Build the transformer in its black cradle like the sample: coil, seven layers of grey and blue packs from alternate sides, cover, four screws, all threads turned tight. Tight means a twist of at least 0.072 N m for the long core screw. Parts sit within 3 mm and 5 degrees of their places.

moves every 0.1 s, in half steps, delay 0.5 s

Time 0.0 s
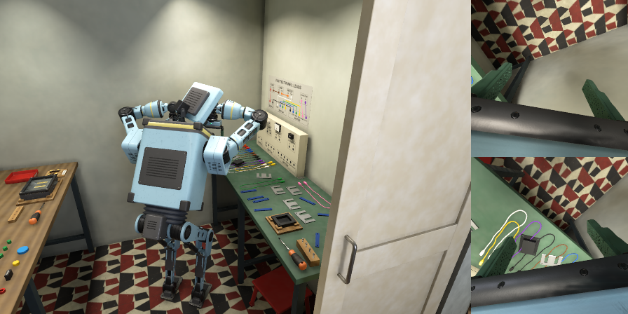C523 R469650679500600499404500527110e540610657 L397660723500600500404500526110e323617708

hold
L486500490
L467500473
L439500449
L412500429
L412500429
L432500444
L460500466
L484500486
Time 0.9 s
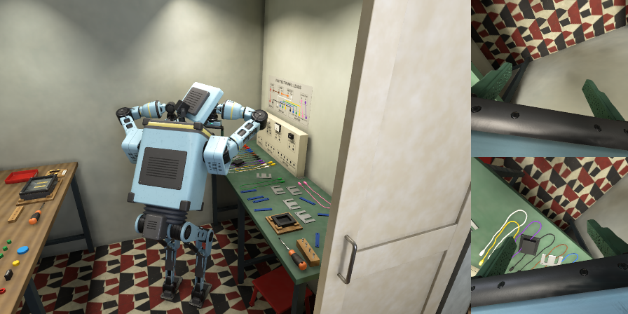C523 R469650679500600499404500527110e540610657 L390661717500600500404500526110e316618704

hold
hold
L500500500500502500500
L500500500 B505502500
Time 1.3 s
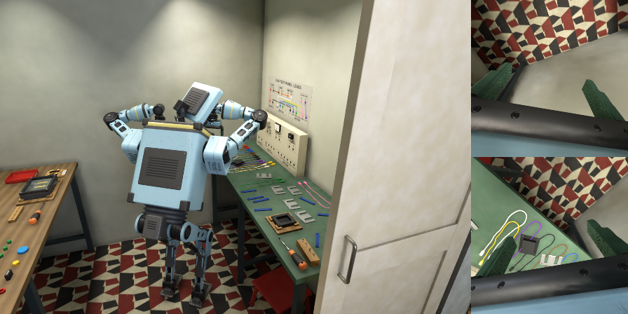C523 R469650679500600499404500527110e540610657 L376661704500600500403500526110e302623693

B517508500
B531514500
B540518500
B540519500
B532515501
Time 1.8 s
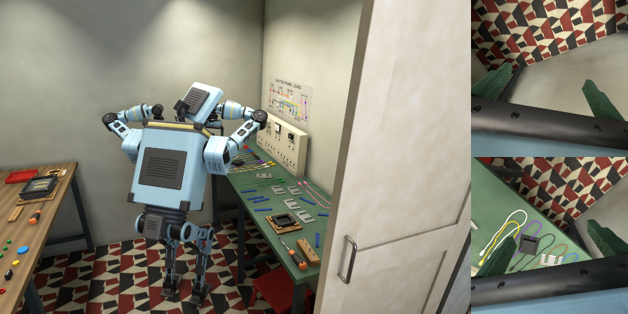C523 R469650679500600499404500527110e540610658 L375660704500600500404500527110e302623694

B517508501
hold
hold
hold
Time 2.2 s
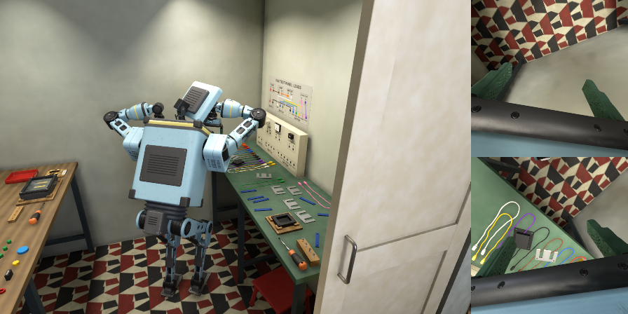C523 R467650694500600499404500527110e538610674 L373661719500600500404500527110e299623710

hold
hold
hold
hold
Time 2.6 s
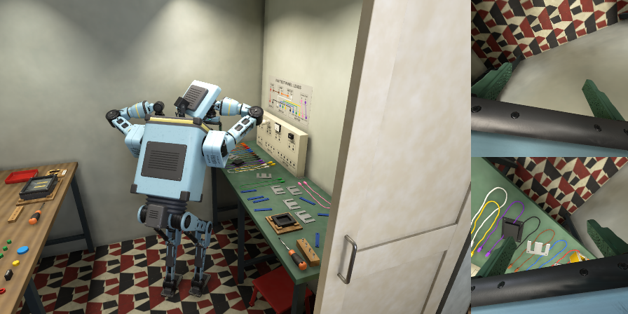C523 R465650701500600499404500527110e537610679 L372661726500600500404500527110e298623714

R501508516500506500500 L486500504500494500500
R500518538500512500468 L467500511500484500500
R501534571500522500500 L436500520500470500500
R501546597502532500500e479522534 L411500526500458500500
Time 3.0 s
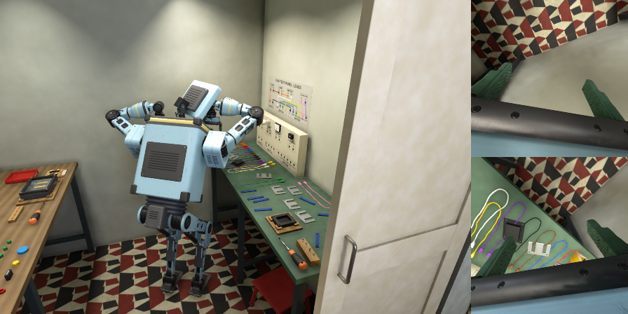C523 R465650701500600499404500527110e537610678 L372661725500600500404500527110e298623714

R502556613502538500500e472522539 L401500528500454500500
R503558621502542500500 L407500527500456500500
R503560625502542500500 L432500521500466500500
R504560627502542500500 L457500513500480502500
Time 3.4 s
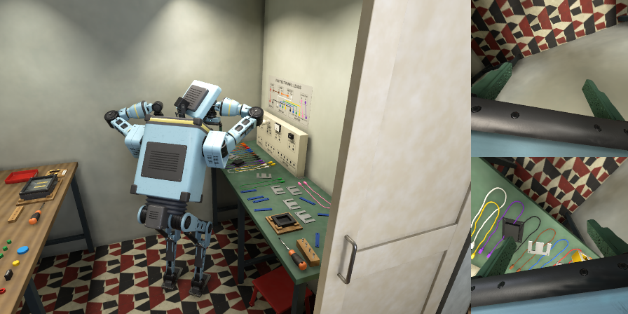C523 R465653706500600499405500533097e535612682 L367660727500600500402500519110e293626709

R502560627502542500500 L479500507500490502500
R503558625504542499500e435528549
R502556617504540499500
R502552605504536499500
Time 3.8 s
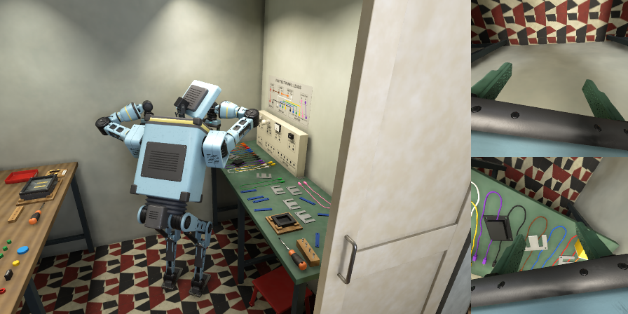C523 R465665730500600499419500558078e528618691 L347660732501600500401501487110e284634697

R500542577504526499500
R501528546502514500500
R499512520502506502500
hold
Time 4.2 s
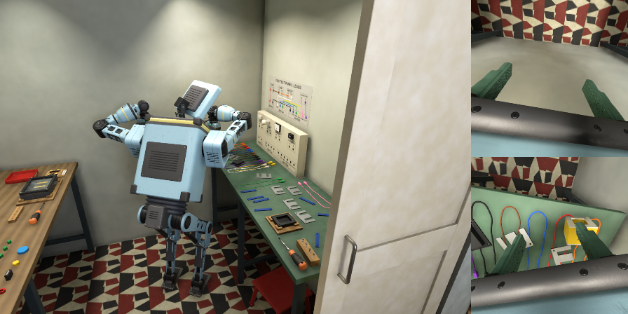C523 R465678756500600499440501580078e514625701 L343661733500600500402500480110e283635696

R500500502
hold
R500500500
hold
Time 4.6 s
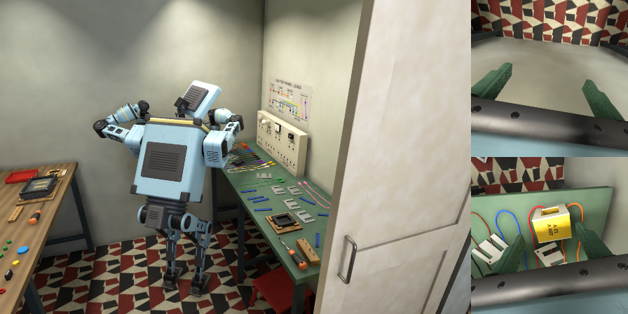C523 R465686770500600499454501589078e505630705 L343660733500600500402500480110e283635696

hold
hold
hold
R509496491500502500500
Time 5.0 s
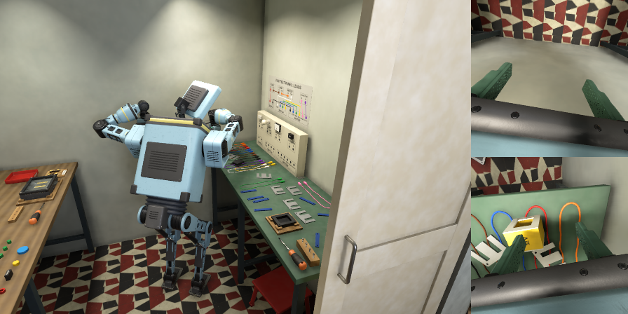C523 R465686771500600500454500589078e505630705 L343660733500600500402500480110e283635696

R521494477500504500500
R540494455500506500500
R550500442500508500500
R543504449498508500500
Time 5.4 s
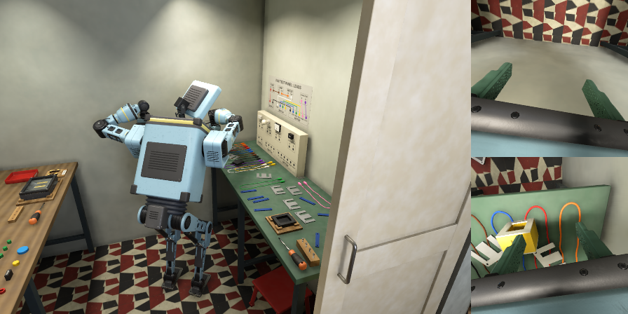C523 R465686770500600500454500589078e505630705 L343660733500600500402500480110e283635696

R527508465498506500500
R512506484
hold
hold
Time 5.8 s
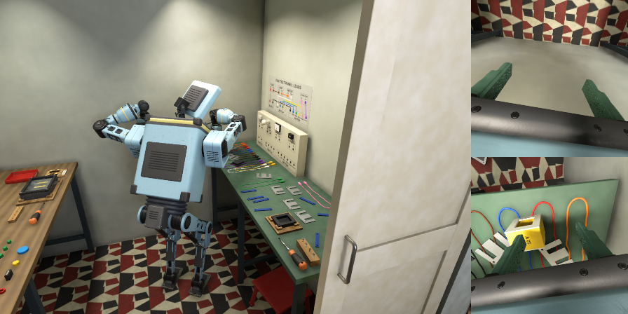C523 R471685764500600501457499590078e517629700 L343661733500600500402500480110e283635696

R502520502
R502540502498500500500
R502554502
R502556502498500502500
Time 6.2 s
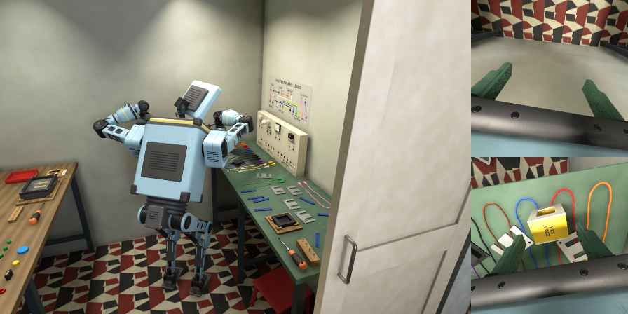C523 R476686758500600500460500592078e523629697 L343660733500600500402500480110e283635696

R502552500e500518502
R502540500e497512505
R500520500500498500500e498508502
hold
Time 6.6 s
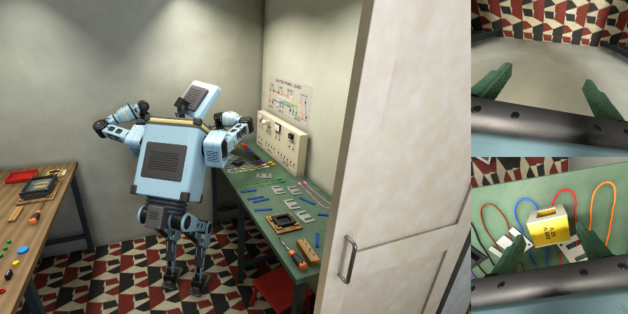C523 R477691758500600499461501592078e523632698 L343660733500600500402500480110e283635696

hold
hold
R500500500500500500460
R500500500500500500460
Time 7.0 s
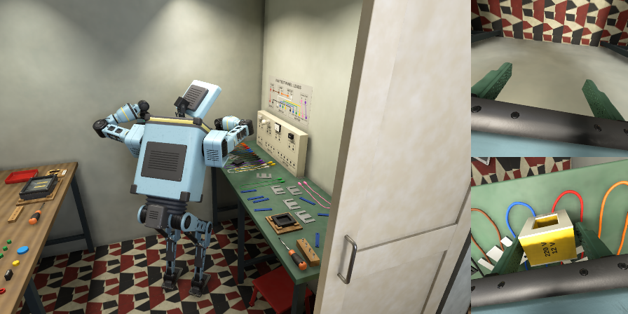C523 R477701758499600498461501592078e523636698 L343660733500600500402500480110e283635695

R500500500500500500460
R500500500500500500460
R500500500500500500490
R500500500500500500490
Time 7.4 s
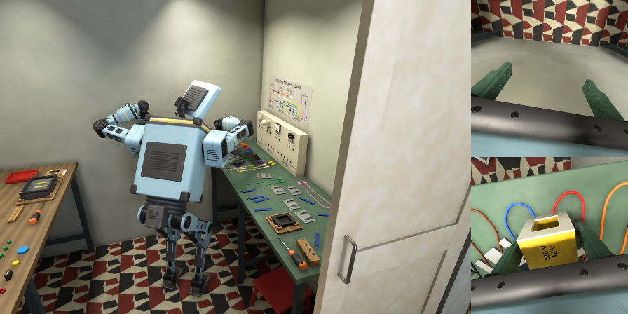C523 R477701758499600498460501592078e523636698 L343660733500600500402500480110e283635695

R500500500500500500490
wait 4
R500480500
R500456500
R498426500
R498404498
R500392498500502500500
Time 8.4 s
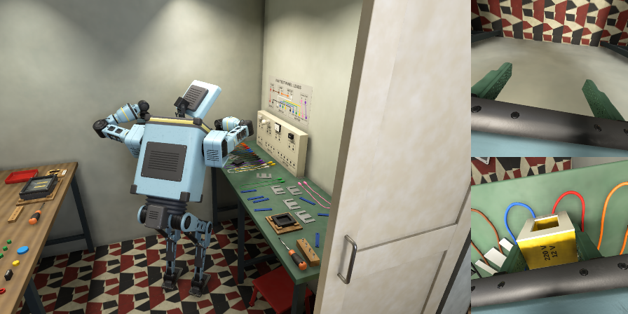C523 R477701758499600498460501592061e523636698 L343660733500600500402500480110e283635696

R500396500
R498418500
R498442500
R500470500
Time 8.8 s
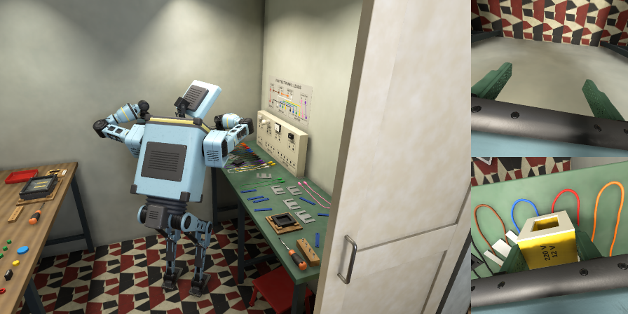C523 R477688758499600498460501592061e523630697 L343660733500600500402500480110e283635696

R500486500
hold
hold
B499499497
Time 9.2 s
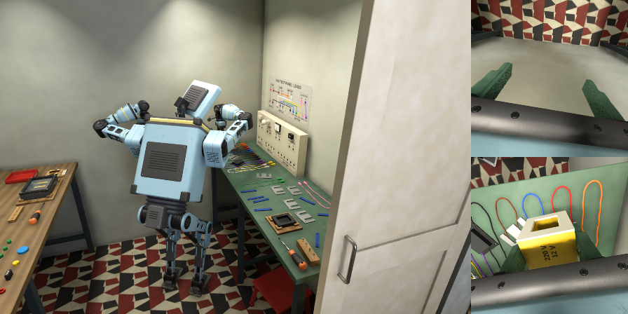C523 R477671758499600498460501592061e521622697 L343660733500600500402500480110e283635696

B498497489
B497495478
B495492466
B493490455
B491488445
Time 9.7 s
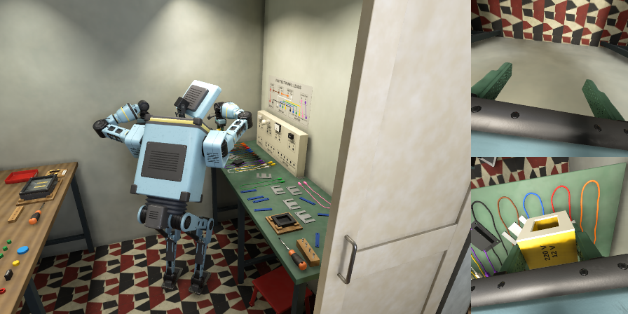C523 R477670758499600498460501592061e521621696 L343661733500600500402500480110e284635696

B490486436
R500496498 B489484430
B489483426
B488483423
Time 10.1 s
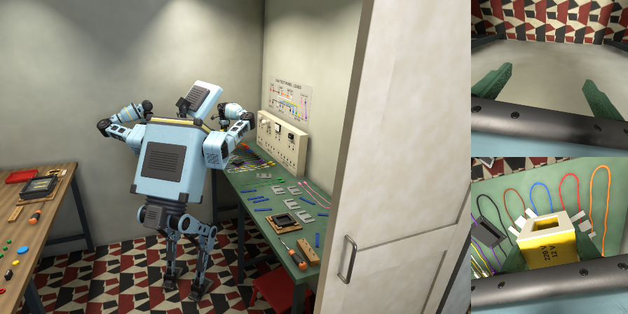C523 R489670751499600498468501595061e530621683 L354661736500600500401500488110e293635705

B487483421
B487483422
B488483424
B489484429
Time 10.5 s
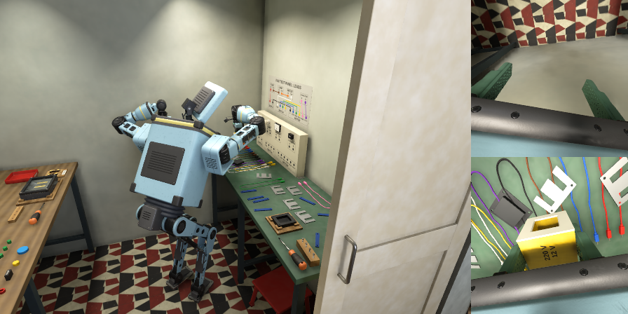C523 R517670727499600499487501599061e544622652 L381661739500600500400500507110e317635721

B490486435
B491488443
B493490453
B495491463
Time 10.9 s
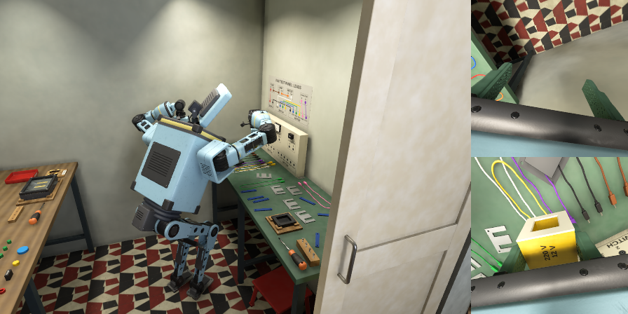C523 R543670693498600499510501600061e552622614 L414660736500600500405500530110e347635734

B497494474
B498497486
hold
hold
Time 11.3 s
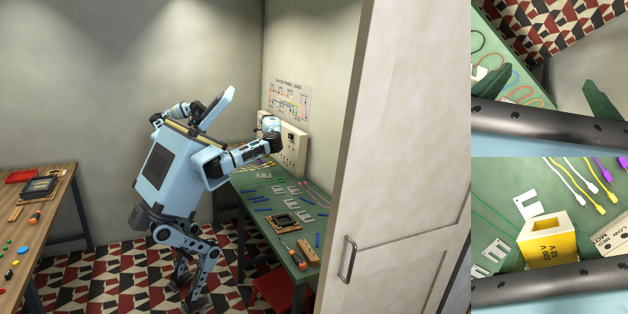C523 R558670662498600500528501596061e552622585 L439660729500600500412500547110e371635739

hold
hold
hold
hold
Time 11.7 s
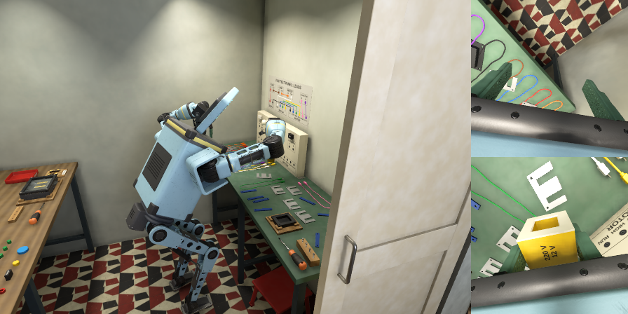C523 R562670651498600500535501594061e551622576 L448660725500600500415500553110e379635739

hold
R499498484500504500500
R500502462500508500500
R501506429500514500500
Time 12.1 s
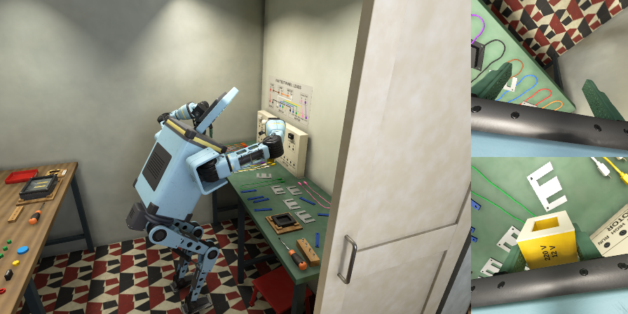C523 R562670651498600499534501594061e551621577 L448660725500600500415500553110e378635739

R501510401500520500500
R500514381500524500500
R500514370500526502500
R499514366500526502500e489514368
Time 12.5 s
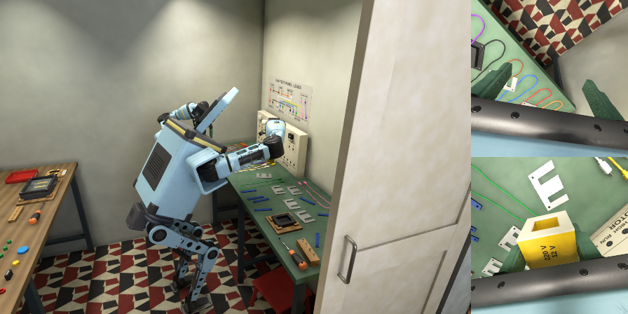C523 R562670648498600499537501593061e553622573 L448661725500600500415500553110e378635739

R499514366500526500500e477514368
R499516366500526500500e468520375
R500516368498526500500e459524379
R500514370498526500500e449526384
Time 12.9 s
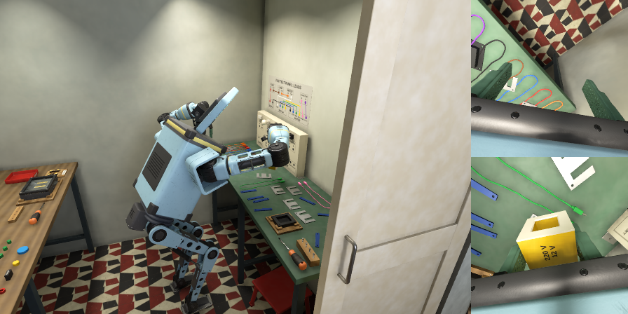C523 R562673624499600500552500585061e555624548 L448661725500600500415500553110e378635739

R500514370500526500500e440530390
R500514368500526500500e431536393
R500516368500526500500e422538401
R502516368500526500500e415538410
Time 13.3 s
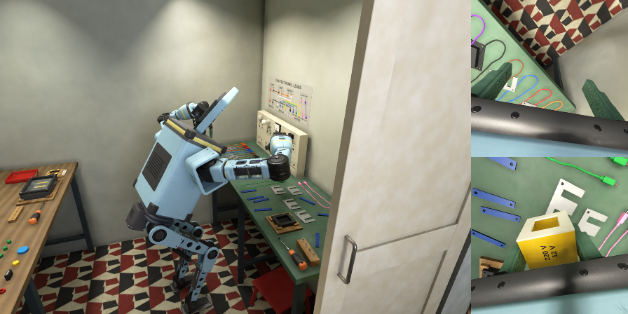C523 R563677596499600500567500574061e549629521 L448660725500600500415500553110e378635739

R502514368500526500500
R501516366498528500500
R500516370498526500500
R500518387500522500500
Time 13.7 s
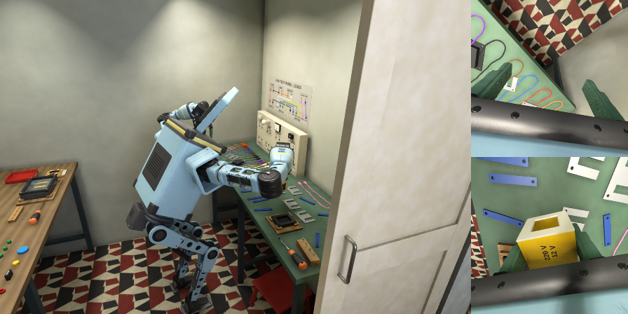C523 R563681567500600501581500559061e535636497 L448661725500600500415500553110e378635739

R500520411500518500500e439526473
R501520443498512500500
R502516473498506500500
R501508492
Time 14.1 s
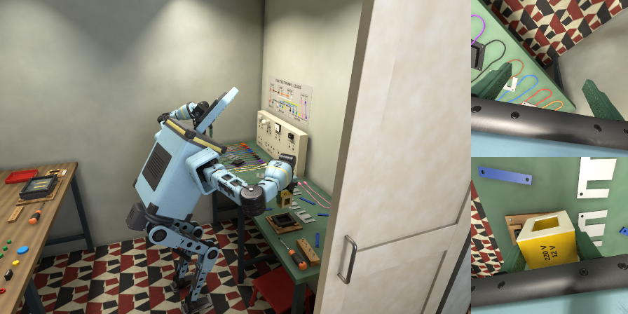C523 R564685539500600500591500542061e516644482 L448660725500600500415500553110e378635739

hold
R500496500
hold
hold
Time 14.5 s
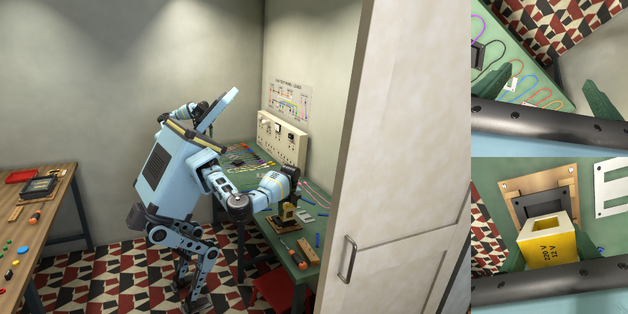C523 R564690526500600500594500533061e507648477 L448660725500600500415500553110e378635739

hold
R493500509
R489502518
R487504522500502500500
R487504520
R492506511
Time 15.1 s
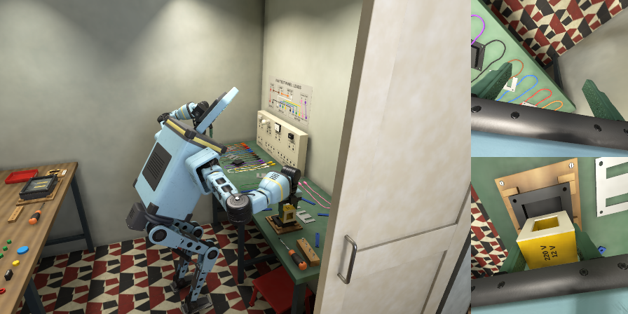C523 R564690525500600500594500533061e507648477 L448660725500600500415500553110e378635739

R497506505
R500506500
R500504500
hold
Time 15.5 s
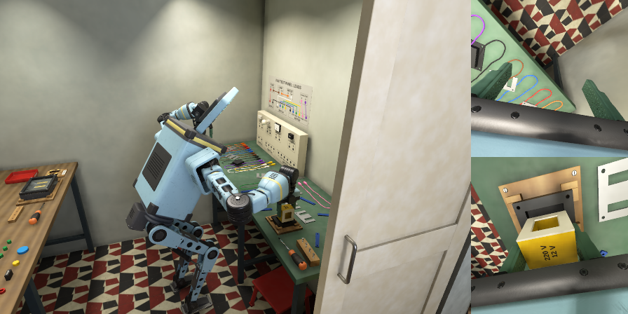C523 R562692529500600499595500532061e507647477 L448660725500600500415500553110e378635739

R500504500
hold
hold
R500502500
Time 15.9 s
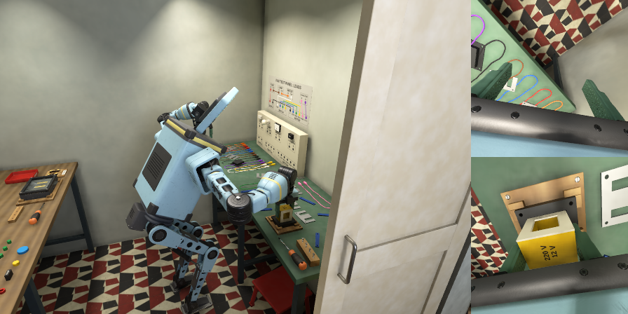C523 R561693530499600500595501532061e507647477 L448660725500600500415500553110e379635739

R500500500
R500496500
hold
R500496500500500498500
R500498500
R500502500
R500502500
R500500500
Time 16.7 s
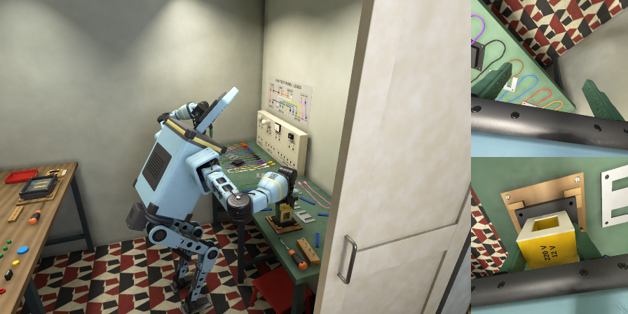C523 R561693530500600500595500532061e507647477 L448660725500600500415500553110e378635739

hold
hold
hold
R500504500
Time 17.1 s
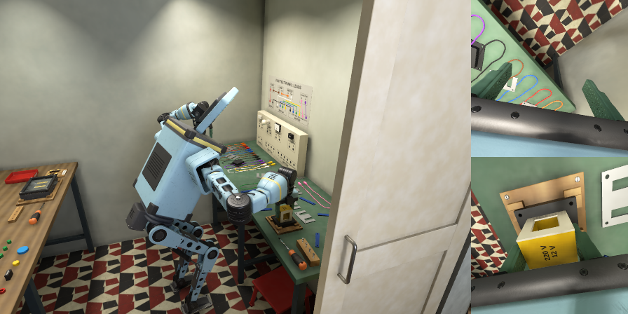C523 R561694530500600499595500532061e507647477 L448660725500600500415500553110e378635739

R500510500
R500510500
R500506500
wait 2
R500502500500500500517
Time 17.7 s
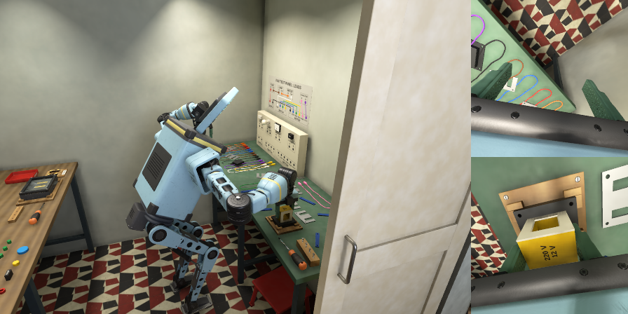C523 R561695530500600500595500532061e507647477 L448660725500600500415500553110e378635739

hold
hold
R498500500
hold
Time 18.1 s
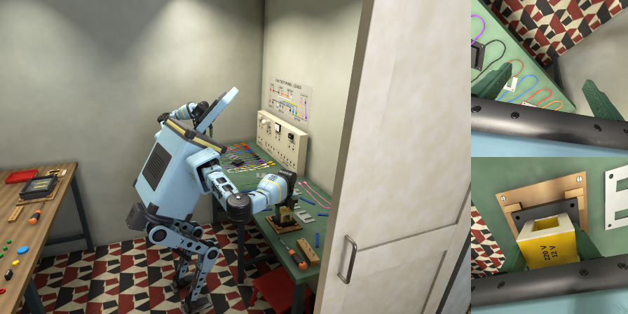C523 R561697530500600499595500532061e507647477 L448660725500600500415500553110e378635739

hold
hold
R500488500
R500472500
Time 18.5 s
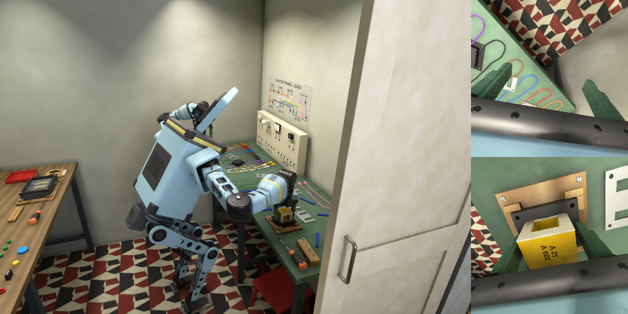C523 R561697530500600499595500532078e507647477 L448660725500600500415500553110e378635739

R502450502500502500500e509504505
R507436503500508500500
R518438509500526500500
R533454515500548500526
R550474523500572500500
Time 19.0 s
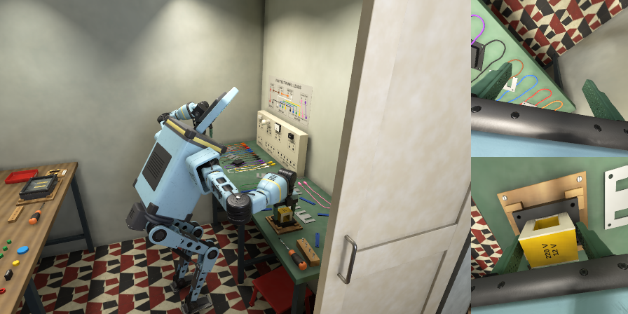C523 R561694530500600499595500532078e507647477 L448660725500600500415500553110e378635739

R561490529500590502500
R566498532502598502500
R566500532502598500500
R567502530502600498500
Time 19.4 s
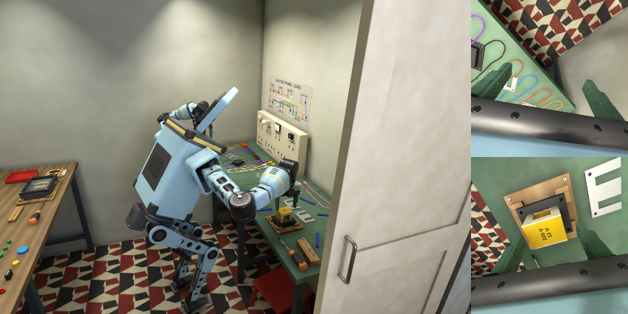C523 R565682532501600499599500513084e513645480 L448660725500600500415500553110e378635739

R565506528500596500500
R552520524500578500500
R539538518500558498500e524492523 Le500500498
R522560509500532498500
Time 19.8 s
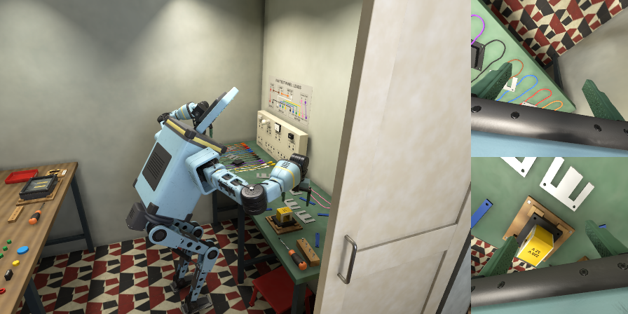C523 R579681538499600500585500447104e524641487 L448660725500600500415500553110e379635739

R509568503502512498500
R500558500
R498536500
R498516500
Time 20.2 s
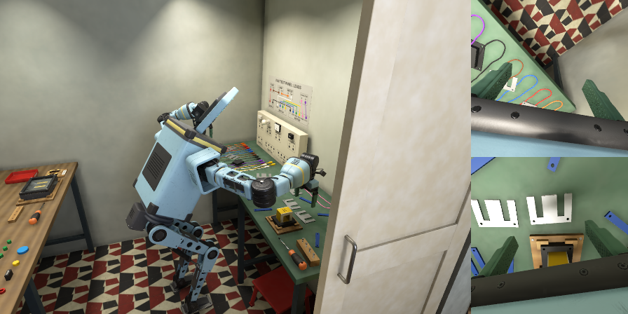C523 R590685544499600500541500409104e533639495 L448661725500600500415500553110e378635739

R500506500
hold
hold
R497518496
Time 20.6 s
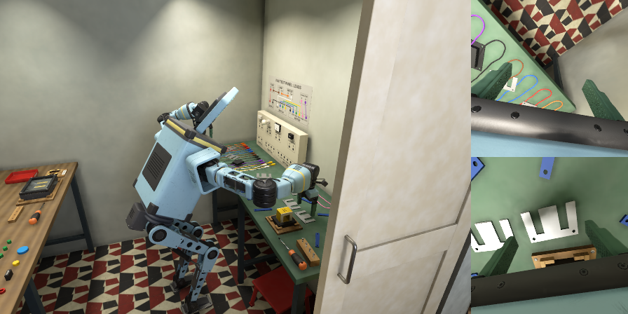C523 R591697544500600500536500407104e533640495 L448660725500600500415500553110e378635739

R497538494498502502500
R497544494
R499536496
R500520498
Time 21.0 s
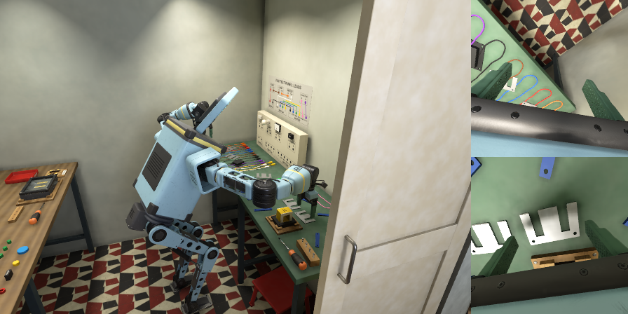C523 R591698544500600500536500407104e533640495 L448660725500600500415500553110e378635739

hold
hold
R500500500500500500460
R500500500500500500460
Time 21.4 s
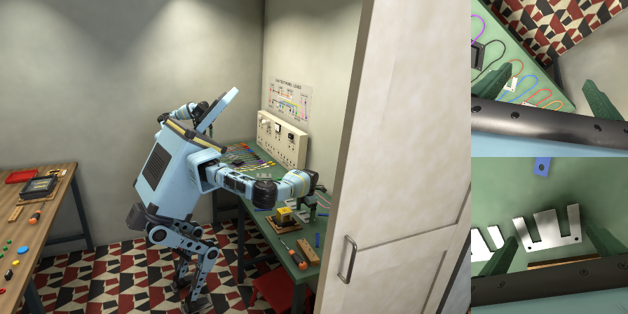C523 R590706543499600499536500407104e533642495 L448660725500600500415500553110e378635739

R500500500500500500460
R500500500500500500490
R500500500500500500490
R500500500500500500490
hold
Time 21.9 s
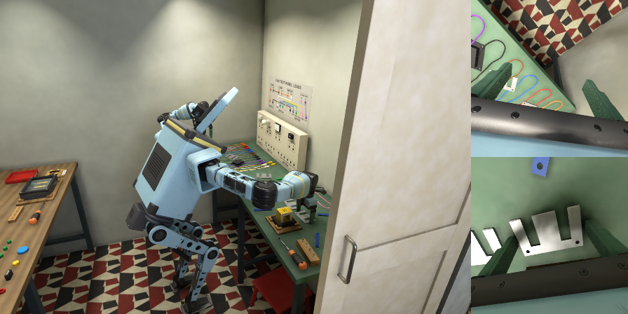C523 R590706543499600499536500407095e533642495 L448660725500600500415500553110e378635739

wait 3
R500486500
R500470500
R500444500
R498424500
R496410501500502500500
R492414501500510500500
R480432503500528500500
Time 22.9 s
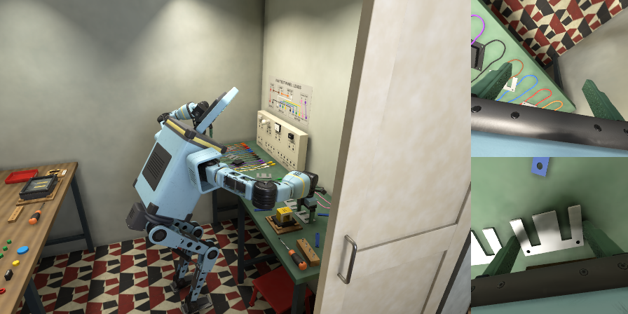C523 R590705543499600499536500407095e533642494 L448660725500600500415500553110e378635739

R462456506500550502500
R444478507502572502500
R433492509502588500500
R429500509500596500500
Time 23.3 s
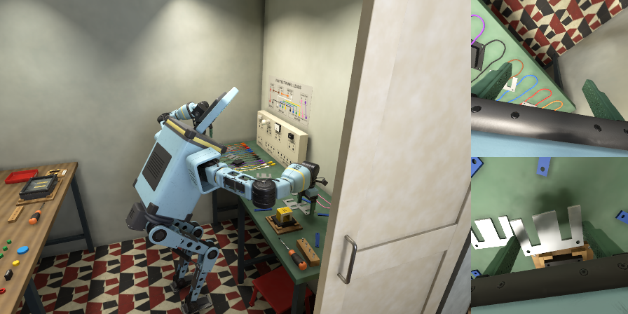C523 R590688543500600500534500406095e532639494 L448660725500600500415500553110e378635739

R427500511500598502500
R429500511502596502500
R431504509502594502500
R438516508500584502500
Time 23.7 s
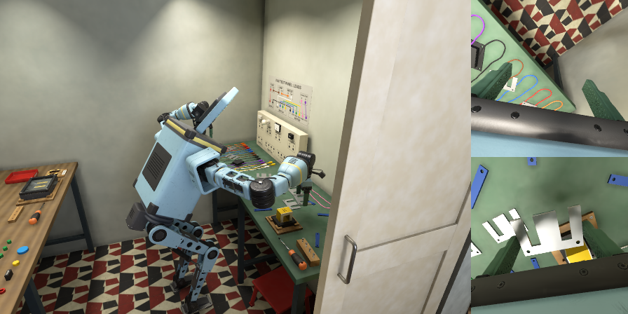C523 R581680544500600500493500400095e528640490 L448660725500600500415500553110e378635739

R448534506500572502500e477514485 Le500500502
R468556503500546502500e478516489
R486570498500522502500e482512491
R495562495500508502500e487506494
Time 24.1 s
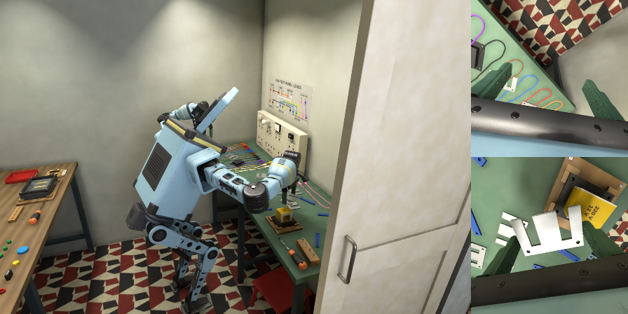C523 R566680546501600500429500429095e521641485 L448660725500600500415500553110e378635739

R499540496e491504497
R502518498e496502499
Re500502500
R500500500
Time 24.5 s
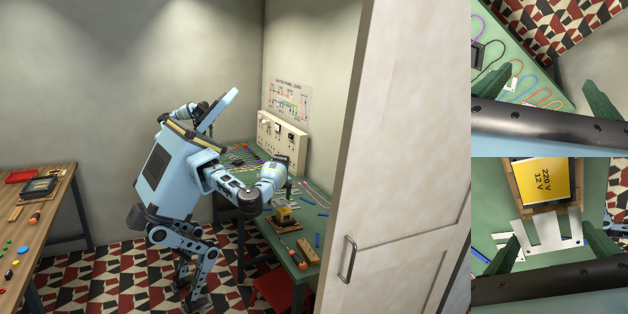C523 R556689547500600499406500466095e517644482 L448661725500600500415500553110e378635739

hold
hold
hold
R501502496
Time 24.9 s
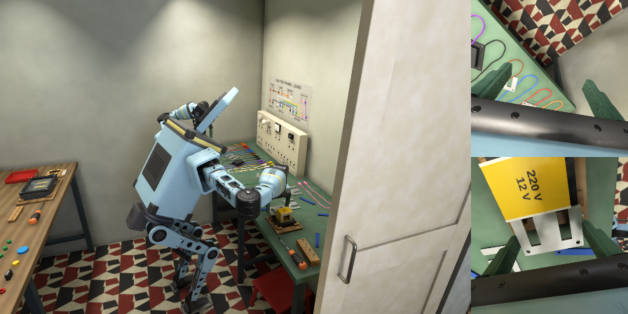C523 R556697546500600500405499468095e516645482 L448660725500600500415500553110e378635739

R503506491
R505506483
R510502472
R511498466500500498500
R513498464
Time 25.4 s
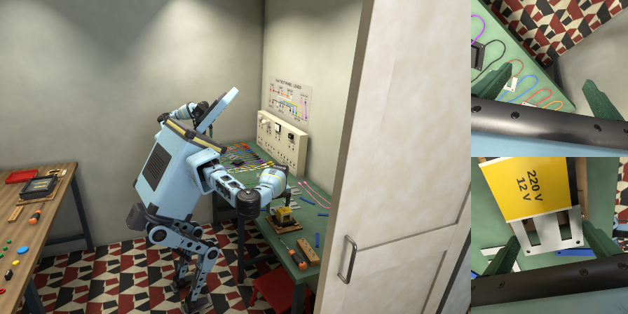C523 R556697546499600499405499468095e516645481 L448660725500600500415500553110e378635739

R513500464
R511500464
R510500472
R505502483
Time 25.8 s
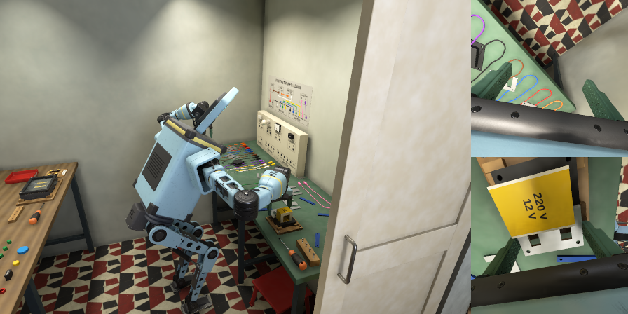C523 R558698540500600500405500468095e512645480 L448660725500600500415500553110e378635739

hold
R502502498
hold
hold
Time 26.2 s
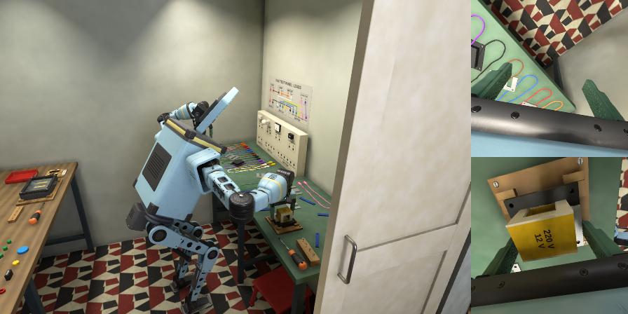C523 R560698533500600499405500468095e509646478 L448660725500600500415500553110e378635739

R500502500502500500510
hold
hold
hold
hold
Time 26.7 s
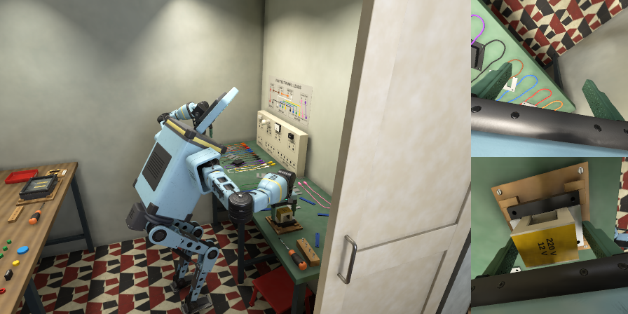C523 R561698532500600499405499468095e508646478 L448660725500600500415500553110e378635739

hold
R500484500
R500466500e503506504
R500442502500498500500e509504505
R497426507500490500500e515500508
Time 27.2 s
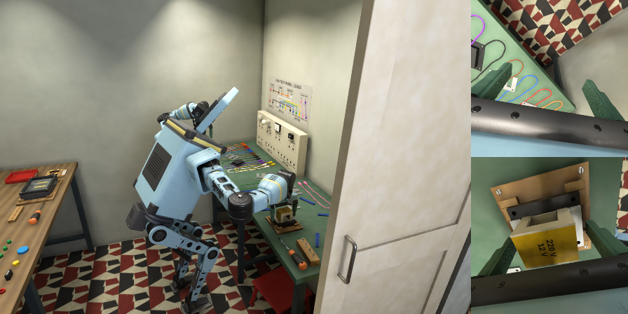C523 R561698532500600500405500468105e508646478 L448660725500600500415500553110e378635739

R493432519498468500500e522494509
R487452532498442500500
R481476546500416500500
R476494554500400498500
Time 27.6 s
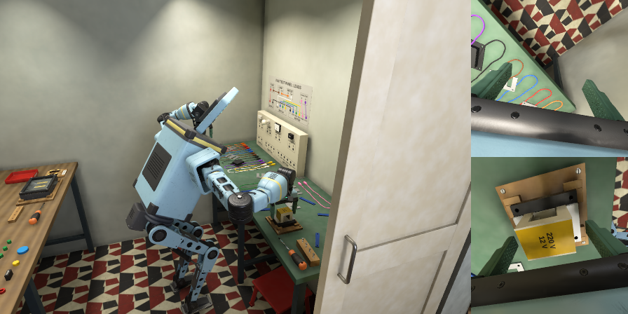C523 R561692532500600500405500468105e509647478 L448660725500600500415500553110e378635739

R475500561500392498500
R475500563500390500500
R475500563500388500500
R475500563500386500500
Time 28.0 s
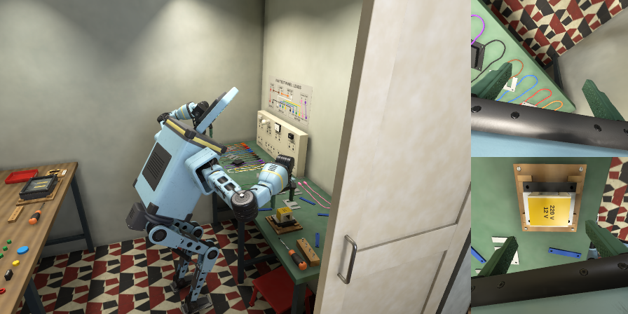C523 R558681539500600499426500433105e513645480 L448660725500600500415500553110e378635739

R473504561500386498500
R473512559500390498500
R475522561500392500500
R477532560498390500500e542484538 Le500500498
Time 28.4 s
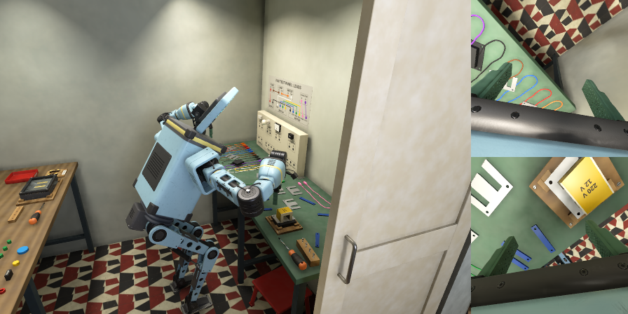C523 R553681552500600500497500400105e520642484 L448660725500600500415500553110e378635739

R477538560498390500500
R477540558500392500500
R476544554500396500500
R479542550500408500500e539500542
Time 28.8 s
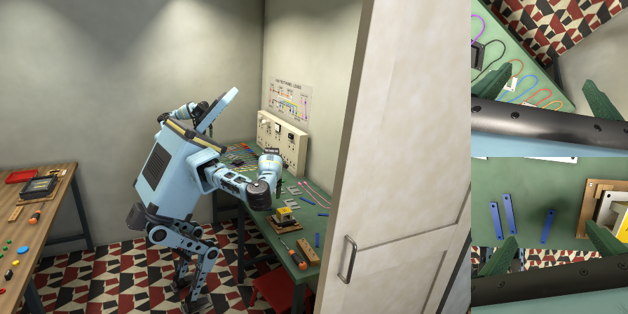C523 R547683565501600500572499431105e529639491 L448660725500600500415500553110e378635739

R486534537500436500500e527500532
R491524522502462500500e515500518
R495514507502484500500
hold
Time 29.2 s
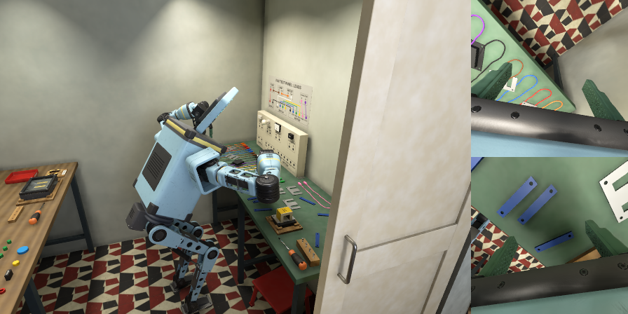C523 R542692577500600499600500504105e539638501 L448660725500600500415500553110e378635739

R502500500500500500500
hold
hold
R500518498
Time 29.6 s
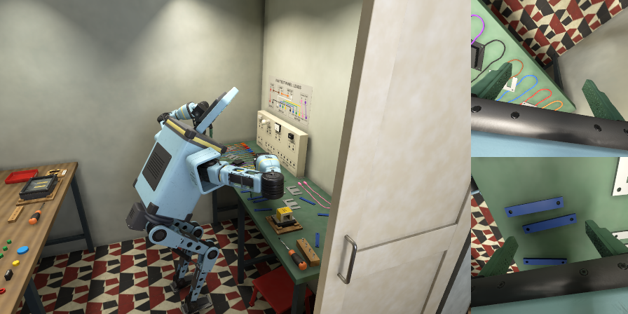C523 R539698582500600500593500537105e542638506 L448661725500600500415500553110e378635739

R502536498498500498500
R502540498
R502534500
R500520500
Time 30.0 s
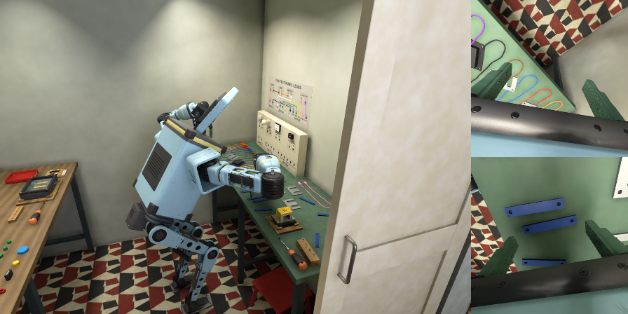C523 R539698583500600500593500537105e542638506 L448660725500600500415500553110e378635739

hold
hold
R500500500500500500460
R500500500500502500460
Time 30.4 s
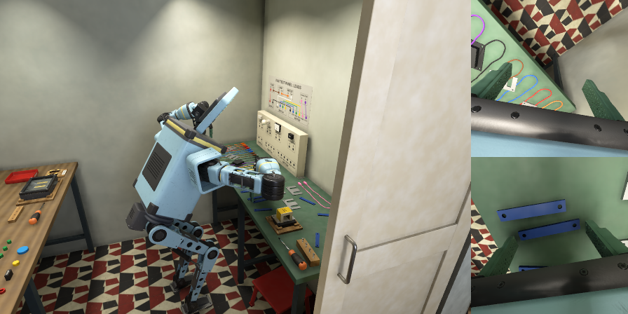C523 R540705582501600499593500537105e543640507 L448660725500600500415500553110e378635739

R500500500500502500460
R500500500500500500490
R500500500500498500490
R500500500500500500490
hold
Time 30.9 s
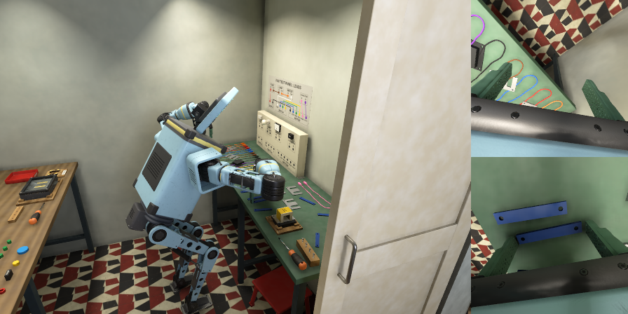C523 R540706582501600499593500537098e543641507 L448660725500600500415500553110e378635739

hold
hold
hold
R500486500
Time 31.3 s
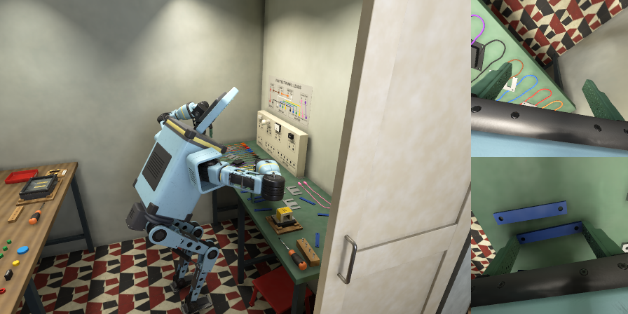C523 R540706582501600499593500537095e543641507 L448660725500600500415500553110e378635739

R500468498
R506444487
R511426468
R523420440
R531426416500502502500
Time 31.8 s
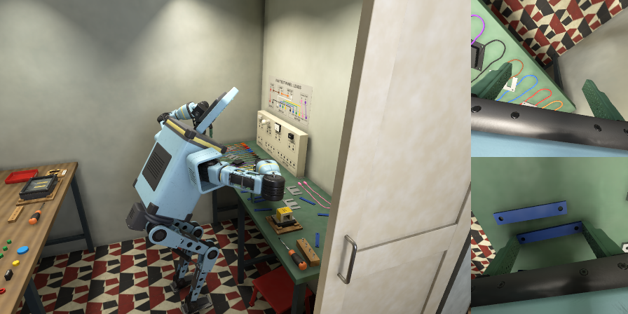C523 R540705582501600499593500536095e543640507 L448660725500600500415500553110e378635739

R539440401
R542454392500502500500
R545474384500504500500
R548490377500504498500
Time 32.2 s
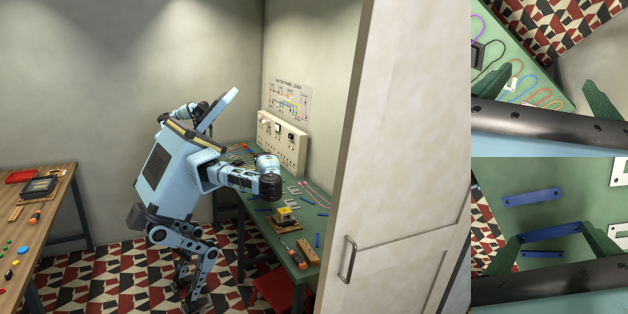C523 R542691575501600499593499536095e537638499 L448661725500600500415500553110e378635739

R548498377e429530461 Le500500502
R546502381500502500500e443530472
R542512392500504500500
R538528405
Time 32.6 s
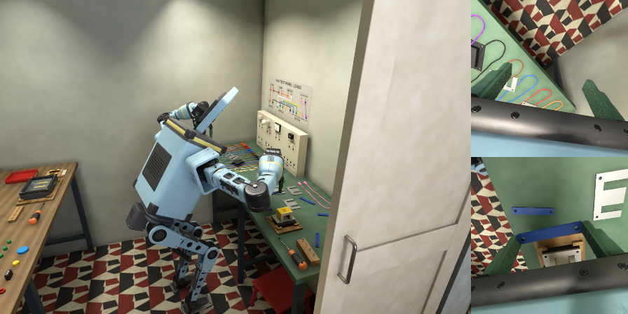C523 R551681553500600500594500534095e521641485 L448661725500600500415500553110e378635739

R525554439
R513574470
R505566491e487506496
R500544502e494510499
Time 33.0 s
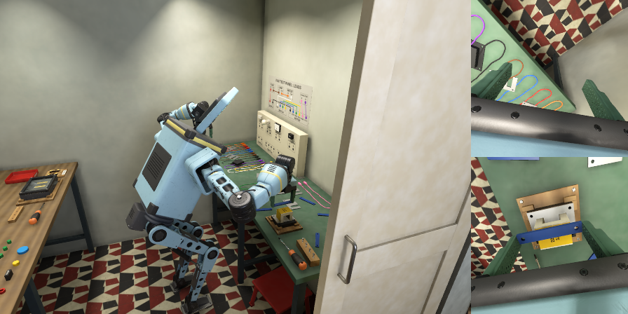C523 R561681528500600501595500532095e508647477 L448661725500600500415500553110e378635739

R501520504
hold
hold
hold
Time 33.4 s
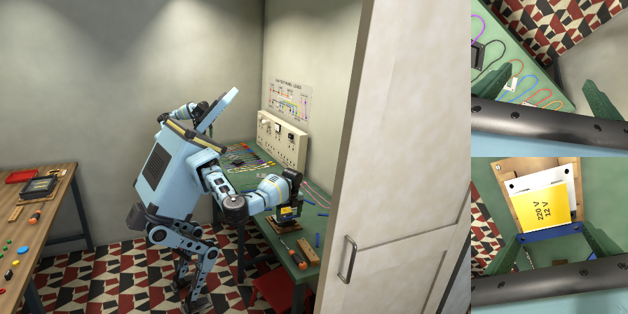C523 R564694519500600501595500532095e503648476 L448661725500600500415500553110e378635739

R499506504
R497512509
R498510510
R499506508500500498500
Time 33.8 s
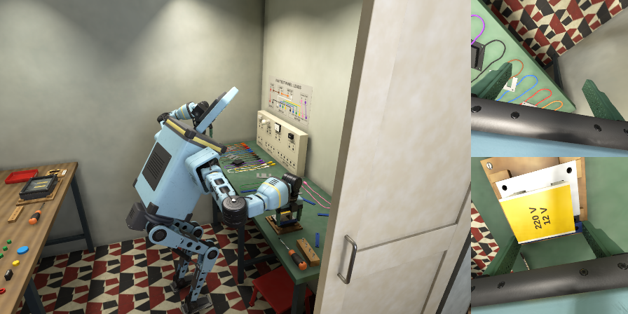C523 R565696520500600501595500532095e503649476 L448661725500600500415500553110e378635739

hold
hold
R500502500500500500500
hold
R500502500500500500510
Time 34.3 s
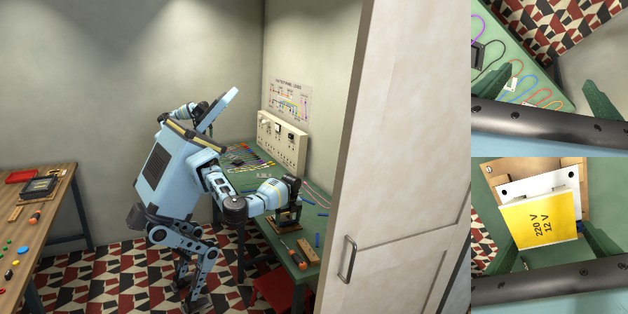C523 R564698521500600500595500532095e503649476 L448660725500600500415500553110e378635739

hold
hold
hold
hold
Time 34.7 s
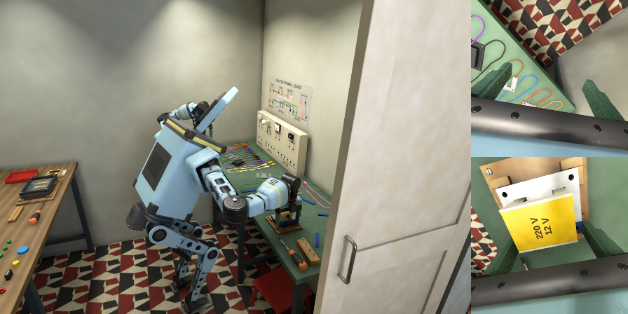C523 R564698521500600500595500532095e503649476 L448660725500600500415500553110e378635739

hold
R500484500
R500466502
R501442504500502500500
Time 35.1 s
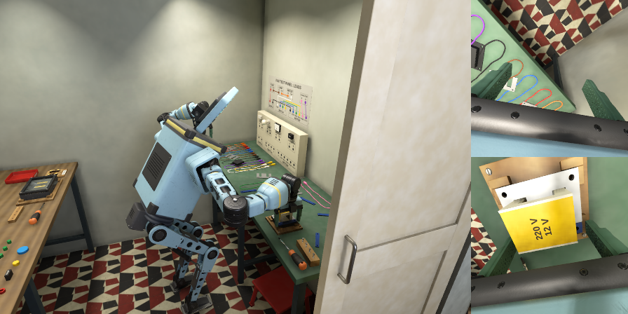C523 R564699521500600500595500532105e503649476 L448660725500600500415500553110e378635739

R502428510500508500500
R509432531500528500500
R517450556500550500500
R524474577500570502500
R528492591502582502500
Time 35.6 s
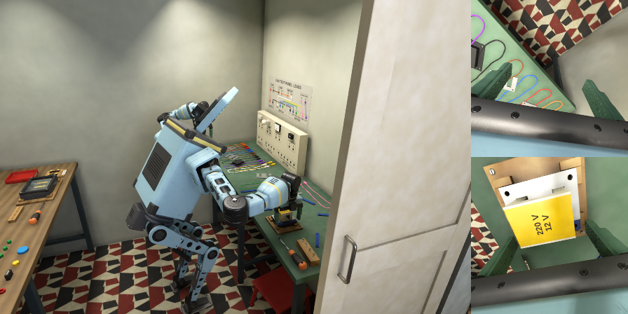C523 R564694522500600500595500532105e504648476 L448660725500600500415500553110e378635739

R532498598502588502500
R532500598500590500500
R530506601500592500500
R530518603502594500500e569476564 Le500500498
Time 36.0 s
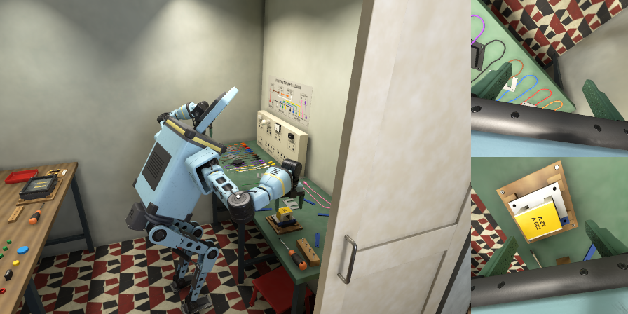C523 R567681530501600500600499506105e515644481 L448660725500600500415500553110e378635739

R529538595502588500500
R527562579502574500500
R519574556502552500500
R511562533502532500500
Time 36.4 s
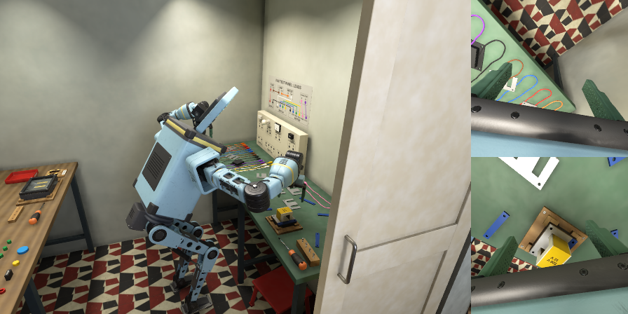C523 R573681551500600499583499444105e531639493 L448660725500600500415500553110e378635739

R504538515502516500500
hold
hold
hold
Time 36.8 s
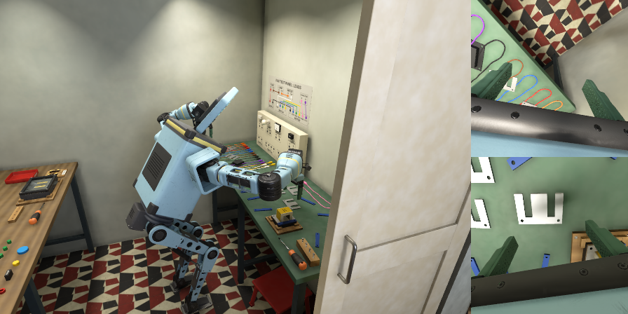C523 R578691570500600500538500408105e542637505 L448661725500600500415500553110e378635739

R499520496500500500500
R499540494498502500500
R499544494
R500536498
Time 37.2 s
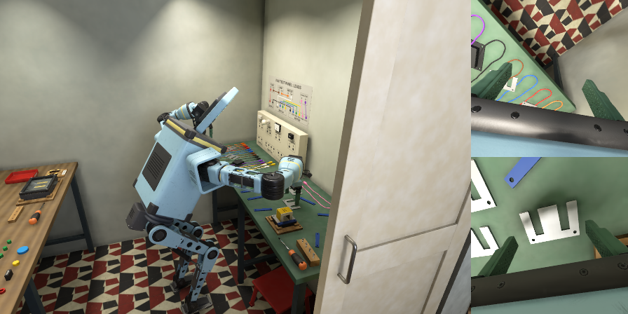C523 R579698573500600500528500404105e543639506 L448660725500600500415500553110e378635739

R500520500
R500508500
hold
R500500500500500502460
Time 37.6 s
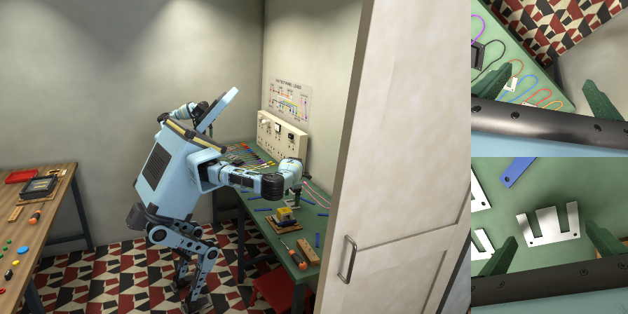C523 R579703572500600499527500404105e543640506 L448660725500600500415500553110e378635739

R500500500500500502460e500494500
R500500500500500500460e500494500
R500500500500500500460e500498500
R500500500500500500490e500500500
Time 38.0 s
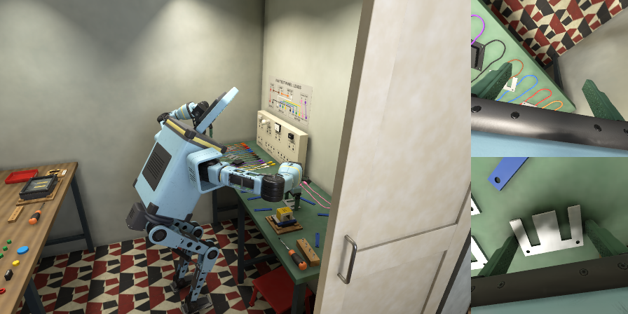C523 R579707572500600499527500404105e543641507 L448660725500600500415500553110e378635739

R500500500500500500490e500500500
R500500500500500500490e500500500
Re500500500
hold
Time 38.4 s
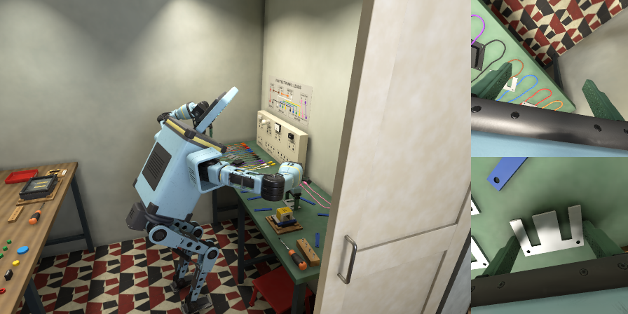C523 R579707572499600499527500404095e543641507 L448661725500600500415500553110e378635739

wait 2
R500486500
R500468500
R499438496502496500500
R496414488500490500500
R491404469500476500500
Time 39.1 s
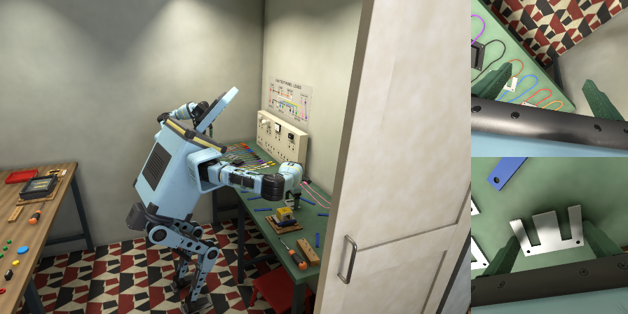C523 R579707572499600499527500404095e543640507 L448660725500600500415500553110e378634739

R488410447500460498500
R483436420500440498500
R478466398498422500500
R477488390498414500500
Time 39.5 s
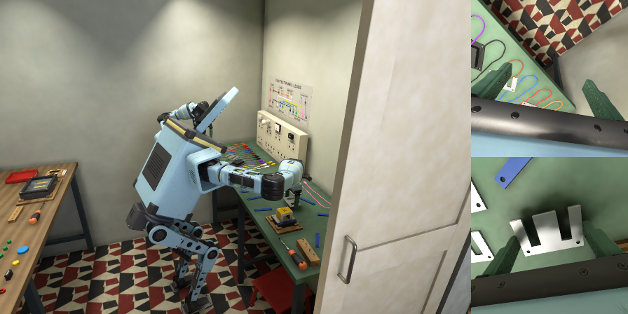C523 R579697572499600500529500404095e542638505 L448661725500600500415500553110e378634739

R476498388500412500500
R477500392500414500500
R477500392498416498500e428530455 Le500500502
R478504396498418498500
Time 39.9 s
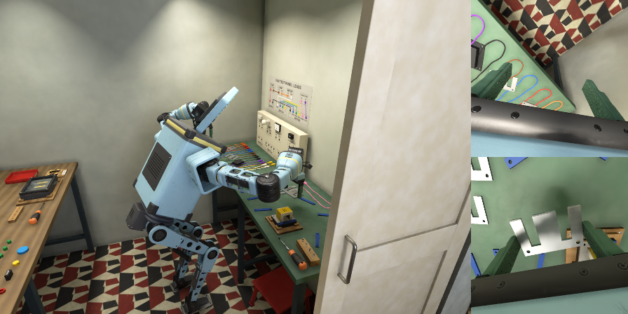C523 R576681558500600500561500421095e532638494 L448661725500600500415500553110e378634739

R479514402500422500500
R480532412498430500500
R487556443498452500500e453520483
R494568477500476500500e470518491
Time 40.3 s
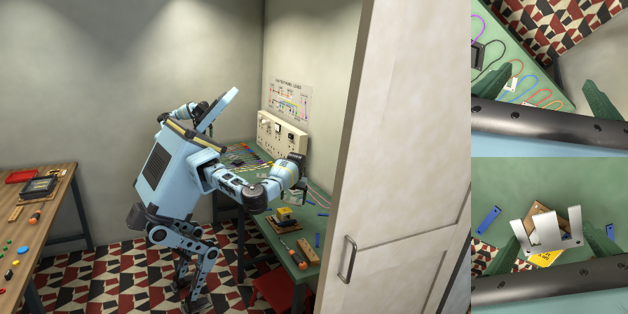C523 R571680534500600500596500473095e516643482 L448660725500600500415500553110e378634739

R498554498500492500500
R499534504
R498516502
R498504500
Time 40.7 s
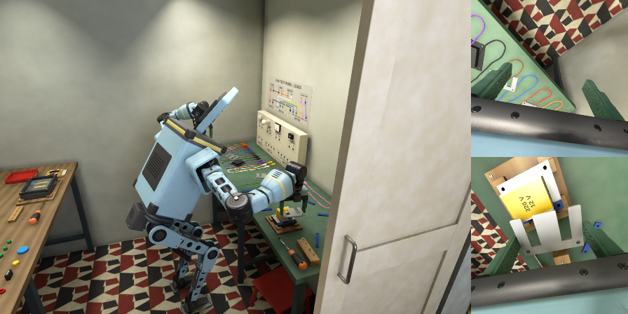C523 R567685515500600500597500525095e503649476 L448660725500600500415500553110e378635739

hold
hold
R501502504500498498500
R498506510498498498500
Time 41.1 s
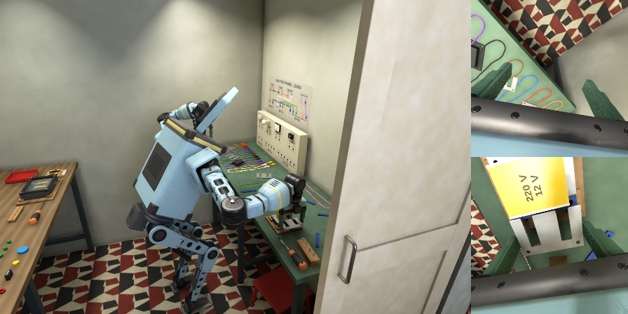C523 R567696514500600500595500531095e502650475 L448660725500600500415500553110e378634739

R493504519
R492500528
R489500534
R487500536
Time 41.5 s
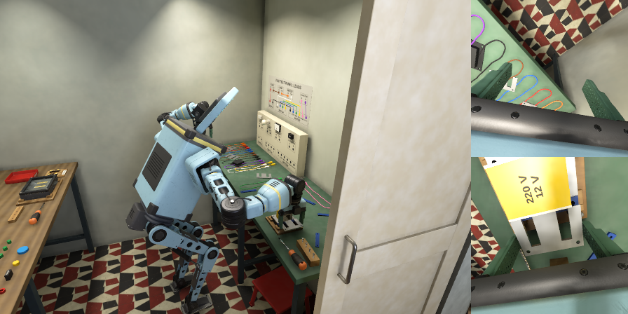C523 R567696514501600500595499532095e501650475 L448660725500600500415500553110e378634739

R488500538
R489500536
R492500528
R495502517
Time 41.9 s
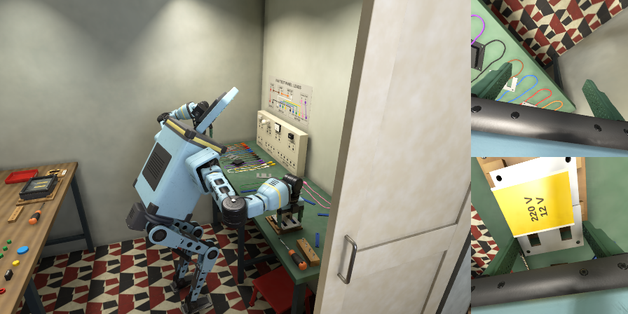C523 R565697519501600499595500532095e503649476 L448660725500600500415500553110e378634739

hold
hold
hold
R500502502500500498510
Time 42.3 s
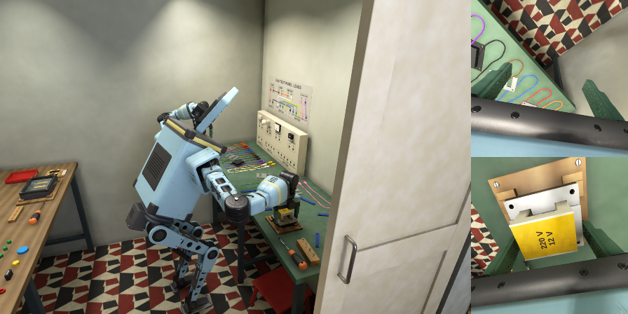C523 R562697526501600499595500532095e505648477 L448661725500600500415500553110e378634739

hold
hold
R500500498500500500500
R500500498
hold
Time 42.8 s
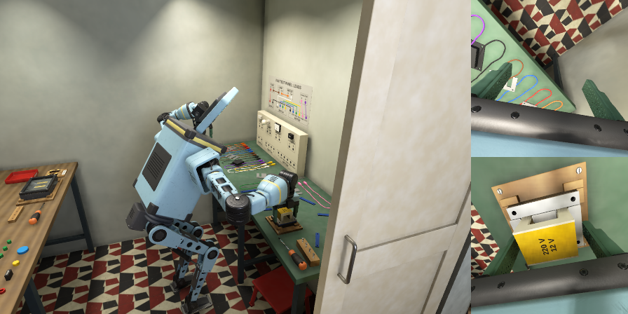C523 R562697527500600499595500532097e506648477 L448660725500600500415500553110e378634739

hold
R500486500
R500466500
R499442506e511500504
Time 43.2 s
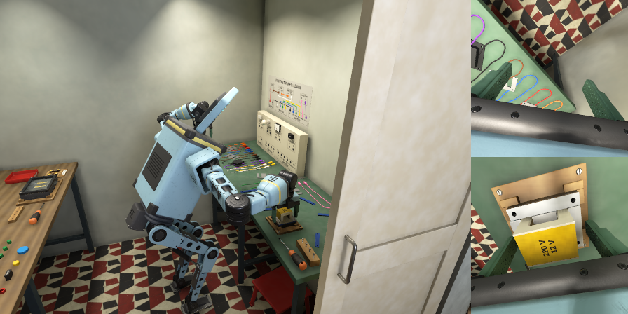C523 R562697527501600499595500532105e506648477 L448660725500600500415500553110e378634739

R492428515e517500507
R480436542e528492512
R467458572e539484518
R453480600
R445496616500502502500
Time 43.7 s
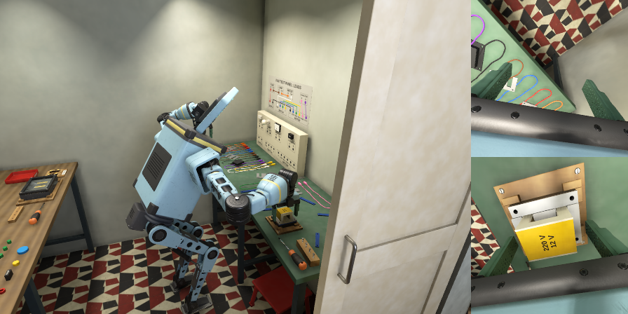C523 R562692527501600499595500532105e507647477 L448660725500600500415500553110e378635739

R444510620
R446520618
R444534620502500502500
R442548622e588470585
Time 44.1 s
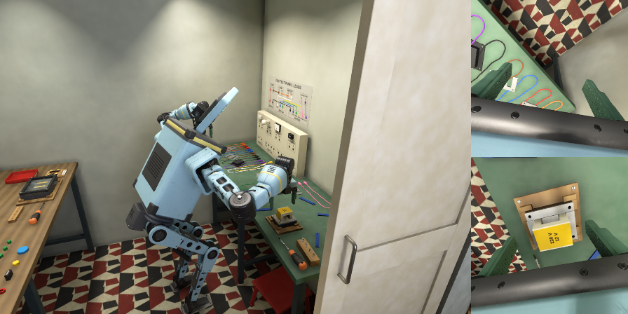C523 R557681539501600499595499532105e514645481 L448660725500600500415500553110e378634739

R445556616e588476598
R453554602e577482605
R465546574
R481532544
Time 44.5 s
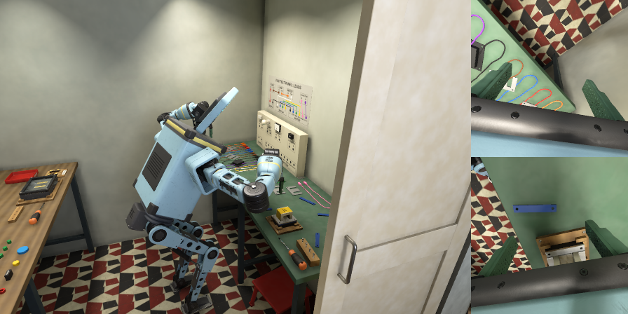C523 R545683564501600499595499531105e531638493 L448660725500600500415500553110e378634739

R493518519
hold
hold
hold
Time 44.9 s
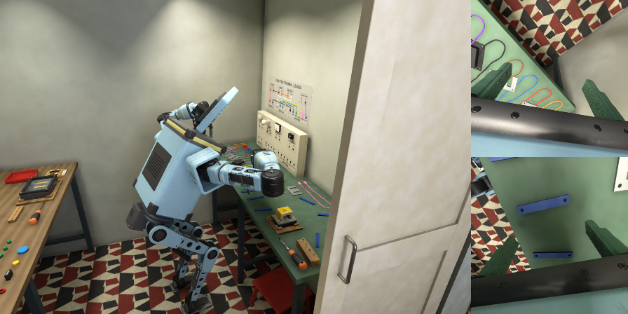C523 R534694587501600499595500531105e547634514 L448661725500600500415500553110e378634739

hold
R502518500
R502536500498502500500
R502540500
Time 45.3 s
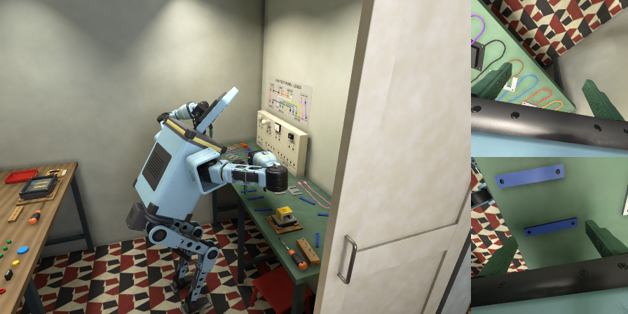C523 R532698590500600500595500531105e548635516 L448660725500600500415500553110e378634739

R502534500
R500520500
R500508500
hold
hold
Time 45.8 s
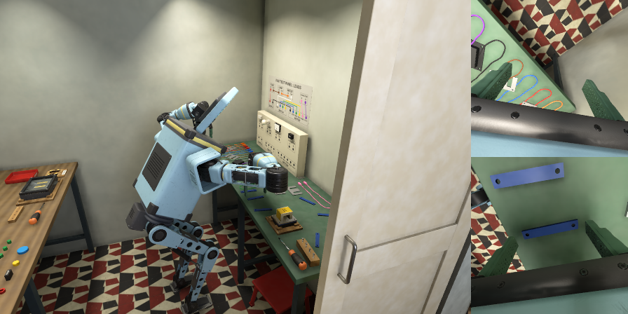C523 R532702590500600499595500530105e549638517 L448660725500600500415500553110e378634739

R500500498500500500460
R500500498500500500460
R498500500500500500460
R500500500500500500460
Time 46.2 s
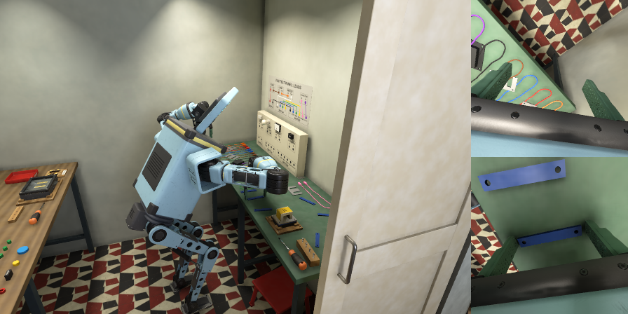C523 R532706590500600499595500530105e549639517 L448660725500600500415500553110e378634739

R500500500500500500490
R500500500500500500490
R500500500500500500490
hold
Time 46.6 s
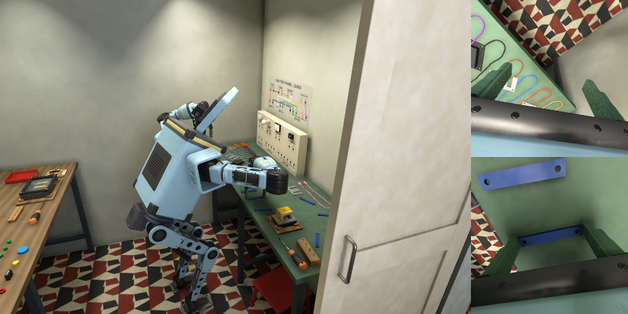C523 R532706590500600499595500530095e549639517 L448660725500600500415500553110e378634739

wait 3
R500486500
R500470498
R506448487
R516432471e476472461 Le502500500
R528432445
R540440421500498500500
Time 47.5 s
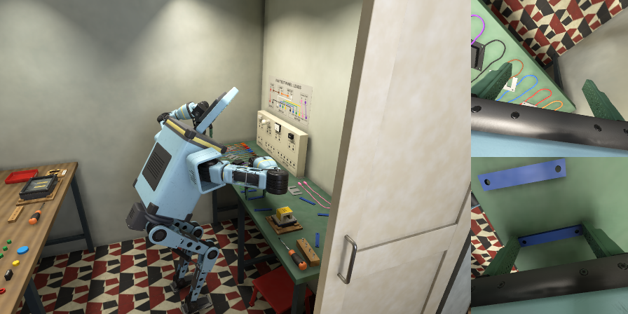C523 R532705590500600499595500530095e549639517 L448660725500600500415500553110e378634739

R550446403
R552450395502500500500
R554462390
R557476386500498500500
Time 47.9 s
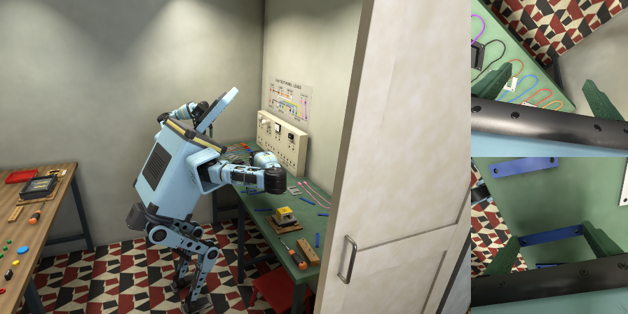C523 R536692584500600499595500531095e544634508 L448661725500600500415500553110e378635739

R556496392
R550520403
R536548430e456522477
R522566458e470518487
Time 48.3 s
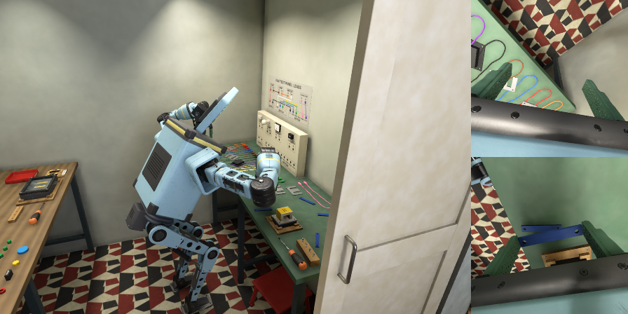C523 R547682562500600501595500531095e527639489 L448660725500600500415500553110e378635739

R511560482e483510493
R505542493e491506497
R500520498
R500506498
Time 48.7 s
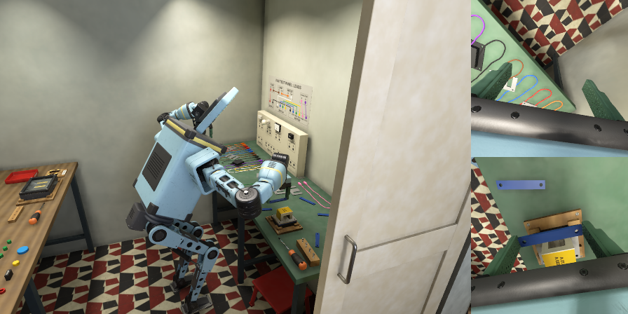C523 R557686542499600501595500532095e514644480 L448661725500600500415500553110e378635739

R500500500
hold
R500500500
R501506496
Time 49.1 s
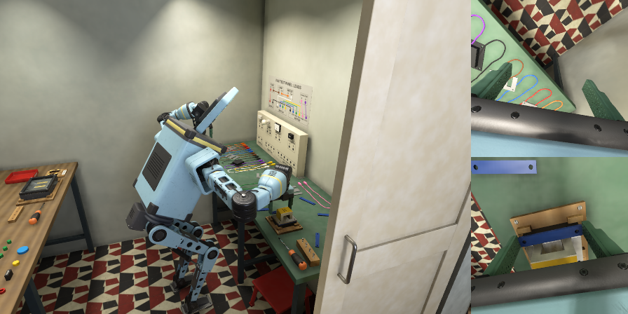C523 R558695540500600500595500532095e512646479 L448660725500600500415500553110e378634739

R503510493498500502500
R503510493
R501506494
hold
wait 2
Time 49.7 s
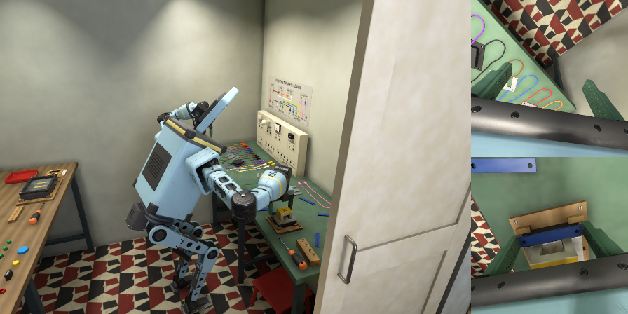C523 R558696539500600500595500532095e512646479 L448660725500600500415500553110e378634739

R502500500500500500510
hold
hold
hold
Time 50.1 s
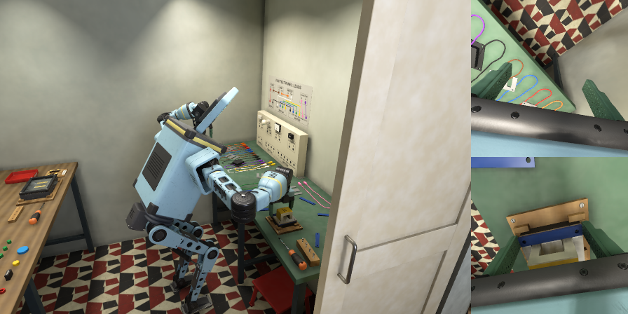C523 R558697538499600500595501532095e511646479 L448660725500600500415500553110e378634739

hold
hold
R498488500
R498470500
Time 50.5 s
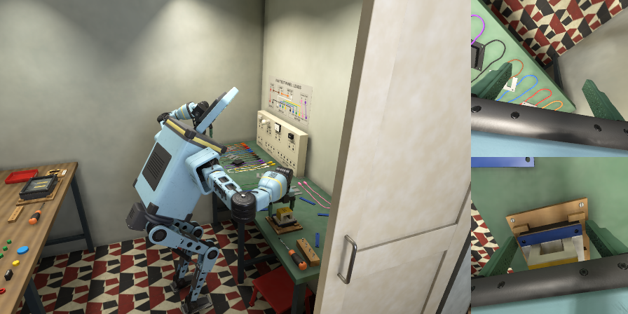C523 R559697538499600500595501532105e511646479 L448660725500600500415500553110e378634739

R500448502
R502434510500494500500
R504438536500478500500
R506452566500462500500
R511476595498446500500
R514496615498434500500
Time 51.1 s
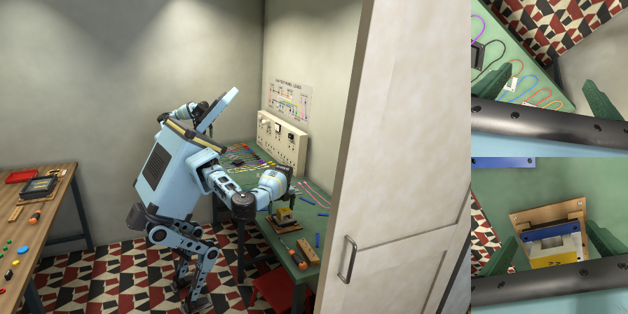C523 R559691538499600500595501532105e512646479 L448660725500600500415500553110e378634739

R516514625500428500500
R516522625502428498500e582470586
R515528621502430498500e575474590
R514532615500434498500e567482593
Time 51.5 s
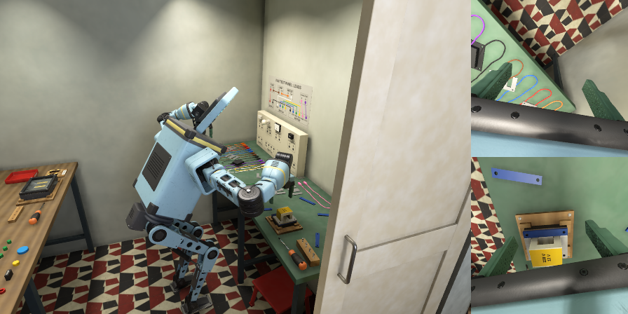C523 R560681551499600499583501555105e523641486 L448660725500600500415500553110e378634739

R514536615500434500500e562492600
R514536615500434500500e555498603
R515534607502438498500e544502600
R513534593502446498500e532504586
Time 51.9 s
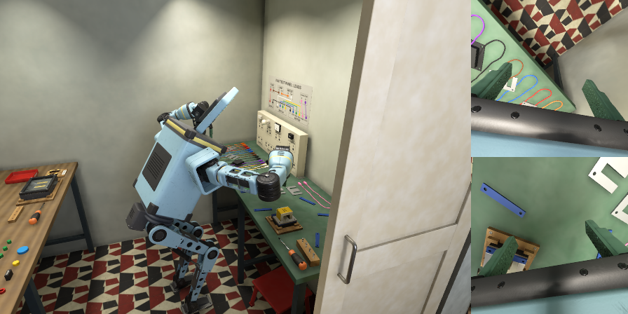C523 R563685577500600499544501590105e541634505 L448661725500600500415500553110e378635739

R508528564502462500500
R506522536502478500500
R504512514
R501504504500498498500
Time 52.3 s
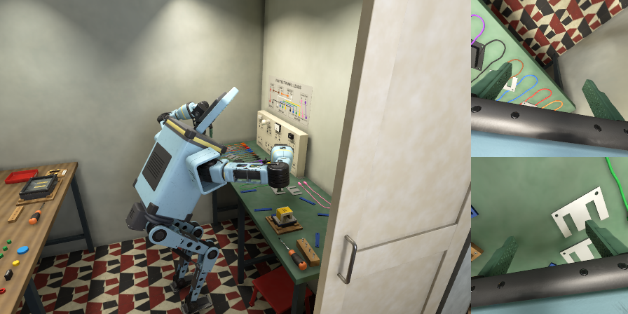C523 R565693602500600499497501600105e553633527 L448660725500600500415500553110e378634739

hold
R500500500500500500500
R502504498
R500520498
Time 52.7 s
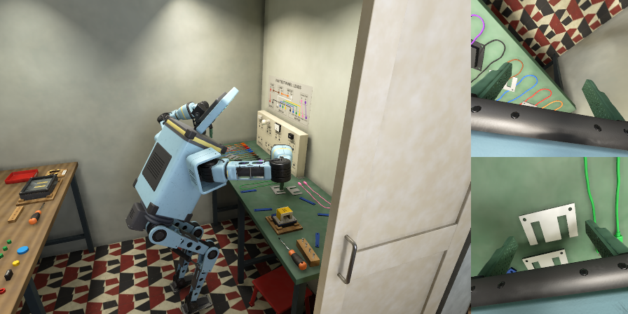C523 R566697611500600500477500597105e555635536 L448660725500600500415500553110e378635739

R500536498
R500542498
R502536500
R500520500
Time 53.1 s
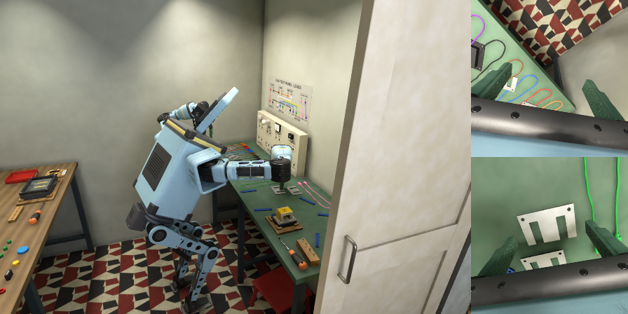C523 R566698611500600500477500597105e555635536 L448660725500600500415500553110e378635739

R500506500
hold
R500500500500500500460
R500500500500500500460
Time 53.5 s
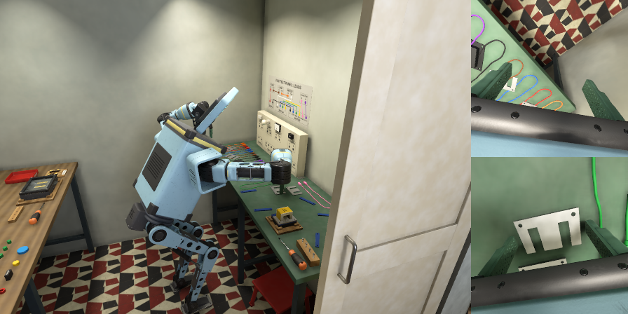C523 R566706611500600500477500597105e556639537 L448660725500600500415500553110e378635739

R500500500500500500460
R500500500500500500490
R500500500500500500490
R500500500500500500490
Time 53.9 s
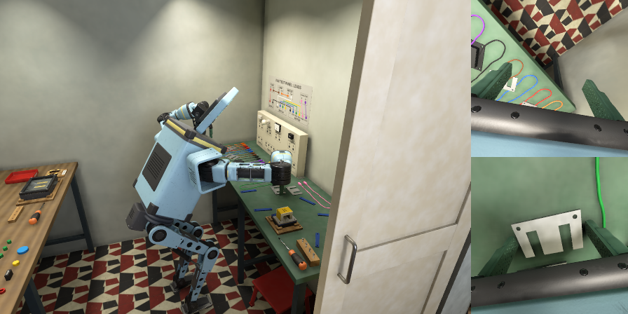C523 R566706611500600500477500597096e556639537 L448660725500600500415500553110e378635739

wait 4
R500484500
R499466496500502500500
R495444483500512500500
R492432461500526500500
R486436425500548500500e472474427
R482450396500570502500e458480399
R477460380500580502500
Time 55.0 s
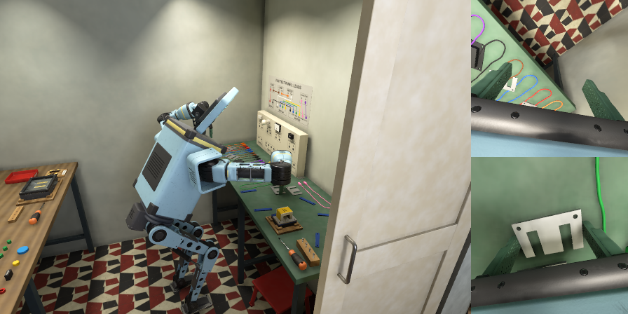C523 R566704611500600500477500597095e555638536 L448661725500600500415500553110e378635739

R474462374500582502500
R476462372500584500500
R476466370500586500500
R477480368500588502500
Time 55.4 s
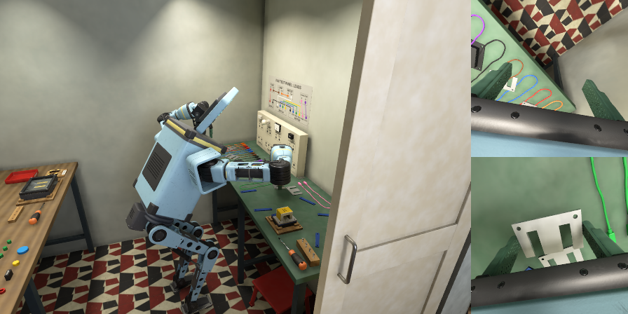C523 R564691599501600500504500600095e550633521 L448660725500600500415500553110e378634739

R478498374500584502500
R483532403500562500500
R490560435498540500500
R497560466498520500500
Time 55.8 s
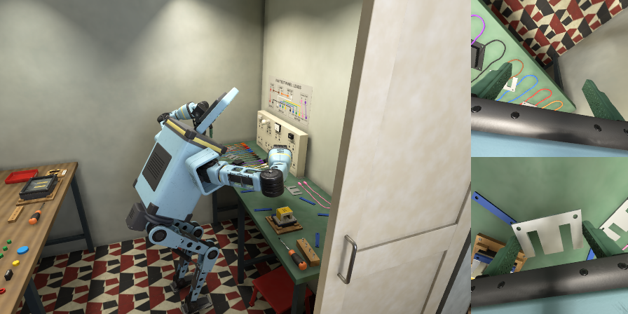C523 R560683572501600500561500579095e535636497 L448660725500600500415500553110e378635739

R502546486
R503524495
hold
hold
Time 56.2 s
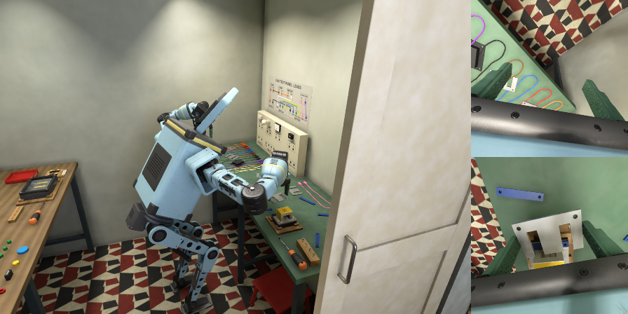C523 R556686549501600500593499538095e518644483 L448660725500600500415500553110e378635739

hold
R502502498
R503506491498500502500
R505506481
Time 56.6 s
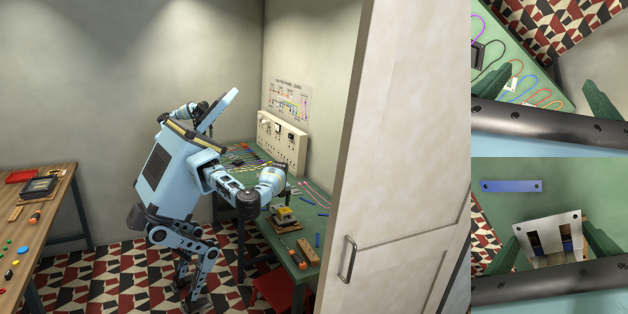C523 R556694546501600499595500532095e516645481 L448660725500600500415500553110e378635739

R508502472
R511498466
R513498464
R513498464
R511500466e479512493
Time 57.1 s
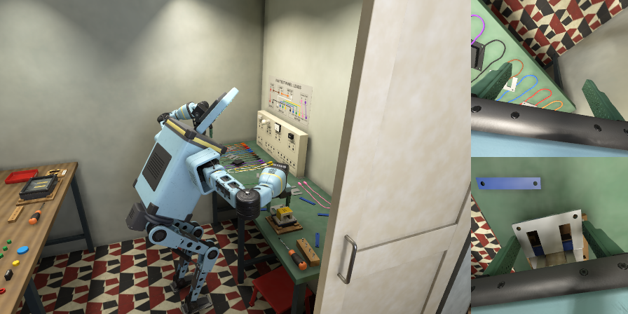C523 R557695544499600498595501532095e515645481 L448661725500600500415500553110e378635739

R508500472
R505500483
R503502491
hold
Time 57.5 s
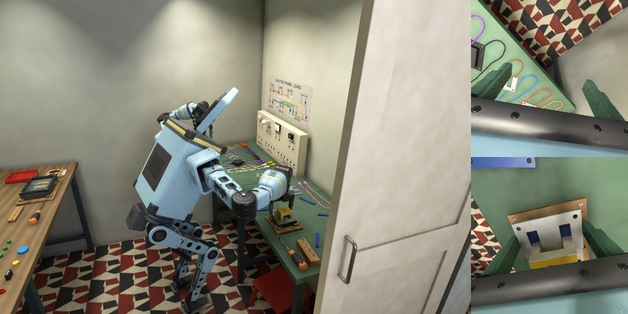C523 R559695536499600498595501532095e511646479 L448660725500600500415500553110e378635739

hold
R500500500500500500510
hold
hold
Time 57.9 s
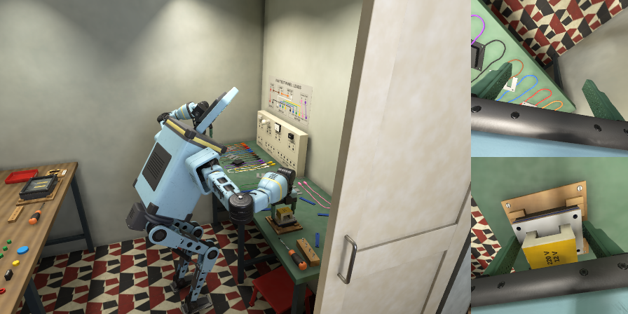C523 R561696532499600499595501532095e509647478 L448661725500600500415500553110e378635739

hold
hold
hold
R500484500
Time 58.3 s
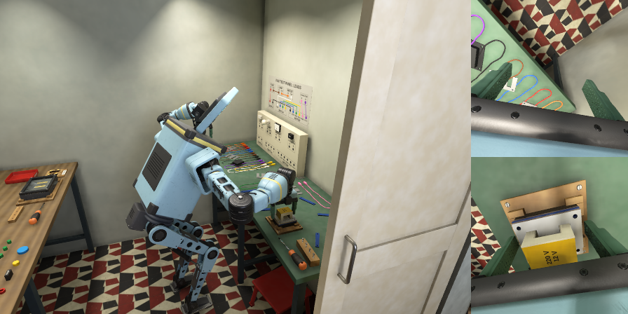C523 R561696532499600499595501532105e509647478 L448660725500600500415500553110e378635739

R500466502
R497446509
R489436520
R474444551500502500500
R460464583
R450486605500504500500
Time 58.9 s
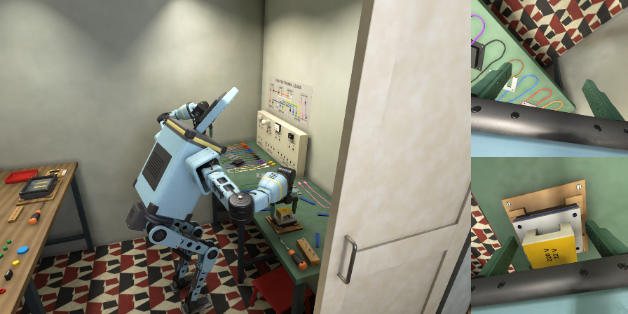C523 R561692532500600499595501532105e509647478 L448660725500600500415500553110e378634739

R444502618
R442516620502504502500
R442524620502504502500e582468570
R443530616502504502500e586464584 Le502506502
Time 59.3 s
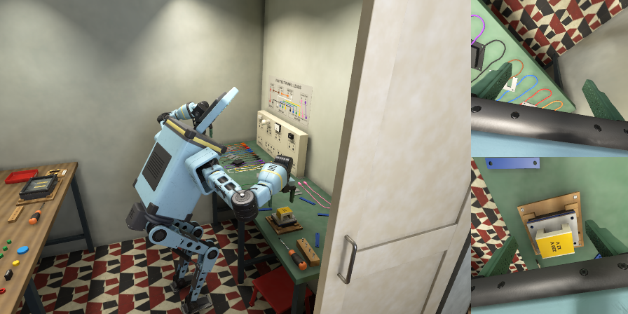C523 R555681542500600498595501531105e515644481 L448660725500600500415500553110e378634739

R445532616502504500500e584464598
R443534616502504500500
R443536616502504500500
R449536611502504502500
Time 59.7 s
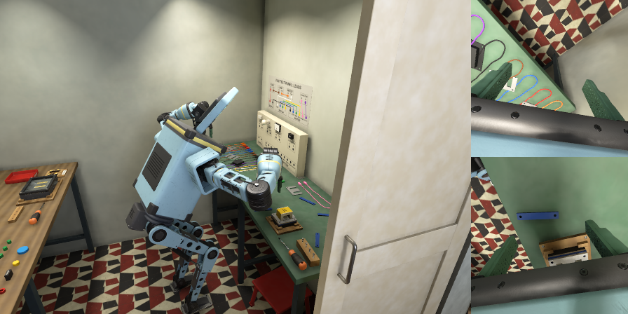C523 R543684568500600499596500529105e531638493 L448660725500600500415500553110e378634739

R456536596502504502500
R468530568e526498591
R482524539e513500555
R495512519
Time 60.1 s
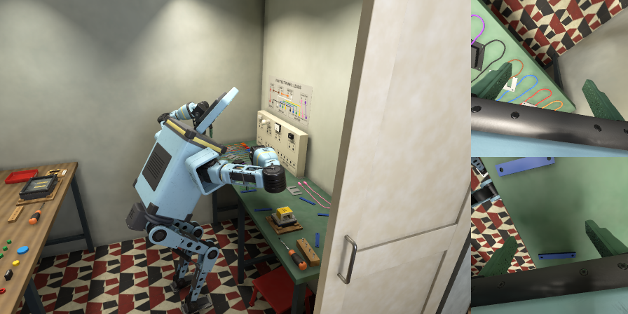C523 R531691592501600499597500526105e549632518 L448660725500600500415500553110e379635739

hold
hold
R500500500500500500500
R500504500
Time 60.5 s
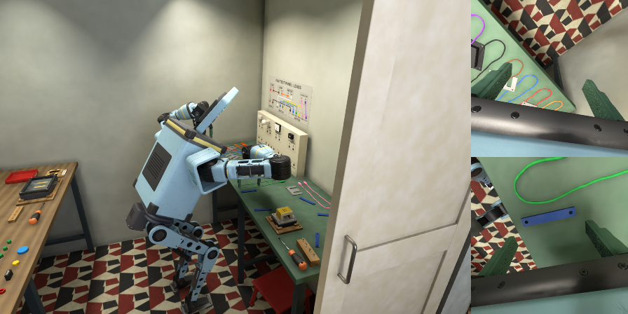C523 R523697607500600500597500524105e555631538 L448660725500600500415500553110e379635739

R502518500
R504534499498500498500
R502540500
R500536502
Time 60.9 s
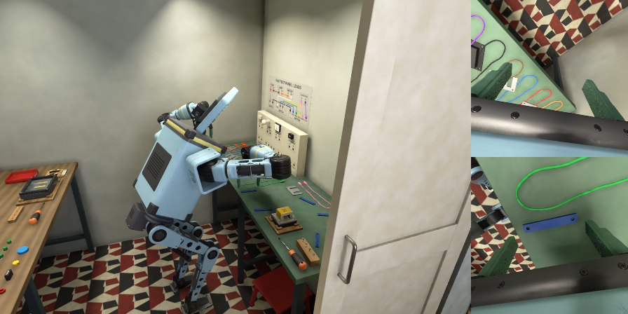C523 R523697608500600500597500524105e555632539 L448660725500600500415500553110e379635739

R500522500
hold
hold
R500500500500500500460
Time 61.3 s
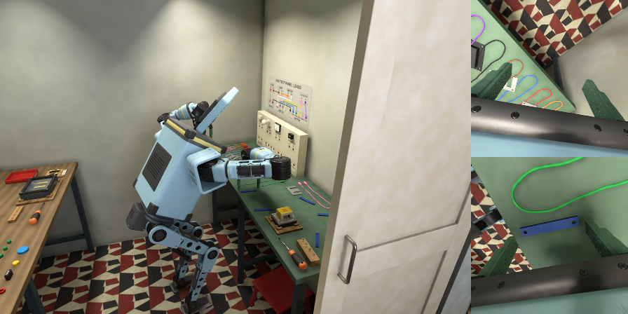C523 R524703608501600499597500524105e556635540 L448660725500600500415500553110e379635739

R500500500500500500460
R500500500500500500460
hold
hold
hold
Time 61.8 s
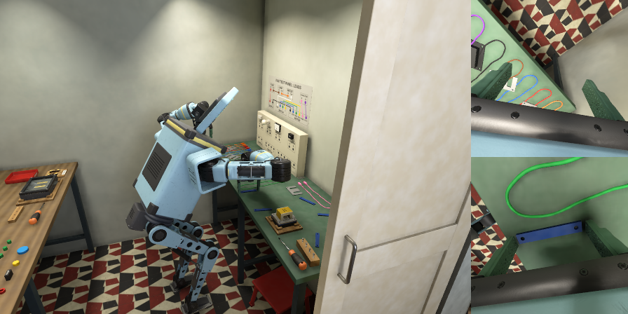C523 R524706608501600499597500524105e556637541 L448660725500600500415500553110e379635739

R500500500500500500460
R500500500500500500490
R500500500500500500490
R500500500500500500490
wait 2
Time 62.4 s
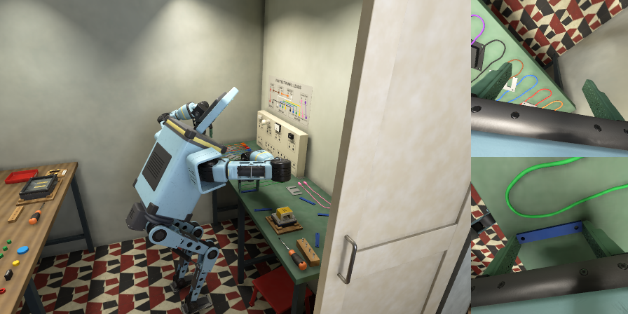C523 R524706608501600499597500524095e556637541 L448660725500600500415500553110e379635739

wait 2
R500484500
R502466498
R509446480
R519434456
R534436422500498500500e463474394
R546448396e444490365
R554456380500496502500e424510354
R557458372
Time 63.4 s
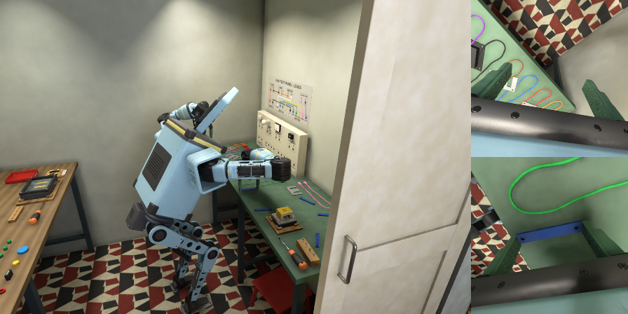C523 R524700606501600499597500524095e555634538 L448661725500600500415500553110e379635739

R558462369500496500500
R560466367500496498500
R560478369500496498500
R560490369500496500500
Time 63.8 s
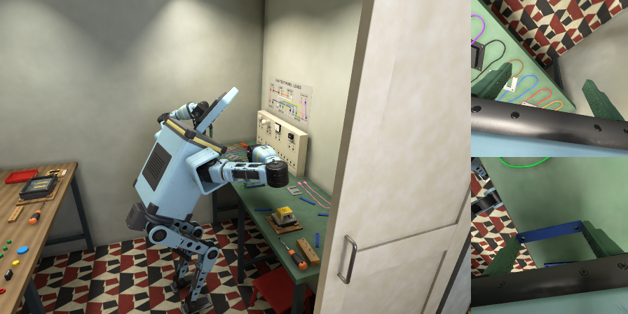C523 R534688586500600500597500526095e545632511 L448661725500600500415500553110e379636739

R559498371498496500500
R561500371
R557506376498498498500
R553516384498496498500
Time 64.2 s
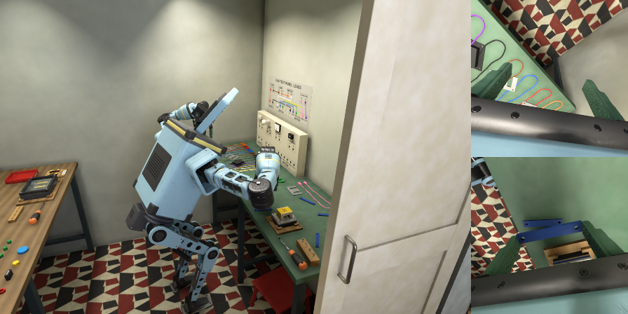C523 R547681558500600501596499529095e524641487 L448660725500600500415500553110e379636739

R539540415
R526562449
R513560478
R503542495
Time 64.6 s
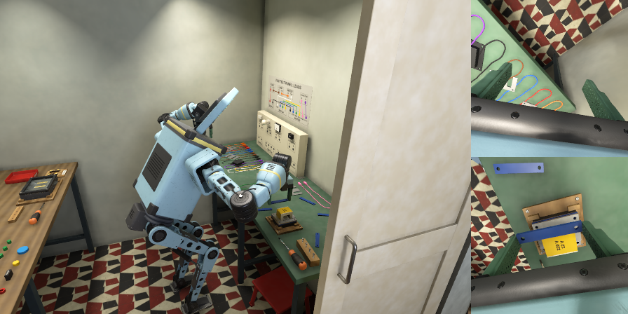C523 R559681532500600501595500531095e509646478 L448660725500600500415500553110e379636739

R500522502
R500508502
hold
hold
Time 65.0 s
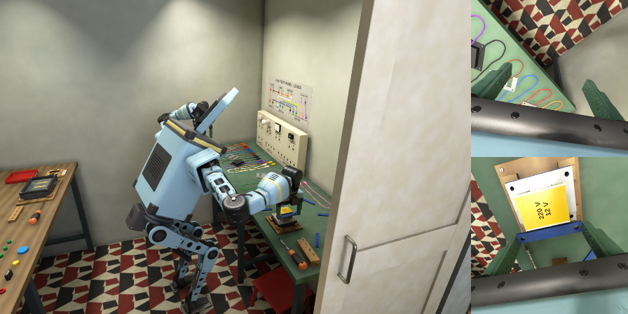C523 R565691519500600500595500532095e503647476 L448660725500600500415500553110e379636739

R499506504
R497512509
R497510509
R499506506
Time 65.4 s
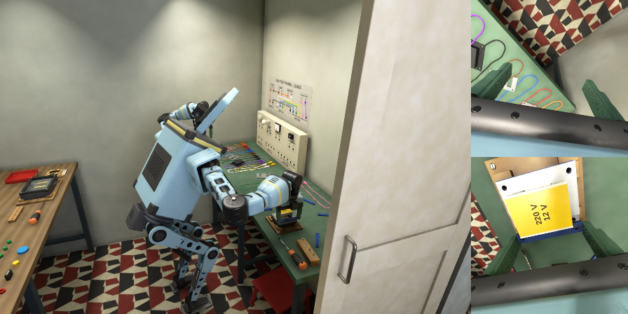C523 R565694520500600500595500532095e503647476 L448660725500600500415500553110e379636739

hold
hold
R500500500502500500500
hold
hold
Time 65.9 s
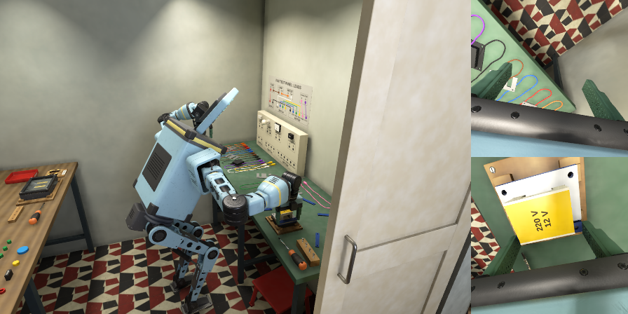C523 R564696521500600500595500532095e504647476 L448660725500600500415500553110e379636739

R500500500500500500510
hold
hold
hold
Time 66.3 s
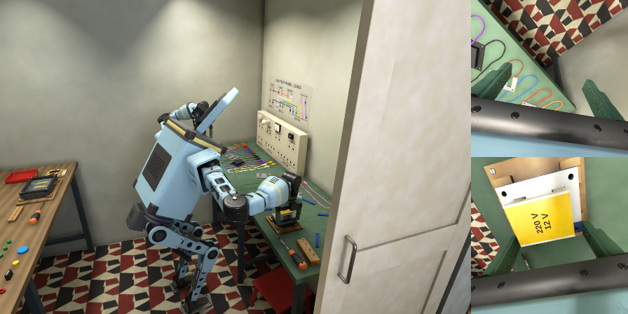C523 R564696521500600500595500532095e503647476 L448660725500600500415500553110e379636739

hold
hold
R500488500
R500470502
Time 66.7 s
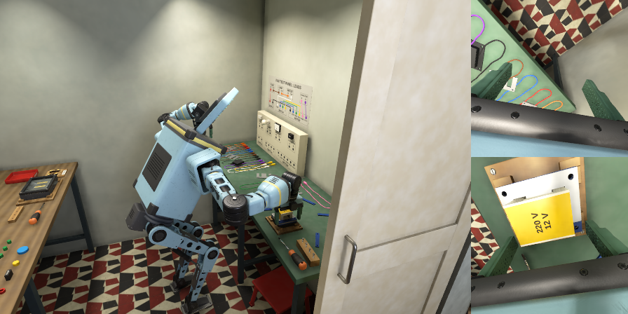C523 R564696521500600501595500532105e503647476 L448660725500600500415500553110e379636739

R501448506500502500500
R504436515500508500500
R513444543500522500500
R524460573500538500500
R532478600500552502500
R536494616500562502500
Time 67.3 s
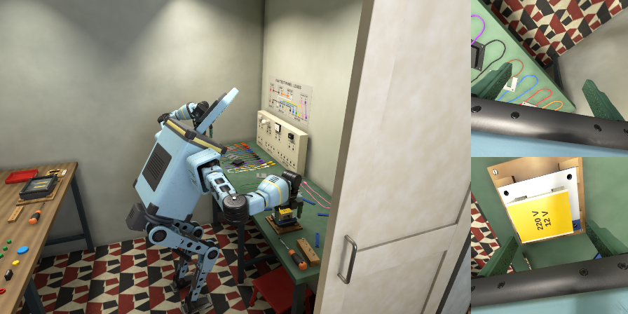C523 R564691522500600501595500532105e504646476 L448660725500600500415500553110e379636739

R538500626500566500500e596468568 Le500500498
R539502630500568500500e591464577
R540506625500568500500
R537520622500568500500
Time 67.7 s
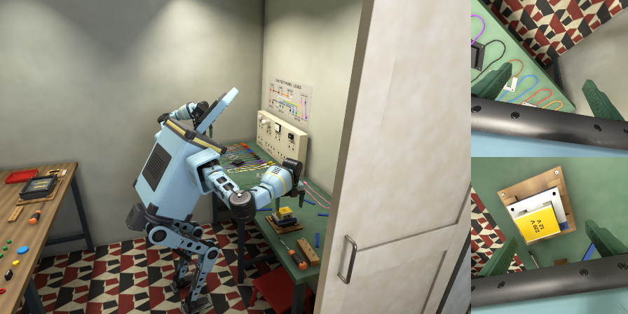C523 R568681533500600500599500512105e517643482 L448660725500600500415500553110e379636739

R537528618502564500500
R536534616502562500500
R536536614502562498500
R538538613502562498500e546498602
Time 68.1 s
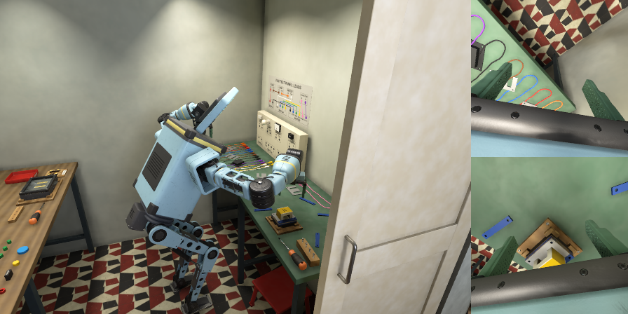C523 R575681560500600500593500464105e537636499 L448660725500600500415500553110e379636739

R535538604502556500500e538498603
R530536590502548500500
R520532562500534498500
R513524534500520498500
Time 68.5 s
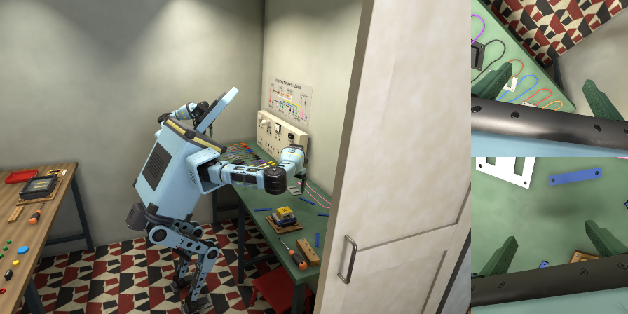C523 R583687585499600500567500425105e550635520 L448660725500600500415500553110e379636739

R506512513
R503504504502502500500
hold
hold
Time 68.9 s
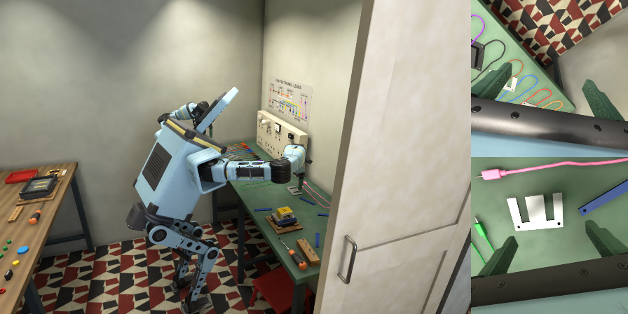C523 R589695607499600500534500406105e556636540 L448661725500600500415500553110e379636739

R499520496500500502500
R501540494500502502500
R501546496500502502500
R500538498
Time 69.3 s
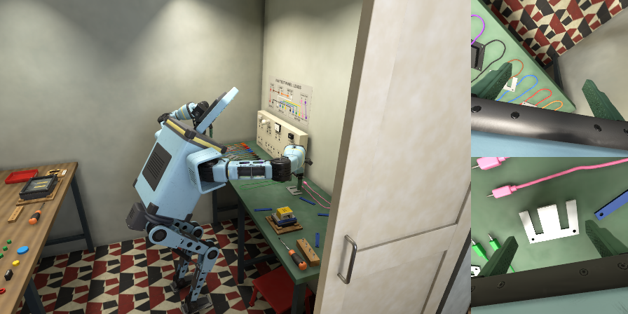C523 R590697610500600500528500404105e556637542 L448660725500600500415500553110e379636739

R500522500
hold
hold
R500500500500500500460
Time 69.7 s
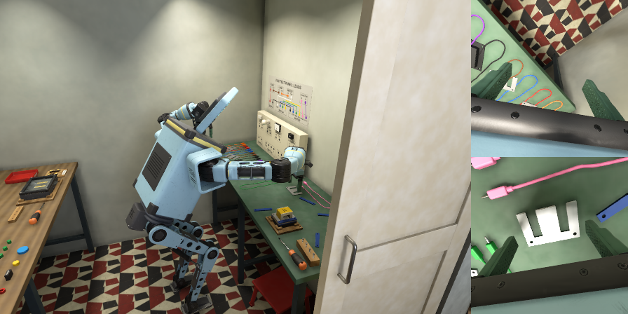C523 R590703609499600500527500404105e556640541 L448660725500600500415500553110e379636739

R500500500500500500460
R500500500500500500460
R500500500500500500490
R500500500500500500490
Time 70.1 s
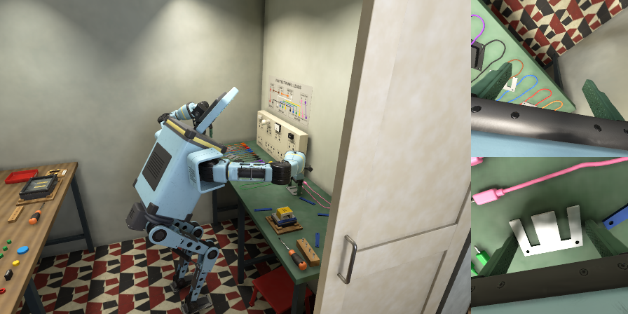C523 R590707609499600500527501404105e556641541 L448660725500600500415500553110e379636739

R500500500500500500490
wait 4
R500484500
R497466496500498500500
R493442481500490500500
R487430457500480500500
R479432420500464500500
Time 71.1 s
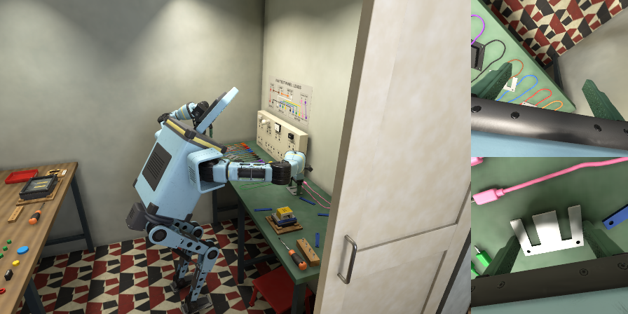C523 R590707609499600500527501404095e556641541 L448660725500600500415500553110e379636739

R470446389498448500500
R467456369498438500500
R465460366500434500500
R464462360500432500500
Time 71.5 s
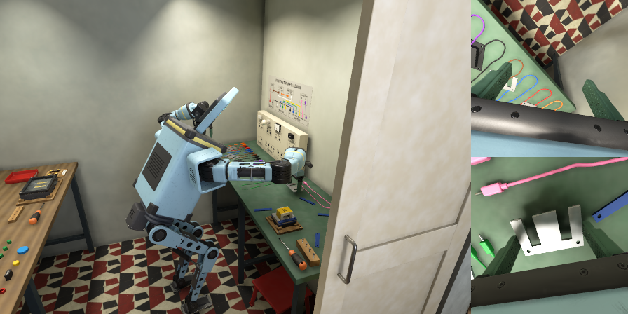C523 R589696604499600500534501406095e555637536 L448661725500600500415500553110e379636739

R464466358498430500500
R464478360498432500500
R464488364500434500500
R464496364500434502500
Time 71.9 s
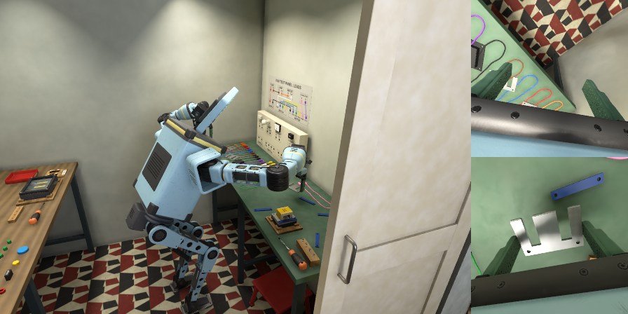C523 R583686578500600500570500429095e546636512 L448660725500600500415500553110e379636739

R464500364498434500500
R465506368498436500500e408532446 Le500500502
R469512377500440500500e414532457
R476536411500454500500e433526472
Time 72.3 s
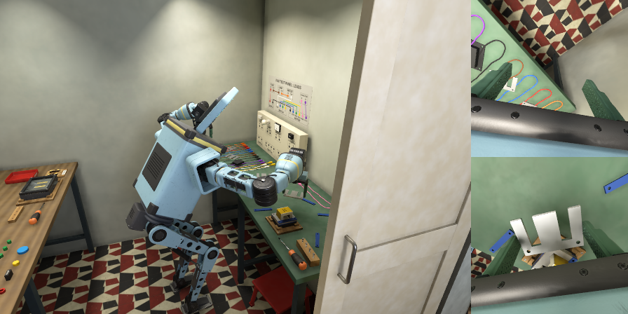C523 R576680549500600500596500471095e529639491 L448660725500600500415500553110e379636739

R483558442498470500500e453518483
R492556477498484500500
R497540496
R499520504
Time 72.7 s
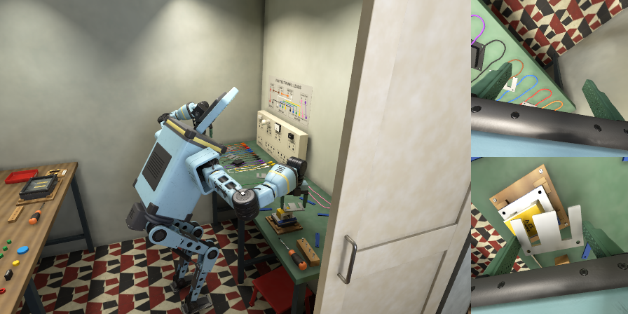C523 R569681521500600501598500518095e509646478 L448660725500600500415500553110e379636739

hold
hold
hold
R501502504
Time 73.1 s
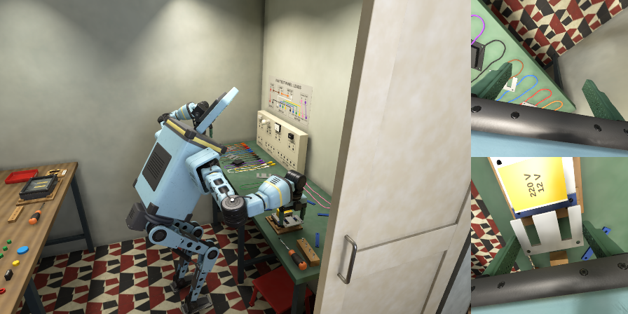C523 R567692513499600500595501532095e502648475 L448660725500600500415500553110e379636739

R500506510498500500500
R495504519
R490500528
R489500534
R487500536
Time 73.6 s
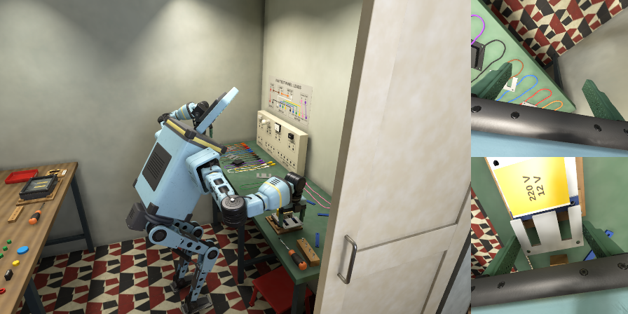C523 R566693514499600500595501532095e502648475 L448660725500600500415500553110e379636739

R488498538
R489498536
R490500528
R495502517
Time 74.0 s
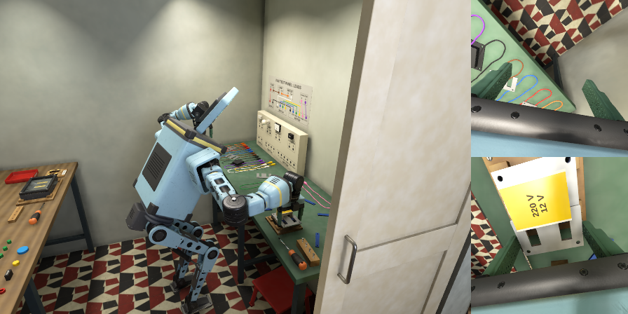C523 R565694519499600499595501532095e504647476 L448660725500600500415500553110e379636739

R497502507
R498500502
hold
hold
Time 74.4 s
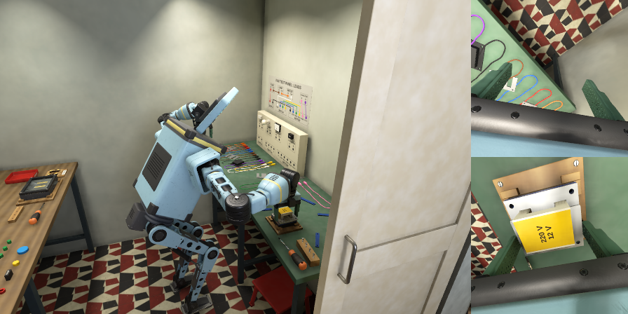C523 R562694526499600499595501532095e506646477 L448660725500600500415500553110e379636739

R500500500500500500510
hold
hold
hold
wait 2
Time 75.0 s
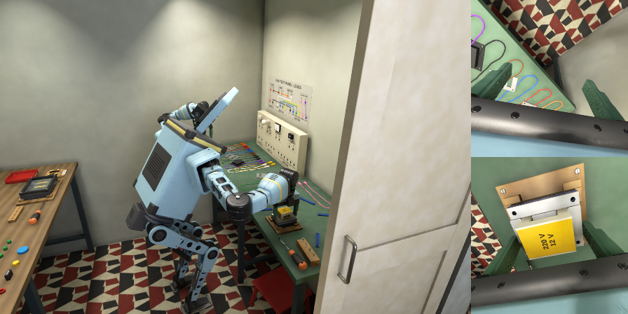C523 R562694527499600499595501532095e507646477 L448660725500600500415500553110e379636739

R500488500
R500472500
R507452503
R519438507500504500500
R547446515500510500500
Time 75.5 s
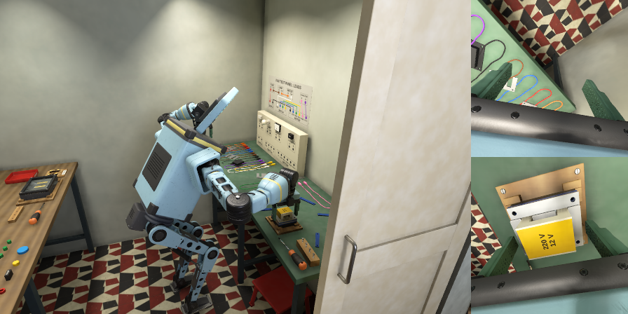C523 R562694527499600499595501532105e507646477 L448660725500600500415500553110e379636739

R575466525500516500500
R601484535500522500500
R618496540500526498500
R622506540500526498500e588472569 Le500500498
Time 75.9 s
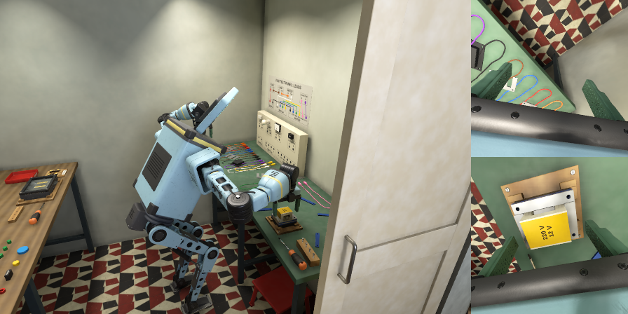C523 R564685528499600499595501531105e509645478 L448660725500600500415500553110e379636739

R620516540500524498500e580474574
R613530537499524496500e573482578
R607550536500524498500e568494583
R600556531499522496500 Le497496496
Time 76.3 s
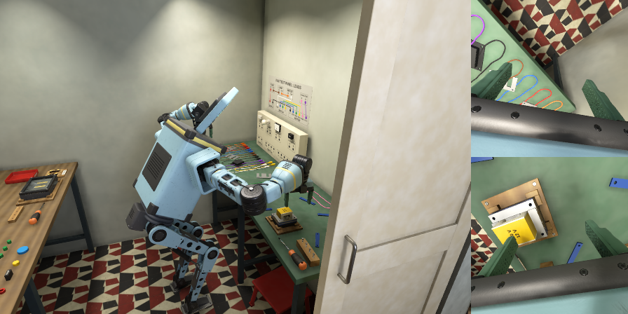C523 R584681535499600499599501516105e526641489 L448660725500600500415500553110e379636739

R589556527499518496500
R562546519500512498500
R534532511500506498500
R514516502
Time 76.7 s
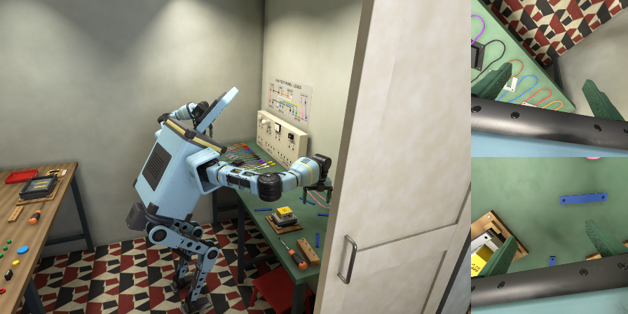C523 R607687544499600500600501498105e542637506 L448661725500600500415500553110e379636739

hold
hold
hold
R500520498
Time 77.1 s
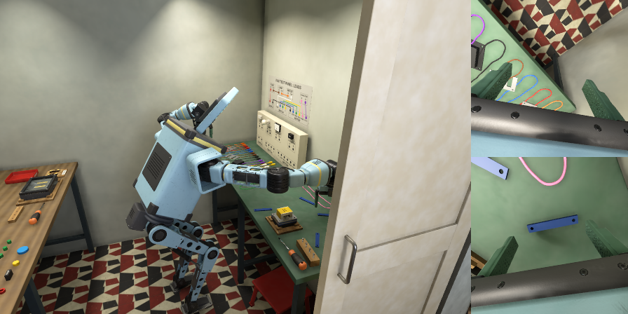C523 R621697549499600500599501488105e550639520 L448661725500600500415500553110e379635739

R497540496
R495548497498500500500
R498538498
R498522500
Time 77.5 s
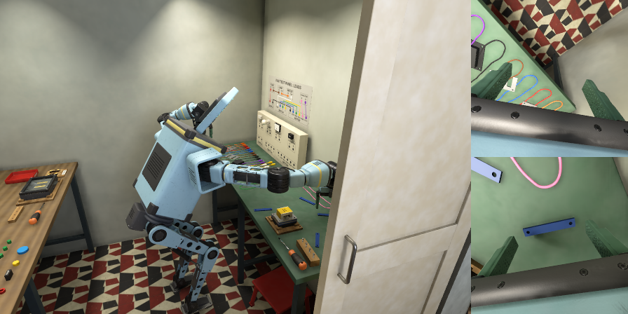C523 R621697549500600500599500488105e550639521 L448660725500600500415500553110e379635739

hold
R500502500
R500500500500500500460
R500500500500500500460
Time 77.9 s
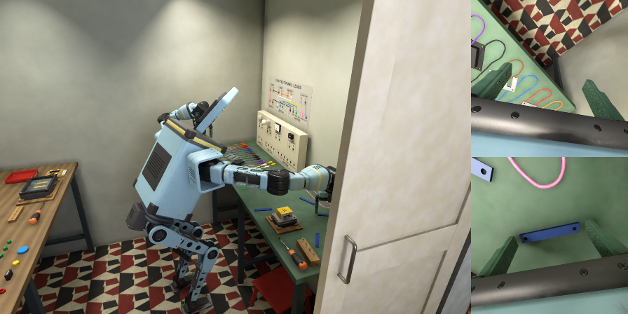C523 R621706548500600499599500488105e550642520 L448660725500600500415500553110e379635739

R500500500500500500460
R500500500500500500490
R500500500500500500490
R500500500500500500490
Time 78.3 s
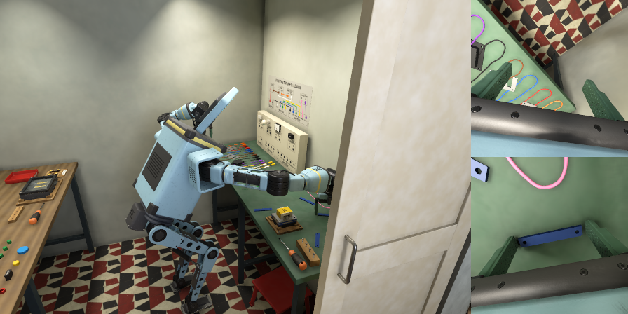C523 R621707548500600499599500488098e550643520 L448660725500600500415500553110e379635739

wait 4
R500486500
R498468498
R486442498500498500500
R467426497500494500500
R436422494500486500500
R407430490500482502500
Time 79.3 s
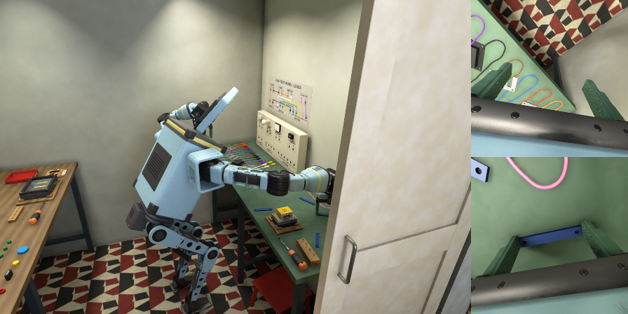C523 R621707548500600499599500488095e550642520 L448660725500600500415500553110e379635739

R387442489502478502500
R375452489502476502500
R367468489501472504500
R363484489501472504500
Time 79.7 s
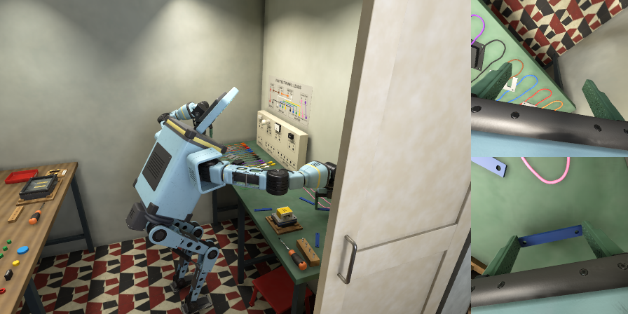C523 R616694548500600499600499492095e546638512 L448660725500600500415500553110e379635739

R362500487502472502500
R369510488502474502500
R397532490501478504500
R434554490501486504500e451522473 Le500500502
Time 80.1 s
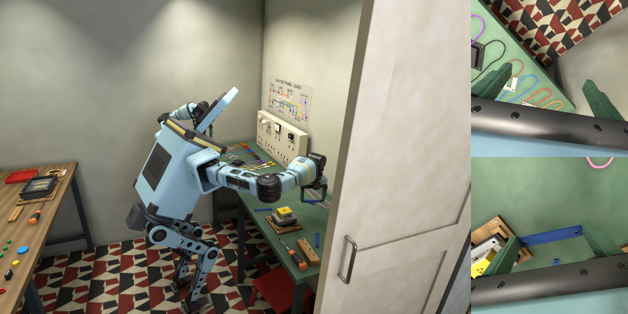C523 R592682545501600500600499508095e532639494 L448660725500600500415500553110e379635739

R469556493e469520485
R491544493500498500500
R499524496500498500500
R500508500
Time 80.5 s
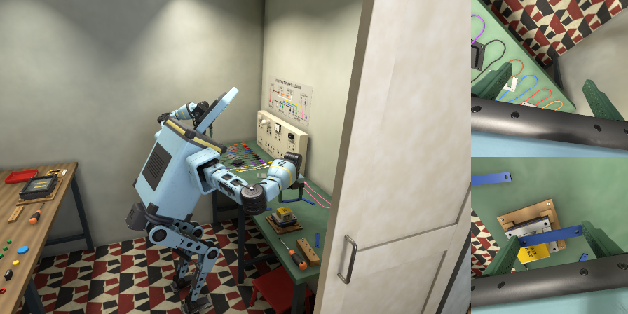C523 R564682541502600500596498528095e516643482 L448660725500600500415500553110e379635739

hold
hold
R501508496498500502500
R503514491496502503500
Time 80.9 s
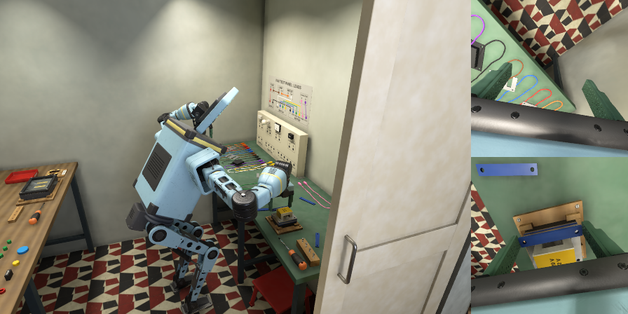C523 R558692540500600500595500532095e512646479 L448660725500600500415500553110e379635739

R503512491
R503504493
hold
hold
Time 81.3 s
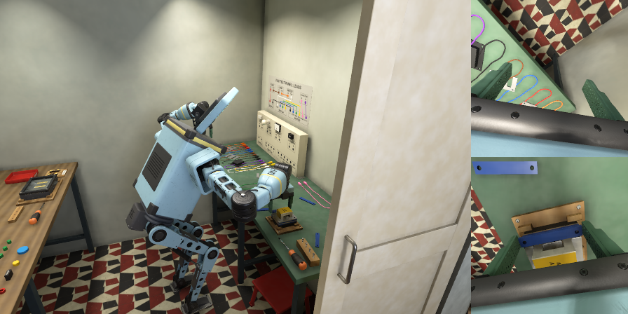C523 R558693539500600500595500532095e512645479 L448660725500600500415500553110e379635739

hold
R500502500500500500510
hold
R500502500
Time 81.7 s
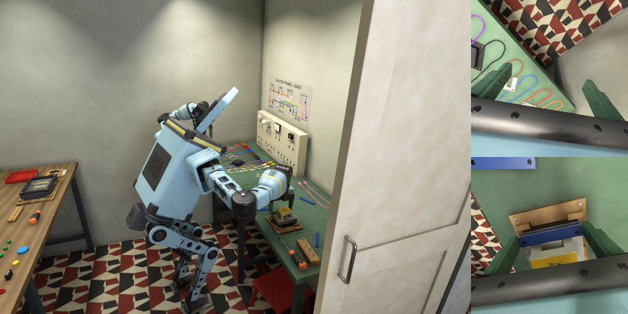C523 R559694538499600499595501532095e512645479 L448660725500600500415500553110e379635739

hold
hold
hold
R500484500 L510508513500492500500
R500462500 L525518529500480500495
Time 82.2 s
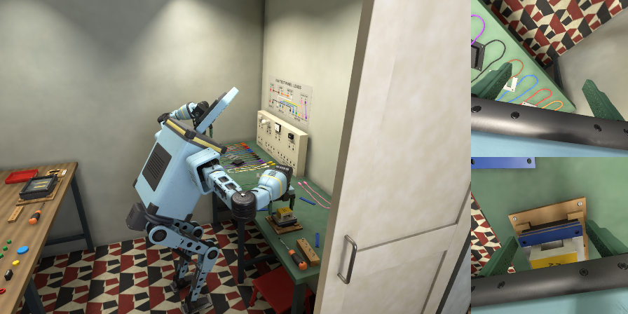C523 R559695538500600499595501532105e512646479 L448660725500600500415500553110e379635739

R502432500 L549536553500462500500
R500414500 L570550574500446500500e540494512
R500426500 L580558587500438500500e555490514
R500450500 L585558590502436498500e565492514
R500476500 L585560590502436498500e571498513
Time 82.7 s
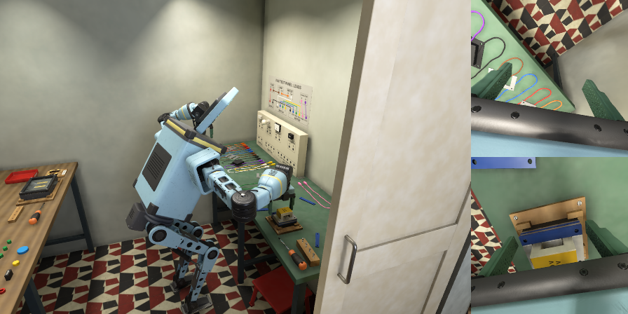C523 R559691538500600499595501532105e512645479 L450662728500600500412500547105e380636740

L585560590502434498500e577496510
L585560590502434498500
L583560590502436500500
L581562589500438500500
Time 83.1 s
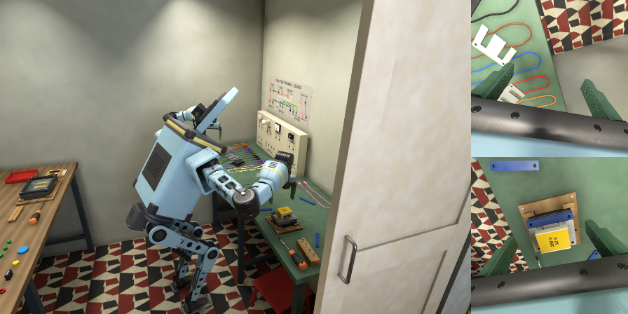C523 R559676538500600499595501532105e515644481 L466674745499600499400499506105e391634743

L575558579502444498500
L553548556502458498500
L531532532502476498500
L514514514502490498500
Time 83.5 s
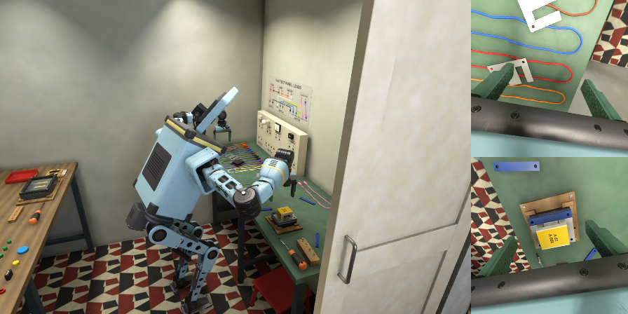C523 R559675538499600499595501532105e515643481 L483687765499600500409499459105e409634745

hold
hold
L500500500
L500504502
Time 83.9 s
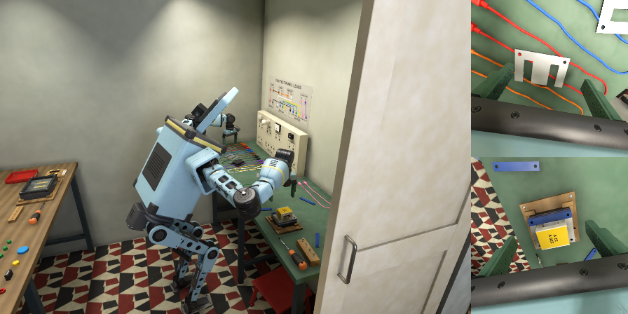C523 R559675538499600499595501532105e515643481 L494697778500600499426499433105e425638744

L499520506
L500536510e508506499
L500540510500498502500e512512498
L501534506e510514498
L500520502e504508499
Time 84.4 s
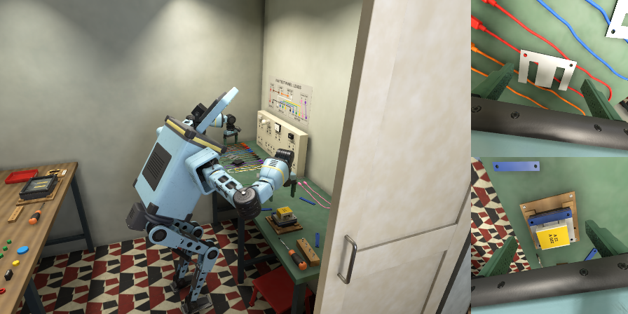C523 R559675538499600499595501532105e515643481 L495697778500600500426500432105e426639743

L500506500
hold
hold
L500500500500500500460
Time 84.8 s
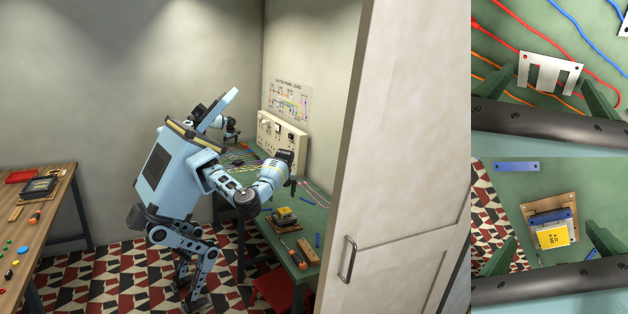C523 R559675538499600499595501532105e515644481 L494704780499600500427500432105e428641743

L500500500500500500460
L500500500500500500460
L500500500500500500490
L500500500500500500490
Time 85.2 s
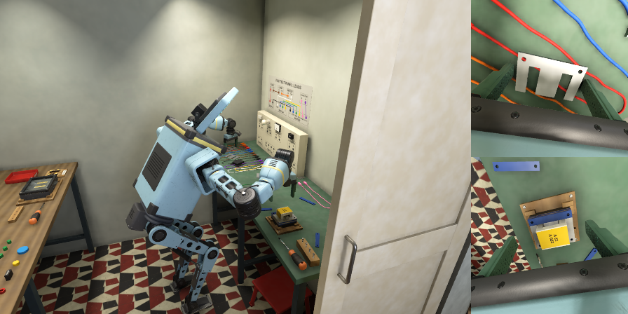C523 R559675538499600499595501532105e515643481 L494706780500600500427500432105e428641743

L500500500500500500490
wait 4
L500478500
L497452496500502500500
L490430477500510500500
L480422450500520500500
L470424422500532500500
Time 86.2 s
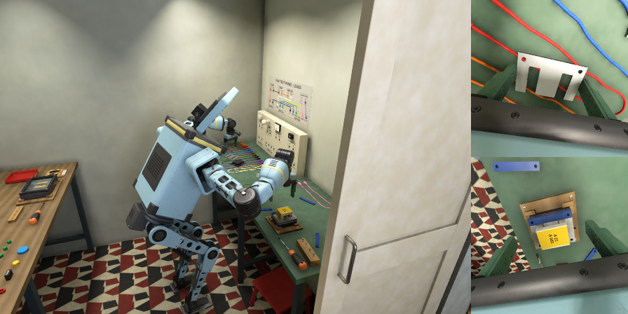C523 R559675538499600499595501532105e515643481 L494706780499600500427500432095e428641743

L462432401500542500500e430472505
L457438391498546500500e438476504
L457440393498544502500e447480500
L466450414498536500500
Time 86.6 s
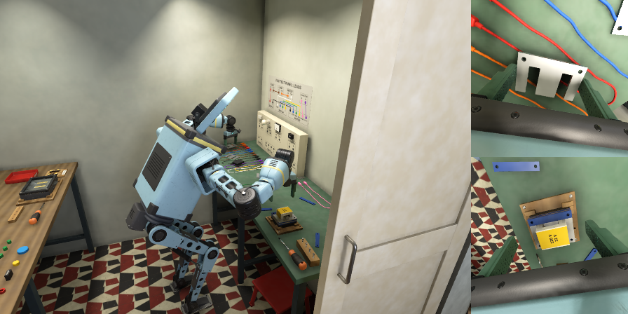C523 R559675538499600499595501532105e515643481 L493696777499600500424500436095e422637744

L474466437498526500500
L487482466498514500500
hold
hold
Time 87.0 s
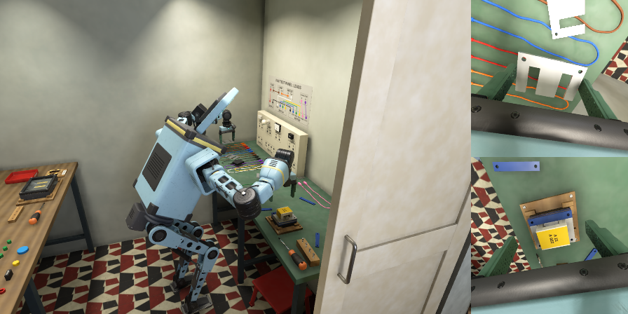C523 R559675538499600499595501532105e515643481 L486681756500600501408500461095e409632745

hold
hold
B500498497
B501494491
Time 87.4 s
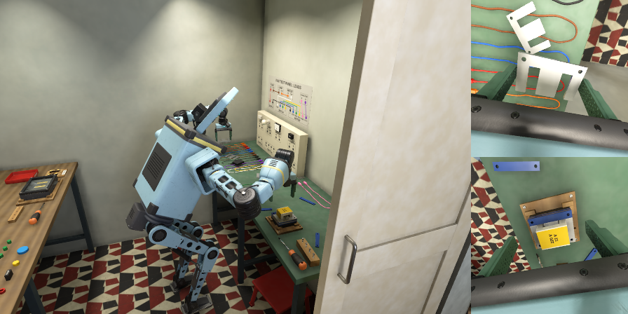C523 R559675538499600499595501532105e515643481 L481675745500600500403500476095e405631744

B501489483
B501484477
B501479471
B502476465
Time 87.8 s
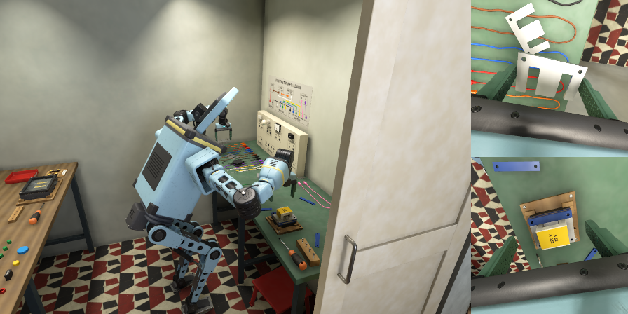C523 R559675538499600499595501531105e515643480 L482675745500600500403500476095e406631744

B502473460
B501470455
B501466451
B502464448
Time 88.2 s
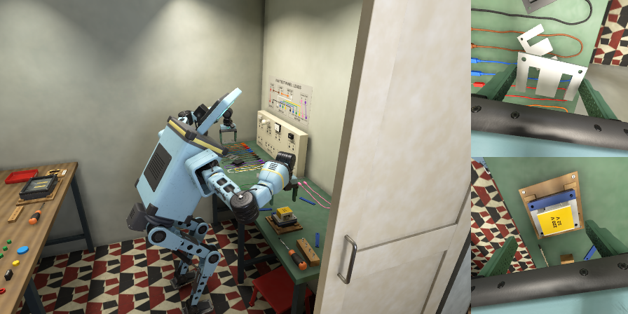C523 R558675524499600499597501525105e511643470 L495675735500600500402500483095e419631740

B502463446
B501463445
L498498500 B501462444
B502462444
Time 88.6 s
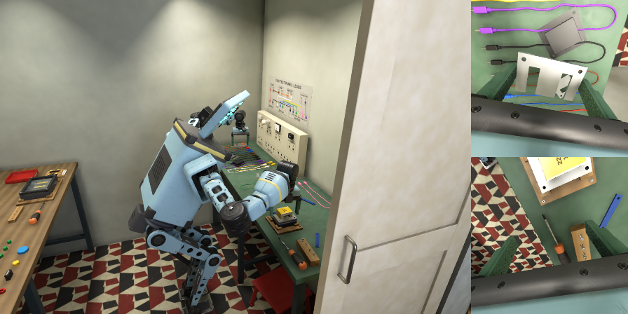C523 R554675496499600499599501512105e500643449 L519675714500600500400500496095e445631729

B502463446
B501464448
B501466451
B502469454
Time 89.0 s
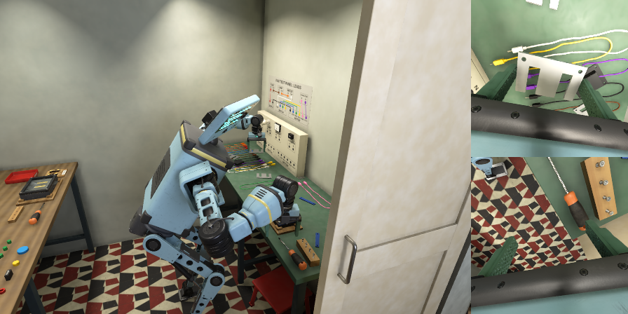C523 R544675463499600499600501496105e483643425 L546675683500600500401500512095e474631710

B502472458
B501474462
B501478468
B501483474
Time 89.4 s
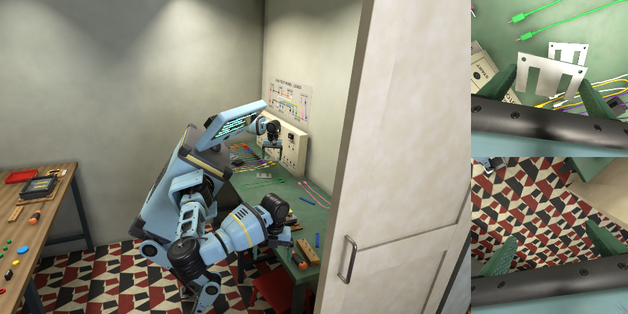C523 R530675432499600500598501480105e463643404 L566675650500600500404500528095e500631687

B501487481
B501491488
B501496495
hold
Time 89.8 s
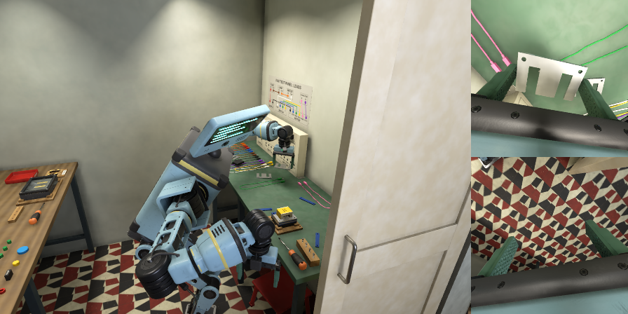C523 R516675411499600500595501469105e447643392 L577675624500600500408500539095e515631669

hold
hold
hold
L494500487500512500500
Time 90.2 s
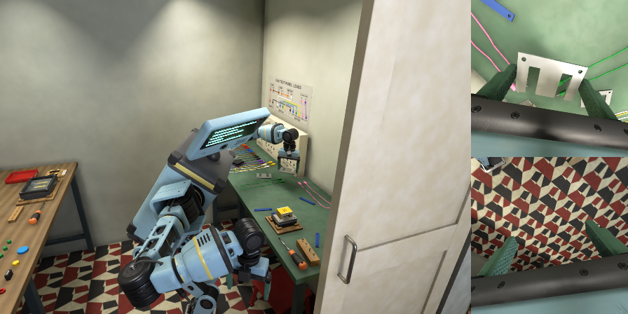C523 R511675404499600500594501465105e441643388 L580675614500600500409500542095e521631661

L488502474500528500500
L478504451500552500500
L471504432500574500500
L465504416500590500500e527490476
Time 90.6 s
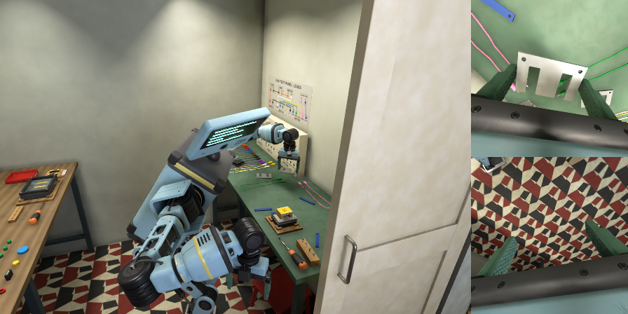C523 R511675405499600500594501465105e441643388 L580675614500600500409500542095e520631662

L460506411500596500500
L459506409500598500500
L460508411500598500500
L461506409500598500500e541494453
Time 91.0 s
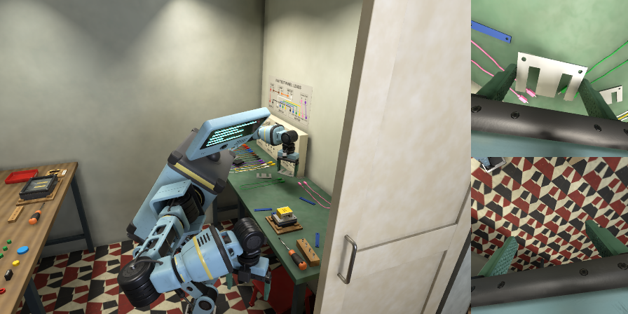C523 R511675405499600500594501465105e441643388 L576676605500600500430500572095e523631660

L459508407500598500500e544488443
L459506409500598500500
L460508411500598500500
L462510413500594500500
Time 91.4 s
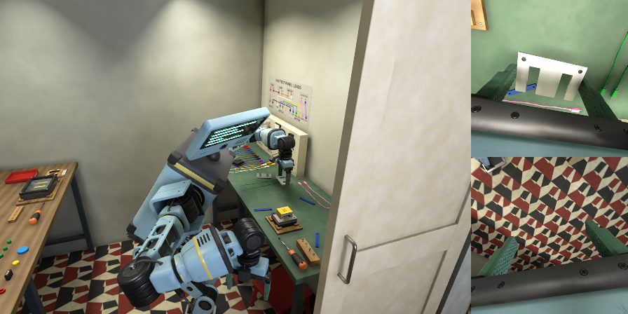C523 R511675405499600500594501465105e441643388 L568677585500600500495500600095e531630652

L465518418500590500500e538504429
L474532435500568500500e528510447
L483544454500544500500e522518460
L492544475500524500500
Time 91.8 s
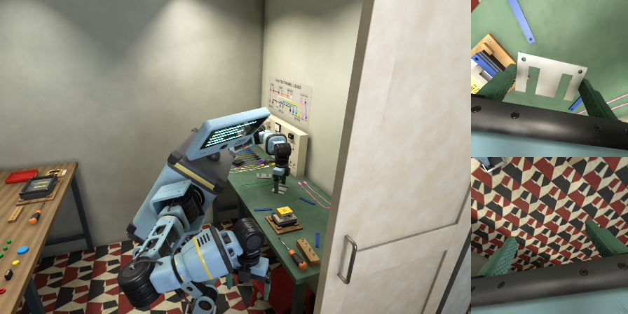C523 R511675405499600500594501465105e441643388 L560679566500600500563500577095e541629640

L500534488
L502520498
hold
hold
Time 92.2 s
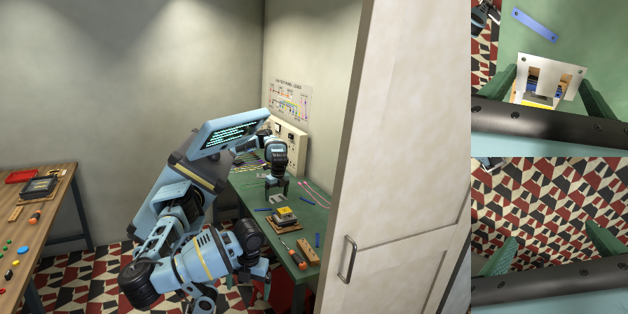C523 R511675405499600500594501465105e441644388 L555686551500600501593500536095e548631627

hold
hold
L505502493
L510508488
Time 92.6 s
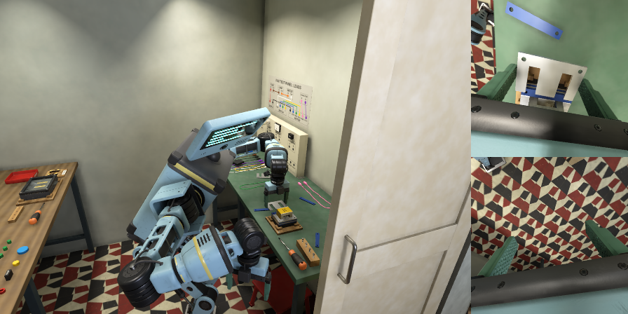C523 R511675405499600500594501465105e441643388 L555691550500600500595500532095e549634626

L512510486
L512508486498498500500
L511504480
L510502472
L511500466
L511498464
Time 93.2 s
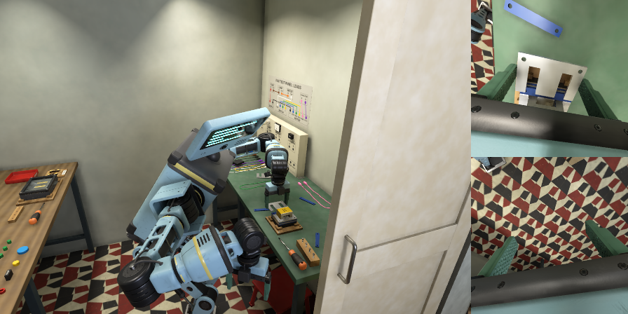C523 R511675405499600500594501465105e441643388 L556692548500600501595500532095e550635624

L511498464
L511498464
L508500472
L505502483
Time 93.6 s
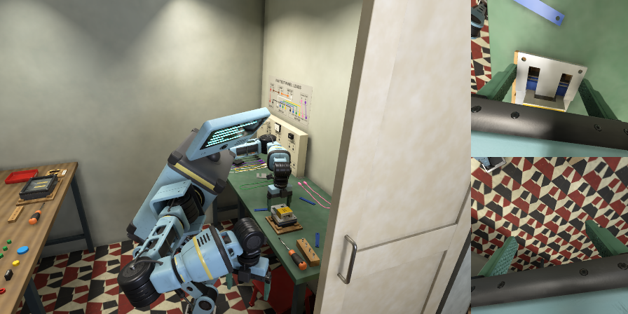C523 R511675405499600500594501465105e441643388 L559693543500600500594500533095e551636619

L503502491
hold
hold
hold
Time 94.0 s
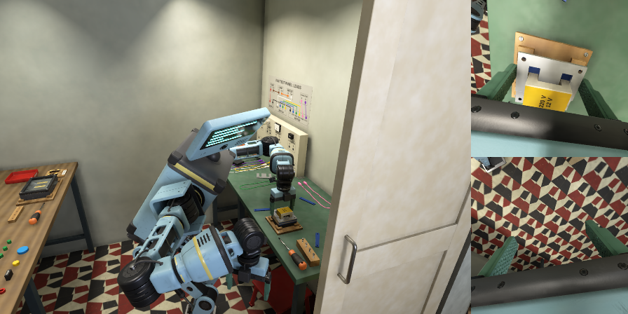C523 R511675405499600500594501465105e441643388 L561693536500600500594500533095e553636612

L500500500500500500510
hold
hold
hold
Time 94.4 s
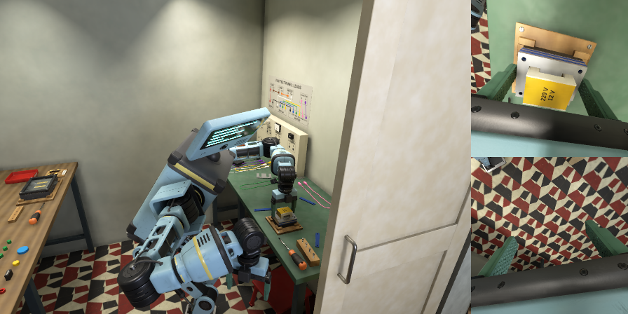C523 R511675405499600500594501465105e441643388 L562693534500600500594500533095e553636611

hold
hold
L500488500e498486502
L498472502
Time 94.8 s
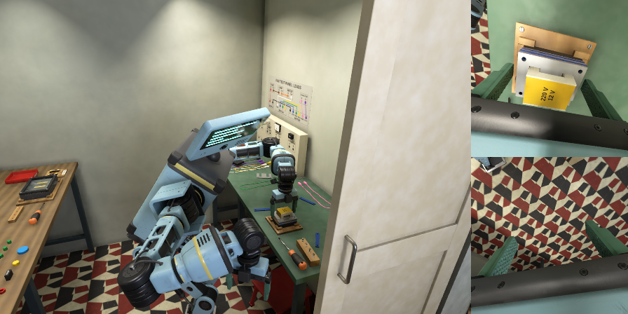C523 R511675405499600500594501465105e441643388 L562693534500600500594500533105e553636610

L493454507500502500500
L485444519500504500500
L468454543500510500500
L450472569500516500500
L435488589502520500500e473494587
L432500594502522500500e466496592
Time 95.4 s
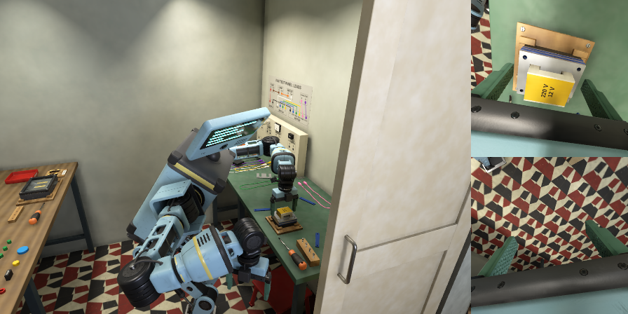C523 R511675405499600500594501465105e441643388 L561689535500600500594500533105e553632611

L440520580500520500500
L453540560500514502500
L475558534500508502500
L490570514
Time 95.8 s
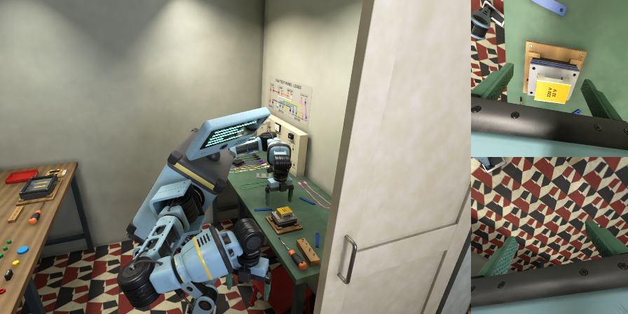C523 R511675405499600500594501465105e441643388 L553681545500600500597500524105e549629624

L498560502
L500540500
L500518500
hold
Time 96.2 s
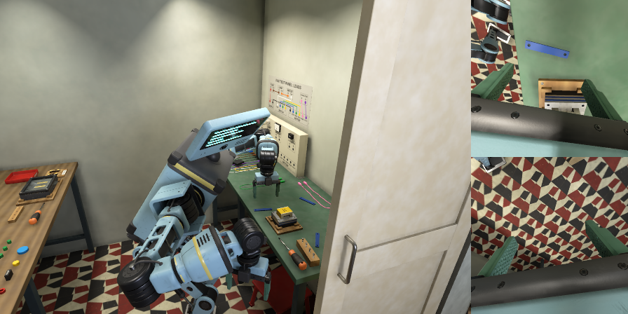C523 R511675405499600500594501465105e441644388 L541686560501600500599500512105e543634638

L500500500
hold
L500504500
L500518500
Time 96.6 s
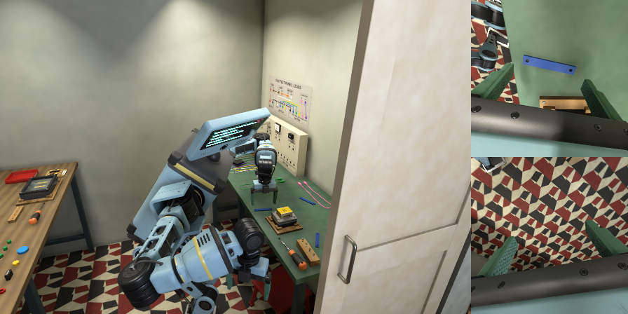C523 R511675405499600500594501465105e441644388 L541697561500600500599500511105e543639638

L498534500
L498540500e500518502
L500534500e500510502
L500520500
hold
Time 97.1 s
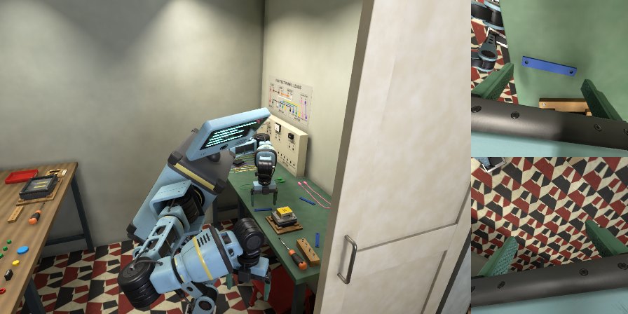C523 R511675405499600500594501465105e441644388 L541699561500600500599500511105e543640638

L500500500
L500500500498500500460
L500500500498500500460
L500500500500500500460
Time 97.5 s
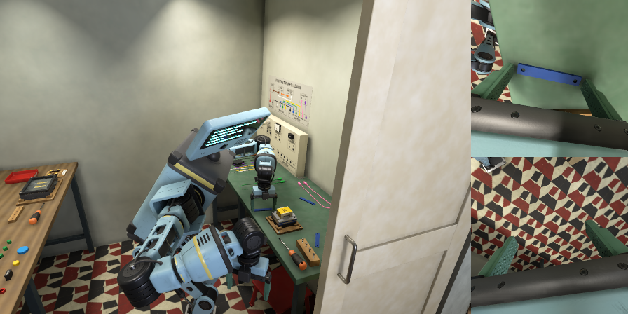C523 R511675405499600500594501465105e441643388 L540706561500600500599500511105e543643638

L500500500502500500490
L500500500500500500490
L500500500500500500490
hold
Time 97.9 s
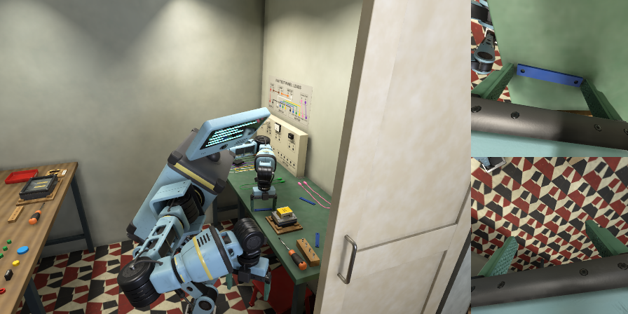C523 R511675405499600500594501465105e441643388 L540706561500600499599500511096e543643638

hold
hold
hold
L500486500
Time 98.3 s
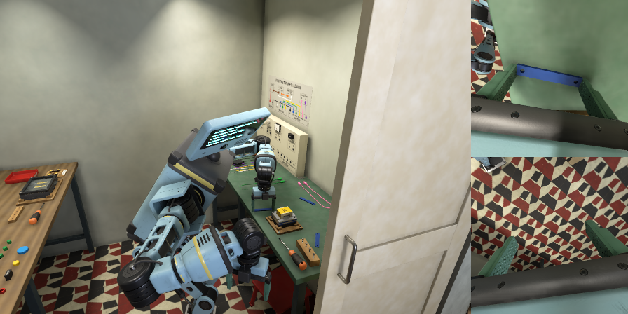C523 R511675405499600500594501465105e441643388 L540706561500600499599500511095e543643638

L500468500
L500442500
L502422500
L505412493
Re502500500 L510416484500498500500e503450483
L525438456500494500500
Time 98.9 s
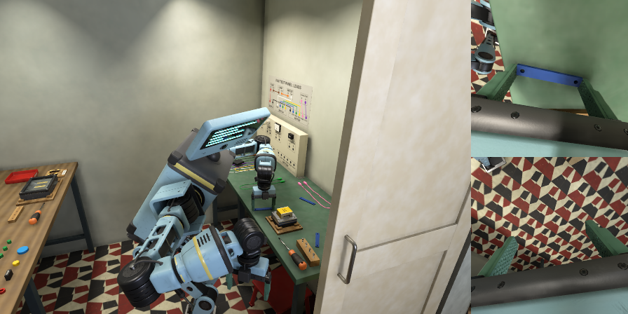C523 R511675405499600500594501465105e441643388 L540703561500600499599500511095e543642638

L545460426500488500500
L563482397500484500500
L573496381500482500500
L572506379500480500500e528496380
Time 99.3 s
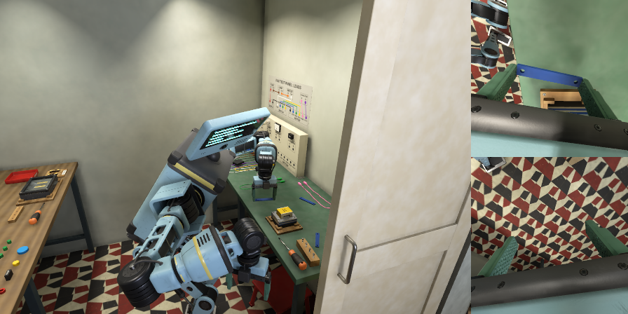C523 R511675405499600500594501465105e441643388 L541686560500600499599500512095e543632637

L568512390500482498500e517496388
L552530419500486498500
L534550448500490498500
L517550479
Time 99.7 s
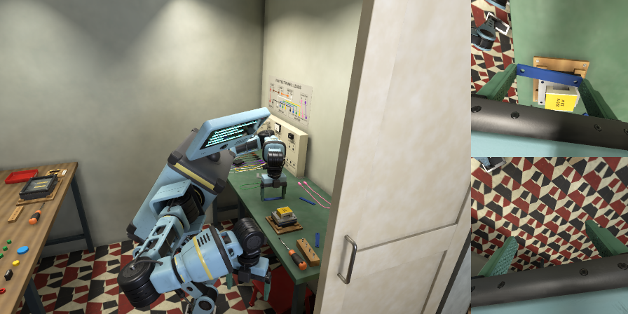C523 R511675405499600500594501465105e441643388 L554680540499600500597501522095e551629617

L506538497
L499520504
L498508502
hold
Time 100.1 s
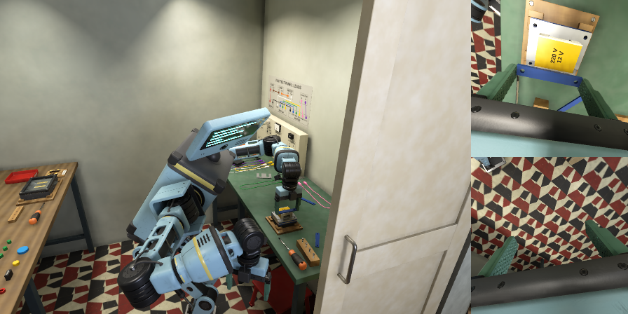C523 R511675405499600500594501465105e441644388 L566686522499600501594500533095e554631598

hold
L499506504
L497512507500500502500
L497510509
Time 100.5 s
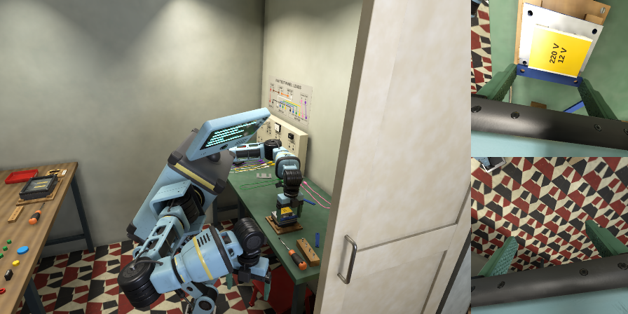C523 R511675405499600500594501465105e441644388 L566691522500600500594500533095e555634598

L499506506
L499502504
hold
hold
hold
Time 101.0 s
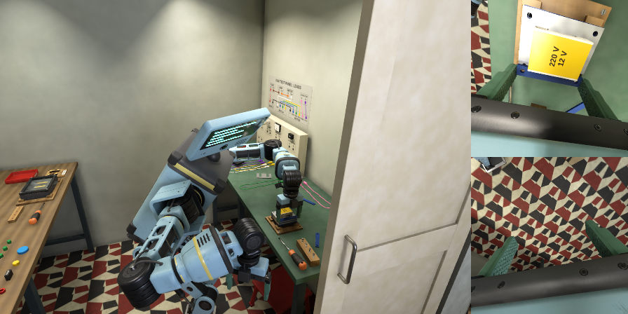C523 R511675405499600500594501465105e441644388 L566693523499600500594500533095e555635599

hold
hold
L500502502
hold
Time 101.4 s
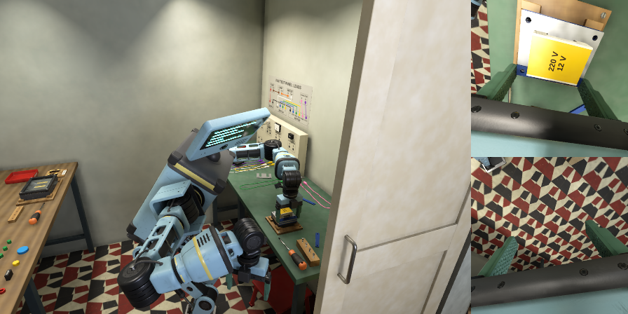C523 R511675405499600500594501465105e441644388 L566693524500600500594500533095e555635599

hold
hold
L500502500500500500510
hold
hold
L500500500
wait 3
L500484500
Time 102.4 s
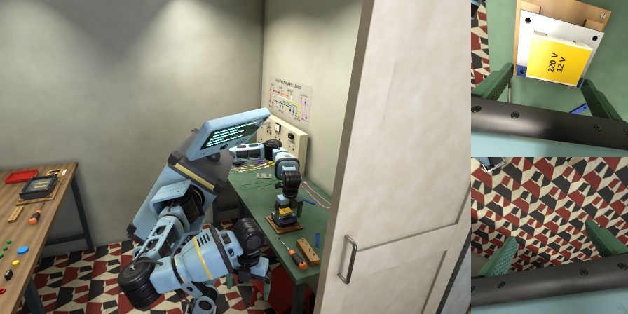C523 R511675405499600500594501465105e441644388 L566694524500600500594500533105e555636599

L500468502
L498450514500502500500
L497442531500504500500e496466529
L494454568500506500500e490470562
L492474603500508500500e483486600
L490492627500510500500e473500624
L489496637500512500500
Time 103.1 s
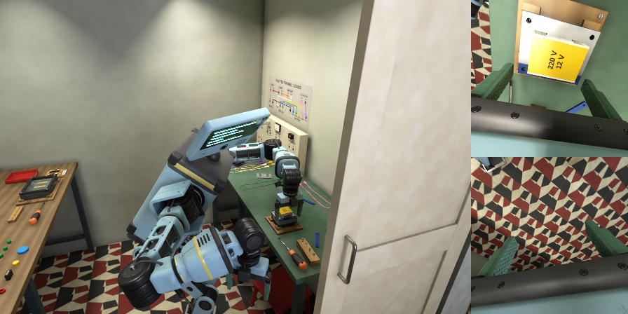C523 R511675405499600500594501465105e441644388 L565689524500600500594500533105e554633601

L489502639502512502500
L489506635502512502500
L489512637500512500500e426518619
L490516641500512500500e413520617
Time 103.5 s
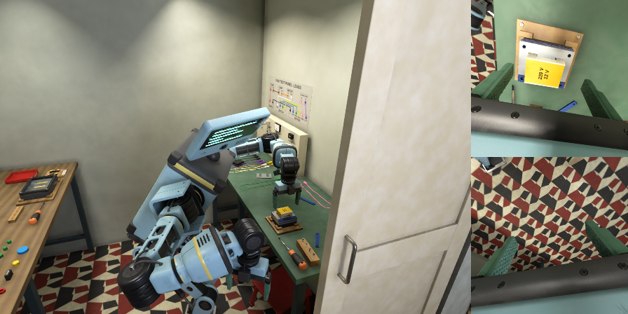C523 R511675405499600500594501465105e441643388 L564681541500600500596500528105e550629620

L488520642500512500500e403524606
L487522640502512500500e397524593
L489522637502512500500e393522580
L491522635502512500500
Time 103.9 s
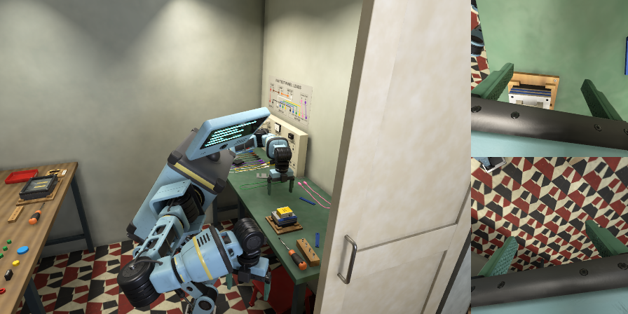C523 R511675405499600500594501465105e441643388 L560681570500600500598500520105e537633647

L489522637500512500500
L489522639500512500500
L490522641502512500500
L489522639502512500500
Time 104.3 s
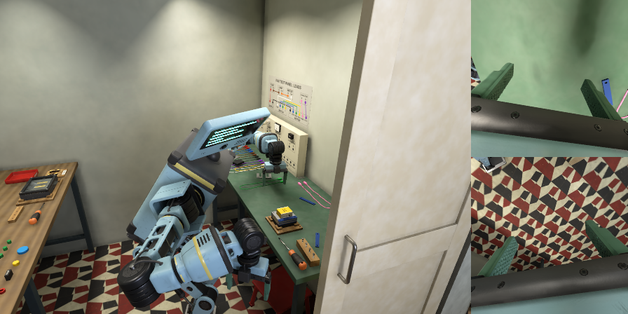C523 R511675405499600500594501465105e441643388 L557686600500600500599500511105e514638667

L490524627502512500500
L491524611502510500500
Re500498500 L494522580502506500500e464508504
L497518545500504500500
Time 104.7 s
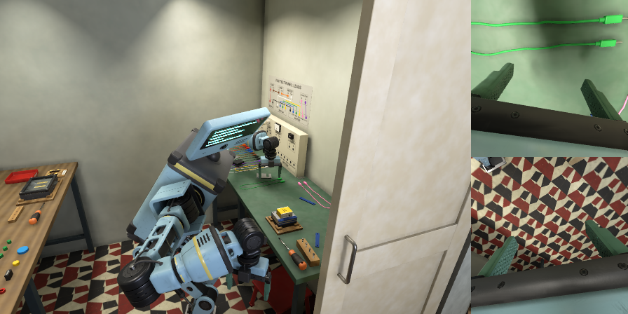C523 R511675405499600500594501465105e441643388 L554691629500600499600500502105e490642676

L499510518
hold
L500500500502500500500
hold
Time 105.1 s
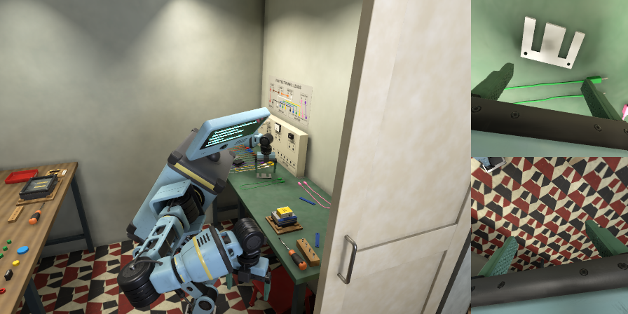C523 R511675405499600500594501465105e441643388 L551696655500600500600500494105e477643678

hold
hold
hold
L500518498
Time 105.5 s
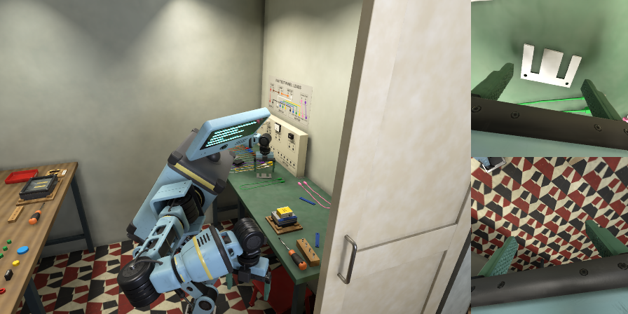C523 R511675405499600500594501465105e441643388 L550697659500600500600500493105e476644678

L500536498
L500542498
L500536500
L500522500
hold
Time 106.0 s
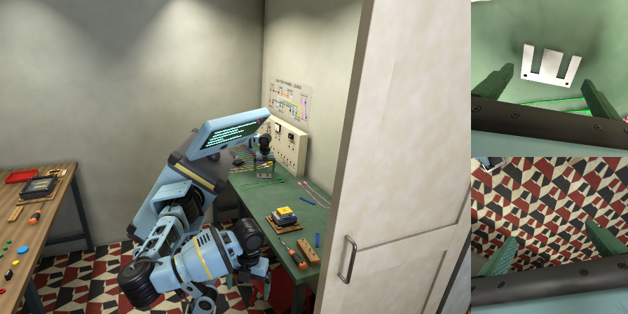C523 R511675405499600500594501465105e441643388 L550699659500600500600500493105e476644678

hold
L500500500500500500460
L500500500500500500460
L500500500500500500460
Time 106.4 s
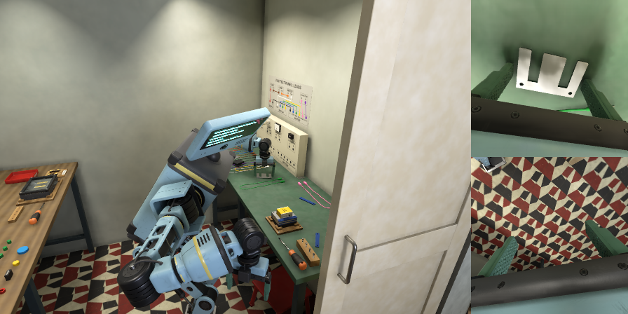C523 R511675405499600500594501465105e441643388 L550706659500600500600500493105e477644678

L500500500500500500490
L500500500500500500490
L500500500500500500490
hold
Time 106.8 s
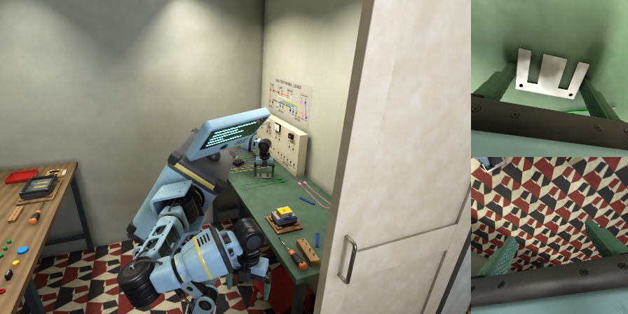C523 R511675405499600500594501465105e441643388 L550706659500600500600500493096e477644678

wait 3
L500484500
L501468496
L503450479500498500500
L505440455500496500500
L509446418500494500500
L512462385500492500500
L512474371500490500500
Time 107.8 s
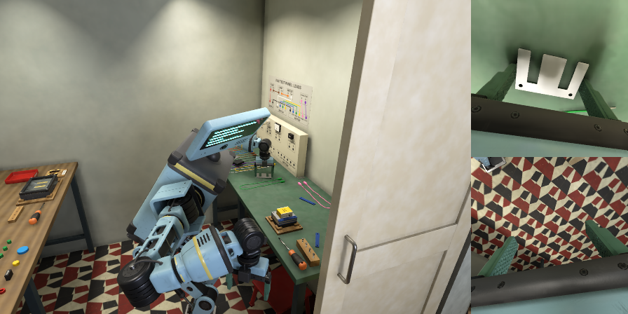C523 R511675405499600500594501465105e441643388 L550704659500600500600500493095e477644678

L511480367498488500500
Re500502500 L513480364498488500500e600482466
L515478362498488500500e609478457
L515476360500488500500e616474441
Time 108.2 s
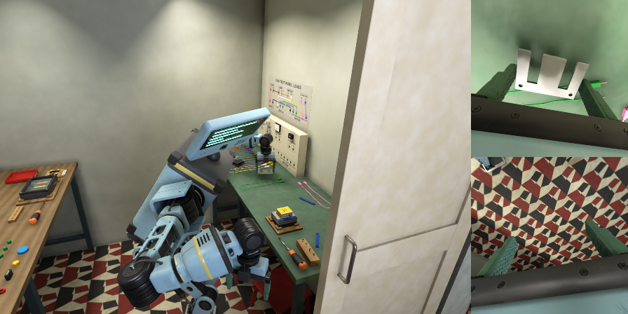C523 R511675405499600499594501465105e441643388 L552693646500600500600500496095e485643678

L513480360500490502500e614478429
L513478360498490500500e608476416
L513478360498488500500e600476403
L515478360498488500500e595478394
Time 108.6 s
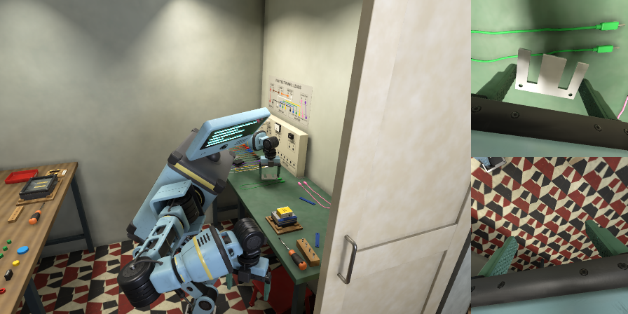C523 R511675405499600500594501465105e441644388 L556689617500600500600500505095e506639671

L515482360500488498500e584478388
L512486358500488498500e574480377
L513490360498490500500e561484373
L513496362498490500500e547488375
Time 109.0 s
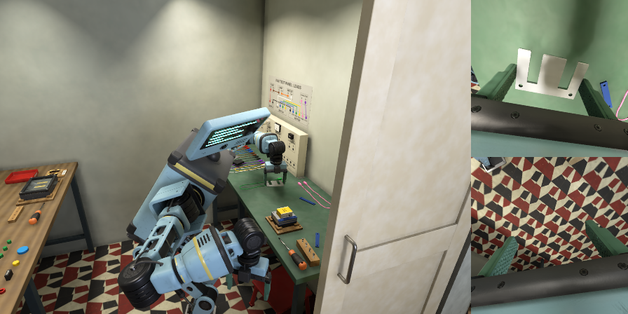C523 R511675405499600500594501465105e441644388 L559684587500600501599500513095e530634654

L513498364498490498500e536490371
L513502366500490498500e525494373
L514506372500490498500e515500374
L512526397500490500500e506512398
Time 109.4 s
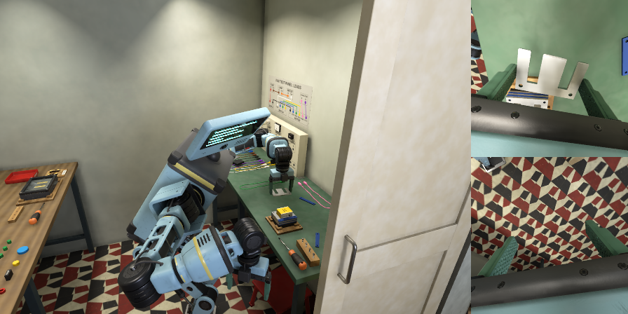C523 R511675405499600500594501465105e441644388 L563681557500600501598500522095e547630628

L509542430e502520433
L505548469498498498500
L501538496
L501522506
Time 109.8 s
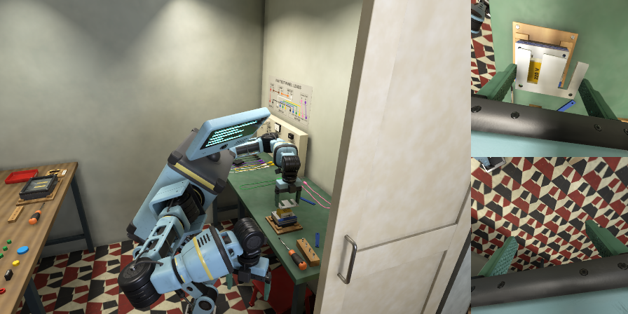C523 R511675405499600500594501465105e441644388 L567681528500600501596500529095e554629600

hold
hold
hold
hold
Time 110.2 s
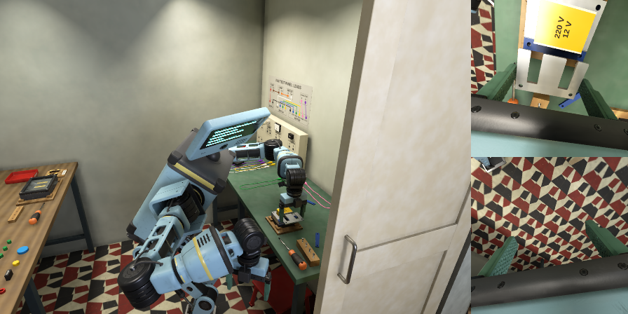C523 R511675405499600500594501465105e441644388 L568689515501600500595499533095e554633591

hold
L500496500
hold
L500498500
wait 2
L498504502500498500500
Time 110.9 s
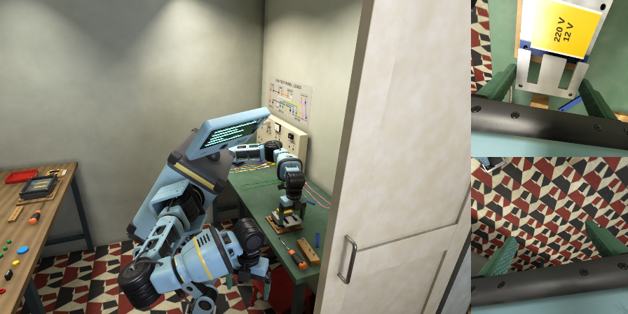C523 R511675405499600500594501465105e441644388 L568691516501600500595499533095e555634592

L497508509
L495506517
L492502528
L489500534
L487498536
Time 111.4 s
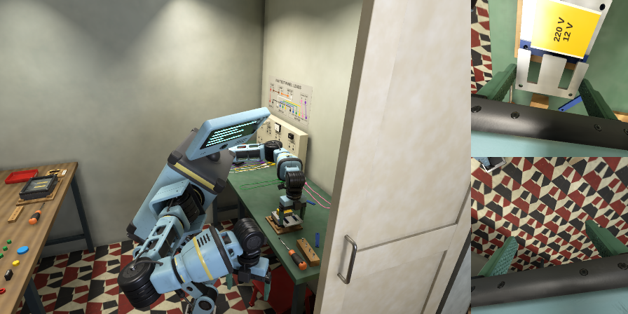C523 R511675405499600500594501465105e441644388 L568691516501600500594499533095e555634592

L488498538
L487498536
L490500526
L494502515
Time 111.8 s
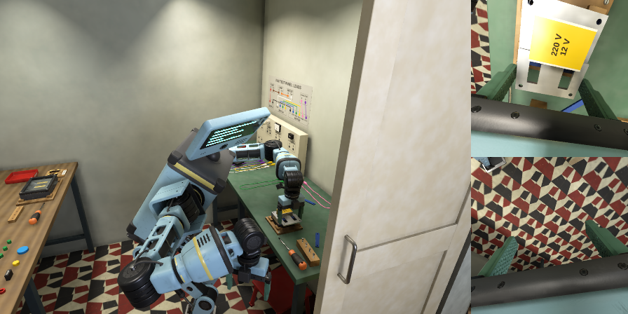C523 R511675405499600500594501465105e441644388 L566692521501600500594499533095e555635597

L499502508
hold
hold
L500500500502500500510
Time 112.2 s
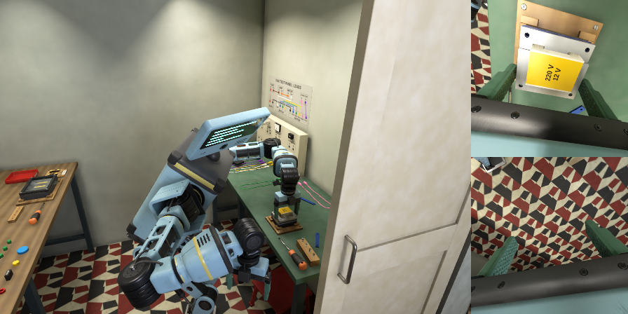C523 R511675405499600500594501465105e441644388 L564692529501600500594499533095e554635605

hold
hold
hold
hold
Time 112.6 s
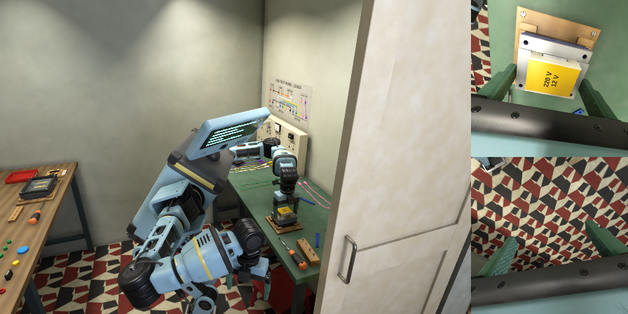C523 R511675405499600500594501465105e441644388 L564692530501600500594499533095e554635606

hold
L500486500e498484502
L500472502500502500500
L508454511500508500500
L520448523500514500500
L538460549500528500500
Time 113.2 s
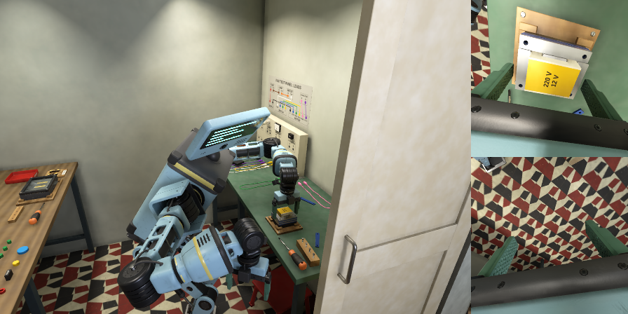C523 R511675405499600500594501465105e441644388 L564692530501600501594499533105e554635605

L556480570500542500500
L570492586500552500500e488508567
L578498595500558500500e484506567
L578508599500560500500e482512564
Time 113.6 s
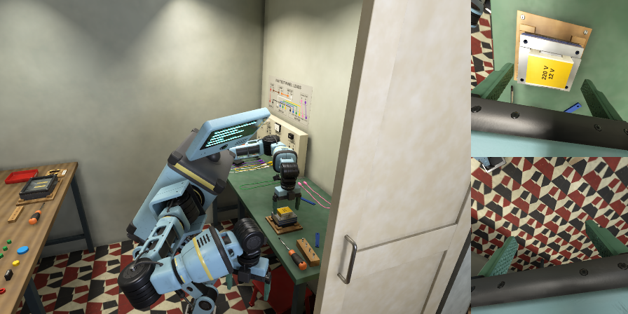C523 R511675405499600500594501465105e441644388 L565683532501600501596499528105e553630607

L578518599500562500500e484516553
L576532595502560500500
L573544592502558500500
L570554586500556500500
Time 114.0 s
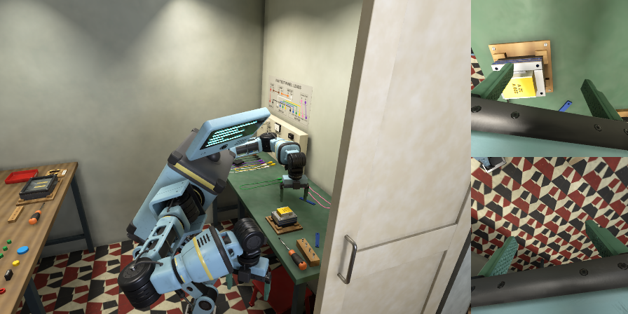C523 R511675405499600500594501465105e441644388 L579681550501600500600499492105e550631621

L563556579500550498500
L543546556502536498500
L525532530502520498500
L512516510
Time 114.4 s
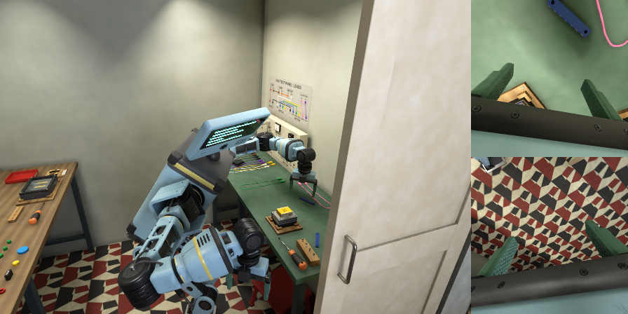C523 R511675405499600500594501465105e441644388 L594687571500600500587500450105e547636631

L505504503500502500500
L500498500
hold
hold
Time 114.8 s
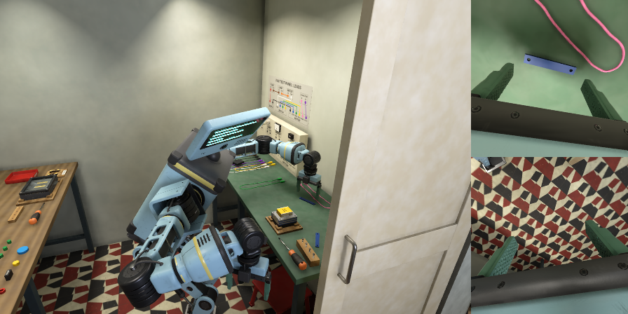C523 R511675405499600500594501465105e441644388 L604697583500600500570500429105e546641633

hold
L500500498
hold
hold
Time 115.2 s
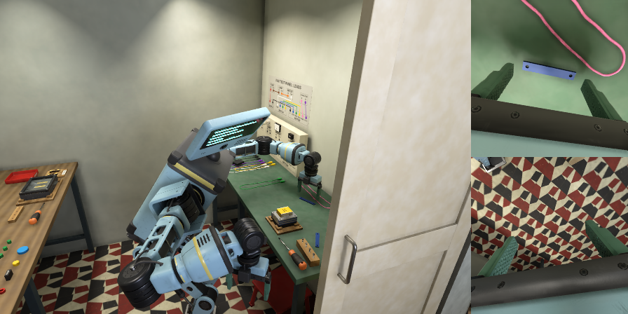C523 R511675405499600500594501465105e441644388 L604698584500600500570500428105e546642633

hold
L500518498e502502498
L500538498e502510498
L500542500498500502500
L500534500
L500522500
hold
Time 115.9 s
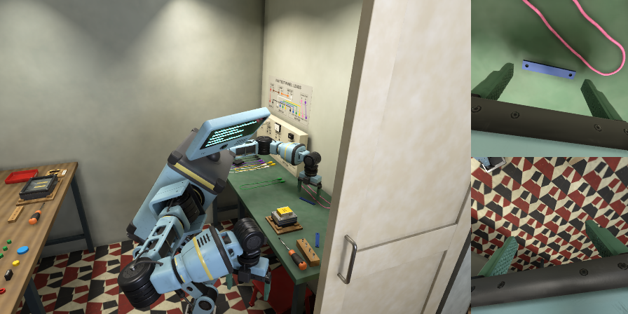C523 R511675405499600500594501465105e441644388 L604699584500600500570500428105e546642633

hold
L498500500500500500460
L500500500500500500460
L500500500500500500460
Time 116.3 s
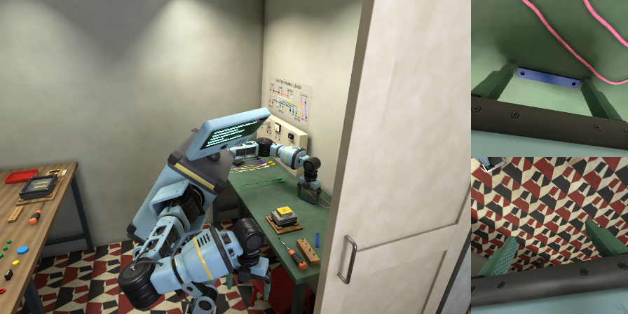C523 R511675405499600500594501465105e441644388 L604706583499600499570500428105e546645633

L500500500500500500490
L500500500500500500490
L500500500500500500490
hold
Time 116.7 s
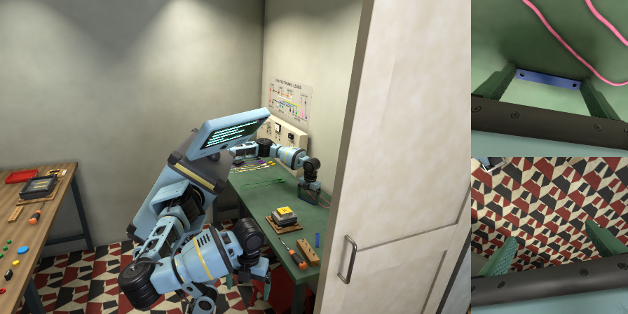C523 R511675405499600500594501465105e441644388 L604706584499600499570500428096e546645633

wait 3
L500486500
L498468498
L488444490500492500500
L477430479500482500500
L453424459500466500500e498462502
Re498494500 L430428440500452500500e498458502
L416438430502442500500
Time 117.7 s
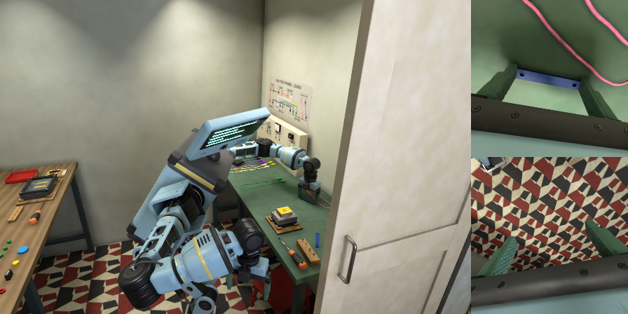C523 R511675405499600500594501465105e441644388 L604704584499600499570500428095e546644633

L411450425500438500500
L407470421500436502500
L404484418498434502500e513482468
L402498416498430502500e514480457
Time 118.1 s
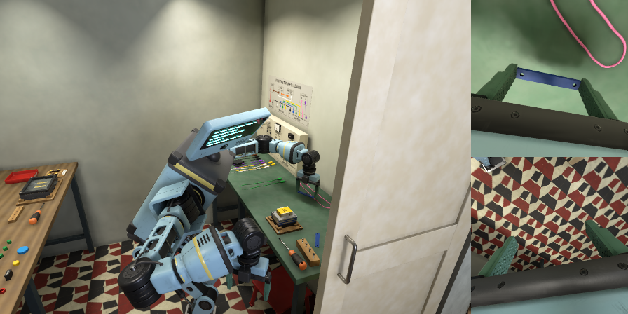C523 R511675405499600500594501465105e441644388 L597690577500600499582500442095e545637634

L404508420500432502500
L423528433500446502500
L450540451498462500500
L476544473498480500500
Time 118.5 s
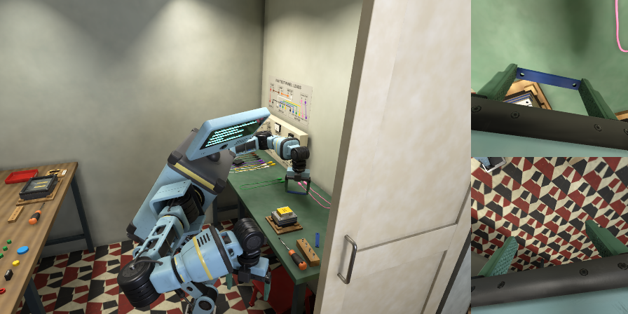C523 R511675405499600500594501465105e441643388 L578681560501600500599499485095e547632629

L494534487
L499520496
hold
L500500500
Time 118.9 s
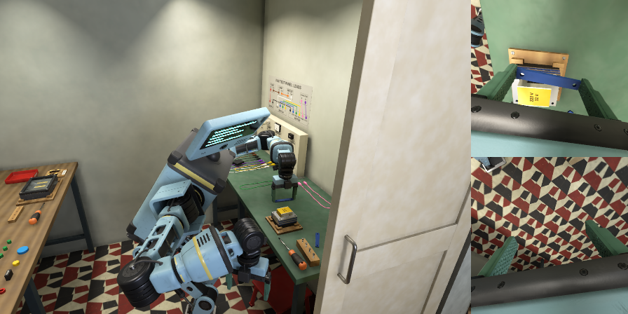C523 R511675405499600500594501465105e441643388 L561684544500600500596499528095e551631620

hold
hold
L501506496
L503512491
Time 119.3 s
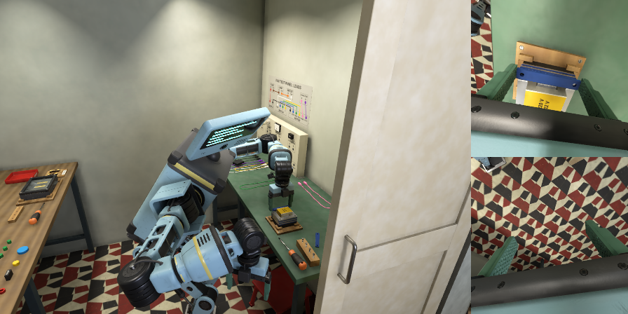C523 R511675405499600500594501465105e441643388 L559690542501600500594500533095e551634618

L503510491
L503504493
hold
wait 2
L500500500502498500510
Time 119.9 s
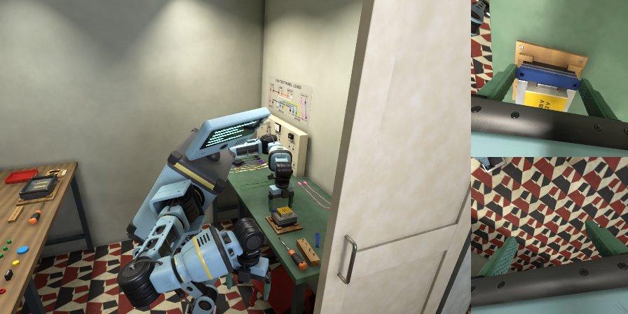C523 R511675405499600500594501465105e441643388 L559692541500600500594500533095e552635617

hold
L500500500500500500500
hold
hold
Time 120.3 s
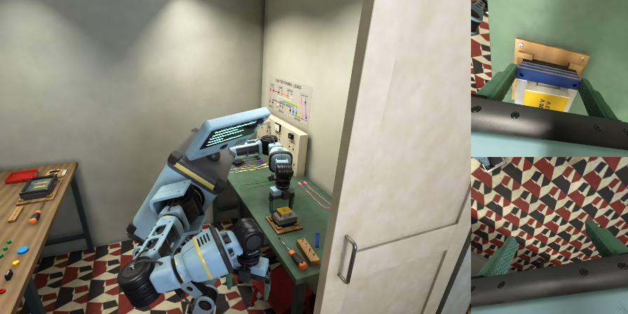C523 R511675405499600500594501465105e441643388 L560692540501600500594500533095e552635616

hold
L500486500
L498472502
L496454515500496500500e494472513
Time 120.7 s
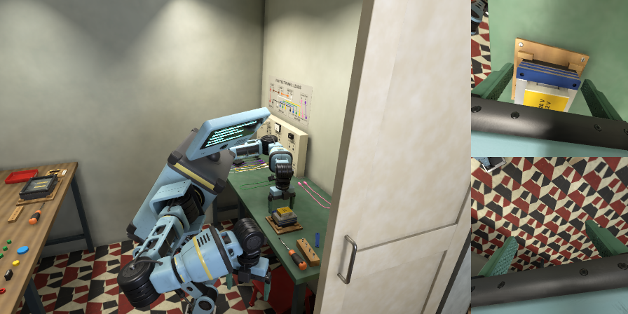C523 R511675405499600500594501465105e441643388 L560692540501600500594499533105e552635616

L489448536500488500500e485466535
L481460570500478500500e474476569
L471480600500470502500e463494597
L467496623500464502500e446506620
L464506633500460500500e428508625
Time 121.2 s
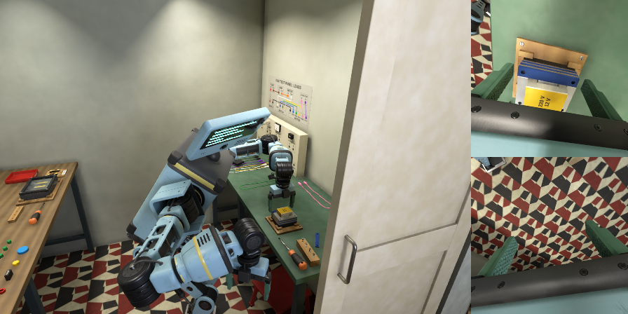C523 R511675405499600500594501465105e441643388 L559688540501600500594499534105e551632618

L462510633500460500500
L464510629500460502500
L464510631502460502500
L464512631502462502500
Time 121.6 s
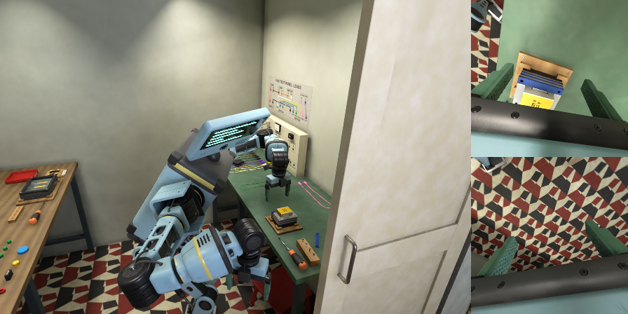C523 R511675405499600500594501465105e441643388 L554681557500600500587500550105e543629637

L462512633500460500500
L463510635500460500500
L463510635502460502500
L464510631502460502500
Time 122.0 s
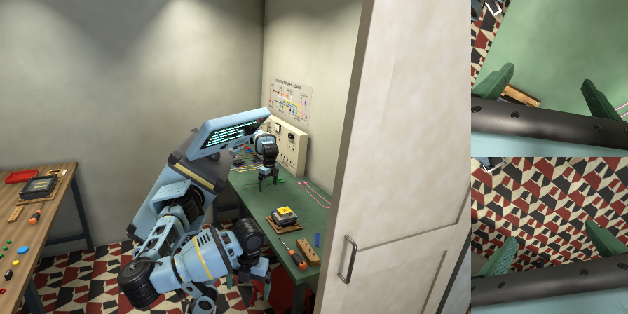C523 R511675405499600500594501465105e441643388 L546683585500600499568500573105e521634661

Re500498500 L464510633502460500500e353538517
L463510635502460500500e361540504
L462512633500460500500e379532491
L464512631500460502500e395506486
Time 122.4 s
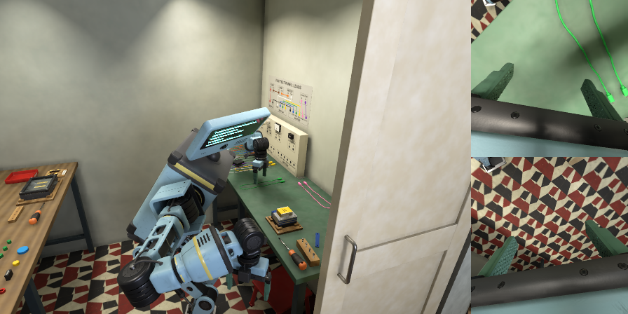C523 R511675405499600500594501465105e441643388 L537685613501600499544500590105e489641677

Re502504500 L464512633500460502500e406480484
L465510637502460500500e424476482
L464508635502460500500
L466508633502460500500
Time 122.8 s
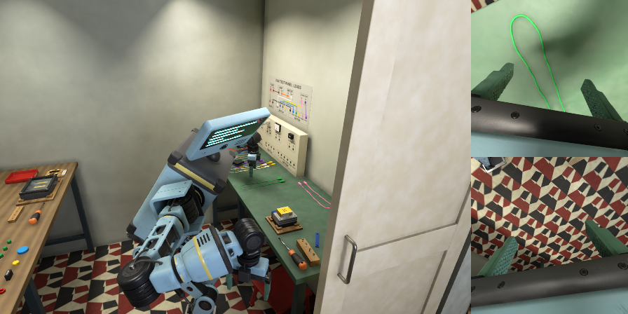C523 R511675405499600500594501465105e441643388 L528687641501600500515500599105e459649677

L466512631502460500500e474500490
L466510631502462500500e489502496
L464510633500462500500e500500500
L465510637500460500500e515496506
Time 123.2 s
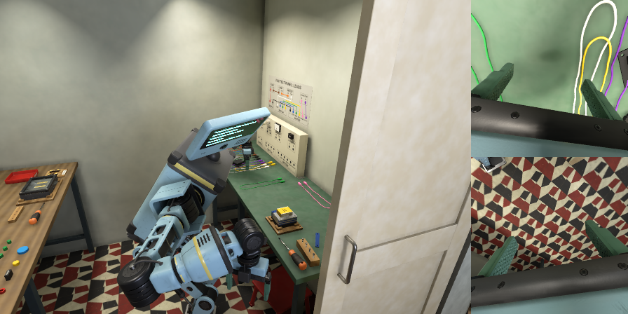C523 R511675405499600500594501465105e441643388 L519689669500600500486500599105e442646673

L466512635502458500500e526500510
L468510631502460500500e539496514
L471514622502464500500e549494517
L473518612502468502500e559500517
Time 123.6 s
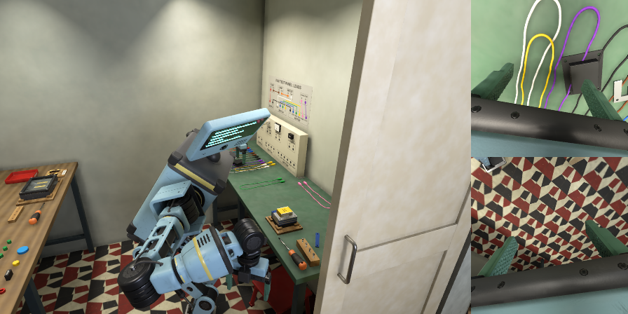C523 R511675405499600500594501465105e441643388 L510691697500600500458500591105e439645672

L482516578502476502500
L493514544502486500500
L501508518
L503504506
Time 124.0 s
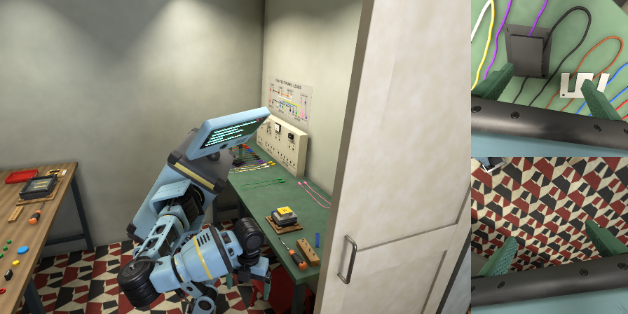C523 R511675405499600500594501465105e441643388 L501694725500600499433501574105e446644675

hold
hold
hold
hold
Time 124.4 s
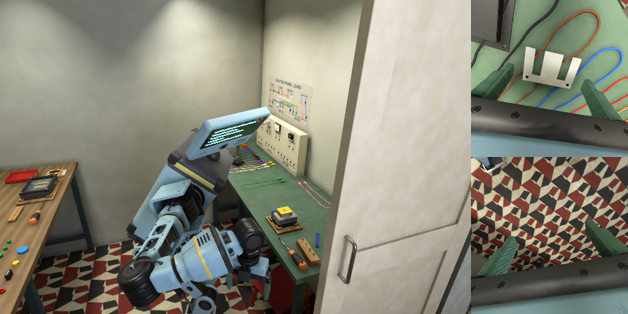C523 R511675405499600500594501465105e441643388 L497697739500600499422501563105e453645676

L502518500
L504534499
L502540502500500502500
L500534502
L500520500
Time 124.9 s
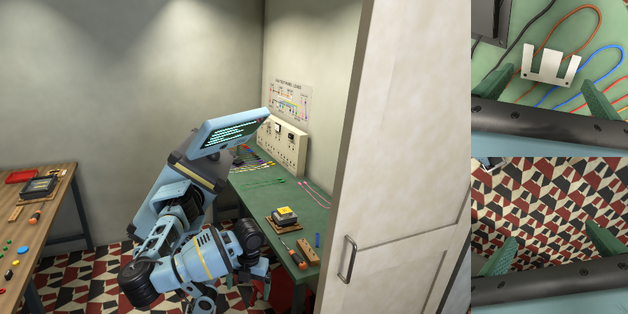C523 R511675405499600500594501465105e441643388 L497697739500600500422500563105e453645677

hold
hold
L500500500500500500460
L500500500500500500460
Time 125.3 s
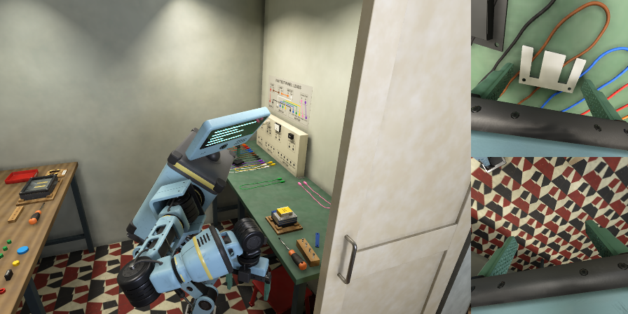C523 R511675405499600500594501465105e441643388 L498704739499600500423499563105e454647677

L500500500500500500460
L500500500500500500490
L500500500500500500490
L500500500500500500490
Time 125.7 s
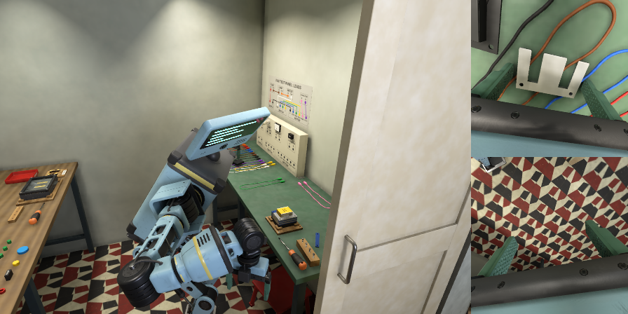C523 R511675405499600500594501465105e441643388 L498706739499600500423499563105e454647677

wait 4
L500488500
L501472496500502500500
L505454481500514500500
L510444462500530500500
L519452428500558500500
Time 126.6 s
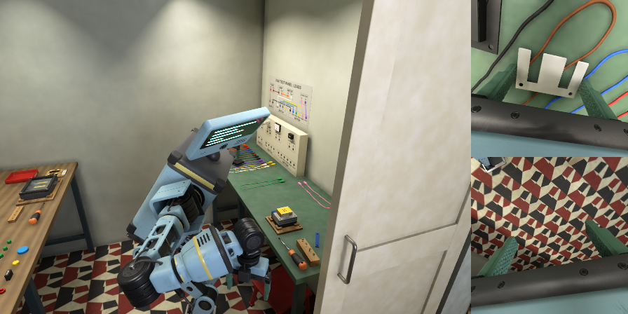C523 R511675405499600500594501465105e441643388 L498706739499600500423499563095e454647677

L528470396500580500500e445502484
L534482379500594500500e453510485
L537488373498600500500
L536490369498602500500
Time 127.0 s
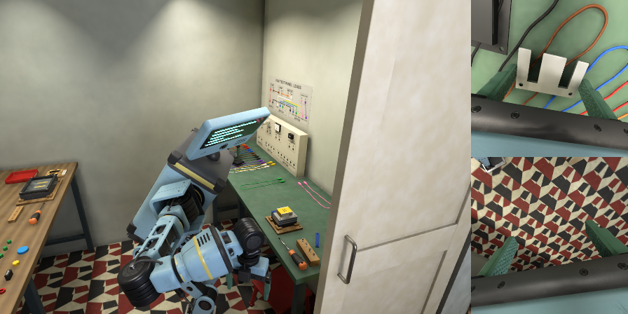C523 R511675405499600500594501465105e441643388 L499697735499600500430499571095e451644676

L536488371498602500500e485502494
L538490367498604500500e500506500
L539488364498606500500e509504505
L539488364498606500500e526500510
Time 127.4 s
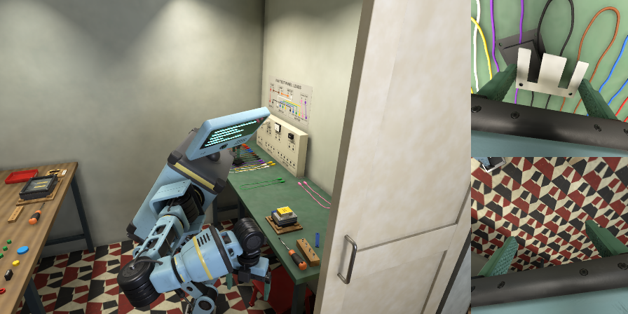C523 R511675405499600500594501465105e441644388 L507693711499600501489499599095e441645673

L538490367498604500500e534498513
L538490369498602500500e549498517
Re500500500 L538490367498604500500e570502519
L540486366498604500500e588498521
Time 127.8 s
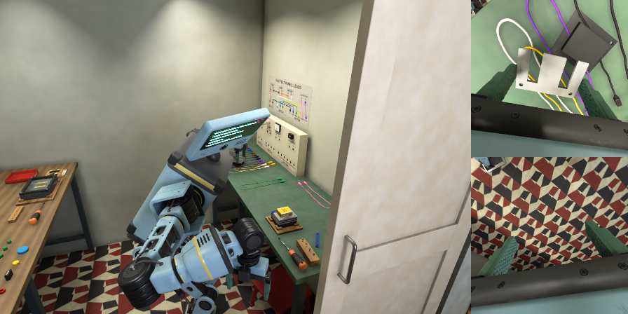C523 R511675405499600500594501465105e441643388 L515690684500600501561499580095e440645672

L540488366500606500500e606492518
L538490367500606500500e623490509
L536488367498602500500e634488499
L536488369498602500500
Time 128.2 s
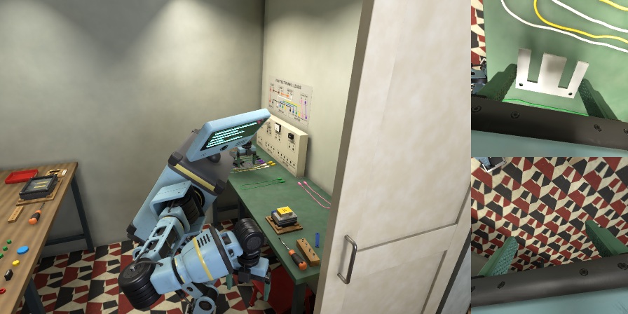C523 R511675405499600500594501465105e441644388 L523688656500600501599500515095e450645676

L538488369498602500500
L537490365498604500500
L537488365498604500500e659480431
L537488365500604500500e649478418
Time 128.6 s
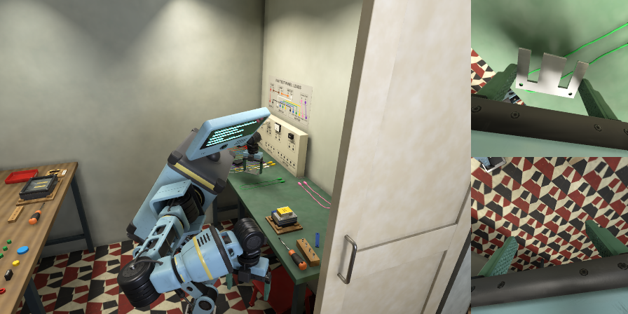C523 R511675405499600500594501465105e441643388 L532686628500600501581500442095e476643678

L538488369500602498500e633480404
L536488371500602500500e617488397
L536488371498602500500e603490385
L535494373498598500500e587496381
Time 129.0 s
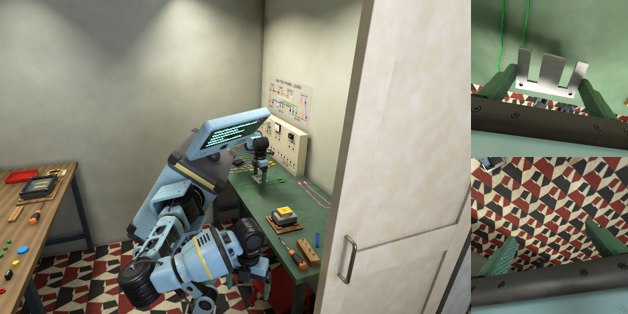C523 R511675405499600499594501465105e441643388 L541683600499600500518500402095e510639669

L535500377498596498500e571500384
L530518396500578498500e552510403
L522536422500558500500e535518424
L516538457500532500500e518520457
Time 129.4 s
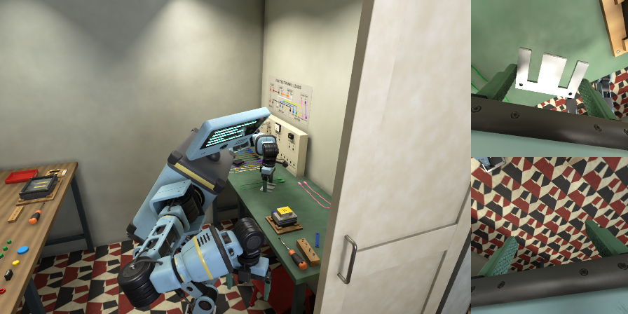C523 R511675405499600499594501465105e441643388 L549681572499600500444500417095e537636647

L509532482e506516487
L504518497498500498500
hold
hold
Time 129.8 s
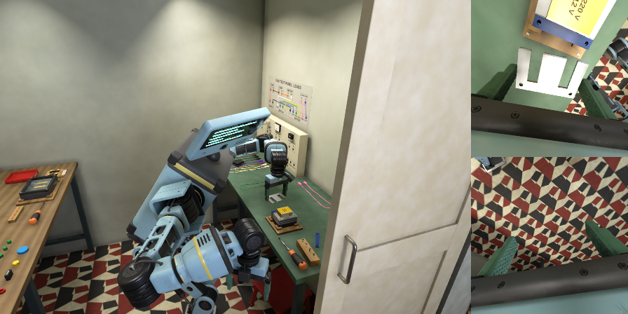C523 R511675405499600500594501465105e441643388 L556685550499600501407500462095e549638626

L500498500
hold
L502504498
L503510491498500502500
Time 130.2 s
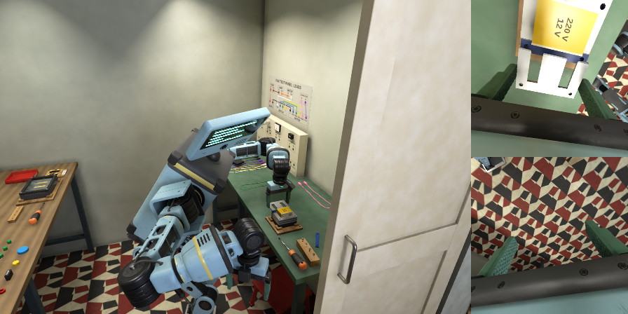C523 R511675405499600500594501465105e441643388 L557689548500600500406500467095e550640624

L505508481
L508502472
L511500466
L513500464
L513500464
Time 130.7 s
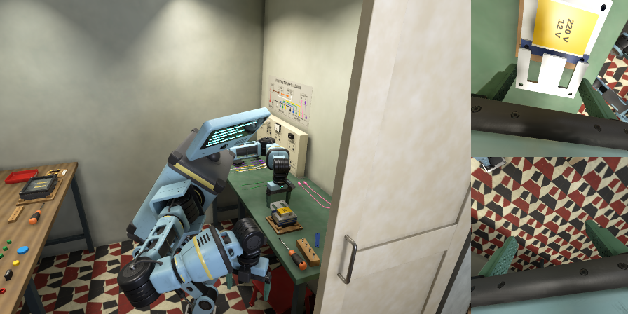C523 R511675405499600500594501465105e441643388 L557690547499600500406499467095e550641623

L511502466
L508502472
L505502481
hold
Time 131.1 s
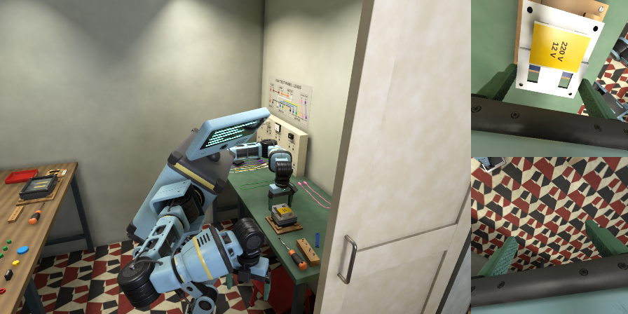C523 R511675405499600500594501465105e441643388 L560691540499600500406499466095e552641617

hold
hold
L500502500498500502510
hold
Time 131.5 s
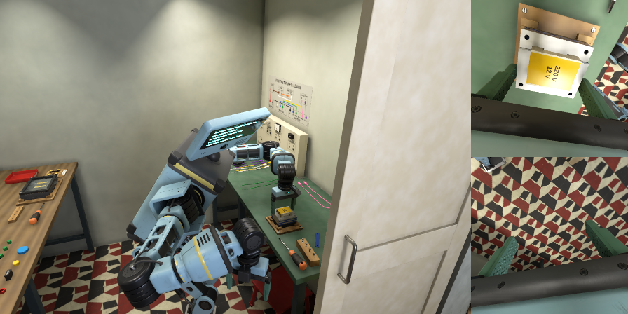C523 R511675405499600500594501465105e441643388 L562691535499600500406499466095e554641611

L500502500
hold
hold
hold
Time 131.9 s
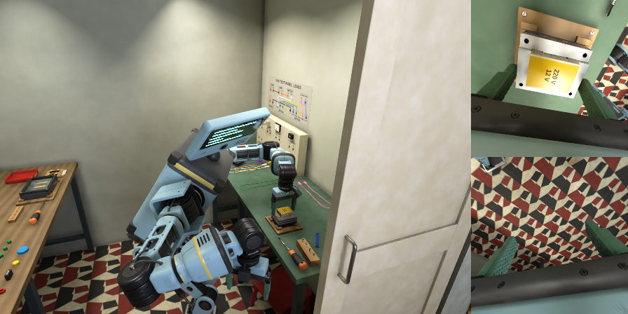C523 R511675405499600500594501465105e441643388 L562691534499600500406499466104e554641611

R512502514500506500500 L500486500
R529504532500514500500 L498472502500498500500
R554508558500526500500 L495456519500488498500e495468519
R574510582500536500500 L489452544500476500500
R586512598500542500500 L482462578500456500500
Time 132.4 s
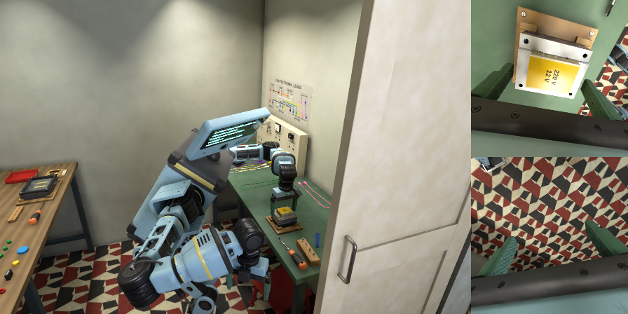C523 R511675405499600500594501465105e441643388 L562691534498600499406498466105e554642611

R593514605502546500500 L472480608500438500500
R595514605502548500500 L467490623500428500500
R593514605500548498500e631474534 L464496629500424502500e439496625
R593514603500548498500e627474547 L466496629500424502500e424496623
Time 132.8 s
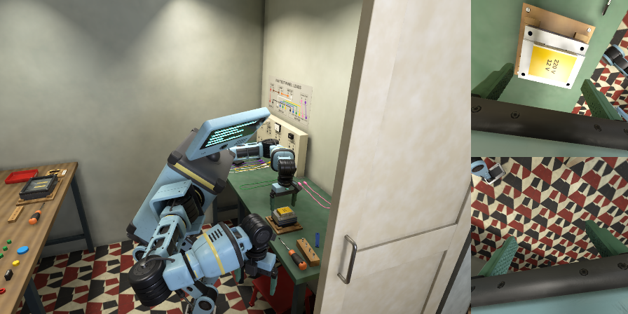C523 R521677416499600499586500449105e454639387 L560683539499600499409499458105e552636615

R595512603500548498500e625478559 L464496631502422502500e411500619
R595512603500546498500e620486570 L464496635502422502500e394508612
R595512603500546498500e611492578 L463496637500420502500e379512608
R595512605502548498500e605492589 L463496635500420500500e365514594
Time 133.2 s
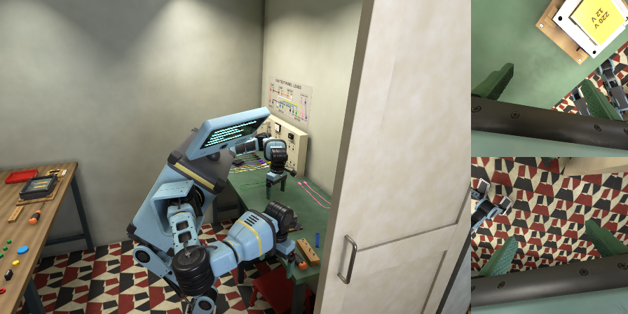C523 R541680439499600500564501423105e482634392 L553680563500600498441499420105e542636639

R595514603502548498500 L464496631502424502500e360516579
R597514600500546498500 L464496631502424502500
R594514599500546498500 L466496629500424500500
R594514599500546498500 L466496631500424500500
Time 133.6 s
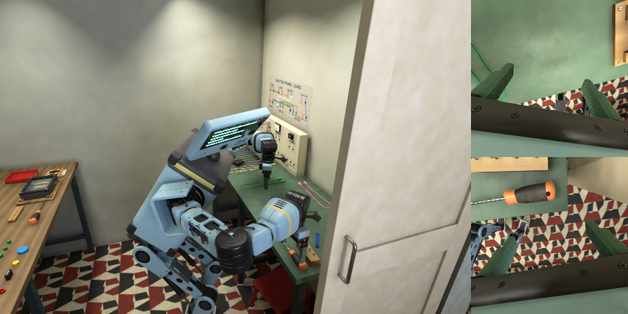C523 R561683462499600500534500406105e508631407 L544679591500600499495499400105e519637664

R590516593499544496500 L464496629500426502500e369522516
R573530576499534496500 L462498631500422502500e375516501
R550544549500524498500 L464498633500422502500e380496495
R528544522 L464496633502422502500e388462485
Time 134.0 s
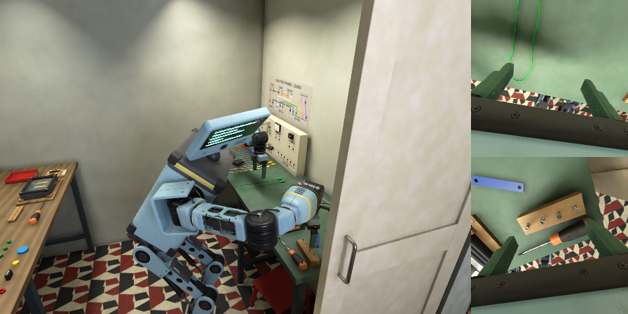C523 R581686484499600500500500400105e527631431 L536678619501600499550499414105e487641677

R513536504500504498500 L464496631502424500500e408458480
R501522496 L464494629502424500500e428460479
R502502498 L466494629500424500500e444462480
L466498631500424502500e463476486
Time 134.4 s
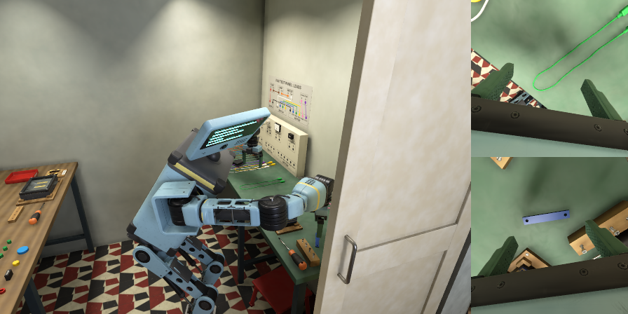C523 R595693501499600500475499403105e536635454 L527677647500600499589499455105e459643678

L468498629500426500500e478492491
L467498625502428500500e493496497
L468498616502432502500e504496501
L477498587500448502500
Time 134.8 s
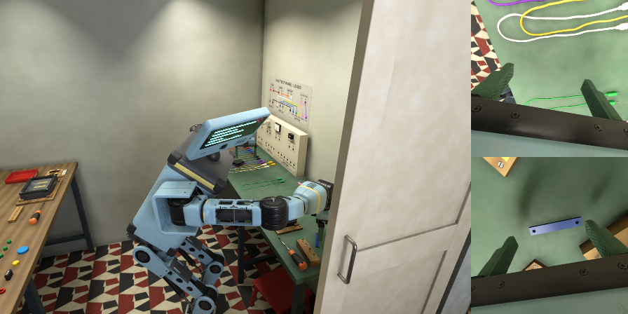C523 R597698502500600500473500404105e537637456 L518676675500600499599500511105e443634673

L488500554500468500500
L497502523502486500500
hold
L502500500
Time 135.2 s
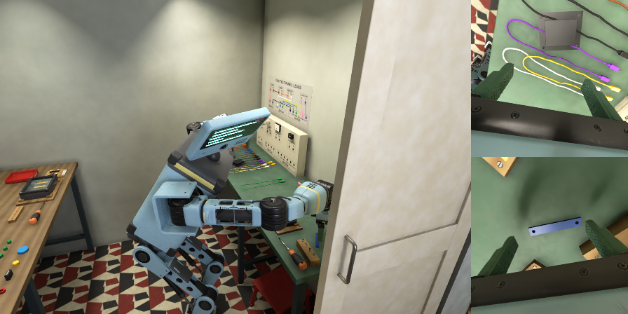C523 R597698502500600500473500404105e537637455 L510675701500600500580500560105e440633672

hold
R500504500
R495520495503502506500
R492538489505502509500
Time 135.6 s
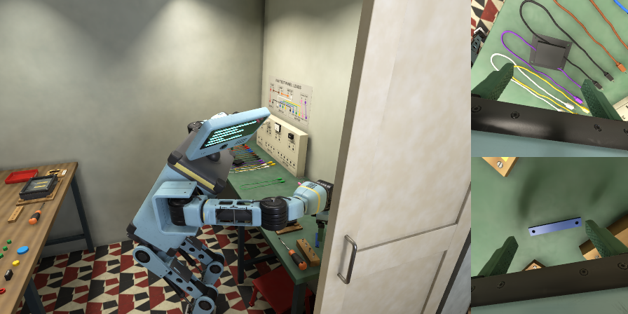C523 R597698502500600500473500404105e537637455 L508675708500600500569500572105e441632672

R492544487503502508500
R497538492501502504500
R498524498
hold
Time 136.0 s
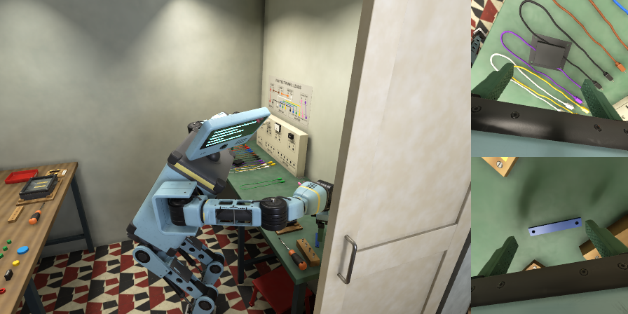C523 R596699502498600500472500404105e537638455 L508675709500600500570500572105e442632672

hold
hold
R500500498500500500460
R500500500500500502460
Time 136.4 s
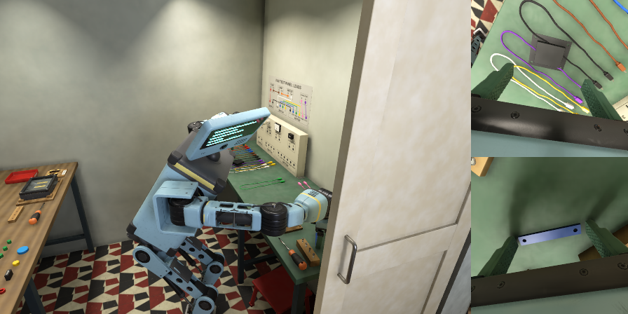C523 R595707500494600502471500404105e537643455 L508675709500600500570500572105e442632672

R500500500500500502460
R500500500500500500490
R500500500500500500490
R500500500500500500490
hold
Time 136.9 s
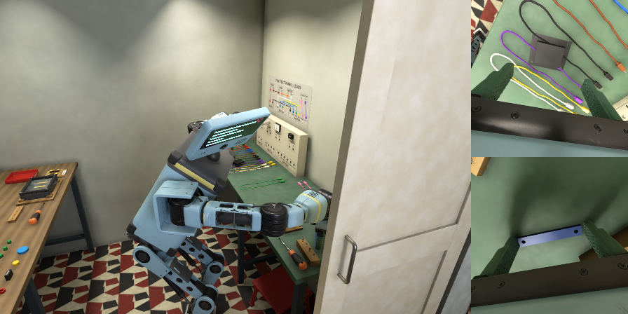C523 R595707500494600502471500404095e537643455 L508675708500600500570500572105e442632672

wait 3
R500488500
R500472500
R500446500
R496424503500502500500
R485414510500512500500
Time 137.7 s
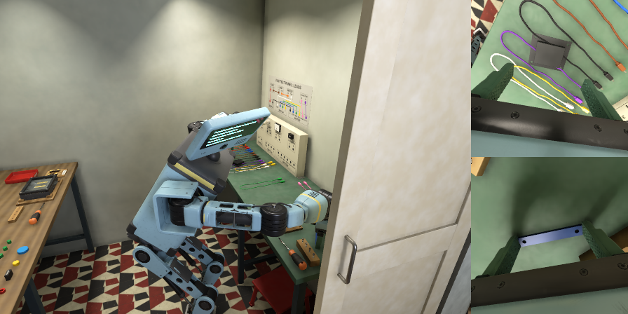C523 R595707500494600502471500404095e537643455 L508675709500600500570500572105e442632672

R471418521500526498500
R449434536500548498500e490454477
R431452549500566498500e487452480
R420474557500574498500e486442490
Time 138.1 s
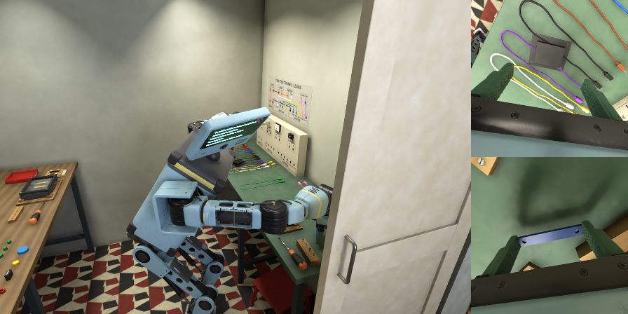C523 R595697500494600502471500404095e536638454 L508675708500600500570500572105e442632672

R416492560498578498500e483426505
R423512553498572498500e484434513
R436530544498560498500e493464517
R457538533500542500500e501490516
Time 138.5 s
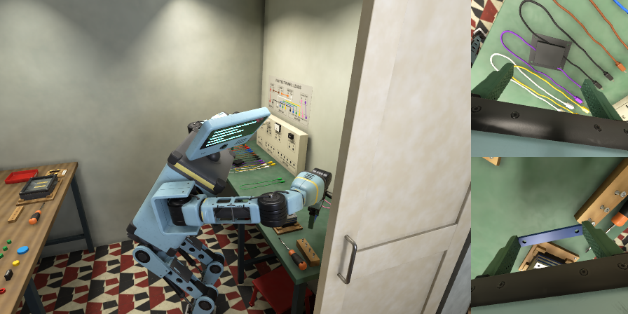C523 R585682507497600502442500419095e534628450 L508675708500600500570500572105e442632672

R479532520500520500500e504504510
R493520509
hold
hold
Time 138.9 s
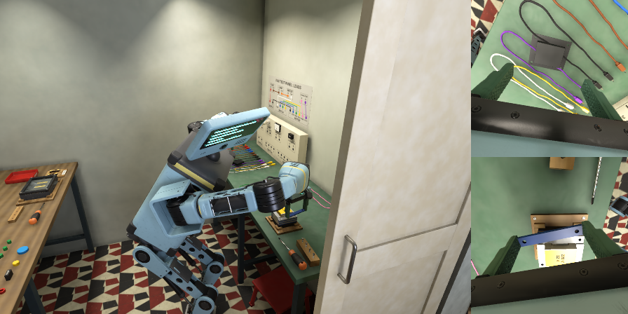C523 R569683518500600501409500458095e531615452 L508675709500600500570500572105e442632672

R500500500
R498506500500502502500
R496510503
R495512505502502502500
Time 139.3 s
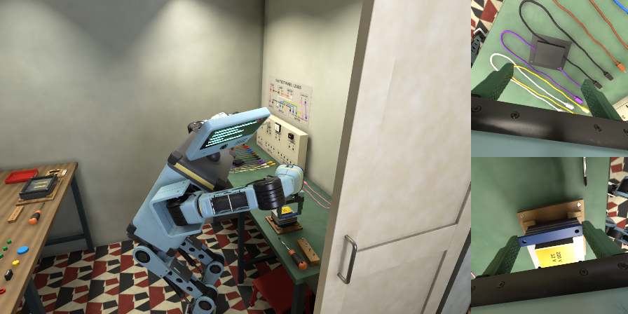C523 R566688521500600501406500466095e532616454 L508675709500600500570500572105e442632672

R493512505
R495510505
R497506507
hold
hold
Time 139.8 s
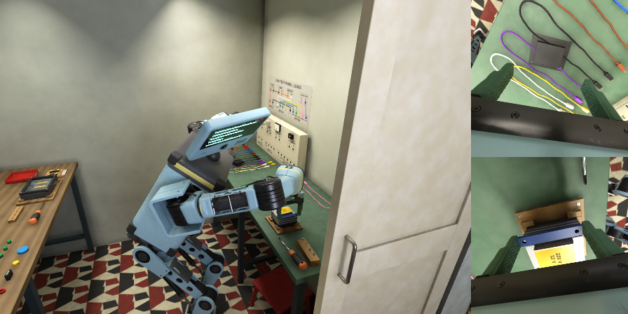C523 R565690521499600501406499467095e532617454 L508675709500600500570500572105e442632672

hold
R502502500500502500510
hold
R500500500
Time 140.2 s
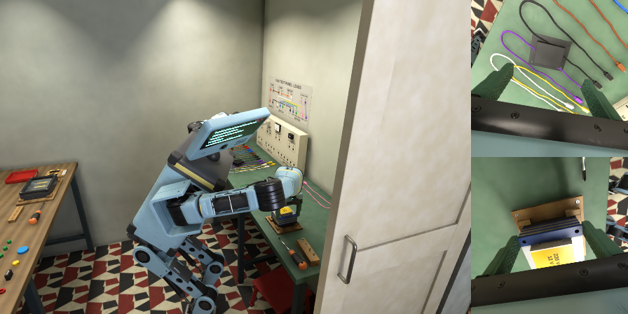C523 R564691522498600501406499467095e533618455 L508675709500600500570500572105e442632672

hold
hold
hold
R500486500 L500512500
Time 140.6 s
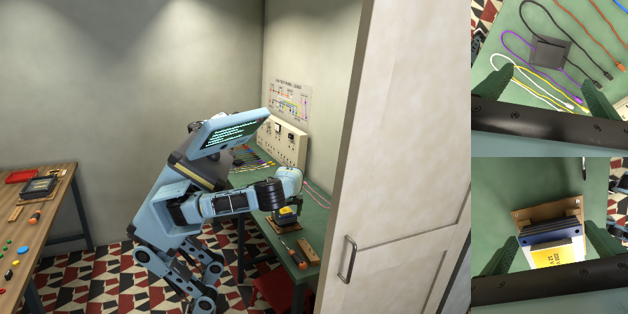C523 R564691522498600501405499468105e533618455 L508675709500600500570500572105e442632672

R502468498 L500526500500500500473
R511452482500506500500 L500546500
R524446458500514500500 L500562498
R543456426500526500500 L502570498
R557472398500536500500 L502568498500502500500
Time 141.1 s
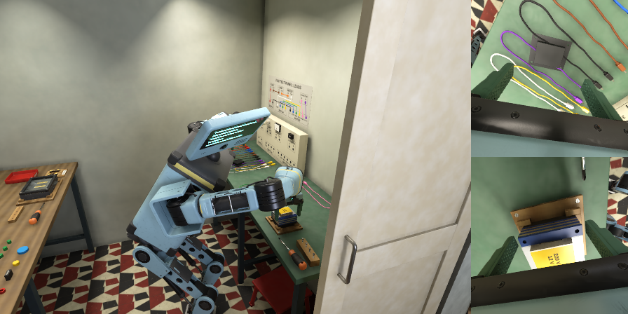C523 R564691522498600501405499468105e533618455 L508675709500600500570500572105e442632672

R568482380500544500500 L502552500e500518502
R572482375502546498500 L500534500e498514500
R569484382500542498500 L500516500
R562486391500538500500
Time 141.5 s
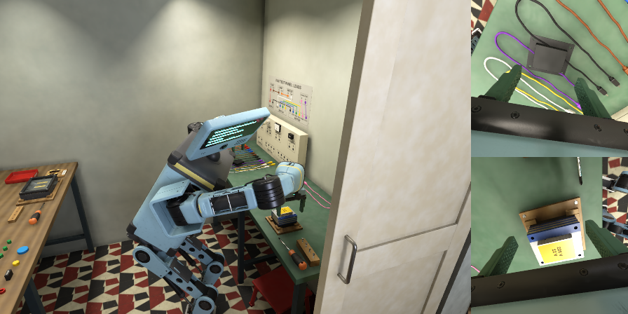C523 R568681516499600501403499475105e530614449 L508686708500600500570500572078e441634672

R546490420500528500500
R528494449500518498500
R513498478498508498500
hold
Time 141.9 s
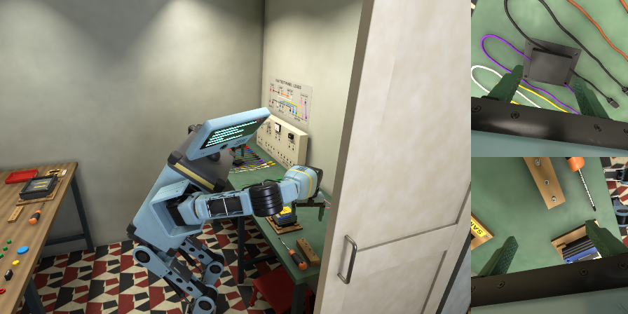C523 R583677491500600502400499506105e526615438 L509696708500600500570500571078e441636672

R500500502
R500500502500500500500
L500502500
L498518500
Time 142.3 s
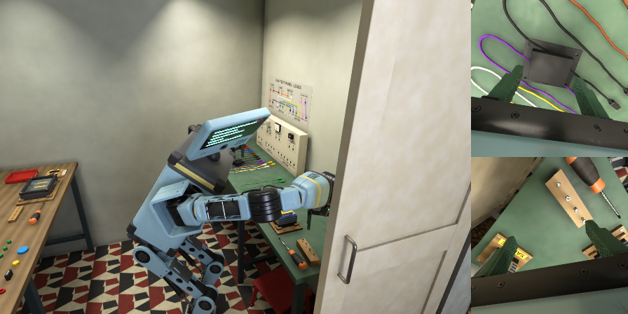C523 R592675476500600502403499525105e526616436 L509696708500600500570500571078e441636672

L498534500
L500538502500498500500
R500500500 L500534500
L500522500
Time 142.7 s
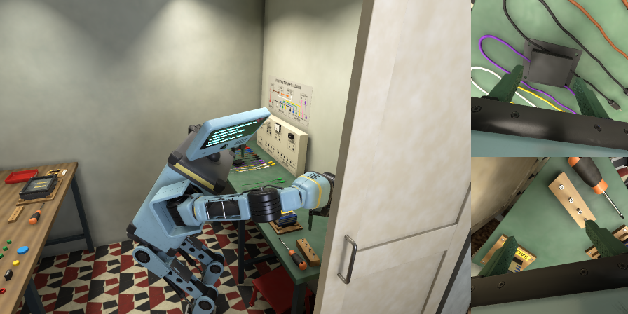C523 R592675476500600502403499525105e526616436 L509697708500600500570500571078e441636672

hold
L500500500
L500498500500500500460
L500500500500500500460
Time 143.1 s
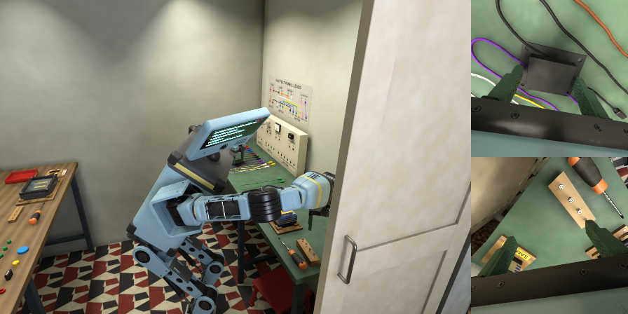C523 R592675476500600502403499525105e526616436 L508704708500600500570500572078e441637673

L500500500500500500460
L500500500500500502490
L500500500500500502490
L500500500500500500490
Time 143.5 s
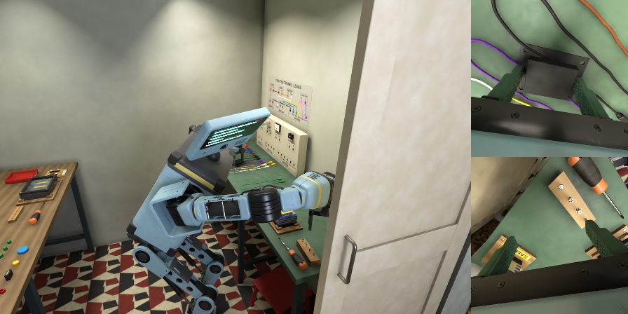C523 R592675476500600502403500525105e526616436 L508705708500600500570500572069e441637673

hold
hold
hold
hold
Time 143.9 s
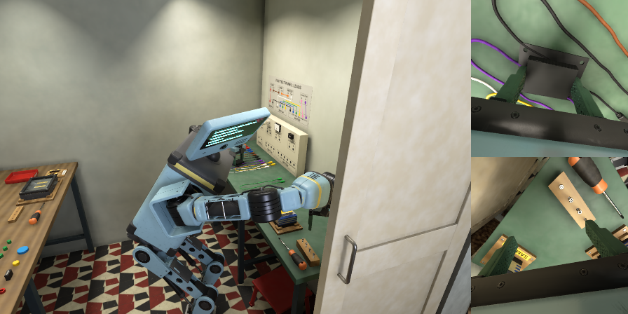C523 R592675476500600502403500525105e526616436 L508705708499600500570500572067e442637673

L500486500
L501470496
L505452481500502500500
L512444458500504500500e489494496
L522454420500506500500e489496496
L531470388500508500500e498496498
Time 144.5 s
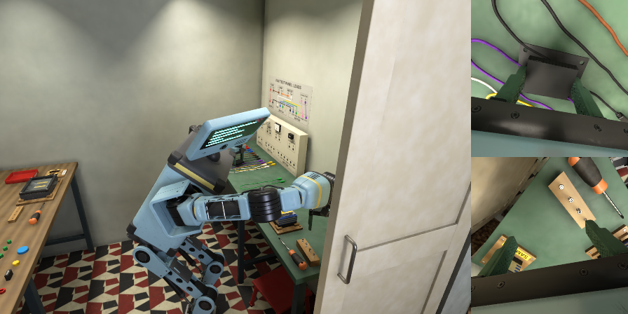C523 R592675476500600502403500525105e526616436 L508705708500600500570500572067e442637673

L536480371498508500500e509496503
L537484365498508500500e519498507
L538488367498510500500e532498511
L538488367498510500500e549506517
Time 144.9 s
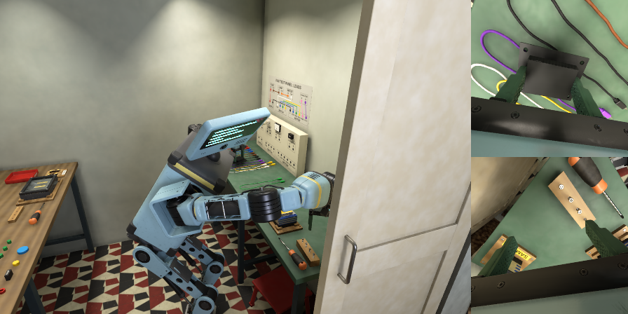C523 R592675476500600502403500525105e526616436 L510694702500600501571500570067e440635672

L539486362498510500500e568508520
L541484360498510500500e588508521
L539486360498510500500e608512517
L539486362498508500500e624518513
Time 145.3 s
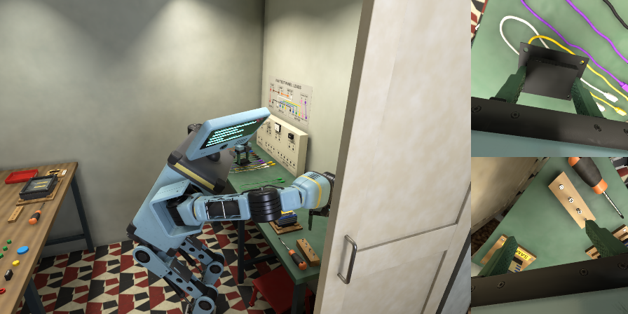C523 R592675476500600502403499525105e526616436 L519690675500600501575500566067e443635673

L538486367498508500500e642522500
L538488367498510500500
L537486365498510498500
L537486365498510500500
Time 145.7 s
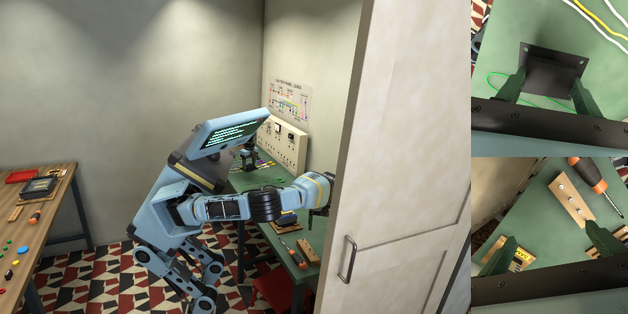C523 R592675476500600502403499525105e526616436 L528687646500600501580500560067e461637678

L538486367500508500500e663518428
L538486367500508500500e652508409
L537484363500510498500
L537486361498510500500
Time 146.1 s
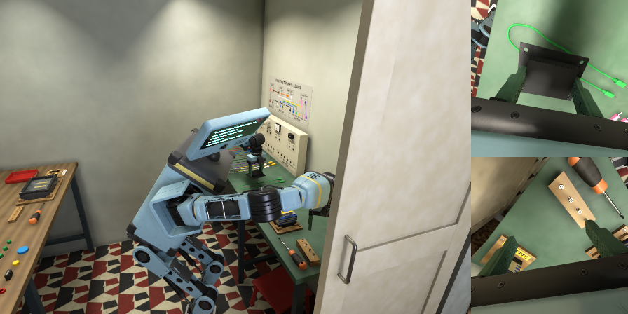C523 R592675476500600502403500525105e526616436 L537684618500600500584500555067e494642676

L537490361498510500500e603486381
L538492367498510498500e581472382
L538494367500510498500e568476378
L538498367500510500500e557488370
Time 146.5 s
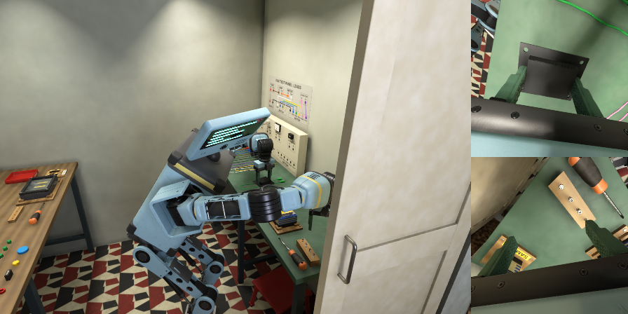C523 R592675476500600502403500525105e526616436 L545681589500600501587500549067e527644657

L537500365498510500500e543492372
L538500367498510498500
L534506383498508498500
L528514407498506498500
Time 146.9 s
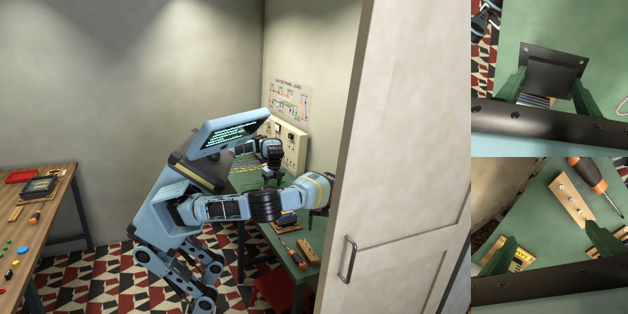C523 R592675476500600502403499525105e526616436 L554679560500600500590500543067e547641631

L518518445498504498500
L509518478
L503510495
L502504500
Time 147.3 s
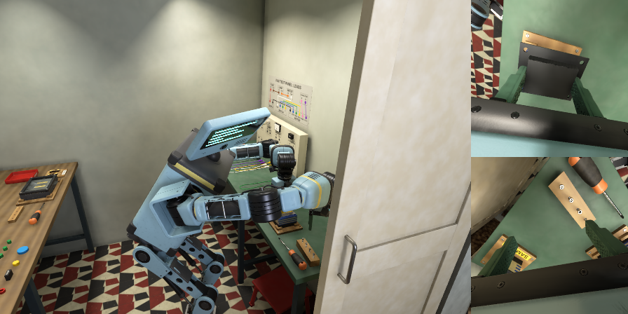C523 R592675476500600502403500525105e526616436 L563679532500600500593500536067e555639604

hold
hold
hold
hold
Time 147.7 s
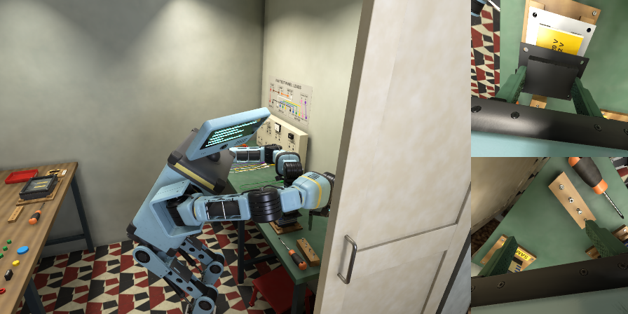C523 R592675476500600502403499525105e526616436 L566683522500600500594500534067e555641597

L496500513
L494500525
L491500532
L489500534500502502500
L491500532
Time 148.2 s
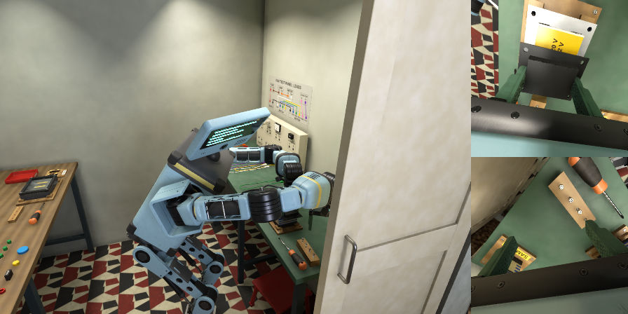C523 R592675476500600502403500525105e526616436 L566683522500600499594500534067e555641597

L492500530
L495504519
L497508507
L500510500e500496500
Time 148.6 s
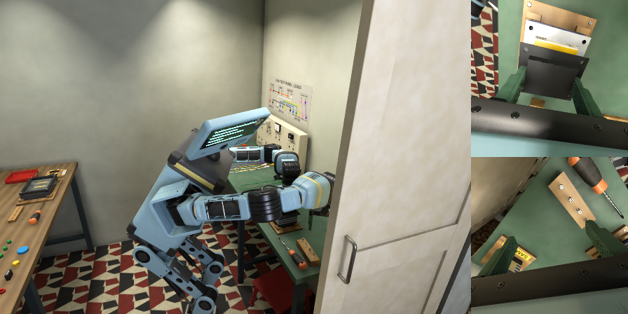C523 R592675476500600502403500525105e526616436 L564683528500600499594500534067e555642603

L500508498
hold
L500500500
hold
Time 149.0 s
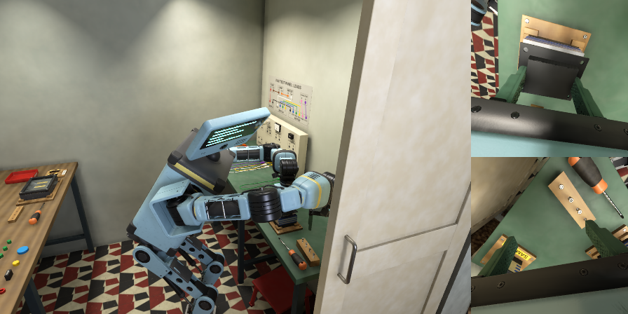C523 R592675476500600502403500525105e526616436 L563684532500600499594501533067e554643607

hold
L500508500
L500514502
L500514502
L500510500
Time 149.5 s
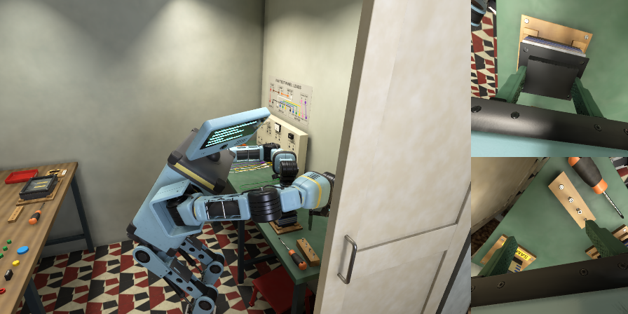C523 R592675476500600502403500525105e526616436 L563685532500600499594501533067e554642607

hold
hold
L500500500
hold
L500500500500500500538
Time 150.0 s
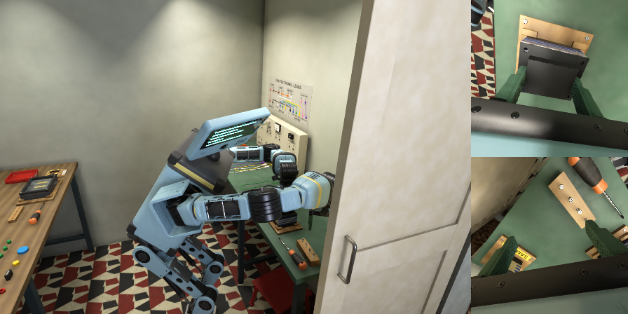C523 R592675476500600502403500525105e526616436 L563688532500600499594501533067e554644608

hold
hold
hold
hold
hold
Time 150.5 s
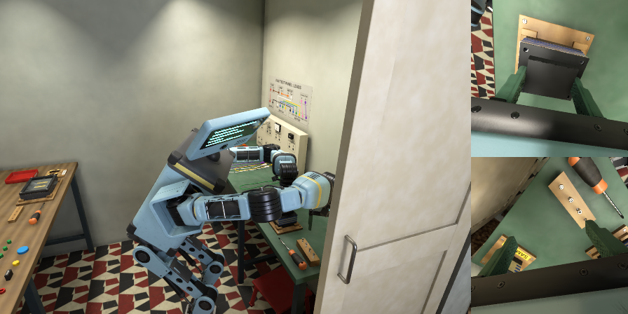C523 R592675476500600502403500525105e526616436 L563688532500600499594500533067e554644608

hold
hold
L500514500
L498528500
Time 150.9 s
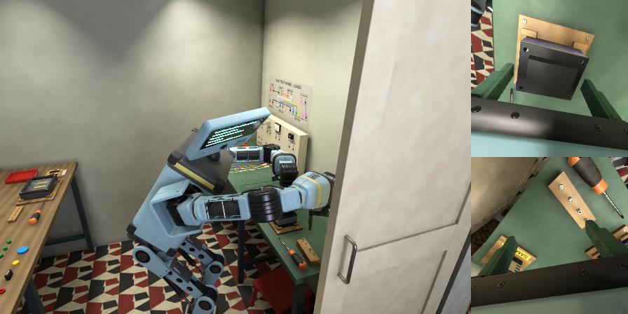C523 R592675476500600502403499525105e526616436 L563688532500600499594500533105e554644608

L498540500
L500544500500502500500
L500538500
L500526500
L500514500
hold
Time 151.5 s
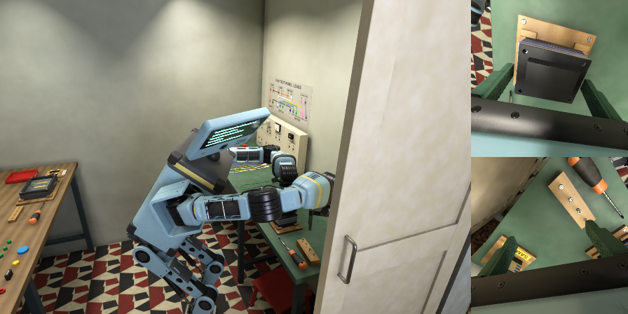C523 R592675476500600502403500525105e526616436 L563692532500600499594500533105e554647608

hold
L500500500502500500460
L500500500502500500460
L500500500500500500460
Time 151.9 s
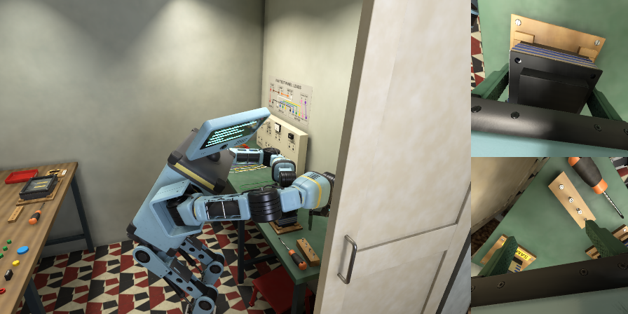C523 R592675476500600502403500525105e526616436 L563699532499600500595501533105e554650608

L500498500500500500490
L500498500500500500490
L500498500500500500490
hold
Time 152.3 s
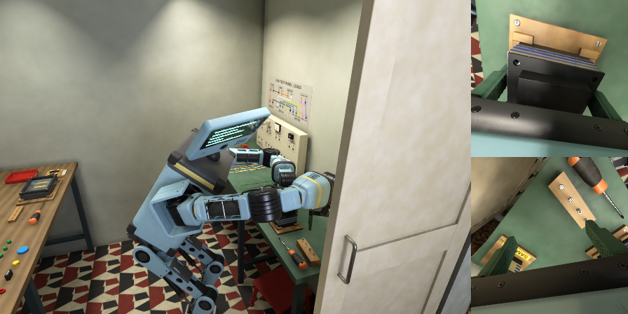C523 R592675476500600502403500525105e526616436 L563700532499600500595500533097e554650608

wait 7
L500498502500500500510
L500498502500500500509
L500498500
hold
hold
hold
hold
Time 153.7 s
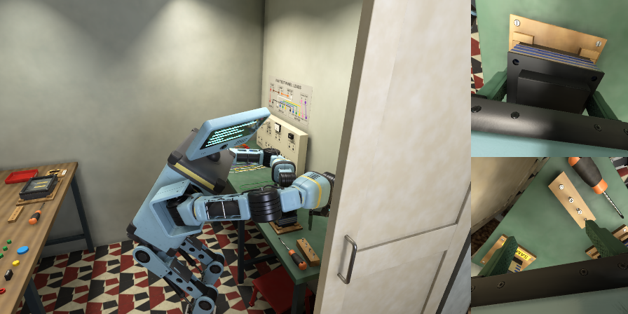C523 R592675476500600502403499525105e526616436 L563700532500600500595500533106e554650608

hold
L500502500
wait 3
L500472500
L500444500500502500500
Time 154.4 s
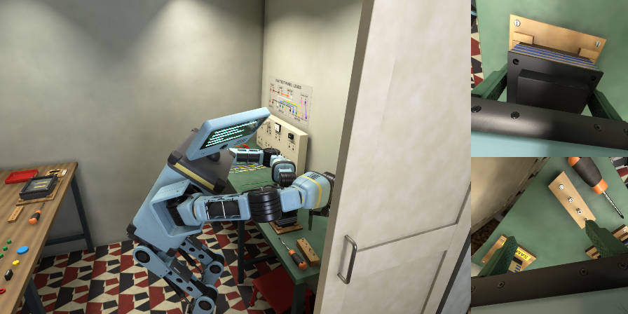C523 R592675476500600502403499525105e526616436 L563700532500600500595500533105e554650608

L500434500498516500500
L500444500500536500500e502466498
L500468502500564500500e501476496
L500488500500588500500e500492500
L500500500500600500500
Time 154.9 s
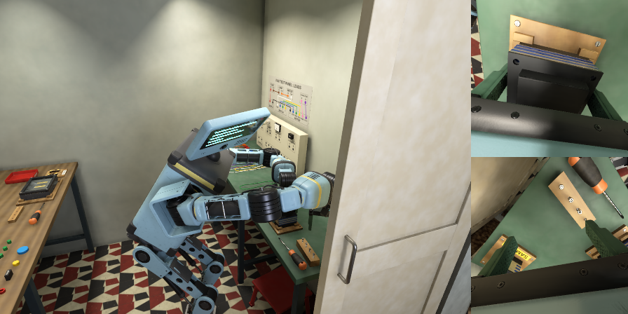C523 R592675476500600502403499525105e526616436 L563696532500600500595500532105e554648608

L500500500500606500500
L500502500500608500500e500500500
L500502500498604498500
L500510500498592498500
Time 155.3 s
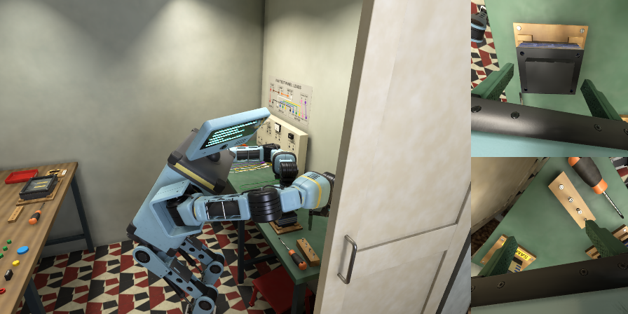C523 R592675476500600502403499525105e526616436 L563686532499600500600501498105e554643607

L500522500500572500489
L500542500500540500500
L500556500500514500500
L500554500
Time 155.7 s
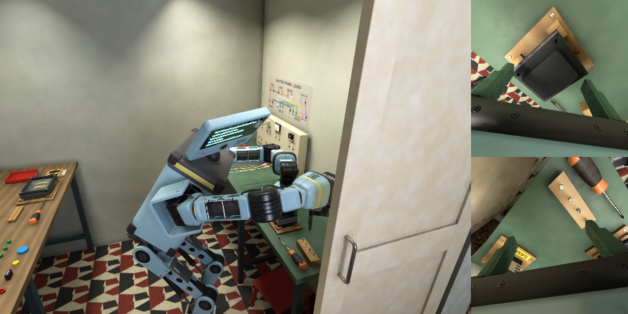C523 R592675476500600502403500525105e526616436 L563686532499600500570501428105e554643607

L500540500e498514502
L500520500
L500506500500500500460
L500500500500500500460
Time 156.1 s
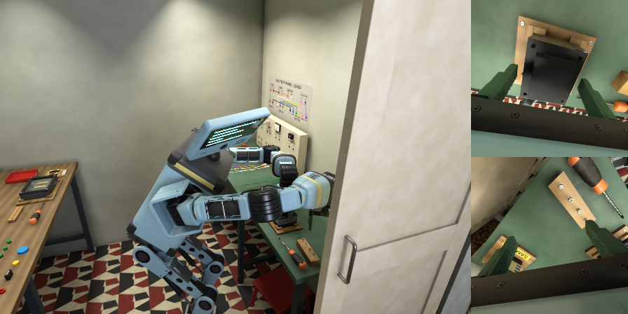C523 R592675476500600502403499525105e526616436 L563693532499600500533500406094e554648608

L500500500500500500460
L500500502500500500490
L500500502500500500490
L500500502500500500490
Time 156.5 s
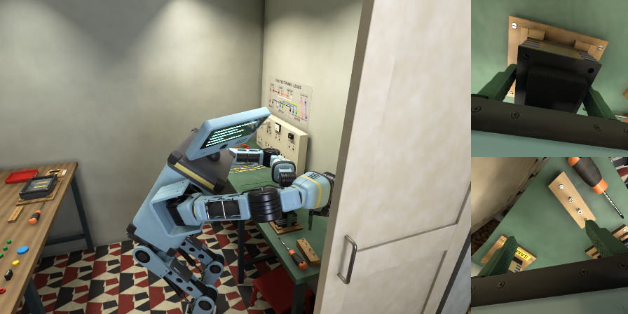C523 R592675476500600502403500525105e526616436 L563700532499600500533500405094e554650608

hold
hold
hold
hold
L500500502500500500512
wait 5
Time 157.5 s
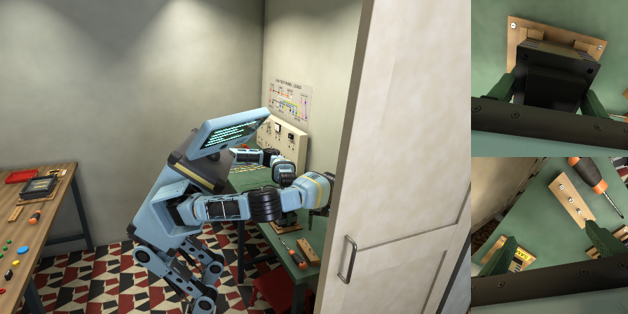C523 R592675476500600502403499525105e526616436 L563700532499600500532500405080e554650608

R495506497500492500500 L500486500
R487514492500480500460 L500468500
R475530482498460500460 L500442498
R465542473498442500460 L498426502500498500500
R461550470498434500460 L499424520500496500500
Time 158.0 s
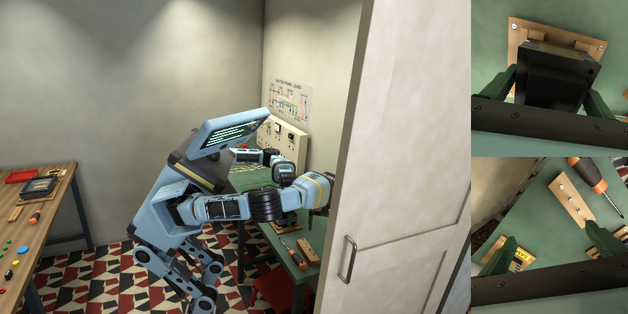C523 R592675476500600502403500525105e526616436 L563700532499600500532500405092e554651608

R461550474496436501460e477516459 L497438545500492500500
R473538482498454500464 L497458582500484500500e485478573
R484522490498474500500 L496476614500480500500e472484604
R493512497500488500500 L494486632500476502500
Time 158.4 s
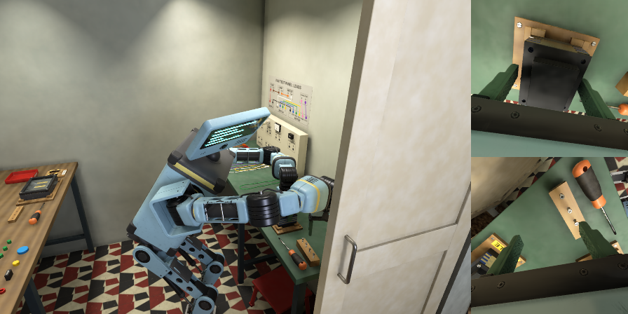C523 R587681473500600501400500497072e524618430 L563689532499600500533500406092e554645608

L495490634500476502500
L495492634502476500500
L494492632502476500500
L494492629500476502500
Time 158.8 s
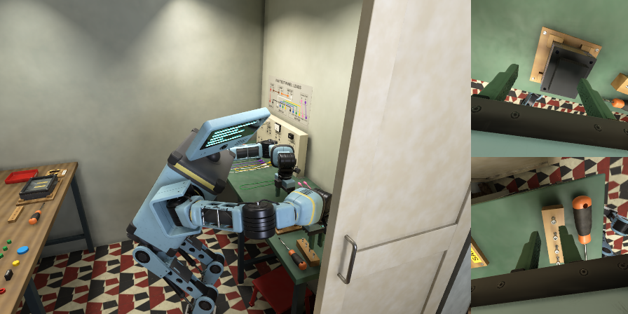C523 R581689468500600500407500463022e520622423 L562679548500600500543500410092e550640623

L496494618500478502500e420492585
L497496585502484500500e438490558
L498496553502490500500e461496534
R500500498 L500498524e482500515
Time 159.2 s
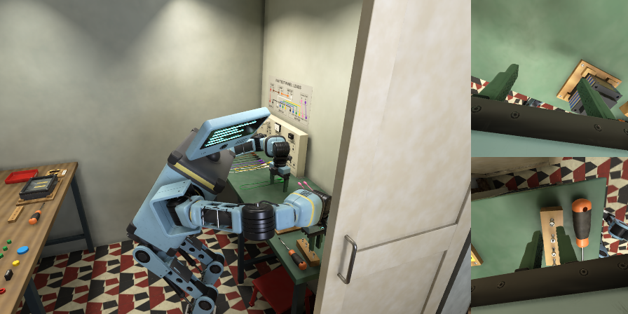C523 R581690468500600500408500462022e520622423 L560677577500600500558500419092e536641648

L499500508e496502503
hold
hold
hold
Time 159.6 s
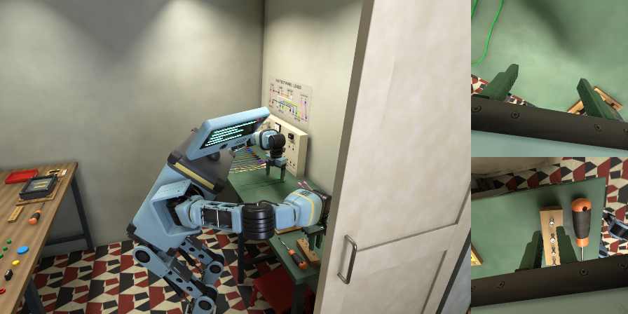C523 R581689468500600500408500462022e520622423 L558675596500600500568500427092e522640661

hold
R497514496
R495528495
R495532495
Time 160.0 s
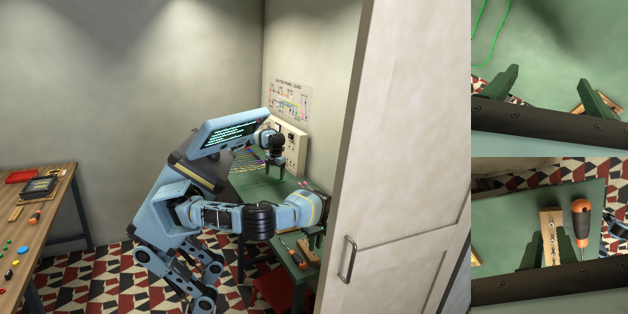C523 R581690468500600500408500462022e520622423 L558675597499600500568500427092e522640662

R497526496
R500514498
R500504500
hold
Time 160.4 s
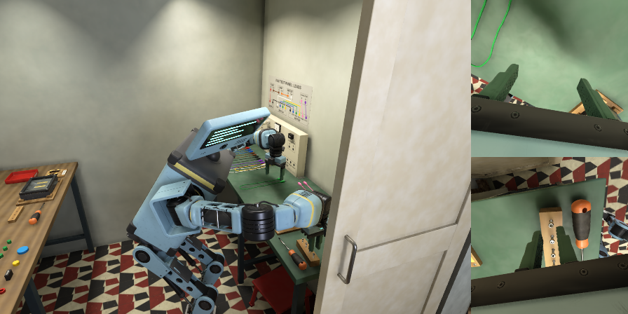C523 R580692468500600500408500462022e520623422 L558675597500600500568500427092e522640662

R500500500500500500478
R500500500
hold
hold
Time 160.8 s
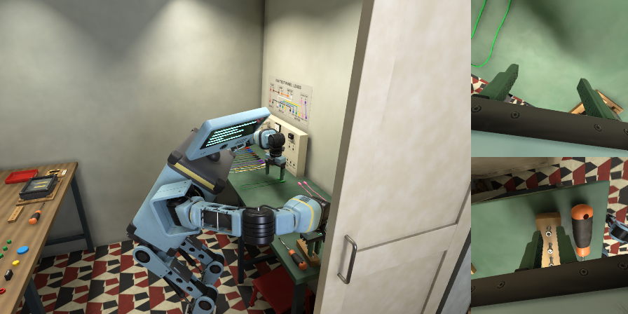C523 R580696467500600500408500462022e520625422 L558675597500600500568500427092e522640662

hold
hold
R500494500
R500484500
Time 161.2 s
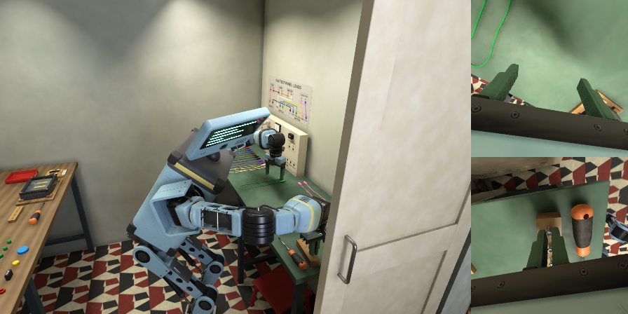C523 R580696467500600500408500462008e520625422 L558675597500600500568500427092e522640662

R500472500
R500466500
R500470500
R500478500
R500474500
R499464504
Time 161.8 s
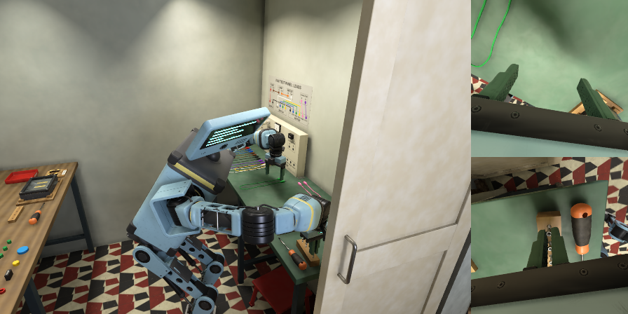C523 R580693467500600500408500462008e520623422 L558675597500600500568500427092e522640662

R490450524500494500500
R477442550500486500500
R464446583498474500500e507462531
R452458609498466500500e513462543
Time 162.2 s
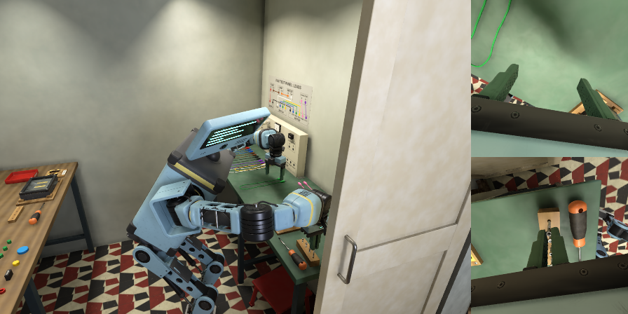C523 R580687467500600500408500462008e519621422 L558675597500600500568500427092e522640662

R446468622498464502500e520470551
R445476626500464502500e523474559
R442488631500462502500
R440496635500458500500
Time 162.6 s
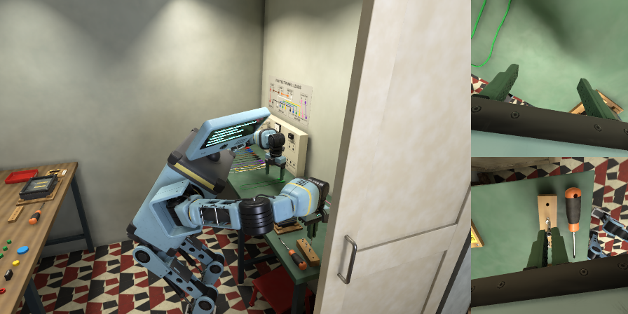C523 R576675477500600500412500453008e519615425 L558675597499600500568500427092e522640662

R441500639500458500500
R442506633500460502500
R452520607502468502500
R465532576502478500500
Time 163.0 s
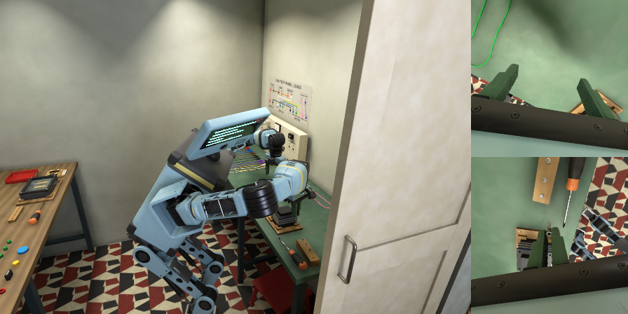C523 R563670503500600499428500430008e524609439 L558675597500600500568500427092e522640662

R484534537502488500500
R496528513
R500516500
hold
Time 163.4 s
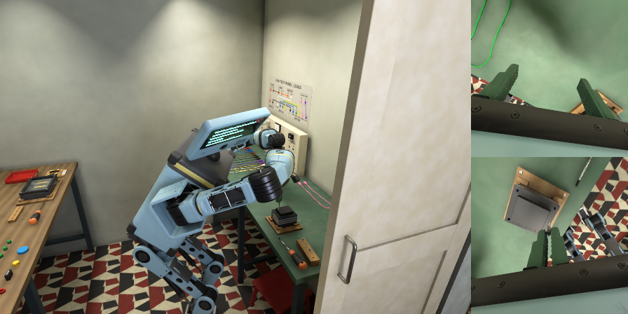C523 R551671530500600499451499413008e530608458 L558675597499600500568500427092e522640662

hold
hold
R502502500
R504506499500500498500
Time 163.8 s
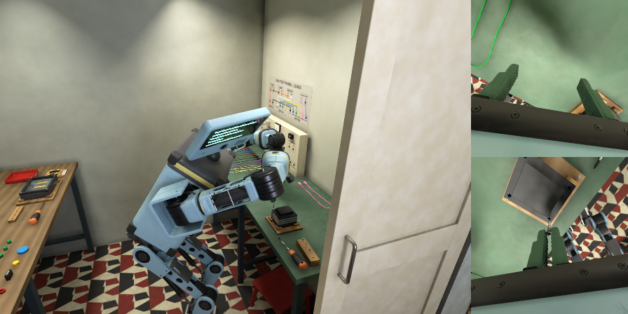C523 R548677535500600500456500410008e531611462 L558675597500600500568500427092e522640662

R504510499
R502510500
R500510500
R500512500
R500512500
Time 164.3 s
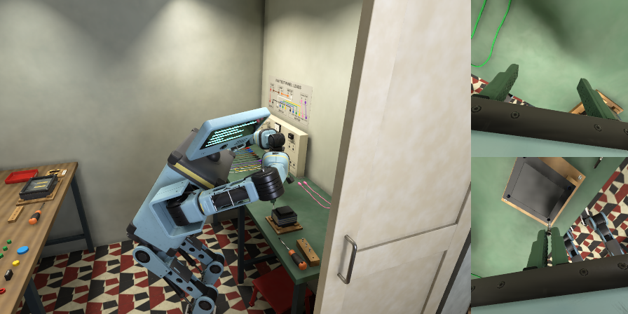C523 R549678535501600500456500410008e531611462 L558675597500600500568500427092e522640662

R500510500
R500510500
R500512500
R500512500
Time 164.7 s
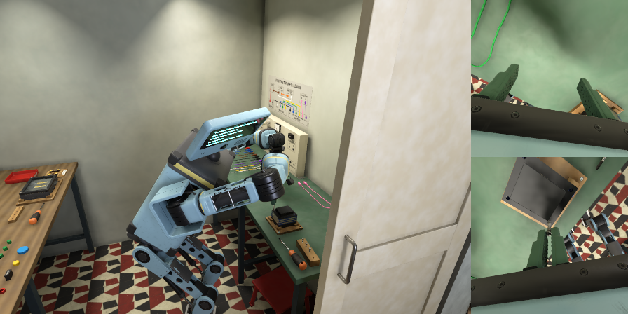C523 R549680535501600500456501410008e532612462 L558675597500600500568500427092e522640662

R500512500
R500512500e500500502
R500512500e500500502
R500510500e500500502
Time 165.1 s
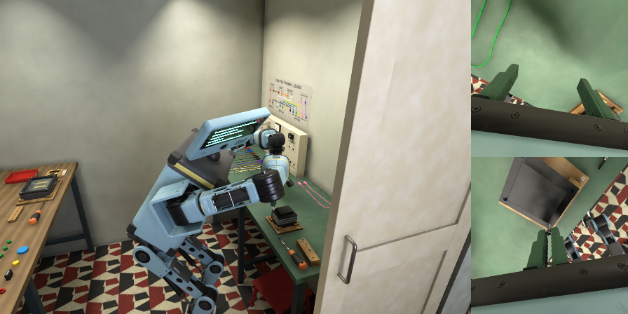C523 R549682535501600500456501410008e532614462 L558675597500600500568500427092e522640662

R500512500
R500512500
R500512500
R500510500
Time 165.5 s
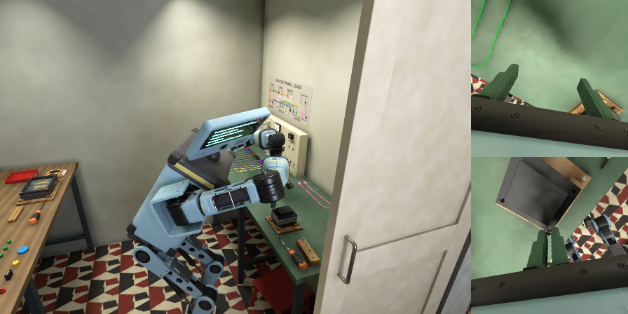C523 R549685535501600500456501410008e533614462 L558675597500600500568500427092e522640662

R500508500
hold
R500500500
hold
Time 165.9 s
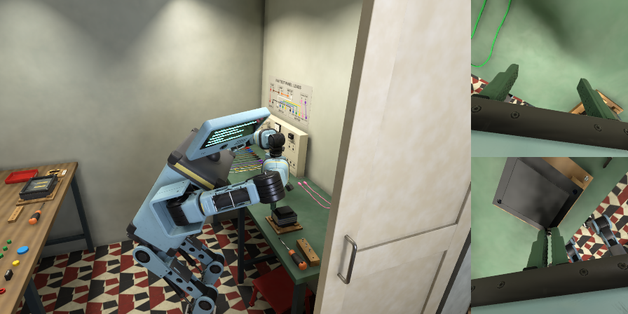C523 R549687535501600500456501410008e533615463 L558675597500600500568500427092e522640662

hold
hold
hold
hold
R500500502500500500514
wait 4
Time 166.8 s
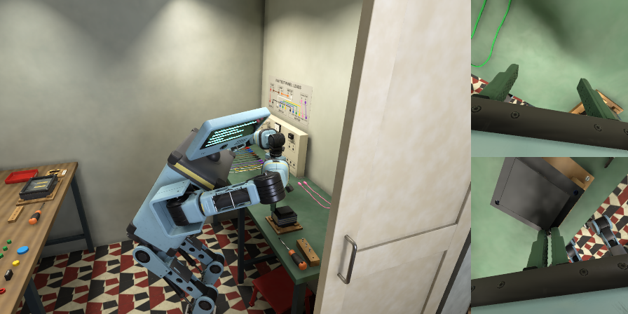C523 R549688535501600500456501410008e533616463 L558675597500600500568500427092e522640662

hold
R500484498
R501470494500496500500
R512460472500486500500
R524462446500476500500
R539474413500460500500
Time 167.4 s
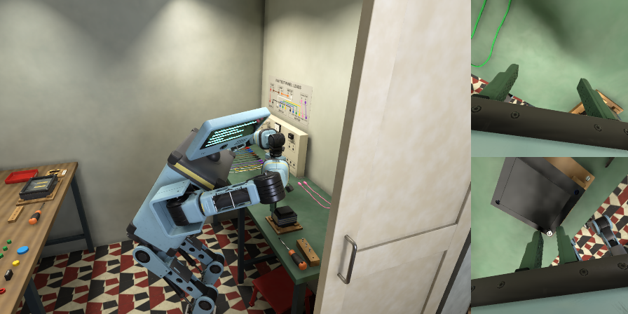C523 R549688536501600500456501410022e533616463 L558675597500600500568500427092e522640662

R549488387498446500500
R553498376498442500500
R554500378498442500500
R555508376498440500500
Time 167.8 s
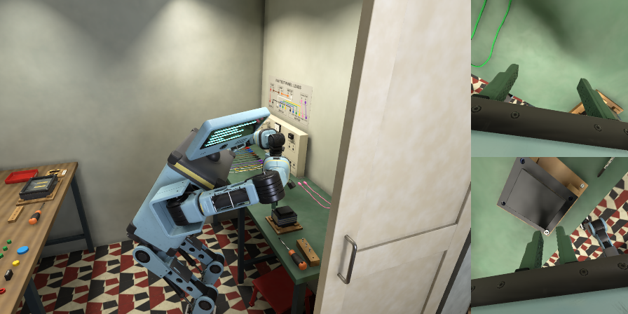C523 R552681530501600500465501406022e531613457 L558675597500600500568500427092e522640662

R555518376498440500500e471524434
R554532380498444500500
R548540393498448500500
R535538424498462500500
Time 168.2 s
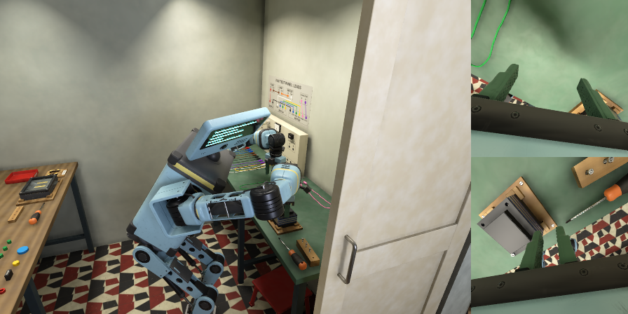C523 R563680505501600501505501400022e527618437 L558675597500600500568500427092e522640662

R521526454498476498500
R509514480
hold
R500500500500500500500
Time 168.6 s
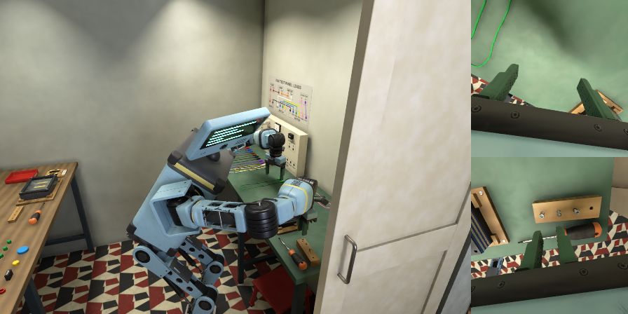C523 R575686480500600501544501410022e522625425 L558675597500600500568500427092e522640662

hold
hold
R502512500
R504524499
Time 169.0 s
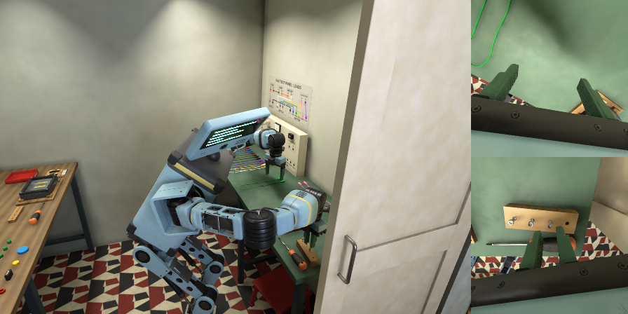C523 R577690474501600500553500415022e521628422 L558675597500600500568500427092e522640662

R504530497
R502526498
R500516500500498500500
hold
R500500502500500500500
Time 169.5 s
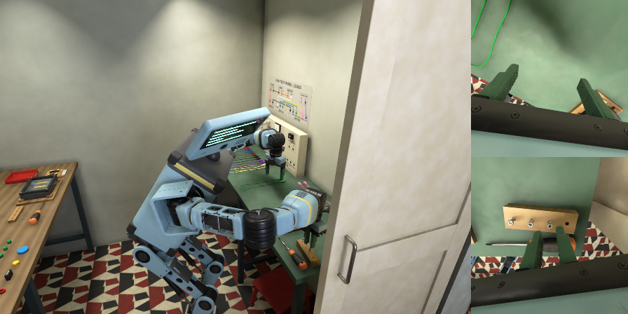C523 R578691474501600500553500415022e522629422 L558675597500600500568500427092e522640662

R500500500500500500478
hold
hold
hold
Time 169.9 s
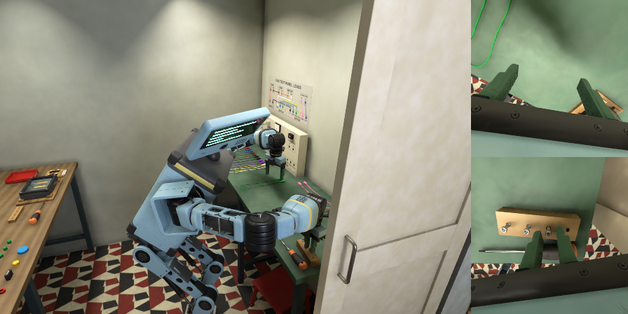C523 R578696473500600500554500416022e522631422 L558675597500600500568500427092e522640662

hold
hold
R500492500
R500484500
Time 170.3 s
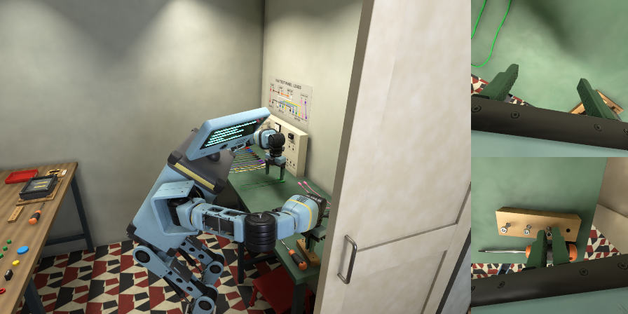C523 R578696473500600500554500416008e522631422 L558675597500600500568500427092e522640662

R500472500
R500468500
R500470500
R500476500
R500476500
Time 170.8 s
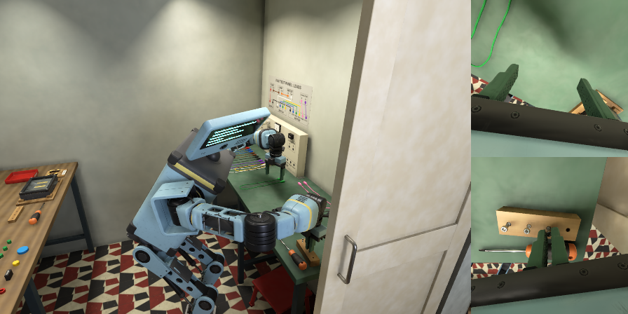C523 R578694473500600500554500416008e522630422 L558675597500600500568500427092e522640662

R499468504
R489452520500494500500
R478438542500486500500e503462518
R465442572498476500500
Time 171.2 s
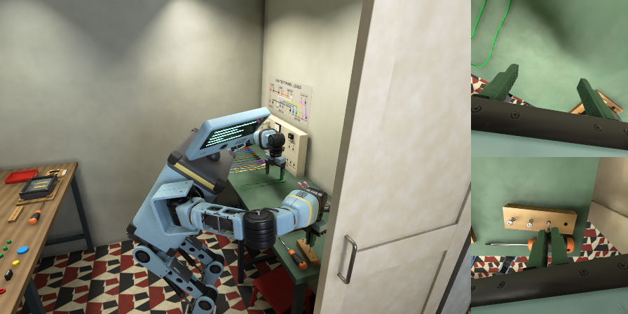C523 R578688473500600500554500416008e521627422 L558675597500600500568500427092e522640662

R452452597498468502500
R445468612500464502500
R441476616500462502500
R443490614500460500500e526482563
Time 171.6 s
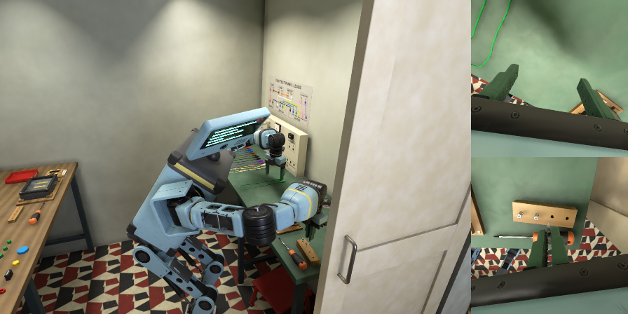C523 R576679478501600500558500419008e521622424 L558675597500600500568500427092e522640662

R448502605500464500500e524486565
R458520583500472502500
R471532557500480502500
R485534531
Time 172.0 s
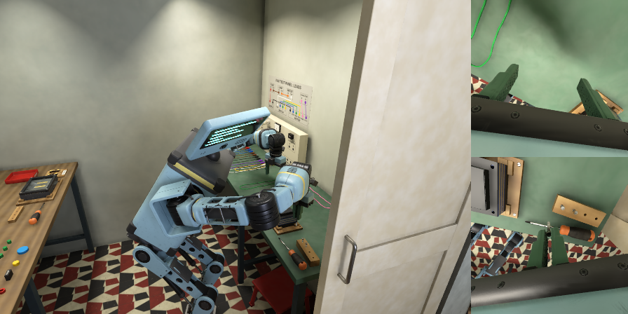C523 R564670500500600500577500436008e526617435 L558675597499600500568500427092e522640662

R496526511502496500500
R502514500
hold
hold
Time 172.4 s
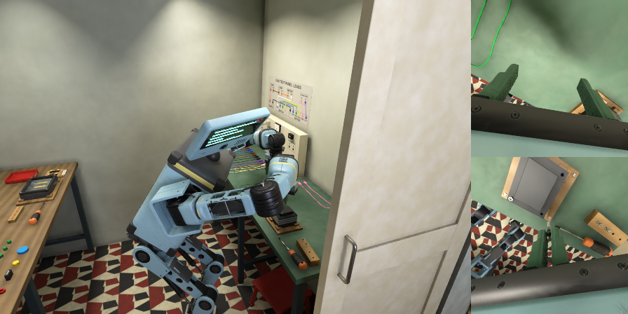C523 R555673518500600499589500455008e530616446 L558675597500600500568500427092e522640662

hold
hold
R500504498502500498500
R502508498501500496500
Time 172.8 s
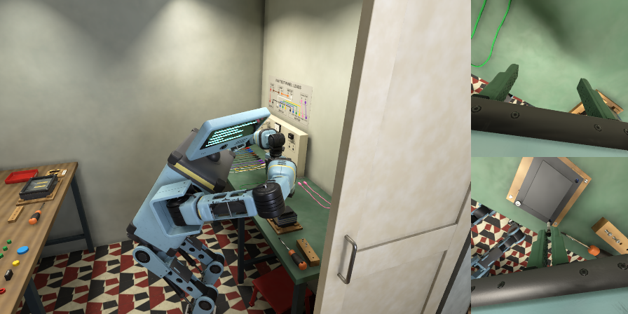C523 R554677519500600500590500456008e531618447 L558675597500600500568500427092e522640662

R502510498501500496500
R502512500
R500512500
R500512500
R500510500
R500512500
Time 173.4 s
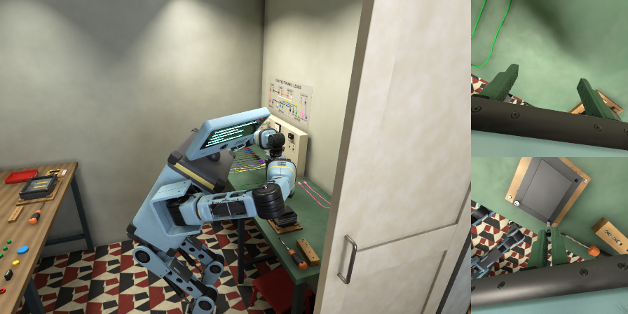C523 R555678519502600501590499456008e531619446 L558675597500600500568500427092e522640662

R500512500
R500512500
R500512500
R500512500
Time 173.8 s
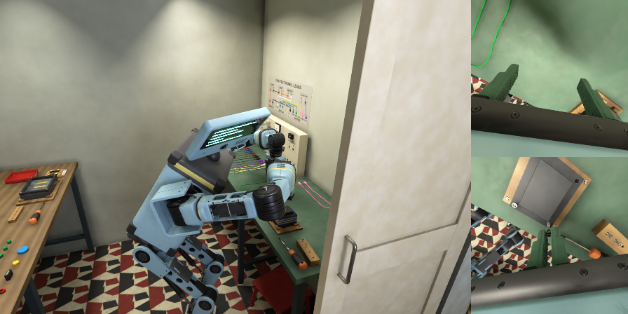C523 R555681519502600501590499456008e531620446 L558675597500600500568500427092e522640662

R500510500
R500510500
R500512500
R500512500
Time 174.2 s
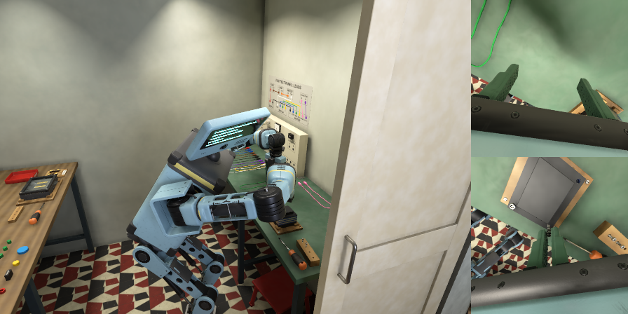C523 R555683519502600501590498456008e531621446 L558675597500600500568500427092e522640662

R500512500
R500512500
R500510500
R500506500
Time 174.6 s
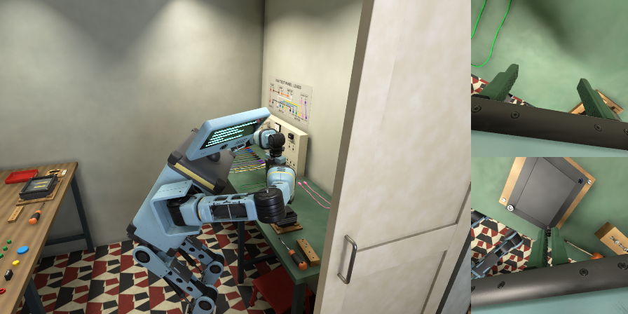C523 R555685519502600501590498456008e532623446 L558675597500600500568500427092e522640662

hold
hold
R500500500
hold
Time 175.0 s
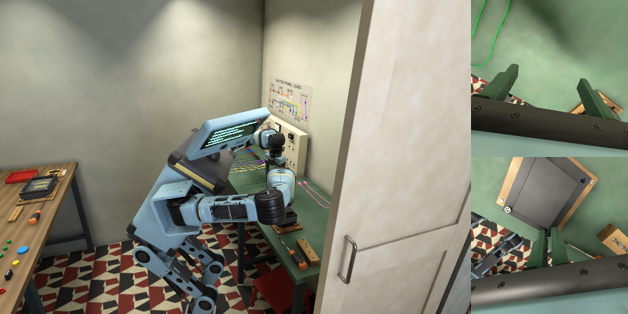C523 R555688519502600501590499456008e532624446 L558675597500600500568500427092e522640662

hold
hold
hold
hold
R500500500500500500514
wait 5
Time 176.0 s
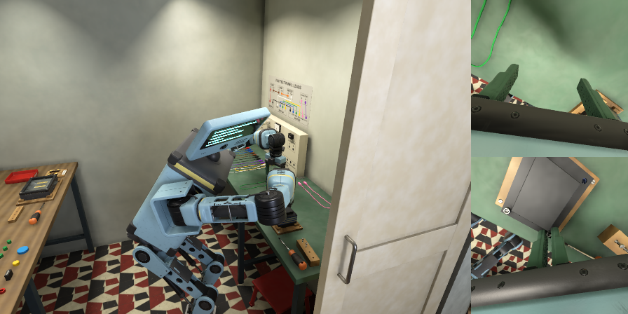C523 R555689519502600501590499456008e532624446 L558675597500600500568500427092e522640662

R500488500
R502476498
R508462485500496500500
R517458465500492502500
R535468438498486502500
R548486416498480502500
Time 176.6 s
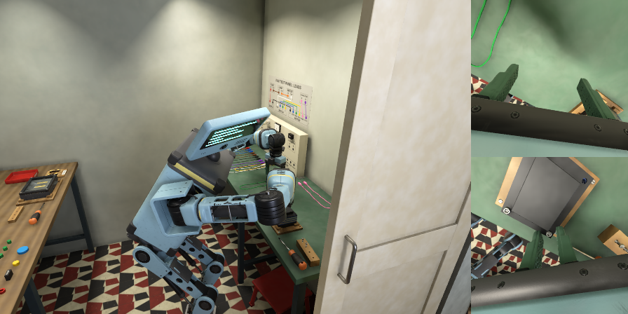C523 R555689519502600501590499456022e532624446 L558675597500600500568500427092e522640662

R557504398498476502500
R562518389498474500500
R556534394498474500500
R549542409498478500500e482524462
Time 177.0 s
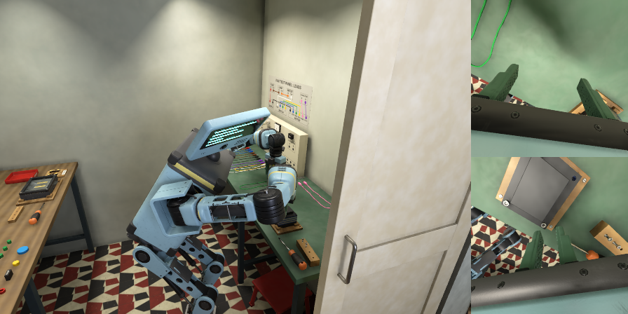C523 R557681514502600501592499460022e530622440 L558675597500600500568500427092e522640662

R535536440498486500500
R521526466498492500500
R508514487
R501504494500498500500
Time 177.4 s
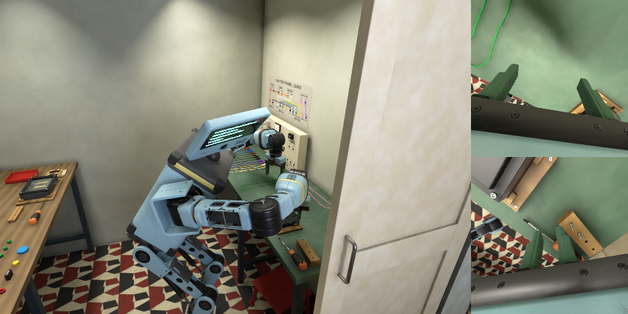C523 R570683492501600501597500477022e525627429 L558675597500600500568500427092e522640662

hold
hold
R502512502
R503524504
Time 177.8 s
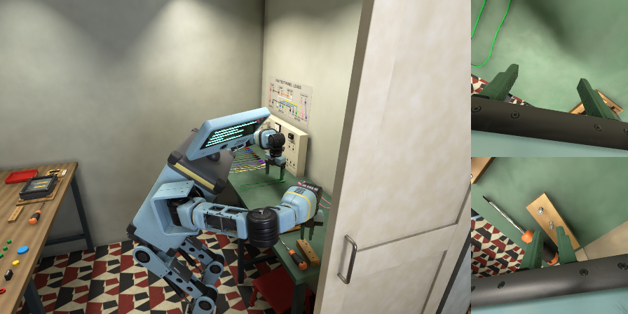C523 R576690481499600500599500486022e524630426 L558675597500600500568500427092e522640662

R502530502
R500524500
R500514500
hold
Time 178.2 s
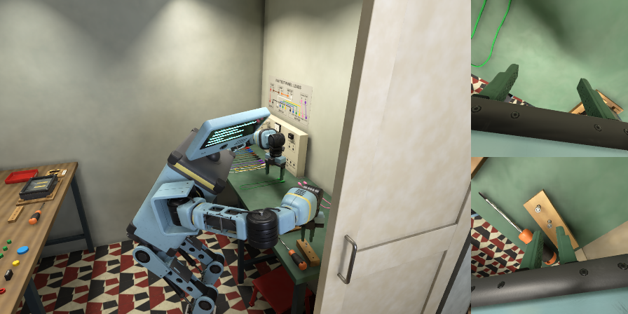C523 R576690480500600500599500487022e524630426 L558675597500600500568500427092e522640662

hold
R500500500500500500478
hold
hold
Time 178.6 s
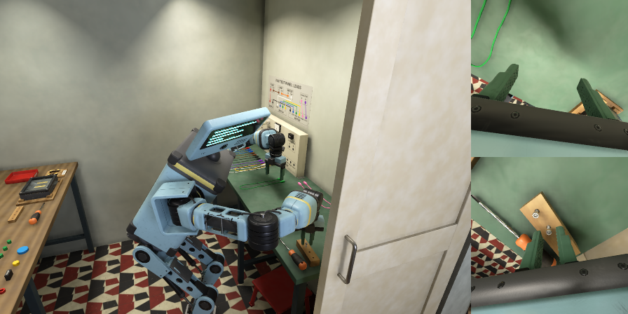C523 R577696481499600500599501487022e525633426 L558675597500600500568500427092e522640662

hold
hold
hold
R500492500
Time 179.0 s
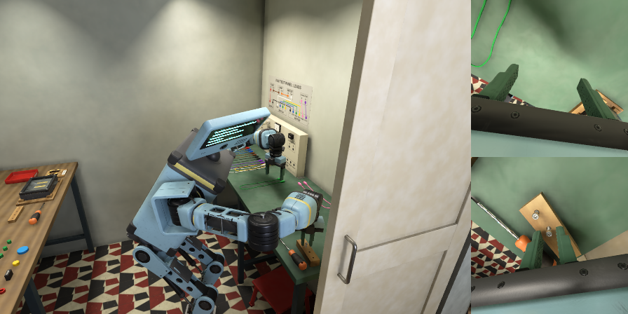C523 R577696481500600500599500487012e525633426 L558675597500600500568500427092e522640662

R500484500
R500474500
R498468500
R498472500
R500476500
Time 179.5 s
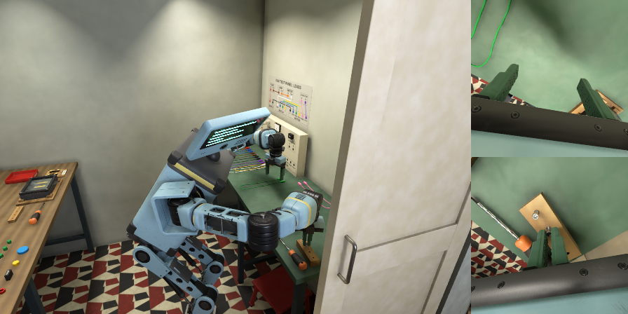C523 R577695481500600500599500487007e525633426 L558675597500600500568500427092e522640662

R500474500
R501462506500496500500
R498446529500478500500
R499432557500456500500
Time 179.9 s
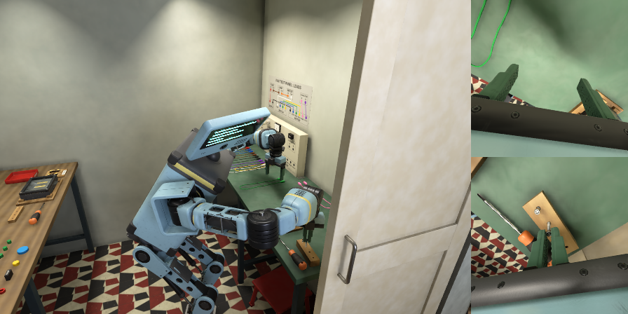C523 R577689481500600500599500487007e524630426 L558675597500600500568500427092e522640662

R497434596498426500500e529464568
R496448628498400500500e539470595
R494472645498388500500e541486609
R495492638498390500500
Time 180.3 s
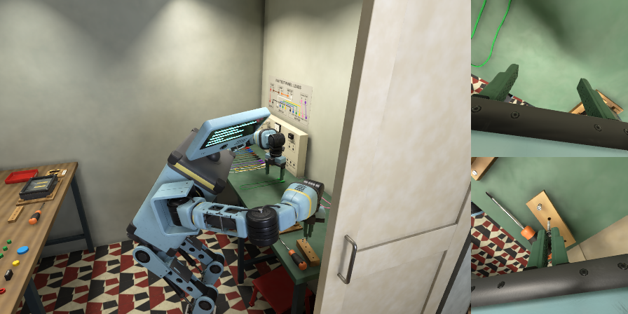C523 R577681483500600500600500494007e524627427 L558675597500600500568500427092e522640662

R495516612500410500500
R498530577500436498500
R500534540500464500500
R500528514
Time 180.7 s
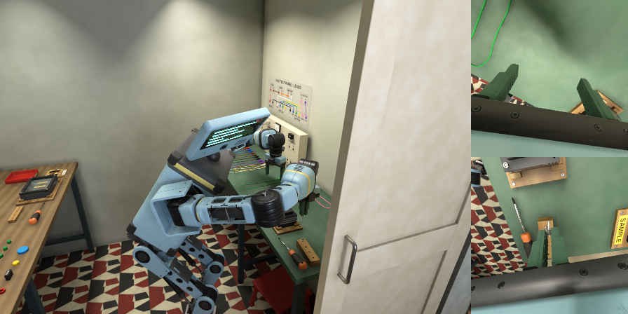C523 R576670508500600500582500557007e531621446 L558675597500600500568500427092e522640662

R500516500502498500500
R500506498
hold
hold
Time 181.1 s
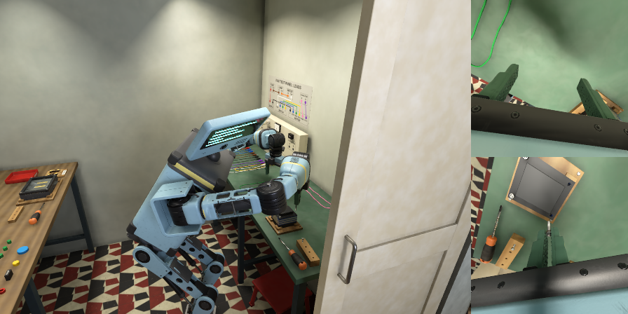C523 R575675526500600499545501589007e536625461 L558675597500600500568500427092e522641662

R500502500
R502504500
R502506498500502502500
R502508498503502504500
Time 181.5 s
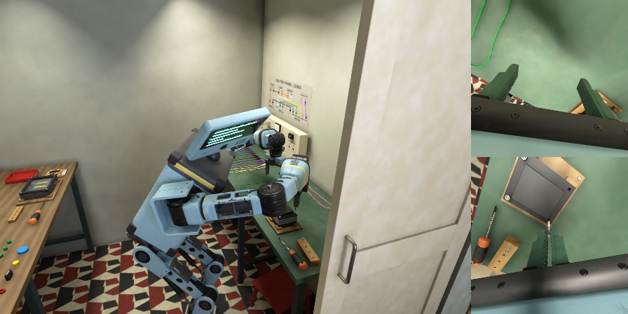C523 R575677526500600500544500590007e536626460 L558675597500600500568500427092e522641662

R500508500
R500510500
R500512500
R500512500
R500510500
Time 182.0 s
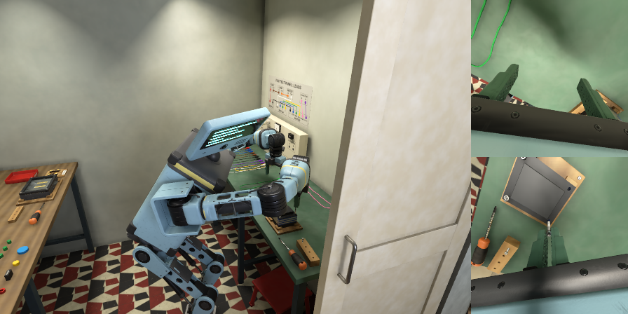C523 R575678525499600501545500590007e536627460 L558675597500600500568500427092e522641662

R500512500
R500512500
R500512500
R500512500
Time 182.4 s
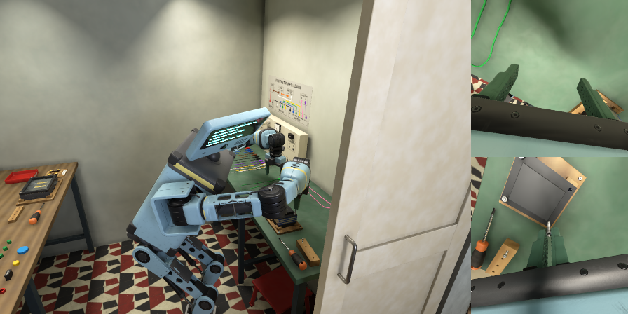C523 R575680526498600501545500589007e536628460 L558675597500600500568500427092e522641662

R500512500
R500512500
R500512500
R500512500
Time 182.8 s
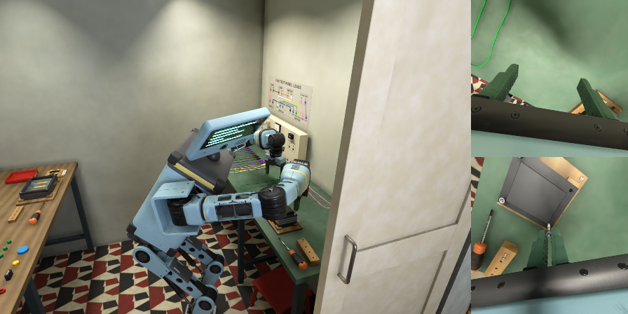C523 R575683526498600501545500589007e536630460 L558675597500600500568500427092e522641662

R500510500
R500510500
R500510500
R500512500
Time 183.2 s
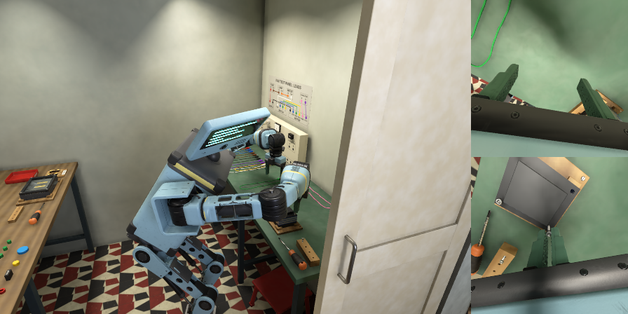C523 R575686526498600501545500589007e537631460 L558675597500600500568500427092e522641662

R500510500
hold
R500500500
hold
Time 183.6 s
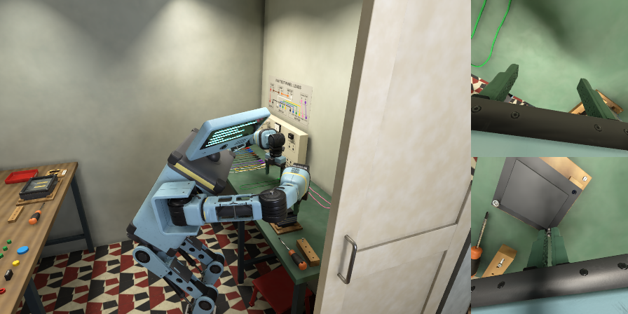C523 R575688526498600501545500589007e537632459 L558675597500600500568500427092e522641662

hold
hold
hold
hold
R500500500500500500514
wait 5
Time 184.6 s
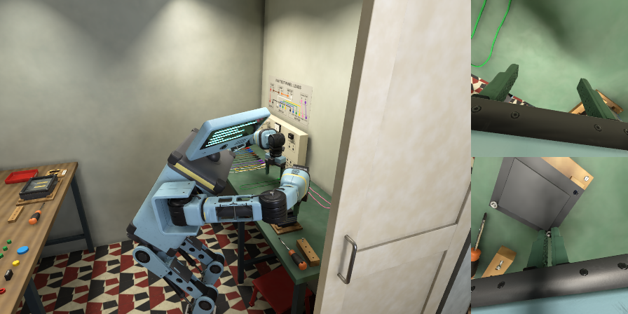C523 R575689526498600501545500589007e537633459 L558675597500600500568500427092e522641662

R500484500
R499468494
R499458470
R501458439
R501474401500502500500
R501496376498502498500
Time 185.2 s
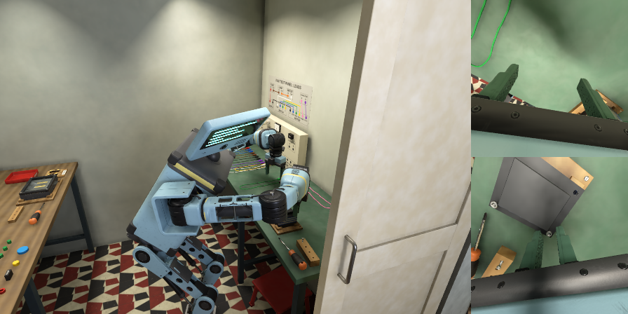C523 R575689525498600501545500589021e537632459 L558675597500600500568500427092e522641662

R501524376498502498500
R500542397
R501544429
R502536459
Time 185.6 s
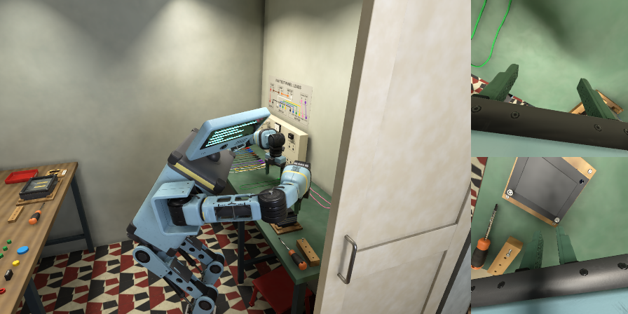C523 R575680517499600501545499589021e534629449 L558675597500600500568500427092e522641662

R501520484
hold
hold
R500512500
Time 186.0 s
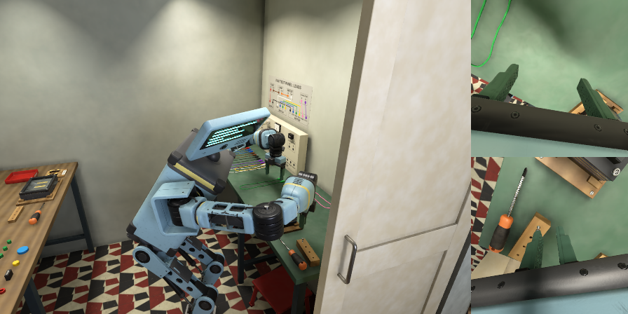C523 R575686492500600500546500589021e528633432 L558675597500600500568500427092e522641662

R502526500e500502500
R502532500e500510498
R502524500e502510502
R500516500
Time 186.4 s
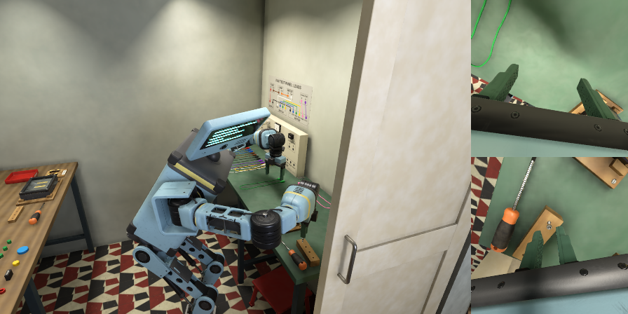C523 R576690489500600500546500589021e527634430 L558675597500600500568500427092e522641662

hold
hold
hold
R500500500500502500478
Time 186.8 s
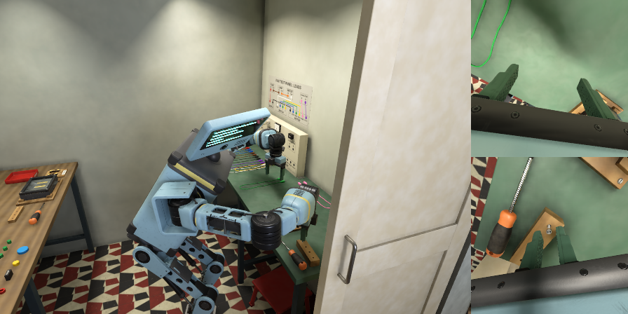C523 R576695489499600500546500589021e528636430 L558675597499600500568500427092e522641662

hold
hold
hold
hold
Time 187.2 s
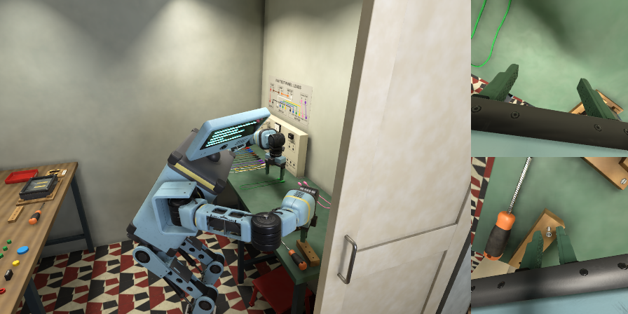C523 R576696489500600500546500589021e528637430 L558675597500600500568500427092e522641662

hold
R500492500
R500484500
R500474500
R500468500
R500470500
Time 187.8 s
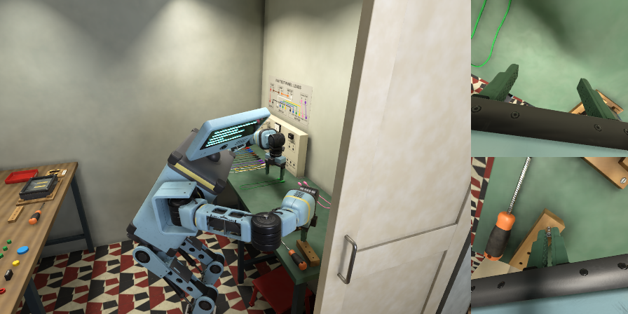C523 R576696489500600500547500588008e528637430 L558675597500600500568500427092e522641662

R500476500
R500476500
R499466504500498500500
R497442517500488500500
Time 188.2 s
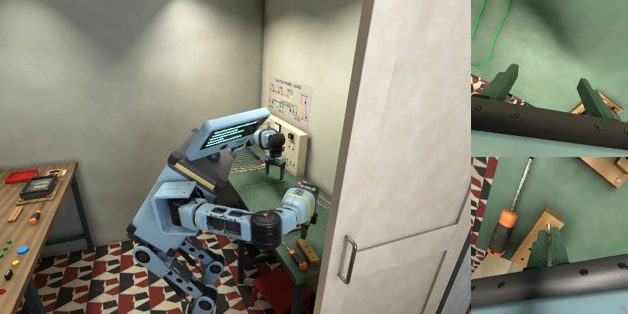C523 R576691489500600500547500588008e527634430 L558675597500600500568500427092e522641662

R496424537498476500500
R493430572498456500500
R488448603498438500500
R485472626498422500500e531482592
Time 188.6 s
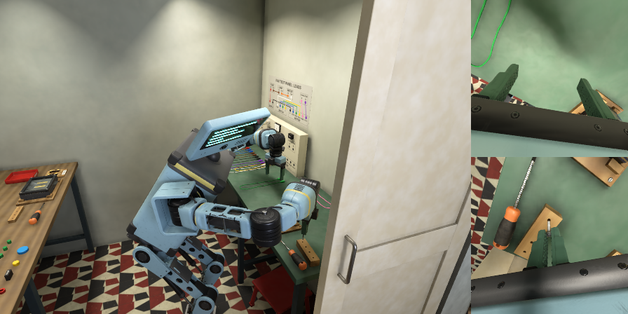C523 R576685489500600500546500589008e527632431 L558675597500600500568500427092e522641662

R485492636500414500500e531488607
R485502638500414500500
R486506630500418500500
R488520601500436500500
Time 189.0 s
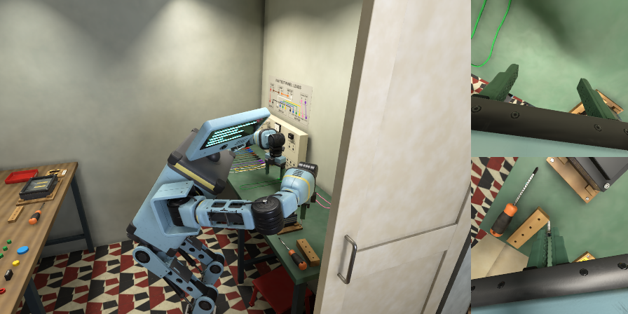C523 R574671503500600500517501599008e531625442 L558675597500600500568500427092e522641662

R491532572500454498500
R497534535500476498500
R500526510
R502516500
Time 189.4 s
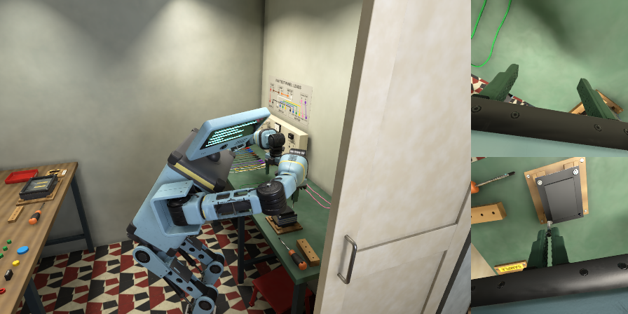C523 R570670532500600499456500590008e536624465 L558675597500600500568500427092e522640662

hold
R500500500
hold
hold
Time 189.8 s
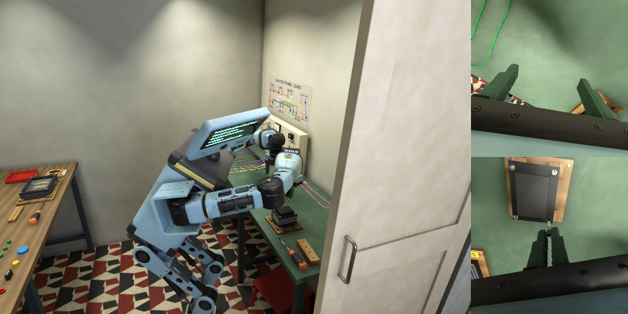C523 R569676542500600499438501578008e537628473 L558675597500600500568500427092e522640662

R502504500502498502500
R504508499505498505500
R502512500
R500512500
R500512500
R500510500
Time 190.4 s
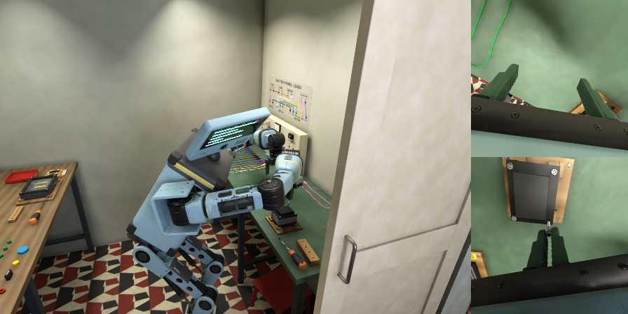C523 R569677542500600500438501578008e537628473 L558675597500600500568500427092e522640662

R500512500
R500512500
R500512500
R500512500
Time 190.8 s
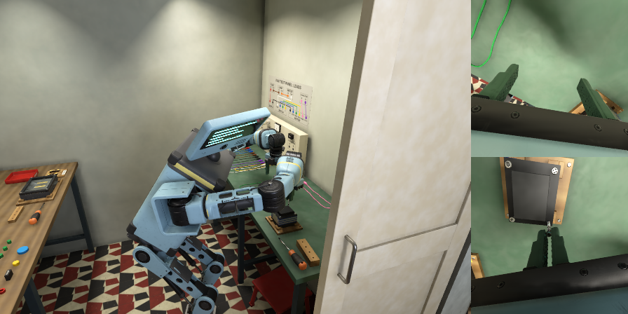C523 R569680542498600502437497578008e537630473 L558675597500600500568500427092e522640662

R500512500
R500512500
R500512500
R500510500
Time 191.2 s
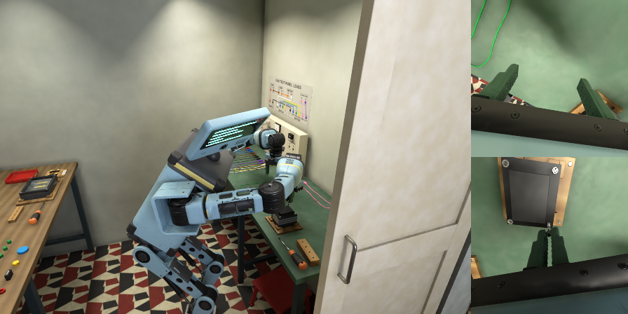C523 R570682542498600501437498578008e537632472 L558675597500600500568500427092e522640662

R500510500
R500512500
R500512500
R500510500
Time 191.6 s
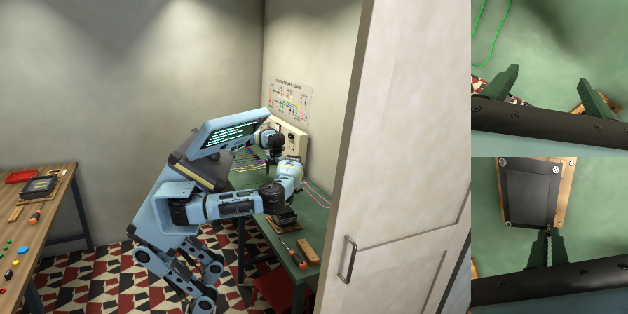C523 R570685542498600501437498578008e537633472 L558675597500600500568500427092e522640662

R500510500
R500508500
hold
hold
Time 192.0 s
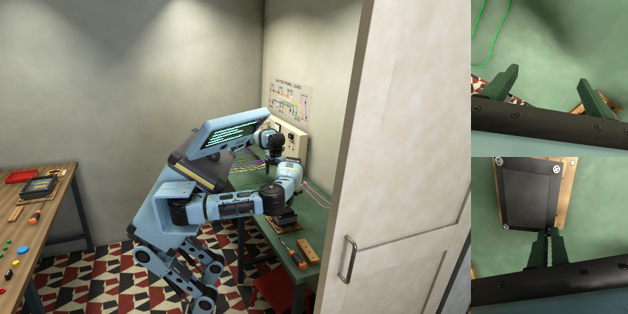C523 R569687542498600501437498578008e538634472 L558675597500600500568500427092e522640662

hold
R500500500500498500514
hold
hold
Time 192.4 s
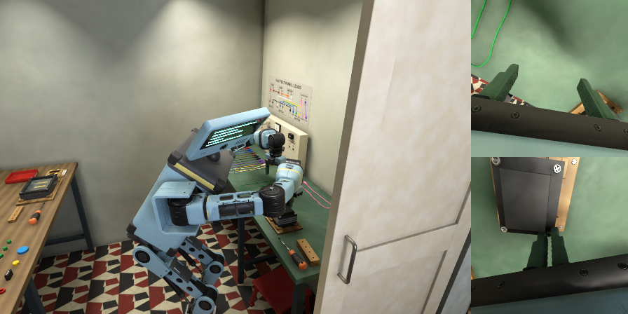C523 R570689542498600501437498578008e538635472 L558675597500600500568500427092e522640662

hold
hold
hold
R498486500
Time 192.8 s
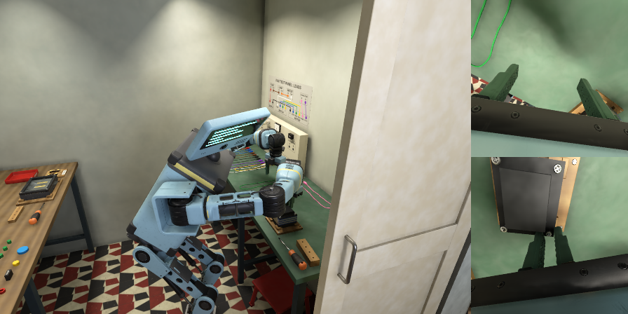C523 R570689542498600501437498577022e538635472 L558675597500600500568500427092e522640662

R497472496500504500500
R497462480500518500500
R495458456500536500528
R492470424502560500500
R490486398502582500500
R488496382500596500500e475484391
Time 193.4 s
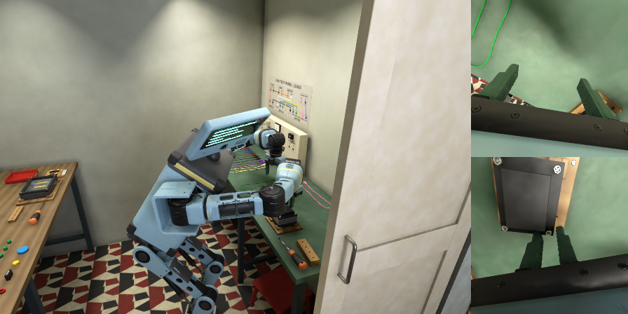C523 R569686541498600502438498578022e538634472 L558675597500600500568500427092e522640662

R485500379500600500500
R485504377500602500500
R486510375500604502500
R486522375500604502500
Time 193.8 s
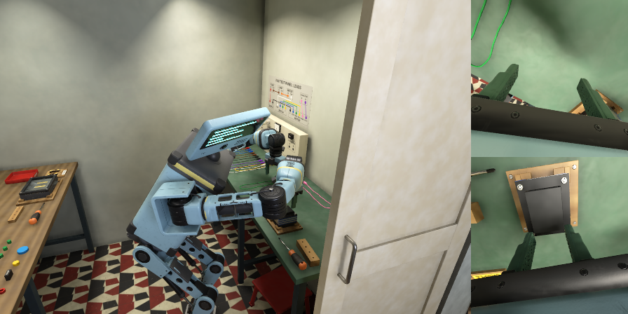C523 R568680526499600502475498597050e536630456 L558675597500600500568500427092e522640662

R487534381500598502500e446510413
R488546399500584502500
R492550422498564502500
R495546452498540502500
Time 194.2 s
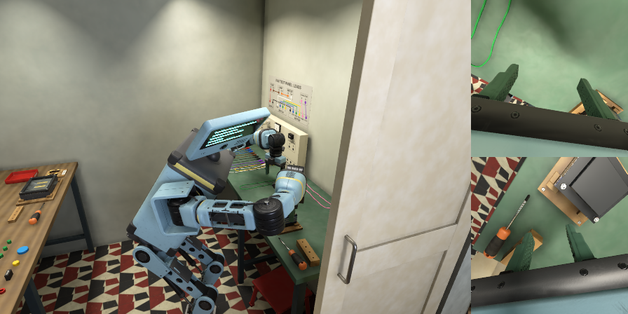C523 R565681500501600501548498588050e528629433 L558675597500600500568500427092e522640662

R497534480500518500500
R499518496
hold
hold
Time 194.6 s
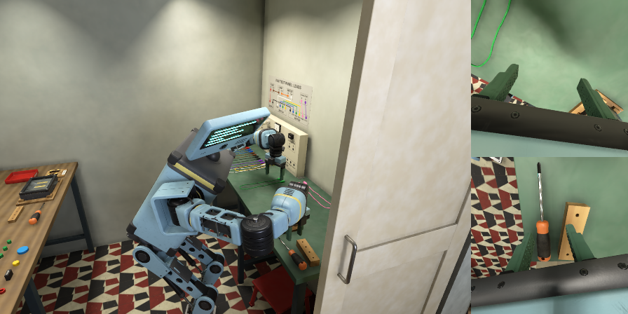C523 R563690478500600500590500543050e518632417 L558675597500600500568500427092e522640662

hold
R500514498
R499530494
R499542492500502500500
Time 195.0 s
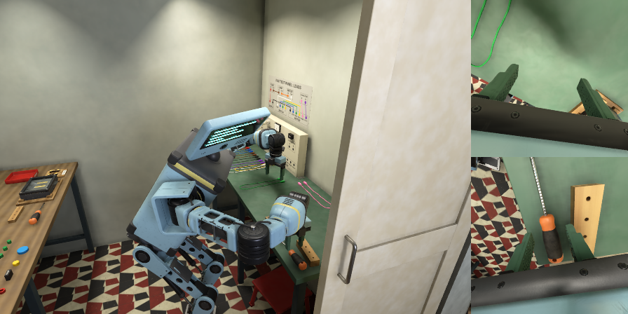C523 R563694476500600500593500536050e517635415 L558675597500600500568500427092e522640662

R499542494
R499538496500502500500
R500528498
hold
R500504500
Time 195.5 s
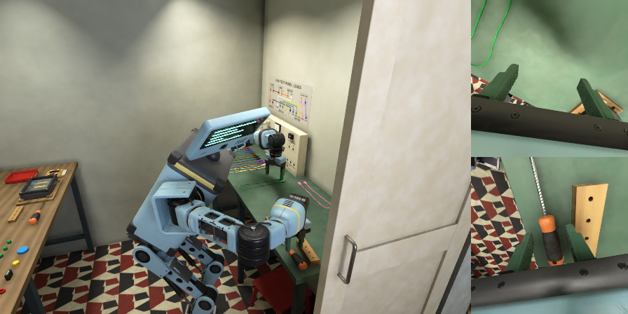C523 R563698475500600500593500536050e516638414 L558675597500600500568500427092e522640662

hold
R500500500500500500460
R500500500500500500460
R500500500500500500460
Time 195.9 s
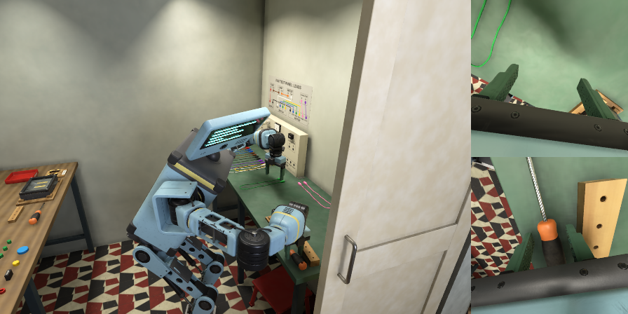C523 R562706474500600500594500535050e516641414 L558675597500600500568500427092e522640662

hold
hold
hold
hold
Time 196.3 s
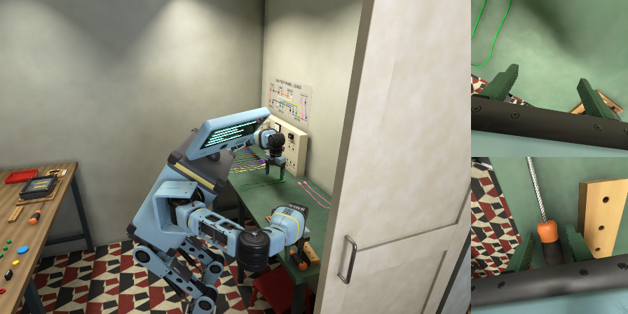C523 R562706474500600500594500535034e516641414 L558675597500600500568500427092e522640662

hold
R500496500 L500496500
R500486500e500498500 L500488500e501504496
R502472502e498494500 L500474500e503502495
R502462502500500498500e496488501 L500464500e505492493
R500452500e496484501 L500454500500500498500e505484491
R500454500e494480503 L500454500e503480493
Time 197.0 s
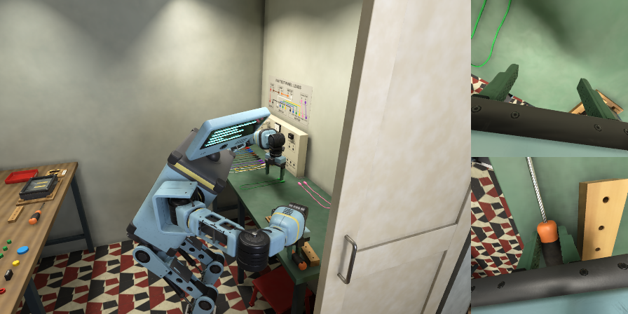C523 R562706474500600500594500535028e516641414 L558675597499600500568500427092e522640662

R500456500e497474505 L500458500e501474494
R500458502e497470505 L500460500e501470494
R500460500e496470503 L500462500e499470494
R500460500e494470503 L500460500e499470494
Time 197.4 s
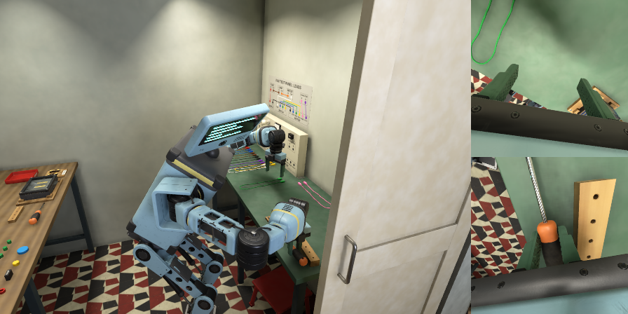C523 R563698474501600500594499535028e515638414 L558667597500600500568500427092e523639660

R500456500e495464505 L500456500e497466494
R500454500500500498500e493462505 L500456500e495462497
R500450500e493458505 L500452500e495460495
R500452500e493456507 L498452500500500498500e495460495
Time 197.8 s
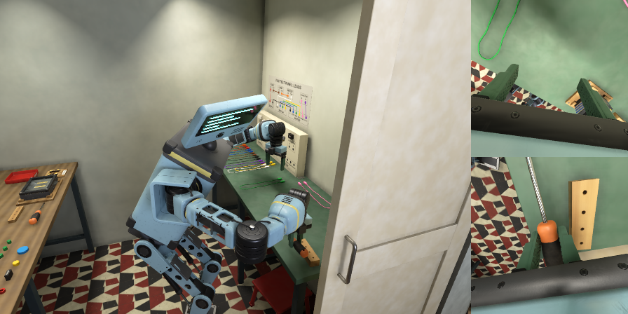C523 R563688474501600500594499535028e515632415 L558658597501600500568500427092e523633659

R500456500e493460507 L498456500e493462495
R500460500e491462509 L500460500e493464495
R500458502e489458510 L500460500e491460493
R500456502e488456512 L500458500e491458493
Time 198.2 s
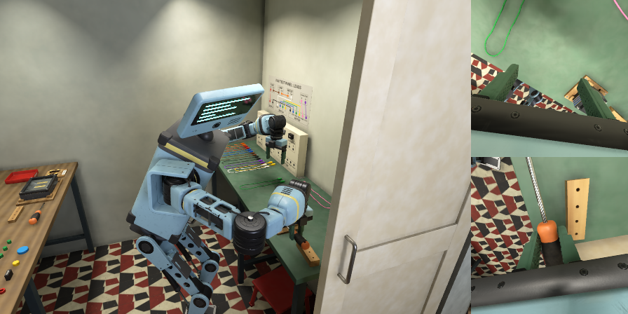C523 R563678474502600500594498535028e513624416 L558648597501600500568499427092e523625658

R498460500e488460512 L500460500e489460492
R498468500e486464514 L500468500500500502500e489466492
R498482500500500502500e484468517 L500480498e484472490
R500498500e490486516 L500494500500500502500e489488492
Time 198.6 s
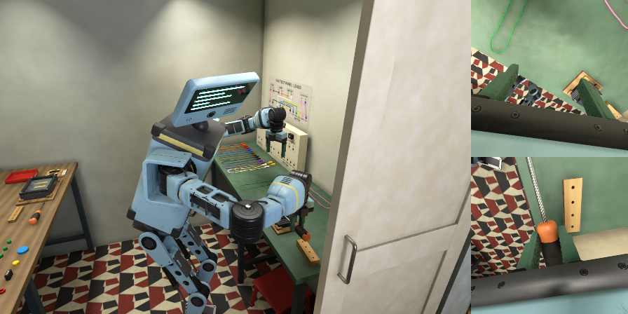C523 R563669474502600500594498535028e511615418 L558639597502600500568499427092e521616657

R500506500500500502500e495502507 L502504500500500502500
hold
hold
hold
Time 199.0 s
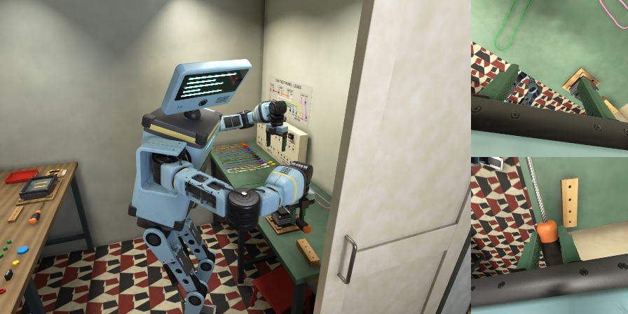C523 R563662474501600500594499534028e508607421 L558632597501600500568499427092e518609655

R498496500
R498496502498506500500
R497492507496518499500
R492484513494538499500
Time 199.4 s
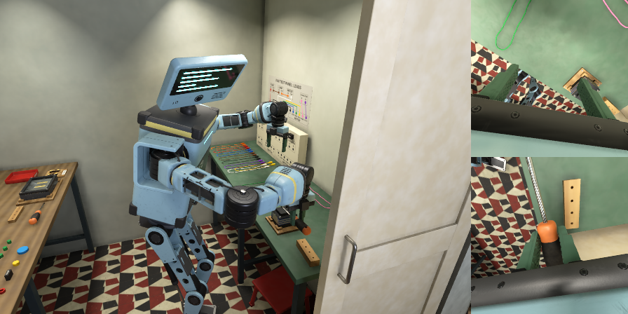C523 R563663474500600500594500534028e507608422 L558633597499600500568500427092e518609654

R485476521488564500500
R478472528484586501500
R475468534480598503500
R473466537481602507500e531470544
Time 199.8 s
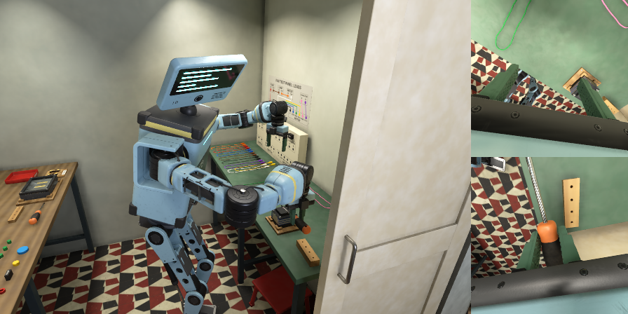C523 R562663475500600499596500529028e508607422 L558633597499600500568500427092e518609654

R471466537483604509500e529442542
R469466535486604512500e522428537
R469464537488604516500e515448532
R470464543493604517500e510478523 L497498496498498502500
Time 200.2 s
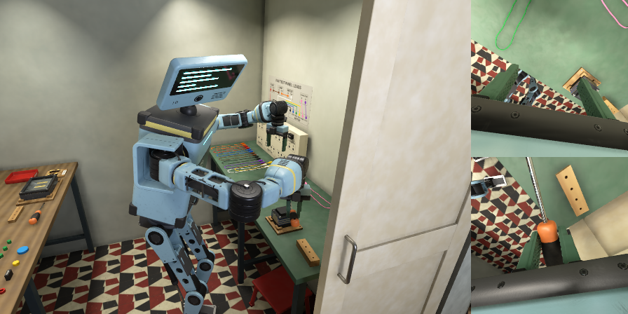C523 R558657480496599488596501472028e512605428 L558632597500600500568500427092e518609654

R471466547495604519500e504494510 L493492483495494505500e506488497
R473466547499604520500e497498494 L486480462489488510460e511474492
R473466549503604520500 L475462431481476519500e520460485
R476464550507604519500 L467448406471466525500e521448480
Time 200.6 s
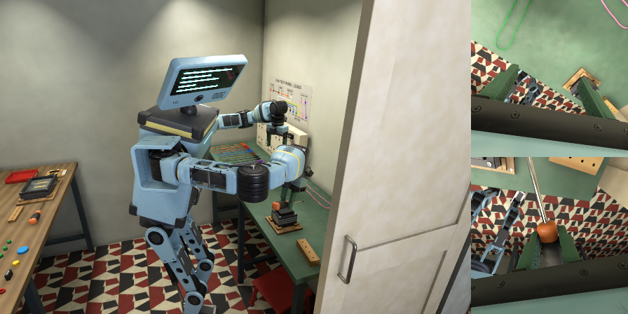C523 R551650488475596487550501413028e517593436 L558632597500600500568500427092e518609654

R477466550511604519500 L463440390464462526500e519456479
R482464551517606516500 L464436384460460527500e517474479
R486466551520606513500 L464438386459460525500
R487466549522604511500 L467440390459460521500
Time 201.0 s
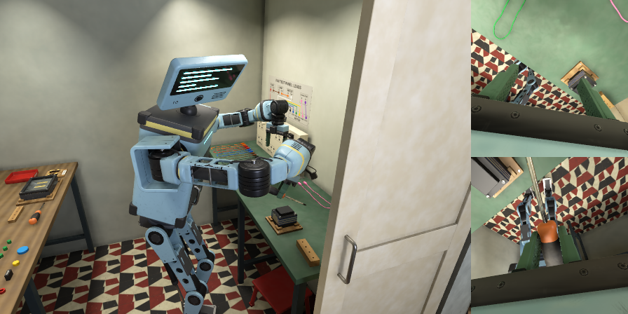C523 R545643498460591510476500403028e517592436 L555628589492599491575500434078e521604652

R491464544521598505500 L469438392458462515500
R493470535519582503500e457458458 L472448399461466512500
R496478525514560502500e468448477 L478468410467474509500
R498486514508536501500 L484492426477482506500e513522478
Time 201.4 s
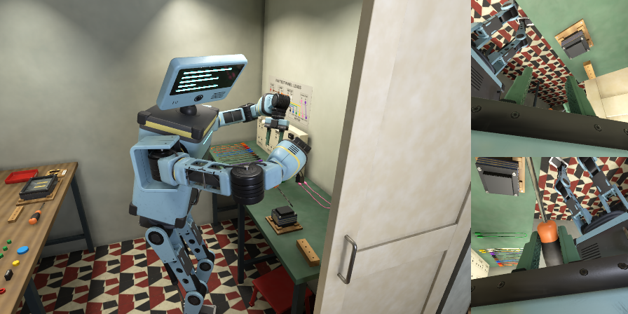C523 R541636509471583547415500448028e510592424 L548616565482590461591500459052e525598648

R499492506504516499500 L491516441488490502500
L495534456
L496528472
L496516485498500498500
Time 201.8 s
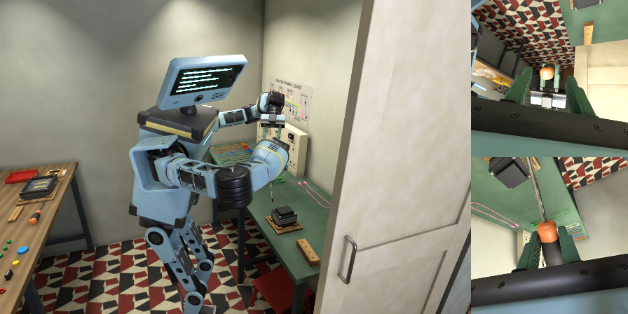C523 R539630517503576565400499506028e501585415 L543606543488575435598500482052e527599644

hold
L500502498
hold
hold
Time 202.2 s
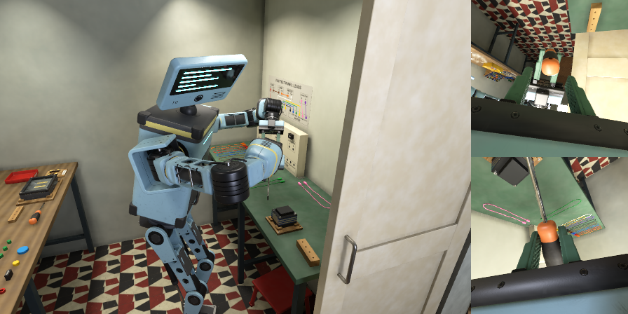C523 R539629518508575566401499513028e500583414 L542610533490571430599500487052e530604639

hold
L500514490502500500500
L499530478504498501500
L497540466
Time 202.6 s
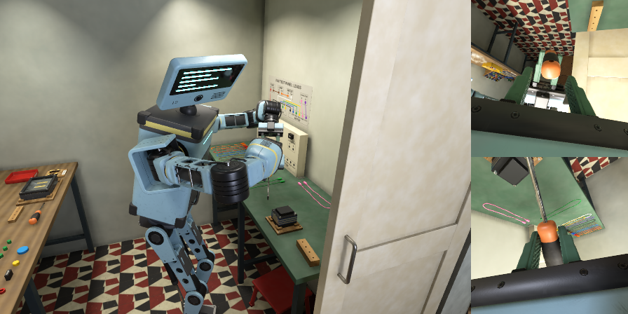C523 R539629518508575566401499513028e500583414 L541611533491571430599500487052e530604639

L494538462
L495534466
L496528474
L498518484
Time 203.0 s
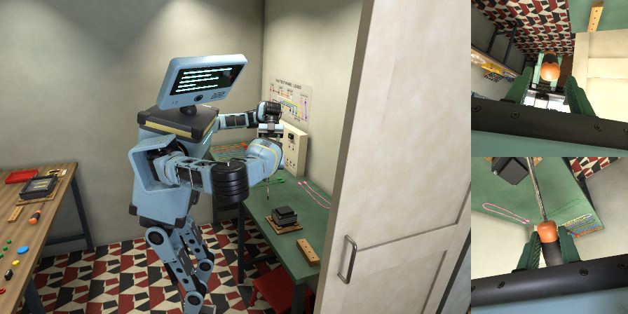C523 R539629518508575566401499513028e500583414 L541614530491572431599500487052e531605637

hold
hold
L500500502500500498460
L500500502500500500460
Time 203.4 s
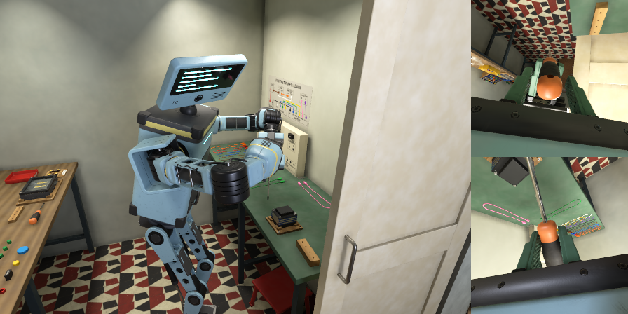C523 R539629518508575566401499513028e500583414 L541622523491572431599501487052e533609632

L500500500500500500460
L500500500500500500467
hold
hold
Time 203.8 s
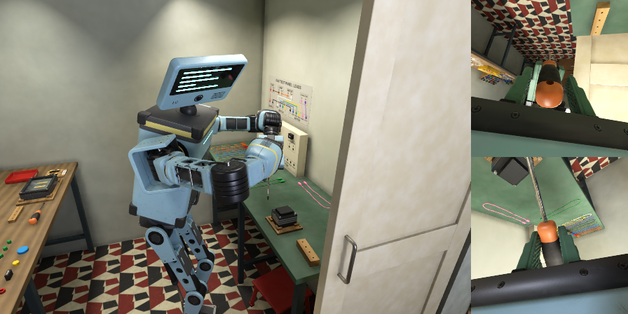C523 R539629518508575566401499513028e500583414 L540622523491572431599500487044e534609631

R500500500500500500525
hold
hold
L500498500
hold
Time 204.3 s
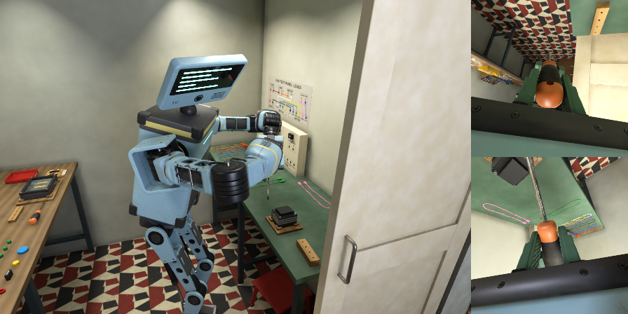C523 R539629518508575566401499513028e500583414 L540622523491572431599500487033e534609632

hold
hold
hold
R498486488
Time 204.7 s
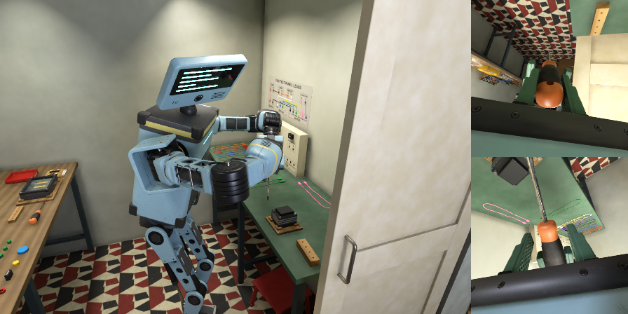C523 R539629518508575566401499513053e500583414 L540622523491572431599500487033e534609632

R496468474
R493452459
R493446453
R493450457
R495462468
R497480482
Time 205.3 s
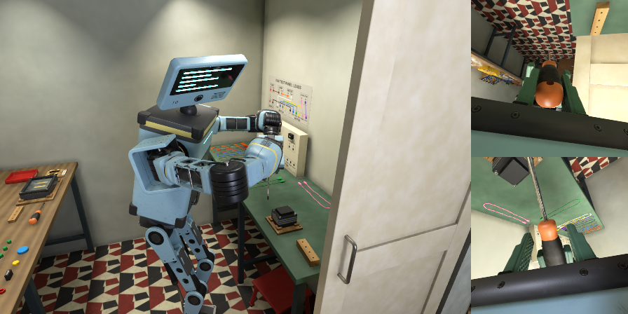C523 R539626515508575566401500513053e498583412 L541622523491572431599500487033e534609632

hold
hold
hold
R494500489 L506502501504488499500
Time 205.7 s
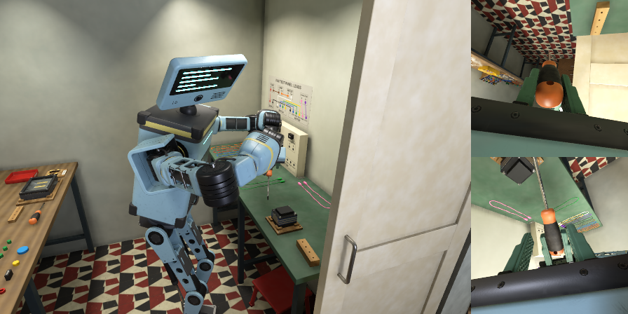C523 R538616506508575566401500513053e491581407 L540622523491572431599500487033e534609632

R482500473 L515506506508472501500
R463498445 L526512512514446502500
R450498425 L537518516521424503500
R445498418 L542520520525410506500
R447500421 L542522524524404512500
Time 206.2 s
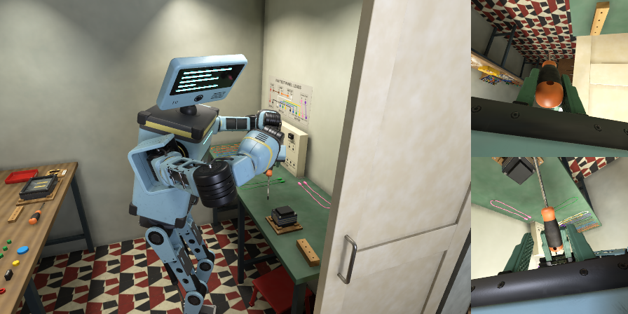C523 R538615505508575566401500513053e490581406 L541622523492572431599500488033e534609632

R460502439 L543522528523400517500
R476500463 L541522528519402519500
R487500484 L537522529516400522500
R497500494 L533522529510400525500
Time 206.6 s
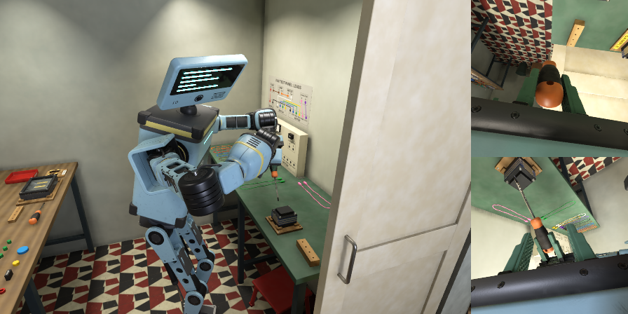C523 R530614493509575566401500513053e475585397 L547626526519580443595501532033e535602629

L528522526506402527500e508486458
L526520522500402528500e504468471
L525518520496402527500e501466484
L527520518492402526500e501480492
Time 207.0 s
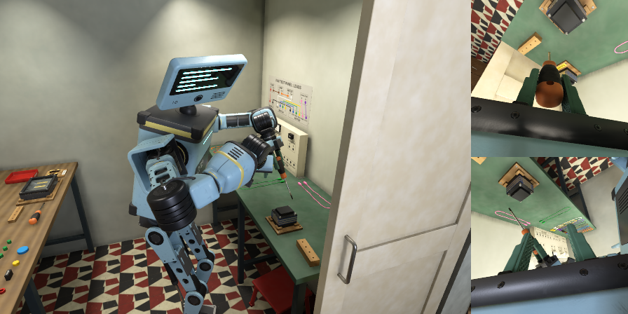C523 R522614481509575566401500513053e464588392 L556630532537591479549501587033e540597617

L527522516485402523500e500504502
L526520514483406519500e500518510
L520524509486428514500
L513530506489452510500
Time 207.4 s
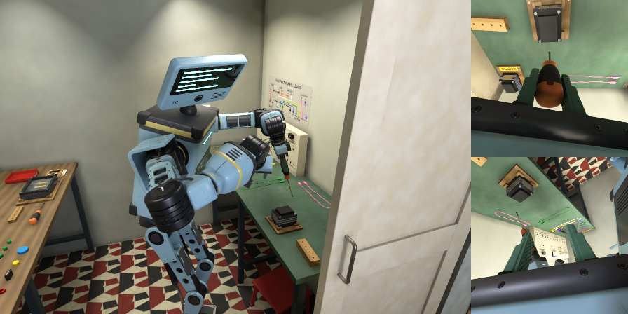C523 R522614481508575566401500513053e464588392 L562635537523597505477500597033e541592610

L507526503494474503500
L502516500
L500508498
hold
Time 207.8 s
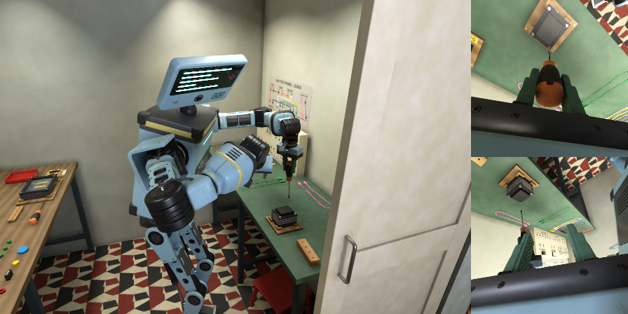C523 R522614481508575566401500513053e464588392 L567639541503600504420500560033e541595611

hold
hold
L503512508
L506522513
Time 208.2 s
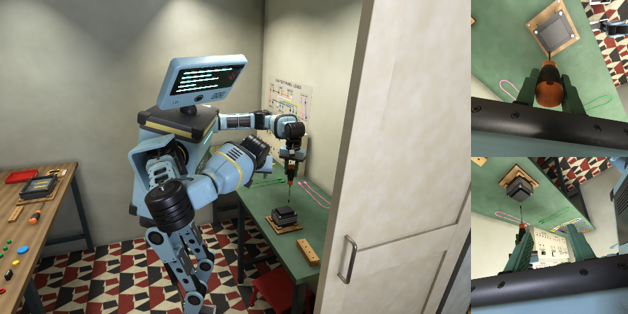C523 R522614481508575566401500513053e464588392 L568644541500600500411500546033e541598612

L504526512
L501522504
L500514500
hold
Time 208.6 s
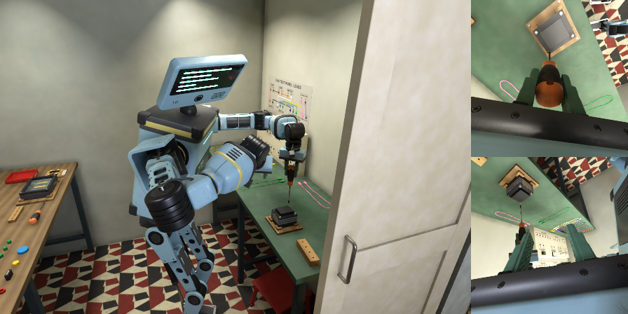C523 R522614481508575566401500513053e464588392 L569645542500600500411500546033e541598612

hold
hold
L500506500500548500500
L500506500500594500500e500498502
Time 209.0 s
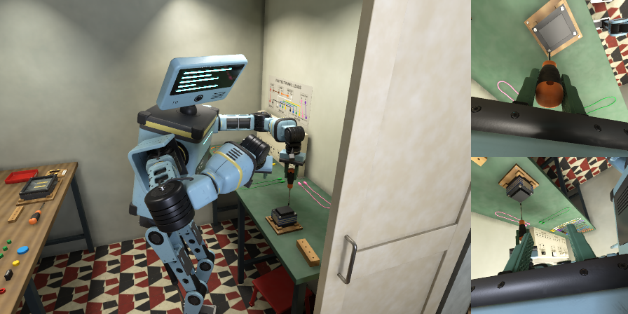C523 R522614481508575566401500513053e464588392 L569649543500600500411500546033e540601614

L500506500500616500500
L500506500500618500500
L500506500500618500500e500500500
L502506500500616502500
L502506500500618502500
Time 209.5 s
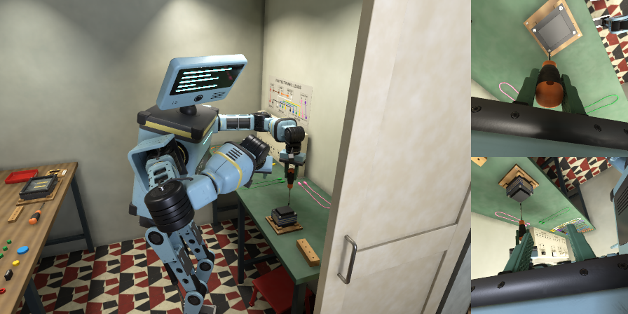C523 R522615481508575566401500513053e464588392 L569649543500600501424500565033e540600613

L500506500500618500500e500498502
L498506500500618500500
L500506500500618500500
L500506500500616502500
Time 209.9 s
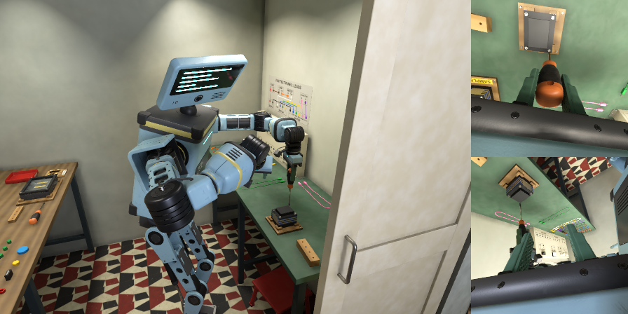C523 R522614481508575566401500513053e464588392 L569649543501600501499499600033e540600613

L500506500500616502500e500498500
L498508498500618502500
L498506498498620502500
L500504498498618500500e498500502
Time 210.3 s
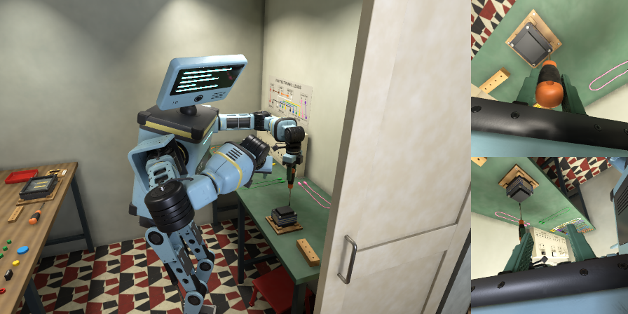C523 R522615481508575566401500513053e464588392 L569649543501600501575499566033e540599614

L498504498498618500500
L498504498498616502500
L498504498498618502500e500500500
L498502498500618502500
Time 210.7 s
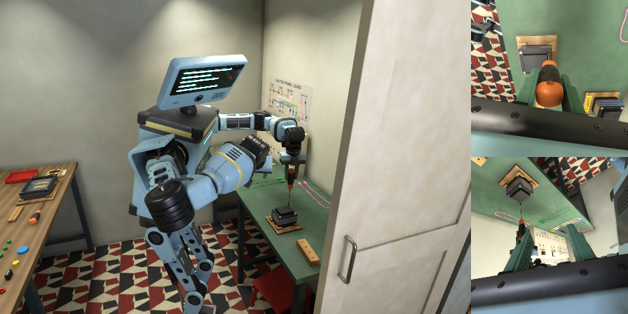C523 R522614481508575566401500513053e464588392 L569650543500600501599500487033e540599613

L498502498500616502500
L498502498501616504500
L498502500501608504500e502498500
L498502500500568502500
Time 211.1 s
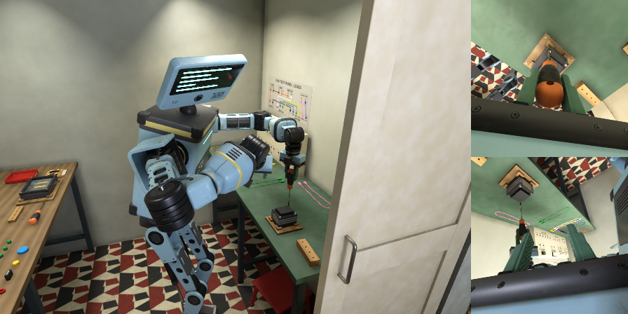C523 R522615481508575566401500513053e464588392 L569650543501600501555500416033e540599614

L498502500500526502500
hold
hold
L498494502
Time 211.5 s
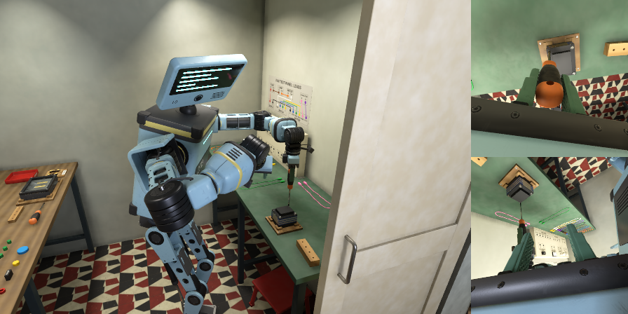C523 R522615481508575566401500513053e464588392 L570650543501600500473501404033e540599614

L498488502500492502500
L498488500501452504500
L500494498500408502500
L500500500500388500500e500496500
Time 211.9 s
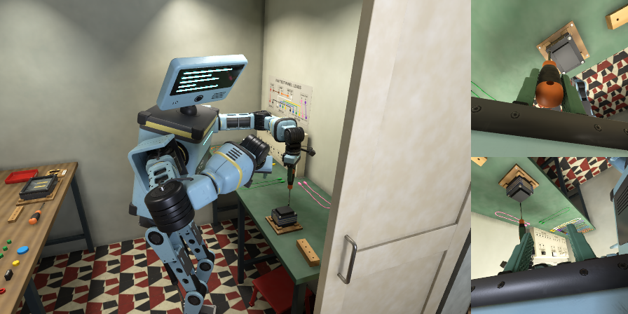C523 R522614481508575566401500513053e464588392 L570650543501600500453501412033e540599614

L500500500500384498500
L500498500500384500500
L500500500500384500500
L500500500500384500500e500498500
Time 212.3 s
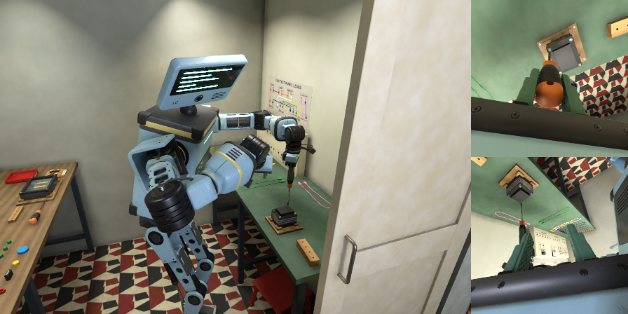C523 R522614481508575566401500513053e464588392 L569648543499600500486500401033e540598613

L500500500500384500500
L500498500500384500500
L500500500500384500500e500500500
L500500500500384500500
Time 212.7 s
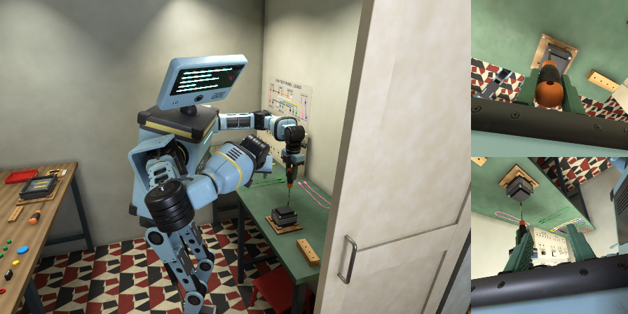C523 R522614481508575566401500513053e464588392 L569648543500600500565500424033e540598614

L500500500498384500500
L500500500498384500500e500498502
Re496494499 L500500502500386500500
L500500500500384500500
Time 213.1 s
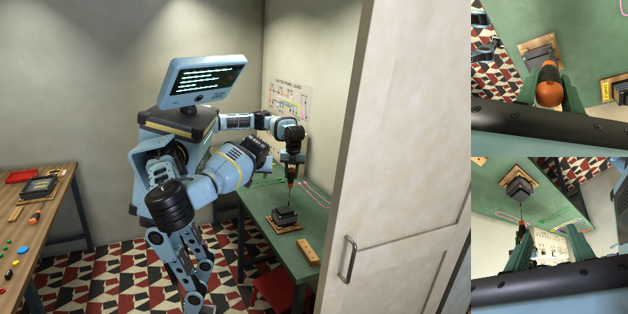C523 R522615481508575566401500513053e464588392 L569648543500600501600500500033e540598613

L500500500500384500500
L500500500500384502500
L500498500498384500500e500498500
L500500500500384500500
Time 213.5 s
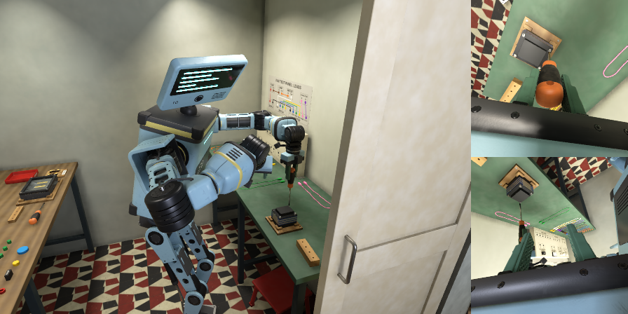C523 R522615481508575566401500513053e464587392 L569648543500600500566500575033e540598614

L500500500500384500500
L500500500500384500500e500500500
L500500500500390500500
L500508500500430500500
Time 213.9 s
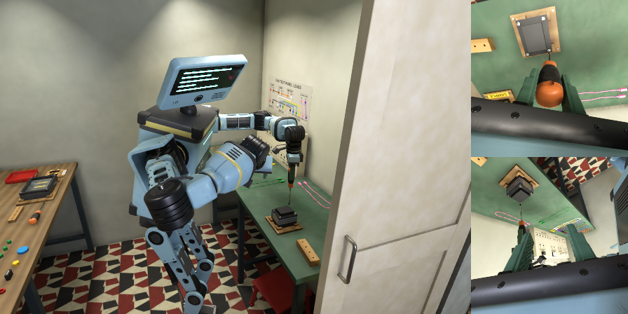C523 R522615481508575566401500513053e464587392 L569648543500600500486500599033e540599614

L500518500500484500500
L500514500500544500500
L500512500500590500500
L500512500500612500500e501500504
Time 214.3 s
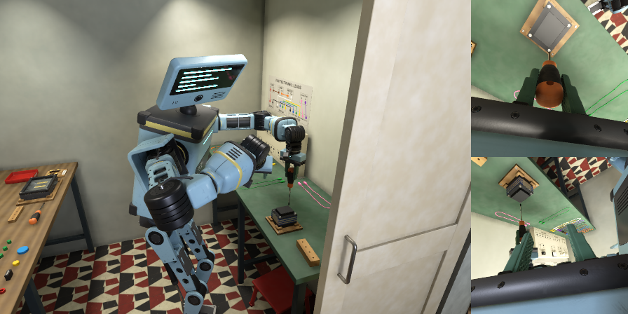C523 R522614481508575566401500513053e464587392 L569648543500600501417500556033e540599613

L500512500500618500500e501498504
L500512500498618500500e499502504
L502512500498618500500e499504504
L502512500498620500500e500504502
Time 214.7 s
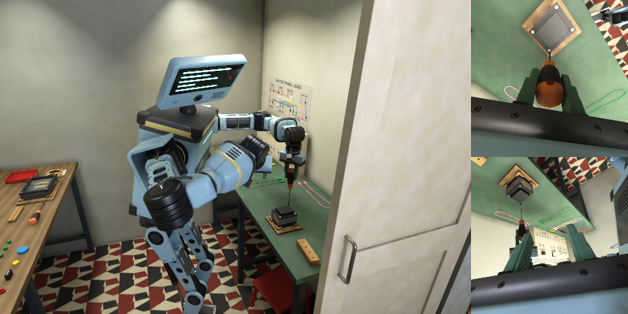C523 R522614481508575566401500513053e464587392 L569649543500600501431499572033e540600613

L500512498500618500500e500506502
L500512498500618500500e500506502
L500512500498618502500e498504502
L500512500498618502500e499504504
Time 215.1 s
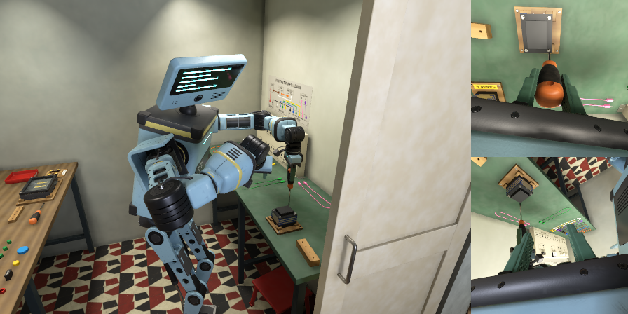C523 R522614481508575566401500513053e464587392 L569649543500600501509499600033e540598614

L498512500498618502500e498504502
L498512498500618502500e500506502
L498512498500620502500e500506502
L498512500500620502500e500506502
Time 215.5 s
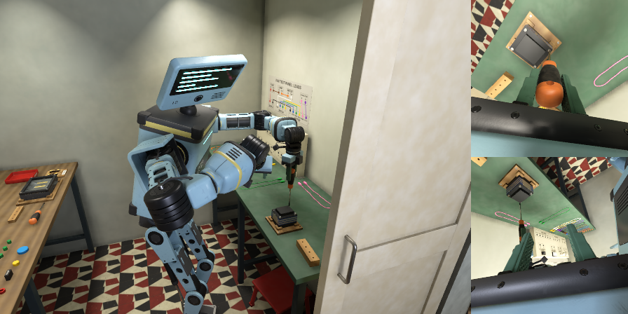C523 R522615481508575566401500513053e464587392 L569649543500600501581499558033e540598613

L498512500500618502500e498504502
L498512500500618502500e498504502
L498508498498618502500e500504502
L498508498498618502500e500506502
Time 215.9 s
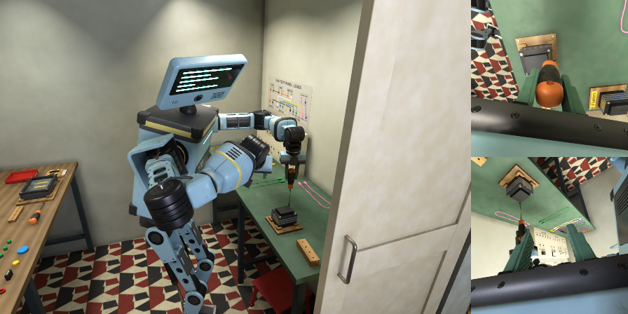C523 R522615481508575566401499513053e464587392 L569649543500600501597500477033e540598613

R500500500 L498508498500620502500e500506502
L498508500500620502500e500504500
L498508500501610504500e500502500
L498502500501570504500
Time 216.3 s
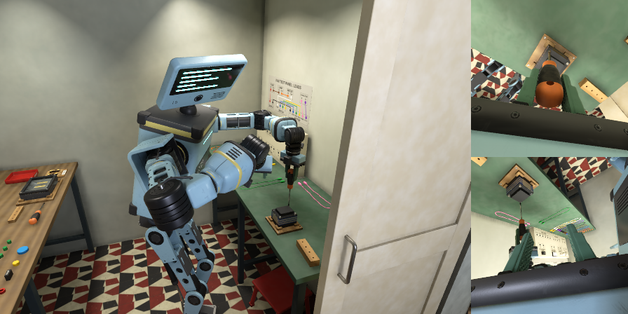C523 R522615481508575566401500513053e464587392 L569650543501600501546500411033e540598614

L496494501500522502500
L496494501500460502500
L498496500500412502500
L500500500500390502500
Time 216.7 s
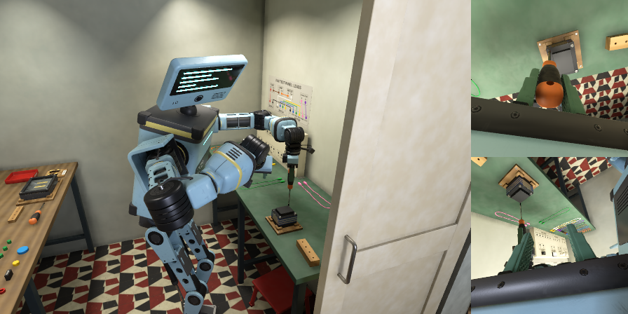C523 R522614481508575566401500513053e464587392 L570650543501600500465501406033e540598614

L500500500500384500500e500496500
L500500500500384500500
L500500500500384500500
L500500500500384500500e500500500
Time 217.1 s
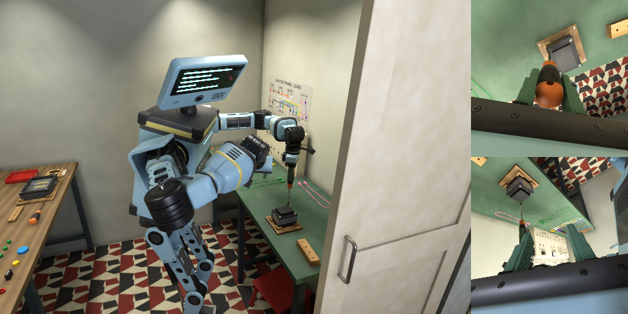C523 R522614481508575566401500513053e464587392 L569649543500600500486500401033e540598614

L500500500500386500500
L500500500500386500500
L500502500500384500500e498498500
L500500500500384500500
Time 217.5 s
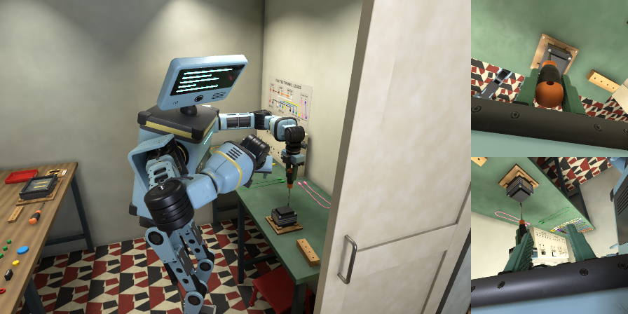C523 R522614481508575566401500513053e464587392 L569649543500600500566500425033e540598614

L500498500498384500500
L500502500498384502500e500502502
L500502500500384500500
L500500500500384500500
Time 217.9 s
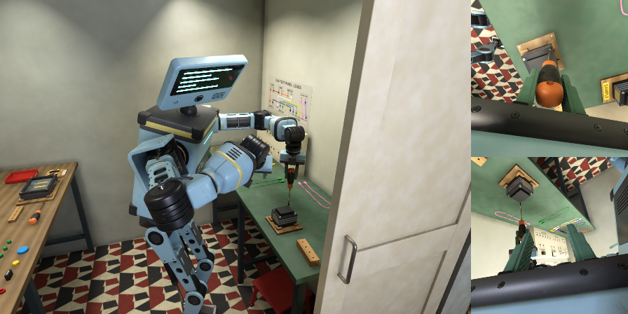C523 R522614481508575566401500513053e464587392 L569649543500600501600500500033e540598614

L500500500500384500500e500500500
L500500500500384500500
L500500500500384500500
L500500500498384500500e500498502
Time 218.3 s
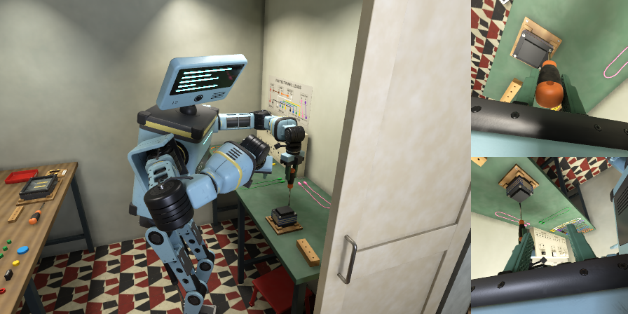C523 R522615481508575566401500513053e464587392 L569649543500600500565500576033e540598614

L500500500498384500500
L500498500500384500500
L500500500500390500500
L500500500500430500500e500496500
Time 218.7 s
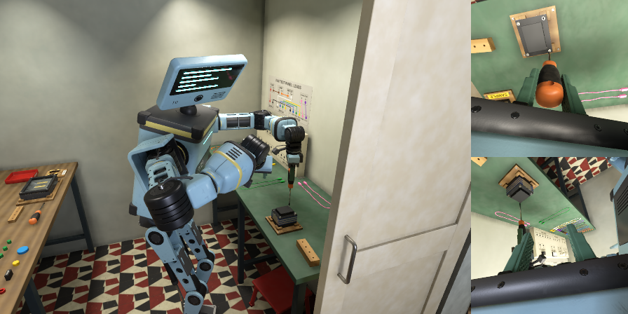C523 R522614481508575566401500513053e464587392 L569649543500600501486499599033e540598614

hold
L500498500500496500500
hold
L500502500
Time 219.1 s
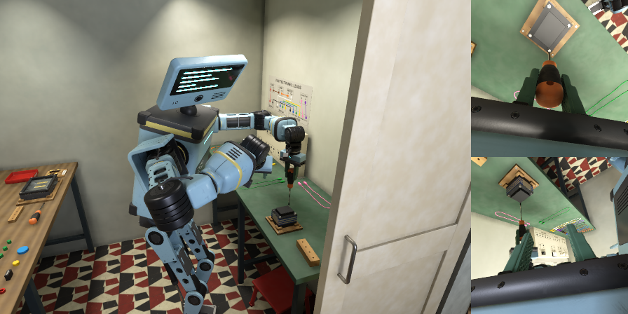C523 R522614481508575566401500513053e464587392 L569649543500600500417500556033e540598614

L500508500
L500514500500508500500
L498512500500548500500
L500512500500590500500
L500512500500612502500
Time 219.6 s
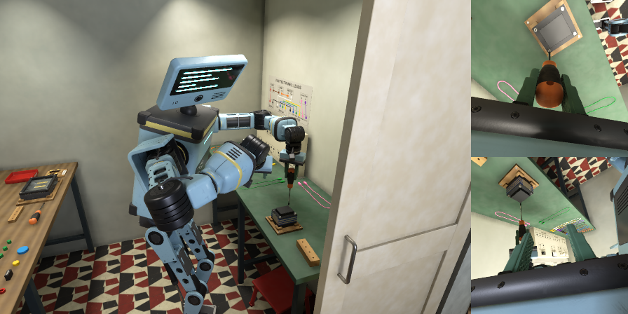C523 R522614481508575566401500513053e464587392 L569649543500600500411500546033e540598614

L500514500500616502500e500502502
L500514500500618500500e498498502
L500514500500618500500e499502504
L500514500498618500500e500506502
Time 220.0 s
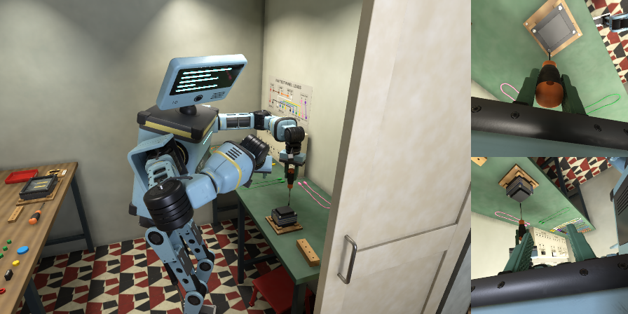C523 R522615481508575566401500513053e464587392 L569649543501600501424500565033e540598614

L500514500498618502500e500508502
L500514500500618502500e500508502
L500514500500618502500e500506502
L500514500500618500500e500506502
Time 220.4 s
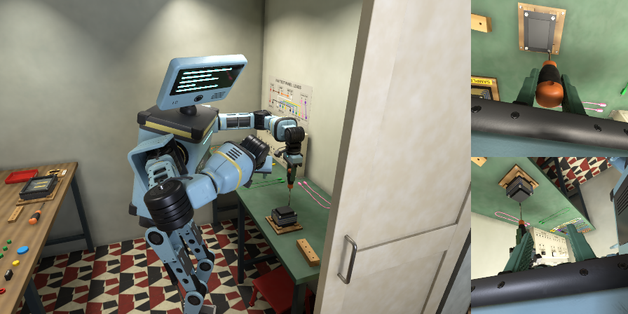C523 R522614481508575566401500513053e464587392 L569649543500600501499499600033e540597613

L498514500498618502500e498506502
L500514500500618502500e498506502
L500514500500618502500e500506502
L498514500500618502500e500508502
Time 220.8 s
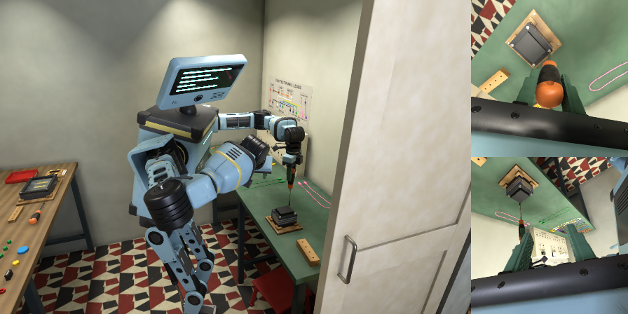C523 R522615481508575566401500513053e464587392 L569649543500600501575499566033e540597613

L498514500500618502500e500506502
L498514500500618502500e498506500
L498514500500618502500e500506500
L498514500500618502500e500506500
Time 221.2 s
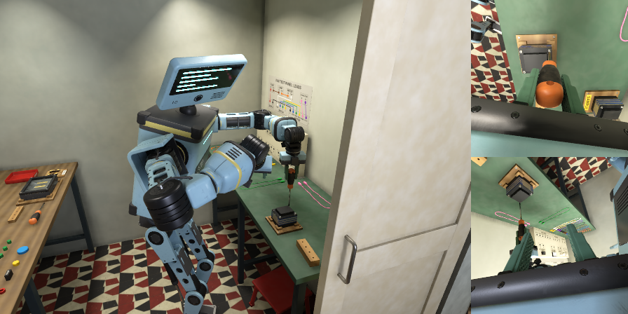C523 R522615481508575566401500513053e464587392 L569649543501600501599499487033e540597614

L498514500502618502500e500508500
L498514502502618502500e500506500
L498512502502610502500e500504500
L499506504502570502500
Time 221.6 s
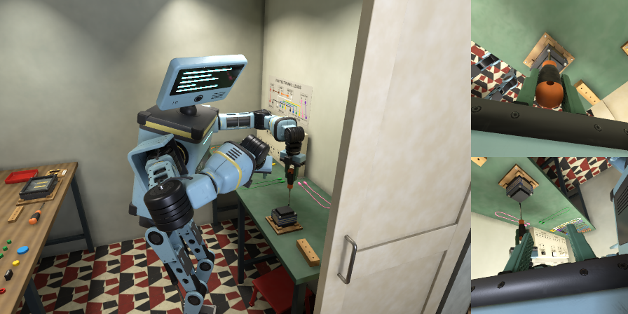C523 R522614481508575566401500513053e464587392 L569649543501600500555499416033e540597614

L499500504502520502500
L500498502502458502500
L500498500500410502500
L500498500500388502500e500496498
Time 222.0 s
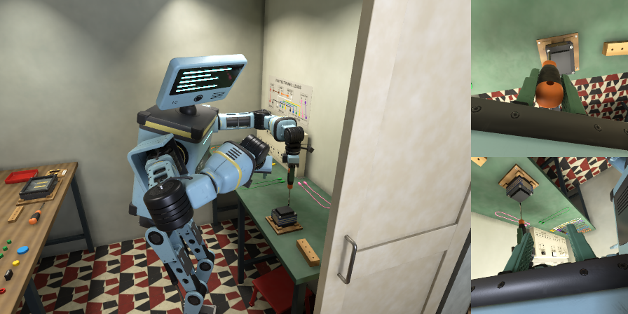C523 R522615481508575566401500513053e464587392 L569649543501600499473500404033e540597614

L500500500500384500500
L500500500500384500500
L498502500500386500500
L500500500500384500500e500496500
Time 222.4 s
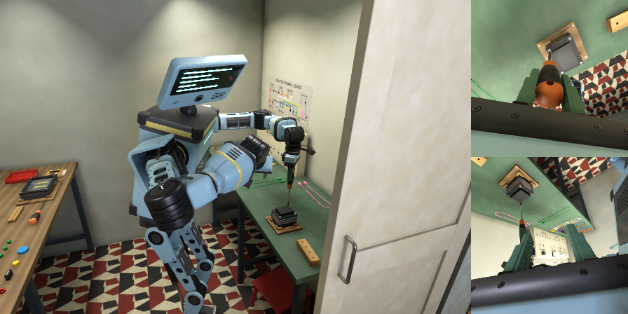C523 R522614481508575566401500513053e464587392 L569649543500600500476500403033e540598614

L500500500500384500500
L500500500500384502500
L500502500498384502500e500500500
L500502500500384500500
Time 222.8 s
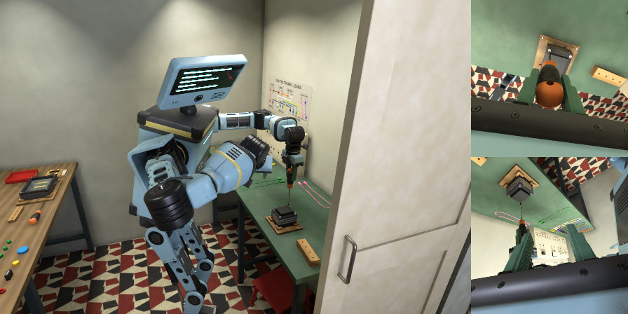C523 R522614481508575566401500513053e464587392 L569649543500600500557500418033e540598614

L500500500500384500500
L500500498500384500500e500498500
L500500500500384500500
L500500500500384500500
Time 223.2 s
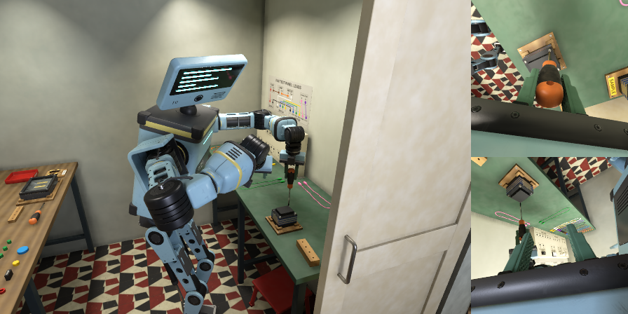C523 R522614481508575566401500513053e464587392 L569649543500600500599500489033e540597614

L500500500498384500500
L500500500498384500500e500496502
L500500502500384500500
L500500500500384500500
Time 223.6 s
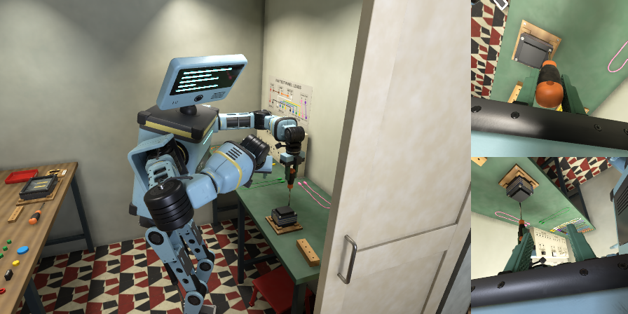C523 R522615481508575566401500513053e464587392 L569649543500600501573500568033e540597614

L500500498500384500500
L500500500500384500500e500498500
L500502500500392500500
L500508500498432500500
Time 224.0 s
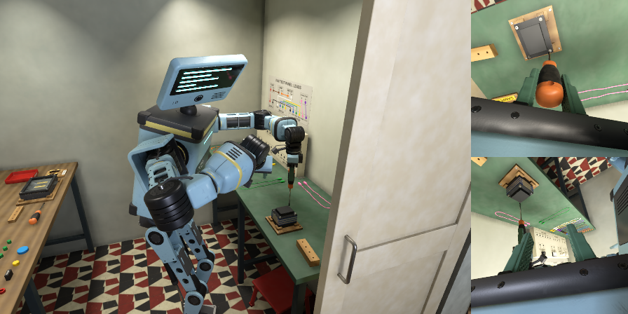C523 R522615481508575566401500513053e464587392 L569649543500600500496500600033e540597614

L498514500498482500500
L500514500500544500500
L500514500500592500500e500502500
L500514500500612502500e500500502
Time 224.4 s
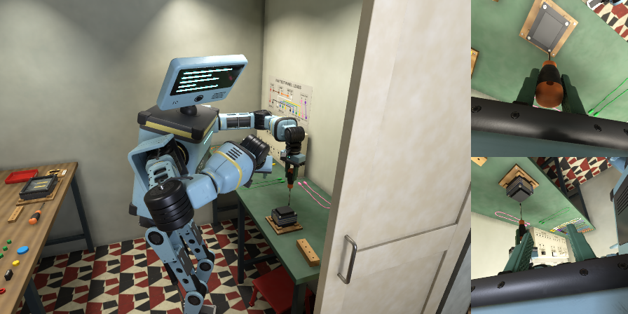C523 R522615481508575566401500513053e464587392 L569649543500600501423500563033e540597614

L500514500500618500500e500504502
L500514500500618500500e500508502
L500514500498620500500e498508502
L502514500498618502500e498506502
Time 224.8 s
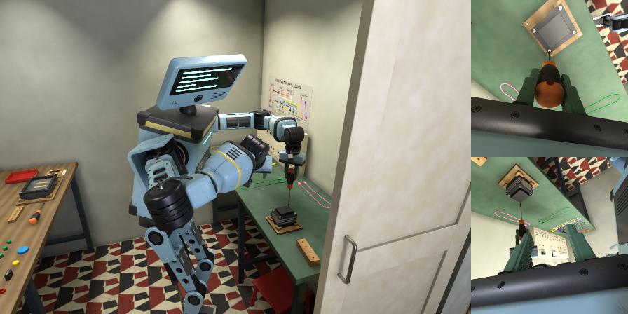C523 R522614481508575566401500513053e464587392 L569649543500600501424500565033e540597614

L500514500500618502500e500506502
L500514498500620500500e500508502
L500514500500620500500e500508502
L500514500498618502500e498506502
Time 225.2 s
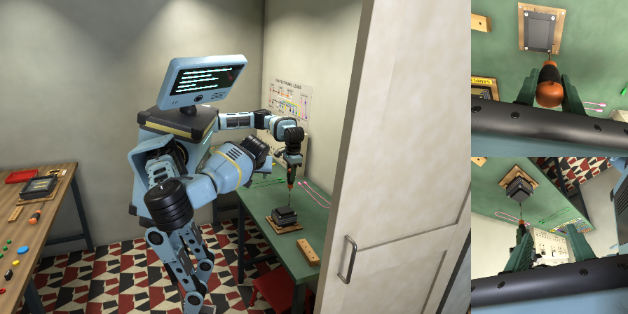C523 R522615481508575566401500513053e464587392 L569649543501600501498499600033e540597614

L500514498498618502500e500506502
L498514498498620502500e500506502
L498514498500620502500e500508502
L498516500500620502500e500508502
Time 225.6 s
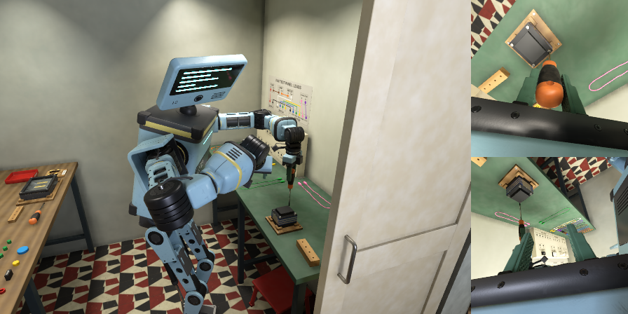C523 R522615481508575566401500513053e464587392 L569649543501600501575499566033e540597614

L498516500501618504500e500508502
L498516500501618504500e500508502
L496516501501618504500e498508500
L496516501501618504500e498508500
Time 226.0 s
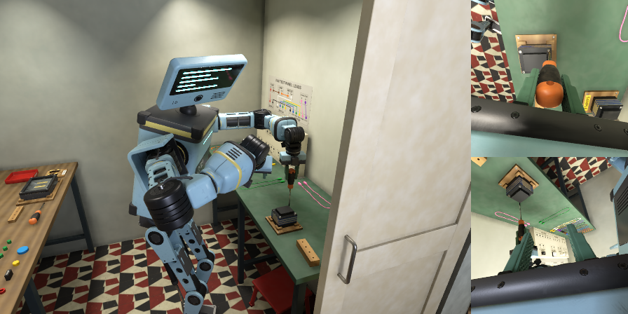C523 R522615481508575566401500513053e464587392 L569649543501600501599499487033e540597614

L496516503502618502500e500508500
L496516503502620502500e502508500
L498514502502612502500e500506500
L501508504503572504500
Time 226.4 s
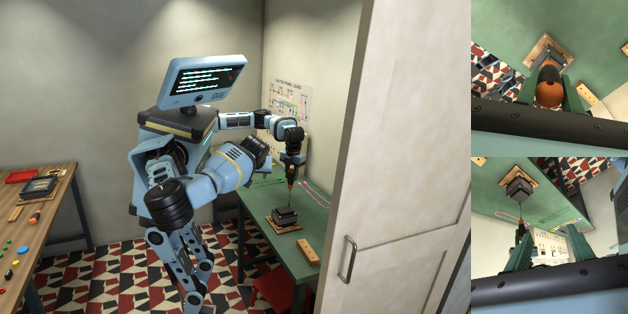C523 R522615481508575566401500513053e464587392 L569649543501600500555499417033e540597614

L499502504
L499500504
hold
hold
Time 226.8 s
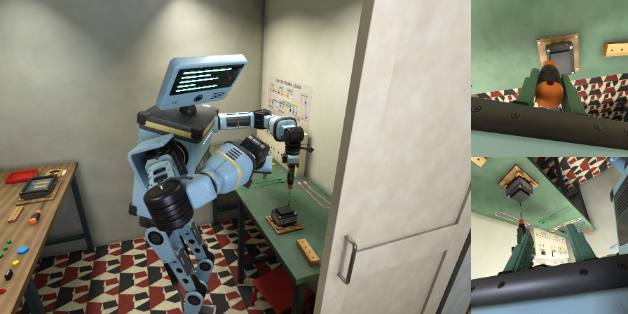C523 R522615481508575566401500513053e464587392 L569650542501600499473500404033e540597614

L500500498500502500500
hold
L500500500500492500500
L500500500500452500500
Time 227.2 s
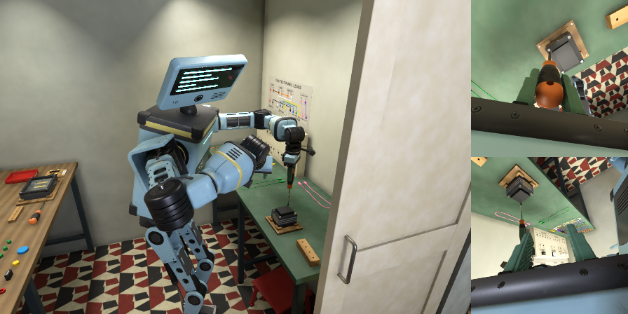C523 R522615481508575566401500513053e464587392 L569649543500600500454500411033e540597614

L500500500500410500500
L500502500500390500500e500498502
L500502500500384500500
L500500500500384500500
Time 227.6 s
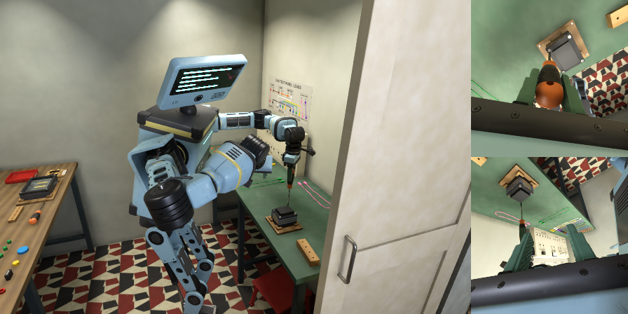C523 R522614481508575566401500513053e464587392 L569649543500600500454500411033e540597614

L500500500500386500500e500498500
L498500500500384500500
L500500500500384500500
L500500500498384500500e500498500
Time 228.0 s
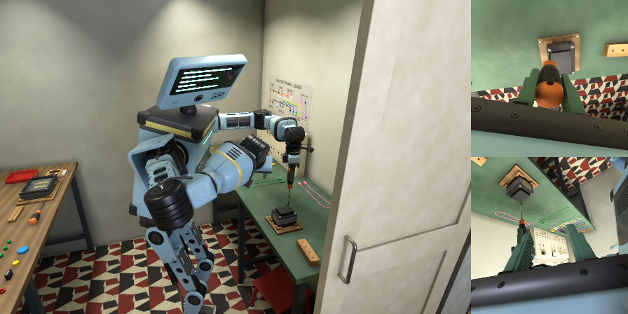C523 R522615481508575566401500513053e464587392 L569650543500600500518500402033e540597614

L500502500498382500500
L500500500500384500500
L500502500500384502500e500498498
L500500500500384502500
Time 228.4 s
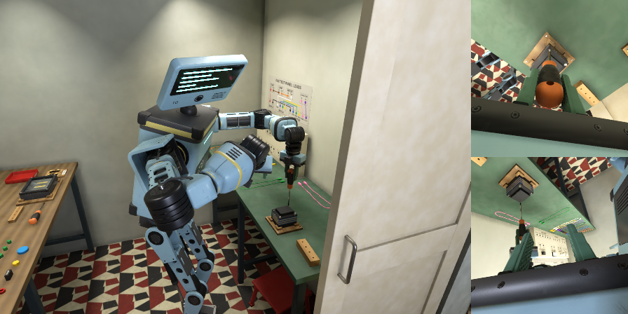C523 R522614481508575566401500513053e464587392 L569649543500600501586500449033e540597614

L500498500500384500500
L500502500500384500500
L500500500500384500500e500496502
L500500500500384500500
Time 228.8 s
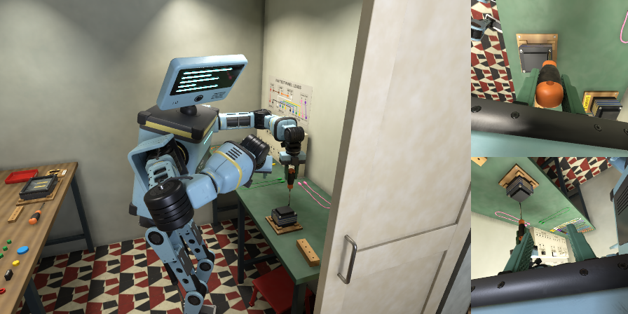C523 R522614481508575566401500513053e464587392 L569650543500600501595500531033e540596614

L500498500500384500500
L500500500498384500500e498498502
L500500500500384500500
L500500500500384500500
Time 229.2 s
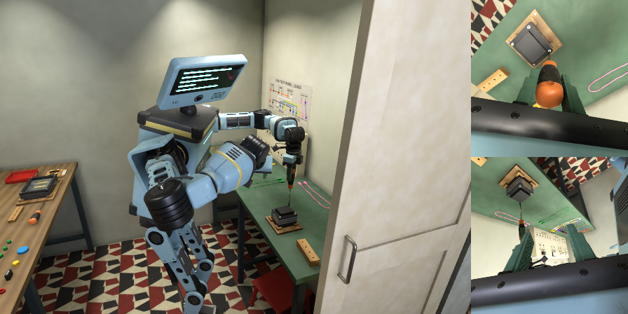C523 R522615481508575566401500513053e464587392 L569650543500600501538500592033e540597614

L498504500500392500500
L500508500500432500500
L500512500500482500500e500500502
L500512502500542500500e500498500
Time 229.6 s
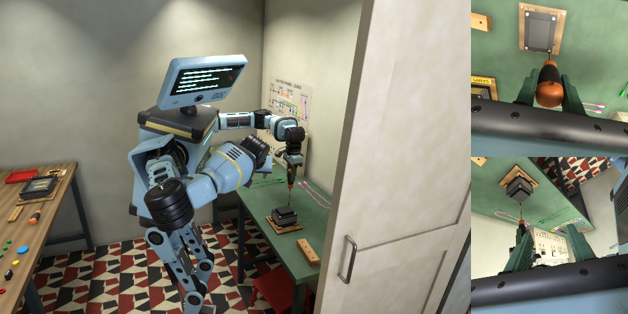C523 R522614481508575566401500513053e464587392 L569649543500600500455500589033e540596614

L500512502502590500500e500502500
L500512502502614500500e500504500
L500512502502618500500e502504500
L500512502502618500500e500506502
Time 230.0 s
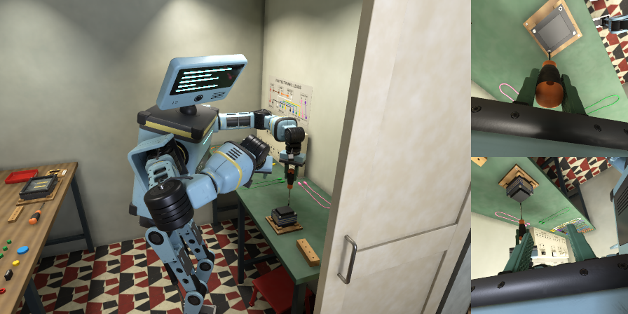C523 R522614481508575566401500513053e464587392 L569650543500600500412500547033e540597614

L502512502500618500500e500506500
L502512502500618500500e500504502
L502512500500620498500e500504502
L500512500500618498500e500506502
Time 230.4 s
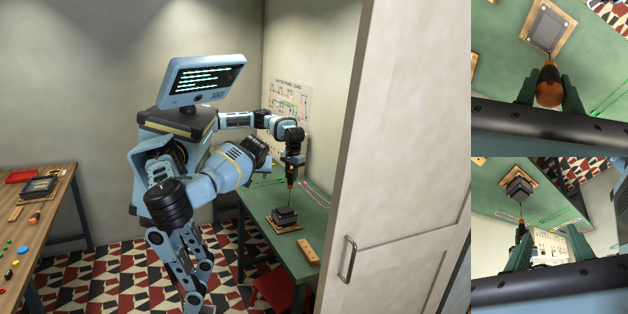C523 R522615481508575566401500513053e464587392 L569650543500600500457500590033e540596614

L502512500500620498500e498506502
L502512500498618500500e498506502
L502512498498618500500e500506502
L500512498498618500500e500508502
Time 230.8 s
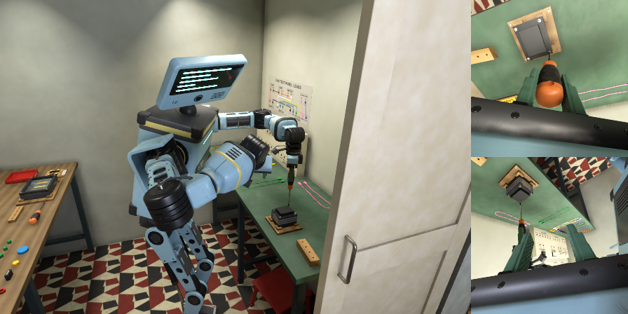C523 R522615481508575566401500513053e464587392 L569650543499600500540500592033e540596614

L500512498498620500500e500508502
L500512498498620500500e499506504
L498512498498618500500e500506502
L498512498498618502500e500508502
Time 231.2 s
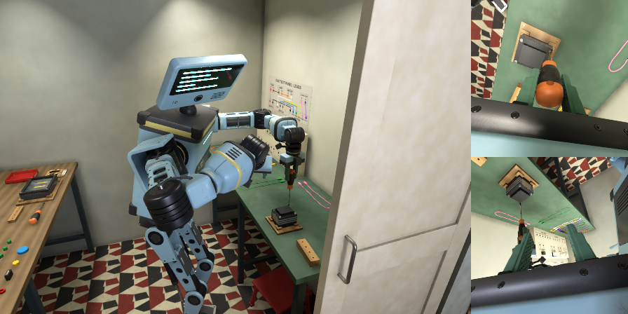C523 R522614481508575566401500513053e464587392 L569650543500600501595500530033e540596614

L498512498498618502500e500508502
L498512498498620502500e498508502
L498512498500620502500e498508502
L498512498500618502500e500508500
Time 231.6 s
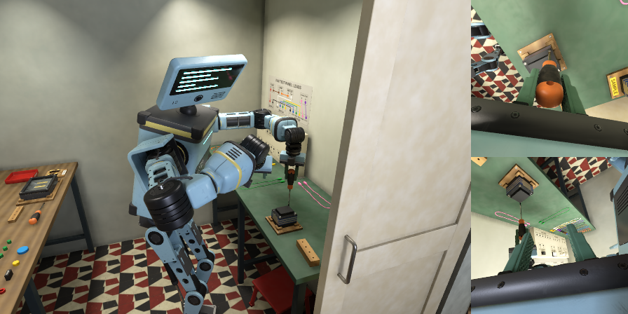C523 R522614481508575566401500513053e464587392 L569650543501600501585500447033e540596614

L498512500501612504500e500506502
L498504500501572504500
L498498502501520504500
L496496501500458502500
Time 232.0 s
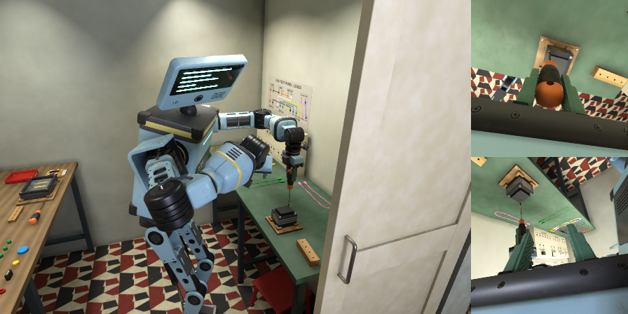C523 R522614481508575566401500513053e464587392 L569650543501600501516500401033e540596614

L496496501500412502500
L498500500500390502500e500498500
L500502500498384500500
L502500500500384500500
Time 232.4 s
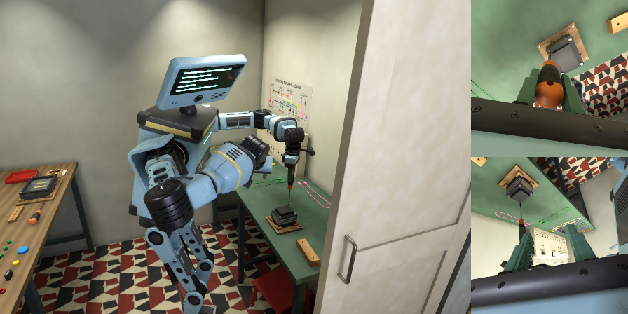C523 R522615481508575566401500513053e464587392 L570650543501600500455501411033e540596614

L502500500500384500500e500498498
L500502500500384500500
L500500500500384500500
L498502500500384500500e500498500
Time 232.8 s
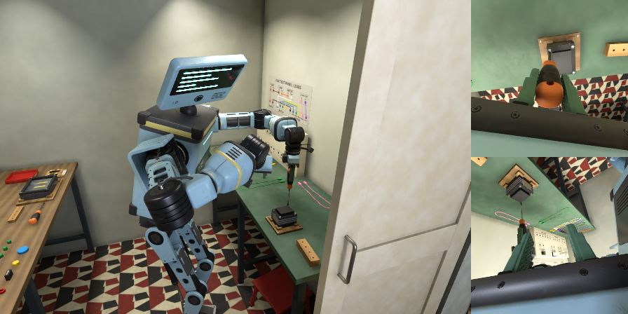C523 R522614481508575566401500513053e464587392 L569650543500600500518501402033e540596614

L500500500500386500500
L500500500500384500500
L500500500498384500500e500498500
L500500500498384500500
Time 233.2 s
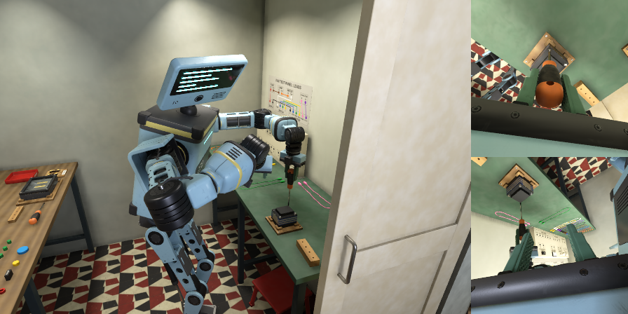C523 R522614481508575566401500513053e464587392 L569650543500600500586500449033e540597614

L500500500500384500500
L500502500500384502500e500498498
L500500498500386500500
L500500500500384500500
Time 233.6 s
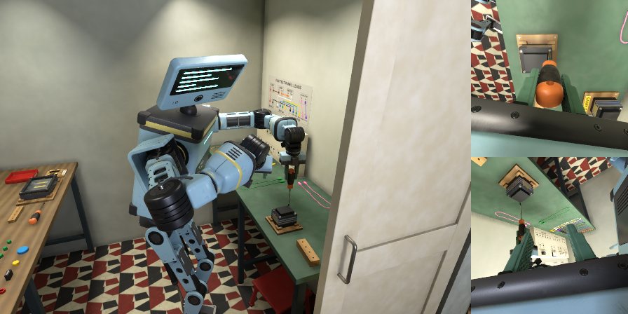C523 R522614481508575566401500513053e464587392 L569650543500600501595500532033e540596614

L498502500500384500500e500498502
L500500502498382500500
L500498500500384500500
L500500500500386500500e500496500
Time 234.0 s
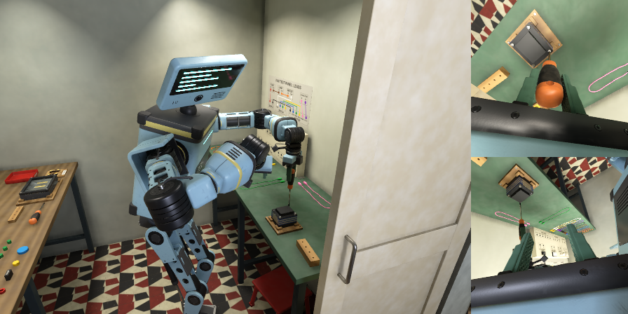C523 R522614481508575566401500513053e464587392 L569650543500600500538500592033e540595614

L500500500500392500500
L500500500500432500500
L500500500500474500500
hold
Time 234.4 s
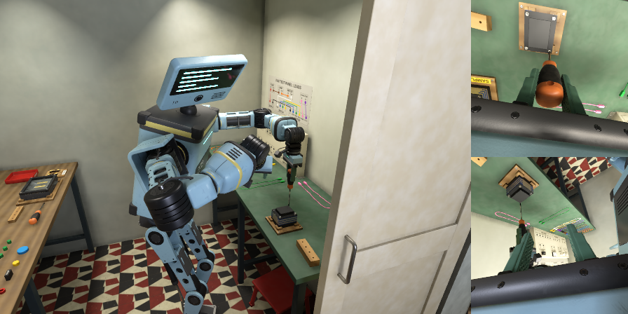C523 R522615481508575566401500513053e464587392 L569650543500600500455500589033e540596614

hold
L502508500
L502514500500508500500
L500514502502548500500
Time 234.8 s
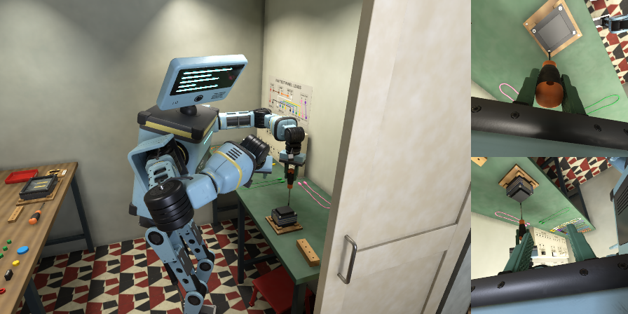C523 R522614481508575566401500513053e464587392 L569650543500600500412500547033e540595614

L500512502502592500500e500502498
L502512502502612500500e500502500
L502512502502616500500e500504500
L502512502502618498500e500506500
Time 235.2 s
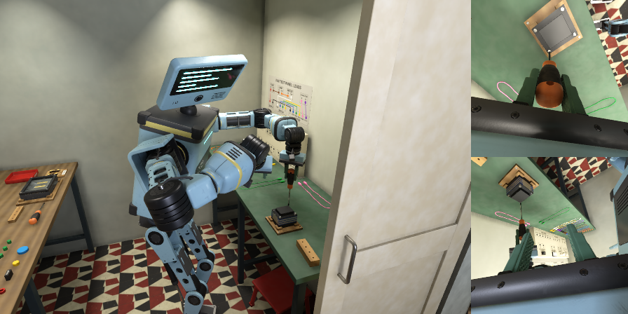C523 R522614481508575566401500513053e464587392 L569650543500600499412500547033e540596614

L502512502500618498500e500504502
L502512502500618498500e500504502
L502514500500618498500e500506502
L502514500500618498500e500506502
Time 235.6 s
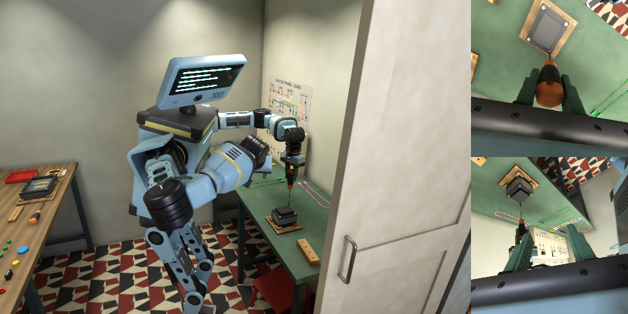C523 R522615481508575566401500513053e464587392 L569650543499600500457500590033e540596614

L502514500500618498500e500508502
L502514500498618498500e499508504
L502514500498616500500e499508504
L502514498498618500500e500508502
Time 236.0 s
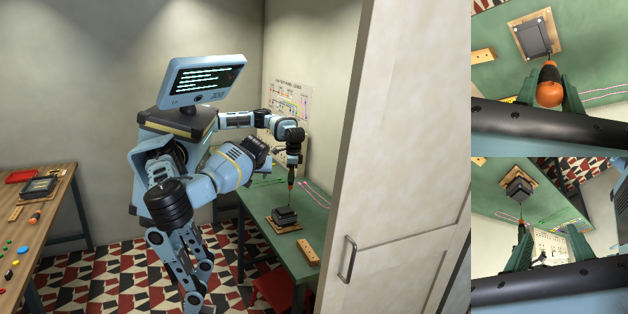C523 R522615481508575566401500513053e464587392 L569650543499600501541500591033e540595613

L500514498498618500500e501508504
L500514498498618500500e499508504
L500514498498620500500e499508504
L500514498498618502500e499508504
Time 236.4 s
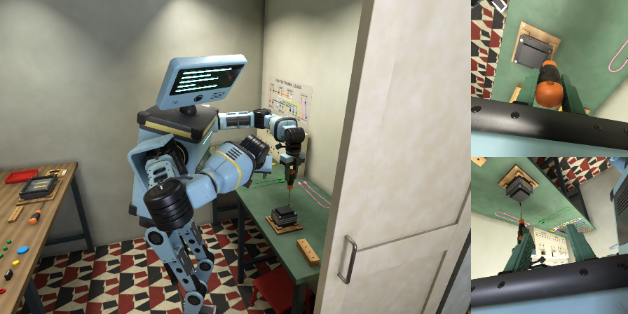C523 R522614481508575566401500513053e464587392 L569650543500600501596500529033e540596613

L500514498498618502500e501508504
L498514498498618502500e501508504
L498514500498618502500e499510504
L498514500498618502500e498510502
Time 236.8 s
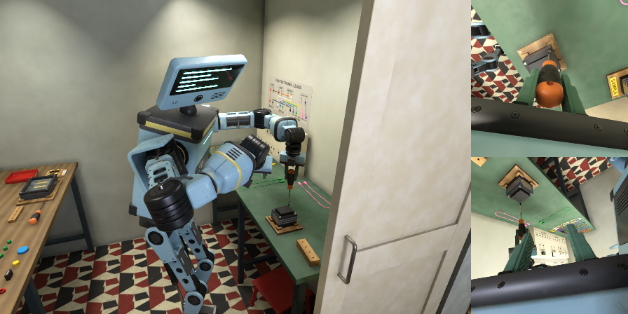C523 R522614481508575566401500513053e464587392 L569650543500600501585500447033e540596613

L498512500500610502500e500508502
L498506500500570502500e500504500
L498500500500520502500
L498498500500458502500
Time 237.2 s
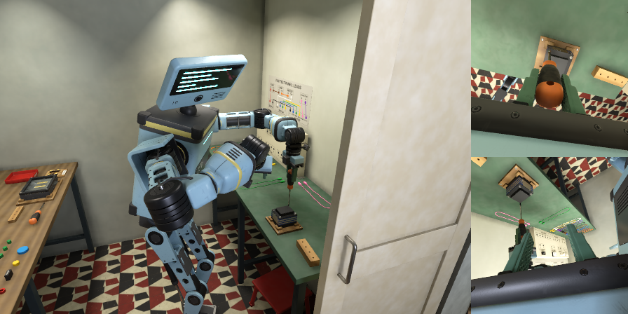C523 R522615481508575566401500513053e464587392 L570650543501600501515501401033e540596614

L498498500500410502500
L498498500500390502500e500496500
L498500500498386502500
L500500500498384500500
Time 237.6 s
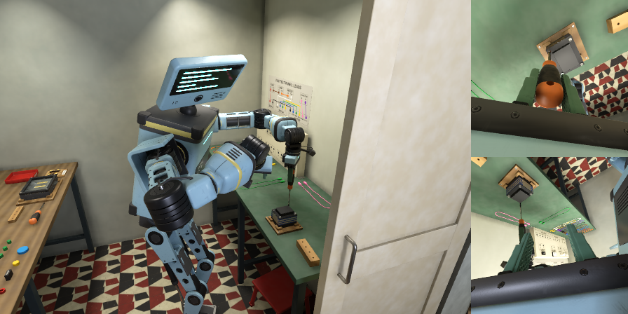C523 R522615481508575566401500513053e464587392 L570650543501600500455501411033e540596614

L500502500500384500500e500496500
L500500500500384502500
L500500498500386500500
L500500500500384500500e500498500
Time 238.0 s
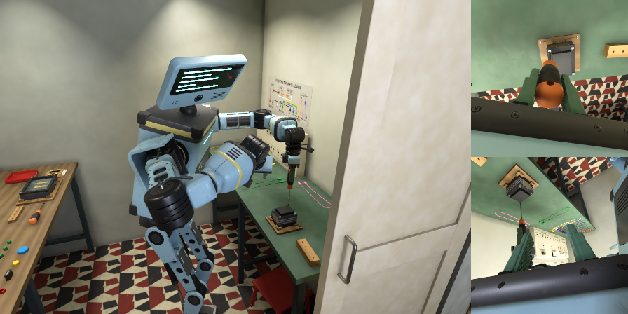C523 R522614481508575566401500513053e464587392 L569650543500600500518500402033e540596614

L500502500500384500500
L502502500498384500500
L500500500498384500500e500498502
L500500500500382500500
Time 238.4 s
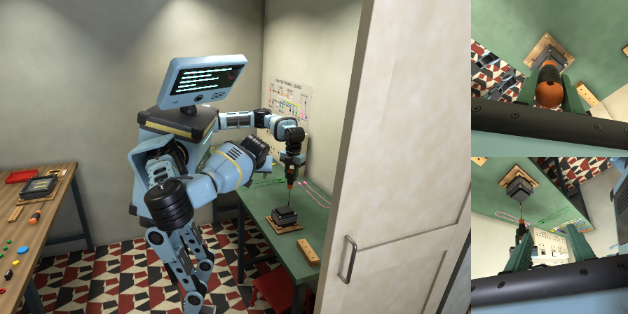C523 R522614481508575566401500513053e464587392 L569650543500600500586500449033e540596614

L500500500500384500500
L500500498500384500500e500496500
L500500500500384500500
L500500500500382500500
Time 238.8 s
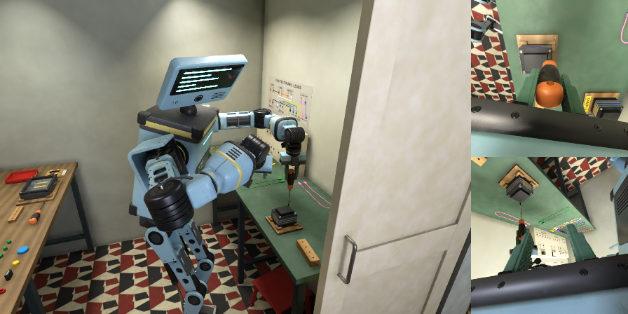C523 R522614481508575566401500513053e464587392 L569650543500600501595500531033e540595614

L500500500500384500500e498498500
L500500500500386500500
L500500500500384500500
L500504500500384500500e500496502
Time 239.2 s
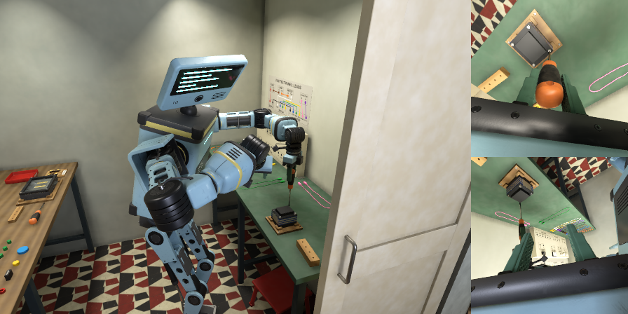C523 R522614481508575566401500513053e464587392 L569650543500600500539500592033e540595614

L500502500500392500500
L500508502500430500500
L500514502
L500514502502496500500
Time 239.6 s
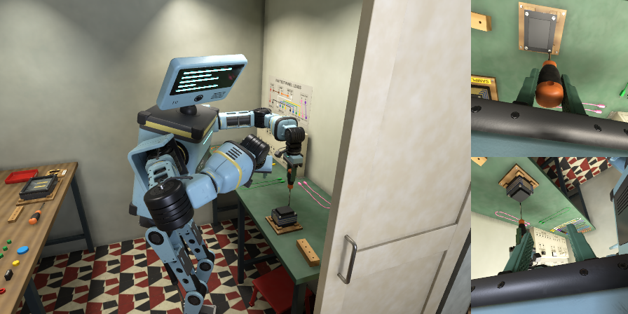C523 R522614481508575566401500513053e464587392 L569650543500600501456499590033e540595614

hold
hold
hold
L500514502502534500500
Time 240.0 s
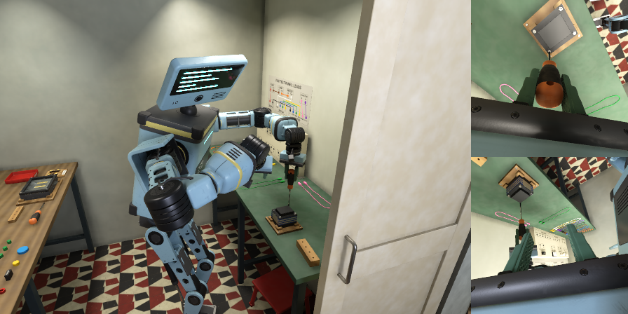C523 R522614481508575566401500513053e464587392 L569650543500600499412500547033e540594614

L500514502502568500500
L500514502502582500500e500504502
L503514504500582500500e500502502
L503514504500582500500e498504502
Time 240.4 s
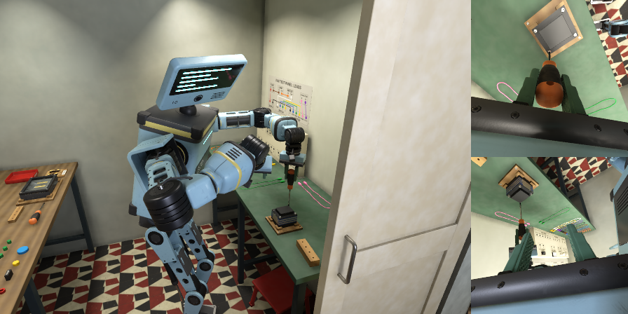C523 R522615481508575566401500513053e464587392 L569650543500600500411500546033e540594614

L502514502500582498500e500506500
L502514500502584498500e500506500
L502514500502584498500e500506500
L502512502500584498500e500506502
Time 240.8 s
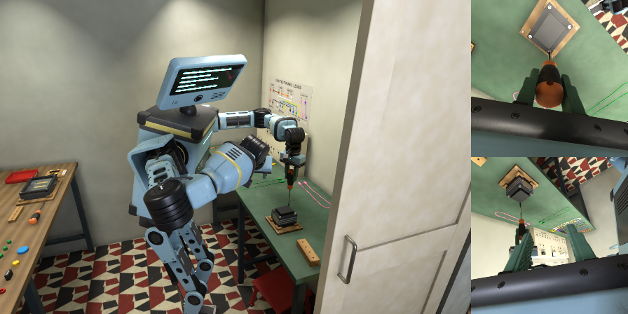C523 R522615481508575566401500513053e464587392 L569650543500600500440500580033e540594614

L502512502500584498500e500506502
L502512500500582498500e500506502
L502512500500582498500e500506502
L502512500500582500500e500506502
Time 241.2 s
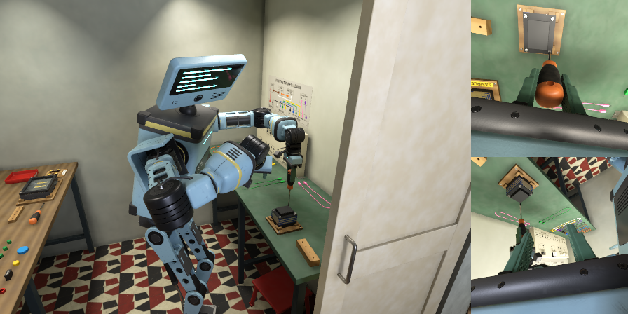C523 R522615481508575566401500513053e464587392 L569651543499600500496500600033e540595613

L502510500500584500500e498506502
L502510500498584498500e498506502
L502510500498582498500e498506502
L502510498498582500500e500506502
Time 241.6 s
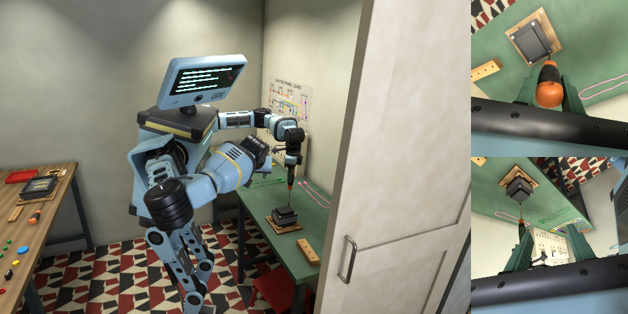C523 R522614481508575566401500513053e464587392 L569651543500600501552500585033e540595614

L502510498500582500500e500506502
L500510498498584500500e500506502
L500510498498584500500e501506504
L500510498498584500500e500506502
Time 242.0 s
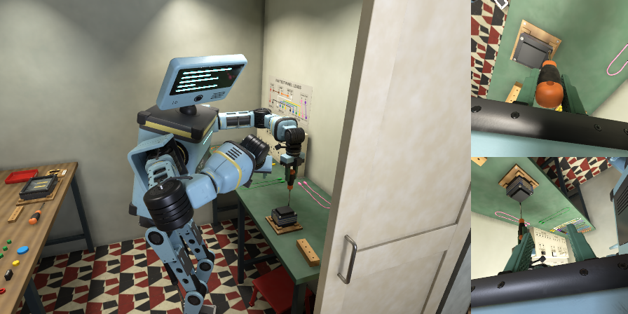C523 R522614481508575566401500513053e464587392 L569651543500600501591500541033e540595614

L500510498498582500500e500508502
L500510498498582500500e498506502
L500510498498582500500e500506502
L500510498498584502500e500506502
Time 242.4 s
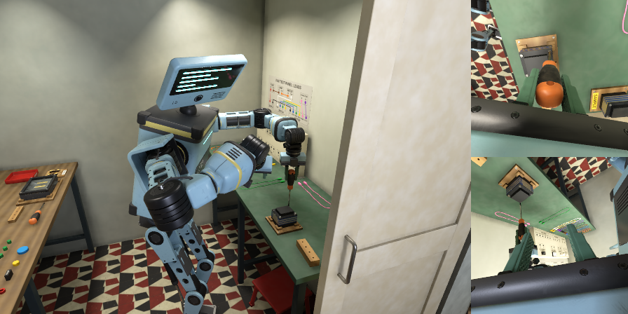C523 R522614481508575566401500513053e464587392 L569651543500600501598500482033e540595613

L500510498498584502500e500508502
L498510498498584502500e498506502
L498510498498582502500
L498510498500584502500
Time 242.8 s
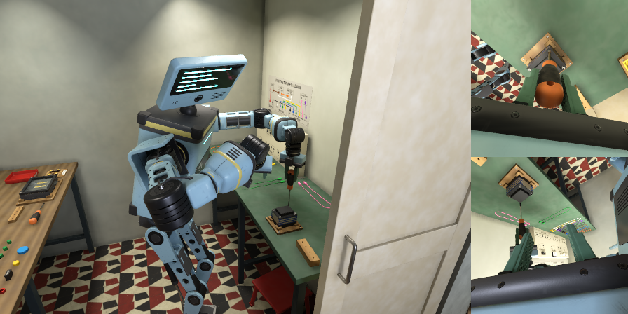C523 R522614481508575566401500513053e464587392 L569651543501600501572500431033e540595614

L498510500500584502500
L498510500500582502500
L498510500500578502500e500502502
L498510500500550502500
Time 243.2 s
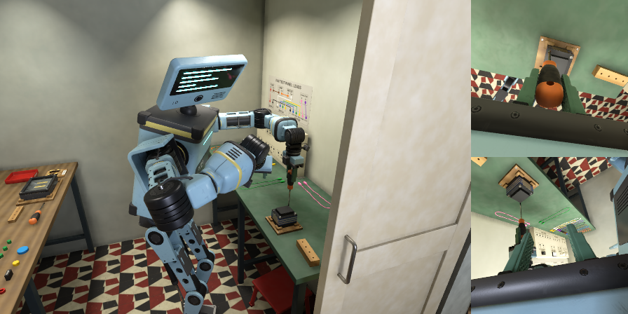C523 R522614481508575566401500513053e464587392 L570651543501600501520501402033e540595614

L498510500500520502500
hold
hold
L498502500
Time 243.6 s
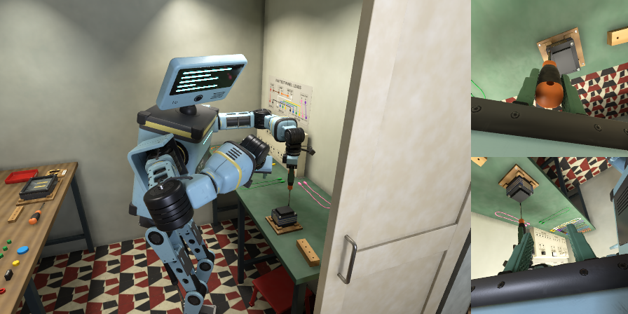C523 R522614481508575566401500513053e464587392 L570651543501600500462501407033e540596614

L498494500500494502500
L498494500500458502500
L498496500500418502500
L500500500500398500500e500496500
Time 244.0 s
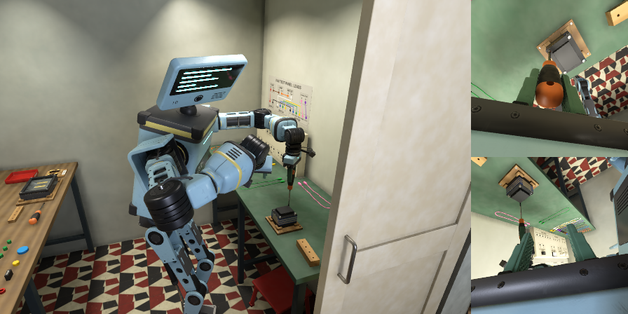C523 R522614481508575566401500513053e464587392 L570651543501600500449501414033e540596614

L500500500500392500500
L500500500500392500500
L500500500500394500500e498496500
L500500500500392500500
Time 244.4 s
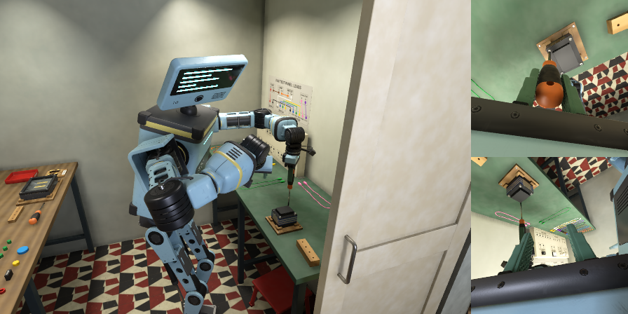C523 R522614481508575566401500513053e464587392 L569650543500600500477500403033e540596614

L500500500500392500500
L500502500498392500500e500498502
L500500500498392500500
L500500500500392500500
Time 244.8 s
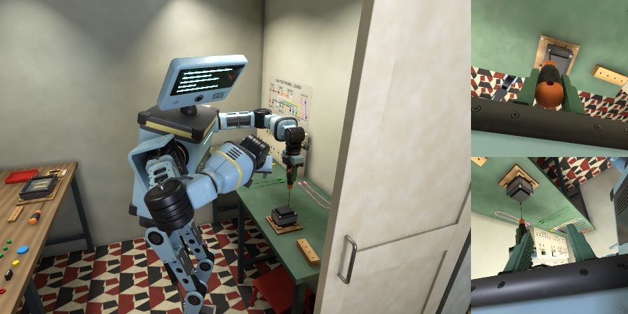C523 R522614481508575566401500513053e464587392 L569650543500600501553500415033e540595614

L500500500500392502500e500498498
L500500500500392500500
L500500500500392500500
L498502500500392500500e500496500
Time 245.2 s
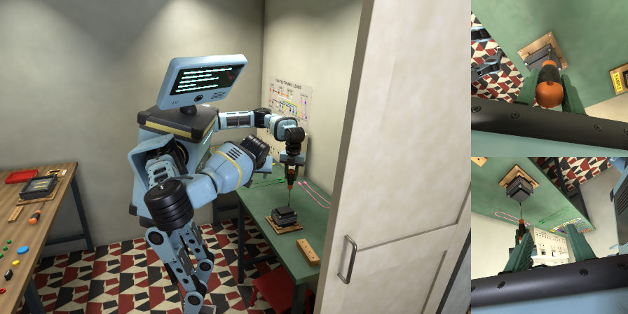C523 R522615481508575566401500513053e464587392 L569650543500600500598500479033e540595614

L500500500498394500500
L500498500498394500500
L500500500500392502500e500498500
L500500500500390502500
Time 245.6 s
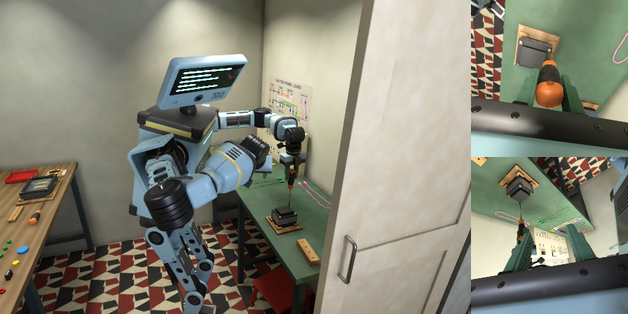C523 R522614481508575566401500513053e464587392 L569650543500600501583500556033e540595614

L500500500500392500500
L500500502500392500500e500494502
L500500500500394500500
L500500500500392500500
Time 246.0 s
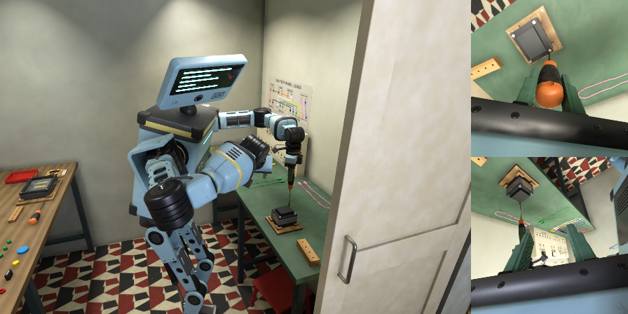C523 R522615481508575566401500513053e464587392 L569650543500600500519500598033e540594614

L500500498500398500500
L500500500500436500500
L500500500500478500500
hold
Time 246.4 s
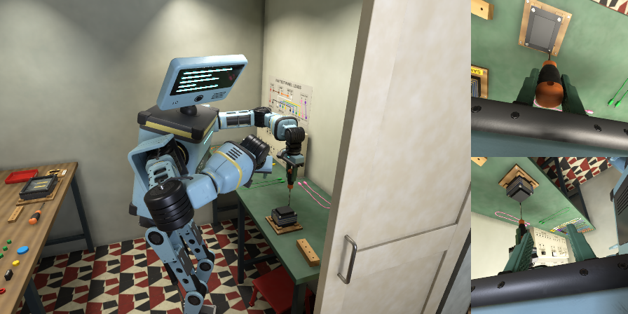C523 R522615481508575566401500513053e464587392 L569650543500600500443499582033e540593614

hold
L500508500e498496500
L500514500
L500512502
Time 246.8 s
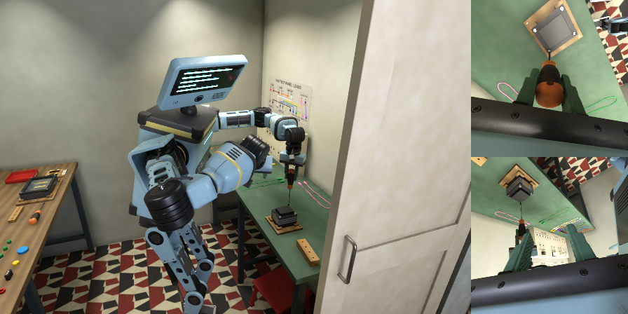C523 R522614481508575566401500513053e464587392 L569650543500600500411500546033e540594614

hold
hold
hold
L500510502502532500500
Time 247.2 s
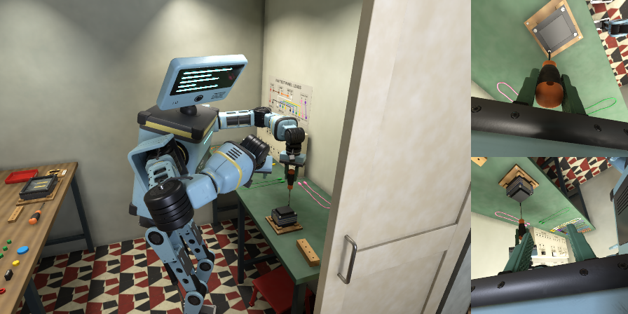C523 R522614481508575566401500513053e464587392 L569651543500600500411500546033e540593614

L500510502502566500500
L500510502500580500500
L500510502500582500500e500502502
L500510502500582500500
L500510502502582498500
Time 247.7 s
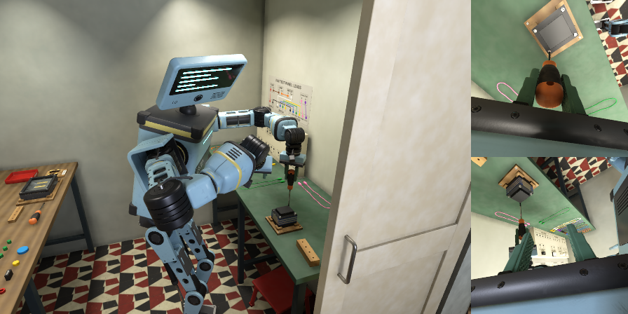C523 R522615481508575566401500513053e464587392 L569651543500600500413500549033e540593614

L502510500502582498500
L502510500500582500500
L502508502500582500500e500502500
L502508502500582498500e500498502
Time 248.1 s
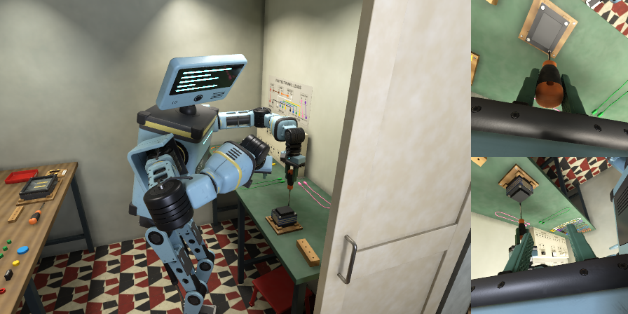C523 R522615481508575566401500513053e464587392 L569651543500600500453500588033e540594614

L502508500500580498500e500502502
L502508500500580498500e500504500
L502508500500582498500e500504502
L502508500500582498500e500504502
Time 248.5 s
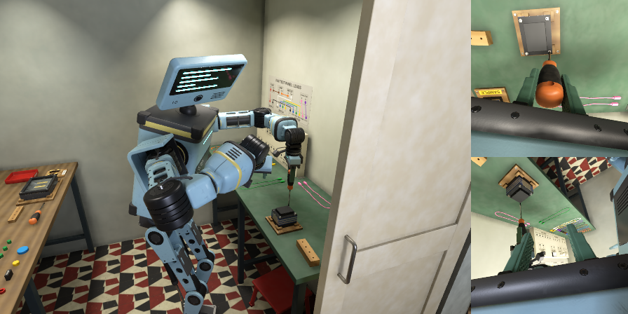C523 R522615481508575566401500513053e464587392 L569651543499600500511500599033e540594614

L502508500500582498500e500506502
L502508500498582500500e498506502
L502508500498582500500e498506502
L500508498498582498500e500504502
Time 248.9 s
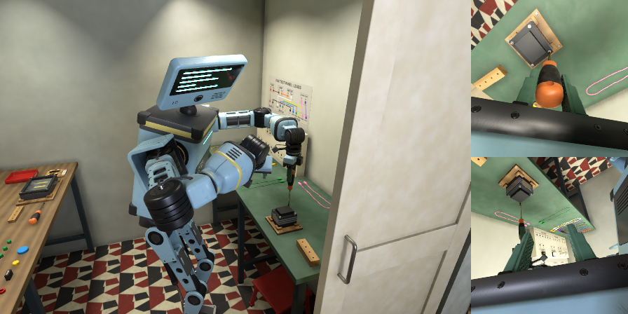C523 R522614481508575566401500513053e464587392 L569651543499600501564500577033e540594613

L500508498500582498500e500506502
L500508498500582500500e500506502
L500508498498582500500e500504502
L500508498498582500500
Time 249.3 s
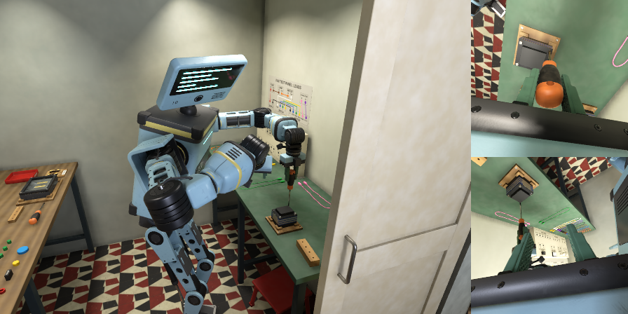C523 R522614481508575566401500513053e464587392 L569651543499600501596500527033e540594614

L500508498498582500500
L500508498498580500500
L500508498498560500500
L500508498498540502500
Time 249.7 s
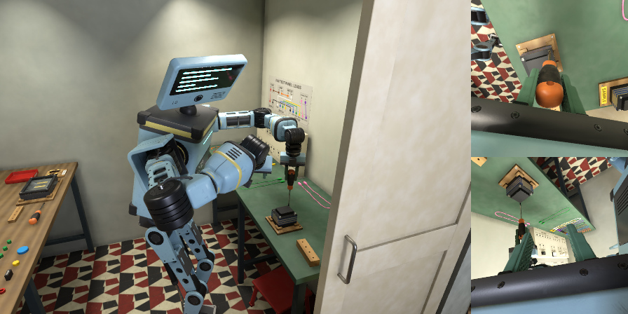C523 R522615481508575566401500513053e464587392 L569651543500600501595500468033e540595613

L500508500498530502500
L498508498498528500500e498498502
L498508498498528500500
L498508498500530502500
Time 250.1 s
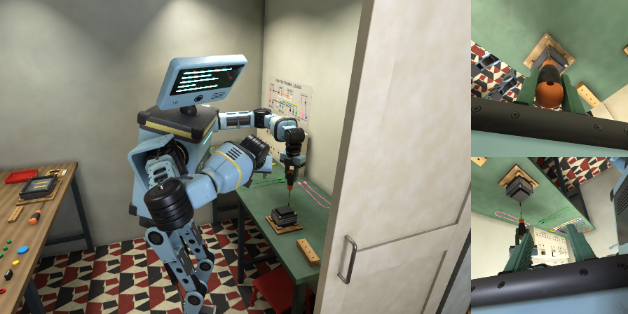C523 R522614481508575566401500513053e464587392 L569651543501600501563500422033e540595614

L500508498500530502500
L498508500498528502500
L498508500498528502500
L498508500498528502500
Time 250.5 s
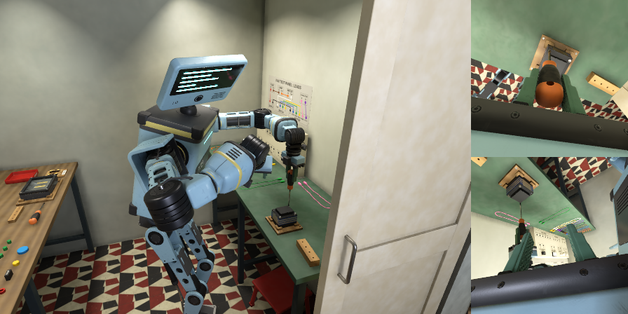C523 R522614481508575566401500513053e464587392 L569651543501600501545500411033e540595614

L498508498500528502500
L498508498500528502500
L498508498500528502500
L500500500500496500500
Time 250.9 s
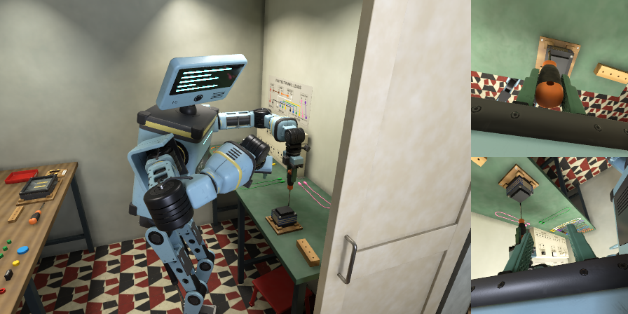C523 R522615481508575566401500513053e464587392 L570651543500600500526500403033e540595614

hold
hold
hold
hold
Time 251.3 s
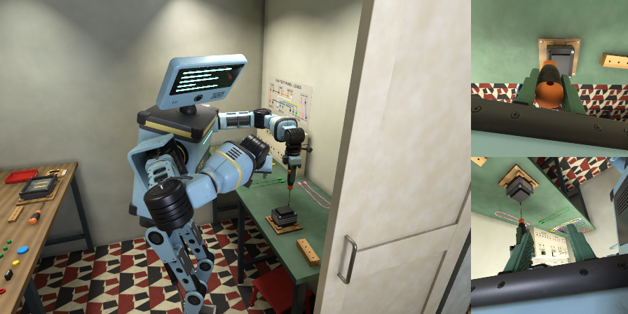C523 R522615481508575566401500513053e464587392 L570651543501600501507501400033e540596613

L500504500
L500506500500502500500
L500506500500514500500
L500506500500526500500
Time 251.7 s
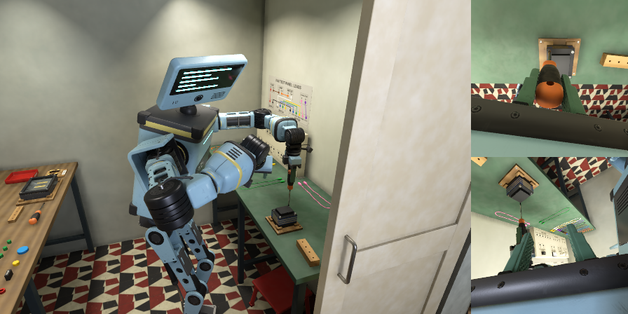C523 R522614481508575566401500513053e464587392 L570651543501600501511501401033e540596614

L500506500500532500500
L500506500500532500500
L500506500500520500500
L500506500500508500500
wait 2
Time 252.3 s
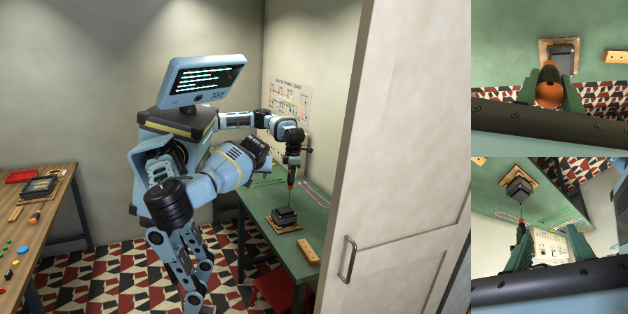C523 R522614481508575566401500513053e464587392 L570651543501600501499501400033e540596614

L500506500500510500500
L500506500500518500500
L500506500500516500500
hold
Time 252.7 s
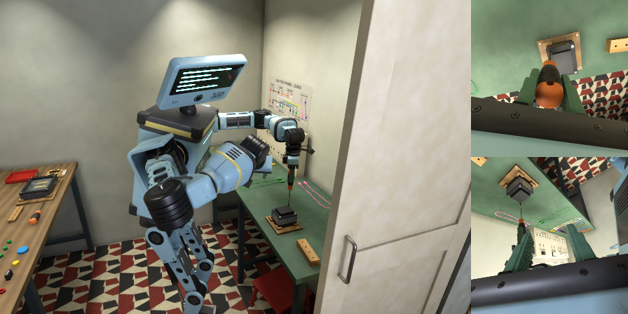C523 R522615481508575566401500513053e464587392 L569651543501600501487501401033e540596614

hold
L500506500500510500500
L500506500500518500500
L500506500500514500500
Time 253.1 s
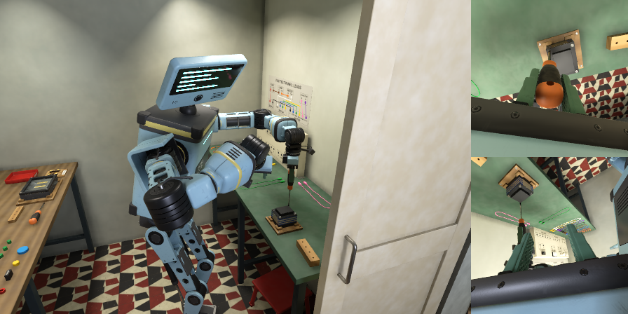C523 R522615481508575566401500513053e464587392 L570651543501600501480501402033e540596614

hold
hold
L500506500500518500500e500494500
L500506500500532500500
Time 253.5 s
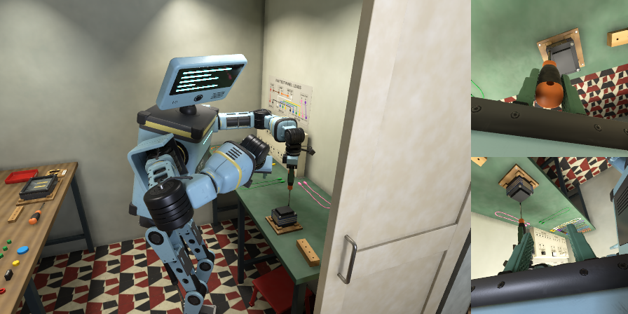C523 R522615481508575566401500513053e464587392 L569651543501600500474501403033e540596614

L500506502500526500500
hold
hold
hold
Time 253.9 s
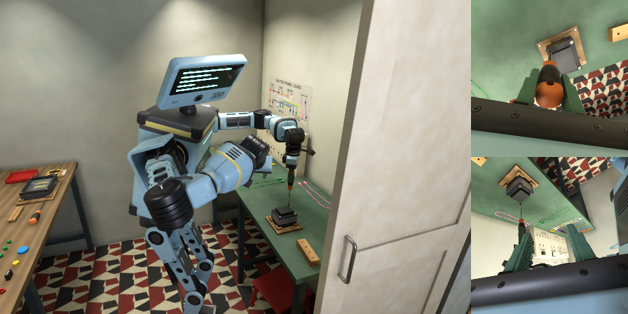C523 R522615481508575566401500513053e464587392 L569651543501600500469501405033e540596614

L500506500502510500500
L500506500502518500500
L500506500502516500500
hold
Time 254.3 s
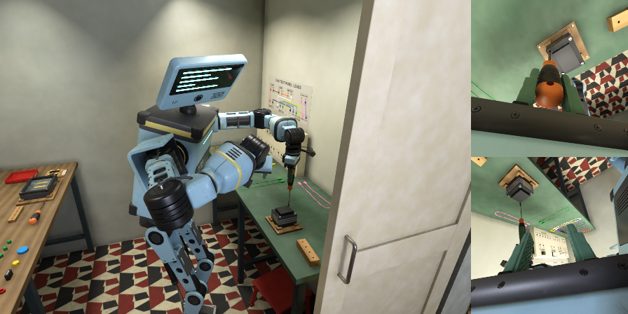C523 R522615481508575566401500513053e464587392 L570651543501600500456500410033e540596614

L500506502500502500500
hold
L500506502500504500500
L500506500502518500500
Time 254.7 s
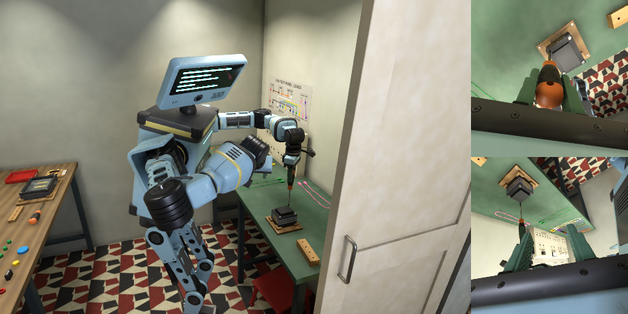C523 R522615481508575566401500513053e464587392 L569651543501600500450501414033e540596613

L500506500502530500500
L500506502502522500500
L500506502500510500500
hold
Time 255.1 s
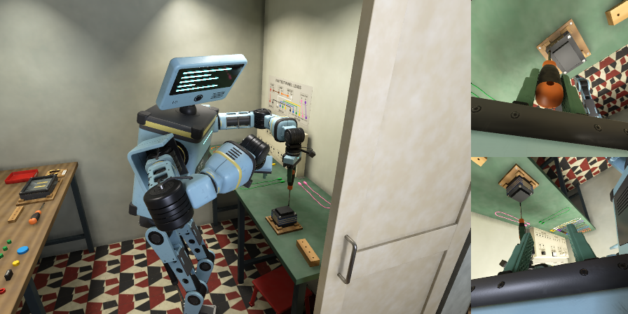C523 R522614481508575566401500513053e464587392 L569651543501600500448500414033e540596614

hold
L500506502502510500500
L502506502502518500500
L502506502502516500500
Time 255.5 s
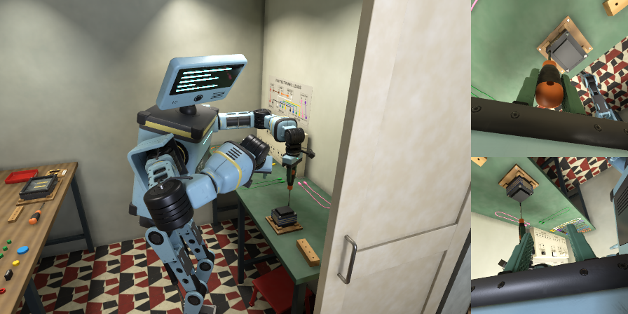C523 R522615481508575566401500513053e464587392 L569651543501600500437501422033e540596614

hold
hold
L500490502
L500476502
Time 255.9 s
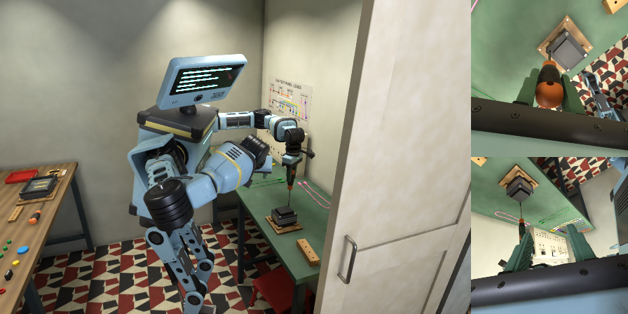C523 R522615481508575566401500513053e464587392 L569651543501600500433500425033e540596614

L500460502
L500452500502498500500
L495478497500478500500e499482494
L495496493500456500500e501490496
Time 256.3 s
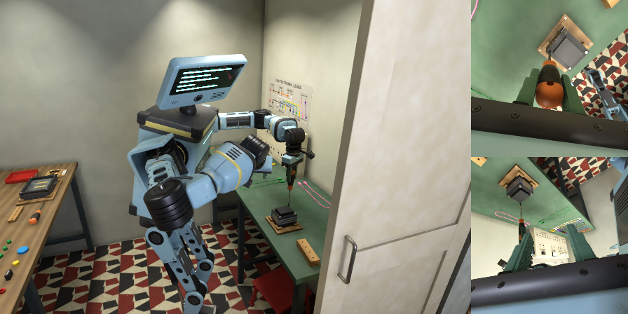C523 R522615481508575566401500513053e464587392 L570651543500600500430500429033e540596614

L494502489500430502500e503496491
L490502485500410502500e502500488
L489494483500400500500e500494488
L487500484500396500500e500496488
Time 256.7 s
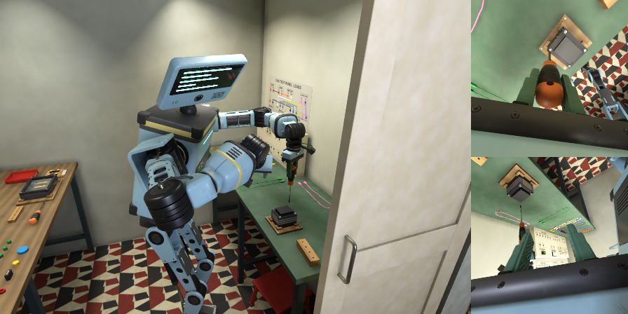C523 R522614481508575566401500513053e464587392 L569644543501600501432501427033e540592613

L489504483500394500500e502498490
L489500483498394500500e502496490
L489500483498392500500e500496490
L489498483500396500500e500496488
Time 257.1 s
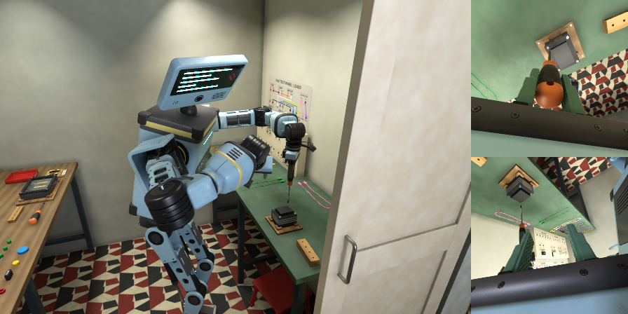C523 R522614481508575566401500513053e464587392 L568643540500600501480501402033e540591611

L487500484500398502500e502496486
L487504484500396502500e502496488
L489498483500396500500e500494488
L489498483500398500500e500494488
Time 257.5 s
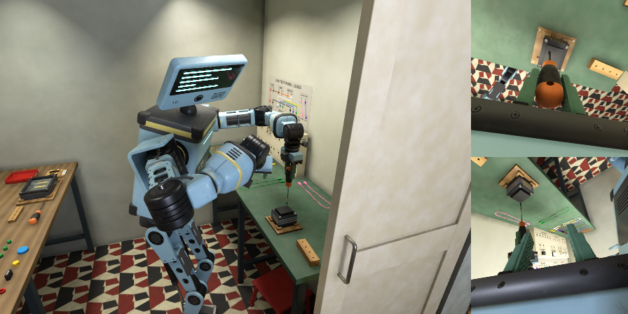C523 R522615481508575566401500513053e464587392 L566644537499600500555500417033e541591609

L490500485500398500500e500494490
L490502485500396500500e500494490
L489498483500396500500e500492488
L489498483500398500500e500494488
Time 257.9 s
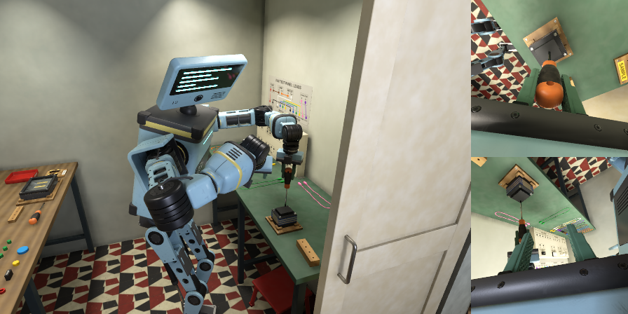C523 R522615481508575566401500513053e464587392 L563644533499600500598501479033e541590606

L489500483500398500500e500494488
L489500483498396500500e498492488
L489500483498396500500e498492488
L490500485500394502500e500492486
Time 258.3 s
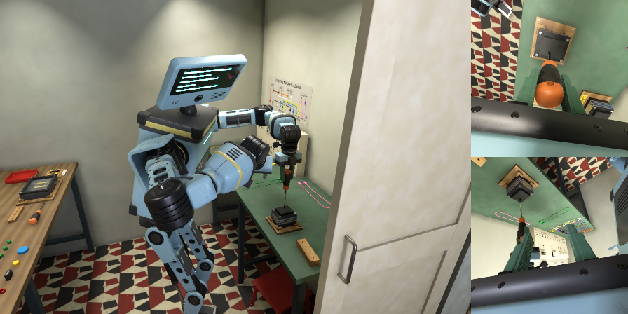C523 R522614481508575566401500513053e464587392 L561644530500600500585500552033e541588603

L490500485500392502500e499492484
L489498483500396500500e498490486
L489500483500402500500e498490486
L490508487500412502500e500496488
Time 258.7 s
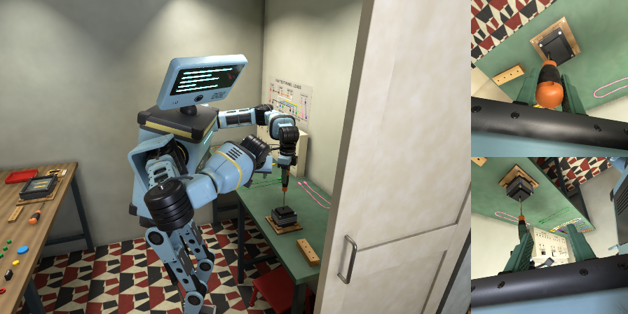C523 R522614481508575566401500513053e464587392 L559644526500600499526500597033e541586601

L495510491500440500500
L497510494500470500500
L498508498500488500500
hold
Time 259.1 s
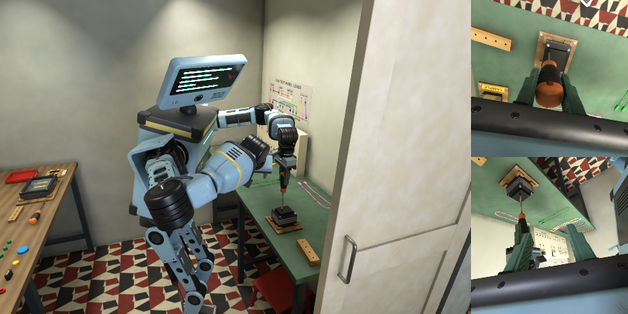C523 R522614481508575566401500513053e464587392 L557644523500600500451500587033e541585597

hold
hold
L500508500
L500516502
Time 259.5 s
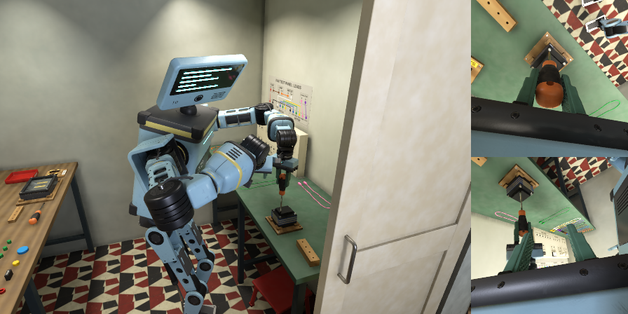C523 R522615481508575566401500513053e464587392 L556646521500600500422500563033e541585596

L500520502
L500520500500508500500
L500514500500548500500
L500508500500590500500
L500508500500612500500e500508502
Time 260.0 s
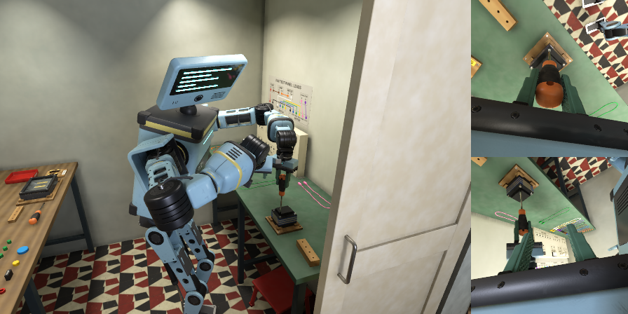C523 R522615481508575566401500513053e464587392 L556647521500600500422500562033e541586596

L500506500500616500500e500504502
L500506500500616500500
L500506500498618500500
L502506500498618500500e501508504
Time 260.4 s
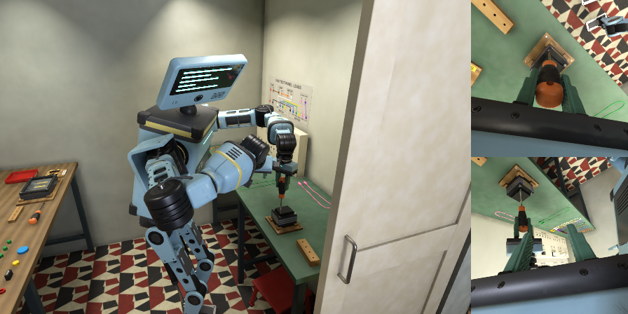C523 R522614481508575566401500513053e464587392 L556650521500600500438500579033e542588596

L500506498498618500500
L500506498498618498500
L500506498498616498500e500508502
L500506498498618500500
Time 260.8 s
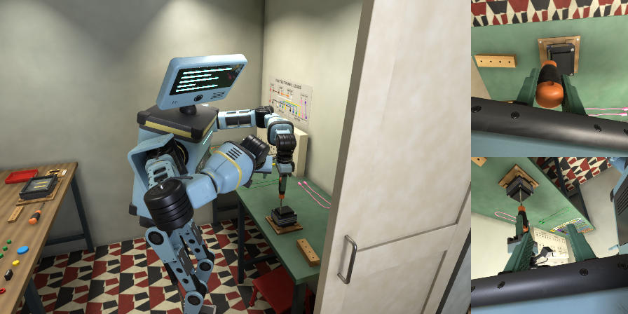C523 R522615481508575566401500513053e464587392 L555650521500600501518500598033e542590596

L499506496498616500500
L499506496498616500500e502508502
L500506498498618500500
L500506498498618500500
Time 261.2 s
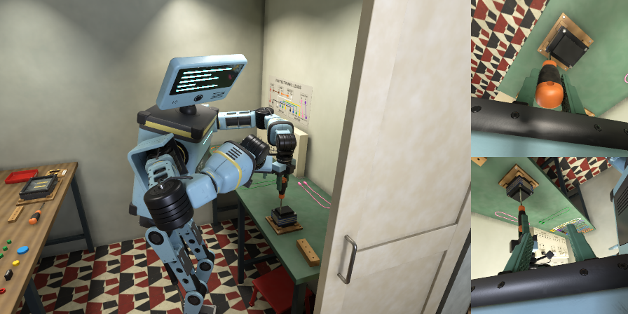C523 R522615481508575566401500513053e464587392 L556650521500600501586500550033e542591596

L500506498498618500500e499506504
L498506498498618500500
L498506498498616500500
L498506498498618502500e500506502
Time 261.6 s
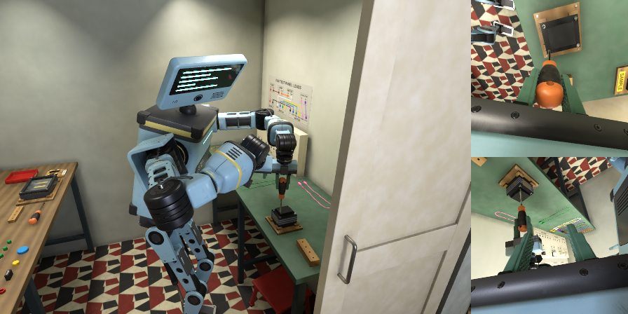C523 R522615481508575566401500513053e464587392 L556650521500600501595500468033e542592596

L500506498498616502500
L498506498500618502500
L498506498500610500500
L498506498498570502500e500502502
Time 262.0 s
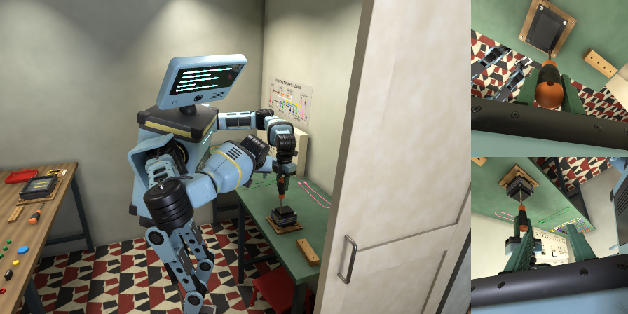C523 R522614481508575566401500513053e464587392 L556650521501600501537500407033e542593596

L498506500498526502500
hold
L498506498
hold
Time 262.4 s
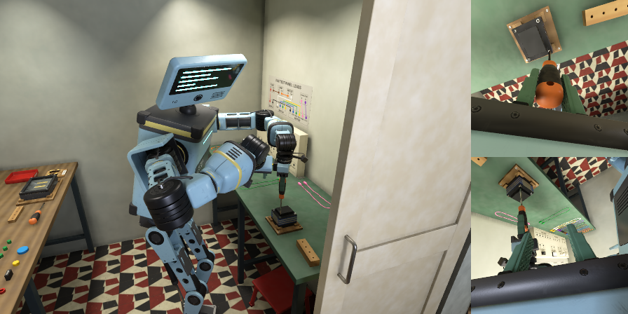C523 R522615481508575566401500513053e464587392 L556650521501600500455501411033e542594596

L498498498
L498492500500492502500
L498490500498452502500
L500494500498410502500
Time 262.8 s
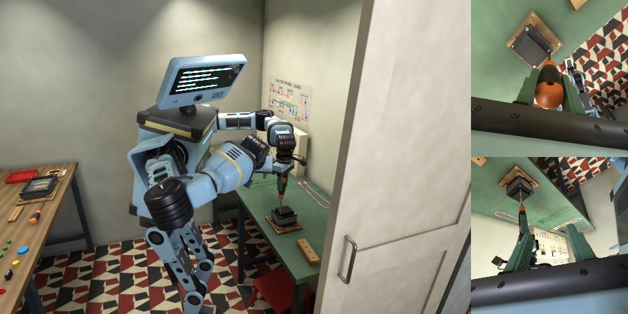C523 R522615481508575566401500513053e464587392 L556650521501600500437500422033e542593597

L500500500500390500500e500494498
L500500500500386500500
L500500498500384502500
L500500500500382502500e500494498
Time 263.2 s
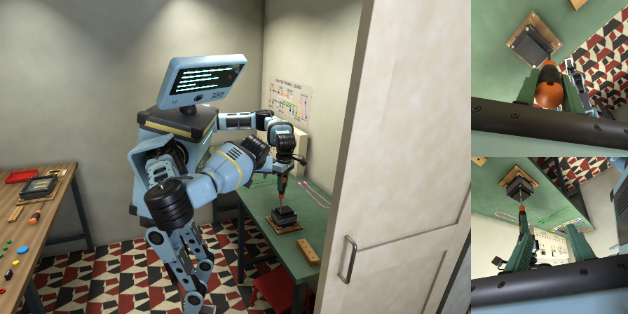C523 R522615481508575566401500513053e464587392 L556649521500600500442500418033e542593597

L500500500500384502500
L500498500500384500500
L500500500500384500500e500492498
L500500500500386500500
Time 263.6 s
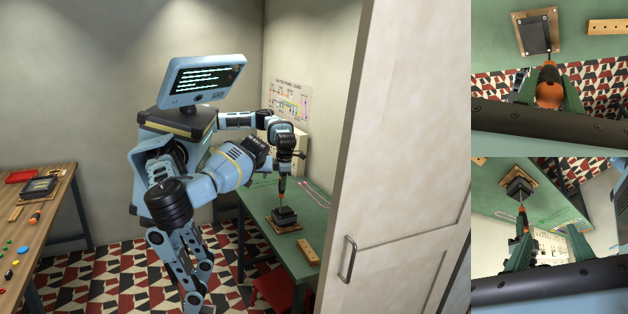C523 R522614481508575566401500513053e464587392 L556649521500600499519499402033e542592597

L500500500500384502500
L500500500500384502500e500494500
L500500500500384502500
L500500500500384500500e500490500
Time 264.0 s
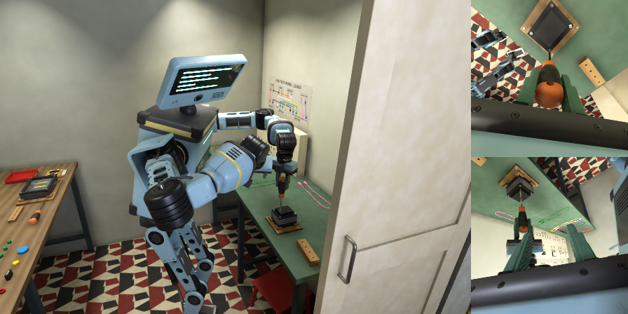C523 R522614481508575566401500513053e464587392 L556649521500600500587500451033e542591597

L500500500500384500500
L500500500500384500500
L500500500500384500500e498490500
L500500500500384500500
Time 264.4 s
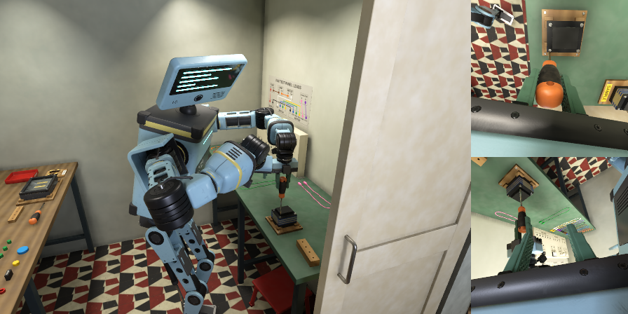C523 R522615481508575566401500513053e464587392 L556649521500600500594500533033e542590596

L500498500498384500500
L500500500498384502500e498490500
L500500500500384502500
L500500500500392500500
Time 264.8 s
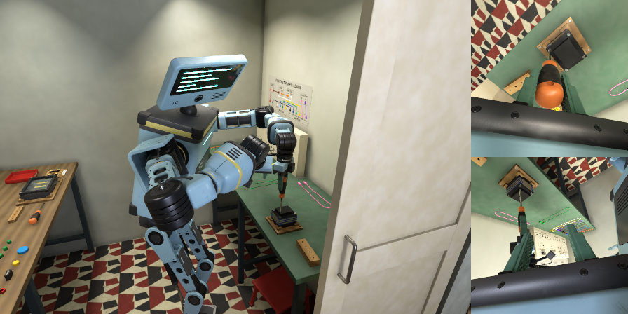C523 R522614481508575566401500513053e464587392 L556649521500600500536500593033e542588596

L498510500500432500500
L500512500500484500500
L500510500500544500500e502504500
L500506500500590500500e502506502
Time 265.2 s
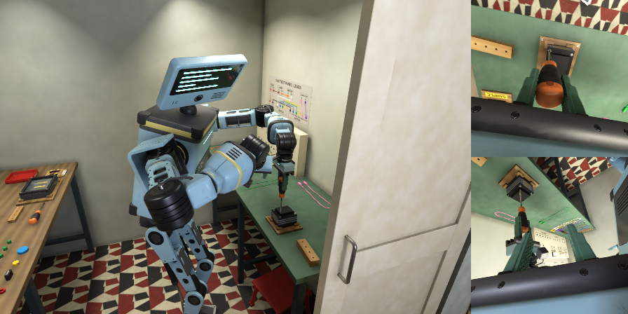C523 R522614481508575566401500513053e464587392 L556649521500600500453500589033e541586596

L500506500500612500500
L500506500500618500500e500512502
L502506500498618500500
L502506500498618500500
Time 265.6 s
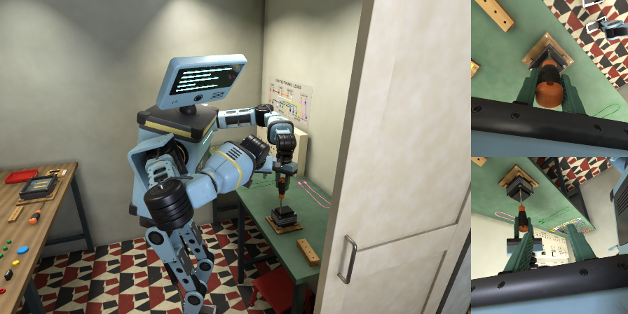C523 R522614481508575566401500513053e464587392 L556650521500600500426500567033e541586596

L500506500498618498500e502508500
L500506498498620498500
L500506498498618500500
L502506498498618500500e500508502
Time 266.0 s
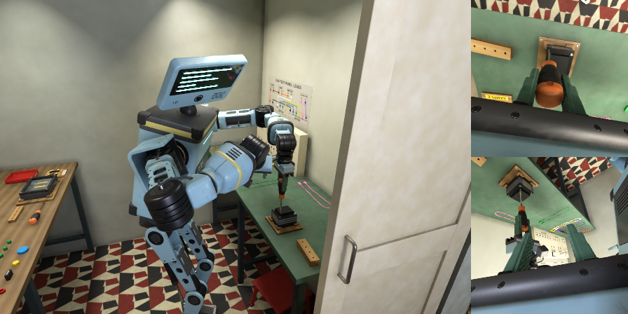C523 R522614481508575566401500513053e464587392 L555650521500600500497500600033e541588596

L500506498498618500500
L500506498498618498500
L500506498498620500500e501508504
L500506498498618500500
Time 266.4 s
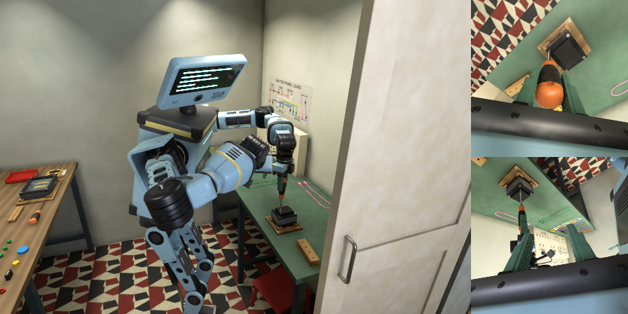C523 R522615481508575566401500513053e464587392 L556650521500600501573500568033e542590596

L500508498498618500500
L500508498498620500500e501508504
L500508498498618500500e501506504
L498508498498618500500e501508504
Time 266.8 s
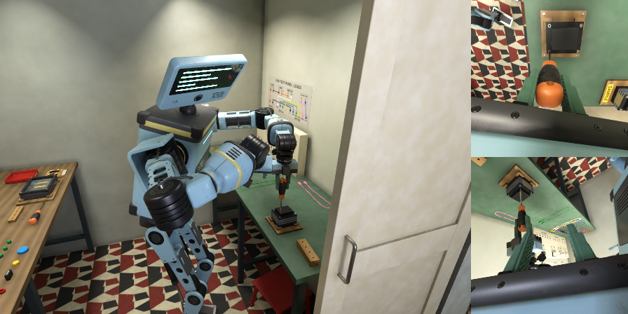C523 R522615481508575566401500513053e464587392 L556650521500600501599500489033e542591596

L498508498498618500500e501510504
L498508498498618502500e500510502
L500508498498618502500e500510502
L498506498498610502500e502508502
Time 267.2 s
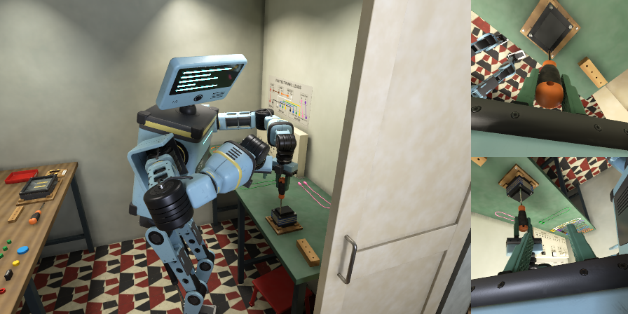C523 R522615481508575566401500513053e464587392 L556650521500600501556500417033e542591596

L498500498498572500500
L498492500498522500500
L498492500498460502500
L500494498500410502500
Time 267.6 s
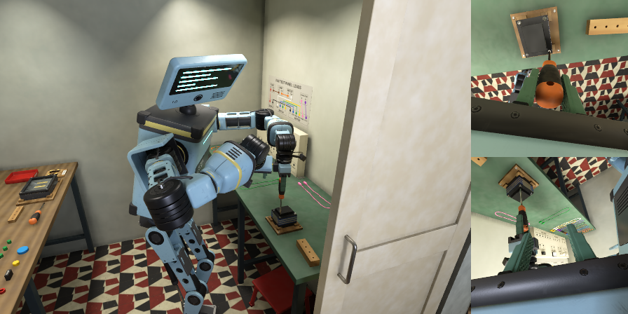C523 R522615481508575566401500513053e464587392 L556650521501600500475500403033e542592596

L500500500500388502500e497494496
L500500500500386500500
L500500500500384500500
L498502500500384502500e502496498
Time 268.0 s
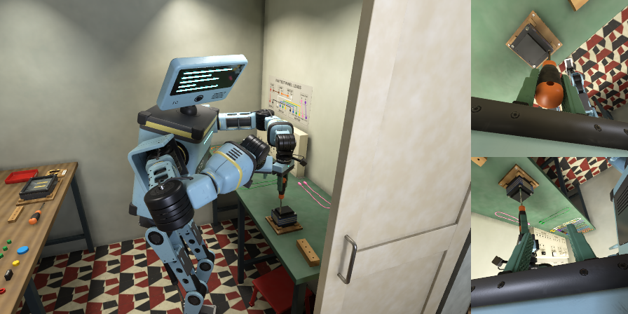C523 R522615481508575566401500513053e464587392 L556649521500600500442500418033e542592597

L500498500500384502500
L500498500500386500500
L500500500500384500500e498490500
L500502500500384502500
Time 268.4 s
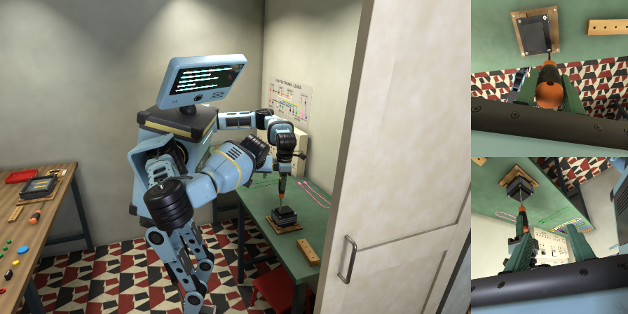C523 R522614481508575566401500513053e464586392 L556649521500600500519500402033e542592597

L500500500500382502500
L500502500500384500500e500492500
L500500500500384500500
L500498500500384500500
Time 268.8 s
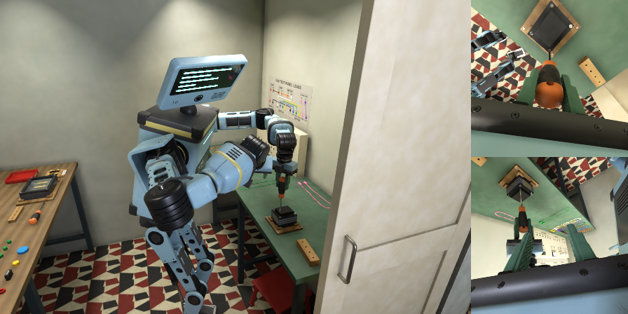C523 R522614481508575566401500513053e464587392 L556649521500600500587500450033e542590597

L500498500500384500500e498490500
L500500500500384500500
L500500500498384502500
L500502500498384502500e500490500
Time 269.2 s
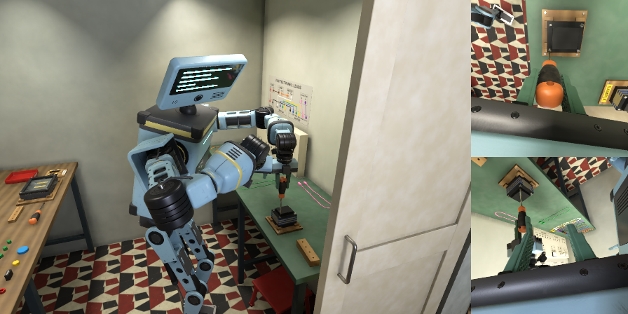C523 R522615481508575566401500513053e464587392 L556649521500600500594500533033e542589596

L500500500500384500500
L500498500500384500500
L500498500500384500500e498490500
L500500500500392500500
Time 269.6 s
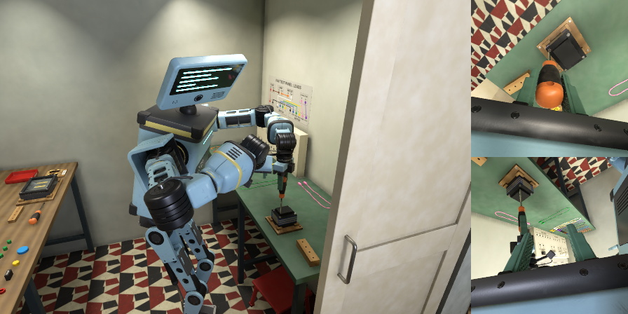C523 R522614481508575566401500513053e464587392 L556649521500600500537500593033e541588596

L500500500500432500500
L500500500500474500500
hold
hold
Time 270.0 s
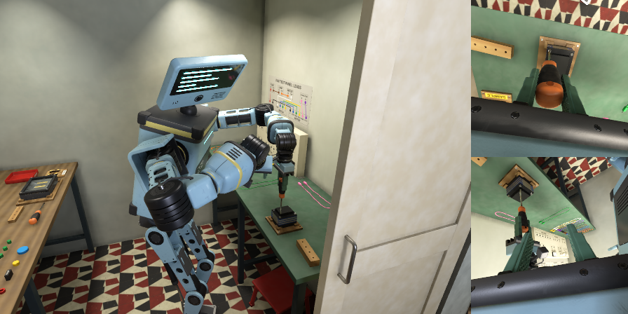C523 R522614481508575566401500513053e464587392 L556649521500600500454500589033e541585596

L498508500
L498514500500508500500
L500512500500548500500e500506500
L500508500500590500500e500508502
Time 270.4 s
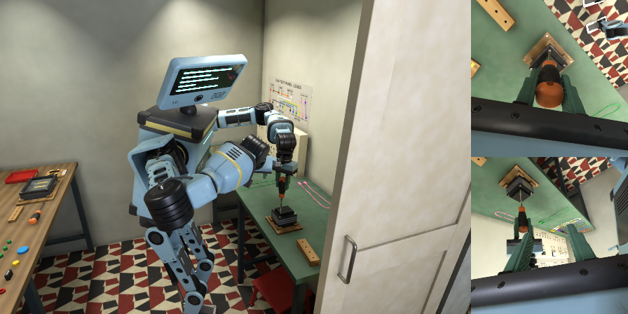C523 R522615481508575566401500513053e464587392 L556649521500600500422500562033e541584596

L500508500500612500500e502512502
L500508500500616500500e503514504
L502508500500618500500e503514504
L502508500498618500500e501512504
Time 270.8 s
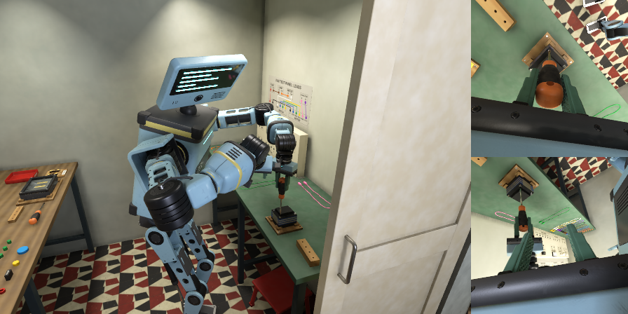C523 R522614481508575566401500513053e464587392 L555650521500600500426500567033e541585596

L502508500498618500500e501512504
L500508498498618500500e502512502
L500508498500618500500e502514502
L500508498498618500500e503512504
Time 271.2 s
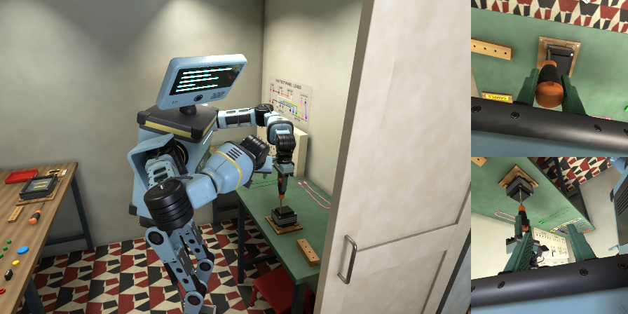C523 R522615481508575566401500513053e464587392 L555650521500600500497500600033e541587596

L500508498498618500500e501512504
L500508498498618500500e501512504
L500508498498620500500e501512504
L500508498498618500500e501512504
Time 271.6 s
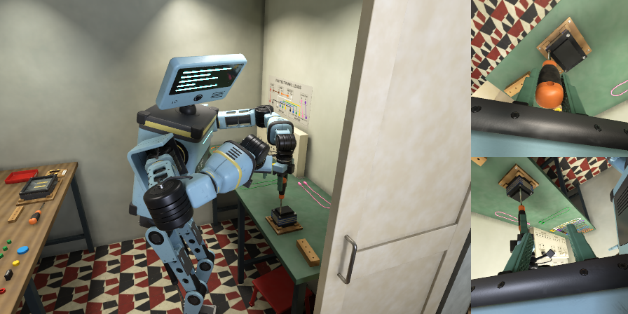C523 R522615481508575566401499513053e464587392 L556650521500600501573500568033e542588596

L500508498498616500500e501512504
L498508498498616500500e501510504
L498508498498618502500e503510504
L498508498498618502500e502510502
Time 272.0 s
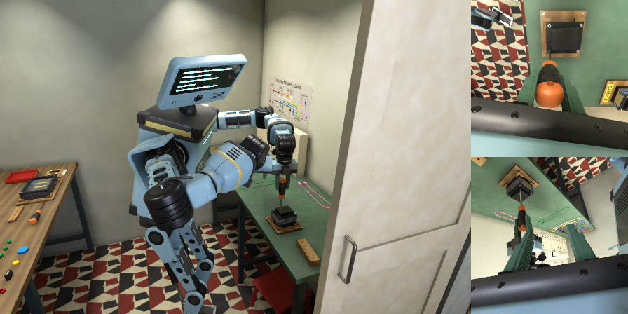C523 R522614481508575566401500513053e464587392 L556650521500600501599500488033e542590596

L498508498498618502500e500512502
L498508498498618502500e500512502
L498508498498620502500e500510502
L498506498498610502500e500510502
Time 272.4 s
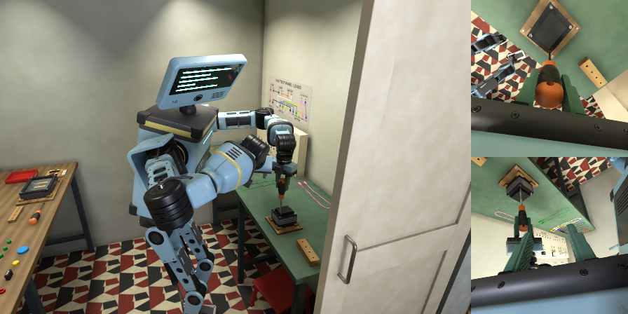C523 R522615481508575566401500513053e464587392 L556650521501600501557500418033e542591596

L498500498498570502500
L498494498498520502500
L498492498498458502500
L498494498498410502500
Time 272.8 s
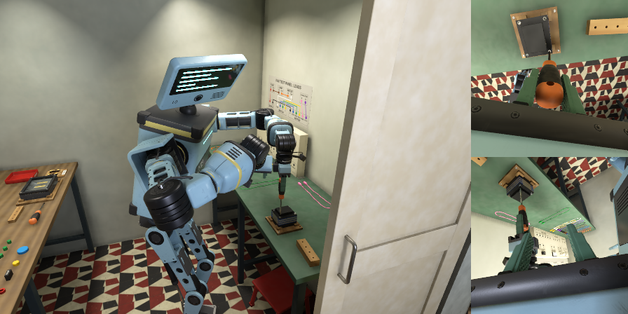C523 R522615481508575566401500513053e464587392 L556650521501600500475501403033e542592596

L500500500500388502500e500492500
L500500502500386502500
L500498500500386500500
L500500500500384500500e500492498
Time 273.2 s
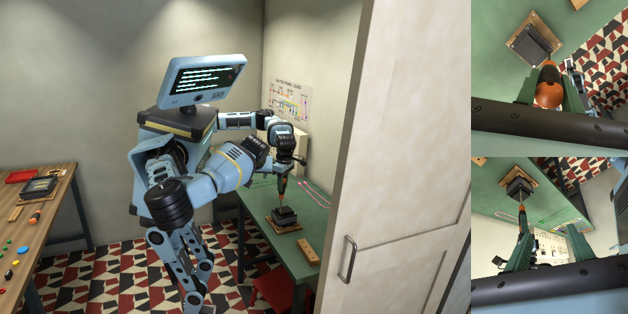C523 R522615481508575566401500513053e464587392 L556650521500600500443500418033e542592597

L500502500500384502500
L500500500500384502500
L500500500500384500500e500492498
L500500500500384500500
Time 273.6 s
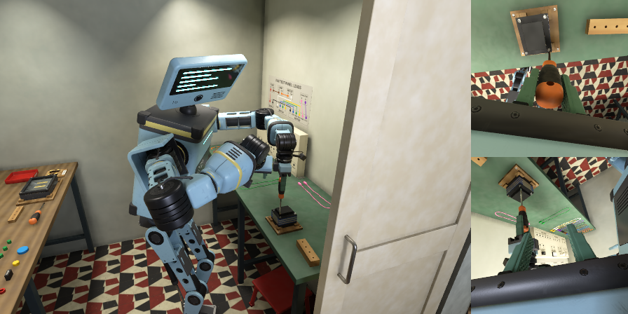C523 R522615481508575566401500513053e464587392 L555649521500600499519499402033e542591597

L500500500500384502500
L500500500500384502500e498490498
L500500500500384502500
L500498500500384500500
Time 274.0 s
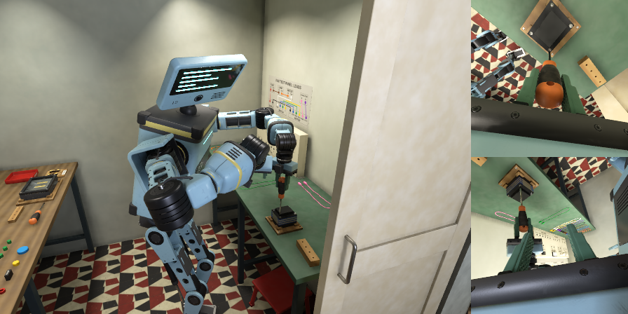C523 R522614481508575566401500513053e464587392 L555649521500600500587500451033e542590597

L500502500500384500500e500492500
L500500500500384500500
L500500500500382502500e498488498
L500498500498384502500
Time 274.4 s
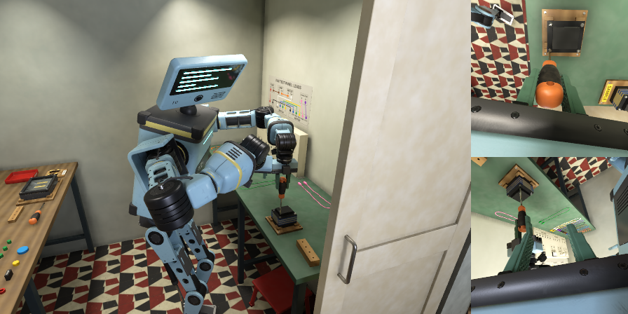C523 R522614481508575566401500513053e464587392 L556649521500600500594500533033e541588596

L500498500500386500500
L498502502500384500500e500488498
L500500500500384500500
L500500500500392500500
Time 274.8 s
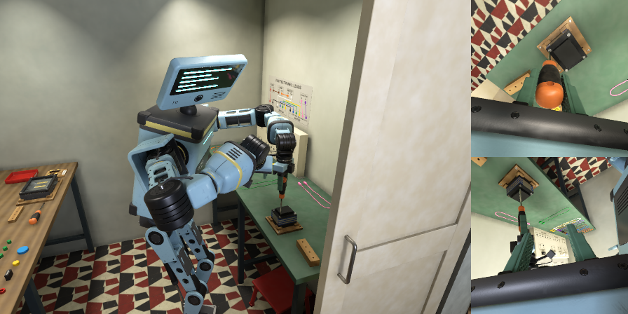C523 R522615481508575566401500513053e464587392 L555650521500600500536500593033e541586596

L500506500500430500500
L500514500500482500500
L500512500500544500500e500504500
L500508500500592500500e500508502
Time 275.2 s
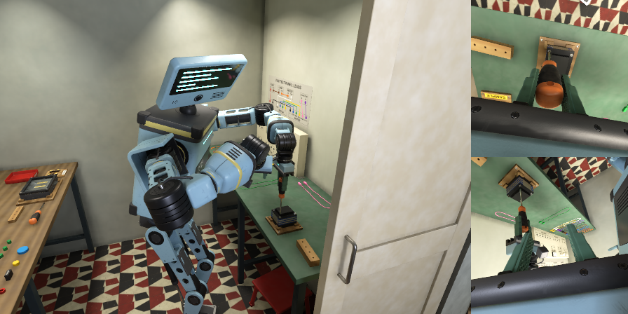C523 R522615481508575566401500513053e464587392 L555650521500600500454500589033e541584596

L500508500500612500500e502514502
L502508500500616500500e503516504
L502508500500618500500e503514504
L500508500498620500500e503514504
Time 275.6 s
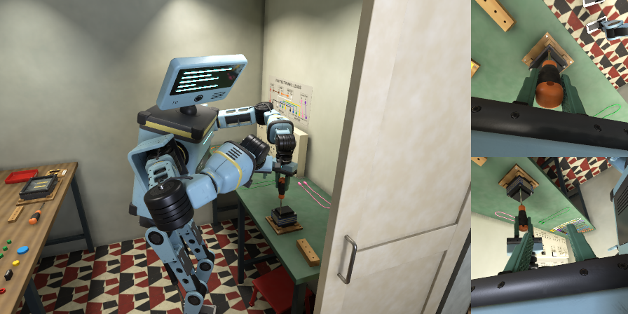C523 R522614481508575566401500513053e464587392 L555650521500600500426500567033e541584595

L500508500498618500500e503514504
L500508498498618500500e503514504
L500508498498618500500e502514500
L500508498498620500500e501514504
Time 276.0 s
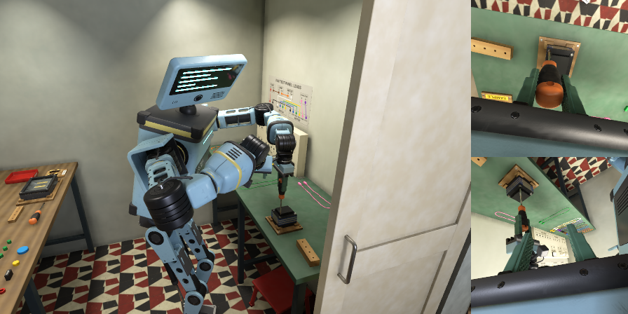C523 R522615481508575566401500513053e464587392 L555650521500600500496500600033e541586595

L500508498498618500500e501512504
L500508498498618500500e503512504
L500508498498618500500e503514504
L500508498498618500500e501514504
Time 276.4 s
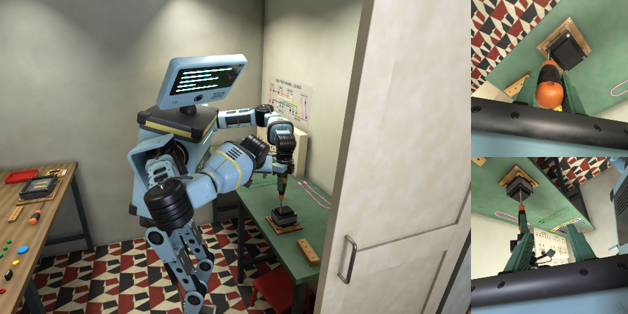C523 R522615481508575566401500513053e464587392 L555650521500600501573500568033e541588596

L500508498498620502500e501512504
L500508498498620502500e501512504
L498508498498620500500e501512504
L498510498498618500500e501510504
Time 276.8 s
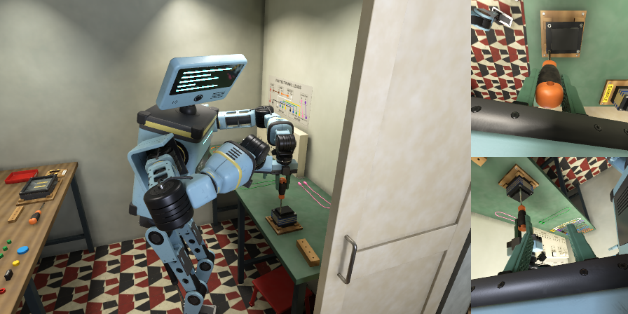C523 R522615481508575566401500513053e464587392 L556650521500600501599500490033e542589596

L498510498498618502500e501510504
L498510498498618502500e502512502
L498510498498618502500e501512504
L498508498498610502500e500512502
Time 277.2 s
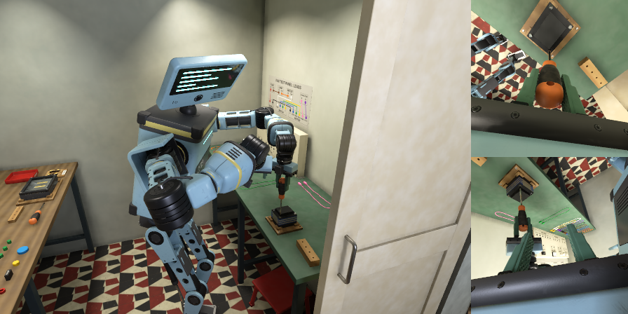C523 R522615481508575566401500513053e464587392 L556650521501600501556500417033e542590596

L498502498498572502500
L498494500
hold
L498494498500502502500
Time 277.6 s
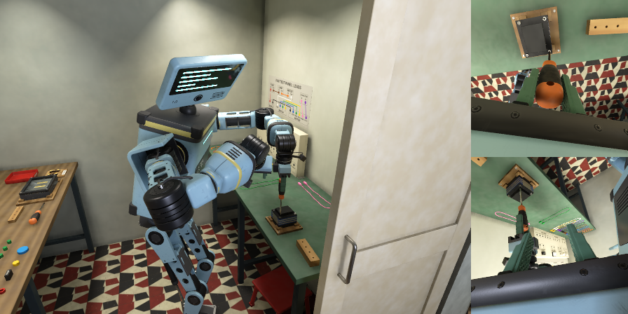C523 R522615481508575566401500513053e464587392 L556650521501600500475501403033e542591596

hold
hold
L500500500500452500500
L500500502500406500500
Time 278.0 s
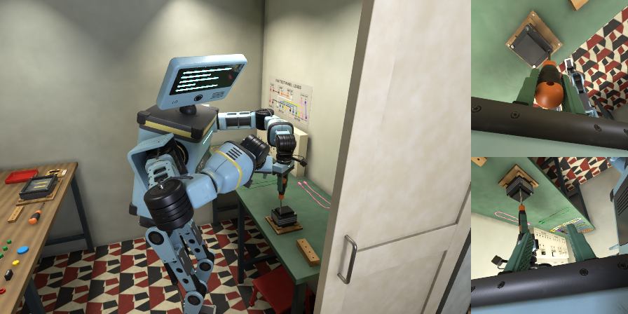C523 R522615481508575566401500513053e464587392 L556650521500600500438500421033e542592597

L500500502500388500500e500492502
L500500500500384500500
L500500498500384500500
L500500498500384500500e500492500
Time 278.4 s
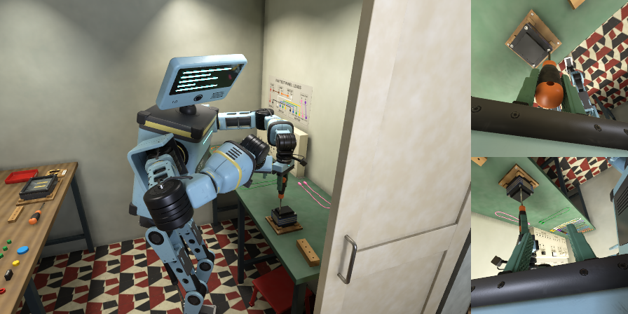C523 R522614481508575566401500513053e464587392 L555650521500600500441500420033e542592596

L500500500500384502500
L500500500500384502500
L500500500500384500500e498490500
L500500500500384500500
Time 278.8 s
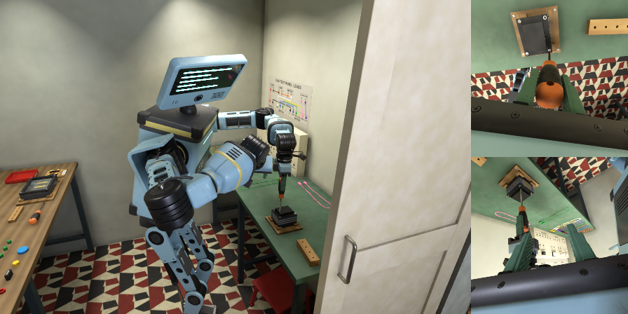C523 R522615481508575566401500513053e464587392 L556650521500600500520500402033e542591596

L500500500500384500500
L500502500498384502500e498492500
L500500500498384502500
L500500502500384500500
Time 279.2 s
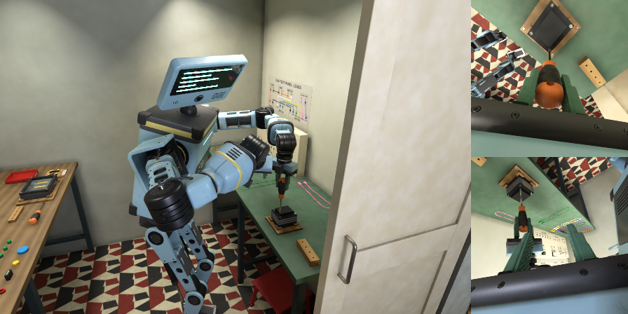C523 R522614481508575566401500513053e464587392 L556650521500600500587500451033e542589596

L498502502500384502500e500490498
L500500500500384500500
L500500500500382500500
L500500500500384500500e498490498
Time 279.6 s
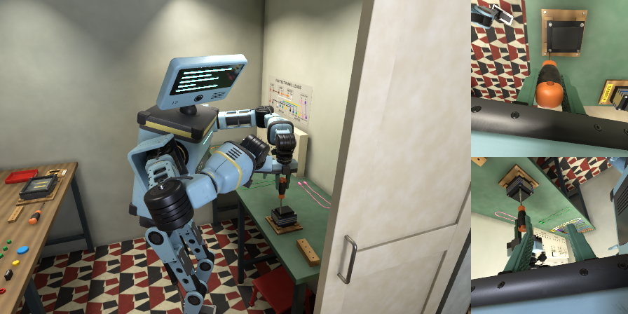C523 R522614481508575566401500513053e464587392 L556650521500600499594500533033e541587596

L500498500500384502500
L500498500500384502500e498486498
L500500500500384500500
L500500500500392500500
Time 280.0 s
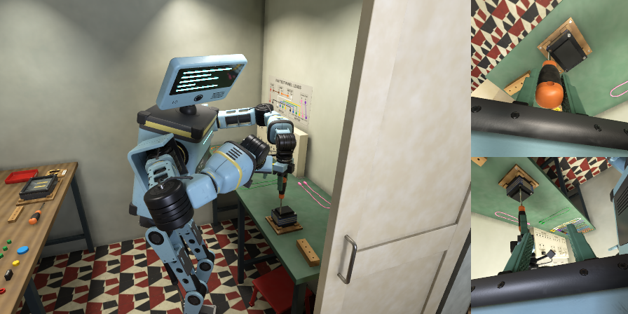C523 R522615481508575566401500513053e464587392 L555650521500600500536500593033e541586596

L500506500500432500500
L500514500500482500500
L500512500500544500500e500504500
L500510500500592500500e502508502
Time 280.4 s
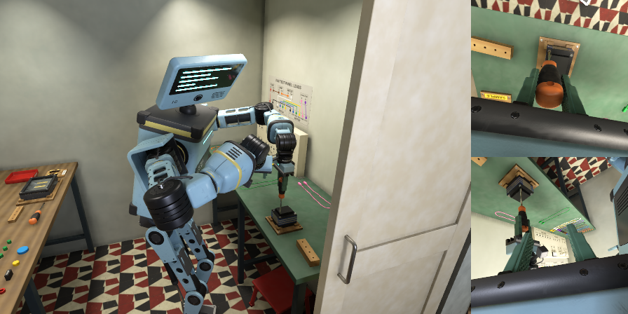C523 R522615481508575566401500513053e464587392 L555650521500600500453500588033e541583595

L500510500500612500500e503514504
L500510500500618500500e503516504
L500510500500620500500e503516504
L500510500498618500500e503516504
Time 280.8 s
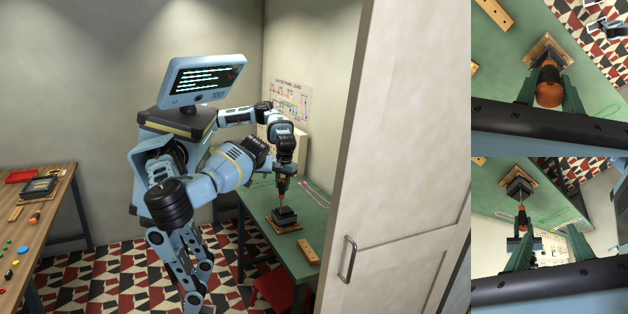C523 R522614481508575566401500513053e464587392 L555650521500600500426500567033e541583595

L500510500498618500500e503516504
L500510498498620500500e503516504
L500510498498620500500e502516502
L500510498498618500500e503514504
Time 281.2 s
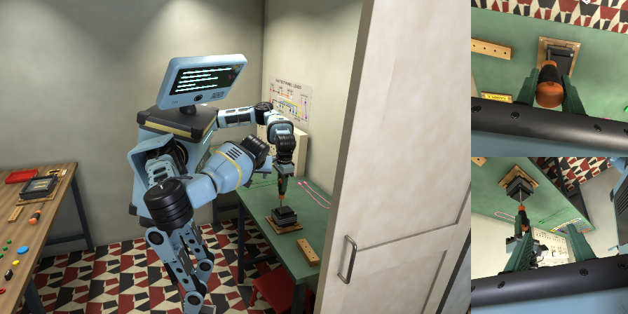C523 R522614481508575566401500513053e464587392 L555651521500600500497500600033e541585595

L500510498498618500500e503514504
L500510498498618500500e503516504
L500510498498618500500e501514504
L500510498498618500500e501514504
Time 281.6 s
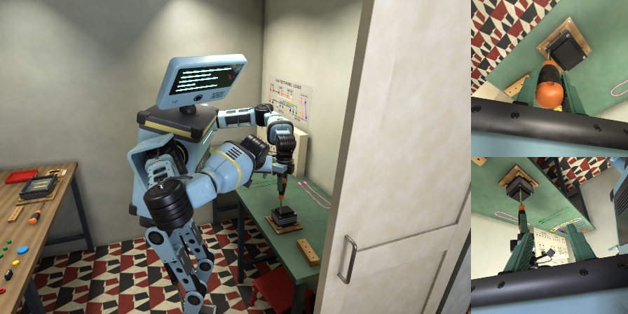C523 R522615481508575566401500513053e464587392 L555651521500600501573500568033e541587596

L500510498498618502500e501514504
L500510498498618502500e503514504
L498510498498618500500e503514504
L498510498498618500500e501514504
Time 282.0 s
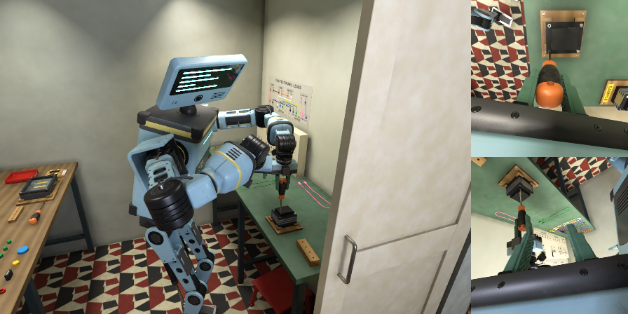C523 R522614481508575566401500513053e464587392 L556651521500600501599500489033e541588596

L498510498498620502500e501512504
L500510498498618502500e501512504
L498510498498620502500e503512504
L498508498498612502500e501510504
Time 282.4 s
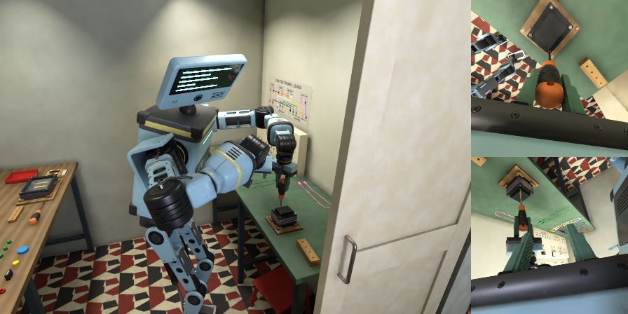C523 R522615481508575566401500513053e464587392 L556651521501600501557500418033e542590596

L498502498498572502500
L498496500498520502500
L498494500498458502500
L498494498498412502500
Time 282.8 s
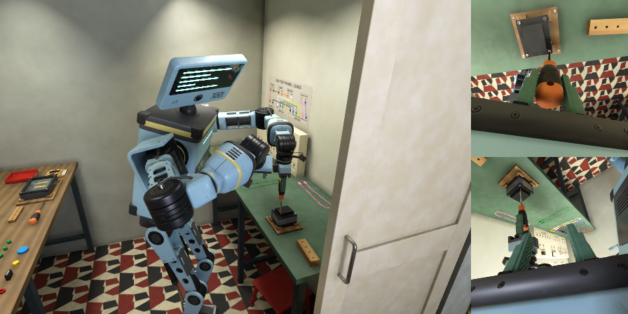C523 R522615481508575566401500513053e464587392 L556651521501600500476501403033e542591596

L498498498500390502500e500492498
L500502500500384500500
L500500500500384500500
L500500500500384502500e498492498
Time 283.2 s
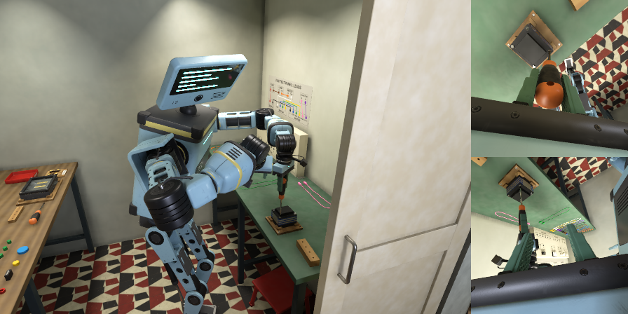C523 R522615481508575566401500513053e464587392 L556650521500600500443500418033e542591597

L502500500500384502500
L500500500500384500500
L498504500500384500500e500492500
L500500500500384502500
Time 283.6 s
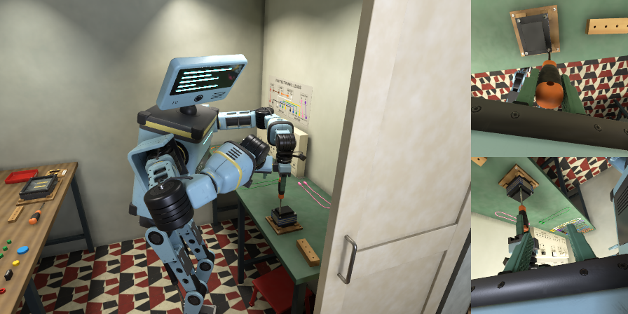C523 R522614481508575566401500513053e464587392 L555650521500600500520499402033e542590597

L500500500500384502500
L500500500500386502500e498490498
L500500500500384500500
L500500500500382500500
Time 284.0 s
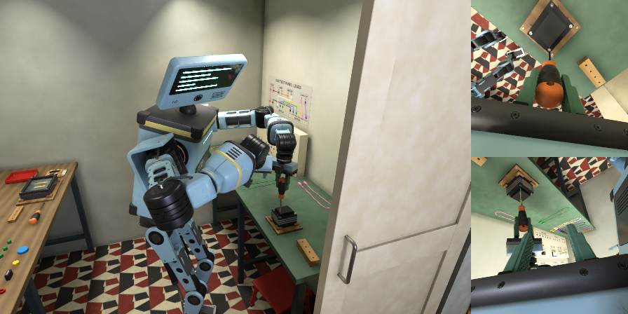C523 R522615481508575566401500513053e464587392 L555650521500600500587500450033e541588596

L500500500500384500500e500490500
L500500500500384502500
L500500500500384502500e498488498
L500500500500384500500
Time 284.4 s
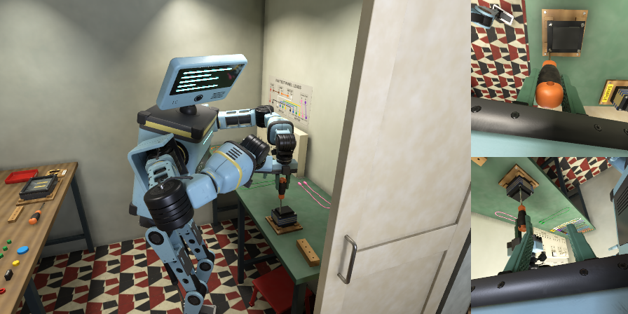C523 R522614481508575566401500513053e464586392 L555650521500600500594500533033e541586596

L500500500500384500500e496484503
L500502502498384500500
L500498500500384500500
L500498500500392500500e497486496
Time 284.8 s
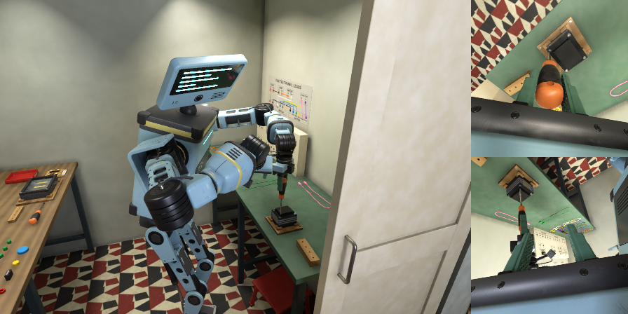C523 R522615481508575566401500513053e464587392 L555650521500600500536500593033e541585595

L500500500500432500500
L500500500500474500500
hold
hold
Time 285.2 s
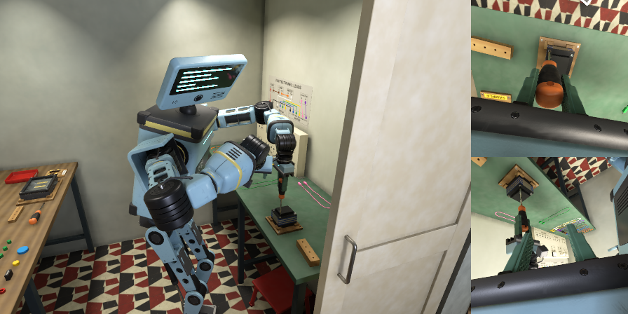C523 R522615481508575566401500513053e464587392 L555650521500600500453500588033e541582595

L500508500
L500514500500508500500
L500512500500548500500
L500510500500590500500e502514502
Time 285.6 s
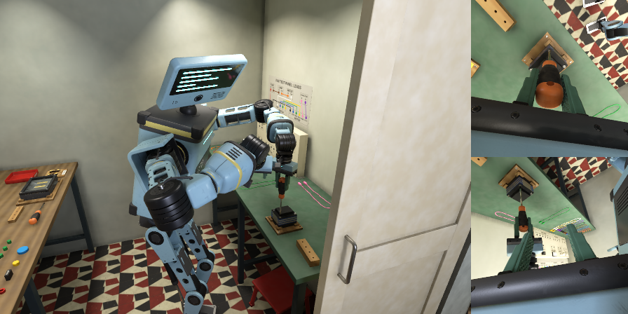C523 R522615481508575566401500513053e464587392 L555650521500600500422500562033e540581595

L500510500500612500500e503514504
L500510500500618500500e503516504
L502510500500618500500e503516504
L502510500498618500500e503516506
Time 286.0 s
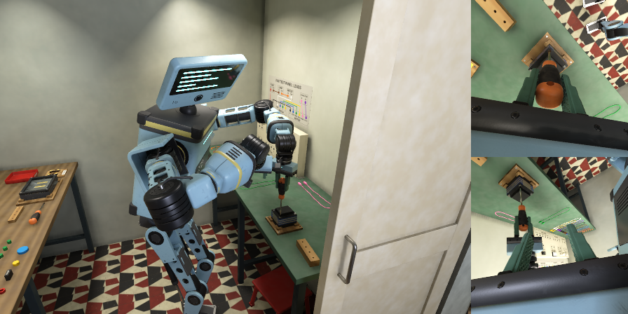C523 R522614481508575566401500513053e464587392 L555651521500600500426500567033e540582595

L502510500498616500500e503516506
L500510498498616500500e503516504
L500510498498618500500e503516504
L500510498498618500500e503516506
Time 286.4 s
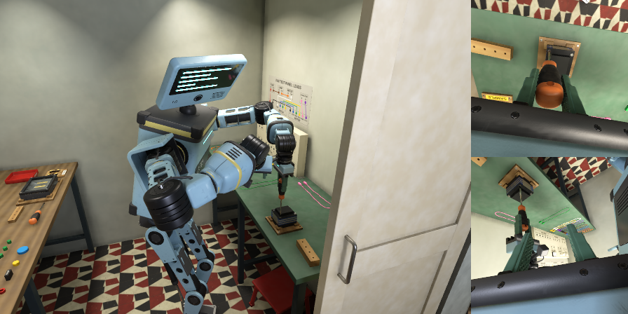C523 R522615481508575566401500513053e464587392 L555651521500600501497499600033e541584595

L500510498498618500500e503516506
L500510498498618500500e503516506
L500510498498618500500e501514506
L500510498498618502500e501514506
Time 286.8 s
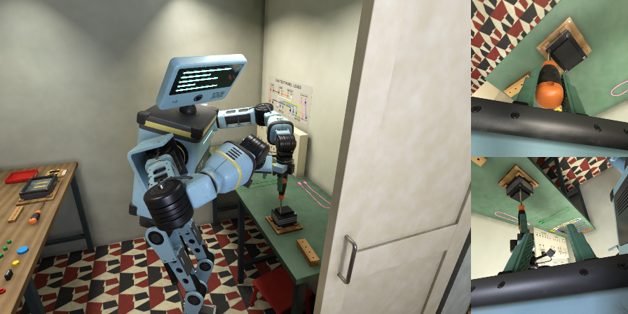C523 R522615481508575566401500513053e464587392 L555651521500600501573499568033e541586595

L500510498498618502500e501514506
L498510498498618502500e501514506
L498510498498616502500e501514506
L498510498498616502500e501514506
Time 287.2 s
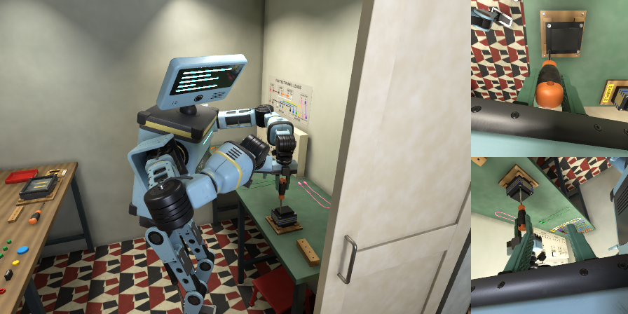C523 R522615481508575566401500513053e464587392 L556651521501600501599500489033e541588596

L498510498498618502500e501514506
L498510498498618502500e501512504
L498510500498618502500e501512504
L498510500498610502500e501512504
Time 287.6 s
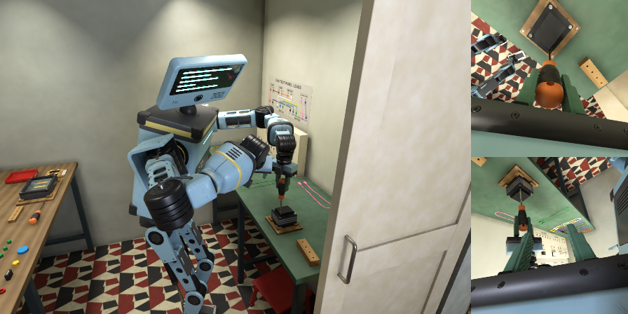C523 R522614481508575566401500513053e464587392 L556651521501600501557500418033e542589596

L498504500498572502500
L498496500500520502500
L498496498500458502500
L498496498498410502500
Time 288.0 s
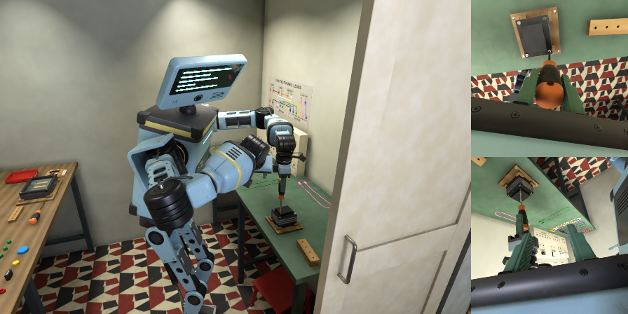C523 R522615481508575566401500513053e464587392 L556651521501600501475501403033e542590596

L498498500498390502500e500492500
L498500500498386502500
L500500500500384502500
L500500500500384502500e500492498
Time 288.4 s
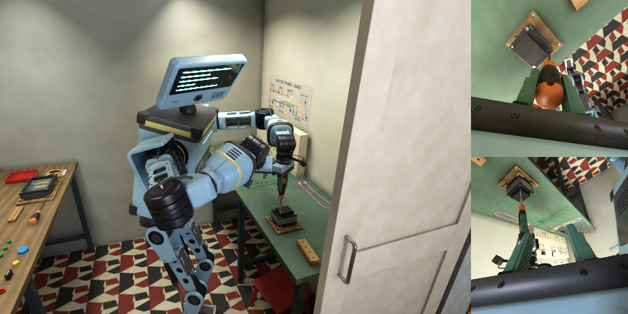C523 R522615481508575566401500513053e464587392 L556650521501600500443500418033e542591596

L500500500500384500500
L500500500500384500500
L500500500500384500500e500490498
L500502500500384502500
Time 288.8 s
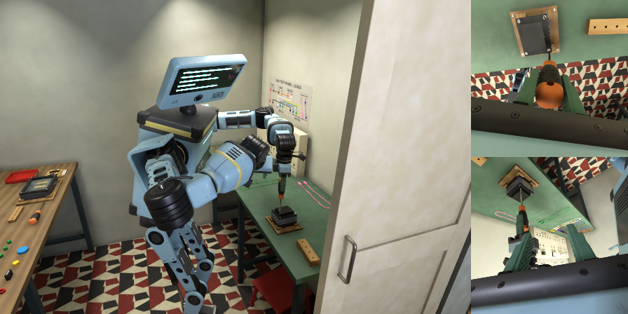C523 R522614481508575566401500513053e464587392 L555650521500600500520500402033e542590596

L500500500500384502500e498490498
L500500500500384502500
L500500500500384500500e498488498
L500504500500384500500
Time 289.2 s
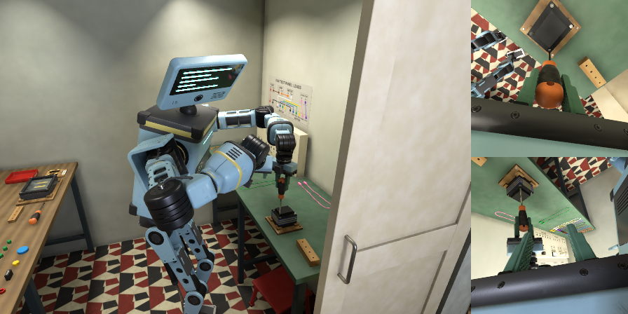C523 R522614481508575566401500513053e464587392 L555650521500600500587500451033e541588596

L500500500500384500500e498488500
L500500500498384500500
L500500500498384500500e498486500
L500500500500384502500
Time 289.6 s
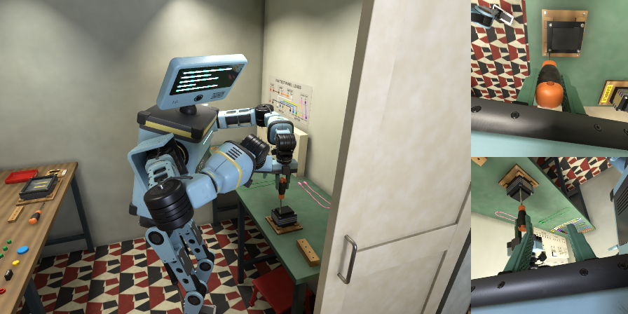C523 R522614481508575566401500513053e464587392 L555650521500600500594500533033e541586596

L502500500500386500500
L500500500500386500500e498486498
L500500500500384500500
L500500500500392500500
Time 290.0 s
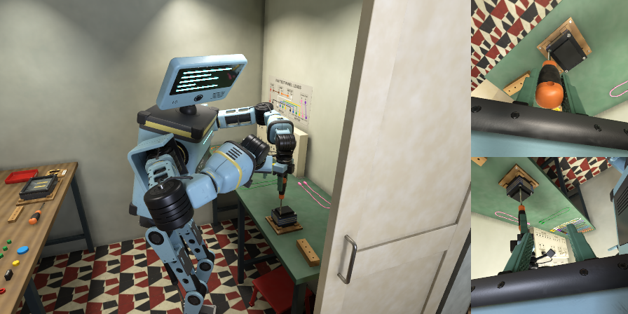C523 R522614481508575566401500513053e464587392 L555650521500600500536500593033e541583596

L500506500500432500500e498492498
L500514500
L500512500500496500500
hold
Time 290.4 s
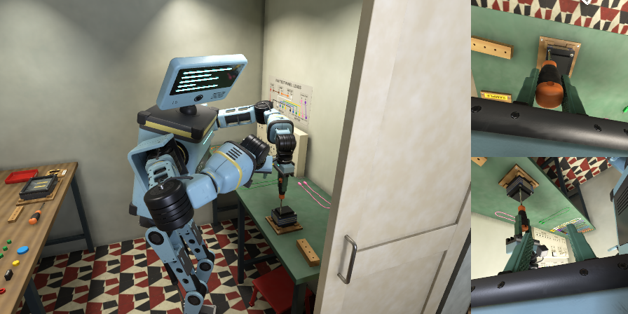C523 R522615481508575566401500513053e464587392 L555650521500600500454500589033e540581595

hold
hold
L500510500500534500500
L500510500500568500500
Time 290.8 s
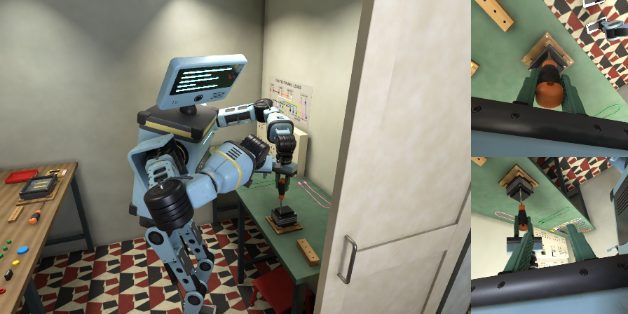C523 R522614481508575566401500513053e464587392 L555651521500600500422500563033e540580594

L500510500500580500500e503514504
L500510500498582500500e503512504
L500510500498584500500e503512504
L500510500500584500500e503514504
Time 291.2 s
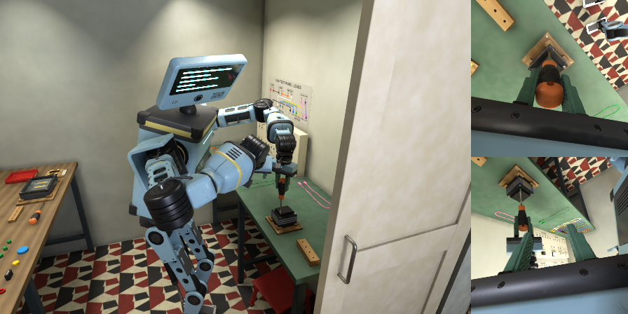C523 R522615481508575566401500513053e464587392 L555651521500600500427500569033e540580594

L500510500500582500500e503516504
L500510500498582500500e503514504
L500510500498584500500e503514504
L500510498498580500500e503514504
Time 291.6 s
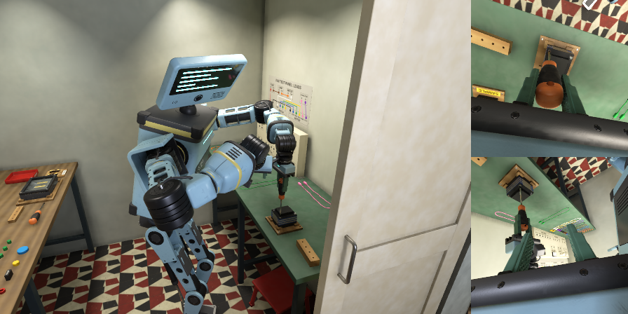C523 R522615481508575566401500513053e464587392 L555651521500600500478500597033e541582595

L500510498498562500500
L500510498498542500500
L500510498498532500500
L500510498498530500500
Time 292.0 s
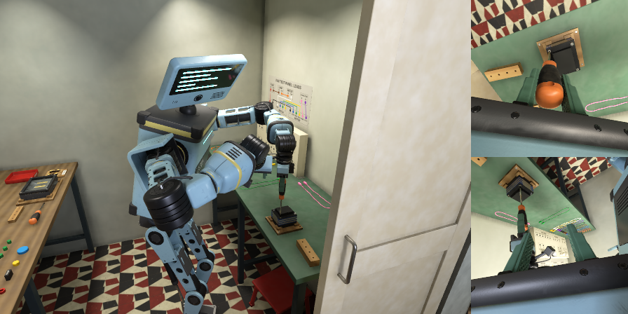C523 R522615481508575566401500513053e464587392 L555651521500600500536500593033e541584595

L500510498498528500500
L502510498498528500500
L502510498498530500500
L500510500498530500500
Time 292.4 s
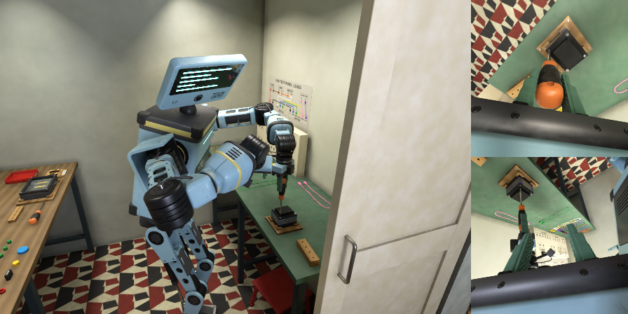C523 R522615481508575566401500513053e464587392 L555651521500600501565499576033e541585595

L500510500498528500500
L500510498498528500500e501504504
L500510498498530500500e500502502
L500510498498530500500
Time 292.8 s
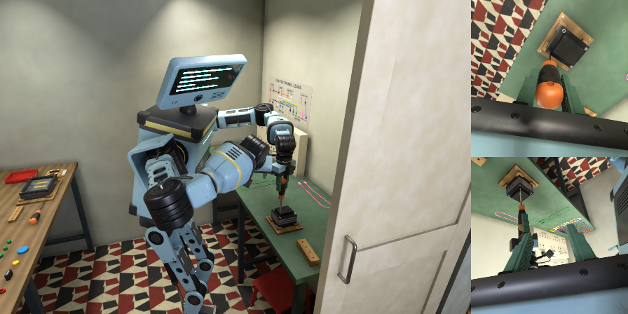C523 R522614481508575566401500513053e464587392 L555651521500600501579499561033e541586595

L500510498498530500500
L500510498498530502500
L500510498496528503500
L500510498496528501500
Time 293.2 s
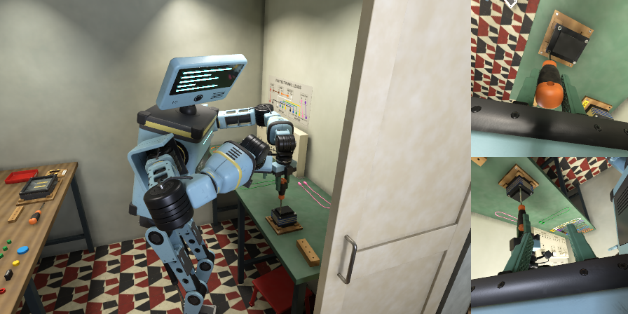C523 R522614481508575566401500513053e464587392 L555651521500600501589499545033e541586595

L500510498498530500500
L502500500500492500500
hold
hold
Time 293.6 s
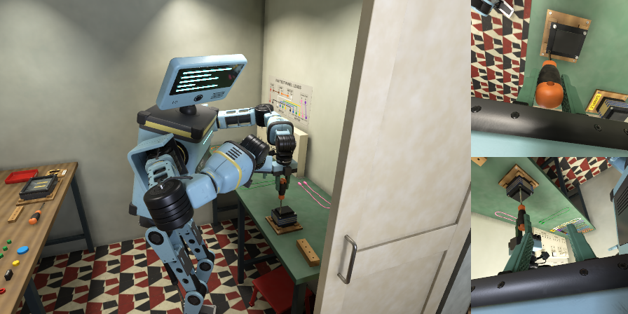C523 R522615481508575566401500513053e464587392 L556651521500600501596500526033e541586595

L500500500
hold
L500502500500500500500
L500504500
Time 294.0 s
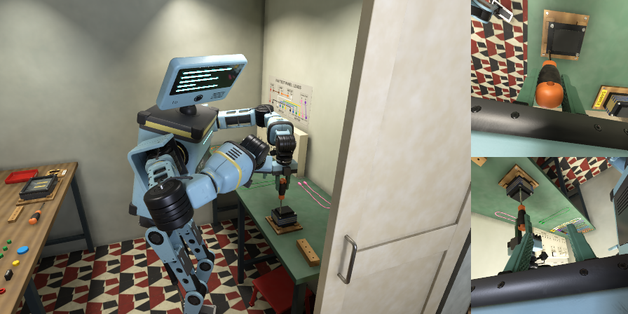C523 R522615481508575566401500513053e464587392 L556651521500600501597500526033e541587595

L500506500500506500500
L500506500500518500500
L500506500500530500500
L500506500500534500500
L500506500500528500500e500498500
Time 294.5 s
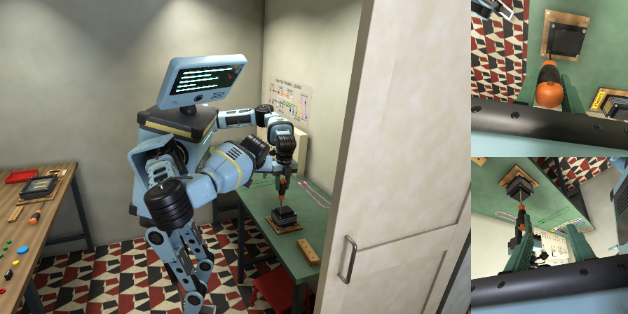C523 R522614481508575566401500513053e464587392 L556651521500600501597500526033e541587596

hold
hold
L500506500500502500500
hold
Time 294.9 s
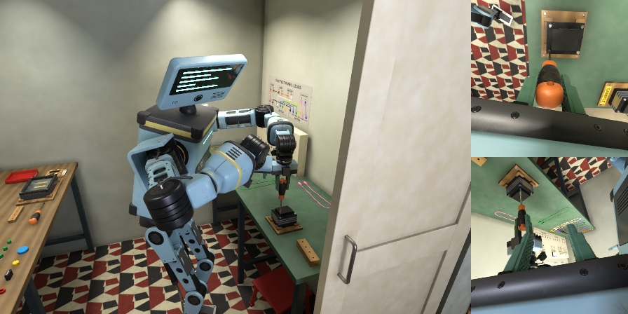C523 R522614481508575566401500513053e464587392 L556651521500600501600500508033e541588596

hold
L500506500500510500500
L500506500500518500500
L500506500500516500500
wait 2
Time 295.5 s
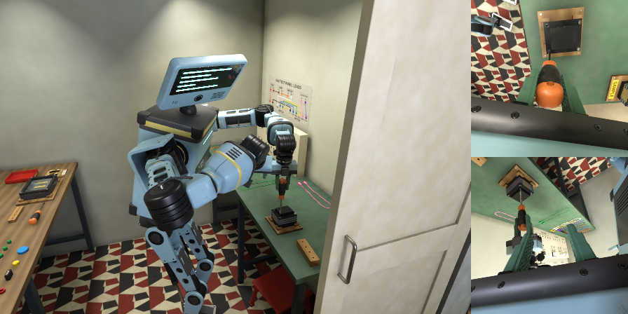C523 R522615481508575566401500513053e464587392 L556651521500600501600500502033e541587595

L500506500500510500500
L500506500500518500500
L500506500500516500500
hold
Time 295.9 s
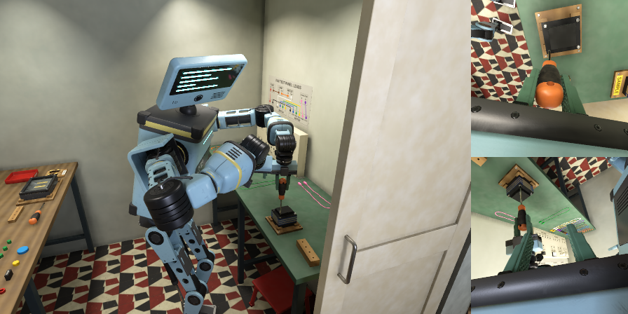C523 R522614481508575566401500513053e464587392 L556651521500600501600500493033e541587595

hold
L500506500500510500500
L500506500500518500500
L500506500500516500500
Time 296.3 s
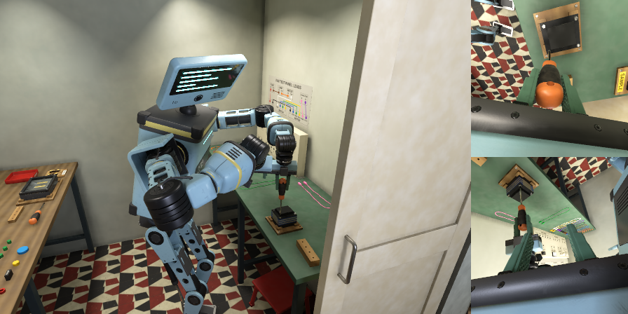C523 R522614481508575566401500513053e464587392 L556651521500600501599500486033e541587595

hold
hold
L500506500500510500500
L500506500500518502500
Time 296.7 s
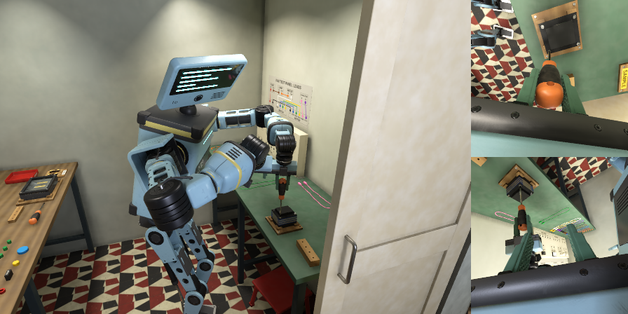C523 R522614481508575566401500513053e464587392 L556651521501600501598500480033e541588595

L500506500500516502500
hold
L500506500500502500500
hold
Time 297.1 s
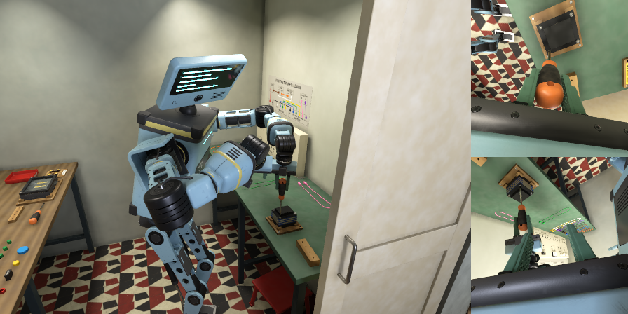C523 R522614481508575566401500513053e464587392 L556651521501600501597500475033e541588595

L500506500500504500500
L500506500500518500500
L500506500500530500500
L500506500500524500500
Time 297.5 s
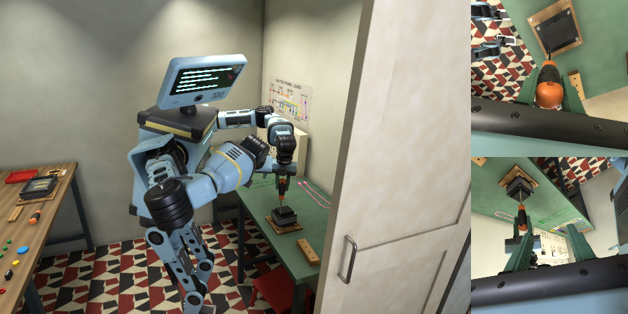C523 R522615481508575566401500513053e464587392 L556651521500600501595500468033e541588595

hold
hold
L500506500498510500500
L500506500498518500500e500498502
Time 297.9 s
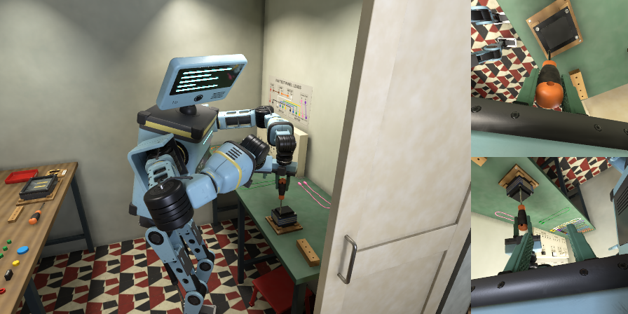C523 R522614481508575566401500513053e464587392 L556651521500600501590500457033e541589595

L500506500500516500500
hold
hold
L500490500
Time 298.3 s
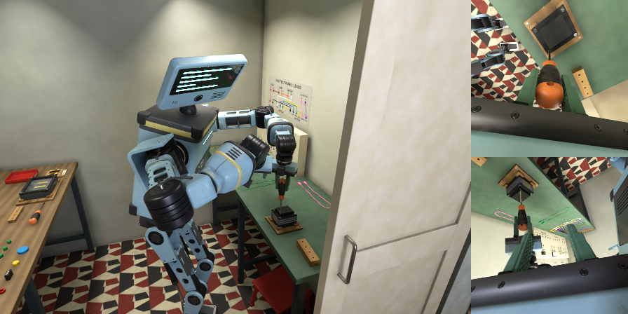C523 R522614481508575566401500513053e464587392 L556651521501600501588500452033e542589596

L500474500
L500458500
L498464502500496502500
L497482505500478502500
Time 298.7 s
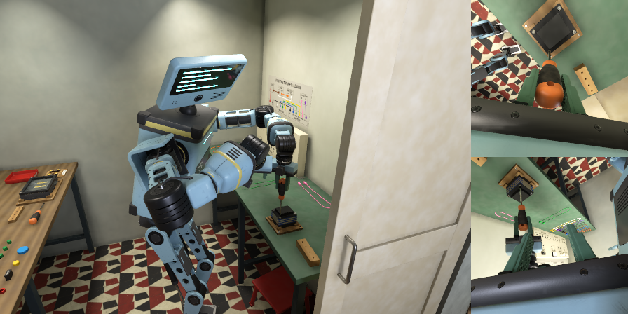C523 R522615481508575566401500513053e464587392 L556651521501600501585500447033e541588595

L499494508500456500500
L496500513500428500500e498488514
L495500517498404500500e497484517
L493498517498396500500e497486519
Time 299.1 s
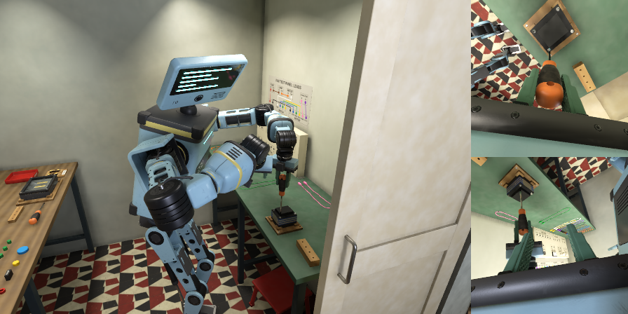C523 R522614481508575566401500513053e464587392 L555644521500600501585500447033e541585596

L493500519500394500500e497488519
L493504519500392500500e499490518
L495498517498394500500e497486519
L495500519498392502500e497486519
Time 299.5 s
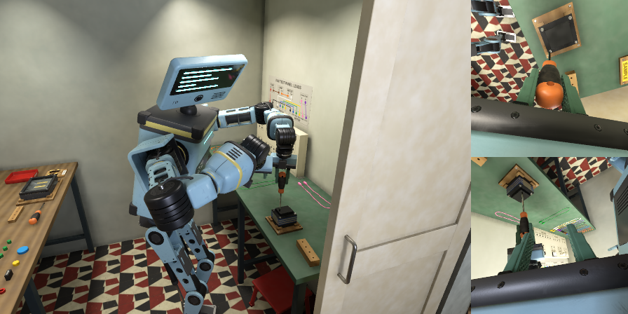C523 R522614481508575566401500513053e464587392 L555644524500600501600500494033e541583599

L495498519500390500500e495484517
L493502519500390500500e495484519
L493500517500392500500e495484517
L493500519500394502500e495486517
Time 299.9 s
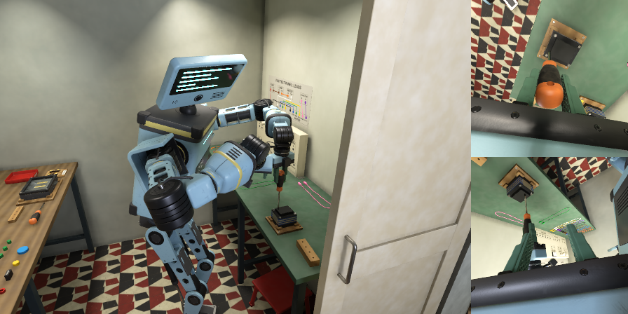C523 R522615481508575566401500513053e464587392 L553644528500600500575500567033e540580603

L495498519500394500500e494484515
L495502517500398500500e494484515
L494506515500408500500e496488513
L498508510500438500500e497494509
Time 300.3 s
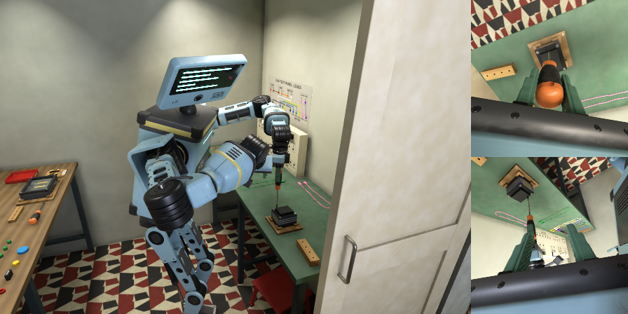C523 R522615481508575566401500513053e464587392 L552644532500600500504500600033e539577606

L499512506500470500500e499500504
L500508502500488500500
hold
L500502500
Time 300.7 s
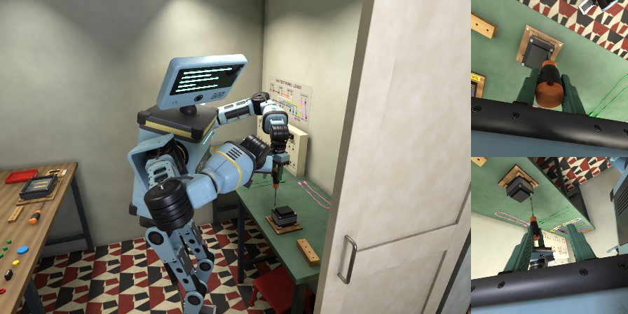C523 R522615481508575566401500513053e464587392 L550644535500600500435500576033e538574609

hold
L500500500
L498506500
L498514498
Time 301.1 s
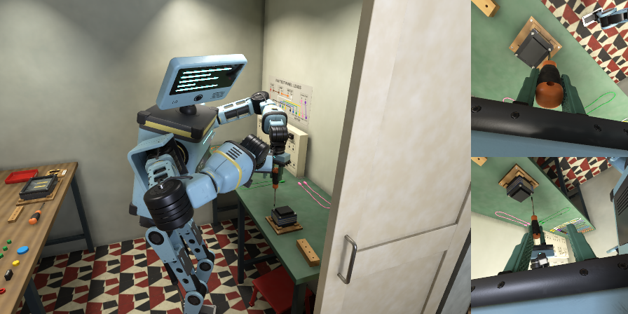C523 R522615481508575566401500513053e464587392 L550646536500600500425500566033e537574610

L498520498
L500522500500508500500
L500514502500548500500
L500504500500590500500e503512504
L500504500500612500500
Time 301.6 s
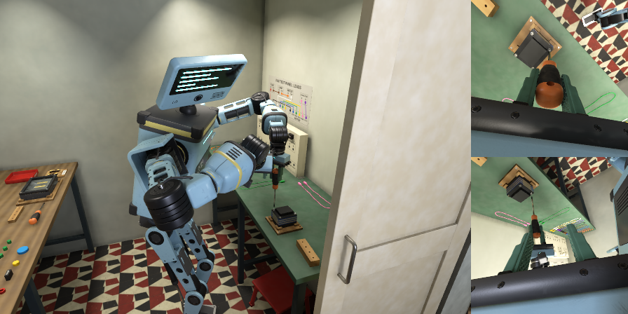C523 R522615481508575566401500513053e464587392 L550647536500600500425500566033e538575610

L500504500500618500500
L500504500500618500500e503514504
L500504500500618500500
L500504498500618500500
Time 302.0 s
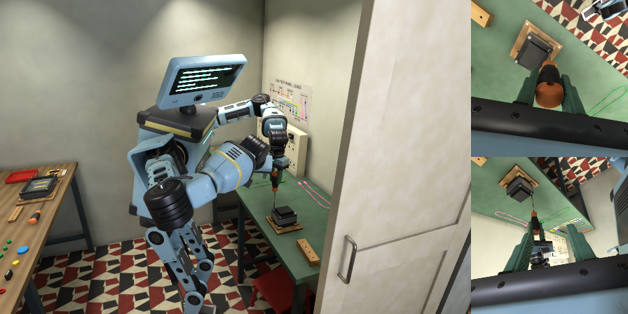C523 R522614481508575566401500513053e464587392 L550650536500600500451500587033e538577610

L500504498500616500500e503514504
L500504498498616500500
L500504498498618500500e503512504
L500504498498618500500
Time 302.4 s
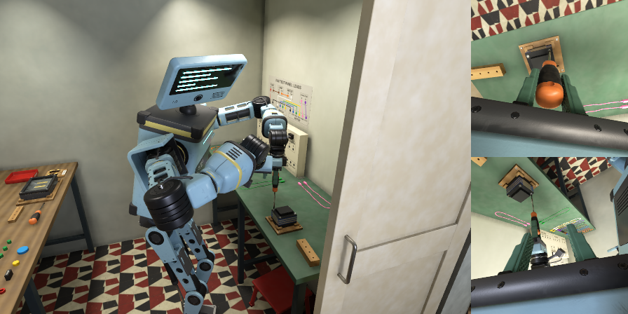C523 R522615481508575566401500513053e464587392 L550650536500600501534499594033e539580610

L500504498498618502500e501512504
L500504498498618502500
L500504498498618502500
L498504498498616502500e503512504
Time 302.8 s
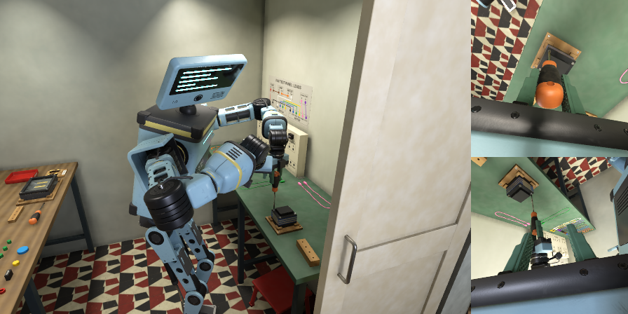C523 R522615481508575566401500513053e464587392 L550650536501600501593499537033e539582611

L498506498498616502500
L498506498498618502500e501510504
L498506498498618502500
L498506498498618502500
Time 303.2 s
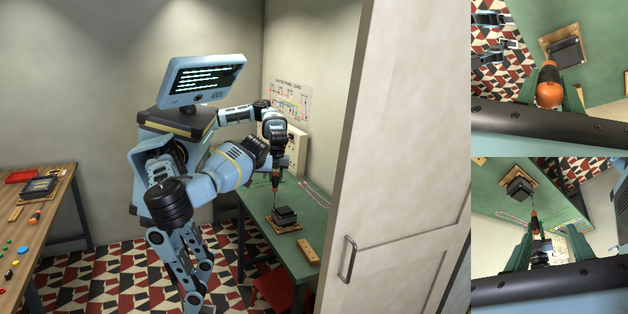C523 R522615481508575566401500513053e464587392 L550650536501600501588500453033e540585611

L498506498498616502500e503512504
L498506498498616502500
L498506498500610502500
L498506500498570502500
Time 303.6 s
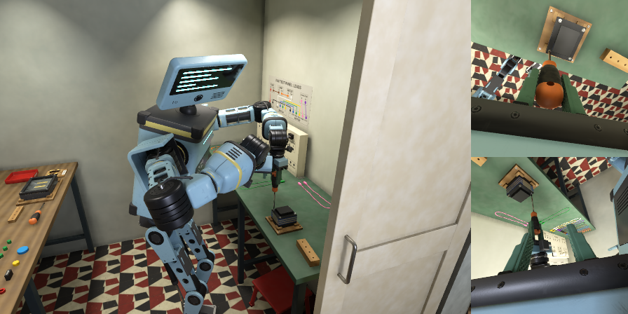C523 R522614481508575566401500513053e464587392 L550650536501600501522501402033e540586611

L498506500498526502500
hold
hold
L498498498
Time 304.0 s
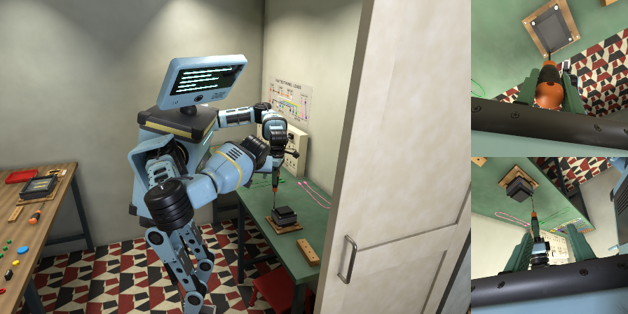C523 R522615481508575566401500513053e464587392 L550650536501600501443501418033e540588611

L498490498500492502500e498488500
L498490500498454502500e498486500
L498494500498410502500e498488500
L498500500500388502500
L500498500500384500500
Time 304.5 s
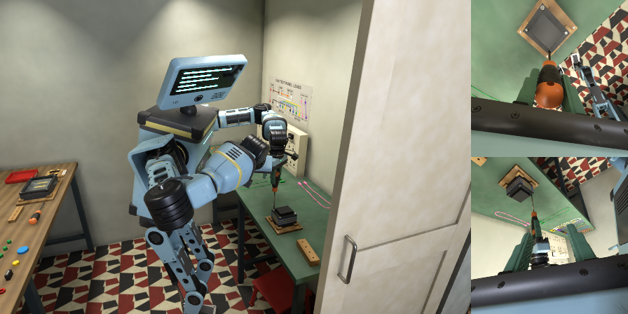C523 R522615481508575566401500513053e464587392 L550650536501600500434501425033e540589612

L500500500500384500500e498490498
L500500500500384500500
L500498500500384500500
L500502500500384500500e500490498
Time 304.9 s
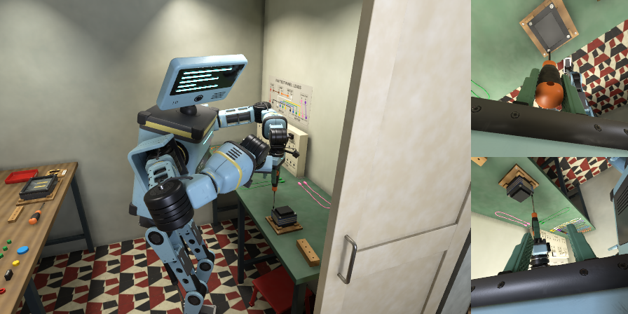C523 R522615481508575566401500513053e464587392 L550649536500600500472500404033e540586612

L502500500498386500500
L500500500498384500500e498486498
L500498500500384502500
L500498500500384502500
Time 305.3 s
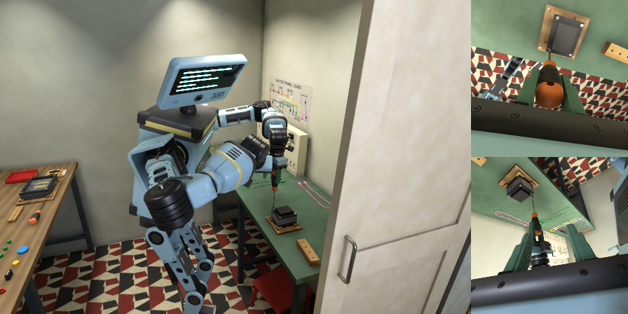C523 R522614481508575566401500513053e464587392 L550649536501600500555500416033e540585611

L500502500500384500500e498488498
L500500500500384500500
L500500500498384500500e498484498
L500500500498384500500
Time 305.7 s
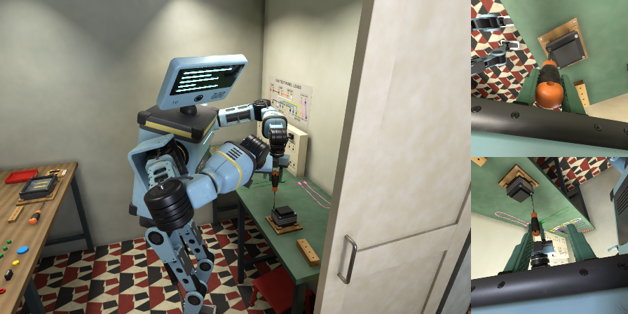C523 R522614481508575566401500513053e464587392 L550649536501600500599499486033e539582611

L500500500500384500500
L500498500500384500500e495484497
L500500500498384500500
L500498500498384500500e495480497
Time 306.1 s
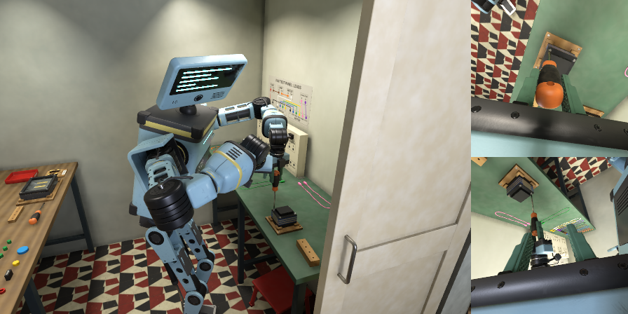C523 R522614481508575566401500513053e464587392 L550649536500600500575500566033e539580611

L498502502500384502500
L500500500500392500500
L500506500500432500500
L500514500500482500500
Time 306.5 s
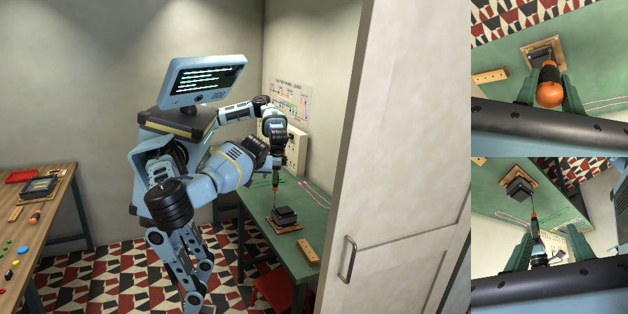C523 R522614481508575566401500513053e464587392 L550649536501600500499500600033e538577610

L500512500500542500500e502506500
L500506500500590500500e502510502
L500506500500614500500
L500506500500618500500
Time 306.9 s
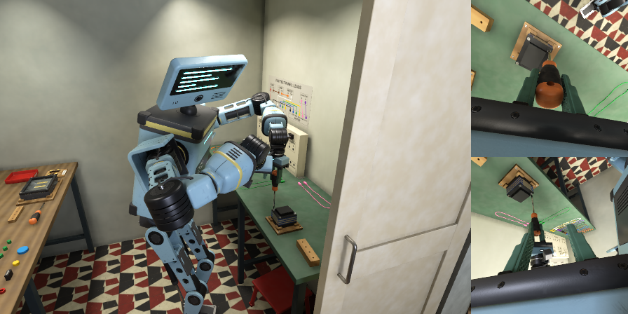C523 R522614481508575566401500513053e464587392 L550649536500600500428500570033e538575609

L500506500500618500500e503516506
L502506500500618500500
L502506498500618500500
L500506498498618500500e503516506
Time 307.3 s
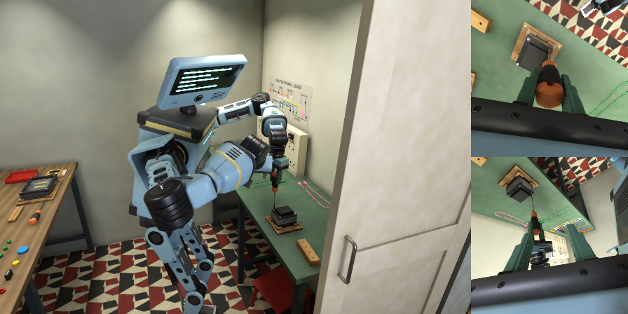C523 R522614481508575566401500513053e464587392 L550650536501600500460500592033e538577609

L500506498498618500500
L500506498498618500500
L500506498498618502500e503514506
L500506498498620502500
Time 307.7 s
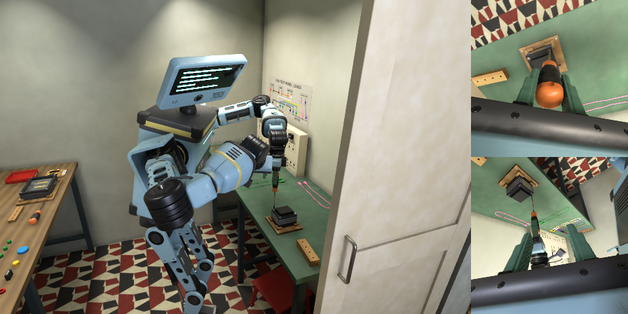C523 R522615481508575566401500513053e464587392 L550650536500600501543499590033e539580610

L500506498498620502500
L498506498498618502500e501514506
L498506498498618502500
L498506498498618502500e501510506
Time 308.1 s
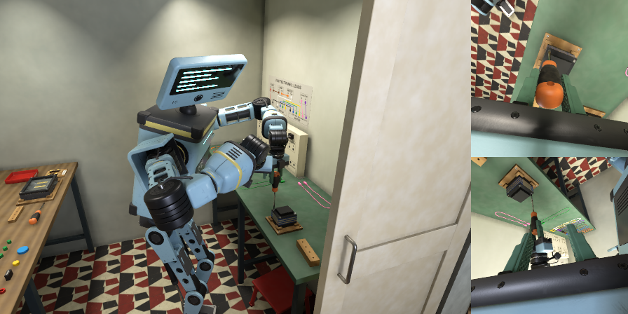C523 R522615481508575566401500513053e464587392 L550650536501600501596499527033e539582610

L498506498498618502500
L498506498498620502500
L498506498498618502500e501512504
L498506498498618502500
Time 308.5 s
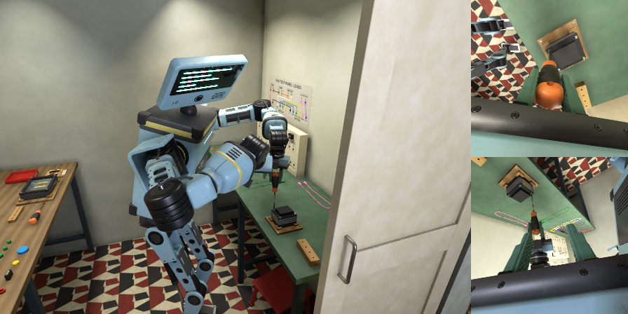C523 R522614481508575566401500513053e464587392 L550650536501600501583500445033e540584611

L498506498498618502500
L498504500500610502500e501510504
L498498500500572502500
L498492500498520502500
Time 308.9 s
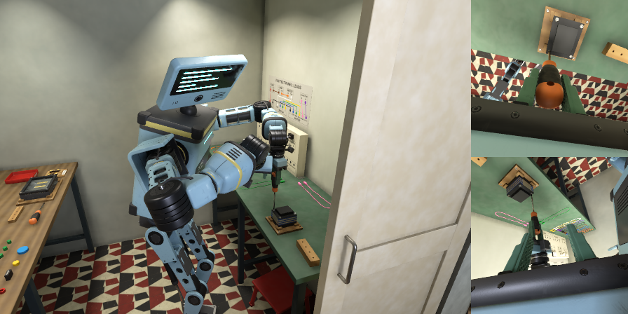C523 R522615481508575566401500513053e464587392 L550650536501600501512501401033e540586611

L498490500498458502500
L498494500500410502500e498490498
L500500500500390502500
L500500500500386500500e498488498
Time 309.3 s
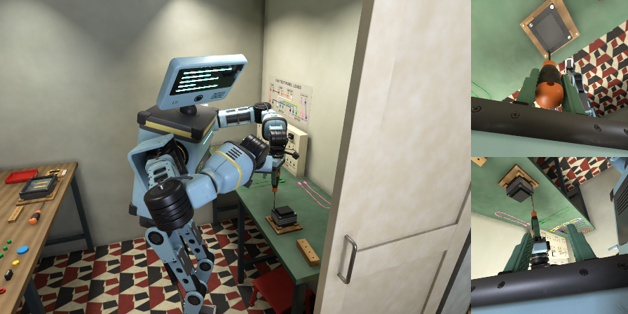C523 R522615481508575566401500513053e464587392 L550650536501600500438501422033e540587612

L500502500500384500500
L500498500500384500500e500488498
L500500500500384500500
L500500500500384500500e498488498
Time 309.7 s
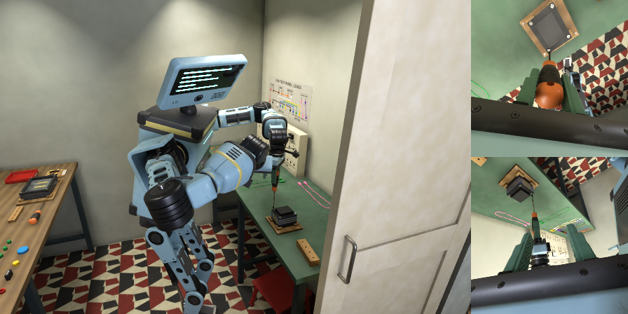C523 R522614481508575566401500513053e464586392 L550649536500600500472500404033e540586612

L500498500498384500500
L500498500498384500500e498486498
L500502500500384502500
L500500500500384502500
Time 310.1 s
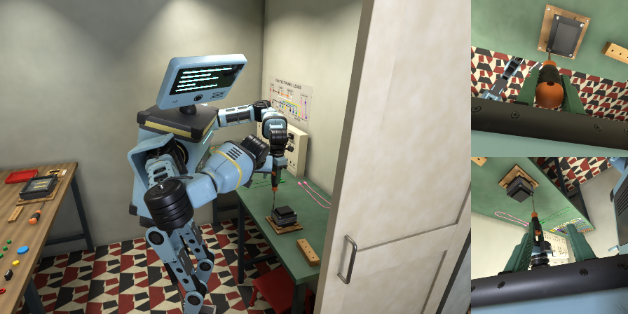C523 R522615481508575566401500513053e464587392 L550649536500600500554500416033e540584611

L500498500500384500500e498486498
L500500500500384500500
L500500500500384500500e497484494
L500500500500384500500
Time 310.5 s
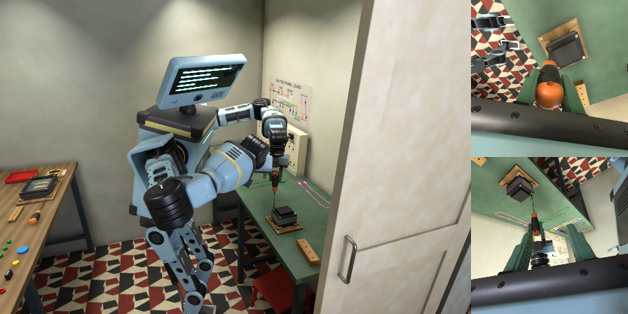C523 R522615481508575566401499513053e464587392 L550649536500600500599500486033e539582611

L500498500498384500500e495482497
L500500500498384500500
L500500500500384500500
L500500500500384500500e497484494
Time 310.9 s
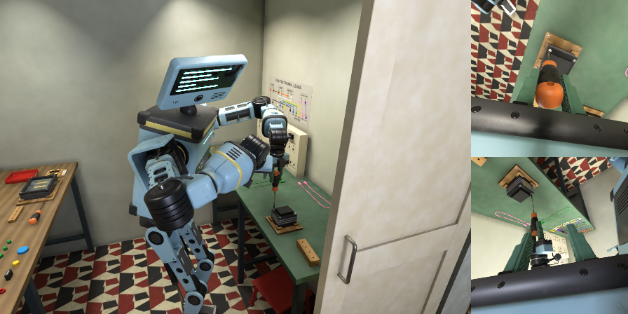C523 R522615481508575566401500513053e464587392 L550649536500600500575500566033e539579610

L500500500500384500500
L500500500498392500500e495480495
L500500500498432500500
hold
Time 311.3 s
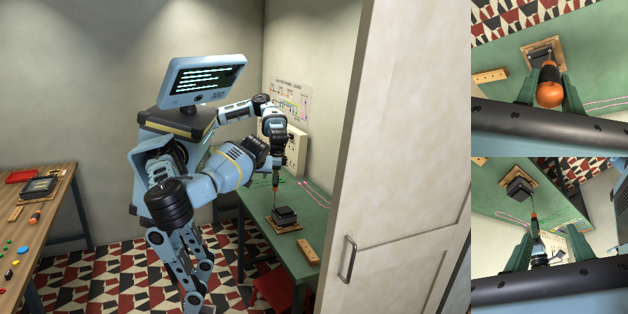C523 R522614481508575566401500513053e464587392 L550649536500600500499500600033e538576610

L500500500500496500500
hold
hold
L500506500
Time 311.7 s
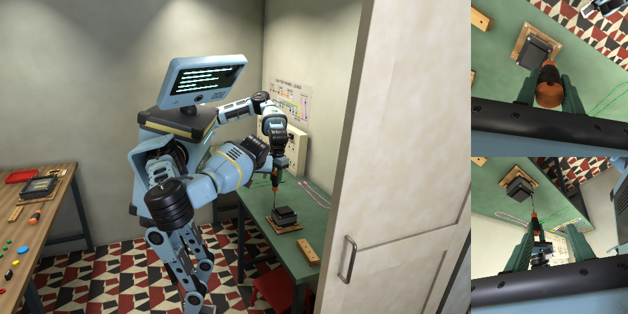C523 R522615481508575566401500513053e464587392 L550649536500600500428500570033e537572609

L500514500500508500500
L500512500500548500500
L500506500500590500500
L500506500500612500500e505520503
L500506500500616500500
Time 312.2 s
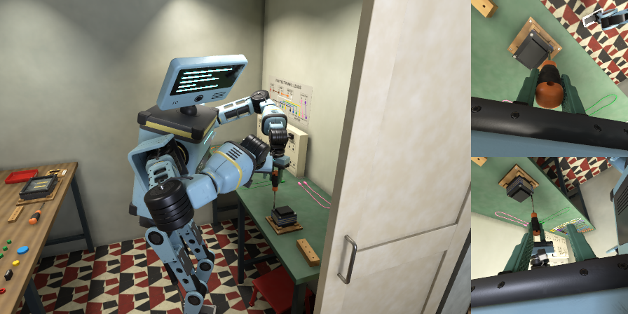C523 R522615481508575566401500513053e464587392 L550649536500600500425500566033e537572609

L500506500500618500500e503516506
L500506500500618500500
L502506500498618500500e503516506
L502506498498618500500
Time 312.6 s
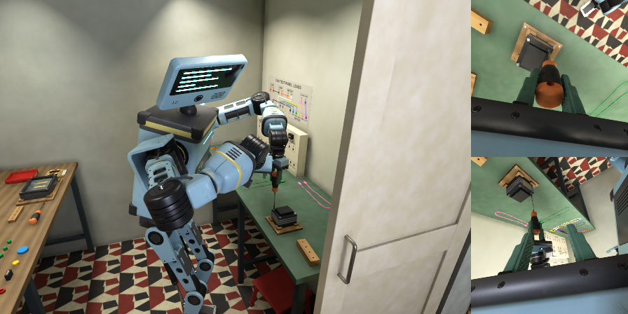C523 R522615481508575566401500513053e464587392 L550650536500600500460500592033e538575609

L500506498498618500500
L500506498498618500500e503516506
L500506498498616500500
L500506498498618500500
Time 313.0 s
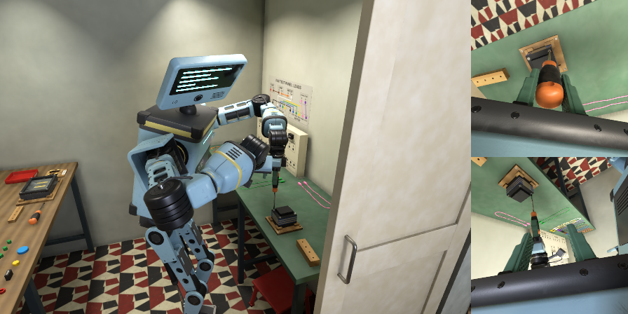C523 R522615481508575566401500513053e464587392 L550650536500600501543499590033e539578610

L500506498498618502500e503516504
L500506498498618502500
L498506498498618502500e501512504
L498506498498618502500
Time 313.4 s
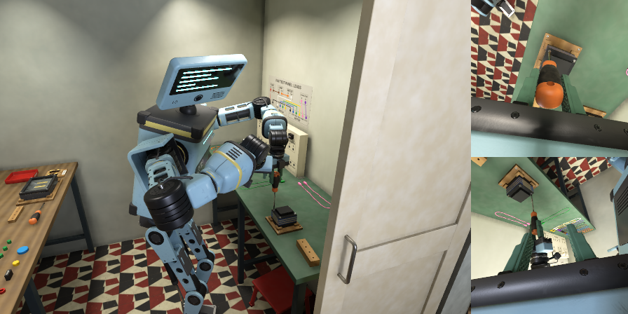C523 R522615481508575566401500513053e464587392 L550650536501600501597499526033e539581610

L498506498498616502500e501512504
L498506498498618502500
L498506498498618502500
L498506498498616502500e503512504
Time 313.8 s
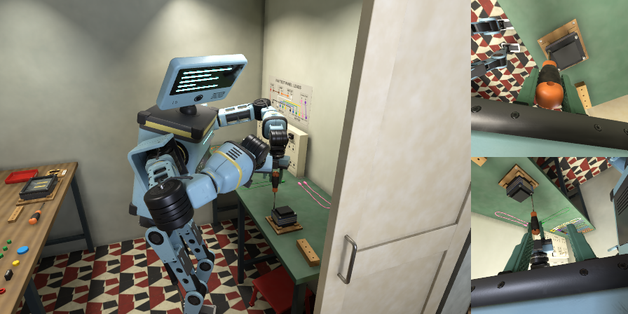C523 R522615481508575566401500513053e464587392 L550650536501600501583500444033e540583611

L498506498500616502500
L496506499500610502500
L498500500498572502500
L498492500498520502500e499494504
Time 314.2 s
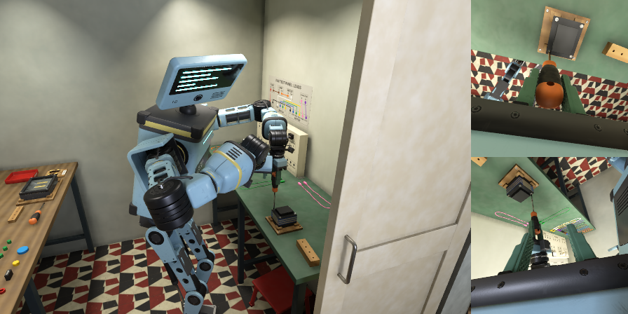C523 R522615481508575566401500513053e464587392 L550650536501600501512501401033e540586611

L498492500498458502500e498488500
L498494498498410502500e498488498
L500498500500390502500
L500500500500384500500
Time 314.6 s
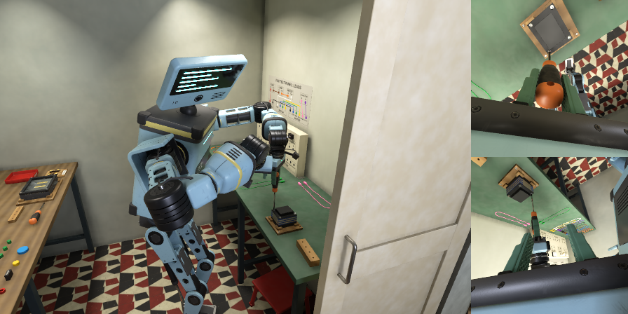C523 R522615481508575566401500513053e464587392 L550650536502600501438502422033e540587612

L500500502500384500500e498488498
L500500502500384500500
L500498500500382500500e498486498
L500502498498384502500
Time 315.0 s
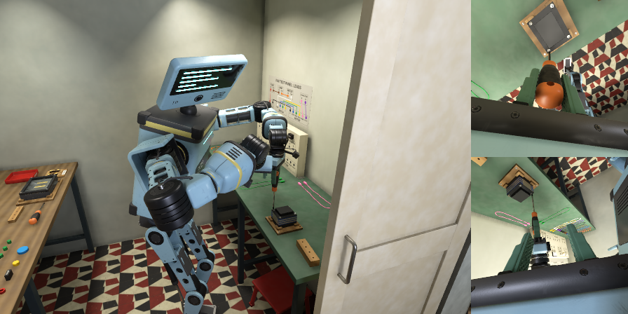C523 R522614481508575566401500513053e464587392 L550649536500600500472500404033e540585612

L500500500498386500500e498488498
L500500502500384500500
L500498500500384500500e497484496
L500500500500384502500
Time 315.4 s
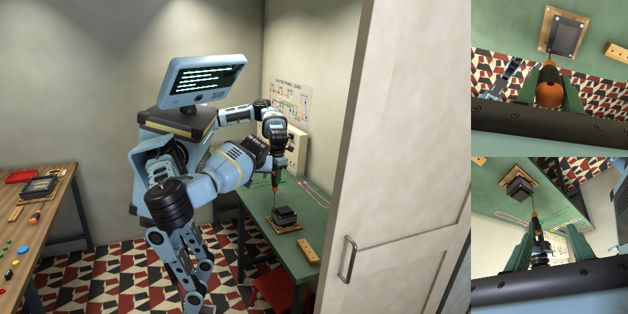C523 R522614481508575566401500513053e464587392 L550649536500600500555500416033e539583611

L500500500500384500500
L500500500500384500500e497484496
L500500500498384500500
L500498498498384500500e495482497
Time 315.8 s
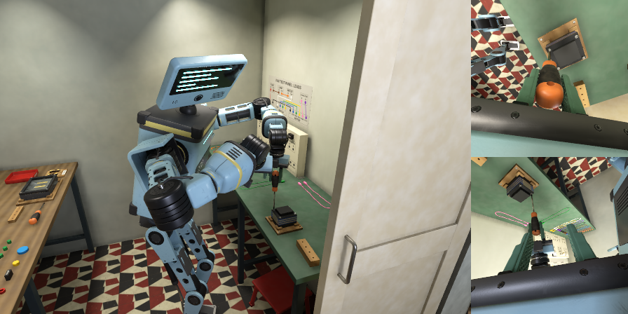C523 R522614481508575566401500513053e464587392 L550649536501600500599499486033e539580611

L500500500500384500500
L500500500500384500500
L500502500498384502500e497484496
L500498500498384500500
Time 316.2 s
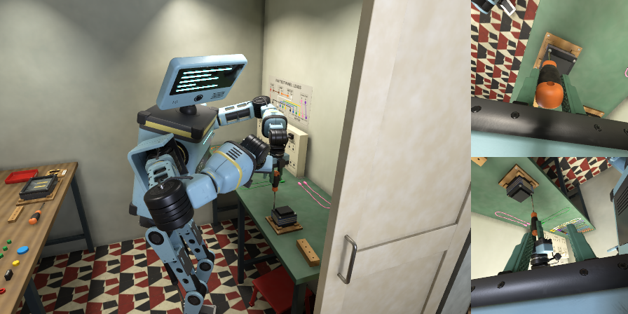C523 R522615481508575566401500513053e464587392 L550649536500600500575499566033e539578610

L500498500500384500500
L500500500500392500500e493478493
L500508500500432500500
L500512500500482500500
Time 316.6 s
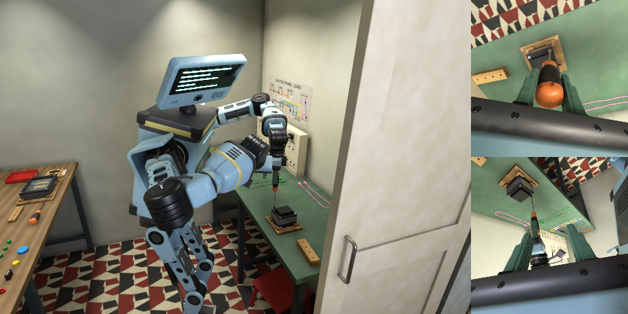C523 R522615481508575566401500513053e464587392 L550649536500600500500500600033e538574609

L500514500500544500500
L500506500500590500500
L500508500500612500500e505520509
L500508500500618500500e505518507
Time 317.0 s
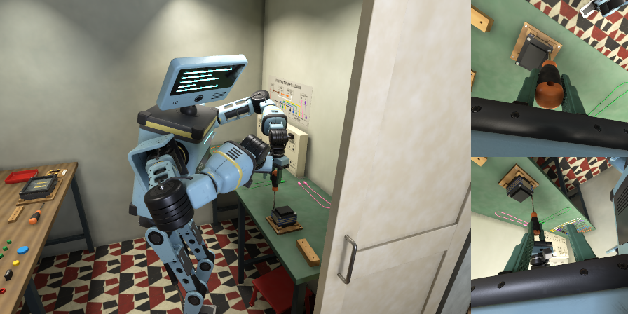C523 R522614481508575566401500513053e464587392 L550649536500600500429500570033e537570608

L500508500500618500500e505520507
L502508500500618500500e505522507
L502508500498618500500e503520508
L500508500498618500500e503520508
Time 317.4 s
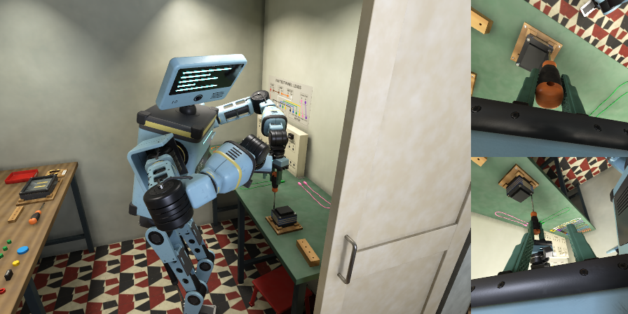C523 R522615481508575566401500513053e464587392 L550650536500600500460500592033e538574608

L500508498498620500500e503520508
L500508498498620500500e505520505
L500508498498618500500e503518506
L500508498498618502500e503520508
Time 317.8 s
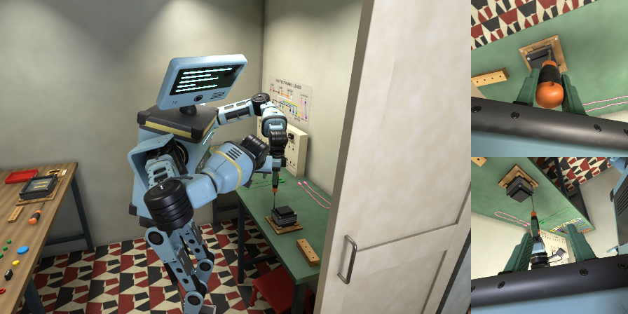C523 R522614481508575566401500513053e464587392 L550650536500600501543499590033e538577609

L500508498498618502500e503518506
L500508498498618502500e503518506
L498508498498618502500e503518508
L498508498498618502500e503518506
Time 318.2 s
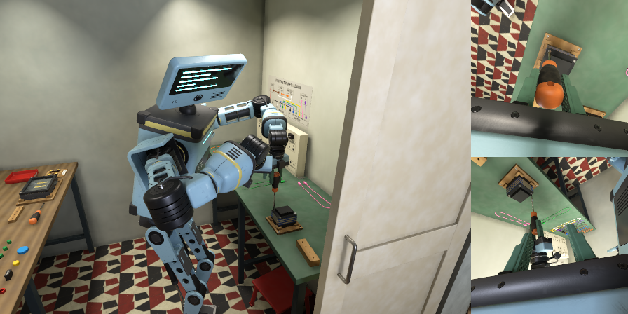C523 R522615481508575566401500513053e464587392 L550650536501600501596499526033e539580610

L498508498498620502500e503518506
L498508498498620502500e501516506
L498508498498620502500e501516506
L498508498498618502500e501516504
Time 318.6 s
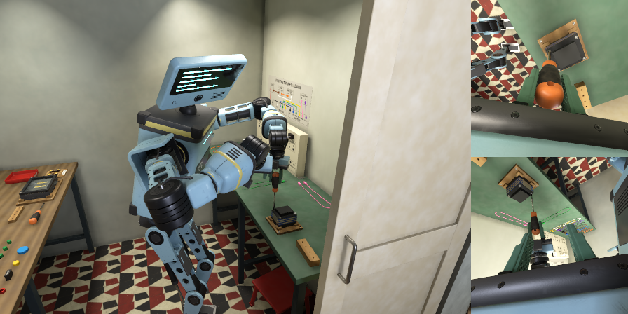C523 R522615481508575566401500513053e464587392 L550651536501600501583500445032e539582610

L498508498498618502500e503516504
L498506500500610502500e503514504
L498500500498570502500
L498494500498528502500
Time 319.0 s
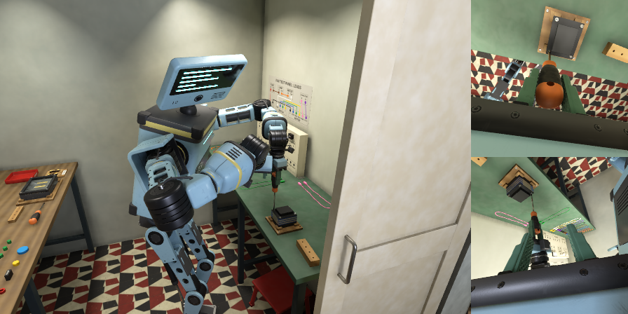C523 R522614481508575566401500513053e464587392 L550651536501600501513501401032e540584611

L498492500
hold
hold
hold
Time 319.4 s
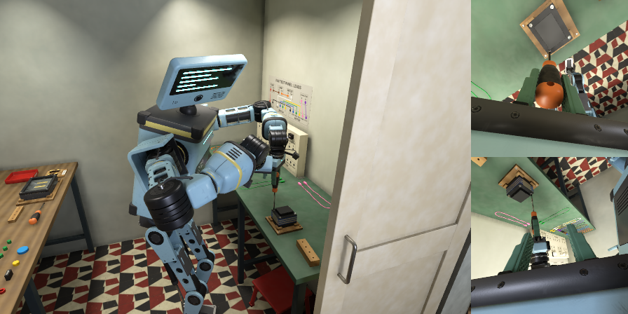C523 R522615481508575566401500513053e464587392 L550651536502600501438501422032e540586611

hold
hold
L500500500500452500500
L500500500500404502500e497490496
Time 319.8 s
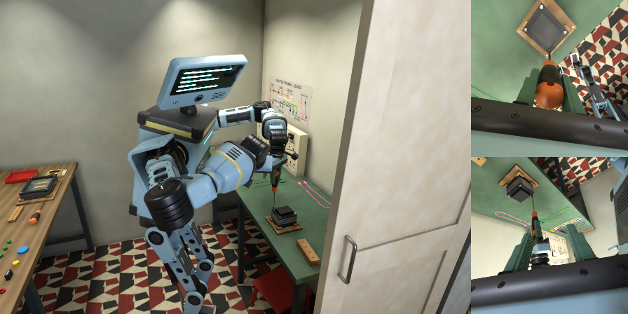C523 R522614481508575566401500513053e464587392 L550650536500600500433500425033e540586612

L500500500500386502500
L500498500500384500500
L498502500500384500500e500490498
L500500500500384500500
L500500500500386500500e498486500
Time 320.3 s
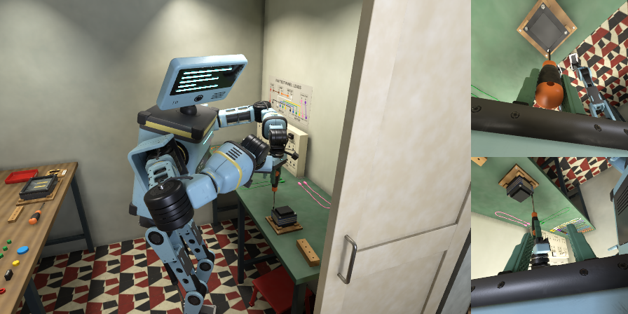C523 R522614481508575566401500513053e464587392 L550650536500600500453500412033e540585612

L500500500498386500500
L500498500498384500500e498486498
L500500500500382502500
L500500500500384502500e497486494
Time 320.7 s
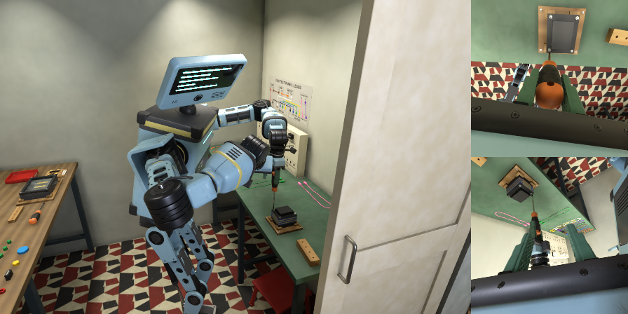C523 R522615481508575566401500513053e464587392 L550650536500600500536500407033e539583611

L500500500500384500500
L500500500500384500500
L500502500498384500500e497486496
L500498500498384500500
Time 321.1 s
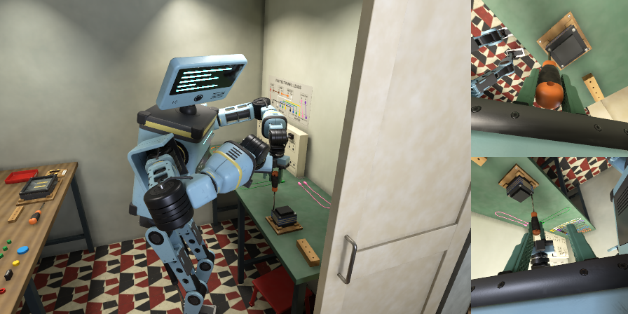C523 R522615481508575566401500513053e464587392 L550650536501600500594499465033e539580611

L500498500500384500500e497480494
L500500500500384502500
L500500500500384500500e495482495
L500498500498384500500
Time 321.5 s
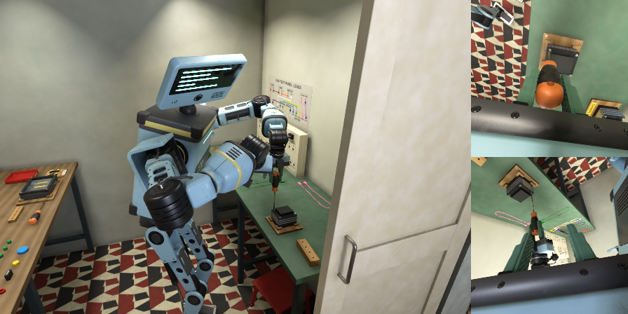C523 R522615481508575566401500513053e464587392 L550650536500600500588500548033e538578610

L500500500498384500500e495482493
L500502500500384500500
L500500500500392500500e495478491
L500506500500432500500
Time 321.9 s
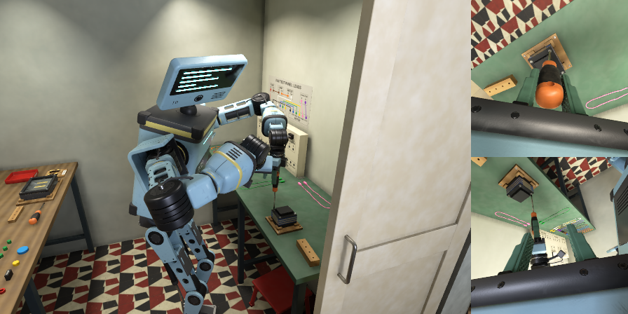C523 R522615481508575566401500513053e464587392 L550650536500600500521500598033e538574609

L500514500500482500500
L500510500500544500500
L500508500500592500500
L500508500500612500500e505522507
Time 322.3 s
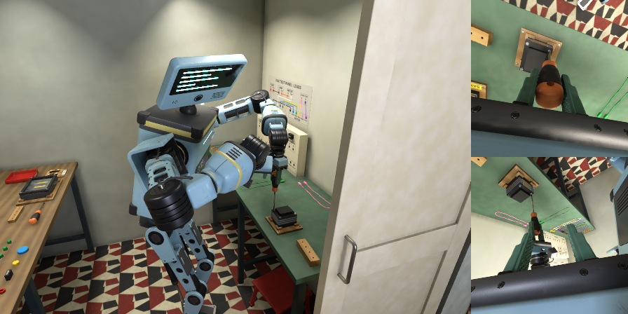C523 R522615481508575566401500513053e464587392 L550650536500600500440500580033e537570608

L500508500500618500500e505518507
L500508500500620500500e505520507
L502508500500618500500e505522507
L502508500498618500500e503520508
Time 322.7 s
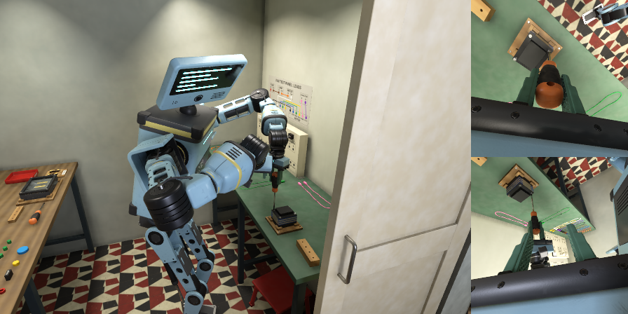C523 R522614481508575566401500513053e464587392 L550651536500600500442500581032e537572608

L502508500498618500500e505522507
L500508498498618500500e505522507
L500508498498620500500e505522505
L500508498498620500500e503518506
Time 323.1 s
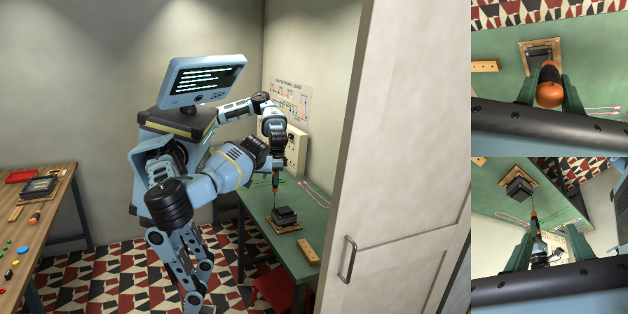C523 R522615481508575566401500513053e464587392 L550651536501600501523499597032e538575609

L500508498498618502500e503520506
L500508498498618502500e503520508
L500508498498618502500e503518508
L498508498498620502500e503518506
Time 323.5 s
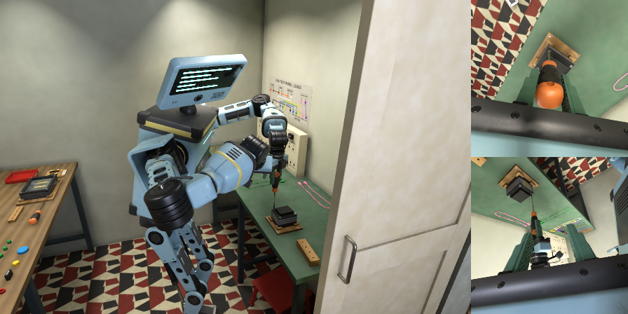C523 R522615481508575566401500513053e464587392 L550651536501600501588499547032e539578610

L498508498498618502500e503518508
L498508498498618502500e503518506
L498508498498620502500e503518506
L498508498498620502500e501516506
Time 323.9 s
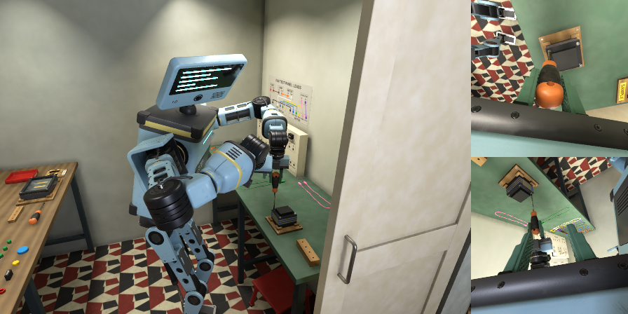C523 R522615481508575566401500513053e464587392 L550651536501600501593500464032e539581610

L498508498498620502500e501516504
L498508498498618502500e501516504
L498508500500610502500e503514504
L498500500498570502500
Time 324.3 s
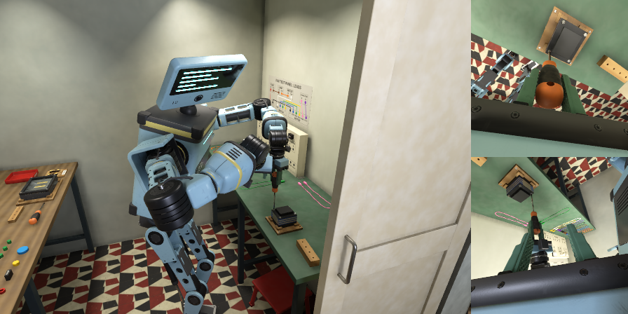C523 R522615481508575566401500513053e464587392 L550651536501600501534501406032e540583611

L498494500498522502500
L498492500498460502500
L498496498498410502500e498490498
L500500500500388502500
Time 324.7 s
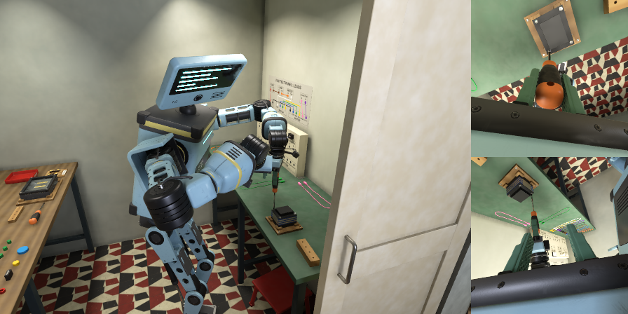C523 R522614481508575566401500513053e464587392 L550651536501600501451501413032e540585611

L500500500500386502500
L500502502500384500500e498488498
L500500500500384500500
L500498500500384500500
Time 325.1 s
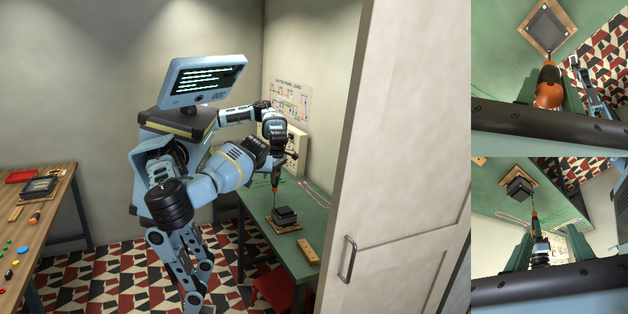C523 R522614481508575566401500513053e464587392 L550650536501600500453500412032e540584612

L500502500500384500500e499490496
L500500500500384500500
L500500500498384502500e497484496
L500498500498384500500
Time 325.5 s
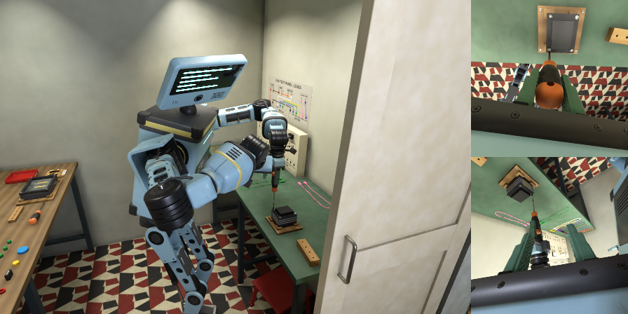C523 R522614481508575566401500513053e464587392 L550650536500600500535500406032e539582611

L500500500500384500500
L500500500500386500500e497484494
L500500500500384500500
L500500500498384500500e495482497
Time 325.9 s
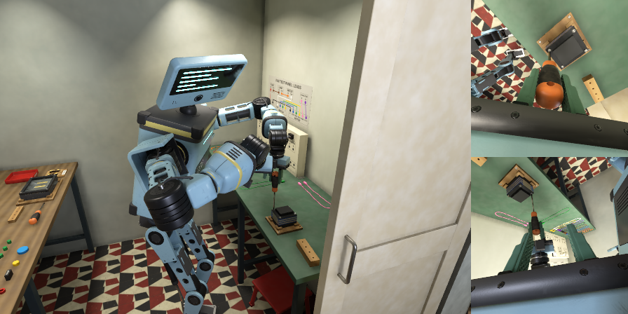C523 R522615481508575566401500513053e464587392 L550650536500600500594500465032e539580611

L500500500498384502500
L500498500498384502500
L500500500500384500500e495480493
L500500500500384500500
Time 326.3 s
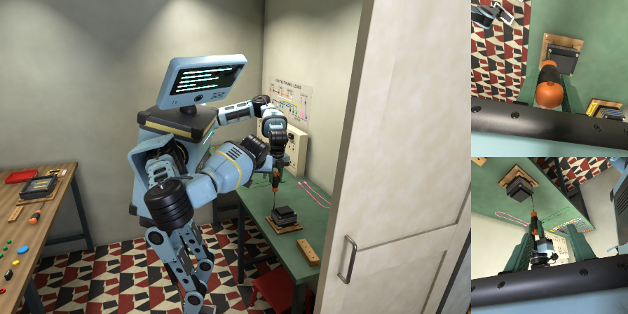C523 R522615481508575566401500513053e464587392 L550650536501600500588499548032e538576610

L500500500500384500500e495480493
L500500500500384500500
L500498500500390500500e493476491
L500498500498432500500
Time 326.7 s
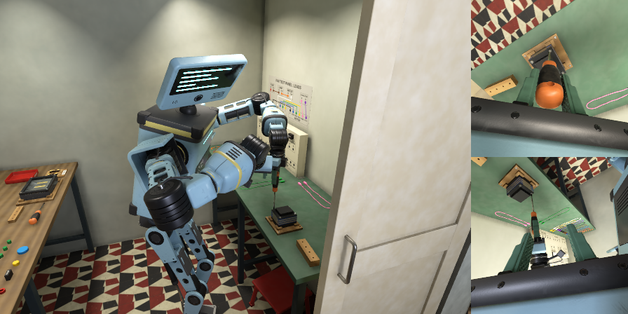C523 R522615481508575566401500513053e464587392 L550650536500600500521500598032e537573609

L500500500500474500500
L498502500500496500500
L500500500
hold
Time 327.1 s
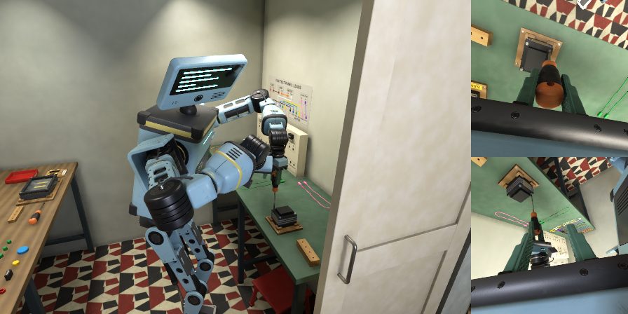C523 R522615481508575566401500513053e464587392 L550650536500600500440500580032e536569607

L500506502
L498514502500508500500
L498512500500548500500
L500508500502590500500e507520505
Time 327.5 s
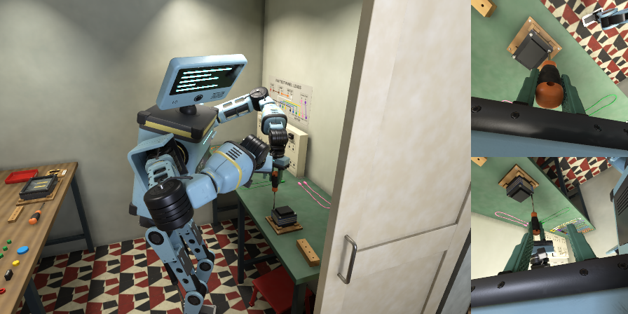C523 R522615481508575566401500513053e464587392 L550650536500600500425500566032e536568607

L500508502500612502500e507522507
L500508502500618502500e507522507
L500508500500618500500e507524507
L500508500500618500500e505522507
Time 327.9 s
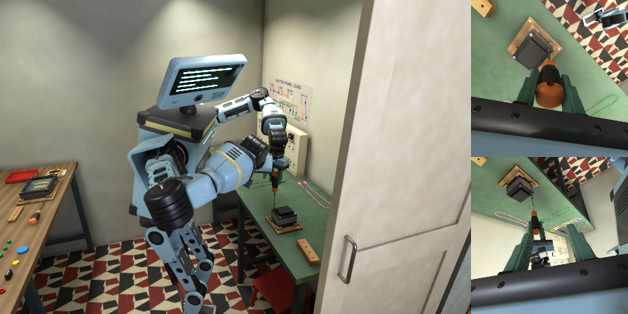C523 R522614481508575566401500513053e464587392 L550651536501600500429501571033e536569607

L500508500500616500500e505522505
L500510500500616500500e505520505
L500510498500618500500e505522505
L500510498500618500500e505522505
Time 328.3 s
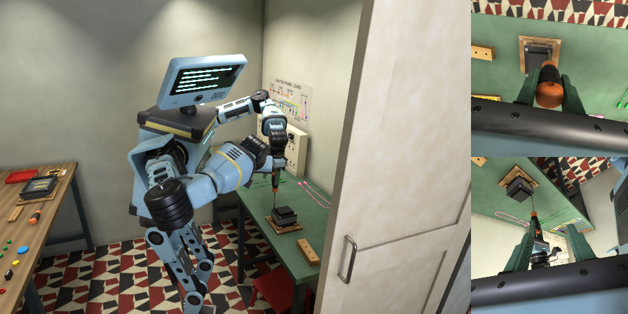C523 R522615481508575566401500513053e464587392 L550651536500600500502500600032e538573609

L500510500498618502500e503518508
L500510500498616502500
L498510498498618500500
L498510498500618500500e504520501
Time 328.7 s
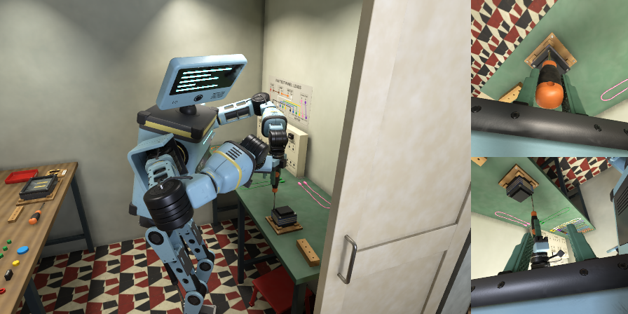C523 R522615481508575566401500513053e464587392 L550651536501600501577499564032e538576609

L498510498500618502500e503516504
L498510498500618502500e503516504
L498510500498618502500e503516506
L498510500498618502500e503518506
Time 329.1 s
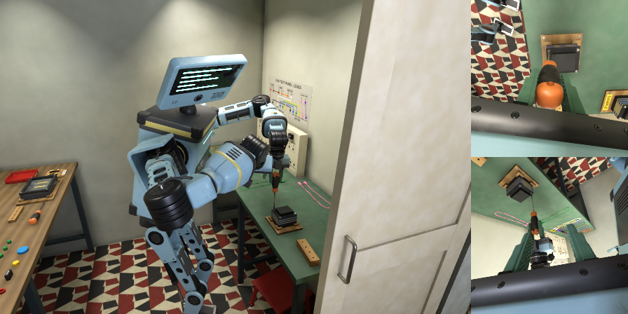C523 R522615481508575566401500513053e464587392 L550651536501600501599499484032e539580610

L498510498500618502500e503518504
L498510498500618502500e502516502
L498510500500618502500e502516502
L498508500500610502500e503514504
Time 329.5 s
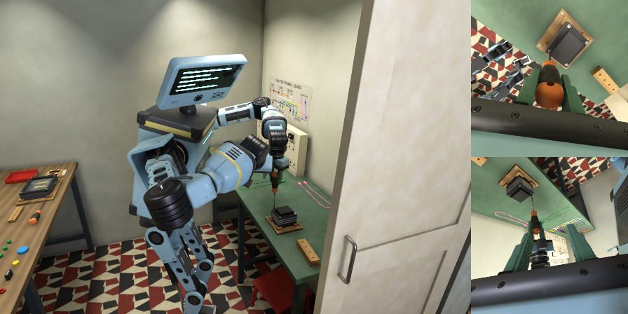C523 R522615481508575566401500513053e464587392 L550651536502600501552500415032e539582611

L498502500500568502500
L498496500500518502500
L498494500498458502500
L498494500498412502500e498490498
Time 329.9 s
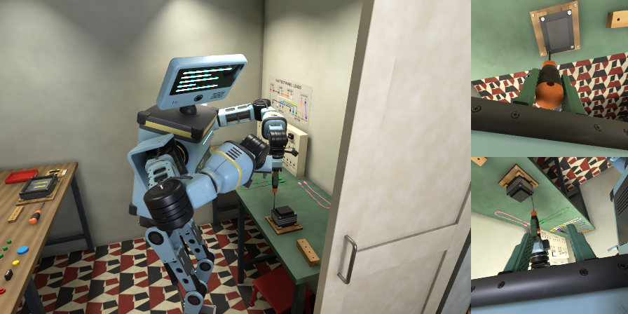C523 R522615481508575566401500513053e464587392 L550651536501600500470501405032e540584611

L498498500500390502500
L500500500500384502500e497488496
L500502500500384500500
L500500500500386500500e498486498
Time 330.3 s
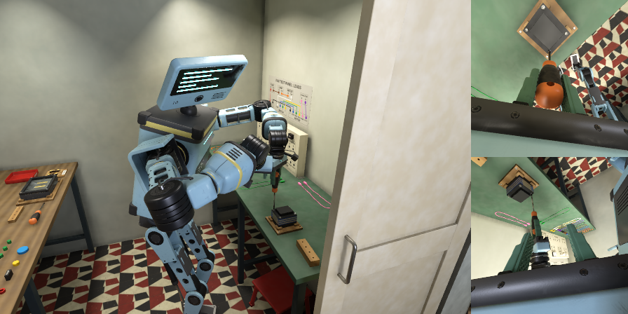C523 R522615481508575566401500513053e464587392 L550650536501600500439501421032e540584612

L500502500500384500500
L500500500500384500500
L500500500500384500500e498486498
L500500500498384500500
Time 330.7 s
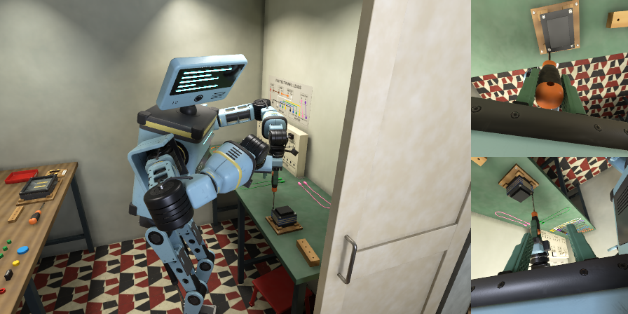C523 R522614481508575566401500513053e464587392 L550650536500600500515500401032e539582611

L500500500498384500500e495484497
L500500500498384502500
L500500500500384502500e495480497
L500502500500384502500
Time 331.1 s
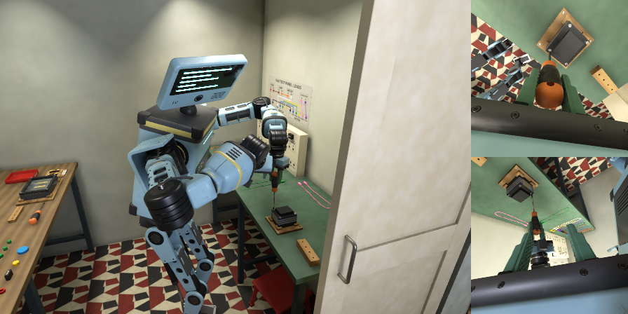C523 R522614481508575566401500513053e464587392 L550650536501600500584500446032e539580611

L500500500500384500500
L500500500500382500500e495482495
L500500500500384500500
L500498500500384500500
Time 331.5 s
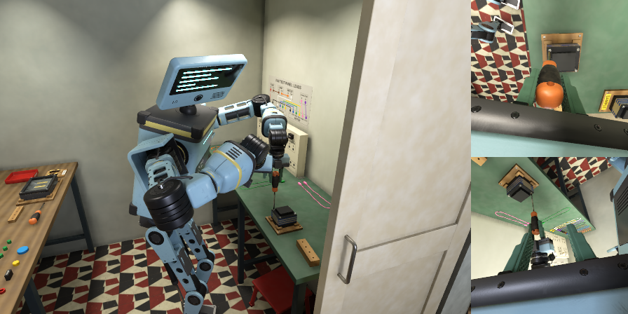C523 R522614481508575566401500513053e464587392 L550650536500600500596500528032e538576610

L500500500500384500500e495480495
L500500500500384500500
L500500500498384500500e493476491
L500500500498392500500
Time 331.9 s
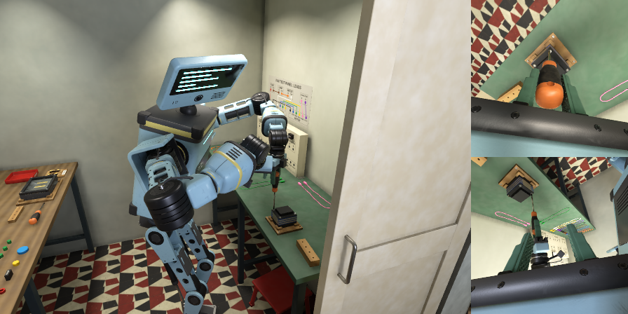C523 R522614481508575566401500513053e464587392 L550650536500600500541500591032e537573609

L500506500500432500500
L500514500
hold
L498510502
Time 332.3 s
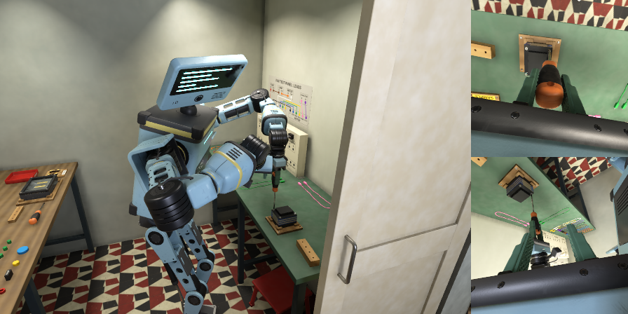C523 R522615481508575566401500513053e464587392 L550650536500600500458500591032e536568607

hold
hold
L500510502500534502500
L500510502500566500500e505514503
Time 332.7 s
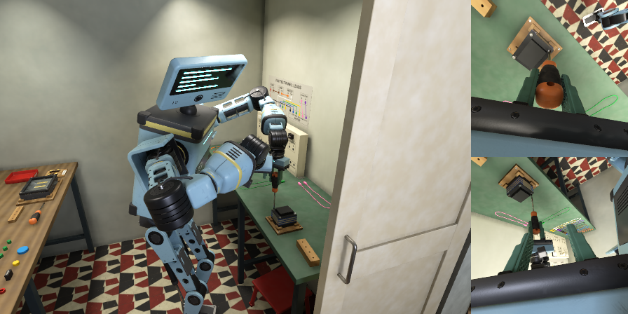C523 R522614481508575566401500513053e464587392 L550651536500600500425500566032e536567606

L500510500500580500500
L500510500500582500500
L500510500500582500500
L500510500500582500500e505516505
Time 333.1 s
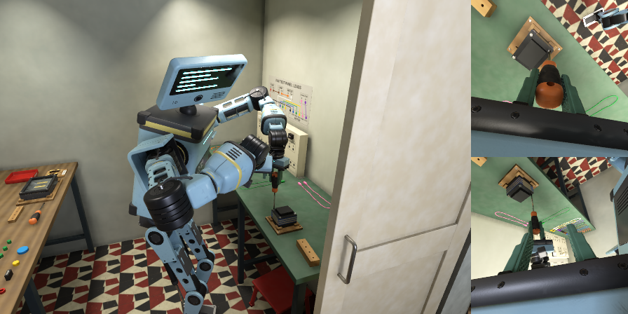C523 R522615481508575566401500513053e464587392 L550651536501600500427501568032e536568606

L500510500500582500500e505514503
L500510500500582500500e505516505
L500510500500582500500e505518507
L500510500500582500500e505520505
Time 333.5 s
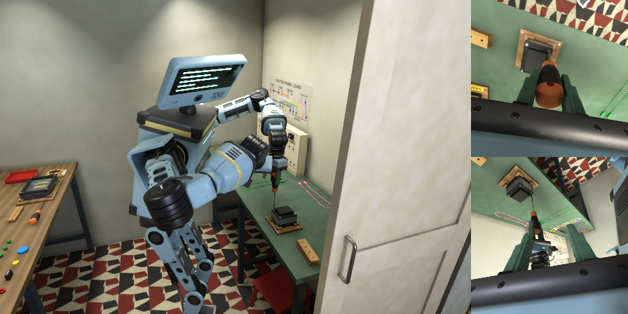C523 R522615481508575566401500513053e464587392 L550651536500600500475500597032e537571608

L500510500498582502500e503516508
L500510500498578502500
L500508500498560500500
L500508498498540500500
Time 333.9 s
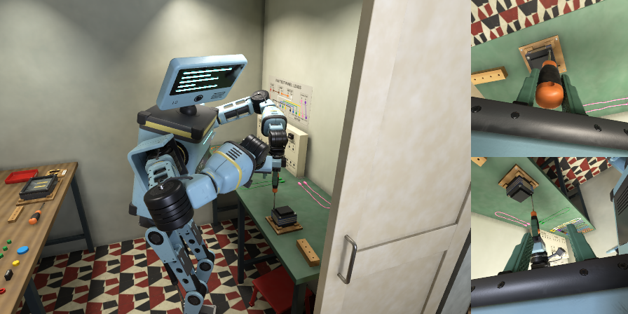C523 R522615481508575566401500513053e464587392 L550651536501600501533499594032e538573608

L500508498498530502500
L500508498498528500500
L500508498498528500500
L500508500498532500500
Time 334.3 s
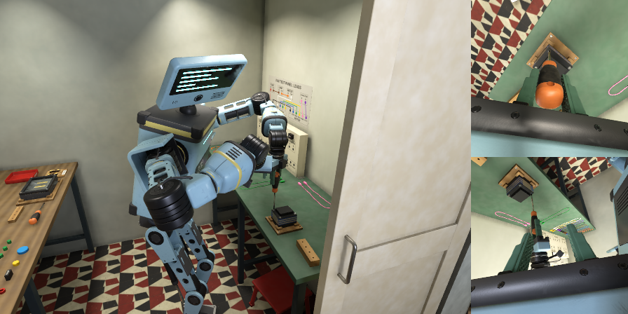C523 R522615481508575566401500513053e464587392 L550651536501600501578499562032e538575609

L500508500498552502500e503510504
L500508500498570502500e503510504
L498508498498580502500e503514504
L498508498498582500500e503516506
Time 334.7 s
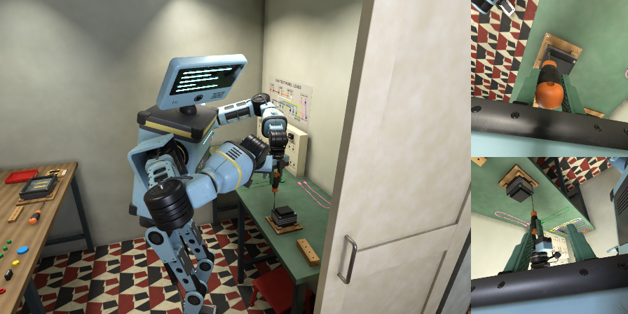C523 R522614481508575566401500513053e464587392 L550651536501600501590499544032e538576609

L498508498498582502500e503516506
L498508498498582502500e503516504
L498508498498584502500e503516504
L498508498498582502500e503516506
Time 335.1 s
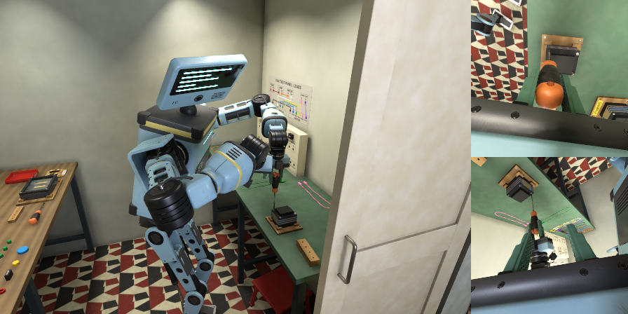C523 R522615481508575566401500513053e464587392 L550651536501600501600499506032e539578610

L498508498498582502500e503516506
L498508498498580502500e503514504
L498508498498562502500
L498508500498542502500
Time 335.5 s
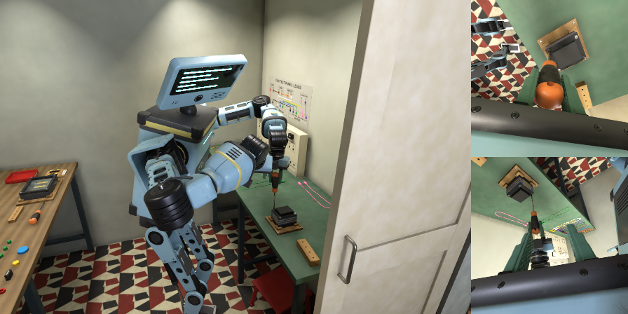C523 R522614481508575566401500513053e464587392 L550651536501600501586499449032e539579610

L498508500498532502500
L498508498498528502500
L500500500500494500500
hold
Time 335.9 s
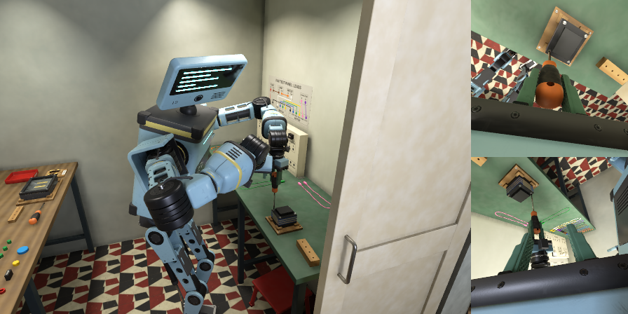C523 R522615481508575566401500513053e464587392 L550651536501600501545500411032e539581610

hold
hold
hold
L500502500
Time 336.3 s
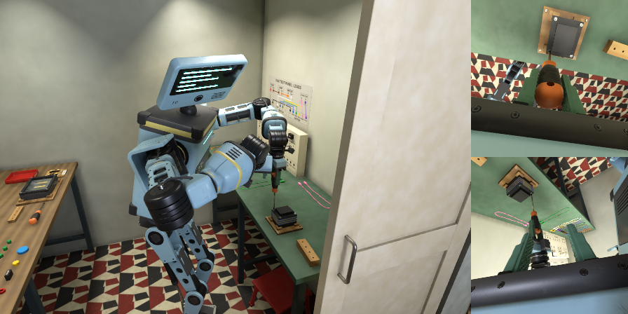C523 R522614481508575566401500513053e464587392 L550651536502600500528500404032e539582611

L500504500500502500500
L500506500500514500500
L502506500500526500500
L502506500500532500500
L500506500500532500500e500500500
L500506500500522500500
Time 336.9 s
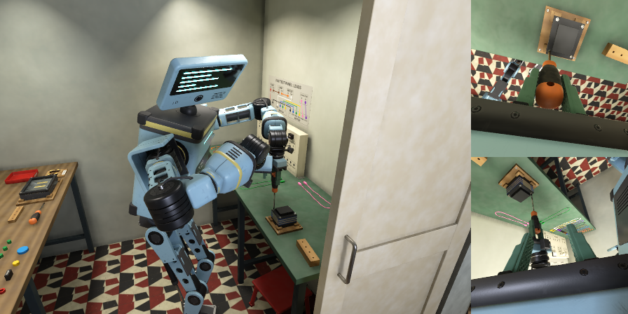C523 R522614481508575566401500513053e464587392 L550651536501600500534500406032e539582611

hold
hold
L500506500500512500500
L500506500500520500500
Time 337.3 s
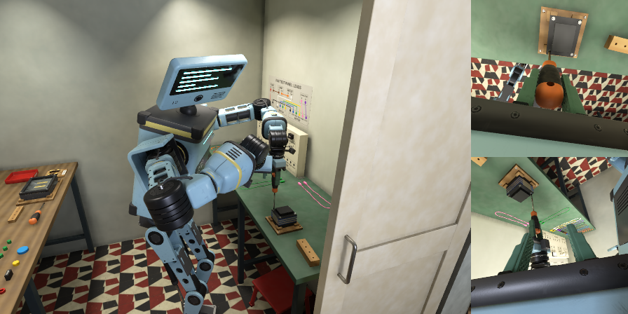C523 R522615481508575566401500513053e464587392 L550651536501600500517500401032e539582611

L500506500500516500500
hold
hold
L500490500
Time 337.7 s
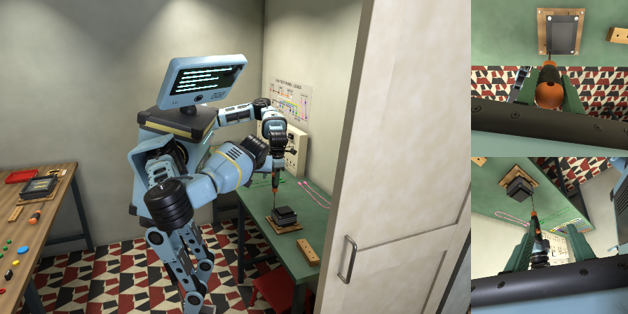C523 R522615481508575566401500513053e464587392 L550651536501600500510500401032e539582611

L500474500
L500458500
L498462502500496500500
L504480499500476500500
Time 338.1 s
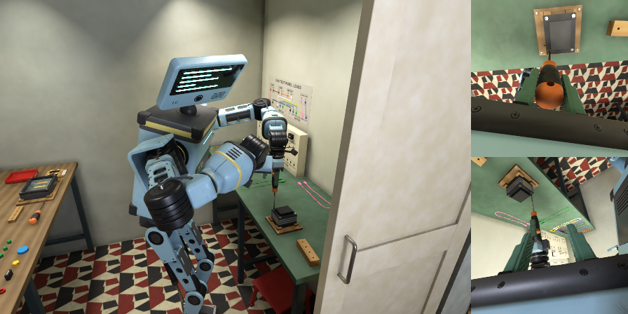C523 R522615481508575566401500513053e464587392 L550651536501600500502500400032e539583611

L510494496500452500500e498488490
L515502494500424502500e499486484
L519500493500402502500e499488484
L521500491500392500500e499492484
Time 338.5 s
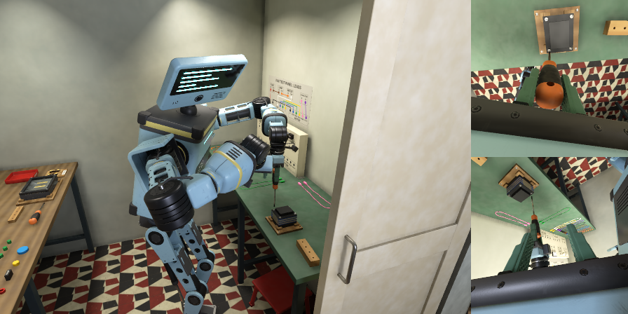C523 R522614481508575566401500513053e464587392 L550644536501600500503500400032e539580612

L521498491500392500500e499488484
L521500493500394500500e499490484
L521502493500392500500e500492486
L521496491498392500500e498488486
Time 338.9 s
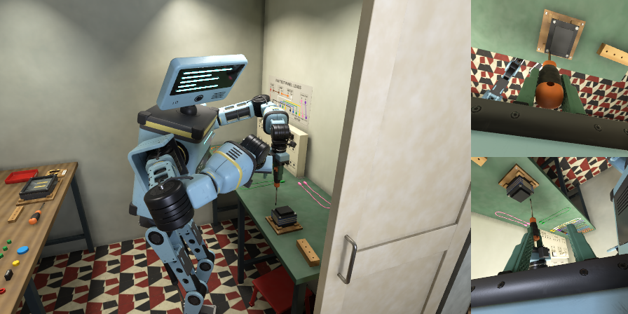C523 R522615481508575566401500513053e464587392 L553644535500600501552501415032e539577609

L521502491498388500500e498490484
L521500491500390500500e497488482
L523498490500392500500e497486482
L521502493500394500500e498490484
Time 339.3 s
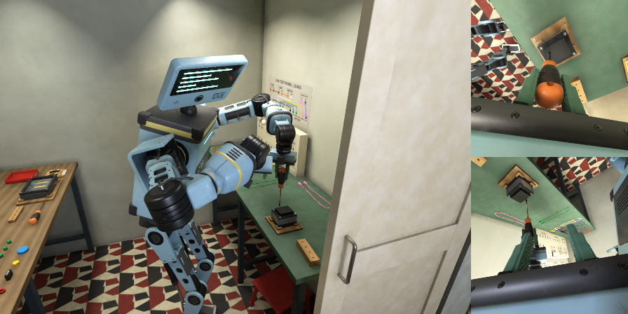C523 R522614481508575566401500513053e464587392 L558644534500600501597500478032e539575606

L521500493500394500500e496488486
L521496491500390500500e495486483
L521502491500390500500e497490480
L523500490500390498500e495488481
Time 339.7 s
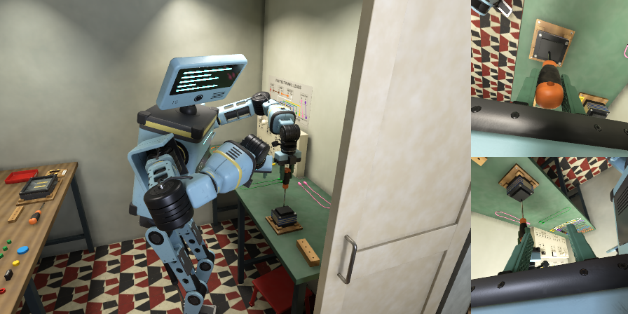C523 R522615481508575566401500513053e464587392 L562644532499600500583501556032e538573602

L521500493500392500500e493486483
L521500493500394500500e495488479
L521500493500394500500e496490476
L521500491500394500500e494490477
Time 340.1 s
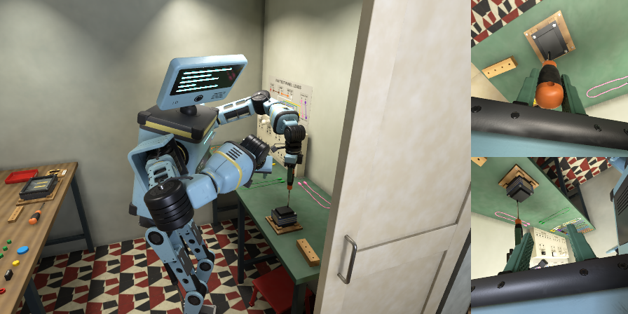C523 R522615481508575566401500513053e464587392 L567644530499600500518500598032e538570598

L519504493500402500500e494492477
L513508494500432498500
L508512497500466498500
L500512500500488500500
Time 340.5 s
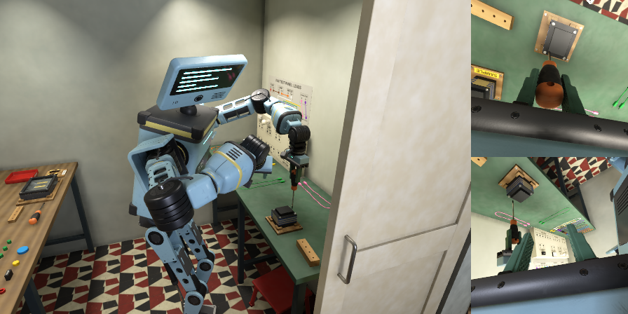C523 R522615481508575566401500513053e464587392 L572644529499600500442500581032e537568593

hold
hold
hold
hold
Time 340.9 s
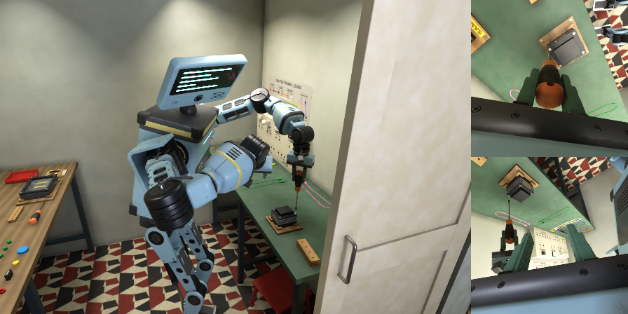C523 R522615481508575566401500513053e464587392 L575646527500600500409500542032e536567590

hold
L502498498
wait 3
L498508500
L496516501
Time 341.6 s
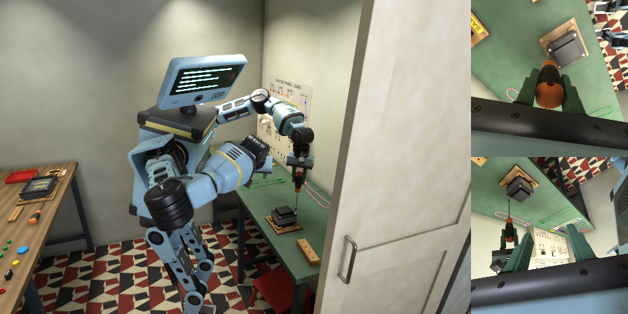C523 R522615481508575566401500513053e464587392 L575646527500600500409500541032e536567590

L496522501
L498522500500506500500
L500516502500546500500
L500506500500590500500e507516507
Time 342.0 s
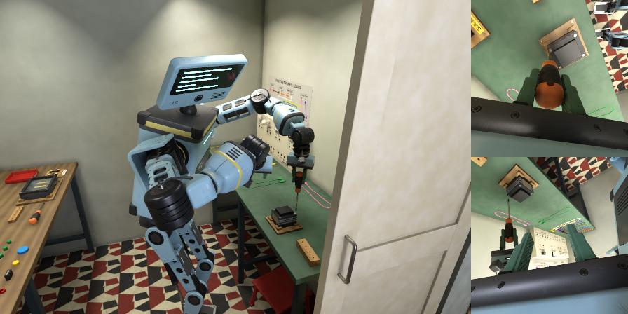C523 R522614481508575566401500513053e464587392 L575646527500600500409500541032e536568589

L500506500500612500500
L500506500500618500500
L500506500500618500500e508522511
L502506500498618500500
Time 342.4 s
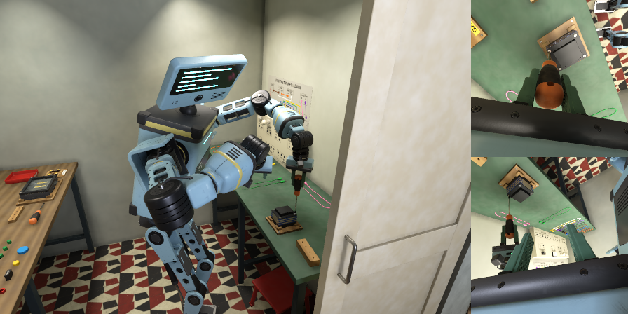C523 R522614481508575566401500513053e464587392 L574650527500600500415500553032e537570590

L502506498498618500500e507522507
L502506498498618500500
L500506498498618500500e505518507
L500508498498616500500
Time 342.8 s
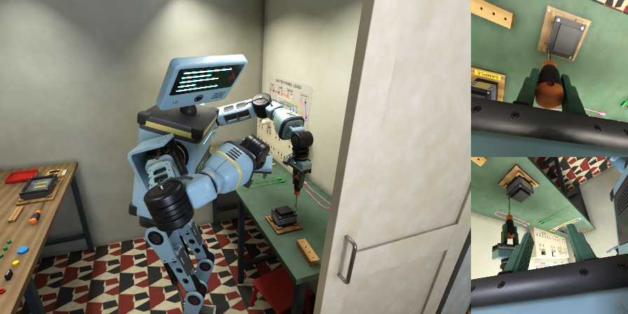C523 R522615481508575566401500513053e464587392 L574650527500600501482499598032e539574592

L500508498498618500500e505516507
L500506498498618500500e503516508
L500506498498618500500
L499506496498618500500e503516508
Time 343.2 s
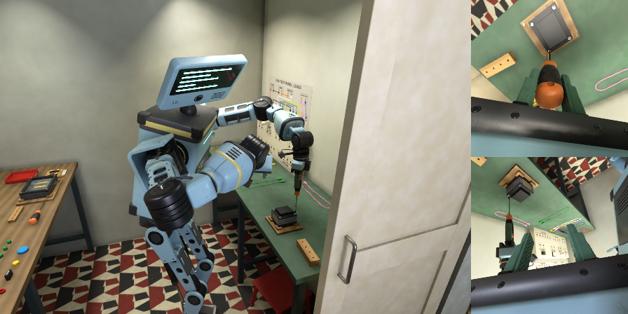C523 R522615481508575566401500513053e464587392 L574650528500600501563499578032e540578593

L499506496498616502500
L499506496498616502500e503516508
L498506498496616503500
L498506498496618503500e501514508
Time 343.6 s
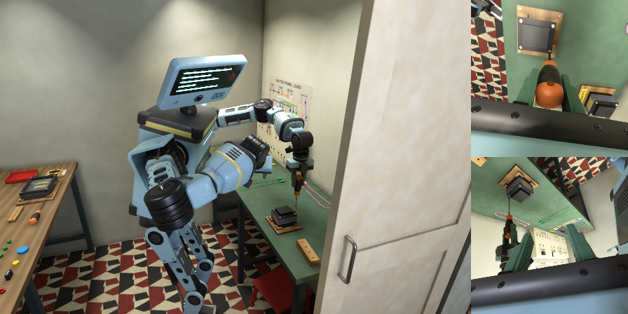C523 R522614481508575566401500513053e464587392 L574650528500600501600500503032e540581594

L498506498498620502500
L497506496498618502500
L498506498498618502500e503514506
L498506498498608502500
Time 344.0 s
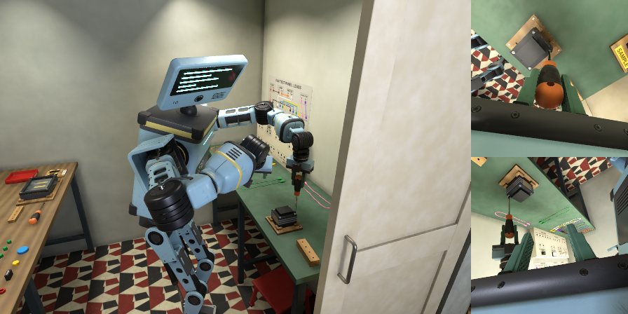C523 R522615481508575566401500513053e464587392 L575650528500600501569501427032e541584595

L498506498498570502500
hold
hold
hold
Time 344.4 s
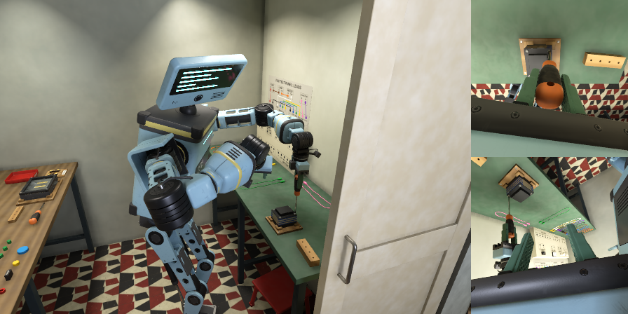C523 R522615481508575566401500513053e464587392 L575650527501600501489501401032e541586596

L498498498
L498492498498492502500
L498490498498454502500e498488500
L498492498498410502500e498484498
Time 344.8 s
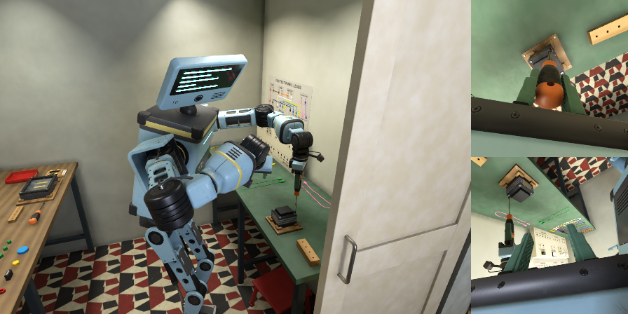C523 R522615481508575566401500513053e464587392 L574650527501600501459501409032e541587596

L500498500500388500500e498488498
L500500500500384500500
L500500502500384500500e498488498
L500502502500384502500
L500498500500384500500e497486496
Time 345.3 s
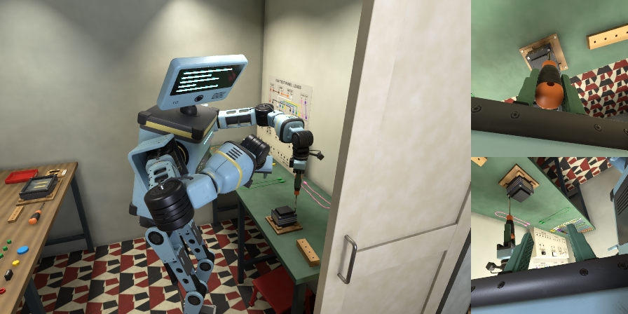C523 R522614481508575566401500513053e464587392 L574649527500600500492500400032e541585596

L500500500500384500500
L500498500500384500500e497484496
L500502500500384502500
L500500500500386500500e495484495
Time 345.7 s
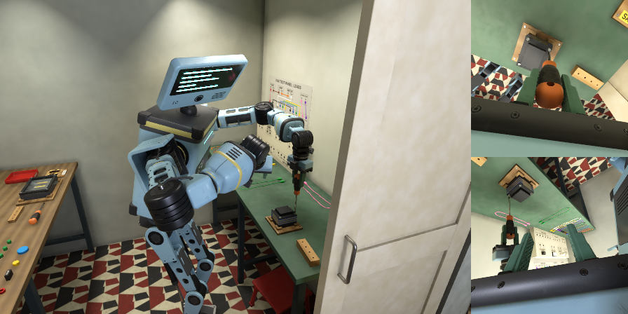C523 R522614481508575566401500513053e464587392 L574649527500600500570500428032e541583596

L500500500500384500500
L500498498500384500500e495482495
L500502500500384502500
L500500500500384500500e495482495
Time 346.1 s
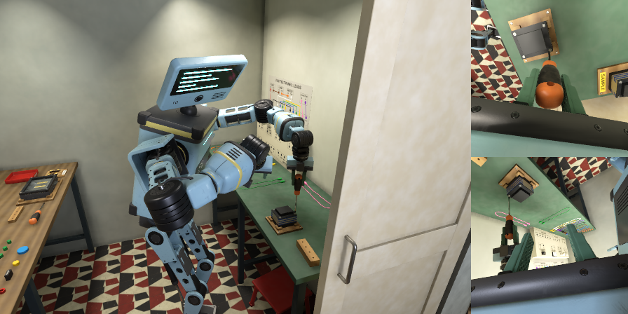C523 R522615481508575566401500513053e464587392 L574649527500600500600500506032e540580595

L500496500500384498500
L498500500500384500500e493480493
L500502500498384500500
L502498500500384500500e493480491
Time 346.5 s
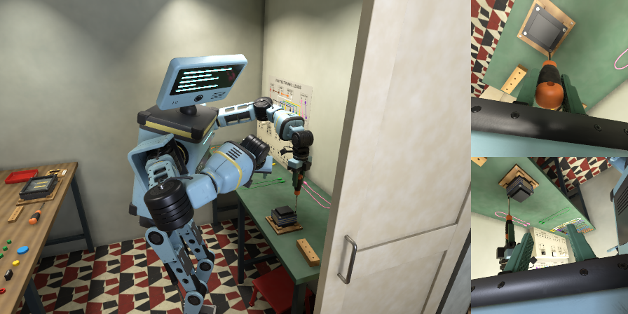C523 R522615481508575566401499513053e464587392 L574649527499600501561500579032e540577593

L500500500500384500500
L500500500500384500500e492478487
L500502500500392500500
L500506500500432500500
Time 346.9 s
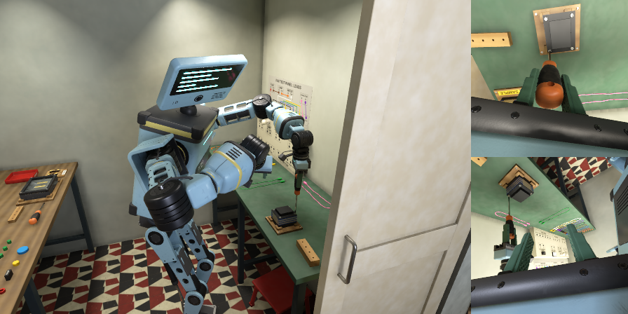C523 R522615481508575566401500513053e464587392 L574649527500600500480500598032e538573592

L500512500500482500500
L500512500500544500500e505512503
L500506500500590500500e505516509
L500506500498612500500
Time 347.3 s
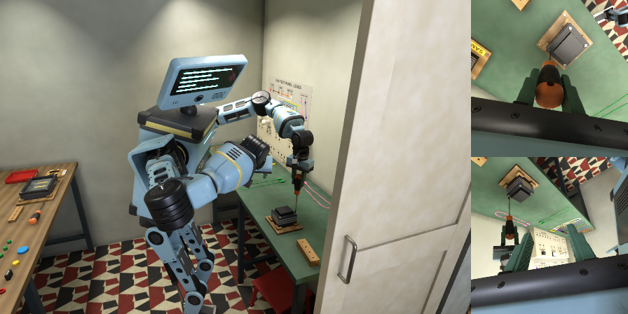C523 R522615481508575566401500513053e464587392 L574649527500600500414500551032e537569589

L500506500498618500500e508522515
L500506500498620500500
L500506498500618500500
L502506498498618500500e507522509
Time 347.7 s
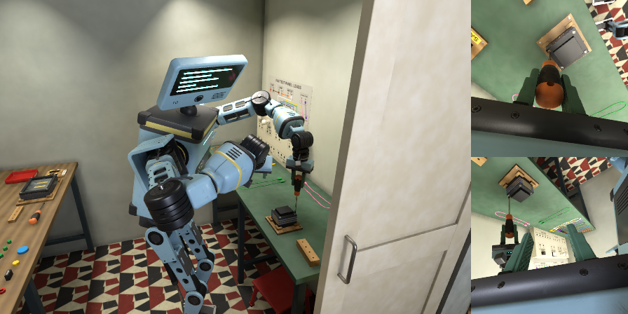C523 R522615481508575566401500513053e464587392 L574650527500600501427500568032e537571590

L502506500498618500500
L500508498498618500500e505518509
L500508498498620500500e505518507
L500508498498618500500e504516510
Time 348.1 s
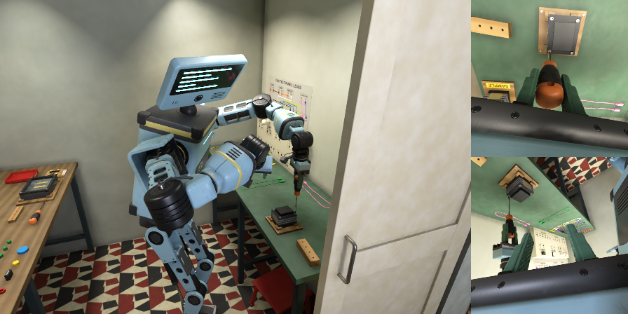C523 R522615481508575566401500513053e464587392 L574650527500600501503499600032e539575592

L500508498498618500500e505520509
L500508498496618501500e505522509
L500508498496618503500e505520509
L499508496498618502500e503518508
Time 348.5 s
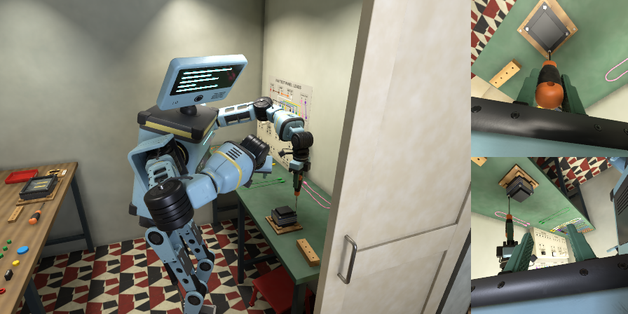C523 R522615481508575566401500513053e464587392 L574650528500600501578499563032e540578593

L499508496498620502500e503518506
L497508496496620503500e503518508
L498508498496618503500e503518508
L498508498496618503500e503518508
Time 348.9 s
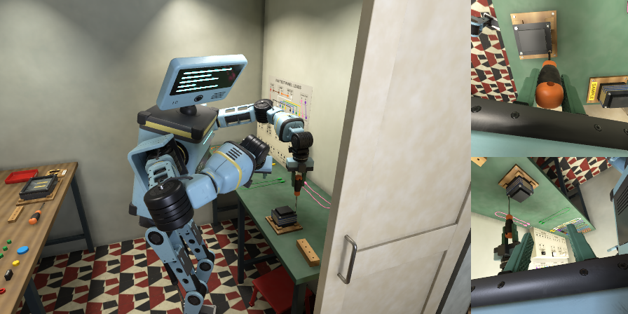C523 R522614481508575566401500513053e464587392 L574650528500600501599500483032e540581594

L498508498498618502500e503518506
L497508496498620502500e503518506
L498506498498612502500e503516506
L498500498498572502500
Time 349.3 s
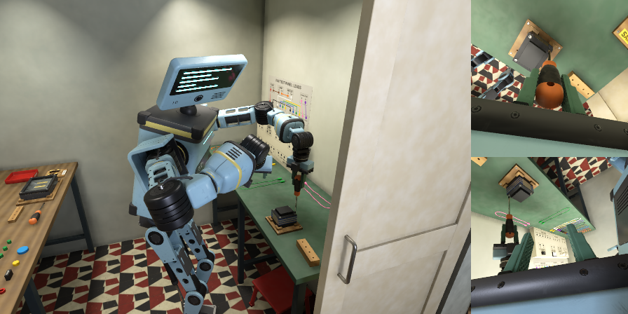C523 R522615481508575566401500513053e464587392 L575650528501600501551501414032e541584595

L498494500498520502500
L498492498498458502500
L498492498498410502500e498490500
L500498500498388502500e498486498
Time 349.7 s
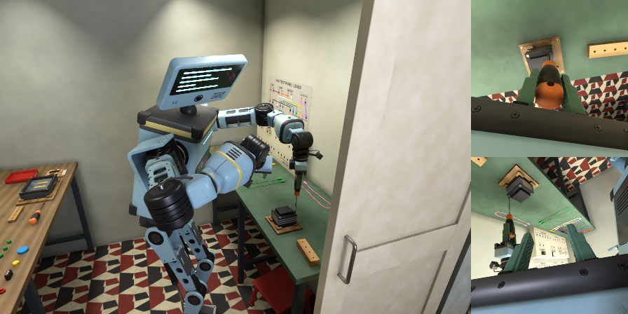C523 R522615481508575566401500513053e464587392 L575650527501600501470501405032e541586596

L500500500500384500500
L500500500500384500500
L500500500500384500500e497488496
L500500502500386500500
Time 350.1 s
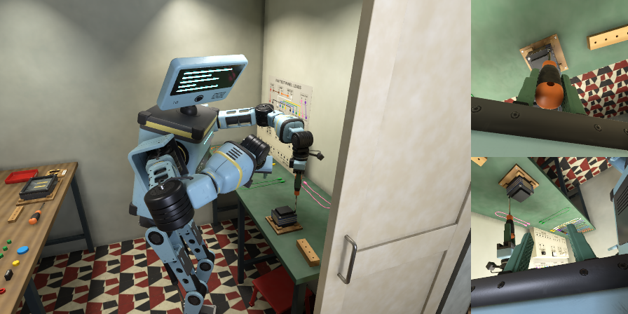C523 R522614481508575566401500513053e464587392 L574649527500600500492500400032e541585596

L500500500500384500500e497484494
L500502500500384502500
L500500500500384502500e497486494
L500500500500384500500
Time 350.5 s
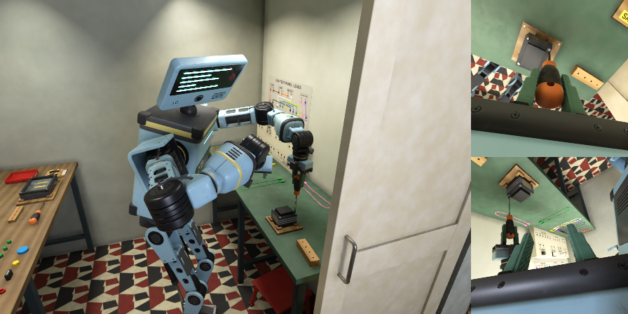C523 R522614481508575566401500513053e464587392 L574649527500600500570500429032e541583596

L500500500500384500500e495484497
L500500500500384500500
L500498500500384500500e495482495
L500500500500384500500
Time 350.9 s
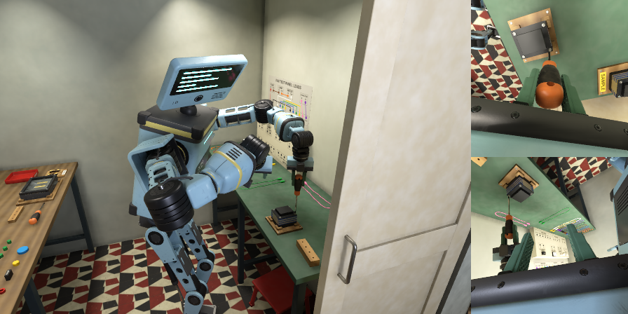C523 R522615481508575566401500513053e464587392 L574649527500600500600500506032e540580594

L500500500500384500500e495482493
L500500500498384500500
L500500500498386500500e493480493
L500498500500384500500
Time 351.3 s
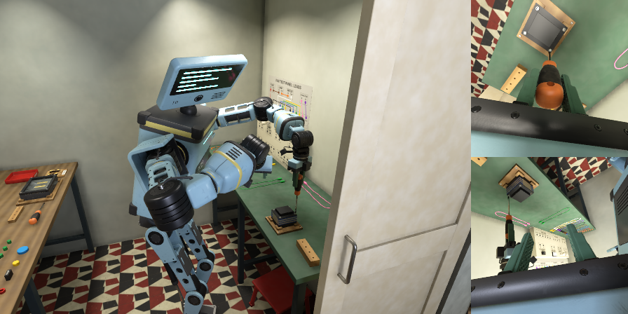C523 R522615481508575566401500513053e464587392 L574649527500600500561500579032e539577593

L500498500500384500500e492478487
L498502500500384502500
L500500500500392500500e492480489
L500500500500432500500
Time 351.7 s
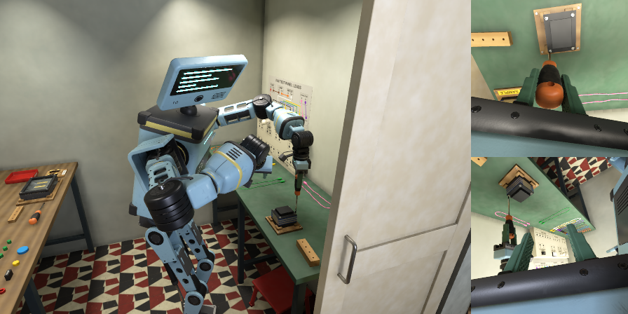C523 R522614481508575566401500513053e464587392 L574649527500600500480500598032e538573592

L500500500500474500500
hold
hold
L500508502
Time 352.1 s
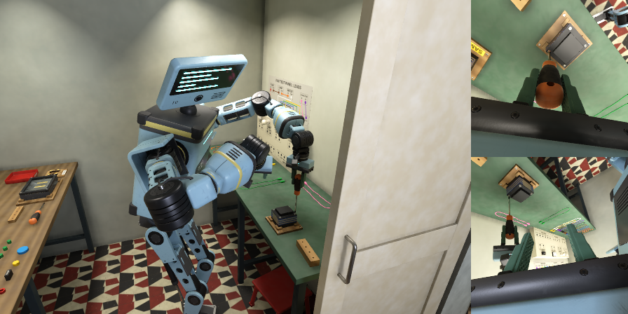C523 R522615481508575566401500513053e464587392 L574649527500600500414500551032e537569589

L502514502500508500500
L502510502500548500500
L500508500500590500500e507520509
L500508502500612500500e508520511
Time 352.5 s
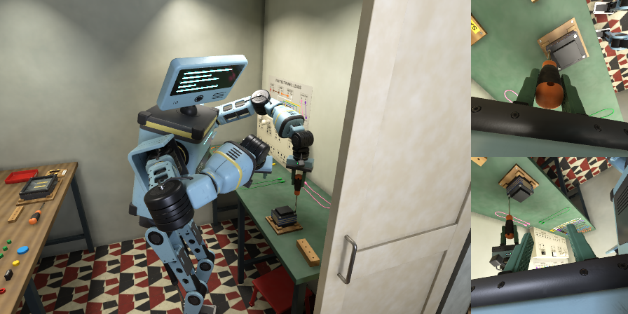C523 R522614481508575566401500513053e464587392 L574649527500600500409500541032e537569589

L502508500500618500500e506520511
L502508500500618500500e508522511
L502508500500618498500e508522511
L502508500498616498500e508524513
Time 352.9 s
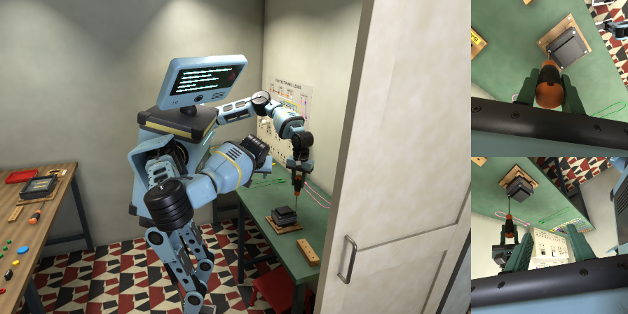C523 R522615481508575566401500513053e464587392 L574650527500600500427499568032e538571590

L502508500498618500500e506520511
L502508500498618500500e505518509
L502508498498618498500e505520509
L500508498498618498500e504518512
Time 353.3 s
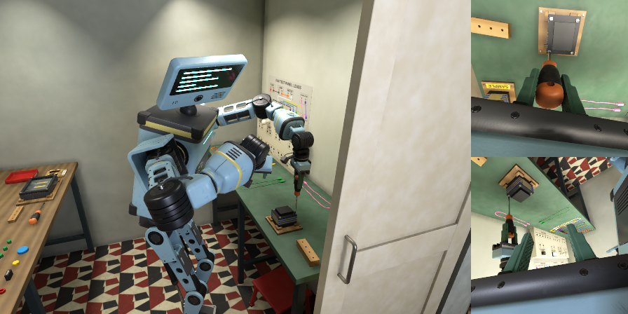C523 R522615481508575566401499513053e464587392 L574650527499600501504499600032e539575592

L502508498498616500500e505520505
L502508498498618500500e505520507
L500508498498618500500e504518510
L500508498498616500500e504518510
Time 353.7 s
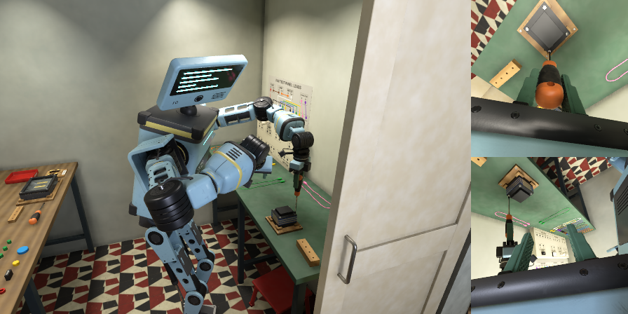C523 R522615481508575566401500513053e464587392 L574650528500600501578500562032e540578593

L500508498498618500500e503518508
L500508498498620502500e503518506
L500508498498618502500e503516506
L500508498498618502500e503516506
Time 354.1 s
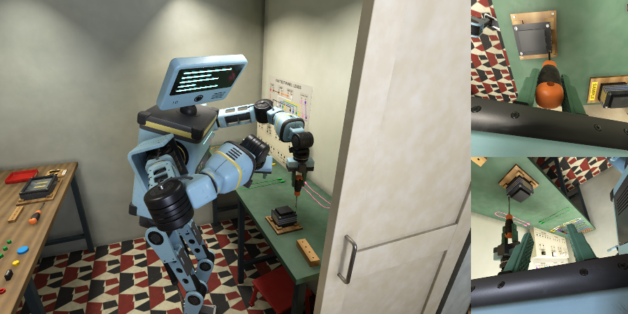C523 R522615481508575566401500513053e464587392 L575650528500600501598500482032e540581594

L498508498498618502500e503516506
L498508500498618500500e503516506
L498508500498610502500e501514506
L500500500498570502500
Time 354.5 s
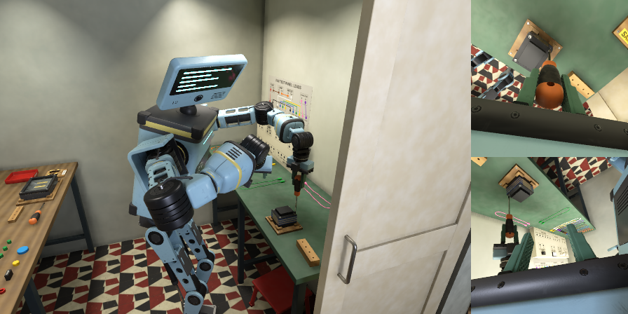C523 R522615481508575566401500513053e464587392 L575650528500600501551501414032e541584595

L498494500500520502500
L498492498500458502500
L498494498500410502500e498490498
L500498500500388500500
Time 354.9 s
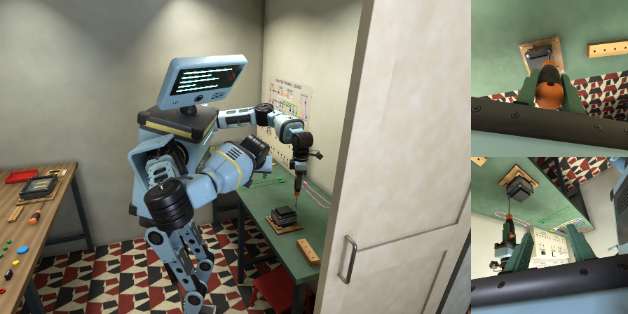C523 R522614481508575566401500513053e464587392 L575651528500600500470501405032e541586596

L502500502500386500500e498486500
L500500500500384500500
L500500500500384500500
L500500500500384500500e497486496
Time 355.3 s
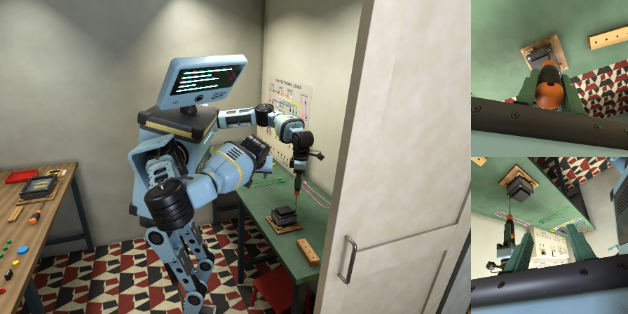C523 R522614481508575566401500513053e464587392 L574650527499600500492500400032e541585596

L500500500500384500500
L500500500500384500500
L500500500500384500500e497486494
L500500500500384502500
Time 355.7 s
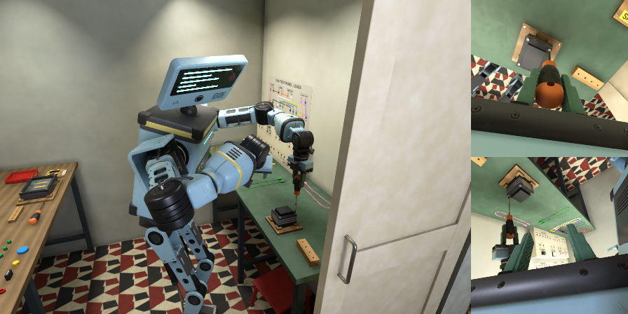C523 R522614481508575566401500513053e464587392 L575649527500600500570500428032e541583596

L498500498500384502500e495482493
L498502500500384500500
L500498500500384500500
L500500500500386500500e495484495
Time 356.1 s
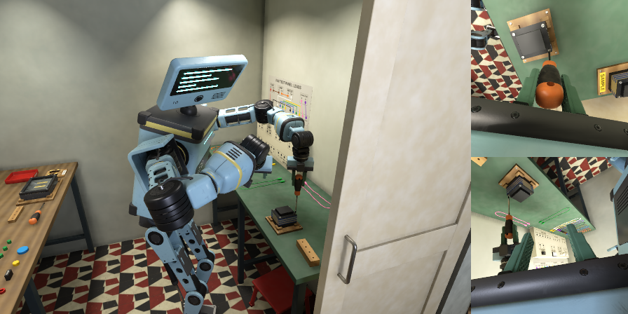C523 R522615481508575566401500513053e464587392 L575650528500600500600500506032e540580595

L502500500500384500500
L500500500500384500500e493478491
L500500500500384500500
L500498500500384500500e493480491
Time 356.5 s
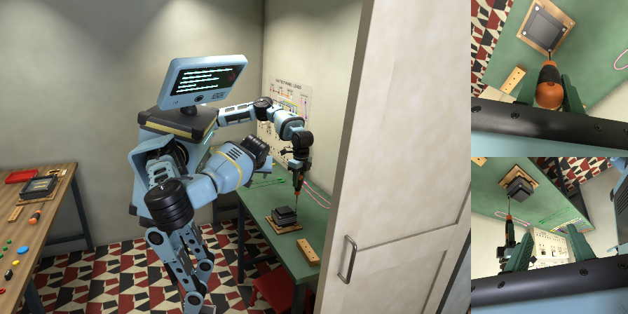C523 R522614481508575566401500513053e464587392 L574650527500600500561500579032e540577594

L500502500500384500500
L500498500500384500500e490476489
L500500500500392500500
L500506500500430500500
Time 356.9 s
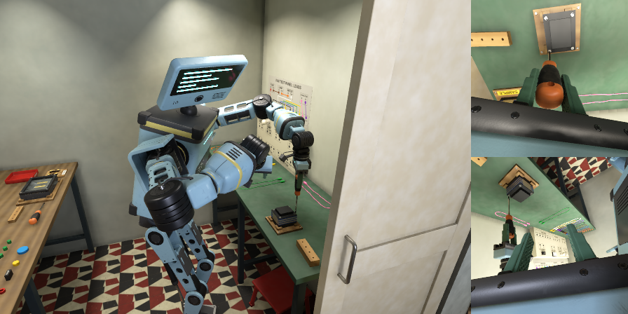C523 R522614481508575566401500513053e464587392 L575649527500600500480500598032e538573592

L500514500500482500500
L500512502500544500500e505512503
L500508502500592500500e505516509
L500508502500612500500e508522513
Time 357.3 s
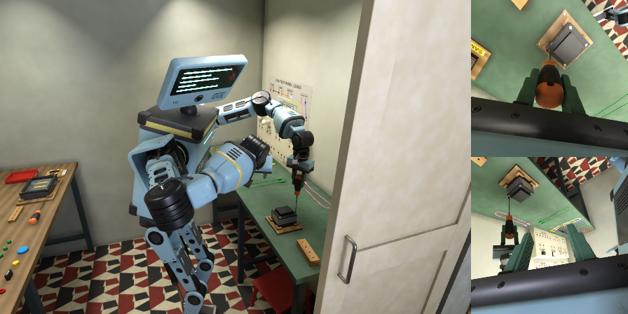C523 R522615481508575566401500513053e464587392 L575650527500600500414499551032e537569589

L502508500500618500500e510526513
L502508500500618500500e508524513
L502508500498618500500e508522511
L502508500498618498500e506520513
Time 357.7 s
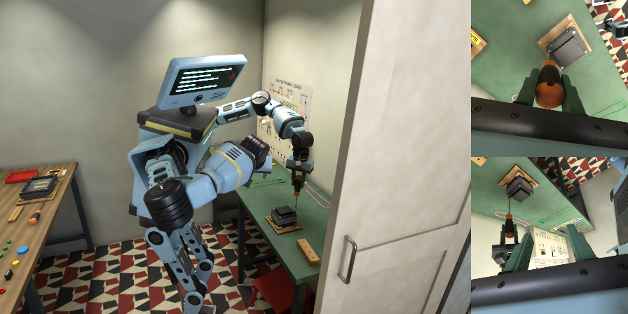C523 R522614481508575566401500513053e464587392 L574651527500600500427500568032e537571590

L502508500498618498500e506520513
L502508500498620498500e506520511
L502508498498620500500e505520509
L502508498498618500500e505520507
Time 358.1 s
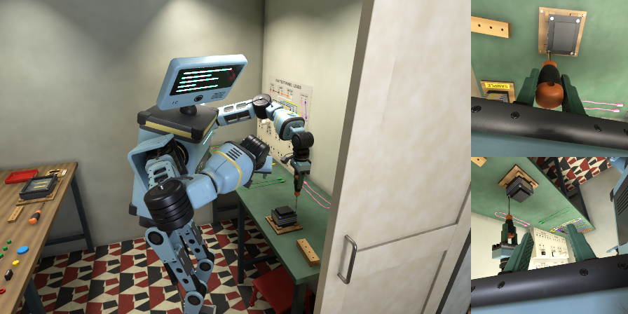C523 R522614481508575566401500513053e464587392 L574651528499600501503499600032e539575592

L500508498498618500500e505520509
L500510498498620498500e504520510
L500510498498618500500e504520510
L500510498498618500500e503518508
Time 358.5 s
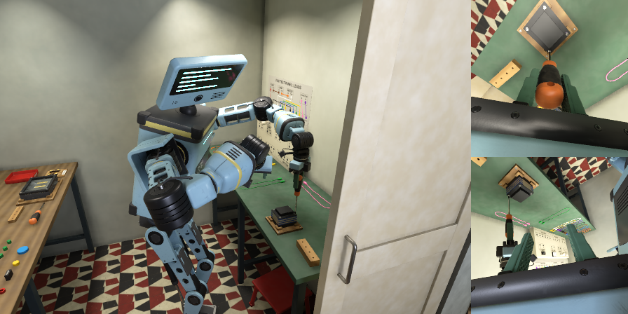C523 R522615481508575566401500513053e464587392 L574651528499600501578500563032e540578593

L500510498498618502500e504518510
L500510498498620502500e503518508
L500510498498618502500e503518508
L500510498498620502500e501516508
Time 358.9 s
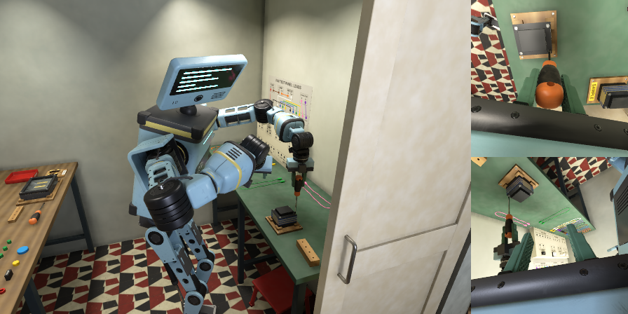C523 R522614481508575566401500513053e464587392 L574651528500600501598500482032e540581594

L498510500498618502500e503518508
L498510500498618502500e503518508
L498508500498612502500e503516506
L498502500498572502500
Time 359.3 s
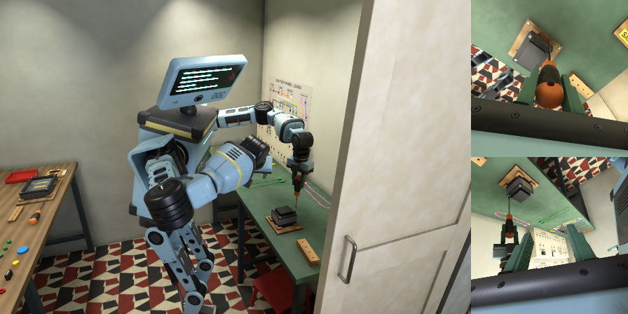C523 R522615481508575566401500513053e464587392 L575651528500600501551501414032e541584595

L498496500
L498494500
hold
hold
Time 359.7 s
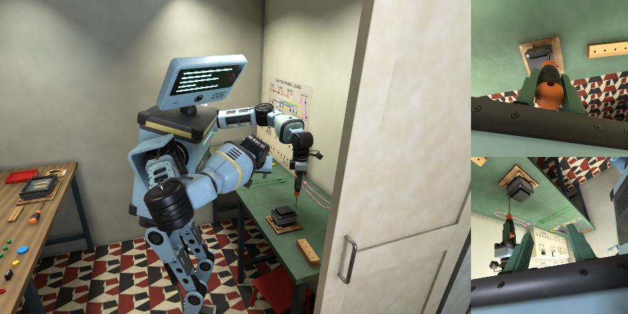C523 R522615481508575566401500513053e464587392 L575651528500600501470501405032e541586596

hold
L502500500500454500500
L502500500500406500500e497490496
L500500498500386500500
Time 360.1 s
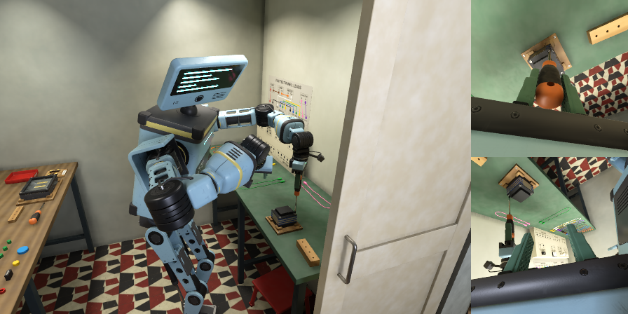C523 R522614481508575566401500513053e464587392 L574650528500600500460500409032e541586596

L500498498500384500500e497486496
L500502500500384502500
L500500500500384500500e497486496
L500500502502384500500
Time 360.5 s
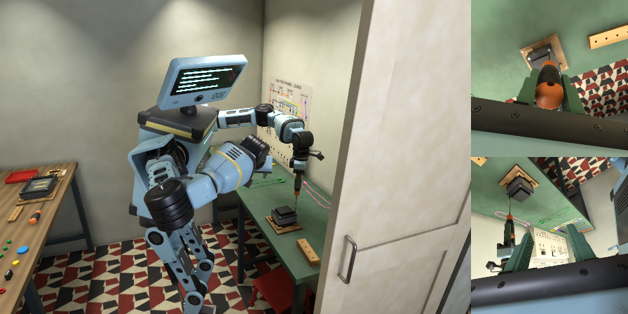C523 R522614481508575566401500513053e464587392 L575650528500600500492500400032e541586596

L500500500500384500500e497486496
L498502500500384502500
L500500500500384500500e497486496
L500500500500384500500
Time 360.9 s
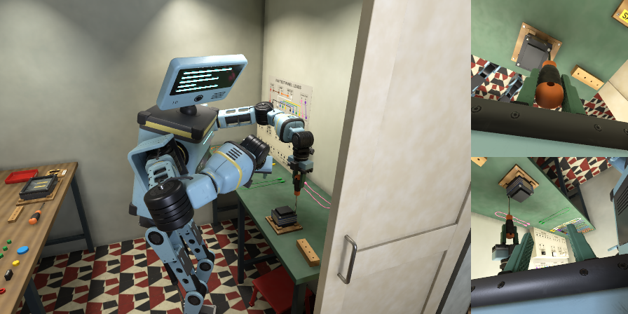C523 R522614481508575566401500513053e464587392 L575650527500600500570500428032e541583595

L500500500500384500500e495484495
L500500500500384500500
L500500500500384500500e495482495
L500500500498384500500
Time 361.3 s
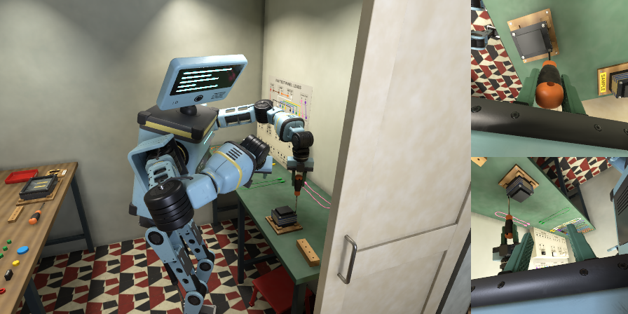C523 R522615481508575566401500513053e464587392 L575650528500600500600500506032e540580594

L500500500498386500500e495482495
L500500500500384500500
L500500500500384502500e492480489
L500500500500384500500
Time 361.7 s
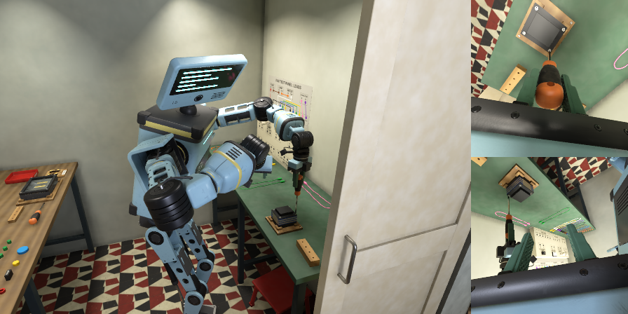C523 R522615481508575566401500513053e464587392 L575650527500600500561500580032e539577593

L500498500500384500500e492478489
L500500500500384500500
L500500500500392500500e492482489
L500506500500432500500
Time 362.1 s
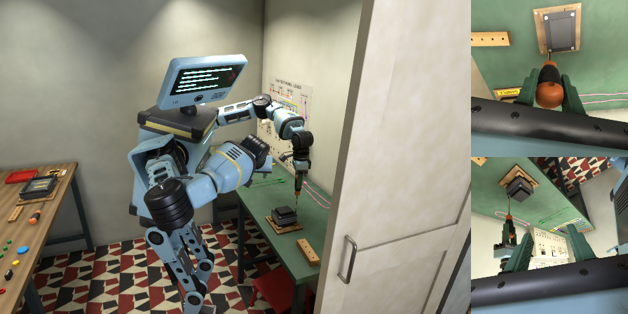C523 R522615481508575566401500513053e464587392 L574650527500600500480500598032e538573591

L500514500500482500500
L500512500500542500500
L500510500500590500500e507518509
L500510502500614500500e508520513
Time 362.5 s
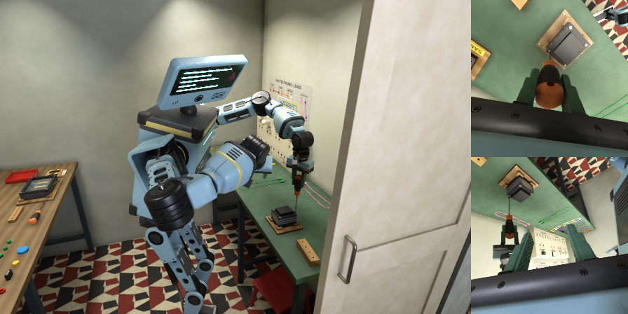C523 R522615481508575566401500513053e464587392 L575650527500600500414500551032e537569589

L502510502500618500500e508522513
L502510502498618500500e508522513
L502510500500618500500
L500510500500620498500
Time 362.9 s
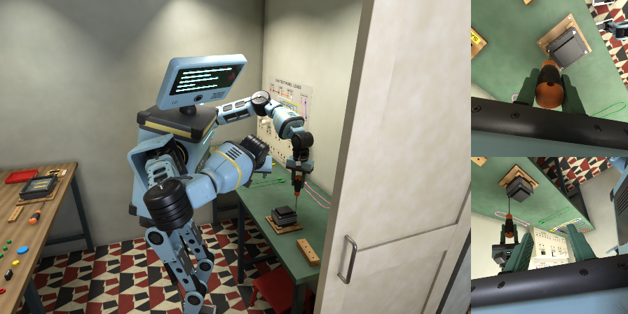C523 R522615481508575566401500513053e464587392 L574651527500600500427499568032e537571589

L502510500498618500500e506522513
L502510500498618500500e505520509
L502510498498618500500e505520509
L502510498498618500500e505520509
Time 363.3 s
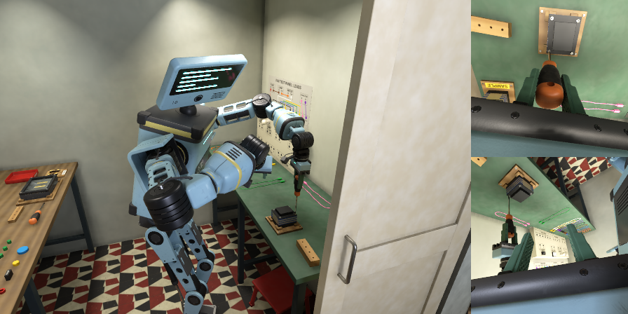C523 R522615481508575566401500513053e464587392 L574651528499600501503499600032e539575591

L500510500498618500500e505520509
L500510498498620500500e504520512
L500510500498620500500e504520510
L500510498498618500500e503520508
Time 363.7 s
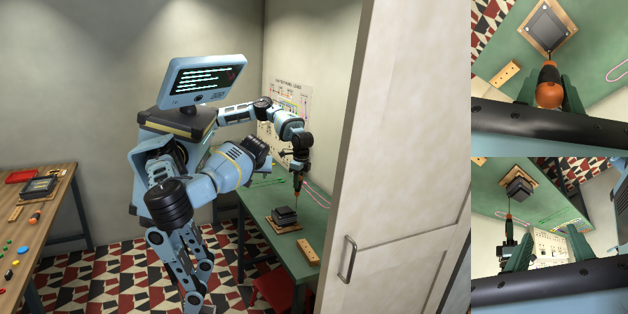C523 R522615481508575566401500513053e464587392 L574651528500600501578500563032e540578593

L500510498498618500500e503518508
L500510498498620502500e503518508
L500510498498618502500e503518508
L500510498498620502500e503518508
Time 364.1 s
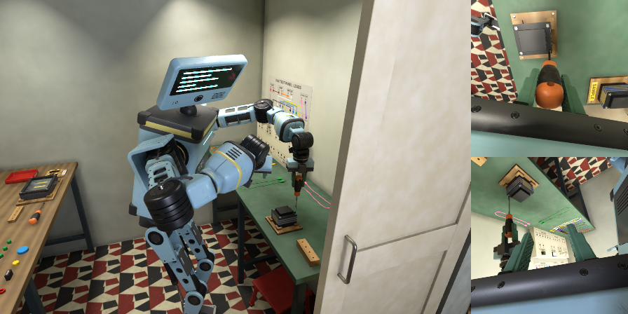C523 R522615481508575566401500513053e464587392 L574651528500600501598500483032e540581594

L500510500498618502500e503518508
L498510500498618502500e503518508
L498508500498612502500e501514506
L498502500498572502500
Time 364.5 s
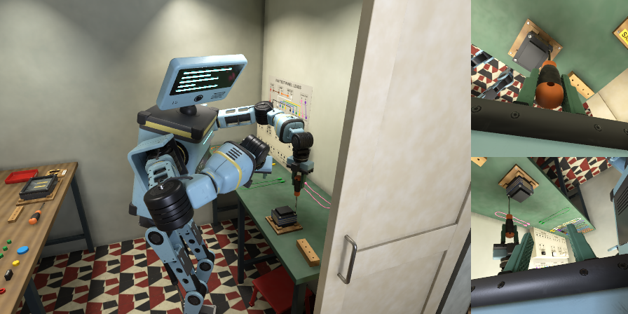C523 R522615481508575566401500513053e464587392 L575651528500600501551501414032e541584595

L500496500498520502500
L498494500498458502500
L498494498500410500500e498490498
L498498498500390500500
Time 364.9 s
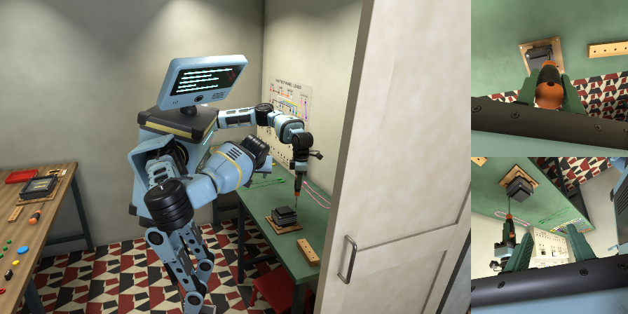C523 R522614481508575566401500513053e464587392 L575651528500600501471501404032e541586596

L500500500500386500500e497488496
L502502502500384500500
L502500500500384500500e497486496
L500502500500384502500
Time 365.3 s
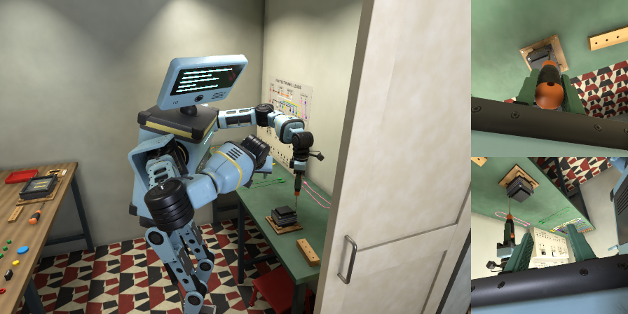C523 R522614481508575566401500513053e464587392 L574650528500600500492500400032e541585596

L500498500500384500500e497486496
L500500500500384500500
L500500500500386500500e495484497
L500502500500386500500
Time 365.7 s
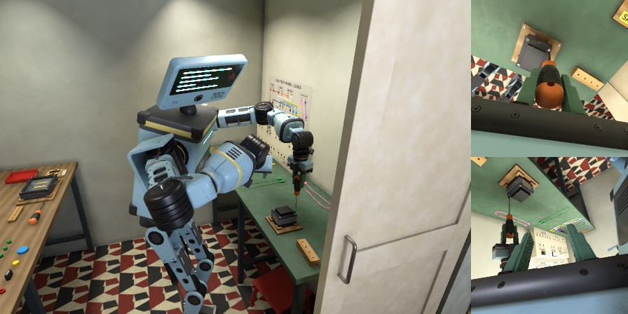C523 R522615481508575566401500513053e464587392 L575650528500600500570500429032e541583595

L500500500500384500500e495482495
L498500500498384500500
L500500500498384500500e497484494
L500500500500384502500
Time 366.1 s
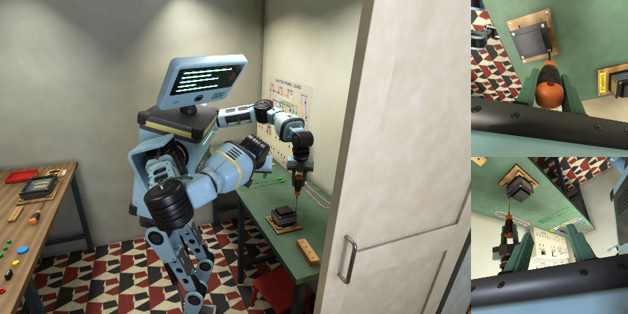C523 R522614481508575566401500513053e464587392 L575650528500600500600500506032e540580594

L500500500500384502500e495482491
L500500500500384500500
L500500500500384500500e493478491
L500500500500384500500
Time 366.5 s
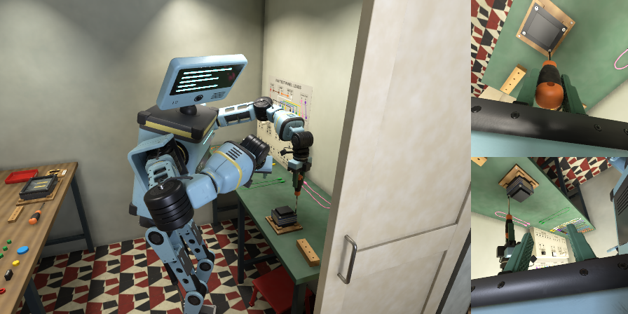C523 R522615481508575566401500513053e464587392 L574650527500600500561500579032e539577593

L500498500500384500500
L500498500500384500500e492478485
L500502500500392500500
L500500500500432500500
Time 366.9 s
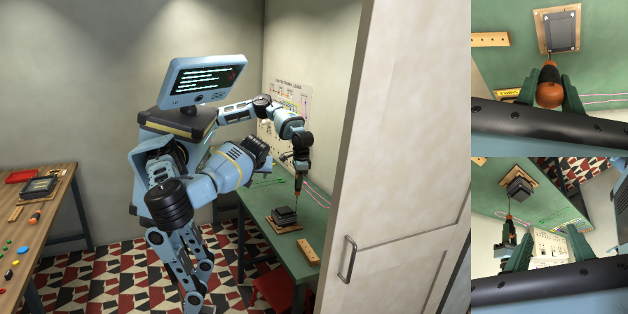C523 R522615481508575566401500513053e464587392 L574650527499600500480500598032e538573591

hold
L500498500500496500500
hold
hold
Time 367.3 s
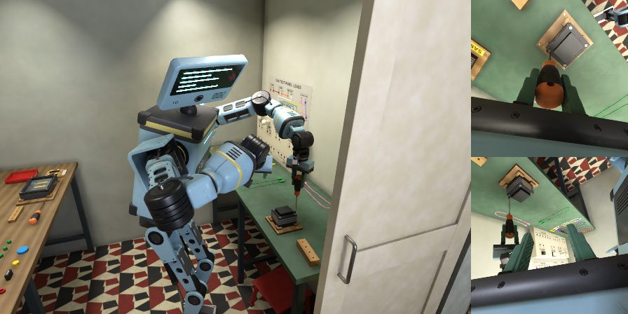C523 R522614481508575566401500513053e464587392 L575650527500600500414500551032e537569589

L500508500
L500514500500508500500
L500512500500548500500
L500510500500592500500e507518509
L500510500500612500500e508520511
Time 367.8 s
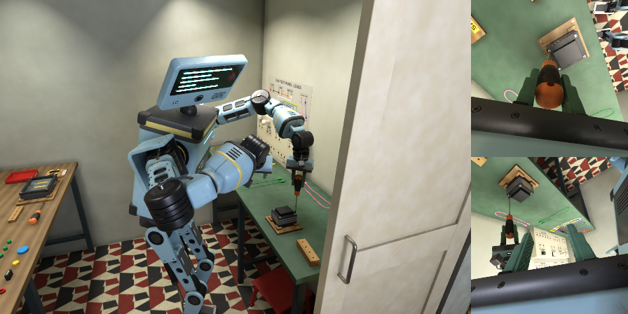C523 R522615481508575566401500513053e464587392 L574650528500600500409500541032e536568589

L502510500500616500500e508522513
L502510500500618500500e508524513
L502510502498618500500e508524513
L502510502498618500500e506522513
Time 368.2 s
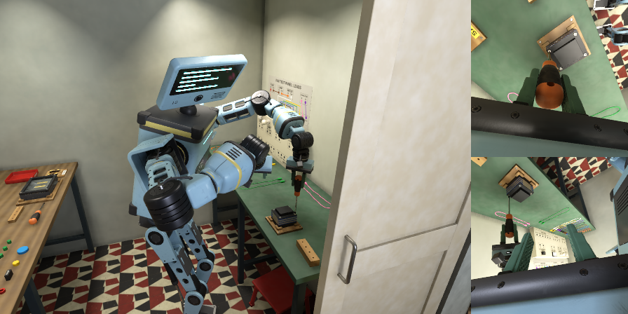C523 R522614481508575566401500513053e464587392 L574651527500600500421500561032e537571589

L502510500498616500500e506522511
L500510498498616498500e507522509
L500510498498618498500e507522509
L502510500498618500500e505522509
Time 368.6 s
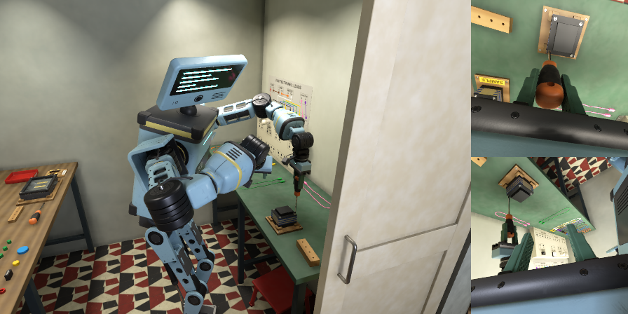C523 R522615481508575566401500513053e464587392 L574651527500600501493499600032e539575591

L502510500498618500500e505520509
L500510498498618500500e505520509
L500510498498618500500e505520507
L500510498498616500500e503518508
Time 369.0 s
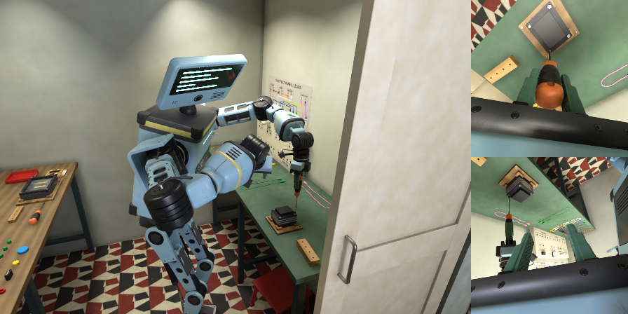C523 R522615481508575566401500513053e464587392 L574651528500600501571500571032e540578593

L500510498498618500500e503518508
L500510498498618500500e503518508
L500510500498616502500e503518508
L500510500498618502500e503516506
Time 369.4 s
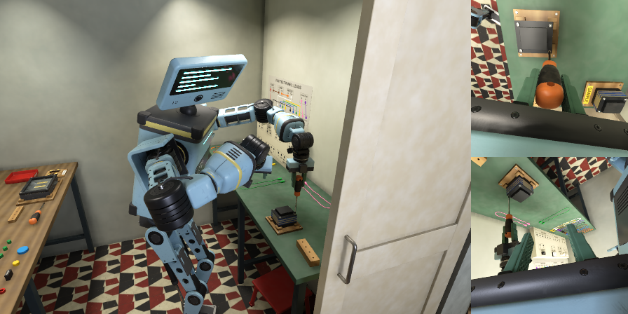C523 R522615481508575566401500513053e464587392 L574651528500600501600500493032e541581594

L500510500498618502500e503516506
L498510498498618500500e503516506
L498510498498610500500e503516506
L500504500498570502500e501508504
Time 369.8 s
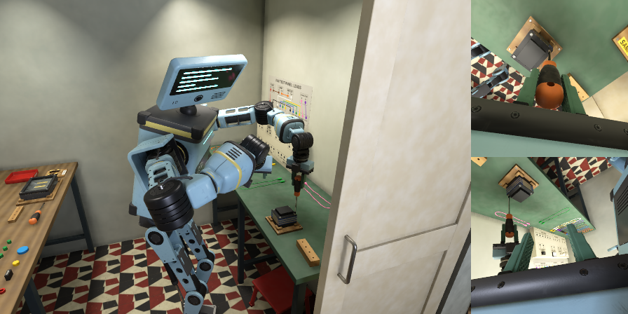C523 R522615481508575566401500513053e464587392 L575651528500600501560501420032e541584595

L500496500498520502500
L500496500498458502500
L498496498498410500500
L498498500500388500500e498488498
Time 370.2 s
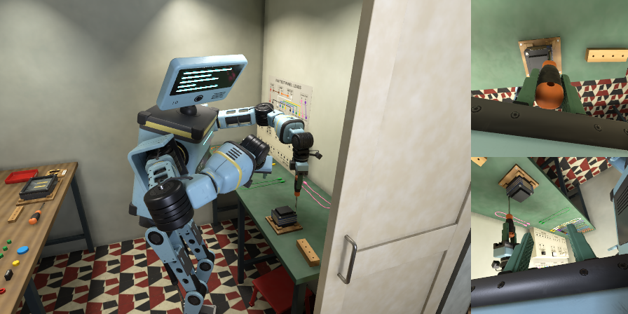C523 R522614481508575566401500513053e464587392 L575651528501600501480501402032e541586596

L500500500500386502500
L500500500500386500500e497488496
L500502500500384500500
L500500500500384500500e497486496
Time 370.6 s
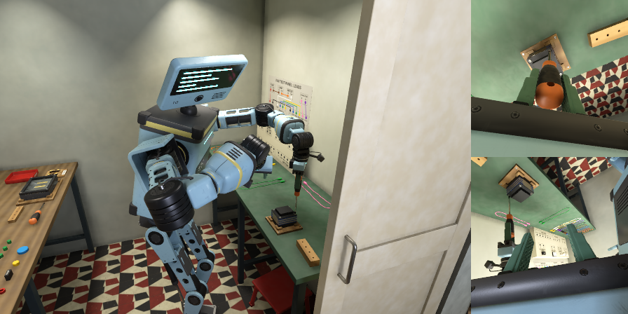C523 R522614481508575566401500513053e464587392 L575651528500600500482500402032e541586596

L500500500500384502500
L500500500500384500500e497484496
L500500500500386500500
L500500500500384500500e495484495
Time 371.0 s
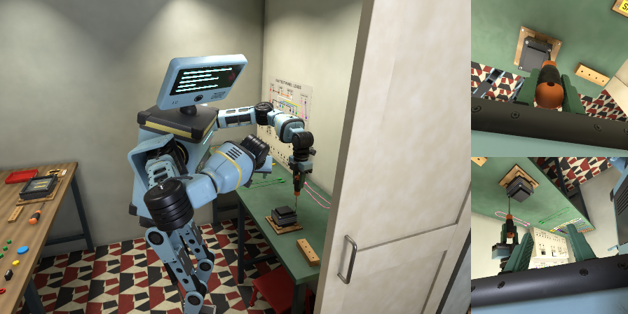C523 R522614481508575566401500513053e464587392 L574650528500600500562500421032e541583595

L500500500500384500500
L500500500500384500500e495482495
L500502500500384500500
L500500500498384500500e495482495
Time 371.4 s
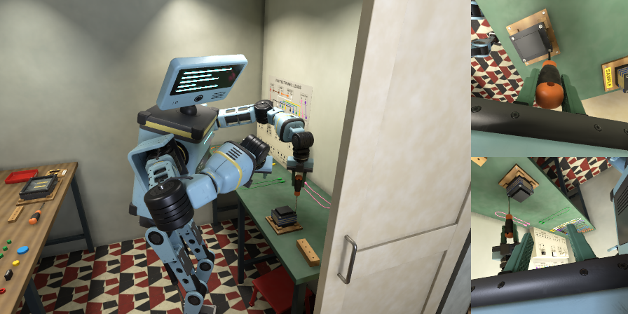C523 R522615481508575566401500513053e464587392 L575650528500600500600500495032e540580595

L500498500498384500500
L500500500500384500500
L500502498500384502500e494482489
L502500500500384500500
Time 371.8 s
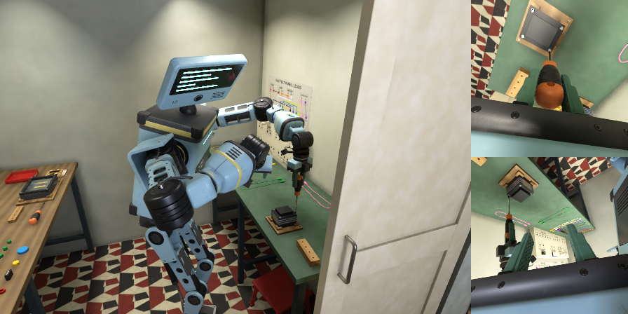C523 R522615481508575566401500513053e464587392 L574651528500600500569500572032e539577593

L500498500500384500500e492476489
L500498500500384500500
L500500500500392500500
L500508500500430500500e495490491
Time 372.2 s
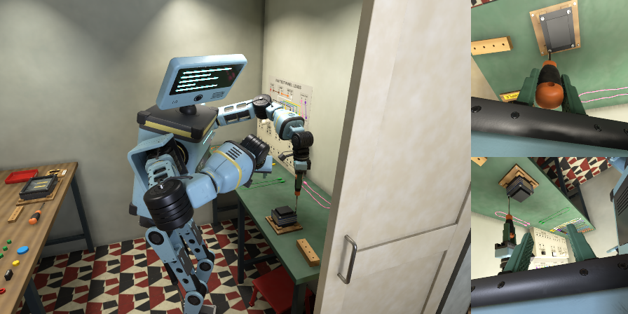C523 R522615481508575566401500513053e464587392 L574651528500600500491500600032e538573591

L498514500
L500512500
hold
hold
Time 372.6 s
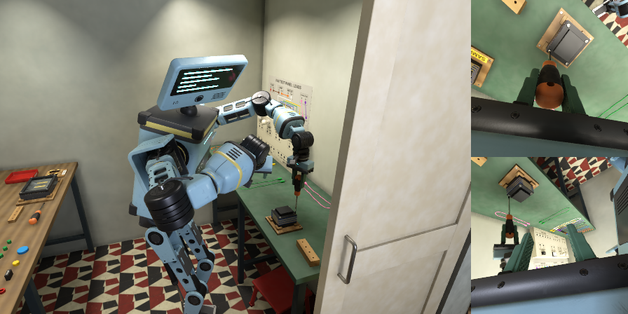C523 R522615481508575566401500513053e464587392 L575650527500600500419500559032e537569589

L500510500500534500500
L500510500500566500500
L500510500500578500500e507518509
L500510502500580500500e505514509
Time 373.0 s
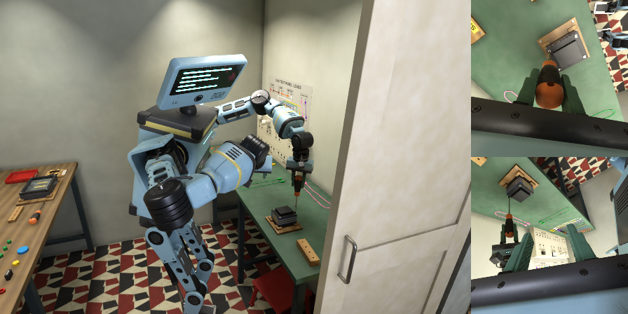C523 R522614481508575566401500513053e464587392 L574651527500600500409500541032e536569588

L500510502498582500500e505514509
L502510500500582500500
L502510500500582500500
L502510500500580500500
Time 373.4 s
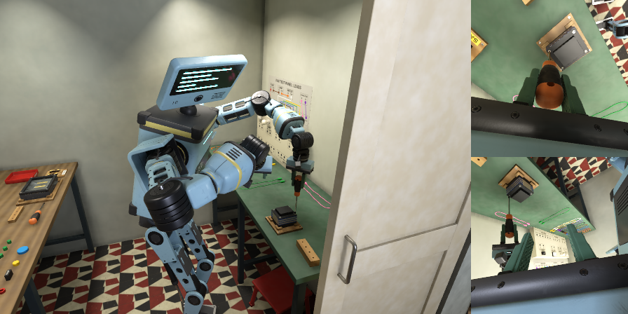C523 R522615481508575566401500513053e464587392 L574651527500600501424499565032e537571589

L502510500498580500500e505516509
L500510500498582500500e505514509
L500510500498580498500e505516509
L500510500498580500500e505516509
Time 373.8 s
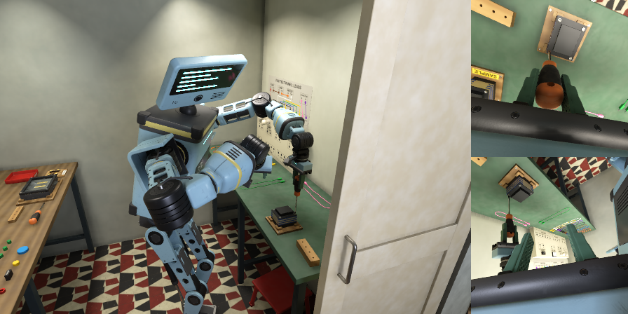C523 R522614481508575566401500513053e464587392 L574651527500600501473499596032e538574591

L502510500498582500500e505516507
L502510500498582500500e505518507
L500510498498580500500e503516508
L500510498498580500500e503516506
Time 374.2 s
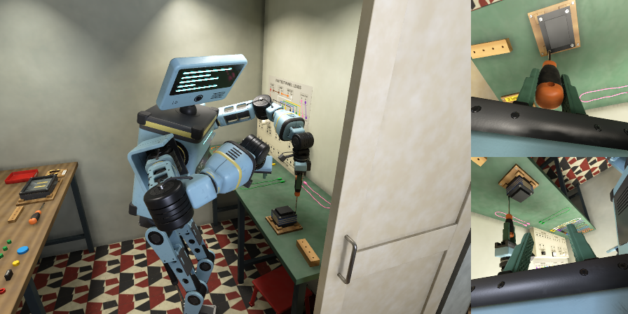C523 R522615481508575566401500513053e464587392 L574651528500600501530499595032e539576592

L500510498498582500500e503514508
L500510500498582500500
L500510500498580500500
L502510500498580500500
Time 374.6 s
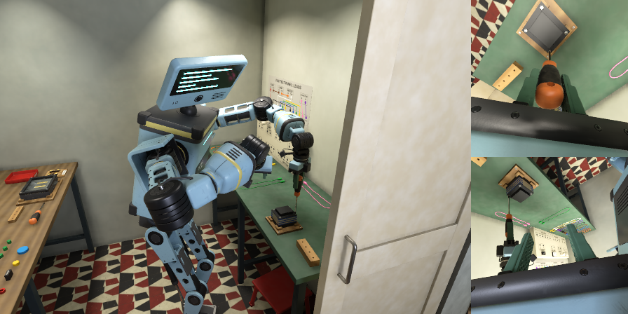C523 R522614481508575566401500513053e464587392 L574651528499600501577500563032e540578593

L502510498498582500500e503514504
L500510498498582500500e503510504
L500510498498580500500e503512506
L500510498498582500500e503516506
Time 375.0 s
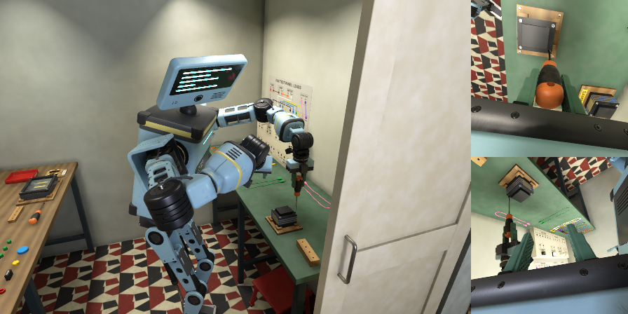C523 R522615481508575566401500513053e464587392 L574651528500600501599500510032e540581594

L500510498498582500500e503514506
L500510498498582500500e503514506
L500510498498580500500e503514506
L500510500498578502500e501514506
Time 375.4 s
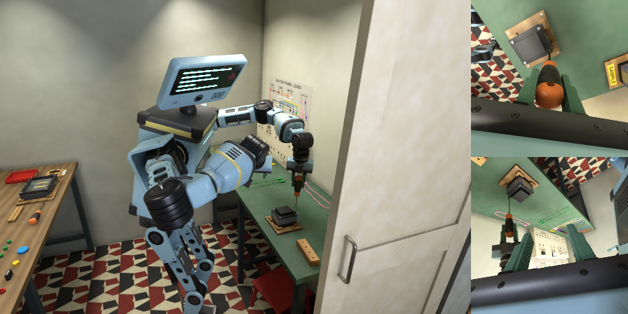C523 R522615481508575566401500513053e464587392 L574651528500600501589500454032e541582594

L500510500498560502500e501512506
L500510500498542500500
L500500500500496500500
hold
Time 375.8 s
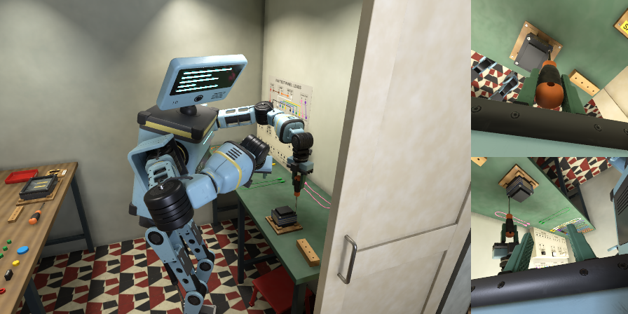C523 R522615481508575566401500513053e464587392 L575651528500600501549501413032e541584595

R500498500
hold
hold
L500504500
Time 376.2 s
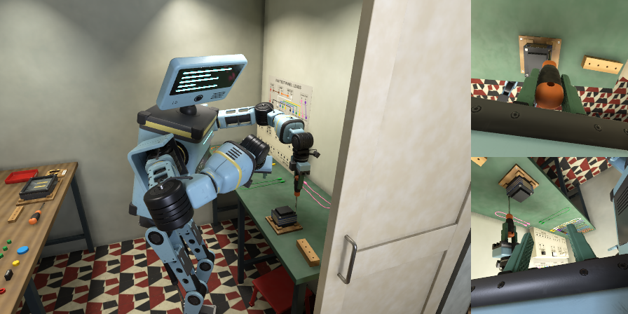C523 R522615481508575566401500513053e464587392 L575651528500600501516501401032e541585595

L500506500500504500500
L500506500500514500500
L500506500500526500500
L502506500500532500500
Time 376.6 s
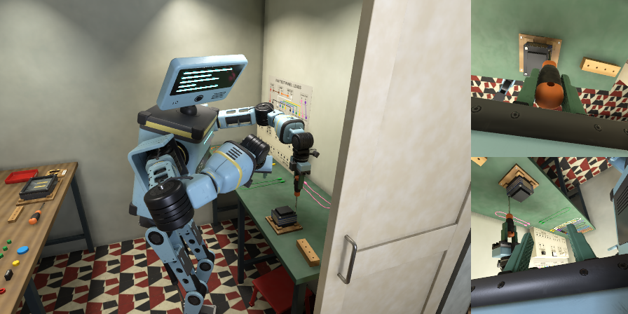C523 R522614481508575566401500513053e464587392 L575651528500600501523501403032e541585595

L502506500500532500500e500500500
L500506500500522500500
L500506500
hold
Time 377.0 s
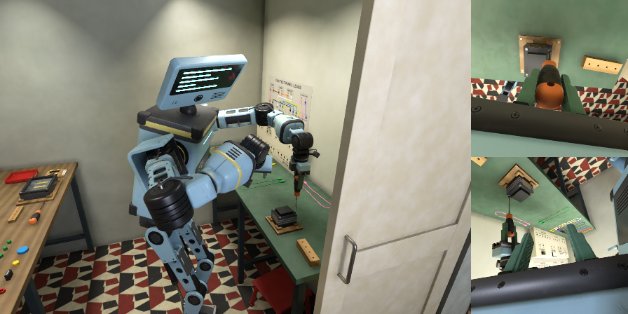C523 R522614481508575566401500513053e464587392 L575651528500600501514501401032e541585595

hold
L500506500500510500500
L500506500500520500500
hold
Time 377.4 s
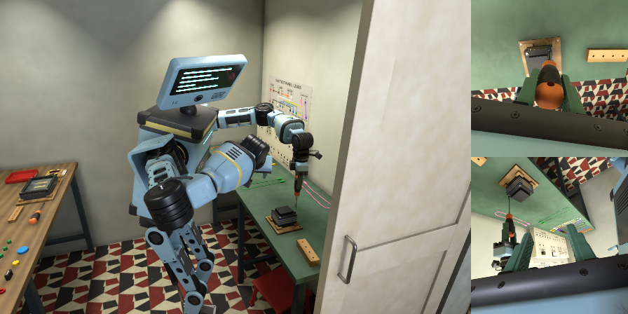C523 R522614481508575566401500513053e464587392 L575651528500600501499501400032e541585595

hold
hold
L500490500
L500476500
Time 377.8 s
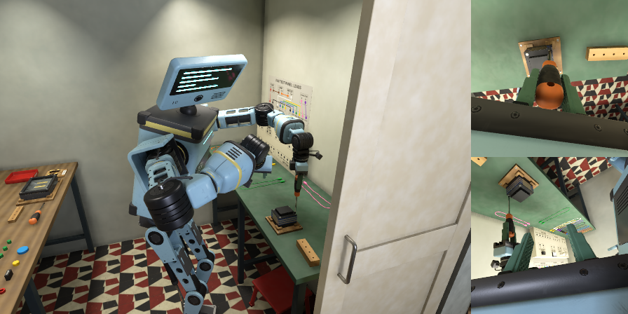C523 R522614481508575566401500513053e464587392 L575651528500600501493501400032e541585595

L500460500
L498456500500500502500
L486476502501488508500
L476484500500472514500e498490500
L455478499496448527500e500494510
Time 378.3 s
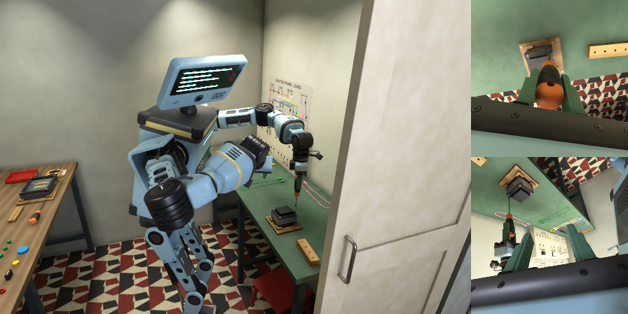C523 R522615481508575566401499513053e464587392 L575650528500600501491501400032e541585596

L435468496492428540500e500498528
L424460494485416545500e500502553
R502500502 L422456490479410546500e496504580
R510496515 L425452487472408541500e488504603
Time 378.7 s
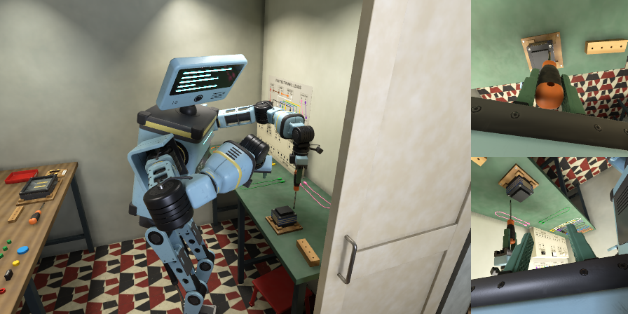C523 R522614481508575566401500513053e464587392 L572643527495600500500500400032e541582596

R523494531 L429456487465408538500e478506617
R545484558 L435454488460412531500e468502620
R561482578 L444456489461418522500e462492607
R562492583 L460470492470440515500e467488576
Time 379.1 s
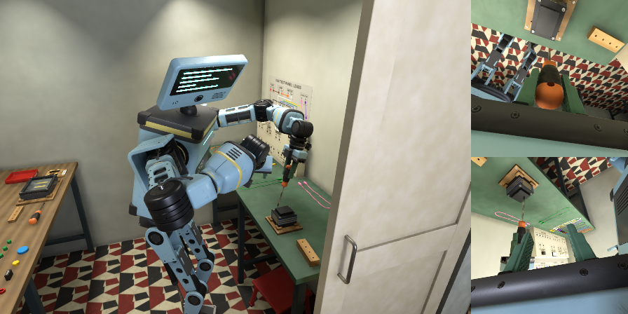C523 R522614481508575566401500513053e464587392 L557635526472594479556498417032e540581607

R551502577500502498500 L475476494479462507500
R532524560 L487490496488482504500
R515538546
R507534531
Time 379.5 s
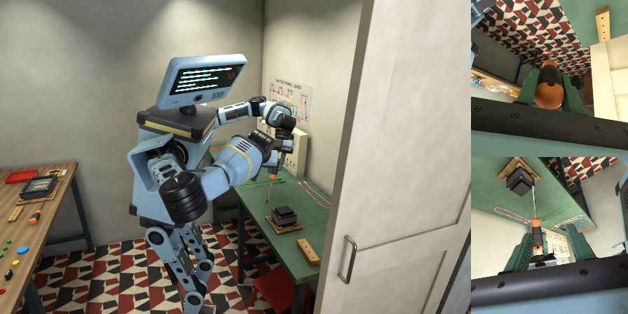C523 R530612492508575566401499513053e478582398 L544626522481577439595499469032e533581630

R503522520
R501512508
hold
hold
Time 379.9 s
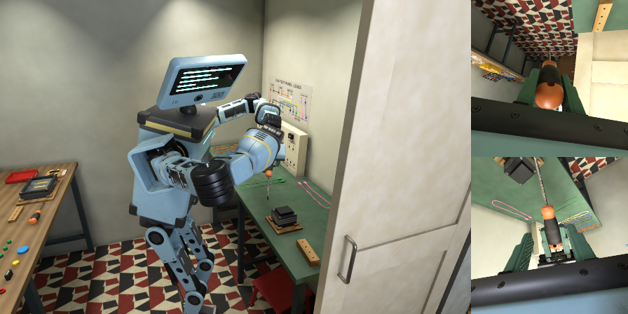C523 R538616506509575565401500513053e491580407 L540623522490569428599500487032e530579636

R500500500
R500502502
R500512510496500501500
R499526518494500503500
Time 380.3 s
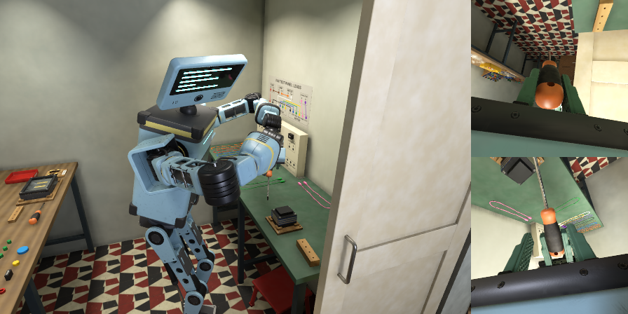C523 R538619509509575566401500514053e493581408 L540623522490569429599500486032e530579636

R500532526
R502536528498502500500
R504534526
R503526522
R502514512
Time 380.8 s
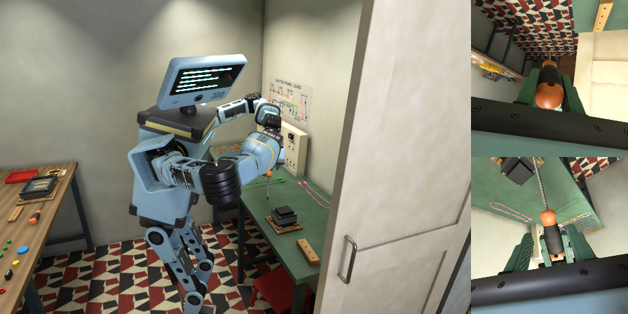C523 R538621511508576564401500514053e495580410 L540623522490569429599500486032e530579636

R501506504
hold
hold
R500500500500500500460
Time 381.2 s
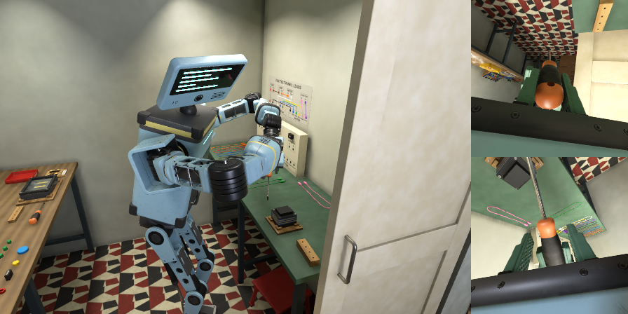C523 R539628517509577563401499514053e499582414 L540623522490569429599500486032e530579636

R500500500500500500460
R500500500500500500460
R500500500500500500469
hold
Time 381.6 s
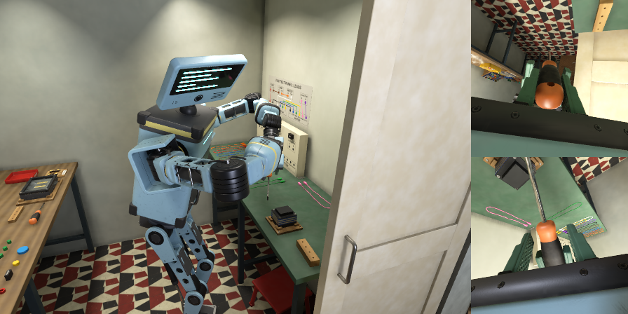C523 R539629517509577563401499515053e500582414 L540623522490569429599500486032e530579636

hold
hold
hold
L502498500500500500520
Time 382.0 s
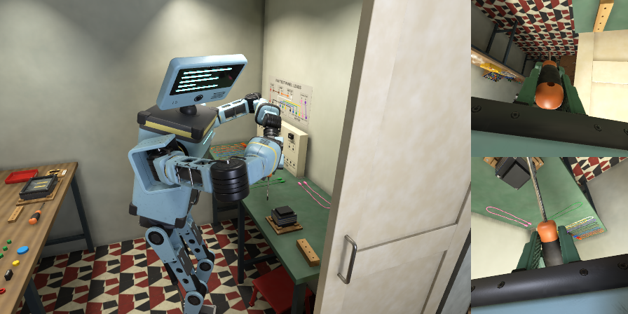C523 R539629517509577563401500515027e500582414 L540623522490569429599500486032e530579636

hold
L500500500
hold
R500498500
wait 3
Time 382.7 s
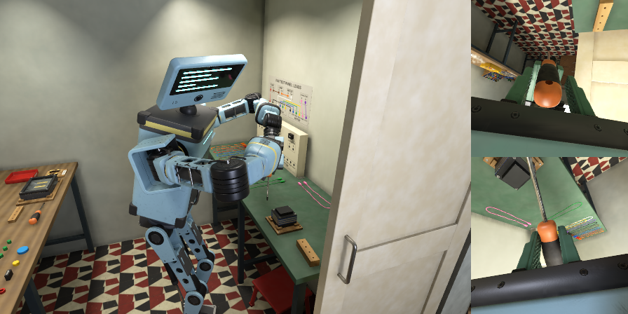C523 R539629517509577563401499514027e500582414 L540623522490569429599500486052e530579636

L503480522
L507456545
L510436565
L511430573e460488555
L513434567
L508446553
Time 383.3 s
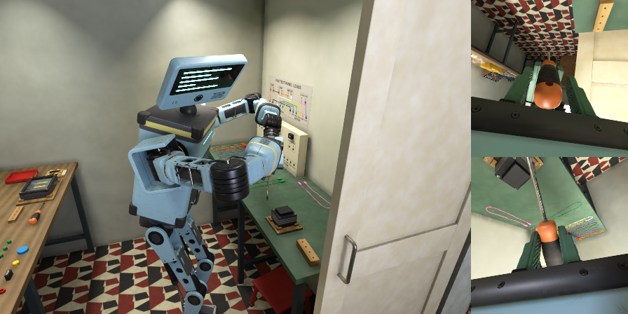C523 R539629517509577563401499515027e500582414 L541621523490569429599501486052e529579637

L504474528
L503490508
hold
hold
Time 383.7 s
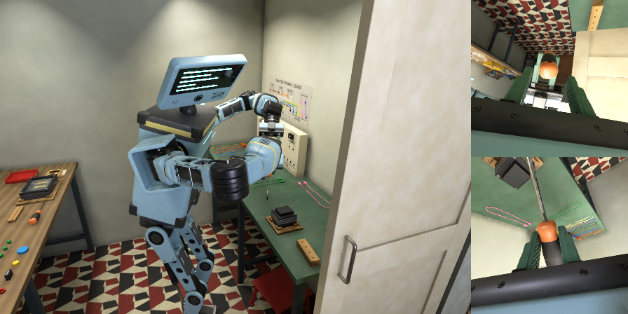C523 R539629517509577563401500514027e500582414 L543607538490569428599500486052e521577648

R501508494498486500500
R502518488494468501500
R504534477488444500500 L500502500
R507542469483424497500
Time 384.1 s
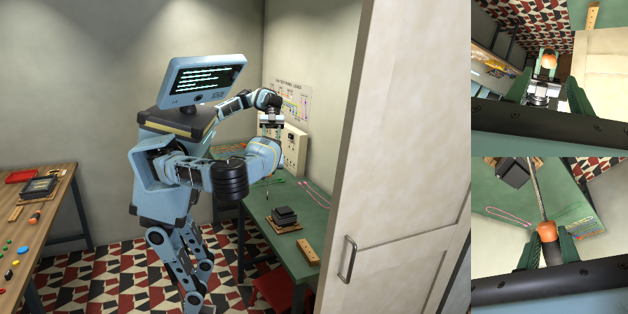C523 R539629517509577563401499515027e500582414 L543604541490569429599500486052e519577650

R510552462481410495500
R513556455480398491500
R514560449482392487500
R518560447483392484500
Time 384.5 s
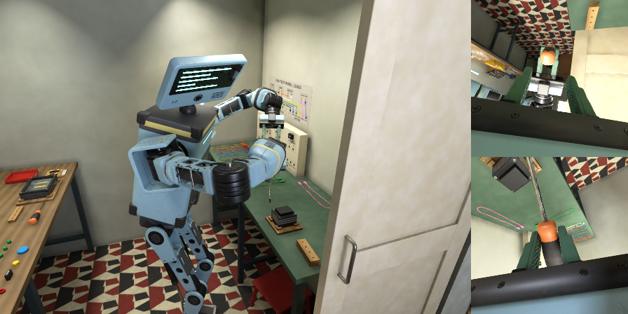C523 R539633514495580560400500491027e503586416 L543604541490569429599500486052e519577650

R524562444487390482500
R528564443490386477500
R530562445494386477500
R532560448499390478500
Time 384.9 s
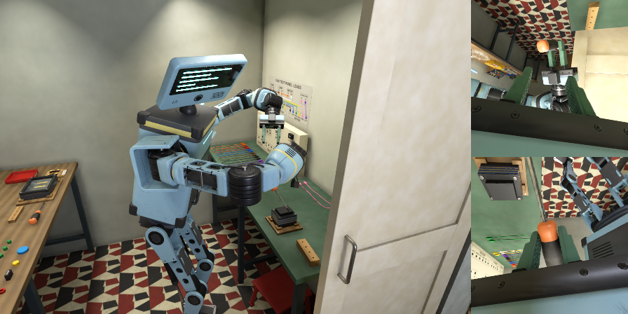C523 R542644505465587534431500427027e512593428 L543604541490569429599500486052e519577650

R535560452505390479500
R533558454509390480500
R534556458512390484500
R532558461516390487500
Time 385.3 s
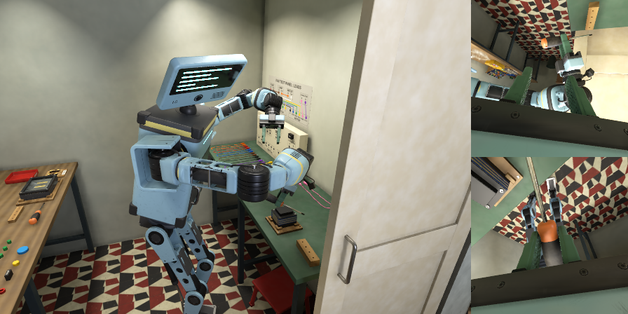C523 R547658493465594498507501400027e517597437 L543604541490569429599500486052e519577650

R531556463519392491500
R527554465517396493500
R524558470516404498500
R520568475514420500500
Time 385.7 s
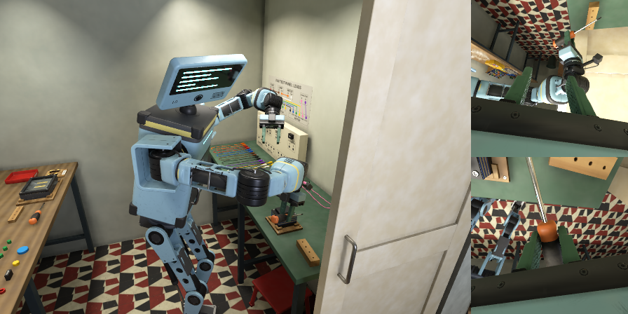C523 R555671484486598485577501436027e516601434 L543604541490569429599500486052e519577650

R515578481512440500500
R509582491506466501500
R504572497
R500548500500498500500
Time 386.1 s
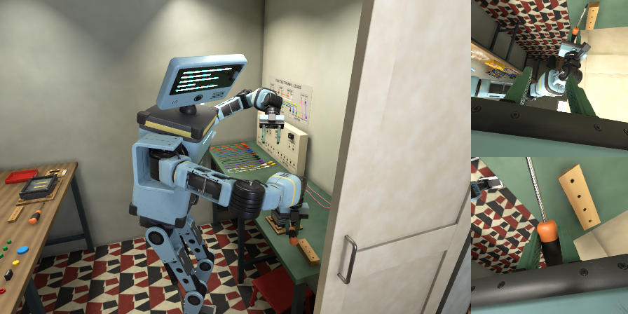C523 R561683477500600494600501507027e511607427 L543604541490569429599500486052e519577650

R500526500
R500510500
hold
hold
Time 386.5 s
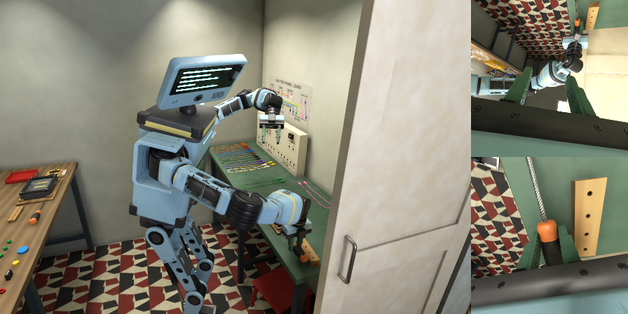C523 R563700474499600500594501534027e510616428 L543604541490569429599500486052e519577650

hold
R500500500
R500504500
R500508500
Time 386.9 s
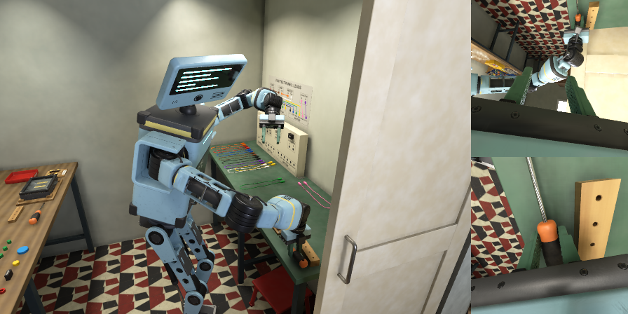C523 R563703474499600500594501534027e510618429 L543604541490569429599500486052e519577650

R500510500
R500510502
R500510502
R500510500
R500500500
hold
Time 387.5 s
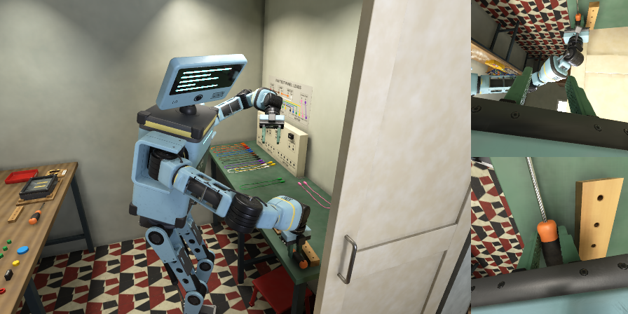C523 R563705474499600500594501534027e510619429 L543604541490569429599500486052e519577650

hold
hold
hold
hold
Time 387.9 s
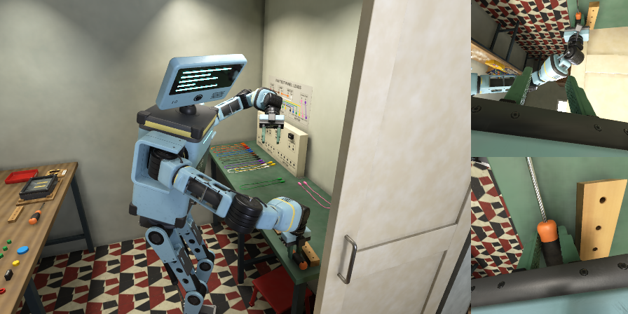C523 R563706474499600500594501534027e510619430 L543604541490569429599500486052e519577650

R500500500500500500523
hold
hold
hold
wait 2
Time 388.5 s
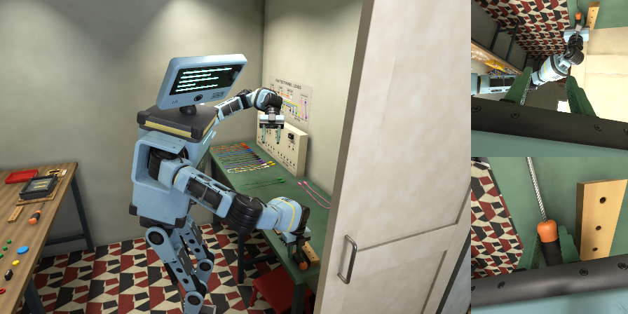C523 R563706474499600500594501534027e510619429 L543604541490569429599500486052e519577650

R500470498
R500438498
R500408500
R498400500
R500404500
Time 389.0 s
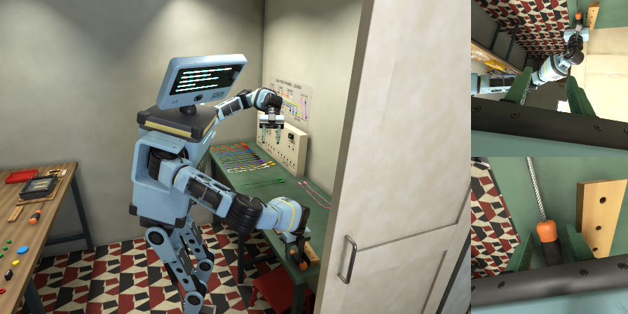C523 R563706474499600500594501534050e510619429 L543604541490569429599500486052e519577650

R498426500
R500458502
R500486500
hold
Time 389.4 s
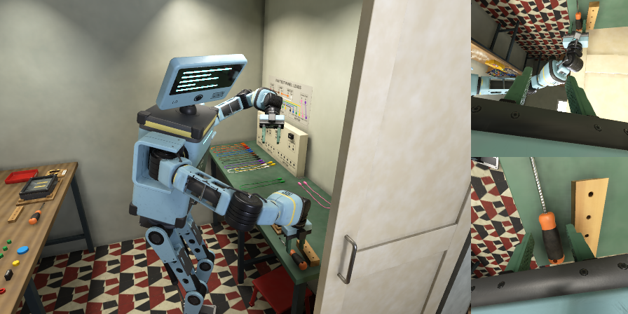C523 R563691474500600500594500535050e509611425 L543604541490569429599500486052e519577650

hold
hold
hold
hold
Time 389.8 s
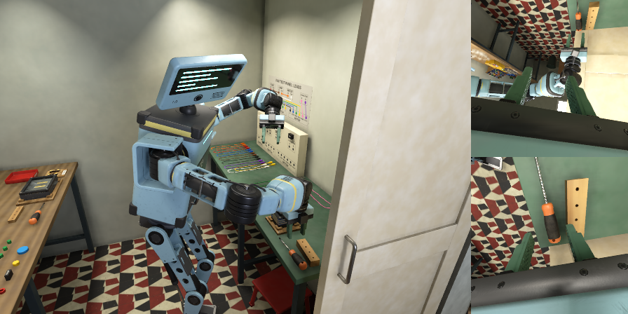C523 R563678474500600500594500535050e509606423 L543604541490569429599500486052e519578650

hold
hold
hold
hold
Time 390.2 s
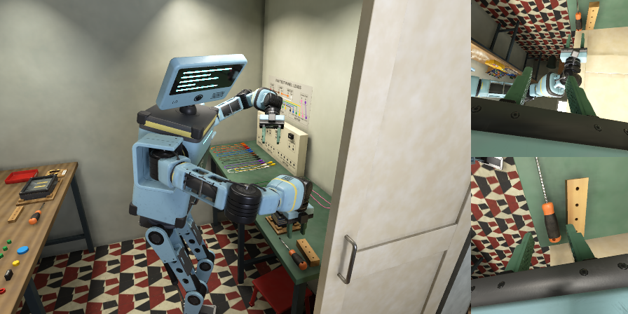C523 R563678474500600500594500535050e509606423 L543604541490569429599500486052e519577650

hold
hold
hold
hold
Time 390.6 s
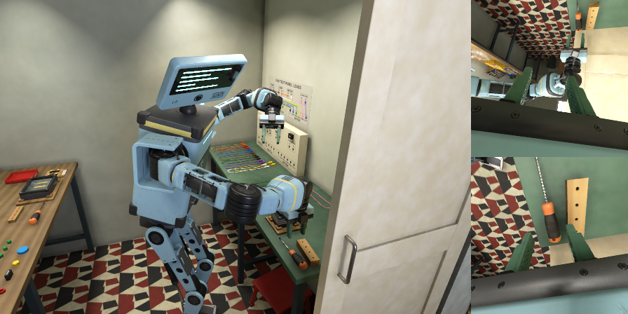C523 R563678474500600500594500535050e509606423 L543604541490569429599500486052e519577650

done
